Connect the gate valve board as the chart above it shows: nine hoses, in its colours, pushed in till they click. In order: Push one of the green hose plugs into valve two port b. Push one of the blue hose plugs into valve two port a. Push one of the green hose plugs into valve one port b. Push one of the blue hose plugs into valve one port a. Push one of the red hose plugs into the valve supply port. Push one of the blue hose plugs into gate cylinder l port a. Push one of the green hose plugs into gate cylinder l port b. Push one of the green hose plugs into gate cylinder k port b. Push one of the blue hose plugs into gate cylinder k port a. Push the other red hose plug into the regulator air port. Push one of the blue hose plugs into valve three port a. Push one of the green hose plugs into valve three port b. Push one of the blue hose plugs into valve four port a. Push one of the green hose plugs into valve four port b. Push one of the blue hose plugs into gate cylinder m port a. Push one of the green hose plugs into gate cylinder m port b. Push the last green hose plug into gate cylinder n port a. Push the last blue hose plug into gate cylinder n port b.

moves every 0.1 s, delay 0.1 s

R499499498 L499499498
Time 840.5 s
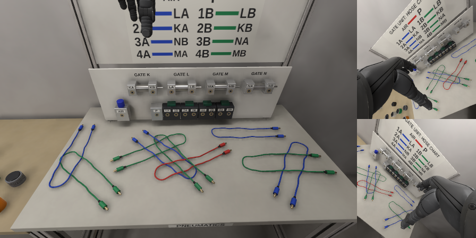C538 R562500318500600500490500599081t513490603i518589604m503590605r489590602l476588586e593493236 L488511320500600500511500401081t513510603i518411604m503410605r489410602l476412586e430484253 E493538

hold
Ri501500500r500491501l500498501
Rm501500500r500464495l502480506 L499500499
Ri502500500m502500500r502446473l505455497
Rr502455456l506448474
Rl504466460
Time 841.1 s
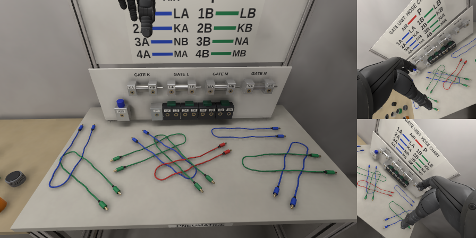C538 R562500318500600500490500599081t513490603i519589604m504590605r489555597l478567591e593493236 L488511320500600500511500401081t513510603i518411604m503410605r489410602l476412586e430484253 E493538

Rr501496480l502488467
Rl500499487
Rr500501496l500500496
Rr500501496l500501498
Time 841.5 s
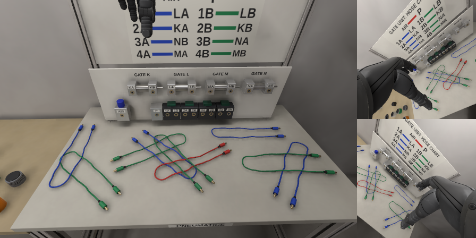C538 R562500318500600500490500599081t513489603i520589604m505590605r492533559l482532552e593493236 L488511320500600500511500401081t513510603i518411604m503410605r489410602l476412586e430485253 E493538

Rl500501498 Li501500500r500509501l500502501
Rr500500499 Lm501500500r500536496l502520506
Li502500500m502500500r502554473l505545497
Lr502545457l506552474
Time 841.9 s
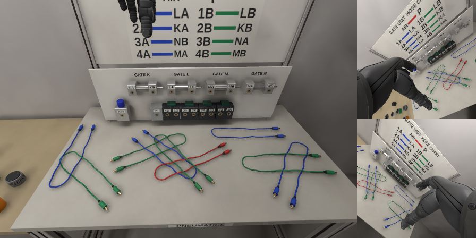C538 R562500318500600500490500599081t513489603i520589604m505590605r492534555l482533550e593493236 L488511320500600500511500401081t513510603i518411604m503410605r489422603l477417588e430485253 E493538

Lr502522461l504534460
Ll502512467
Ll500501487
Lr500500498l501500498
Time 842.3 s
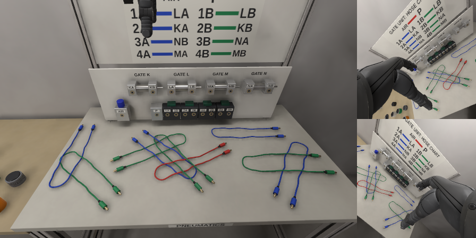C538 R562500318500600500490500599081t513489603i520589604m505590605r492534556l482533550e593493236 L488511320500600500511500401081t513511603i520411604m505410605r491467559l482468553e430485253 E493538

R499498499 L499498498r500500498l500500498
R499494499e500494500 L499494498l501500498e500495500
R499488499e500488500 L499488498r500500498e500488500
R499481498e500481500 L499481499l500499499e500481500
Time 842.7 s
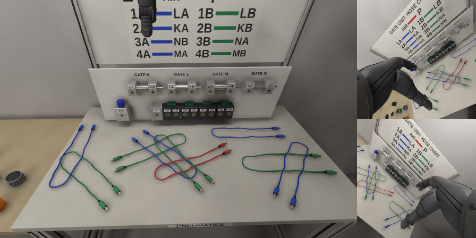C538 R562500318500600500490500599081t513489603i520589604m505590605r492534556l482533550e593493236 L488511320500600500511500401081t513511603i520411604m505410605r491467557l482468551e430484253 E493538

R499474498e500476501 L499474499e500476500
R499468498e498472502 L499468498r500499499e501473501
R499465499e497470502 L499465498e501472501
R498467499e498470501 L499467498e501471501
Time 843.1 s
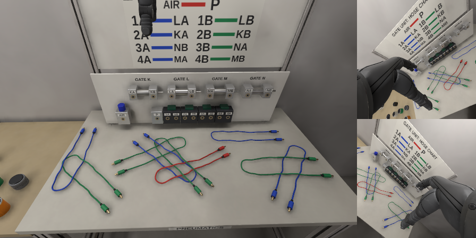C538 R562499318500600500490500599081t513489603i520589604m505590605r492534556l482533550e593492236 L488510320500600500511500401081t513511603i520411604m505410605r491467556l482467550e430483253 E493538

R498469499e499470501 L499469499e500471500
R499470498e500471500 L499471499e500471500
R499470498e500471500 L499470499e500471500
R499469498e500471500 L499470498e500471500
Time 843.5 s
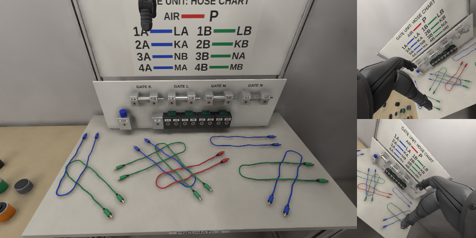C538 R562498318500600500489500599081t513489603i520589604m505590605r492534556l482533550e592492236 L488509320500600500511500401081t513511603i520411604m505410605r492466556l482467550e430483253 E493538

R499470498e500471500 L499471498e499471500
R499470499e500471500 L498470498e499471500
R499470499e500471500 L498470499e500471500
R499471499e500471500 L498471499e500471500
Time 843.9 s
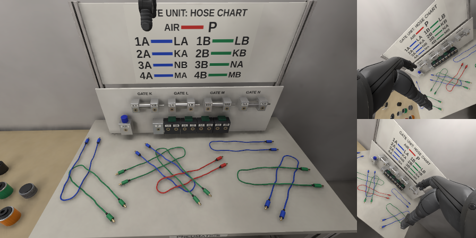C538 R562498318500600500490500599081t513489603i520589604m505590605r492534556l482533550e592493236 L488509320500600500511500401081t513511603i520411604m505410605r492466556l482467550e430484253 E493538

R499471498e500471500 L499471499e500471500
R499470498e500471500 L499470498e500471501
R499471498e501471500 L499471498e500471501
R499471498e500471500 L499471498e499471501
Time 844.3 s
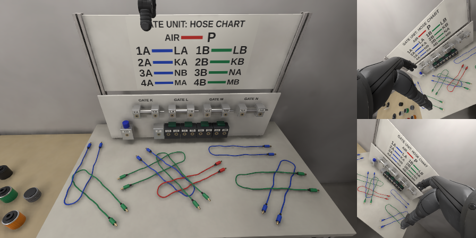C538 R562498318500600500490500599081t513489603i520589604m505590605r492534556l482533550e592492236 L488509320500600500511500401081t513511603i520411604m505410605r492466556l482467550e430483253 E493538

R499471498e500471500 L499471498e500471501
R498470498e500471501 L499470498e500471500
R498470499e500471501 L499471498e500471500
R499474499e501472500 L499474498e499471500
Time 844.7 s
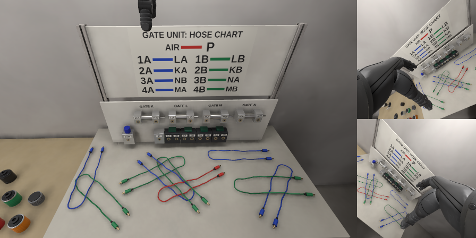C538 R562498318500600500490500599081t513489603i520589604m505590605r492534556l482533550e592493236 L488509320500600500511500401081t513511603i520411604m505410605r492466556l482467550e430484253 E493538

R499479498e503475499 L499480499e498474500
R499486498e503483498 L499486499e498481500
hold
hold
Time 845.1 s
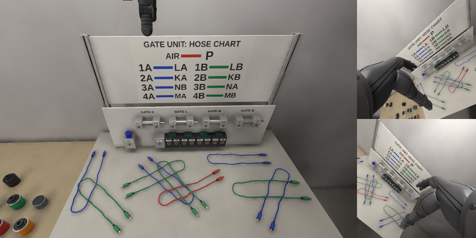C538 R562500318500600500490500599081t513489603i520589604m505590605r492534556l482533550e593493236 L488511320500600500511500401081t513511603i520411604m505410605r492466556l482467550e430484253 E493538

hold
hold
L498499498 E501502
E507518
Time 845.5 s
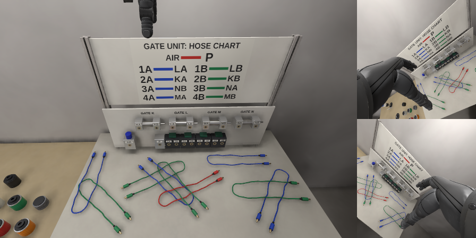C538 R562500318500600500490500599081t513489603i520589604m505590605r492534556l482533550e593493236 L488511320500600500511500401081t513511603i520411604m505410605r492466556l482467550e430485253 E493538

E516544
E524567
E526571
E519552
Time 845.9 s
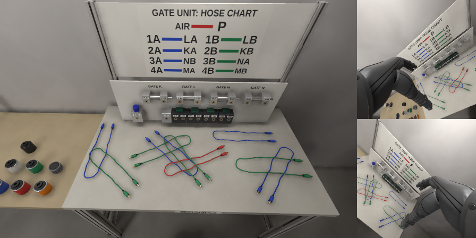C549 R568497315500600500496500600081t513489603i520589604m505590605r492534556l482533550e593490232 L493508322500600500505500400081t513511603i520411604m505410605r492466556l482467550e431481259 E497549

hold
hold
hold
hold
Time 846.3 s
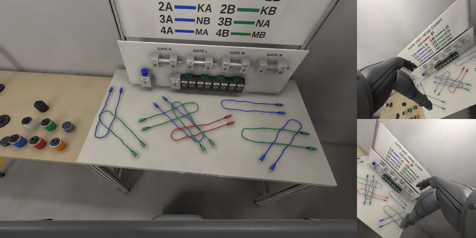C556 R572495314500600500501500600081t513489603i520589604m505590605r492534556l482533550e593488229 L498505324500600500500500400081t513511603i520411604m505410605r492466556l482467550e433479264 E500557

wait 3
R497501501500500502500
R494505506501501508500
R489511514501502519500
R483517524501503533500
R477521532500506547500e536528523
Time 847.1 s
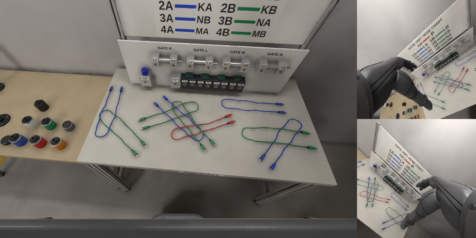C556 R570497317489599500502500600081t513489603i520589604m505590605r492534556l482533550e597490231 L498505324500600500500500400081t513511603i520411604m505410605r492466556l482467550e433479264 E500557

R473522538497510562500e545540528
R474519541491514577500e550553530
R481513542483519591500e553566530
R495508544473523602500e552579528
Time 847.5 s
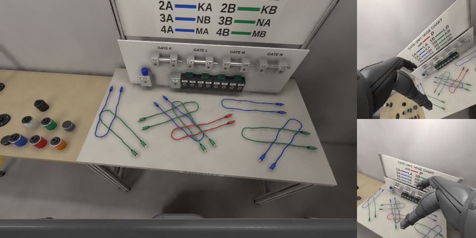C556 R561502327440580501509505599081t513489603i520589604m505590605r492534556l482533550e607498238 L498505324500600500500500400081t513511603i520411604m505410605r492466556l482467550e433479264 E500557

R517508546463526611500e548591524
R543517548453527618500e541602517
R569536548446526624500e532611506
R589563544441524627500
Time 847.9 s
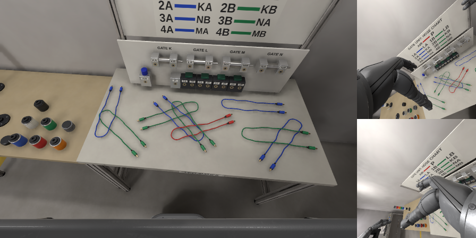C557 R561502342403482514504548588081t513489603i520589604m505590605r492534556l482533550e621523246 L498505324500600500500500400081t513511603i520411604m505410605r492466556l482467550e432479263 E500557

R599594535440523627500
R596623521441521624500
R583644503444521619500e486599467
R563653485449522611500e478588461
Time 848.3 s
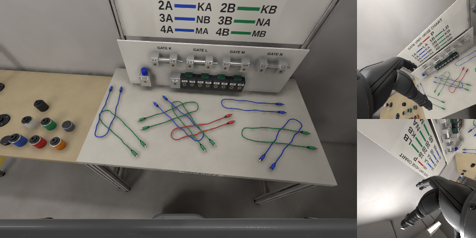C557 R596528357505431572432550554081t513489603i520589604m505590605r492534556l482533550e625566240 L497505324500600500500500400081t513511603i520411604m505410605r492466556l482467550e432479263 E500557

R541651470455523601500e473575459
R521638461461523588500e471562461
R506618457467521574500e471549465
R497593459474518558500e475536470
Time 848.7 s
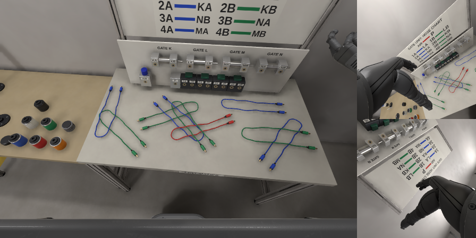C556 R612571351559501581419498559081t513489603i520589604m505590605r492534556l482533550e619584231 L497505324500600500500500400081t513511603i520411604m505410605r492466556l482467550e432479263 E500557

R493567467480514542500
R493540477487509526500
R495520487
R497508494497502506500
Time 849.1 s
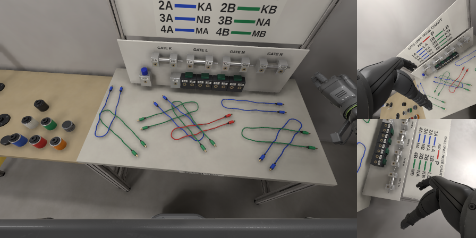C556 R611598340557553564439475575081t513489603i520589604m505590605r492534556l482533550e612594223 L497505324500600500500500400081t513511603i520411604m505410605r492466556l482467550e433479264 E500557

hold
hold
hold
hold
hold
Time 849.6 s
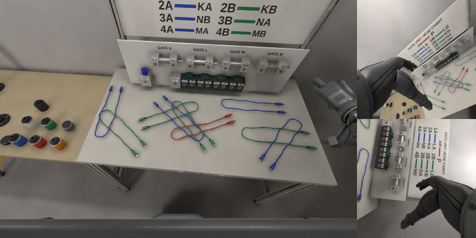C556 R610600339555556562441474576081t513489603i520589604m505590605r492534556l482533550e612594222 L497505324500600500500500400081t513511603i520411604m505410605r492466556l482467550e433479264 E500557

hold
R498498498
R498497498
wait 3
R498499499
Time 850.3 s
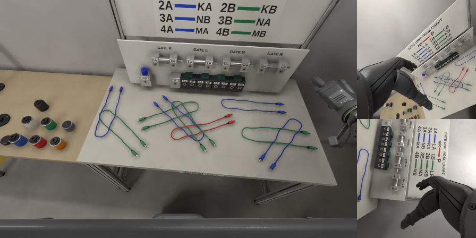C556 R610599339555556562441474576081t513489603i520589604m505590605r492534556l482533550e612594222 L497505324500600500500500400081t513511603i520411604m505410605r492466556l482467550e433479264 E500557

R497506495498502504500
R491527481492507518500
R479558458481515539500e476520475
R461584430470525560500e461527460
R444592410462533572500
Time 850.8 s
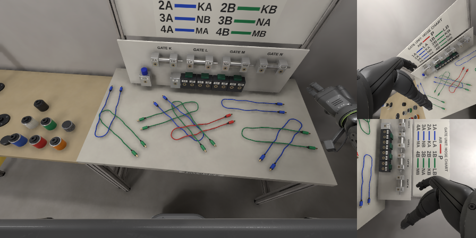C557 R608607334549568555450471581081t513489603i520589604m505590605r492534556l482533550e609597219 L497505324500600500500500400081t513511603i520411604m505410605r492466556l482467550e432479263 E500557

R435580405460535571500
R440557419465530557500
R457532446476520537500
hold
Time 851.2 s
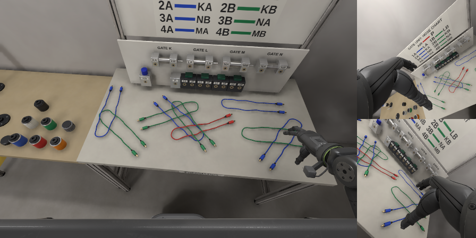C556 R587635304492599509502491600081t513489603i520589604m505590605r492534556l482533550e591605203 L497505324500600500500500400081t513511603i520411604m505410605r492466556l482467550e433479264 E500557

hold
R497502496497501503500 L500500500
hold
hold
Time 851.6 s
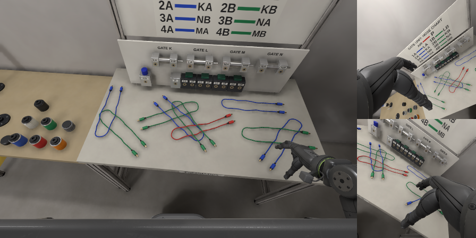C556 R583637299481598502509500600081t513489603i520589604m505590605r492534556l482533550e590605201 L498505324500600500500500400081t513511603i520411604m505410605r492466556l482467550e433479264 E500557

hold
L498500498
L500502499500501500500
L502506500499503500500
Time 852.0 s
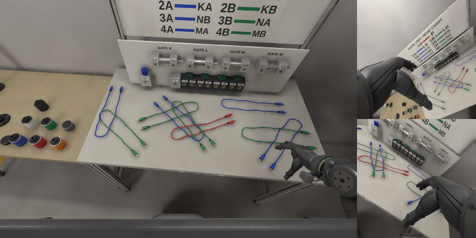C556 R583637299481598501509500600081t513489603i520589604m505590605r492534556l482533550e590605201 L498505324500600500500500400081t513511603i520411604m505410605r492466556l482467550e433479264 E500557

L505512501497505501500e499505513
L508518502496508501500e499508520
L511524503494510502500e498511526
L514529503493513501500e498514531
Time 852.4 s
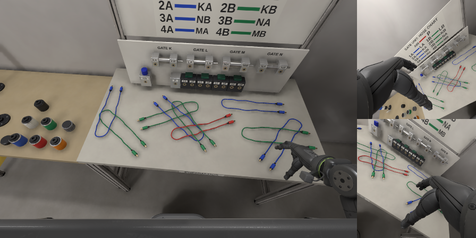C556 R583637299481598501509500600081t513489603i520589604m505590605r492534556l482533550e590605202 L500509325499600497494497400081t513511603i520411604m505410605r492466556l482467550e433480267 E500557

L517534502492515501500e498518536
L519538500491517500500e497524541
L521542498490519499500e496530545
L522543496490521497500e496536548
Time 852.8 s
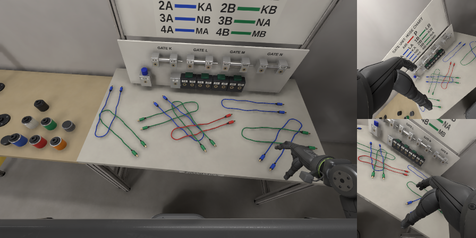C556 R583638299481598501509500600081t513489603i520589604m505590605r492534556l482533550e590605201 L505520325496599489478488403081t513511603i520411604m505410605r492466556l482467550e432485277 E500557

L523544494490523495500e495542550
L523544492489524493500e494550551
R498499499 L522542490489525490500e493557550
L520540488489525487500e492565548
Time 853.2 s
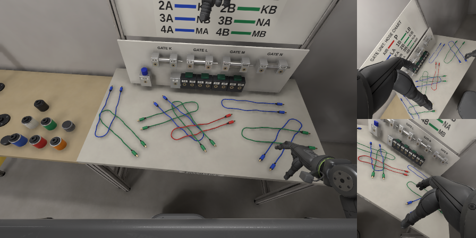C556 R583638299481598501509500600081t513489603i520589604m505590605r492534556l482533550e590605201 L514535323497597478452479415081t513511603i520411604m505410605r492466556l482467550e431501296 E500557

L518537488490524484500e492573545
L516533489491522480500e491580540
L512529491491519477500e492587534
L507526495492516475500e491594526
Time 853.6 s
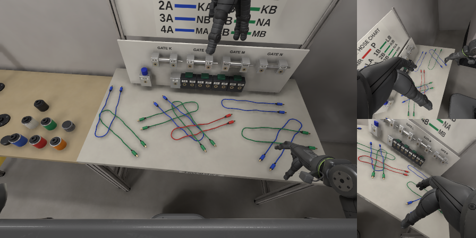C556 R583638299481598501509500600081t513489603i520589604m505590605r492534556l482533550e590605201 L520545320505595469431481430081t513511603i520411604m505410605r492466556l482467550e429518306 E500557

L501524499493513473500e491599517
L495523504494508472500e489602506
L489524510495503471500e489603495
L481526516496498471500e489602484
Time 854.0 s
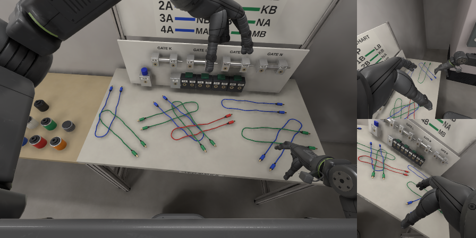C557 R583638299481598501509500600081t513489603i520589604m505590605r492534556l482533550e589605201 L521553320530586459419501442081t513511603i520411604m505410605r492466556l482467550e425555313 E500557

L473530522496493473500e488602472
L465535526497488475500e488598461
L456543528497484478500e487593450
L448551528498480482500e487587440
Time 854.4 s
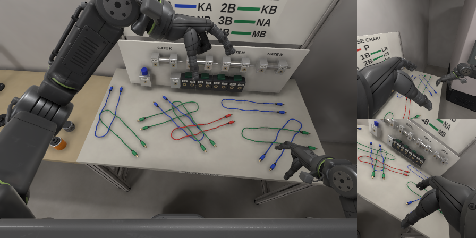C557 R583638299481598501509500600081t513489603i520589604m505590605r492534556l482533550e590605201 L515561327554574460426519436081t513511603i520411604m505410605r492466556l482467550e422578307 E500557

L441558525498476486500e487579431
L434565521498474491500e487569423
L428571514497472496500e487559418
L423576506497471501500e487548414
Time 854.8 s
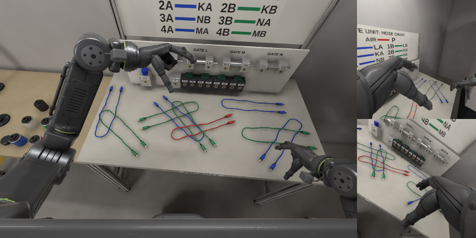C556 R583638299481598501509500600081t513489603i520589604m505590605r492534556l482533550e590605201 L497578335573563474448527419081t513511603i520411604m505410605r492466556l482467550e418604287 E500557

L420578497497471506500e487538412
L418577488496472510500e488527412
L417575479495474514500e488517413
L417570471495476517500e488507416
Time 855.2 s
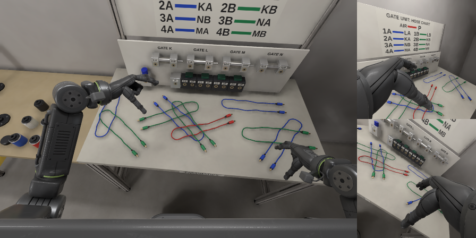C556 R583637299481598501509500600081t513489603i520589604m505590605r492534556l482533550e590605201 L470605336574567497477521405081t513511603i520411604m505410605r492466556l482467550e413619253 E500557

L419565464494478520500e489499420
L422557459494481521500e489493425
L426549455493484522500e490487431
L431541454493486523500
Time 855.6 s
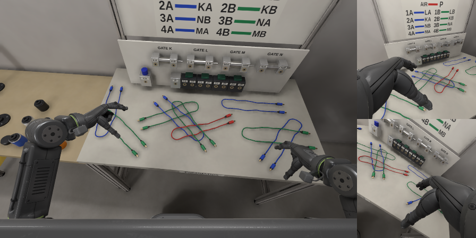C556 R583637299481598501509500600081t513489603i520589604m505590605r492534556l482533550e590605202 L444624325558581508495513401081t513511603i520411604m505410605r492466556l482467550e410619229 E500557

L437534454492489522500
L443527456493491521500
L450521459493493519500
L456515463494494518500
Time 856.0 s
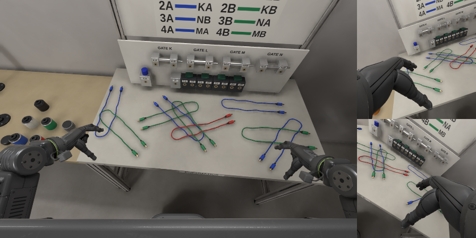C556 R583637299481598501509500600081t513489603i520589604m505590605r492534556l482533550e590605202 L425634311537592507505506400081t513511603i520411604m505410605r492466556l482467550e407612212 E500557

L463511468494496516500
L470507473495497513500
L477505479496498510500
L484503485497499507500
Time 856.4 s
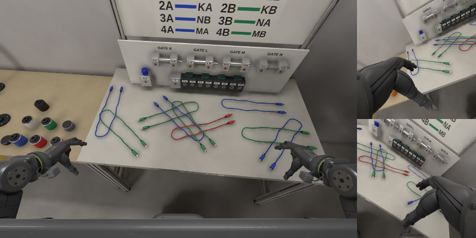C556 R583637299481598501509500600081t513489603i520589604m505590605r492534556l482533550e590605202 L414637303524597504508502400081t513511603i520411604m505410605r492466556l482467550e407608205 E500557

hold
L496500496
hold
hold
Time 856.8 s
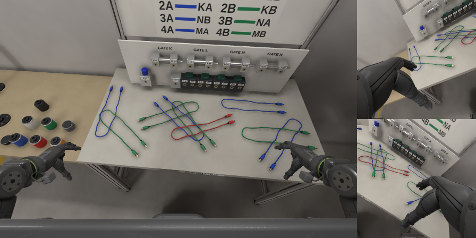C556 R583637299481598501509500600081t513489603i520589604m505590605r492534556l482533550e590605202 L411638300519598502509500400081t513511603i520411604m505410605r492466556l482467550e406606202 E500557

L500500500
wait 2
B502500498
B509498491
B521496480
B532493469
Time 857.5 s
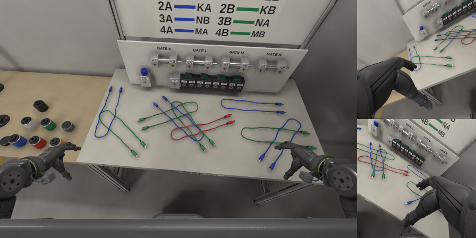C556 R583637300481598502509500600081t513489603i520589604m505590605r492534556l482533550e590605203 L411638300519598502508500400081t513511603i520411604m505410605r492466556l482467550e407606203 E500557

B542490459
B551488451
B558486445
B562485441
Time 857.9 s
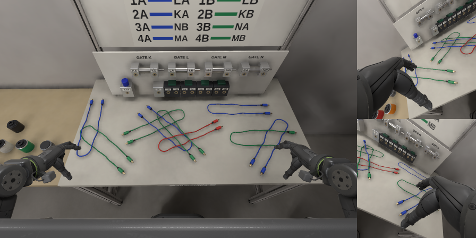C556 R583637300481598501509500600081t513489603i520589604m505590605r492534556l482533550e591606204 L411638300519598502508500400081t513511603i520411604m505410605r492466556l482467550e407606208 E500557

B564484438
B564484438
B561485441
B557486445
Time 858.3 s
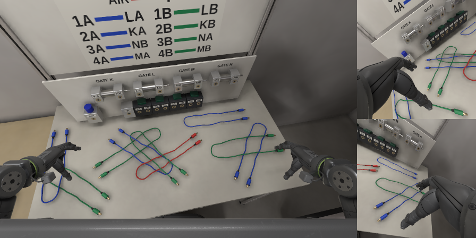C556 R583637299481598501509500600081t513489603i520589604m505590605r492534556l482533550e591605203 L411638299519598502508500400081t513511603i520411604m505410605r492466556l482467550e407606207 E500557

B550488451
B541490460
B531493470
B520496481
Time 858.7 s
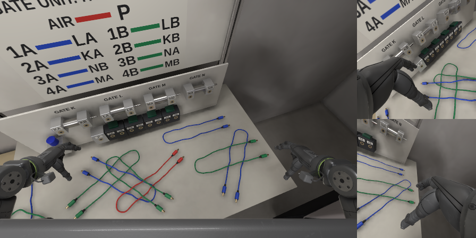C557 R583638298481598501509501600081t513489603i520589604m505590605r492534556l482533550e590605200 L411638299519598501508500400081t513511603i520411604m505410605r492466556l482467550e406606200 E500557

B509499492
hold
hold
hold
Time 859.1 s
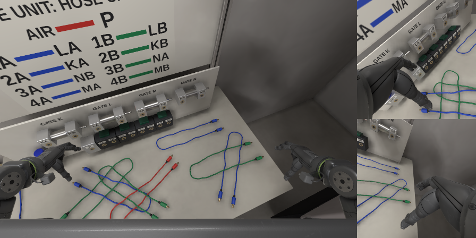C557 R583638299481598501509500600081t513489603i520589604m505590605r492534556l482533550e590605200 L411638299519598501508500400081t513511603i520411604m505410605r492466556l482467550e406606201 E500557

hold
hold
L502501501
L508505499499502500500
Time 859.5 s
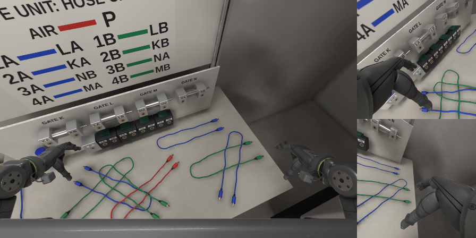C556 R583638299481598501509500600081t513489603i520589604m505590605r492534556l482533550e590605202 L411638299519598502508500400081t513511603i520411604m505410605r492466556l482467550e406606202 E500557

L520513498498505501500e500501501
L537522497497509502500e500501502
L555530494497513503500e501502502
L573535488497517502500e502503502
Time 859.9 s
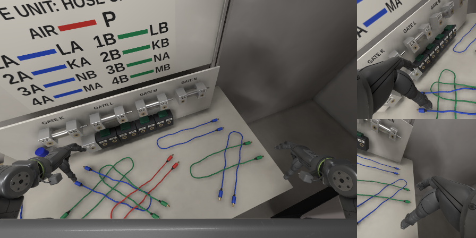C556 R583637299481598502509500600081t513489603i520589604m505590605r492534556l482533550e590605202 L416641299518598499504499400081t513511603i520411604m505410605r492466556l482467550e407606203 E500557

L587536480498521502500e502503501
L596533470499523501500e502502501
L600526461501525499500e502501500
L597518455502525497500e502500499
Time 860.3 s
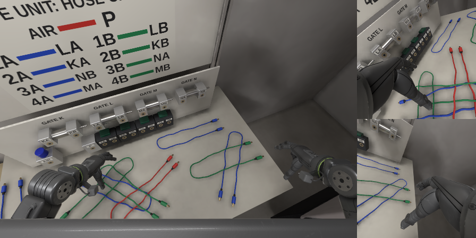C556 R583637299481598501509500600081t513489603i520589604m505590605r492534556l482533550e590605202 L440652294514599493485496401081t513511603i520411604m505410605r492466556l482467550e407607203 E500557

L589509452503523496500e501500498
L576502455503520495500e500499499
L558498462503516495500e499499499
L539497473502511496500e498499500
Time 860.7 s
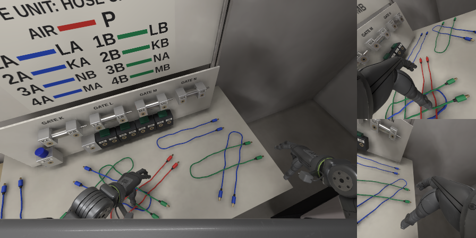C556 R583637299481598501509500600081t513489603i520589604m505590605r492534556l482533550e590605202 L471657279515599493459499409081t513511603i520411604m505410605r492466556l482467550e409608202 E500557

L521498484e498499500
L509499493500503498500e498499501
hold
hold
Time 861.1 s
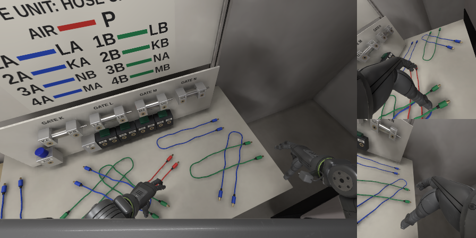C556 R583637299481598501509500600081t513489603i520589604m505590605r492534556l482533550e590605202 L478656274517598493453502412081t513511603i520411604m505410605r492466556l482467550e408607202 E500557

hold
L500514503t500497501i500505501m500503500
L500528506500499499500t500492501i500511501m500508500
L501545509t500488501i500514501m500512500
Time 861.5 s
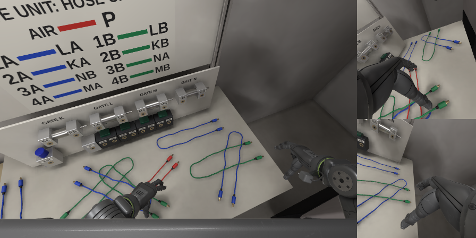C556 R583638299481598501509500600081t513489603i520589604m505590605r492534556l482533550e590605202 L478658274517598492452502412081t513509604i520414605m505412605r492466556l482467550e409608203 E500557

L501555511t500488500i500512500m500512500
L504555507t500489500i500511500m500512500
L506549502t500488500i500511500m500512500
L507540498t500486500i500511500m500512500
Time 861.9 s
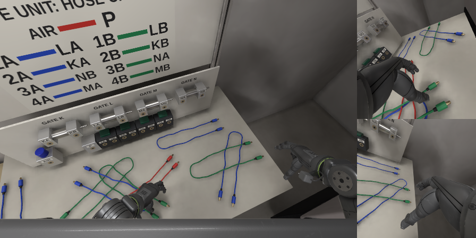C556 R583638299481598501509500600081t513489603i520589604m505590605r492534556l482533550e590605202 L479674277518598493453502412054t513495604i520430606m505427605r492466556l482467550e412612206 E500557

L506533496t500487500i500510500m500512500
L504526497t500491500i500506500m500505500
L502520498t500497500i500504500m500505500
L501515499t500501500m500501500
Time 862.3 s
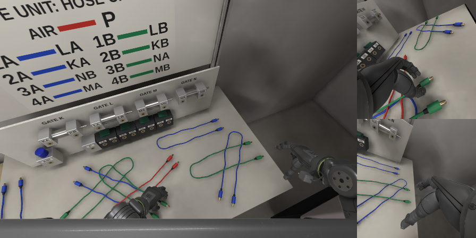C556 R583638299481598501509500600081t513489603i520589604m505590605r492534556l482533550e590605202 L481685276518598493453502412029t513481605i520441606m505439605r492466556l482467550e416615207 E500557

L500511500t500493499i500505499m500506499r500500499l500500499
L499508500t500498500i500501500m500502500r501500500l500501500
L499505500t500493498i500503499m500503499r500500499l501500500
Lt500502500i500498500m500500501r500500501l500500501
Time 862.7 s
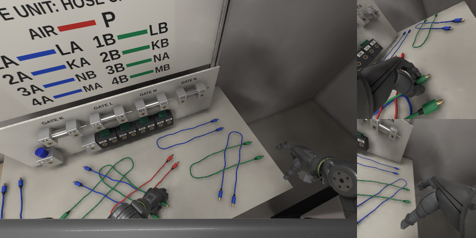C556 R583638299481598502509500600081t513489603i520589604m505590605r492534556l482533550e590605202 L481687276518598493453503412022t513478604i520444605m505442604r492466555l482467550e416615208 E500557

hold
hold
L497503500t499501501i500502500m500501501
Lt499498501i500504500m500503501
L496503500
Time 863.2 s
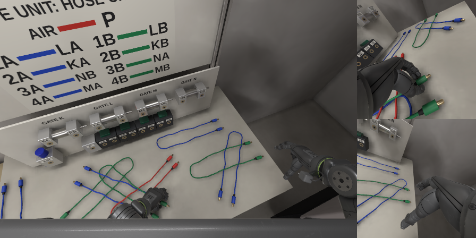C556 R583638299481598502509500600081t513489603i520589604m505590605r492534556l482533550e590605202 L481687276518598493453503412021t513477604i520444605m506443604r492466556l482467550e416615208 E500557

Lt499497500i500504500
L497504500t499496500i500504500m500504501
Lt499495500i500504500
Li500504500m499504501
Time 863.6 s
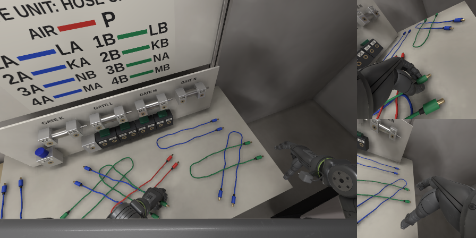C556 R583638299481598502509500600081t513489603i520589604m505590605r492534556l482533550e590605202 L481687276518598493453503412015t514475605i520449605m506446605r492466556l482467550e416615208 E500557

Lt499500500i500499500m499504501
Li500499500m499505500
Lm500504500
Lm500504501
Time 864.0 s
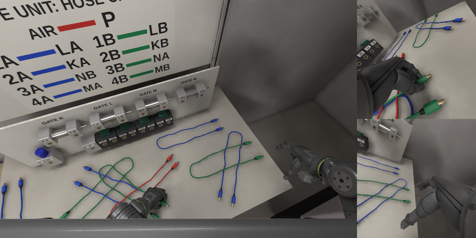C556 R583638299481598502509500600081t513489603i520589604m505590605r492534556l482533550e590605202 L481687276518598493453503412013t514475605i520448605m505450605r492466556l482467550e416615208 E500557

Lm500504501
Lt499496499i500502499m500499500r500500499
Lt500488497i499505499m500502499r500500498l501500498
Lt501481493i499509497m499505497r500500497
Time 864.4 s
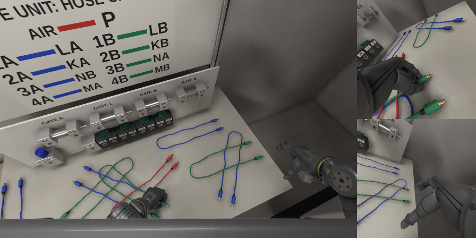C556 R583638299481598502509500600081t513489603i520589604m505590605r492534556l482533550e590605202 L481687276518598493453503412011t514474605i520449605m506450604r492466555l482467550e416615208 E500557

L499504499499500500500t501480493i498509497m499508497
Li498510496r500500498l501500498
L499503500t501484494i498511496r500500498
Lr500500498l500500498
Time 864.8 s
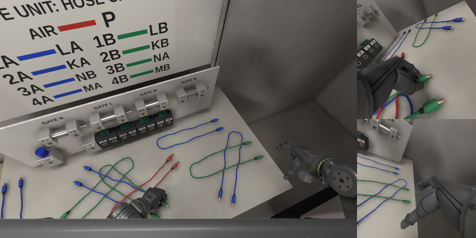C556 R583638299481598502509500600081t513489603i520589604m505590605r492534556l482533550e590605202 L481688276518598493453502412008t514471604i520449605m505452604r492466553l483467547e416615209 E500557

L498499500
L498494499t501483494r500500498l500500498
L498485499498498499500
L498475500496496497500t501486495i498509497m500505498r500500498l500499498
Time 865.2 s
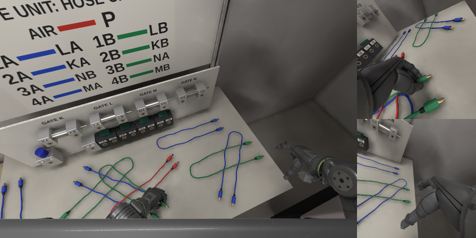C556 R583638299481598501509500600081t513489603i520589604m505590605r492534556l482533550e590605202 L481687276518598492453502412008t513471604i520450605m505452604r492466551l482467546e416615208 E500557

L497468501491489492500t501489496i498507497m500504498r500500498
L496466501485482487500l500499498
L495470502481476484500t502488496i499508497r500499498
L494476504479473482500t502485495m500505498l500499499
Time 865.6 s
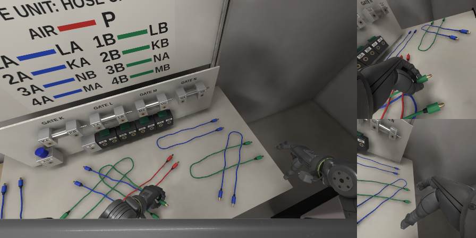C556 R583638299481598501509500600081t513489603i520589604m505590605r492534556l482533550e590605202 L480676276531594484467494406008t513472604i520450605m505452604r492466548l482466543e414613205 E500557

L494482505478472481500t502483494i499509497m500506498
L494486507478472481500t502488496i499507498m500504499r499499499
L493488508478472481500m500504498
L493490509478472481500r499499500
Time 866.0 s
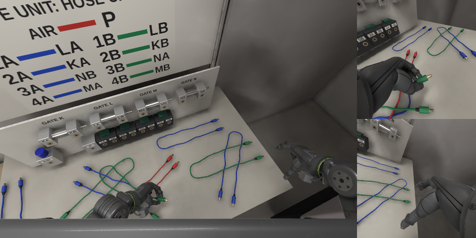C556 R583638299481598501509500600081t513489603i520589604m505590605r492534556l482533550e590605202 L479671277552582476490478403008t513471604i520449605m505452605r492465547l482465543e416612203 E500557

L492491511478472481500r500499500
L491492513479472481500
L490493514479472481500
L490494515479471481500i498509497m499505498
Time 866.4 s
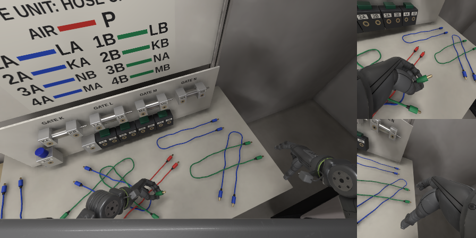C556 R583638299481598501509500600081t513489603i520589604m505590605r492534556l482533550e590605202 L477667281577561479514452413008t513471604i521449605m505451604r492464547l482465543e420613202 E500557

L489495517479471480500i498508497
L489495518479472480500
L488496520479472480500
L486497521479473479500t503487496i498509497m500505498
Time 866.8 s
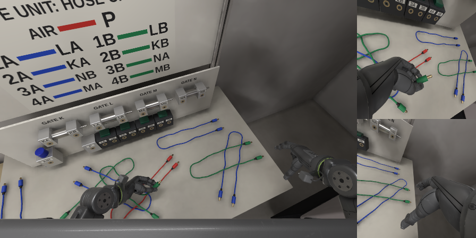C556 R583638299481598501509500600081t513489603i520589604m505590605r492534556l482533550e590605202 L475665287592539494525430433008t513471604i520449605m504452604r492464547l482465543e425615202 E500557

L485497522479473479500t503485495i498510497m500506498
L484498523479473478500t503483494i498511496m500507497e502507511
L483499525479473478500e499507513
L481502526479473478500i498512496
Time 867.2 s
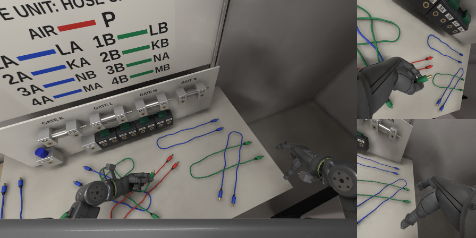C556 R583638299481598501509500600081t513489603i520589604m505590605r492534556l482533550e590605202 L471664294597520512523414455008t513471604i520449605m505452604r492464547l482465543e428617204 E500557

L479504527479473478500
L478507528479474477500e498508519
L478513530480476477500e496509523
L477519531482478479500
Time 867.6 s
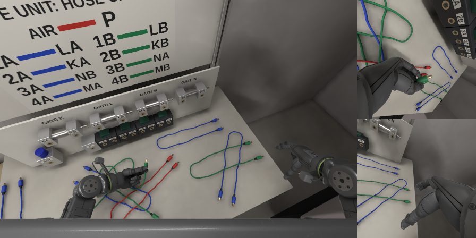C556 R583637299481598501509500600081t513489603i520589604m505590605r492534556l482533550e590605202 L465664303593502537510402482008t513471604i520450605m505453604r492464547l482465543e428619208 E500557

L481522527487483484500
L485522521491489490500
L491517513496494495500
L496510507498497498500
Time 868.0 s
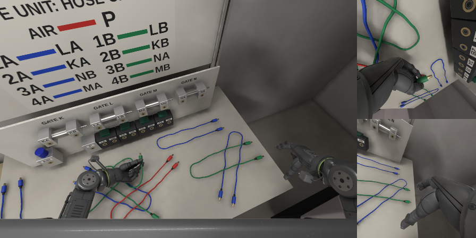C556 R583637299481598501509500600081t513489603i520589604m505590605r492534556l482533550e590605202 L459671312584493553494400497008t513471604i520450605m505453604r492464547l482465543e428623218 E500557

L498505503
Lt502488496i499509496m500504498
hold
hold
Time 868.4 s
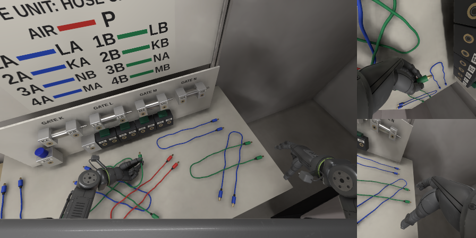C556 R583637299481598501509500600081t513489603i520589604m505590605r492534556l482533550e590605202 L458672313584493554493400497008t514472604i520450605m505453604r492464547l482465543e428623219 E500557

hold
hold
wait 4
L494499515496496499500
L489498531493493498500
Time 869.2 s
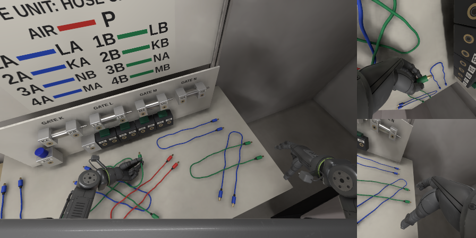C556 R583637299481598501509500600081t513489603i520589604m505590605r492534556l482533550e590605202 L458672313584493554494400497008t513472604i521450605m505453604r492464547l482465543e428623219 E500557

L483498547491491498500
L481497552492492499500
L485498541494494499500t503485495i497510496
L490498526t503483494i497511496m500505498
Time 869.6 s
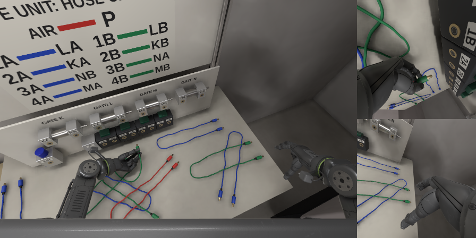C556 R583637299481598501509500600081t513489603i520589604m505590605r492534556l482533550e590605202 L454672325579496561492400504008t513472604i521450605m505453604r492464547l482465543e427625228 E500557

L495499511498498500500t503482493m500506497
Lt503485495i499510496m500505498
Lt502488496i499509497m500503499
hold
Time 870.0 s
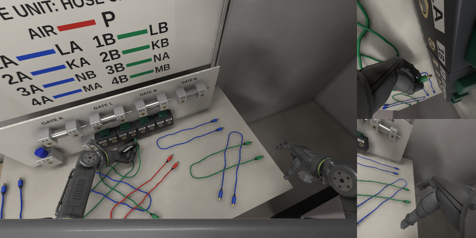C556 R583637299481598501509500600081t513489603i520589604m505590605r492534556l482533550e590605202 L452672331577498563491401507008t514472604i520450605m505453604r492464547l482465543e426625234 E500557

hold
L499499503502498501500
L498499506504497501500
L497499508
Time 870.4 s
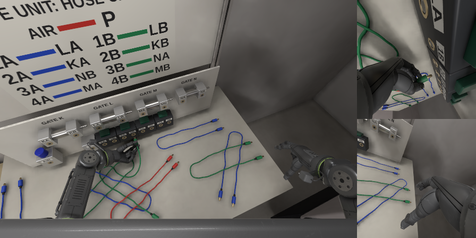C556 R583637299481598501509500600081t513489603i520589604m505590605r492534556l482533550e590605201 L451672332577498564492401506008t514472604i520450605m505452604r492464547l482465543e427625234 E500557

L497499509
L497499509
L496500509
L496500508
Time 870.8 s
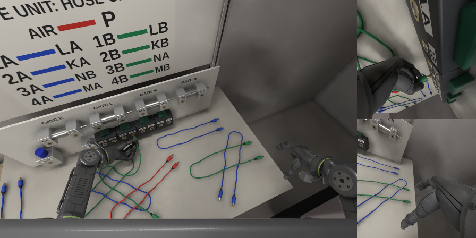C556 R583637299481598501509500600081t513489603i520589604m505590605r492534556l482533550e590605202 L451671335576496565492400503008t514472604i520450605m505452604r492464547l482465543e427626236 E500557

L496499508
L496497509t503487496i498510496m500505497
L495497511t503486495i498511496m500506497
L495498511t503484494i498512495
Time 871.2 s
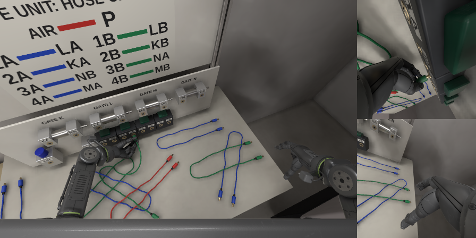C556 R583637299481598502509500600081t513489603i520589604m505590605r492534556l482533550e590605202 L450671337576496565492400504008t513472604i519450605m505453604r492464547l482465543e426626239 E500557

L495499511t503483494m500506497
L495498511t504483494
L495497511t502482493i499510497m500507497
L494496511
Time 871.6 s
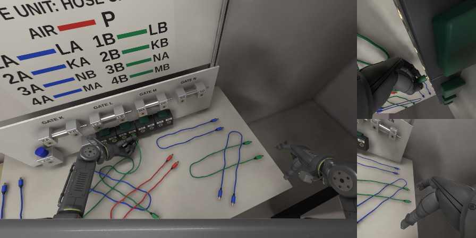C556 R583637300481598502509500600081t513489603i520589604m505590605r492534556l482533550e589605203 L449671339576497565492400504007t512471604i519449605m504452604r492464547l482465543e426626241 E500557

L493496511
hold
L492498510
L493499511
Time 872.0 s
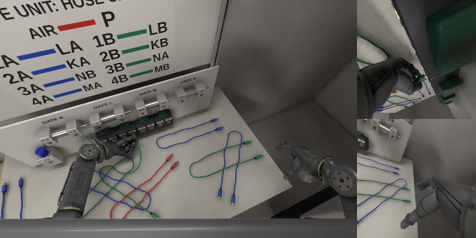C556 R583637300481598502509500600081t513489603i520589604m505590605r492534556l482533550e589605203 L449671339576497565492400505007t511469603i519448606m504450605r492464547l482465543e425625242 E500557

L494500511
L496499510
hold
L498498504
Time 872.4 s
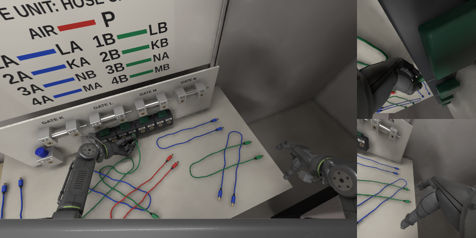C556 R583637300481598502509500600081t513489603i520589604m505590605r492534556l482533550e589605203 L449671340576497565492400504007t511469603i519448606m504450605r492464547l482465543e425625242 E500557

L499499500
L500500498
L499500497
hold
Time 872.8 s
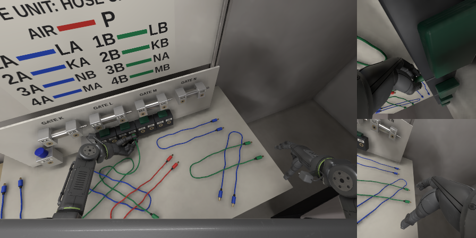C556 R583637299481598501509500600081t513489603i520589604m505590605r492534556l482533550e590605202 L449671339576496565492400504006t511468603i519448606m505450605r492464547l482465543e426625240 E500557

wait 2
L499500499t501492497i499506498m500505498
L500500499t499500500i499500500m500500501
Lt500501500i500499500m500499500
L499499498t500501500i500498500m500498500
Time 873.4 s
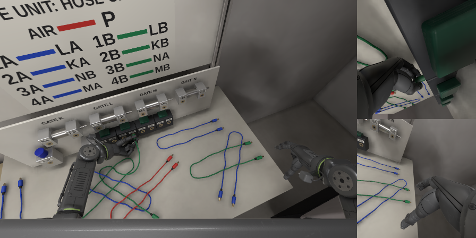C556 R583637299481598501509500600081t513489603i520589604m505590605r492534556l482533550e590605201 L449671339576496565492400504009t511470603i519447606m505449606r492464547l482465543e426625239 E500557

L496500495t500502500i500498500m500498499
L492500491t500502500i500497500m500497500
L487500485t501508500i500495499m500493499r500500501l500500501
L484500478i500496499r500502505l501502503
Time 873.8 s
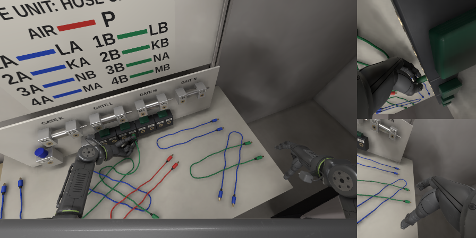C556 R583637299481598501509500600081t513489603i520589604m505590605r492534556l482533550e590605201 L448671337576496565492400504014t511472603i519444606m505446606r492464547l482465543e426625238 E500557

L487501466t501506501i500498500m500496500l500502504
L494498457m500499500r500501503l500501502
L503483461502502501500r500500502l500500501
L510465472504505502500r500500502l500500501
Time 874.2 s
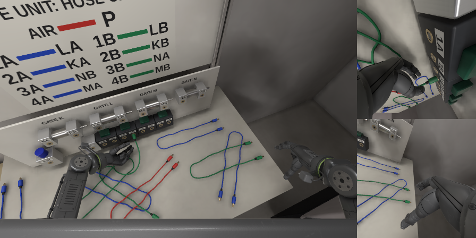C556 R583637299481598501509500600081t513489603i520589604m505590605r492534556l482533550e590605201 L445671327576497565492400504025t512479604i519441606m505441605r492466552l482467546e424624230 E500557

L520449484508511505500
L528441493512517507500r500500502l500500501
L536440497517522509500r500500502l501500501
L541443499520526511500l501500501
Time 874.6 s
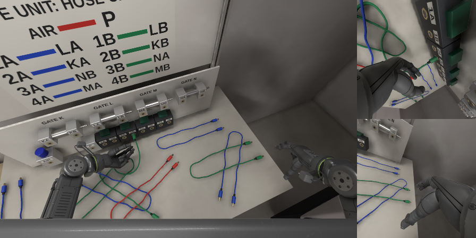C556 R583637299481598501509500600081t513489603i520589604m505590605r492534556l482533550e590605202 L452654321584496554499400494025t512479604i519442606m505441605r492466554l482467548e421622221 E500557

L543449499522529512500l500500501
L542455498523530513500l500500501
L540461497523530513500l500500501
L538465496524530512500
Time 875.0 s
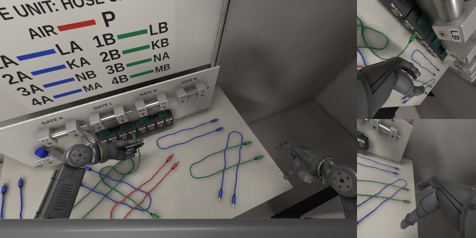C556 R583637299481598501509500600081t513489603i520589604m505590605r492534556l482533550e590605202 L466639320597500525507405470025t512479604i519442606m505441605r492466555l482467549e417621226 E500557

L536470495524530512500l500500501e476493530
L533474493524530511500e475491532
L531478491524530511500
L528481490523530511500e479490534
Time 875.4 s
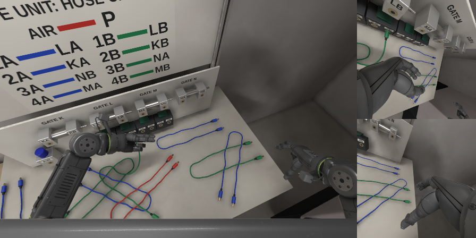C556 R583637299481598501509500600081t513489603i520589604m505590605r492534556l482533550e590605202 L477631317599510494505417445025t512479604i519442606m505441605r492466555l482467550e410619235 E500557

L526485489523531511500e479488535
L524487488523531511500e483488535
L521490487523531511500e487489533
L519493486523531510500e485486534
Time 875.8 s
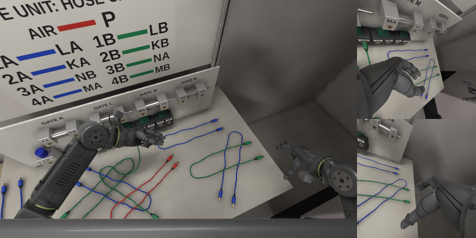C556 R583638299481598501509500600081t513489603i520589604m505590605r492534556l482533550e590605201 L484628313592524470495431428025t512479604i519442606m505441605r492466555l482467550e406617243 E500557

L516496486523531510500e487486532
L513498485523531509500e489486531
L510500485522532509500e488484531
L507501485522532509500e491485530
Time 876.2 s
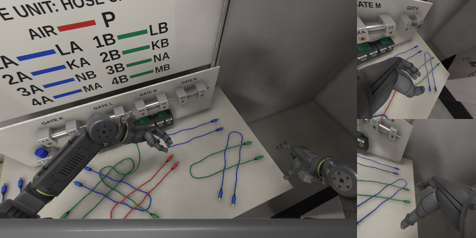C556 R583638299481598501509500600081t513489603i520589604m505590605r492534556l482533550e590605201 L489627308575544450475449418025t512479604i519442606m505441605r492466555l482467550e402613253 E500557

L505503485521532509500e490482530
L502505485521533508500e491482528
L499507485520533508500e493483526
L497509485520533508500e492481526
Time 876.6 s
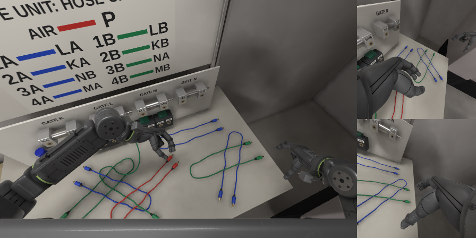C556 R583638299481598501509500600081t513489603i520589604m505590605r492534556l482533550e590605201 L490629303547565440447466422025t512479604i519442606m505441605r492466555l482467550e398607264 E500557

L494510486519534507500e493481524
L491511487519534507500e492478525
L488513488518535507500e494481521
L485514488517535507500e494480520
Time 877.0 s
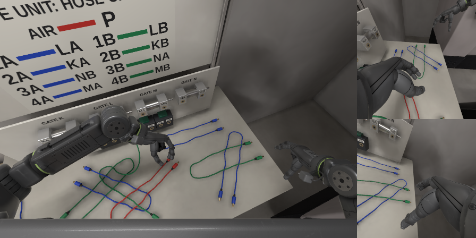C556 R583638299481598501509500600081t513489603i520589604m505590605r492534556l482533550e590605201 L487633299523578442427474437025t512479604i519442606m505441605r492466555l482467550e397602270 E500557

L482515489516536506500e495481518
L480516490515536506500e494479518
L477516491514536506500e494480516
L475516491513537506500e494478516
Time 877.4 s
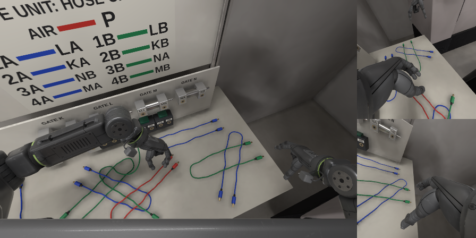C556 R583638299481598501509500600081t513489603i520589604m505590605r492534556l482533550e590605201 L480639296493589455408478469025t512479604i519442606m505441605r492466555l482467550e394594277 E500557

L472517492512537505500e494479513
L470517493511538505500e494478513
L467518494509538505500e494480511
L465518495508538505500e494479511
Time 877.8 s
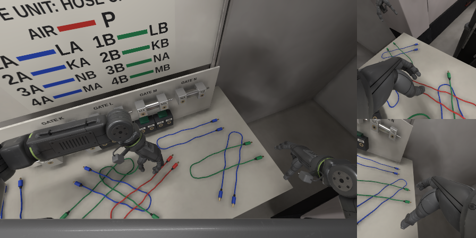C556 R583638299481598501509500600081t513489603i520589604m505590605r492534556l482533550e590605201 L470645295474593473404474505025t512479604i519442606m505441605r492466555l482467550e392588281 E500557

L463517495507538504500e495479510
L461517496506539504500e494477510
L459517496504539503500e494479507
L457517496503540503500e494479506
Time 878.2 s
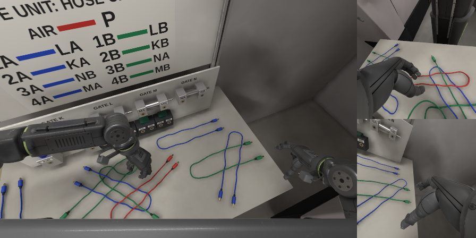C556 R583637299481598501509500600081t513489603i520589604m505590605r492534556l482533550e590605201 L460650294463593491412469537025t512479604i519442606m505441605r492466555l482467550e391583283 E500557

L455517496501540503500e494478506
L453517497499539503500e494479505
L452516497497539502500e495480505
L450516496495539502500e495482503
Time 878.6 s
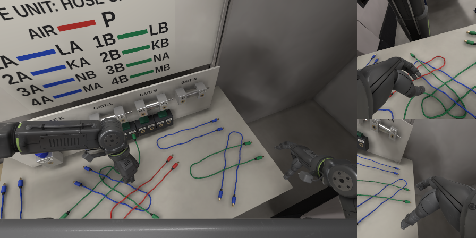C556 R583638299481598501509500600081t513489603i520589604m505590605r492534556l482533550e590605201 L446655294461592509436466569025t512479604i519442606m505441605r492466555l482467550e389576285 E500557

L448515495494539501500e494486499
L446515495492539501500
L445515494490538500500
L444515493487537499500
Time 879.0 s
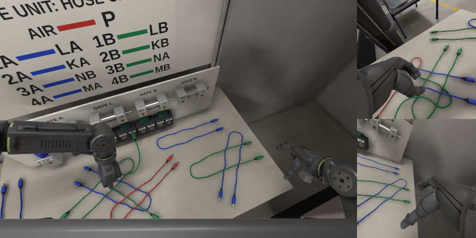C556 R583637299481598501509500600081t513489603i520589604m505590605r492534556l482533550e590605201 L430660293466592518471471591025t512479604i519442606m505441605r492466555l482467550e387571284 E500557

L443516492485537498500
L442517491484536497500
L443519491483533497500
L446520493483530496500
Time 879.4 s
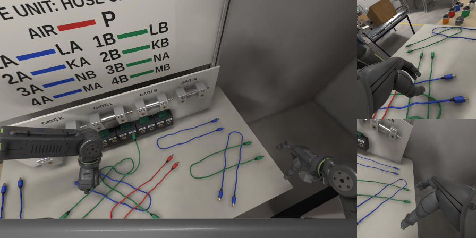C556 R583637299481598501509500600081t513489603i520589604m505590605r492534556l482533550e590605201 L413665291475596515508486599025t512479604i519442606m505441605r492466555l482467550e384570281 E500557

L457520497486523497500
L468519502490516498500
L481514503494509499500
L491508503
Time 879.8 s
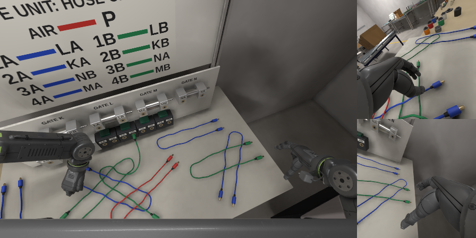C556 R583637299481598501509500600081t513489603i520589604m505590605r492534556l482533550e590605201 L400672291481598506532500595025t512479604i519442606m505441605r492466555l482467550e384572280 E500557

L497503501
hold
hold
L500500499
hold
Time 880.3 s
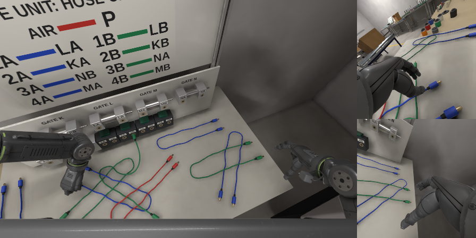C556 R583637299481598501509500600081t513489603i520589604m505590605r492534556l482533550e590605201 L398673291482598505534502594025t512479604i519442606m505441605r492466555l482467550e385573281 E500557

hold
L496512500500503500500e506505506
L493523501500505500500
L491530502500506500500
L493530502
L496525501
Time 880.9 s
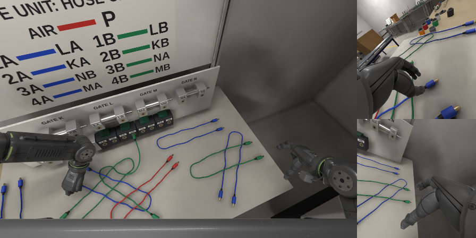C556 R583637299481598501509500600081t513489603i520589604m505590605r492534556l482533550e590605201 L396679292482598505538502593025t512479604i519442606m505441605r492466555l482467550e387576283 E500557

L498519500
L499514499
L500511499
hold
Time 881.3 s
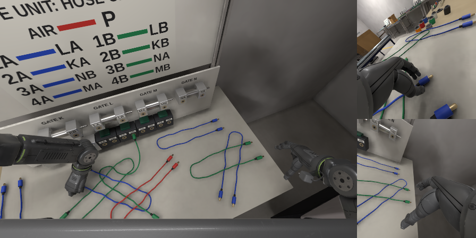C556 R583637299481598501509500600081t513489603i520589604m505590605r492534556l482533550e590605201 L395686292482598506539502592025t512479604i519442606m505441605r492466555l482467550e390580284 E500557

hold
hold
hold
Lt500497500i500504500m500502501
Lt500495500i500507500m500504501
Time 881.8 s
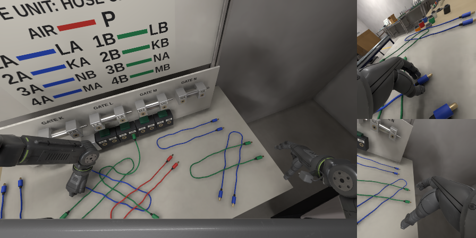C556 R583637299481598501509500600081t513489603i520589604m505590605r492534556l482533550e590605202 L395687292482598506540502592025t512479604i519442606m505442605r492466555l482467550e391581284 E500557

hold
Lt500495500i500507499m500505500
Lt500496500i500507499m500505500
Lt500498500i500505500
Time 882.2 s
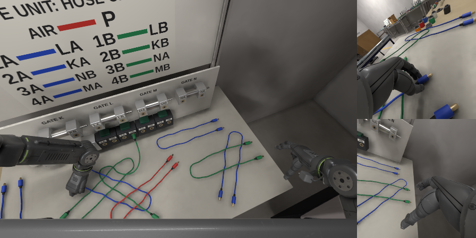C556 R583637299481598501509500600081t513489603i520589604m505590605r492534556l482533550e590605202 L395687292482598505540502592014t512474605i520450606m506445605r492466555l482467550e391581284 E500557

Lt500501500i500501500m499504501
Li500500499m499504500
Lm500504501
Lm500504500
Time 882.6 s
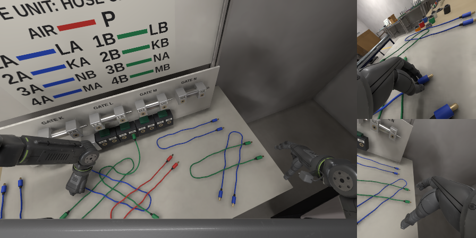C556 R583637299481598501509500600081t513489603i520589604m505590605r492534556l482533550e590605202 L395687292482598506539502592013t512475605i520450605m505450605r492466555l482467550e391581284 E500557

Lm500504501
Lm500504501
Lm500504501
Lm500502501
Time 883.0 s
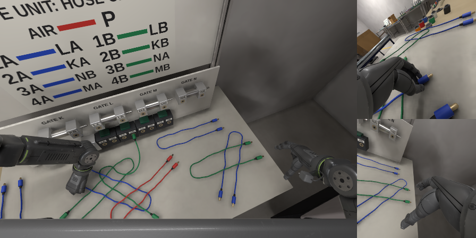C556 R583637299481598501509500600081t513489603i520589604m505590605r492534556l482533550e590605202 L395687292482598505540502592012t512476605i520450605m505454605r492466555l482467550e391581284 E500557

Lt501490498i499503499m500501499
Lt501483495i499507498m499504498r500500498l501500498
Lt502478492i498509497m499507496
Lt502481493m499508496r500500497
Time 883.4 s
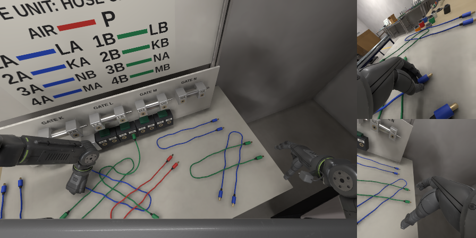C556 R583637299481598501509500600081t513489603i520589604m505590605r492534556l482533550e590605202 L395687292482598506540502592008t513473604i520450605m505454604r492466554l482467549e391581284 E500557

L500502500t502481493l501500498
Li499510497r500500498
Lr500500498l500500498
hold
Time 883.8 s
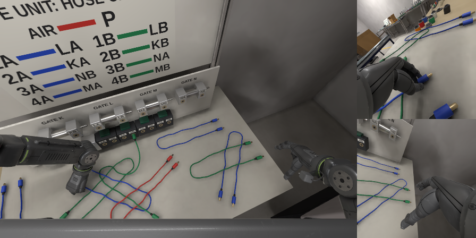C556 R583637299481598501509500600081t513489603i520589604m505590605r492534556l482533550e590605202 L395687292482598506540502592008t513472604i520450605m505454604r492466552l483467547e391581284 E500557

Lt502481493m500509497r500500498l500500498
hold
Lr500500498l500499498
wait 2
L499498500t502480492i498510496r500499499l500499499
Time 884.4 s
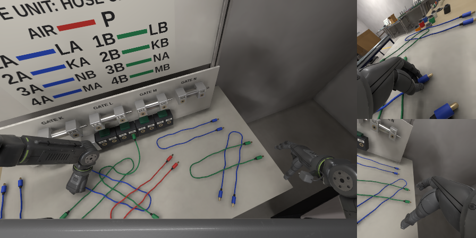C556 R583637299481598501509500600081t513489603i520589604m505590605r492534556l482533550e590605202 L395687292482598506539502592008t513473604i520451605m506454604r492466549l482466544e391581284 E500557

L499493499
L501485495
L505476490502500500500t502482494i498509497m498508496r500499499
L511463483508500497500t501485496i498507498m498507497
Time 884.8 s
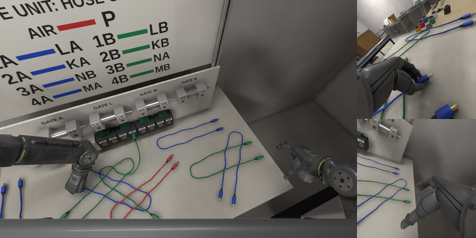C556 R583637299481598501509500600081t513489603i520589604m505590605r492534556l482533550e590605201 L396685291482598506539502592008t513472604i521451605m506454605r492466548l482465543e390580283 E500557

L517453479516500494500t501484495i498508497
L522449479525499490500t502482494i498509497m499509496r499499499
L526450481531499486500t502480492i498511496m500510495
L528454486535499484500t502479492
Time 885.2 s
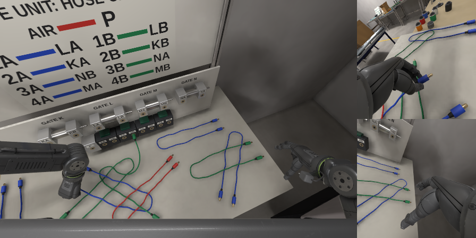C556 R583637299481598501509500600081t513489603i520589604m505590605r492534556l482533550e590605201 L400671286488597523539484591008t512473605i520450606m504454605r492465547l482465543e380570275 E500557

L531457490536501483500m500510495
L532460495537503483500
L533463499536507483500
L533467502535510482500
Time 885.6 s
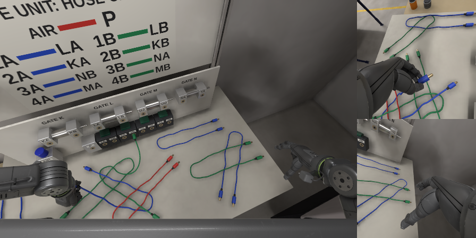C556 R583637299481598501509500600081t513489603i520589604m505590605r492534556l482533550e590605202 L411656285507579561534441573007t512473605i520451605m506454605r491464547l482465543e370560251 E500557

L533471505535513482500
L533476507534515481500
L533480510533516480500
L533484512532516478500
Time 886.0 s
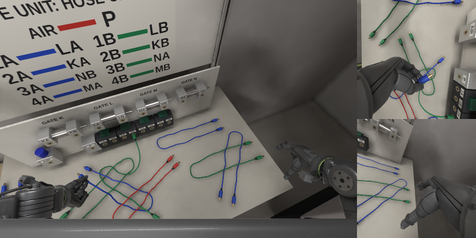C556 R583637299481598501509500600081t513489603i520589604m505590605r492534556l482533550e590605202 L420648288526553581529416546007t512473605i520451605m506454606r491464547l482465543e369557242 E500557

L532489513530516477500
L532494513529517476500
L533500515526518475500e504520524
L538509521520522478500e507530532
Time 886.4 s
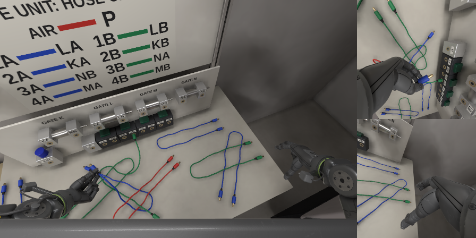C556 R583637299481598501509500600081t513489603i520589604m505590605r492534556l482533550e590605202 L430644293547517586512401512007t512472605i520451605m506454606r491464547l482465543e369557241 E500557

L543520528514526483500
L541535533508529489500
L535548535504528495500
L523557531501525498500
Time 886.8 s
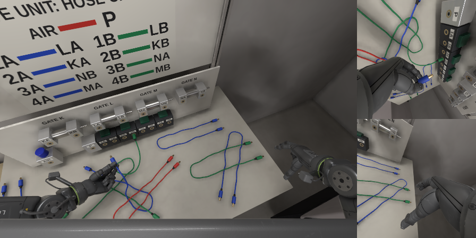C556 R583637299481598501509500600081t513489603i520589604m505590605r492534556l482533550e590605202 L445652302572492568493400496007t512473605i520451605m506454606r491464547l482465543e373571256 E500557

L514560525499519500500
L506552517499513501500
L503541511
L501525506
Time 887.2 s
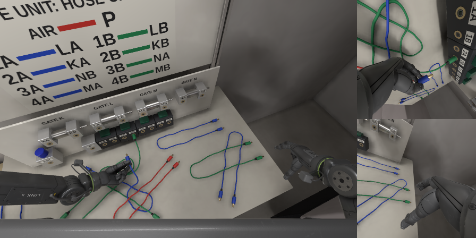C556 R583638299481598501509500600081t513489603i520589604m505590605r492534556l482533550e590605201 L448667308583491556492400497007t512473605i520451605m506454606r491464547l482465543e380580267 E500557

L500514502
hold
Lt502484495i498508497m498508496
hold
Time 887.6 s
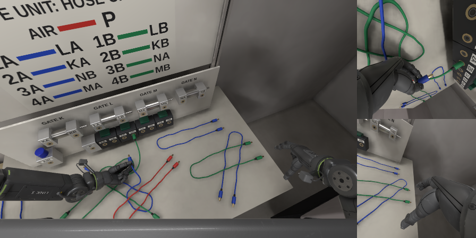C556 R583638299481598501509500600081t513489603i520589604m505590605r492534556l482533550e590605201 L448672309584492554493400497007t512473605i520451605m506454606r491464547l482465543e384585270 E500557

hold
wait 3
L500499498
hold
hold
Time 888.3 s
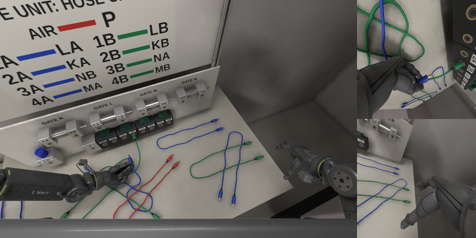C556 R583638299481598501509500600081t513489603i520589604m505590605r492534556l482533550e590605201 L448672309584493554493400497008t512473605i520451605m504454606r491464547l482465543e384585270 E500557

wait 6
L494499514499501501500
L488499530497501501500
L483499546e507493519
L481500551497500501500
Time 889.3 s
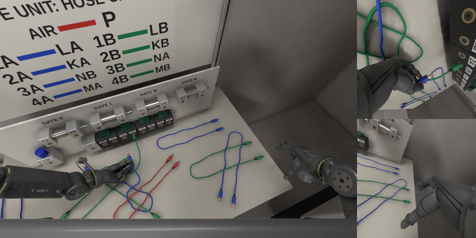C556 R583638299481598501509500600081t513489603i520589604m505590605r492534556l482533550e590605202 L447672312584493554493400498008t512473605i520451605m504454606r491464547l482465543e384584272 E500557

L484500541t502483494
L490499525t503481494i499509497m500509496
Lt503479492i498510496m500510495
Lt503481494i499509497m500509496
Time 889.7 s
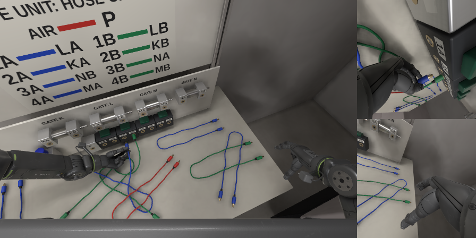C556 R583638299481598501509500600081t513489603i520589604m505590605r492534556l482533550e590605201 L442672325584495554494400501008t512473605i520451605m504454605r491464547l482465543e387582278 E500557

Lt502484494i499508497m500508496
hold
hold
Lt502484495
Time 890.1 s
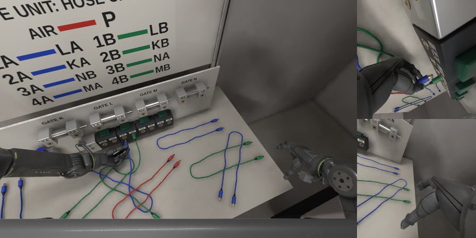C556 R583637299481598501509500600081t513489603i520589604m505590605r492534556l482533550e590605201 L442672327584496554494400501008t512473605i521451605m505454606r491464547l482465543e387582278 E500557

L500500500499500500500
L499499502498498500500
L498499505497497499500
L497499507
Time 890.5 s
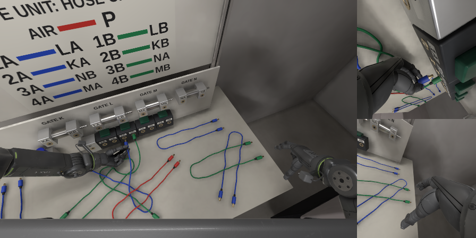C556 R583638299481598501509500600081t513489603i520589604m505590605r492534556l482533550e590605201 L442672327584496554494400502008t512473605i521452605m505454606r491464547l482465543e387582278 E500557

L497499508
L496499509e501501501
L496499508e501502500
L496499508e501501500
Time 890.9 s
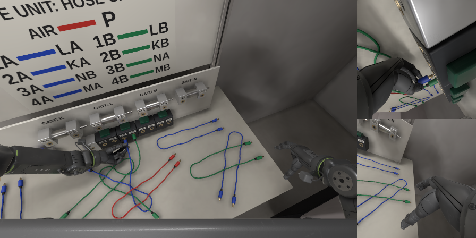C556 R583638299481598501509500600081t513489603i520589604m505590605r492534556l482533550e590605201 L441672329583497556493400504008t512473605i521452605m505454606r491464547l482465543e388582279 E500557

L496498508e501500502
L496497509t503482494i498509497m499509496
L496497511t503480493m499510495
L496498511t504478492i497511496
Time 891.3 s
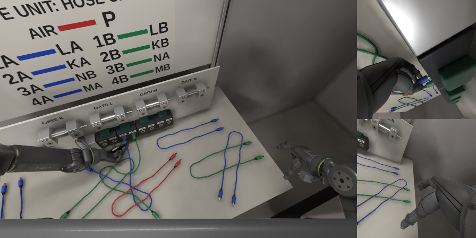C556 R583637299481598502509500600081t513489603i520589604m505590605r492534556l482533550e590605202 L439672332583497556493400504008t511473605i521451605m505454605r491464547l482465543e388582280 E500557

L496499511t504478492
L497498511
L498497511m500511495
L497496511500499500500
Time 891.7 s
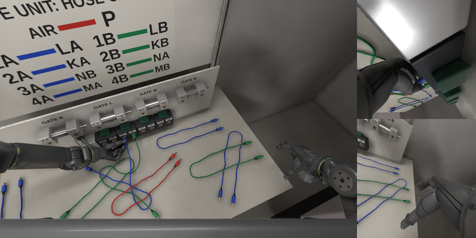C556 R583637300481598502509500600081t513489603i520589604m505590605r492534556l482533550e590605203 L439671334583497556493400504007t509472604i519451606m504454606r491464547l482465543e388582282 E500557

L496496510
L495497509
L495498508
L496499509
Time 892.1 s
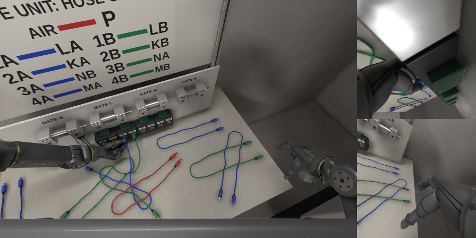C556 R583637299481598502509500600081t513489603i520589604m505590605r492534556l482533550e590605202 L438671334583497556493400505007t510471604i519450606m505453606r491464547l482465543e388581282 E500557

L497499509
hold
L498498509
L499498505
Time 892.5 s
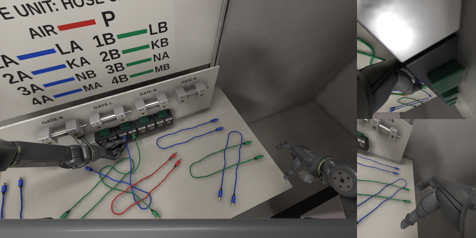C556 R583637300481598502509500600081t513489603i520589604m505590605r492534556l482533550e590605203 L438671335583497556493400505007t510471604i519450606m505453606r491464547l482465543e389582283 E500557

L500498501
L500499500
hold
hold
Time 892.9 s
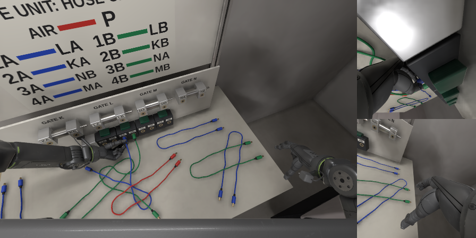C556 R583637299481598501509500600081t513489603i520589604m505590605r492534556l482533550e590605202 L439671333583497556493400505007t510471604i520450606m506453606r491464547l482465543e388581281 E500557

hold
hold
L500499500t502489497i499506498m499506497
L500500499t499500500i500501500m500501500
Lt500501500i500499500m500499500
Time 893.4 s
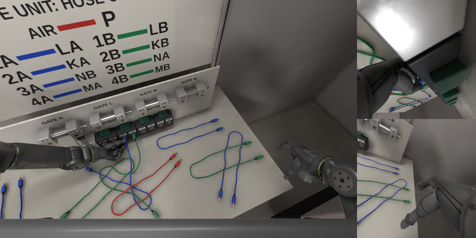C556 R583637299481598501509500600081t513489603i520589604m505590605r492534556l482533550e590605202 L439671333582497557493400505008t511472605i520450606m506453606r491464547l482465543e388581281 E500557

L500500497t500501500i500498500m500498500
L497499495t500501500i500498500m500498500
L492500490t500502500i500497500m500497500
L481500482t501508500i500493500m500490499r500500502l500500501
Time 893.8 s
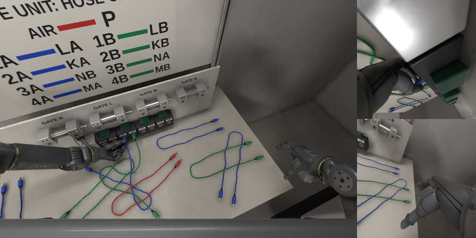C556 R583637299481598501509500600081t513489603i520589604m505590605r492534556l482533550e590605201 L438672332582497557493400504013t510474605i520448606m506450607r491464547l482465543e388581280 E500557

L471501472t502506500r500501503l500502505
L466501457i500496500m500494499r500502506l500501504
L468499445t501500499i500499499r500501503l500501502
L476486443500498498500l501501502
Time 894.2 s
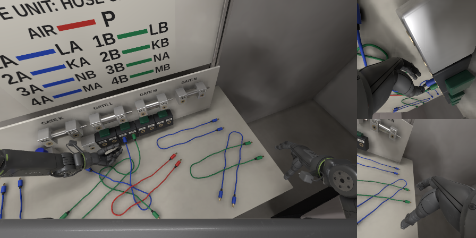C556 R583637299481598501509500600081t513489603i520589604m505590605r492534556l482533550e590605201 L430672323582497557493400505026t512480605i520441606m506442606r491466551l481466547e383580273 E500557

L485472449500494496500r500500502l501501502
L493457461500485491500e472471449
L497449473500477487500
L497450486499470483500r500500502l500500501
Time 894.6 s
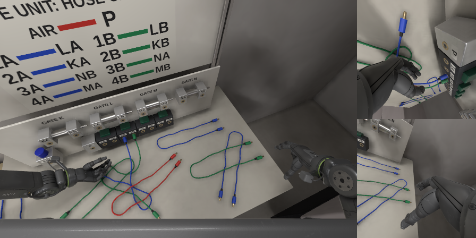C556 R583637299481598501509500600081t513489603i520589604m505590605r492534556l482533550e590605201 L425664309576494564488401504025t512479604i520442605m506442606r491466553l482467549e374572259 E500557

L494456497498467481500l500500501
L490465503497465481500
L486472507496464481500r500500501
L482479508495464481500
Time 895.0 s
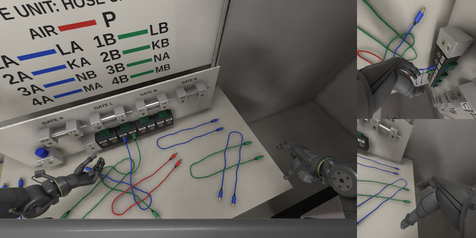C556 R583638299481598501509500600081t513489603i520589604m505590605r492534556l482533550e590605202 L423651308552484584471404500025t512479604i520442605m506442606r491466555l482467550e371568251 E500557

L479484506494463482500
L476490504493464482500
L474494501492464482500
L472499498491464482500
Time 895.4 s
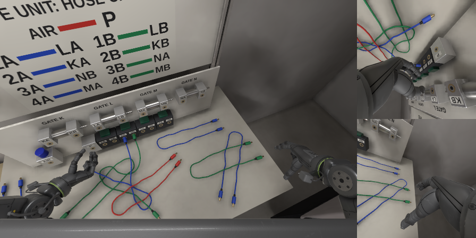C556 R583638299481598501509500600081t513489603i520589604m505590605r492534556l482533550e590605202 L415646311513484598454411491025t512479604i520442605m506442606r491466555l482467550e370566248 E500557

L471503495489464482500
L471507491488465482500
L471510488488466482500
L473513484487466482500
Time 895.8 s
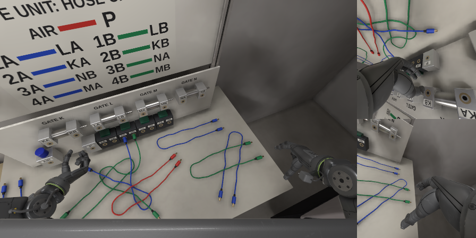C556 R583638299481598501509500600081t513489603i520589604m505590605r492534556l482533550e590605202 L405646310473496596443420481025t512479604i520442605m506442606r491466555l482467550e370565247 E500557

L474515481487466481500
L477517479486467480500
L479518477486468480500
L483519475485468479500
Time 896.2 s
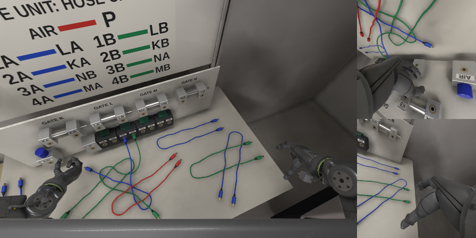C556 R583638299481598501509500600081t513489603i520589604m505590605r492534556l482533550e590605202 L394652303439521577436430468025t512479604i520442605m506442606r491466555l482467550e370564246 E500557

L486519474485469478500
L490519473486469477500
L494519473486470476500
L498517475487470475500
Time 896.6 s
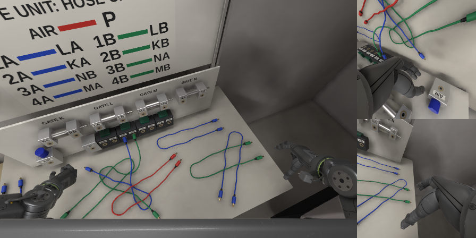C556 R583638299481598501509500600081t513489603i520589604m505590605r492534556l482533550e590605202 L390659294426547548433440456025t512479604i520442605m506442606r491466555l482467550e369562245 E500557

L501516477487471474500
L504514480488472472500
L507512483489473471500
L509508488491473470500
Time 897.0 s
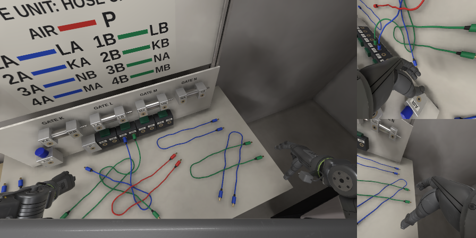C556 R583638299481598501509500600081t513489603i520589604m505590605r492534556l482533550e590605202 L390666286433572517434451443025t512479604i520442605m506442606r491466555l482467550e369560244 E500557

L511506493492473470500
L511503499494474469500
L511500506496475468500
L509497515499475468500
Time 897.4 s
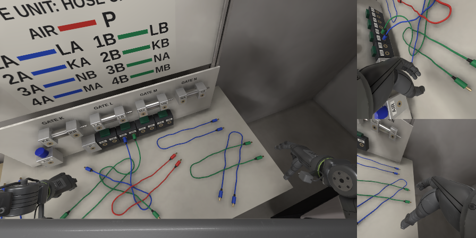C556 R583638299481598501509500600081t513489603i520589604m505590605r492534556l482533550e590605202 L393668283454589496438465430025t512479604i520442605m506442606r491466555l482467550e369558243 E500557

L507495524501475467500
L502496537503476468500
L496497548505477469500
L489504556506481474500e504518526
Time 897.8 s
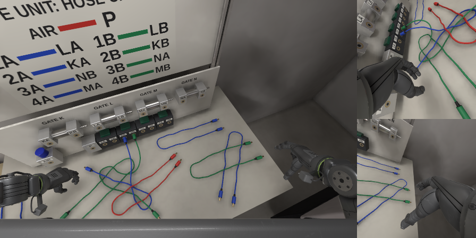C556 R583637299481598501509500600081t513489603i520589604m505590605r492534556l482533550e590605202 L397668291494599488452487413025t512479604i520442605m506442606r491466555l482467550e369559244 E500557

L485509558505485479500
L485513551504491487500
L487513539503495493500
L492510523
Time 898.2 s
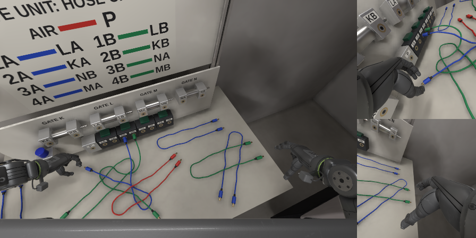C556 R583637299481598501509500600081t513489603i520589604m505590605r492534556l482533550e590605202 L394671306516598493464500407025t512479604i520442605m506442606r491466555l482467550e371564252 E500557

L496506512
hold
hold
hold
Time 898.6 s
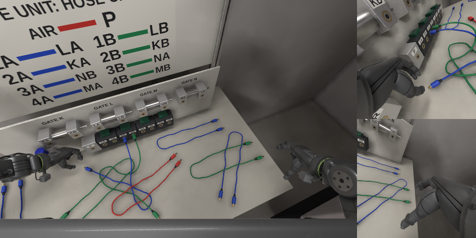C556 R583638299481598501509500600081t513489603i520589604m505590605r492534556l482533550e590605201 L392673312519598495466502406025t512479604i520442605m506442606r491466555l482467550e372567257 E500557

hold
L509505495499501497500
L517512492498503494500
L518517492498503494500
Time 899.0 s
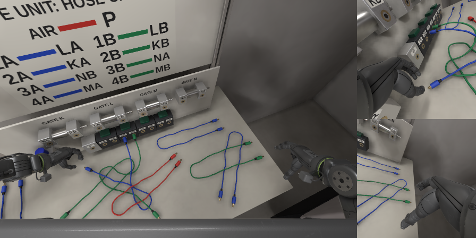C556 R583638299481598501509500600081t513489603i520589604m505590605r492534556l482533550e590605201 L393674312520598495465502406025t512479604i520442605m506442606r491466555l482467550e372568257 E500557

L513519494
L509521495
L508524496
L507522496
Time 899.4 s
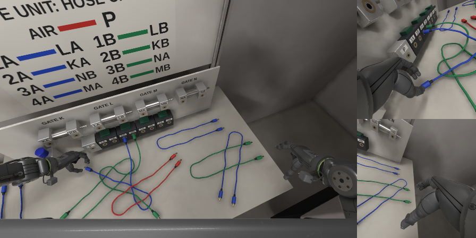C556 R583638299481598501509500600081t513489603i520589604m505590605r492534556l482533550e590605201 L398681310524597492463502407025t512479604i520442605m506442606r491466555l482467550e375574260 E500557

L505519497
L503514499
L501511499
L500507500
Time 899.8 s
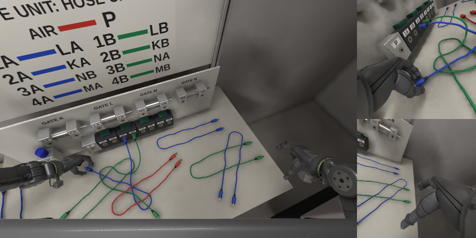C556 R583638299481598501509500600081t513489603i520589604m505590605r492534556l482533550e590605201 L399686309524597492463502407025t512479604i520442605m506442606r491466555l482467550e377578261 E500557

hold
hold
hold
Lm499499500
Lm499499501
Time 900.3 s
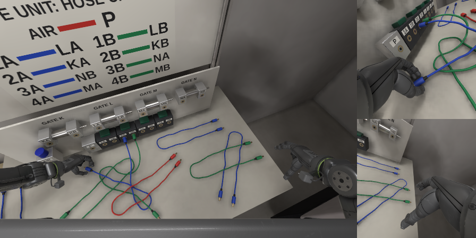C556 R583638299481598501509500600081t513489603i520589604m505590605r492534556l482533550e590605202 L399687309524597493463503407025t512479604i520442605m506442604r491466555l482467550e377579261 E500557

Lt501499500i500502500m499502501
Lt501497500i500504500m500503501
Lm500504501
Lt500497500i500504500m500504500
Lt500497500i500504500m500504500
Li500504500m499505500
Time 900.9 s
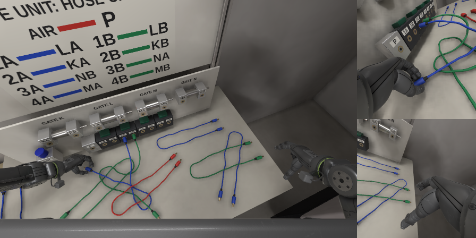C556 R583638299481598501509500600081t513489603i520589604m505590605r492534556l482533550e590605201 L399687310524597493463503407019t513476604i520446605m506444605r491466555l482467550e377579261 E500557

Lt500497500i500505500
Li500505500m500504500
Lt500502501i499500500m500503501
Lt500502500i500499500m500503501
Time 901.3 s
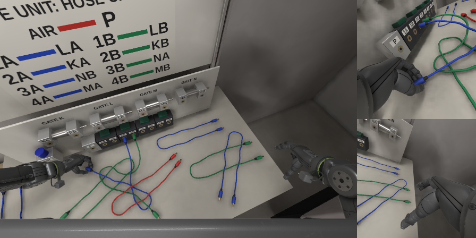C556 R583638299481598501509500600081t513489603i520589604m505590605r492534556l482533550e590605202 L399687310524597493463503407013t513475604i520450606m505449604r491466555l482467550e377579261 E500557

Lt500496499i500503499m500499500
Lt501488497i499507498m499503499r500500498l500499499
Lt501482494i498510497m499506497l501500498
Lt502481494i498510497m499508497r500500497
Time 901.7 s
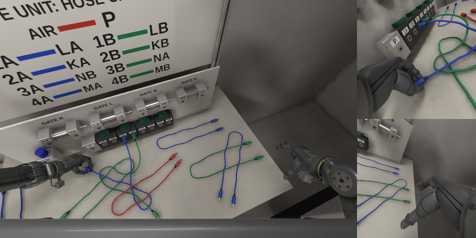C556 R583638299481598501509500600081t513489603i520589604m505590605r492534556l482533550e590605202 L399687309524597493463502407012t513474604i520451605m505449604r491466555l482467550e377579261 E500557

Li498511496l501499498
Lt502483494r500500498l501500498
Lr500500498
Lr500500498l500500498
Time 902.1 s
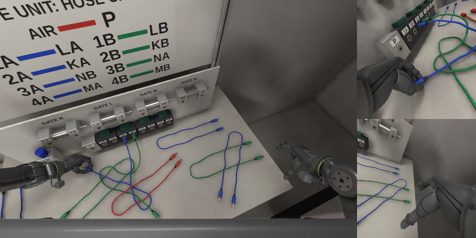C556 R583638299481598501509500600081t513489603i520589604m505590605r492534556l482533550e590605202 L399687309524597493463502407010t512473604i520451606m505450604r492466551l483467546e377579261 E500557

hold
Lr500500498l500500498
hold
L500501497
L504499490499499500500r500499498l500499499
L508496479499498500500
L517493463500494500500
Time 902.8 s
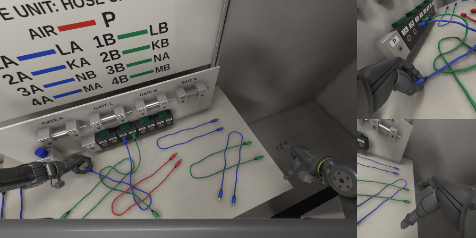C556 R583638299481598501509500600081t513489603i520589604m505590605r492534556l482533550e590605201 L399687309524597493463502407010t512473604i520451606m505450604r492466549l482467544e377579261 E500557

L524490450500491500500t502486495i499510496m500506498r500499499l500499499
L529489440500490500500t502484494i498511496e488489453
L532489436500490499500t502483494m500507497
L533491435500491500500r500499499
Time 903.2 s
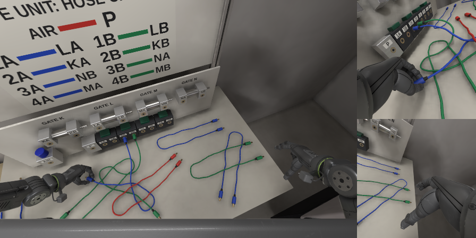C556 R583637299481598501509500600081t513489603i520589604m505590605r492534556l482533550e590605201 L405685296525597495471502404010t512473604i520451605m505450604r492465547l482465543e374577249 E500557

L533493434499490500500
L533495434499490501500
L533497435499489501500
L532500437499488501500
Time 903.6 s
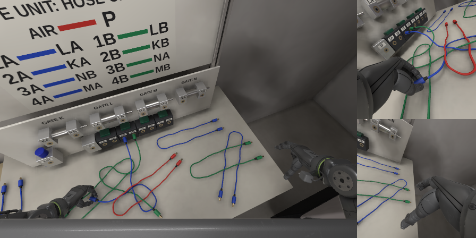C556 R583637299481598501509500600081t513489603i520589604m505590605r492534556l482533550e590605202 L416682276526597497481502402010t512473604i519451606m505450604r492464547l482465543e372574241 E500557

L530503442499488500500
L524507453500489500500
L518510466500490500500
L510512480
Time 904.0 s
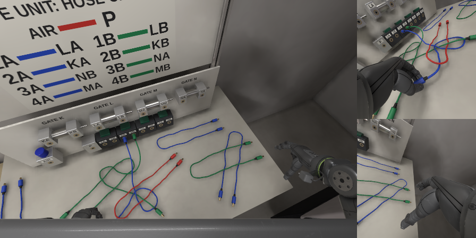C556 R583637299481598501509500600081t513489603i520589604m505590605r492534556l482533550e590605202 L425683257526597501495502400010t512473604i519451606m505450604r492464547l482465543e374580235 E500557

L505512490t501488497i499509497m500503499
hold
L501505499
Lt501488496i499508497
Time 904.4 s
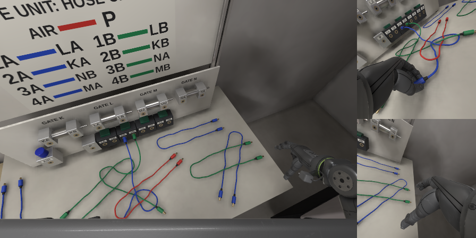C556 R583637299481598501509500600081t513489603i520589604m505590605r492534556l482533550e590605202 L427686253525597502500502400010t512474604i520451606m505450604r492464547l482465543e376583233 E500557

hold
hold
hold
hold
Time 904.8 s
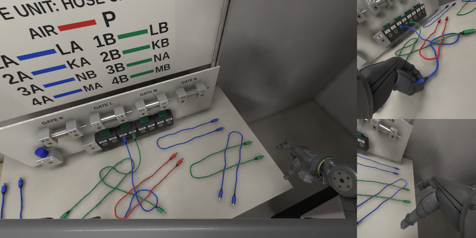C556 R583637299481598501509500600081t513489603i520589604m505590605r492534556l482533550e590605202 L427687253525597502500502400010t512474604i520452606m505450604r492464547l482465543e376583233 E500557

L500501501
hold
hold
Lt502486495
Lt502484495i498509497m500504499
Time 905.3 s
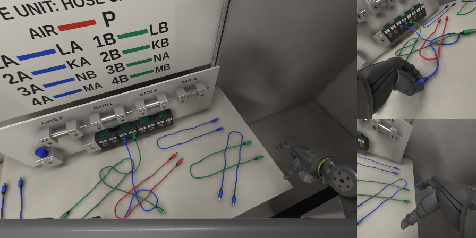C556 R583637299481598501509500600081t513489603i520589604m505590605r492534556l482533550e590605202 L427687253525597502500502400010t512474604i520452605m505451604r492464547l482465543e376583233 E500557

Lt502482494i498510496
Lt502481493i498511495m500505498
L501500500
Lt502485495i498509497m499504499
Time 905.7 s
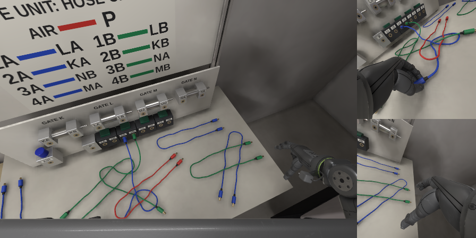C556 R583637299481598501509500600081t513489603i520589604m505590605r492534556l482533550e590605202 L427687253525597502500502400010t513474604i521452605m506451604r492464547l482465543e376583233 E500557

Lt501494498i499503499m500501499
Lt500501500i500499500m500499500
Lt500501500i500499500
Lt500502500i500498500m500498500
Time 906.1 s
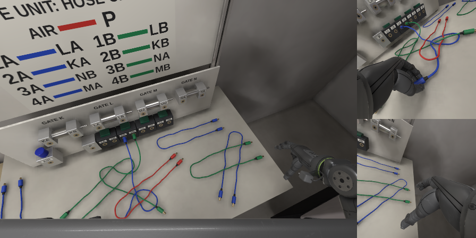C556 R583637299481598501509500600081t513489603i520589604m505590605r492534556l482533550e590605202 L427687253525597502500502400012t513475604i520451605m506450604r492464547l482465543e376583233 E500557

Lt500502500i500498500m500497500
Lt500505500i500494500m500494501r500500501l500500501
Lt500507500i499490500m500492501r500501503l500501503
Lt500507499m500492501r500503504
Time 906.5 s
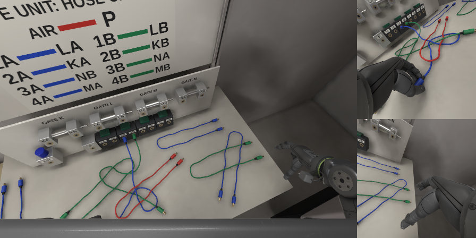C556 R583637299481598501509500600081t513489603i520589604m505590605r492534556l482533550e590605202 L427687253525597502500502400020t513479604i520446606m506447604r492464547l482465543e376583233 E500557

Lt500504500m500493501r500502505l501502505
Lt499500500i500499500m500494501l500500503
Lt500498501r500501503
Lt500497500m500496501r500500502l500500501
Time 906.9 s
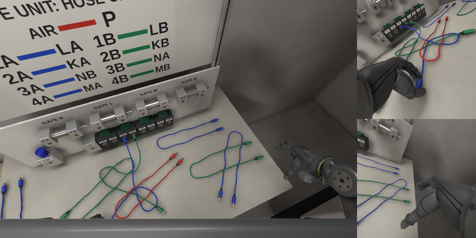C556 R583637299481598501509500600081t513489603i520589604m505590605r492534556l482533550e590605202 L427687253525597502500502400031t513484604i520439606m506440604r492467552l482467548e376583233 E500557

L500499500r500500503l501501502
L500497500m499497502
L500492500
L500487500m500500501
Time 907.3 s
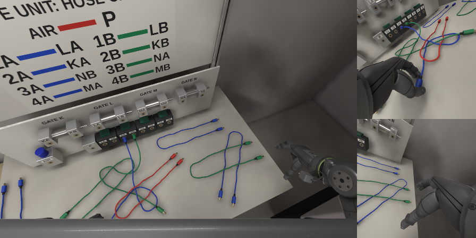C556 R583637299481598501509500600081t513489603i520589604m505590605r492534556l482533550e590605202 L427687253525597502500502400030t513481604i520440606m505437606r492467555l482467550e376583233 E500557

L501478497m500503499
L503471494
L503475494m500503499
hold
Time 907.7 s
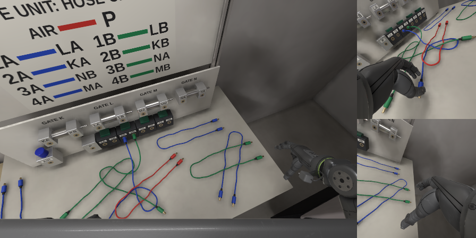C556 R583637299481598501509500600081t513489603i520589604m505590605r492534556l482533550e590605202 L428680252525597502500502400029t513481604i520440606m505439605r492467556l482467550e374579234 E500557

L501493498
hold
hold
hold
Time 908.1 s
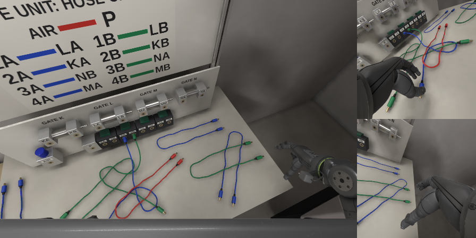C556 R583637299481598501509500600081t513489603i520589604m505590605r492534556l482533550e590605202 L428677252525597502500502400028t513481604i520440606m505440605r492467556l482467550e373576234 E500557

L499489500500503500500t500499500i500502500m500502500
L497479501500508500500t500497500i500503500
L494473501500518500500t500491499i500506499m500504499r500499498l500500499
L491474503500527500500t500498500i500502500m500501500r500499500l500500501
L489477503500534500500t500501500i500499500
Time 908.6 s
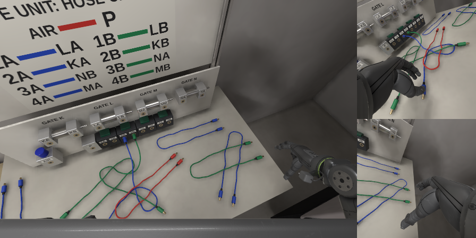C556 R583637299481598502509500600081t513489603i520589604m505590605r492534556l482533550e590605202 L427671252525597499489502401020t513476604i520444605m505443605r492466555l482467549e370568236 E500557

L486480503500537501500l500500501
L485483503501538501500m500499500
L483485503501538501500
L481487504501538501500
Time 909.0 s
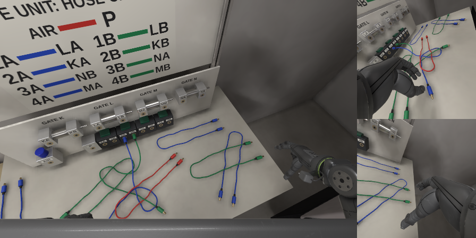C556 R583637299481598501509500600081t513489603i520589604m505590605r492534556l482533550e590605202 L423665253523597491452503412024t513479604i520442605m505442605r492466556l482467550e369556240 E500557

L478490504500538501500
L476493505500538502500
L476495506500538502500
L476497507501539502500
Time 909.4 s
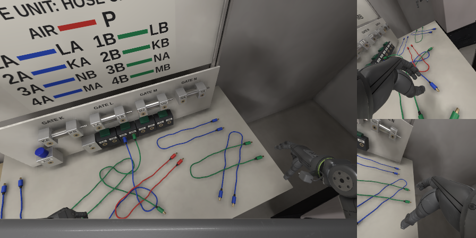C556 R583637299481598501509500600081t513489603i520589604m505590605r492534556l482533550e590605202 L417662254517597484421503439025t513479604i520442605m505442605r492466556l482467550e368550242 E500557

L476498507500539502500
L476500506500539501500
L476502507500539501500
L476504507500539501500
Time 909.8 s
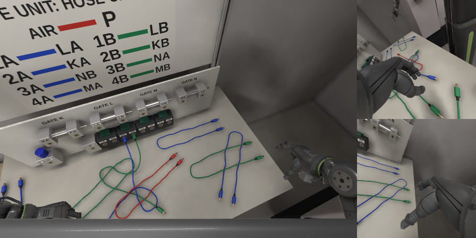C556 R583637299481598501509500600081t513489603i520589604m505590605r492534556l482533550e590605202 L410661256509598480404503471025t513479604i520442605m505442605r492466556l482467550e369549245 E500557

L476506509501538502500
L476509510501538502500
L477511511501538502500
L479513512501538501500
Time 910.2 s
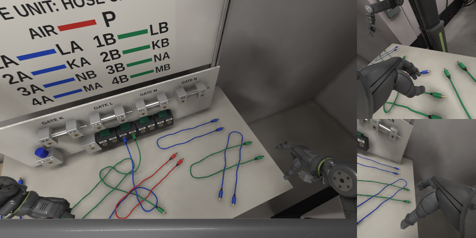C556 R583637299481598501509500600081t513489603i520589604m505590605r492534556l482533550e590605202 L403663259501598479401503512025t513479604i520442605m505442605r492466556l482467550e369555244 E500557

L481515513501538501500
L484516514501537501500e510545498
L487517515501534501500e511540506
L490517516500528500500e510532512
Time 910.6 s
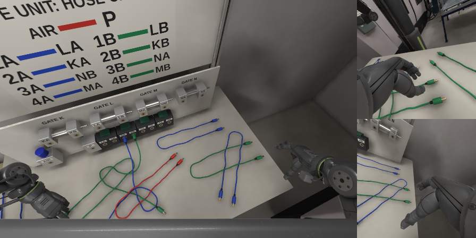C556 R583637299481598501509500600081t513489603i520589604m505590605r492534556l482533550e590605202 L395668263491598482416502554025t513479604i520442605m505442605r492466556l482467550e372572240 E500557

L493517515500520500500e509526514
L496513511500513500500e507518512
Le504509509
hold
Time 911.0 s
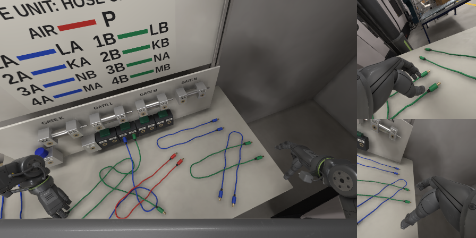C556 R583637299481598501509500600081t513489603i520589604m505590605r492534556l482533550e590605201 L393672267488598484428502569025t513479604i520442605m505442605r492466556l482467550e374578243 E500557

hold
L501500500
hold
hold
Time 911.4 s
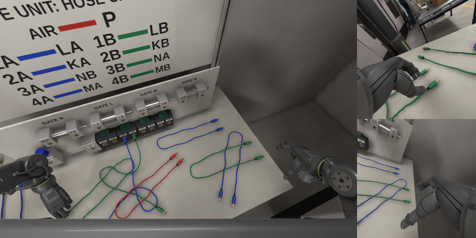C556 R583638299481598501509500600081t513489603i520589604m505590605r492534556l482533550e590605202 L392674268487598485430502572025t513479604i520442605m505442605r492466556l482467550e374579244 E500557

L498511497501495500500e501503502
L495523495501491500500e504509503
L494530494501491500500
L494530494
L497525495
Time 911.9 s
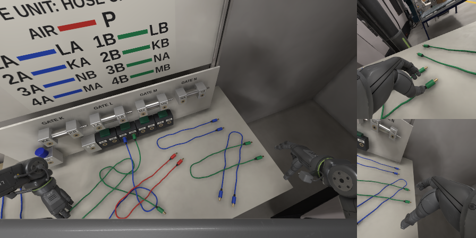C556 R583637299481598501509500600081t513489603i520589604m505590605r492534556l482533550e590605202 L391679267488598485425502567025t513479604i520442605m505442605r492466556l482467550e375581245 E500557

L499520498501499500500
L500515499
L500511500
L500507499
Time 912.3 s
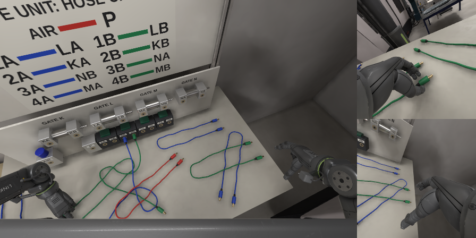C556 R583638299481598501509500600081t513489603i520589604m505590605r492534556l482533550e590605202 L391686266489598485424502565025t513479604i520442605m505442605r492466556l482467550e378588245 E500557

hold
hold
hold
Lm500499501
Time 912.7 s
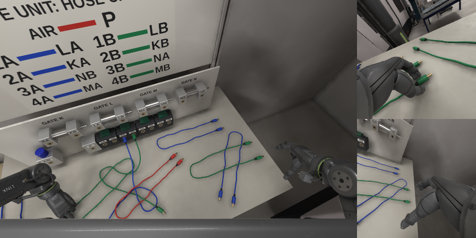C556 R583638299481598501509500600081t513489603i520589604m505590605r492534556l482533550e590605202 L390687266489598485424502565024t513479604i520442605m505443604r492466556l482467550e378588245 E500557

Lm500499502
Lt500498500i500503500m500501501
Lt500496500i500505500m500503501
L499502499i500506500m500504501
Lt500496500i500506500
Li500506500m500504501
Lt500497501i500506500m500504501
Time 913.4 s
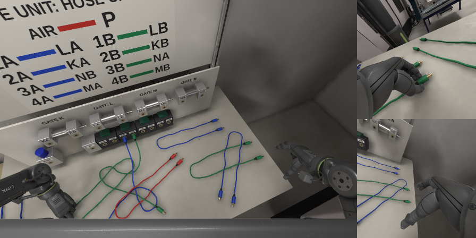C556 R583638299481598501509500600081t513489603i520589604m505590605r492534556l482533550e590605202 L390687266489598485424502565015t513475604i520449606m505446605r492466556l482467550e378588245 E500557

Lt500501500i500501499
Lm500504500
Li500500499m500504500
Lm500504501
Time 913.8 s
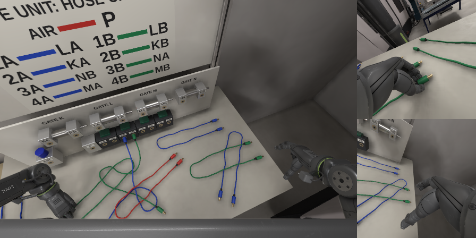C556 R583638299481598501509500600081t513489603i520589604m505590605r492534556l482533550e590605202 L390687266489598485424502565013t513476604i520450605m505450604r492466556l482467550e378588245 E500557

Li500499500m500503501
Lm500503501
Lm500504501
hold
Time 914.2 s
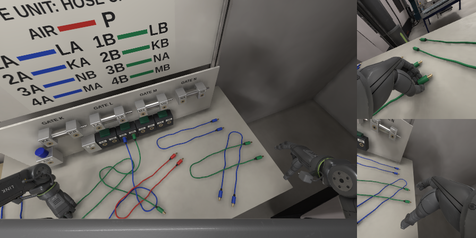C556 R583638299481598501509500600081t513489603i520589604m505590605r492534556l482533550e590605202 L390687266489598485424502565012t513476604i520449605m505454605r492466556l482467550e378588245 E500557

Lt500492498i499503499m500501499r500500499l500500499
Lt501484496i499506498m499503498r500500497l500500498
Lt501479493i499509497m499506496
Lt501482494l501500498
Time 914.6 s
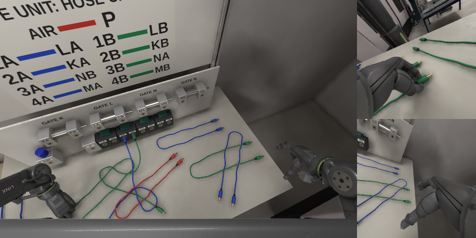C556 R583638299481598501509500600081t513489603i520589604m505590605r492534556l482533550e590605202 L390687266489598485424501565009t513473604i520450605m505454604r492466554l482467549e378588245 E500557

Lm500508496r500500498l501499498
L500501500t502483494m500508497r500500498
L500497500t502482494r500500498l500500498
L500493499
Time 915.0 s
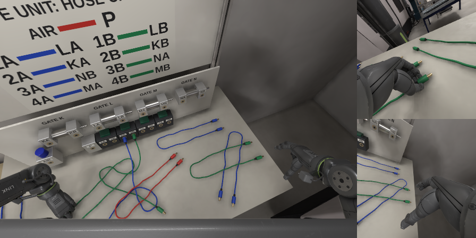C556 R583638299481598501509500600081t513489603i520589604m505590605r492534556l482533550e590605202 L390687266489598485424501565008t513473604i520451605m506454604r492466551l483467547e378588245 E500557

L502485495i498509497m499509496r499500498l500500498
L505477491502502500500t501487496i498507498m499507497r499500498
L512467490509507500500r500500498l500500498
L519461492517513499500t501486495r500499498l500499498
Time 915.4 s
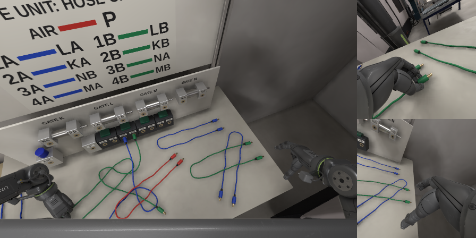C556 R583637299481598501509500600081t513489603i520589604m505590605r492534556l482533550e590605201 L391683265489598486425500566008t513473604i520450605m505454605r491466549l482467545e376584244 E500557

L524464501523519498500t501484494i499509497m499508496
L526472511527522498500t501482494m499509496
L525481520529524497500t502481493i498510497r500499499l500499499
L525487527529525497500
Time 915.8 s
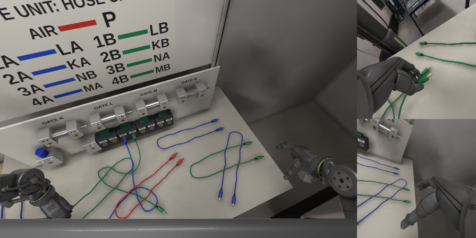C556 R583638299481598501509500600081t513489603i520589604m505590605r492534556l482533550e590605202 L398672268490598517441480578008t513473604i520451605m504454605r492465548l482466543e370566242 E500557

L525490530529526496500t502481493m501510495r500499499
L525491532529526496500
L526491533530526496500
L527491533529527496500
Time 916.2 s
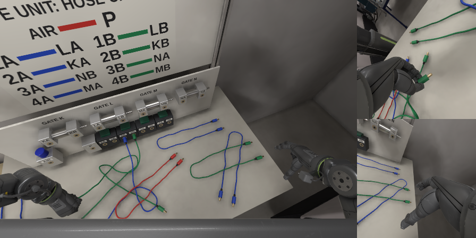C556 R583638299481598501509500600081t513489603i520589604m505590605r492534556l482533550e590605202 L405670277500590543460460583008t514473604i519451605m507454605r492464547l482465543e370563242 E500557

L528490532529527496500
L528489531529527495500
L529488530529526495500
L529487528529526494500
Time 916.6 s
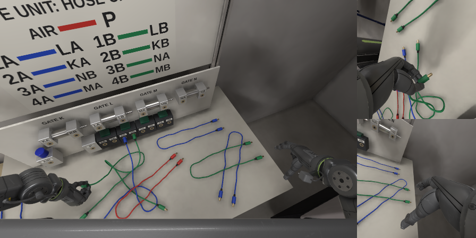C556 R583638299481598501509500600081t513489603i520589604m505590605r492534556l482533550e590605202 L416666289523570568483434573008t514473604i519451605m507454605r492464547l482465543e370564242 E500557

L530486526529526494500
L529485524530527494500
L529485521530526494500
L528486518530526494500
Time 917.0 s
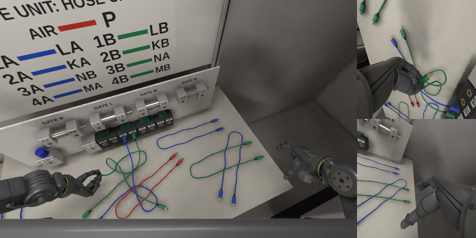C556 R583638299481598501509500600081t513489603i520589604m505590605r492534556l482533550e590605202 L426660297548545576496415552008t514473604i519451605m507454605r492464547l482465543e370566242 E500557

L527489515530525493500
L525492513530525493500
L522499512530525492500
L519509511529524491500t500483494i499509497m498508496
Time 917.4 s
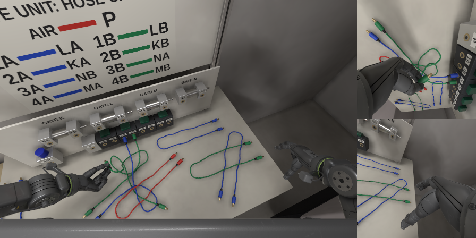C556 R583638299481598501509500600081t513489603i520589604m505590605r492534556l482533550e590605202 L433657301567520571500404527008t514473604i519451605m507454605r492464547l482465543e370569242 E500557

L513526510525521492500t500486496i499507498m498507497e513534524
L509540508520517493500e518542526
L505542507513511496500e519539525
L502536506508506498500t501483494i499508497m499508496e517531522
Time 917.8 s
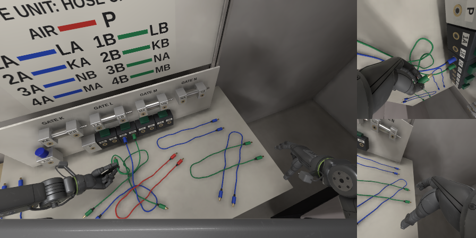C556 R583637299481598501509500600081t513489603i520589604m505590605r492534556l482533550e590605202 L438666304583495556493400500008t514473605i520451606m506454605r492464547l482465543e376581250 E500557

L500524504t501481493i499509496m499509495e511517515
Lt502479492i498510496m498510495
L500506501t501482494i498509497m498508496
Lt500485495i499508497
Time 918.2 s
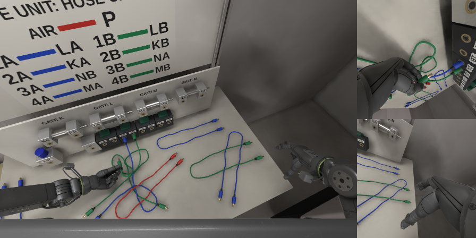C556 R583637299481598501509500600081t513489603i520589604m505590605r492534556l482533550e590605201 L438672305584492553493400497008t514473605i519451606m505455605r492464547l482465543e378586254 E500557

hold
Li499508497
hold
hold
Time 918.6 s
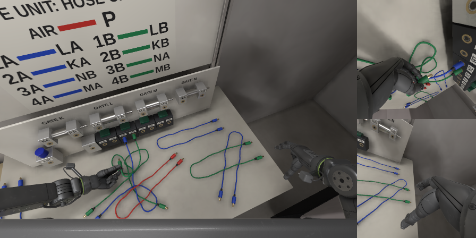C556 R583637299481598501509500600081t513489603i520589604m505590605r492534556l482533550e590605202 L438672305584493554493400497008t513473605i520451605m505455605r492464547l482465543e378586254 E500557

hold
L500499499
hold
L500499499
L500499499
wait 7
L494500515
L488500530500500501500e505498523
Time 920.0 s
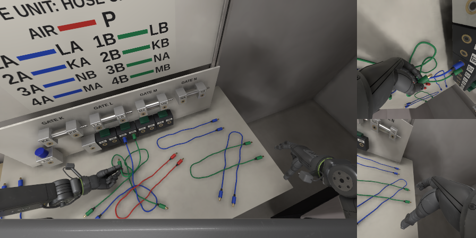C556 R583637299481598501509500600081t513489603i520589604m505590605r492534556l482533550e590605202 L438672305584493554493400497008t513473605i520451605m505455605r492464547l482465543e378586254 E500557

L483501545e509496537
L481501551499500502500e511495541
L485501541t501484494e510496533
L490500526t501482494i498509497m500509496
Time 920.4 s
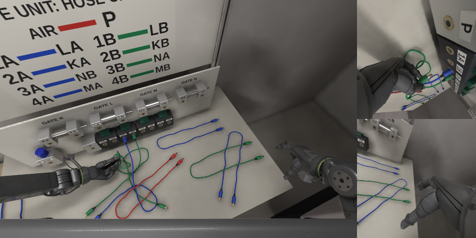C556 R583637299481598501509500600081t513489603i520589604m505590605r492534556l482533550e590605202 L434672316584493554493400497008t513473605i520451605m505455605r492464547l482465543e380585263 E500557

Lt502480493i498510497
L498499504t502479492i498511496m499510495
Lt501485495i499508497m499508496
hold
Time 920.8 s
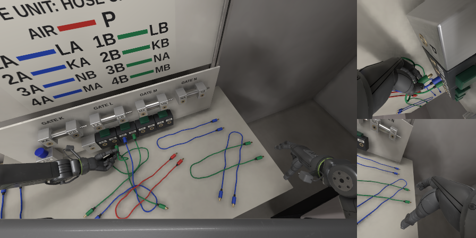C556 R583637299481598501509500600081t513489603i520589604m505590605r492534556l482533550e590605201 L431672322584494554495400498008t514473605i520451606m506455605r492464547l482465543e382584267 E500557

hold
L500500502502499501500t501484495
L498500505503498501500
L497500507503498501500
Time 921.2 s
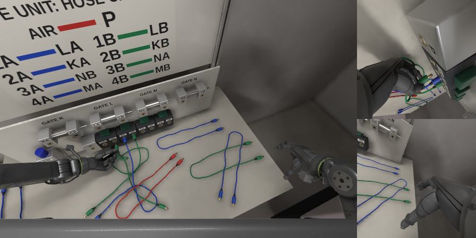C556 R583637299481598501509500600081t513489603i520589604m505590605r492534556l482533550e590605201 L431672323584494554495400497008t514474605i520451605m506455605r492464547l482465543e382584267 E500557

L497499508
L497499508
L497499509
L497499508
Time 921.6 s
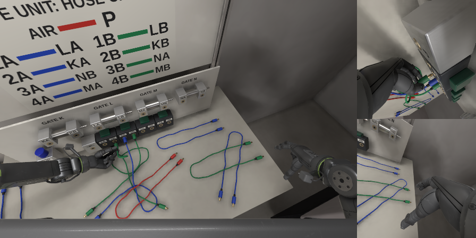C556 R583637299481598501509500600081t513489603i520589604m505590605r492534556l482533550e590605201 L430672326583494555496400495008t514474605i520451605m506455605r492464547l482465543e383585268 E500557

L497499508
L496498509t501483494
L496497511t501481494i498509497m499509496
L496498512t502479492i498510496m499510495
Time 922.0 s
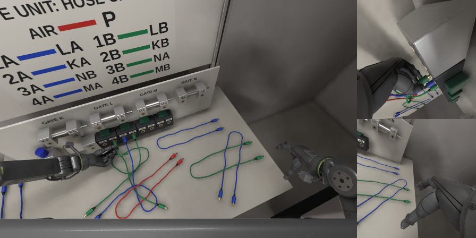C556 R583637299481598502509500600081t513489603i520589604m505590605r492534556l482533550e590605202 L429672328583494555496400495008t513474605i520452605m506455605r492464547l482465543e383585270 E500557

L496498511t502478492
L496498511
L497497512
L497496512
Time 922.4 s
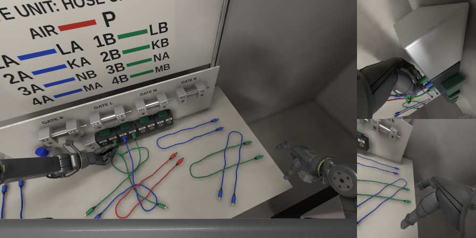C556 R583637300481598502509500600081t513489603i520589604m505590605r492534556l482533550e590605203 L429672329584494554496400496008t512474605i520452605m506455605r492464547l482465543e384585272 E500557

L496495512
L494496512
L494497512
L496499511
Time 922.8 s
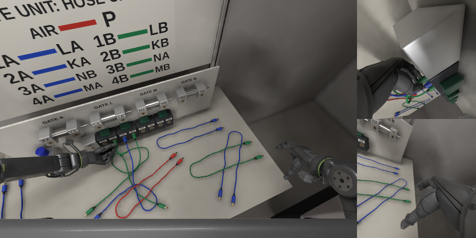C556 R583637300481598502509500600081t513489603i520589604m505590605r492534556l482533550e590605203 L428672330584494554496400496007t513473605i520451605m506455605r492464547l482465543e384585272 E500557

L498500510
L498498511
L499497510
L500498506
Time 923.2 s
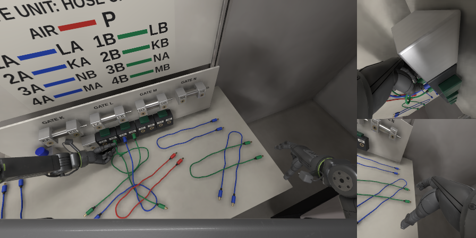C556 R583637300481598502509500600081t513489603i520589604m505590605r492534556l482533550e590605203 L428672330584494554496400496007t512473605i520451605m506455606r492464547l482465543e384585272 E500557

L501499502
L501499501
hold
hold
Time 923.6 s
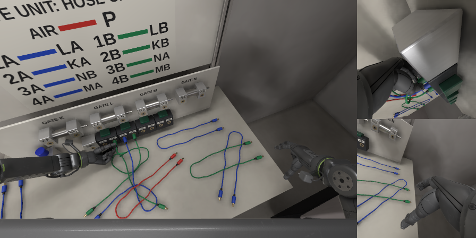C556 R583637299481598502509500600081t513489603i520589604m505590605r492534556l482533550e590605202 L428672329583494555496400496007t513473605i520451605m506455606r492464547l482465543e384585271 E500557

hold
L501499501t501484494i498508497m498508496
L501499499t500494499i499503499m499503499
L500500498t500501500i500499500m500499500
L500500497t500501500m501499500
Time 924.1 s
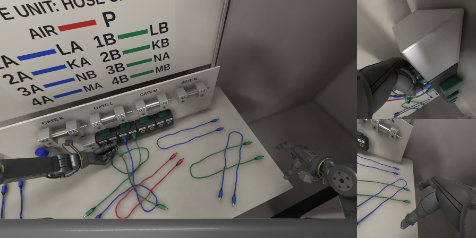C556 R583637299481598501509500600081t513489603i520589604m505590605r492534556l482533550e590605202 L429672329583494555496400495009t513474605i520450606m505454606r492464547l482465543e384585270 E500557

L497500494t500502500i500498500m501498500
L492500490t500502500i500498500m501497500
L482501482t500505500i500495500m500493500r500501501l500500501
L473501473t500506500i500493500m500489500
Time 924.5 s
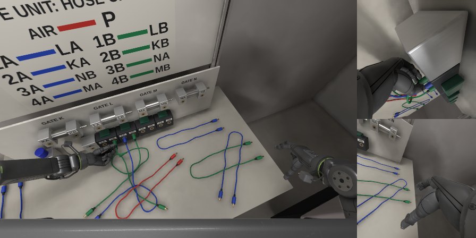C556 R583638299481598501509500600081t513489603i520589604m505590605r492534556l482533550e590605201 L427672327583494555496400495014t513476605i520448606m506451606r492464547l482465543e383584268 E500557

L471502459t500503500r500502505l500502504
L474501448500500502500m499495500r500501504l500501503
L485492448497499508500l501502505
L495480453494499515500r500500502
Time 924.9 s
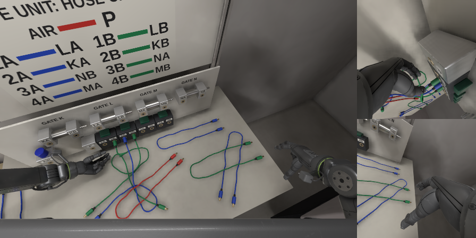C556 R583637299481598501509500600081t513489603i520589604m505590605r492534556l482533550e590605201 L420673317583494555496400495026t513480605i520442606m506442606r492466551l481466546e380583263 E500557

L499468458489499524500l501501503
L499461460487500529500r500500502
L495465466488500526500l500500501
L491471476492500521500r500500502
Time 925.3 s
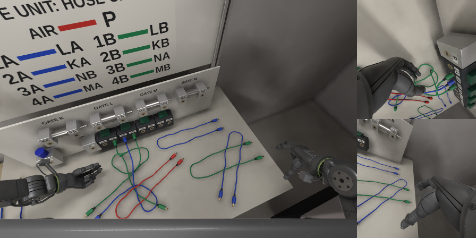C556 R583637299481598501509500600081t513489603i520589604m505590605r492534556l482533550e590605202 L418667303581517556517402505026t513480605i520442606m505442606r492466553l482468549e372569252 E500557

L489479482494500515500
Re500500500 L491484485495500512500r500500502e497482477
L492485486494500510500e498485477
Re502506501 L492487485494500510500e499494465
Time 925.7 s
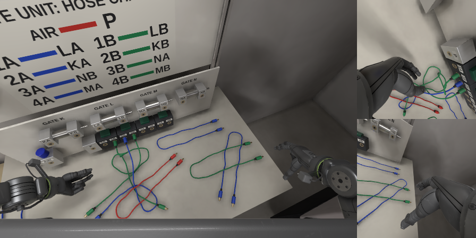C556 R583639299481598501509500600081t513489603i520589604m505590605r492534556l482533550e590606202 L414660296574539555538409513026t513480605i520442606m505442606r492466555l482467550e369558242 E500557

L488483482493501511500
L475476477492500517500e503488449
Re499499499 L461472471490500522500e506480446
L447470470489500524500
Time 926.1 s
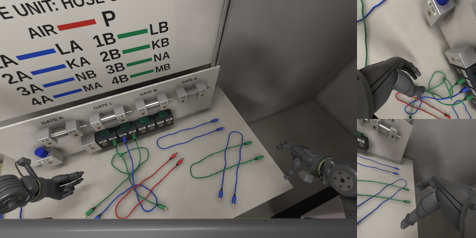C556 R583637299481598501509500600081t513489603i520589604m505590605r492534556l482533550e590605202 L409654291569551552549415519026t513480605i520442606m505442606r492466556l482467550e369554232 E500557

L438472473489500525500
L432476478489499524500
L429481482490499523500
L427486485490499522500e505488487
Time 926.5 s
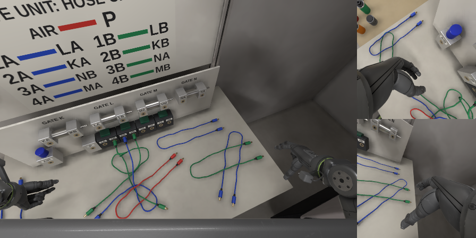C556 R583637299481598502509500600081t513489603i520589604m505590605r492534556l482533550e590605202 L389646282551574544570435529026t513480605i520442606m505442606r492466556l482467550e372546217 E500557

L426491488491499521500e502492495
L424495491491499520500e500499501
L424501494491499520500
L424506497491500520500
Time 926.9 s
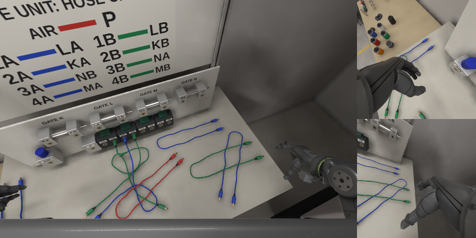C556 R583637299481598502509500600081t513489603i520589604m505590605r492534556l482533550e590605202 L368644278535586537581452534026t513480605i520442606m505442606r492466556l482467550e372544215 E500557

L425512500492500520500
L427519504492500521500
L431527507492499521500
L436536510491499521500
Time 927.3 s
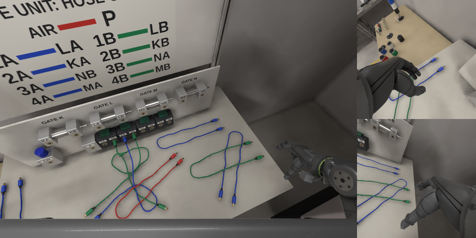C556 R583637299481598502509500600081t513489603i520589604m505590605r492534556l482533550e590605202 L342648277515595527589475538026t513480605i520442606m505442606r492466556l482467550e370547226 E500557

L444544513492500520500
L454549517493500517500
L466549518495500514500
L479543516
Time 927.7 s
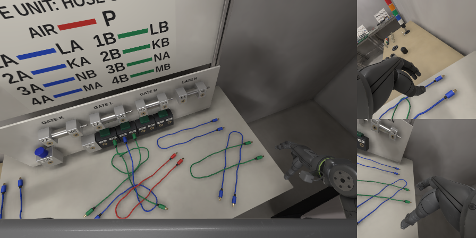C556 R583637299481598501509500600081t513489603i520589604m505590605r492534556l482533550e591605202 L324662280497598519592495540026t513480605i520442606m505442606r492466556l482467550e369559246 E500557

L489533512
L496521507
L499511504
hold
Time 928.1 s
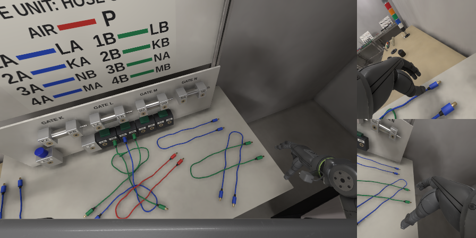C556 R583637299481598501509500600081t513489603i520589604m505590605r492534556l482533550e591605201 L320672283491598517592501540026t513480605i520442606m505442606r492466556l482467550e372567255 E500557

hold
hold
L501500500
hold
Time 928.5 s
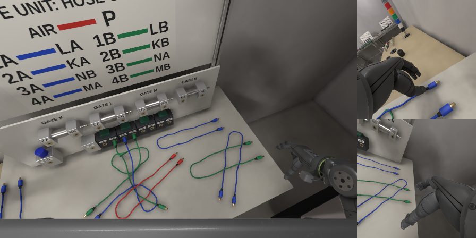C556 R583637299481598501509500600081t513489603i520589604m505590605r492534556l482533550e590605202 L320673284491598517592502540026t513480605i520442606m505442606r492466556l482467550e372568255 E500557

hold
L500511501500502501500
L498523503
L498530504500502500500
L498530505500501500500
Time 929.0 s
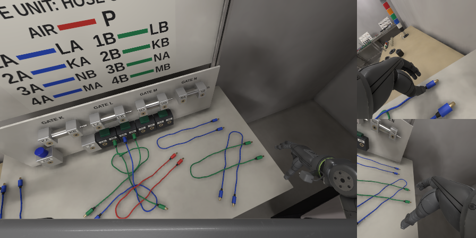C556 R583637299481598501509500600081t513489603i520589604m505590605r492534556l482533550e590605202 L319678285491598517592502538026t513480605i520442606m505442606r492466556l482467550e374573259 E500557

L499525503
L500520502
L501515500
L501511500
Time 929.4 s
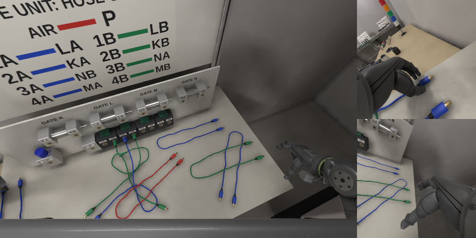C556 R583637299481598501509500600081t513489603i520589604m505590605r492534556l482533550e590605201 L319685286491598517592502538026t513480605i520442606m505442606r492466556l482467550e379581262 E500557

hold
L501503499
hold
Lm500499500
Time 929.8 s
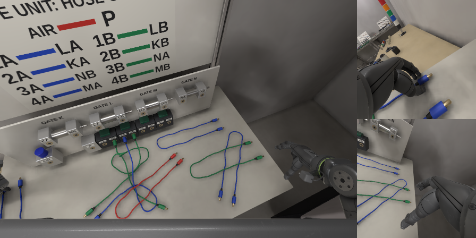C556 R583637299481598501509500600081t513489603i520589604m505590605r492534556l482533550e590605202 L318687286490598517592502538025t513480605i520442606m506442605r492466556l482467550e380583263 E500557

Lt499499499
hold
Lt499496500i500504500m500502501
Lt500495500i500506500m500504501
Li500506500
Lt500495500i500506500m499505500
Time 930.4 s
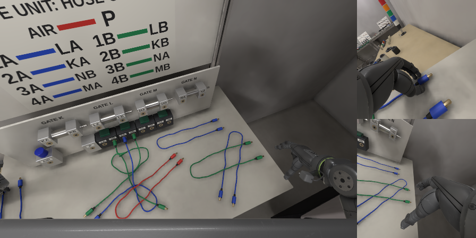C556 R583637299481598501509500600081t513489603i520589604m505590605r492534556l482533550e590605202 L318687286490598517592502538019t513476605i520446606m506443605r492466556l482467550e380583263 E500557

Lt500496500i500506500m499505500
Lt500496500i500506500m499505500
Lt500501500i500501500m500504501
Lm500504501
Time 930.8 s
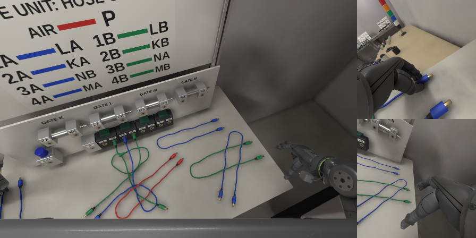C556 R583637299481598501509500600081t513489603i520589604m505590605r492534556l482533550e590605202 L318687286490598517592502538012t513474605i520450606m505448605r492466556l482467550e380583263 E500557

Li499501499m500504501
Lm500504500
Lm500505500
Lm500504500
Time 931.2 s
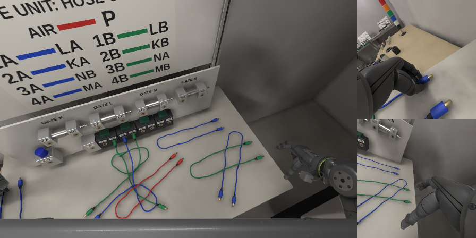C556 R583637299481598501509500600081t513489603i520589604m505590605r492534556l482533550e590605202 L318687286490598517592502538012t513476605i520450606m505452605r492466556l482467550e380583263 E500557

Lt500497499i500502499m500499500
Lt501489497i500505498m500501499r500500499
Lt501482494i499508497m499504497r500500497l500500498
Lt502479493i498510497m499508497l501500498
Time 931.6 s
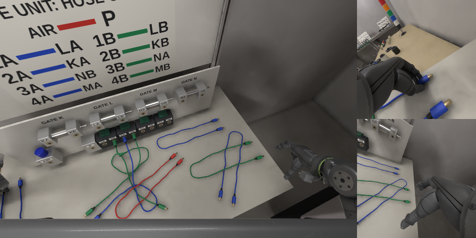C556 R583637299481598501509500600081t513489603i520589604m505590605r492534556l482533550e590605202 L318687286491598517592502538009t513474604i520451605m505453604r492466555l482467550e380583263 E500557

hold
Li498510496r500500498l501499498
Lr500500498
Lt502480493i498511496r500500498l500500498
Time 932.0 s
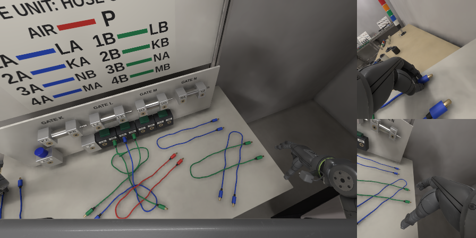C556 R583637299481598501509500600081t513489603i520589604m505590605r492534556l482533550e590605202 L318687286491598517592502538008t512473604i520451605m505454604r492466552l483467547e380583263 E500557

hold
Lr500500498l500500498
hold
hold
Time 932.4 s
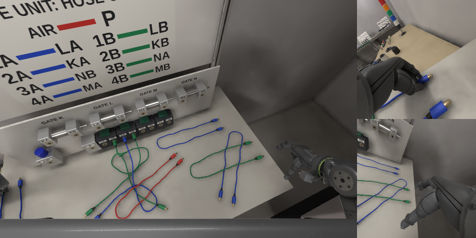C556 R583637299481598501509500600081t513489603i520589604m505590605r492534556l482533550e590605202 L318687286491598517592502538008t512473604i520451606m505454604r492466550l482467545e380583263 E500557

Lm500508497r500499498l500499499
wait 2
L501498500
L502493499r499499499l500499499
L505487494
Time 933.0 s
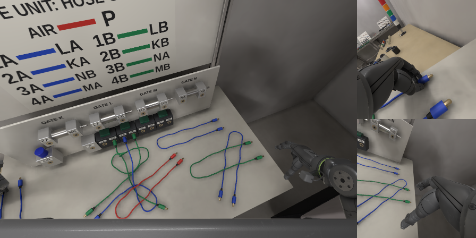C556 R583637299481598501509500600081t513489603i520589604m505590605r492534556l482533550e590605202 L319686286491598517592502538008t512473604i520451606m505454605r492465548l482466544e379583263 E500557

L510479488t502482494i499510496
L522468483501500498500t502485495i499509497m499506497r500499499
L535458480502501495500t502483495i498510497m499507497
L547453482504501490500t502481493i498510496m499508496
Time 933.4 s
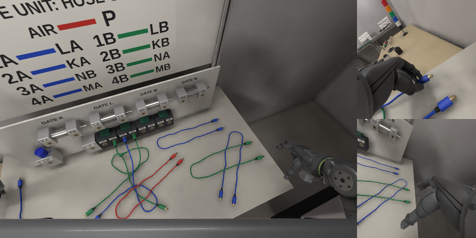C556 R583637299481598501509500600081t513489603i520589604m505590605r492534556l482533550e591605201 L322680282491598517592502538008t512473604i521451606m505454605r491464547l482465543e375575259 E500557

L555452487507501486500t502479492i498511495m500509495
L561455492508500483500i498512495m500510495
L564458496508500482500t503479492
L566462500507500481500i497511496
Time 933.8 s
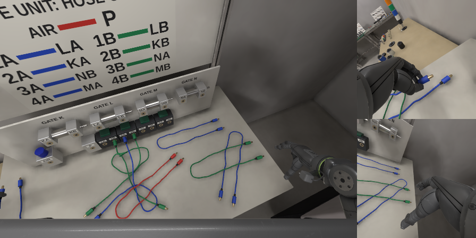C556 R583637299481598501509500600081t513489603i520589604m505590605r492534556l482533550e590605202 L341665278506597524591485538008t512473605i521452605m505454605r492464547l482465543e369555239 E500557

L567465504507501481500
L569468506507501481500
L570471508508501481500
L571474510508501481500
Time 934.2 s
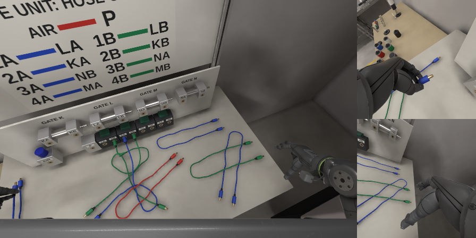C556 R583637299481598501509500600081t513489603i520589604m505590605r492534556l482533550e590605202 L362654280524592531587465535008t512473605i520452606m505454605r492464547l482465543e369547229 E500557

L571478511508501481500
L571481513508501480500
L572485515508500479500
L572489517509500478500
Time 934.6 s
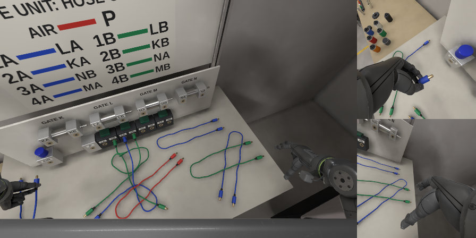C556 R583637299481598501509500600081t513489603i520589604m505590605r492534556l482533550e590605202 L385648284542582538578446531008t512473605i520452606m505454605r492464547l482465543e370545226 E500557

L573494518509500477500
L572501520510501475500
L571508521511501473500
L566519523512501469500
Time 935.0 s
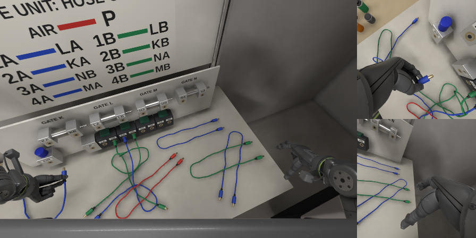C556 R583637299481598501509500600081t513489603i520589604m505590605r492534556l482533550e590605202 L404647289558568545564428526008t512473605i520452606m505454605r492464547l482465543e369547229 E500557

L559528523513500468500
L545530519512500470500
L532529514510501475500
L522527509508501479500
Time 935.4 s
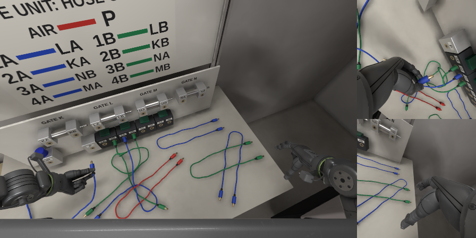C556 R583637299481598501509500600081t513489603i520589604m505590605r492534556l482533550e590605202 L422654296575540552538409514008t512473605i520452606m505454605r492464547l482465543e369555240 E500557

L517526507507501481500e507535515
L513530506507500480500
L510536507509499476500
L506536506509499476500
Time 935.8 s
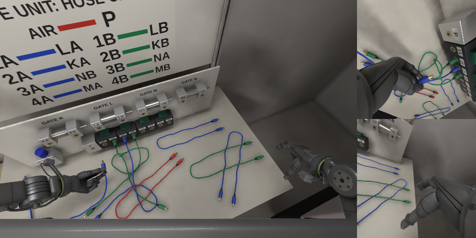C556 R583637299481598501509500600081t513489603i520589604m505590605r492534556l482533550e590605202 L428663300583515553514401505008t512473605i520452606m505454605r492464547l482465543e371570248 E500557

L503532505509499479500
L501523503506500485500
L500514502504500491500
Lt502482493i498510496m499508496
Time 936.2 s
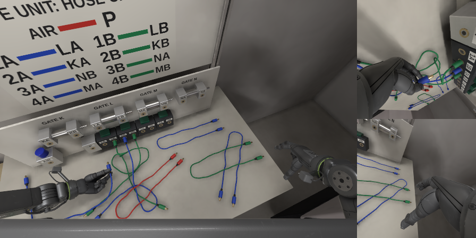C556 R583637299481598501509500600081t513489603i520589604m505590605r492534556l482533550e590605201 L429671301584494554494400498008t512473605i520452606m505454605r492464547l482465543e376582251 E500557

Lt502484495i498509497m500507497
hold
Lm500507497
hold
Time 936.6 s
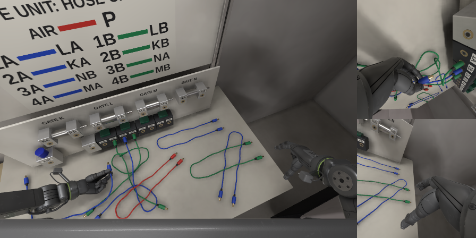C556 R583638299481598501509500600081t513489603i520589604m505590605r492534556l482533550e590605202 L429672301584493554493400497008t512473605i520452606m506453605r492464547l482465543e377583252 E500557

hold
hold
hold
hold
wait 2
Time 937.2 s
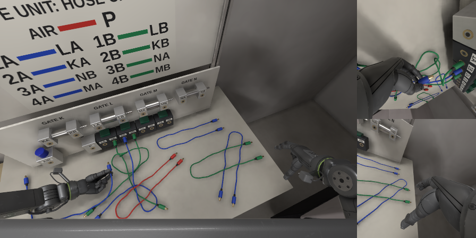C556 R583638299481598501509500600081t513489603i520589604m505590605r492534556l482533550e590605202 L429672301584493554493400497008t512473605i520452606m506453605r492464547l482465543e377583252 E500557

hold
L494500515496500501500e501496514
L488500530492500501500e503493527
L482500545490501501500e506490539
L480500550491501501500t502483494m499508496e510492545
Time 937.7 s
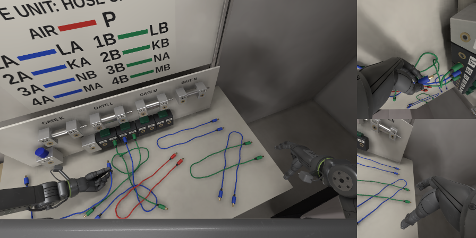C556 R583637299481598502509500600081t513489603i520589604m505590605r492534556l482533550e590605202 L427672305584495554494400500008t512473605i520452606m506453605r492464547l482465543e377582255 E500557

L483499540493501501500t503481493i498510496m499509496e509493537
L490499525t503479493i497511496e507495525
L495499511t503478492m499510495e504496513
Lt502484495i498509497m499508497
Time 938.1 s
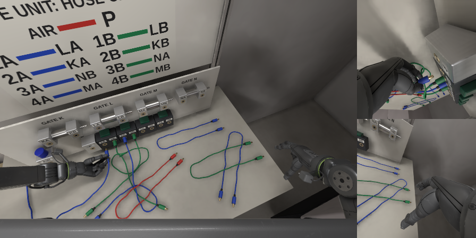C557 R583637299481598501509500600081t513489603i520589604m505590605r492534556l482533550e590605201 L422672317585500553494401509008t512473605i520452606m505453605r492464547l482465543e380580266 E500557

hold
hold
Lm500508496
hold
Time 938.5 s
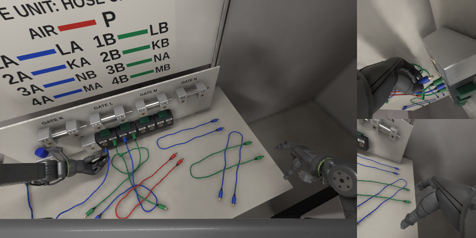C556 R583637299481598501509500600081t513489603i520589604m505590605r492534556l482533550e590605202 L421672318585500553494401509008t512473605i520452606m505453606r492464547l482465543e380580268 E500557

hold
L499499502
L497499505501501500500
L496499507
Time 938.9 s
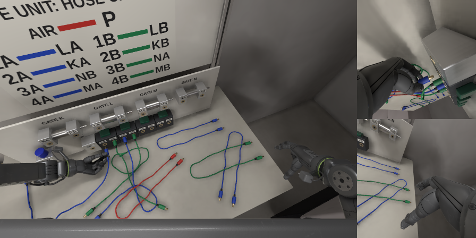C556 R583637299481598501509500600081t513489603i520589604m505590605r492534556l482533550e590605201 L421672318584500553495401509008t512473605i521452606m506454606r492464547l482465543e380580268 E500557

L496499508
L497499508
L497499508
L497499508
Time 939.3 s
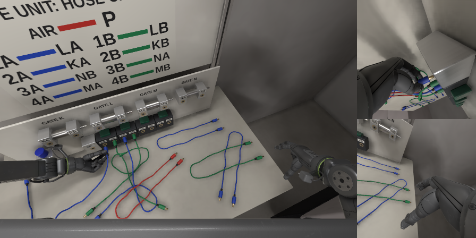C556 R583637299481598501509500600081t513489603i520589604m505590605r492534556l482533550e590605201 L420672321585500553495401509008t512473605i521452606m506454606r492464547l482465543e381580269 E500557

L497498508
L496497509t503482494i498510496m499508496
L496497510t503480493i498511496m499509495
L496497511t504479492m499510495
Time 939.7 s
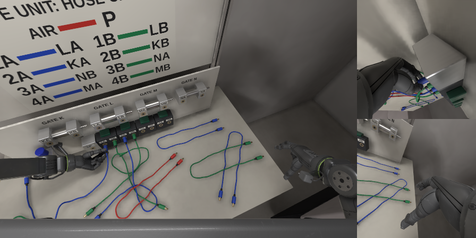C556 R583637299481598501509500600081t513489603i520589604m505590605r492534556l482533550e590605202 L419672323585500552495401509008t511473605i520452606m506454606r492464547l482465543e382580271 E500557

L497498511t504478492i497512495
L498498511t504478492
L498497511
L497496511
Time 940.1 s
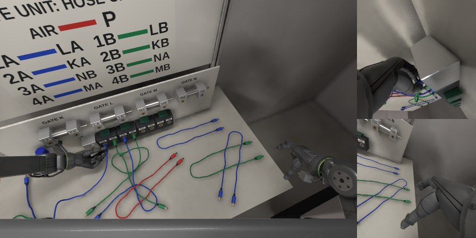C556 R583637300481598502509500600081t513489603i520589604m505590605r492534556l482533550e590606203 L418672325585500552495401509007t510473605i520452606m506454605r492464547l482465543e382581273 E500557

L496496511
L496497509
L496498508
L496499508
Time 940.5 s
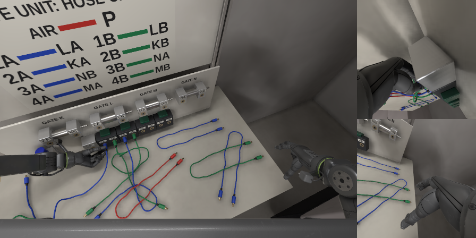C556 R583637299481598502509500600081t513489603i520589604m505590605r492534556l482533550e590605202 L418671326585500552495401509007t510472604i521451606m506453606r492464547l482465543e382580273 E500557

L497500509
L498499509
L499498509
L500498505
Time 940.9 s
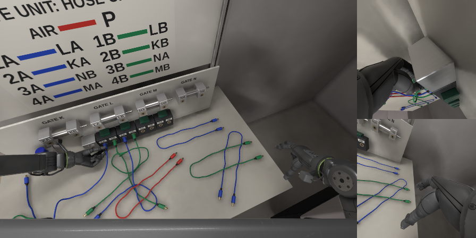C556 R583637300481598502509500600081t513489603i520589604m505590605r492534556l482533550e590606203 L418672326585500552495401509007t510471604i520451606m506452606r492464547l482465543e382581273 E500557

L500499501
L501499500
hold
hold
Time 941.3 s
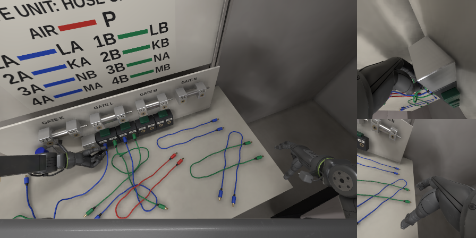C556 R583637299481598502509500600081t513489603i520589604m505590605r492534556l482533550e590605202 L419672325585500552495401509007t511472604i521451606m507453606r492464547l482465543e382581272 E500557

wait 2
L501499500t501489497i498507498m499506498
L501499499t499500500i500501500m500501500
Lt500501500i500499500m500499500
L500499498t500501500i500498500m500498500
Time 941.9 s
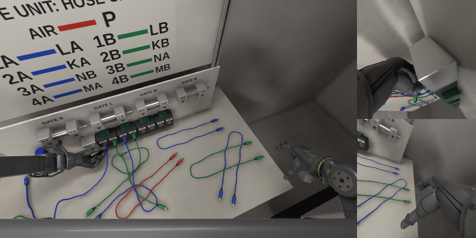C556 R583637299481598501509500600081t513489603i520589604m505590605r492534556l482533550e590605202 L419672325585500553495401509009t511473605i521450606m507452606r492464547l482465543e382580271 E500557

L497499495t500502499i500498499m500498499
L492499490t500502500i500497500m500497500
L479499481t501507499i499492499m500490499r500501503l500501503
L467499470t501505500m499491500
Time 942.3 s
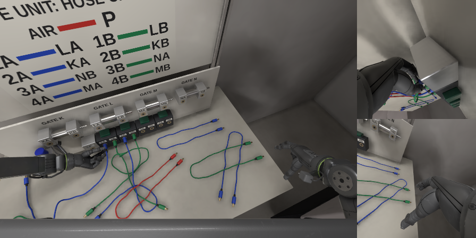C556 R583638299481598501509500600081t513489603i520589604m505590605r492534556l482533550e590605201 L417672323585500553495401509014t511475605i521447606m507449606r492464547l482465543e381580269 E500557

L460500455i499496499m499494499r500502506l501502505
L461497443t501501500i500499500r500500503l500500503
L477482450499500499500m499500500r500500503
L496465464499499497500r500500502l500500501
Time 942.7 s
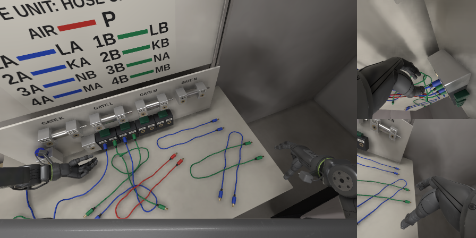C556 R583637299481598501509500600081t513489603i520589604m505590605r492534556l482533550e590605201 L407672312585500553495401509025t512480604i520442605m506442605r492466552l482467547e378579264 E500557

L518452479498496492500l500500501
L535446488496494487500r500500502
L548447494494491481500l500500501
L556450498492490477500r500500501
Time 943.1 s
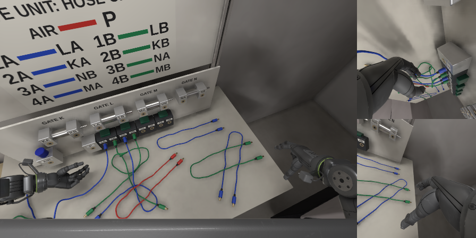C556 R583637299481598501509500600081t513489603i520589604m505590605r492534556l482533550e590605202 L410658303582495557486402511025t512480604i520442605m505441605r492465554l482466549e371566252 E500557

L562455501491488473500r500501501
L565459503489486470500
L566464505488485468500
L564468506486484467500l501501501
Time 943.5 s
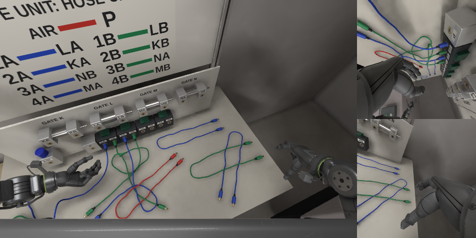C556 R583637299481598501509500600081t513489603i520589604m505590605r492534556l482533550e590605202 L426645304572482567462409516025t513480604i520442605m505442605r492466555l482466549e370563250 E500557

L561473506485484467500
L557476506484484467500
L552479506484484467500
L548482506484484467500
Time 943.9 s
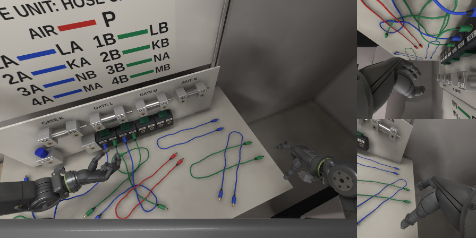C556 R583637299481598501509500600081t513489603i520589604m505590605r492534556l482533550e590605202 L444635306550472582430431519025t513480604i520442605m505442605r492466556l482467550e372568253 E500557

L543484506483484468500e515529521
L540486506483484468500
L536489506482484469500
L533491505482483469500
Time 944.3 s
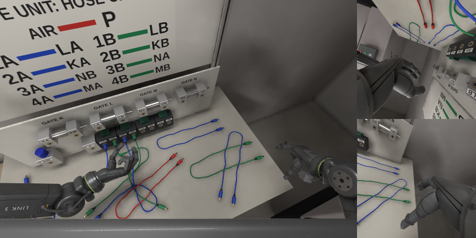C556 R583637299481598501509500600081t513489603i520589604m505590605r492534556l482533550e590605202 L458630309525474593408463515025t513480604i520442605m505442605r492466556l482467550e376577259 E500557

L530494505482483469500
L527496504482483469500
L524498504482483469500
L521501503481483470500
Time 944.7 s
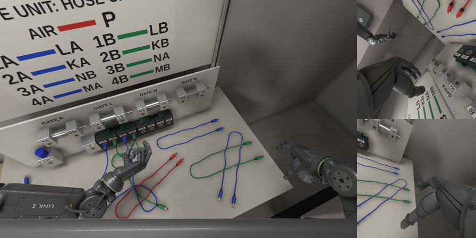C556 R583638299481598501509500600081t513489603i520589604m505590605r492534556l482533550e590605202 L467628311499491600400501499025t513480604i520442605m505442605r492466556l482467550e384590264 E500557

L519503503481483470500e523534496
L518505502481483470500e523537484
L516507501481483470500e524539473
L514509500481482471500e525539465
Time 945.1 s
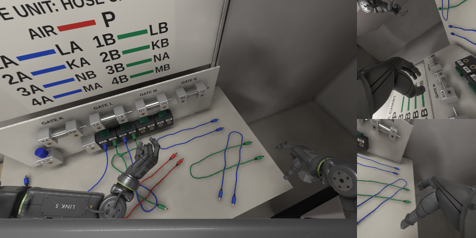C556 R583638299481598501509500600081t513489603i520589604m505590605r492534556l482533550e590605201 L472630312483512598406527480025t513480604i520442605m505442605r492466556l482467550e389598263 E500557

L511512499481482471500e527537459
L510514498481481471500e530536454
L509516497481481471500e533533452
L508518496481481472500e535529452
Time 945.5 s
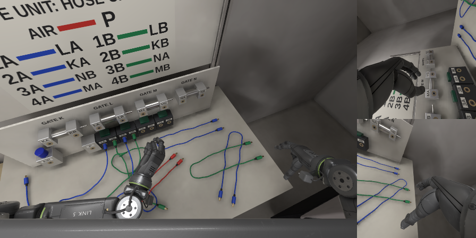C556 R583637299481598501509500600081t513489603i520589604m505590605r492534556l482533550e590605202 L477635312472543586427549452025t513480604i520442605m505442605r492466556l482467550e400612248 E500557

L507520495481481472500e536525455
L506522494481480472500e539522455
L506523492481480472500e539518459
L506524491480479473500e541515458
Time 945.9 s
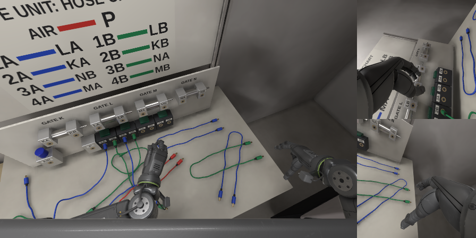C556 R583638299481598501509500600081t513489603i520589604m505590605r492534556l482533550e590605202 L479642310473568569456555429025t513480604i520442605m505442605r492466556l482467550e411620235 E500557

L506526490480479473500e539511464
L506527488480479473500e538509469
L506528487481478474500e540506467
L506529486481478474500e539504470
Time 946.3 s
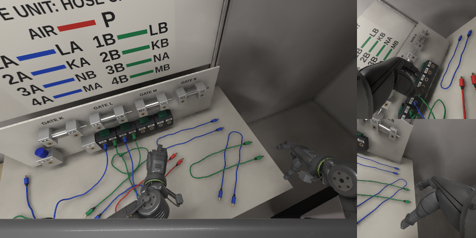C556 R583638299481598501509500600081t513489603i520589604m505590605r492534556l482533550e590605202 L481650307481585549485547413025t513480604i520442605m505442605r492466556l482467550e420623226 E500557

L506531485480478475500
L506532484480478475500
L506534484481478476500e521501490
L506535485482479478500e517501494
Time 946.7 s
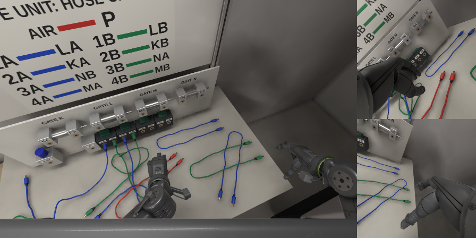C556 R583638299481598501509500600081t513489603i520589604m505590605r492534556l482533550e590605202 L483659302498596527517527405025t513480604i520442605m505442605r492466556l482467550e431623218 E500557

L505534488486483483500
L503530491490488488500
L501520494494493493500
L500511497
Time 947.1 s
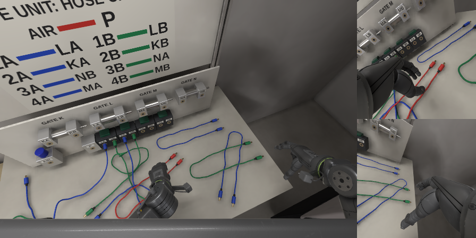C556 R583638299481598501509500600081t513489603i520589604m505590605r492534556l482533550e590605202 L486670298514598512539506408025t513480604i520442605m505442605r492466556l482467550e436624216 E500557

hold
hold
hold
hold
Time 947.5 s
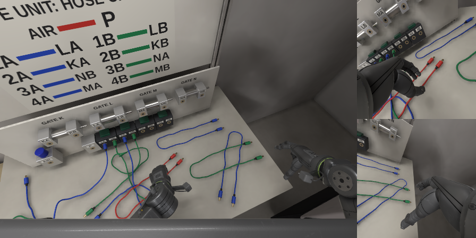C556 R583638299481598501509500600081t513489603i520589604m505590605r492534556l482533550e590605202 L486673297516598510542502409025t513480604i520442605m505442605r492466556l482467550e437624216 E500557

hold
hold
L498500500
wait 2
B502498504
B508490516
B516480532
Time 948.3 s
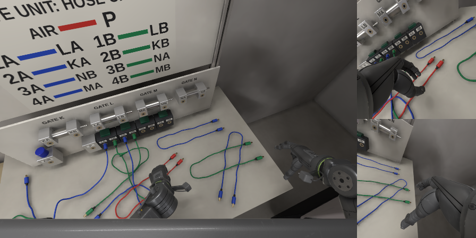C556 R584637300481598502509500600081t513489603i520589604m505590605r492534556l482533550e591606203 L487673298517598510542502409025t513480604i520442605m505442605r492466556l482467550e438624217 E500557

B524470548
B530463560
B535459568
B536459570
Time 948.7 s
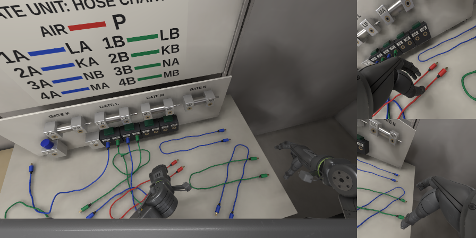C556 R583637300481598502509500600081t513489603i520589604m505590605r492534556l482533550e587606199 L486673298516598510542502409025t513480604i520442605m505442605r492466556l482467550e434624217 E500557

B534460567
B530465559
B524472547
B515482531
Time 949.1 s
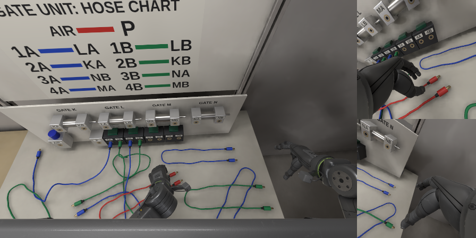C557 R582638299481598501508501600081t513489603i520589604m505590605r492534556l482533550e588605201 L485673297516598510542502409025t513480604i520442605m505442605r492466556l482467550e435624215 E500557

B506492514
hold
hold
hold
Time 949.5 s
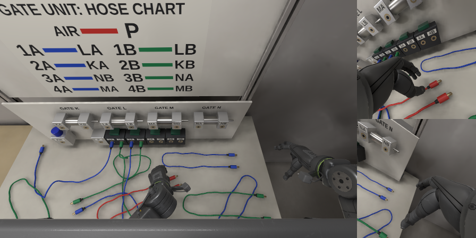C556 R583637299481598502509500600081t513489603i520589604m505590605r492534556l482533550e590605202 L486673297517598510542502409025t513480604i520442605m505442605r492466556l482467550e436624216 E500557

hold
hold
hold
hold
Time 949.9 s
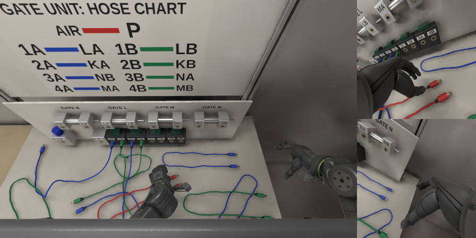C556 R583638299481598501509500600081t513489603i520589604m505590605r492534556l482533550e589605201 L486673297516598510542502409025t513480604i520442605m505442605r492466556l482467550e436624216 E500557

hold
hold
hold
hold
hold
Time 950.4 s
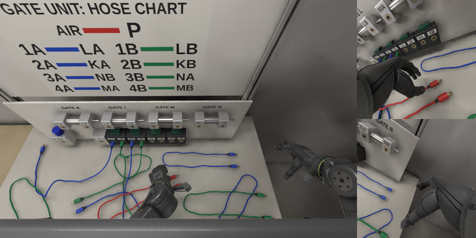C556 R583637299481598501509500600081t513489603i520589604m505590605r492534556l482533550e590605202 L486673297516598510542502409025t513480604i520442605m505442605r492466556l482467550e437624216 E500557

hold
L503512503500504500500
L507524506500507499500
L509531507e496505519
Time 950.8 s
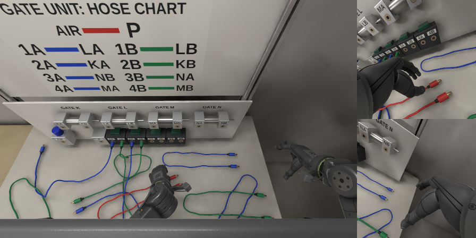C556 R583638299481598501509500600081t513489603i520589604m505590605r492534556l482533550e590605202 L486675297516598510541502409025t513480604i520442605m505442605r492466556l482467550e436624217 E500557

L507531505e494505521
L504525503e494504518
L501520501
L499515500
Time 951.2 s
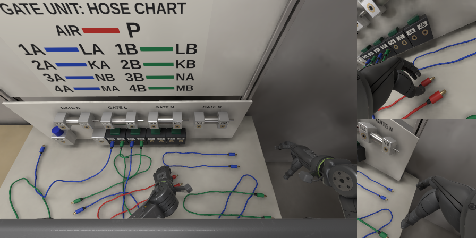C556 R583638299481598501509500600081t513489603i520589604m505590605r492534556l482533550e590605202 L489683299517598509537502407025t513480604i520442605m505442605r492466556l482467550e435625222 E500557

L499511500
L499507499
hold
hold
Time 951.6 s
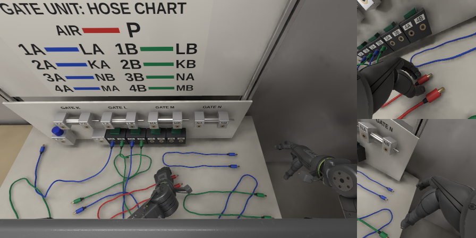C556 R583637299481598501509500600081t513489603i520589604m505590605r492534556l482533550e590605202 L489687299518598509537502407025t513480604i520442605m505442605r492466556l482467550e435626224 E500557

hold
Lt500498500i500504500m500502500
Lt500496500i500506500m500504500
L500502499499500500500t500496500i500506500
Lt500496500i500506499m500504500
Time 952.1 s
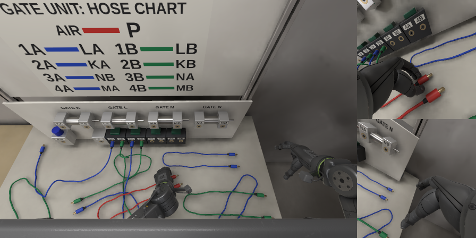C556 R583637299481598501509500600081t513489603i520589604m505590605r492534556l482533550e590605202 L489687299517598509537502407019t513477604i520447606m505444605r492466556l482467550e435626224 E500557

Lt500496500i500506500m500504501
Li500505500
Lt500501500i499500500m500503501
L499502499i499499499m500504500
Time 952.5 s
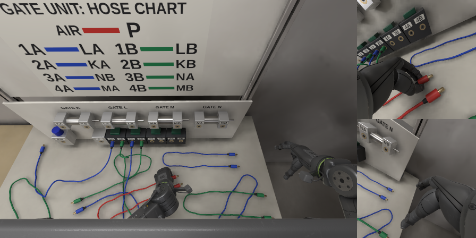C556 R583637299481598501509500600081t513489603i520589604m505590605r492534556l482533550e590605202 L489687299517598509537502407013t512475605i520450606m505447605r492466556l482467550e435626224 E500557

Lm500504500
Lm500504501
Lm500503501
Li500499500m500504501
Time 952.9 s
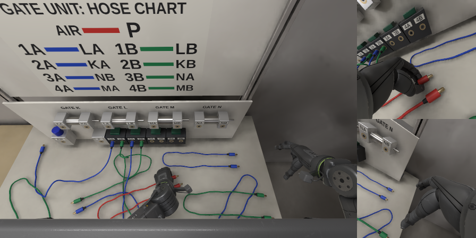C556 R583637299481598501509500600081t513489603i520589604m505590605r492534556l482533550e590605202 L489687299517598509537502407013t512476604i520449605m506452605r492466556l482467550e435626224 E500557

Lm500504500
Lm500504500
Lt500495499i500501500m500501500
Lt501487497i500505499m499503499r500500498l500500498
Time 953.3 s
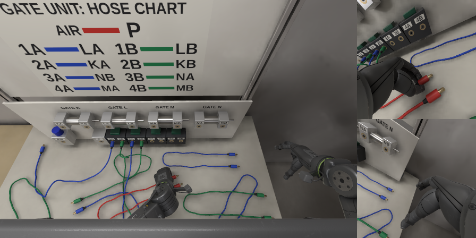C556 R583637299481598501509500600081t513489603i520589604m505590605r492534556l482533550e590605202 L489687299517598509537502407012t513477605i520449605m506455605r492466556l482467550e435626224 E500557

Lt502480494i499508498m499505497
Lt501481493i499508497m499507496r500500497
Lt501482494i498509497m499509496l501500498
Lt501482493r500500498
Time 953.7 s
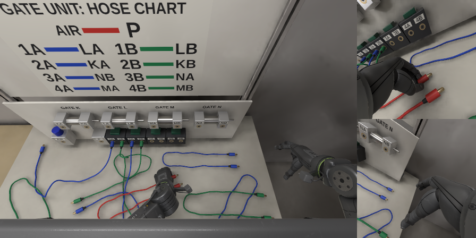C556 R583637299481598501509500600081t513489603i520589604m505590605r492534556l482533550e590605202 L489687299517598509537502407008t513473604i520450605m505454604r492466553l482467548e435626224 E500557

Li499508497r500500498l501500498
Lt502481493i499509497r500500498l500500498
hold
Lr500500498l500500498
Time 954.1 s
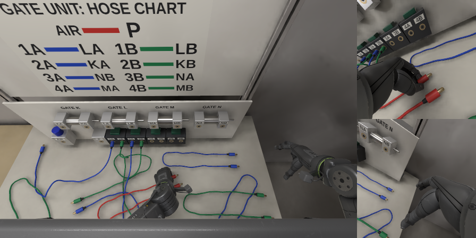C556 R583637299481598501509500600081t513489603i520589604m505590605r492534556l482533550e590605202 L489687299518598509537502407008t513473604i520451605m504455604r492467551l482467545e435626224 E500557

hold
L499501499
L499498499r500499498l500499499
L499494499
L499487499
L499479499t501486496i499506498m501507497r499499499l500499499
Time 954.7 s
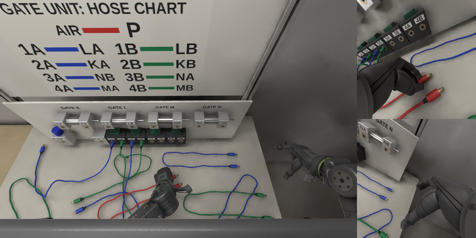C556 R583637299481598501509500600081t513489603i520589604m505590605r492534556l482533550e590605202 L489686299517598509537502407008t513473604i520451605m504455605r492466548l482466544e435626223 E500557

L499468499
L499457500m500507497
L499452500t501485495i499507498m499508497r500499499l500499500e496498497
L499452500t501483494i499508497m499509496
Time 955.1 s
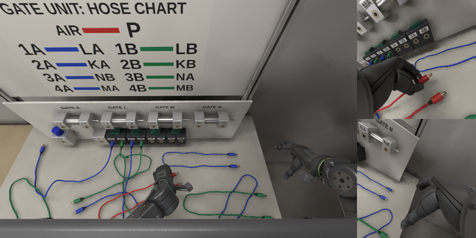C556 R583637299481598501509500600081t513489603i520589604m505590605r492534556l482533550e590605202 L489674299518598509537502407008t513473604i520450605m505454605r491465547l482465543e434625221 E500557

L499460500t502481493i499509497m499510495
L499469500t502480493i498510497m499511495r500499500
L500480500
Lt501482494i498508497m499509495
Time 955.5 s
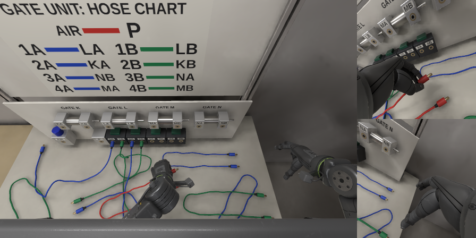C556 R583638299481598501509500600081t513489603i520589604m505590605r492534556l482533550e590605202 L489664299518598509537502407008t513473604i520451605m505455606r492464547l482465543e434625221 E500557

Lt501484495i499507497m499508496
hold
hold
hold
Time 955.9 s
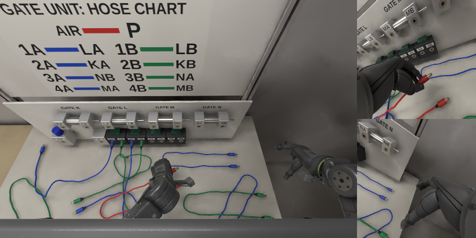C556 R583638299481598501509500600081t513489603i520589604m505590605r492534556l482533550e590605202 L489662299517598508537502407008t513474605i520451605m505455606r492464547l482465543e434625221 E500557

B498507500
B494518500
B490531500
B487542501
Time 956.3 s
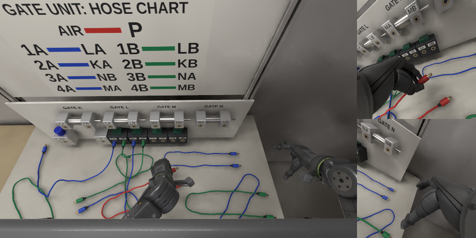C557 R582638299481598501508501600081t513489603i520589604m505590605r492534556l482533550e588605201 L488662299517598508537502407008t513474605i520451605m505455606r492464547l482465543e433625221 E500557

B484552501
B482559501
B481562501
B481561501
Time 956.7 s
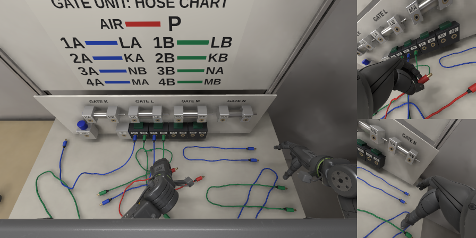C556 R583637299481598501509500600081t513489603i520589604m505590605r492534556l482533550e590606202 L489662299518598509537501407008t513474605i520451605m505455606r492464547l482465543e434625221 E500557

B482558501
B483552500
B486544500
L501500500 B490533501
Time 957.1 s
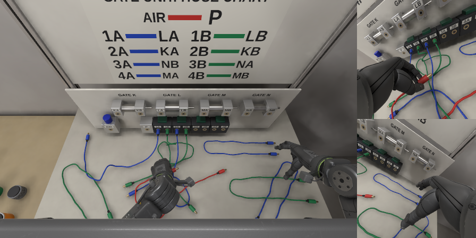C556 R584637299481598502509500600081t513489603i520589604m505590605r492534556l482533550e593605203 L490662299518598509537501407008t513474605i520451605m505455606r492464547l482465543e438625222 E500557

B494520501
hold
hold
hold
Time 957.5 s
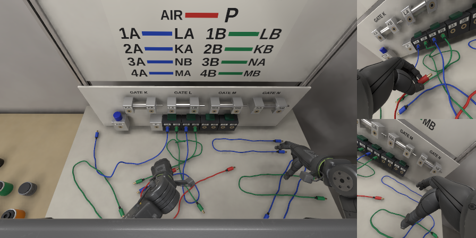C556 R584637299481598502509500600081t513489603i520589604m505590605r492534556l482533550e591605202 L490662299518598509537501407008t513474605i520451605m505455606r492464547l482465543e436625221 E500557

hold
hold
hold
hold
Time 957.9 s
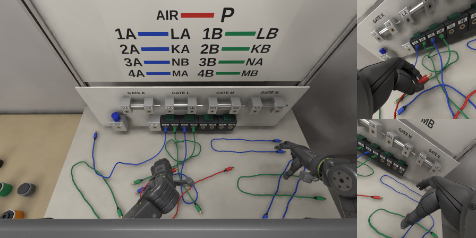C556 R583638299481598501509500600081t513489603i520589604m505590605r492534556l482533550e590605202 L489662299518598509537502407008t513474605i520451605m505455606r492464547l482465543e434625221 E500557

hold
hold
hold
hold
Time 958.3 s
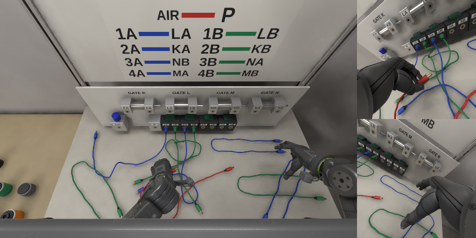C556 R583638299481598501509500600081t513489603i520589604m505590605r492534556l482533550e589605202 L489662299517598508537502407008t513474605i520451605m505455606r492464547l482465543e434625221 E500557

hold
L503504495495502495500
L507508490490503490500
L510512483483504484500
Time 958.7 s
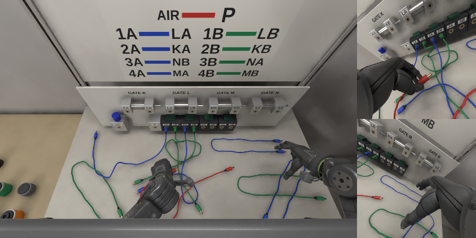C556 R583638299481598501509500600081t513489603i520589604m505590605r492534556l482533550e590605202 L490663298521598504535497406008t513474605i520451605m505455606r492464547l482465543e434625221 E500557

L511513478477503479500i499508498m500509496
L508511476474501476500t502481493i499509497m500510495
L505507477472499475500t502479493i498510497
L500501480472495475500t502478492i498510496m498511494
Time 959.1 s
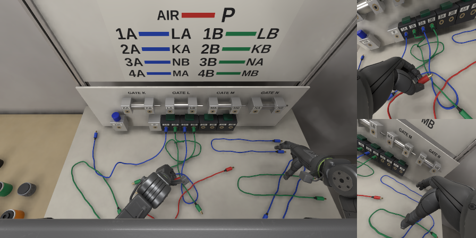C556 R583638299481598501509500600081t513489603i520589604m505590605r492534556l482533550e590605202 L494667290543588480529466411008t513474605i520452605m507455606r492464547l482465543e432624220 E500557

L496497483472492476500e489498502
L492493489472488476500i498510496e482498507
L489490494473485477500e474497513
L486487501473482478500e468495518
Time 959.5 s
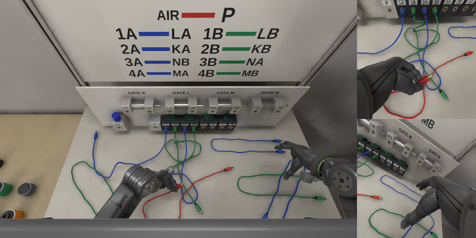C556 R583638299481598501509500600081t513489603i520589604m505590605r492534556l482533550e590605202 L494666285563569464525438426007t513474605i520452605m506455606r492464547l482465543e429624221 E500557

L483485508474480480500e465493520
L480484515475478480500e464491521
L477484521477476481500e464490520
L475485527478474482500e464488520
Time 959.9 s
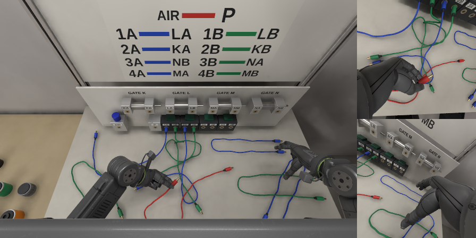C556 R583638299481598501509500600081t513489603i520589604m505590605r492534556l482533550e590605202 L489660288586539466522414455007t513474605i520452605m506455606r492464547l482465543e417621227 E500557

L473487533479473483500e466487520
L470491539480472483500t502479493i498509497m498511495e468486521
L467496544481471483500t502477491i498510496m498512494e478490517
L465506548483470484500t502477492e491496513
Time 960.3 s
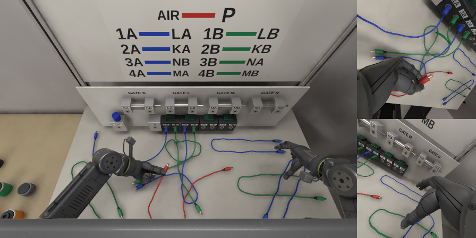C556 R583638299481598501509500600081t513489603i520589604m505590605r492534556l482533550e590605202 L481656300598517487514403481007t512473605i520452605m505455606r492464547l482465543e407618234 E500557

L465516550485471486500
L470529545489476489500
L476538537492482492500
L485539526495488495500
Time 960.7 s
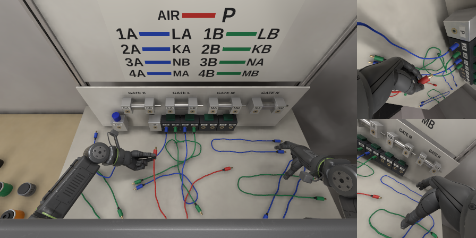C556 R583638299481598501509500600081t513489603i520589604m505590605r492534556l482533550e590605202 L472661314599504511504400496007t512474605i520452605m506455606r492464547l482465543e408618237 E500557

L491534516
L497523508
L499513503
hold
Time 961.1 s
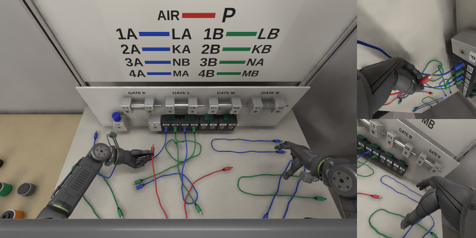C556 R583638299481598501509500600081t513489603i520589604m505590605r492534556l482533550e590605201 L469671320598501518501400500007t512474605i520452605m506455606r492464547l482465543e413621241 E500557

Lt502483494i498507497m498509495
L500501499
hold
Lm500509496
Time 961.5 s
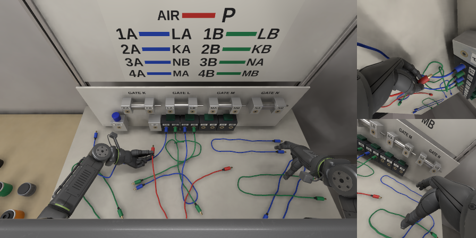C556 R583638299481598501509500600081t513489603i520589604m505590605r492534556l482533550e590605202 L469672320598501518501400500008t512474605i519452605m504455606r492464547l482465543e414621242 E500557

hold
hold
hold
hold
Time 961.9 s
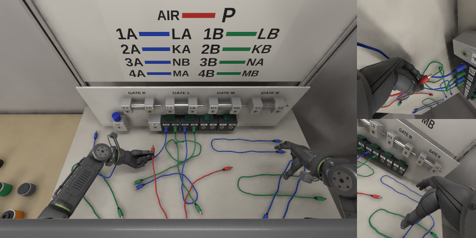C556 R583638299481598501509500600081t513489603i520589604m505590605r492534556l482533550e590605201 L469672320598501518501400500008t512474605i519452605m505455606r492464547l482465543e414621242 E500557

L500499499
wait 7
L500500516501501500500
L500501533501502501500
L500501550502502501500
L501501555t502481494i499508497m499510495
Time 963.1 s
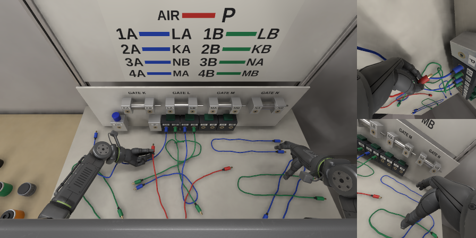C556 R583638299481598502509500600081t513489603i520589604m505590605r492534556l482533550e590605202 L469672326598501517502400499008t512474605i519452605m505455606r492464547l482465543e416621250 E500557

L501500544501501501500t502480493i499509497m499511495
L501500527t502478492i499510497m499512494
L500499512t502477491i498511496
Lt502480493i498509497m500511494
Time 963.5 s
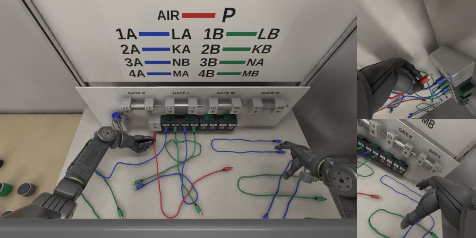C557 R583638299481598501509500600081t513489603i520589604m505590605r492534556l482533550e590605201 L469672338599502516502400498007t512474605i520452605m504455606r492464547l482465543e419620259 E500557

Lt502482494i498508497m502509495
hold
hold
hold
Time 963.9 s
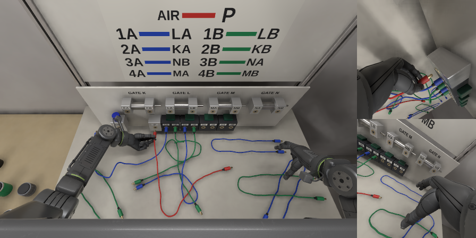C556 R583638299481598501509500600081t513489603i520589604m505590605r492534556l482533550e590605202 L469672339599502516502400498008t512474605i520452606m506455606r492464547l482465543e420620261 E500557

L499499503498501501500
L498499506496503502500
L498499509
L499499509
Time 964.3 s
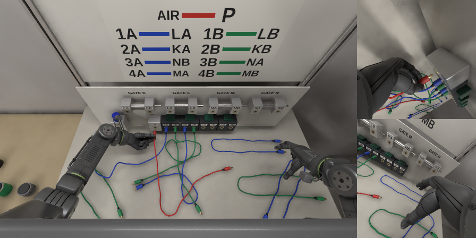C556 R583638299481598501509500600081t513489603i520589604m505590605r492534556l482533550e590605202 L469672341599504514504400500008t513474605i520452606m507455606r492464547l482465543e420619264 E500557

L499499509499501501500
L499498509
L499498509
L499498509
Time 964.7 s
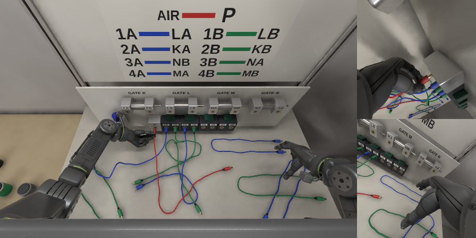C556 R583638299481598501509500600081t513489603i520589604m505590605r492534556l482533550e590605201 L469672343599505513505400502008t513474605i520452606m507455606r492464547l482465543e421618268 E500557

L499498510t502480493i499509497m498510495
L500497511t503478492m498511494
L500498512t503476491i498511496m497512494
L500497513
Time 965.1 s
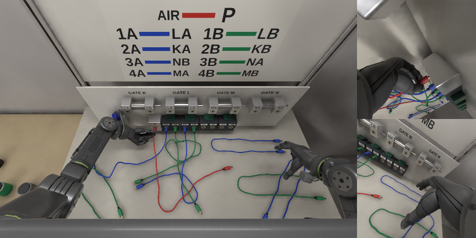C556 R583638299481598502509500600081t513489603i520589604m505590605r492534556l482533550e590606202 L469672346599505512505400502007t512474605i521453606m508456606r492464547l482465543e422617271 E500557

L501497513t503476491
L502497512
L501496511
L500495511
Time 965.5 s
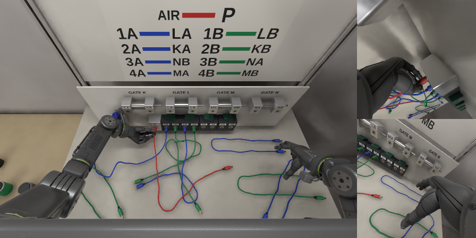C556 R583637300481598502509500600081t513489603i520589604m505590605r492534556l482533550e590606203 L469672347599505512505400502007t509473605i520452606m503455607r492464547l482465543e423617273 E500557

L499495511
L499497511
hold
L500499508
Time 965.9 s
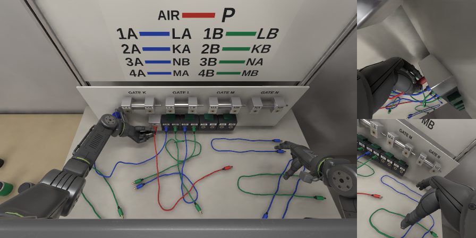C556 R583637299481598502509500600081t513489603i520589604m505590605r492534556l482533550e590606202 L469672348599505512505400502007t509472604i520451606m503454607r492464547l482465543e423616274 E500557

L501498508
L501497507
L501498503
L500499499
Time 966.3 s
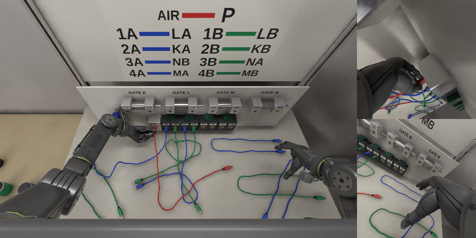C556 R583637300481598502509500600081t513489603i520589604m505590605r492534556l482533550e590606203 L469672349599505512505400502007t509472604i520451606m503454607r492464547l482465543e423617274 E500557

L500499498
hold
hold
hold
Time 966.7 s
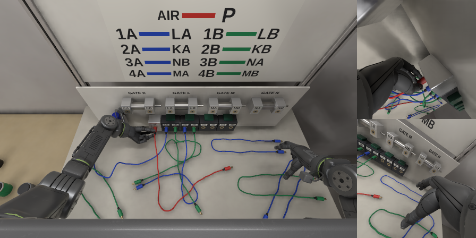C556 R583638299481598501509500600081t513489603i520589604m505590605r492534556l482533550e590605201 L469672347599505513505400502007t510472605i520451606m503454607r492464547l482465543e423617271 E500557

hold
Lt504481493i498510496m501512493
L500500499t503491497i499502498m502503496r500501503l500500502
L499500499t502503499i500494499m502492498r500502507l501503504
L498500498t502507500i500491500m501488499r500502505l501502506
L494500497t502508500i500491500m501488499
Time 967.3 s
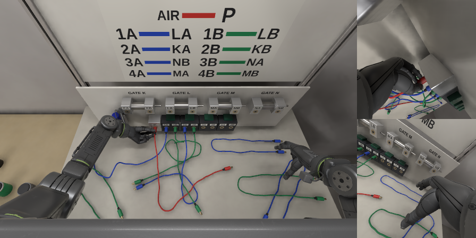C556 R583638299481598501509500600081t513489603i520589604m505590605r492534556l482533550e590605201 L469672347599505513505400502012t511473604i520448605m505450605r492466551l482466546e422617271 E500557

L489500494i500495500m500493500r500500502l500500503
L483499490t500502500m500498500
L478498485
L477498473m500501500r500500502
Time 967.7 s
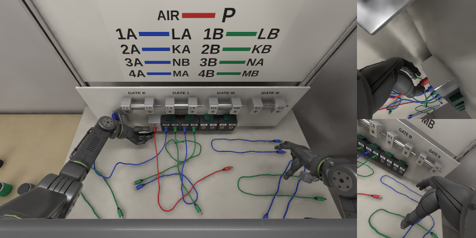C556 R583638299481598501509500600081t513489603i520589604m505590605r492534556l482533550e590605201 L466672345599505513505400502026t512480604i520442605m505441605r492466554l482467550e420617268 E500557

L479496462
L485481462e467499459
L489463469500500501500e460490463
L489446475501500506500e453481469
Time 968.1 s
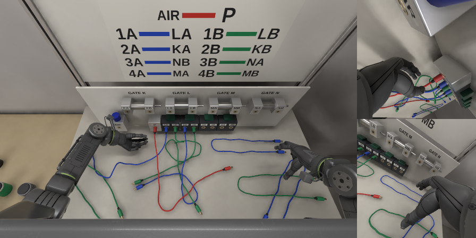C556 R583638299481598501509500600081t513489603i520589604m505590605r492534556l482533550e590605201 L460669335599506514505400502025t512480604i520442605m505442605r492466556l482467550e411617256 E500557

L485437478501500512500e449472475
L477435480501499521500e440458483
L467439482501499529500e437445495
L456451487501499534500e440437504
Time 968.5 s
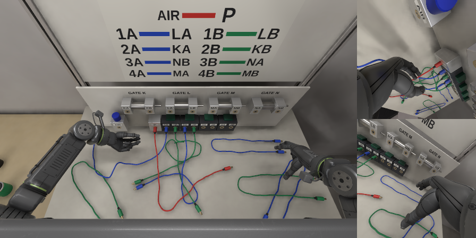C556 R583638299481598501509500600081t513489603i520589604m505590605r492534556l482533550e590605201 L454651329597521515521402501025t512480604i520442605m505442605r492466556l482467550e393606250 E500557

L447465492501499537500e449434511
L440482499501498538500e461440514
L435496504501497538500e473450516
L434510509501497538500e484464517
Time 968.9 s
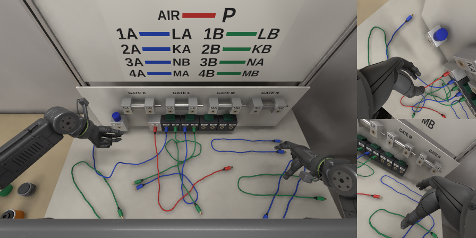C556 R583638299481598501509500600081t513489603i520589604m505590605r492534556l482533550e590605202 L440643327584552516552415500025t512480604i520442605m505442605r492466556l482467550e382592253 E500557

L435519513501497537500e492475520
L438528517500498536500e501489523
L441534520500497536500e508499527
L447540523499497537500e516509532
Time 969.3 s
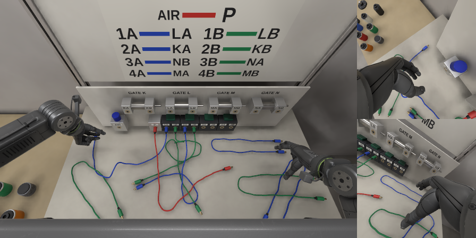C556 R583637299481598501509500600081t513489603i520589604m505590605r492534556l482533550e590605202 L417650331554582519583445502025t512480604i520442605m505442605r492466556l482467550e378582260 E500557

L453543525499497537500e524518537
L461545527499497537500e532524541
L470543528499498535500e538523544
L481536526500498528500e538520540
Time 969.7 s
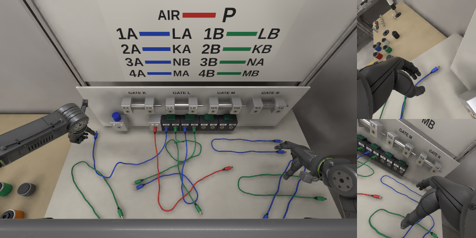C556 R583637299481598501509500600081t513489603i520589604m505590605r492534556l482533550e590605201 L403662338524595519597475505025t512480604i520442605m505442605r492466556l482467550e384586269 E500557

L490527522501499520500
L495517514501500512500
L498509508
hold
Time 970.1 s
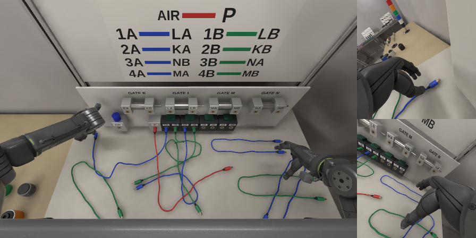C557 R583638299481598501509500600081t513489603i520589604m505590605r492534556l482533550e590605201 L397672345499598518600499506025t512480604i520442605m505442605r492466556l482467550e394592278 E500557

hold
hold
hold
L500512501
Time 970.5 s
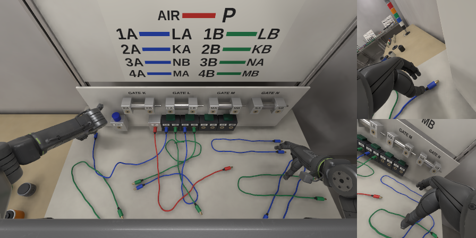C556 R583638299481598501509500600081t513489603i520589604m505590605r492534556l482533550e590605201 L396673346497598519600502506025t512480604i520442605m505442605r492466556l482467550e395593280 E500557

L500523502500499501500
L499531504
L499530504
L500525502
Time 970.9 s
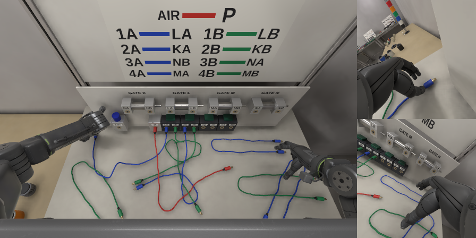C556 R583638299481598501509500600081t513489603i520589604m505590605r492534556l482533550e590605201 L396681348496598519600502507025t512480604i520442605m505442605r492466556l482467550e401597282 E500557

L500520500
L501515499
L500511499
hold
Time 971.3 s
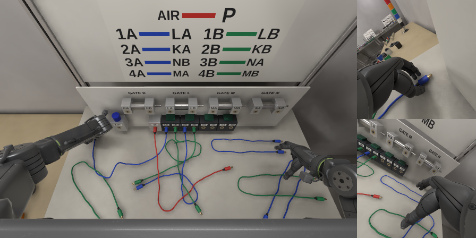C556 R583638299481598501509500600081t513489603i520589604m505590605r492534556l482533550e590605201 L396687348496598519600503507025t512480604i520442605m505442605r492466556l482467550e405599283 E500557

L500503499
hold
hold
hold
Lt500496500i500505500m500504500
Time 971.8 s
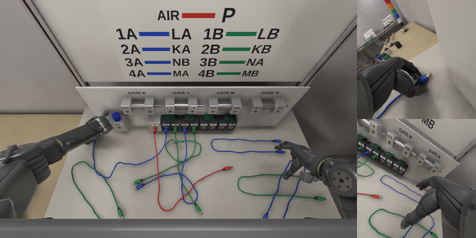C556 R583638299481598501509500600081t513489603i520589604m505590605r492534556l482533550e590605202 L396687348496598519600503507025t512479604i520442605m505442605r492466556l482467550e406600283 E500557

hold
Lt500496500i500505500
Lt500495500i500505500m500504501
Li500505500m500504501
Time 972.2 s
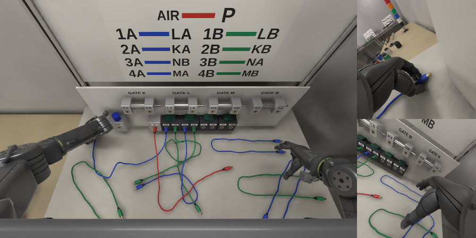C556 R583638299481598501509500600081t513489603i520589604m505590605r492534556l482533550e590605202 L396687348496598519600503507017t512477605i520447605m505446605r492466556l482467550e406600283 E500557

Lt500495500i500505500
Lt500499500m500504500
Lt500501500i499500500m500505500
hold
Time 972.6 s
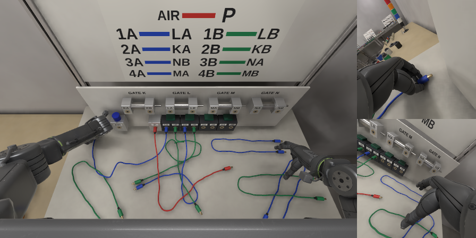C556 R583638299481598501509500600081t513489603i520589604m505590605r492534556l482533550e590605202 L396687348496598519600503507011t512474605i520450606m505451605r492466556l482467550e406600283 E500557

Lm500504501
Lt500498499i500503499m500499500
Lt501490497i500506498m500502499r500500499
Lt502482494i499509497m499505497r500500497l500500498
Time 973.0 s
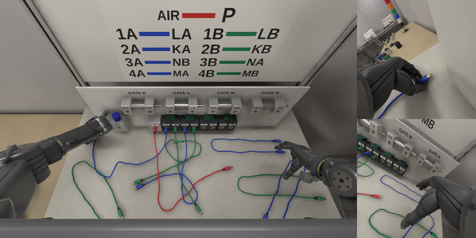C556 R583638299481598501509500600081t513489603i520589604m505590605r492534556l482533550e590605202 L396687348496598519600503507011t512474604i520450605m505452604r492466556l482467550e406600283 E500557

Lt502479493i498510497m499508497
Lt502481494m499508497l501500498
Li498510496r500500498l501499498
Lt502481493i498511496r500500498
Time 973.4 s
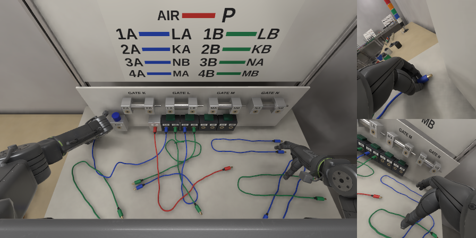C556 R583638299481598501509500600081t513489603i520589604m505590605r492534556l482533550e590605201 L396687348496598519600503507008t512472604i520450606m505452604r492466553l482467547e406600283 E500557

Lr500500498l500500498
hold
Lr500500498l500500498
hold
L500500499
L500496499r500499498l500499498
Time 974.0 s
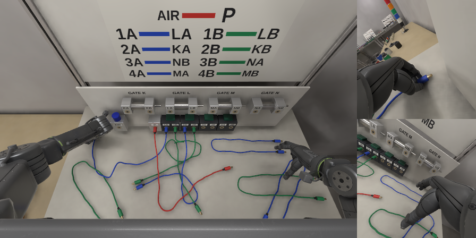C556 R583638299481598501509500600081t513489603i520589604m505590605r492534556l482533550e590605201 L396687348496598519600503507008t512472604i519450606m505453604r492466550l482466545e406600283 E500557

L501490495
L502482489501500499500t502484494i499510496m500507497
L508473479501500494500t502486496i499509497m500506498r500499499e464481483
L516463469501500485500t502484495i499510497m500507497
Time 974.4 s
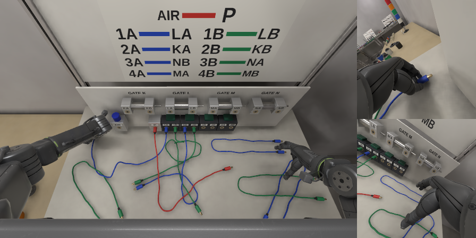C557 R583638299481598501509500600081t513489603i520589604m505590605r492534556l482533550e590605201 L396684346496598519600502507008t512472604i520451606m505452605r492465548l482465543e403599282 E500557

L527455463501501475500t502482493i498510496m500508496
L536452462501502468500t503480493i498512496m500509496r499499499
L545452464502502464500
L552455468502502463500
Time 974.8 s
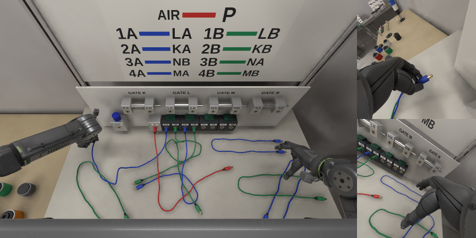C556 R583637299481598501509500600081t513489603i520589604m505590605r492534556l482533550e590605201 L405671336520596521597478506008t512472604i521451606m506452605r492464547l482465543e388590273 E500557

L557458471501501464500t503479492m498510495
L560461474501502465500
L563463476501502465500
L564466478501502466500e490485488
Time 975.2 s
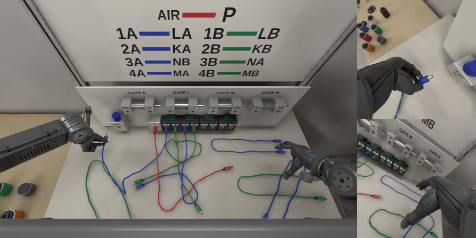C556 R583637299481598501509500600081t513489603i520589604m505590605r492534556l482533550e590605201 L423658328554581522583444504008t511472604i521452606m505452605r491464547l482465543e379582263 E500557

L566468480501501466500
L568470482500501465500
L569473484500502466500
L571475486501502467500
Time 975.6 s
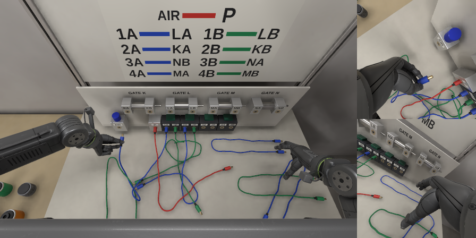C556 R583638299481598501509500600081t513489603i520589604m505590605r492534556l482533550e590605201 L447647321582554522555416502008t511472604i521452606m505452605r491464547l482465543e377579260 E500557

L573476488501502472500
L574478490501501480500
L574481493500501489500
L572486497500502495500t503482494i497510497m500509496e533535529
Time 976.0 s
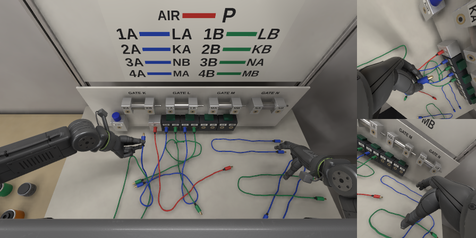C556 R583638299481598501509500600081t513489603i520589604m505590605r492534556l482533550e590605202 L470640318592532521533406501008t511472604i521452606m505452605r491464547l482465543e382587263 E500557

L562494502t503485495i497508497m500508497e534532530
L546502507
L529506508500501499500t503484495i498509497
L515505506t503483495
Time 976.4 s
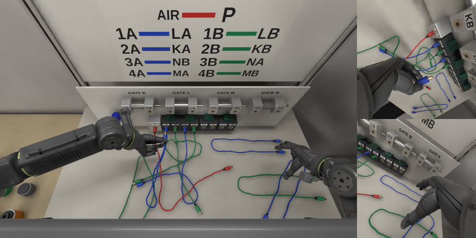C556 R583637299481598501509500600081t513489603i520589604m505590605r492534556l482533550e590605201 L487639319593531519532405500008t511473605i520452606m505452606r491464547l482465543e391595271 E500557

L506503503t504481493i498511496m499509495
Lt503484495i498509497m499508496
hold
hold
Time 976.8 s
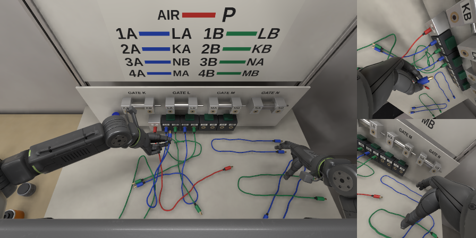C556 R583637299481598501509500600081t513489603i520589604m505590605r492534556l482533550e590605201 L488640320593530519531405500008t510473605i520452606m505452606r491464547l482465543e393596272 E500557

hold
hold
hold
hold
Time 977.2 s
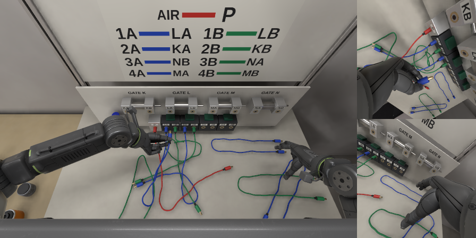C556 R583637299481598501509500600081t513489603i520589604m505590605r492534556l482533550e590605201 L488640320593531519531405500008t510473605i520452606m504452606r491464547l482465543e393596272 E500557

hold
hold
hold
hold
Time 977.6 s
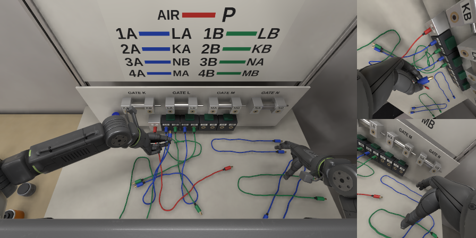C556 R583637299481598501509500600081t513489603i520589604m505590605r492534556l482533550e590605201 L488640320593531519531405500008t510473605i520452606m504452606r491464547l482465543e393596272 E500557

hold
hold
L499500516495499500500
L498499533490498500500
L498499550488497500500
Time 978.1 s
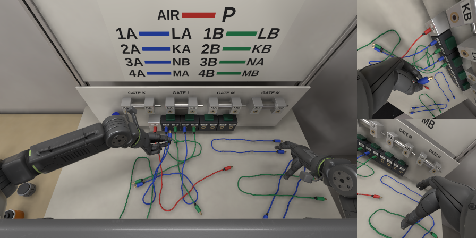C556 R583637299481598501509500600081t513489603i520589604m505590605r492534556l482533550e590605201 L488640321593531519531405501008t510473605i520452606m504452606r491464547l482465543e393596273 E500557

L499498555488498500500t504482494i498510496m500509496
L499498543492498500500t504481494i498511496m500510496
L499498526t504479492i498512495m500511495
L499498511t504478492
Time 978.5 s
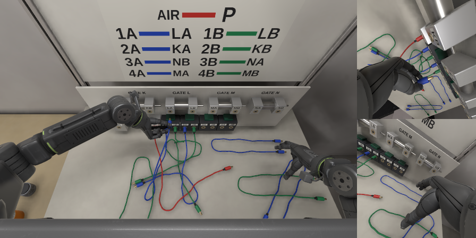C557 R583637299481598501509500600081t513489603i520589604m505590605r492534556l482533550e590605201 L488640336593533517531406514008t510473605i520452606m505452606r491464547l482465543e400596281 E500557

Lt504480493i498511496m500510495
Lt504483495i498509497m500508496
hold
hold
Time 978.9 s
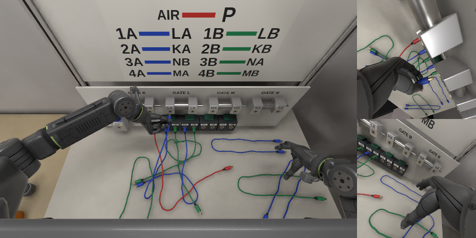C556 R583637299481598501509500600081t513489603i520589604m505590605r492534556l482533550e590605201 L488640340593533517531406515008t510473605i521453606m506452606r491464547l482465543e401596283 E500557

L500502503499502500500m498509496
L499502507498504500500
L499502509498504500500
L499500510
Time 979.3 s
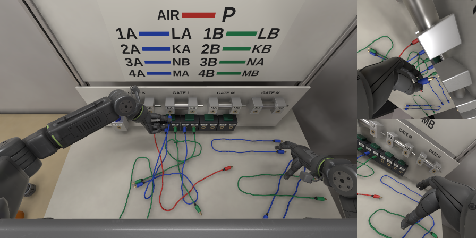C556 R583637299481598501509500600081t513489603i520589604m505590605r492534556l482533550e590605201 L488641341593534514531406515008t510473605i521453606m505452606r491464547l482465543e403596285 E500557

L500499509
L500498509
L500498508
L500497509
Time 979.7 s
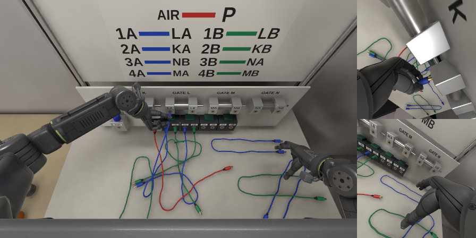C556 R583637299481598501509500600081t513489603i520589604m505590605r492534556l482533550e590605201 L488641343593534513532406516008t510473605i521453606m505452606r491464547l482465543e404595286 E500557

L501496510t504480493i497510496m500510495
L501496511t505479493i497511496m500511495
L501497511t505477491i497512495m500512494
L501498511m499512494
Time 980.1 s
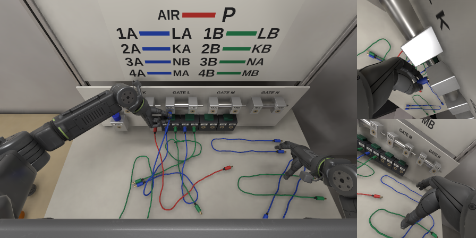C556 R583637299481598502509500600081t513489603i520589604m505590605r492534556l482533550e590605202 L488640346593534512532407516007t509472605i520452606m505452606r491464547l482465543e406595288 E500557

L502498511
L502497512
L502496512
L501496511
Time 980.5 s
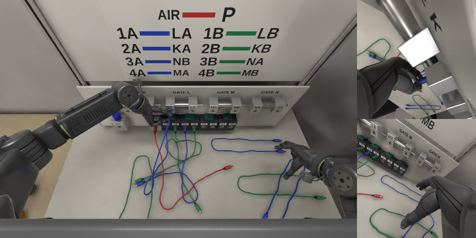C556 R583637300481598502509500600081t513489603i520589604m505590605r492534556l482533550e590606203 L488640348593534512532407516007t508470604i520451607m505451607r491464547l482465543e407595290 E500557

L500497510
L498498508
L498499509
L499500509
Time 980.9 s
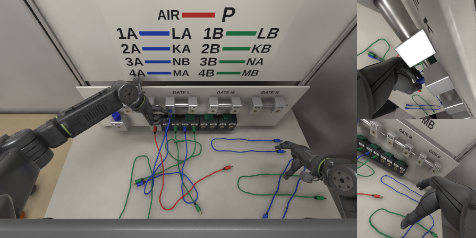C556 R583637300481598502509500600081t513489603i520589604m505590605r492534556l482533550e590605203 L488640348593534512532407517007t508470604i520451607m505451607r491464547l482465543e407595290 E500557

L500499509
L501499508
L500499504
L499500500
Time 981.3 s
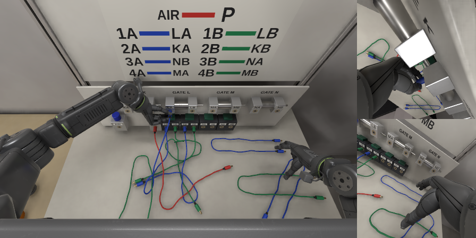C556 R583637300481598502509500600081t513489603i520589604m505590605r492534556l482533550e590606203 L488640349593534512532407516007t508470604i520451607m505451607r491464547l482465543e407595291 E500557

L499500499501500500500
hold
hold
hold
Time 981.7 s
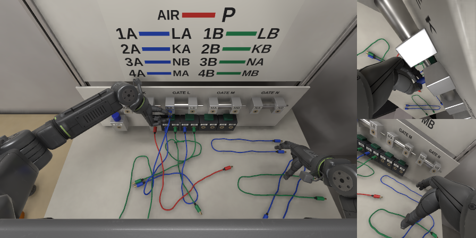C556 R583637299481598501509500600081t513489603i520589604m505590605r492534556l482533550e590605202 L488640347593534512532407516007t509471604i520451606m505451606r491464547l482465543e406595289 E500557

L500500500t504484495i498510497m499509496
L500500499t501494499i499504499m500503499
Lt500501500i500499500m500499500
L499500498i500498500
L495498497t500501500i500498500m500498500
L489496496t500502500i500497500m500497500
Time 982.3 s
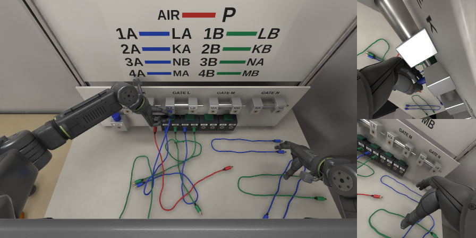C556 R583637299481598501509500600081t513489603i520589604m505590605r492534556l482533550e590605201 L488640347593534512532407516011t509473605i521450607m505450607r491464547l482465543e406595288 E500557

L478492493t501505499i499493499m500494499r500501501l500500501e482491492
L469488490t502507499i499492499m500492499l501502502e475488488
L462486482t503505500r500502505l500501503e467485481
L460485473t502502500i500497499r500501504l501502504
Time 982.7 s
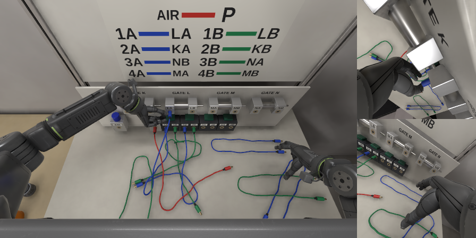C556 R583638299481598501509500600081t513489603i520589604m505590605r492534556l482533550e590605201 L481638345593534512532407516023t510479604i520443606m505444606r491465548l482466544e399592284 E500557

L464484463500501500500m500499500l500501505
L468484454500504502500t501500500i500501500r500500502
L465486449501511507500t501500500r500500502
L458489448503520514500
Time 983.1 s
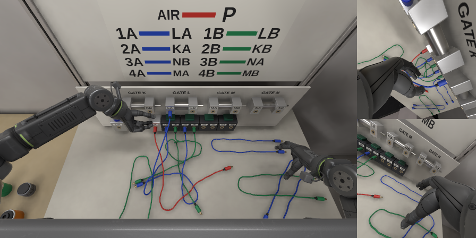C556 R583637299481598501509500600081t513489603i520589604m505590605r492534556l482533550e590605201 L471633336593535512533407515026t512480604i520441605m505441606r491466552l482468548e390588277 E500557

L450493450505526518500r500500502l501500501
L444496454507530521500
L440500459509532522500r500500502
L438502463510533522500
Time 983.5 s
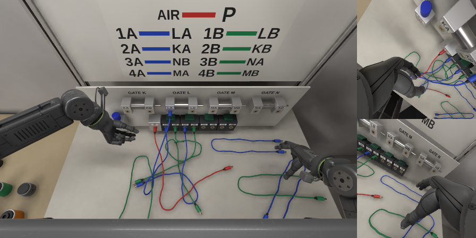C556 R583637299481598501509500600081t513489603i520589604m505590605r492534556l482533550e590605201 L457631320587549494549413501025t513480604i520442605m505441606r491466554l482468550e380579268 E500557

L438505467512533522500
L440506471514533521500
L444506475516533520500
L448507477517532518500
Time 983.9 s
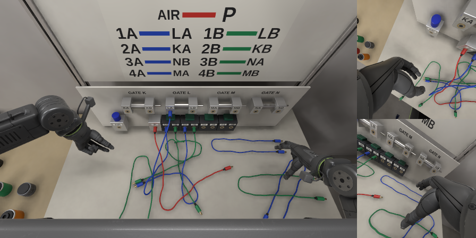C556 R583637299481598501509500600081t513489603i520589604m505590605r492534556l482533550e590605201 L435634308564572474564431467025t513480604i520442605m505441606r491466555l482468550e372566256 E500557

L454506481519532517500
L460506483520531515500
L468504486521531514500
L474503488522531512500
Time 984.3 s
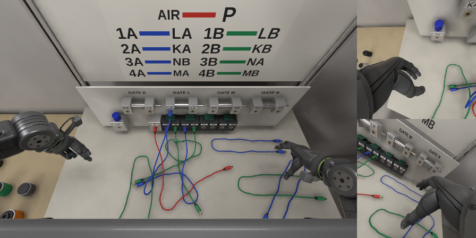C556 R583637299481598501509500600081t513489603i520589604m505590605r492534556l482533550e590605202 L420636303540587472557452434025t513480604i520442605m505441606r491466555l482468550e369556246 E500557

L480503490524531510500
L485502492525531508500
L490501494524529506500
L495500494522527504500
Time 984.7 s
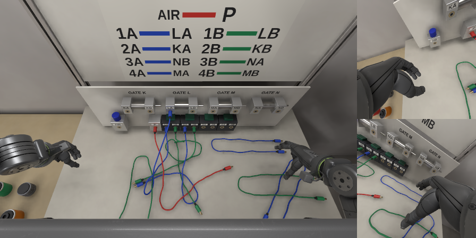C556 R583637299481598501509500600081t513489603i520589604m505590605r492534556l482533550e590605202 L413638301523596486535478409025t513480604i520442605m505441606r491466555l482468550e368546239 E500557

L498500495519523502500
L500500496515518500500
L500500497509512500500
hold
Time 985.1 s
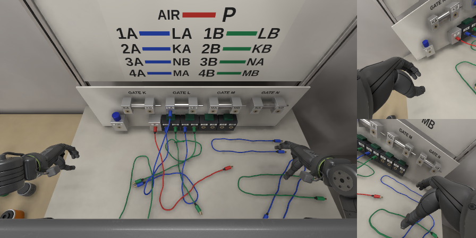C556 R583637299481598501509500600081t513489603i520589604m505590605r492534556l482533550e590605202 L411638300518598499514496401025t513480604i520442605m505441606r491466555l482468550e369543237 E500557

hold
hold
hold
hold
B500501504
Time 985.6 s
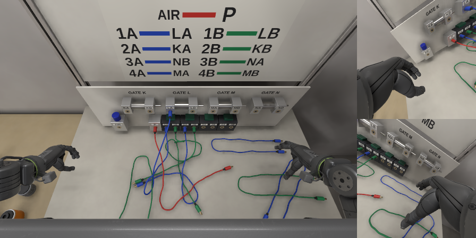C556 R583637299481598501509500600081t513489603i520589604m505590605r492534556l482533550e590605202 L411638300519598502508500400025t513480604i520442605m505441606r491466555l482468550e369543236 E500557

B501505516
B503510532
B504515548
B504519560
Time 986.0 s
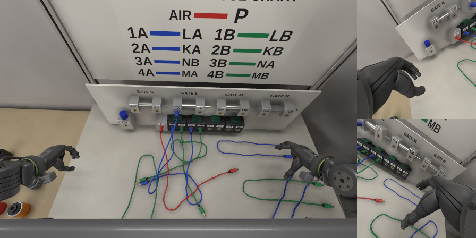C556 R583637299481598502509500600081t513489603i520589604m505590605r492534556l482533550e589605200 L411637300518598502508500400025t513480604i520442605m505441606r491466555l482468550e369543238 E500557

B504521568
B504522571
B504521569
B504518561
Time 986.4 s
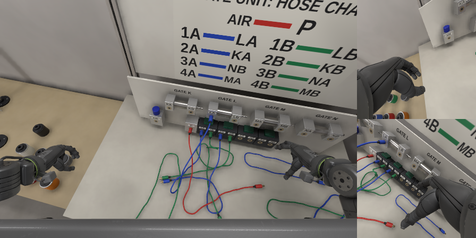C556 R583637299481598501509500600081t513489603i520589604m505590605r492534556l482533550e591605199 L411638300519598501508500400025t513480604i520442605m505441606r491466555l482468550e371543239 E500557

B504514549
B503510534
B501506517
hold
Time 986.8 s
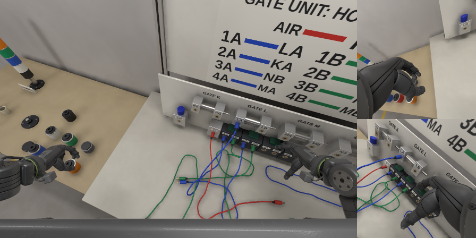C556 R584637299481598501509500600081t513489603i520589604m505590605r492534556l482533550e591605201 L412638300519598502508500400025t513480604i520442605m505441606r491466555l482468550e370543236 E500557

hold
hold
hold
hold
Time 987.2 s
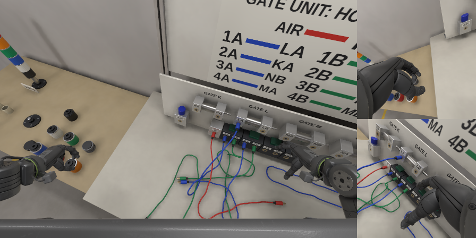C556 R583637299481598501509500600081t513489603i520589604m505590605r492534556l482533550e590605202 L411638300519598502508500400025t513480604i520442605m505441606r491466555l482468550e369543236 E500557

R498494490499500502500t500501500i500496501m500498500
R494489482498501505500t500507501i500490501m500493500
R476489483497501510500t500511501i500486501m500488500
R456493492495501514500t500515501i500488500m500488500e499502501
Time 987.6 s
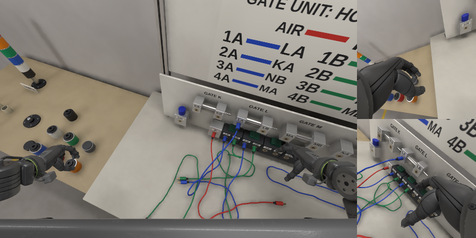C556 R582635296479598500509502600078t513493604i520582606m505585605r492534556l482533550e590604200 L411638300519598502508500400025t513480604i520442605m505441606r491466555l482468550e369543236 E500557

R439499503494500515500t500513500i500489500m500488500e506506515
R431502510494500514500t500512500i500489500m500488500e514507526
R428503513493499512500t500513500i500488500m500488500e516509534
R427504513494498511500t500513500i500489500m500488500e518510543
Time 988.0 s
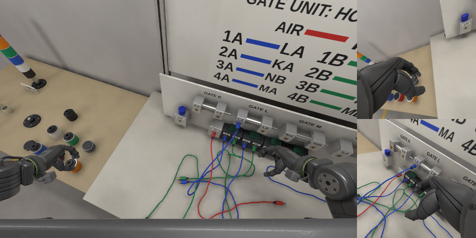C556 R564635297465593495509509599047t513509604i520567606m505570605r492534556l482533550e590605202 L411638300519598502508500400025t513480604i520442605m505441606r491466555l482468550e369543236 E500557

R426503510494498509500i500494500m500493500e517511550
R425504508494498507500t500503500i500496500m500495500e513513555
R425506504494498504500t500499500m500499500e505516558
R425508502495497502500t500507499i500495499m500495499r500500499l501500499e495518559
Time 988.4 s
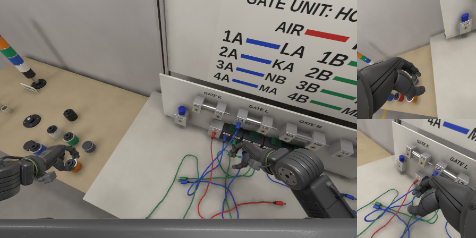C556 R537636300456589487506517598028t513519605i520558606m505560605r492534556l482533550e595611221 L411638300519598502508500400025t513480604i520442605m505441606r491466555l482468550e369543236 E500557

R426512499496497500500t500501500i500499500m500498500r500500499l501500500e479524552
R428515495498496497500t500506499i500497499m500496499l500500499e458530537
R431524492501497493500t500498500i500502500m500500501r500500501l500500501e447531521
R437533489504497490500e446527509
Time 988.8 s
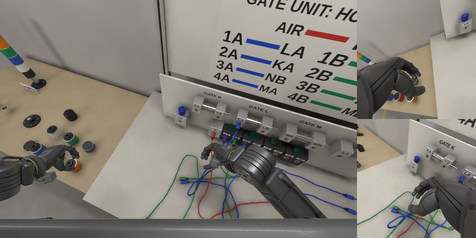C556 R515641299459590483503521598021t513523604i520555605m505557605r492534555l482533550e586619233 L411638300519598501508500400025t513480604i520442605m505441606r491466555l482468550e369543236 E500557

R454546490509497487500m500501500e460517497
R473557492513497485500e476509488
R494562497515498486500l500500499e492502485
R509561502515498488500
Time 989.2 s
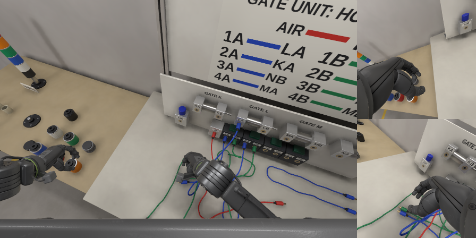C556 R505655297471595490503512599025t513520604i520558605m505558605r492534556l482533551e577623233 L412638300519598502508500400025t513480604i520442605m505441606r491466555l482468550e370543236 E500557

R514551503512498492500
R513540503508499495500
R508525501
R505514500
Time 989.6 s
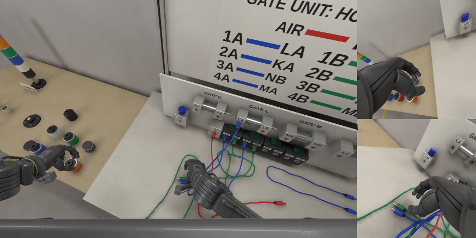C556 R507670299480598501502499600025t513520604i520558605m505558605r492534556l482533550e577623230 L411638300519598502508500400025t513480604i520442605m505441606r491466555l482468550e369543236 E500557

R503506500501500499500
hold
hold
hold
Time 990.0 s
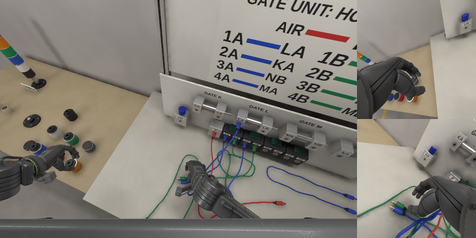C556 R508673299481598502502498600025t513520604i520558605m505558605r492534556l482533550e577623229 L411638300519598502508500400025t513480604i520442605m505441606r491466555l482468550e369543236 E500557

hold
hold
R502500500
R503500500
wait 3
R498512502500497501500t500501500i500499500m500499500
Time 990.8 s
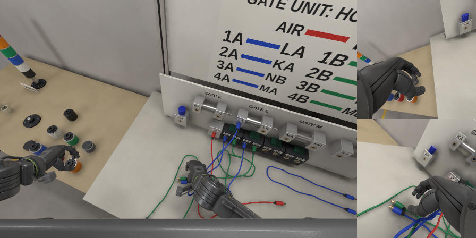C556 R509673299481598502502498600025t513520604i520558605m505558605r492534556l482533550e577623229 L411638300519598502508500400025t513480604i520442605m505441606r491466555l482468550e369543236 E500557

R495523505500495501500t500503500r500500499
R493529505t501516496i499493498m500493498r500500498l500500499
R494527503t500501500i500499500m500500501r500500499l501500500
R495520501t501512497i499494499m500494498r500500499l500500499
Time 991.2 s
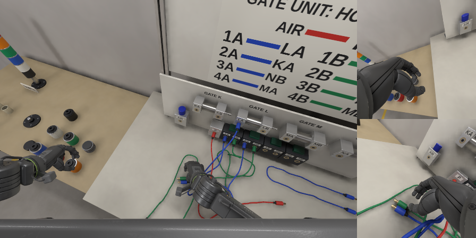C556 R507680300481598501498499600012t513529602i519553604m505554604r492534555l482533549e575623231 L411638300519598502508500400025t513480604i520442605m505441606r491466555l482468550e369543236 E500557

R497513499t499494502i501502501m500502501r500500501l500500501
R497508499t500504499i500499500m500497499r500501500l500501500
R495504499t499493502i501503501m500503501r500500501l500500501
R494503499
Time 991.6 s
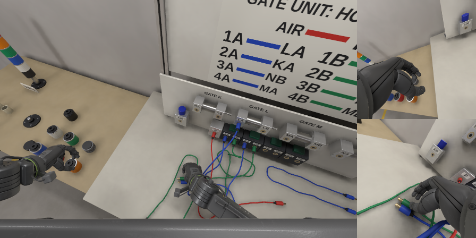C556 R505684301480598501498498600012t512529603i520554605m505553604r492534555l482533550e573624231 L411638300519598502508500400025t513480604i520442605m505441606r491466555l482468550e369543236 E500557

R494503499t500493502m500502501
R496504500
hold
R502503500t501499500e502499503
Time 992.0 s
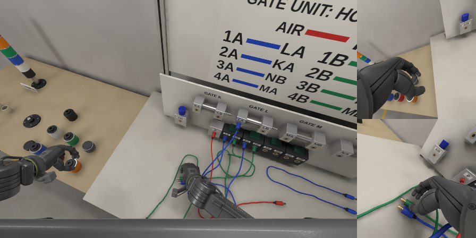C556 R504685301481598501498498600020t512523605i520555605m505555605r492534556l482533550e572625231 L411638300519598502508500400025t513480604i520442605m505441606r491466555l482468550e369543236 E500557

R506503499
R509504500
R511505500
R509504500t500501500
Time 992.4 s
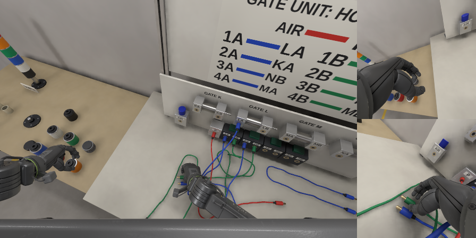C556 R506686301480598501498498600021t513522605i520555605m505555605r492534556l482533550e573624232 L412638300519598502508500400025t513480604i520442605m505441606r491466555l482468550e369543236 E500557

R506503499
R502503499t499501500
R500502499
R499502498
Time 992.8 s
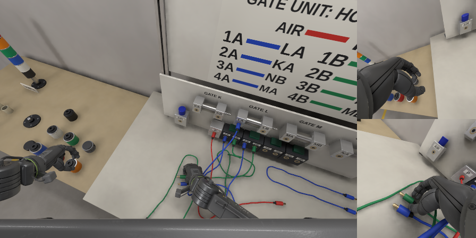C556 R507687301481598501498498600019t513523605i520555605m505555605r492534556l482533550e573624232 L411638300519598502508500400025t513480604i520442605m505441606r491466555l482468550e369543236 E500557

R499502498
hold
hold
hold
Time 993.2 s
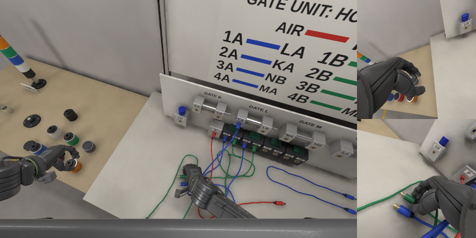C556 R506687301481598501498498600019t512524605i520555605m505555605r492534556l482533550e573624232 L411638300519598502508500400025t513480604i520442605m505441606r491466555l482468550e369543236 E500557

R499501497t500505500i500495500m500496501
R498501496
Rt500505500i500495500
R499502497500500500500t500501500i500499500m500495500
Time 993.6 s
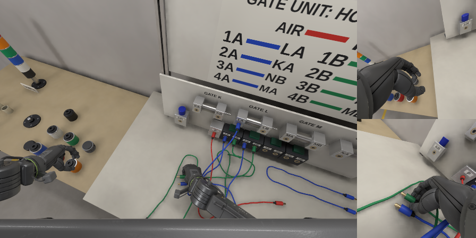C556 R506687300481598501498498600013t512527605i520552606m505552605r492534556l482533550e573624231 L411638300519598502508500400025t513480604i520442605m505441606r491466555l482468550e369543236 E500557

hold
Rm500496500
Rt501505499i499497499m500499500
Rt502513496i499493498m500497498r500500498l501500499
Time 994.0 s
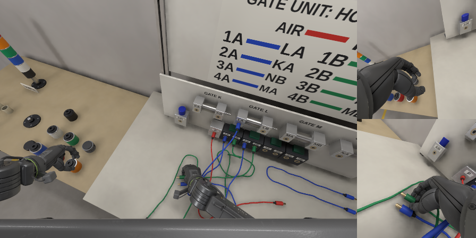C556 R505687300481598502498498600011t512527605i520552606m505548605r492534556l482533550e572624231 L411638300519598502508500400025t513480604i520442605m505441606r491466555l482468550e369543236 E500557

Rt503520493i498490497m500494497l501500498
Rt503521492i498489496m499492496r500500497
Rt502519493l501500498
Rr500500498l500500498
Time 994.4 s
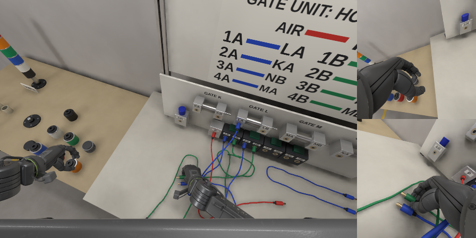C556 R505687300481598502498498600008t512529604i520551605m505548604r492534553l483533548e572624231 L411638300519598502508500400025t513480604i520442605m505441606r491466555l482468550e369543236 E500557

Rr500500498
Rr500500498l500500498
hold
Rr500500498l500501498
hold
hold
Rr500501498l500501498
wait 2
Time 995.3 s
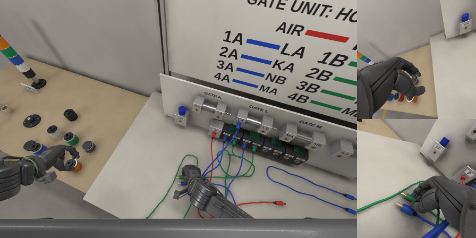C556 R505687300481598501498498600008t512529604i520551605m505548604r492534549l482534544e572624231 L412638300519598502508500400025t513480604i520442605m505441606r491466555l482468550e369543236 E500557

hold
Rr499501499
hold
R502500499
R502496499
R502490499
R502480499t503518493i499490497m500493497r500501500
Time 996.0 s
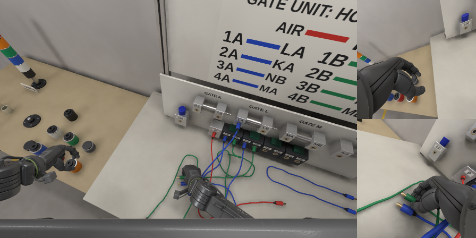C556 R506687299481598501498498600008t512529604i520551605m504548604r491535547l482535543e573624231 L412638300519598502508500400025t513480604i520442605m505441606r491466555l482468550e369543236 E500557

R504468499499502501500t502514495i499492497m500495498
R508453497497505503500e515495498
R514442495494509506500t503516494i498491497m500494497
R525439491490516510500t503518494m500493497
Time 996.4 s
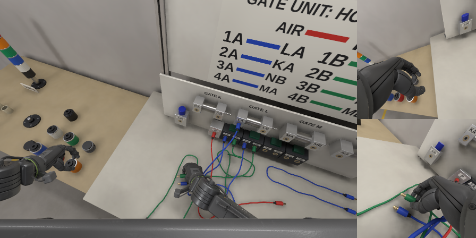C556 R506679299480598501500499600008t511529604i520551605m505549605r491536547l482535543e575623230 L412638300519598502508500400025t513480604i520442605m505441606r491466555l482468550e369543236 E500557

R533445489487522514500t503520492i498490496m500492496
R540456487485527516500
R543467486484529517500i498489496
R545476487484531518500
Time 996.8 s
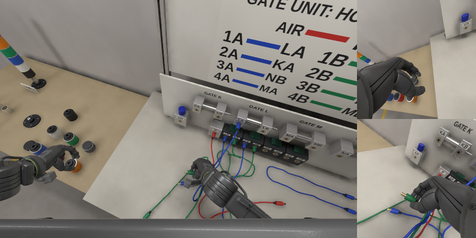C556 R516660296465593494522515596008t511530604i520551605m505549605r491536547l482535543e583619223 L411638300519598502508500400025t513480604i520442605m505441606r491466555l482468550e369543236 E500557

R546483488484531518500e521481473
R546488489485532518500e520480472
R546490490486532518500
R546491491487533518500
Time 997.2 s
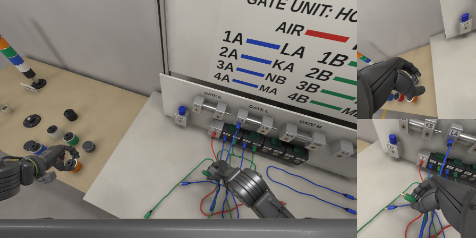C556 R527655293447585494545534583008t511530604i520551605m505549605r491536547l482535543e588615217 L411638300519598502508500400025t513480604i520442605m505441606r491466555l482468550e369543236 E500557

R545492492488533518500t503514495i498492497m499493497
R545492493488533519500
R544492495489532519500t504516494i498491497m500492497
R543491497489532520500t503513496i499492498m500493498
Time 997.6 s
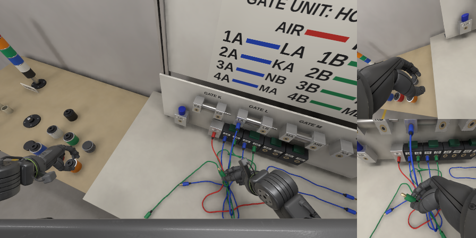C556 R542651291429570507562557554008t511530604i520551605m505550605r491536547l482535543e592606205 L411638300519598502508500400025t513480604i520442605m505441606r491466555l482468550e369543236 E500557

R541490499490532520500t504515495i499491498m500492497
R539489501490532521500m499493496
R536488503490531521500i498491497m499492496
R533486505489530523500t504518493i498489496m499491495e502493493
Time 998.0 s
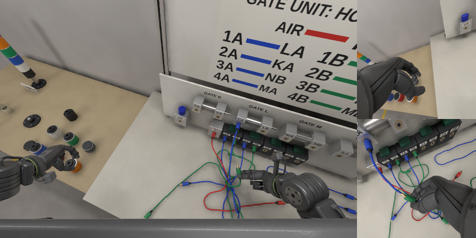C556 R554647291420555526560576525008t511529604i520551606m505550605r491536547l482535543e591603199 L411638300519598502508500400025t513480604i520442605m505441606r491466555l482468550e369543236 E500557

R529485507489529523500t504520492m500490495e511490498
R524485510489526524500e512493503
R519487513491523522500i498489496e510497507
R515490515492517518500e514497512
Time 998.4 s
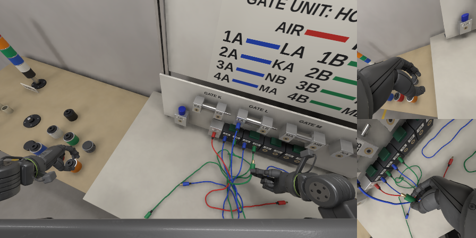C556 R563643294420539545543590499008t511530604i521550606m506549605r491536547l482535543e593601199 L411638300519598502508500400025t513480604i520442605m505441606r491466555l482468550e369543236 E500557

R511493515495511512500e517495514
R507495511497506507500t504518493i498490496m499491496e514495511
Rt503514495i498492497m499493497
hold
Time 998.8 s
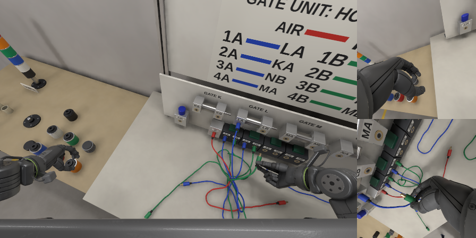C556 R566640298421531553530595489008t511530604i521550606m506549605r491536547l482535543e597600202 L411638300519598502508500400025t513480604i520442605m505441606r491466555l482468550e369543236 E500557

hold
R500500500
hold
hold
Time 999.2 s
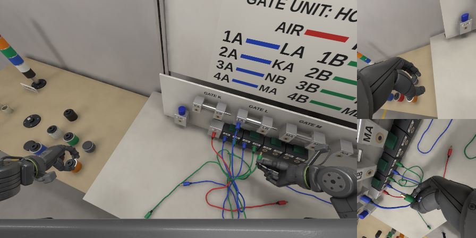C556 R566640299421531554529595489008t511530604i521550606m506550605r491536547l482535543e598600203 L411638300519598502508500400025t513480604i520442605m505441606r491466555l482468550e369543236 E500557

hold
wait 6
R506500515494499503500e523494525
R511499531489498505500e542485551
R518499546486498506500e550481570
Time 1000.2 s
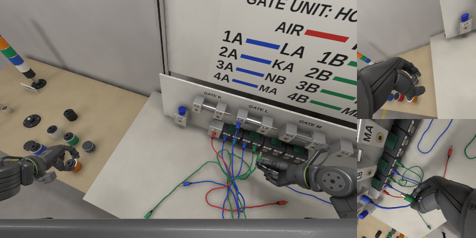C556 R566640300421531553529595488008t511530604i521550606m506550605r491536547l482535543e599600204 L411638300519598502508500400025t513480604i520442605m505441606r491466555l482468550e369543236 E500557

R522499552486498505500t504516494i498491497m499492496e543479573
R519499541490499504500t504518494i498490497m499491496e530481557
R513498525t504520492i498489496m499490495e519484536
R506498510e511488517
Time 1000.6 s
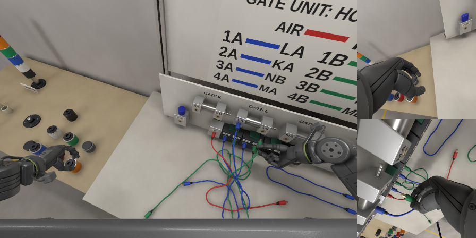C556 R571640313418533546523594475008t511530604i521550606m506550605r491536547l482535543e612594224 L411638300519598501508500400025t513480604i520442605m505441606r491466555l482468550e368543235 E500557

Rt504517494i498490496m499491496e505494507
Rt504514495i498492497m499492497
hold
hold
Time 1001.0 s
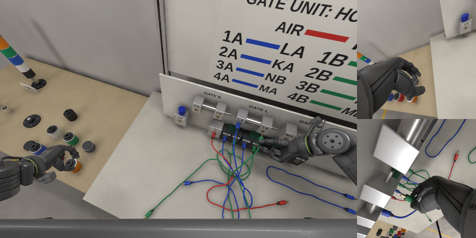C556 R573640316417533546522594473008t510530604i521550606m505550606r491536547l482535543e615592229 L411638300519598502508500400025t513480604i520442605m505441606r491466555l482468550e369543236 E500557

R503500503
R504500506500499499500
R505500508
R505500509
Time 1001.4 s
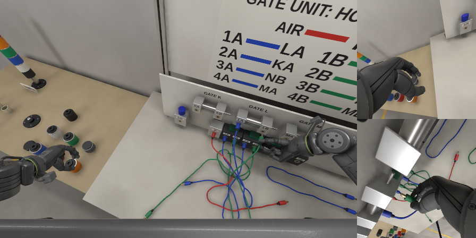C556 R573640318417533546523594473008t511529604i521550606m505550606r491536547l482535543e615592230 L411638300519598502508500400025t513480604i520442605m505441606r491466555l482468550e369543236 E500557

R504500508
R504499508
R504498508
R504497508
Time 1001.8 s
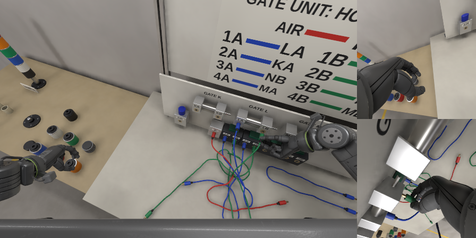C556 R574640320417534545524593473008t511529604i521550606m505550606r491536547l482535543e615592232 L411638300519598502508500400025t513480604i520442605m505441606r491466555l482468550e369543236 E500557

R504497509t504515495m500492496
R504497510t504517494i498490497m500491496
R504498511t505519493i498489496m500490495
R504499510t505520493e503496508
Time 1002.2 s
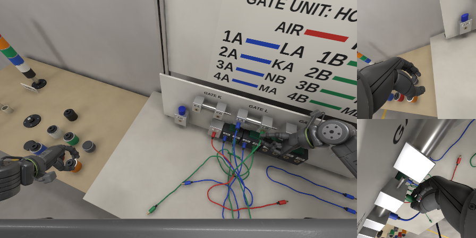C556 R575640323417534545524593473008t510530604i521551606m505550606r491536547l482535543e615593235 L411638300519598502508500400025t513480604i520442605m505441606r491466555l482468550e369543236 E500557

R503499510m499489495e505493508
R503498510t506518493m499488494e506491508
R503497511e504493507
R504496510
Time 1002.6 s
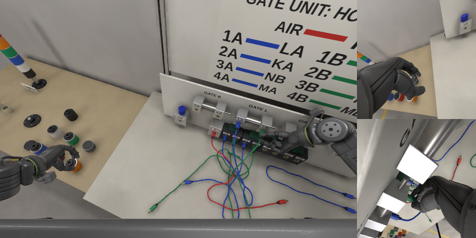C556 R576640324417534544524593473007t508531604i521551606m504551606r491536547l482535543e617590238 L411638300519598502508500400025t513480604i520442605m505441606r491466555l482468550e369543237 E500557

R505497510
R506498510
R505500509
R503501508
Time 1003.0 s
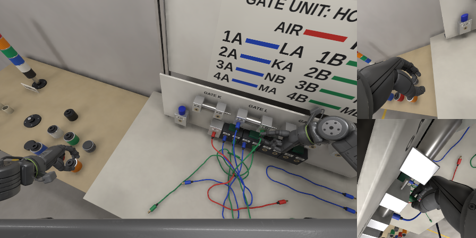C556 R576639325417534544523593472007t508532604i521552606m504552606r491536547l482535543e617590239 L411638300519598502508500400025t513480604i520442605m505441606r491466555l482468550e369543237 E500557

R501500508
R501499507
R500500503
R499500499
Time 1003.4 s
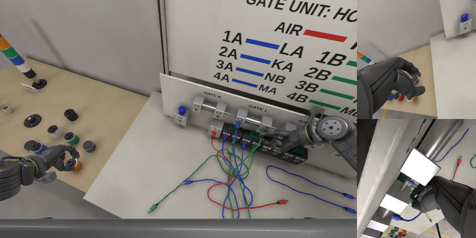C556 R576640325417534544523593473007t508532604i521552606m504551606r491536547l482535543e617590239 L411638300519598502508500400025t513480604i520442605m505441606r491466555l482468550e369543237 E500557

hold
R499500499
Rt505518493m500489495
hold
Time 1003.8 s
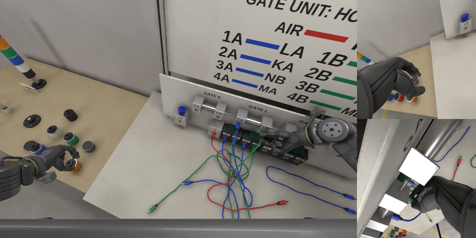C556 R576640324417534545523593473007t509531604i521551606m505551606r491536547l482535543e617590236 L411638300519598502508500400025t513480604i520442605m505441606r491466555l482468550e369543236 E500557

hold
hold
R500500500t503514495i498491497m500492497
Rt501505499i499497499m500497499
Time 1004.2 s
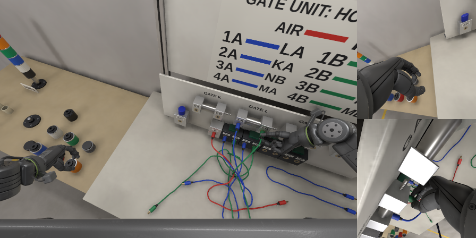C556 R576640323417534545523593473007t509531604i521551606m505551606r491536547l482535543e617590236 L411638300519598502508500400025t513480604i520442605m505441606r491466555l482468550e369543236 E500557

R501500499t500499500i500501500m500501500
R501500498t500499500i500501500m500501500
R505498495t500498500i500502500m500502500
R509496492t500498500i500503500m500502500
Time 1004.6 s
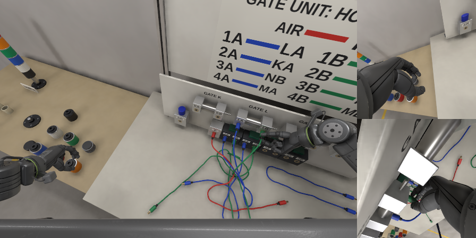C556 R576640323417534545523593473011t509529604i522553606m505552606r491536547l482535543e617589236 L411638300519598502508500400025t513480604i520442605m505441606r491466555l482468550e369543236 E500557

R518492486t501494500i500505500m500505500r500499501l500500501
R524489480t502493500i499505499m500506499r500499504l501498502
R528487470t503494500m500504499r500499503l500499504
R525486461501499500500r500499506l500499503
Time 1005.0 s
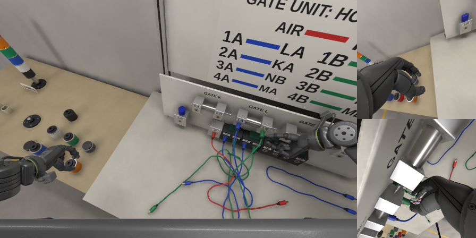C556 R582637319417534545523594473022t510523604i521558606m505557606r491535549l482534544e619586232 L411638300519598501508500400025t513480604i520442605m505441606r491466555l482468550e369543236 E500557

R512485454504496499500i499500500
R498485453508491497500t501499500r500499504l500500501
R487487458514484493500r500500502l500500501
R481491467519478490500
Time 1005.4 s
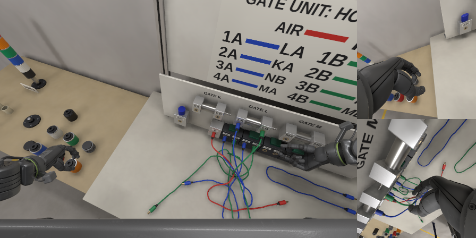C556 R585633306416533543526594479025t512521604i520558605m505558605r492534555l482533547e617583219 L411638300519598502508500400025t513480604i520442605m505441606r491466555l482468550e369543236 E500557

R480494476522474488500l501500501
R481497484523473487500l501500501
R484500489524473486500l500500501
R486501492524473486500l500500501
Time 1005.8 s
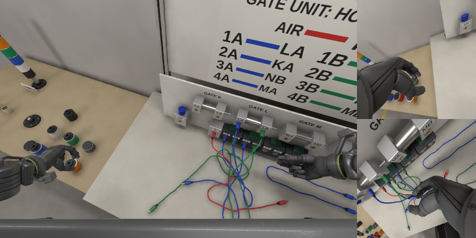C556 R579631298411536527540591510025t512521604i520558605m505558605r492534555l482533548e613584209 L411638300519598502508500400025t513480604i520442605m505441606r491466555l482468550e369543236 E500557

R488502494524473484500l500500501e486513488
R490502496523474483500l500500501e486514489
R493503498522474482500
R495504499522475481500
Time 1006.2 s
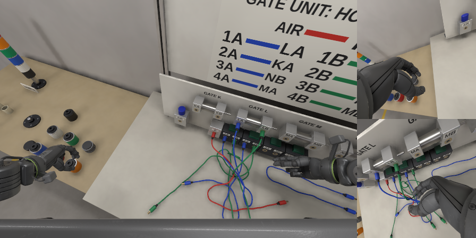C556 R575632296412546512546577544025t512521604i520558605m505558605r492534555l482533549e610586205 L411638300519598502508500400025t513480604i520442605m505441606r491466555l482468550e369543236 E500557

R498505500521475480500l501500501
R500505500521475478500
R502504501520476477500
R504504502519476476500e497501496
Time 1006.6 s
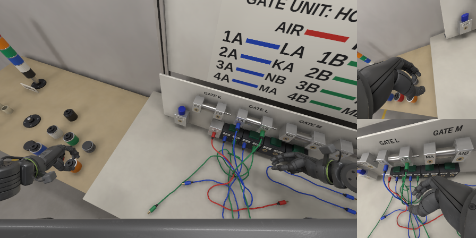C556 R575634296422563501545553572025t512521604i520558605m505558605r492534555l482533550e608587203 L411638300519598502508500400025t513480604i520442605m505441606r491466555l482468550e369543236 E500557

R507504502518477475500e493506495
R508504503517477474500e495504496
R511504503516477473500
R512504503514478472500
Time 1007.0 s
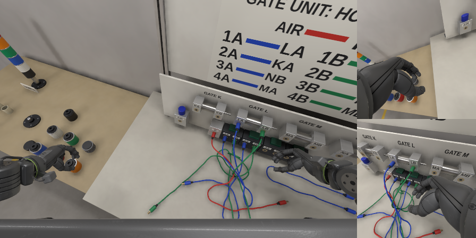C556 R577636296442582498534526590025t512521604i520558605m505558605r492534555l482533550e607588202 L411638300519598502508500400025t513480604i520442605m505441606r491466555l482468550e369543236 E500557

R514503503513479472500
R514502504511481473500e500499499
R512501503509484477500e495505498
R510501502506488482500e494507498
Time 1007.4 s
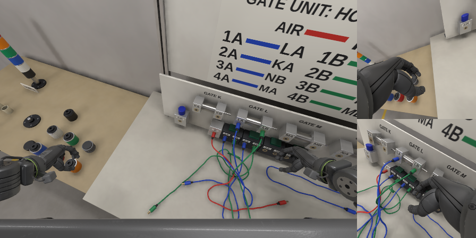C556 R583638298472596501516504599025t512521604i520558605m505558605r492534555l482533550e607587201 L411638300519598502508500400025t513480604i520442605m505441606r491466555l482468550e369543236 E500557

R507500501
hold
R502500500501499498500
hold
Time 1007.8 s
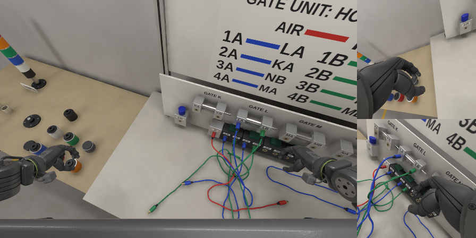C556 R585638298481598502510500600025t512521604i520558605m505558605r492534555l482533550e607588201 L411638300519598502508500400025t513480604i520442605m505441606r491466555l482468550e369543236 E500557

R500500500
hold
B500500499
B499497491
B499492477
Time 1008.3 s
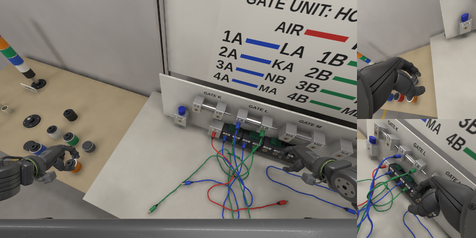C556 R585638298481598502510499600025t512521604i520558605m505558605r492534555l482533550e606588201 L411638300519598502508500400025t513480604i520442605m505441606r491466555l482468550e369543236 E500557

B498487460
B496483446
B495480435
B495478430
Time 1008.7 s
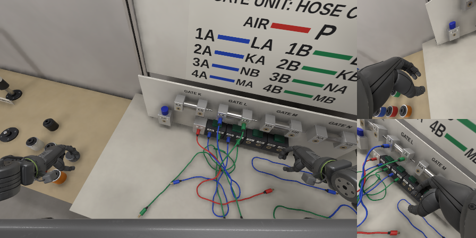C556 R585638298481598502510500600025t512521604i520558605m505558605r492534555l482533550e606588203 L412638300519598501508500400025t513480604i520442605m505441606r491466555l482468550e368543233 E500557

B495478430
B495480435
B496483444
B497486457
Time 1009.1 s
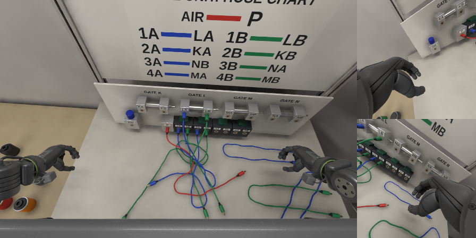C556 R585638298481598502510499600025t512521604i520558605m505558605r492534555l482533550e605588203 L411638300518598501508500400025t513480604i520442605m505441606r491466555l482468550e367543233 E500557

B498491473
hold
hold
hold
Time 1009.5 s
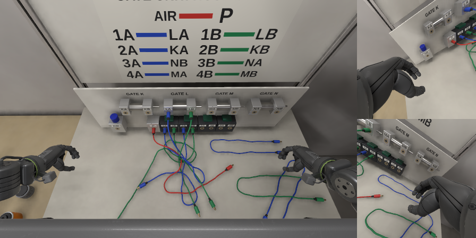C556 R584638298481598503510499600025t512521604i520558605m505558605r492534555l482533550e605588201 L411638300518598502508500400025t513480604i520442605m505441606r491466555l482468550e368543236 E500557

hold
hold
hold
L512501497500506500500
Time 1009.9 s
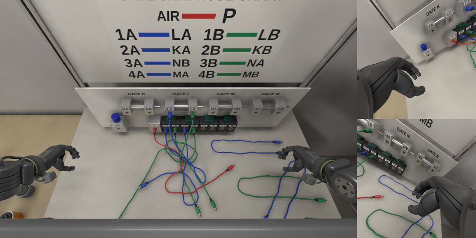C556 R585638298481598502510499600025t512521604i520558605m505558605r492534555l482533550e607588201 L411638300519598502508500400025t513480604i520442605m505441606r491466555l482468550e369543236 E500557

L524504494500513500500
L541508490500522500500
L555510486500528500500
L565512484500531500500
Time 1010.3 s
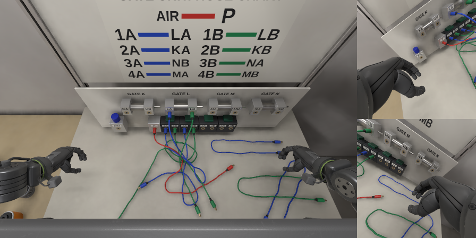C556 R585638298481598502510499600025t512521604i520558605m505558605r492534555l482533550e606588201 L419639298518598499494500400025t513480604i520442605m505441606r491466555l482468550e369545237 E500557

L570513482500530500500
L571514482500529499500
L572514481500527499500
L572515481500525499500
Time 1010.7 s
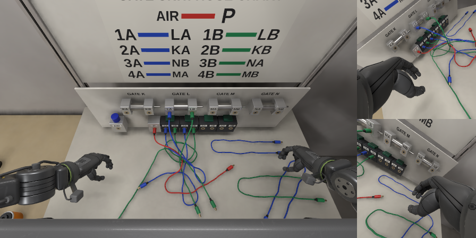C556 R585638298481598502510499600025t512521604i520558605m505558605r492534555l482533550e606588201 L440644292517598493463500407025t513480604i520442605m505441606r491466555l482468550e369557244 E500557

L572515481500524499500
L572516481500524499500
L571517482500524500500e530560534
L571518482500524500500e537558537
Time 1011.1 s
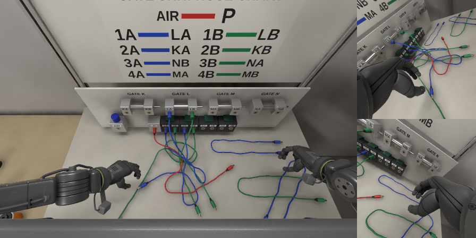C556 R585638298481598502510499600025t512521604i520558605m505558605r492534555l482533550e606588201 L462649287515598489440500420025t513480604i520442605m505441606r491466555l482468550e373576252 E500557

L571519482501524500500e542554538
L571520481500523499500
L570522481500521499500
L569524481500515499500
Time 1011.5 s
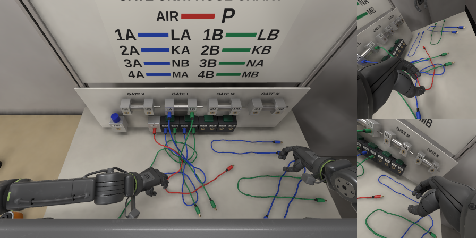C556 R585638298481598502510499600025t512521604i520558605m505558605r492534555l482533550e606588201 L484655281512598486422500438025t513480604i520442605m505441606r491466555l482468550e386594263 E500557

L567526482
L562529483501504499500
L555531485e553537499
L541531488e541527496
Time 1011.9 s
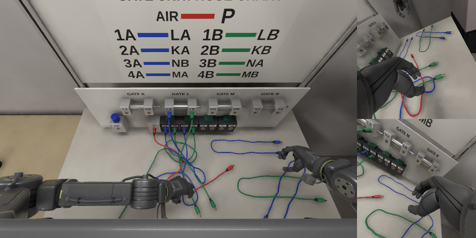C556 R585638298481598502510499600025t512521604i520558605m505558605r492534555l482533550e606588201 L505664276511598484416501446025t513480604i520442605m505441606r491466555l482468550e403608268 E500557

L526527492
L513519495
L505511498
hold
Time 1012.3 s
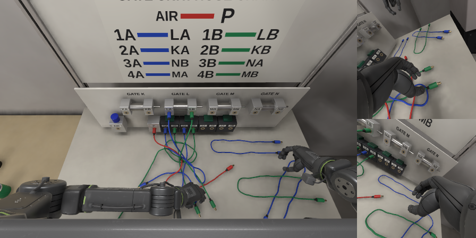C556 R585638298481598502510499600025t512521604i520558605m505558605r492534555l482533550e606588201 L514672273511598485415501447025t513480604i520442605m505441606r491466555l482468550e415616267 E500557

hold
hold
L499500499
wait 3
L500503499500504500500t500498500i500503500m500503500
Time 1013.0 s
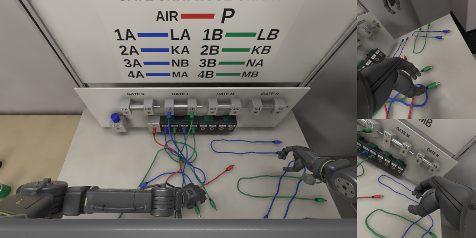C556 R585638298481598502510499600025t512521604i520558605m505558605r492534555l482533550e606588201 L514673273511598485416502446025t513480604i520442605m505441606r491466555l482468550e415616267 E500557

L501506498500508500500t500497499i500502499m500502499
L501509498500512499500t501491498i500505499m500505498r500500499l500499499
L501510497500513499500t500499500i500501500m500501500r500501500l500499500
L500513499500510499500t500495499i500503499m500504499r500500499l500500499
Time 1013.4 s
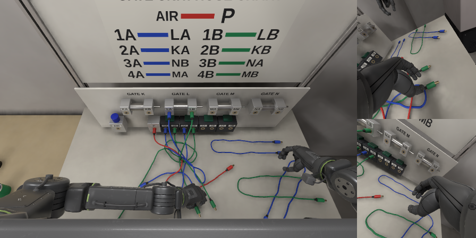C556 R585638298481598502510499600025t512521604i520558605m505558605r492534555l482533550e606588201 L514675272510598484411502455016t513474603i520446605m505445604r491466555l482467549e416615270 E500557

L500516498t499503502i500499501m500499501r500500501l500500501
L500520498t500497500i500502500m500502500r500499500l500501500
L501523496t500503501i500498501m500498501r500500501l500500501
L501522496
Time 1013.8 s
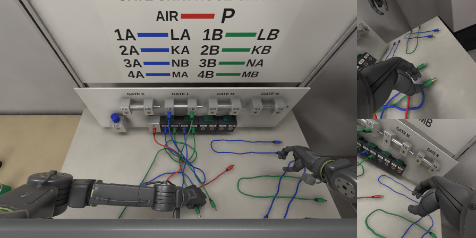C556 R585638298481598502510499600025t512521604i520558605m505558605r492534555l482533550e606588201 L515681272510598483408502460015t513474604i520447605m505446605r492466555l482468550e418615271 E500557

L500519497
L499515499
L499511499
L499507499
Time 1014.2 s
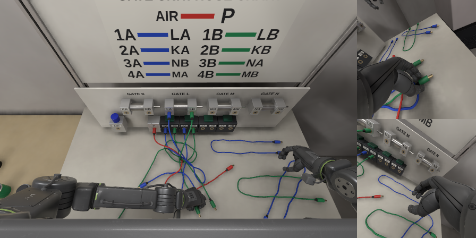C556 R585638298481598502510499600025t512521604i520558605m505558605r492534555l482533550e606588201 L515687272510598483408502460019t513477604i520445605m505445605r492466556l482467550e419617269 E500557

hold
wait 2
Lt500497500i500503500m500502501
Lt500495500i500506500m500504501
Lt500495500
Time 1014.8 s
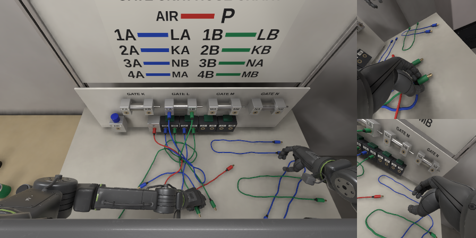C556 R585638298481598502510499600025t512521604i520558605m505558605r492534555l482533550e606588201 L515687272510598484408503460018t513476604i520445606m505445605r492466556l482467550e419617269 E500557

Lt500495500i500506500m500505500
Lt500501500i500501500m500505500
Lt500501500i500501499m500505500
Lm500505500
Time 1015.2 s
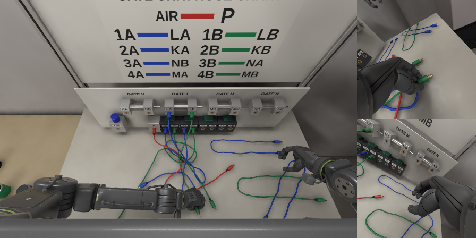C556 R585638298481598502510499600025t512521604i520558605m505558605r492534555l482533550e606588201 L515687272510598484408503460011t512473605i520449606m505451605r492466556l482467550e419617269 E500557

Lt500496499i500503499m499500500
Lt501488497i499506499m500502499r500500499l501500499
Lt502481494i498509498m499504498r500500497l501500498
Lt503478492i498511496m500507496
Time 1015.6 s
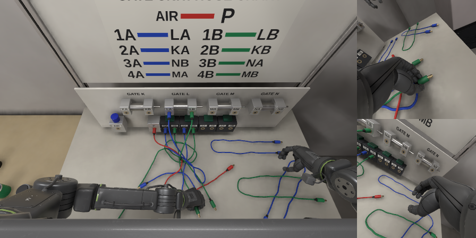C556 R585638298481598502510499600025t512521604i520558605m505558605r492534555l482533550e606588201 L515687271510598484408503460010t512474605i520451605m505453605r492466556l482467550e419617269 E500557

Lt502480492m499508496l501500498
Li498512495r500500498l501500498
Lt502480493i498511496r500500498
Lr500500498l500500498
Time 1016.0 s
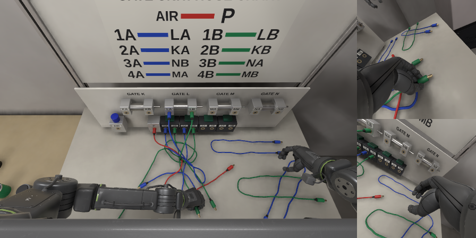C556 R585638298481598502510499600025t512521604i520558605m505558605r492534555l482533550e606588201 L515687271510598483408502460008t512472604i520451606m505453604r492466552l483467547e419617269 E500557

hold
Lr500500498l500500498
hold
L498498500
L498493500i498512496r500499498l500499498
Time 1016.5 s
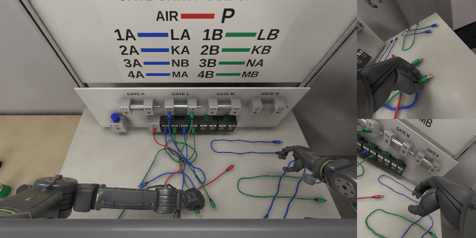C556 R585638298481598502510499600025t512521604i520558605m505558605r492534555l482533550e606588201 L515687271510598483408502460008t512472605i520451606m505453604r492467550l482467545e419617269 E500557

L497483500
L496472501500500501500t502485495i498509497m500506498e491491511
L490457504498500505500r500499499l500499499
L482445508495500510500t503483494i497509497m500507497
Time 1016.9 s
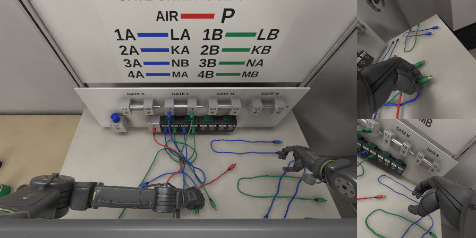C556 R585638298481598502510499600025t512521604i520558605m505558605r492534555l482533550e606588201 L514682272509598483408502460008t511472605i521452606m505452605r492466548l482466543e418616270 E500557

L473438514493500516500t503481493i497510496m500509496
L466437517490499520500t503480493i497511496r499499499l500499500
L462443520489492521500t503479492i498512495m500510495
L461450520488482521500e488470527
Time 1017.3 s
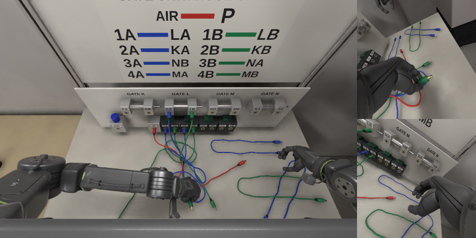C556 R585638298481598502510499600025t512521604i520558605m505558605r492534555l482533550e606588201 L505661277492596475411482458008t511472605i520452606m506452605r491464547l482465543e412606282 E500557

L462458520488473519500m499510495e487469525
L465465520488468516500e488463528
L467471521488465514500e487457529
L468474521488463513500e486453528
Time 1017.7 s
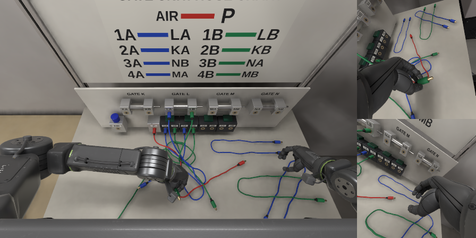C556 R585638298481598502510499600025t512521604i520558605m505558605r492534555l482533550e606588201 L495650282485591461429463440007t510472604i521453605m506452606r491464547l482465543e409598288 E500557

L469477522487462511500e485449525
L470479523486462510500e484448521
L471482523485462508500e483450515
L471484524485462507500e481460505
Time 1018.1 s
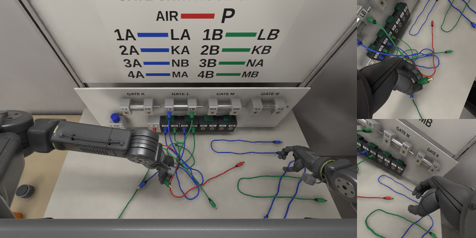C556 R585638298481598502510499600025t512521604i520558605m505558605r492534555l482533550e606588201 L486643288494583445461447425007t509472604i521453605m506451606r491464547l482465543e404584295 E500557

L472486524484462505500e477472495
L473488523484463503500e477483488
L475490523484463501500e476489484
L477492522484463500500e478493483
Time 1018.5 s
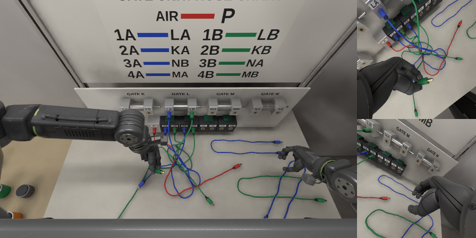C556 R585638298481598502510499600025t512521604i520558605m505558605r492534555l482533550e606588200 L477639296519571432499431428007t508472604i521453605m506451606r491464547l482465543e396573294 E500557

L478494522484463498500e479495481
L479496521485463497500e479496480
L481498520487462495500
L483499519489462495500
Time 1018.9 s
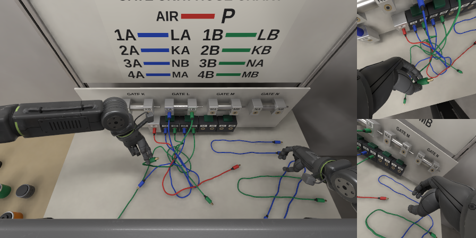C556 R585638298481598502510499600025t512521604i520558605m505558605r492534555l482533550e606588200 L472637303548559435523420445007t508472604i521454605m506451606r491464547l482465543e390571288 E500557

L485500518492461496500
L486501518496460497500
L488502516498460499500
L491503515500459500500
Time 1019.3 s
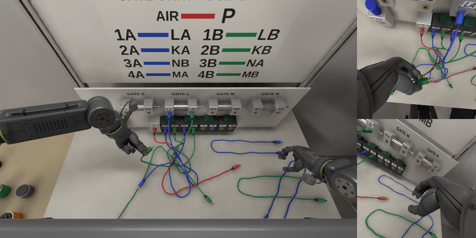C556 R585638298481598502510499600025t512521604i520558605m505558605r492534555l482533550e606588201 L469637309571553453537416462007t508472604i521454605m506451606r491464547l482465543e386571283 E500557

L493504514500459500500
L495504512500460500500
L496504510500461500500
L498503508501464500500
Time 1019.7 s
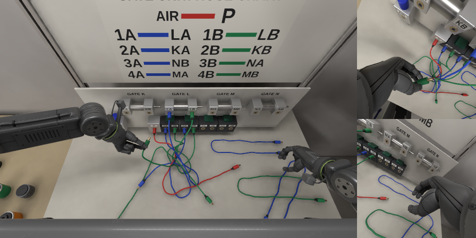C556 R585638298481598502510499600025t512521604i520558605m505558605r492534555l482533550e606588201 L467638315585553492551416484007t508472604i521453605m506451606r491464547l482465543e382572277 E500557

L499503507501470500500
L500502505500477500500
L500501504500485500500
hold
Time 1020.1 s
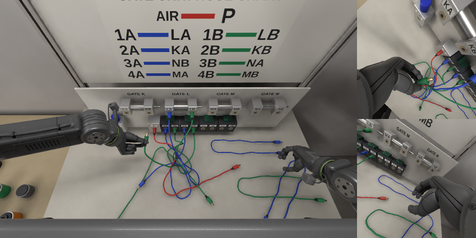C556 R585638298481598502510499600025t512521604i520558605m505558605r492534555l482533550e606588201 L467639318584553515554416498007t508472604i521453605m506451606r491464547l482465543e382574276 E500557

hold
L499500499
Lt505485495i497507498m498508496
hold
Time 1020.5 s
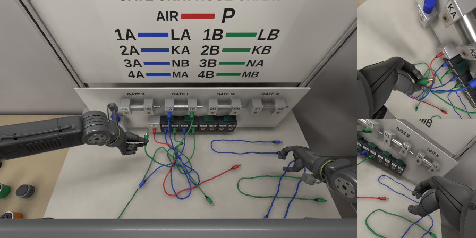C556 R585638298481598502510499600025t512521604i520558605m505558605r492534555l482533550e606588201 L467639319583553519554416500007t508472604i521453605m506451606r491464547l482465543e382575276 E500557

hold
hold
hold
hold
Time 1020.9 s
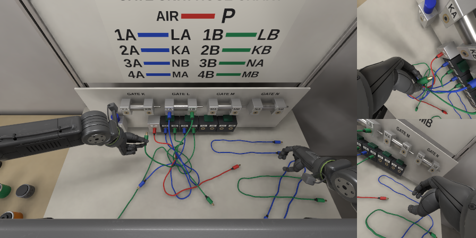C556 R585638298481598502510499600025t512521604i520558605m505558605r492534555l482533550e606588201 L467639319583553519554416500008t510472604i520452606m505451606r491464547l482465543e382575276 E500557

hold
hold
hold
hold
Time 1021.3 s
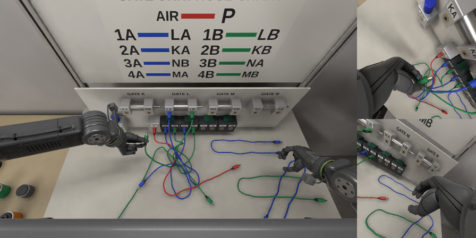C556 R585638298481598502510499600025t512521604i520558605m505558605r492534555l482533550e606588201 L467639319583553519554416500008t510472604i520451606m504451606r491464547l482465543e382575276 E500557

hold
hold
hold
hold
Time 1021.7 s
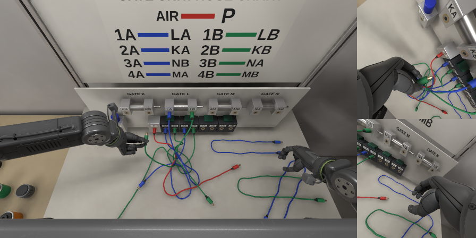C556 R585638298481598502510499600025t512521604i520558605m505558605r492534555l482533550e606588201 L467639319583553519554416500008t510472604i520451606m504451606r491464547l482465543e382575276 E500557

hold
hold
L499500516494499500500
L499500534489499500500
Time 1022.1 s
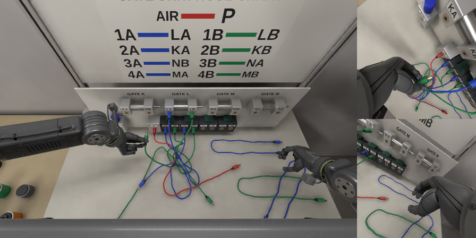C556 R585638298481598502510499600025t512521604i520558605m505558605r492534555l482533550e606588201 L467640320583553518554416501008t510472604i520451606m504451606r491464547l482465543e382575276 E500557

L499499551486499499500
L500499557487499499500t504484495i499510496m500509496
L500498545491499499500t505482494i498511496m500510496
L500498528495500500500t505480493m500511495
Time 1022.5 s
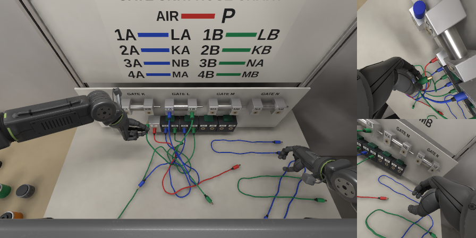C556 R585638298481598502510499600025t512521604i520558605m505558605r492534555l482533550e606588201 L467640333583554512553416512008t510472604i520452606m505451606r491464547l482465543e387575283 E500557

Lt505479492i498511495
L499499503i498512495
Lt504484495i499509497m499508496
hold
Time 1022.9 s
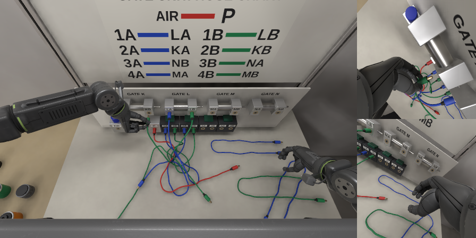C556 R585638298481598502510499600025t512521604i520558605m505558605r492534555l482533550e606588201 L467640338583555510553417515007t510472604i521452606m505452606r491464547l482465543e391576288 E500557

hold
Lt504483495m500509496
Lt504484495
Lt504483494i497509496
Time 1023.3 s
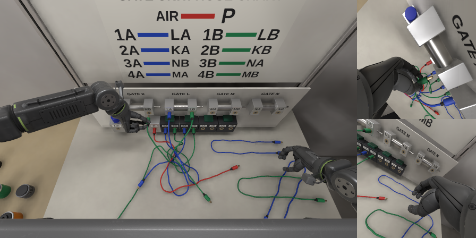C556 R585638298481598502510499600025t512521604i520558605m505558605r492534555l482533550e606588200 L467640338583555510553417515008t510472605i521452606m506451606r491464547l482465543e391576287 E500557

Lt504483495i497509497
Lt504482494
Lt504484495
hold
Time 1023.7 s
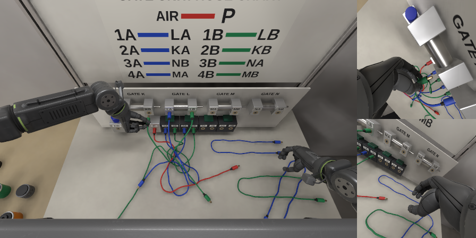C556 R585638298481598502510499600025t512521604i520558605m505558605r492534555l482533550e606588201 L467640338583555510553417515008t510472605i520452606m506451606r491464547l482465543e391576287 E500557

Lt504483495
L499500501
L499501504499500500500
L499501507
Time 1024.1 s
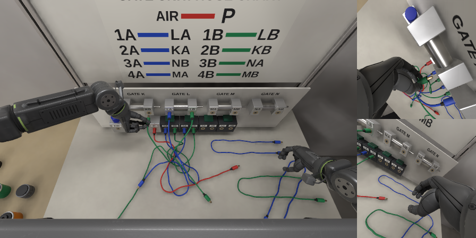C556 R585638298481598502510499600025t512521604i520558605m505558605r492534555l482533550e606588201 L467640339583555510553417515008t510472605i520452606m506451606r491464547l482465543e391576288 E500557

L499501508
L500499509e504497506
L500498509
L500497509
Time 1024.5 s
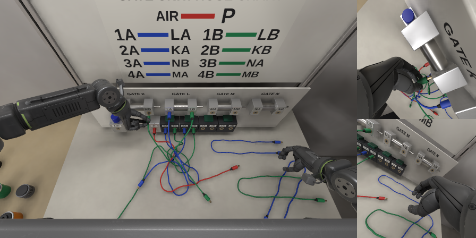C556 R585638298481598502510499600025t512521604i520558605m505558605r492534555l482533550e606588200 L467640342583555510553417515008t510472605i520452606m506451606r491464547l482465543e393575289 E500557

L500497508
L500497508
L500497509t505481493i498512496m499511495
L500498509t505479492i498513495m499512494
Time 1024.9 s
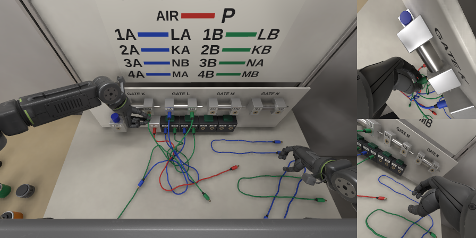C556 R585638298481598503510499600025t512521604i520558605m505558605r492534555l482533550e606588201 L467640344583555509553417516007t509471605i520451607m506451606r491464547l482465543e394575291 E500557

L501498508t505478492i497514495
L502497508m499513494
L501496508t507478492
L500496508t507479492i498515494
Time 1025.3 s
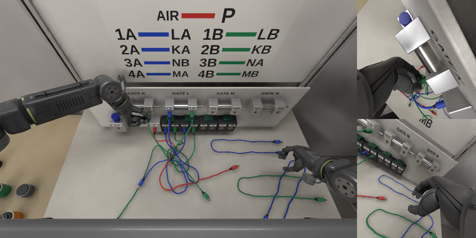C556 R585638299481598503510499600025t512521604i520558605m505558605r492534555l482533550e606588202 L468640345583555509554417516007t508470605i519451607m506451607r491464547l482465543e395575293 E500557

L499496508
L499497508
L500498508
L500499506
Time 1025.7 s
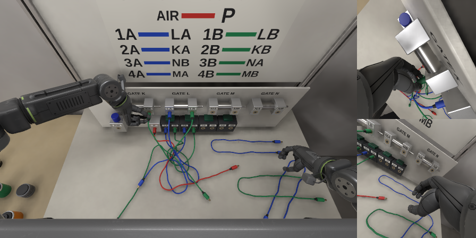C556 R585638299481598503510499600025t512521604i520558605m505558605r492534555l482533550e606588202 L467639345583555509554417516006t509470605i522451607m506451607r491464547l482465543e395575293 E500557

L501499502
L500499501
hold
hold
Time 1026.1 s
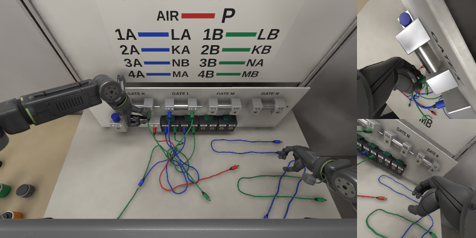C556 R585638298481598503510499600025t512521604i520558605m505558605r492534555l482533550e606588201 L467640345583555509554417516006t509470605i522452607m506451607r491464547l482465543e394575292 E500557

Lt505479492i496513495
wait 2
L500499501t504485495i497509497m499509496
L500500500500500500500t501495499i499503499m500503499
Lt500501500i500499500m500499500
Lt500501500i500499500m500499500
Lt500501500i500498500m500498500
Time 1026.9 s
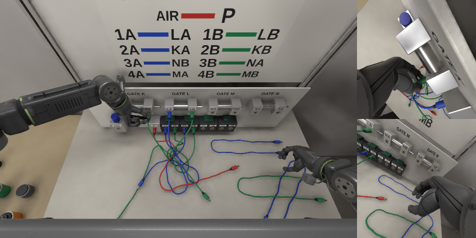C556 R585638298481598502510499600025t512521604i520558605m505558605r492534555l482533550e606588201 L467640344583555509553417516010t508472605i522450607m506450607r491464547l482465543e394575291 E500557

L500499499501500500500t501502500i500498500m500497500
L500500498507498500500t502505499i500493499m500494499r500500501l500500501
L500500496513497500500t504510499i499491499m499490498r500500503l500502502
L501499495513497500500t503506499i498493499m499493498r500501503l501502505
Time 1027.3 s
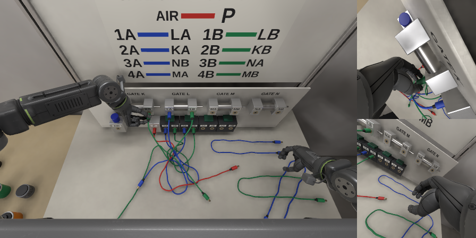C557 R585638298481598502510499600025t512521604i520558605m505558605r492534555l482533550e606588200 L467640344583555512553417514017t510475605i522446606m506445607r491464547l481465543e393575289 E500557

L501498494t502503500i499497499m499497499r500502505l500501503
Li499500500m500501500r500500503l500500502
Lr500499503l501501502
Lt501499500r500500502l501501503
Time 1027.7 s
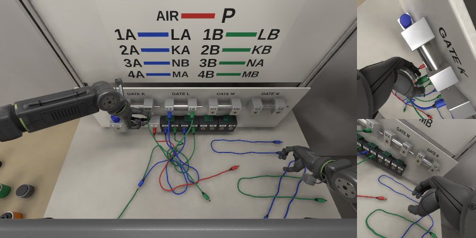C556 R585638298481598502510499600025t512521604i520558605m505558605r492534555l482533550e606588201 L467639343582554519553416507027t512480604i520441605m505440605r491466552l481466547e391575288 E500557

Lm500501500r500500502
hold
Lr500500501l500500501
Lr500501501
hold
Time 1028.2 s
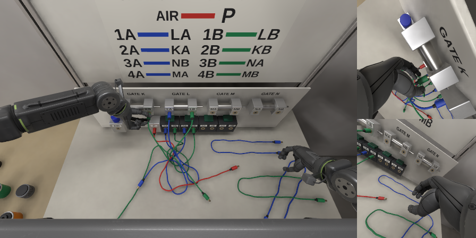C556 R585638298481598502510499600025t512521604i520558605m505558605r492534555l482533550e606588201 L467639343582553519553416507025t513480604i520442606m505442605r491466555l482467550e391575288 E500557

Lt500496500i500507500m500505500
hold
Lt500496500i500507499m500505500
Lt500496500i500507499m500505500
Li500505500m500505500
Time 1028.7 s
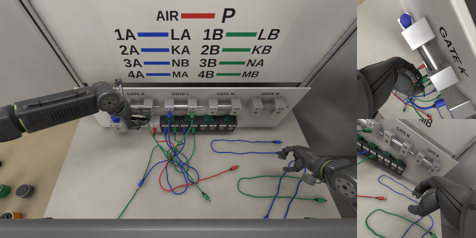C556 R585638298481598502510499600025t512521604i520558605m505558605r492534555l482533550e606588200 L467639343582553519553416507016t513476604i520448606m505447605r491466555l482467550e391575288 E500557

Lt500496500i500501500m500505500
Lt500496500m500505500
Lt500498500m500501500
Lt500493498i499508498m500504498r500500499l500500499
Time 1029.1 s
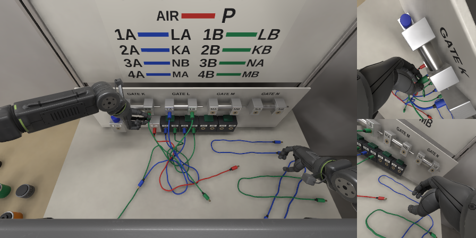C556 R585638298481598502510499600025t512521604i520558605m505558605r492534555l482533550e606588200 L467639343582553519553416507010t513472605i520449606m505451606r491466555l482467550e391575288 E500557

Lt501485494i498512496m499508495r500500497l501500498
Lt502479491i497515495m499511494
L501499500i497513495l501499498
L501498502i497513495r500500498l501500498
L501498505i497514495m500510495r500500498
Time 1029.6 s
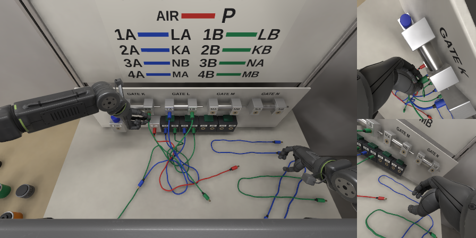C556 R585638298481598502510499600025t512521604i520558605m505558605r492534555l482533550e606588200 L467639343582554519553416507006t512471604i520451606m505452605r491466553l482467548e391575288 E500557

L501497507t503480492r500500498l500500498
L501498509m499511495r500500498l500500498
L501498511
L502498512r500499498l500499498
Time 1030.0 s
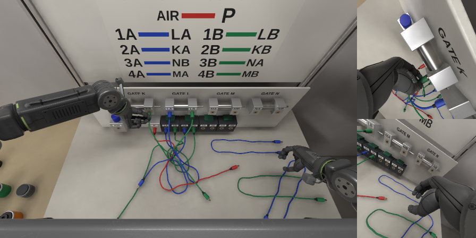C556 R585638299481598503510499600025t512521604i520558605m505558605r492534555l482533550e606588202 L468639345582554518553416508006t511470604i520451606m504452605r492466550l482467545e392576290 E500557

L503498511501500499500
L503497511
L503496512t505480492i498515494r500499498l500499499
L501496512
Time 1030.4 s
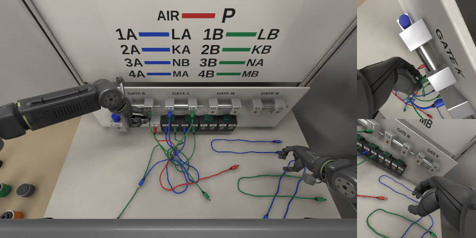C556 R585637299481598503510499600025t512521604i520558605m505558605r492534555l482533550e607588202 L468639346583554518553416508006t510470603i520450606m503452605r492465549l482466544e393576291 E500557

hold
L500498512
L501500513
L502500513
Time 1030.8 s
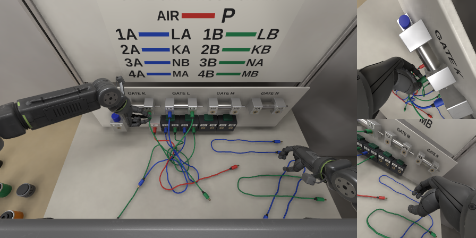C556 R585637299481598503510499600025t512521604i520558605m505558605r492534555l482533550e607588202 L468639346583554517553416508005t511468603i521450606m503451606r492465547l482465543e393576291 E500557

L503499511
L502499507
L502499503
L501500502
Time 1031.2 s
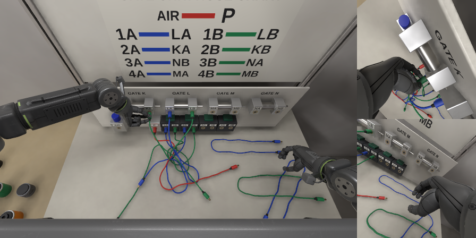C556 R585638299481598503510499600025t512521604i520558605m505558605r492534555l482533550e607588202 L468639346583553518553415508005t510468603i521450606m503451606r492465547l482465543e393576290 E500557

hold
Lt504484493r500499500
Lt503489496i497512496m502509496
L502499504t502495499i497508498m502506498r500500501l500500501
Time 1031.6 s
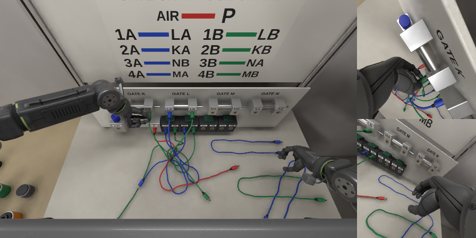C556 R585638298481598503510499600025t512521604i520558605m505558605r492534555l482533550e607588201 L468639345583553518553415507005t511469603i522450606m503452606r492464547l482465543e392576289 E500557

Lt502495499m501505498r500501502l501501502
hold
L501498507t500494498i498508497r500501503l501501502
L500498508l500500502
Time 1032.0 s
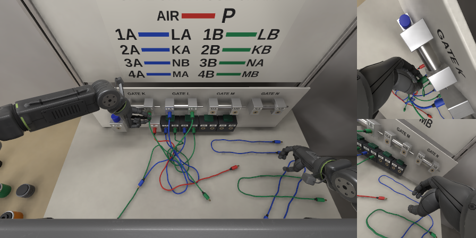C556 R585638299481598503510499600025t512521604i520558605m505558605r492534555l482533550e607588202 L468639345583553518553415507006t512470604i521450607m504452606r492465550l482466545e392576289 E500557

L499497509
L498498509
L498499509
L498500510t502495498i498509497
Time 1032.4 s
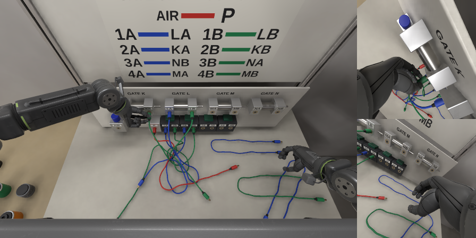C556 R585638299481598503510499600025t512521604i520558605m505558605r492534555l482533550e606588202 L467639345583553517553415508006t511469604i521449607m504451606r492465551l482466546e392576290 E500557

L499501510
L501501509
L502500509
L505499506
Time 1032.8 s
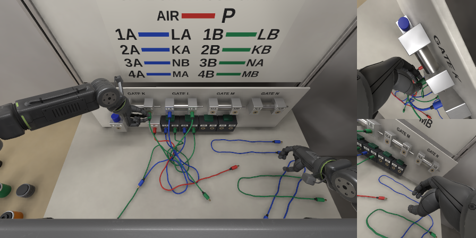C556 R585638298481598503510499600025t512521604i520558605m505558605r492534555l482533550e607588201 L467639347583553518553415507005t509470603i520454605m505451606r492465551l482466547e393576289 E500557

L505497504i500503499
L504496503e502496504
L503497504
L502498504
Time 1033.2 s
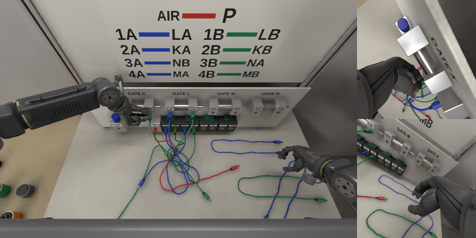C556 R585638298481598503510499600025t512521604i520558605m505558605r492534555l482533550e607588201 L467638347583553518553415507003t511467602i520453605m505451606r492465551l482466547e393575290 E500557

L502500503t502498500i499505499m500507497
L502501503r500500501
L503501502
L505501502i500503499
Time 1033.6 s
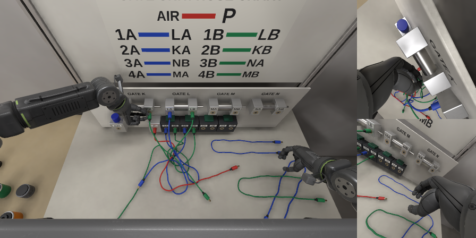C556 R585638298481598502510499600025t512521604i520558605m505558605r492534555l482533550e607588201 L467639348583553518553415507001t511468603i520455605m505452606r492465552l482466547e393575290 E500557

L506500501t502497499i500502499
L507499501m500505498
hold
L506498502
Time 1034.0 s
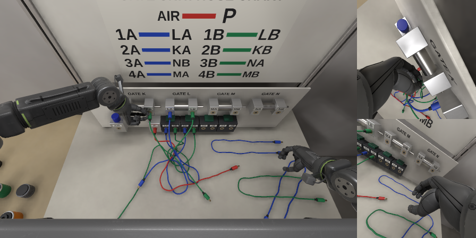C556 R585638298481598502510499600025t512521604i520558605m505558605r492534555l482533550e607588201 L467639347583553518553415507001t511467603i520455605m505452606r492465552l482466547e393575290 E500557

L505498502
L504499501
L504500497
L504501493t502498500m499507497
L504501492
Lt501498500
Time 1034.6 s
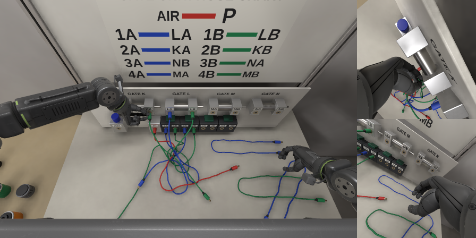C556 R585638298481598502510499600025t512521604i520558605m505558605r492534555l482533550e607588201 L467639347583553519553415507001t512467603i520454605m505452606r492465552l482466547e393575289 E500557

Lt500497499m500505497
hold
Li499504499m500504498
hold
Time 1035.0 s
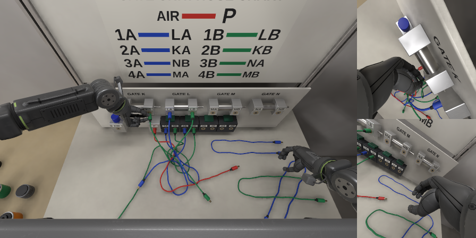C557 R585638298481598502510499600025t512521604i520558605m505558605r492534555l482533550e607588200 L467639345583553519553415507001t514467603i520455605m505453605r492465552l482466547e392575288 E500557

L502500498t500498500i499503499m500503499
L501500499t501500500i500501500m501500500
L500499500t501501500i500499500m500498500
Lt500502500i500498500m500497500
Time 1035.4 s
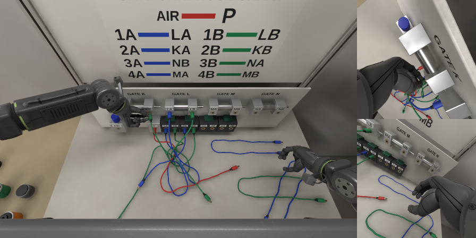C556 R585638298481598502510499600025t512521604i520558605m505558605r492534555l482533550e607588200 L467639345583553519553415507000t514466603i520455605m505454605r492465552l482466547e392575288 E500557

Lt500503500i500497499m500497500
L500500499t500504500m500497500
Lt500507501i500493500m500493501
L500500497t499509501i501488500m500491500r500500502l500500501
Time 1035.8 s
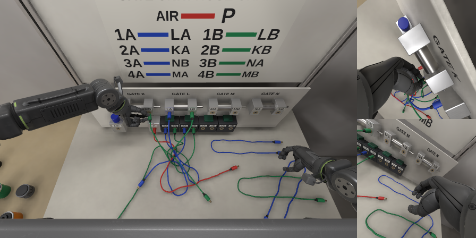C556 R585638298481598502510499600025t512521604i520558605m505558605r492534555l482533550e606588200 L467639346583553519553415507006t514470603i520451605m505450605r492465552l482466547e391575288 E500557

L501501494i499489500m500493500r500501502
L502501493t499505501i499495500r500501502l500500501
L503501492t500503501r500500502l500500501
L502501494l500500501
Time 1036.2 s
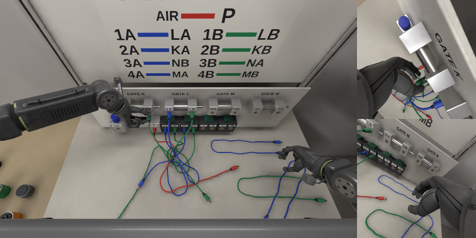C556 R585638298481598502510499600025t512521604i520558605m505558605r492534555l482533550e606588200 L467639344583553519553415507024t513478604i520441605m505442605r492466554l482466548e391575288 E500557

Lt500501500i500501500r500500501l500500501
Ll500500501
Ll501501502
hold
L500499499
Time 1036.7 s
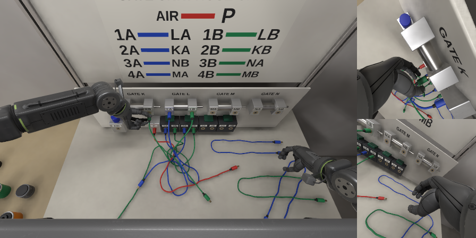C556 R585638298481598502510499600025t512521604i520558605m505558605r492534555l482533550e606588200 L467639343583553519553415507025t513479604i520442605m505442605r492466555l482467550e391575288 E500557

hold
Lt500498500i500501500m500502500
Lt500496500i500504500m500504500
Lt500496500m500504500
Lt500496500i500504500m500504500
Lt500496500i500504500m500504500
Li500504500m500504500
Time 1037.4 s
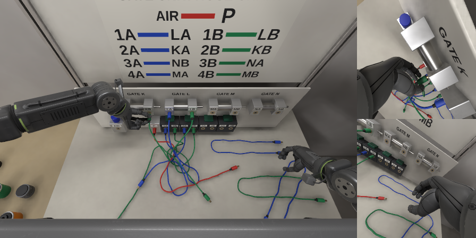C556 R585638298481598502510499600025t512521604i520558605m505558605r492534555l482533550e606588200 L468639343583553519553415507017t513475604i520446605m505446605r492466555l482467550e391575288 E500557

Lt500496500i500504500m500504500
Lt500496500i500505500m500499500
Li500499500m500499500
Lt500497499i500502499m500502499
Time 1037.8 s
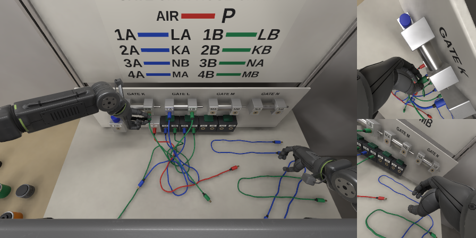C556 R585638298481598502510499600025t512521604i520558605m505558605r492534555l482533550e606588201 L467639343583553519553415507010t513471605i520449606m505448605r492466555l482467550e391575288 E500557

L500499500t500494498i499504499m500505499r500500499l500500498
L501498502i499505499r500500498
L501498504i499505499r500500497l500500498
L501497507t501493498i499505498m499504498l500500498
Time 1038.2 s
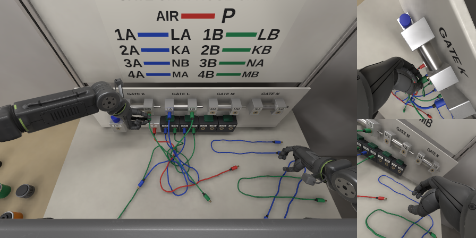C556 R585638298481598502510499600025t512521604i520558605m505558605r492534555l482533550e606588201 L468639344583553518553415507008t513470604i520450606m506450605r492466554l482467549e391575288 E500557

L501498508501500500500r500500498
L501498509t502494498r500499498l500499498
L502499507
L503499506t503496499
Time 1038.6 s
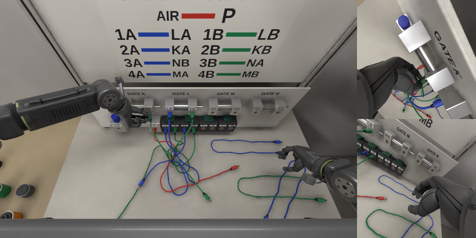C556 R585638298481598503510499600025t512521604i520558605m505558605r492534555l482533550e606588201 L468639346583553518553415507006t511469604i519451605m505450605r492466552l482467547e392575289 E500557

L504498505
L504497505
L503497505
L502498505
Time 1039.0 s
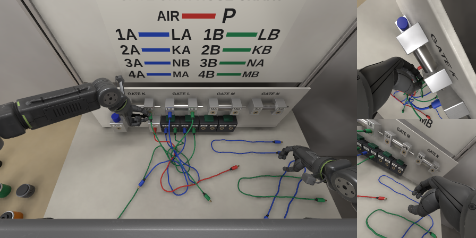C556 R585638298481598503510499600025t512521604i520558605m505558605r492534555l482533550e607588201 L468639347583553519553415507005t512468603i519451605m505450605r492465551l482466546e393575290 E500557

L502500504m500505499r500500501l500500501
L503501503
L504501501
L505500500
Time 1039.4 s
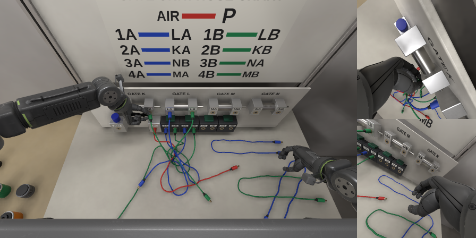C556 R585638298481598502510499600025t512521604i520558605m505558605r492534555l482533550e607588201 L467639348583553519553415507004t512467603i519452605m505450605r492466552l482466547e393575290 E500557

L504500496
L503501492
L503501491
hold
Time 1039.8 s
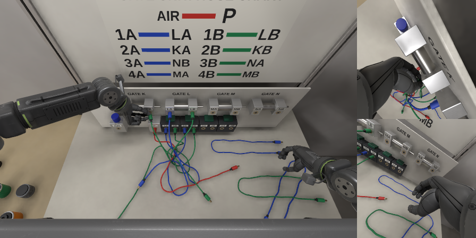C556 R585638298481598502510499600025t512521604i520558605m505558605r492534555l482533550e607588201 L468639347583553519553415506004t513467603i519452604m505450605r492466552l482466547e393575289 E500557

hold
L503500495
Lt498498499m500504498
hold
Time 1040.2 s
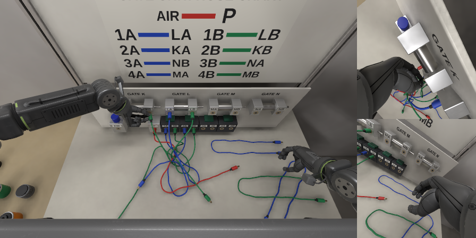C557 R585638298481598502510499600025t512521604i520558605m505558605r492534555l482533550e607588200 L468639345583553519553415506003t515467603i519452604m505451605r492466552l482466547e392575288 E500557

Lt497498499
Lt498499500i500501500m500503499
L501499498t500499500m500501500
L500499499t501500500i500499500m500499500
Lt501502500i500499500m500498500
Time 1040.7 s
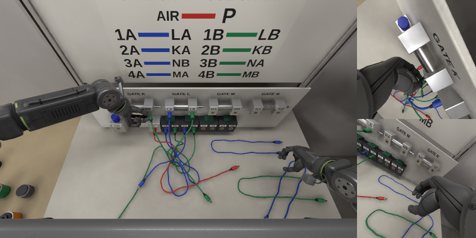C556 R585638298481598502510499600025t512521604i520558605m505558605r492534555l482533550e606588200 L467639345583553519553415506003t514467603i520452605m505451605r492466552l482466547e392575288 E500557

Lt500503500i500498500m500498500
Lt500504500i500498500m500497500
Lt500506500i500494500m500494500
Lt499508501i500491500m500492500r500500502l500500501
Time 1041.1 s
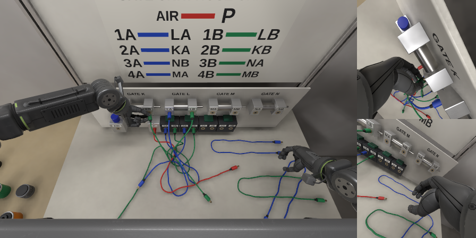C556 R585638298481598502510499600025t512521604i520558605m505558605r492534555l482533550e606588200 L467639345583553519553415506009t514470603i520449605m505448605r492466552l482466547e392575288 E500557

Lt499507501i500491500m500492500l500501502
Lt499505501i500496500m500497500r500501502l500501502
Lr500500502l500501502
Lt499502500i500501500m500502500
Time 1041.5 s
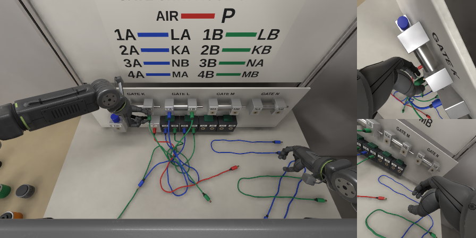C556 R585638298481598502510499600025t512521604i520558605m505558605r492534555l482533550e606588200 L467639345583553519553415506024t513478604i520441605m505441605r492466555l482467550e392575288 E500557

hold
L500500499501499500500
L501501496503498500500
L502504493505497500500
L503505491507497500500
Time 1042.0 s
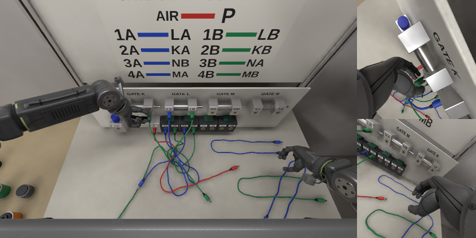C556 R585638298481598502510499600025t512521604i520558605m505558605r492534555l482533550e606588200 L467639345583553520553415506025t513479604i520442605m505442605r492466555l482467550e391576288 E500557

L503506490508497500500
L503504491506497500500
hold
hold
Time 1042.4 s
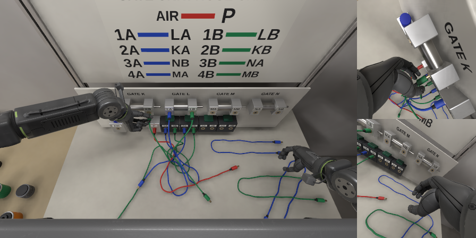C556 R585638298481598502510499600025t512521604i520558605m505558605r492534555l482533550e606588201 L469641343582551527553415501025t513479604i520442605m505442605r492466555l482467550e390577286 E500557

hold
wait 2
Lt500496500i500503500m500504500
L499500499
Lm500504500
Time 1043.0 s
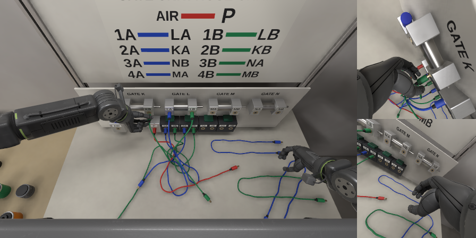C556 R585638298481598502510499600025t512521604i520558605m505558605r492534555l482533550e606588201 L469641342582551528553415501022t513478604i520443605m505444605r492466555l482467550e390577285 E500557

Lt500497500i500503500m500504500
L500500499t500497500m500504500
Lt500497500i500503500m501500500
Lt500497500i500503500
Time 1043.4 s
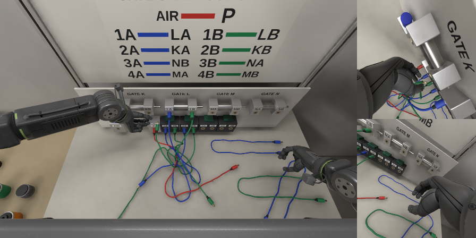C556 R585638298481598502510499600025t512521604i520558605m505558605r492534555l482533550e606588201 L469641343581551528553415501013t513473604i520446605m505449605r492466555l482467550e390577285 E500557

Lt500497500m500498500
Lt500497500i500503500
Lt500497500i500503500
Lt500497500
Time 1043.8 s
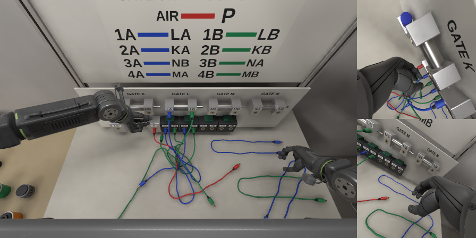C556 R585638298481598502510499600025t512521604i520558605m505558605r492534555l482533550e606588201 L469641343581551528553415501010t513470604i520449605m505447605r492466555l482467550e390577285 E500557

Lt500497500i500503500
Lt500497500i500503500
Lt500497500i500503500
Lt500497500i500504500
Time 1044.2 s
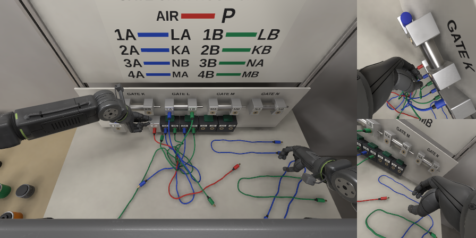C556 R585638298481598502510499600025t512521604i520558605m505558605r492534555l482533550e606588201 L469641343582551528553415501004t513467604i520453605m505447605r492466555l482467550e390577285 E500557

Lt500497500
Li500504500
Lt499500500i500501500
L499500496t500503500i500498501m500499500
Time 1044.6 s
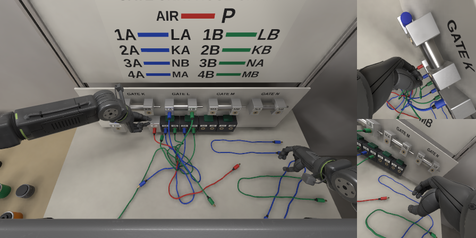C556 R585638298481598502510499600025t512521604i520558605m505558605r492534555l482533550e606588201 L469641343581551528553415501001t513465604i520456605m505447605r492466555l482467550e390577285 E500557

L499500493t500509500i501491500m500497500e498497499
L499500486t500513500i500487500m500495500
L499499479t500512500i500488499
L500499470
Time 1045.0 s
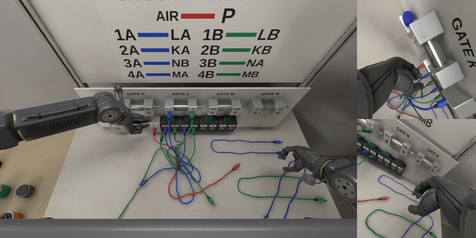C556 R585638298481598502510499600025t512521604i520558605m505558605r492534555l482533550e606588200 L468641339581551528553415501019t513476605i520445605m505443605r492466555l482467550e389577284 E500557

L500499462i500497500
L500500458
L500499456500501500500
L500494463499506502500e489501483
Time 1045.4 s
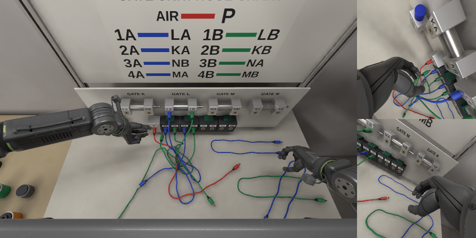C556 R585638298481598502510499600025t512521604i520558605m505558605r492534555l482533550e606588201 L468641328581551528553415501025t513479604i520442605m505442605r492466555l482467550e385577279 E500557

L500487471499512504500
L500481480499520507500
L500479484498527509500
L501477487499533511500
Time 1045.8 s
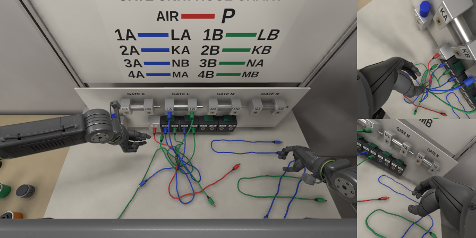C556 R585638298481598502510499600025t512521604i520558605m505558605r492534555l482533550e606588201 L468638320582555517557418495025t513479604i520442605m505442605r492466555l482467550e383576277 E500557

L502476487500536513500
L503475487501537513500
L504475486502537513500e509482521
L505475487504537512500e510474524
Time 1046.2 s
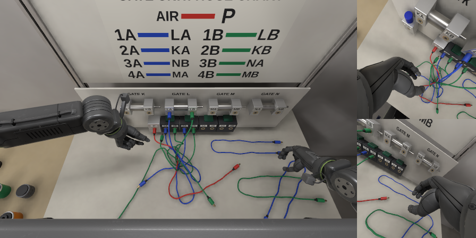C556 R585638298481598502510499600025t512521604i520558605m505558605r492534555l482533550e606588201 L469631315574566487561426472025t513479604i520442605m505442605r492466555l482467550e384572280 E500557

L505476487505537512500e511466526
L506477488506537512500e512464526
L506478490507536511500e515462525
L506480492508536510500e515469521
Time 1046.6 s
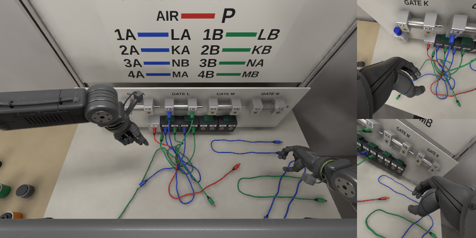C556 R585638298481598502510499600025t512521604i520558605m505558605r492534555l482533550e606588201 L470624311555576465553436445025t513479604i520442605m505442605r492466555l482467550e387563288 E500557

L507482493509536509500e515476518
L508485495510537508500e515481516
L508488496511537508500
L509491499511537506500
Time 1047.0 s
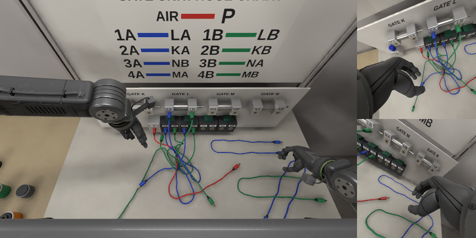C556 R585638298481598502510499600025t512521604i520558605m505558605r492534555l482533550e606588201 L472619309532584456533447422025t513479604i520442605m505442605r492466555l482467550e392555294 E500557

L509495500512536505500
L510498503512536503500
L510503504513536502500
L510507506513536501500
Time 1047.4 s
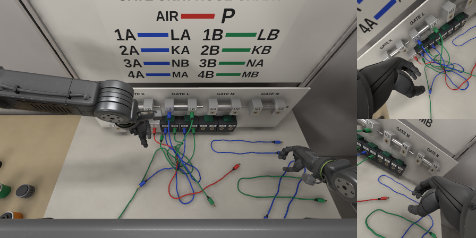C556 R585638298481598502510499600025t512521604i520558605m505558605r492534555l482533550e606588201 L474617310508591460497460408025t513479604i520442605m505442605r492466555l482467550e396552298 E500557

L510512508513537500500e503503503
L509517510513537499500e504505502
L509523511513536498500e502508501
L509529512512536496500
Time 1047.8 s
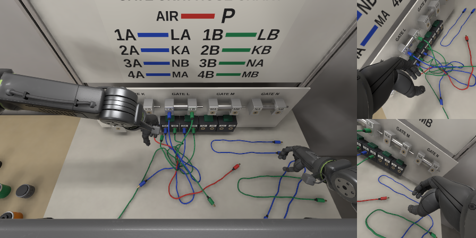C556 R585638298481598502510499600025t512521604i520558605m505558605r492534555l482533550e606588201 L477621313495596471465471411025t513479604i520442605m505442605r492466555l482467550e397553299 E500557

L508534512512536495500
L507541513512537493500
L506547512511537492500
L505555512510536492500r500501500e505522501
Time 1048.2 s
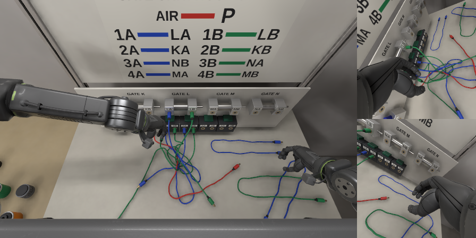C556 R585638298481598502510499600025t512521604i520558605m505558605r492534555l482533550e606588201 L480632317491599486432484429025t513479604i520442605m505442605r492466555l482467550e397557299 E500557

L504560510509535491500e512522505
L502564508508529492500e516524507
L501563506506523493500
L500554504504515495500
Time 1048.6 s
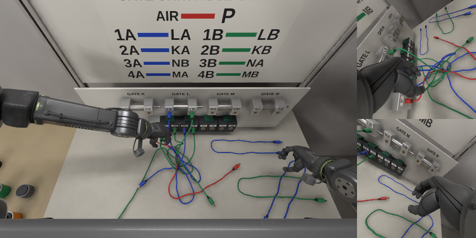C556 R585638298481598502510499600025t512521604i520558605m505558605r492534555l482533550e606588200 L481653322497600498409497459025t513479604i520442605m505442605r492467555l482467550e402566301 E500557

L499542502
L499527500
L499516499
hold
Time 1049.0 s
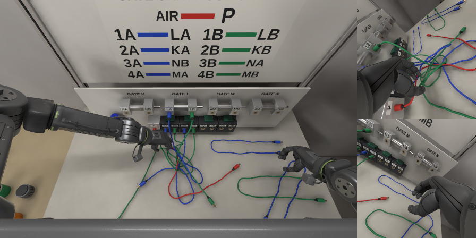C556 R585638298481598502510499600025t512521604i520558605m505558605r492534555l482533550e606588200 L481664322500600499406500466025t513479604i520442605m505442605r492467555l482467550e405571301 E500557

hold
hold
hold
L498503499
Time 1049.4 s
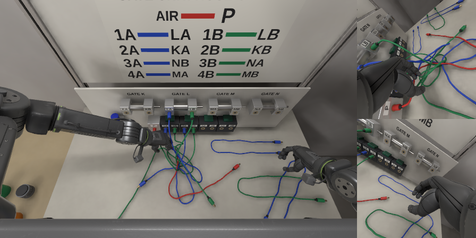C556 R585638298481598502510499600025t512521604i520558605m505558605r492534555l482533550e606588200 L482665322500600500406500466025t513479604i520442605m505442605r492467555l482467550e405572301 E500557

L497507498
L496509498
L496509498
hold
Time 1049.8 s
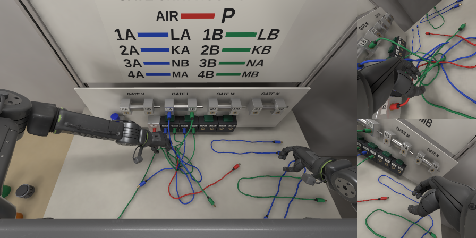C556 R585638298481598502510499600025t512521604i520558605m505558605r492534555l482533550e606588200 L481667322500600500406500466025t513479604i520442605m505442605r492467555l482467550e405574301 E500557

hold
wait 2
Lt500497500i500503500m500503500
Lt500495500i500505500m500505500
hold
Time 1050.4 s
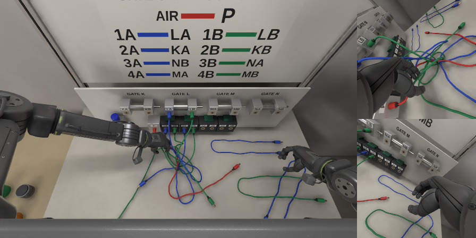C556 R585638298481598502510499600025t512521604i520558605m505558605r492534555l482533550e606588200 L480668322500600500406500466023t513478604i520443605m505443605r492467555l482467550e405574300 E500557

Lt500496500i500505500m500505500
Lt500496500i500505500m500505500
Lt500496500i500505500m500505500
Lt500496500i500505500m500505500
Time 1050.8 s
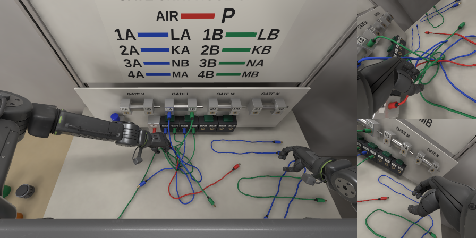C556 R585638298481598502510499600025t512521604i520558605m505558605r492534555l482533550e606588200 L480668322500600500406500466011t513473604i520449605m505449605r492467555l482467550e405574300 E500557

Lt500496500i500505500m500505500
Lt500496500i500505500m500505500
Lt500496500i500506500m500505500
Lt500495500i500506499m500505500
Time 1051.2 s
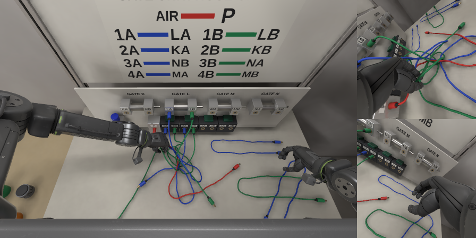C556 R585638298481598502510499600025t512521604i520558605m505558605r492534555l482533550e606588200 L480668322500600500406500466002t513469605i520454606m505454605r492467555l482467550e405574300 E500557

Lt500495500i499506499m500505500
Lt500494500i499505498m500505500
Li499503499m500502499
Lt501489497i498505498m500505497
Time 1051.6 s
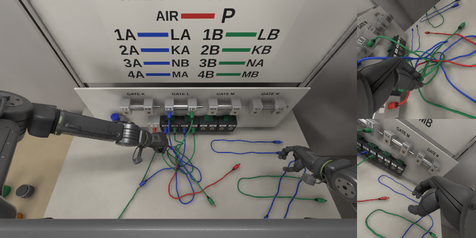C556 R585638298481598502510499600025t512521604i520558605m505558605r492534555l482533550e606588200 L480668322500600500406500466000t512468606i521459605m505458607r492467555l482467550e405574300 E500557

Lt502483494i497507497m499508495r500500498l501500498
Lt502481493i497509497m499510495
Lr500500497
Ll501500498
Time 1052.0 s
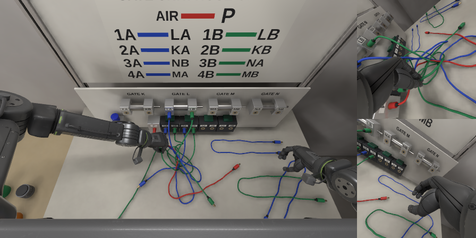C556 R585638298481598502510499600025t512521604i520558605m505558605r492534555l482533550e606588200 L480668322500600500406500466000t512466605i520460605m506459606r492467554l482467548e405574300 E500557

Lr500500498
Lr500500498l500500498
Lr500500498l500500498
L500499499r499500498
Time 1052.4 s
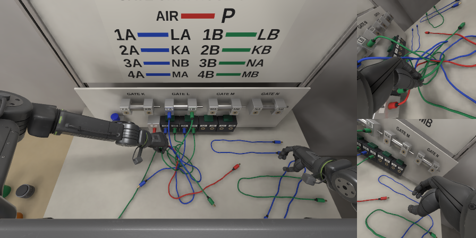C556 R585638298481598502510499600025t512521604i520558605m505558605r492534555l482533550e606588200 L480668322500600500406500466000t513465605i521460605m507459606r492467551l483467546e405574300 E500557

L500495498r499500498l500500498
L499489496500499500500r500499498l500499498
L498485494500497500500
L497483492500494500500r500499499
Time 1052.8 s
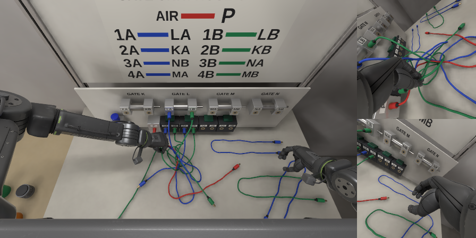C556 R585638298481598502510499600025t512521604i520558605m505558605r492534555l482533550e606588200 L480667322500600500406500466000t513465605i521460605m507459606r492467549l482467544e405574300 E500557

L497483490500491500500l500499499
L496484488500488500500r499499499
L494486488500486500500
L492489489500484500500l500499500
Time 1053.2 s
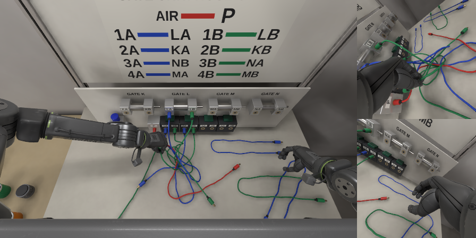C556 R585638298481598502510499600025t512521604i520558605m505558605r492534555l482533550e606588200 L480662319500600499409499458000t513465605i521460605m507459606r492466548l482466543e399575296 E500557

L492491490501483500500r500499499
L492493490501482500500
L491495491501482499500
L490497493500481499500r500499500
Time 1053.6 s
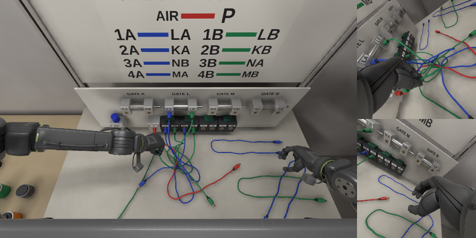C556 R585638298481598502510499600025t512521604i520558605m505558605r492534555l482533550e606588201 L478659316499600500418499443000t513465605i521460605m507459606r491465547l482465543e394579289 E500557

L489498494500481500500
L490499494500481500500
L489501494500481500500
L488503495501481500500
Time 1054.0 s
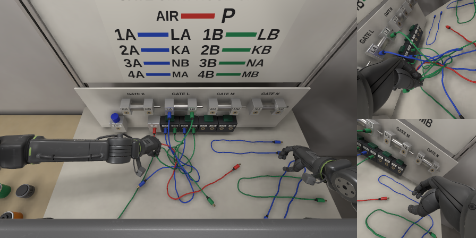C556 R585638298481598502510499600025t512521604i520558605m505558605r492534555l482533550e606588201 L474658314500600499433499426000t513465605i521460605m507459606r492464547l482465543e391585282 E500557

L487505495501481500500
L487505495501481500500e498509488
L487506496500481500500
L486507496500481500500
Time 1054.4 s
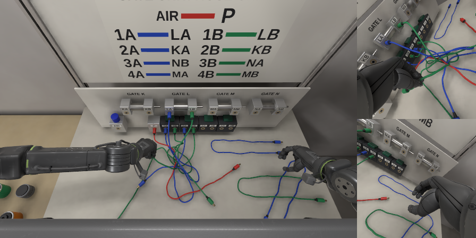C556 R585638298481598502510499600025t512521604i520558605m505558605r492534555l482533550e606588201 L471660313500600500450500414000t513465605i521460605m507459606r492464547l482465543e390588278 E500557

L486508496500481500500
L486508497500482500500
L487509497500482500500
L488509498500483500500
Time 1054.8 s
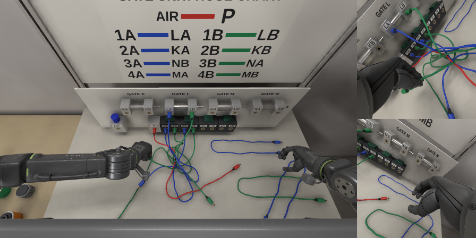C556 R585638298481598502510499600025t512521604i520558605m505558605r492534555l482533550e606588201 L467662312500600499466500406000t512465605i521460605m507459606r492464547l482465543e390590275 E500557

L489509498501483501500
L489509499501484501500
L489510499501484501500
L489511500500485500500
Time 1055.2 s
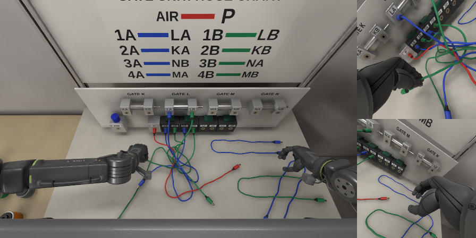C556 R585638298481598502510499600025t512521604i520558605m505558605r492534555l482533550e606588201 L463665312500600500484500401000t512465605i521460605m507459606r492464547l482465543e390593272 E500557

L489512500500485500500e504507498
L489512501500485500500
L487516501500482500500
L485519502500479500500
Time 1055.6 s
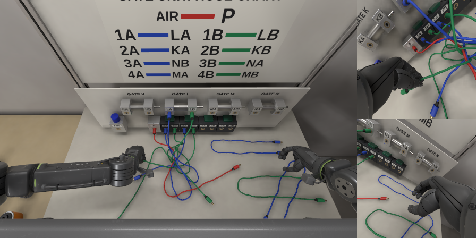C556 R585638298481598502510499600025t512521604i520558605m505558605r492534555l482533550e606588201 L460669312500600500502500400000t512465605i521460605m507459606r492464547l482465543e392597271 E500557

L485522502500477500500
L486523502500477501500
L487522502501479501500
L488521501501481500500
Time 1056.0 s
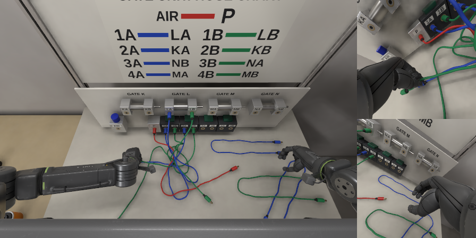C556 R585638298481598502510499600025t512521604i520558605m505558605r492534555l482533550e606588201 L455676313500600499526499403000t512465605i521460605m507459606r492464547l482465543e396601269 E500557

L489520501501484500500
L491519501500486500500e510510500
L492518501500488500500e510509501
L494515501500490500500
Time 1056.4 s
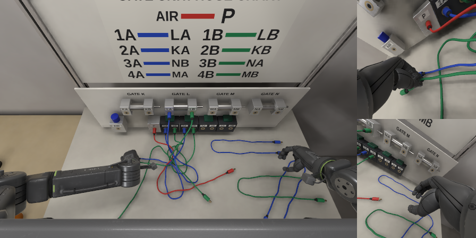C556 R585638298481598502510499600025t512521604i520558605m505558605r492534555l482533550e606588201 L452682314500600500541500409000t512465605i521460605m507459606r492464547l482465543e398604268 E500557

L496510500500493500500
L498506500
hold
L499501499500499500500
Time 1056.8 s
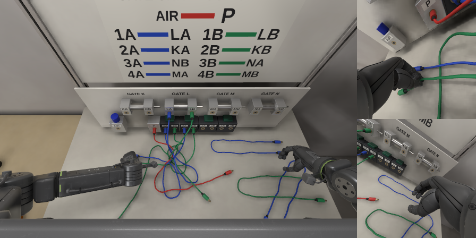C556 R585638298481598502510499600025t512521604i520558605m505558605r492534555l482533550e606588201 L451686314500600500549500413000t512465605i521460605m507459606r492464547l482465543e400606269 E500557

hold
hold
hold
hold
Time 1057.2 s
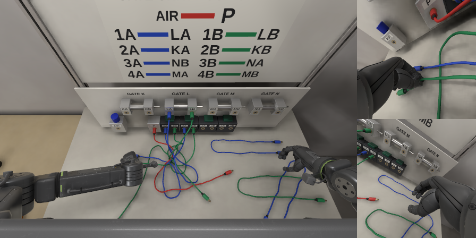C556 R585638298481598502510499600025t512521604i520558605m505558605r492534555l482533550e606588201 L451686314500600500549500413000t512465605i521460605m507459606r492464547l482465543e400606268 E500557

Lt501492496i499501499m498503497r500501501l500500501
Lt501507499i500489501m499490499r500503503l500501502
Lt500518500i499479501m499481500r500502507l501502506
Lt501521500i500479501m500480500l500502504
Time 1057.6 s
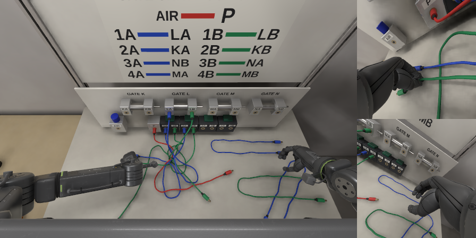C556 R585638298481598502510499600025t512521604i520558605m505558605r492534555l482533550e606588201 L451686314500600500549500413000t512466604i521456605m506454605r492466549l482465544e400606269 E500557

Lt500517500i500485500m499483499
Lt500507499i499494499m499493499r500500502l500500501
Lt500501500m499498500r500500502l501500501
Li499499500m500501501
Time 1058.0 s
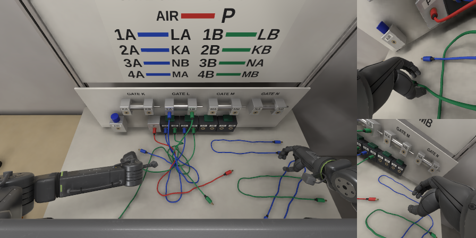C556 R585638298481598502510499600025t512521604i520558605m505558605r492534555l482533550e606588201 L451686314500600500549500413036t513485604i521438605m505436605r492466554l481467548e400606268 E500557

Ll500500501
Lm500501500l500500501
hold
hold
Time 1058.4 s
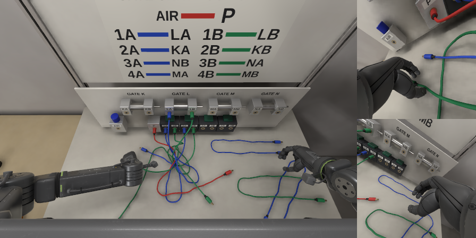C556 R585638298481598502510499600025t512521604i520558605m505558605r492534555l482533550e606588201 L451686314500600500549500413035t513484605i520437605m505437606r492466556l482467549e400606268 E500557

L500499499
L499497499
L499493499
L499488500
L501482500
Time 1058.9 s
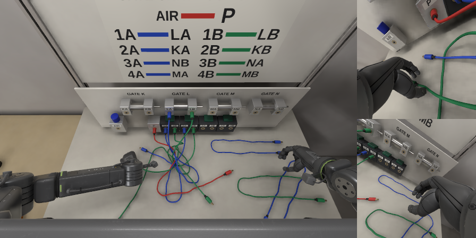C556 R585638298481598502510499600025t512521604i520558605m505558605r492534555l482533550e606588201 L451685314500600500549500413035t513484605i520437605m505437605r492466556l482467550e400606268 E500557

L504477500500501499500e499513470
L504473500e511531436
L500471499500500500500e525542414
L494470498e537540414
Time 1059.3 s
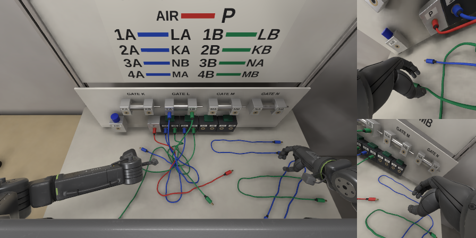C557 R585638298481598502510500600025t512521604i520558605m505558605r492534555l482533550e606588200 L454678314502600499548498412035t513484605i520437605m505437605r492466556l482467550e402612255 E500557

L490471497e544533424
L490475497e545525440
L492483498e536517459
L494491499501499502500e524510476
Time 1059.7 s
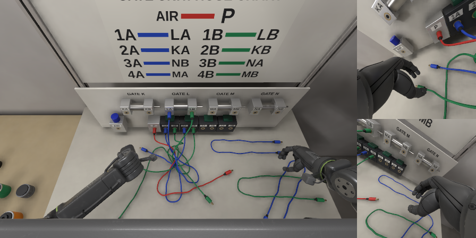C556 R585638298481598502510499600025t512521604i520558605m505558605r492534555l482533550e606588201 L452669315502600499549499413035t513484605i520437605m505437605r492466556l482467550e414621235 E500557

Le513505488
L498499499
hold
hold
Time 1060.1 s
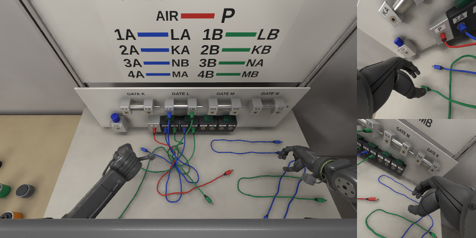C556 R585638298481598502510499600025t512521604i520558605m505558605r492534555l482533550e606588201 L451667314500600500549500413035t513484605i520437605m505437605r492466556l482467550e417622232 E500557

hold
L499495499500506499500t500495500i500505500m500505500e496498495
L498490499501514497500t500496500i500502500m500502500r500500499e489494490
L496485500502524494500t500491498i500504499m500504499r500500498l500500499
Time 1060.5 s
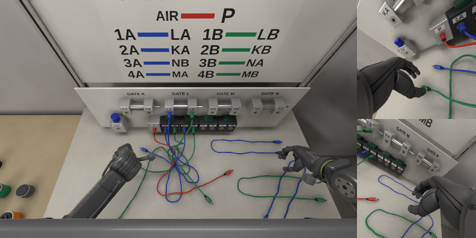C556 R585638298481598502510499600025t512521604i520558605m505558605r492534555l482533550e606588201 L451666314501600500545500411029t513481605i520440605m505440605r492466556l482467550e416622231 E500557

L492481501503531492500t500499500i500501500m500501500r500500499l500500501
L488481501503536491500t500495499i500503499m500503499l501500500
L483482502503539491500t500502501i500501501m500501501r500500501l500500501
L479489502502540490500t500498500i500501500m500502500
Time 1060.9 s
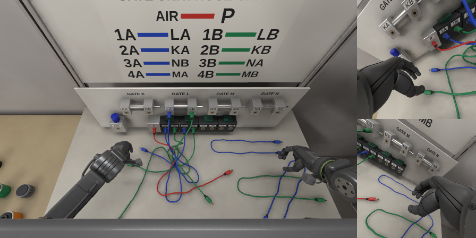C556 R585638298481598502510499600025t512521604i520558605m505558605r492534555l482533550e606588201 L449662315508600501516500401023t513477604i520442605m505442605r492466555l482467550e406616230 E500557

L475498503501538490500t500502500m500500501
L472515504500529492500
L471529504500518494500t500502500m500499500
L477536503
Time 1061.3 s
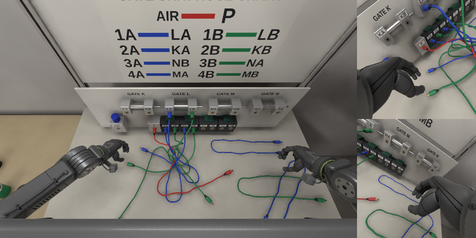C556 R585638298481598502510499600025t512521604i520558605m505558605r492534555l482533550e606588201 L442664315517598496476501403024t513479604i520442605m505442606r492466555l482467550e385599237 E500557

L485534501501504498500
L492523500
L496513499
hold
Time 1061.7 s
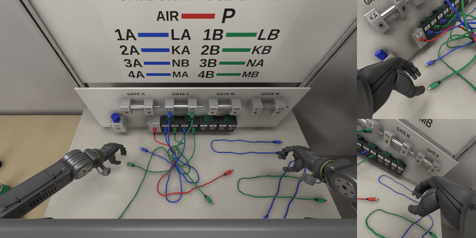C556 R585638298481598502510499600025t512521604i520558605m505558605r492534555l482533550e606588201 L438672316519598496472502404025t513479604i520442605m505442605r492466555l482467550e385599239 E500557

L500502500
L500501500
hold
hold
hold
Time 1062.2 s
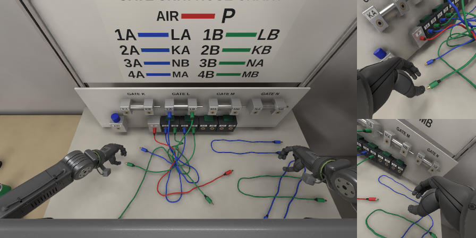C556 R585638298481598502510499600025t512521604i520558605m505558605r492534555l482533550e606588201 L438673316519598496472502404025t513479604i520442605m505442605r492466555l482467550e385599239 E500557

L508505497
L515511495
L515517495
L510519496
L507522497
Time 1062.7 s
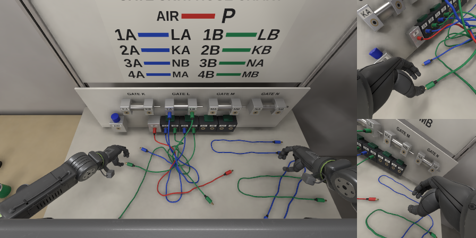C556 R585638298481598502510499600025t512521604i520558605m505558605r492534555l482533550e606588201 L441676315519598496473502404025t513479604i520442605m505442605r492466555l482467550e388602238 E500557

L507524497
L506523498
L504519498
L502514499
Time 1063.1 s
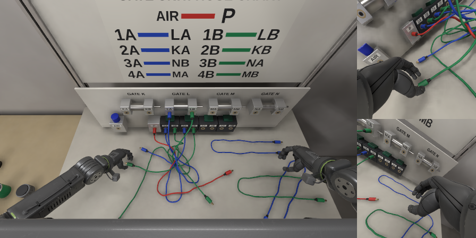C556 R585638298481598502510499600025t512521604i520558605m505558605r492534555l482533550e606588201 L443683314519598496472502404025t513479604i520442605m505442605r492466555l482467550e392606238 E500557

L501511499
hold
L500504500
hold
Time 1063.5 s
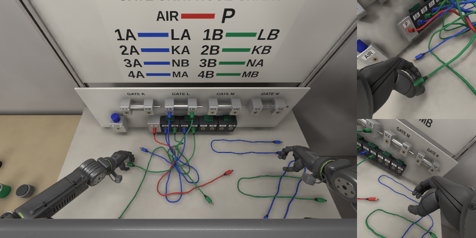C556 R585638298481598502510499600025t512521604i520558605m505558605r492534555l482533550e606588201 L444687314519598497472502404024t513479604i520442605m505442605r492466555l482467550e394608238 E500557

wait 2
Lt500498500i500502500m500502500
Lt500496500i500504500m500504500
hold
Lt500496500i500504500m500504501
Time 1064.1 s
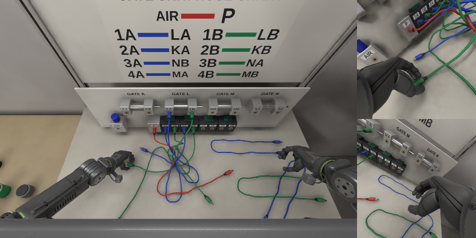C556 R585638298481598502510499600025t512521604i520558605m505558605r492534555l482533550e606588201 L444687314519598497472502404018t513476604i520445605m505445604r492466555l482467550e394608238 E500557

Lt500497500i500504500m500503501
Lt500497500i500504500m500503501
Lt500497500i500504500m500504500
Lt500501500m500504500
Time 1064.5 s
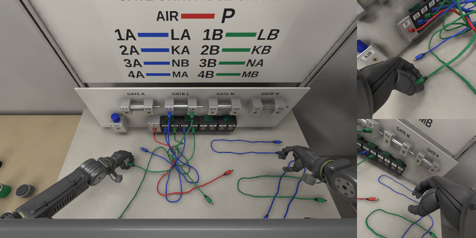C556 R585638298481598502510499600025t512521604i520558605m505558605r492534555l482533550e606588201 L444687315519598497472502404013t513474604i520449605m505447605r492466555l482467550e394608239 E500557

Lt499500500i500501500m500501500
Lt500492498i499503499m500502499r500500499l501500499
Lt501484495i499506498m500504498r500500497l501500498
Lt502479493i498509497m499507497
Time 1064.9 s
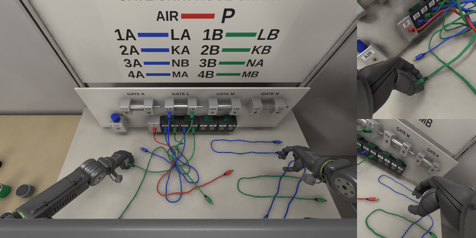C556 R585638298481598502510499600025t512521604i520558605m505558605r492534555l482533550e606588201 L444687314519598497472502404012t513474604i520450605m505449605r492466555l482467550e394608238 E500557

Lt502482493m499508497l501500498
Lt502482493i498510496r500500498l500500498
Lr500500498
Lm500509497r500500498l500500498
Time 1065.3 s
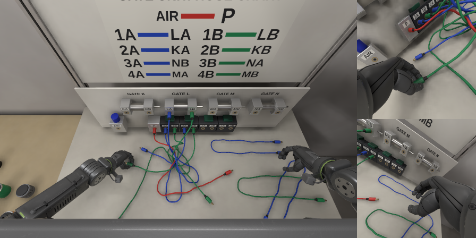C556 R585638298481598502510499600025t512521604i520558605m505558605r492534555l482533550e606588201 L444687314519598497472502404010t512472604i519450605m505449605r492466552l482467547e394608239 E500557

Lr500500498
hold
Lr500500498l500499498
hold
L500501498
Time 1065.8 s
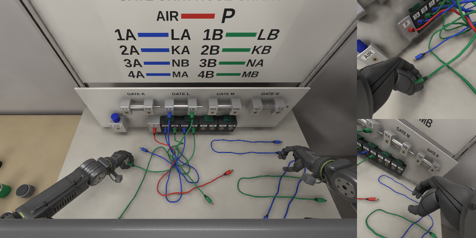C556 R585638298481598502510499600025t512521604i520558605m505558605r492534555l482533550e606588201 L444687315519598497472502404009t512472604i519450605m506449605r492466549l482466545e394608239 E500557

L501496496499498500500r500499499l500499499
L502490492499496500500
L506486486500490500500
L509483479500484500500t502488496i499507498m499506497r500499499l500500499
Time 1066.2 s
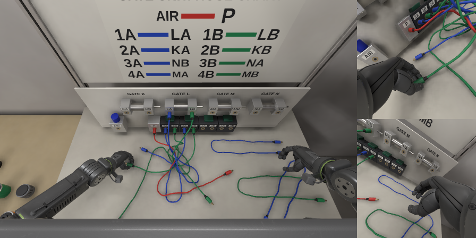C556 R585638298481598502510499600025t512521604i520558605m505558605r492534555l482533550e606588201 L444686313519598496474501403009t512472604i519450605m506449605r492466548l482465544e394609237 E500557

L512485471500479500500t502487496
L513488465500476500500t502485495i499508497m499507497
L515491460501474500500t502483494i499510497m500508497r499499499
L516494456500474501500t502482493i499510496
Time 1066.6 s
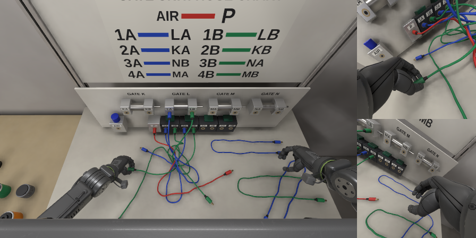C556 R585638298481598502510499600025t512521604i520558605m505558605r492534555l482533550e606588201 L448681306520598500492501400010t513472604i520450605m505449605r492465547l482465543e402612222 E500557

L517498455500474501500m500508496
L517501454500474501500e571495439
L516504456500474501500e567490448
L516505459500475501500e559487458
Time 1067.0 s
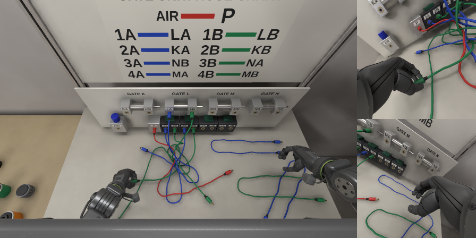C556 R585638298481598502510499600025t512521604i520558605m505558605r492534555l482533550e606588201 L453680293519598505519502402009t513472604i520451605m506449605r491464547l481465543e421614202 E500557

L514507466500476501500e551487469
L512509472500478500500e543490479
L508510481500481500500e534493488
L506511487500485500500t502485494i498508497m499507497e524497494
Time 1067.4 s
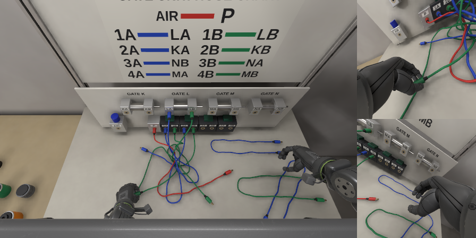C556 R585638298481598503510499600025t512521604i520558605m505558605r492534555l482533550e606588201 L457682282516598510544502410009t513472604i520450605m506449605r491464547l481465543e437610191 E500557

L503511494t502488496i498506498m499505498e512501500
L501511497500495500500e503503503
L499508499e498503504
L499505500
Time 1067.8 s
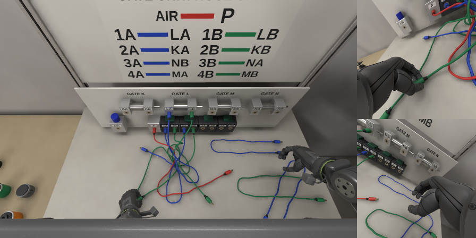C556 R585638298481598503510499600025t512521604i520558605m505558605r492534555l482533550e606588201 L459686279515598512556502417010t513472604i520450605m505449605r491464547l481465543e443610190 E500557

hold
hold
hold
hold
hold
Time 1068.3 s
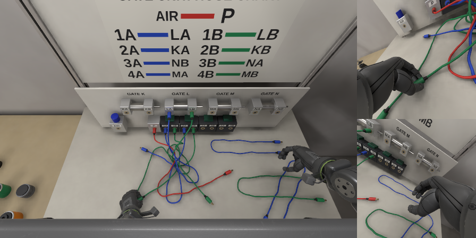C556 R585638298481598503510499600025t512521604i520558605m505558605r492534555l482533550e606588201 L459687279515598512556502417010t513472604i519450605m505449605r491464547l481465543e442610190 E500557

hold
L498501501
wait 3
Lt501490497i499506498m500504498
Lt500496499i500502499m500502499
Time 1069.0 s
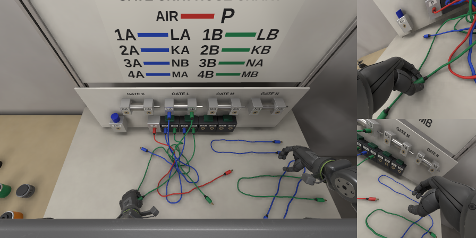C556 R585638298481598503510499600025t512521604i520558605m505558605r492534555l482533550e606588201 L458687279515598512556502417010t513472604i519450605m505450605r491464547l481465543e442610191 E500557

Lt500501500i500499500m500499500
Lt500501500
Lt500502500i500498500m500498500
Lt500502500i500497500m500497500
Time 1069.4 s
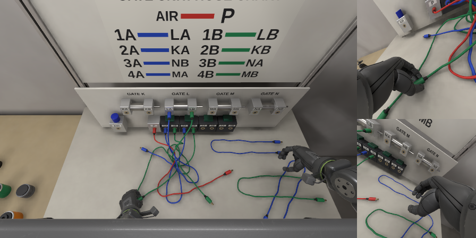C556 R585638298481598503510499600025t512521604i520558605m505558605r492534555l482533550e606588201 L458687279515598512556502417014t513475604i520448605m505448605r491464547l481465543e442610191 E500557

Lt500505500i500494500m500494500r500500501l500500501
Lt500506500i500493500m500493500r500501503l500501503
Lm500494501
Lr500502506l501501505
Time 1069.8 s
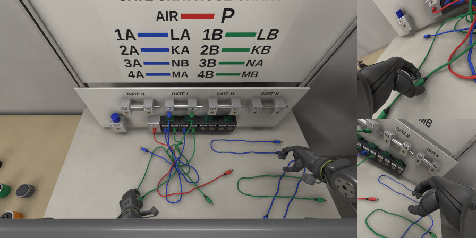C556 R585638298481598503510499600025t512521604i520558605m505558605r492534555l482533550e606588201 L458687279515598512556502417026t513480604i520442605m505442605r491465549l481466545e442610191 E500557

Lr500500504l501500503
Lr500500503
Lm501498500r500500502l500500501
L499499500r500501502l500500501
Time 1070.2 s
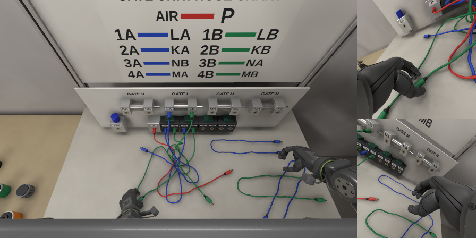C556 R585638298481598503510499600025t512521604i520558605m505558605r492534555l482533550e606588201 L458687279515598512556502417028t512481604i520441605m505441605r491465553l482466548e442610191 E500557

L499497500r500500502e492500501
L499492500r500500501l500500501e487500500
L499487500e483499500
L499478497m500501500e476495498
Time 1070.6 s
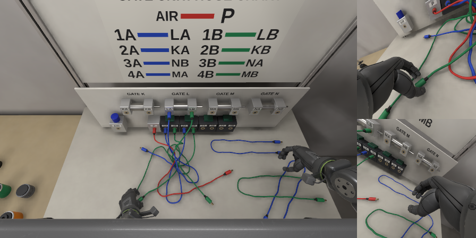C556 R585638298481598503510499600025t512521604i520558605m505558605r492534555l482533550e606588201 L458686279515598512556502417029t512481604i520441605m506439605r491466555l482466549e441610191 E500557

L499472494e470492497
L500475493e473493497
Le483496499
hold
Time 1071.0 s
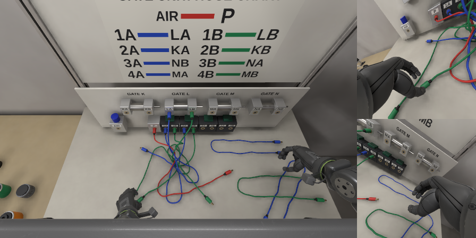C556 R585638298481598503510499600025t512521604i520558605m505558605r492534555l482533550e606588201 L459677277515598512556502417028t512481604i520441605m506440605r491466555l481466549e432608190 E500557

hold
hold
hold
L499493501500507500500t500499500l501501501
L498486502500514500500t501493499i500503499m499503499r500500499l501501500
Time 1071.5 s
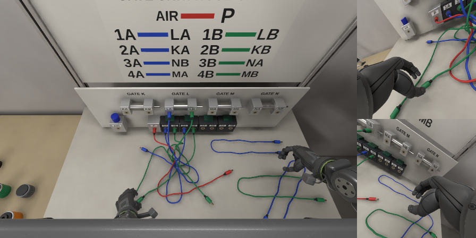C556 R585638298481598503510499600025t512521604i520558605m505558605r492534555l482533550e606588201 L459677277515598512556502417028t512481604i520441605m506440605r491466555l482466549e430608190 E500557

L497476506500524500500t500498500i500501500m500501500r501500500l501501500
L496468511500532500500t501491498i500504499m500504499r500500499l500500499
L496459519500537499500t500502501i500500501m500500501r500500501l500500501
L495452528500539499500e414485558
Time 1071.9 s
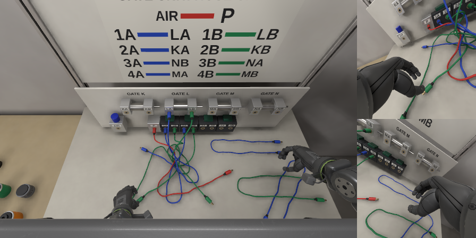C556 R585638298481598503510499600025t512521604i520558605m505558605r492534555l482533550e606588201 L458671278516598509538502408022t513477604i520443605m505442605r492466555l482467549e419606192 E500557

L495448537499539499500l500500501e415482575
L494446545499538500500e422476587
L493449553499537500500
L492455559500535500500
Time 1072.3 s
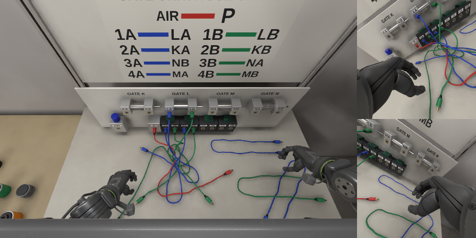C556 R585638298481598503510499600025t512521604i520558605m505558605r492534555l482533550e606588201 L457656288519598502498502400024t513479605i520442606m505442605r492466556l482467550e394602212 E500557

L490466566500531500500
L489479571500526500500
L490497572500517499500
L491515569
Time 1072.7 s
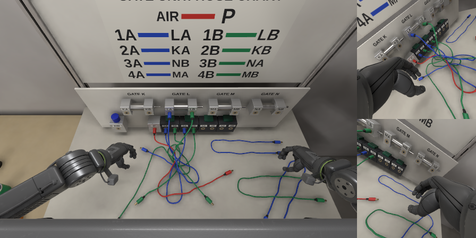C556 R585638298481598502510499600025t512521604i520558605m505558605r492534555l482533550e606588201 L455645306517598494464501407024t513479605i520442606m505442605r492466556l482467550e382594239 E500557

L494534561501504499500
L496549552
L497557541
L498559531
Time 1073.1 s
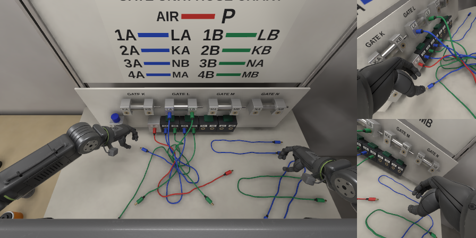C556 R585638298481598502510499600025t512521604i520558605m505558605r492534555l482533550e606588201 L453653326518598492456501410024t513479605i520442606m505442605r492466556l482467550e387599252 E500557

L499551522
L500540514
L500525508
L500514504
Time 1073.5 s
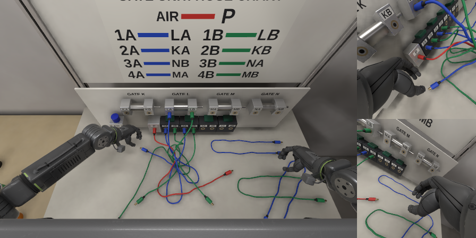C556 R585638298481598502510499600025t512521604i520558605m505558605r492534555l482533550e606588201 L452671335518598492455501411024t513479605i520442606m505442605r492466556l482467550e395606258 E500557

hold
L500502500
hold
hold
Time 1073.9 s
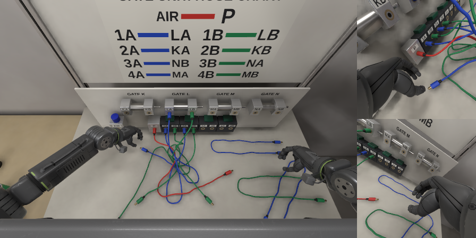C556 R585638298481598502510499600025t512521604i520558605m505558605r492534555l482533550e606588201 L452673335518598493456501410024t513479605i520442606m505442605r492466556l482467550e396607258 E500557

hold
hold
L500499498
hold
hold
L500499499
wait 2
L508506494500501500500
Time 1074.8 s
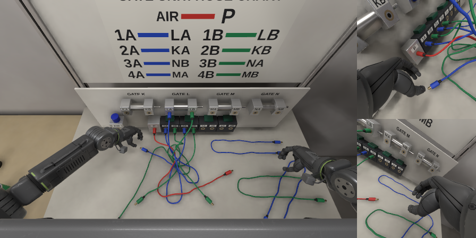C556 R585638298481598502510499600025t512521604i520558605m505558605r492534555l482533550e606588201 L452673335518598493456502410024t513479605i520442606m505442605r492466556l482467550e396607258 E500557

L514513490500502500500
L515518489
L510519492
L507521494
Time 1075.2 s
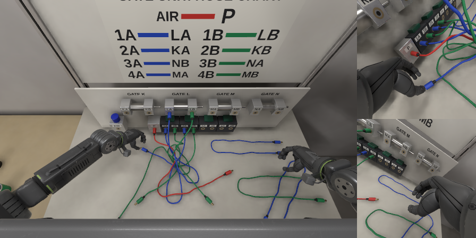C556 R585638298481598502510499600025t512521604i520558605m505558605r492534555l482533550e606588201 L456678333517598493454501411024t513479605i520442606m505442605r492466556l482467550e399610257 E500557

L507524495
L506523496
L504519497
L501514499
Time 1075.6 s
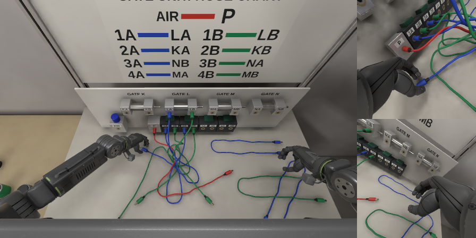C556 R585638298481598502510499600025t512521604i520558605m505558605r492534555l482533550e606588201 L458685332518598493454501411024t513479605i520442606m505442605r492466556l482467550e402612257 E500557

L500511499
hold
L499504499
hold
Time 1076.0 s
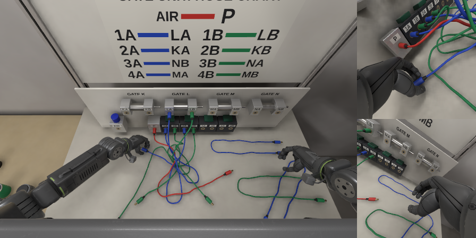C556 R585638298481598502510499600025t512521604i520558605m505558605r492534555l482533550e606588201 L458687332518598493454502411024t513479605i520442606m505442605r492466556l482467550e403613258 E500557

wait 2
Lt500493500i500506500m500504501
hold
Li500507499m500504500
Lt500494500i500507500m500505500
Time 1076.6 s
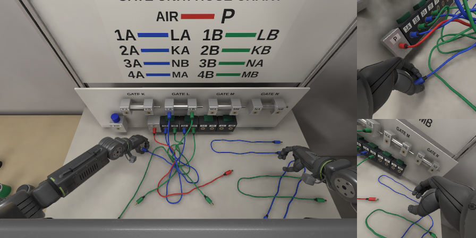C556 R585638298481598502510499600025t512521604i520558605m505558605r492534555l482533550e606588201 L458687332518598493454502411015t513474605i520447606m505444605r492466556l482467550e403613258 E500557

Lt500498500i500503500m500505500
Lt500499499i500500499
Lt500494498i499505498m500501499
Lt501486496i499508498m499503499r500500498l500500498
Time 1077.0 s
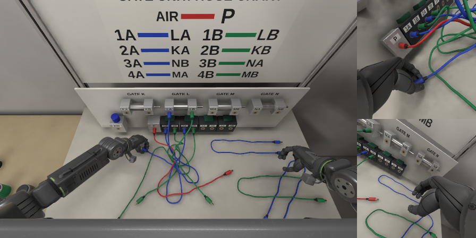C556 R585638298481598502510499600025t512521604i520558605m505558605r492534555l482533550e606588201 L458687332518598493454502411013t513474605i520449606m506448605r492466556l482467550e403613258 E500557

Lt502479493i498511497m499507497l501500498
Lt502478492i498512496m499508497r500500497
Li498513495m500509497l501499498
Lr500500498
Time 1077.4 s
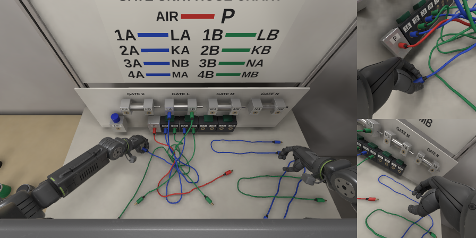C556 R585638298481598502510499600025t512521604i520558605m505558605r492534555l482533550e606588201 L458687332518598493454502411010t512471605i520450606m505448604r492466553l482467548e403613258 E500557

Lr500500498l500500498
hold
Lr500500498l500500498
hold
Lt503479492r500500498l500499498
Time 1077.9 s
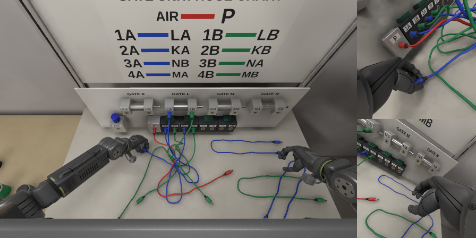C556 R585638298481598502510499600025t512521604i520558605m505558605r492534555l482533550e606588201 L458687332518598493454502411009t512471605i521450606m506448605r492466550l482467545e403613258 E500557

L499500495
L498498487499498500500r500499498l500499498
L497496479499493500500
L496494472500486499500
L495492469500480499500
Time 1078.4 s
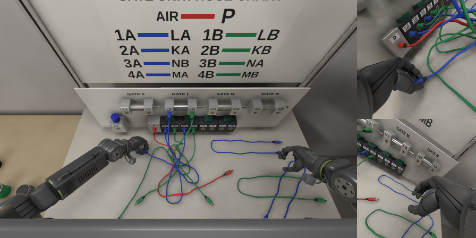C556 R585638298481598502510500600025t512521604i520558605m505558605r492534555l482533550e606588201 L458687328518598493457501409010t512471605i521450606m506448605r492465548l482465543e403614251 E500557

L493492466500477500500t504479492m499509496r500499499
L490492465500475500500
L489493464500475501500
L488494463500474501500
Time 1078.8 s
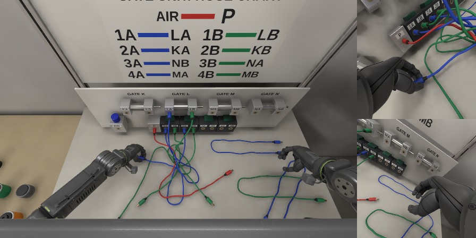C556 R585638298481598502510499600025t512521604i520558605m505558605r492534555l482533550e606588201 L456684318520598497480501402010t513471605i521450606m506448605r492465547l482465543e406617234 E500557

L487495462500474501500
L487496462501474501500
L487497463501475501500
L487498465500475501500
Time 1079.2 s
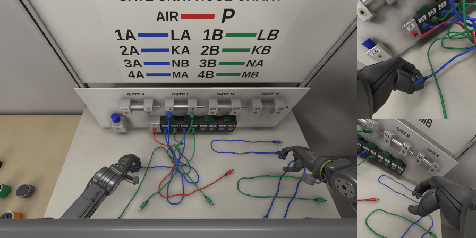C556 R585638298481598502510499600025t512521604i520558605m505558605r492534555l482533550e606588201 L453683309520598502504501400010t513471605i521450606m506448605r492465547l482465543e413618220 E500557

L487499467500475501500
L488501469500474500500e545494459
L489502472500474501500e541493466
L491504476500475501500e536494475
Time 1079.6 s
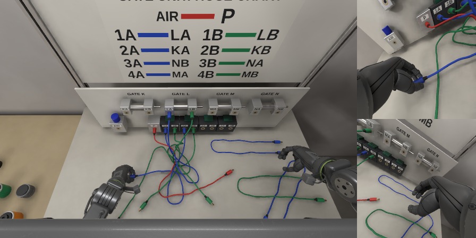C556 R585638298481598502510499600025t512521604i520558605m505558605r492534555l482533550e606588201 L449682299518598507530502405010t513471605i521450606m506448605r492465547l482465543e426617204 E500557

L493505480500477501500e531495483
L495506485500480500500e525497489
L497507490500484500500t504482493i497511496m499507497r499499499l500499500e519499495
L498508495500488500500t504485495i497510497m499506498e511501499
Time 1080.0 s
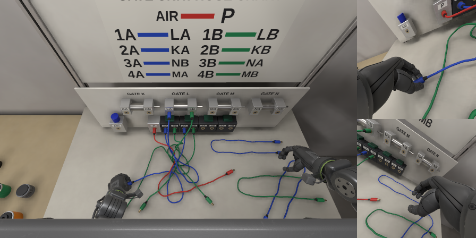C556 R585638298481598502510499600025t512521604i520558605m505558605r492534555l482533550e606588201 L446683292516598512553502415010t513471605i521450606m506448605r492465547l482465543e436615198 E500557

L498510497e503502503
L499510499e498502504
hold
hold
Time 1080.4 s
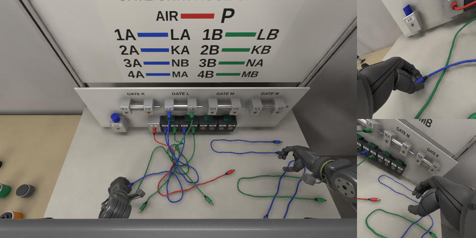C556 R585638298481598502510499600025t512521604i520558605m505558605r492534555l482533550e606588201 L446686290514598513561502421010t514472605i520450606m505449605r491464547l481464543e438615198 E500557

hold
hold
Lt501485495m500505498
hold
L498501501
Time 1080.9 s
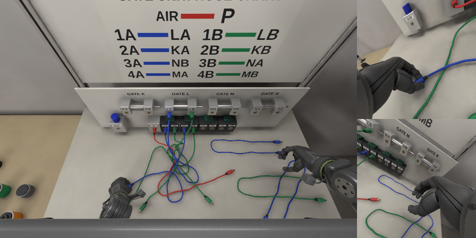C556 R585638298481598503510499600025t512521604i520558605m505558605r492534555l482533550e606588201 L446687290514598513561502421010t514472605i520450606m505449605r491464547l481464543e438615198 E500557

hold
hold
hold
Lt501488496i499508497m499503498
Lt500496499i500503499m500501499
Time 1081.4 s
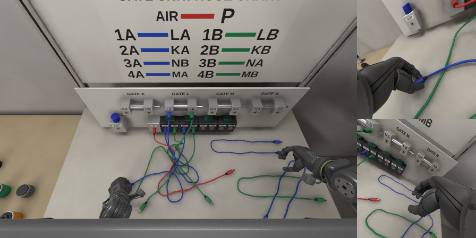C556 R585638298481598503510499600025t512521604i520558605m505558605r492534555l482533550e606588201 L446687291514598513561502421010t514472605i520450606m506449605r491464547l481464543e437616198 E500557

Lt500501500i500499500m500499500
Lt500501500i499498500
Lt500502500i499498500m500498500
Lt500502500i500498500m500497500
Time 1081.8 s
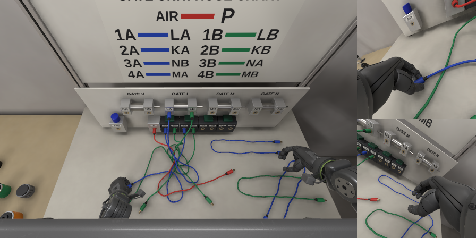C556 R585638298481598503510499600025t512521604i520558605m505558605r492534555l482533550e606588201 L446687291514598513561502421014t513474605i520448606m506447605r491464547l481464543e437616198 E500557

Lt500506500i500494500m500494501r500501501l500501501
Lt500510499i500491499m500489500l501502504
Lt500510499i500493499m500489500r500502505l500501503
Lt499506499i500497499m499490500r500501503l501501504
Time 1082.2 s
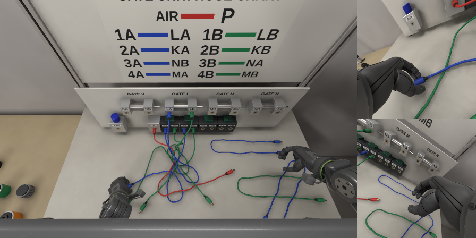C556 R585638298481598503510499600025t512521604i520558605m505558605r492534555l482533550e606588201 L446687291514598513561502421027t513480605i520442606m506440605r491465548l482466545e437616198 E500557

Lt499500500m499494501r501502504l500500503
Lr500500504l500500502
Lr500500504
L499499500t500498500m500499501l500500501
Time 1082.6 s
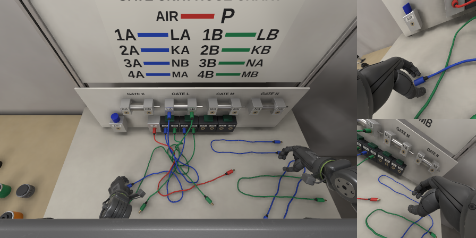C556 R585638298481598503510499600025t512521604i520558605m505558605r492534555l482533550e606588201 L446687291514598513561502421033t512482604i520440605m505434605r492466553l482466548e437616198 E500557

L499496501t500499500m500500501e492500501
L499492501r500500501e487499501
L499486500m500503500e482497500
L499478496m500506500e480494496
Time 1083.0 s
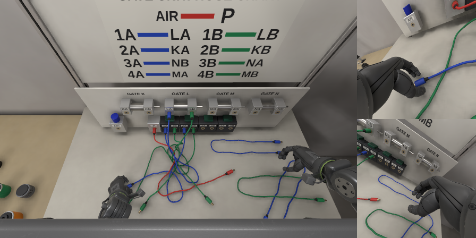C556 R585638298481598502510499600025t512521604i520558605m505558605r492534555l482533550e606588201 L446685291514598513561502421032t513481604i520440605m505434606r491466555l481466549e436615198 E500557

L499472493e482491491
L500476493e487492491
L500485495e494495494
Le498497498
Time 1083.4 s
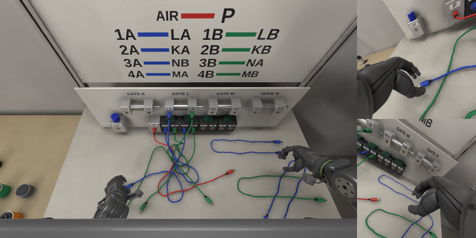C556 R585638298481598503510499600025t512521604i520558605m505558605r492534555l482533550e606588201 L446678289514598513561502421029t513481604i520440605m505439606r491466556l481466549e430613196 E500557

hold
hold
hold
L501488499500502500500t500498500i500502500m500502499l501501501
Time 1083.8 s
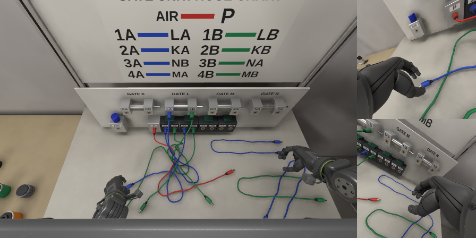C556 R585638298481598502510499600025t512521604i520558605m505558605r492534555l482533550e606588201 L446677289514598513561502421029t513481604i520440605m505440606r491466556l481466549e430613196 E500557

L503475498500506500500t500496499m500503499
L506468496500516500500t500499500i500501500
L508469495500526500500t500495499i500502499m500503499
L510474494500533500500t501489498i500505499m500505499r500500497l500500498e437480511
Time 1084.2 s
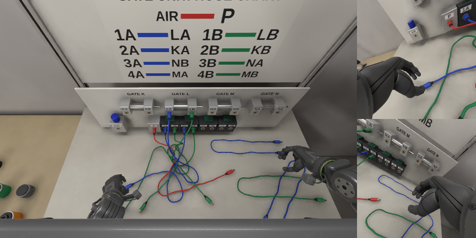C556 R585638298481598503510499600025t512521604i520558605m505558605r492534555l482533550e606588201 L447670288515598512554502416024t513479604i520442605m505442605r492466556l482467550e427611195 E500557

L512479493500537500500t500499500i500501500m501500500r500500499l501500500
L513483492499539499500t500504501i500499501r500500501l500500501
L515487492499540499500i500497501m500497501r500500501l500500501
L515490492499540499500r500500501
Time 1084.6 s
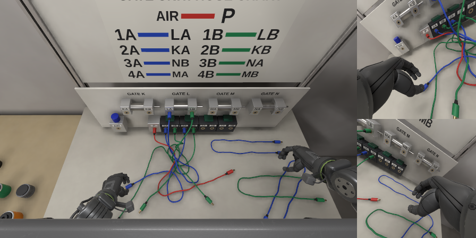C556 R585638298481598503510499600025t512521604i520558605m505558605r492534555l482533550e606588201 L452663285518598504513502401022t513478604i520443605m506443605r492466556l482467550e403603201 E500557

L515493491500540499500
L515495491500540499500
L515497492500540499500
L514500492500539500500
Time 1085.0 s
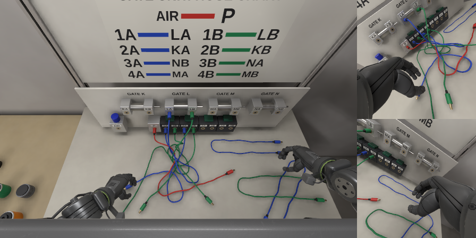C556 R585638298481598503510499600025t512521604i520558605m505558605r492534555l482533550e606588201 L457661282519598496470502404025t513479604i520442605m505442605r492466556l482467550e387596215 E500557

L513502493500539500500
L511504493499539500500
L510505493499539499500
L509506494499539499500
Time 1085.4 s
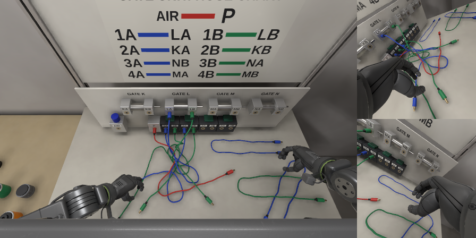C556 R585638298481598502510499600025t512521604i520558605m505558605r492534555l482533550e606588201 L461662280515598490438501422025t513479604i520442605m505442605r492466556l482467550e381592228 E500557

L509508495500539499500
L508509496500540500500
L508510497500540500500
L507510497500540500500
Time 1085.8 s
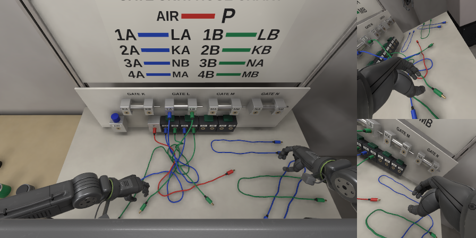C556 R585638298481598502510499600025t512521604i520558605m505558605r492534555l482533550e606588201 L464665277509598484409501459025t513479604i520442605m505442605r492466556l482467550e379590247 E500557

L506510498499540499500
L506510498499540499500
L505511498499540499500
L505511499500540499500
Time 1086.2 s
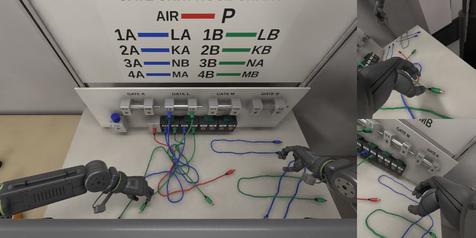C556 R585638298481598502510499600025t512521604i520558605m505558605r492534555l482533550e606588201 L465668277502598481400501494025t513479604i520442605m505442605r492466556l482467550e382592255 E500557

L504510499500539499500
L503509499500538500500
L502508499500535500500
L501506499500529500500
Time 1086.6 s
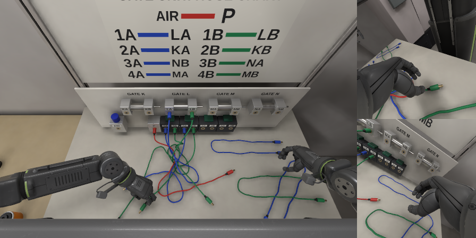C556 R585638298481598502510499600025t512521604i520558605m505558605r492534555l482533550e606588201 L466672276494598482408502540025t513479604i520442605m505442605r492466556l482467550e390597265 E500557

L501505499500522500500
L500503500500514500500
hold
hold
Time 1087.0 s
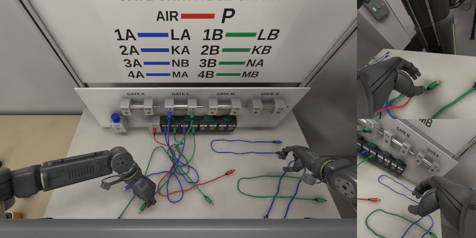C556 R585638298481598502510499600025t512521604i520558605m505558605r492534555l482533550e606588201 L466673276491598483418502557025t513479604i520442605m505442605r492466556l482467550e393599269 E500557

hold
L500500499
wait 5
L500499498
hold
hold
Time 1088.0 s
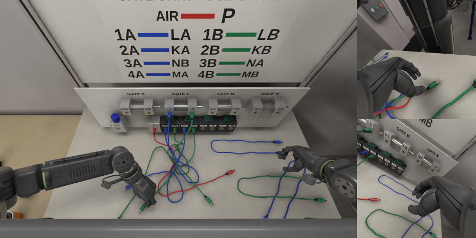C556 R585638298481598502510499600025t512521604i520558605m505558605r492534555l482533550e606588201 L466673276491598484418502557025t513479604i520442605m505442605r492466556l482467550e394600269 E500557

L500500499
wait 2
L497512497500499500500
L495523494
L494531493500498500500
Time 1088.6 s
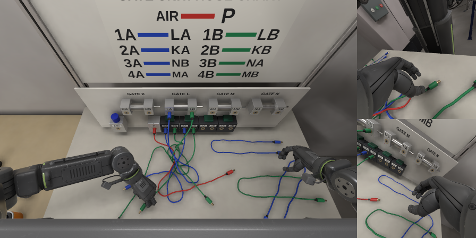C556 R585638298481598502510499600025t512521604i520558605m505558605r492534555l482533550e606588201 L466674276491598483418502557025t513479604i520442605m505442605r492466556l482467550e394600269 E500557

L495531493
L496526495
L498520497
L499515498
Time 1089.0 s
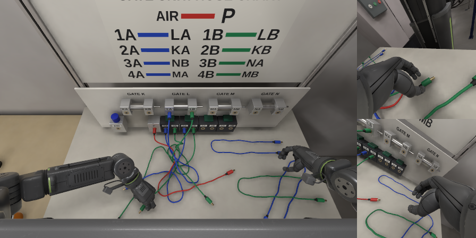C556 R585638298481598502510499600025t512521604i520558605m505558605r492534555l482533550e606588201 L465683274491598483417502556025t513479604i520442605m505442605r492466556l482467550e396603267 E500557

L499511499
L499507499
hold
hold
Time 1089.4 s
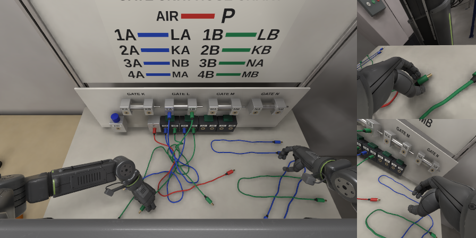C556 R585638298481598502510499600025t512521604i520558605m505558605r492534555l482533550e606588201 L465687274491598483417502556024t513479604i520442605m505442605r492466556l482467550e397605267 E500557

hold
Lt500496500i500503500m500501501
Lt500494500i500505500m500503501
Li500505500
L499502500t500495500i500505500m500504501
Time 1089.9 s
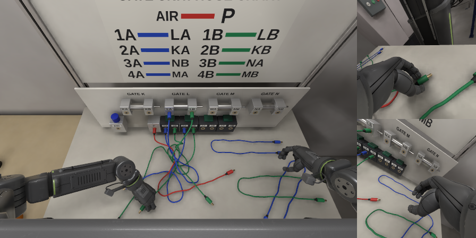C556 R585638298481598502510499600025t512521604i520558605m505558605r492534555l482533550e606588201 L465687274491598483417502556019t513476605i520445605m505443605r492466556l482467550e397605267 E500557

Lt500496500i500505500m500504500
Lt500496500i500505500m500505500
Lt500501500i500501500
Lt500501500m500504501
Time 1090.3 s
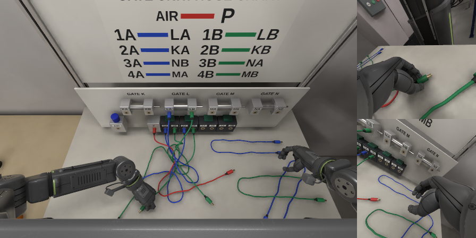C556 R585638298481598502510499600025t512521604i520558605m505558605r492534555l482533550e606588201 L465687274491598483417502556012t513473605i520449606m505448605r492466556l482467550e397605267 E500557

Li500500499m500504501
Lm500504501
Lm500504501
Lt500495499i500502500m500501500
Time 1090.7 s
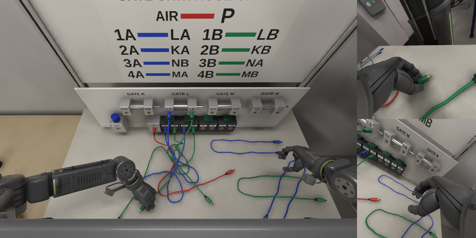C556 R585638298481598502510499600025t512521604i520558605m505558605r492534555l482533550e606588201 L465687274491598483417502556012t513474605i520448605m505451605r492466556l482467550e397605267 E500557

Lt501487496i499506498m500503498r500500498l500500499
Lt501481493i498509497m499506496l501500498
Lt502480492i498510496m499508496r500500497
Lt502482493l501500498
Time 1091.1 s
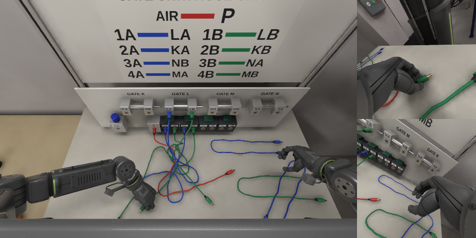C556 R585638298481598502510499600025t512521604i520558605m505558605r492534555l482533550e606588201 L465687274491598483417502556008t513471604i520449605m505451604r492466554l482467549e397605267 E500557

Lr500500498l500500498
Lr500500498l500500498
Lr500500498l500500498
hold
Lr500500498l500499498
L499500500
L499497500
L499492500500500501500r500499498l500499499
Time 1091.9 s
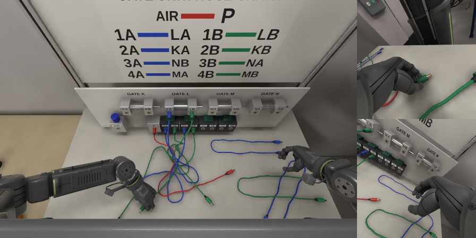C556 R585638298481598502510499600025t512521604i520558605m505558605r492534555l482533550e606588201 L465687274491598483417502556008t513471604i520449605m505452604r492466550l482466545e397605267 E500557

L500483500499498502500t501485495i499509497m500507498l500499499
L500475500498495504500t501488496i499507498m500505498
L500466501495487508500r500499499l500499499
L500461502492478512500m499506497
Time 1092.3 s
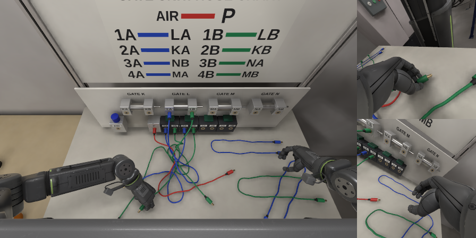C556 R585638298481598502510499600025t512521604i520558605m505558605r492534555l482533550e606588201 L465682274489598482415500553008t512471604i520449605m505451605r492466548l482465543e395602267 E500557

L500462504489471515500t502485495i498509497m499507497
L500466504488468517500t502483494m500508496r499499499
L500471505488467517500t502482493i498510496
L501475505488466517500m500508496
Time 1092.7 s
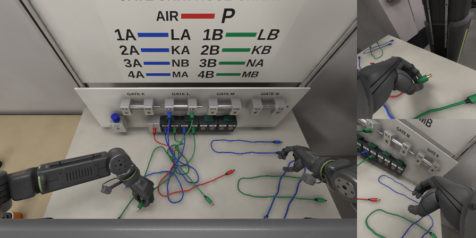C556 R585638298481598502510499600025t512521604i520558605m505558605r492534555l482533550e606588201 L465672275482594470405492531008t512471604i520449605m505451605r492465547l482464543e392599267 E500557

L502478506488466517500
L503480507488465516500
L503482507489465515500
L503483508489465515500
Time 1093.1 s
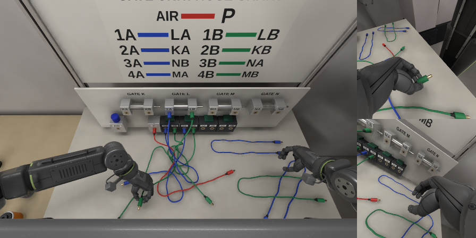C556 R585638298481598502510499600025t512521604i520558605m505558605r492534555l482533550e606588201 L465664276480585451403476498008t512471604i520450605m506451605r491464547l481464543e390597267 E500557

L503485509489465514500
L504485510489464514500
L504486510489464513500t503489496i499506498m499507497
L504486511489464513500
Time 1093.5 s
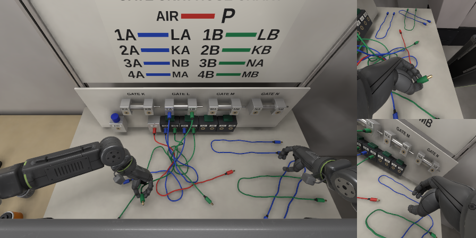C556 R585638298481598502510499600025t512521604i520558605m505558605r492534555l482533550e606588201 L467658279491574434418457463008t511471604i520450605m506451605r491464547l481464543e388595266 E500557

L504487512490464512500
L504488513490463511500t504488496e496495500
L503488513490463510500
L503489514490463510500
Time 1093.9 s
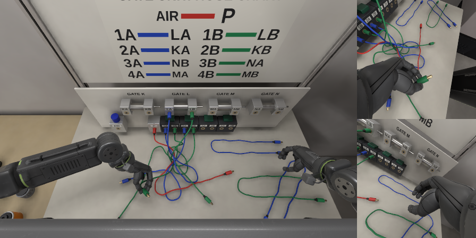C556 R585638298481598502510499600025t512521604i520558605m505558605r492534555l482533550e606588201 L469654282507567426440444443008t512471604i520450605m505451605r491464547l481464543e388594266 E500557

L503489515490462509500
L502490516491462509500
L502490517491462508500
L501490518491462507500
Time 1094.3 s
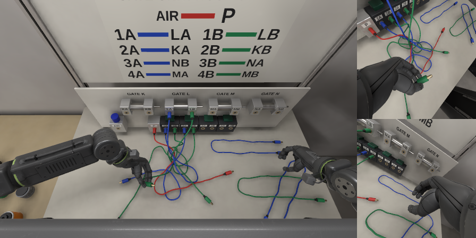C556 R585638298481598502510499600025t512521604i520558605m505558605r492534555l482533550e606588201 L471651287530561427472432432008t512471604i520450605m505451605r491464547l481464543e386593265 E500557

L500490518491462506500
L499491519491462506500
L498491520492461505500t503487496i499507497
L498491520492461504500t504485495i499508497m500508496
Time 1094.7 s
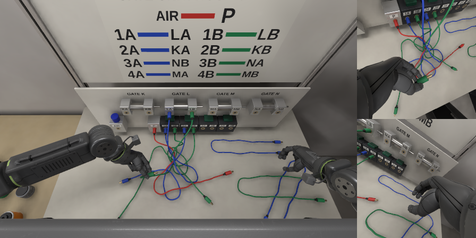C556 R585638298481598502510499600025t512521604i520558605m505558605r492534555l482533550e606588201 L472648293554558438505425434008t512471604i520450605m505451605r491464547l481464543e386593264 E500557

L497491520492461503500t504484494i499509497m500509495
L496491520492461502500t504483494m499510495
L495491521492461502500
L493491522492461501500i498510497
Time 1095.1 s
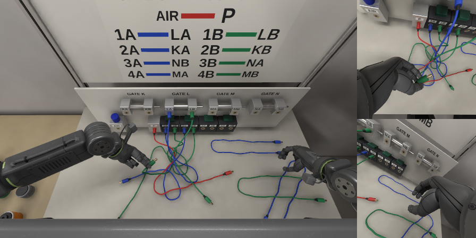C556 R585638298481598502510499600025t512521604i520558605m505558605r492534555l482533550e606588201 L471644302575555464535420452008t513471604i520450605m505451605r491464547l481464543e385593262 E500557

L492491522493461500500
L492491523493461499500e500500498
L491491523494463499500
L491491523494465498500
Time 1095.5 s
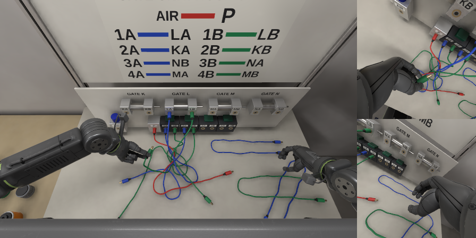C556 R585638298481598502510499600025t512521604i520558605m505558605r492534555l482533550e606588201 L470642310584553493551417477008t513471604i520450605m504452605r491464547l481464543e385594261 E500557

L492493522495472498500
L494495519497479498500
L496497514498487499500
hold
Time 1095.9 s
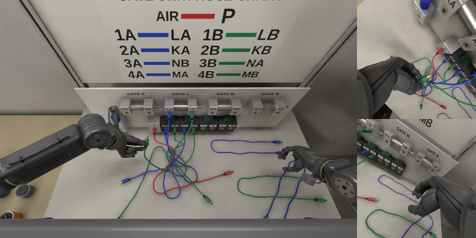C556 R585638298481598502510499600025t512521604i520558605m505558605r492534555l482533550e606588201 L468640317584552514553415496008t513471604i520450605m504452605r491464547l481464543e386595261 E500557

L499498503500497500500
hold
hold
hold
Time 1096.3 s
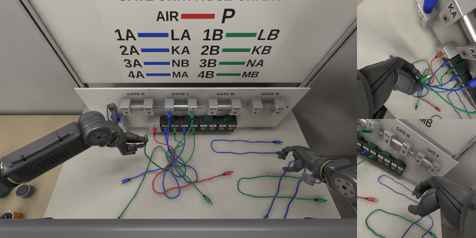C556 R585638298481598502510499600025t512521604i520558605m505558605r492534555l482533550e606588201 L467640319583552519553415499008t513471604i520450605m504452605r491464547l481464543e386595262 E500557

Lt502483494i498510496
hold
hold
hold
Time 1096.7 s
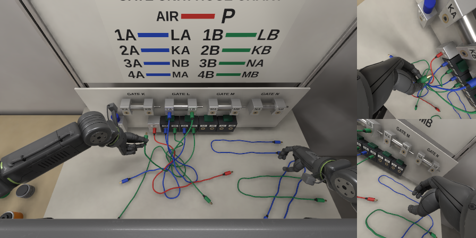C556 R585638298481598502510499600025t512521604i520558605m505558605r492534555l482533550e606588201 L467640319583552519553415499008t512471604i520450605m504452605r491464547l481464543e386595262 E500557

hold
L500500516495500500500e507501516
L501501533490500500500e514497534
L501500550487500500500e519490550
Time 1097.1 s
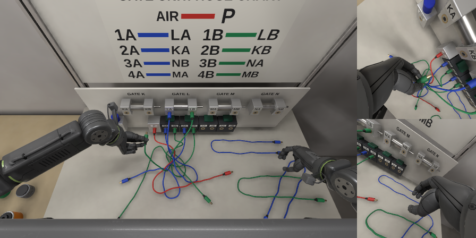C556 R585638298481598502510499600025t512521604i520558605m505558605r492534555l482533550e606588201 L467640321584552518553415501008t512471604i520450605m504452605r491464547l481464543e387595263 E500557

L502499555488500500500e520483555
L501499544491500500500e515482544
L499498527e508485528
L498498512
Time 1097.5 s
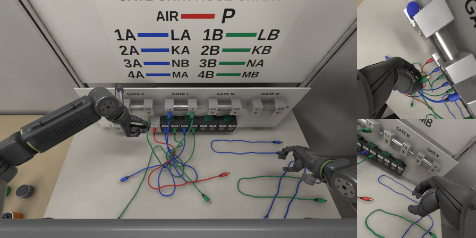C557 R585638298481598502510500600025t512521604i520558605m505558605r492534555l482533550e606588200 L468640336584554510553416512008t512471604i520450605m504452605r491464547l481464543e393590279 E500557

Lt503486495i498509496m501507496
L499499500t502489497i499507497m501506497
hold
hold
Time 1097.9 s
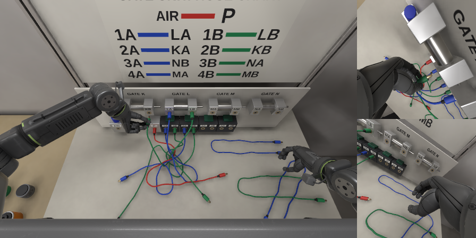C556 R585638298481598502510499600025t512521604i520558605m505558605r492534555l482533550e606588201 L468640338584554510553416513008t512472604i520450605m505452605r491464547l481464543e393589281 E500557

hold
hold
L499498502501500500500
L498497506502499500500e499494504
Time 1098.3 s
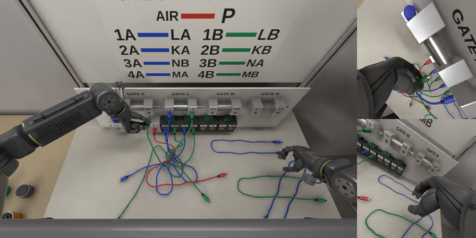C556 R585638298481598502510499600025t512521604i520558605m505558605r492534555l482533550e606588201 L468640338584554510553416513009t512472604i520451605m506452605r491464547l481464543e393589281 E500557

L498497509e500492507
L498498510e500491508
L499499510501500500500t503488496
L499499509t503487496
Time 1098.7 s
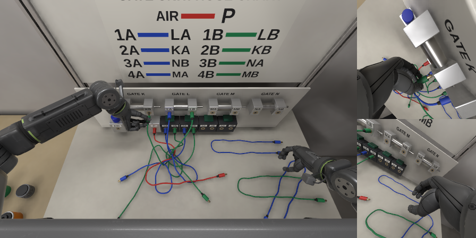C556 R585638298481598502510499600025t512521604i520558605m505558605r492534555l482533550e606588201 L467639341583554512553416512009t512472604i520451605m506452605r491464547l481464543e393588282 E500557

L500498508t504485495i498508497m499508496
L500498508t504483494i498509497
L500497510t504482493m499509495
L500497511
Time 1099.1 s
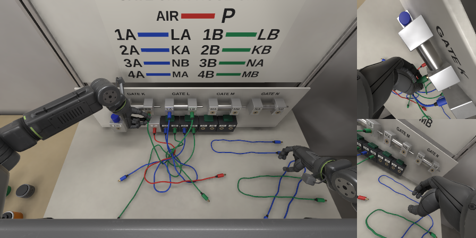C556 R585638298481598503510499600025t512521604i520558605m505558605r492534555l482533550e606588201 L468639344584554512553416511008t512471604i520450605m505451605r491464547l481464543e395587285 E500557

L500498512t505483494i498510496
L500499511
L501499511
L502498511
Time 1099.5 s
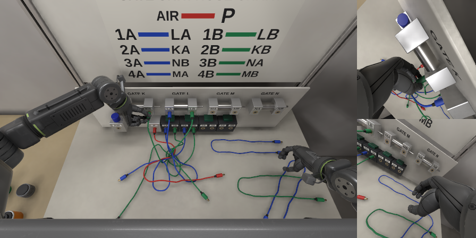C556 R585638299481598503510499600025t512521604i520558605m505558605r492534555l482533550e606588202 L468639346584554511553416511008t511471604i519449605m504451605r491464547l481464543e396587287 E500557

L502497511t504482493i499509497m500508496
L501496511e501494506
L500496511e500491506
L499498509e498490505
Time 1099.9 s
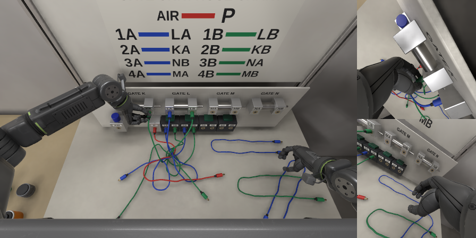C556 R585638299481598503510499600025t512521604i520558605m505558605r492534555l482533550e606588202 L468639347583554511553416512008t510469603i519447606m504449605r491464547l481464543e397587288 E500557

hold
L499500508
L501499508
L501499507
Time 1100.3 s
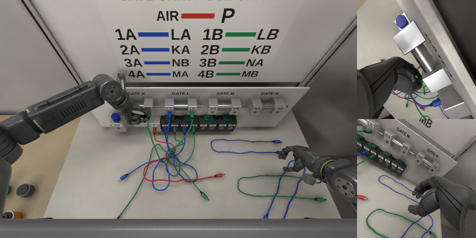C556 R585638299481598503510499600025t512521604i520558605m505558605r492534555l482533550e606588202 L468639347583554511553416512008t510468603i519447606m504448605r491464547l481464543e396585289 E500557

L501499503
L500500499
L500500498
hold
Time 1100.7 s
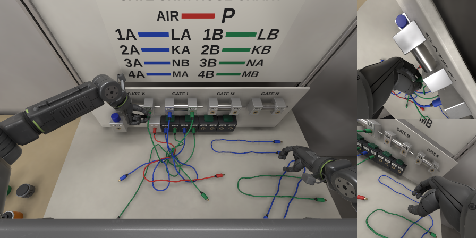C556 R585638298481598503510499600025t512521604i520558605m505558605r492534555l482533550e606588201 L468639346583554512553416511008t511468603i519447606m504449605r491464547l481464543e395585287 E500557

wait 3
L500499499
hold
Lt503484494m500510496
hold
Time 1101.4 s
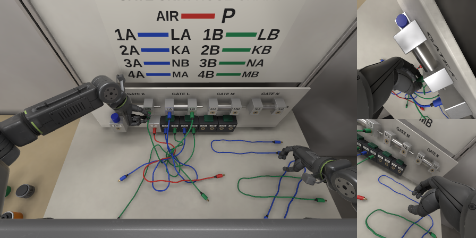C556 R585638298481598502510499600025t512521604i520558605m505558605r492534555l482533550e606588201 L468639345583554512553416511008t511469603i520448606m505449605r491464547l481464543e395585286 E500557

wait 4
Lt502488496i499508498m500507497
L500500499t500497499i500502499m500502499
Lt500501500i500499500m500499500
Lt500501500i500499500m500499500
Lt500502500i500498500m500498500
Lt500502500i500498500m500497500
Lt501507500i500494500m500494500r500500501l500500501
Lt501507501i500496500r500501503l500501502
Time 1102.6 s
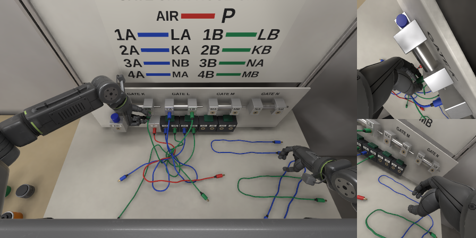C556 R585638298481598502510499600025t512521604i520558605m505558605r492534555l482533550e606588201 L468639345584554512553416511014t511472604i520445606m505446606r491464547l481464543e395585286 E500557

Li500498500m500497500l501502505
Lr500501505l500501503
Lt501502500l501501504
Ll501501503
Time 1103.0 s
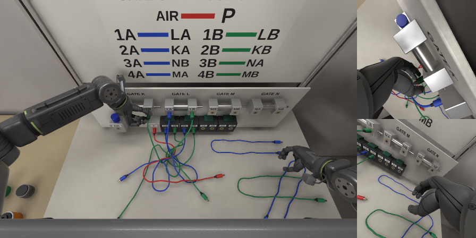C556 R585638298481598502510499600025t512521604i520558605m505558605r492534555l482533550e606588200 L468639345583554512553416511024t512478605i520442606m505442606r491466551l482466547e395585286 E500557

L498498498r500500502
L494496497l500500501
L488492496r500500502l500500501
L480487494
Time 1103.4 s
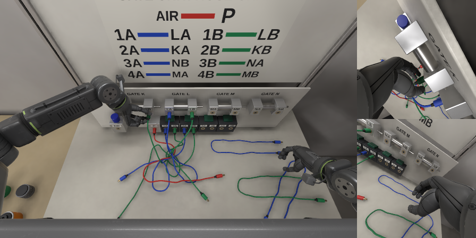C556 R585638298481598502510499600025t512521604i520558605m505558605r492534555l482533550e606588200 L467638345583554512553416511025t512479604i520442606m505442606r491466554l482467549e394585286 E500557

L473482490
L467478482
L466477472500502500500
L474479462501508500500
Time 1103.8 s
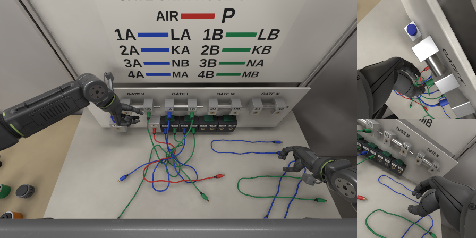C556 R585638298481598502510499600025t512521604i520558605m505558605r492534555l482533550e606588200 L457632341583554512553416511025t512479604i520442606m505442606r491466555l482467550e386580279 E500557

L485484455503515501500
L496490454504524501500
L502494456505532500500
L504498461506537500500
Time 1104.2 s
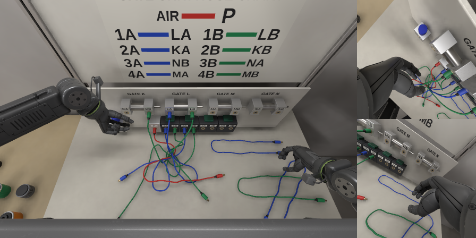C556 R585638298481598502510499600025t512521604i520558605m505558605r492534555l482533550e606588201 L454628327584555497554416496025t512479604i520442606m505442606r491466555l482467550e380575272 E500557

L504501465506538499500
L504503468507539498500
L503504470506539498500
L503504472507539497500
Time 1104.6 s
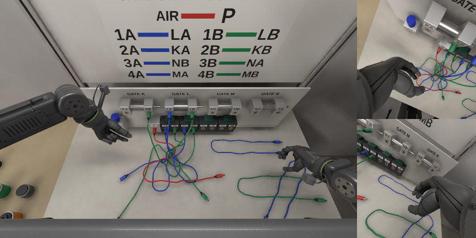C556 R585638298481598502510499600025t512521604i520558605m505558605r492534555l482533550e606588201 L455629317578555471548417472025t512479604i520442606m505442606r491466555l482467550e379574270 E500557

L502504474507539497500e500498501
L501505475507538496500
L500505477506538495500
L499506478506538494500e500496504
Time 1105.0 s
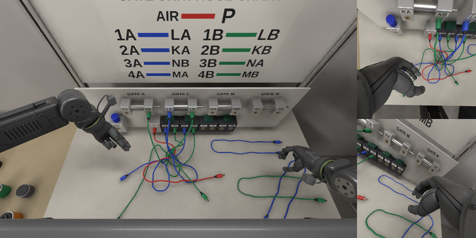C556 R585638298481598502510499600025t512521604i520558605m505558605r492534555l482533550e606588201 L455630308563556445529418450025t512479604i520442606m505442606r491466555l482467550e379574270 E500557

L498506479506538494500e501496505
L497506480506538493500
L496507481506538492500
L496507482506538491500e502499505
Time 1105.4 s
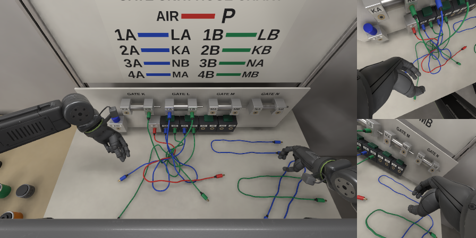C556 R585638298481598502510499600025t512521604i520558605m505558605r492534555l482533550e606588201 L454632301540556428500421439025t512479604i520442606m505442606r491466555l482467550e379574271 E500557

L495508483506538491500e502498506
L495507485506538490500e502499506
L494508486506537490500e503502505
L494508488506537489500e503500506
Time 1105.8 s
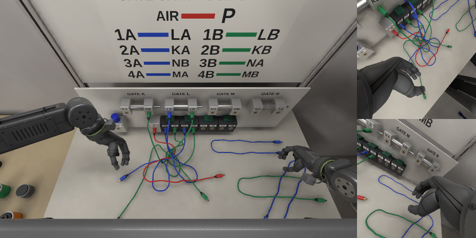C556 R585638298481598502510499600025t512521604i520558605m505558605r492534555l482533550e606588201 L451635296511559420463428442025t512479604i520442606m505442606r491466555l482467550e380573273 E500557

L493509488506537489500e503498507
L493510490506537488500e504500507
L493510491506537487500e504501507
L493511492506536486500e504499508
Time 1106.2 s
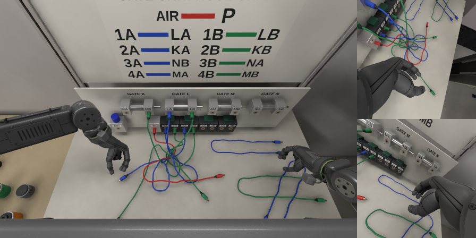C556 R585638298481598502510499600025t512521604i520558605m505558605r492534555l482533550e606588201 L448638293487564424434437458025t512479604i520442606m505442606r491466555l482467550e381574275 E500557

L493511494506536486500e504499508
L493512495506536485500e505500508
L494513496505536485500
L494514498505536484500e507502510
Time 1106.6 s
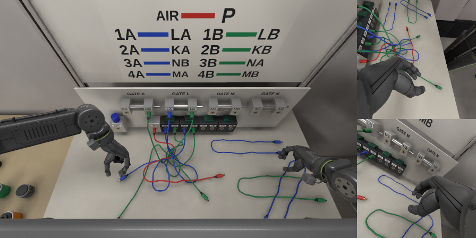C556 R585638298481598502510499600025t512521604i520558605m505558605r492534555l482533550e606588201 L446642292472571435416449481025t512479604i520442606m505442606r491466555l482467550e382573276 E500557

L494514499505535484500e507502510
L495515500505535483500
L495516501505534482500e507501510
L496518502505534482500e508502511
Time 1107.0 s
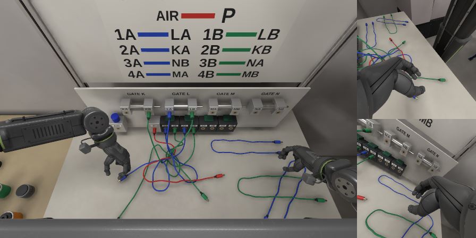C556 R585638298481598502510499600025t512521604i520558605m505558605r492534555l482533550e606588201 L444647292464579451407465513025t512479604i520442606m505442606r491466555l482467550e384574279 E500557

L497519503505534481500e509504510
L497521505505534481500e510508509
L498522506505534480500e511506511
L499525508505533480500e513508512
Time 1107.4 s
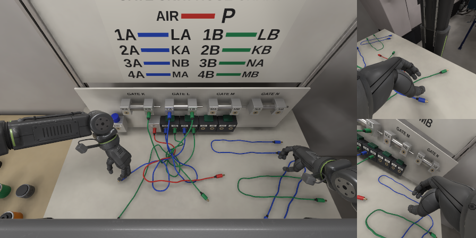C556 R585638298481598502510499600025t512521604i520558605m505558605r492534555l482533550e606588201 L443654294467590470414485549025t512479604i520442606m505442606r491466555l482467550e387576283 E500557

L500529511505532479500e516511513
L500535514505530480500
L500538516504527482500
L500536515503520486500
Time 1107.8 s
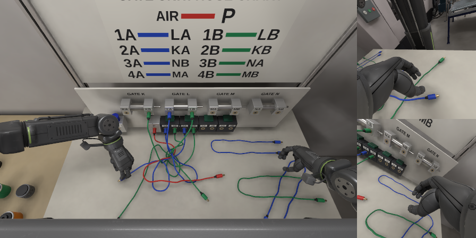C556 R585638298481598502510499600025t512521604i520558605m505558605r492534555l482533550e606588201 L443663298478596482430497572025t512479604i520442606m505442606r491466555l482467550e391579286 E500557

L501530513502513491500
L501520508
hold
L500504501
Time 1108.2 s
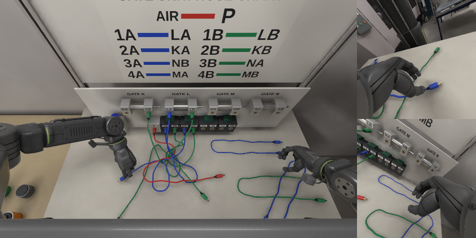C556 R585638298481598502510499600025t512521604i520558605m505558605r492534555l482533550e606588200 L444672302486598486441503581025t512479604i520442606m505442606r491466555l482467550e397585288 E500557

hold
hold
hold
L497512496501508500500e508500508
L494523492501514500500e514504510
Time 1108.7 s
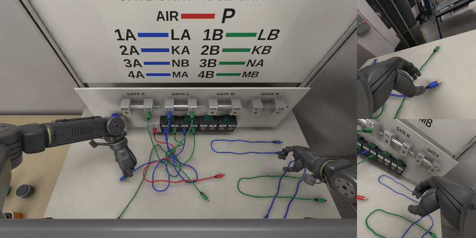C556 R585638298481598502510499600025t512521604i520558605m505558605r492534555l482533550e606588201 L444674303486598487443502582025t512479604i520442606m505442606r491466555l482467550e399586289 E500557

L493530492501514500500e517509509
L493530494
L495525496
L497520497
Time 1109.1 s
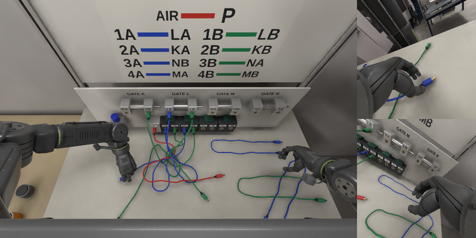C556 R585638298481598502510499600025t512521604i520558605m505558605r492534555l482533550e606588200 L442682301484598489453502588025t512479604i520442606m505442606r491466555l482467550e402588291 E500557

L499515498501501500500
L499511499
L499507499
L500504499
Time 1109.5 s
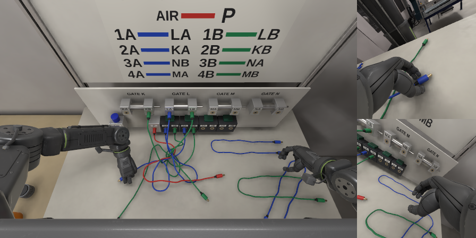C556 R585638298481598502510499600025t512521604i520558605m505558605r492534555l482533550e606588201 L441687301484598490454502589025t512479604i520442606m505442605r491466555l482467550e405591291 E500557

Lm501500500
hold
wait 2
L499501499t500495500i500507500m500504501
L500501498
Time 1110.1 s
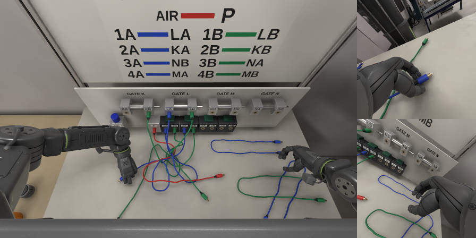C556 R585638298481598502510499600025t512521604i520558605m505558605r492534555l482533550e606588201 L442687301484598490454502589025t513479604i520442606m506442604r491466555l482467550e405592291 E500557

Li500507500
Lt500496500i500507499m499505500
Lt500496500i500507499m499505500
Lt499500500
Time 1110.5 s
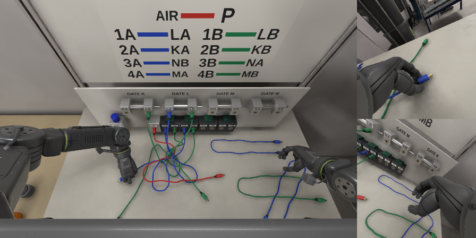C556 R585638298481598502510499600025t512521604i520558605m505558605r492534555l482533550e606588201 L442687300484598490454502589014t513475605i520450606m506447605r491466555l482467550e405592291 E500557

Li500501500m500504501
Lm500504501
hold
Lm500504501
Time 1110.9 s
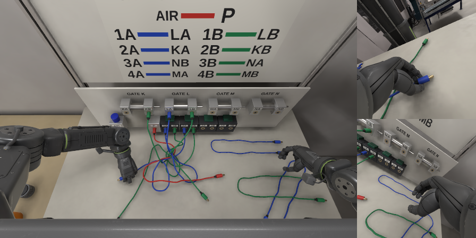C556 R585638298481598502510499600025t512521604i520558605m505558605r492534555l482533550e606588201 L442687300484598490454502589012t512476605i521451606m505451605r491466555l482467550e405592291 E500557

Lm500504501
Lm500504501
Lt501495499i499504499m500499500
Lt501488497i498507498m500501499r500500499l500500499
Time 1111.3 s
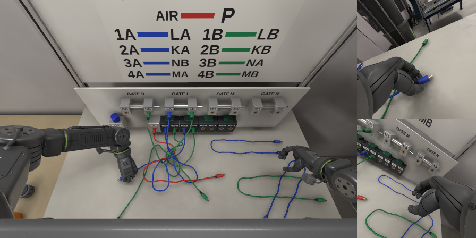C556 R585638298481598502510499600025t512521604i520558605m505558605r492534555l482533550e606588201 L442687300484598490454502589009t512476605i520451606m505457605r491466555l482467550e405592291 E500557

Lt502481494i498510496m499504497r500500498l501500498
Lt502480493i498511496m499506497
Li498513495m499507497r500500498l501500498
Lt502490496i498508497m500503499r500500498l501500498
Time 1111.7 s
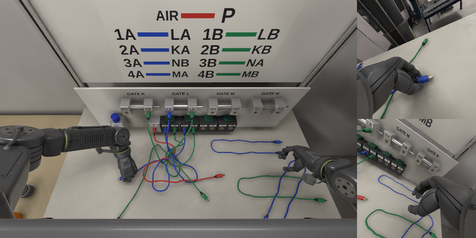C556 R585638298481598502510499600025t512521604i520558605m505558605r492534555l482533550e606588201 L442687300484598490454501589000t513464602i519457604m504459603r491466553l482467548e406592291 E500557

Lt501499500i499502500m501501501r500500498
Lt501495499i499503499m501502500r500500498l500500498
L499499499t501497499m500501500r500500498l500500498
L499498499t500497499i500503499r500500498
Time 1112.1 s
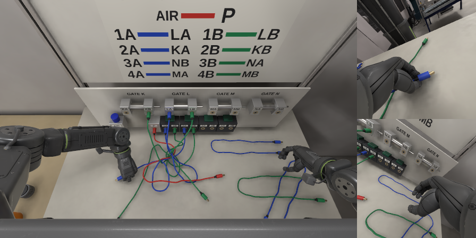C556 R585638298481598502510499600025t512521604i520558605m505558605r492534555l482533550e606588201 L442687300484598490454501589000t513465602i519458604m505460603r491466551l482467546e405592291 E500557

Lm500501500r500499498l500500498
Lr500499498
Ll500499499
Lr500499498l500499499
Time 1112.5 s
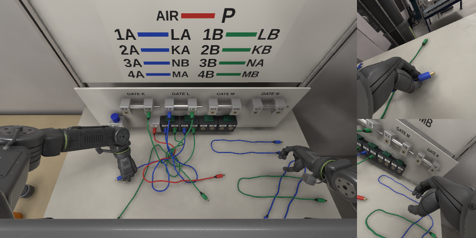C556 R585638298481598502510499600025t512521604i520558605m505558605r492534555l482533550e606588201 L442687300484598490454501589000t513465602i520458605m505459604r492465549l482467544e405591291 E500557

hold
Lr500499499l500499499
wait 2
L500499499t500498500i499501500m500500499
L499498500t500504501i501495501m500493501r500500502l500500501
Lt500512502i501487501m501485502r500501503l501502505
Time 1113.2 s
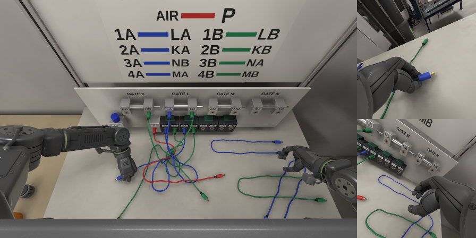C556 R585638298481598502510499600025t512521604i520558605m505558605r492534555l482533550e606588201 L442687300484598490454501589000t513465603i520458605m505459604r492464547l482465543e405591291 E500557

Lt500515502i500485501m501483502r500502507l500501504
Lt500512501i500487500m500488501l501501506
Li499493500
Lr500500502l501501502
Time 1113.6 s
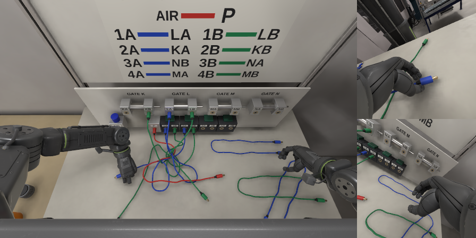C556 R585638298481598502510499600025t512521604i520558605m505558605r492534555l482533550e606588201 L442686301484598490454501589024t513479605i520443606m506442606r492466554l482467548e405591291 E500557

Ll500500501
Lr500500501
hold
hold
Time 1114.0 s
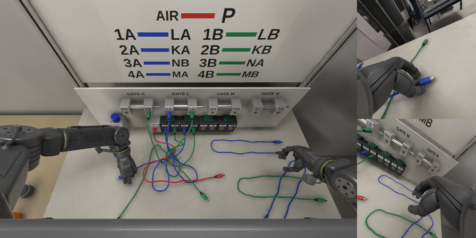C556 R585638298481598502510499600025t512521604i520558605m505558605r492534555l482533550e606588201 L442686301484598490454501589027t513481605i520441606m506441606r492466555l482467550e405591291 E500557

L497497499504502493500
L495495499507505486500
L492495500509507481500
L492497500510507480500
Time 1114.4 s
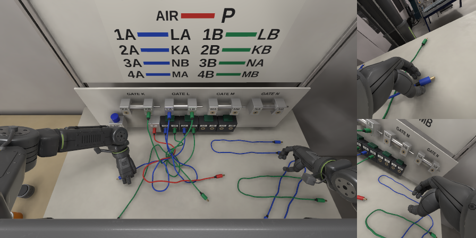C556 R585638298481598502510499600025t512521604i520558605m505558605r492534555l482533550e606588200 L441686301492599494456501590027t513481605i520441606m506441606r492466555l482467550e400590288 E500557

L493498500507505484500
L496499500505503490500
hold
hold
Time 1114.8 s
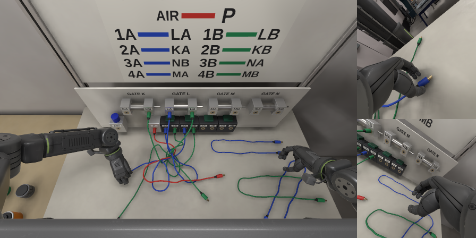C556 R585638298481598502510499600025t512521604i520558605m505558605r492534555l482533550e606588201 L440685301507600501461501592027t513481605i520441606m506441606r492466555l482467550e397589285 E500557

L500500499
hold
hold
L500500499t500495500i500506500m500506500
L501500500
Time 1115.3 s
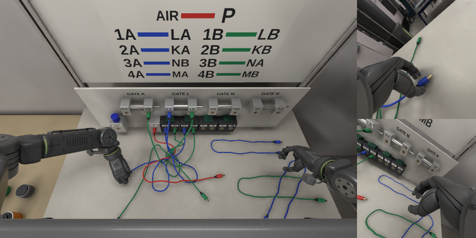C556 R585638298481598502510499600025t512521604i520558605m505558605r492534555l482533550e606588201 L440685301509600502462501592027t513481605i520441606m506441606r492466555l482467550e396589284 E500557

L502500500t500495500i500506500m500506500
Lt500495500i500507500m500506500
Li500506500m500506500
Lt500496500i500507500m500506500
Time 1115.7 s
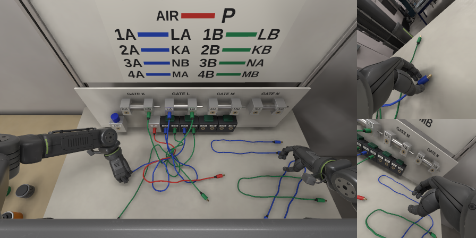C556 R585638298481598502510499600025t512521604i520558605m505558605r492534555l482533550e606588201 L440685301508600502462501592015t513475605i520448606m506448606r492466555l482467550e397589284 E500557

Lt499500500i500503500m500506500
Li500501499m500506499
Lt501491498i499506498m499503498
Lt502483495i498508497m499504497r500500498l500500498
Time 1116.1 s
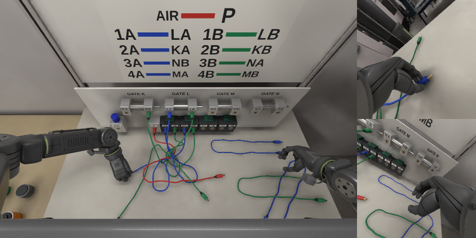C556 R585638298481598502510499600025t512521604i520558605m505558605r492534555l482533550e606588201 L440685302508600502462501592010t512476605i520452606m506455606r492466555l482467550e397589285 E500557

Lt502482494i498508497
Lt501485495i498509497m500504498r500500497l501500498
Lt501490497l501500498
Lt501495499i499507498m500503499r500500498
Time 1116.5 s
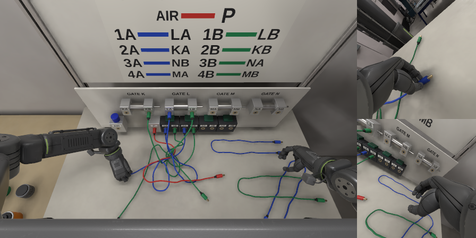C556 R585638298481598502510499600025t512521604i520558605m505558605r492534555l482533550e606588201 L440685301508600502462501592003t512470604i520453606m505455605r492466553l482467548e397589285 E500557

Lr500500498l500500498
Lt502494498m500502499r500499498
Lt502492498r500499499
hold
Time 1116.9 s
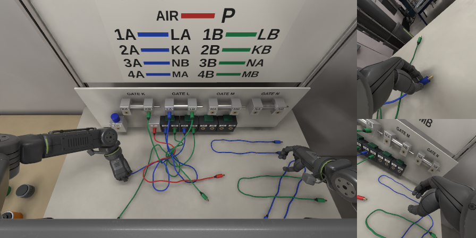C556 R585638298481598502510499600025t512521604i520558605m505558605r492534555l482533550e606588201 L440685302508600502462501592004t512472604i520454606m505456605r492466551l482467546e397589285 E500557

L499501499499500501500t501494499i499504499m500501500
L501503500497502507500t500498500i500502500
L502505500494504514500t500501500i500499500m500499500e523503519
L504507500492506520500t500502500e533505525
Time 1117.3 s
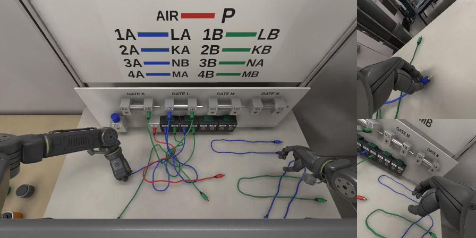C556 R585638298481598502510499600025t512521604i520558605m505558605r492534555l482533550e606588201 L440685302507600501462501592005t512472605i520453606m505455605r492465551l482467546e397590285 E500557

L504508501491506521500t500502499i500498499m500497500e538505527
L503506501493505517500t501501499i500497499m500497500
Lt501501499i500497499m500497500
Li499497500m500497500
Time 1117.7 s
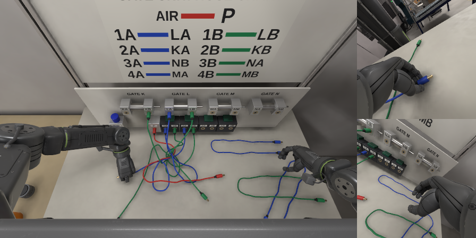C556 R585638298481598502510499600025t512521604i520558605m505558605r492534555l482533550e606588201 L441687301485599492467502594012t512476604i520451605m505453604r492465551l482467546e408591293 E500557

Lm500497501
Li500500501
Lt500498501i500499500m500495502r500501505l500500504
Lt500497500i500501499m500497501
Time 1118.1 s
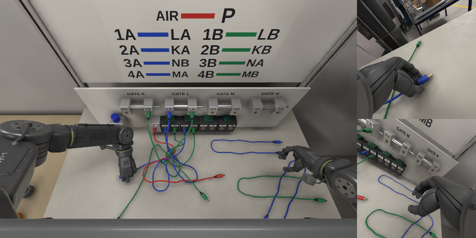C556 R585638298481598502510499600025t512521604i520558605m505558605r492534555l482533550e606588201 L441687302483598492468502595014t513477604i520448606m505452604r492465551l482467546e409591294 E500557

Lt501492498i499505498m500502499r500500503l500500502
L499500498t501486496i499508498m500506498r500500498l500500498
Lt502482494i499510497m500509497
L498499498t501490497i499508498m500504499
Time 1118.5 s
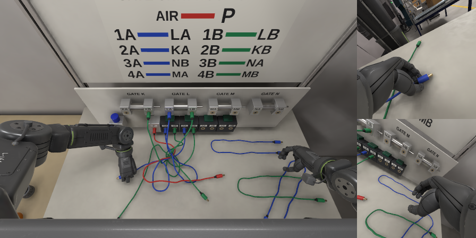C556 R585638298481598502510499600025t512521604i520558605m505558605r492534555l482533550e606588201 L441687302483598492468502595007t512471603i520450605m505454603r492466553l482467548e409591294 E500557

Li498509497r500500498l501499498
Lt502491498i498508498m499502500r500500498
Lt502491497r500500498l501499498
Lt502490497i499509497m500503499r500500498l500500498
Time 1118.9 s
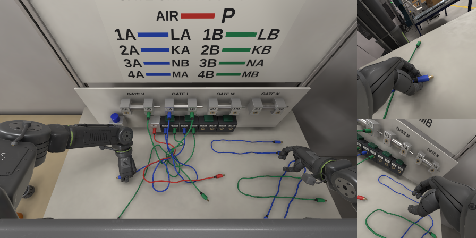C556 R585638298481598502510499600025t512521604i520558605m505558605r492534555l482533550e606588201 L440687301483598492468502595004t512470603i520450606m505456603r492466551l483466546e408591293 E500557

hold
Lt502490497r499499498l500500498
hold
hold
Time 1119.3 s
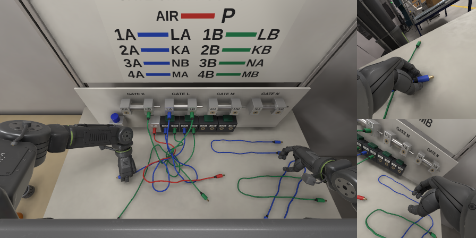C556 R585638298481598502510499600025t512521604i520558605m505558605r492534555l482533550e606588201 L440687301483598492468502595004t512470603i520450606m505456603r492466549l482466544e408591293 E500557

L497499497500498500500
L495498494500496500500i498509497m499503499r500499499l500499500
L491498491500494500500
L489497488500493500500
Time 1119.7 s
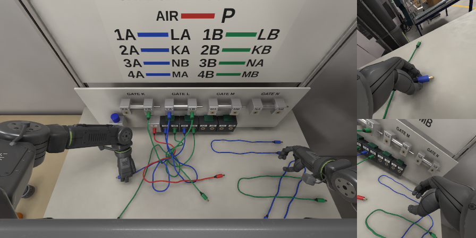C556 R585638298481598502510499600025t512521604i520558605m505558605r492534555l482533550e606588200 L440687301483598492467502594004t511470603i520451606m505457603r491465548l482466543e407591293 E500557

L487498487500492500500
L486498486500491500500
L485499485500491500500
L485499485500490500500
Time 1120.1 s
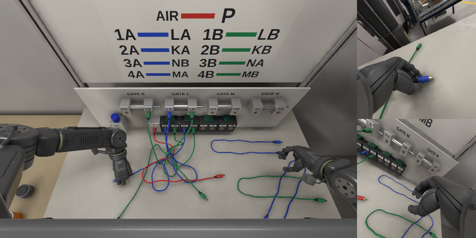C556 R585638298481598502510499600025t512521604i520558605m505558605r492534555l482533550e606588201 L436686297483598490459502591003t511470603i520450606m504457603r492465547l482465543e402589290 E500557

L486500485500490500500
L487501486500491500500
L489502487500492500500
L490502489500493500500
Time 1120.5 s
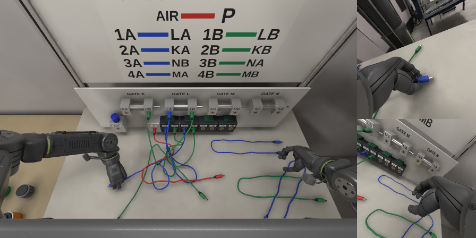C556 R585638298481598502510499600025t512521604i520558605m505558605r492534555l482533550e606588201 L432686293484598489450502586003t511470603i520451606m504457603r492465547l482465543e397588286 E500557

L493501492
hold
hold
hold
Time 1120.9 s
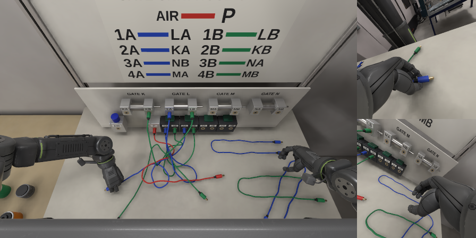C556 R585638298481598502510499600025t512521604i520558605m505558605r492534555l482533550e606588201 L430687290485598488445502583003t511470603i520451606m504457603r492465547l482465543e394588283 E500557

hold
Lt503491497i499508497m500501499r500499500
Lt502498499i499501499m501494501r500500502l500500501
Lt502507501i500494500m501487502r500502507l501502505
Lt502510501i500492500m501486502r500501505l500501504
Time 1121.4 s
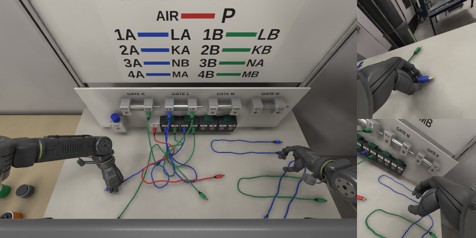C556 R585638298481598502510499600025t512521604i520558605m505558605r492534555l482533550e606588201 L430687290485598488445502583006t511470603i520449606m505454604r492465549l482465544e394588283 E500557

Lt501510501i500492500
Lt500506501i500496500r500500502l500500501
Lt500502500m500498500r500501502l500500501
Lr500501502
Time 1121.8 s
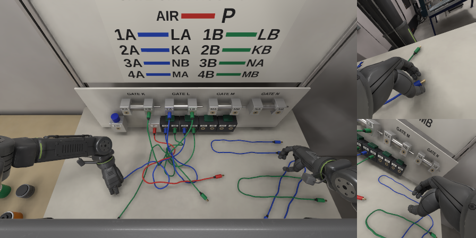C556 R585638298481598502510499600025t512521604i520558605m505558605r492534555l482533550e606588201 L430687290485598488445502583025t513480605i520442606m506443605r492466554l482466547e394588283 E500557

Lt500499500l500500501
Lr500500501l500500501
Ll500500501
hold
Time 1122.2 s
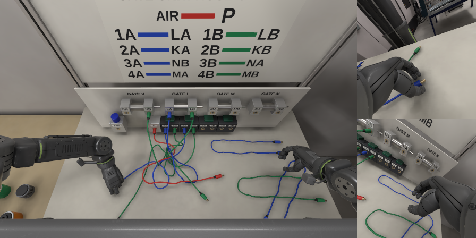C556 R585638298481598502510499600025t512521604i520558605m505558605r492534555l482533550e606588201 L430687290485598488445502583025t513480605i520442606m506442605r492467555l482466549e394588283 E500557

Ll501501501
hold
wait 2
L505499503
L509498507501499499500
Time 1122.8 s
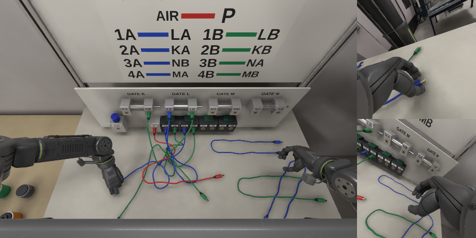C556 R585638298481598502510499600025t512521604i520558605m505558605r492534555l482533550e606588201 L430687290485598488445502583025t513479605i520442606m506442605r492467556l482467550e394588283 E500557

L512499509
L511500509
L508501506
hold
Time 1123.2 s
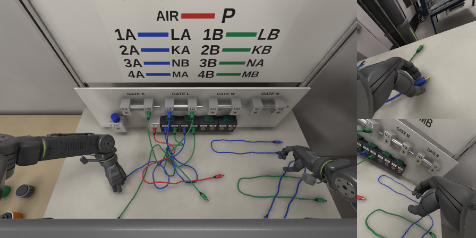C556 R585638298481598502510499600025t512521604i520558605m505558605r492534555l482533550e606588201 L433686293486598488444502583025t513479605i520442606m506442605r492467556l482467550e396588285 E500557

hold
hold
hold
L499499499504499494500
L498498499508498489500e485493489
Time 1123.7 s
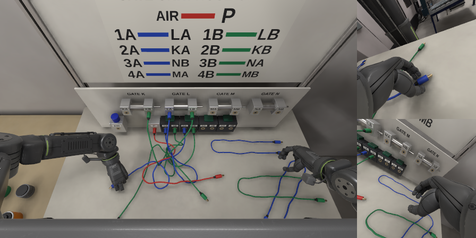C556 R585638298481598502510499600025t512521604i520558605m505558605r492534555l482533550e606588201 L434687294486598488444502583025t513479605i520442606m506442605r492467556l482467550e397589285 E500557

L497498498508498489500
L498498498506499492500
hold
hold
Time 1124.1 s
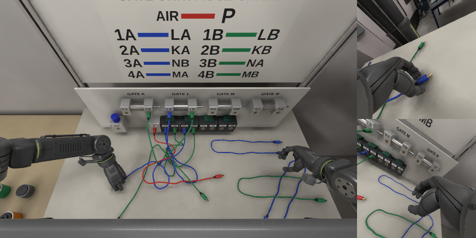C556 R585638298481598502510499600025t512521604i520558605m505558605r492534555l482533550e606588201 L434686294496600495443502582025t513479605i520442606m506442605r492467556l482467550e393587282 E500557

hold
hold
Lt500495500i500506500m500505500
hold
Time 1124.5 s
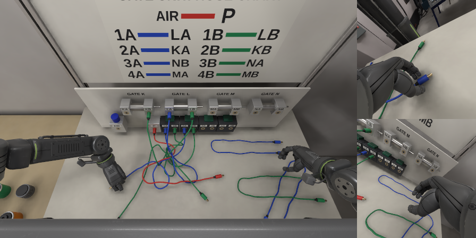C556 R585638298481598502510499600025t512521604i520558605m505558605r492534555l482533550e606588201 L434686294497600496443502582025t513479605i520442606m506442605r492467556l482467550e392587282 E500557

Lt500495500i500506500m500505500
Lt500495500i500506500m500505500
Lt500495500i500506500m500505500
Lt500497500m500505500
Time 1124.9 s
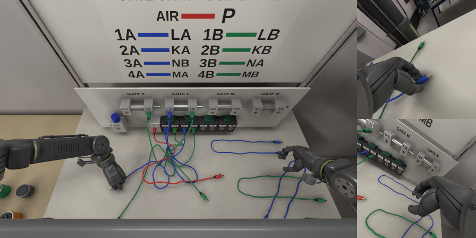C556 R585638298481598502510499600025t512521604i520558605m505558605r492534555l482533550e606588201 L434686294497600496443502582014t513474605i520448606m506448605r492467556l482467550e392587282 E500557

Lt500500499i499501499m500505500
Lt500500499m500506500
Lt501492498i499505499m500502499
Lt501484496i499509498m499503497r500500498l500500499
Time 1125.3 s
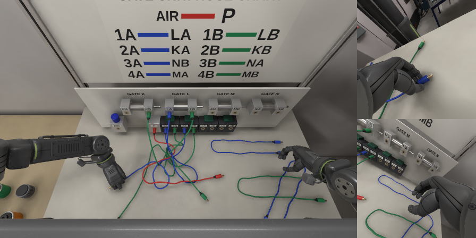C556 R585638298481598502510499600025t512521604i520558605m505558605r492534555l482533550e606588201 L434686294497600496443502582011t512475605i520450605m506453606r492467556l482467550e392587282 E500557

Lt502477492i498512496m499506495l500500498
Lt502478492i497513495m499509495r500500497
Ll501500498
Lr500500498l501500498
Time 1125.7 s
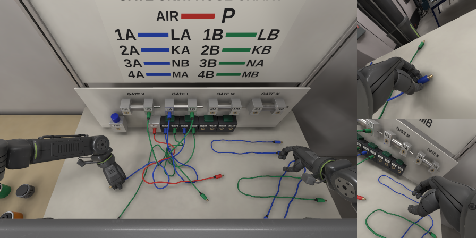C556 R585638298481598502510499600025t512521604i520558605m505558605r492534555l482533550e606588201 L434686294497600496443502582008t512472604i520451606m505452605r492467553l482467548e392587282 E500557

Lr500500498
Lr500500498l500500498
hold
Lr500500498l500500498
hold
Lt503482494i499510496m500507497r500500498l500499499
Lt502485495i499509497m500506497r500499498l500499499
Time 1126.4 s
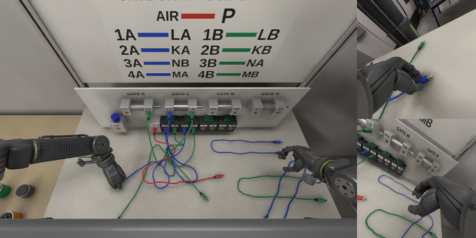C556 R585638298481598502510499600025t512521604i520558605m505558605r492534555l482533550e606588201 L434686294497600496443502582008t511472605i520451606m505453605r492467550l482467544e392587282 E500557

L500500499500500501500t502487496i499508497m500505498
L500501499498500503500t502488497l500499499
L500502500496500506500t502489497i498507498m499504498r500499499
L501503500495500507500t502490497
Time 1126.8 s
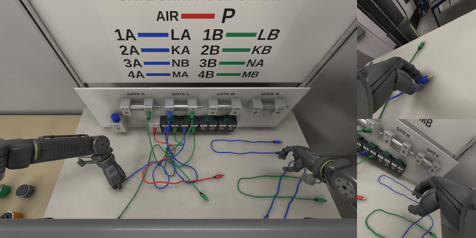C556 R585638298481598502510499600025t512521604i520558605m505558605r492534555l482533550e606588201 L434686294496600495443502582008t511473605i521452606m506452605r492466548l482466543e393587282 E500557

L501503500495500507500r499499500
Lr499499500
Lt502490498i499506498l500500501
Lm500503499r500499501
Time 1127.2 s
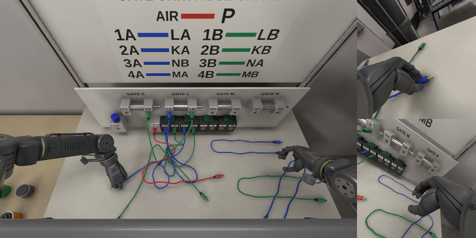C556 R585638298481598502510499600025t512521604i520558605m505558605r492534555l482533550e606588201 L434687294489599490443502582008t511473605i520452606m505452605r491465548l482466543e395588285 E500557

Lt502490498r500500501
hold
L499502499
Lt502485496i498508498m499506498l500500501
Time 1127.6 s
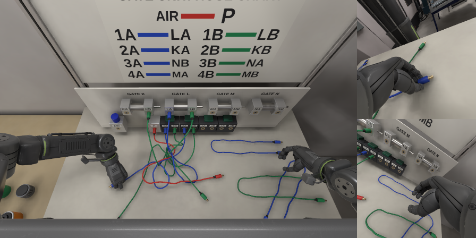C556 R585638298481598502510499600025t512521604i520558605m505558605r492534555l482533550e606588201 L434687294489599490443502582009t512473605i521452606m506452605r491465549l482465544e396588285 E500557

Lt503479492i497511496m499509496
Lt503477491i497512495m499510495r500499499l500500499
Li497513495
hold
Lr500500499
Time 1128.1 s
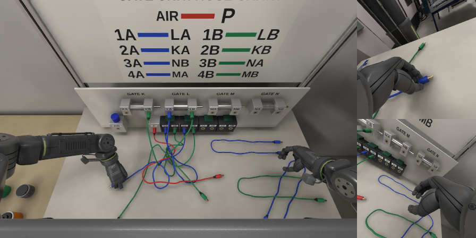C556 R585638298481598502510499600025t512521604i520558605m505558605r492534555l482533550e606588201 L434687294489599490443502582007t511472605i520452606m505452605r491464548l481465543e396588285 E500557

hold
hold
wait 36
L499498499
L500494499500499500500
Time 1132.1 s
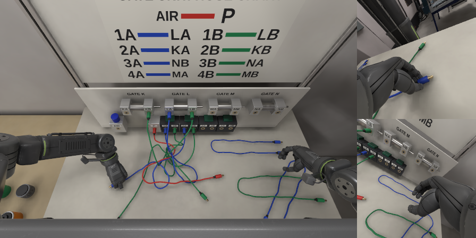C556 R585638298481598502510499600025t512521604i520558605m505558605r492534555l482533550e606588201 L434687294489599490443502582007t511472605i520452606m505453605r491464547l481466543e396588285 E500557

L500485498500497501500
L502476497499493503500
L504469494497484507500
L507467491495475511500
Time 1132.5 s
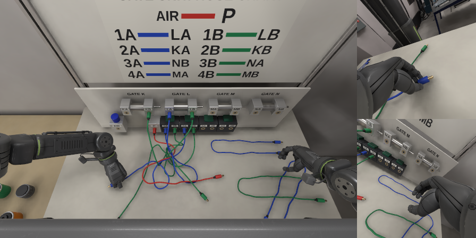C556 R585638298481598502510499600025t512521604i520558605m505558605r492534555l482533550e606588201 L434682293487599489439501579007t511472605i520452606m505453605r491464547l481466543e394586284 E500557

L509470489493468514500e484481494
L510474489491465515500
L510479490490464515500
L510481491490464514500
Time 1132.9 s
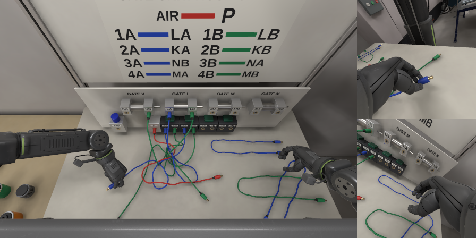C556 R585638298481598502510499600025t512521604i520558605m505558605r492534555l482533550e606588201 L437672290478594474415494552007t511472605i520452606m505453605r491464547l481466543e388579282 E500557

L510484492490464514500
L510485493490464514500
L510486494489464514500
L510486495489464513500e493491495
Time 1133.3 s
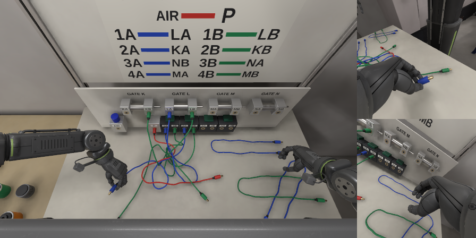C556 R585638298481598502510499600025t512521604i520558605m505558605r492534555l482533550e606588201 L440667287477587456403483517007t511472605i520452606m505452605r491464547l481466543e385577279 E500557

L510487497488464513500e493490495
L509487498488463512500e493490495
L509488499487463512500
L508488501487463511500
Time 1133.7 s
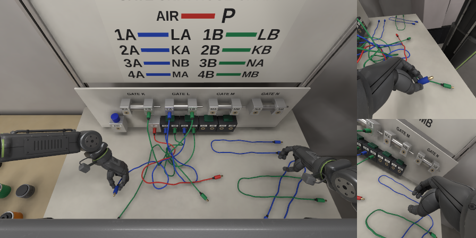C556 R585638298481598502510499600025t512521604i520558605m505558605r492534555l482533550e606588201 L443663286485579440405472486007t511472605i520452606m505452605r491464547l481466543e383574278 E500557

L508488502487464511500
L507489503487464510500
L507489505486463510500
L507489506486463509500
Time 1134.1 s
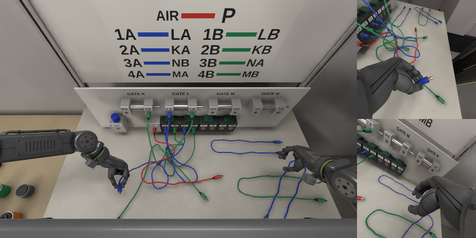C556 R585638298481598502510499600025t512521604i520558605m505558605r492534555l482533550e606588201 L446659287506567426424455454007t510472605i520453606m505452605r491464547l481466543e381571275 E500557

L506488508486463509500e494490494
L505488509486463508500e494488495
L504489510485463507500e494490494
L503489511485463506500e494491493
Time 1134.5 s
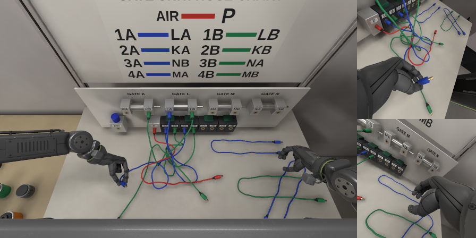C556 R585638298481598502510499600025t512521604i520558605m505558605r492534555l482533550e606588201 L449656289527558423447442438007t510472605i520453606m505452605r491464547l481466543e379569274 E500557

L502489512485463506500
L500489513485463506500
L499489514485463505500
L499488515485463504500
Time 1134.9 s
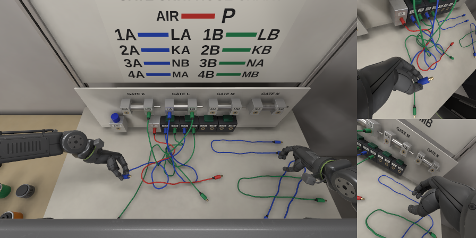C556 R585638298481598502510499600025t512521604i520558605m505558605r492534555l482533550e606588201 L450651294556548432482428434007t510472605i520453606m505452605r491464547l481466543e377566271 E500557

L497488516484463503500
L497489517484463503500
L495489518484463502500
L494489518484463501500
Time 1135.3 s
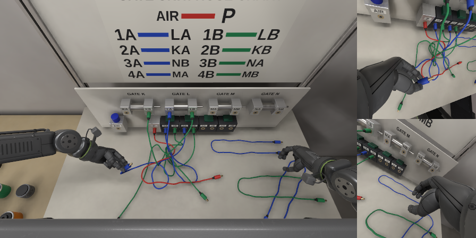C556 R585638298481598502510499600025t512521604i520558605m505558605r492534555l482533550e606588201 L450648300578540452509417445007t510472605i520453606m505452605r491464547l481466543e375564268 E500557

L493489518485463500500e495490492
L492488519485463500500
L492488520485463499500
L491488520484463498500
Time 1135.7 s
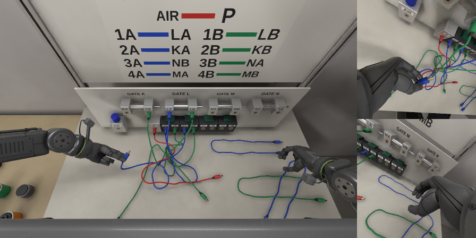C556 R585638298481598502510499600025t512521604i520558605m505558605r492534555l482533550e606588201 L448644307592535480527410467007t510472605i520453606m505452605r491464547l481466543e374561266 E500557

L490489521485464497500
L490490520486467497500
L492491520489473497500
L494493518492480498500
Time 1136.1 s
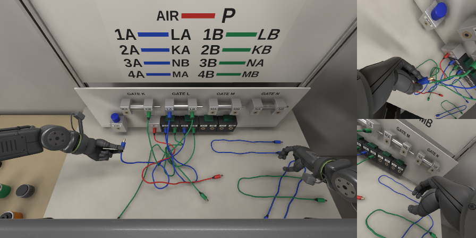C556 R585638298481598502510499600025t512521604i520558605m505558605r492534555l482533550e606588201 L446641315595531509532405492007t510472605i520453606m505452605r491464547l481466543e373559264 E500557

L496495513495488499500
L498497508497493499500
hold
hold
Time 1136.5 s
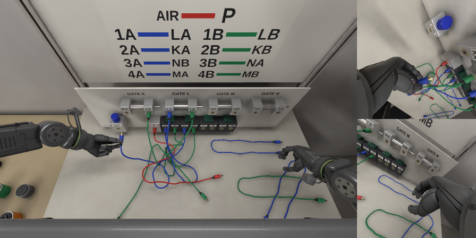C556 R585638298481598502510499600025t512521604i520558605m505558605r492534555l482533550e606588201 L445640319594530518531405500007t510472605i520453606m505452605r491464547l481466543e373559264 E500557

hold
hold
hold
hold
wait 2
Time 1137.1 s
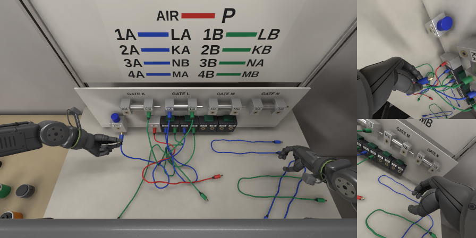C556 R585638298481598502510499600025t512521604i520558605m505558605r492534555l482533550e606588201 L445640319594530518531405500007t510472605i520453606m505452605r491464547l481466543e373559264 E500557

hold
hold
hold
hold
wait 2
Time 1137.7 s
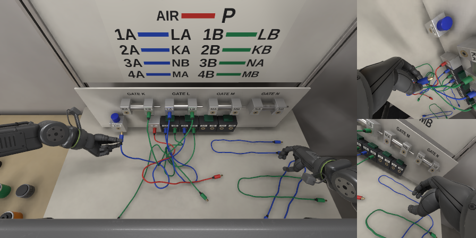C556 R585638298481598502510499600025t512521604i520558605m505558605r492534555l482533550e606588201 L445640319594530518531405500007t510472605i520453606m505452605r491464547l481466543e373559264 E500557

hold
hold
hold
hold
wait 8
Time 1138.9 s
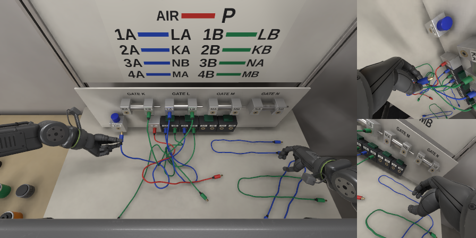C556 R585638298481598502510499600025t512521604i520558605m505558605r492534555l482533550e606588201 L445640319594530518531405500007t510472605i520453606m505452605r491464547l481466543e373559264 E500557

hold
hold
hold
hold
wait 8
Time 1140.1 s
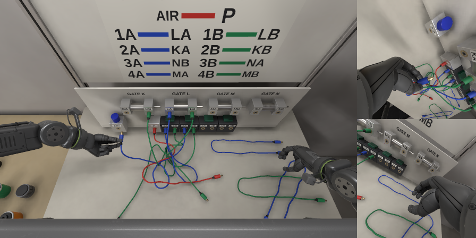C556 R585638298481598502510499600025t512521604i520558605m505558605r492534555l482533550e606588201 L445640319594530518531405500007t510472605i520453606m505452605r491464547l481466543e373559264 E500557

hold
hold
hold
hold
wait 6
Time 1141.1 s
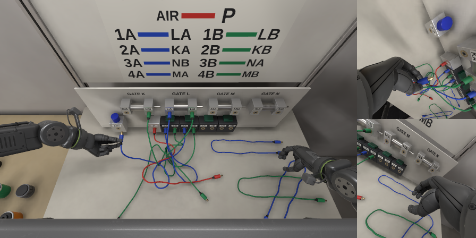C556 R585638298481598502510499600025t512521604i520558605m505558605r492534555l482533550e606588201 L445640319594530518531405500007t509472605i520453606m505452605r491464547l481466543e373559264 E500557

hold
hold
hold
hold
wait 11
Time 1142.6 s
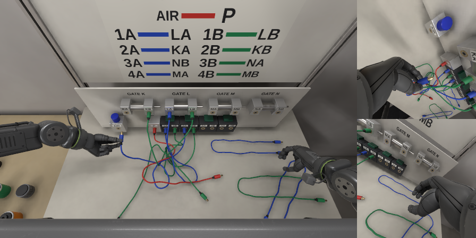C556 R585638298481598502510499600025t512521604i520558605m505558605r492534555l482533550e606588201 L445640319594530518531405500007t509472605i520453606m505452605r491464547l481466543e373559264 E500557

hold
hold
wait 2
L499501516494501501500
L498502533489502501500
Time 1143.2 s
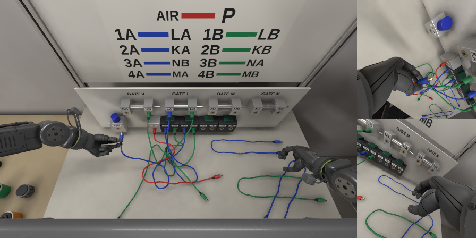C556 R585638298481598502510499600025t512521604i520558605m505558605r492534555l482533550e606588201 L444640320593531518531405501007t509472605i520453606m505452605r491464547l481466543e373559265 E500557

L499503550486503500500
L500503556487503500500e527507550
L501501545491502499500
L501499528
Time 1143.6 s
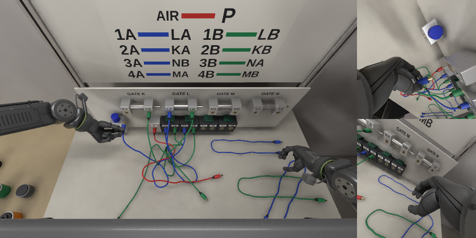C557 R585638298481598502510499600025t512521604i520558605m505558605r492534555l482533550e606588200 L444641335594533510531406514007t509472605i520453606m505452605r491464547l481466543e380562278 E500557

L500499511498500500500
hold
hold
hold
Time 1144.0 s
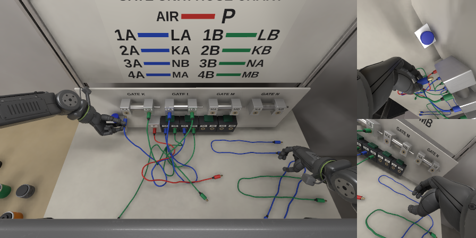C556 R585638298481598502510499600025t512521604i520558605m505558605r492534555l482533550e606588201 L444641338594533510531406515007t509472605i520453606m505452605r491464547l481466543e382562281 E500557

hold
hold
L500499499
hold
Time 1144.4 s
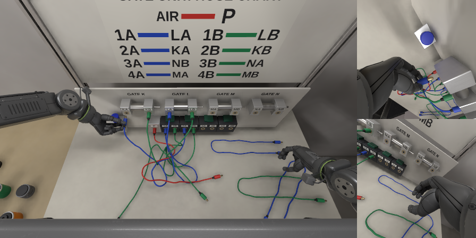C556 R585638298481598502510499600025t512521604i520558605m505558605r492534555l482533550e606588200 L444641338594533510531406515007t509472605i520453606m505452605r491464547l481466543e382562281 E500557

hold
hold
hold
hold
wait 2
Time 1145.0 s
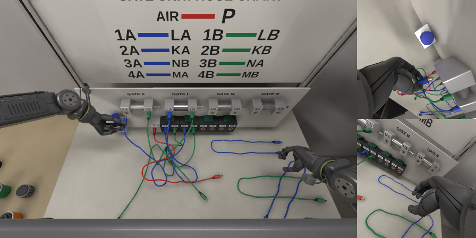C556 R585638298481598502510499600025t512521604i520558605m505558605r492534555l482533550e606588201 L444641338594533510531406515007t509472605i520453606m505452605r491464547l481466543e382562281 E500557

L500499502
L500498505
L500498508
L500498509
L500498509
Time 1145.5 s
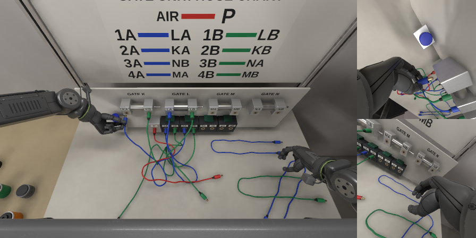C556 R585638298481598502510499600025t512521604i520558605m505558605r492534555l482533550e606588201 L444641340594533510531406515007t509472605i520453606m505452605r491464547l481466543e383562283 E500557

L500497509
L500497509
L500496509
L501496510
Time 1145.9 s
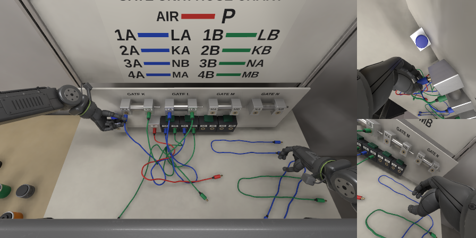C556 R585638298481598502510499600025t512521604i520558605m505558605r492534555l482533550e606588201 L444641342594533509531406515007t509472605i520452606m505452605r491464547l481466543e384563284 E500557

L501496511
L501497511
L500497511
L501497510
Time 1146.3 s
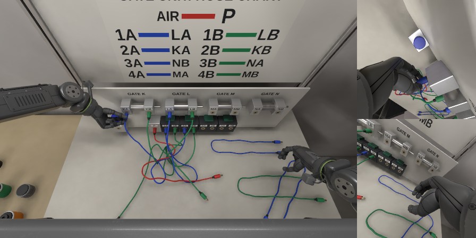C556 R585638298481598503510499600025t512521604i520558605m505558605r492534555l482533550e606588201 L444640345594533509531406516007t509471604i520452607m505452606r491464547l481466543e385563286 E500557

L503496510
L503496511
L502495511
L500496511
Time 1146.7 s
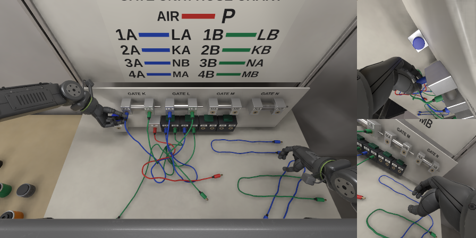C556 R585638299481598503510499600025t512521604i520558605m505558605r492534555l482533550e607588202 L445640346594533509532407516007t508470604i520451607m505451606r491464547l481466543e386563287 E500557

L499498509
L499498508
L500499508
L501499508
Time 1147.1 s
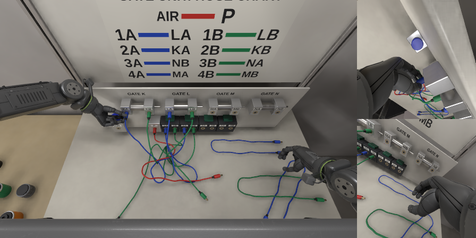C556 R585638299481598503510499600025t512521604i520558605m505558605r492534555l482533550e606588202 L444640347594533509532407516007t509470604i520450607m505451606r491464547l481466543e386563288 E500557

L502498507
L501499503
L500499499
L500499499
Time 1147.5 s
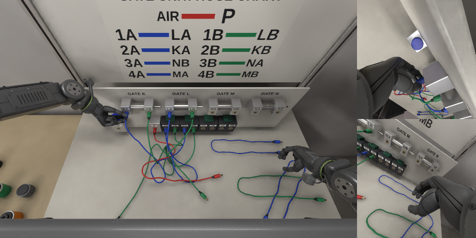C556 R585638299481598503510499600025t512521604i520558605m505558605r492534555l482533550e607588202 L445640347594533509531406516007t509470604i520450607m505451606r491464547l481466543e386563288 E500557

L500499499
hold
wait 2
L500499499t502489497i499507498m500506498
Lt499500500i499500500m499500500
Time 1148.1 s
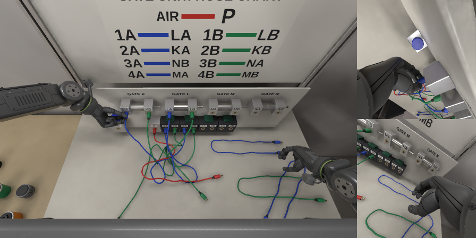C556 R585638298481598502510499600025t512521604i520558605m505558605r492534555l482533550e606588201 L444640345594533510531406516008t510471604i521450607m505451606r491464547l481466543e385563286 E500557

L500499498t500501500i500499500m500499500
L499499497t500501500i500498500m500498500
L495497496t500502500i500498500m500498500
L489495495t500502500i499497500m500497500
L479492494t501508500i499492499m500493500r500500501l500500501
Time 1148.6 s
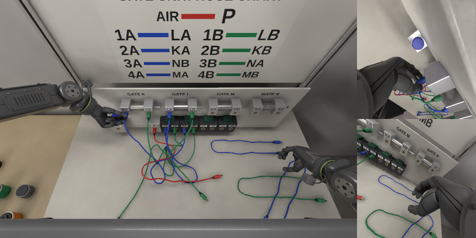C556 R585638298481598502510499600025t512521604i520558605m505558605r492534555l482533550e606588200 L444639345594533510531406515012t509473605i521448607m505448606r491464547l481466543e384563284 E500557

L470489491t502506499m500494499r500502505l501501505
L463487483t503505500i500496499r500501504
L462485474i500499499l500501502e479489467
L469484465r500500502l500500501e478485463
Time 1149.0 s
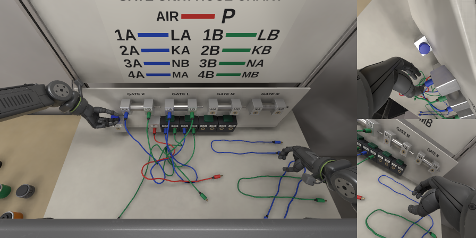C556 R585638298481598502510499600025t512521604i520558605m505558605r492534555l482533550e606588200 L436637342594533510531406515025t511479604i520441606m505442605r492466551l482467547e381561280 E500557

L478484459l500500501
L486483456
L491483455r500500502l500500501
L493485460i500501500l500500501
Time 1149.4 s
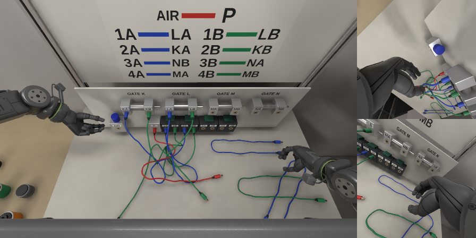C556 R585638298481598502510499600025t512521604i520558605m505558605r492534555l482533550e607588201 L428632332594533510532406515026t512480605i520441605m505442605r492466553l482467548e374557268 E500557

L495489468r500500502
L497493480l501500501
L499496489
hold
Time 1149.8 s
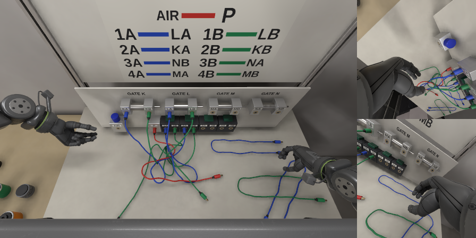C556 R585638298481598502510499600025t512521604i520558605m505558605r492534555l482533550e607588201 L426627321594533510531406515025t512480605i520442605m505442605r492466555l482467549e370555256 E500557

hold
hold
hold
Re493507498
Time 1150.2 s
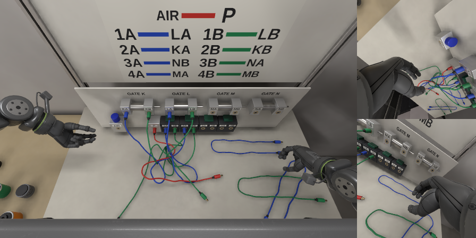C556 R585638298481598502510499600025t512521604i520558605m505558605r492534555l482533550e607588201 L426627320594533510531406515025t512480605i520442605m505442605r492466555l482467549e370555256 E500557

Re481521496
Re468534495
R500500499e459542496
Re454545500
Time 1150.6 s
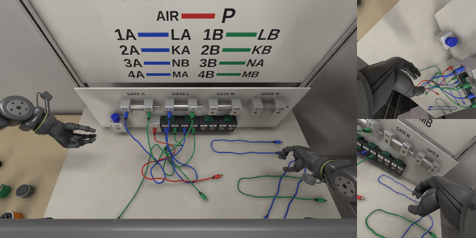C556 R585638298481598503510499600025t512521604i520558605m505558605r492534555l482533550e602593200 L426628320594533510531406515025t512480605i520442605m505442605r492466555l482467549e370555256 E500557

Re461537503
hold
hold
hold
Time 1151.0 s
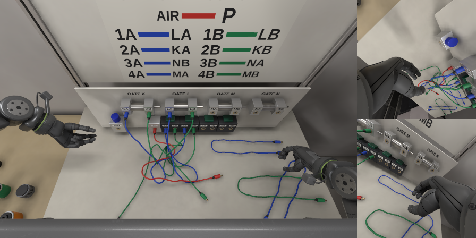C556 R585638298481598502510499600025t512521604i520558605m505558605r492534555l482533550e590605200 L426627320594533510531406515025t512480605i520442605m505442605r492466555l482467549e371555256 E500557

hold
hold
B499498500
B494490500
L501499499 B486478500
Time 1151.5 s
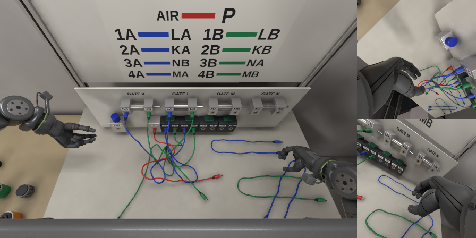C556 R585638298481598502510499600025t512521604i520558605m505558605r492534555l482533550e591605199 L426628320594533510531406515025t512480605i520442605m505442605r492466555l482467549e372555255 E500557

B479466500
B473456500
B469450500
B468449500
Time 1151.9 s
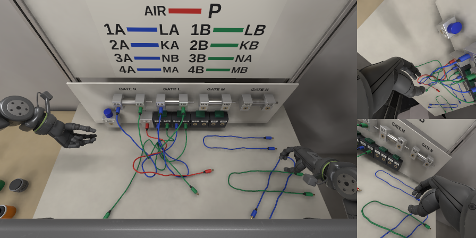C557 R586638298481598503510499600025t512521604i520558605m505558605r492534555l482533550e593605197 L427627319594533510531406515025t512480605i520442605m505442605r492466555l482467549e374555253 E500557

B470452500
B474459500
B480468500
B488481500
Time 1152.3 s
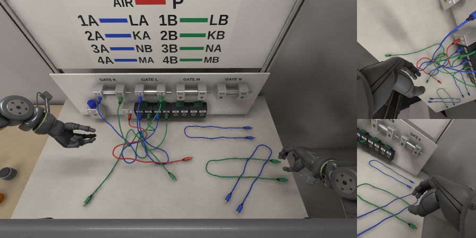C556 R584638299481598503510499600025t512521604i520558605m505558605r492534555l482533550e588605201 L425627320594533510532406515025t512480605i520442605m505442605r492466555l482467549e369555257 E500557

hold
hold
hold
hold
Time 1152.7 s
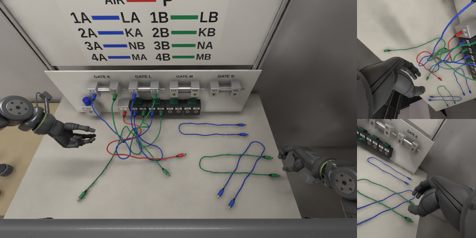C556 R584638298481598503510499600025t512521604i520558605m505558605r492534555l482533550e589605200 L425627320594533510531406515025t512480605i520442605m505442605r492466555l482467549e370555256 E500557

hold
hold
L515496499501504504500
L527495501502509508500
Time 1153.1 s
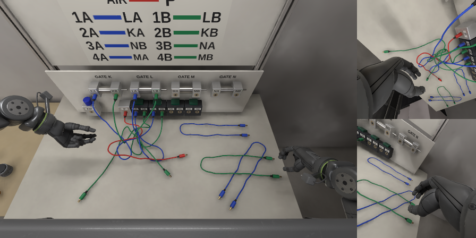C556 R585638298481598502510499600025t512521604i520558605m505558605r492534555l482533550e589605200 L426627320594533510531406515025t512480605i520442605m505442605r492466555l482467549e370555256 E500557

L545494503504517514500
L559493504506523519500
L571495504508526522500
L577497503510527523500e535490573
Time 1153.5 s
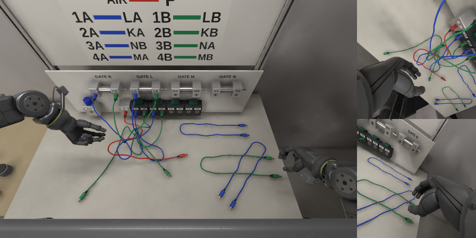C556 R585638298481598502510499600025t512521604i520558605m505558605r492534555l482533550e590605200 L437626320590544498544410507025t512480605i520442605m505442605r492466555l482467549e373554264 E500557

L580503502512527523500
L579509502514527522500
L577516501515527521500
L575523501517528520500
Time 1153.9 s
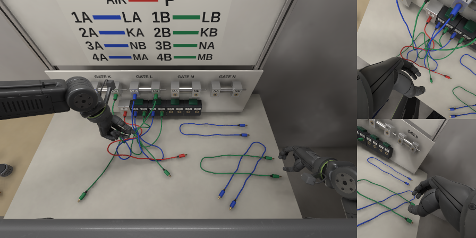C556 R585638298481598502510499600025t512521604i520558605m505558605r492534555l482533550e589605200 L460628321573566479563425482025t512480605i520442605m505442605r492466555l482467549e385552287 E500557

L570532500519528520500e584510561
L565540499520529519500e587518550
L556548498522528518500e586524538
L548553498524528516500e580530526
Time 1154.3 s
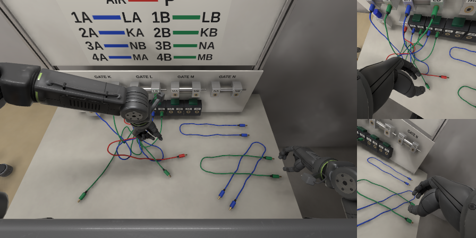C556 R585638298481598502510499600025t512521604i520558605m505558605r492534555l482533550e589605200 L483639321546585475566449445025t512480605i520442605m505442605r492466555l482467549e416556310 E500557

L537558497525528514500e569538514
L528560497526529512500e552550502
L518557496526528510500e533559491
L511552496525525508500e517562484
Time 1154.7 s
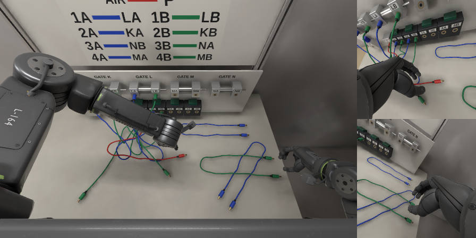C556 R585638298481598502510499600025t512521604i520558605m505558605r492534555l482533550e588605200 L494655321527595486554472420025t512480605i520442605m505442605r492466555l482467549e432565313 E500557

L505542496521520506500e506554481
L501533496517515504500e499544482
L498521497511509503500e495531485
L497513498e493521489
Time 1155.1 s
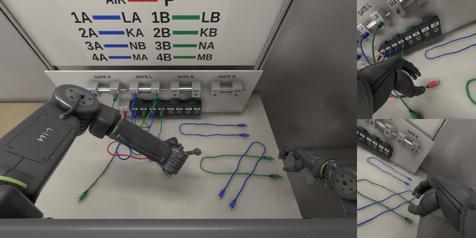C556 R585638298481598502510499600025t512521604i520558605m505558605r492534555l482533550e589605200 L497670321518598504532498405025t512480605i520442605m505442605r492466555l482467549e436584308 E500557

L496506499503502501500
hold
hold
hold
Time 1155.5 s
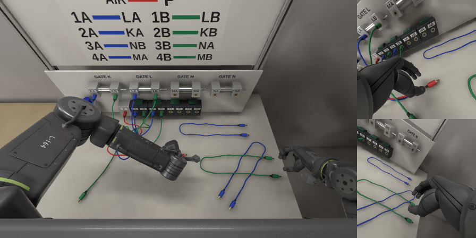C556 R585638298481598502510499600025t512521604i520558605m505558605r492534555l482533550e589605200 L497672321517598507529502404025t512480605i520442605m505442605r492466555l482467549e435587306 E500557

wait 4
L498499500
hold
hold
hold
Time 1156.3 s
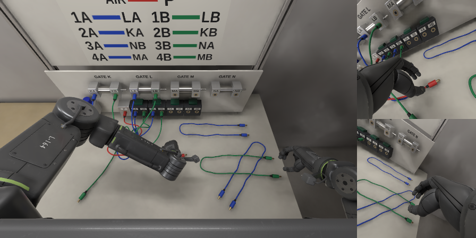C556 R585638298481598502510499600025t512521604i520558605m505558605r492534555l482533550e589605200 L496672321517598507529502404025t512480605i520442605m505442605r492466555l482467549e435587306 E500557

L501513503500505499500e496511493
L502525506500509499500e496518489
L503532507500509499500e498525484
L503531504e500527482
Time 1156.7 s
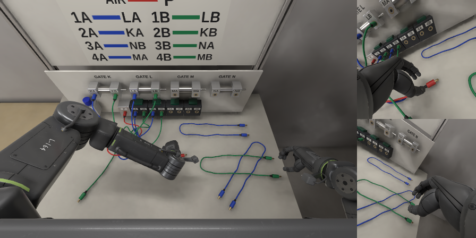C556 R585638298481598502510499600025t512521604i520558605m505558605r492534555l482533550e589605200 L497677322518598506524502403025t512480605i520442605m505442605r492466555l482467549e434589305 E500557

L503526502e501524483
L501521500e501521485
L500515499e500516488
L499512498e499513490
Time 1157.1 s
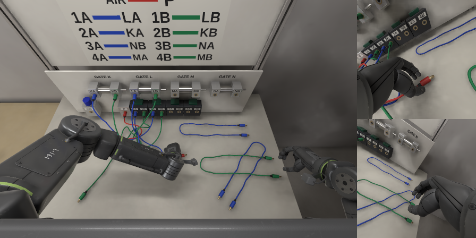C556 R585638298481598502510499600025t512521604i520558605m505558605r492534555l482533550e589605200 L498685324519598505521501402025t512480605i520442605m505442605r492466555l482467549e434598299 E500557

L499507499e499509493
hold
hold
hold
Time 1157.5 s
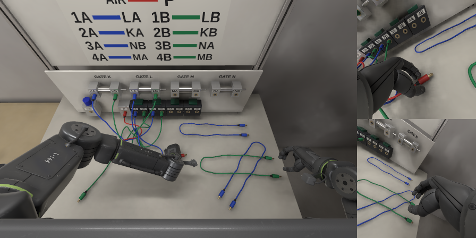C556 R585638298481598503510499600025t512521604i520558605m505558605r492534555l482533550e589605200 L498687324519598506521502402025t512480605i520442605m505442605r492466555l482467549e434600297 E500557

Lt500496500i500503500m500501501
Lt500494500i500505500m500504501
hold
Lt500495500i500505500m500504501
Lt500495500i500505500m500505500
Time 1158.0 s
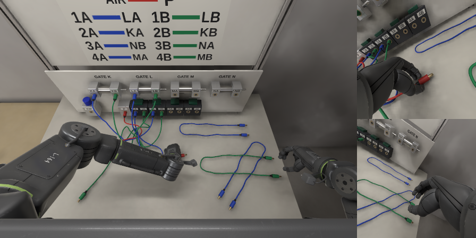C556 R585638298481598502510499600025t512521604i520558605m505558605r492534555l482533550e589605200 L498687324519598506521502402017t512475605i520446605m505444605r492466555l482467549e434600297 E500557

Lt500495500i500505500m500505500
Lt500499500i500501500m500505500
Lm500504500
Lm500504500
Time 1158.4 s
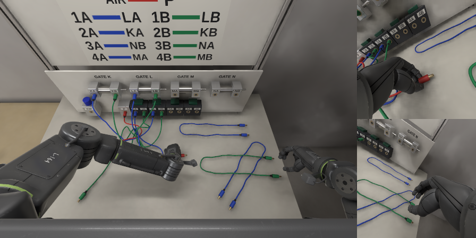C556 R585638298481598502510499600025t512521604i520558605m505558605r492534555l482533550e589605200 L498687324519598506521502402011t512472605i520449606m505449605r492466555l482467549e434600297 E500557

Lt500498499i500503499m500500501
Lt501490497i499506498m500501499
Lt502482494i499509497m500504498r500500498l500500498
Lt503478492i498511496m499507497
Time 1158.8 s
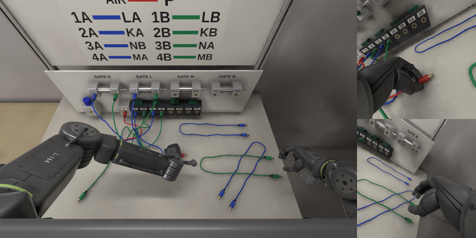C556 R585638298481598502510499600025t512521604i520558605m505558605r492534555l482533550e589605200 L498687324519598506521502402010t512473605i520449606m505451605r492466555l482467549e434600297 E500557

Lr500500498
Lr500500498l501500498
Lr500500498
Lr500500498l500500498
hold
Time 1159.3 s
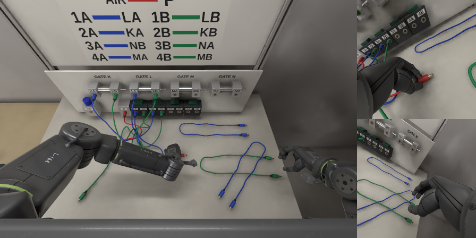C556 R585638298481598502510499600025t512521604i520558605m505558605r492534555l482533550e589605200 L498687324519598506521502402008t512470604i520449606m505451604r492466552l483467546e434600297 E500557

Lr500500498l500500498
hold
hold
Lr500499498l500499499
hold
hold
hold
Lr500499499l500499499
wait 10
L499497498
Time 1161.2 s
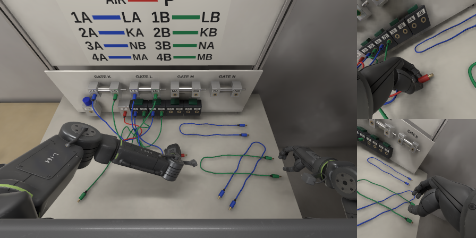C556 R585638298481598502510499600025t512521604i520558605m505558605r492534555l482533550e589605200 L498687324519598506521502402008t512470604i520449606m505451604r492464547l482465543e434600297 E500557

L499493497
L499487491
L498480482499500500500t502486495i498509497m500505498
L494471468494500499500
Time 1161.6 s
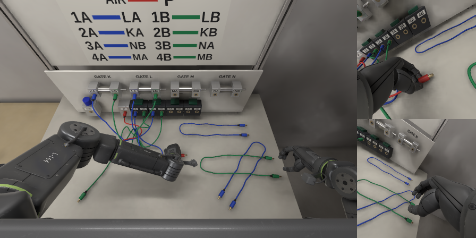C556 R585638298481598502510499600025t512521604i520558605m505558605r492534555l482533550e589605200 L498685322519598506521502402008t512470604i520449606m505451605r492464547l482465543e432599297 E500557

L490463457486500497500t503484494m500506497e471482505
L483459453477500495500t503482493i498511496m500507497e462474507
L478460453469500494500t503480492i498512496e456468506
L473462456463499492500e452465502
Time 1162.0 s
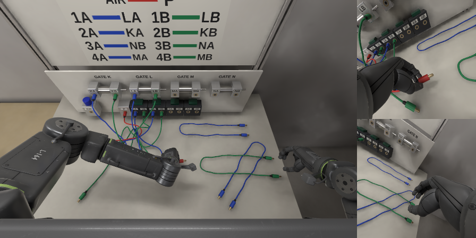C556 R585638298481598503510499600025t512521604i520558605m505558605r492534555l482533550e589605200 L495674310522597491521487403008t512470604i520449606m505451605r492464547l482465543e421593299 E500557

L470465458461498491500e450465497
L468469462462492490500m499508496e450468491
L468473466465486489500
L467478471467480488500
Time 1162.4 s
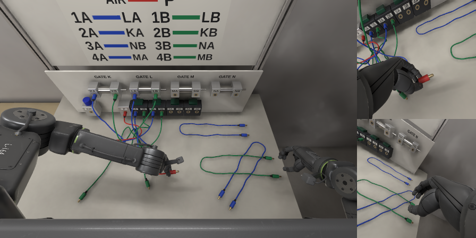C556 R585638298481598502510499600025t512521604i520558605m505558605r492534555l482533550e589605200 L486663296531584456522449417008t511470604i520449606m505451605r492464547l482465543e406583297 E500557

L466482474468477487500
L465485477470476486500
L464487479471475484500
L464489481473475483500
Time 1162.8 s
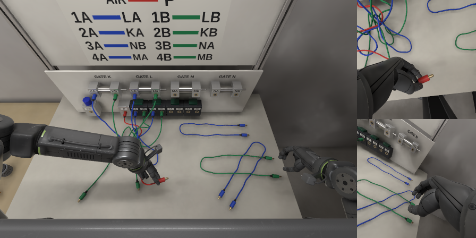C556 R585638298481598502510499600025t512521604i520558605m505558605r492534555l482533550e589605200 L478658289550565443529425441007t511470604i520449606m505451604r492464547l482465543e395579290 E500557

L463491483474474481500
L464493486475474479500
L464495488478473479500
L462496491484470481500
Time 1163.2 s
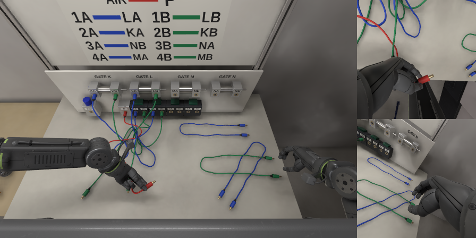C556 R585638298481598502510499600025t512521604i520558605m505558605r492534555l482533550e589605200 L468654283575536445524407473007t511470604i520450606m505451604r492464547l482465543e382575276 E500557

L459496493490466486500
L458498496495463492500
L460500500498461496500
L467503505499462499500
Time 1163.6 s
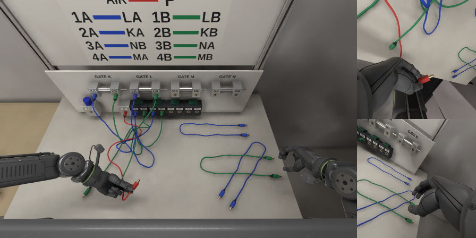C556 R585638298481598502510499600025t512521604i520558605m505558605r492534555l482533550e589605200 L457652282595514471513401493007t511470604i520450606m505451604r492464547l482465543e374571260 E500557

L474505510500465500500
L482507515500471501500t503486495i499509497m500505498
L488508517500479501500t504484495m500506498
L493506514t504482493i499510496m500507497
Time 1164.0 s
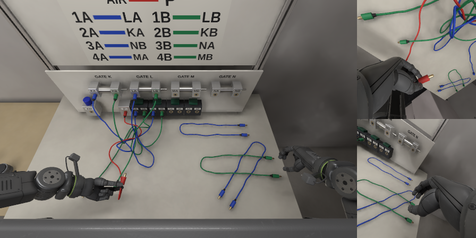C556 R585638298481598503510499600025t512521604i520558605m505558605r492534555l482533550e589605200 L448653286599513508513401499008t511470604i520450606m505451604r492464547l482465543e371567251 E500557

L497504508500494500500t503484494i498510497m500506497
Lt503485495i498509497
hold
Lm500506498
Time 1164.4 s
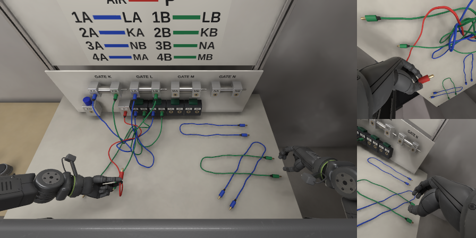C556 R585638298481598502510499600025t512521604i520558605m505558605r492534555l482533550e589605200 L446655289597513519513401500008t511470604i520450606m505450605r492464547l482465543e371568250 E500557

hold
hold
hold
L502499500
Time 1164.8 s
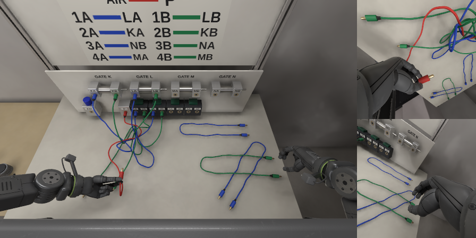C556 R585638298481598503510499600025t512521604i520558605m505558605r492534555l482533550e589605200 L446655290597513519513401500008t511471604i520450606m505450605r492464547l482465543e371568251 E500557

hold
hold
hold
hold
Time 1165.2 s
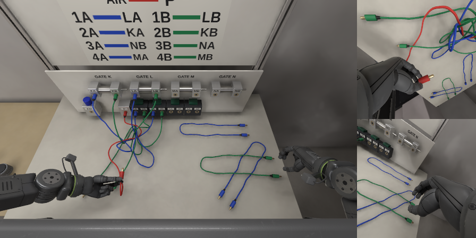C556 R585638298481598503510499600025t512521604i520558605m505558605r492534555l482533550e589605200 L446655290597513519513401500008t511471604i520450606m505450605r492464547l482465543e371568251 E500557

hold
hold
hold
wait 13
B503505500
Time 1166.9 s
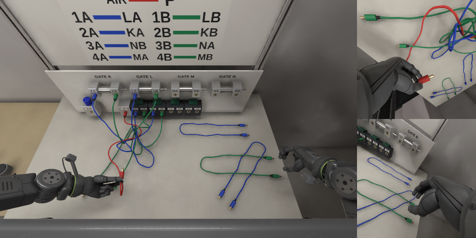C556 R585638298481598503510499600025t512521604i520558605m505558605r492534555l482533550e589605200 L446655290597513519513401500008t511471604i520450606m505450605r492464547l482465543e371568251 E500557

B510513500
B517523500
B524533501
B530542501
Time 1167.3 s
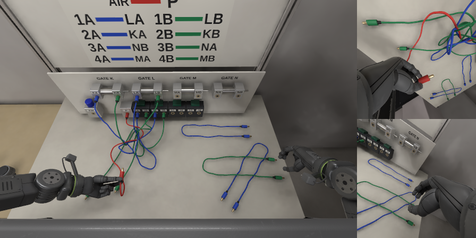C556 R584638299481598503510499600025t512521604i520558605m505558605r492534555l482533550e587605202 L445654290597513519514401500008t511471604i520450606m505450605r492464547l482465543e369568252 E500557

B535548501
B538551500
B539553500
B539554501
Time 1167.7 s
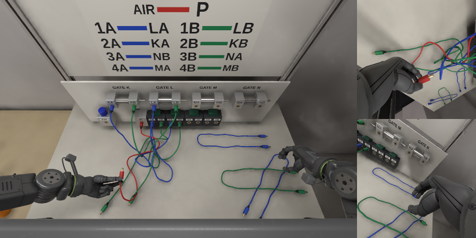C556 R585638298481598503510499600025t512521604i520558605m505558605r492534555l482533550e587605202 L446655290597513519513401500008t511471604i520450606m505450605r492464547l482465543e369568253 E500557

B537552501
B534547501
B530541500
L503499498 B525533500
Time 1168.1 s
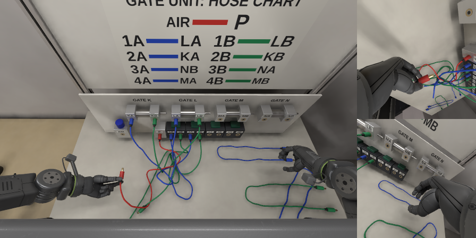C557 R585637298481598502510499600025t512521604i520558605m505558605r492534555l482533550e588605201 L447655289597513519513401500008t511471604i520449606m505451605r492464547l482465543e370568252 E500557

B518524500
B510513501
hold
hold
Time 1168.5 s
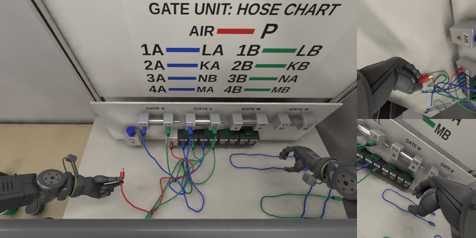C557 R586637298481598502510500600025t512521604i520558605m505558605r492534555l482533550e591605199 L447655289597513519513401500008t511471604i520449606m505450605r492464547l482465543e373568249 E500557

hold
hold
hold
hold
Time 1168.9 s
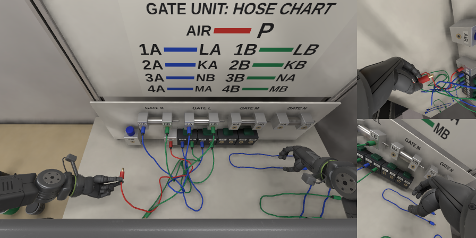C556 R585638299481598503510499600025t512521604i520558605m505558605r492534555l482533550e588605201 L446655290597513519513401500008t511471604i520449606m505450605r492464547l482465543e370568251 E500557

hold
hold
hold
L500512505500500496500
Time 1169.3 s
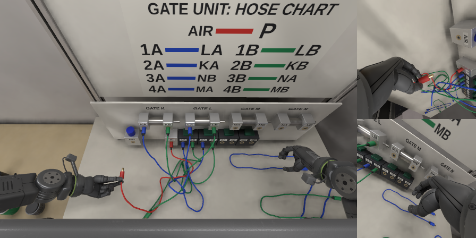C556 R585638298481598503510499600025t512521604i520558605m505558605r492534555l482533550e589605200 L446655290597513519513401500008t511471604i520449606m505450605r492464547l482465543e371568251 E500557

L500525512500500491500
L499538521500500487500e517550502
L499543527501500486500t503484495e523559498
L499538527501499487500t503482493i498511496m500507496e524555497
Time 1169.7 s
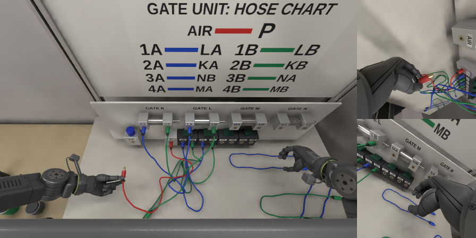C556 R585638298481598503510499600025t512521604i520558605m505558605r492534555l482533550e589605200 L446662294598504518504400500008t511471604i520449606m505451605r492464547l482465543e375580252 E500557

L499528524500499490500t504480492i498512496m499508496e522544497
L499516516t504479492m499509496e516529498
L500508510500499497500
hold
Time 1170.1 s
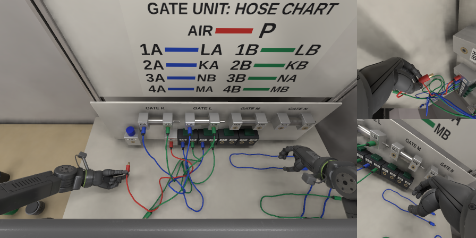C556 R585637298481598502510499600025t512521604i520558605m505558605r492534555l482533550e589605200 L446670301598494518494400500007t511470604i520449606m505451605r492464547l482465543e380590251 E500557

Lt503487495i498510496m500504498
hold
Li498510497
hold
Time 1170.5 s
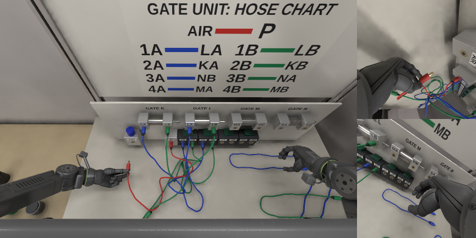C556 R585638298481598503510499600025t512521604i520558605m505558605r492534555l482533550e589605200 L446671302598493518493400500005t511468604i520449606m505452604r492464547l482465543e381592251 E500557

hold
hold
L500499515500502500500e505507506
L500499531500503500500e511512515
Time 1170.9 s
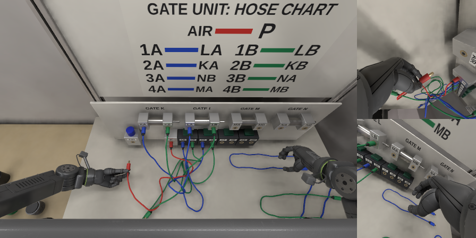C556 R585638298481598503510499600025t512521604i520558605m505558605r492534555l482533550e589605200 L446671302598493519493400500005t511468604i520449606m505452604r492464547l482465543e381592251 E500557

L500499546500504500500
L501500551499504500500
L500500541t503485495i498511496m500506498
L501500525t504483493i498512495m500507497
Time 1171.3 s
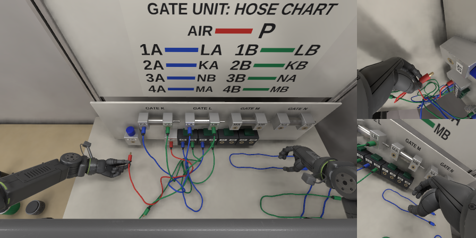C556 R585638298481598503510499600025t512521604i520558605m505558605r492534555l482533550e589605200 L446671313599492515492400500005t511468604i520449606m505452604r492464547l482465543e386596257 E500557

L500499511t504481492i498513495
L500499503m500508496
Lt503487496i498510497m500505498
hold
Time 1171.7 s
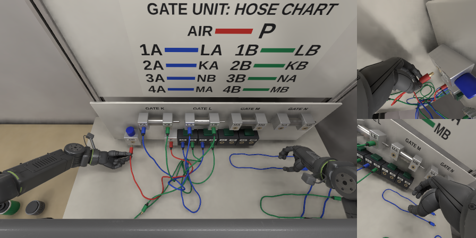C556 R585638298481598502510499600025t512521604i520558605m505558605r492534555l482533550e589605200 L446671319599493514492400501004t511468604i521450606m506453605r492464547l482465543e388598261 E500557

hold
Lt503486495
hold
hold
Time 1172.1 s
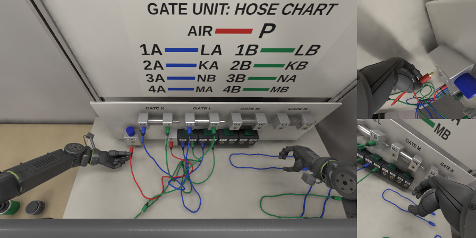C556 R585638298481598502510499600025t512521604i520558605m505558605r492534555l482533550e589605200 L446671319599493514493400501005t511468604i521450606m506453605r492464547l482465543e388598261 E500557

L500499502500501501500
L499499505
L499499508499501501500
L500500509
L500500509
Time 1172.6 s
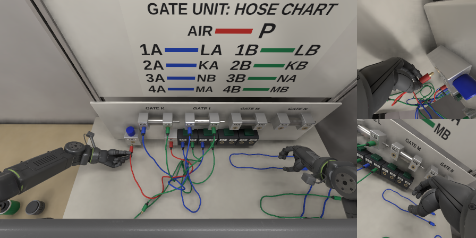C556 R585638298481598502510499600025t512521604i520558605m505558605r492534555l482533550e589605200 L446671321599494513493400501005t511468604i521450606m506453605r492464547l482465543e389598262 E500557

L500500509
L500499509
L500498509
L500497510
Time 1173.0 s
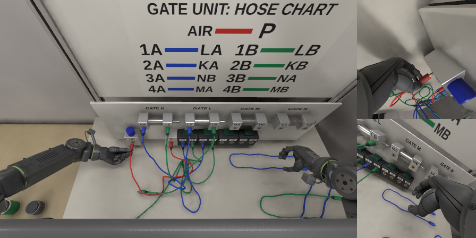C556 R585638298481598502510499600025t512521604i520558605m505558605r492534555l482533550e589605200 L446671324599494513493400502005t511468604i520450606m506453605r492464547l482465543e390599264 E500557

L500497511t504484494i498512496m499507497
L500498511t504482493i498513495
L500499511t505480492i498514495m499508496
L501498511
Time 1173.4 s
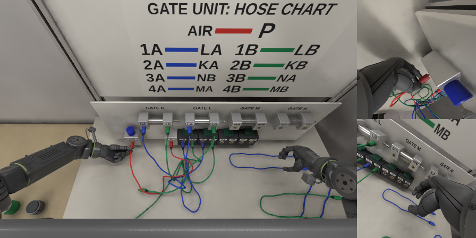C556 R585638299481598503510499600025t512521604i520558605m505558605r492534555l482533550e589605201 L446671326599494512494400502004t509468604i520450606m505453605r492464547l482465543e392599266 E500557

L502496510
L501495510
L500495510
L499496510
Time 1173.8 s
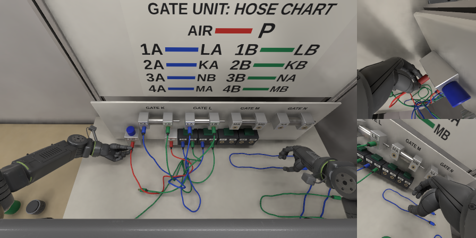C556 R585637299481598503510499600025t512521604i520558605m505558605r492534555l482533550e589605201 L446671327599494512494400503004t508468604i521450606m505453605r492464547l482465543e392599268 E500557

L498497510
L500498510
L501499510t508482493
L502498510t507488496i497511496m500505497
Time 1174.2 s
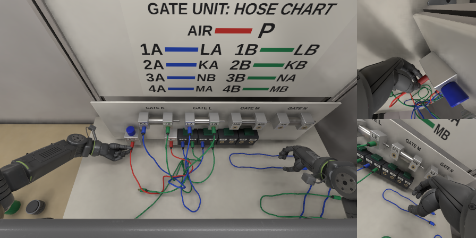C556 R585637299481598503510499600025t512521604i520558605m505558605r492534555l482533550e589605201 L446671328599494512494400503003t506467604i521449607m505453605r492464547l482465543e392599268 E500557

L502497509t507493498i498508497m500503499r500500501l500501501
L502497505r500501502l501501502
L501498500
L501499499r500501503l501501503
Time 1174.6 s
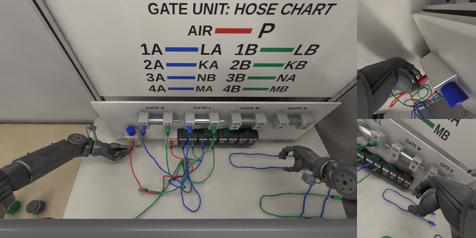C556 R585637299481598503510499600025t512521604i520558605m505558605r492534555l482533550e589605201 L446671328599494512494400503005t506468604i521449606m505453605r492465549l482466544e392599268 E500557

hold
hold
Lt506491498i498508498
hold
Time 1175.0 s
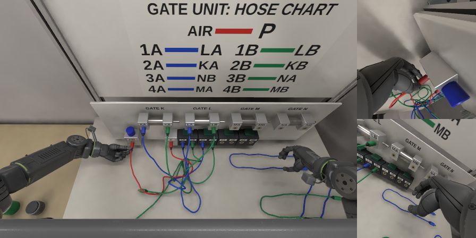C556 R585638298481598503510499600025t512521604i520558605m505558605r492534555l482533550e589605200 L446671326599494512494400502005t507469604i521449606m505453605r492465551l483467546e392599266 E500557

hold
L501500500t505492498
L501501500
L501501502
L501500506t505491498
L500499508
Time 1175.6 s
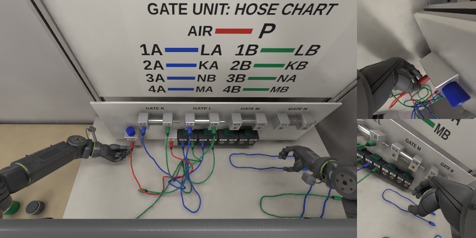C556 R585638298481598503510499600025t512521604i520558605m505558605r492534555l482533550e589605200 L446671326599494513494400502005t507469604i520450606m505453605r492465551l483467546e392599266 E500557

L500499509
L501498509t506490497i499506498m500502499
L502497510
L501497510
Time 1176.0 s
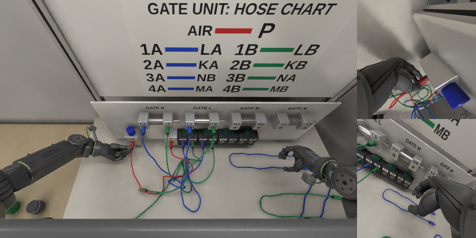C556 R585638299481598503510499600025t512521604i520558605m505558605r492534555l482533550e589605201 L446671328599494512494400502004t505469604i520450606m505453605r492465551l483467546e393600268 E500557

L499496511t508491498i499508498
L498497511
L498498511
L500500510
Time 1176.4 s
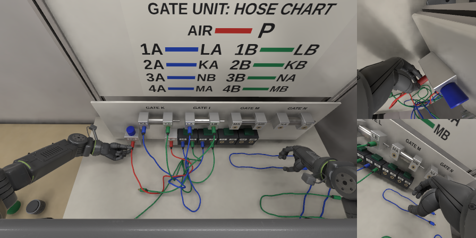C556 R585637299481598503510499600025t512521604i520558605m505558605r492534555l482533550e589605201 L446671329599494512494400503004t506468604i521449607m505452605r492465551l483467546e393600269 E500557

L501500508
L502499508
L502498507
L501498503
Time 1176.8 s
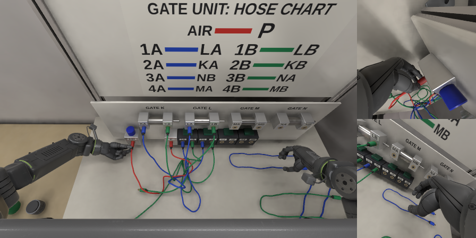C556 R585637299481598503510499600025t512521604i520558605m505558605r492534555l482533550e589605201 L446672329599494512494400503004t505468604i521450607m505452605r492465551l483467546e394600269 E500557

L501498499
L501498498
hold
hold
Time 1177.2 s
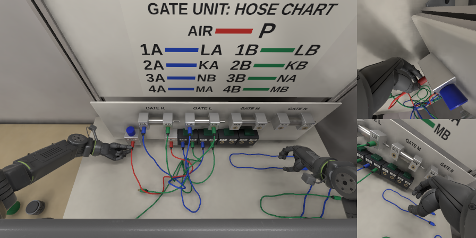C556 R585638298481598503510499600025t512521604i520558605m505558605r492534555l482533550e589605200 L446671328599494512494400502004t506468604i521450607m505452605r492465551l483467546e393600267 E500557

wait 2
L501499500t503496499i499504498m500502499
L500500499t499500500i500501500m500501500
L500500498t500501500i500499500m500499500
Lt500502500i500498500m500498500
Re517485498 Lt501502500i499498500m500497500
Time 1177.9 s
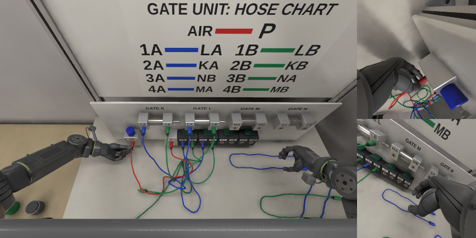C556 R585638298481598502510499600025t512521604i520558605m505558605r492534555l482533550e589605200 L446671327599494513494400502007t506469604i521449607m505452605r492465551l483467546e392600266 E500557

Re534469497 L500499498t501503500i499497500m500497500
Re547455499 Lt503508500i499493499m500492500r500500502l500500501
Re550449504 Lt504509500m500492500r500501502
Re548446509 Lt504507500m500494500r500501503l500500502e499498502
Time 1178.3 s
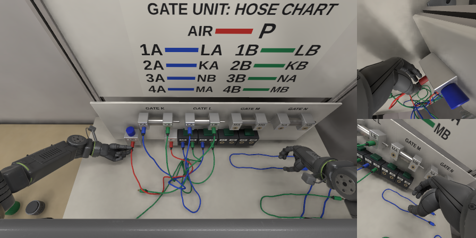C556 R585638298481598502510499600025t512521604i520558605m505558605r492534555l482533550e597598199 L446671327599494513494400502013t507473604i520445607m505448605r492465552l482467547e392600266 E500557

R496502498501499500500e537456509 L498500499t503503500i500499499r500500502
R488507493502497499500e516477502 L494500497t502501500r500500502
R479514488503495498500e497497493 L488501494l500500501
R470519483504493497500 L481500489
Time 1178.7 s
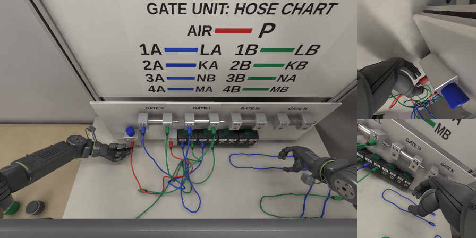C556 R583639297482598503508499600025t512521604i520558605m505558605r492534555l482533550e608584201 L445671326599494513494400502025t512479604i520442605m505442605r492466555l482467549e391599266 E500557

R464522479505492496500 L477500482l500500501
R459524478505490496500 L477501469
R454525477506489495500 L482496462501502502500l500501501
R450524478507488495500 L488482466501507507500
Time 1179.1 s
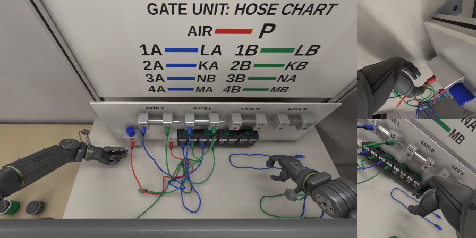C556 R573646292486599506499493600025t512521604i520558605m505558605r492534555l482533550e601590195 L438672321599494513494400502025t512479604i520442605m505442605r492466555l482467550e387597261 E500557

R445522478508487495500 L493467475502513514500
R441519479509485496500 L496456483504519521500
R438516481509484496500 L497450487506523525500
R435515482510483495500 L497447488508526528500
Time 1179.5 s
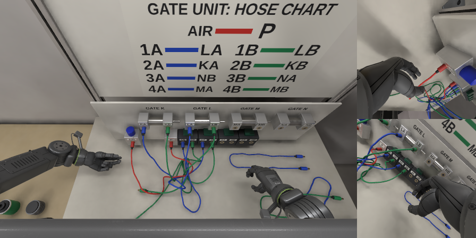C556 R556653286490599513485485598025t512521604i520558605m505558605r492534555l482533550e589595189 L436663313600509500509400499025t512479604i520442605m505442605r492466555l482468550e378583258 E500557

R432513482511482495500 L496446487510527528500
R430511482511481496500 L494447487513527528500
R429509483511482497500 L491449487515527527500
R430506485509484498500 L490453488517527526500
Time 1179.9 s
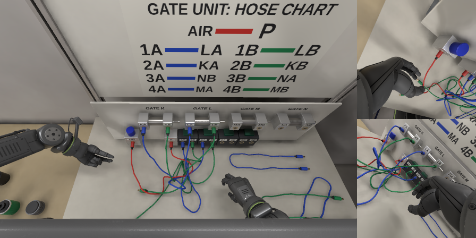C556 R538657281492597522468477592025t512521604i520558605m505558605r492534555l482533550e580599186 L435650308591535478533407485025t512479604i520442605m505442605r492466555l482468550e374572257 E500557

R431504487508487499500 L488458488518527525500
R432502488506489499500 L486465489520527524500
R434501489505491500500e464512500 L483471490521527523500
R438500491504493500500e469512504 L481478490523527521500
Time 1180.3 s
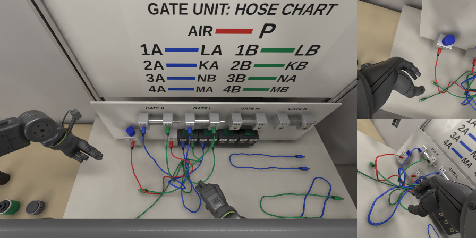C556 R516659277491595530454470583025t512521604i520558605m505558605r492534555l482533550e567602184 L430637304569563464548424457025t512479604i520442605m505442605r492466555l482468550e371562253 E500557

R442501493e473513508 L480485491524527519500
R448505495e475514511 L479493492525527517500
R454510498e477515513 L479499493526527515500
R461514502e479516516 L478505495528526513500
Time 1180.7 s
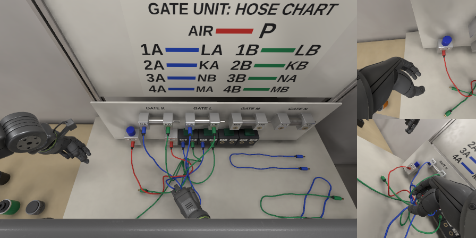C556 R497659275490594533449467580025t512521604i520558605m505558605r492534555l482533550e557606186 L423633301542585467545449427025t512479604i520442605m505442605r492466555l482468550e369554246 E500557

R469514504e483514515 L480508496528526511500
R480511503e489509511 L482510496528525509500
Re494505506 L486510496525523506500
L490508496520519504500
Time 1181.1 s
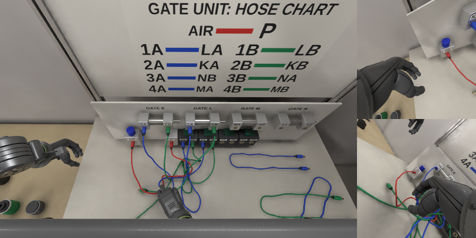C556 R486663276490594533449467579025t512521604i520558605m505558605r492534555l482533550e551610190 L415635301523596486526480406025t512479604i520442605m505442605r492466555l482468550e369547238 E500557

L494506497514514502500
L497504498509508501500
hold
hold
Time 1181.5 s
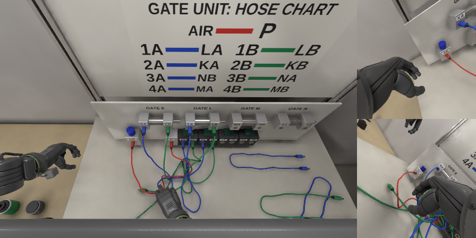C556 R485664276490594532449467579025t512521604i520558605m505558605r492534555l482533550e551611191 L412637301519598500510498400025t512479604i520442605m505442605r492466555l482468550e369545235 E500557

hold
hold
R501500500
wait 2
Re504503503
Re516509512
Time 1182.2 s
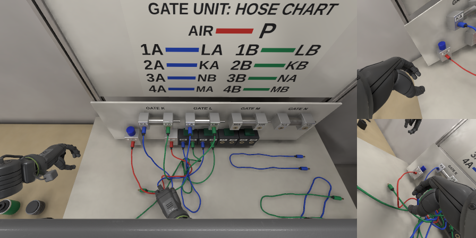C556 R485664276489594532449467579025t512521604i520558605m505558605r492534555l482533550e551611191 L412638301519598502508500400025t512479604i520442605m505442605r492466555l482468550e369545235 E500557

Re528515523
R501500501e538519534
R501500501e541521543
R502502497e538517541
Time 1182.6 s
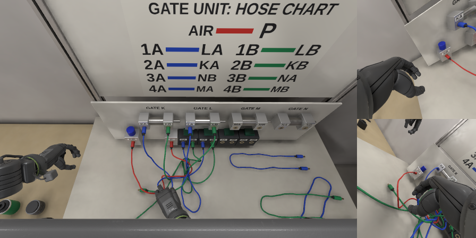C556 R485664276490594532449467579025t512521604i520558605m505558605r492534555l482533550e557614196 L412638301519598502508500400025t512479604i520442605m505442605r492466555l482468550e369545235 E500557

R504507488500499500500e528508524
R504514483
R502522488
R498526499
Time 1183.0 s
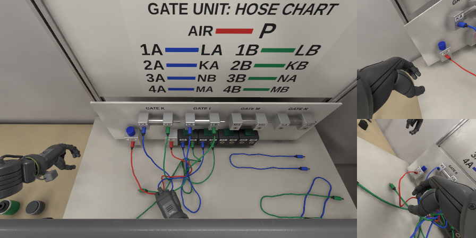C556 R486665273490594532449467579025t512521604i520558605m505558605r492534555l482533550e567618204 L412638301519598502508500400025t512479604i520442605m505442605r492466555l482468550e369545234 E500557

R496525514
R494521524
R495516527
R496513523
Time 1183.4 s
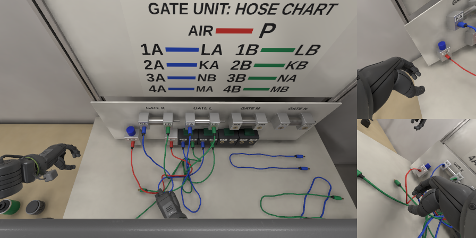C556 R484674277490594533448467579025t512521604i520558605m505558605r492534555l482533550e564621209 L412638301519598502508500400025t512479604i520442605m505442605r492466555l482468550e369545235 E500557

R497514515e495507517
R499514508e498506515
R500513503
R501509501
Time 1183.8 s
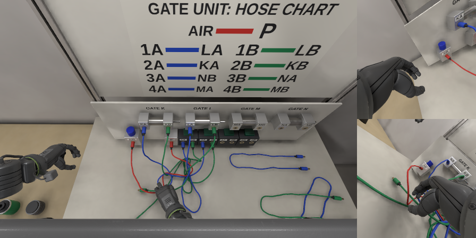C556 R483678282490594533448467579025t512521604i520558605m505558605r492534555l482533550e562623214 L412638301519598502508500400025t512479604i520442605m505442605r492466555l482468550e369545234 E500557

hold
hold
R501501500
hold
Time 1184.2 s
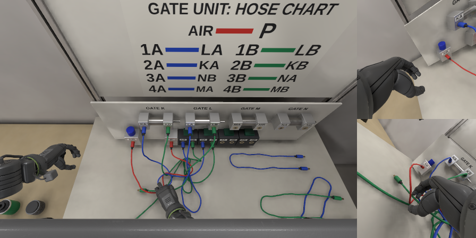C556 R483680282489594532448467579025t512521604i520558605m505558605r492534555l482533550e562623214 L412638301519598502508500400025t512479604i520442605m505442605r492466555l482468550e369545234 E500557

hold
Rm500500501
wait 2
R503501500500500501500t500504500i500496500m500495500
R506502501i500495500m500494499
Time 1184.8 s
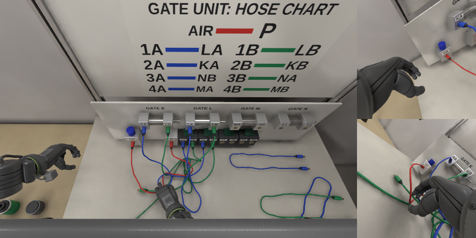C556 R483680282489594532448467579025t512521604i520558605m505558606r492534555l482533550e562623214 L412638301519598502508500400025t512479604i520442605m505442605r492466555l482468550e369545234 E500557

Rt500504500i500495500m500494499
Rt500504500i500495500m500494500
Rt500504500i500495500m500495500
Rt500504500i500494500m500495500
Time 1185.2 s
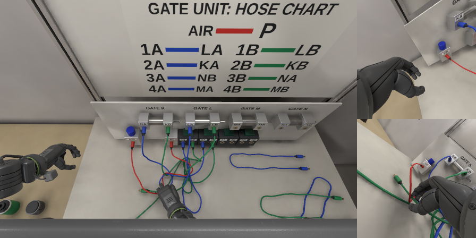C556 R484681282489594532448467579013t513526604i520552606m505550605r492534555l482533550e563623214 L412638301519598502508500400025t512479604i520442605m505442605r492466555l482468550e369545234 E500557

Rt500504500i500494500m500494500
Rt500504500i500493499m500495500
Rt500504500i500493499m500495500
Rt500505500i500493499m500494500
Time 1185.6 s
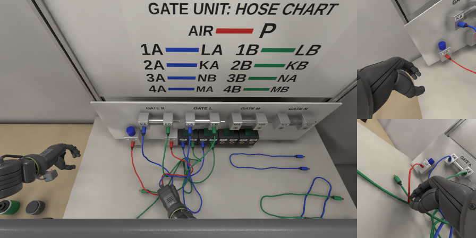C556 R484681282489594532449467579004t512529605i520547606m506544606r492534555l482533550e563623214 L412638301519598502508500400025t512479604i520442605m505442605r492466555l482468550e369545234 E500557

Rt500506500i499494499
Rt500507499i499494498
Ri499497499m499496498
Rt501511496i499497499m499492496l500500499
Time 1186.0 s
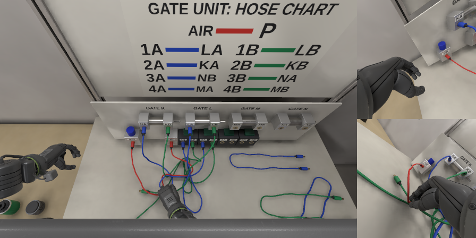C556 R484681282489594532449467579000t512530606i520540605m506542607r492534555l482533550e563623214 L412638301519598502508500400025t512479604i520442605m505442605r492466555l482468550e369545234 E500557

Rt502517494i498496499m498490495r500500497l500500498
Rt502520493i498494498m498488494
Rl501500498
Rr500500498l501500498
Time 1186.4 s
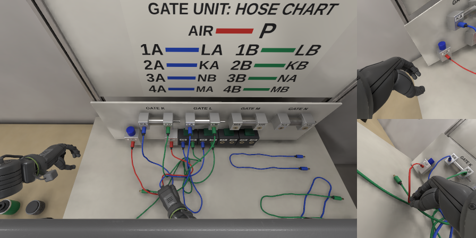C556 R484681282489594532448467579000t512532605i519538604m504542607r492534553l482533548e563623214 L412638301519598502508500400025t512479604i520442605m505442605r492466555l482468550e369545234 E500557

Rr500500498
Rt502519493r500500498l500500498
hold
R502498499t501511496i500501500m500495496l501500500
R502495499t500498499i501513502m500508498r500500503l500500502
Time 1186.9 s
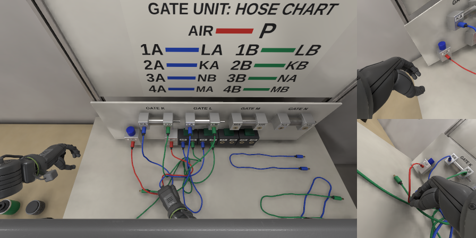C556 R485681282489594532448467579000t512532605i519538604m505542607r492534551l482533546e563623214 L412638301519598502508500400025t512479604i520442605m505442605r492466555l482468550e369545234 E500557

R503493499t500488499i501517501m500516498l500500503
R503491500t500485499i501516501m499516498l500499502
R504493500i499517500m499513499r500500502l500499502
R505495500t500494500m500507500r500500502l500500502
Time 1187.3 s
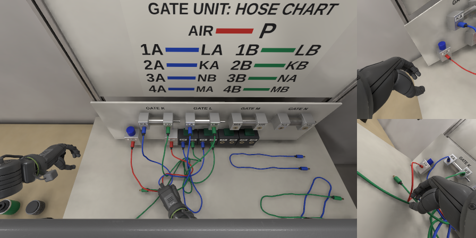C556 R485679282489594532448467579017t513524604i520552605m505555605r492534553l482533548e564622214 L412638301519598502508500400025t512479604i520442605m505442605r492466555l482468550e369545234 E500557

R505499500t500499500i499504499
R505502500i500499500
R504507500
R503511500
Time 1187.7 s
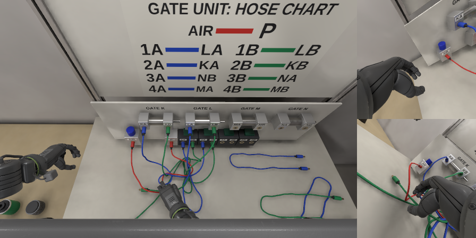C556 R486678282489594532448467579030t513519604i519561605m505561605r492534555l482533550e566622214 L412638301519598502508500400025t512479604i520442605m505442605r492466555l482468550e369545234 E500557

R502513500m500499500
R502513500
R501510500
hold
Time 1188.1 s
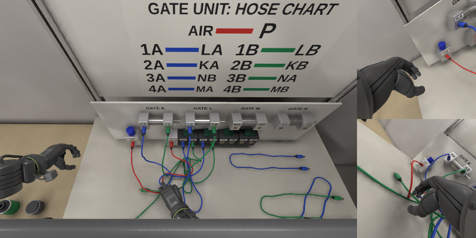C556 R487682282489594532448467579028t513519604i520560605m505561605r492534555l482533550e565622214 L412638301519598502508500400025t512479604i520442605m505442605r492466555l482468550e369545234 E500557

hold
Rm500499501
hold
Ri501499500
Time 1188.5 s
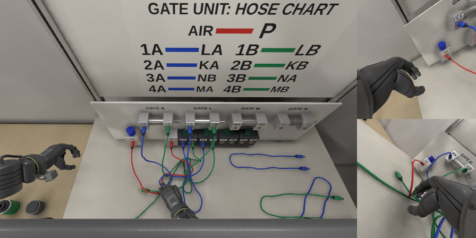C556 R487683282489594532449467579028t513519604i520560605m505560605r492534555l482533550e564622214 L412638301519598502508500400025t512479604i520442605m505442605r492466555l482468550e369545234 E500557

hold
hold
hold
hold
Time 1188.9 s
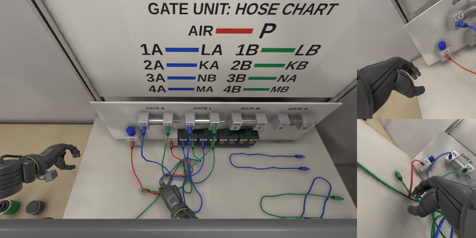C556 R487683282489594532449467579027t513519604i520559605m505559606r492534555l482533550e564622214 L412638301519598502508500400025t512479604i520442605m505442605r492466555l482468550e369545234 E500557

R500501500500503494500
R499502500500505488500
R498502500500506483500
R498502500499506481500i499501500
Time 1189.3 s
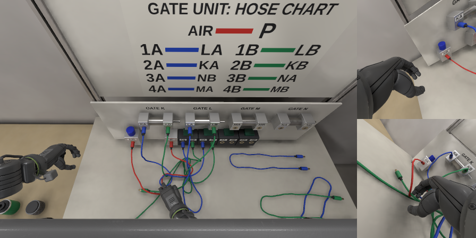C556 R487683282494594533449469580027t513519604i520559605m505559606r492534555l482533550e562623213 L412638301519598502508500400025t512479604i520442605m505442605r492466555l482468550e369545234 E500557

R499501500499505485500
hold
hold
hold
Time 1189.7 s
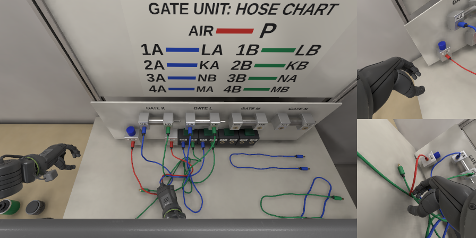C556 R487684282512594532449478583028t513519604i519560605m505559606r492534555l482533550e555623212 L412638301519598502508500400025t512479604i520442605m505442605r492466555l482468550e369545235 E500557

Ri500499500
Rm500501499
hold
Ri501499500
R501501501
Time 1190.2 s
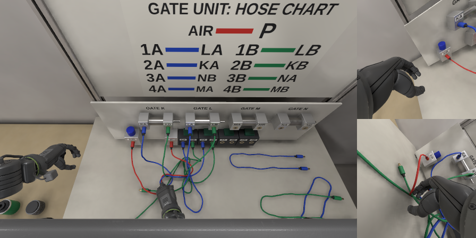C556 R487684282512594532449479583028t513519604i519560605m505559605r492534555l482533550e555623212 L412638301519598502508500400025t512479604i520442605m505442605r492466555l482468550e369545234 E500557

hold
hold
hold
Rt500502500i500497500m500499500
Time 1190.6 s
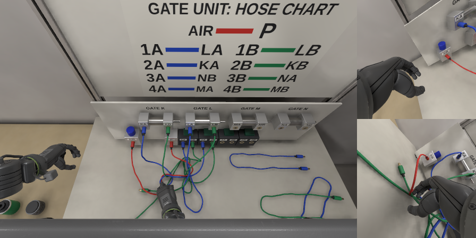C556 R487684283512594532449479583028t513519604i520559605m505559605r492534555l482533550e555623213 L412638301519598502508500400025t512479604i520442605m505442605r492466555l482468550e369545235 E500557

R500500500t500504500i500495500m500496500
hold
Rt500503501i499495500m500496501
Rt500503501i499494500m500496501
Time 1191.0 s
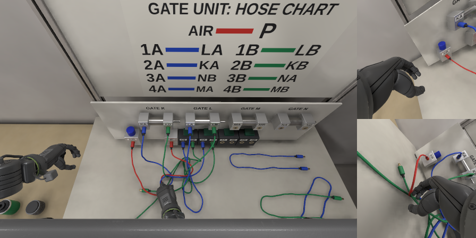C556 R487684283512594532449479583021t513523604i520556605m505556605r492534555l482533550e555623213 L412638301519598502508500400025t512479604i520442605m505442605r492466555l482468550e369545234 E500557

Rt500503501i500494500m500496501
Rt500505500i500493500m500495500
Rt500506500i500493500m500494500
Rt500507499i500492499m500494499
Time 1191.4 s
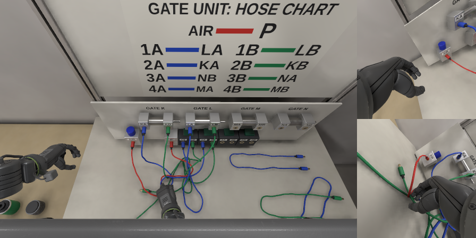C556 R487684283512594532449479583010t513528605i520550606m505549605r492534555l482533550e554623213 L412638301519598502508500400025t512479604i520442605m505442605r492466555l482468550e369545234 E500557

Rt499506500i500491499m500494500
Rt500506500m500495500
Rt500506499i499497498m500495500
Rt500509499m500494500
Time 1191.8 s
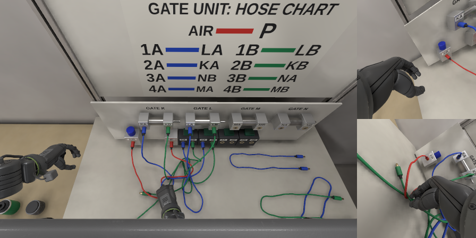C556 R487684283512594532449479583002t513530606i522546607m506544606r492534555l482533550e555623213 L412638301519598502508500400025t512479604i520442605m505442605r492466555l482468550e369545234 E500557

Ri498497499
Rt501511497i498491498m499496498l500500499
Rt501517494i497487497m499493495r500500498l500500498
Rt501522491i496485495m498491494l501500498
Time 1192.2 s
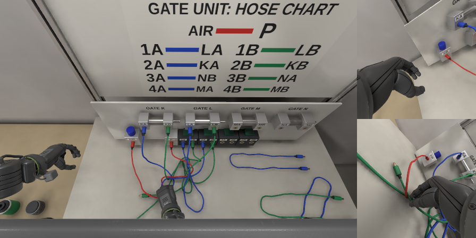C556 R487684283512594532449479583001t513531606i521547607m506543607r492534555l482533550e554623213 L412638301519598502508500400025t512479604i520442605m505442605r492466555l482468550e369545235 E500557

Rr500500497l501500498
Rl501500498
Rr500500498
Rr500500498l500500498
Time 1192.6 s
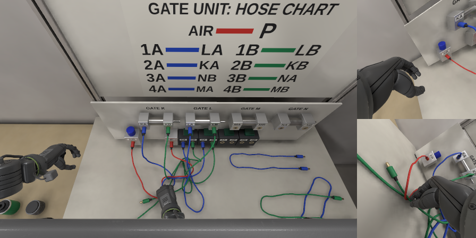C556 R487684283512594532449479583000t511531606i520543606m503543606r492533552l483533547e555623213 L412638301519598502508500400025t512479604i520442605m505442605r492466555l482468550e369545234 E500557

Rr500500498l500500498
R502499498500499501500r500500498e505500503
R505496495499496501500r500500498l500500498
R508492491498493502500r500501498
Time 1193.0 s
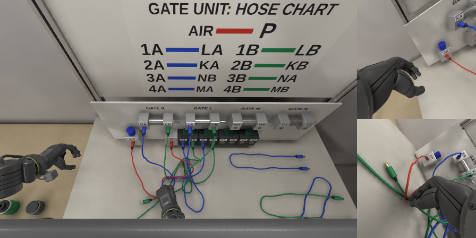C556 R487684282512594532449478583000t511532606i519543606m503543606r492533550l482533545e555623213 L412638301519598502508500400025t512479604i520442605m505442605r492466555l482468550e369545234 E500557

R510488487497490502500l500501499
R512486485497488503500l500501499
R514486484496486503500r499501499
R517487483495485503500l500501499
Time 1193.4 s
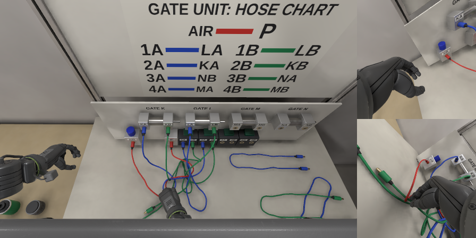C556 R490680278506595529440480577000t511532606i519542606m503543606r492534548l482534544e565622213 L412638301519598502508500400025t512479604i520442605m505442605r492466555l482468550e369545235 E500557

R520489482493482503500
R523490482492480502500r500501499
R526491482491478501500
R527492482491478500500r500501499
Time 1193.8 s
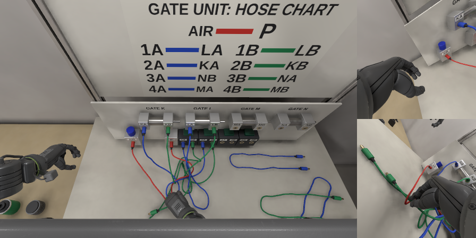C556 R495677273499597524428483567000t511532606i519542605m503543606r491535547l482535543e577620216 L412638301519598502508500400025t512479604i520442605m505442605r492466555l482468550e369545235 E500557

R525494485492480499500
R521496488493483499500
R518497491494485499500t503519493
R516498492494486499500
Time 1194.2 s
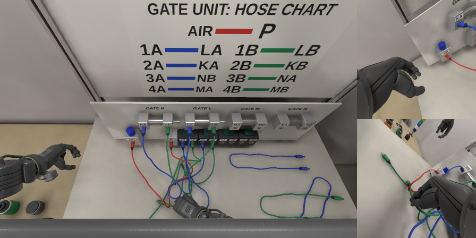C556 R502675268496599514414489550000t511534605i518538604m503543606r491536547l482535543e593614228 L412638301519598502508500400025t512479604i520442605m505442605r492466555l482468550e369545234 E500557

R516499493495486498500
R516500494495486498500
R516500495496486498500
R516501495496486498500
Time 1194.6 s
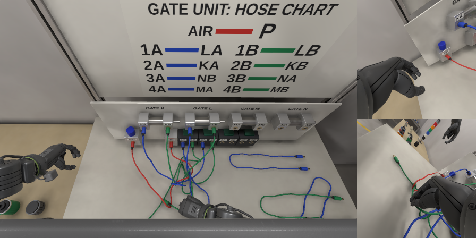C556 R506675266496599509408493539000t511534605i518538604m503543606r491536547l482535543e598611235 L412638301519598502508500400025t512479604i520442605m505442605r492466555l482468550e369545234 E500557

R516501496496486498500
R516502496497486498500
R515502496497486498500
R517503495497484498500
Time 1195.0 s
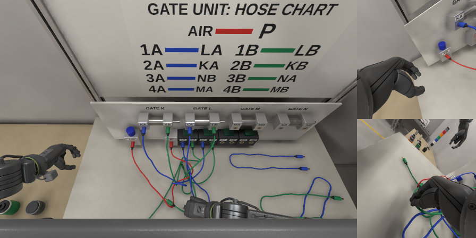C556 R512676264497600505403496523000t511534605i518538604m503543606r491536547l482535543e604606245 L412638301519598502508500400025t512479604i520442605m505442605r492466555l482468550e369545234 E500557

R521504495496481497500
R525505496496477497500
R526507497497475497500
R527508498498475498500
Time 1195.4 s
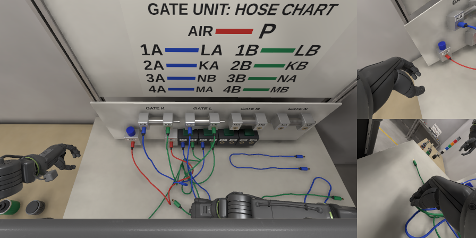C556 R518677263500600501400500500000t511534605i518538604m503543606r491536547l482535543e607600255 L412638301519598502508500400025t512479604i520442605m505442605r492466555l482468550e369545234 E500557

R526511499499476499500
R525513500499477500500
R522515500500479500500
R520516501500481500500
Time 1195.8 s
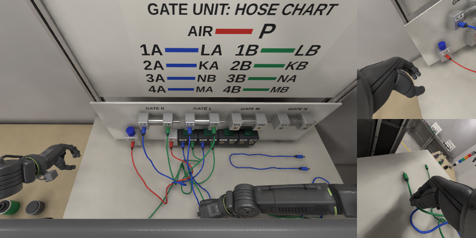C556 R525680262500600500402500478000t511534605i518538604m503543606r491536547l482535543e608596263 L412638301519598502508500400025t512479604i520442605m505442605r492466555l482468550e369545234 E500557

R518515501500484500500
R516513501500487499500
R511509501500491499500
R506505500
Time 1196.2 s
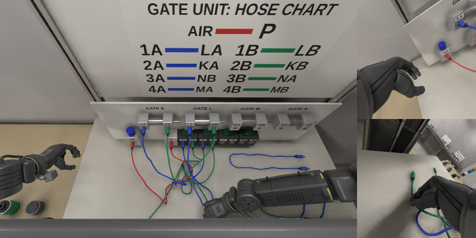C556 R531685263500600500408500461000t511534605i518538604m503543606r491536547l482535543e606592273 L412638300519598502508500400025t512479604i520442605m505442605r492466555l482468550e369545234 E500557

hold
hold
hold
hold
hold
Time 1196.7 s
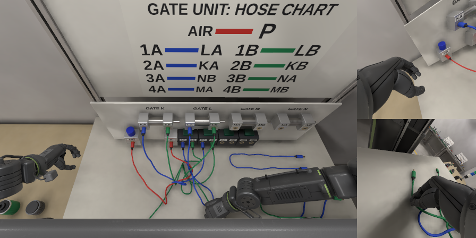C556 R531686263501600500409501459000t511534605i518538604m503543606r491536547l482535543e606592274 L412638300519598502508500400025t512479604i520442605m505442605r492466555l482468550e369545234 E500557

hold
R500499498
hold
hold
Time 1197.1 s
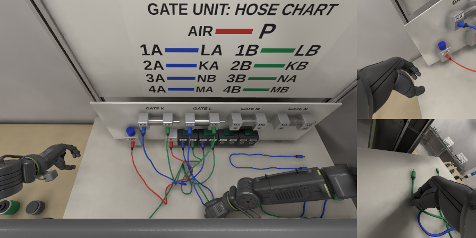C556 R531686263501600500409501459000t511534605i518538604m503543606r491536547l482535543e606592273 L412638300519598502508500400025t512479604i520442605m505442605r492466555l482468550e369545234 E500557

hold
hold
R501500499t503512495i501500500m502495497r500500501l500500501
Rt502496499i502514503m502508499r500498503l501498502
Rt501481500i502523502m502519499r500499505l500499504
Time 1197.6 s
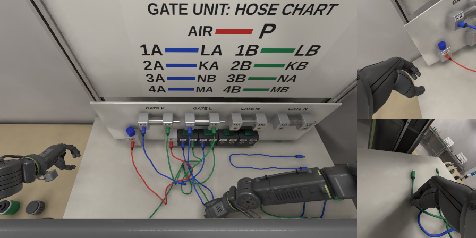C556 R531685263501600500409501459000t511534605i519538604m503543606r491536547l482535543e606592273 L412638301519598502508500400025t512479604i520442605m505442605r492466555l482468550e369545234 E500557

Rt500478499i501525500m501521499r500499507l501498506
Ri500523498m500518499
Rt500492500i499517496m500512499
Rt500498500i498512497m500507499l500500501
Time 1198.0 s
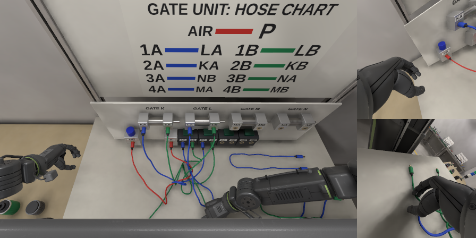C556 R531686263501600500409501459039t513514604i520564605m505567605r492534554l482532549e606592273 L412638301519598502508500400025t512479604i520442605m505442605r492466555l482468550e369545234 E500557

hold
Ri499502500m500499500
Ri501495502m500495501
R500499499i501493503m500494501
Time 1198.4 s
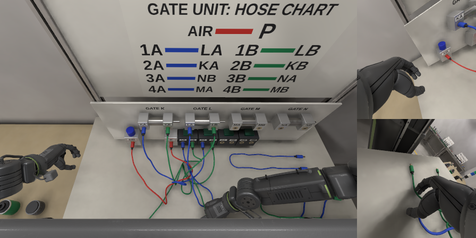C556 R531686263501600500409501459046t513513604i519573603m505571604r492534555l482532550e606592273 L412638301519598502508500400025t512479604i520442605m505442605r492466555l482468550e369545234 E500557

R500497499i501494502
R501493499
R501488499i500498500
R501481499
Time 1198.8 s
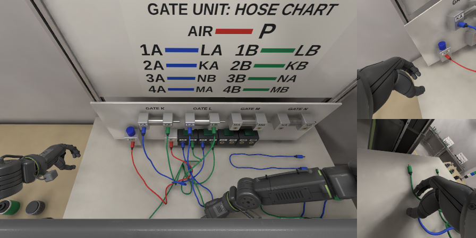C556 R531684263500600500409501459040t513513604i520566605m505566605r492534555l482532550e606591273 L412638300519598502508500400025t512479604i520442605m505442605r492466555l482468550e369545234 E500557

R501475499
R500468499
R501464499
R500463499
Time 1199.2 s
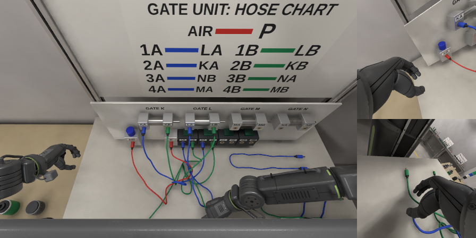C556 R531678263501600500409501459040t513513604i520566605m505566605r492534555l482532550e609588272 L412638301519598502508500400025t512479604i520442605m505442605r492466555l482468550e369545234 E500557

R501466499
R500475499
R501485499
R501493499
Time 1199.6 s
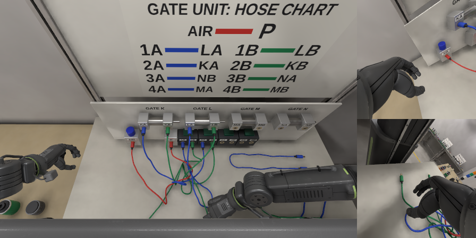C556 R531667263501600500409501459040t513513604i520566605m505566605r492534555l482532550e613583270 L412638301519598502508500400025t512479604i520442605m505442605r492466555l482468550e369545234 E500557

hold
hold
hold
R500491499t500504500i500496500m500496500e502494503
R500481499t500505500i500495500m500495500
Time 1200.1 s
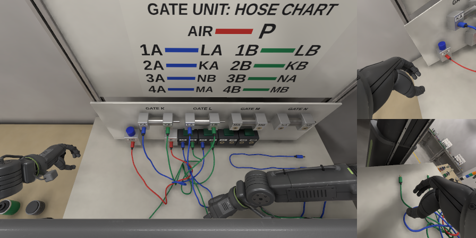C556 R531666263501600500409501459040t513513604i520566605m505566605r492534555l482532550e613582270 L412638301519598502508500400025t512479604i520442605m505442605r492466555l482468550e369545234 E500557

R500471499i500495500m500495500
R500466499t500504500i500495500m500495500
R501468498i500499500m500499500
R501473498t500508498i500496499m500497499r500500499l500501499
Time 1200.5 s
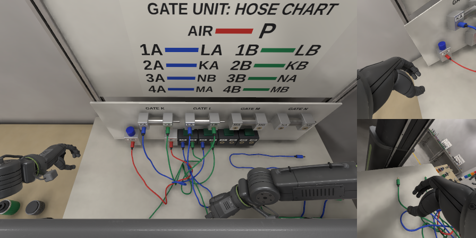C556 R531657263500600500409501459028t513519605i520559605m505559605r492534555l482532550e616577269 L412638301519598502508500400025t512479604i520442605m505442605r492466555l482468550e369545234 E500557

R501483499t500501500i500499500m500499500r500499501l500501500
Rt500505499i500497499m500497499r500499500
R500497499t500498501i500501501m500500501r500500501l500500501
hold
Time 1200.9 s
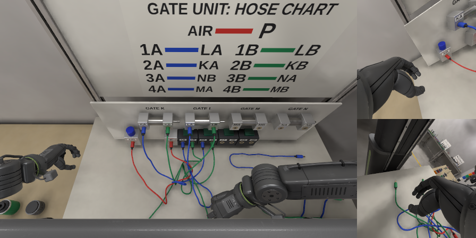C556 R531652263501600500409501459022t513523604i520557605m505557605r492533555l482533550e617575268 L412638301519598502508500400025t512479604i520442605m505442605r492466555l482468550e369545234 E500557

hold
hold
Rt500499500 B500499500
B500493500
B499481500
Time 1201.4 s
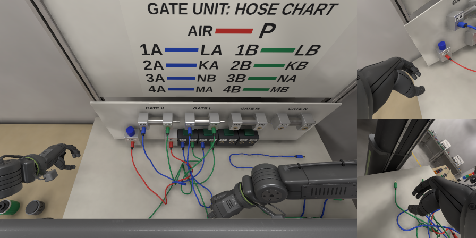C556 R531651263501600500409501459025t513521605i520558606m505558606r492534556l482533550e618575268 L412638301519598502508500400025t512479604i520442605m505442605r492466555l482468550e370545234 E500557

B499468499
L506497498500501501500 B499456499
R507500499500500501500 B499446498
B498440498
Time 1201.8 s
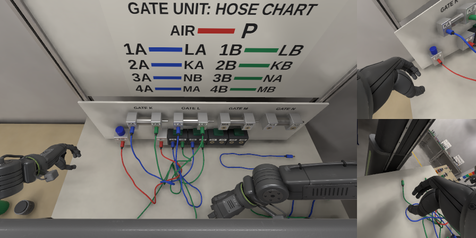C556 R532651263501600500409501459025t513520605i520558606m505558606r492534556l482533550e619575268 L413638300519598501508500400025t512479604i520442605m505442605r492466555l482468550e370545234 E500557

B498438498
B498439499
B498444499
L499500499 B498452499
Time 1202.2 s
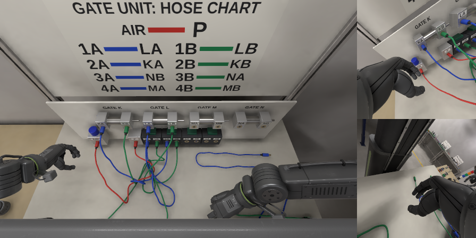C556 R531651263500600500409500459025t513520605i520558606m505558606r492534556l482533550e613575268 L411638300519598501508500400025t512479604i520442605m505442605r492466555l482468550e365545234 E500557

B499462499
B499474499
B500488499
hold
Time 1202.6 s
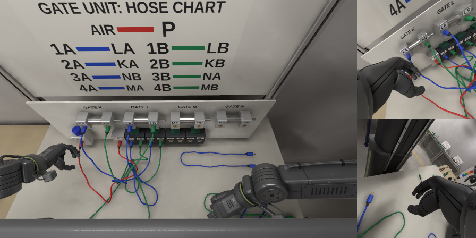C556 R530651263500600500409500459025t513520605i520558606m505558606r492534556l482533550e614575268 L411637300518598501508500400025t512479604i520442605m505442605r492466555l482468550e366545234 E500557

R495499499
hold
hold
hold
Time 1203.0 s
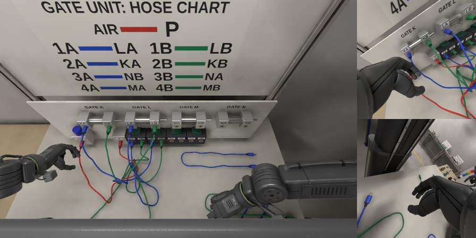C556 R532651263501600500409501459025t513520605i520558606m505558606r492534556l482533550e618575268 L412638300519598501508500400025t512479604i520442605m505442605r492466555l482468550e370545234 E500557

R501502509500507500500
R498504520500515499500
R496506534500525499500
R497507544500533499500
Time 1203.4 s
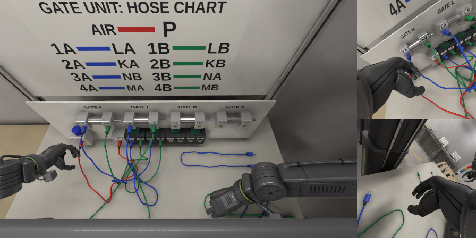C556 R530652268501600500404501470025t513520605i520558606m505558606r492534556l482533550e617576268 L412638300519598501508500400025t512479604i520442605m505442605r492466555l482468550e369545234 E500557

R501508550500538500500
R507507552499540501500
R513507552499540502500
R518507551498540503500
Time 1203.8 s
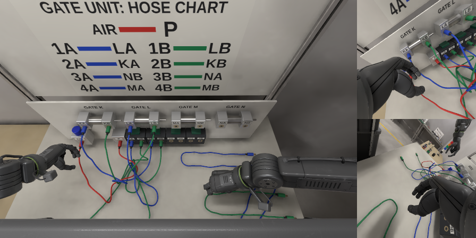C556 R531655283501600498401501511025t513520605i520558606m505558606r492534556l482533550e618577266 L412638300519598501508500400025t512479604i520442605m505442605r492466555l482468550e369545234 E500557

R524507549498540503500
R530507548497541504500
R537507545497541504500
R544508543497541504500
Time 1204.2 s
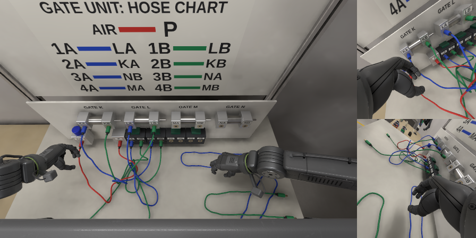C556 R539657299496600495414499551025t513520605i520558606m505558606r492534556l482533550e619577261 L412638300519598501508500400025t512479604i520442605m505442605r492466555l482468550e369545234 E500557

R550509539498540504500
R556510537498540505500
R562511533498540505500
R568513530498540505500
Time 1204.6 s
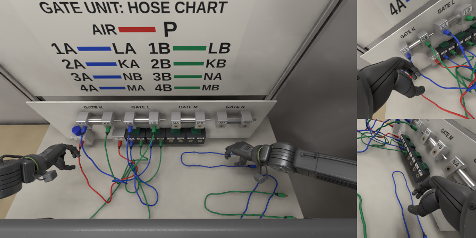C556 R555660311489599495443498582025t513520605i520558606m505558606r492534556l482533550e621576255 L412638300519598501508500400025t512479604i520442605m505442605r492466555l482468550e369545234 E500557

R571515526498539504500
R573516523499537504500
R570519521499534503500
R564521519500529502500
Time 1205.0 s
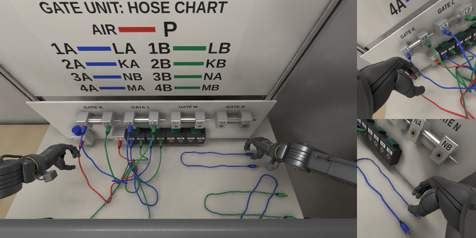C556 R573665318483599498476498597025t513520605i520558606m505558606r492534556l482533550e622576251 L412638300519598501508500400025t512479604i520442605m505442605r492466555l482468550e369545234 E500557

R548522518500522501500
R532521516500515501500
R518515511
R509509507
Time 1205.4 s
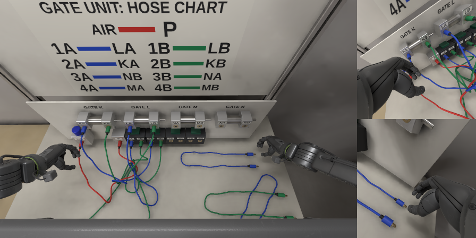C556 R588672324480598501500499600025t513520605i520558606m505558606r492534556l482533550e621580250 L412638300519598501508500400025t512479604i520442605m505442605r492466555l482468550e369545234 E500557

hold
hold
hold
hold
R489505500501502499500e496508501
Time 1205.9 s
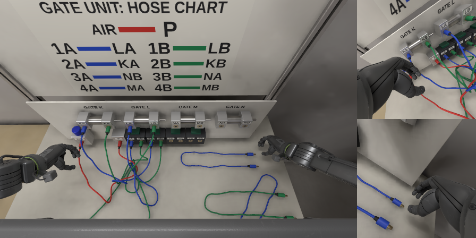C556 R589673325481598502501499600025t513520605i520558606m505558606r492534556l482533550e620581250 L412638300519598501508500400025t512479604i520442605m505442605r492466555l482468550e369545234 E500557

R480511500e492517500
R479516499501502500500
R486518499
R491521499500501500500
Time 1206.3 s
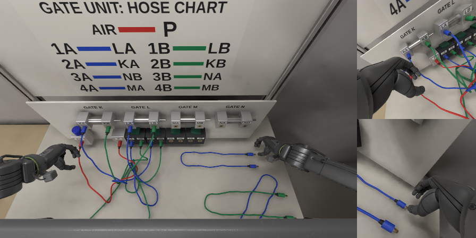C556 R585676325481598503502498600025t513520605i520558606m505558606r492534556l482533550e618585250 L412638300519598501508500400025t512479604i520442605m505442605r492466555l482468550e369545234 E500557

R492523499
R493522499
R496519499
R498515499
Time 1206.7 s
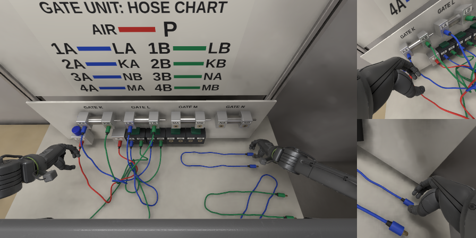C556 R582682325481598503503498600025t513520605i520558606m505558606r492534556l482533550e615591251 L412638300519598501508500400025t512479604i520442605m505442605r492466555l482468550e369545234 E500557

R499511499
R500507499
hold
hold
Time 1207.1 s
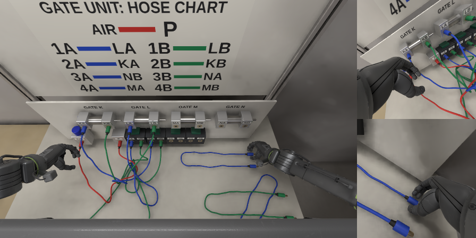C556 R582687325481598503503498600025t513520605i520558606m505558606r492534556l482533550e613594251 L412638300519598501508500400025t512479604i520442605m505442605r492466555l482468550e369545234 E500557

hold
Rt500503500i500495500m500497500
Rt500505500i500493500m500495500
Rt500505500i500493500m500495500
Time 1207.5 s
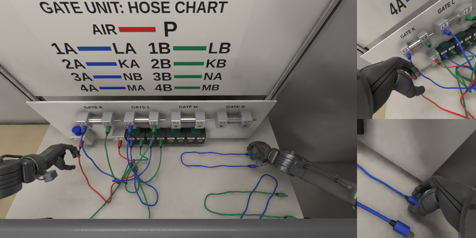C556 R582687326481598503503498600023t513522605i520556606m505557605r492534556l482533550e613594251 L412638300519598501508500400025t512479604i520442605m505442605r492466555l482468550e369545234 E500557

Rt500505500i500493499m500495500
Rt500504500i500493499m500495500
Rt500502500i500496500m500495500
Rt500499500i500499500m500495500
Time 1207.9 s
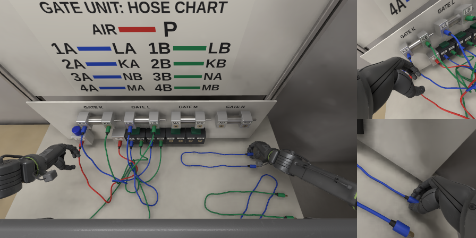C556 R582687326482598503503498600013t512525605i520549606m505551605r492534556l482533550e613594251 L412638300519598501508500400025t512479604i520442605m505442605r492466555l482468550e369545234 E500557

Rt501506498i499497499m500499499
Rt501515496i499494498m499496498r500500498l501500498
Rt502522492i498491496m499494496
Ri498490496m499492497r500500497
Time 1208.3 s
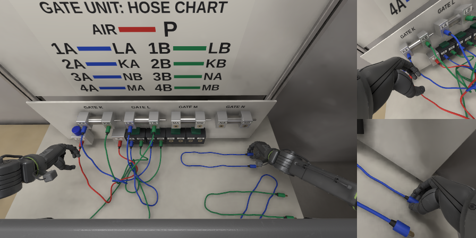C556 R582687325481598503503498600011t513526605i520549606m505550605r492534555l482533549e613594251 L412638300519598501508500400025t512479604i520442605m505442605r492466555l482468550e369545234 E500557

Rt502520492i498489495m500491496l501500498
Rt502520493r500500498
Rr500500498l500500498
Ri498489496r500500498l500500498
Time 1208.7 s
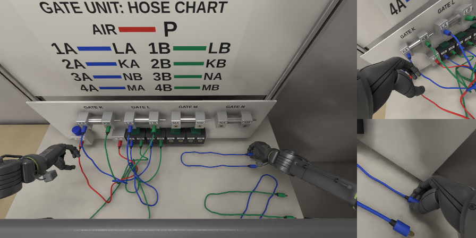C556 R582687325481598503503498600010t512527604i520548605m506550605r492534552l483533547e613594251 L412638300519598501508500400025t512479604i520442605m505442605r492466555l482468550e369545234 E500557

hold
Rr500500498l500500498
R500499498
R499491496
R497481491500502500500r500501498l500501499
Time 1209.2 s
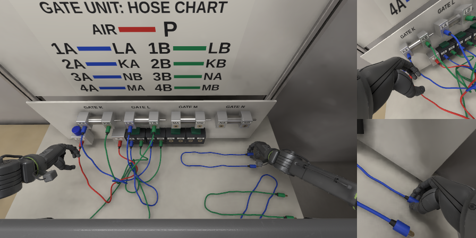C556 R582687325481598503503498600010t512527605i521548605m506550605r492534550l482533545e613594251 L412638300519598501508500400025t512479604i520442605m505442605r492466555l482468550e369545234 E500557

R490470480500508500500
R481465467500514500500e512487469
R472468455500519500500e507493463
R465475448501521500500e501500463
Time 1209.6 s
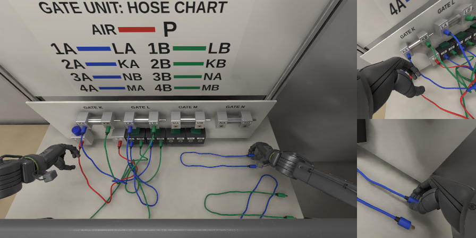C556 R578679319482598504512499599010t512527605i521548605m506550605r492535548l482534544e616590242 L412638300519598501508500400025t512479604i520442605m505442605r492466555l482468550e369545234 E500557

R461485444501521500500
R458493442501521500500
R458500441501521500500t504520492r500501499l500501499
R457506441500521501500
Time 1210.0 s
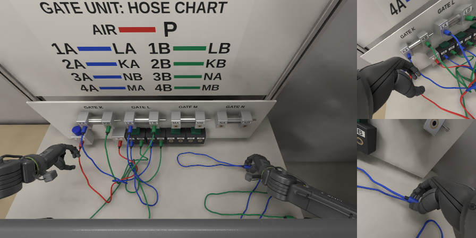C556 R568674304484598507531498595010t512527605i521548605m506550605r492535548l482534544e615593234 L412638300519598501508500400025t512479604i520442605m505442605r492466555l482468550e369545234 E500557

R457512441500521501500
R458516443500522500500e457533457
R462519449500522500500e452531457
R468520457500521500500e447527456
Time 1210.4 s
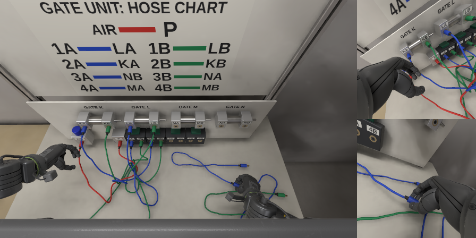C556 R555677287485598511551498586010t513527604i521548605m506550605r492535547l482535543e605603221 L412638300519598501508500400025t512479604i520442605m505442605r492466555l482468550e369545234 E500557

R477519469500518500500e451521461
R485518479500514500500e459515470
R493516488500509500500e471509481
R497514494e480506488
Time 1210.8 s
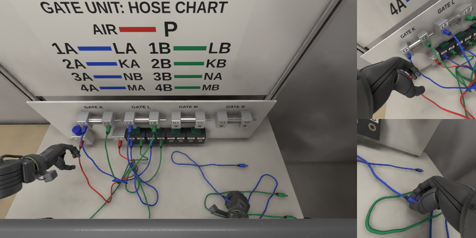C556 R546683275488598515569498573010t513527604i521548605m506550605r492535547l482535543e588611207 L412638301519598501508500400025t512479604i520442605m505442605r492466555l482468550e369545235 E500557

R500509498
hold
R501502500
hold
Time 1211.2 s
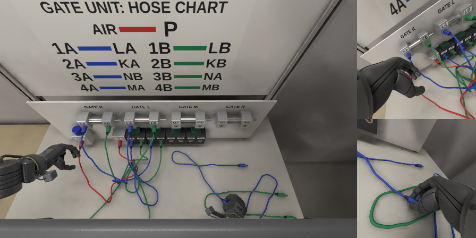C556 R546686274488598515571498571010t513527604i521548605m506550605r492535547l482535543e585611206 L412638300519598501508500400025t512479604i520442605m505442605r492466555l482468550e369545234 E500557

hold
hold
hold
hold
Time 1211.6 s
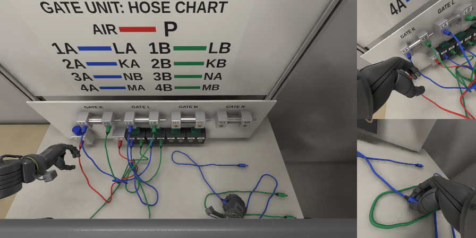C556 R546686275488598515571498571010t513527604i521548605m506550605r492535547l482535543e585611206 L412638301519598501508500400025t512479604i520442605m505442605r492466555l482468550e369545234 E500557

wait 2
R501500500t501510497i498494498m499496498
Rt500501500i500499500m500499500
Rt500499500i500501500m500501500
Rt500499500i500502500m500502500
Rt500499500i500503500m500503500
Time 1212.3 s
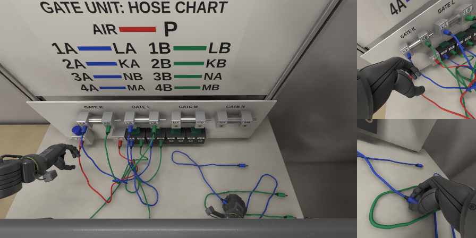C556 R546686275488598515571498571014t513525605i521550606m506551605r492535547l482535543e585611206 L412638300519598501508500400025t512479604i520442605m505442605r492466555l482468550e369545234 E500557

Rt500498500i500503500m500503500
Rt500493500i500510500m500508500r500500502l500499503
Rt500494500i500508500r500499503
Rt500496500r500498507l501498505
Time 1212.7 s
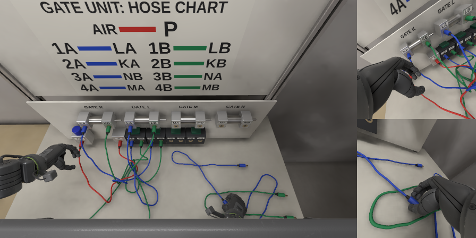C556 R546686275488598515571498571026t513520605i521558606m506558605r492535549l482534545e585611206 L412638300519598501508500400025t512479604i520442605m505442605r492466555l482468550e369545234 E500557

Rr500499505l500500503
hold
Ri499500500r500500502l500500501
Rr500500502l501499502
Rl501499502
R501499500
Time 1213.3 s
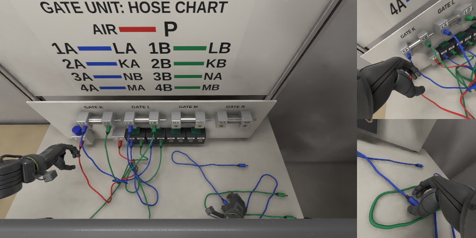C556 R546686275488598515571498571029t512518605i520560606m506560605r492534555l482533549e585611206 L412638300519598501508500400025t512479604i520442605m505442605r492466555l482468550e369545234 E500557

R501497500
R501494500
R501489500
R500482498e500494491
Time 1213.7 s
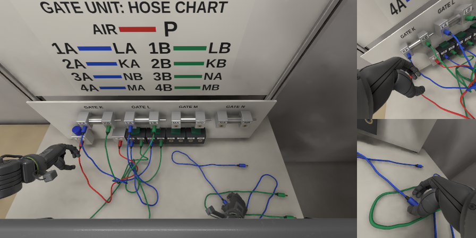C556 R546685275488598515571498571029t512518605i520560606m506560605r492534555l482533550e585611205 L412638300519598501508500400025t512479604i520442605m505442605r492466555l482468550e369545234 E500557

R500473494e495490480
R501473492e492489476
R501481493
hold
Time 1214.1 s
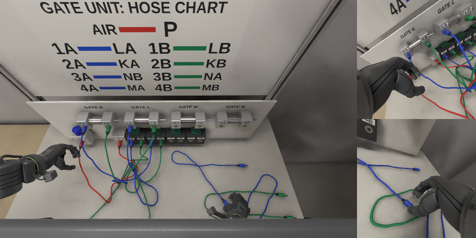C556 R546677273488598515571498571029t512518605i520560606m506560605r492534555l482533550e584608199 L412638301519598501508500400025t512479604i520442605m505442605r492466555l482468550e369545235 E500557

hold
R501499500
hold
hold
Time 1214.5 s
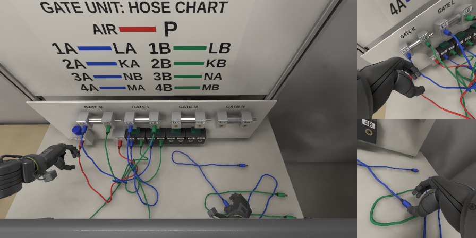C556 R546676273488598515571498571029t512518605i520560606m506560605r492534555l482533550e584607198 L412638301519598501508500400025t512479604i520442605m505442605r492466555l482468550e369545234 E500557

R494492501497495500500t500504499i500497499m500499500
R486486502494489500500t501508498i500495499m499497499r500500499e499501501
R475485503490480501500t500503500i500498500m499500500r499500500e499504505
R467488503487472501500t500505499i500498499m500498499r500500499
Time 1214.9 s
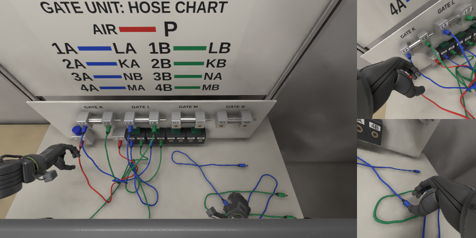C556 R543674273488599511566500575022t513523604i520556605m505558605r492534555l482533550e584608199 L412638301519598501508500400025t512479604i520442605m505442605r492466555l482468550e369545235 E500557

R464493502485467502500t500497501i500502500m500500501r500500501
R464496501485464501500
R466498499486462501500
R469498497487462501500t500498500
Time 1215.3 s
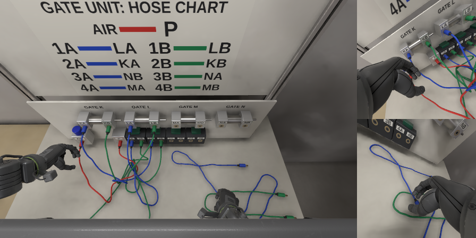C556 R532672273487599491537514592024t513522604i520557605m505558605r492534556l482533550e585610204 L412638301519598501508500400025t512479604i520442605m505442605r492466555l482468550e369545234 E500557

R472498496488461501500
R476499495489461501500
R480499494490461501500
R483499494491461501500e515503540
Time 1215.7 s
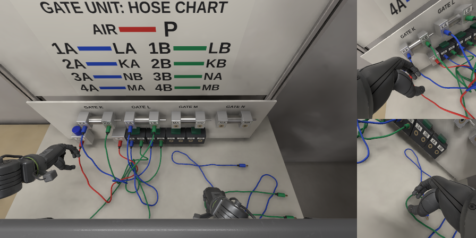C556 R523671271494596474498526597025t513521604i520558605m505558605r492534556l482533550e588614215 L412638300519598501508500400025t512479604i520442605m505442605r492466555l482468550e369545234 E500557

R487499493492461502500e517500545
R490499493492461502500e517498545
R494499493492461502500e515496543
R497499493493460502500
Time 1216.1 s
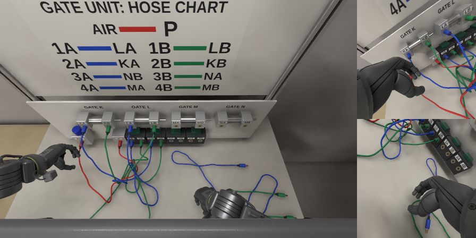C556 R519671269506594466459533585025t513520604i520558605m505558605r492534556l482533550e593614227 L412638300519598501508500400025t512479604i520442605m505442605r492466555l482468550e369545234 E500557

R500499494494460502500
R503499494494460503500
R507499495494461503500
R510498497494461504500
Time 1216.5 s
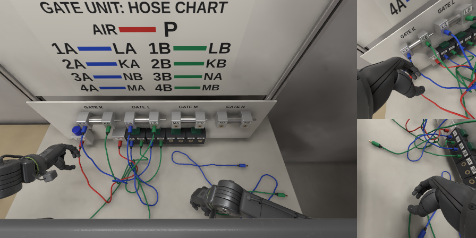C556 R519671267520592465424537553025t513520604i520558605m505558605r492534556l482533550e597612241 L412638300519598501508500400025t512479604i520442605m505442605r492466555l482468550e369545234 E500557

R513498498494461505500
R516498500495461506500
R518497502495461507500
R521497504495462508500
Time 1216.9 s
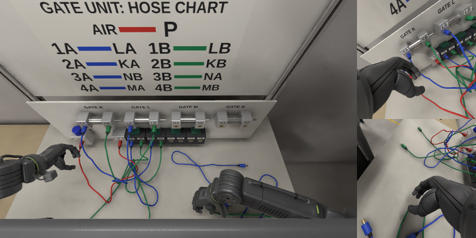C556 R523670266528591470408535520025t513520604i520558605m505558605r492534556l482533550e599610248 L412638300519598501508500400025t512479604i520442605m505442605r492466555l482468550e369545234 E500557

R524496507495462510500
R527496509495463512500
R529495513495464514500
R531496516495465517500
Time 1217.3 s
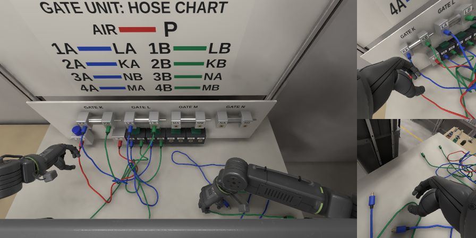C556 R531669269528593478406523475025t513520604i520558605m505558605r492534556l482533550e604603257 L412638300519598501508500400025t512479604i520442605m505442605r492466555l482468550e369545234 E500557

R531498521497468519500
R529501524498472520500
R523507521500479517500
R516513516501486513500
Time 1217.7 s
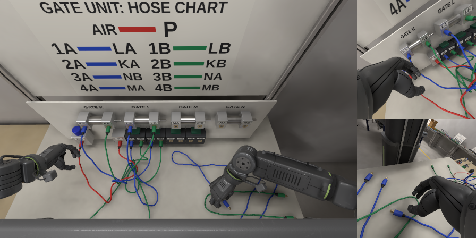C556 R540669276515597482416503446025t513520604i520558605m505558605r492534556l482533550e607599260 L412638300519598501508500400025t512479604i520442605m505442605r492466555l482468550e369545234 E500557

R510513509501492508500
hold
hold
R501501500
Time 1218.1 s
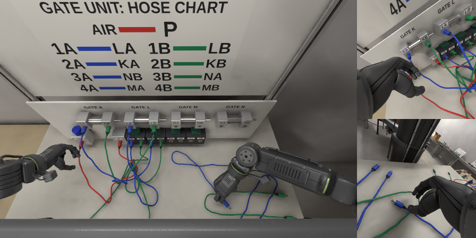C556 R542672278510598484420498440025t513520604i520558605m505558605r492534556l482533550e606599261 L412638300519598501508500400025t512479604i520442605m505442605r492466555l482468550e369545234 E500557

hold
hold
R504512496500497500500
R507524492500495500500
R508531490
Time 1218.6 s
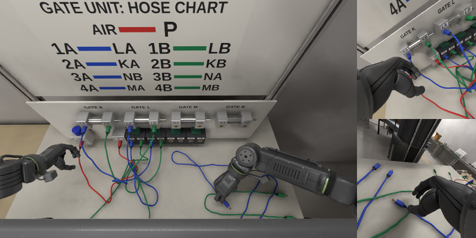C556 R542674278510598484421498439025t513520604i520558605m505558605r492534556l482533550e606599261 L412638300519598501508500400025t512479604i520442605m505442605r492466555l482468550e369545234 E500557

R506531491e492509500
R504526495
R502520497
R501515499
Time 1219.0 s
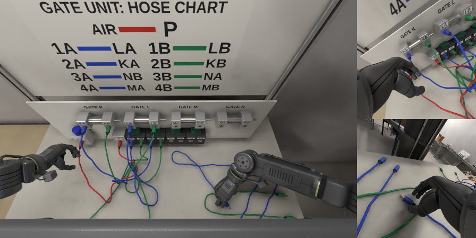C556 R544684276510598484422498437025t513520604i520558605m505558605r492534556l482533550e603603261 L412638300519598501508500400025t512479604i520442605m505442605r492466555l482468550e369545234 E500557

R501511499
R501507499
hold
hold
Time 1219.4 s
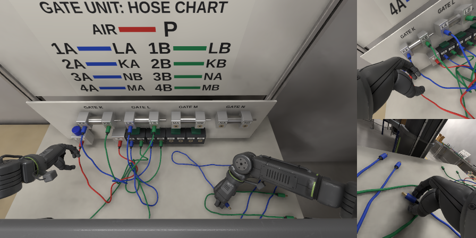C556 R544687276510598484423498437025t513520604i520558605m505558605r492534556l482533550e602604261 L412638300519598501508500400025t512479604i520442605m505442605r492466555l482468550e369545234 E500557

hold
Rt500502500i500499500m500498500
Rt500505500i500496500m500496500
hold
Rt500504500i500496500
Rt500504500i500496500m500497501
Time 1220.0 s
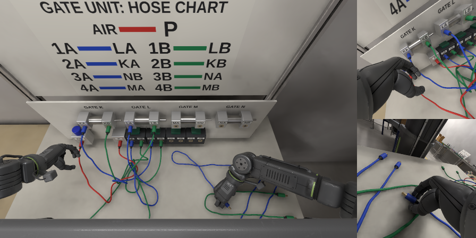C556 R544687276510598484423498437019t513524604i520555605m505555604r492534556l482533550e602604261 L412638300519598501508500400025t512479604i520442605m505442605r492466555l482468550e369545234 E500557

Ri500496500m500497501
Rt499504500i500496500m500497501
Rt500499500i500501500m500496500
Rt500499500i500501500m500496500
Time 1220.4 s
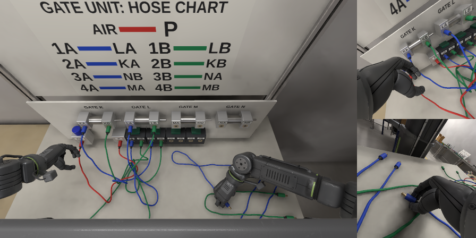C556 R544687276510598484423498437013t513526605i520552605m505552605r492534556l482533550e602604261 L412638300519598501508500400025t512479604i520442605m505442605r492466555l482468550e369545234 E500557

Rm500496501
Rm500496501
Rt500501500m500501501
Rt500509498i499496499m500499499r500500499
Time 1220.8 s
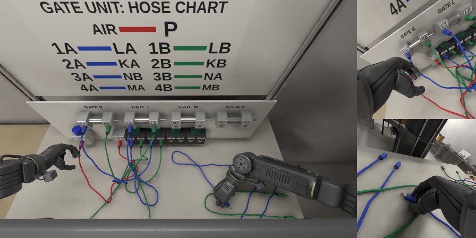C556 R544687276510598484423498437013t513525605i520553605m505548605r492534556l482533550e602604261 L412638300519598501508500400025t512479604i520442605m505442605r492466555l482468550e369545234 E500557

Rt501517495i499493498m500496497r500500497l500500498
Rt502520493i499491497m499492496
Rt502517494i499491497
Ri499490497m499491497r500500498l501500498
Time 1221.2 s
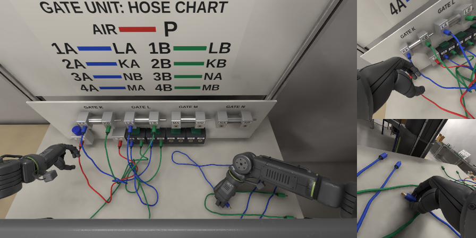C556 R544687276510598484423498437009t513529604i520552605m505549604r492534554l482533548e602604261 L412638300519598501508500400025t512479604i520442605m505442605r492466555l482468550e369545234 E500557

Rt502517493m500492497r500500498
Rt502518493r500500498l501500498
Rm500492497r500500498l500500498
hold
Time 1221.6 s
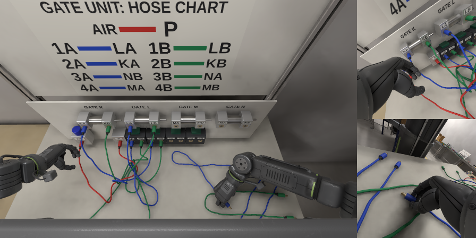C556 R544687276510598484423498437008t513529604i520551605m505548604r492534551l483533546e602604261 L412638300519598501508500400025t512479604i520442605m505442605r492466555l482468550e369545234 E500557

R501500499r500500498l500500498
R501497499
R501492499
R499483499500501499500t501516494i498492497m499493497r500501498l500501499
R497473499499503499500t501513496i498493498m499494498
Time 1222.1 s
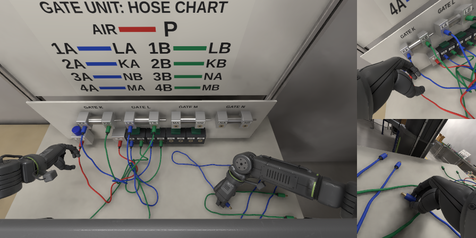C556 R544686276510598484422498437008t513529604i520551605m506548605r492533549l482533544e603603261 L412638300519598501508500400025t512479604i520442605m505442605r492466555l482468550e369545234 E500557

R490459498497510497500
R482448498494518494500t501514495i499492498m500493497r499501499l500501500
R475445497491526492500t501517494i499491497
R470448497489531491500t502519493i499490497m500492496
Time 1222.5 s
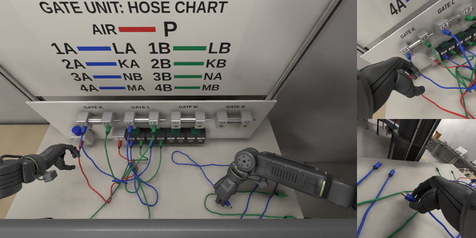C556 R542675276512597481418499443009t513529604i520551606m505548605r492535548l482534543e606600260 L412638300519598501508500400025t512479604i520442605m505442605r492466555l482468550e369545234 E500557

R467456497486534491500i498490496m499491495r500501499
R466462497485535491500
R466467498484535492500t502520492
R466471498483535492500
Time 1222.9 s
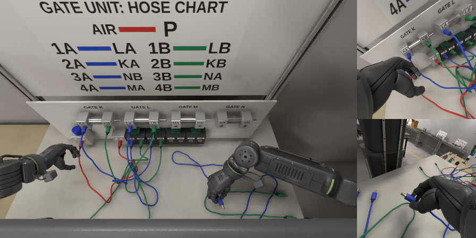C556 R531659275512592462402504479008t513529604i520551605m505548605r492536547l482535543e607598261 L412638300519598501508500400025t512479604i520442605m505442605r492466555l482468550e369545234 E500557

R467474499483535493500
R468476499482535493500
R469478501481534494500
R470479502480534495500
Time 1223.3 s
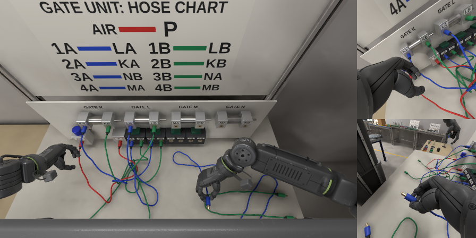C556 R520651274502582443402512514008t513529604i520551605m505548605r492536547l482535543e605601261 L412638300519598501508500400025t512479604i520442605m505442605r492466555l482468550e369545234 E500557

R471481503480534495500
R473483504479534495500
R474484504479533496500
R475486505478532497500
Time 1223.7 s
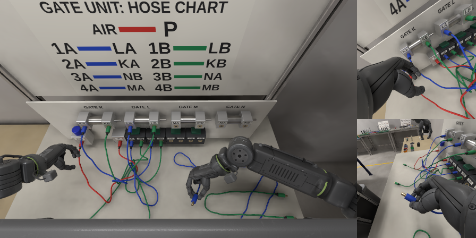C556 R510645275483569429414524544008t513529604i520551605m505548605r492536547l482535543e603603260 L412638300519598501508500400025t512479604i520442605m505442605r492466555l482468550e369545234 E500557

R476487507478532497500
R478489507477532497500
R480490509476532498500
R481492509476532499500
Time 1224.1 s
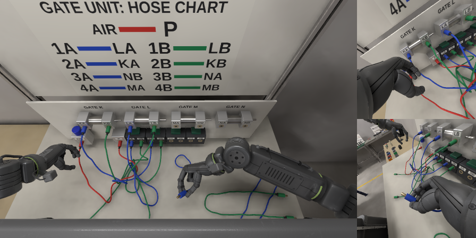C556 R502640277460552425434540563008t513529604i520551605m505548605r492536547l482535543e600607258 L412638300519598501508500400025t512479604i520442605m505442605r492466555l482468550e369545234 E500557

R483494510476531499500
R485496511475531499500
R487498512475530500500
R488500513474530500500
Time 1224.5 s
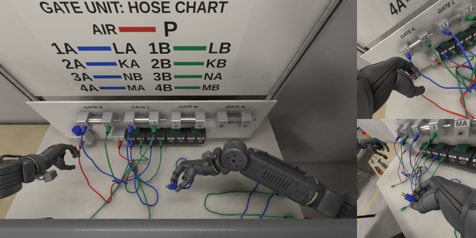C556 R496638281439536429454557568008t513529604i520551605m505548605r492536547l482535543e598609256 L412638300519598501508500400025t512479604i520442605m505442605r492466555l482468550e369545234 E500557

R490502513474530501500e493509487
R492505514474530501500e492509486
R494508513474529502500
R496510514474529502500
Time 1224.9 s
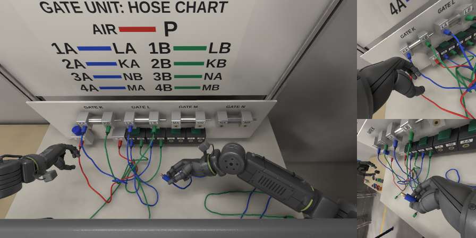C556 R491638286416516448477577560008t513529604i520551605m505548605r492536547l482535543e595613250 L412638300519598501508500400025t512479604i520442605m505442605r492466555l482468550e369545234 E500557

R497514514473529503500
R499518515473529503500
R501523515472528503500
R503529515472528504500
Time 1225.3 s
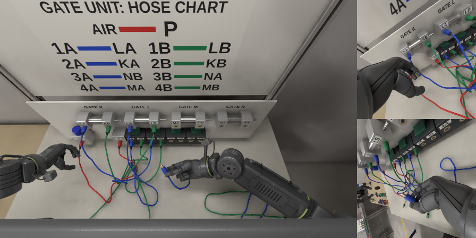C556 R490642292404501474490591540008t513529604i520551605m505548605r492536547l482535543e591616244 L412638300519598501508500400025t512479604i520442605m505442605r492466555l482468550e369545234 E500557

R504538516472528504500
R506547516473527504500
R506554516477523504500
R505557514482518503500
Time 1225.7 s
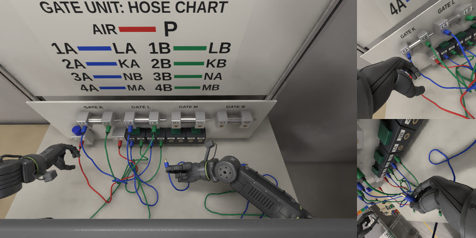C556 R490652298400494500494598516008t513529604i520551605m505548605r492536547l482535543e587619240 L412638300519598501508500400025t512479604i520442605m505442605r492466555l482468550e369545234 E500557

R504550511488512502500
R503540508493508501500
R503525504
R502514502
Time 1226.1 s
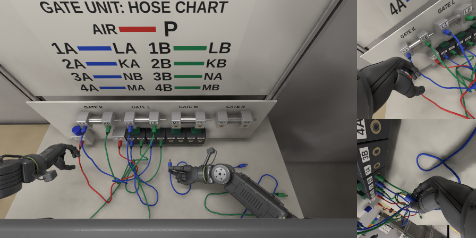C556 R491667302402492517492600501008t513529604i520551605m505548605r492536547l482535543e580622239 L412638300519598501508500400025t512479604i520442605m505442605r492466555l482468550e369545234 E500557

Rt502517494i499491497m500492497l500500499
Rt501514496i499492498m500494498
hold
Rt501514495
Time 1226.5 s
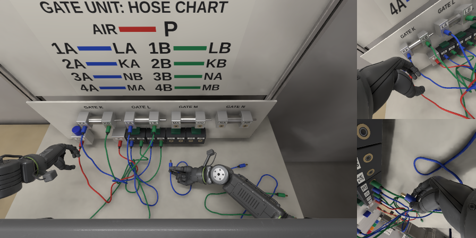C556 R492671303402492519492600500008t513529604i520551605m505548605r492536547l482535542e579622239 L412638300519598501508500400025t512479604i520442605m505442605r492466555l482468550e369545234 E500557

hold
hold
hold
hold
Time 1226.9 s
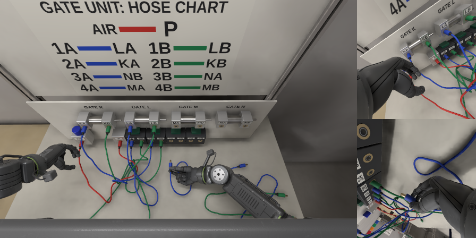C556 R492671303402492519492600500008t512529604i520551606m505548605r492536546l482535542e579622239 L412638300519598501508500400025t512479604i520442605m505442605r492466555l482468550e369545234 E500557

R501499498
hold
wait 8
R501500515498501499500
R500500532496503498500
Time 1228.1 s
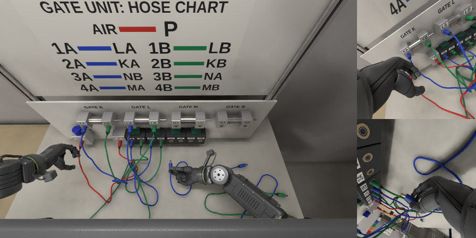C556 R492671303402493519492600500008t512529604i520551606m505548605r492536546l482535542e579623239 L412638300519598501508500400025t512479604i520442605m505442605r492466555l482468550e369545234 E500557

R500500547495504498500
R500500552495504498500
R500500542t502516494i499491497m499492496
R501500526t502518493i498490496m499491495
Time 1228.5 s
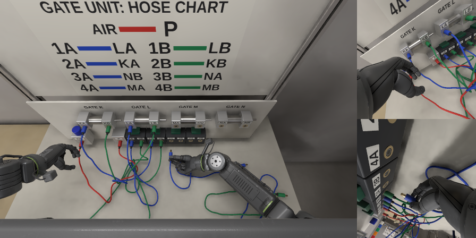C556 R492671316403495523494600495008t512529604i520551606m505548605r492536546l482535542e575623247 L412638300519598501508500400025t512479604i520442605m505442605r492466555l482468550e369545234 E500557

R501499511499501499500t502520492i498489496m499490495
Rt502515495i498492497m500493497
R501499500
hold
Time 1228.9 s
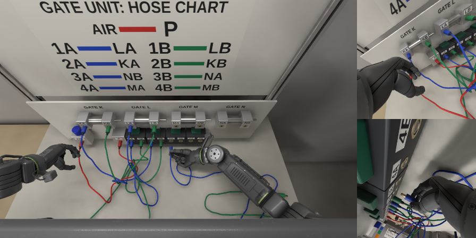C556 R492671321403496524495600494008t512529604i520551606m505548605r492536546l482535542e573623252 L412638300519598501508500400025t512479604i520442605m505442605r492466555l482468550e369545234 E500557

hold
R500500503501501500500
R500500506
R500499509
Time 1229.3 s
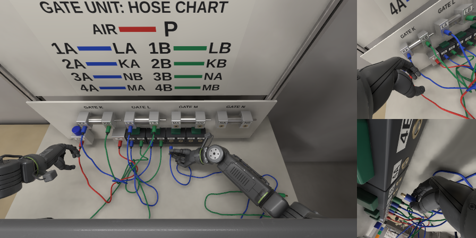C556 R491672322403496524495600494008t513528604i519551606m505548605r492536546l482535542e573623252 L412638300519598501508500400025t512479604i520442605m505442605r492466555l482468550e369545234 E500557

R500499509
R500499509
R501500509
R501499509
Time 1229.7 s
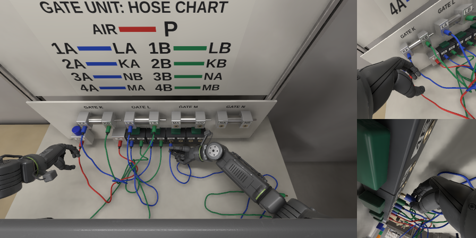C556 R491672325403496524495600495008t513528604i519551606m505548605r492536546l482535542e571623254 L412638300519598501508500400025t512479604i520442605m505442605r492466555l482468550e369545234 E500557

R501499509
R501497510t502515495
R501497511t503516494i499492497m499492496
R501498510t503518493i499490497
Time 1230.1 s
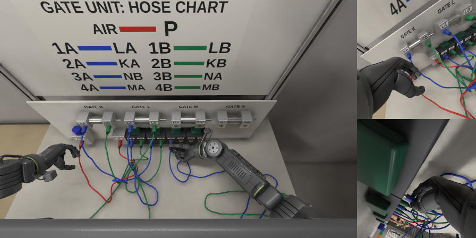C556 R491671328403497524495600495006t512530604i519550605m505547605r492536546l482535542e570623257 L412638301519598502508500400025t512479604i520442605m505442605r492466555l482468550e369545235 E500557

R501498511t503519493m500491496
R500497511
R500496511501501501500t505518493i499489496
R501495512t504519493
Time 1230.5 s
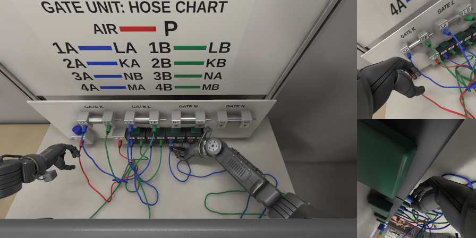C556 R491672329403497524495600494007t510530604i520550606m505549606r492536546l482535542e570623259 L412637301519598502508500400025t512479604i520442605m505442605r492466555l482468550e369545235 E500557

R502495512
R503496513
R503497513
R502498513
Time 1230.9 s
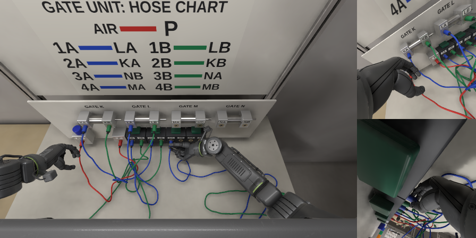C556 R492671330403496524495600494008t511530604i521551606m505550606r492536546l482535542e570623260 L412637301519598502508500400025t512479604i520442605m505442605r492466555l482468550e369545236 E500557

R501499512
R499499509
R499498509
R499498505
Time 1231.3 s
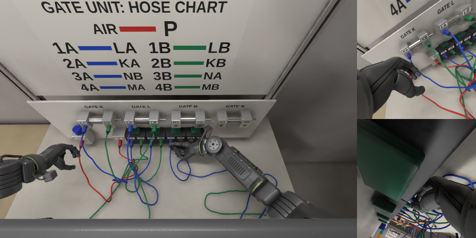C556 R491671330403496524495600494008t511530604i521551606m505549606r492536546l482535542e569623260 L412637301519598502508500400025t512479604i520442605m505442605r492466555l482468550e369545236 E500557

R500499501
R500499500
hold
hold
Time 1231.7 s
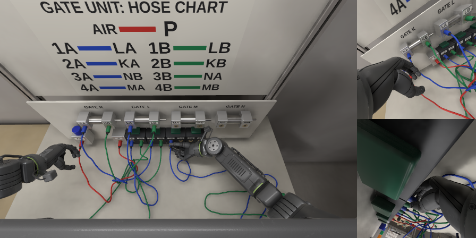C556 R491671329403496524494600494008t512530605i521551606m506548605r492536546l482535542e570623258 L412638301519598501508500400025t512479604i520442605m505442605r492466555l482468550e369545234 E500557

hold
R500499500t502515495i498492497m499492497
R500500499t500505498i499497499m500497499
R501500499t500499500i500501500m500501500
R502500498t500499500i500501500
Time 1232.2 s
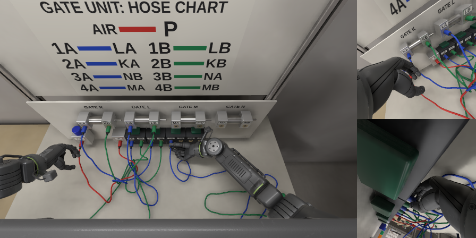C556 R491671328403496525494600495010t512528605i521552606m506549606r492536546l482535542e570623257 L412638300519598501508500400025t512479604i520442605m505442605r492466555l482468550e369545234 E500557

R506500497t500499500i500502500m500502500
R512500494t500498500i500503500m500503500
R527501490t500495500i500505500m500507500r500499501l500500501
R543501485t500493500i499505500m500508500r500499503l500499503e531493484
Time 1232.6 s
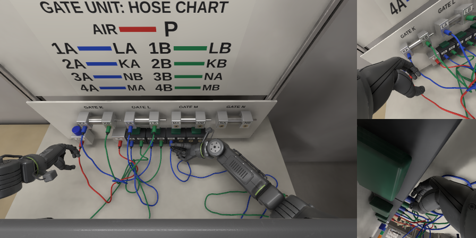C556 R495671327403496525494600495016t512525605i521555606m506552606r492536547l482535542e572623255 L412638300519598501508500400025t512479604i520442605m505442605r492466555l482468550e369545234 E500557

R556502473t500495500r500499506l500498505
R559499463r500499505l500499503
R545484462502498500500
R526465468505495498500r500500502l501500501
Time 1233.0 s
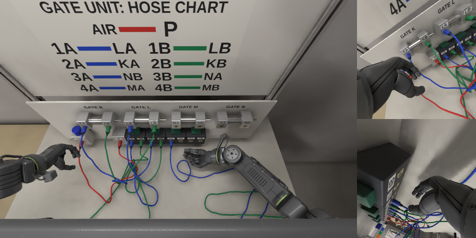C556 R509672319403496525495600495025t512521605i520558606m506558606r492534552l481533546e582621249 L412638300519598501508500400025t512479604i520442605m505442605r492466555l482468550e369545234 E500557

R510450472511488496500r500500502
R501444474516482494500
R499448475521476493500t501500500r500500502l500500501
R499456476524473492500l500500501
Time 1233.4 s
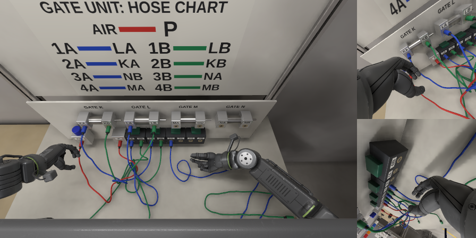C556 R513658311401499513500600506026t512520605i520558606m506559606r492534554l482533547e594614242 L412638300519598501508500400025t512479604i520442605m505442605r492466555l482468550e369545234 E500557

R501466478525471491500l500500501
R502474478525470491500l500500501
R504481479525470492500l500500501
R506485480524469492500l500500501
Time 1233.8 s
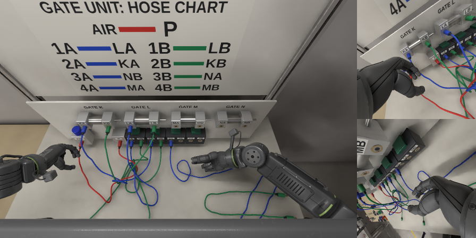C556 R513647302403511480504593535026t513520605i520558606m506559606r492534555l482533549e602607244 L412638300519598501508500400025t512479604i520442605m505442605r492466555l482468550e369545234 E500557

R509489481524469493500
R510492481523468493500l500500501
R513496481523468493500
R514498482522468493500
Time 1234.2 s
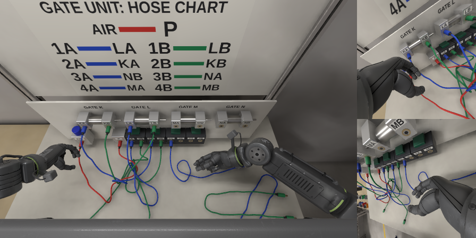C556 R516645296413525457496583555026t513520605i520558606m506559606r492534555l482533550e606604246 L412638300519598501508500400025t512479604i520442605m505442605r492466555l482468550e369545234 E500557

R516500482521467494500
R518501483520467494500
R520503483520466495500
R522504483519466495500
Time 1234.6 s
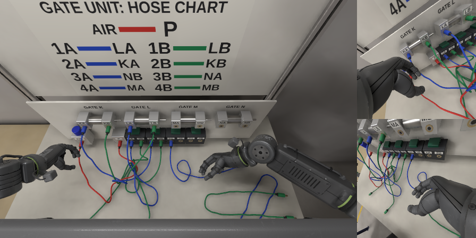C556 R521646290434543438480569569026t513520605i520558606m506559606r492534555l482533550e609600249 L412638300519598501508500400025t512479604i520442605m505442605r492466555l482468550e369545234 E500557

R524505484519465495500
R525507484518465495500
R527507486517464496500
R529508486516464497500
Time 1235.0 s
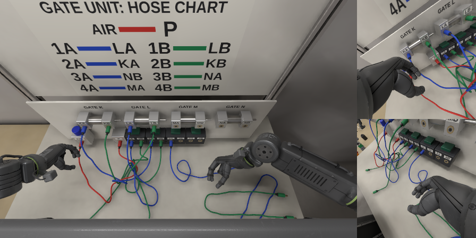C556 R531648285466561428454555569026t513520605i520558606m506559606r492534555l482533550e612595251 L412638300519598501508500400025t512479604i520442605m505442605r492466555l482468550e369545234 E500557

R531508487515463497500
R532509488514463498500
R534509488513462498500
R535509489512462498500
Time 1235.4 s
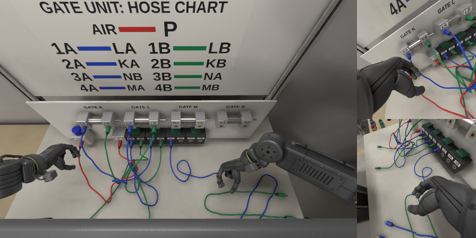C556 R540651281492572431433548557026t513520605i520558606m506559606r492534555l482533550e614592251 L412638300519598501508500400025t512479604i520442605m505442605r492466555l482468550e369545234 E500557

R536508489511462499500
R536508490510462499500e509483505
R537508490508461500500e509482505
R538508490507461501500
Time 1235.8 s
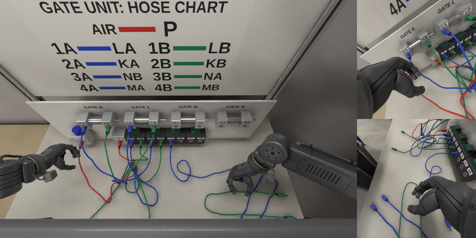C556 R553654278523580444414543526026t513520605i520558606m506559606r492534555l482533550e617587253 L412638300519598501508500400025t512479604i520442605m505442605r492466555l482468550e369545234 E500557

R538508491506461501500e507483504
R538508490505461502500e507483503
R538507491504461503500e506485502
R538507491502460504500e506487499
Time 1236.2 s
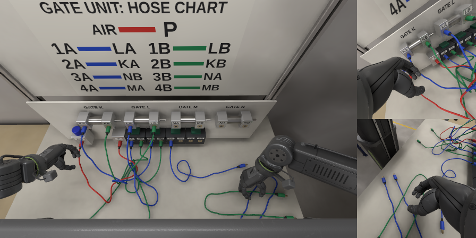C556 R566657276541583463409540491026t513520605i520558606m506559606r492534555l482533550e620581253 L412638300519598501508500400025t512479604i520442605m505442605r492466555l482468550e369545234 E500557

R538507491500460504500e505489499
R537507490499461505500e505487500
R536507490498461506500e505487500
R535507489497461507500
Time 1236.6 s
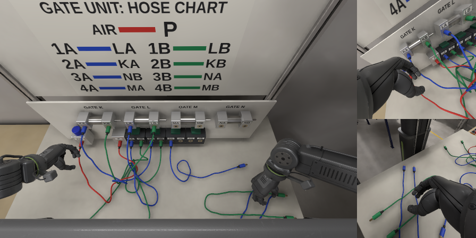C556 R577660274548586481419535454026t513520605i520558606m506559606r492534555l482533550e621577253 L412638300519598501508500400025t512479604i520442605m505442605r492466555l482468550e369545234 E500557

R534507488496462508500
R533507487495462509500
R531508485493463510500
R529509484492463511500
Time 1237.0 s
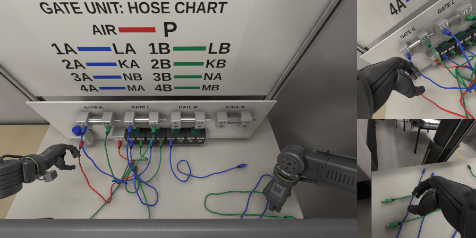C556 R586662271545589495438527426026t513520605i520558606m506559606r492534555l482533550e622575252 L412638300519598501508500400025t512479604i520442605m505442605r492466555l482468550e369545234 E500557

R527510483490464513500
R525512482489465514500
R522514481489467514500
R519517481490470514500
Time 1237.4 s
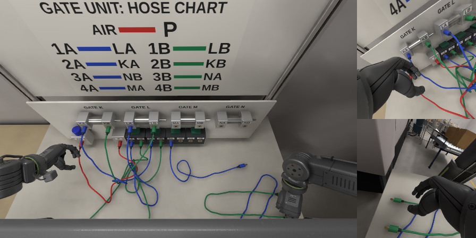C556 R595666266530595500472509405026t513520605i520558606m506559606r492534555l482533550e623574250 L412638300519598501508500400025t512479604i520442605m505442605r492466555l482468550e369545234 E500557

R514519484491476512500e498505504
R510520488493483509500
R505515493496490505500
R503509496
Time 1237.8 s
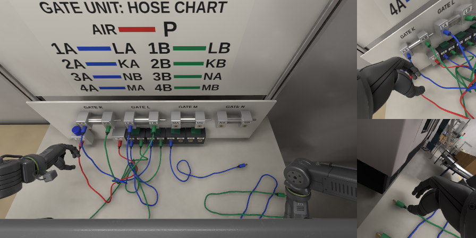C556 R598671262520598498492499400026t513520605i520558606m506559606r492534555l482533550e623575251 L412638300519598501508500400025t512479604i520442605m505442605r492466555l482468550e369545234 E500557

hold
R500501498500499500500
hold
R500500499
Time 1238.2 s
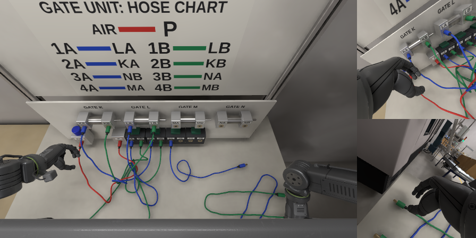C556 R599673261519598497495498400026t513520605i520558606m506559606r492534555l482533550e622576251 L412637300519598501508500400025t512479604i520442605m505442605r492466555l482468550e369545234 E500557

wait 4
R499500499
hold
hold
hold
R503511499
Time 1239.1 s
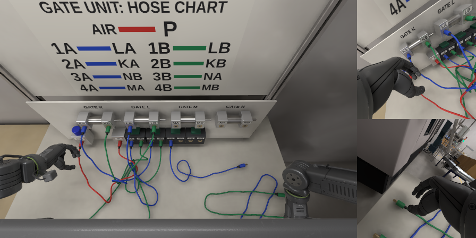C556 R599673261519598497495498400026t513520605i520558606m506559606r492534555l482533550e622576251 L412637300519598501508500400025t512479604i520442605m505442605r492466555l482468550e369545234 E500557

R506523499500500501500
R508530498
R507530499
R505525499
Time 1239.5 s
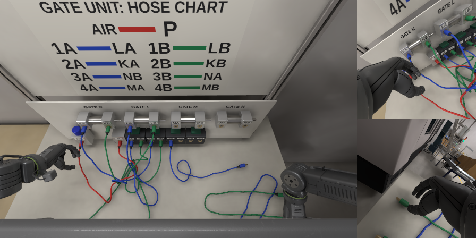C556 R601680261518598497495498400026t513520605i520558606m506559606r492534555l482533550e620581253 L412637300519598501508500400025t512479604i520442605m505442605r492466555l482468550e369545234 E500557

R502520499
R501515499
R500511499
R500507499
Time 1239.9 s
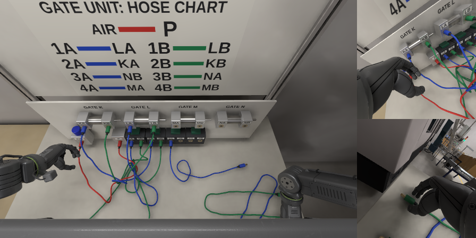C556 R601686261518598497495498400026t513520605i520558606m506559606r492534555l482533550e618584253 L412637300519598501508500400025t512479604i520442605m505442605r492466555l482468550e369545234 E500557

hold
Ri500500499m499500500
hold
R500502500500500500500
Rm499500501
Rt499500499
Rt500504500i500498501m500499501
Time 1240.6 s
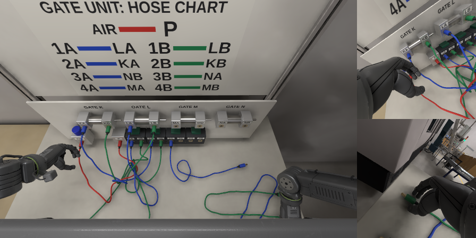C556 R601686261519598497495498400025t513520605i520558605m505558605r492534555l482533550e618585254 L412638300519598501508500400025t512479604i520442605m505442605r492466555l482468550e369545234 E500557

Rt500506500i500496501m500496501
Rt500504500
Rt500505500i500493500m500496501
Rt500505500i500493499m500495500
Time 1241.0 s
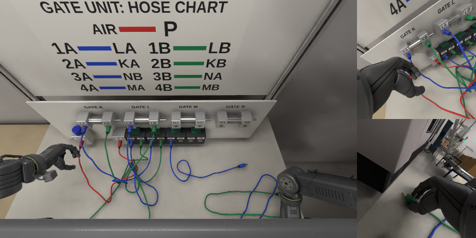C556 R601686261519598497495497400018t513525605i520555606m505556605r492534555l482533550e618585254 L412638301519598501508500400025t512479604i520442605m505442605r492466555l482468550e369545234 E500557

Ri500493499m500495500
Rt500500499i500498499m500495500
Rt500499500m500496501
Rm500496501
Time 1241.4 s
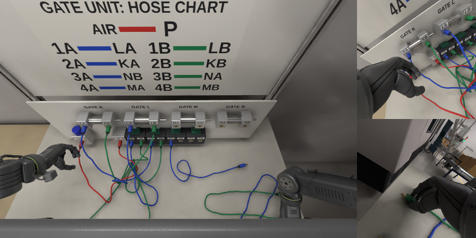C556 R601686261519598497495498400012t513526604i521551606m506550605r492534555l482533550e618585254 L412638300519598501508500400025t512479604i520442605m505442605r492466555l482468550e369545234 E500557

Ri499499500m500496501
Rm500496501
Rt500504499m499500500
Rt501512497i499496499m499498499r500500499l501500499
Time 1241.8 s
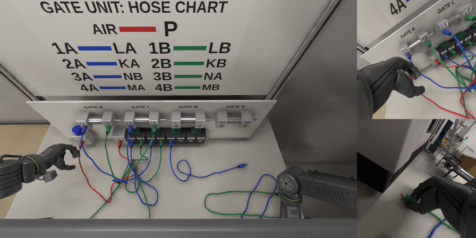C556 R601686261519598497495497400012t513525605i520550606m506547605r492534555l482533550e618585254 L412638301519598501508500400025t512479604i520442605m505442605r492466555l482468550e369545234 E500557

Rt502519494i499493497m499495497r500500497l501500498
Rt502521492i498490496m500492496
Rt502519493m500491496l500500498
R500502500r500500498l500500498
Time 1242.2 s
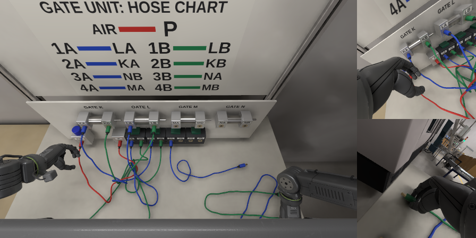C556 R601687261518598497495498400008t513528604i520550605m505548604r492534553l482533548e618585254 L412638300519598501508500400025t512479604i520442605m505442605r492466555l482468550e369545234 E500557

Ri499489496r500500498
Rt501518493r500500498l501500498
hold
Rt502519493i498490497r500500498l500500498
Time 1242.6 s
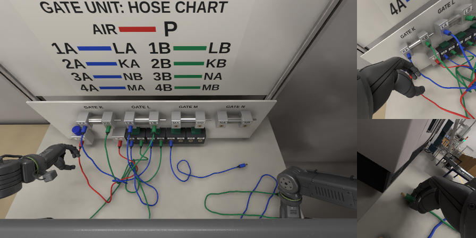C556 R601687261519598497495498400008t513528604i521550605m506547604r492534551l483533546e618585254 L412638300519598501508500400025t512479604i520442605m505442605r492466555l482468550e369545234 E500557

hold
R501498500
R501493500t502520492r500501498l500501499
R500484500501501500500
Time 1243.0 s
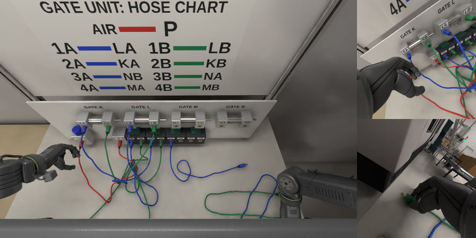C556 R601686261519598497495498400008t513528604i520550606m506548604r492534549l482533544e618585254 L412638300519598501508500400025t512479604i520442605m505442605r492466555l482468550e369545234 E500557

R497473499501503499500t501514495i498493497m499494498l500501499
R490458499502510497500r499501499l500501499
R482446498503519495500t501515495i499492497m499493497
R474445498504528494500t501517494i499491497m499492496
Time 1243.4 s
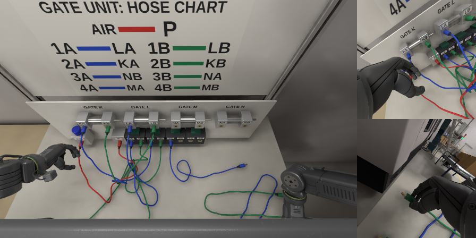C556 R599675261521598498487500401009t513528604i520551605m505548605r491535547l482535543e622577251 L412637300519598501508500400025t512479604i520442605m505442605r492466555l482468550e369545234 E500557

R468451497504534493500t502519493i499490497m499491496r500501500
R464461497503538492500t502520493
R462468497501540492500
R462474497499541492500t502520492i498490496
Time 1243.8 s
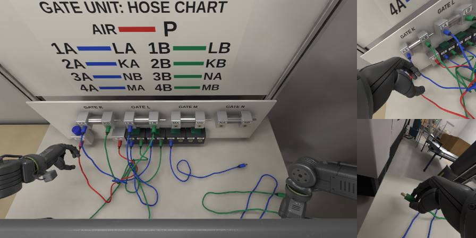C556 R590663261527596494457507410008t513529604i521550606m505548605r491536547l482535543e624570249 L412637300519598501508500400025t512479604i520442605m505442605r492466555l482468550e369545234 E500557

R461478498498541492500
R461481498496540492500
R461483499495540492500
R460484499494540493500
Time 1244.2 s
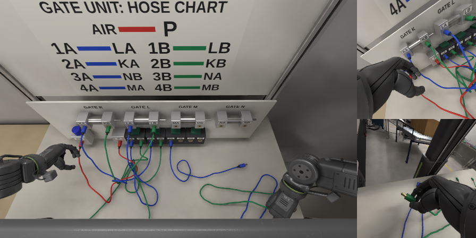C556 R578656260530593480424511436008t513529604i521550605m505548605r491536547l482535543e625568248 L412637300519598501508500400025t512479604i520442605m505442605r492466555l482468550e369545234 E500557

R460485500492540493500
R460486501491540493500
R460487501489540494500
R460488502488540494500
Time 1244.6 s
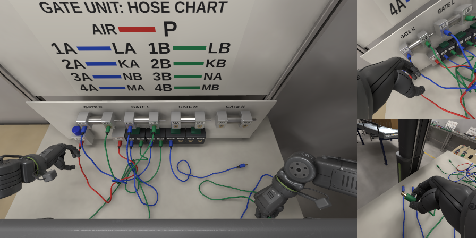C556 R566651259526588461405515472008t513529604i521550605m505548605r491536547l482535543e625569249 L412637300519598501508500400025t512479604i520442605m505442605r492466555l482468550e369545234 E500557

R460489504487539495500
R460489505486539495500
R461490506485538495500e497507506
R462490507484537496500
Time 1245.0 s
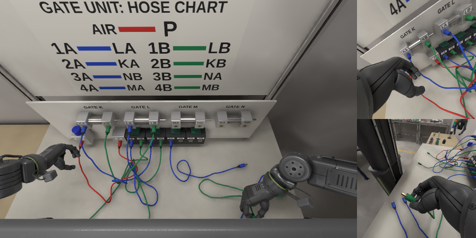C556 R552647260508579439403521515008t513529604i521550605m505548605r491536547l482535543e624572250 L412638300519598501508500400025t512479604i520442605m505442605r492466555l482468550e369545234 E500557

R462490508483537496500
R464491510482537497500
R464491511480536497500
R466492512479536498500
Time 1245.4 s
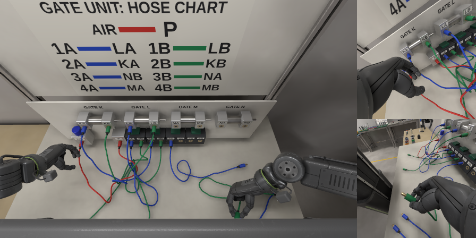C556 R539644263485566427417531546008t513529604i521550605m505548605r491536547l482535543e622575252 L412638300519598501508500400025t512479604i520442605m505442605r492466555l482468550e369545234 E500557

R466493513479535498500
R468494515478535498500
R469495516478534499500
R470496517477534499500
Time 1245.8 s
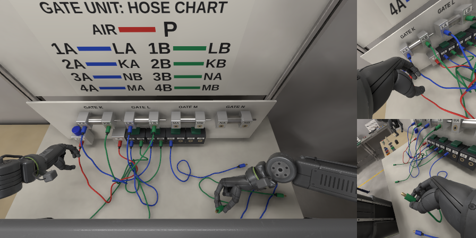C556 R529642267461551423436544562008t513529604i521550605m505548605r491536547l482535543e621578253 L412638300519598501508500400025t512479604i520442605m505442605r492466555l482468550e369545234 E500557

R472498518476533500500
R473499519476533500500
R475500519475532501500
R476502520475532501500
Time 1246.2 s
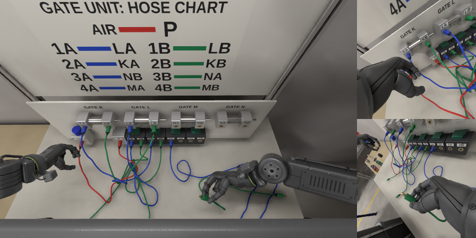C556 R518641274432530433462564567008t513529604i521550605m505548605r491536547l482535543e618584254 L412638300519598501508500400025t512479604i520442605m505442605r492466555l482468550e369545234 E500557

R478504521474532502500
R479507521474531502500e490516505
R481509522473531502500
R482512523473530503500
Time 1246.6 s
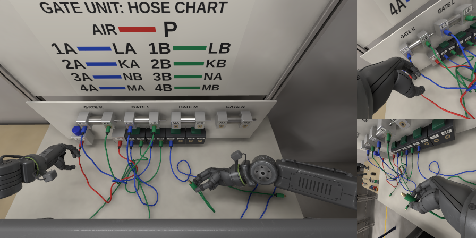C556 R512642281414514450480579558008t513529604i521550605m505548605r491536547l482535543e616588255 L412638300519598501508500400025t512479604i520442605m505442605r492466555l482468550e369545234 E500557

R484515523472530503500
R486520523472530504500
R487525523472529504500
R489532524471529504500
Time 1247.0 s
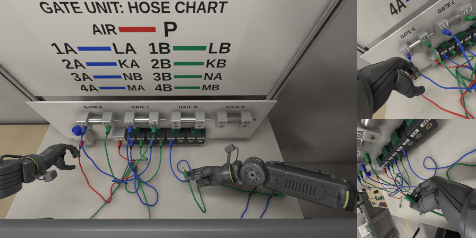C556 R506647290402499482493594533008t513529604i521550605m505548605r491536547l482535543e610596256 L412638300519598501508500400025t512479604i520442605m505442605r492466555l482468550e369545234 E500557

R490540525472528504500
R492549524475525504500
R494554522480521504500
R497550516486515502500
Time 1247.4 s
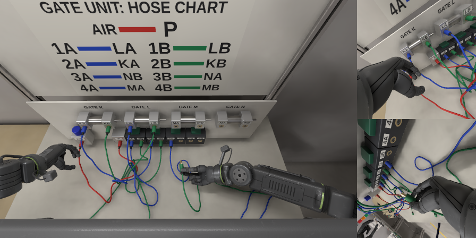C556 R503658298401493507494599509008t513529604i521550605m505548605r491536547l482535543e605603256 L412638300519598501508500400025t512479604i520442605m505442605r492466555l482468550e369545234 E500557

R500540511492509501500
R501526506
R501515502
Rt502517494i498491497
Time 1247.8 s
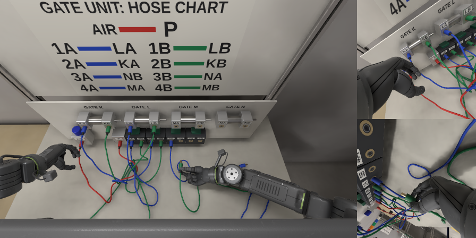C556 R502671302402492518492600500008t513529604i521550605m505548605r491536547l482535543e596611254 L412638300519598501508500400025t512479604i520442605m505442605r492466555l482468550e369545234 E500557

Rt501514496i498492498m500493497
Rt501514495
hold
Rt502515495
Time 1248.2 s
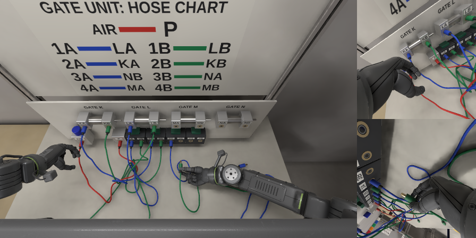C556 R502671302402493518492600500008t512528605i520550606m505548605r491536547l482535543e596611254 L412638300519598501508500400025t512479604i520442605m505442605r492466555l482468550e369545234 E500557

hold
hold
hold
hold
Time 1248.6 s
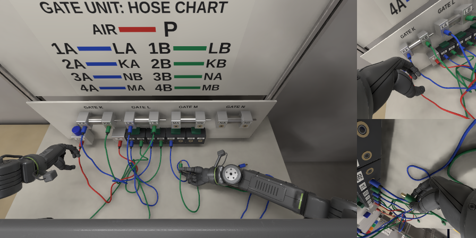C556 R502671302402493518493600501008t513528605i520550606m505548605r491536547l482535543e596611254 L412638300519598501508500400025t512479604i520442605m505442605r492466555l482468550e369545234 E500557

hold
hold
hold
hold
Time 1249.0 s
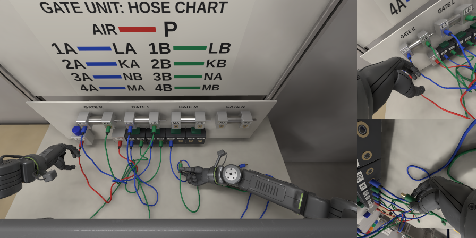C556 R502671302402493518493600501008t513528605i520550606m505548605r491536547l482535543e596611254 L412638300519598501508500400025t512479604i520442605m505442605r492466555l482468550e369545234 E500557

hold
R501500516498500499500
R501500533496499499500
R501500550496499498500
R501500554496498498500
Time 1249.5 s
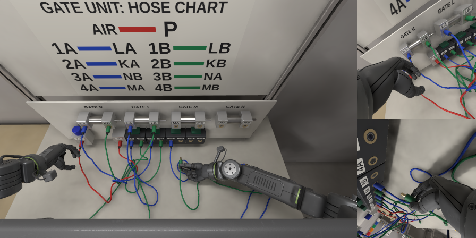C556 R502672308402494518493600498008t513528605i520550606m505548605r491536547l482535543e595611256 L412638300519598501508500400025t512479604i520442605m505442605r492466555l482468550e369545234 E500557

R501500543t501517494i498491496m500492496
R501499527t502519493i498490496m499491496
Rt502521492i498489496m499490495
Rt502518494i499491497m499491496
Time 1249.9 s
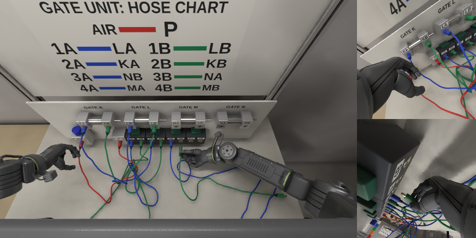C557 R502672320401495517495600495008t513528605i520550605m505548605r491536547l482535543e589612264 L412638300519598501508500400025t512479604i520442605m505442605r492466555l482468550e369545234 E500557

Rt501515495i499492497m500493497
hold
hold
hold
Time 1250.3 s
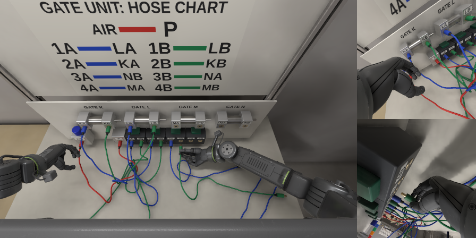C556 R502672321402496517495600495008t513528605i520550605m505548605r491536547l482535543e589612265 L412638300519598501508500400025t512479604i520442605m505442605r492466555l482468550e369545234 E500557

R500500503501499500500
R500500506501497501500
R500500508
R501500509
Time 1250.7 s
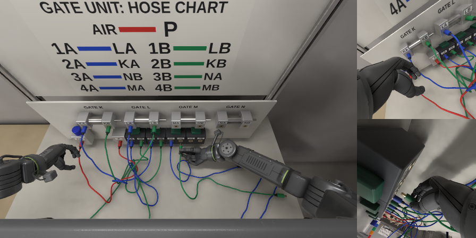C556 R502672323401495515494600496008t513528605i520550605m505548605r491536547l482535543e587613266 L412638300519598501508500400025t512479604i520442605m505442605r492466555l482468550e369545234 E500557

R501500509
R501500508
R500499508
R501498509
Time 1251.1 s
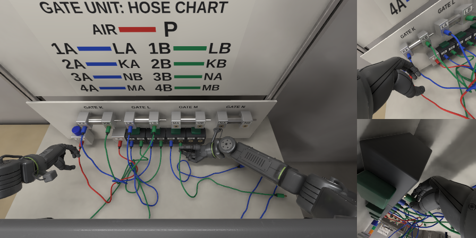C556 R502672325401495514494600496008t512528605i520550605m505548606r491536547l482535543e586613267 L412638300519598501508500400025t512479604i520442605m505442605r492466555l482468550e369545234 E500557

R501497510
R501497511t503517494i499491497m500492496
R501498511t503518493i498490497m500491496
R501498510t504520492i498489496m499490495
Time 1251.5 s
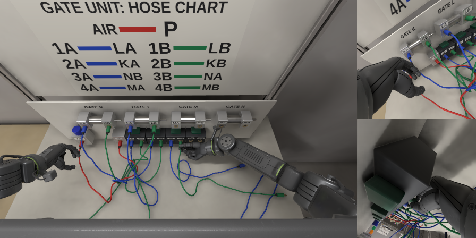C556 R502672328401495514494600495008t511529604i520550605m506548606r491536547l482535543e584613270 L412638301519598501508500400025t512479604i520442605m505442605r492466555l482468550e369545235 E500557

R500497510
R500496511501501500500
R500496511
R502495511
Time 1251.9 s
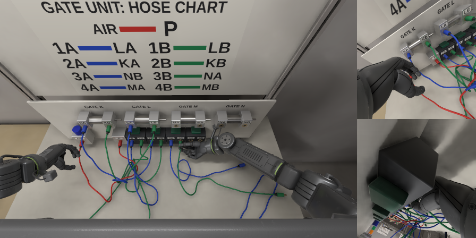C556 R502672329401495513495600495008t509530604i520551606m504549606r491536547l482535543e584613271 L412637301519598502508500400025t512479604i520442605m505442605r492466555l482468550e369545235 E500557

R503496511
R503497511
R502499510
R500500508
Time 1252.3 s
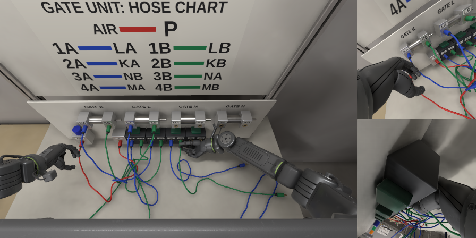C556 R502671330401495513495600495008t510530604i520552606m504549606r491536547l482535543e584613271 L412638301519598502508500400025t512479604i520442605m505442605r492466555l482468550e369545235 E500557

hold
R499498507
R500499503
R501499499e505498499
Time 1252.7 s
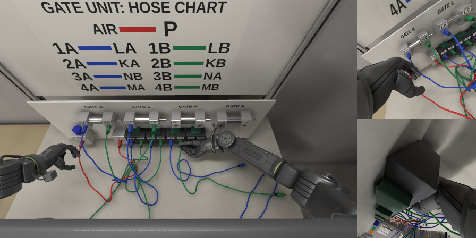C556 R502671330401495514495600495008t510530604i520551606m504549606r491536547l482535543e583613271 L412638301519598502508500400025t512479604i520442605m505442605r492466555l482468550e369545235 E500557

R501500498e505498499
hold
hold
hold
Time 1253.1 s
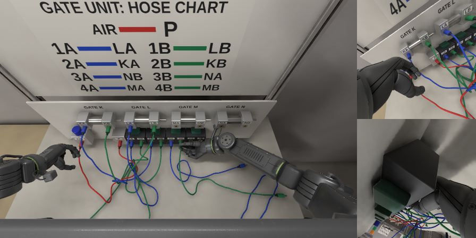C556 R502671329401495514494600496008t511529604i520551606m504548606r491536547l482535543e585612270 L412638300519598501508500400025t512479604i520442605m505442605r492466555l482468550e369545234 E500557

hold
Rt501510497i499494498m500495498
Rt499500500i499500500m500499500
R501500499t500499500i500501500m500501500
Rt500499500i500502500m500502500
Rt500499500i500502500m500503500
Rt500498500i500503500m500503500
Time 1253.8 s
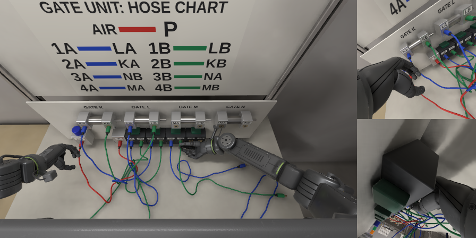C556 R502671329401495514494600496013t511527605i520553606m504551606r491536547l482535543e585612270 L412638300519598501508500400025t512479604i520442605m505442605r492466555l482468550e369545234 E500557

Rt501493500i500506500m500509500r500500501l500499502
Rt502493500i500504500m501507500r500498505l501498503
Rt501495500r500499504l500499503
Rm501501500
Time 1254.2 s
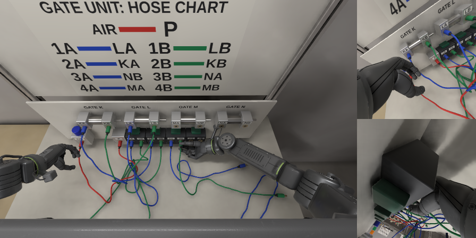C556 R502671329401495514494600496025t512520605i520558606m505558606r492534551l482533546e585612270 L412638300519598501508500400025t512479604i520442605m505442605r492466555l482468550e369545234 E500557

Rm501500499r500498503l500500501
Rr500498503l500500501
Rr500499503l500500501
Rl500500501
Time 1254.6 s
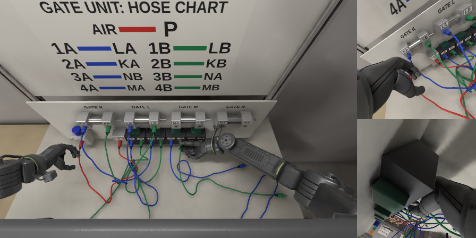C556 R502671329401495514494600496026t512520605i520558606m506558605r492533554l482534547e585612270 L412638300519598501508500400025t512479604i520442605m505442605r492466555l482468550e369545234 E500557

R504499497t501501500l500500501
R508500495r500501501l500500501
R519500492l500500501
R535502489l501500501
R549502480l501499502
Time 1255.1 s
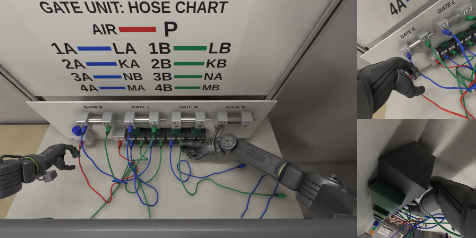C556 R504671328401495514495600496025t513521605i520558606m506558605r492534555l481534548e587612269 L412638300519598501508500400025t512479604i520442605m505442605r492466555l482468550e369545234 E500557

R560502467l501500501
R554493460501499500500l500500501
R537476462502498498500
R522461464505495494500
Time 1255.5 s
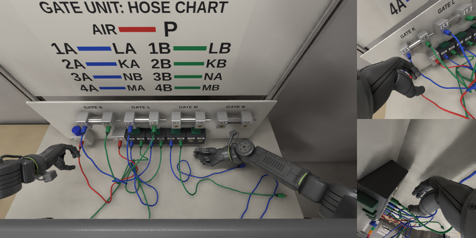C556 R520672320401496515495600496025t513521605i520558606m506558605r492534555l482533549e597609260 L412638300519598501508500400025t512479604i520442605m505442605r492466555l482468550e369545234 E500557

R515454462509490488500
R516460458513484483500
R519471457517480480500
R522484458519478478500
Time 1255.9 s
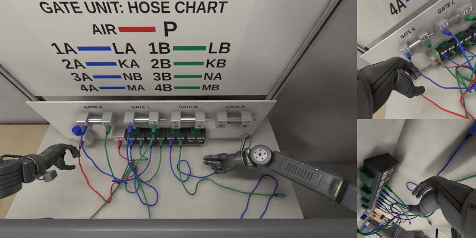C556 R526661308400506507506600504025t513521605i520558606m506558605r492534555l482533550e611596255 L412638300519598501508500400025t512479604i520442605m505442605r492466555l482468550e369545234 E500557

R523494461520476478500
R524501464521475478500
R525506467521474479500
R526508469521474479500
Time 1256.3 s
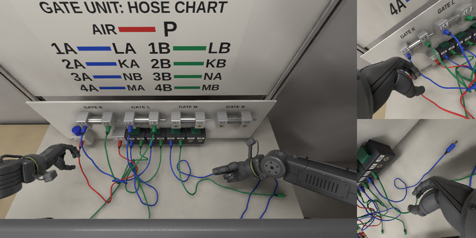C556 R534658295406530486526593528025t513521605i520558606m506558605r492534555l482533550e618585252 L412638300519598501508500400025t512479604i520442605m505442605r492466555l482468550e369545234 E500557

R526510471521473480500
R525509473522472482500
R523509474521471483500
R521509475521471485500
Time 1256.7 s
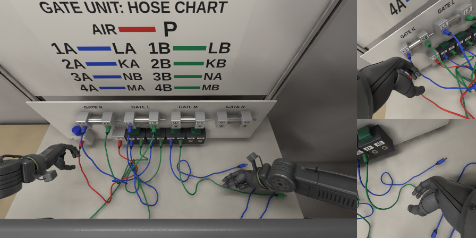C556 R543662285424557470532574559025t513521605i520558606m506558605r492534555l482533550e622579247 L412638300519598501508500400025t512479604i520442605m505442605r492466555l482468550e369545234 E500557

R520509475521470486500
R517507475521469487500
R515506474520468488500
R512505474520468490500
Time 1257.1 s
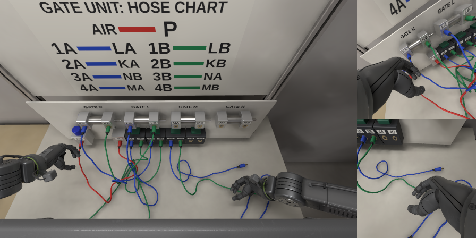C556 R549665278442573463521556580025t513521605i520558606m506558605r492534555l482533550e623576245 L412638300519598501508500400025t512479604i520442605m505442605r492466555l482468550e369545234 E500557

R510504474520468491500
R507503473520467493500
R503502472519466494500
R500501470518466496500
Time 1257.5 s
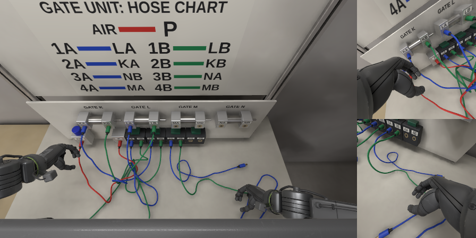C556 R553667270464586464495536593025t513521605i520558606m506558605r492534555l482533550e624573242 L412638300519598501508500400025t512479604i520442605m505442605r492466555l482468550e369545234 E500557

R498501469518465497500
R495500468518465499500
R492500466517465500500
R489502466516466501500
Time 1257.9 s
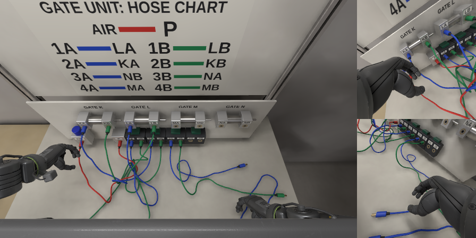C556 R553667261479594472461519590025t513521605i520558606m506558605r492534555l482533550e625571239 L412638300519598501508500400025t512479604i520442605m505442605r492466555l482468550e369545234 E500557

R487505466515467502500e499505495
R488509471513472503500
R490514478510478503500
R494515485506486502500
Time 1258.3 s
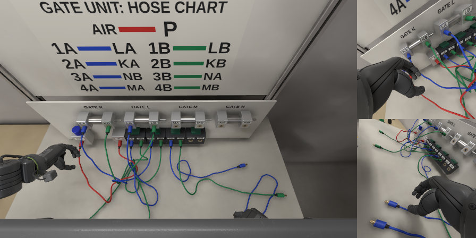C556 R550669252486597482432504573025t513521605i520558606m506558605r492534555l482533550e624573237 L412638300519598501508500400025t512479604i520442605m505442605r492466555l482468550e369545234 E500557

R497512491503492501500
hold
hold
hold
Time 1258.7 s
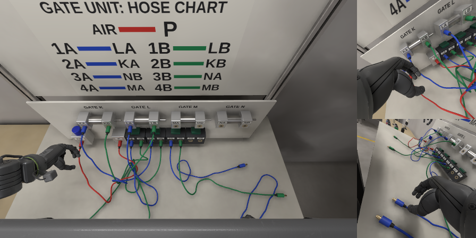C556 R548673248487598486423499564025t513521605i520558606m506558605r492534555l482533550e623576236 L412638300519598501508500400025t512479604i520442605m505442605r492466555l482468550e369545234 E500557

R500500500
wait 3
R496512497501500500500
R492523494501499500500
R491531492
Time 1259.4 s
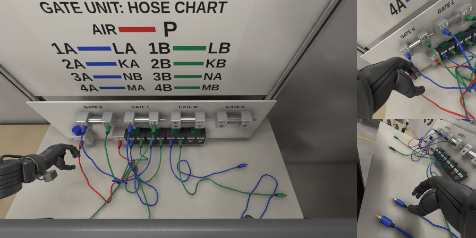C556 R548674248487598486423499564025t513521605i520558606m506558605r492534555l482533550e623577236 L412638300519598501508500400025t512479604i520442605m505442605r492466555l482468550e369545234 E500557

R493530492
R496525495
R498520497
R500515499
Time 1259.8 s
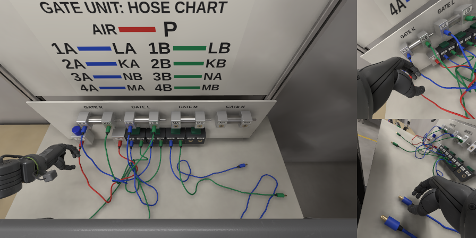C556 R546683246487598486422498563025t513521605i520558606m506558605r492534555l482533550e619586232 L412638300519598501508500400025t512479604i520442605m505442605r492466555l482468550e369545234 E500557

R500512499
hold
hold
hold
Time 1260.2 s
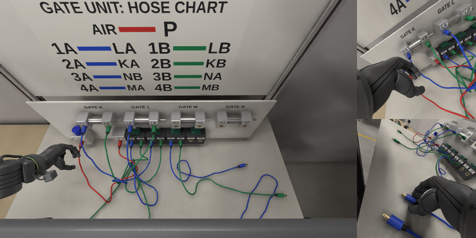C556 R545687246486598486422498563025t513521605i520558606m506558605r492534555l482533550e617588231 L412638300519598501508500400025t512479604i520442605m505442605r492466555l482468550e369545234 E500557

hold
Rt500503500i500496500m500498501
Rt500505500i500493500m500496501
hold
Rt500505500i500493499m500495500
R502503499500500500500t500504500i500493499m500495500
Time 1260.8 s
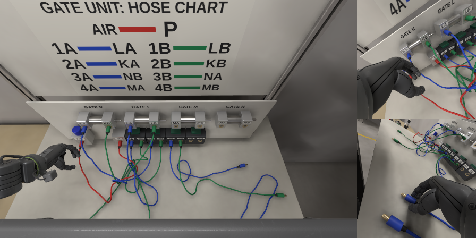C556 R545687246487598487422498563016t513525605i520552606m506556605r492534555l482533550e618588231 L412638300519598501508500400025t512479604i520442605m505442605r492466555l482468550e369545234 E500557

Rt499500500i500495500
Rt500499500i500499500m500496501
Rm500496501
Rm500496501
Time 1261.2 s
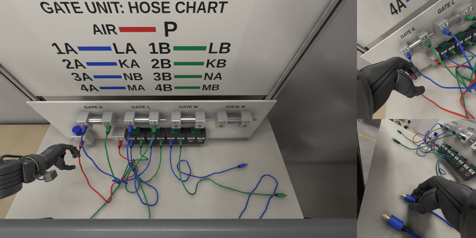C556 R545687246486598487422498563012t513526605i520550606m506551605r492534555l482533550e618588231 L412638301519598501508500400025t512479604i520442605m505442605r492466555l482468550e369545234 E500557

Rm499496500
Rm499495501
hold
Rt500506499i499496499m500499500
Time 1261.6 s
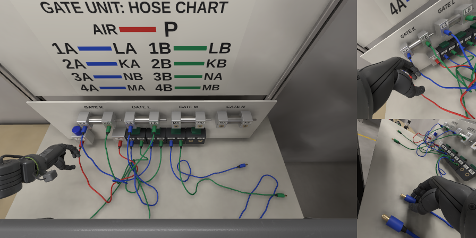C556 R545687246486598487422497563012t513524605i520550606m505547605r492534555l482533550e618588231 L412638300519598501508500400025t512479604i520442605m505442605r492466555l482468550e369545234 E500557

Rt501515496i499493498m500497498r500500498l500500498
Rt502522492i498490496m500494496
Ri498490496r500500497l501500498
Ri498489496m499492497l501501498
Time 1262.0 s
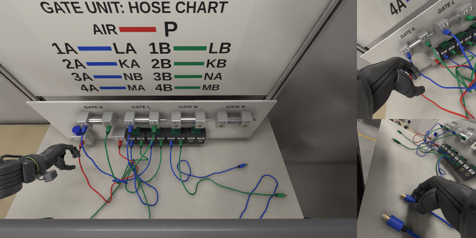C556 R545687246486598487422498563008t513527604i520549606m506547604r492534554l482533548e618588231 L412638300519598501508500400025t512479604i520442605m505442605r492466555l482468550e369545234 E500557

Rm499492497r500500498
Rr500500498l500500498
hold
Rr500500498l500500498
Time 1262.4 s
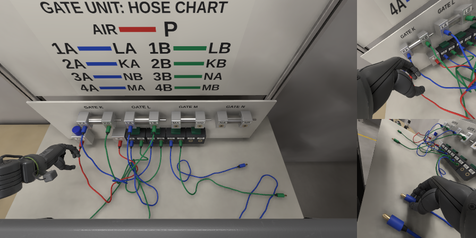C556 R545687246486598487422498563008t513527604i521549606m505547604r492534551l482534545e618588231 L412638300519598501508500400025t512479604i520442605m505442605r492466555l482468550e369545234 E500557

hold
Rr500500498l500501498
R501501499
R501498499i497488495r500501498
R501494500
R501488500498504498500
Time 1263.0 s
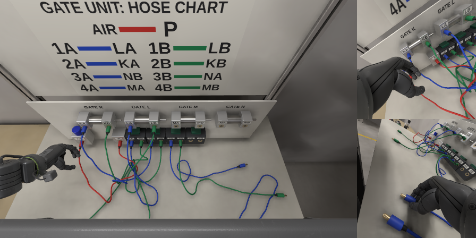C556 R545687246487598487422498563008t513527604i520548606m505547605r492534548l482535543e618588231 L412638300519598501508500400025t512479604i520442605m505442605r492466555l482468550e369545234 E500557

R500483501496508496500t501513496i498491497m499495498r500501499l500501499
R498480502492517493500
R498479503488524489500t501515495i498490496m499494497
R498477504485529488500t502517494i498489496m500493496
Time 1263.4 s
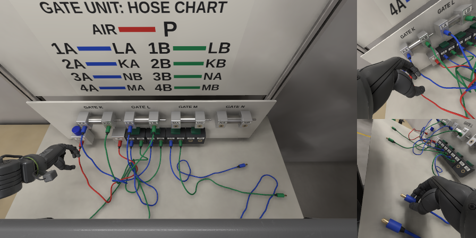C556 R545681247490598482432507573009t512527604i520548606m505547605r492536547l482536543e619585234 L412638300519598501508500400025t512479604i520442605m505442605r492466555l482468550e369545234 E500557

R498475504482531487500t503519493m500492496e501498511
R497472505480531489500
R496470506479532490500
R494469509478532492500
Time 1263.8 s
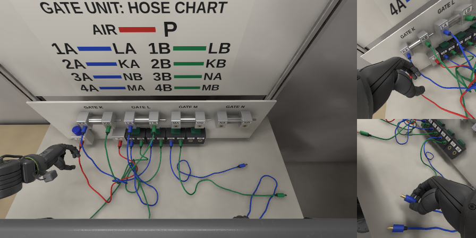C556 R544673248493594465462530588008t512527604i520548606m505547605r492536547l482536543e620584238 L412638300519598501508500400025t512479604i520442605m505442605r492466555l482468550e369545234 E500557

R493468512478532494500
R492467515478532496500
R491467518478532498500
R489467520477532500500
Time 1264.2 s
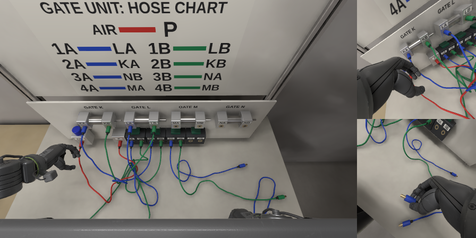C556 R542664251485585450492549587008t512527604i520548606m505547605r492536547l482536543e620585240 L412638300519598501508500400025t512479604i520442605m505442605r492466555l482468550e369545234 E500557

R487468522477532502500
R486469525477532504500
R485470527478532506500
R483472530479532508500i497488495
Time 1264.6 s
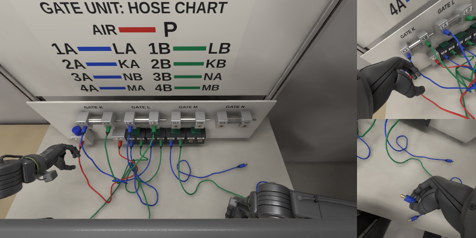C556 R538654258464571440519569570008t512527604i520548606m505547605r492536547l482536543e619586245 L412638300519598501508500400025t512479604i520442605m505442605r492466555l482468550e369545234 E500557

R482475531480533510500
R481479534481533512500
R480483535481533513500
R479488537483532515500
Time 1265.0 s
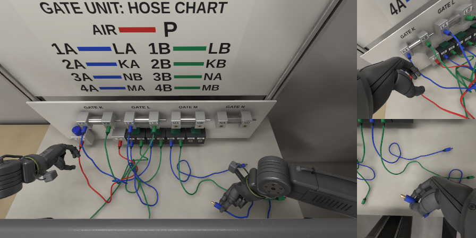C556 R530645270433551445532586541008t512527604i519548606m505547605r492536547l482536543e618586250 L412638300519598501508500400025t512479604i520442605m505442605r492466555l482468550e369545234 E500557

R478493538484532516500e495508506
R478500538486533518500
R478507538487533519500
R479517537489534520500
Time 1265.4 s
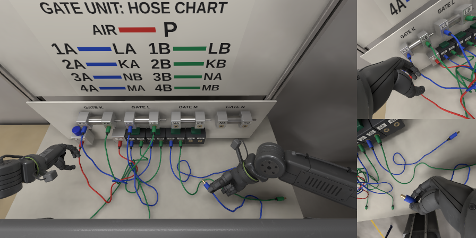C556 R522643282410529466525596515008t512527604i519548606m505547605r492536547l482536543e616590251 L412638300519598501508500400025t512479604i520442605m505442605r492466555l482468550e369545234 E500557

R480526536491533521500
R482537534493533521500
R485547532495532520500
R489556527497528517500
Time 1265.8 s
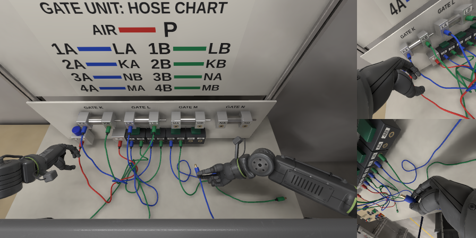C556 R516650293401508493508600502008t512527604i519548606m505547605r492536547l482536543e612596249 L412638300519598501508500400025t512479604i520442605m505442605r492466555l482468550e369545234 E500557

R492559522499522513500
R495553515500515508500
R498542510
R499528504t505519493
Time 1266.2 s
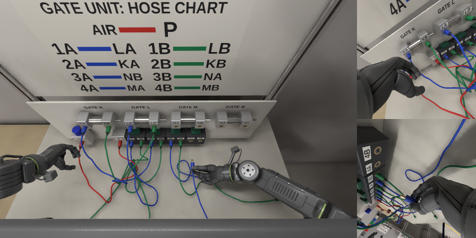C556 R513668302402492517492600499008t512527604i519548606m505547605r492536547l482536543e599610244 L412638300519598501508500400025t512479604i520442605m505442605r492466555l482468550e369545234 E500557

hold
R500507500500501499500
Rt503513496i499491496m499494497r499501499
R501501499
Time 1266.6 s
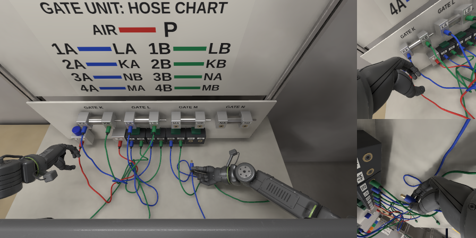C556 R513671303402493518493600500008t513527604i519548606m505546605r492536547l482536543e597612244 L412638300519598501508500400025t512479604i520442605m505442605r492466555l482468550e369545234 E500557

hold
Rt502514496m500495498
hold
hold
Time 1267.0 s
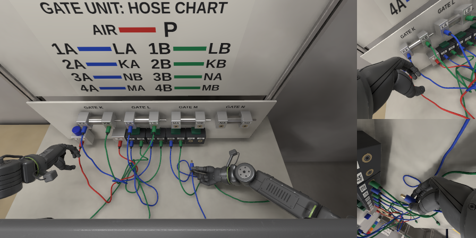C556 R513672303402493518493600500009t513526605i520548605m505546604r491536547l482536542e597612244 L412638300519598501508500400025t512479604i520442605m505442605r492466555l482468550e369545234 E500557

hold
hold
hold
hold
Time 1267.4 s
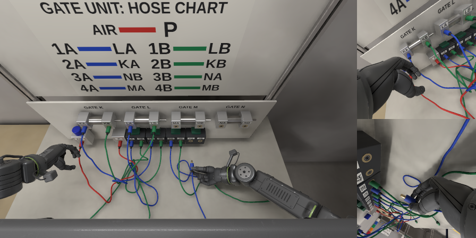C556 R513672303402493518493600500009t513526605i520548605m505546605r491536547l482536542e597612244 L412638300519598501508500400025t512479604i520442605m505442605r492466555l482468550e369545234 E500557

hold
hold
hold
hold
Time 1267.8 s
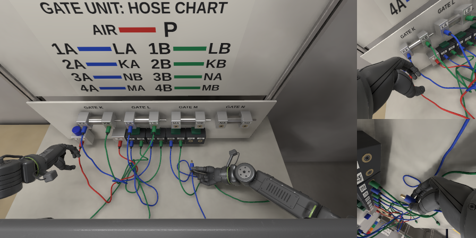C556 R513672303402493518493600500009t513526605i520548605m505546605r491536547l482536542e597612244 L412638300519598501508500400025t512479604i520442605m505442605r492466555l482468550e369545234 E500557

hold
hold
hold
hold
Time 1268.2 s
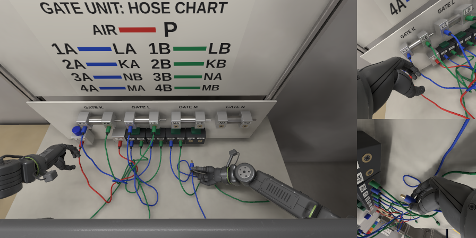C556 R513672303402493518493600500009t513526605i520548605m505546605r491536547l482536542e597612244 L412638300519598501508500400025t512479604i520442605m505442605r492466555l482468550e369545234 E500557

hold
hold
hold
hold
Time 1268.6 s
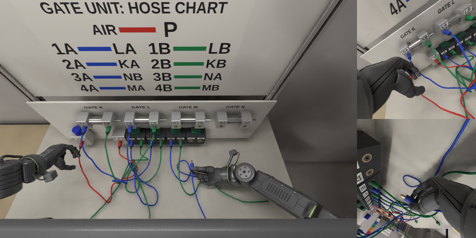C556 R513672303402493518493600500009t513526605i520548605m505546605r491536547l482536542e597612244 L412638300519598501508500400025t512479604i520442605m505442605r492466555l482468550e369545234 E500557

hold
hold
hold
hold
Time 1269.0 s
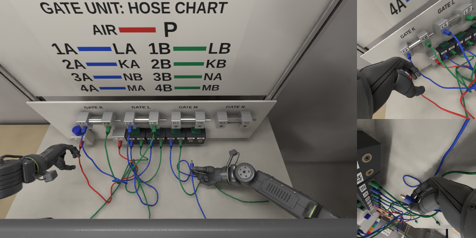C556 R513672303402493518493600500009t513526605i520548605m505546605r491536547l482536542e597612244 L412638300519598501508500400025t512479604i520442605m505442605r492466555l482468550e369545234 E500557

hold
hold
hold
hold
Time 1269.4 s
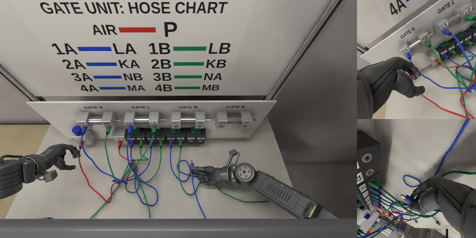C556 R513672303402493518493600500009t513526605i520548605m505546605r491536547l482536542e597612244 L412638300519598501508500400025t512479604i520442605m505442605r492466555l482468550e369545234 E500557

hold
hold
hold
hold
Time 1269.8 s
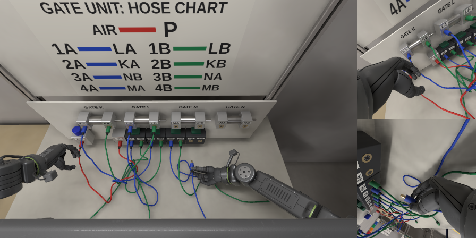C556 R513672303402493518493600500009t513526605i520548605m505546605r491536547l482536542e597612244 L412638300519598501508500400025t512479604i520442605m505442605r492466555l482468550e369545234 E500557

hold
hold
hold
hold
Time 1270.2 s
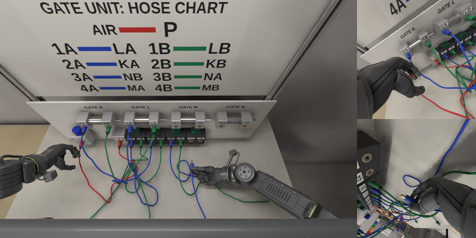C556 R513672303402493518493600500009t513526605i520548605m505546605r491536547l482536542e597612244 L412638300519598501508500400025t512479604i520442605m505442605r492466555l482468550e369545234 E500557

hold
hold
hold
hold
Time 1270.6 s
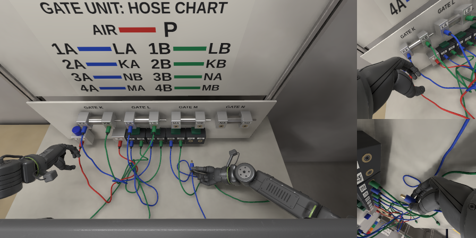C556 R513672303402493518493600500009t513526605i520548605m505546605r491536547l482536542e597612244 L412638300519598501508500400025t512479604i520442605m505442605r492466555l482468550e369545234 E500557

hold
hold
Rt501515495i498492497
hold
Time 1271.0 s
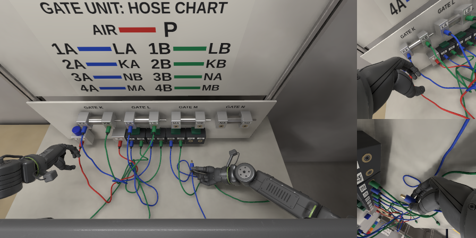C556 R513672303402493518493600500009t512526605i520548605m505546605r491536547l482536542e597612244 L412638300519598501508500400025t512479604i520442605m505442605r492466555l482468550e369545234 E500557

hold
hold
hold
hold
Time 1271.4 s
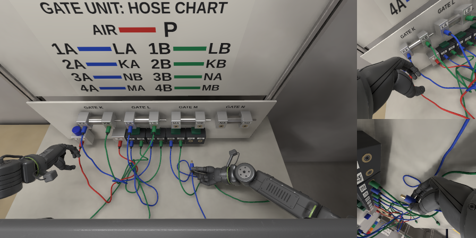C556 R513672303402493518493600500009t512526604i519548605m505547605r491536547l482536542e597612244 L412638300519598501508500400025t512479604i520442605m505442605r492466555l482468550e369545234 E500557

hold
hold
hold
hold
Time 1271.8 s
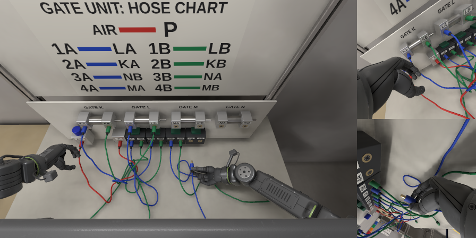C556 R513672303402493518493600500009t512526604i519548605m505547605r491536547l482536542e597612244 L412638300519598501508500400025t512479604i520442605m505442605r492466555l482468550e369545234 E500557

hold
hold
hold
hold
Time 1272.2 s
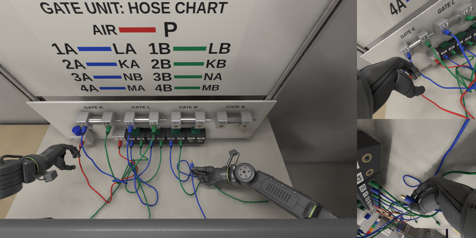C556 R513672303402493518493600500009t512526604i519548605m505547605r491536547l482536542e597612244 L412638300519598501508500400025t512479604i520442605m505442605r492466555l482468550e369545234 E500557

hold
hold
hold
hold
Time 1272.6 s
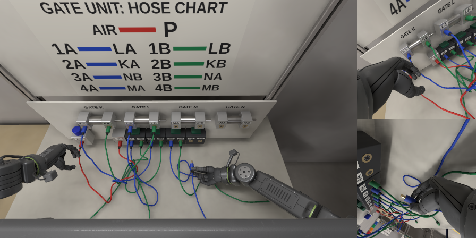C556 R513672303402493518493600500009t512526604i519548605m505547605r491536547l482536542e597612244 L412638300519598501508500400025t512479604i520442605m505442605r492466555l482468550e369545234 E500557

hold
hold
hold
hold
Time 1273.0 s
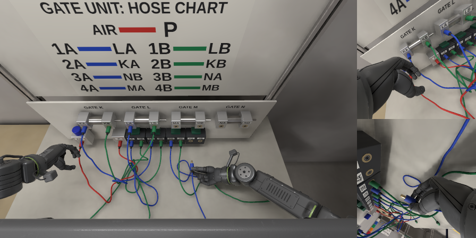C556 R513672303402493518493600500009t512526604i519548605m505547605r491536547l482536542e597612244 L412638300519598501508500400025t512479604i520442605m505442605r492466555l482468550e369545234 E500557

hold
hold
hold
R500500516497501499500
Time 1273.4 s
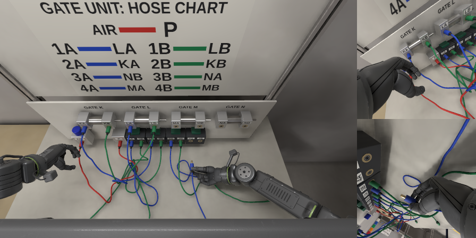C556 R513672303402493518493600500009t512526604i519548605m505547605r491536547l482536542e597612244 L412638300519598501508500400025t512479604i520442605m505442605r492466555l482468550e369545234 E500557

R500500532494501497500
R499500549492501496500
R500500554492501496500t503515495m500494496
R499500543494501497500t503517494i499491497m500493496
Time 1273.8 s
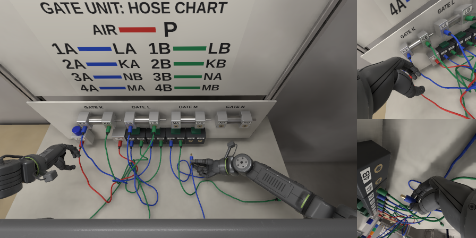C556 R513672315402497520496600493009t512526604i519548605m505547605r491536547l482536542e594613253 L412638300519598501508500400025t512479604i520442605m505442605r492466555l482468550e369545234 E500557

R500500527t504519494i499490497m500492496
Rt503520493i498489496
Rt502514496i498492497m499495498
hold
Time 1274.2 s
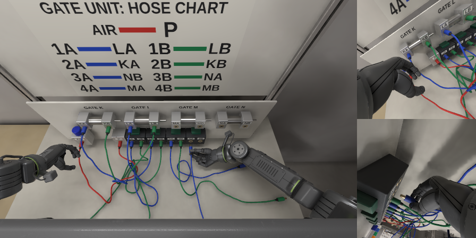C557 R513672321402500520497599490008t512527604i520548606m506547604r491536547l482536542e591613257 L412638300519598501508500400025t512479604i520442605m505442605r492466555l482468550e369545234 E500557

Rm499494497
hold
hold
hold
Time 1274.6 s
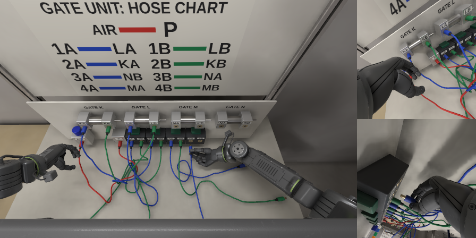C556 R513672322402500520498599490009t512526605i520548606m505547604r491536547l482536542e591613258 L412638300519598501508500400025t512479604i520442605m505442605r492466555l482468550e369545234 E500557

hold
R501499502
R501499505499499500500
R501499508
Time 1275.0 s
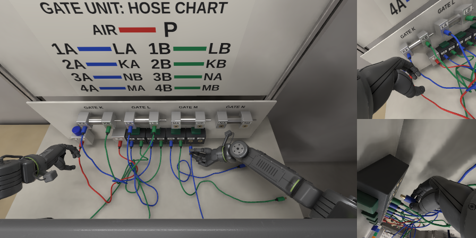C556 R513672322402500520498599490009t512526605i519548606m505547604r491536547l482536542e591613258 L412638300519598501508500400025t512479604i520442605m505442605r492466555l482468550e369545234 E500557

R501499509
R501499509
R501499509
R501499509
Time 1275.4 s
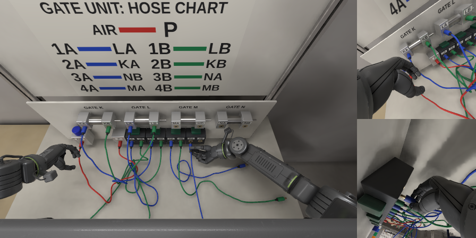C556 R513672325402500519498599489009t512526605i519548606m505547604r491536547l482536542e590614260 L412638300519598501508500400025t512479604i520442605m505442605r492466555l482468550e369545234 E500557

R500498509
R500498509
R500497511t504516495i499491497
R501498511t505518493i499490496m500493496
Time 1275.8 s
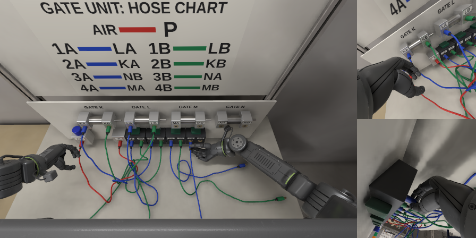C556 R513672328402500519498599489009t511526605i519548606m505547604r491536547l482536542e588614262 L412638301519598502508500400025t512479604i520442605m505442605r492466555l482468550e369545235 E500557

R501498511t505520493i498489496m500492496
R500498511m500491496
R499496511t505518493i497488495
R500495511t504519493i499489496m499491496
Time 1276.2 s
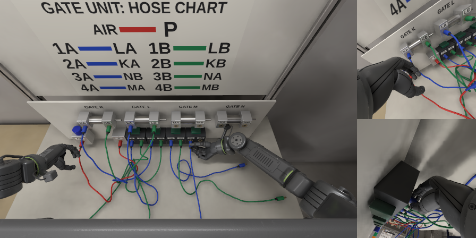C556 R513672329402500519498599488008t511528604i519549606m505548605r491536547l482536542e587614264 L412638301519598502508500400025t512479604i520442605m505442605r492466555l482468550e369545235 E500557

R501495511
R502497509
R502498508
R501499508
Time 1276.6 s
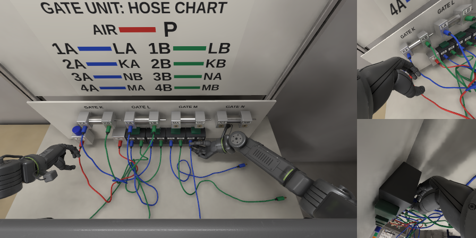C556 R513672330402500519498599488008t510529604i521550606m504549605r491536547l482536542e587614265 L412638301519598502508500400025t512479604i520442605m505442605r492466555l482468550e369545235 E500557

R500499508
R499499508
R499498507
R499498503
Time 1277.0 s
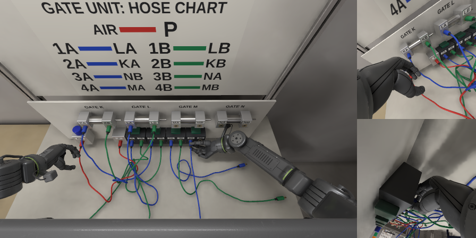C556 R513672330402500519498599488008t510529604i521549606m504549605r491536547l482536542e587614265 L412638301519598502508500400025t512479604i520442605m505442605r492466555l482468550e369545235 E500557

R500499499
R500499498
hold
hold
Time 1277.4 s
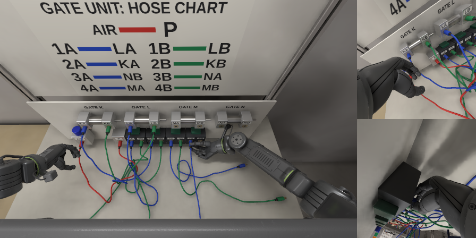C556 R513672329402500519498599488008t511529604i521549606m504548605r491536547l482536542e588614263 L412638300519598501508500400025t512479604i520442605m505442605r492466555l482468550e369545234 E500557

hold
R500499500
hold
Rt502514495i497491497m500493497
Rt501505499i499497499m500498499
R501499499t500499500i500501500m500501500
R501499498t500499500i501501500m500501500
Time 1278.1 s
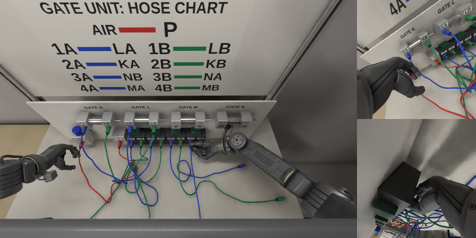C556 R513672329402500519498599489010t511528604i521551606m505549605r491536547l482536542e588614263 L412638300519598501508500400025t512479604i520442605m505442605r492466555l482468550e369545234 E500557

R502500498t500498500i500502500m500502500
R506500496t500498500i500502500m500502500
R511500494t500494500i500507499m500506500r500499501l500499501
R522500490t501493500i499507499m500507500l501497502
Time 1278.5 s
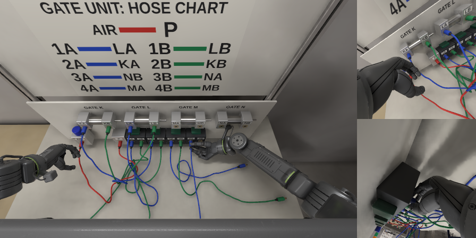C556 R515672328402500520498599489016t511525604i521554606m505552605r491536547l481536543e589613262 L412638300519598501508500400025t512479604i520442605m505442605r492466555l482468550e369545234 E500557

R531499485t501496500i499505499r500498505l501497504e521492487
R537500473m501503500r500499504l500500504e528489478
R538498461t501500500i499500500r500500505l500500503
R532488454501499500500r500500504
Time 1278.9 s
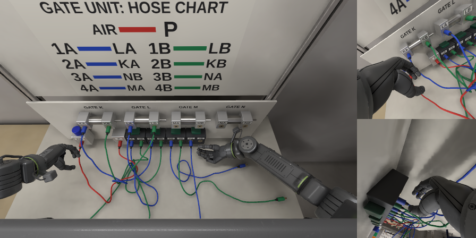C556 R523672323402500520498599489025t512520604i520559605m505558605r491534551l482533546e594611258 L412638300519598501508500400025t512479604i520442605m505442605r492466555l482468550e369545234 E500557

R524475451502498500500r500499504l500500501 L500498499500501501500
R516465448504495499500l500500501 L497492498499503504500
R509460443506492499500 L493486497497507509500
R501460438509488498500l501500501 L488487496495513516500
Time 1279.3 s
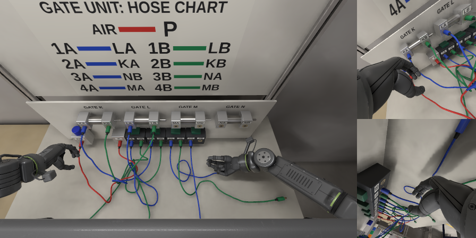C556 R530665308402501518500600491025t512520604i520558605m506558605r491534555l481533548e606604248 L411637300517599501506500400025t512479604i520442605m505442605r492466555l482468550e369544234 E500557

R494463434512484498500l501500501 L484494493492519521500
R486468432515480497500 L481502491490523524500
R480472432518476497500l500500501 L480508489488525524500
R473477433520473496500 L481512488486527523500
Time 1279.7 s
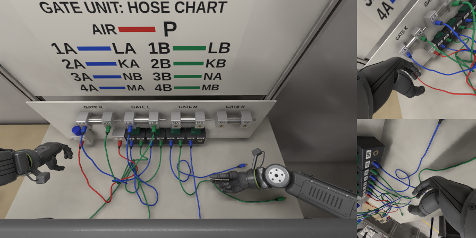C556 R527653285400504498504600507025t513520604i520558605m506558605r491533556l482533549e617589239 L404635298491599490485489402025t512479604i520442605m505442605r492466555l482468550e369540235 E500557

R469481434523471497500 L483514486484528522500
R465485437524470497500 L484515484483529519500
R464487441526470498500 L486516482482530517500
R463490445526470499500 L489517480481531514500
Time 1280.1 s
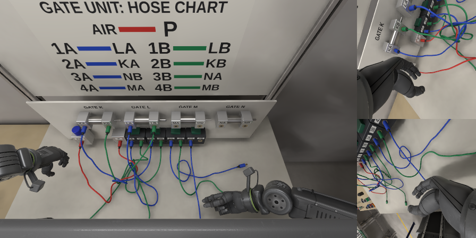C556 R519648267404511473503596529025t513520604i520558605m506558605r491533556l482533549e618588237 L399639294468593481464470412025t512479604i520442605m505442605r492466555l482468550e369541238 E500557

R462492449527470499500 L491517479480531512500
R462494454527470499500 L493517477480532509500
R462495458528470500500 L495517477479532506500
R463496463528471500500 L497517476479532502500
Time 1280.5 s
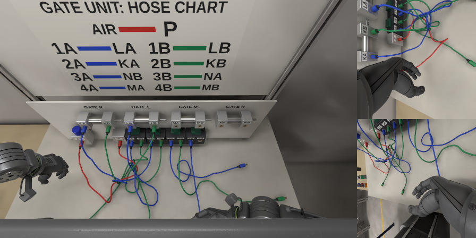C556 R508646250417524449490583554025t513520604i520558605m506558605r491533556l482533549e614594232 L395644287449583477443448436025t512479604i520442605m505442605r492466555l482468550e369545241 E500557

R463496467528471500500 L499517475479532500500
R463497471528472500500 L502517475480532496500
R463498475529472501500 L504517474480532494500
R463498480529472501500 L506517474481532490500
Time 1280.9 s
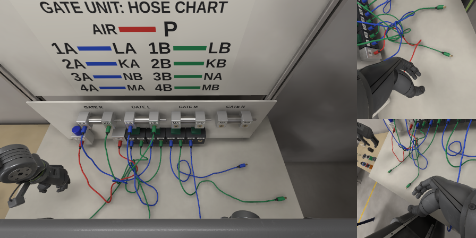C556 R495646239438544435468561572025t513520604i520558605m506558605r491533556l482533549e602607229 L395651279441578478425438477025t512479604i520442605m505442605r492466555l482468550e369551243 E500557

R463499483530472501500e462530508 L508517474481532488500
R464500488530473500500e461529512 L510517474483531485500
R464502492531474500500 L512517474484530482500
R465503498531474499500 L514518474486529479500
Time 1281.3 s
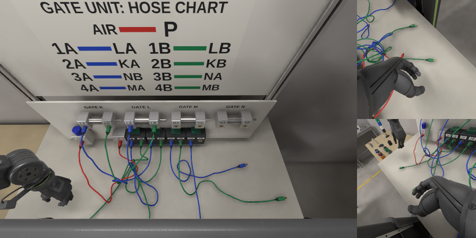C556 R485647235455562436448540575025t513520604i520558605m506558605r491533556l482533549e594614231 L397656272445581482417446511025t512479604i520442605m505442605r492466555l482468550e369556244 E500557

R465506503532475499500 L516518474487528477500
R466508508532475498500 L517519475489526475500
R467513512532476497500 L518519476491525473500
R468521518532476496500 L519521477493522472500
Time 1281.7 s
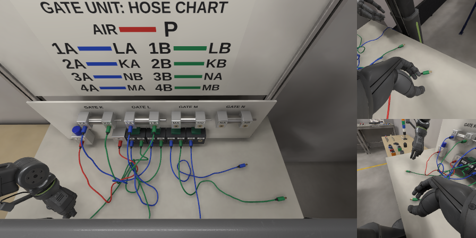C556 R474651237474585453426514566025t513520604i520558605m506558605r491533556l482533549e577623238 L403663263464592484415475545025t512479604i520442605m505442605r492466555l482468550e370563244 E500557

R470530522531478495500 L519523480495520473500
R474541523527481495500e468506529 L516524484497515478500
R481549520522485495500e475504523 L512523489499510484500
R489547514515490497500e484502514 L507517493499506490500
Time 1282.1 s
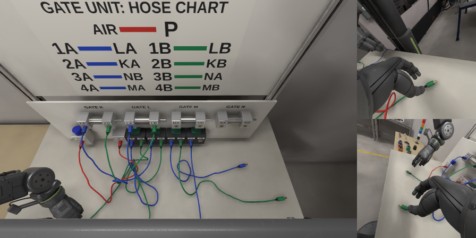C556 R466660243486596475414501552025t513520604i520558605m506558605r491533556l482533549e569625245 L408669258484597484420497560025t512479604i520442605m505442605r492466555l482468550e371569244 E500557

R495539508e491501506 L504510496500503495500
R499525503
R500514501
hold
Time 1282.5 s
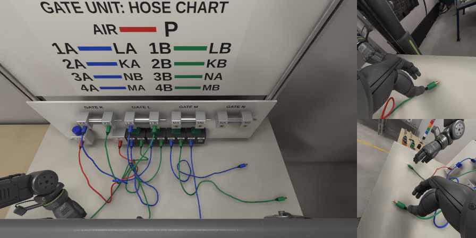C556 R464672246490598483411498546025t513520604i520558605m506558605r491533556l482533549e565626248 L409673257490598484423502563025t512479604i520442605m505442605r492466555l482468550e372573244 E500557

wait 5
R502499499
hold
hold
hold
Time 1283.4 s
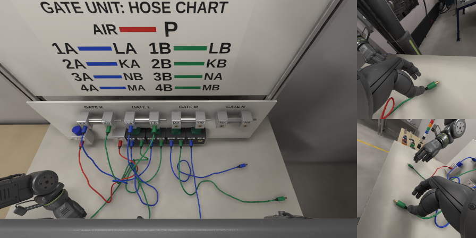C556 R464673246489598483411498546025t513520604i520558605m506558605r491533556l482533549e565626248 L409673257489598484423502563025t512479604i520442605m505442605r492466555l482468550e372573244 E500557

R500512497501499499500 L501511498500502500500
R499524495501498499500 L501523496500503500500
R498531493 L501530495
R498531494 L499530495
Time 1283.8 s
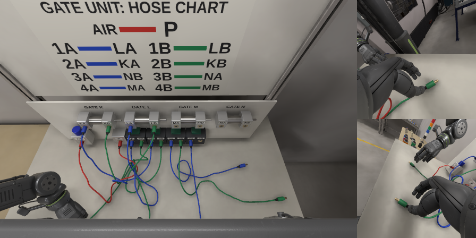C556 R464677246490598484411499545025t513520604i520558605m506558605r491533556l482533549e564626248 L409677256489598484424502565025t512479604i520442605m505442605r492466555l482468550e373575244 E500557

R499525495 L499525496
R500520497 L500520497
R501515499 L501515498
R501512499 L501511499
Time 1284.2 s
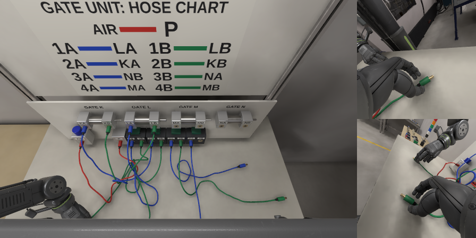C556 R463686245491598484410499544025t513520604i520558605m506558605r491533556l482533549e562627246 L409686256489598484424502565025t512479604i520442605m505442605r492466555l482468550e376583245 E500557

hold
hold
hold
Lt501500500m500500501
hold
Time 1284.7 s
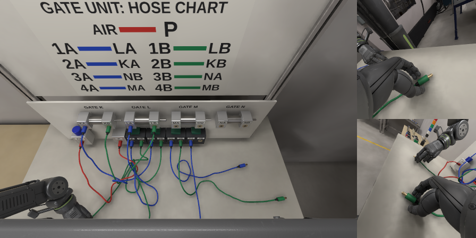C556 R463687245490598484410498544025t513520604i520558605m506558605r491533556l482533549e561627246 L409687256489598484424502565025t513479604i520442605m506442605r492466555l482468550e377584245 E500557

hold
Rt500504500i500495500m500496501 Lt500496500i500504500m500504501
hold
Rt500504500i500495500 L500502500t500496500i500504500
Rt500504500i500495500m500495500 Lt500496500i500504500m500505500
Ri500495500m500495500 Li500504500m500505500
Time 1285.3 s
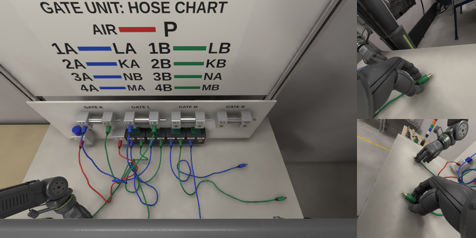C556 R463687245490598484410498544016t513525604i520553605m506554605r491533556l482533549e561627246 L409687256490598484424503565017t513475604i520446605m506445605r492466555l482468550e376584245 E500557

Rt500503500i500495500m500495500 Lt500497500i500505500
Rt500504500i500496500m500496500 Lt500496500i500505500m499504501
Rt500499500i500500499m500496500 Lt500501500i500499500m499504501
Ri500500499m500496500
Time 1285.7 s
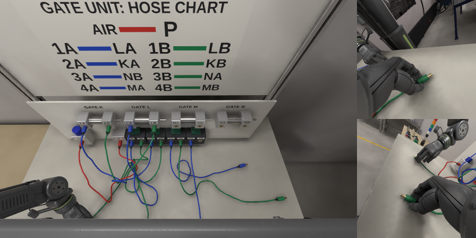C556 R463687245490598484410498544011t513526605i520550606m506549605r491533556l482533549e561627246 L409687256489598484424502565011t513474605i520449606m505450605r492466555l482468550e376584245 E500557

Rt500505499i499495499m499499500 Lm500504501
Rt501514496i499492498m499498499r500501498l501500499 Lm500504501
Rt502521493i498489497m499495497r500500497l501500498 Lm500504501
Rt502521493i498489496m500493497 L499502500500500501500t500495499i499502499m500500499
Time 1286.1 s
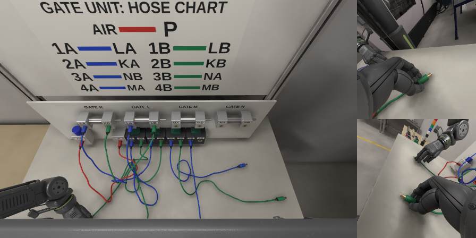C556 R463687245490598484410498544009t512527604i520549606m505548604r491534555l482533549e561627246 L409687256490598484424502565012t513475604i520447605m505453605r492466555l482468550e376584245 E500557

Rr500500498l501500498 Lt501487496i499506498m500502498r500500498l500499498
Rt503519493i498488495r500500498l500500498 Lt502481493i499509497m499506496l501500498
Rm499493497r500500498 L500501500t501482493i499509497m499508497r500500497
Rr500500498l500500498 Ll501500498
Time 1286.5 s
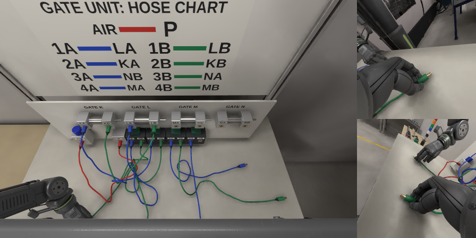C556 R463687244490598484410498544008t512528604i521548605m506548604r492533552l482533546e561627246 L409687255489598484424502565008t513472603i520449605m505453604r492466553l483467548e377584245 E500557

Lr500500498
Rt503520493i497489496m499492497r500500498l500501498 Lt502483494m500507497r500500498l500500498
Lr500500498l500500498
hold
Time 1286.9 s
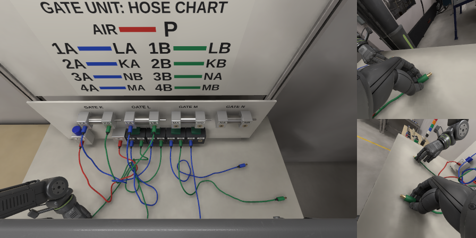C556 R463687244490598484410498544008t512527605i521548606m505548604r492533549l482534544e561627246 L409687256489598484424502565008t513472604i520449605m505453604r492466551l483467546e377584245 E500557

Rt503521492i496488496r500501498l500501499 Lm500508497r499500498l500500498
hold
R501500500 L500500500
R502496500 L500497500i498509497r500499498l500499499
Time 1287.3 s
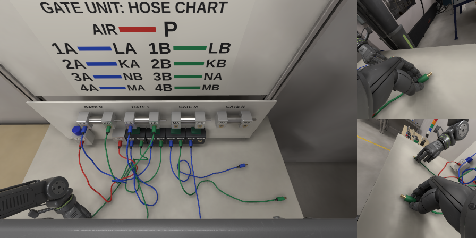C556 R463687244490598484410498544008t512527604i520548606m505548605r492534548l482535543e561627246 L409687256489598484424502565008t513472604i520449605m506453604r492467549l482467544e377584245 E500557

R502489500 L500494500
R503479500498501500500e505499506 L501492500
R507467501494505499500e510498506 L501492499t501488496i499507498m499506497r500499499l500499499
R513456501486511498500e515497504 L501494499
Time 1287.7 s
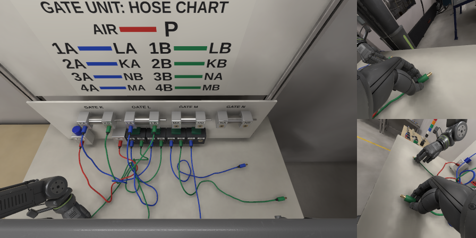C556 R464682244491598482411500546008t512528604i520549606m505548605r492534548l482535543e563626247 L409685256489598484424502565008t513472604i519449605m506453605r492466548l482466543e376583245 E500557

R520453503479517497500e519496499 L501496499r500499499
R524459503473522497500e521496495 Lm499506498r500499500
R526467504471524497500m500491496r500501499
R527474505470526497500
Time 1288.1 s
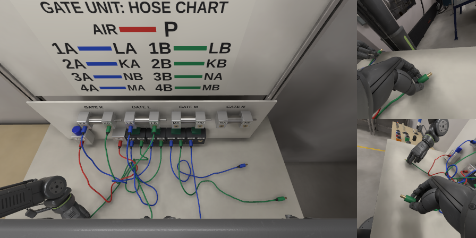C556 R469670245488593464420513559008t512528604i520549606m505548605r492534548l482535543e568626246 L409684255489598484424502565008t513472604i520449605m506453605r492465547l482465543e376582245 E500557

R527479506470527498500
R526482508471528498500
R526485509471528498500
R526486511472528499500
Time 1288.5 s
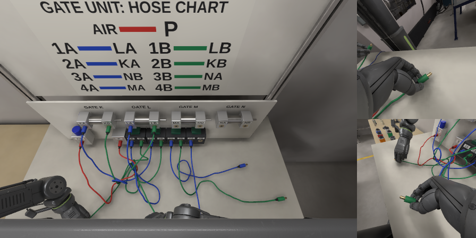C556 R476662246476578442440536572008t511528604i520548606m506548605r492535547l482535543e575624242 L409684255489598484424502565008t513472604i520449605m506453605r492464547l482465543e376582245 E500557

R526488513472528499500
R525488515473529500500
R525489517473530501500e524489490
R526489519474530501500t506521492m498490494r500501500e524487490
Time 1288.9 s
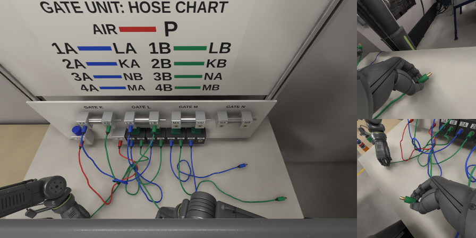C556 R484657251454556431466561572008t510528604i520548606m506548606r492535547l482535543e584620237 L409684255489598484424502565008t513472604i520449605m506453605r492464547l482465543e376582245 E500557

R527490522474530502500
R528491525474531502500
R528492527475531503500
R529493530475532504500
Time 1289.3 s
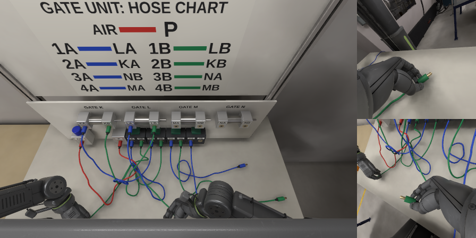C556 R491654259431536437487579560008t511528604i520548606m504548605r492536547l482535543e591616234 L409684255489598484424502565008t513472604i520449605m506453605r492464547l482465543e376582245 E500557

R531494533476532505500
R533495536476532505500
R535497538477532506500
R536499540477532507500
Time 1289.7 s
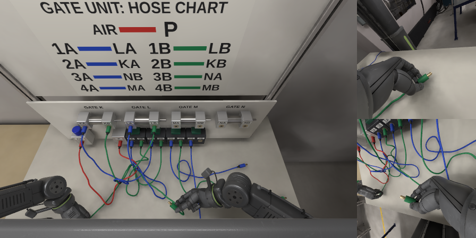C556 R499652268413520455499591542008t511528604i520548606m504548605r492536547l482535543e596613232 L409684255489598484424502565008t513472604i520449605m506453605r492464547l482465543e376582245 E500557

R538502543478532508500
R541506546479533509500
R542513548480532510500
R543523549481531510500
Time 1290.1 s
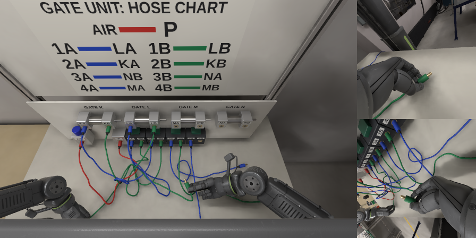C556 R512653285401503488501599516008t512528604i520548606m504548605r492536547l482535543e601608229 L409684255489598484424502565008t513472604i520449605m506453605r492464547l482465543e375582245 E500557

R539533546484527510500
R532542540488522508500
R523544531492515506500
R514540521495509503500i498487495m500491496
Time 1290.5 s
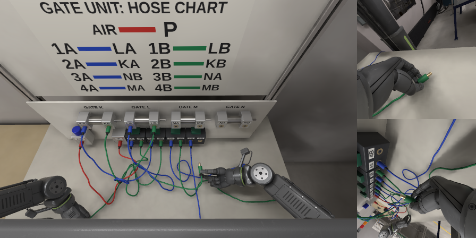C556 R522664299401493514493600502008t512528604i520548606m504548605r492536547l482535543e597612230 L409684255489598484424502565008t513472604i520449605m506453605r492464547l482465543e375582245 E500557

R507531511
R502519505
R501510501500501499500
R500503500500501499500
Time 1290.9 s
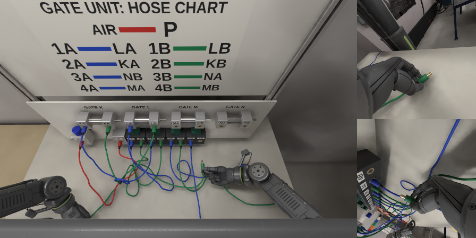C556 R524671302402492518492600500008t513528604i520548606m504547605r492536547l482535543e593615232 L409684255489598484424502565008t513472604i520449605m506453605r492464547l482465543e375582244 E500557

hold
hold
hold
hold
hold
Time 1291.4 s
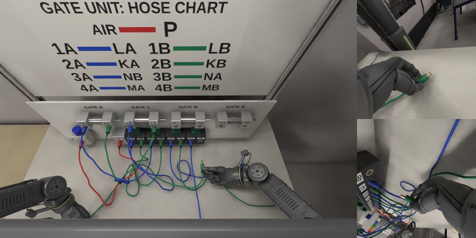C556 R524672303402493518492600500008t513528604i520548606m504547605r492536547l482535543e593615232 L409684255489598484424502565008t513472604i520449605m506453605r492464547l482465543e375582245 E500557

hold
R500500499
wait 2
R500500516497501499500
R500500532493502497500
R500500549491503496500
R500500554492503496500t503521492
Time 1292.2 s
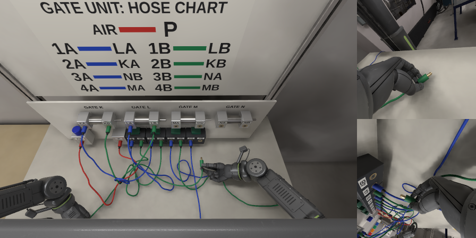C556 R524672310402495520494600495008t513528604i520548606m504547605r492536547l482535543e591616239 L409684256489598484424502565008t513472604i520449605m506453605r492464547l482465543e375582245 E500557

R500500543494502497500
R500499526
R501499511
hold
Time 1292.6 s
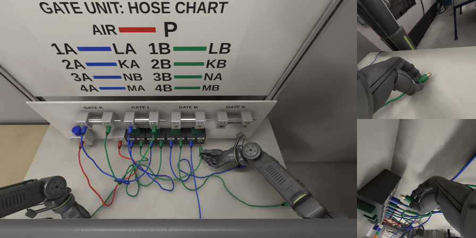C557 R524672321402499522497599490008t512528604i520548606m504547605r492536547l482535543e588617248 L409684255489598484424502565008t513472604i520449605m506453605r492464547l482465543e376582244 E500557

hold
hold
hold
R501500504500498499500
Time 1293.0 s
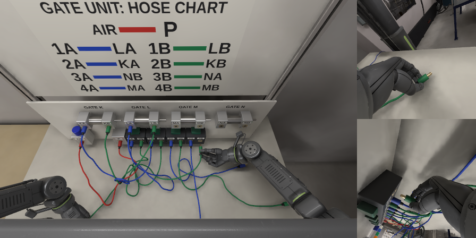C556 R524672321402499522497599490008t512528604i520548606m504547605r492536547l482535543e588617248 L409684255489598484424502565008t513472604i520449605m506453605r492464547l482465543e375582245 E500557

R501500507500496499500
R501500510500495499500
R500499510
R501499510
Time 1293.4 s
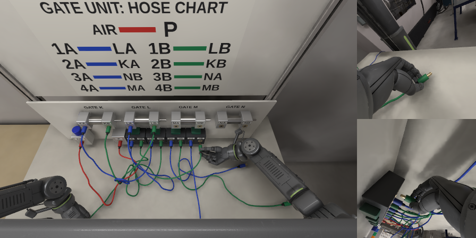C556 R524672324402500518498599489008t512528604i520548606m504547605r492536547l482535543e588617251 L409684255489598484424502565008t513472604i520449605m506453605r492464547l482465543e375582244 E500557

R501499509
R501498508
R500498508
R500497510
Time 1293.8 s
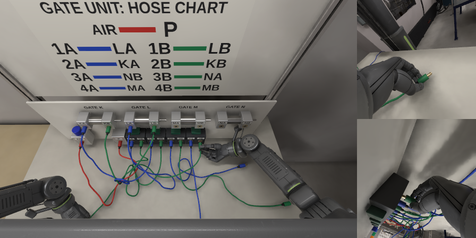C556 R524672326402500517498599489008t512528604i520548606m504547605r492536547l482535543e586617254 L409684255489598484424502565008t513472604i520449605m506453605r492464547l482465543e375582244 E500557

R500497511
R501498512
R501499511
R500498511
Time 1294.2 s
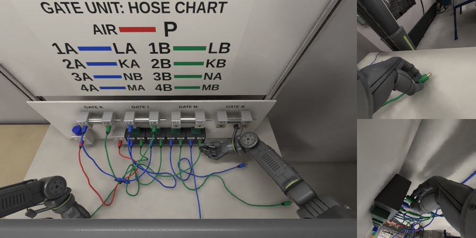C556 R524672329401500517498599489008t510528604i520548606m504548605r492536547l482535543e585617258 L409684256489598484424502565008t513472604i520449605m506453605r492464547l482465543e375582245 E500557

R499496511
R500495511
R501495511
R502496511
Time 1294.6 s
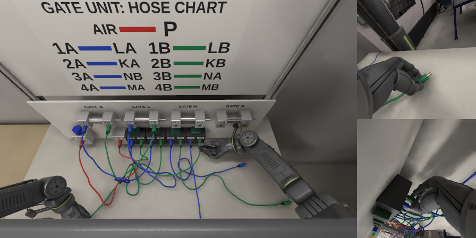C556 R523672330401501517499599488008t509529604i520549607m504549605r492536547l482535543e585617259 L409684256489598485424502565008t513472604i520449605m506453605r492464547l482465543e375582246 E500557

R502497511
R501499511
Rt504519493
R499499508
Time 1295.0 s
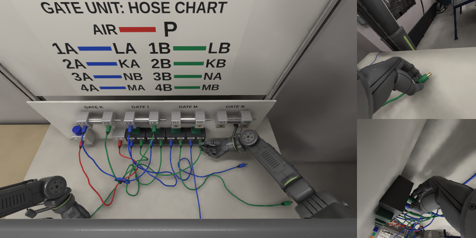C556 R524672330401500517499599488008t510529604i520550607m503549605r492536547l482535543e585617259 L409684256489598484424502565008t513472604i520449605m506453605r492464547l482465543e375582245 E500557

R498498507
R499499503
R499499499
R500500498
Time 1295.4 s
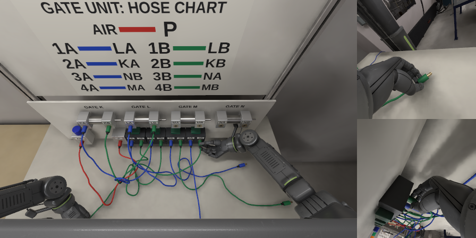C556 R524672330401500517499599489008t510529604i520550607m504549605r492536547l482535543e585617259 L408684256489598484424502565008t513472604i520449605m506453605r492464547l482465543e375582245 E500557

hold
hold
hold
hold
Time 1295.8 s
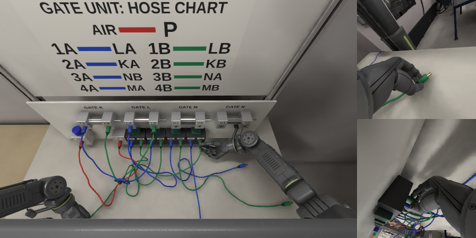C556 R524672329402500517498599489008t511529604i520549607m504548605r492536547l482535543e585617257 L409684255489598484424502565008t513472604i520449605m506453605r492464547l482465543e375582245 E500557

Rt502515495i498490496m500493497
R500500500t501505499i499497499m500498499
R501500499t500499500i500501500m500501500
R502500498t500499500i500501500 L501499499500499501500
R506500496t500499500i500502500m500502500 L502496499501493504500
R510499494t500498500i500502500m500503500 L503491498503486509500
R517499490t500495500i499507500m500506500r500499501l500500501 L505487498503479513500
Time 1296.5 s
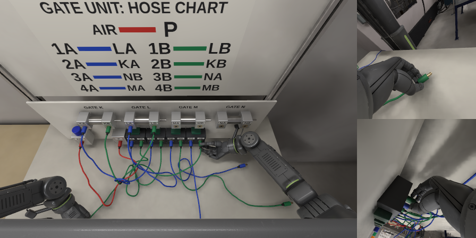C556 R525672329402500518498599489012t510526605i520551607m504550605r492536547l482535543e586617256 L409684255487598484422500563008t513472604i520449605m506453605r492464547l482465543e375582244 E500557

R523500485t501493500i499508499m501507500r500498503l500500502 L507484498503476515500
R523500473t502496500i500506499r500498505l500499503 L510483499502474515500t501486496m499506497
R521498463i500502499m501503500l501498505 L511482500501473515500
R514487463501499500500 L513481501500472515500t501484495i499508497m499507496
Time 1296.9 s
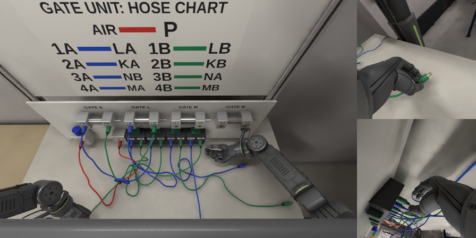C556 R532672322402501518499599489025t512521605i520559606m505557605r492534551l482534546e591615249 L411679255475595482409483538008t513472604i520449605m505453605r492464547l482465543e372575243 E500557

R507473468503498499500r500500502l500499502 L515480502499471516500t501482494i499510497m500509496
R501458469507493496500l500500501 L518479503498471516500t502481493
R497451464511487492500r500500502l500500501 L520479504497470516500
R495455458516480489500 L524478505496470515500i498511497m499510495
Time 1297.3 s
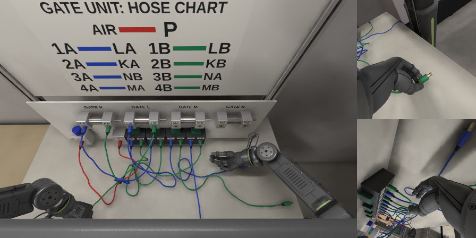C556 R533662312401504513503600495025t512521605i520558605m505558605r492534553l482533549e601609241 L415672256466589471406467510008t513472604i520449605m506453606r492464547l482465543e371571243 E500557

R494465456520475487500r500500502 L526478506495469514500
R494478456522471486500 L529478508494469514500
R494488457522469486500l500500501 L531478510493468513500
R494496459522468487500 L534478511491468513500t502480493i498511496m498511495
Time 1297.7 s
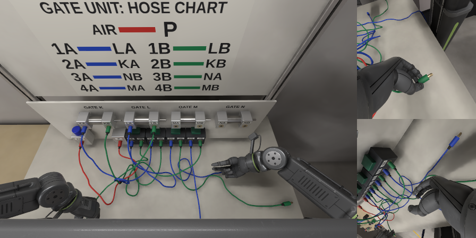C556 R531654299402517491515598516025t512521605i520558605m505558605r492534555l482533549e608602237 L422666257465583456412455485008t513472604i520450606m506453605r492464547l482465543e371571243 E500557

R495501461522468488500 L536478513491468512500e507519510
R496505462522468489500 L538478514490468511500
R497507462521467489500 L540478515490468510500
R497508462521467490500 L542479516489467509500
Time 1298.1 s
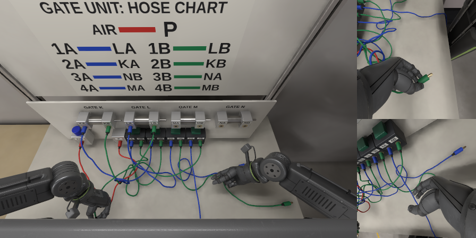C556 R530655285415537462517586547025t512521605i520558605m505558605r492534555l482533550e612597236 L436658261475572435430440460008t513472605i521450606m505453606r492464547l482465543e374579246 E500557

R498509463520466491500 L544480517489467508500e514527517
R498510464520466493500 L545481518489466507500e515524523
R498510464520465494500 L547481519489466506500e515519528
R498510465519465495500 L548482519489466505500e515515531
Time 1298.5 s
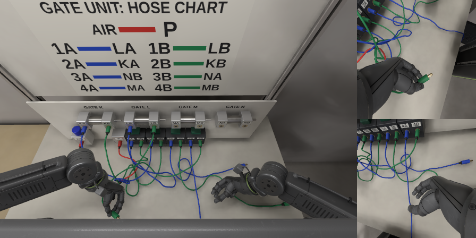C556 R530658274434552447505574567025t512521605i520558605m505558605r492534555l482533550e613596235 L448653266492563423450431448008t513472605i521450606m505453606r492464547l482465543e377585250 E500557

R498510465519465495500 L548482520489466504500e516512532
R498510466519465496500 L548484520489466503500e516509533
R498510466519465497500 L548485521489466502500e516508532
R498509466519464498500 L547486521490466502500e517510527
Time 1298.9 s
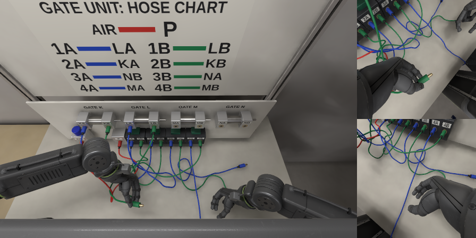C556 R530662263459567438481560578025t512521605i520558605m505558605r492534555l482533550e613595234 L464647272519554418473422443008t513472605i521450606m505453606r492464547l482465543e382589260 E500557

R497508466518464499500 L547487521490466501500
R497507467518464500500 L546488521491466501500
R496507467518464501500 L545490520491466500500
R495506468518464502500 L544491520491466500500
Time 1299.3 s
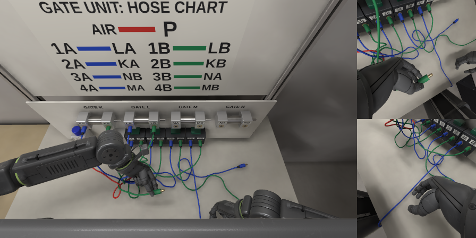C556 R530665253483580442451544575025t512521605i520558605m505558605r492534555l482533550e614594232 L479643279547546425495416446007t513472605i521450606m505453606r492464547l482465543e388593268 E500557

R495506468518464502500 L542492520491466499500
R494504469518464504500 L540493520492466499500
R493503470518464505500 L538494519492466499500
R492502471518465506500 L536495518493467499500
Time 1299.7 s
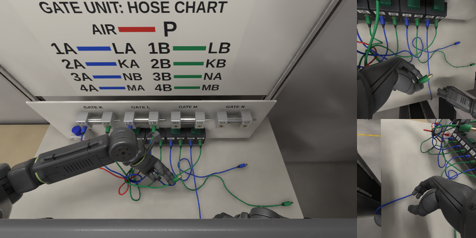C556 R529667243503591458421527554025t512521605i520558605m505558605r492534555l482533550e613594231 L495640287574539445515411457007t512472605i521450606m505453606r492464547l482465543e396601270 E500557

R491502471518465506500 L535496517493467498500
R490501471518465507500 L532497517493468498500
R489501472519466509500 L530498516493468498500
R489501474518467509500 L527499515493469498500
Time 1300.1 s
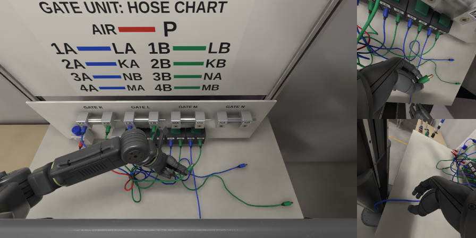C556 R526668236508597476405515529025t512521605i520558605m505558605r492534555l482533550e613595230 L504639293588534467525408470007t512472605i521451606m505453606r492464547l482465543e402607270 E500557

R489502477517470510500 L525500514494469498500
R490505482514476508500 L522500512494470498500
R492508487510483507500 L520501511494471498500t503479492
R495508492506489504500 L517501510494472498500
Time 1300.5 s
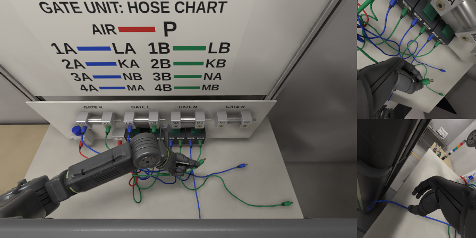C556 R523669230503600496400503500025t512521605i520558605m505558605r492534555l482533550e613595230 L512639299595531494530406485002t514468604i519457604m505452607r492464547l482465543e410613267 E500557

L515501509495475498500
L510501506496481499500i499505498m500506497
R499501499 Lt499507503i500497502m500497502r500500501l500500501
Lt499502503i500501502m500502502r500502508l501502507
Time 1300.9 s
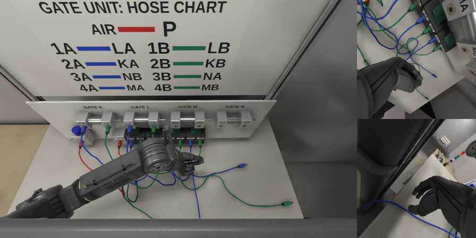C556 R522671229500600500400500492025t512521605i520558605m505558605r492534555l482533550e612596230 L517640302594530517530405499000t514463602i520456604m506459604r492464547l482465543e418619262 E500557

L500500500t499501502i500502501m499500501
hold
Lt500495498i499504498m500502498r500500501l500500501
Lm500502499r500500498l500499499
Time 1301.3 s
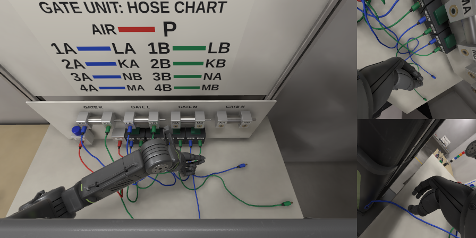C556 R522671229500600499400500493025t512521605i520558605m505558605r492534555l482533550e612596230 L517640303594530519531405500000t513464604i520457605m505459605r492466555l482467549e419619262 E500557

L499499499r500500498l500500498
R501501499 L497498497501504500500t500498499i500501500m500500499l500500499
R502504499501499500500 L493495493502510501500t499506500i501494500m500493500r500500501l500500501
R504508499501498500500 L487493490504516503500t499513501i501487501m500485501r500500502
R504511499 L482492487505520504500t499515500i501486500m500485500
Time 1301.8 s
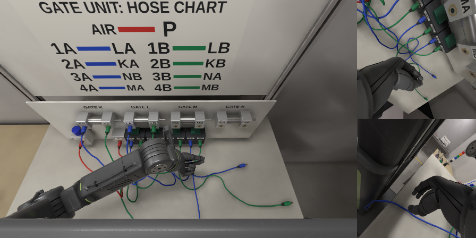C556 R522671229500600500400500492025t512521605i520558605m505558605r492534555l482533550e612596230 L516639302594530516531405498000t513465604i520456606m505457605r492466553l482467548e417619262 E500557

R503516499 L475491486506522505500t500511500i500490500m500489500l500500501
R501521499 L468491486506523506500
R500525499 L460491486506524506500e459470511
R499527499 L453492486507524507500e452459513
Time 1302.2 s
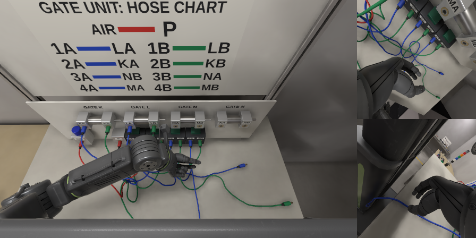C556 R523677229500600500400500491025t512521605i520558605m505558605r492534555l482533550e610598231 L508637297593535495534407484024t513479604i520442606m505442605r492466555l482467550e407612266 E500557

R499526499 L444493487507524508500e447453508
R500523499 L436494488508524510500e446449499
R500517500 L429495489509524511500e446446489
R500510500 L424496491510524511500
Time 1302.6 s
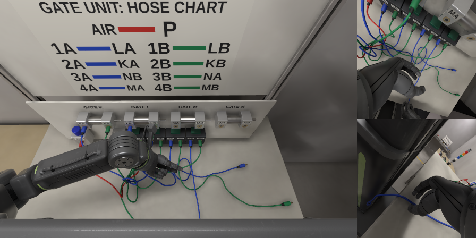C556 R523684229500600500400500491025t512521605i520558605m505558605r492534555l482533550e608601231 L494635293587543477536412469025t513480604i520442605m505442605r492466555l482467550e395601268 E500557

L419497493511523512500
R500502499 L416498495513522513500
L415499498514522514500
L416500500516521514500
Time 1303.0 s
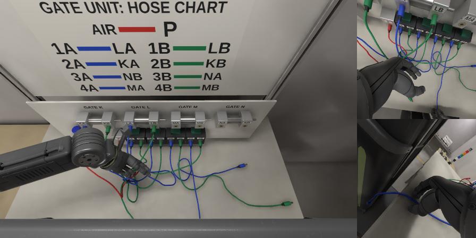C556 R524687229500600500400500491025t512521605i520558605m505558605r492534555l482533550e608602231 L466635290571559463537423448025t513480604i520442605m505442605r492466555l482467550e376578257 E500557

L419500502517521514500
L423501504519520514500
L428501505520519515500
L434502507521518515500
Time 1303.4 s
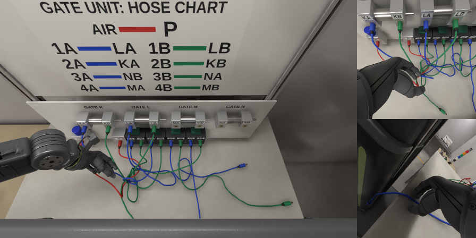C556 R524687229500600500400500491025t512521605i520558605m505558605r492534555l482533550e608602231 L443636291555573461533437430025t513480604i520442605m505442605r492466555l482467550e370562249 E500557

Rt501500500 L442502508523517514500
L449502509524516513500
L458501510524516512500
L466501509524515512500
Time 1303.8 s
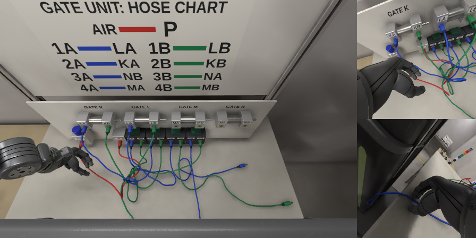C556 R524687229500600500400500491025t513521605i520558605m505558605r492534555l482533550e608602232 L423637294537589472526461412025t513480604i520442605m505442605r492466555l482467550e369547241 E500557

L474501509525514511500
L481501508525513509500
L488501506520511507500
hold
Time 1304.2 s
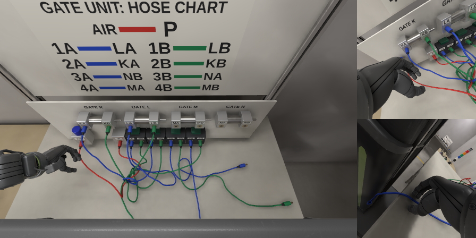C556 R524687229500600500400500491025t513521605i520558605m505558605r492534555l482533550e608602231 L412638299522597495513492401025t513480604i520442605m505442605r492466555l482467550e369542237 E500557

hold
hold
hold
L501499500501500500500
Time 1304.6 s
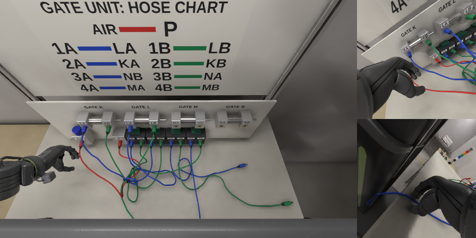C556 R524687229500600500400500491025t513521605i520558605m505558605r492534555l482533550e608602232 L411638299519598501509499400025t513480604i520442605m505442605r492466555l482467550e369542236 E500557

hold
hold
hold
Rt499501500i500499500m500499500
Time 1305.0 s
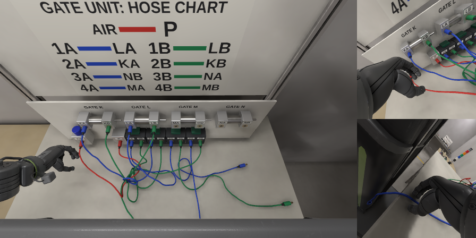C556 R524687229500600500400500491025t513521605i520558605m505558605r492534555l482533550e608602232 L411638299519598502509500400025t513480604i520442605m505442605r492466555l482467550e369542236 E500557

Rt499505500i500495500m500495500
hold
Rt500505500i500494500m500495500
Rt500505500i500494500m500495500
Rt500505500i500494500m500495500
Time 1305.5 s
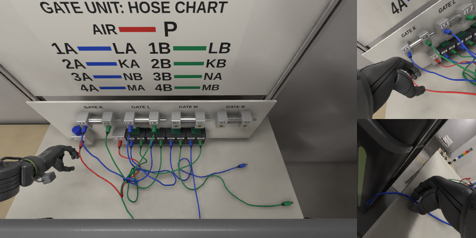C556 R524687229500600500400500491015t512526605i520553606m505552605r492534555l482533550e608602232 L411638299519598502509500400025t513480604i520442605m505442605r492466555l482467550e369542236 E500557

Rt500505500i500494500m500495500
Rt500506500i500494500m500495500
Rt500506500i500494500m500495500
Rt500506500i500494499m500494500
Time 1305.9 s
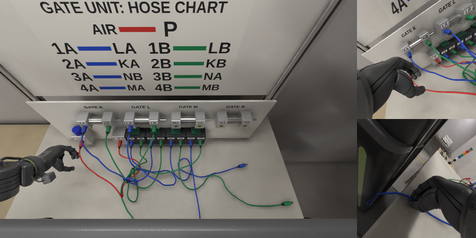C556 R524687229500600500400500491004t512530605i520546606m505547606r492534555l482533550e608602232 L411638299519598502509500400025t513480604i520442605m505442605r492466555l482467550e369542236 E500557

Rt500507499i500493498m500494499
Rt500507499m500493499
Rt500508498i499496499m500496498
Rt501513496i497495498m499494497r500500499l501500499
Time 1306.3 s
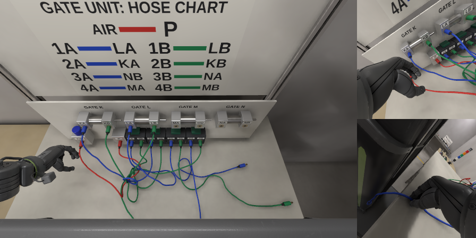C556 R524686229500600500400500491000t513531606i521542606m506544607r492534555l482533550e608602231 L411638299519598502509500400025t513480604i520442605m505442605r492466555l482467550e369542236 E500557

Rt501518494i497492497m499492495r500500497l501500498
Rt501518494
Rl501500498
Rr500500498l500500498
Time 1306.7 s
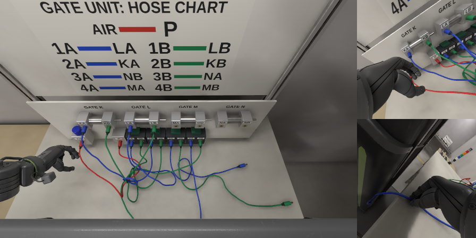C556 R524687229500600500400500491000t513533606i521541605m505544606r492534553l482533548e608602232 L411638299519598502509500400025t513480604i520442605m505442605r492466555l482467550e369542236 E500557

Rr500500498
Rt502518494r500500498l500500498
Rr500500498l500500498
Rr500500498
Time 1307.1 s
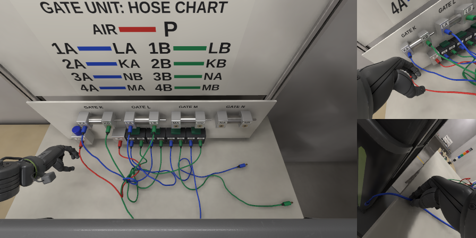C556 R524687229500600500400500491000t512533606i522541605m506544606r492534551l482533546e608602231 L411638299519598502509500400025t513480604i520442605m505442605r492466555l482467550e369542236 E500557

Rm499491496r500500498l500501498
Ri496493497r500501498
Rl500501498
hold
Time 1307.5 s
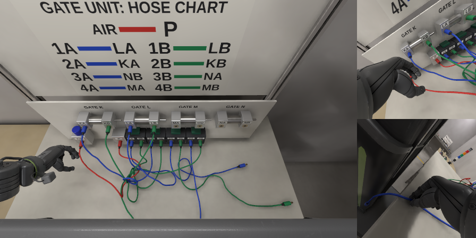C556 R524687229500600500400500491000t512533606i521542606m506544606r492534548l482534544e608602231 L411638299519598502509500400025t513480604i520442605m505442605r492466555l482467550e369542236 E500557

Ri498492497r499501499l500501499
Rt502517494
hold
Ri497492497r500501499
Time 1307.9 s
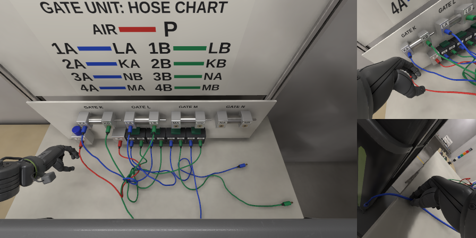C556 R524687229500600500400500491000t512533606i521542606m506543606r491535547l482535543e608602231 L411638299519598502509500400025t513480604i520442605m505442605r492466555l482467550e369542236 E500557

hold
hold
hold
hold
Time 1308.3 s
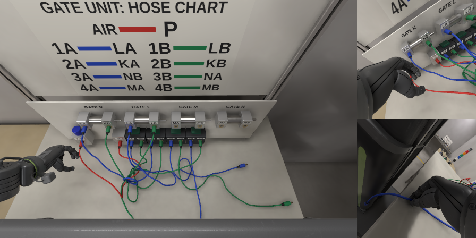C556 R524687229500600500400500491000t512533606i521542605m506543606r492536547l482535543e608602231 L411638299519598502509500400025t513480604i520442605m505442605r492466555l482467550e369542236 E500557

hold
hold
hold
hold
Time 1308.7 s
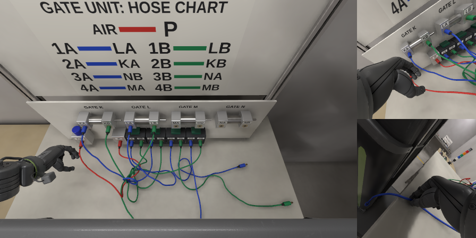C556 R524687229500600500400500491000t512533606i521542605m506543606r492536547l482535543e608602231 L411638299519598502509500400025t513480604i520442605m505442605r492466555l482467550e369542236 E500557

hold
hold
hold
hold
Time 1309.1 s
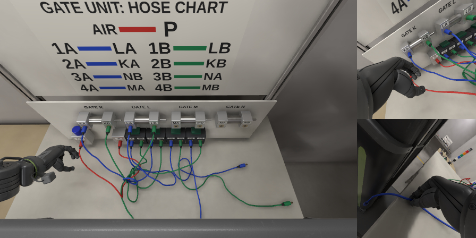C556 R524687229500600500400500491000t512533606i521542605m506543606r492536547l482535543e608602231 L411638299519598502509500400025t513480604i520442605m505442605r492466555l482467550e369542236 E500557

hold
hold
hold
hold
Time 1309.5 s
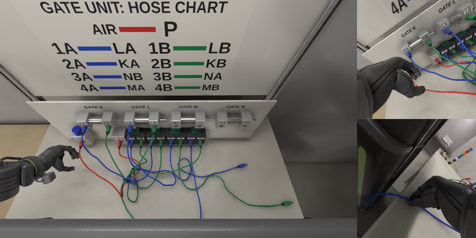C556 R524687229500600500400500491000t512533606i521542605m506543606r492536547l482535543e608602231 L411638299519598502509500400025t513480604i520442605m505442605r492466555l482467550e369542236 E500557

hold
hold
hold
hold
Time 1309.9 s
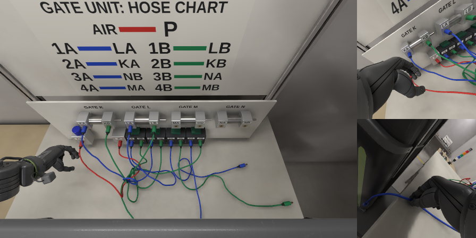C556 R524687229500600500400500491000t512533606i521542605m506543606r492536547l482535543e608602231 L411638299519598502509500400025t513480604i520442605m505442605r492466555l482467550e369542236 E500557

hold
hold
R502492502
R503484505
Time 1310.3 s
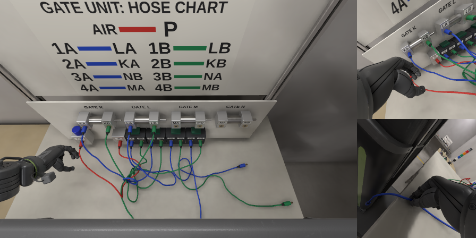C556 R524687229500600500400500491000t512533606i521542605m506543606r492536547l482535543e608602232 L411638299519598502509500400025t513480604i520442605m505442605r492466555l482467550e369542236 E500557

R505476509
R507472511
R509470514
R511468517
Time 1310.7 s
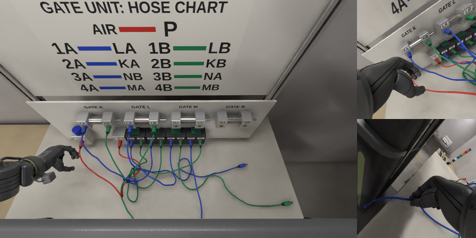C556 R525679232500600500400500491000t512533606i521542605m506543607r492536547l482535543e612597234 L411638299519598502509500400025t513480604i520442605m505442605r492466555l482467550e369542236 E500557

R513468521500501500500
R517467524
R521467527500502500500
R524468530500503500500
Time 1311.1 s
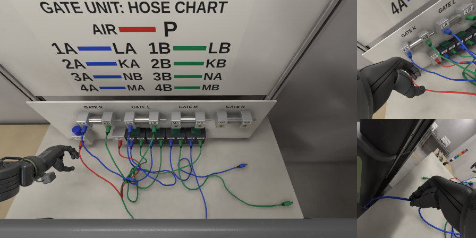C556 R529669238500600500400500492000t512533606i521542605m506544607r492536547l482535543e618589238 L411638299519598502509500400025t513480604i520442605m505442605r492466555l482467550e369542236 E500557

R527470533500504500500
R529473535500504500500
R531476537500504500500
R533479539500504500500
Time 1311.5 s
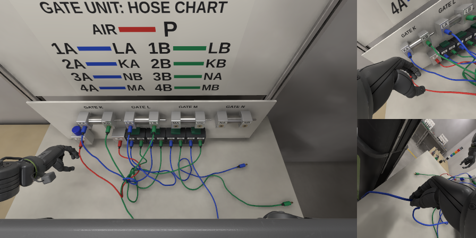C556 R537660249500600500400500495000t512533606i521542605m506543607r492536547l482535543e623576242 L411638299519598502509500400025t513480604i520442605m505442605r492466555l482467550e369542236 E500557

R535481541500504500500
R537483542500505500500
R539485543501505500500
R540487542501505500500
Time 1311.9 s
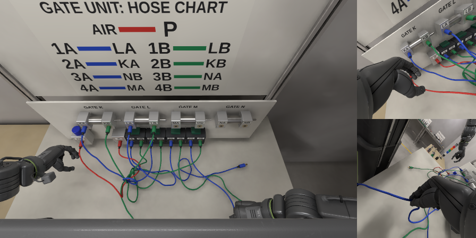C556 R548654261501600500400501500000t512533606i521542605m506543607r492536547l482535543e626564244 L411638299519598502509500400025t513480604i520442605m505442605r492466555l482467550e369542236 E500557

R540491540501505501500
R540495537500504501500
R540503535500504500500
R541512533500503500500
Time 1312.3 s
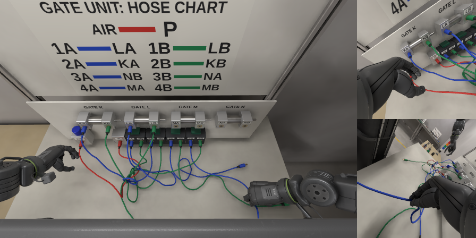C556 R559652272500600500400500504000t512533606i521542605m506544607r492536547l482535543e627558243 L411638299519598502509500400025t513480604i520442605m505442605r492466555l482467550e369542236 E500557

R540522530500503500500
R538529527
R533534522501502500500
R526536516
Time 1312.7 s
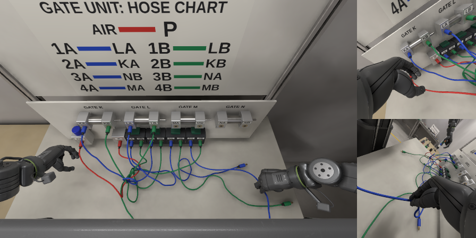C556 R572657282500600499400500507000t512533606i521542605m506544607r492536547l482535543e627560244 L411638299519598502509500400025t513480604i520442605m505442605r492466555l482467550e369542236 E500557

R519536510
R513536506
R508535503
R505535501
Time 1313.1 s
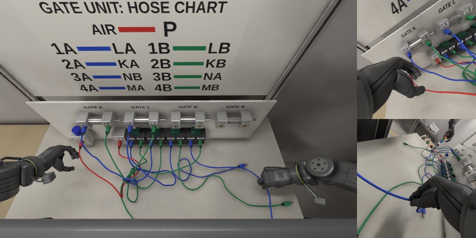C556 R579669287499600500400499508000t512533606i521542605m506544607r492536547l482535543e625568247 L411638299519598502509500400025t513480604i520442605m505442605r492466555l482467550e369542236 E500557

R504533500
R503530500
R501521500
R501512499
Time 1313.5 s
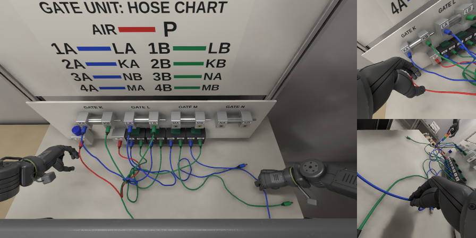C556 R580679287500600500400500508000t512533606i521542605m506544607r492536547l482535543e622577249 L411638299519598502509500400025t513480604i520442605m505442605r492466555l482467550e369542236 E500557

R500505499
hold
hold
hold
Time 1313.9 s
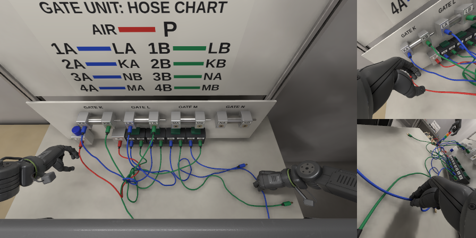C556 R580682287500600500400500508000t512533606i521542605m506543607r492536547l482535543e621579249 L411638299519598502509500400025t513480604i520442605m505442605r492466555l482467550e369542236 E500557

R499495502500502497500
R498490505499503495500
R497484509499505493500
R497481511499506491500
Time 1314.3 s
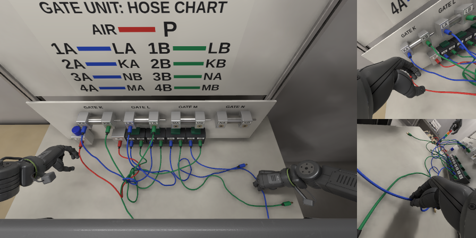C556 R580681288503600500401503510000t512533606i521542605m506544607r492536547l482535543e622577250 L411638299519598502509500400025t513480604i520442605m505442605r492466555l482467550e369542236 E500557

R496479511499508490500
R495478511499510489500
R494476510498511489500
R493475508498513489500
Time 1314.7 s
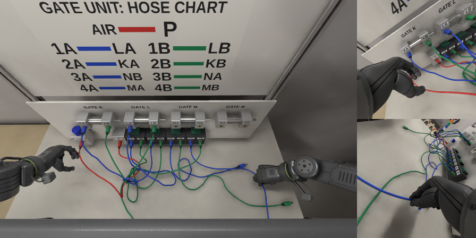C556 R579676291513599498402513516000t512533606i521542605m506544607r492536547l482535543e623573251 L411638299519598502509500400025t513480604i520442605m505442605r492466555l482467550e369542236 E500557

R491474506497517488500
R490474505497520487500
R489477505497520488500
R490480504498519490500
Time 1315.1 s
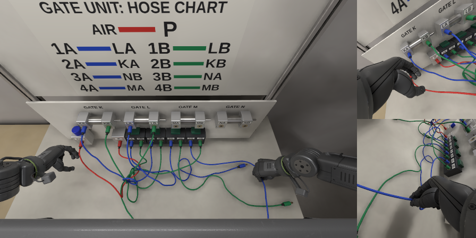C556 R577667294526596490410528533000t512533606i521542605m506544607r492536547l482535543e624569251 L411638299519598502509500400025t513480604i520442605m505442605r492466555l482467550e369542236 E500557

R491484503498517492500
R491486502498516493500
R491489501497515494500
R491490500497515496500e498502507
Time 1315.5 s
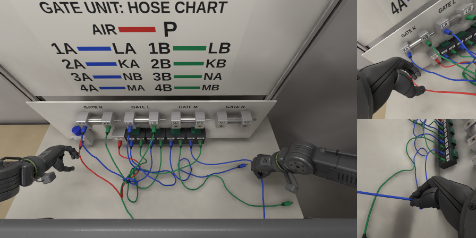C556 R575662294532593484419536546000t512533606i521542605m506544607r492536547l482535543e624570251 L411638299519598502509500400025t513480604i520442605m505442605r492466555l482467550e369542236 E500557

R491492500498515497500
R491494499499515497500
R490497497499515498500
R489501494500515500500
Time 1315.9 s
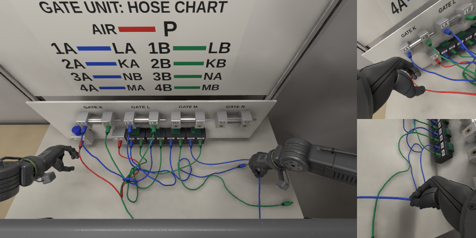C556 R572659295532591476429540558000t512533606i521542605m506544607r492536547l482535543e624570253 L411638299519598502509500400025t513480604i520442605m505442605r492466555l482467550e369542236 E500557

R489503492501516501500
R489505491501516502500
R489507490502515502500
R489509488502514502500
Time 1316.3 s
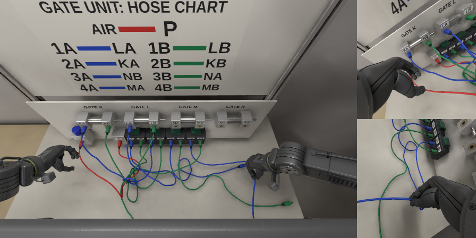C556 R568660293528592471440540569000t512533606i521542605m506544607r492536547l482535543e623572253 L411638299519598502509500400025t513480604i520442605m505442605r492466555l482467550e369542236 E500557

R490510487503514503500
R490511486503513503500
R490515485504511503500
R491519486505508504500
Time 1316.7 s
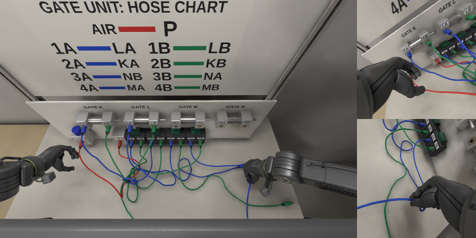C556 R565663289521593470450537578000t512533606i521542605m506544607r492536547l482535543e623574252 L411638299519598502509500400025t513480604i520442605m505442605r492466555l482467550e369542236 E500557

R493522487506505504500
R494524489506502504500
R496525490507501504500
R497525492507500504500
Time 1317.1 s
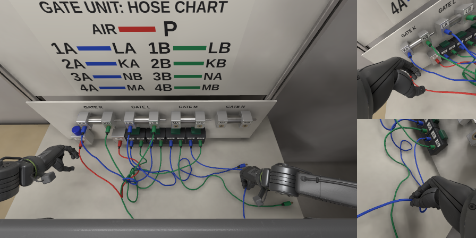C556 R562671285515595474455530584000t512533606i521542605m506544607r492536547l482535543e621579250 L411638299519598502509500400025t513480604i520442605m505442605r492466555l482467550e369542236 E500557

R498525493507499504500
R499524494506499504500
R499523496506499504500
R500520497505499503500
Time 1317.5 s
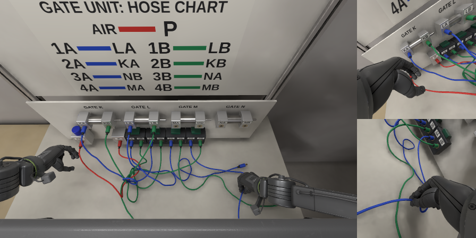C556 R561677284512597480453523585000t512533606i521542605m506544607r492536547l482535543e620582248 L411638299519598502509500400025t513480604i520442605m505442605r492466555l482467550e369542236 E500557

R500514498504499502500
hold
R500503499
hold
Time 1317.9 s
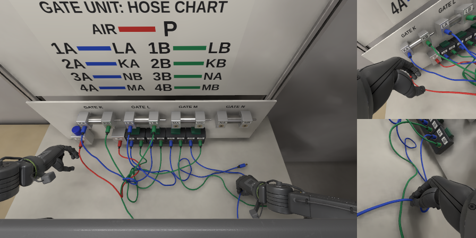C556 R561683283509598485452518586000t512533606i521542605m506544607r492536547l482535543e619586246 L411638299519598502509500400025t513480604i520442605m505442605r492466555l482467550e369542236 E500557

hold
hold
R498494503501496501500
R496488508502491501500
R493482512502486502500
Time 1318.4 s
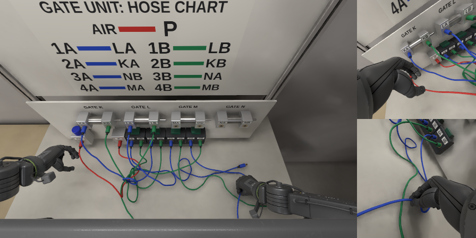C556 R561683284509599485451517585000t512533606i521542605m506544607r492536547l482535543e619586246 L411638299519598502509500400025t513480604i520442605m505442605r492466555l482467550e369542236 E500557

R491479514502482502500
R489477515502479502500
R489477514503478502500
R490479511502479502500
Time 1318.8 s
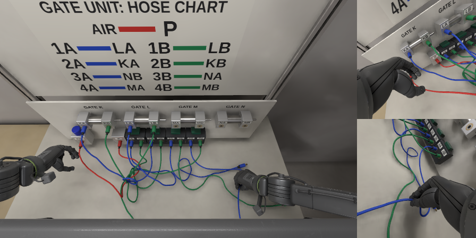C556 R558677288509599489437514576000t512533606i521542605m506544607r492536547l482535543e620582250 L411638299519598502509500400025t513480604i520442605m505442605r492466555l482467550e369542236 E500557

R491483509502481502500
R492486507501483502500
R493487506501484502500
R492487505501485501500
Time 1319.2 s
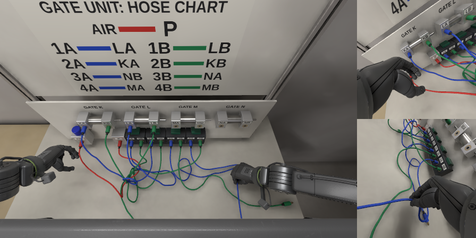C556 R555671292509599493422512561000t512533606i521542605m506544607r492536547l482535543e621578254 L411638299519598502509500400025t513480604i520442605m505442605r492466555l482467550e369542236 E500557

R492487505501484501500e499489517
R492487505500484501500
R492487506500483501500
R492487505500483501500
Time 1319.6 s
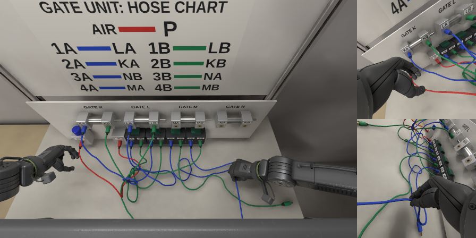C556 R552668294509599496412510547000t512533606i521542605m506544607r492536547l482535543e621575259 L411638299519598502509500400025t513480604i520442605m505442605r492466555l482467550e369542236 E500557

R491488504500482501500
R490489503501481502500
R490490503501481502500
R489492502500481502500
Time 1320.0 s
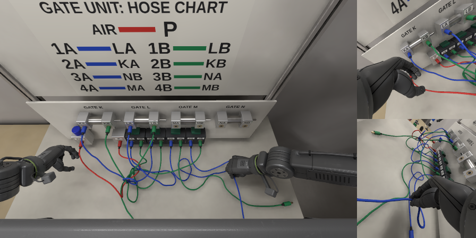C556 R550664295509600497405509529000t512533606i521542605m506544607r492536547l482535543e620572264 L411638299519598502509500400025t513480604i520442605m505442605r492466555l482467550e369542236 E500557

R489494501500481501500
R488495500500481501500
R488496499500481501500
R486497497500480501500
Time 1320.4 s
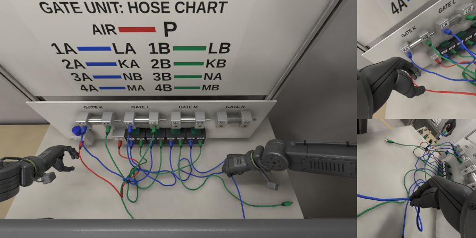C556 R546662296507600499401507509000t512533606i521542605m506543607r492536547l482535543e618571270 L411638299519598502509500400025t513480604i520442605m505442605r492466555l482467550e369542235 E500557

R485499495500480501500
R484501493500479502500
R483501492499479502500
R483502491499479502500
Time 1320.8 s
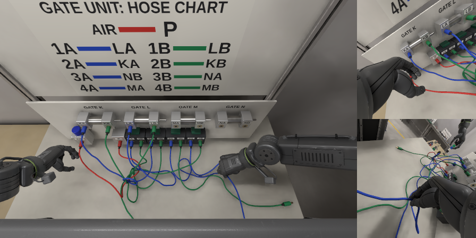C556 R541662295506600501401506485000t512533606i521542605m506543607r492536547l482535543e614573276 L411638299519598502509500400025t513480604i520442605m505442605r492466555l482467550e369542235 E500557

R481502489500479501500
R481502488500479501500
R480502487500480501500
R480503487499480501500e481507521
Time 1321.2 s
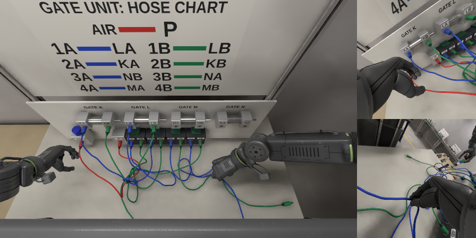C556 R535662292504600501407504463000t512533606i521542605m506543607r492536547l482535543e610575281 L411638299519598502509500400025t513480604i520442605m505442605r492466555l482467550e369542235 E500557

R480504487499481501500
R480504487499481501500
R481504486499481501500
R481504485500482501500
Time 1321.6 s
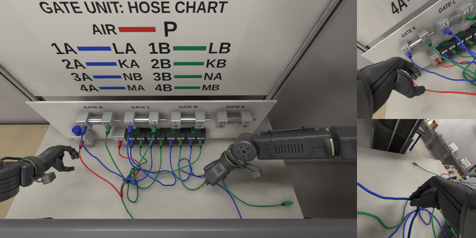C556 R529664288502600501417503445000t512533606i521542605m506543607r492536547l482535543e603578288 L411638299519598502509500400025t513480604i520442605m505442605r492466555l482467550e369542235 E500557

R482504485500484501500
R483504486500485501500
R484504486499485501500
R484505486499485501500
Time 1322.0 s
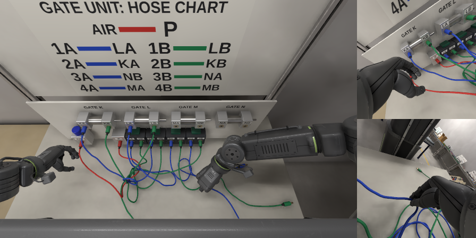C556 R523665284501600501428502431000t512533606i521542605m506543607r492536547l482535543e597581292 L411638299519598502509500400025t513480604i520442605m505442605r492466555l482467550e369542235 E500557

R484506485499485501500
R483506484500486500500
R483507483500485500500
R480509479500483500500
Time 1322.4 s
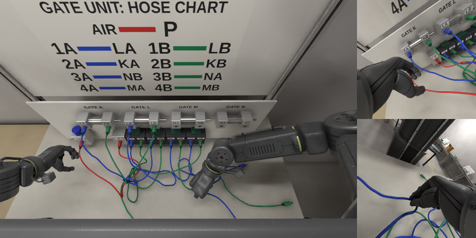C556 R518667280501600500440501420000t512533606i521542605m506543607r492536547l482535543e590584295 L411638299519598502509500400025t513480604i520442605m505442605r492466555l482467550e369542235 E500557

R477512475500481501500e463515513
R476515472500481501500
R477517472500483501500
R480518474500487500500
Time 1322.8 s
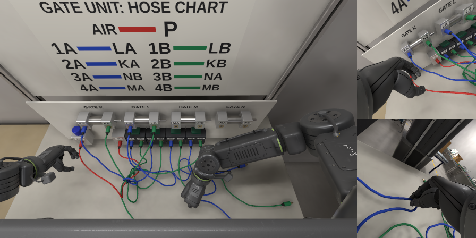C556 R511671272500600500456500410000t512533606i521542605m506543607r492536547l482535543e579589299 L411638299519598502509500400025t513480604i520442605m505442605r492466555l482467550e369542235 E500557

R484518477500491500500
R488519481
R491521484
R493522487
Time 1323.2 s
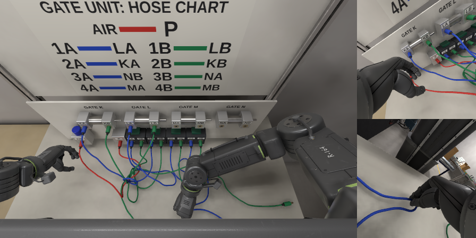C556 R506677266500600500466500406000t512533606i521542605m506543607r492536547l482535543e572595298 L411638299519598502509500400025t513480604i520442605m505442605r492466555l482467550e369542235 E500557

R495520490
R497515493
hold
hold
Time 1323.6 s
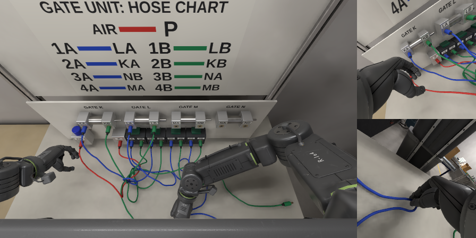C556 R504683263500600500466500406000t512533606i521542605m506543607r492536547l482535543e570598296 L411638299519598502509500400025t513480604i520442605m505442605r492466555l482467550e369542235 E500557

hold
hold
hold
R501503499
R501507499t501509497i499499500m499500498r500500501l500500501
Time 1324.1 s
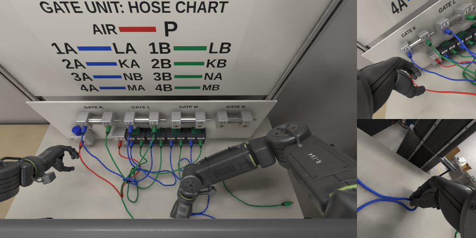C556 R504684263500600500466500406000t512533606i521542605m506543607r492536547l482535543e569599296 L411638299519598502509500400025t513480604i520442605m505442605r492466555l482467550e369542235 E500557

R501508499t500492499i501513501m500513499r500499503l500499503
R500507499t500481499i500522501m500522499r500498507l501497505
R500505499t500478499i500521500m500521500r500499505l501498506
Rt500482498i499516498
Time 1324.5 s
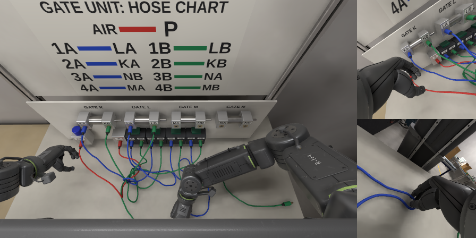C556 R504686263500600500466500406021t513523605i521556607m506558606r492534551l482533547e569600295 L411638299519598502509500400025t513480604i520442605m505442605r492466555l482467550e369542235 E500557

R501500499t500493499i499506498r500500502
R501497499i499502499m500501500l500500501
R501493499r500500502
R501489499t500501501
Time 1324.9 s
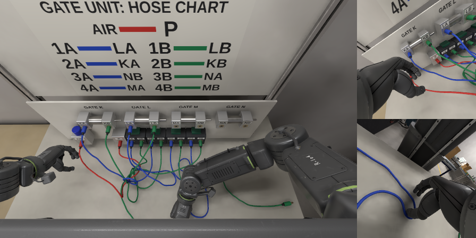C556 R504686263500600500466500406041t512512604i520566605m505566606r492534554l482533550e569600295 L411638299519598502509500400025t513480604i520442605m505442605r492466555l482467550e369542235 E500557

R501482499r500500501
R501475499e505486510
R501468499e506482512
R501464500
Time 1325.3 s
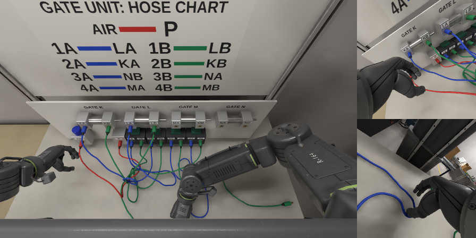C556 R504681263500600500466500406040t513513605i520566605m505566606r492534555l482533550e570598296 L411638299519598502509500400025t513480604i520442605m505442605r492466555l482467550e369542235 E500557

R501460500
R501460499
R501469498
R501481499
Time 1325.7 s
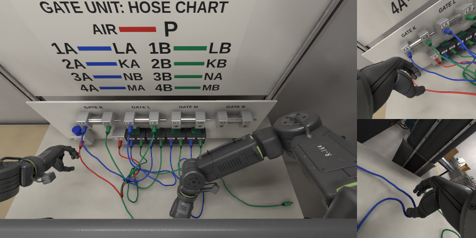C556 R504668263500600500466500406040t513513605i520566605m505566606r492534555l482533550e573590301 L411638299519598502509500400025t513480604i520442605m505442605r492466555l482467550e369542235 E500557

R501491499
hold
hold
hold
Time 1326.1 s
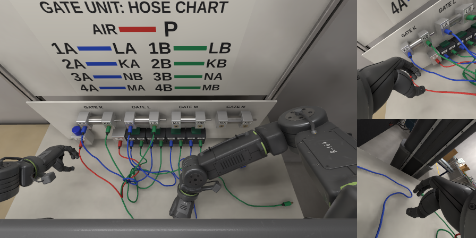C556 R504665263500600500466500406040t513513605i520566605m505566606r492534555l482533550e574589301 L411638299519598502509500400025t513480604i520442605m505442605r492466555l482467550e369542235 E500557

hold
R513500494500496498500t500503499i500498500m500496499
R527501489501491496500t500506499i500495500m500494499
R544501482501485494500t500505500
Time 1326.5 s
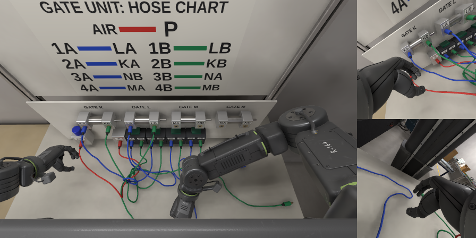C556 R507665262502600500469501405035t513516604i520564605m505563605r492534555l482533550e575589301 L411638299519598502509500400025t513480604i520442605m505442605r492466555l482467550e369542235 E500557

R557501476501481493500t500504500i500496500m500495500e516489500
R564500473501478492500t500501500m500499500e522493495
R567499471500477491500t500504499i500498500m500498500e530502484
R568500469499476491500t500501500e533506479
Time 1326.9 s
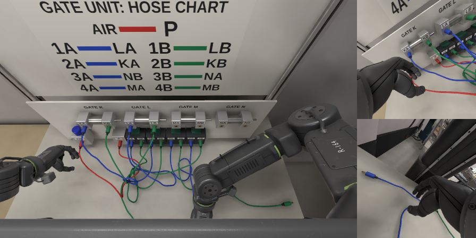C556 R525665254509600503490504401028t513520604i520560605m505559605r492534555l482533550e581587299 L411638299519598502509500400025t513480604i520442605m505442605r492466555l482467550e369542235 E500557

R568501468497476491500t500502500e529505479
R564507470497477492500t500506499i500497499m500497499r500500499l500500499e521503485
R557512472496479493500t500501500i500500501m500500501r500500501l501500500
R542519479497485495500t500504499i500498500m500498500r500500499l500500499
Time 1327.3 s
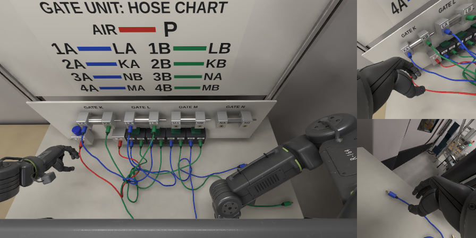C556 R542666246515599503512501401022t513523604i520558605m505557604r492534555l482533550e588588295 L411638299519598502509500400025t513480604i520442605m505442605r492466555l482467550e369542236 E500557

R527521486498490496500t500497501i500500501m500501501r500500501l500500501
R514517492m500501500
R507510496
R503505498
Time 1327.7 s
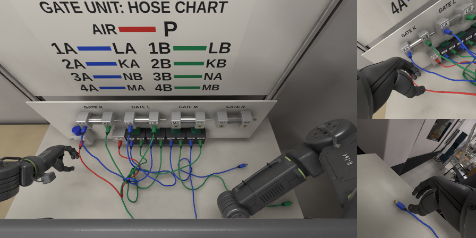C556 R551672242519598503523498403024t513521604i520558606m505558605r492534556l482533550e589591292 L411638299519598502509500400025t513480604i520442605m505442605r492466555l482467550e369542235 E500557

hold
hold
hold
R501512502500504500500e508507489
R502524503500508501500e511512482
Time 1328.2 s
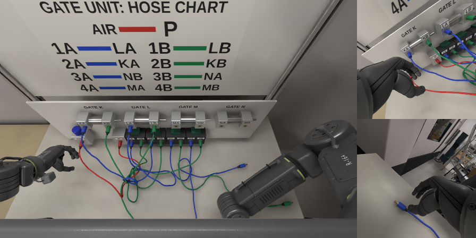C556 R551673242519598503523498403024t513521605i520558606m505558605r492534556l482533550e589591291 L411638299519598502509500400025t513480604i520442605m505442605r492466555l482467550e369542235 E500557

R504531503e511516477
R505531502e508516478
R504526501e504514483
R503520500501501500500e500511489
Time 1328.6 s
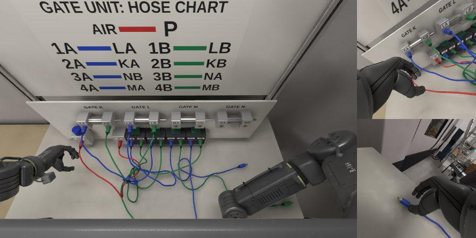C556 R552682243519598501516498401024t513521605i520558606m505558605r492534556l482533550e592596285 L411638299519598502509500400025t513480604i520442605m505442605r492466555l482467550e369542236 E500557

R502515499
R501511499
R501508499
hold
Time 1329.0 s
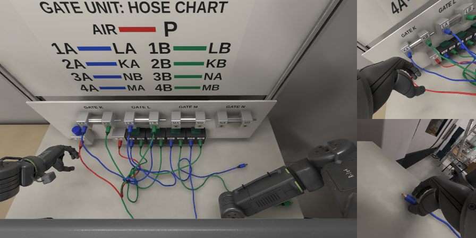C556 R553686243519598501516498401024t513521605i520558606m505558605r492534556l482533550e592598283 L411638299519598502509500400025t513480604i520442605m505442605r492466555l482467550e369542236 E500557

hold
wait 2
R500503500t500505500i500494500m500497501
hold
R500503500500500500500i500493500
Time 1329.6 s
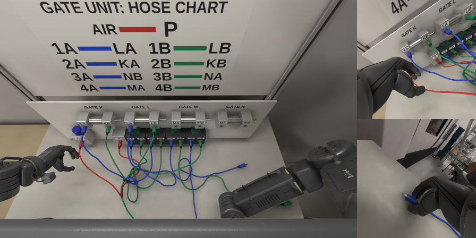C556 R553687243519598501516498401024t513521605i520557606m506558604r492534556l482533550e592598283 L411638299519598502509500400025t513480604i520442605m505442605r492466555l482467550e369542236 E500557

R500503500t499506500i500493500m499496501
Ri500493500m499496501
Ri500496500m499496501
Rt499500499i500499499m500495500
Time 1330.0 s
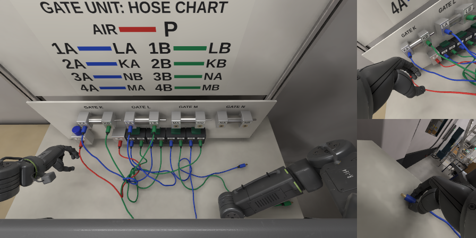C556 R552687243519598501516498401014t513525605i520549607m505554605r492534556l482533550e591599283 L411638299519598502509500400025t513480604i520442605m505442605r492466555l482467550e369542236 E500557

Rm500495500
hold
Rm500496501
Rm500497501
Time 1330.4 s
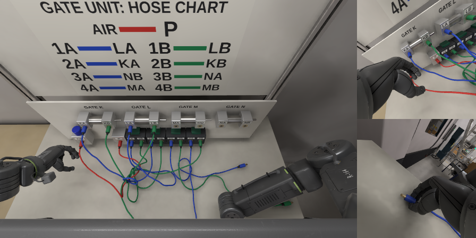C556 R552687243519598501516498401012t513525604i521550606m506550604r492534556l482533550e591599284 L411638299519598502509500400025t513480604i520442605m505442605r492466555l482467550e369542236 E500557

Rm500497501
Rt500502500i499498500m500501501
Rt501509498i499494498m499498499r500500499l500500499
Rt501516495i498491497m499495498r500500497l501500498
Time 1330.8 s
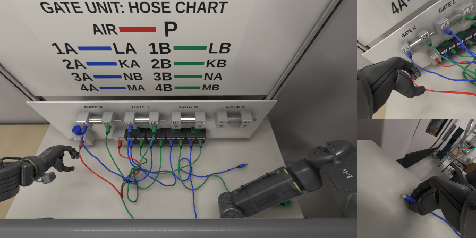C556 R552687243519598501516498401012t513524605i520549606m506548604r492534556l482533550e591599284 L411638299519598502509500400025t513480604i520442605m505442605r492466555l482467550e369542236 E500557

Rt502520493i498490496m499492497
Rm500493497l501500498
Ri498490496r500500498l501500498
R501501499r500500498
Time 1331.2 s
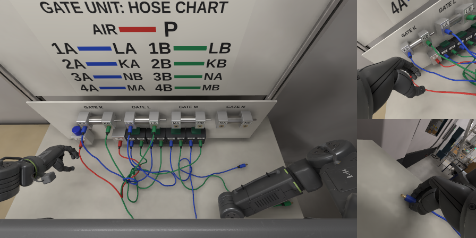C556 R552687243519598501516498401008t513527604i520548606m505547604r492534553l483533548e591599283 L411638299519598502509500400025t513480604i520442605m505442605r492466555l482467550e369542236 E500557

R503492502501497503500r500500498l500500498
R503482506501494506500
R503471511502491508500t501516495i498491497m499495498r500500498l500500498
R501464515503489509500t501513496i499492497m499496498r500500498
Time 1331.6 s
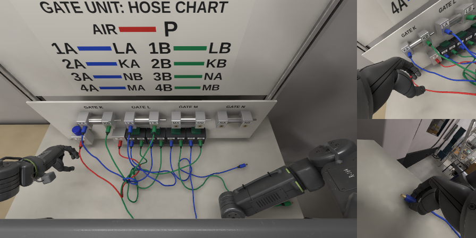C556 R552684244515599503519500402009t513527604i520548606m506547604r492534551l482533546e594595284 L411638299519598502509500400025t513480604i520442605m505442605r492466555l482467550e369542236 E500557

R497460519504488509500t501515495i498491497m499495498r500500498l500500498
R494458523505487510500t502516494i498490496m500494497r500501498l500501498
R489457528506486510500t502518494i497489496m500492497
R484457532507484510500
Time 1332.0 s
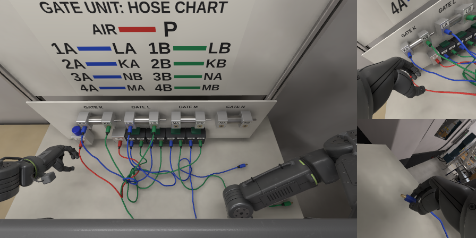C556 R551672251504600508531506405009t512527604i520548606m505547604r492534548l482533544e598587287 L411638299519598502509500400025t513480604i520442605m505442605r492466555l482467550e369542236 E500557

R479457537508483509500r499501499l500501500e494471524
R474458540510482509500m499493496e483466533
R468460543511481509500e476463538
R464462545512480510500e467458540
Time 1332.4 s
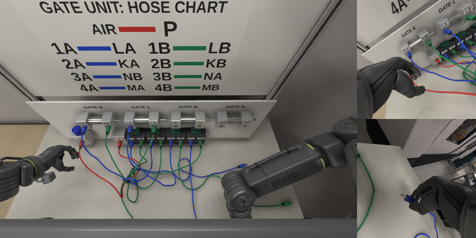C556 R544659263492598516546518413008t512527604i519548606m506547604r491535547l482534543e595577296 L411638299519598502509500400025t513480604i520442605m505442605r492466555l482467550e369542236 E500557

R460465546513479511500e466459536
R458469546513479511500t502516494i499491496m499494497r500501499l500501499
R456473545514478512500t502513496i499493497m499496498
R455477544515477513500
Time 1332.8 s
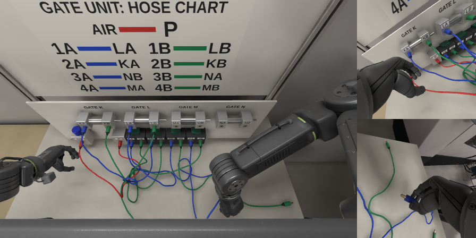C557 R531648277476594526561535429009t512527604i520548606m505547604r491536547l482535543e585565306 L411638299519598502509500400025t513480604i520442605m505442605r492466555l482467550e369542235 E500557

R455480541516476515500
R455484539516476516500t502515495i499491497m500494497
R457487534516475518500t502516495m500493497e492493504
R459491530516475519500t503518493i498489496m500492496e499499501
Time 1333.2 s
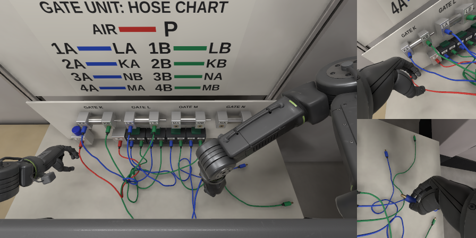C556 R518642290458585531569552449009t512527604i520548606m505547604r491536547l481536542e580561309 L411638299519598502509500400025t513480604i520442605m505442605r492466555l482467550e369542235 E500557

R463494526516475520500e505503498
R467497522515475521500i497490496e509505496
R472499518513475521500t503518494
R477500514511476520500
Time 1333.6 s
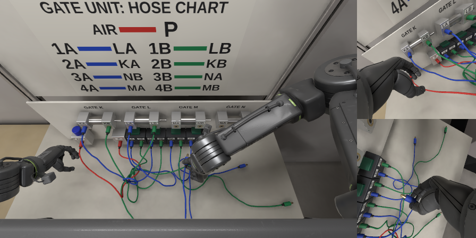C556 R503640299431567528565574481008t513527604i520548606m506547604r491536547l481536542e580561309 L411638299519598502509500400025t513480604i520442605m505442605r492466555l482467550e369542235 E500557

R485500509508482515500
R493500504505489510500
hold
R500500499t502512496i499492497m499495498
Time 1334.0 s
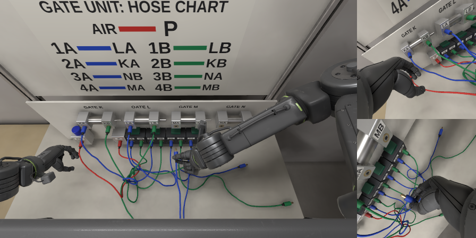C557 R498639302417553519554584499008t513527604i520548606m506547604r491536547l481536542e583562307 L411637299519598502509500400025t513480604i520442605m505442605r492466555l482467550e369542235 E500557

hold
hold
hold
hold
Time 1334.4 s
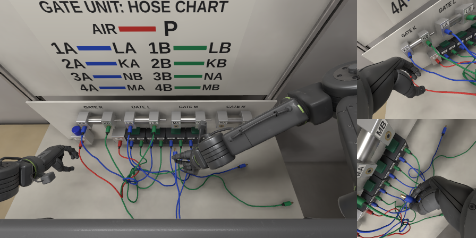C556 R497639302417552518553585500009t513526604i521548606m505547605r491536547l481536542e584562307 L411637299519598502509500400025t513480604i520442605m505442605r492466555l482467550e369542235 E500557

hold
R502500499
hold
hold
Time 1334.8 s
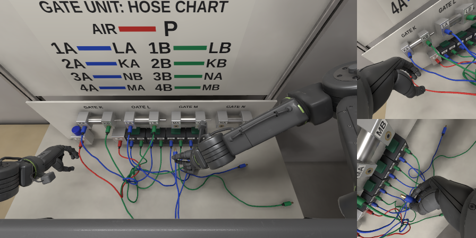C556 R497639302417552518553585500009t513526604i521548606m505547605r491536547l481536542e584562307 L411637299519598502509500400025t513480604i520442605m505442605r492466555l482467550e369542235 E500557

hold
hold
hold
hold
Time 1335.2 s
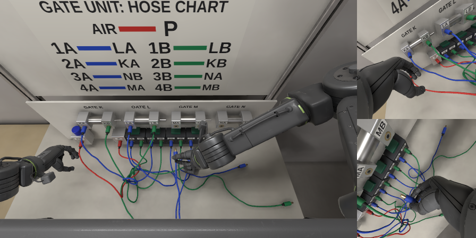C556 R498639302417552518553585500009t513526604i521548606m505547605r491536547l481536542e584562307 L411637299519598502509500400025t513480604i520442605m505442605r492466555l482467550e369542235 E500557

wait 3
R502501516499500500500
R502502533498501500500
R502502550497501500500
R502502555497501500500
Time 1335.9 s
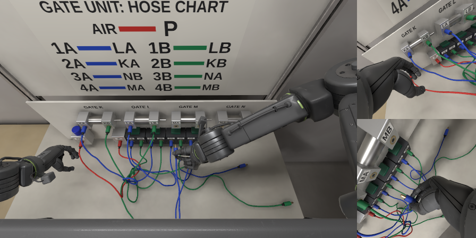C556 R498640308417553518553585499009t513526604i521548606m505547605r491536547l481536542e584560307 L411637299519598502509500400025t513480604i520442605m505442605r492466555l482467550e369542235 E500557

R502500544t503514496m500494497
R502499528t503515495i498491496m500493496
R502499512t503517494i497490496m499492496
Rt503516495i498491497m499493497 L501499498
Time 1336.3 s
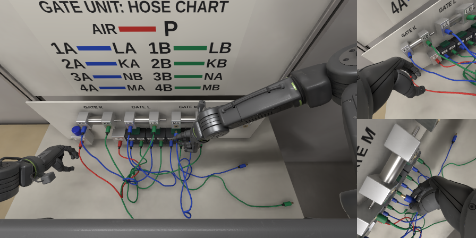C557 R498640321417553517553585496009t513526604i521548605m506547604r491536547l481536542e581554309 L411638299519598502509500400025t513480604i520442605m505442605r492466555l482467550e369542235 E500557

Rt502513496i498493497m499495498
Ri499492497
hold
hold
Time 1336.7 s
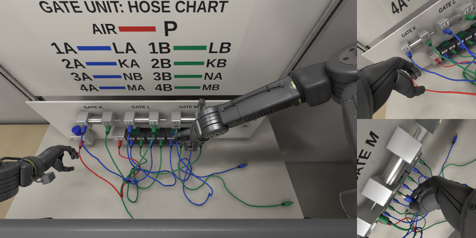C556 R498640322417553517553585496009t513526604i520548605m505547604r491536547l481536542e581554309 L411637299519598502509500400025t513480604i520442605m505442605r492466555l482467550e369542235 E500557

hold
hold
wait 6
R501500502
R500500505
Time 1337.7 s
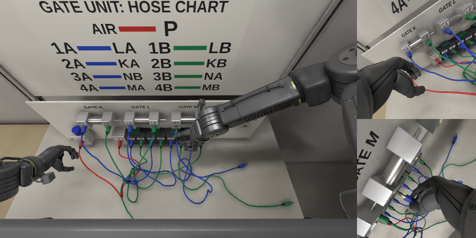C557 R498640322417553517553585496009t513526604i521548605m505547604r491536547l481536542e581554309 L411638299519598502509500400025t513480604i520442605m505442605r492466555l482467550e369542235 E500557

R500500508
R500500509
R501499509
R501498509
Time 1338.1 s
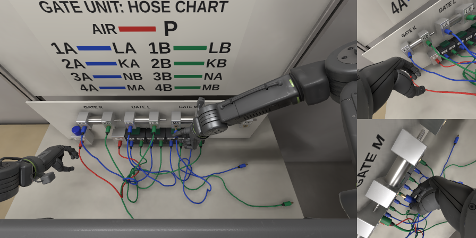C557 R498641324417553517553585496009t513526604i521548605m505547604r491536547l481536542e580553310 L411638299519598502509500400025t513480604i520442605m505442605r492466555l482467550e369542235 E500557

R501497508
R500496508
R500496509t502514496
R500497511t503516495i498491497m500494497
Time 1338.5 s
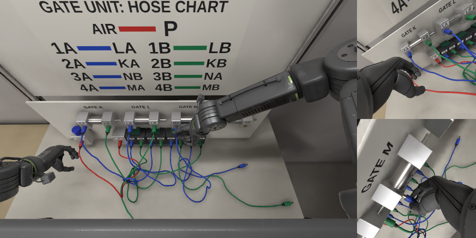C556 R498640327417553517553585496009t512526604i521548605m505547604r491536547l481536542e579552310 L411637299519598502509500400025t513480604i520442605m505442605r492466555l482467550e369542235 E500557

R500498511t503517494i497489496m500493496
R500499511t503518494m500492496
R499498510i497488495
R498498510t504517494
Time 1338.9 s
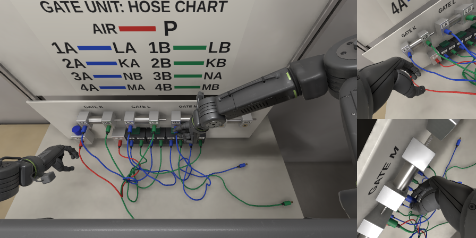C556 R498640329417553517553585496008t511527604i519549606m505547604r491536547l481536542e578551311 L411637300519598502509500400025t513480604i520442605m505442605r492466555l482467550e369542236 E500557

R498497510t503518494i499489496m500493497
R499496511
R500497509
R501498508
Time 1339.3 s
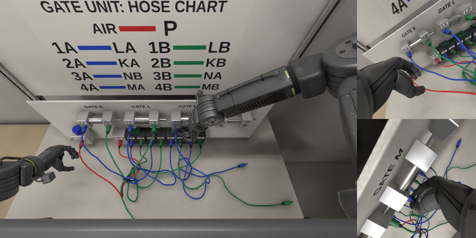C556 R497639330417553517553584496008t512528604i519550606m505548604r491536547l481536542e577551312 L411637300519598502509500400025t513480604i520442605m505442605r492466555l482467550e369542236 E500557

R501499508
R501500508
R500500508
R499500507
R500500503
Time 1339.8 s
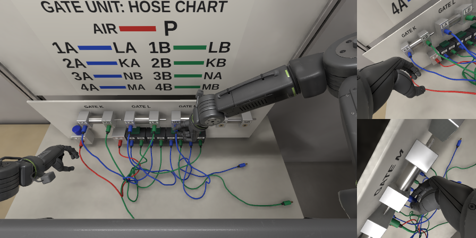C556 R498639331417553517553585496009t511528604i520550606m504548605r491536547l481536542e577551312 L411637300519598502509500400025t513480604i520442605m505442605r492466555l482467550e369542237 E500557

R501500499
R501500499
hold
hold
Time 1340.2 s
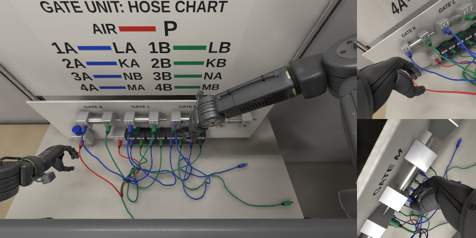C556 R498639329417553517553585496008t512528604i520550606m505548605r491536547l481536542e578551311 L411638299519598502509500400025t513480604i520442605m505442605r492466555l482467550e369542236 E500557

hold
hold
R501500499t501509497i499494498m500496498
Rt499500500i500499500m500499500
R501500498t500499500i500501500m500501500
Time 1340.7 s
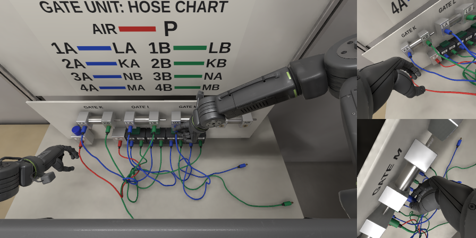C556 R498639329417553517553585496010t512527604i520550606m505548605r491536547l481536542e578551310 L411638299519598502509500400025t513480604i520442605m505442605r492466555l482467550e369542235 E500557

R502499498t500499500i500502500m500502500
R505496497t500499500i500502500m500503500
R511493496t500498500i500503500m500503500
R520488493t500494499i500508499m500508500r500499503l500499503
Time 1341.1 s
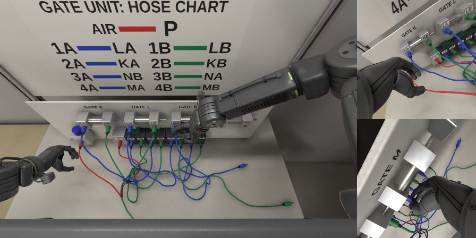C557 R499639328417553517553585496014t512525605i520553606m505551605r491536547l481536542e580550310 L411638299519598502509500400025t513480604i520442605m505442605r492466555l482467550e369542235 E500557

R528483490t500495500i500506499l500499502
R534479482r500498506l501498505
R535477473r500500504l501498503
R526478462497503500500r500500502l501498503
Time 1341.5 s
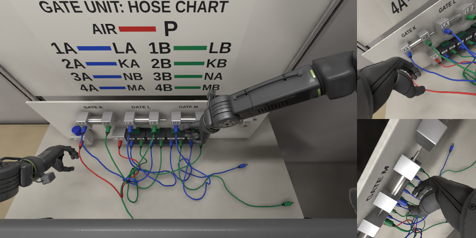C557 R507634325417553518553585497025t512520604i520558605m505557605r491534551l482534546e586547307 L411638299519598502509500400025t513480604i520442605m505442605r492466555l482467550e369542235 E500557

R513482452494507500500r500500502l500499502
R497493444489515500500
R486505440484522500500
R478516441480527500500r500500502l500500501
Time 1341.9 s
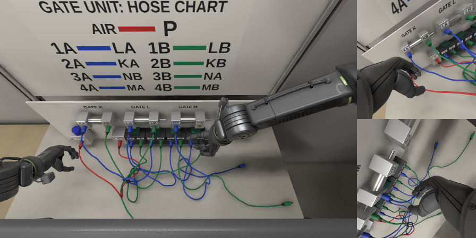C556 R510629311419554522552584486026t512520605i520559605m505558605r491534554l482532549e594545302 L411637299519598502509500400025t513480604i520442605m505442605r492466555l482467550e369542235 E500557

R475522445478529499500
R474526448477530498500
R474527449478531498500
R475528451478531497500
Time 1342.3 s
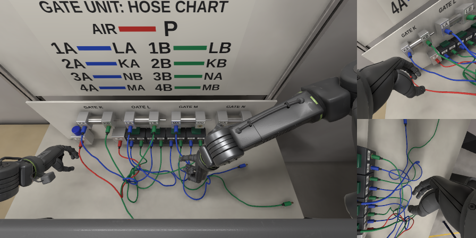C557 R503636295428562532544576452026t512520605i520559605m505558605r492534555l482532549e588558305 L411638299519598502509500400025t513480604i520442605m505442605r492466555l482467550e369542235 E500557

R475528452478531496500
R475527453478531495500
R476526454478531493500
R476524454478531493500
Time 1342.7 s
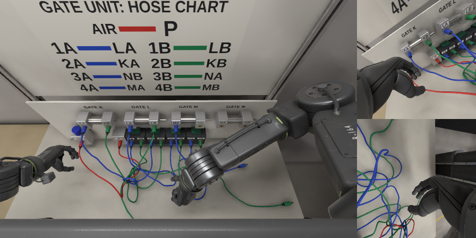C556 R495646280444573538526560424026t512520605i520559605m505558605r492534555l482532549e578575306 L411637299519598502509500400025t513480604i520442605m505442605r492466555l482467550e369542235 E500557

R476523455478531492500
R477522455478530491500
R477521456478530490500
R478520457478529489500
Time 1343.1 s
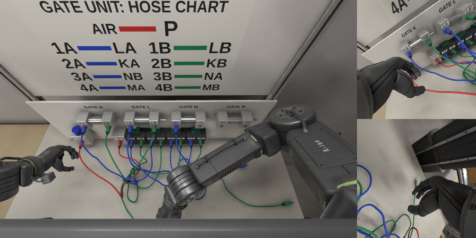C556 R488654267464586535502538408026t512520605i520559605m505558605r492534555l482532549e568590303 L411638299519598502509500400025t513480604i520442605m505442605r492466555l482467550e369542235 E500557

R479518459478529488500
R479517460478528487500
R479516462479528486500
R479517465479528485500
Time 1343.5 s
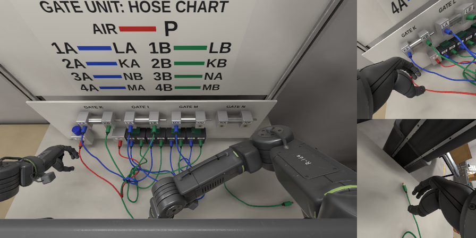C556 R482660254486597521476518405026t512520605i520559605m505558605r492534555l482532549e560602296 L411638299519598502509500400025t513480604i520442605m505442605r492466555l482467550e369542235 E500557

R480517469479527485500
R481519475479525485500
R483521484481523485500
R487522495485517488500
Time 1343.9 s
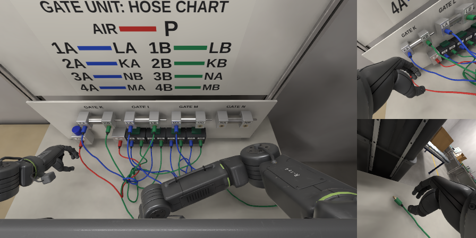C556 R476667244508600497449502414026t512520605i520559605m505558605r492534555l482532549e552612286 L411638299519598502509500400025t513480604i520442605m505442605r492466555l482467550e369542236 E500557

R492521504490512492500
R496515507
hold
hold
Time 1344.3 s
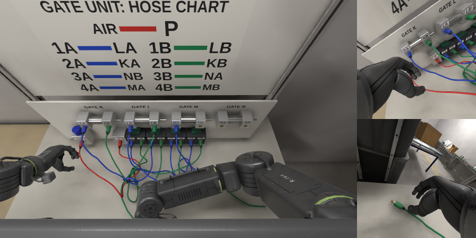C556 R474672245514598487440498420026t512520605i520559605m505558605r492534555l482532549e550613283 L412638299519598502509500400025t513480604i520442605m505442605r492466555l482467550e370542235 E500557

R500501500
R501501500500500500500
hold
R501500499
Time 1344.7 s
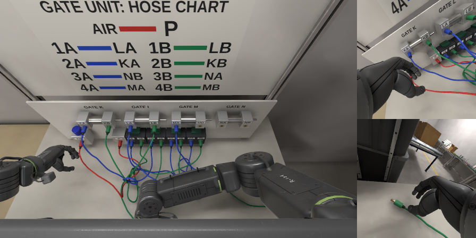C556 R473673245514598487440498420026t512520605i520559605m505558605r492534555l482532549e550614283 L411638299519598502509500400025t513480604i520442605m505442605r492466555l482467550e369542235 E500557

hold
R502501499
R506511496500499500500
R511522494500498500500
R512529493
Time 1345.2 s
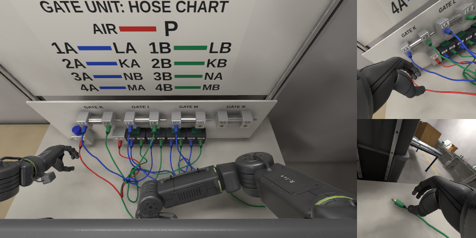C556 R474674245514598487440498420026t512520605i520559605m505558605r492534555l482532549e550614283 L412638299519598502509500400025t513480604i520442605m505442605r492466555l482467550e370542235 E500557

R510530494
R506525496
R504520497
R502515499
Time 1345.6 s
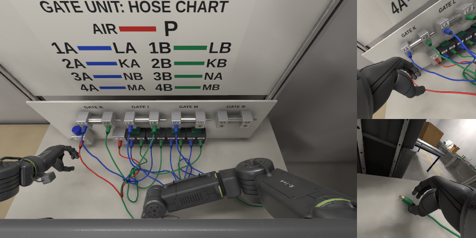C556 R477683243515598487441498419026t512520605i520559605m505558605r492534555l482532549e550616280 L411638299519598502509500400025t513480604i520442605m505442605r492466555l482467550e369542235 E500557

R501512499
hold
R501504499
hold
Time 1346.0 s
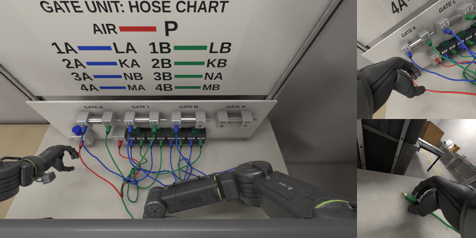C556 R477687243515598487441498419026t512520605i520559605m505557604r492534555l482532549e550617278 L411638299519598502509500400025t513480604i520442605m505442605r492466555l482467550e369542235 E500557

Rt500501500m501501501
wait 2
Rt500506500i500495500m500496501
hold
Ri500495500
Rt500505500i500495500m500495500
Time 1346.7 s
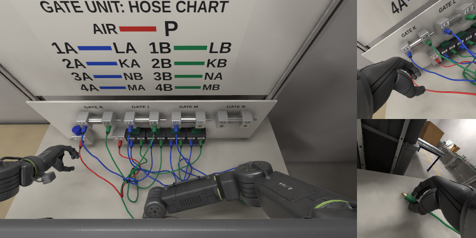C556 R477686243514598487441498419018t513525605i520554605m505555605r492534555l482532549e550617278 L412638299519598502509500400025t513480604i520442605m505442605r492466555l482467550e369542236 E500557

Rt500505500i500495500m500495500
Rt500505500i500495500m500495500
Rt500500499i499500500m500496501
Rt500499499m500495500
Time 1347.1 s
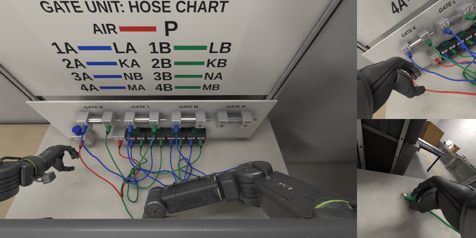C556 R477686243514598487441498419011t513528605i521551606m506550605r492534555l482532549e550617278 L411638299519598502509500400025t513480604i520442605m505442605r492466555l482467550e369542236 E500557

Rt500507498i499495498m500499499
Rt501516496i499491498m499497498r500500498l501501499
Rt502523493i498489497m499494497l501501498
Rt503522492i498489496m499492497r500500498
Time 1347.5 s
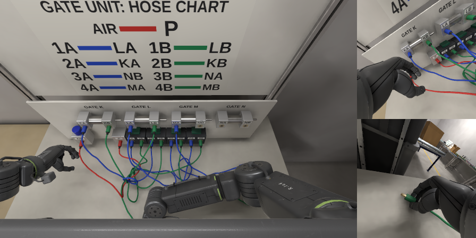C556 R477687243514598487441498419009t512529605i520551606m505550604r492534554l482533549e550617278 L412638299519598502509500400025t513480604i520442605m505442605r492466555l482467550e369542236 E500557

Rt503520492i498488495r500500498l501500498
Ri498487495r500500498l500500498
Rt503520492i498488496r500500498
hold
Rr500500498l500501498
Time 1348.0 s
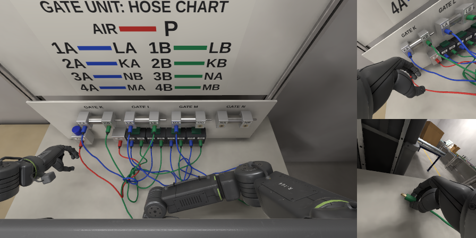C556 R477687243514598487441498419008t512530605i521551606m505549605r492534551l482534545e550617278 L411638299519598502509500400025t513480604i520442605m505442605r492466555l482467550e369542236 E500557

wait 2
R502493501500496499500r500501498l500501498
R503484502500493499500
R505475506500490499500
R507469510500488499500
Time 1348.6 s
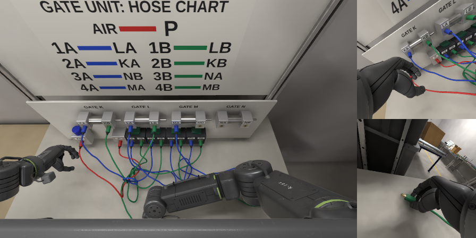C556 R477685243515598488444498417008t512530605i521551606m505549605r492535549l482535543e549616279 L411638299519598502509500400025t513480604i520442605m505442605r492466555l482467550e369542236 E500557

R511466517500487498500r500501499
R515465523500486498500
R518466528499485497500e502477528
R521468532499485497500e500469534
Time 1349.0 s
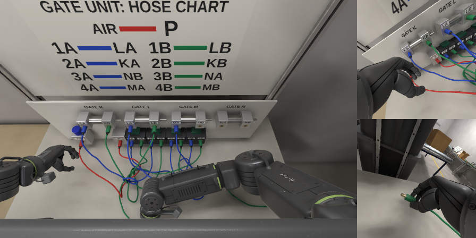C556 R480675248518598490455499411008t512530605i521551606m505550605r492536548l482535543e550612285 L412638299519598502509500400025t513480604i520442605m505442605r492466555l482467550e369542235 E500557

R521470533499485497500e498461539
R521473533500485497500e495457539
R519476529500485497500e493458535
R517478525500486497500e491462529
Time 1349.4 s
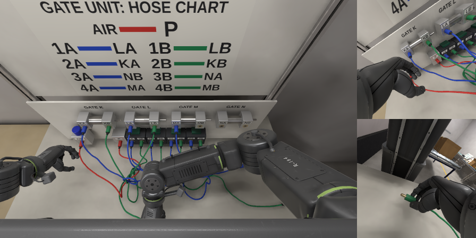C556 R486666258522597493470500405008t512530605i521551606m505550605r492536547l482535543e550602296 L411638299519598502509500400025t513480604i520442605m505442605r492466555l482467550e369542235 E500557

R513482518500487498500e490468522
R509485513500489498500e489476515
R506490507500492498500e491484509
hold
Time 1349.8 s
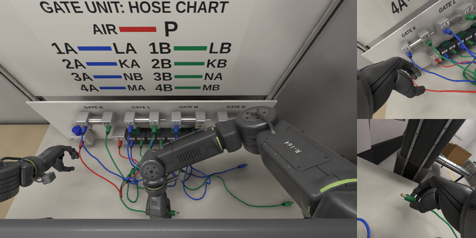C556 R491659265525597496485500401008t512530605i521551606m505550605r492536547l482535543e547590304 L411638299519598502509500400025t513480604i520442605m505442605r492466555l482467550e369542235 E500557

hold
R501499500500499500500
hold
hold
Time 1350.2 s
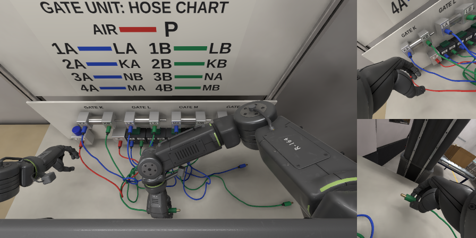C556 R491659266526597497488500401008t512530605i521551606m505550605r492536547l482535543e546589305 L412638299519598502509500400025t513480604i520442605m505442605r492466555l482467550e369542235 E500557

hold
B500499500
B500490500
B501475501
B502461501
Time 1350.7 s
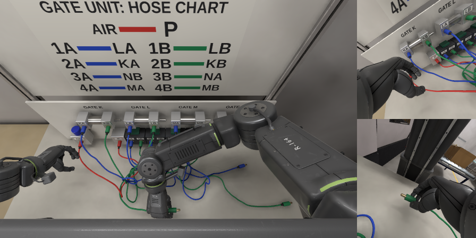C556 R492659266526596497488500401008t512530605i521551606m505550605r492536547l482535543e547589305 L413638299520598502509500400025t513480604i520442605m505442605r492466555l482467550e370542235 E500557

B502456501
B502459500
B501471500
hold
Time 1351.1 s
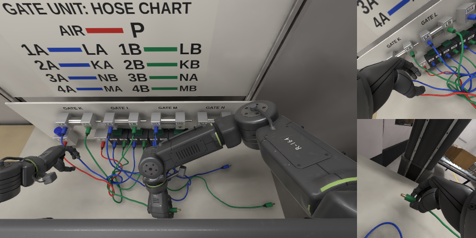C556 R490659266525597497488500401008t512530605i521551606m505549605r492536547l482535543e542589305 L411637299518598502509500400025t513480604i520442605m505442605r492466555l482467550e365542235 E500557

hold
hold
hold
hold
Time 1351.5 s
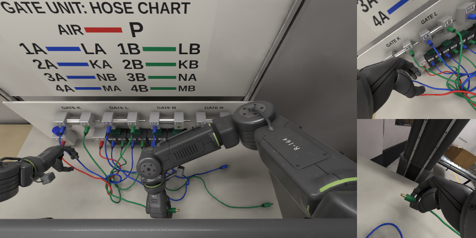C556 R492659266526596497488500401008t512530605i521551606m505549605r492536547l482535543e548589305 L412638299520598502509500400025t513480604i520442605m505442605r492466555l482467550e372542235 E500557

hold
hold
hold
hold
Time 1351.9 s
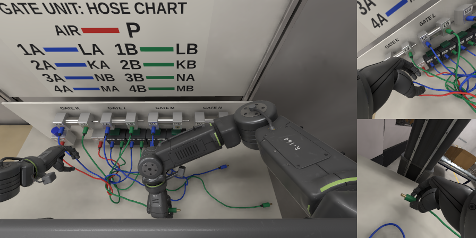C557 R491659266526597497488500401008t512530605i521551606m505549605r492536547l482535543e545589305 L411638299519598502509500400025t513480604i520442605m505442605r492466555l482467550e369542235 E500557

hold
hold
hold
R509497502
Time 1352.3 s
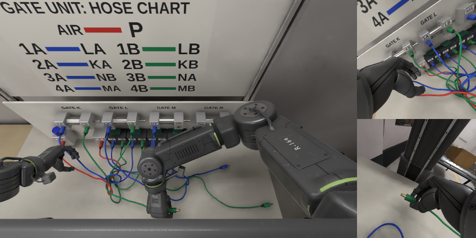C556 R491659266526597497488500401008t512530605i521551606m505549605r492536547l482535543e547589305 L412638299519598502509500400025t513480604i520442605m505442605r492466555l482467550e370542235 E500557

R516495506e510489507
R524493510e517480511
R531491513e523478511
R536490516e530479509 L501499499
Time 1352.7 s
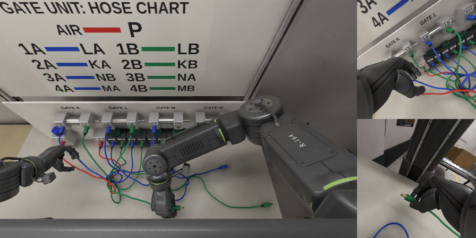C556 R497657269526597497488500401008t512530605i521551606m505549605r492536547l482535543e551585307 L412638299519598502509500400025t513480604i520442605m505442605r492466555l482467550e370542235 E500557

R540488517
R542488517e536479506
R542488517e532472507
R540488517e530472505
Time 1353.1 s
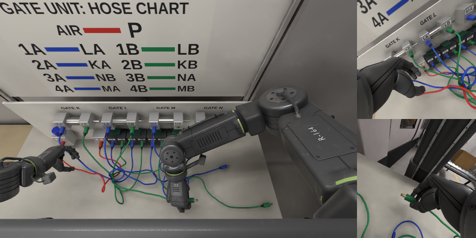C557 R509653274525597497488500401008t512530605i521551606m505549605r492536547l482535543e562578309 L411638299519598502509500400025t513480604i520442605m505442605r492466555l482467550e369542235 E500557

R537489516
R533490515
R528492512
R520494508
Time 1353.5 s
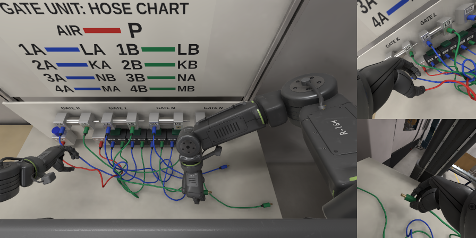C557 R519650279525597497488500401008t512530605i521551606m505549605r492536547l482535543e572572309 L411638299519598502509500400025t513480604i520442605m505442605r492466555l482467550e369542235 E500557

hold
R506498501
hold
hold
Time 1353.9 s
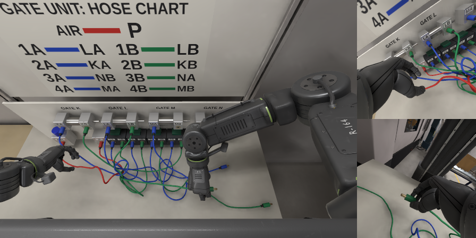C557 R522650280526597497488500401008t512530605i521551606m505549605r492536547l482535543e574571309 L411638299519598502509500400025t513480604i520442605m505442605r492466555l482467550e369542235 E500557

hold
hold
R497499499503496502500
R492498500506492504500
R487496502509488507500
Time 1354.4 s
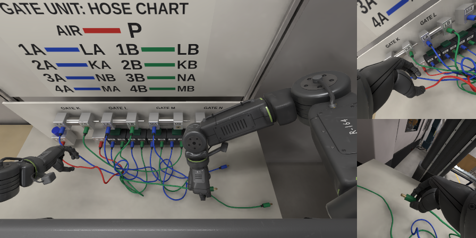C557 R521650281525597499489501401008t512530605i521551606m505549605r492536547l482535543e574571309 L411638299519598502509500400025t513480604i520442605m505442605r492466555l482467550e369542235 E500557

R484495503511486508500
R482493505512483508500
R481492507513481508500e479488508
R480491509513478509500e477486508
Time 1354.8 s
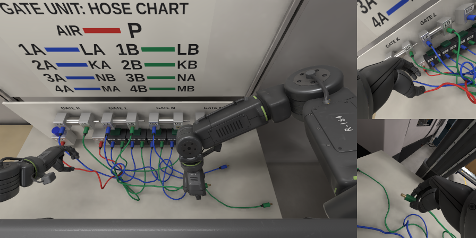C556 R515648283515598515507514401008t512530605i521551606m505550605r492536547l482535543e568568312 L411638299519598502509500400025t513480604i520442605m505442605r492466555l482467550e369542235 E500557

R480491510513476509500e478484508
R480490512513473509500e477483507
R481490514513471509500
R483490516513468509500
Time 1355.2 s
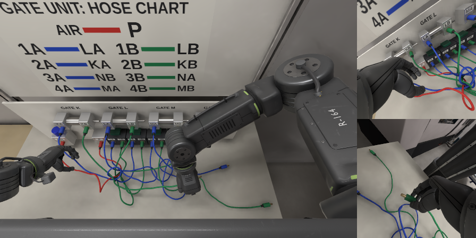C557 R509645287502596529528527408008t512530605i521551606m505550605r492536547l482535543e562564313 L411638299519598502509500400025t513480604i520442605m505442605r492466555l482467550e369542235 E500557

R485491516513467509500
R489492514512470508500
R492493511510474507500
R494494510509478506500
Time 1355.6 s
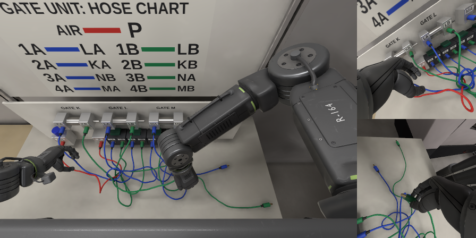C557 R503642293480590539555543429008t512530605i521551606m505550605r492536547l482535543e557558315 L411638299519598502509500400025t513480604i520442605m505442605r492466555l482467550e369542235 E500557

R496495509508480505500
R497496509507480505500
R498496508507480506500
R498497507506479506500
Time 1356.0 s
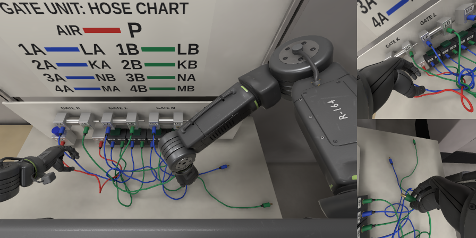C557 R501641296466585540566552446008t512530605i521551606m505550605r492536547l482535543e557555315 L411638299519598502509500400025t513480604i520442605m505442605r492466555l482467550e369542235 E500557

R498497507506479506500
R499497507506479506500e511497499
R500497507506480507500e517501498
R501498507506480507500e519504497
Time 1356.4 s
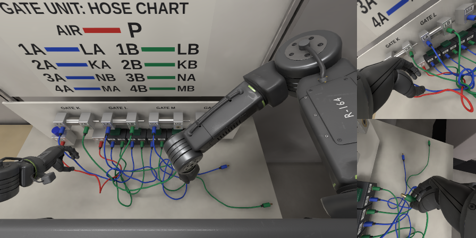C556 R500640299452580536572559465008t512530605i521551606m505550605r492536547l482535543e560554315 L411638299519598502509500400025t513480604i520442605m505442605r492466555l482467550e369542235 E500557

R501498506506479507500
R502499506506479507500
R502499505505480507500
R502499505504481507500
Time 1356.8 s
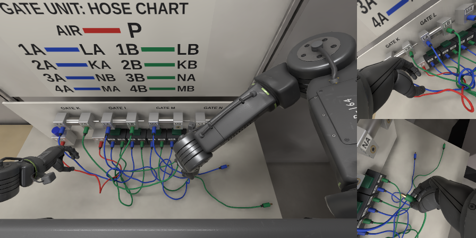C557 R500640300440575529573566483008t512530605i521551606m505550605r492536547l482535543e564554314 L411638299519598502509500400025t513480604i520442605m505442605r492466555l482467550e369542235 E500557

R501499504504482506500
R502499503503486504500
hold
hold
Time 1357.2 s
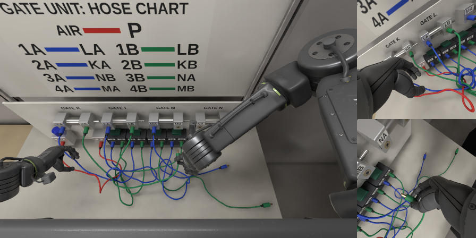C557 R499639302431570520571570499008t512530605i521551606m505550605r492536547l482535543e569552313 L411638299519598502509500400025t513480604i520442605m505442605r492466555l482467550e369542235 E500557

hold
hold
R501499499500500501500
hold
hold
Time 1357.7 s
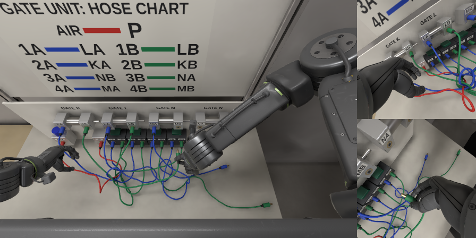C557 R500639302431570519571571500008t512530605i521551606m505550605r492536547l482535543e569552313 L411638299519598502509500400025t513480604i520442605m505442605r492466555l482467550e369542235 E500557

hold
R501500499
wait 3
R501500516498501500500
R501500533497502500500
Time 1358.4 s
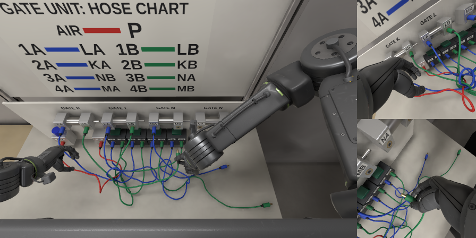C557 R499639302430569519570571500008t512530605i521551606m505550605r492536547l482535543e569552313 L411638299519598502509500400025t513480604i520442605m505442605r492466555l482467550e369542235 E500557

R502500549496502500500
R502500554496502500500
R502500544
R502499527
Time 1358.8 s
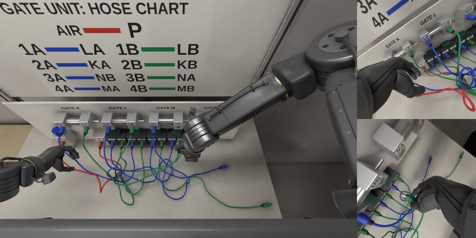C557 R500640316431570517571571495008t512530605i521551606m505550605r492536547l482535543e570547313 L411638299519598502509500400025t513480604i520442605m505442605r492466555l482467550e369542235 E500557

R501499512
hold
hold
hold
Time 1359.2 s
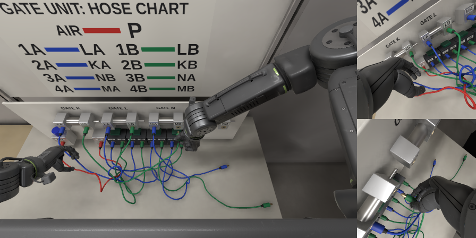C557 R500640321431570517571571494008t512530605i521551606m505550605r492536547l482535543e570547313 L411638299519598502509500400025t513480604i520442605m505442605r492466555l482467550e369542235 E500557

hold
R502500503
R502500506501498500500
R502500508
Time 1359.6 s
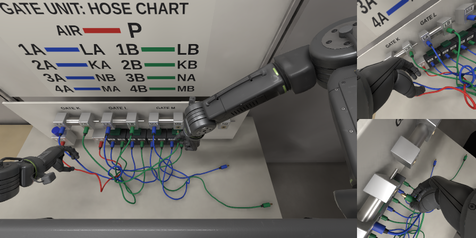C557 R500640322431570517571571494008t512530605i521551606m505550605r492536547l482535543e570547313 L411638299519598502509500400025t513480604i520442605m505442605r492466555l482467550e369542235 E500557

R502500509
R501499509
R501498509
R500497509
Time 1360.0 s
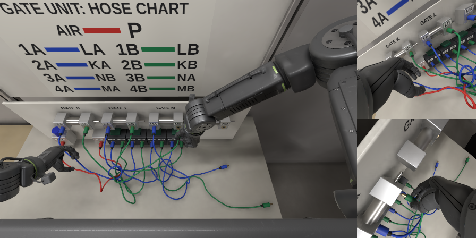C557 R500640325431570517571571496008t512530605i521551606m505550605r492536547l482535543e570546313 L411638299519598502509500400025t513480604i520442605m505442605r492466555l482467550e369542235 E500557

R500496509
R500496509
R500497510
R500498511
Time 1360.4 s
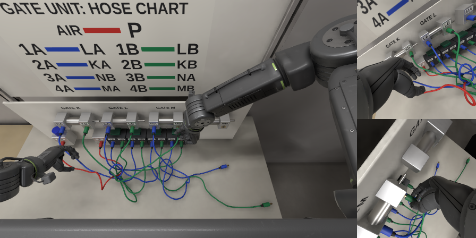C556 R500639327431570517571571496008t512530604i520551606m505550605r492536547l482535543e569546313 L411638299519598502509500400025t513480604i520442605m505442605r492466555l482467550e369542236 E500557

R500499511
R499499510
R498499510
R498498511
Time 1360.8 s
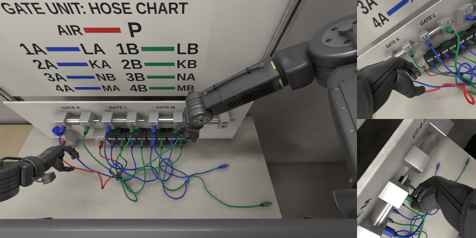C556 R499639329431571516571570495008t510530604i520551606m504550605r492536547l482535543e569546314 L411638300519598502509500400025t513480604i520442605m505442605r492466555l482467550e369543237 E500557

R498496511
R500496511
R501498508
R501499508
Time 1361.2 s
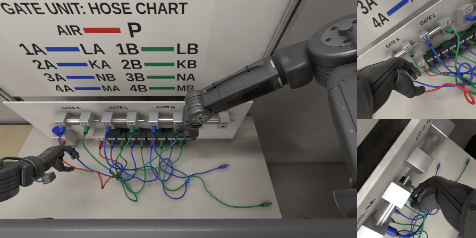C556 R499639330431571516571570495008t511531604i520552606m504551605r492536547l482535543e569546314 L411638300519598502509500400025t513480604i520442605m505442605r492466555l482467550e369543237 E500557

R501500508
R500500508
R499500507
R500500503
R501500499
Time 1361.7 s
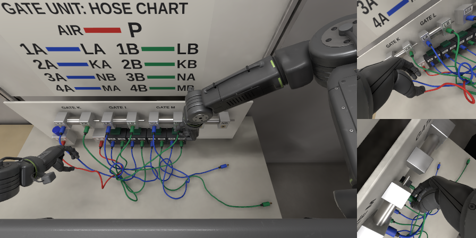C556 R499639330431571516571570495008t510531604i520552606m504550605r492536547l482535543e569546314 L411638300519598502509500400025t513480604i520442605m505442605r492466555l482467550e369543237 E500557

R501500499
hold
hold
hold
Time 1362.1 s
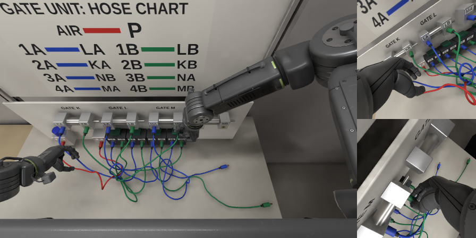C556 R499639328431570517571571496008t511531604i521552606m505550605r492536547l482535543e569546313 L411638299519598502509500400025t513480604i520442605m505442605r492466555l482467550e369543236 E500557

R501500499t502515495i498490497m500493497
Rt500505498i499496499m500498499
R502499498t500499500i500501500m500501500
R502498498t500499500i500501500
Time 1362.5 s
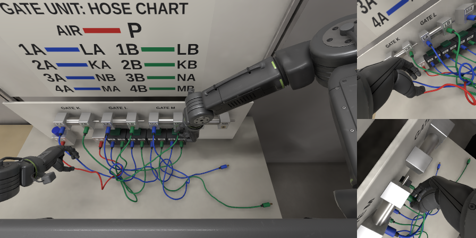C556 R499639328431570517571571496009t511530604i521552606m505550605r492536547l482535543e569546313 L411638299519598502509500400025t513480604i520442605m505442605r492466555l482467550e369542236 E500557

R505495497t500499500i500502500m500502500
R510491495t500498500i500502500m500503500
R517484493t500494500i500505500m500506500r500499501l500500501
R524477490t501493500i500505499m500506500r500499504l501498502
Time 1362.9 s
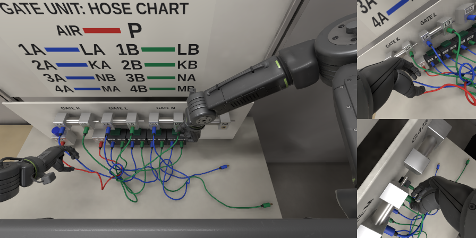C557 R501637327431570517571571496014t511528605i521555606m505553605r492536547l482535543e571545312 L411638299519598502509500400025t513480604i520442605m505442605r492466555l482467550e369542235 E500557

R528472483t501494500i499503499r500499503l500498504
R531471474499501500500m501502500r500498503l500499503
R531476464498504499500r500498503l500500502
R531484458496509498500l500500501
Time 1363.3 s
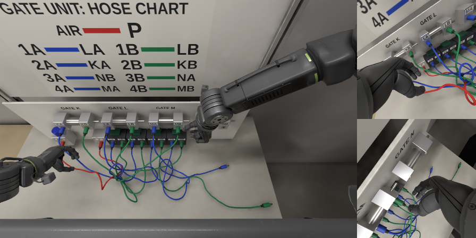C557 R510628321431570518571571495025t512521605i520559606m505558605r492533552l482533547e582537307 L411638299519598502509500400025t513480604i520442605m505442605r492466555l482467550e369542235 E500557

R538499458492517496500r500500502l500500501
R546512463489524494500l500500501e535518483
R553524469486529492500r500500501l500500501e542534479
R557531473485532490500r500501502l501500503e546546474
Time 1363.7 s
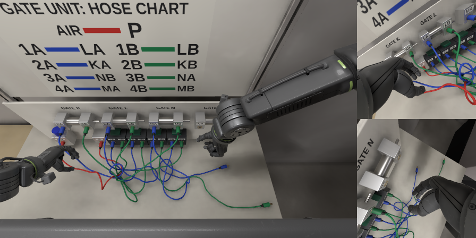C556 R523630310439575525571566473025t512521605i520559605m506558605r492533554l482533548e593540302 L411638299519598502509500400025t513480604i520442605m505442605r492466555l482467550e369542235 E500557

R558535474485533489500e540543474
R557536474485533488500l500500501e536541471
R556536473485532487500l500500501e530534472
R555536472485531486500
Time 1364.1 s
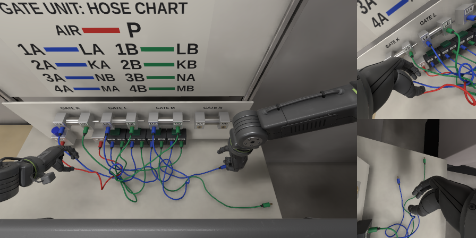C556 R541641302458586530562551440025t512521605i520559605m506558605r492534555l482533550e604553293 L411638299519598502509500400025t513480604i520442605m505442605r492466555l482467550e369542235 E500557

R554536469485531485500
R552535467486530484500
R551534464486529483500
R549532462485528483500
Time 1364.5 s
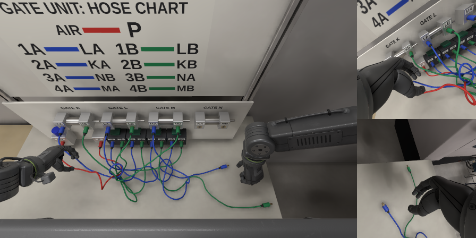C556 R558652292482595525545530416025t512521605i520559605m506558605r492534556l482533551e610560287 L411638299519598502509500400025t513480604i520442605m505442605r492466555l482467550e369542235 E500557

R548532459485528482500
R546532458485527482500
R542533459486525482500
R536533462488521483500e501525490
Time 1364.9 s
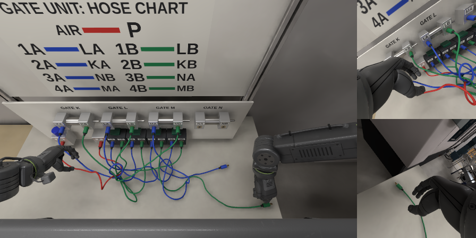C556 R573663279506599511521509403025t512521605i520559605m506558605r492534556l482533551e612565283 L411638299519598502509500400025t513480604i520442605m505442605r492466555l482467550e369542235 E500557

R526531471491516487500
R517527480494510491500
R509519489
hold
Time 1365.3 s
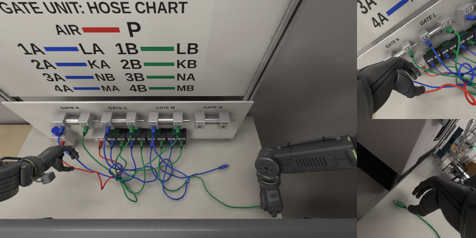C556 R580671272519598501508499400025t512521605i520559605m506558605r492534556l482533551e611572281 L411638299519598502509500400025t513480604i520442605m505442605r492466555l482467550e369542235 E500557

R502504497499501499500
hold
hold
R500500499
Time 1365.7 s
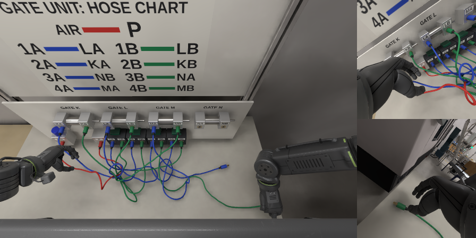C556 R581672271520598500507498400025t512521605i520559605m506558605r492534556l482533551e610573282 L411638299519598502509500400025t513480604i520442605m505442605r492466555l482467550e369542235 E500557

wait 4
R499500499
hold
hold
hold
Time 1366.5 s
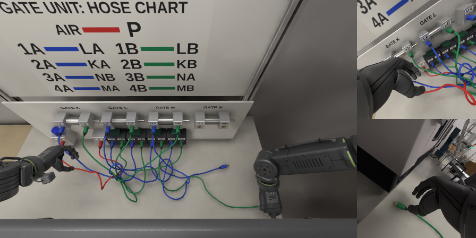C556 R580673271520598500507498400025t512521605i520559605m506558605r492534556l482533551e610573282 L411638299519598502509500400025t513480604i520442605m505442605r492466555l482467550e369542235 E500557

hold
R502512501501495501500
R503523502501490501500e489517504
R504531502e488523502
R504530501500494500500e489523500
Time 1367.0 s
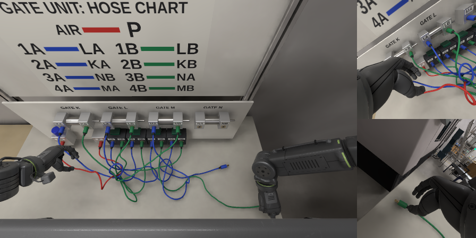C556 R581677272519598501513499401025t512521605i520559605m506558605r492534556l482533551e609575283 L411638299519598502509500400025t513480604i520442605m505442605r492466555l482467550e369542235 E500557

R503525500
R502520499
R501515499
R501511499
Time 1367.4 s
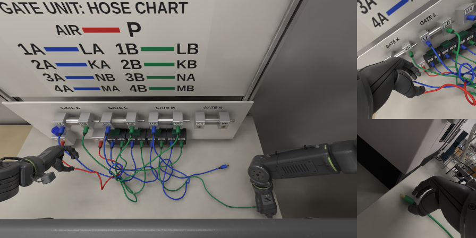C556 R582685272519598501516498401025t512521605i520559605m506558605r492534556l482533551e605582283 L411638299519598502509500400025t513480604i520442605m505442605r492466555l482467550e369542235 E500557

R501507499
hold
hold
hold
Rt500503500i500497500m499498501
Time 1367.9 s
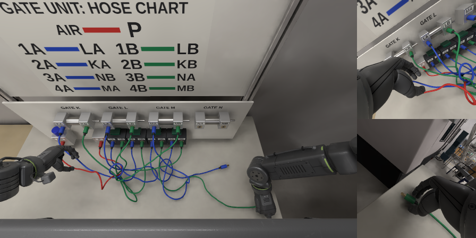C556 R582687272519598501516498401025t512521605i520558605m506558605r492534556l482533551e605583283 L411638299519598502509500400025t513480604i520442605m505442605r492466555l482467550e369542236 E500557

R501502500t500505500i500494500m499496501
hold
Rt500505500i500494500m500496501
Rt500505500i500494500m500496501
Rt500505500i500494500m500496501
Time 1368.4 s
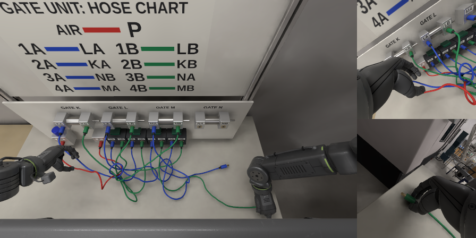C556 R582686272519598501516498401015t512526605i520552606m505555605r492534556l482533551e605583283 L411638299519598502509500400025t513480604i520442605m505442605r492466555l482467550e369542236 E500557

Rt500500499i500499499m500495500
Rt500499499m500495500
Rm500495500
Rm500496501
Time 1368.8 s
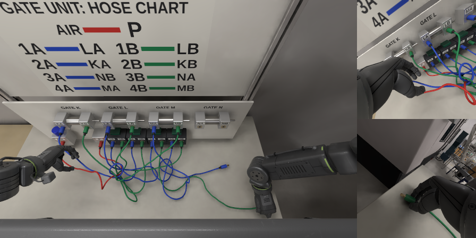C556 R582687272519598501516498401013t512526604i520551605m506550604r492534556l482533551e605583283 L411638299519598502509500400025t513480604i520442605m505442605r492466555l482467550e369542236 E500557

R501502501m500497501
Rt501500500i500501500m500497501
Rt501505499i500499500m499500500l500500499
Rt501513497i499495499m499497499r500500498l500500498
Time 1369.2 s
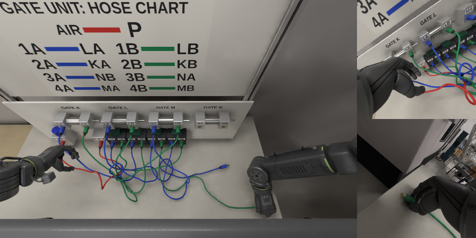C556 R582687272519598501516498401012t512525604i520551605m506547605r492534556l482533551e605583283 L411638299519598502509500400025t513480604i520442605m505442605r492466555l482467550e369542236 E500557

Rt501519494i498491497m499494497
Rm500493497r500500497l501500498
Rt502517494i499490497m500491497l501500498
Rr500500498
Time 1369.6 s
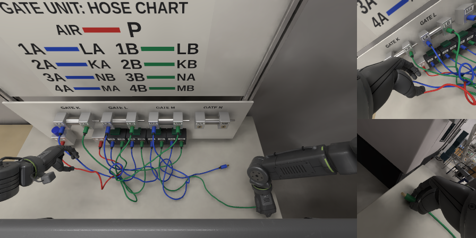C556 R582687272519598501516498401008t512528604i519550605m505547604r492534554l482533549e605583283 L411638299519598502509500400025t513480604i520442605m505442605r492466555l482467550e369542236 E500557

R501501500t502518493m499492497r500500498l500500498
R501498500r500500498l500500498
R501493500
R499485500502503499500t502519493i498490496m499491496r500500498l500500498
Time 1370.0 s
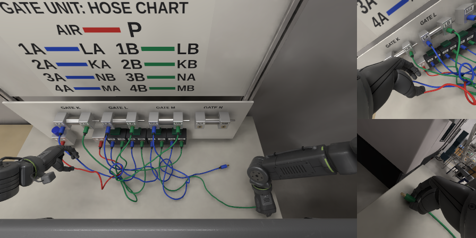C556 R582687272519598501516498401008t513528604i521550605m505547604r492534551l482533546e605583283 L411638299519598502509500400025t513480604i520442605m505442605r492466555l482467550e369542236 E500557

R496477498503507497500t501513496i498493498m500494498r500500498
R491472496507516494500r500500498l500501498
R486471495509524490500m500493497r500501498
R483475494511531488500t502516495i498491497m499492496
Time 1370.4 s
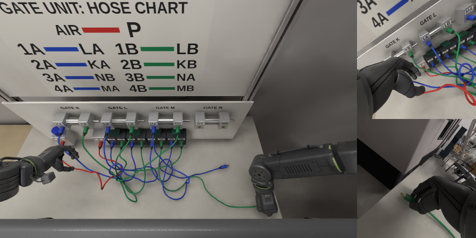C556 R581680271523597504507502400009t513528604i520550606m506547605r492534549l482534544e609578281 L411638299519598502509500400025t513480604i520442605m505442605r492466555l482467550e369542235 E500557

R481479494511534487500t502518494i498490497m499491496l500501499
R480484494511536487500t502520493i498489496m499490495r499501499
R480487494510536487500e503497497
R479489494509537487500
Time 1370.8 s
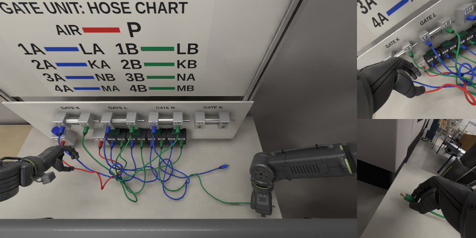C556 R576674270536593505477514404008t513528604i520550606m506547605r492535547l482535543e611577279 L411638299519598502509500400025t513480604i520442605m505442605r492466555l482467550e369542235 E500557

R479489494509537487500r500501500
R479490494508538488500
R478491494507538489500
R478492494506538489500
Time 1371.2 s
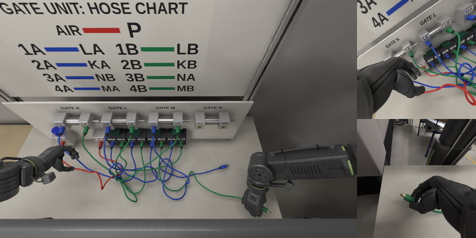C556 R569670268551586495442530425008t513528604i520549606m507547605r492536547l482535543e612577277 L411638299519598502509500400025t513480604i520442605m505442605r492466555l482467550e369542235 E500557

R478492495505538489500
R478492496505539490500
R477492496504539490500
R477492497503539491500
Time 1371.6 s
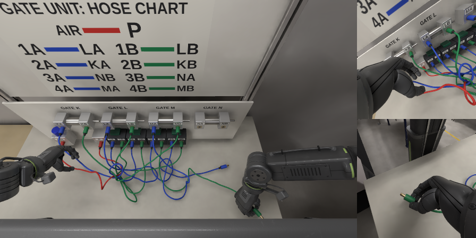C556 R562667266555580478421542456008t513528604i520549606m507547605r492536547l482535543e612578276 L411638299519598502509500400025t513480604i520442605m505442605r492466555l482467550e369542235 E500557

R477492498502539491500e501501498
R477492499501539492500
R477492500501539492500
R477492501500540493500
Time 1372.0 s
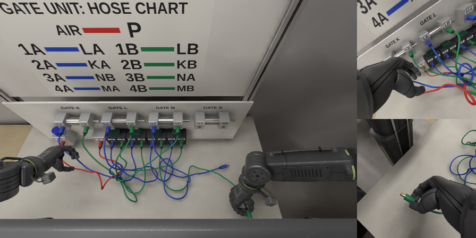C556 R556665266551576460415551487008t513528604i520549606m507547605r492536547l482535543e612578275 L411638299519598502509500400025t513480604i520442605m505442605r492466555l482467550e369542235 E500557

R477492502500540493500
R477492503499540494500
R478492504498540495500
R478491505497540495500
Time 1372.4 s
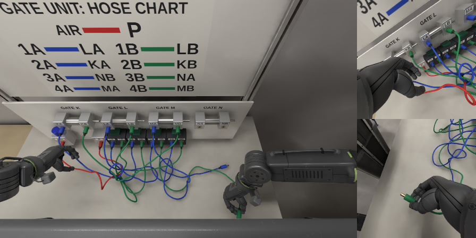C556 R547662266533572439423558527008t513528604i520549606m507547605r492536547l482535543e613579273 L411638299519598502509500400025t513480604i520442605m505442605r492466555l482467550e369542235 E500557

R478491507496540496500
R479491508496539496500e502501496
R480491509495540497500e502500496
R480490510495540497500
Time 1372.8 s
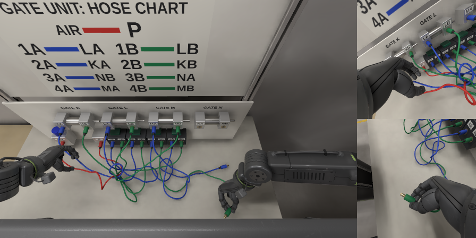C556 R539659268508568427444563553008t513528604i520549606m507547605r492536547l482535543e614580271 L411638299519598502509500400025t513480604i520442605m505442605r492466555l482467550e369542235 E500557

R481490511494540498500
R482489512493539499500
R483489514493539499500
R484489515492539500500
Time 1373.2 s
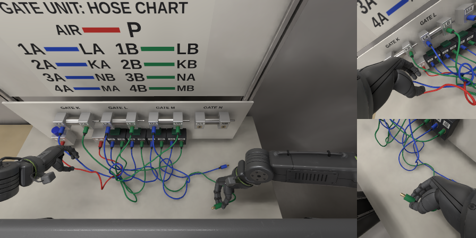C556 R532656272478564426472568567008t513528604i520549606m507547605r492536547l482535543e615580269 L411638299519598502509500400025t513480604i520442605m505442605r492466555l482467550e369542235 E500557

R485489515492539501500t503520492i499490496m498490495
R486488516491540502500
R488488517490539502500
R489488518490539503500
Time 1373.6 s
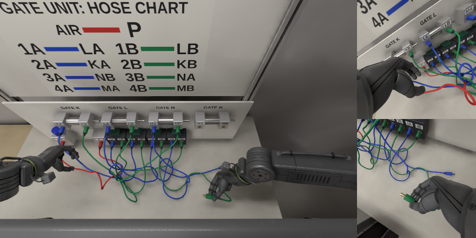C556 R527653276452558434497574568008t513528604i521549606m506547605r492536547l482535543e615581267 L411638299519598502509500400025t513480604i520442605m505442605r492466555l482467550e369542235 E500557

R490487518489539503500
R491487519489539504500e502500494
R493487519488538505500
R495487520488538506500
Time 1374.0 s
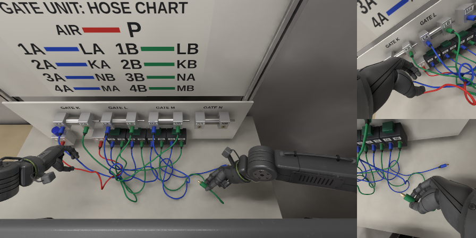C556 R522648284424549457523582552008t513528604i521549606m506547605r492536547l482535543e616581264 L411638299519598502509500400025t513480604i520442605m505442605r492466555l482467550e369542236 E500557

R496487520487538506500
R497487520487537507500
R498487521487537508500
R500488521487535508500
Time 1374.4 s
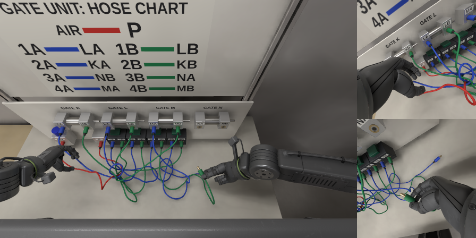C556 R520644291409539485534589529008t513528604i521549606m506547605r492536547l482535543e617582262 L411638299519598502509500400025t513480604i520442605m505442605r492466555l482467550e369542236 E500557

R501489521487532508500
R501491520490526507500
R501493518492520506500
R501495513
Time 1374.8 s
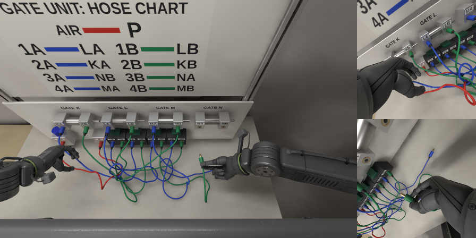C556 R520641298406532510533594507008t513528604i521549606m506547605r492536547l482535543e617583261 L411638299519598502509500400025t513480604i520442605m505442605r492466555l482467550e369542236 E500557

R501497507498507502500t501514496i498492498m499492497
hold
Rt501515495i498492497
Ri498492497
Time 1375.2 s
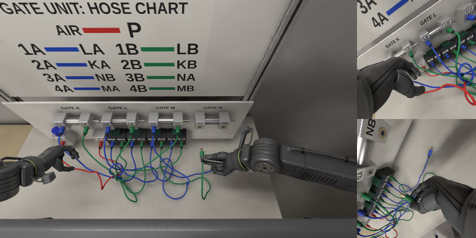C556 R520640302406530519531595500008t512527605i521549606m506547606r492536547l482535543e617583261 L411638299519598502509500400025t513480604i520442605m505442605r492466555l482467550e369542235 E500557

hold
hold
hold
hold
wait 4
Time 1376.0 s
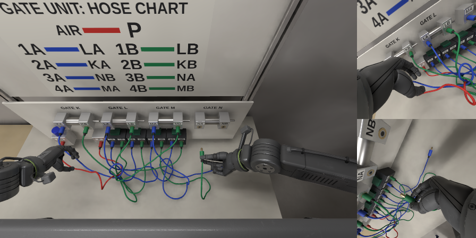C556 R520640302407530519531595500008t512528605i520549606m506547606r492536547l482535543e617583261 L411638299519598502509500400025t513480604i520442605m505442605r492466555l482467550e369542236 E500557

R501501515496499500500e496498514
R500501531493498500500
R500501547491497500500
R500500552492498500500
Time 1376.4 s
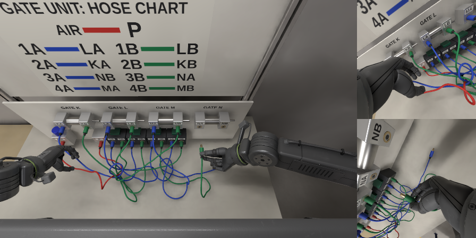C556 R520640310406531516531595496008t512528605i520549606m506547606r492536547l482535543e615583266 L411638299519598502509500400025t513480604i520442605m505442605r492466555l482467550e369542236 E500557

R500499542t502517494i498491497m499491496
R501499526497499500500t502519493i498490496m499490495
Rt503521492i498489496m499489494
Rt502518493i498490496m499490495
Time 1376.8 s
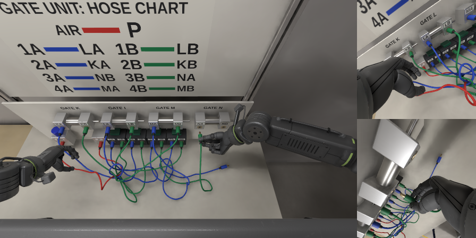C557 R520640320406532513531595491008t512528605i521549606m507547606r492536547l482535543e611584272 L411638299519598502509500400025t513480604i520442605m505442605r492466555l482467550e369542235 E500557

Rt502516495i498492497m498492496
hold
hold
R500500503500501500500
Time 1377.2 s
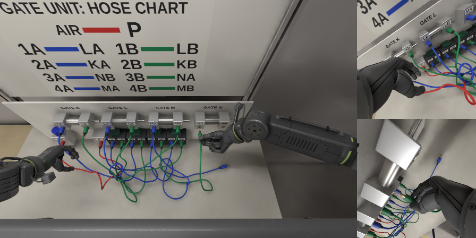C556 R520640320406532513531595491008t512527605i520549606m505547606r492536547l482535543e611584273 L411638299519598502509500400025t513480604i520442605m505442605r492466555l482467550e369542235 E500557

R500500506
R500500508
R500499508
R500499509
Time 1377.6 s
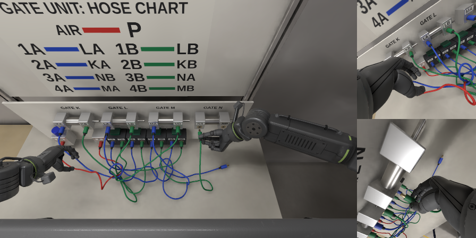C556 R520640322406532513531595491008t512527605i520549606m505547606r492536547l482535543e611584273 L411638299519598502509500400025t513480604i520442605m505442605r492466555l482467550e369542235 E500557

R500499509
R500499509
R500498509
R500498509t503517494i498491497m500491496
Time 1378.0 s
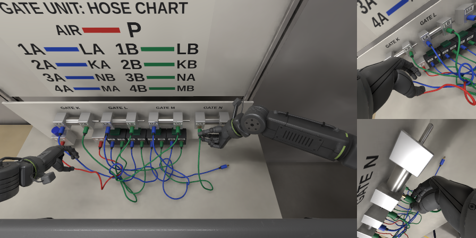C556 R520640325406532513531595491008t511528605i520549605m505547606r492536547l482535543e609585275 L411638299519598502509500400025t513480604i520442605m505442605r492466555l482467550e369542235 E500557

R500498510t503519493m500490495
R500498510t504520493i498490497m499489495
R500499510t504521492i498489496
R499498510
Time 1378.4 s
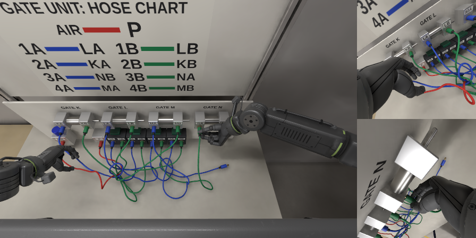C556 R520640328406532513531595490007t509529604i520549606m504548606r492536547l482535543e608585277 L411638300519598502509500400025t513480604i520442605m505442605r492466555l482467550e369542236 E500557

R498498509m501488493
R499497509
R500496510
R501496511
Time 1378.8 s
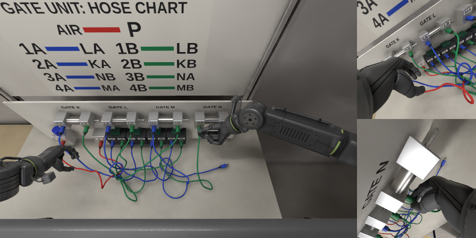C556 R520640329406532512531595490008t510529604i520549606m507549606r492536547l482535543e608585278 L411637300519598502509501400025t513480604i520442605m505442605r492466555l482467550e369542237 E500557

R501497512
R500500509
hold
R499499509
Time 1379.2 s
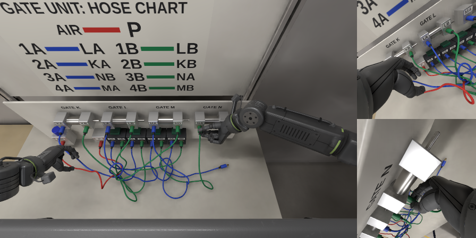C556 R520640329406532513531595490008t511529604i520549606m507548606r492536547l482535543e608585278 L411638300519598502509500400025t513480604i520442605m505442605r492466555l482467550e369542237 E500557

R498499508
R499499504
R499499500
R499500499
hold
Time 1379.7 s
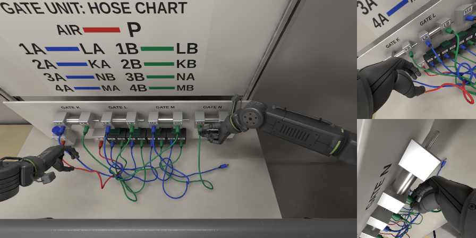C556 R520640328406532513531595490008t511528605i520549606m508548606r492536547l482535543e608585277 L411638300519598502509500400025t513480604i520442605m505442605r492466555l482467550e369542236 E500557

hold
Rm497488495
hold
hold
R500500499t501511497i499494498m499494497
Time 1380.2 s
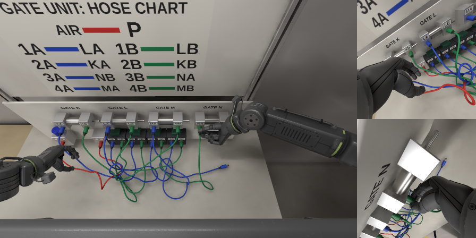C556 R520640328406532513531595491008t511528605i520549606m506548606r492536547l482535543e608585276 L411638299519598502509500400025t513480604i520442605m505442605r492466555l482467550e369542236 E500557

R500500498t501500500i501500500m501500499
Rt501499500i500501500m501501500
R501499497t501499500i500502500m501502500
R506498497t500499500i499502500m501502500
R512496496t500498500i499503500m501503500
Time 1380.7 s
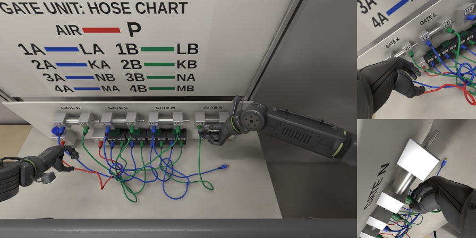C556 R520640327406532513531595491012t512526605i520551606m507549606r492536547l482535543e609585276 L411638299519598502509500400025t513480604i520442605m505442605r492466555l482467550e369542235 E500557

R522493494t500492499i500507499m500510499r500498502l500500502
R531490490t501494499m499509499r500497503l500499503
R537487482t501496499m498506499r500499505l500498505
R539485473t501500500r500500504
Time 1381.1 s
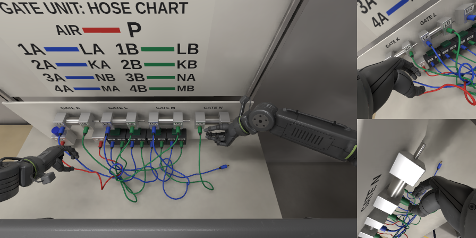C557 R528637325406532514531595491026t512520604i520558605m507559605r492534550l482534546e614581270 L411638299519598502509500400025t513480604i520442605m505442605r492466555l482467550e369542235 E500557

R534482462501498499500r500500503l500500503
R527479454501494497500r500499503l501500501
R521478455502485491500r500500502l501500501
R518479460503477486500r500500502l500500501
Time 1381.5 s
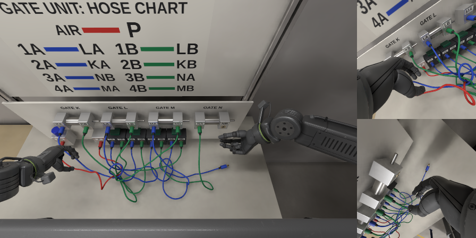C556 R538632313407535510534594493026t513521604i520558605m506559605r492533554l482533548e622571260 L411638299519598502509500400025t513480604i520442605m505442605r492466555l482467550e369542235 E500557

R516482469505470482500l500500501
R516486477507467480500l500500501
R516491484509465480500e499493508
R516497489511465480500e498496510
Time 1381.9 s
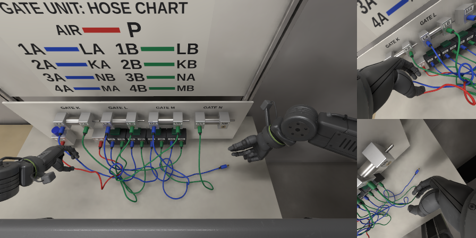C556 R543628304415550487549586510026t513521604i520558605m506559605r492534555l482533550e623567258 L411638299519598502509500400025t513480604i520442605m505442605r492466555l482467550e369542236 E500557

R515503494513465481500
R513509497514465482500
R512515501516466483500
R511521504517466485500
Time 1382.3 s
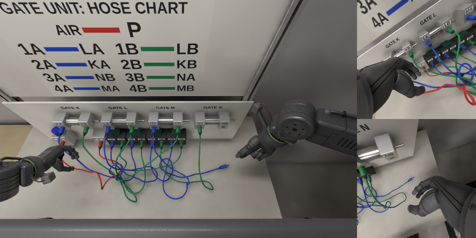C556 R548629301436569466556572541026t513521604i520558605m506559605r492534555l482533550e622567261 L411638299519598502509500400025t513480604i520442605m505442605r492466555l482467550e369542235 E500557

R510527507519466486500
R509533508520467488500
R507538509521467490500
R506542510522467492500
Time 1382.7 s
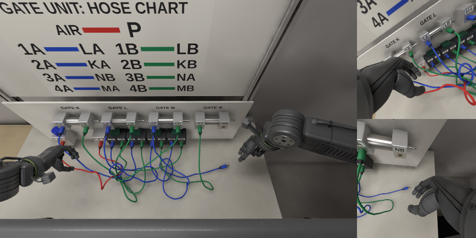C556 R552640304463585463541551575026t513521604i520558605m506559605r492534555l482533550e621571263 L411638299519598502509500400025t513480604i520442605m505442605r492466555l482467550e369542235 E500557

R505546510523466494500
R503549510524466496500
R502550511524466498500
R502550510524467500500
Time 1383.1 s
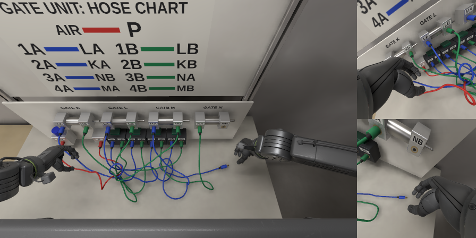C556 R554655308479594474512529595025t513521604i520558605m506559605r492534555l482533550e620576262 L411638299519598502509500400025t513480604i520442605m505442605r492466555l482467550e369542235 E500557

R502546509523468502500e496514495
R502541506521470504500
R501533504517475504500
R501526502513481504500
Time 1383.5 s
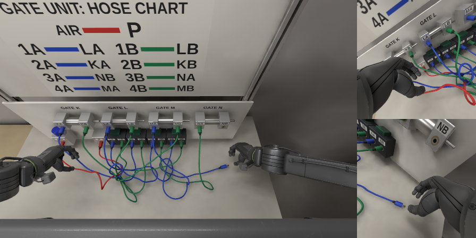C556 R554667312483598489483508598025t513521604i520558605m506559605r492534555l482533550e618580261 L411638299519598502509500400025t513480604i520442605m505442605r492466555l482467550e369542235 E500557

R500517501508488503500
hold
hold
R501501499
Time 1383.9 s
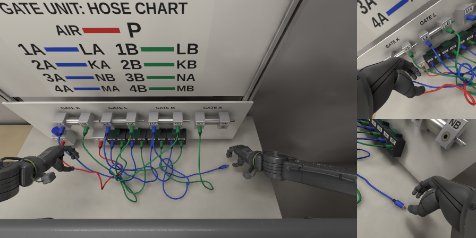C556 R554673313482598495469499595025t513521604i520558605m506559605r492534555l482533550e617583259 L411638299519598502509500400025t513480604i520442605m505442605r492466555l482467550e369542235 E500557

hold
hold
R493506495501502500500
R487512492501504500500
R487517492
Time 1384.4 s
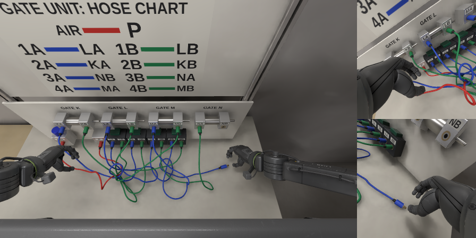C556 R554674312481598495470499595025t513521604i520558605m506559605r492534555l482533550e616585259 L411638299519598502509500400025t513480604i520442605m505442605r492466555l482467550e369542235 E500557

R491519494
R493522496
R493524497
R494522497
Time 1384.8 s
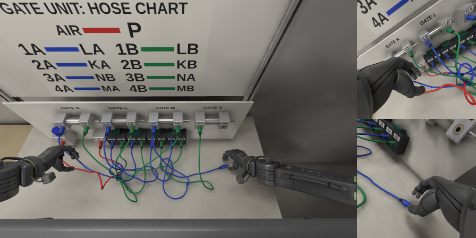C556 R550680311481598496472498596025t513521604i520558605m506559605r492534555l482533550e613591258 L411638299519598502509500400025t513480604i520442605m505442605r492466555l482467550e369542236 E500557

R496519497
R499515498
R500511499
R500507500
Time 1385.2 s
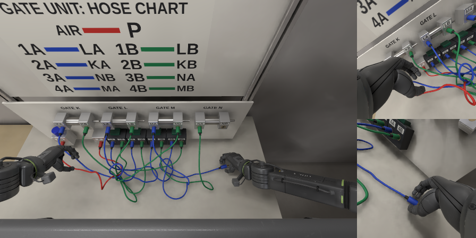C556 R549686310481598496472498596025t513521604i520558605m506559605r492534555l482533550e611595258 L411638299519598502509500400025t513480604i520442605m505442605r492466555l482467550e369542235 E500557

hold
hold
hold
Rt500502500i500498500m500498501
Rt500504500i500496500m500496501
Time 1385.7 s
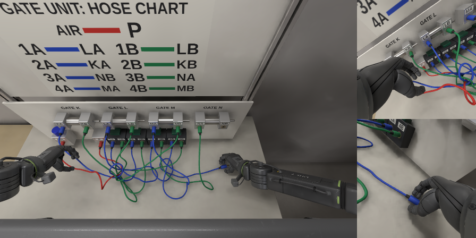C556 R549687311481598497472498596025t513521604i520558605m506558605r492534555l482533550e610596258 L411638299519598502509500400025t513480604i520442605m505442605r492466555l482467550e369542236 E500557

hold
Rt500504500i500496500m500495500
Rt500504500i500496500m500495500
Rt500504500i500496500m500495500
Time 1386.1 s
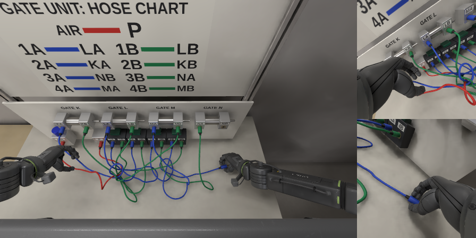C556 R549687311481598497472498596017t513525604i520554605m506554605r492534555l482533550e610596258 L411638299519598502509500400025t513480604i520442605m505442605r492466555l482467550e369542236 E500557

Rt500504500i500495500m499496500
Rt500499500i499495500m499498501
Rt500505499i499498500m499499500
Rt501512496i499496498m500496498r500500498l500500499
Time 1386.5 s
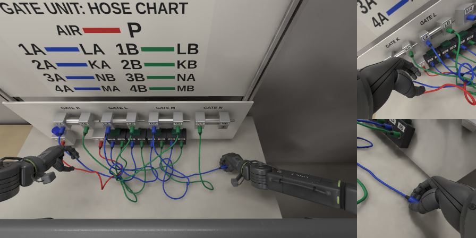C556 R549687311481598497472498596013t513525605i520550606m505551605r492534555l482533550e610596258 L411638299519598502509500400025t513480604i520442605m505442605r492466555l482467550e369542236 E500557

Rt502520493i499494497m500493497l501500498
Rt502519493i498492497m500492497r500500497
R501501498i498491497m499491497l501500498
Rr500500498l500500498
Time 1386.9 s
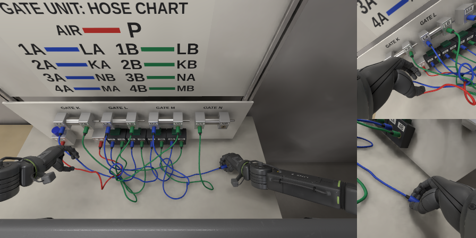C556 R549687311481598497472498596010t513529604i520551605m506551604r492534553l483533548e610596258 L411638299519598502509500400025t513480604i520442605m505442605r492466555l482467550e369542236 E500557

Rr500500498l500500498
Rr500500498l500500498
hold
Rm500492497r500500498l500501498
hold
R501500498
R502495495500503500500t501518493r500501499l500501499
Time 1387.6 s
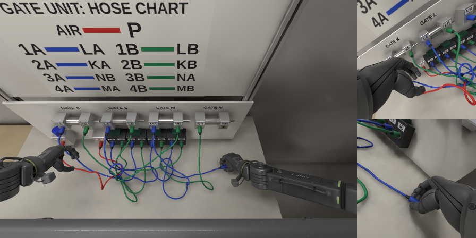C556 R549687311481598497472498596010t513528604i520551605m505551605r492533549l482534544e610596258 L411638299519598502509500400025t513480604i520442605m505442605r492466555l482467550e369542236 E500557

R503489492500506500500
R505484485500513501500t501515495i499492497m500493497r500501499l500501499e509492487
R509482478500519500500t501512496i499493498m500494498e511492480
R511485470500523501500t501513496r499501499e510494475
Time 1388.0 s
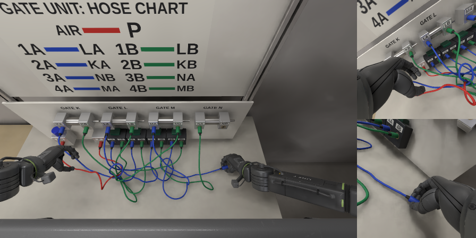C556 R550685309481598498478498597010t512528604i520551605m505551605r492534548l482535543e612594255 L411638299519598502509500400025t513480604i520442605m505442605r492466555l482467550e369542235 E500557

R514488464500526500500t501515495m499493497
R515493460500527500500t502517494i499491497m499491496
R516496458500527500500t502518493r500501499
R515501458501527500500
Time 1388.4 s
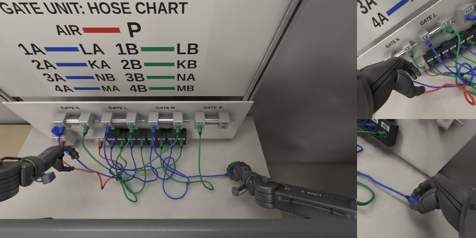C556 R553681299481598502504498600010t512528604i520550605m505551605r491535547l482535543e615593247 L411638299519598502509500400025t513480604i520442605m505442605r492466555l482467550e369542236 E500557

R515504460501526500500
R513508466500526500500
R510509472500524500500
R507511480500520500500
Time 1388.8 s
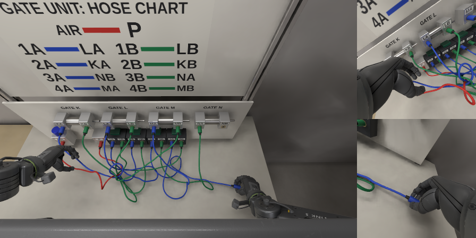C556 R558682286482598509535498594010t512528604i521550605m506551605r491536547l482535543e614595238 L411638299519598502509500400025t513480604i520442605m505442605r492466555l482467550e369542236 E500557

R504511486500515500500
R502512492500509500500t502515495i498492497m499492497e492510498
R501511497t501512496i498494497m499494497
R501509499i498494498
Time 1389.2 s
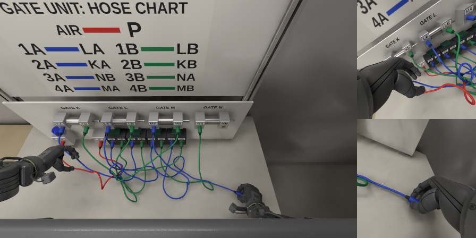C556 R560685282484598511549498587010t512528604i520550605m505551605r491536547l482535543e612597236 L411638299519598502509500400025t513480604i520442605m505442605r492466555l482467550e369542236 E500557

Rt502512496
hold
hold
hold
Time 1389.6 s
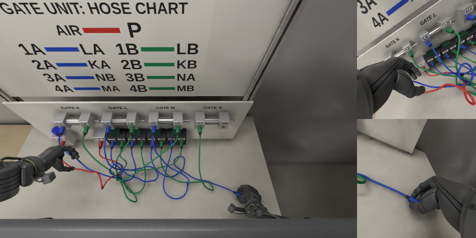C556 R560687282484598512550498587010t513528604i519551605m505551605r491536547l482535543e611599236 L411638299519598502509500400025t513480604i520442605m505442605r492466555l482467550e369542236 E500557

Rt500506498i500496499m500497499
Rt499500500i500499500m500499500
Rt500499500i500501500m500501500
Rt500499500i500502500m500502500
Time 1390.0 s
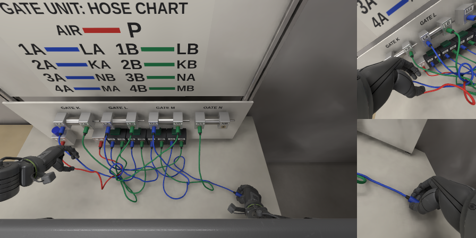C556 R560687282484598512550498587013t512526605i520551606m505551605r491536547l482535543e611599236 L411638299519598502509500400025t513480604i520442605m505442605r492466555l482467550e369542236 E500557

Rt500499500i500503500m500503500
Rt500498500i500503500m500504500
Rt500493500i500507500m500509501r500500502l500498502
Rt500493500m500510501r500499503l500499502
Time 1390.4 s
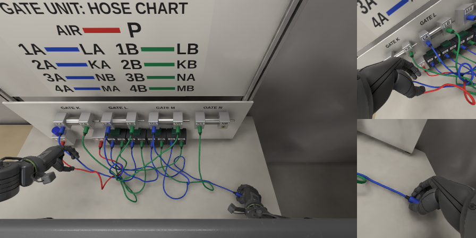C556 R560687282484598512550498587017t512525605i520554606m505554604r491536547l482535543e611599236 L411638299519598502509500400025t513480604i520442605m505442605r492466555l482467550e369542236 E500557

Rt500493500m500509501r500498506l500498505
Rt500497500m501507501r500499503l500500503
Rt501500500m501505500
Rr500500502l501500501
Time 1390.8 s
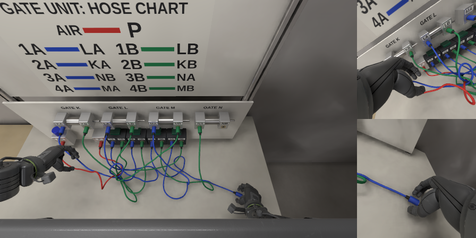C556 R560687282484598512550498587031t512518605i520559606m505563605r492534552l481533547e611599236 L411638299519598502509500400025t513480604i520442605m505442605r492466555l482467550e369542236 E500557

Rt500501500m500501500
Rl500500501
R500499499m500497501r500500503l500499502
R500497499m500496500
R500494499m500495500
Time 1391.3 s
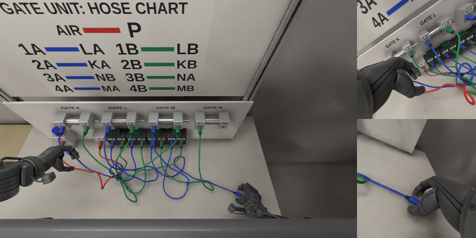C556 R560687282484598512550498587031t512519605i520559606m506565605r492534554l482533548e611599236 L411638299519598502509500400025t513480604i520442605m505442605r492466555l482467550e369542236 E500557

R501489500
R501482498
R500473494
R500473492
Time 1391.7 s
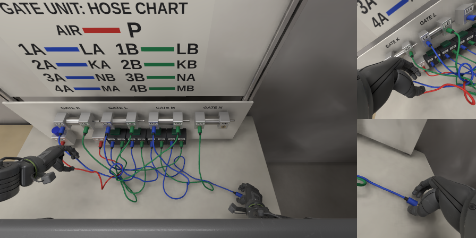C556 R560683282484598512550498587028t512519605i520559606m506560605r492534556l482532550e613596236 L411638299519598502509500400025t513480604i520442605m505442605r492466555l482467550e369542236 E500557

R500480493
hold
hold
hold
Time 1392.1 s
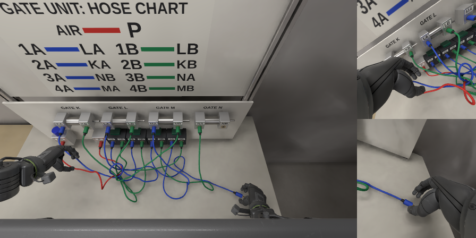C556 R560677280484598512550498587028t512519605i520559606m506560605r492534556l482532550e615593235 L411638299519598502509500400025t513480604i520442605m505442605r492466555l482467550e369542236 E500557

hold
R500494496496496497500i500499500
R498489492492491494500t501506499i500497499m500498499r500500499
R496490487486484490500t500502500i500499500m500498500
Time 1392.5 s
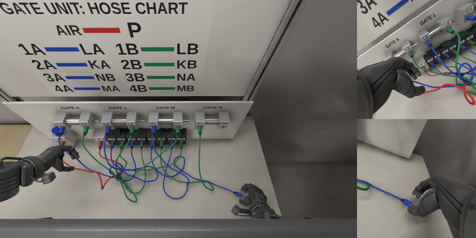C556 R560676279486599508547499588027t513520604i520559605m506559605r492534556l482532550e615592236 L411638299519598502509500400025t513480604i520442605m505442605r492466555l482467550e369542236 E500557

R494495483481479488500t501507498i500497499m500497499
R494500481479474487500t500499500i500501500m500500501
R493503480477471487500
R494505480477470488500r500500501
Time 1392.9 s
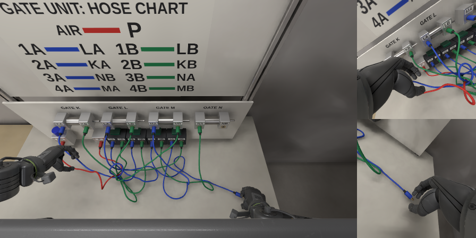C556 R558675274498599489528511595022t513523604i520557605m506558605r492534555l482532550e616591238 L411638299519598502509500400025t513480604i520442605m505442605r492466555l482467550e369542236 E500557

R494505480478469490500
R494504480478468492500e498502517
R495503481479467493500e498502518
R495502483479466494500
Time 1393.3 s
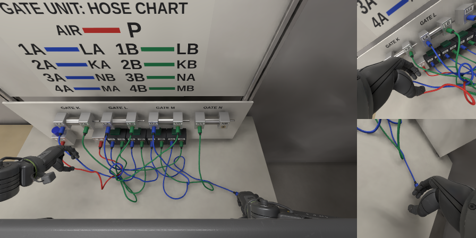C556 R557676267516593468499533595025t513521604i520558605m506558606r492534556l482532550e616592242 L411638299519598502509500400025t513480604i520442605m505442605r492466555l482467550e369542236 E500557

R496501484479466496500
R497500486480466497500
R498499487480465499500
R498498489481465500500
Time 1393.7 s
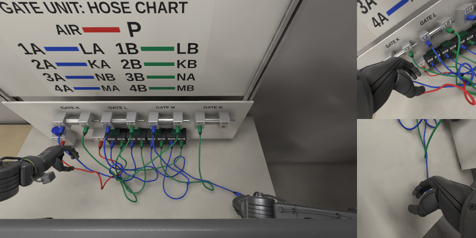C556 R556676262535584458469553579025t513521604i520558605m506558606r492534556l482532550e615592247 L411638299519598502509500400025t513480604i520442605m505442605r492466555l482467550e369542236 E500557

R498498490481465501500
R499497491482465503500
R500496493482465504500
R501495495483465506500
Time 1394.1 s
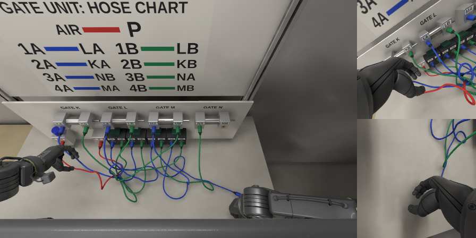C556 R556675258552575458440566545025t513521604i520558605m506558606r492534556l482532550e614593253 L411638299519598502509500400025t513480604i520442605m505442605r492466555l482467550e369542236 E500557

R501494497483465507500
R501494499484465509500
R501494500484465510500
R501494502484465511500
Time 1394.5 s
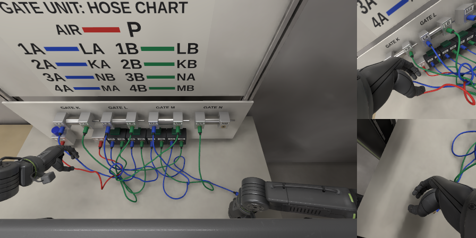C556 R557673258559573465426566512025t513521604i520558605m506558606r492534556l482532550e613592257 L411638299519598502509500400025t513480604i520442605m505442605r492466555l482467550e369542236 E500557

R501493504485465512500
R501493507485466514500e496494519
R501492509486467516500
R501493512486467518500
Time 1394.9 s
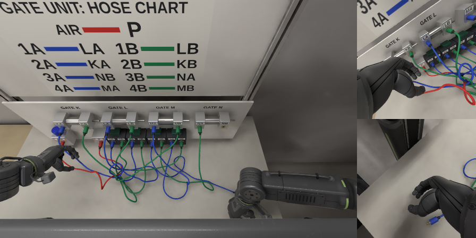C556 R557671260560576476420554473025t513521604i520558605m506558606r492534556l482532550e612591262 L411638299519598502509500400025t513480604i520442605m505442605r492466555l482467550e369542236 E500557

R501493515487468519500e496490522
R500493518488468521500e496490522
R500493521489469522500e496488524
R499494525491470524500e495488523
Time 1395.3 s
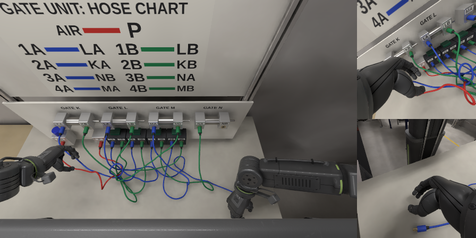C556 R557670265550585484427532440025t513521604i520558605m506558606r492534556l482532550e611589268 L411638299519598502509500400025t513480604i520442605m505442605r492466555l482467550e369542236 E500557

R498496529492471525500e494488524
R497500534494474526500e491490524
R497504538496477525500e489494522
R498509536498483520500
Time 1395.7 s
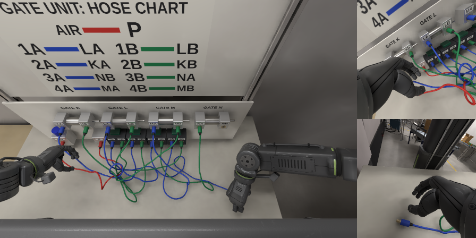C556 R556669274530595488443508418025t513521604i520558605m506558606r492534556l482532550e609585275 L411638299519598502509500400025t513480604i520442605m505442605r492466555l482467550e369542235 E500557

R498512530499488514500
R499510520
hold
R500503504
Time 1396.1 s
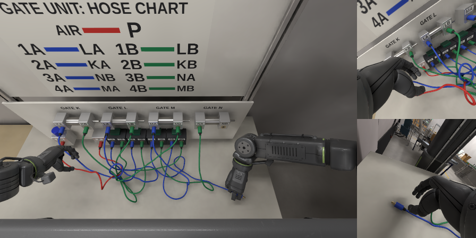C557 R554672283517598489454498411025t513521604i520558605m506558606r492534556l482532550e605586280 L411638299519598502509500400025t513480604i520442605m505442605r492466555l482467550e369542235 E500557

hold
hold
hold
R506512498501498500500
R510523497501496500500
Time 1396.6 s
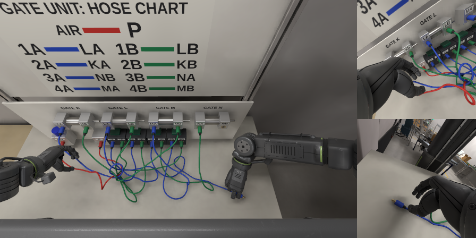C556 R554673284516598490454498411025t513521604i520558605m506558606r492534556l482532550e605586280 L411638299519598502509500400025t513480604i520442605m505442605r492466555l482467550e369542235 E500557

R511530496
R509530496
R505525497
R503520498
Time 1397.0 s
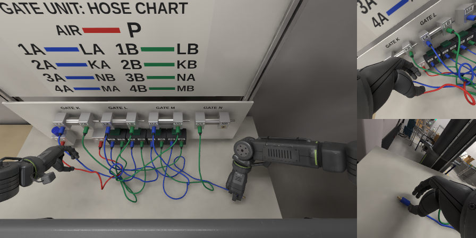C556 R557681283517598491457499410025t513521604i520558605m506558606r492534556l482532550e602590280 L411638299519598502509500400025t513480604i520442605m505442605r492466555l482467550e369542235 E500557

R501515499
R501512499
hold
hold
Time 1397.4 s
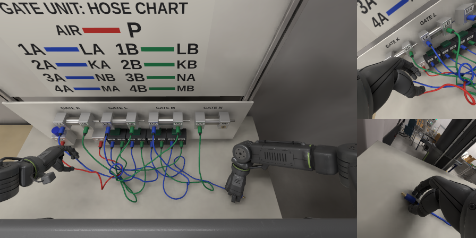C556 R558686283517598491457499410025t513521604i520558605m506558606r492534556l482532550e600593280 L411638299519598502509500400025t513480604i520442605m505442605r492466555l482467550e369542235 E500557

hold
hold
R501502500500500500500t500502500i500498500m500498500
Rt500504500i500496500m500496500
hold
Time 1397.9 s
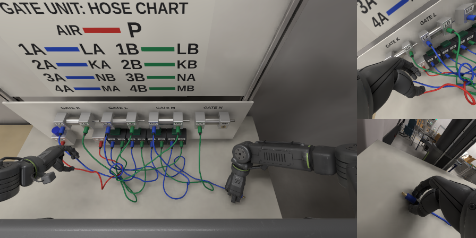C556 R558687283516598490457498410022t513523604i520557605m506557604r492534556l482532550e600593280 L411638299519598502509500400025t513480604i520442605m505442605r492466555l482467550e369542236 E500557

Rt500503500i500496500m499496501
Rt500503500i500496500m499497501
Ri500496500m500497501
Rt500503500i500496500m500497501
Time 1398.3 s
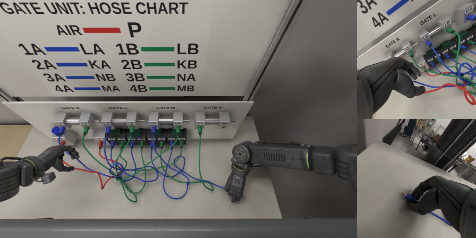C556 R558687283516598490457498410015t513526604i520553605m505554604r492534556l482532550e600593280 L411638299519598502509500400025t513480604i520442605m505442605r492466555l482467550e369542236 E500557

Rt500503500i500496500m500496501
Rt500499500i500501500m500496501
Rm500496501
Rm500496501
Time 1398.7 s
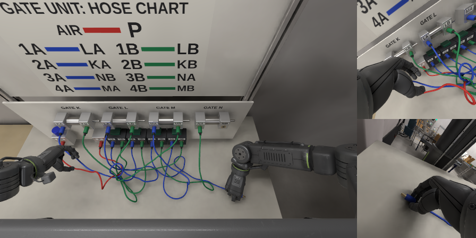C556 R558687283516598490457498410013t513526604i520552605m506550605r492534556l482532550e600593280 L411638299519598502509500400025t513480604i520442605m505442605r492466555l482467550e369542236 E500557

Rm500496500
Rm500495500
Rt500505499i500498500m499499500r500500499
Rt501513496i499494498m499497498r500500498l501501498
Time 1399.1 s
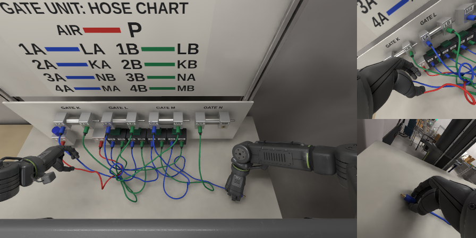C556 R558687283516598490457498410013t513524604i520552605m506547605r492534556l482532550e600593280 L411638299519598502509500400025t513480604i520442605m505442605r492466555l482467550e369542236 E500557

Rt502520493i499491497m499495497
Rt501519493m499493497r500500497
Rt501517494l500500498
Rr500500498
Rt502517494i498492497m500492497r500500498l500500498
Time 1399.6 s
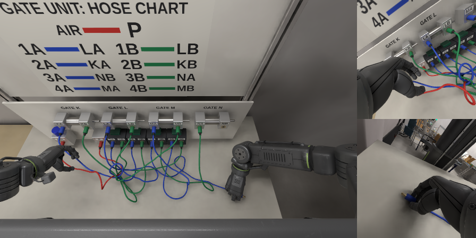C556 R558687283517598490457498410008t513528604i520550605m504547604r492534552l482533547e600593280 L411638299519598502509500400025t513480604i520442605m505442605r492466555l482467550e369542236 E500557

Rr500500498l500500498
hold
Rr500500498l500501498
R501500500501501500500
R500495499503506499500
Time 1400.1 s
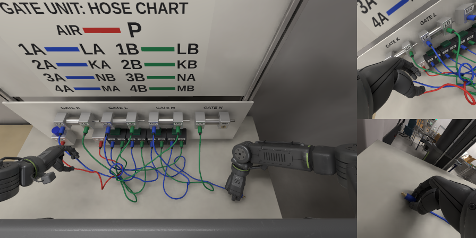C556 R558687283517598490457498410008t513528604i519550605m505547604r492534550l482534544e600593280 L411638299519598502509500400025t513480604i520442605m505442605r492466555l482467550e369542236 E500557

R499489498506512497500r500501498l500501499
R498483497509518495500t501515495i500493498m500493497
R497479497510521493500t501512496i500495498m500494497l500501499
R496476497510523493500r500501499
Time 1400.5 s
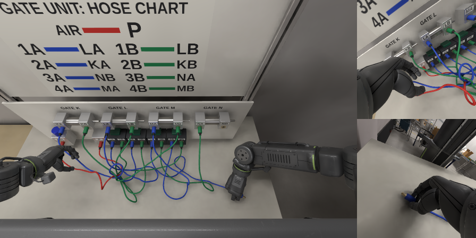C557 R557685283518598493449504414008t513528604i519550605m505547605r492535548l482535543e603591278 L411638299519598502509500400025t513480604i520442605m505442605r492466555l482467550e369542235 E500557

R496475497509524492500t501513496i499494498e519481490
R495474498509526492500t501512496
R495474498508527491500t501514495m499493497r499501499
R494474499507529490500t501516495i499493498m499492497
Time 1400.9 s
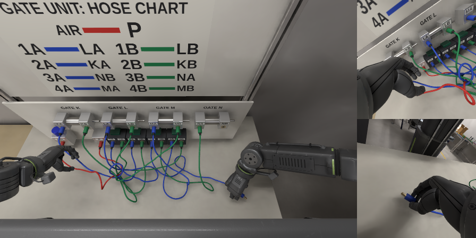C556 R556676283527596499428520433009t513528604i520550605m506547605r492535547l482535543e611584273 L411638299519598502509500400025t513480604i520442605m505442605r492466555l482467550e369542235 E500557

R493474499507530489500t502518494i498492498m499491496
R492474499506531489500i498492497
R493475500505533489500i498491497
R492476501504534488500
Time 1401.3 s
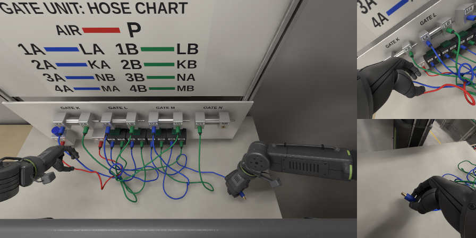C556 R554669282537593496415532457008t513529604i519551605m505547605r491536547l482535543e613581271 L411638299519598502509500400025t513480604i520442605m505442605r492466555l482467550e369542235 E500557

R492476502502536488500
R492477503501537488500
R492478504500537488500
R493482504500533490500
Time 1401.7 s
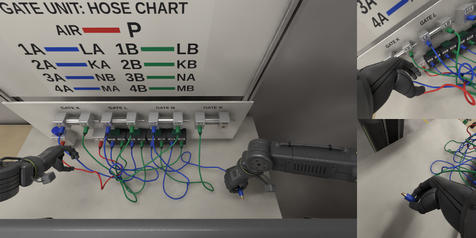C556 R552661283545588483411544491008t513528604i519551605m505547605r491536547l482535543e615580270 L411638299519598502509500400025t513480604i520442605m505442605r492466555l482467550e369542235 E500557

R494486504499528492500
R495489504499524493500
R496490503498522494500t501511496i500494498m500493496
R496490503498521495500
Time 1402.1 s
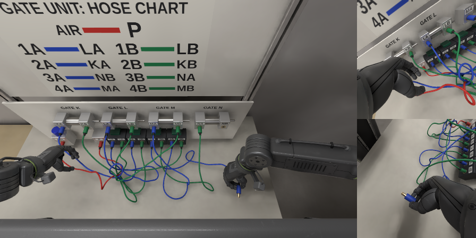C556 R550656284546583468417553520008t513528604i519551605m505547605r491536547l482535543e614580271 L411638299519598502509500400025t513480604i520442605m505442605r492466555l482467550e369542235 E500557

R497491503498521495500e499498504
R497492503498521495500t501512496m499494497e498498505
R497492504498522495500
R497492504497522495500
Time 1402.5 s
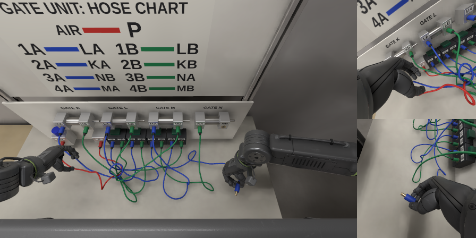C556 R549653285541579455429559538009t513528604i520550605m505547605r491536547l482535543e613580272 L411638299519598502509500400025t513480604i520442605m505442605r492466555l482467550e369542235 E500557

R498492505497522496500
R498492504497522496500e499496505
R498493504497522496500e500493506
R498493504496523497500e500492506
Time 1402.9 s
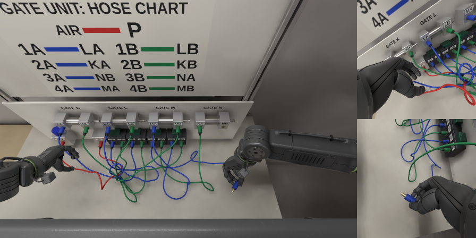C556 R547651286533576444441563550009t513528604i520550605m505547605r491536547l482535543e613580273 L411638299519598502509500400025t513480604i520442605m505442605r492466555l482467550e369542235 E500557

R498493504496523497500
R498494505496523497500e501493504
R498494505496523497500e501493504
R499494505496524498500e501492503
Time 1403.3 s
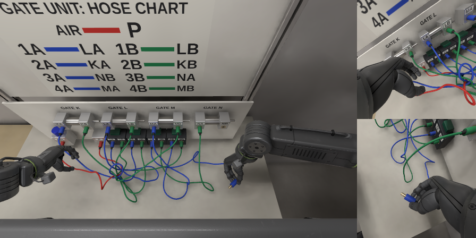C556 R546648287520572434459567561009t513528604i520550605m505547605r491536547l482535543e613577275 L411638299519598502509500400025t513480604i520442605m505442605r492466555l482467550e369542235 E500557

R499494505496524498500
R499494505496524499500
R499495504496524499500
R500495505496524499500
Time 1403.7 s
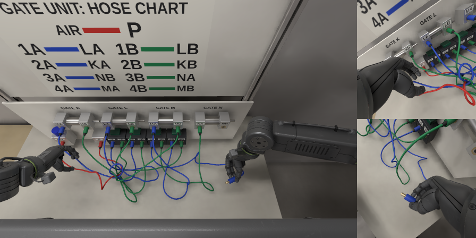C556 R545647289505569428475571566009t513528604i520550605m505547605r491536547l482535543e614575274 L411638299519598502509500400025t513480604i520442605m505442605r492466555l482467550e369542235 E500557

R500495504496524499500
R500495505496524499500
R500495505496524500500
R500496505496524500500
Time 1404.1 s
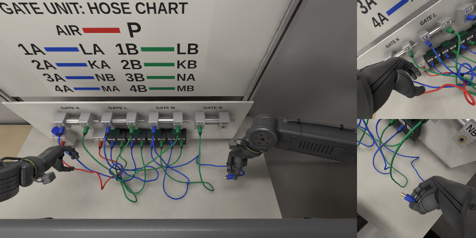C556 R544645291485566426495574567009t513528604i520550605m505547605r491536547l482535543e616574272 L411638299519598502509500400025t513480604i520442605m505442605r492466555l482467550e369542235 E500557

R501496505497524500500
R501496504497525500500
R501496504497525501500
R501496504497525501500
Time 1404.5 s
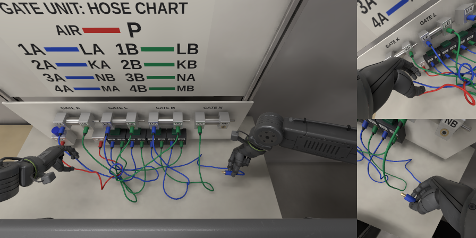C556 R544644292468563429510576564009t513528604i520550605m505547605r491536547l482535543e617574270 L411638299519598502509500400025t513480604i520442605m505442605r492466555l482467550e369542235 E500557

R501496504497524501500
R501496504497524501500
R501497503497524502500
R501497503497524502500
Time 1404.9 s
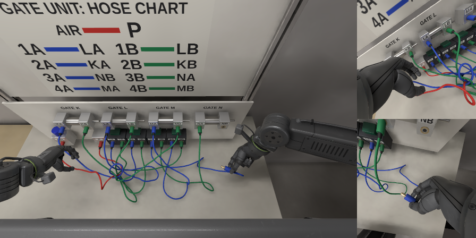C556 R543643294450561438526578556009t513528604i520550605m505547605r491536547l482535543e619573267 L411638299519598502509500400025t513480604i520442605m505442605r492466555l482467550e369542235 E500557

R501497503498524502500
R501497503498524502500
R501497503498524502500t502512496i498494498m500493497
R501497503498524502500
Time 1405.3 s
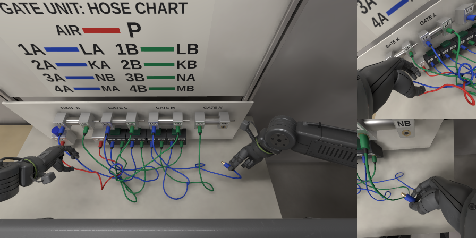C556 R543642296433558454539581544009t513528604i520550605m505547605r491536547l482535543e621571263 L411638299519598502509500400025t513480604i520442605m505442605r492466555l482467550e369542235 E500557

R501497503498524502500
R501497503498523502500
R500497503498523502500
R501497502499523502500
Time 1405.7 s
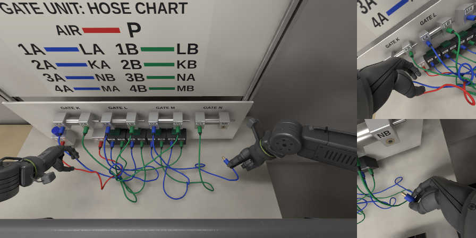C556 R542641298422556472547582532009t514528604i519550605m505547605r491536547l482535543e622570260 L411638299519598502509500400025t513480604i520442605m505442605r492466555l482467550e369542235 E500557

R501498502499523502500
R501498502499523502500
R500498502499522502500
R500498502499522502500
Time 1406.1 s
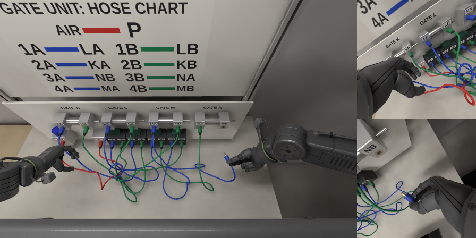C556 R542640300416554491552584518009t514528604i519550605m505547605r491536547l482535543e623569257 L411638299519598502509500400025t513480604i520442605m505442605r492466555l482467550e369542236 E500557

R500498501499521502500
R500498501500521502500
R500498500500519501500
R500498500500514501500
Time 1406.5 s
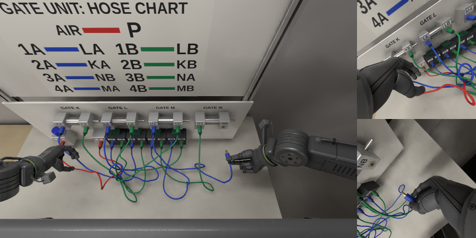C556 R542640301415552510553585505009t514528604i519550605m505547605r491536547l482535543e623569255 L411638299519598502509500400025t513480604i520442605m505442605r492466555l482467550e369542236 E500557

R500498500500509500500
hold
hold
hold
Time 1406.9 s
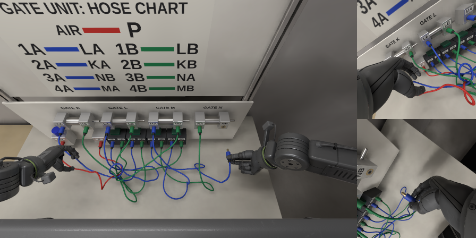C556 R542639302417552519553585500009t514528604i519550605m505547605r491536547l482535543e623569255 L411638299519598502509500400025t513480604i520442605m505442605r492466555l482467550e369542236 E500557

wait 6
Rt500512496i500495498
R501500506500499500500
R501500521501498500500
R501500538502496500500
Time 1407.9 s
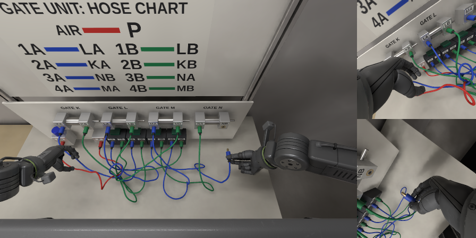C556 R542639303417552519553585500009t514528604i520550605m505547605r491536547l482535543e623569256 L411638299519598502509500400025t513480604i520442605m505442605r492466555l482467550e369542236 E500557

R500501551502496500500e490510527
R500501550502496500500t500513496i499494498m499493496
R500500536t500515495i499493498m499492496
R501499519t500517494i498492498m499491495
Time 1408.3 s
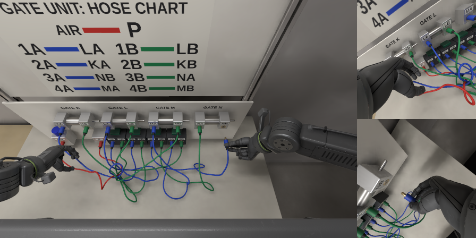C556 R542640317416552516553585504009t514528604i520550605m505547604r491536547l482535543e620573264 L411638299519598502509500400025t513480604i520442605m505442605r492466555l482467550e369542235 E500557

R501499507501500500500t501518493i498492497
R501499501t500512496i499494498m500493496
hold
Ri500495498
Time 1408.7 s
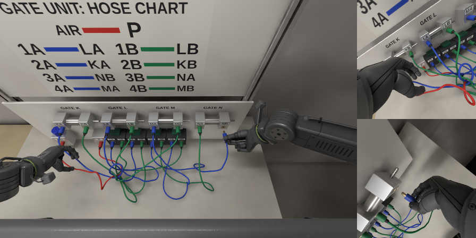C556 R543640320416551516553585505008t514528604i519550605m505547604r491536547l482535543e619573265 L411638299519598502509500400025t513480604i520442605m505442605r492466555l482467550e369542235 E500557

Rm500494497
hold
R500499500501501500500
R500499504503503500500
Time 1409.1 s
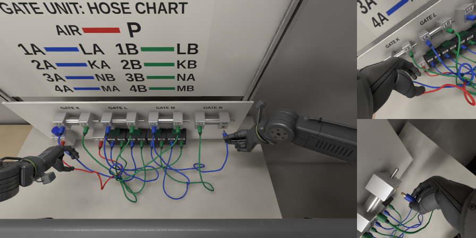C556 R543640320416551516553585505009t514528604i520550605m506547604r491536547l482535543e619573265 L411638299519598502509500400025t513480604i520442605m505442605r492466555l482467550e369542235 E500557

R499499507
R499499509503503500500
R500499509
R500499509
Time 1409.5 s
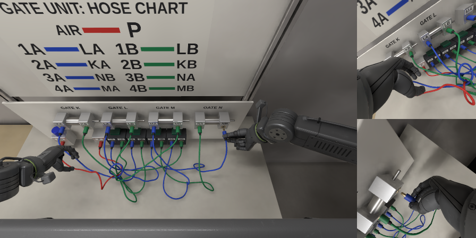C556 R542640322416551519553585505009t514528604i520550605m506547604r491536547l482535543e619573265 L411638299519598502509500400025t513480604i520442605m505442605r492466555l482467550e369542235 E500557

R500499509
R500499509
R500498509
R499497510t501514495i499493498m499492496
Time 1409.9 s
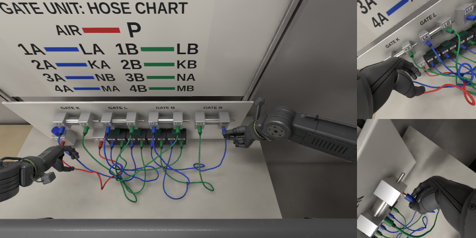C556 R542640325416551520553585505009t514528604i520551605m506547604r491536547l482535543e618574267 L411638299519598502509500400025t513480604i520442605m505442605r492466555l482467550e369542236 E500557

R499497511t501516495
R499499511t501518493i498491497m499491495
R499499511
R498499511
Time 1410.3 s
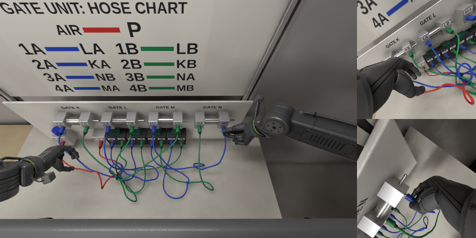C556 R542639328416551520553585505008t513528604i520551605m505547604r491536547l482535543e617575269 L411638300519598502509500400025t513480604i520442605m505442605r492466555l482467550e369542236 E500557

R497498511m499493497
R498497512
R499496510
R500496509
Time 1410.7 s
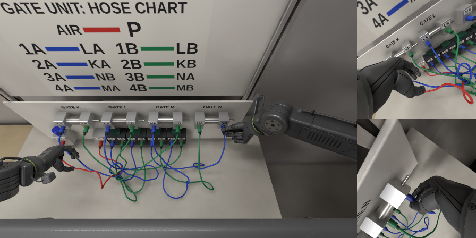C556 R542640329416551520553585505008t513529604i519551605m504547604r491536547l482535543e617575270 L411638300519598502509500400025t513480604i520442605m505442605r492466555l482467550e369542237 E500557

R501497509
R500499509
hold
R499499509
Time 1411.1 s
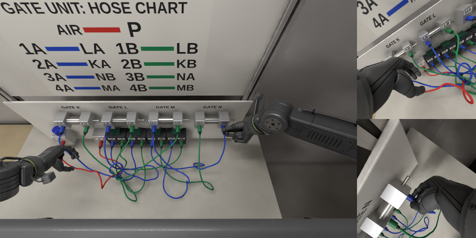C556 R542639330416551520553585505008t512529603i519552605m504548605r491536547l482535543e617575271 L411638300519598502509501400025t513480604i520442605m505442605r492466555l482467550e369542237 E500557

R498499507
R499499502
R500499499
hold
hold
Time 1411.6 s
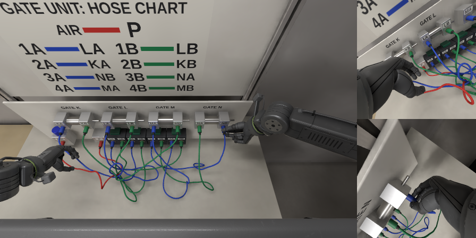C556 R542639329416551520553585505008t512529604i519552605m504548605r491536547l482535543e617575269 L411638300519598502509500400025t513480604i520442605m505442605r492466555l482467550e369542236 E500557

hold
hold
R500499500t501509497i500495498m500495498 L497499498
R500500499t500501500i500499500m500499500 L493497497
R500499498t500499500i500501500m500501500 L487495495
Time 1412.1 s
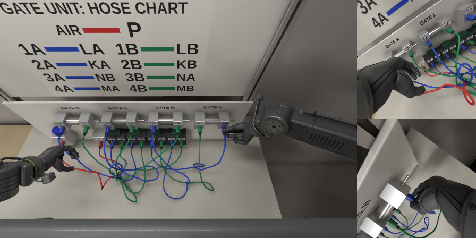C556 R542639328416551520553585505008t513529604i519552605m504548605r491536547l482535543e617575268 L411638299519598502509500400025t513480604i520442605m505442605r492466555l482467550e369542236 E500557

R501499497t500499500i500502500m500502500 L481493493
R505496497t500498500i500502500m500502500 L475492491
R510493496t500498500i500502500m500503500 L471490489
R520488494t500494500i500505500m500508500r500500501l500500501 L469489489
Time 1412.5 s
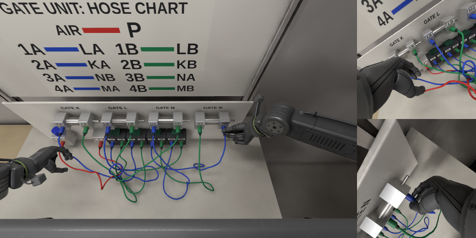C556 R542639327416551520553585506013t513527604i519554605m504550605r491536547l482535543e618575267 L406636297519598502509500400025t513480604i520442605m505442605r492466555l482467550e370538232 E500557

R527484490i500503500r500498505l501498504 L469489488
R534480482i501502500m501505500r500499504l500499503 L471489489
R535478475500498499500r500499506l501498505 L473490489
R528480472500492495500r500499504l500500503 L479492491
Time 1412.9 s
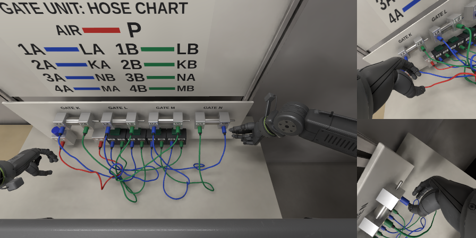C556 R551634324417551521553585506024t513522604i520558605m505558605r491535551l482534546e623567259 L395633294519598502509500400025t513480604i520442605m505442605r492466555l482467550e372532226 E500557

R519484473500485490500r500499504l500500501 L484494493
R511487475502477484500t500499501r500500502l500500501
R509489476503472480500 L495498498
R510491475505469478500
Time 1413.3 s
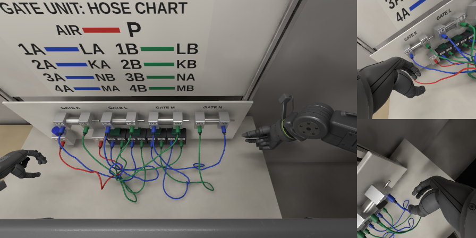C556 R557629316420560508560578516025t513521604i520558605m505558605r491534555l482534548e625562254 L390631293519598502509500400025t513480604i520442605m505442605r492466555l482467550e373530224 E500557

R513493475507467477500l500500501
R516496474509467478500
R519498475511467479500
R523502477513467480500
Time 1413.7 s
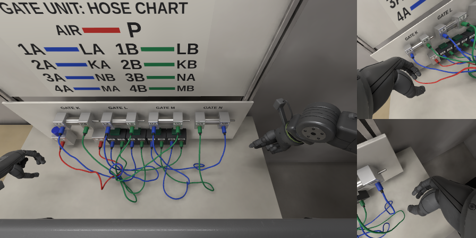C556 R561628308435575490567563540025t513520605i520558605m505558605r491534555l481533549e626560252 L390631292519598502509500400025t513480604i520442605m505442605r492466555l482467550e373530223 E500557

R526505479514467482500
R529509482516467483500
R530512485518467485500
R531515488519467486500
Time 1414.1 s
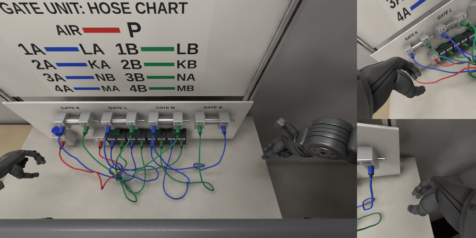C556 R570630301460590483556539574025t513520605i520558605m505558605r491534555l481533549e627553242 L390631292519598502509500400025t513480604i520442605m505442605r492466555l482467550e373530223 E500557

R530516492520467488500
R528515494520469490500
R524514496519471492500e499488480
R518511496516476495500e499491484
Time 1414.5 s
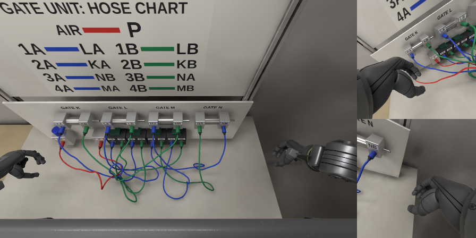C556 R580635300476597492530515594025t513520605i520558605m505558605r491534555l481533549e627547235 L390631293519598502509500400025t513480604i520442605m505442605r492466555l482467550e373530224 E500557

R512508497513481497500
R507504498508488498500
R504502499
hold
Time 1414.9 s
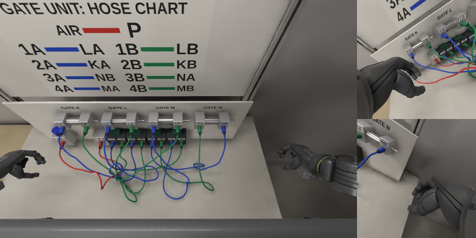C556 R584638299480598501510501599025t513520605i520558605m505558605r491534555l481533549e627546232 L390631293519598502509500400025t513480604i520442605m505442605r492466555l482467550e373530224 E500557

hold
hold
hold
hold
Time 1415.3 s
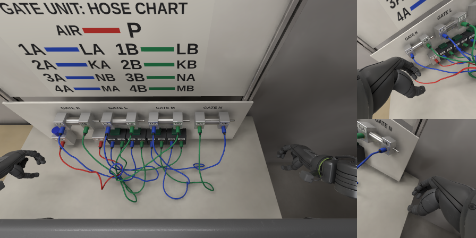C556 R584638299481598502509500600025t513520605i520558605m505558605r491534555l481533549e627545232 L390631293519598502509500400025t513480604i520442605m505442605r492466555l482467550e373530224 E500557

hold
hold
hold
hold
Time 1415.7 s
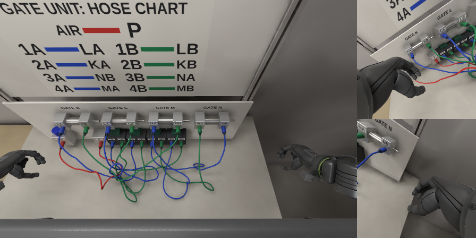C556 R584638299481598502509500600025t513520605i520558605m505558605r491534555l481533549e627545232 L390631293519598502509500400025t513480604i520442605m505442605r492466555l482467550e373530224 E500557

hold
hold
hold
hold
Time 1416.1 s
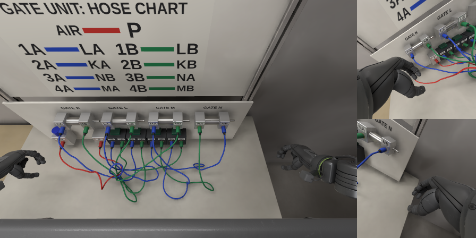C556 R584638299481598502509500600025t513520605i520558605m505558605r491534555l481533549e627545232 L390631293519598502509500400025t513480604i520442605m505442605r492466555l482467550e373530224 E500557

done
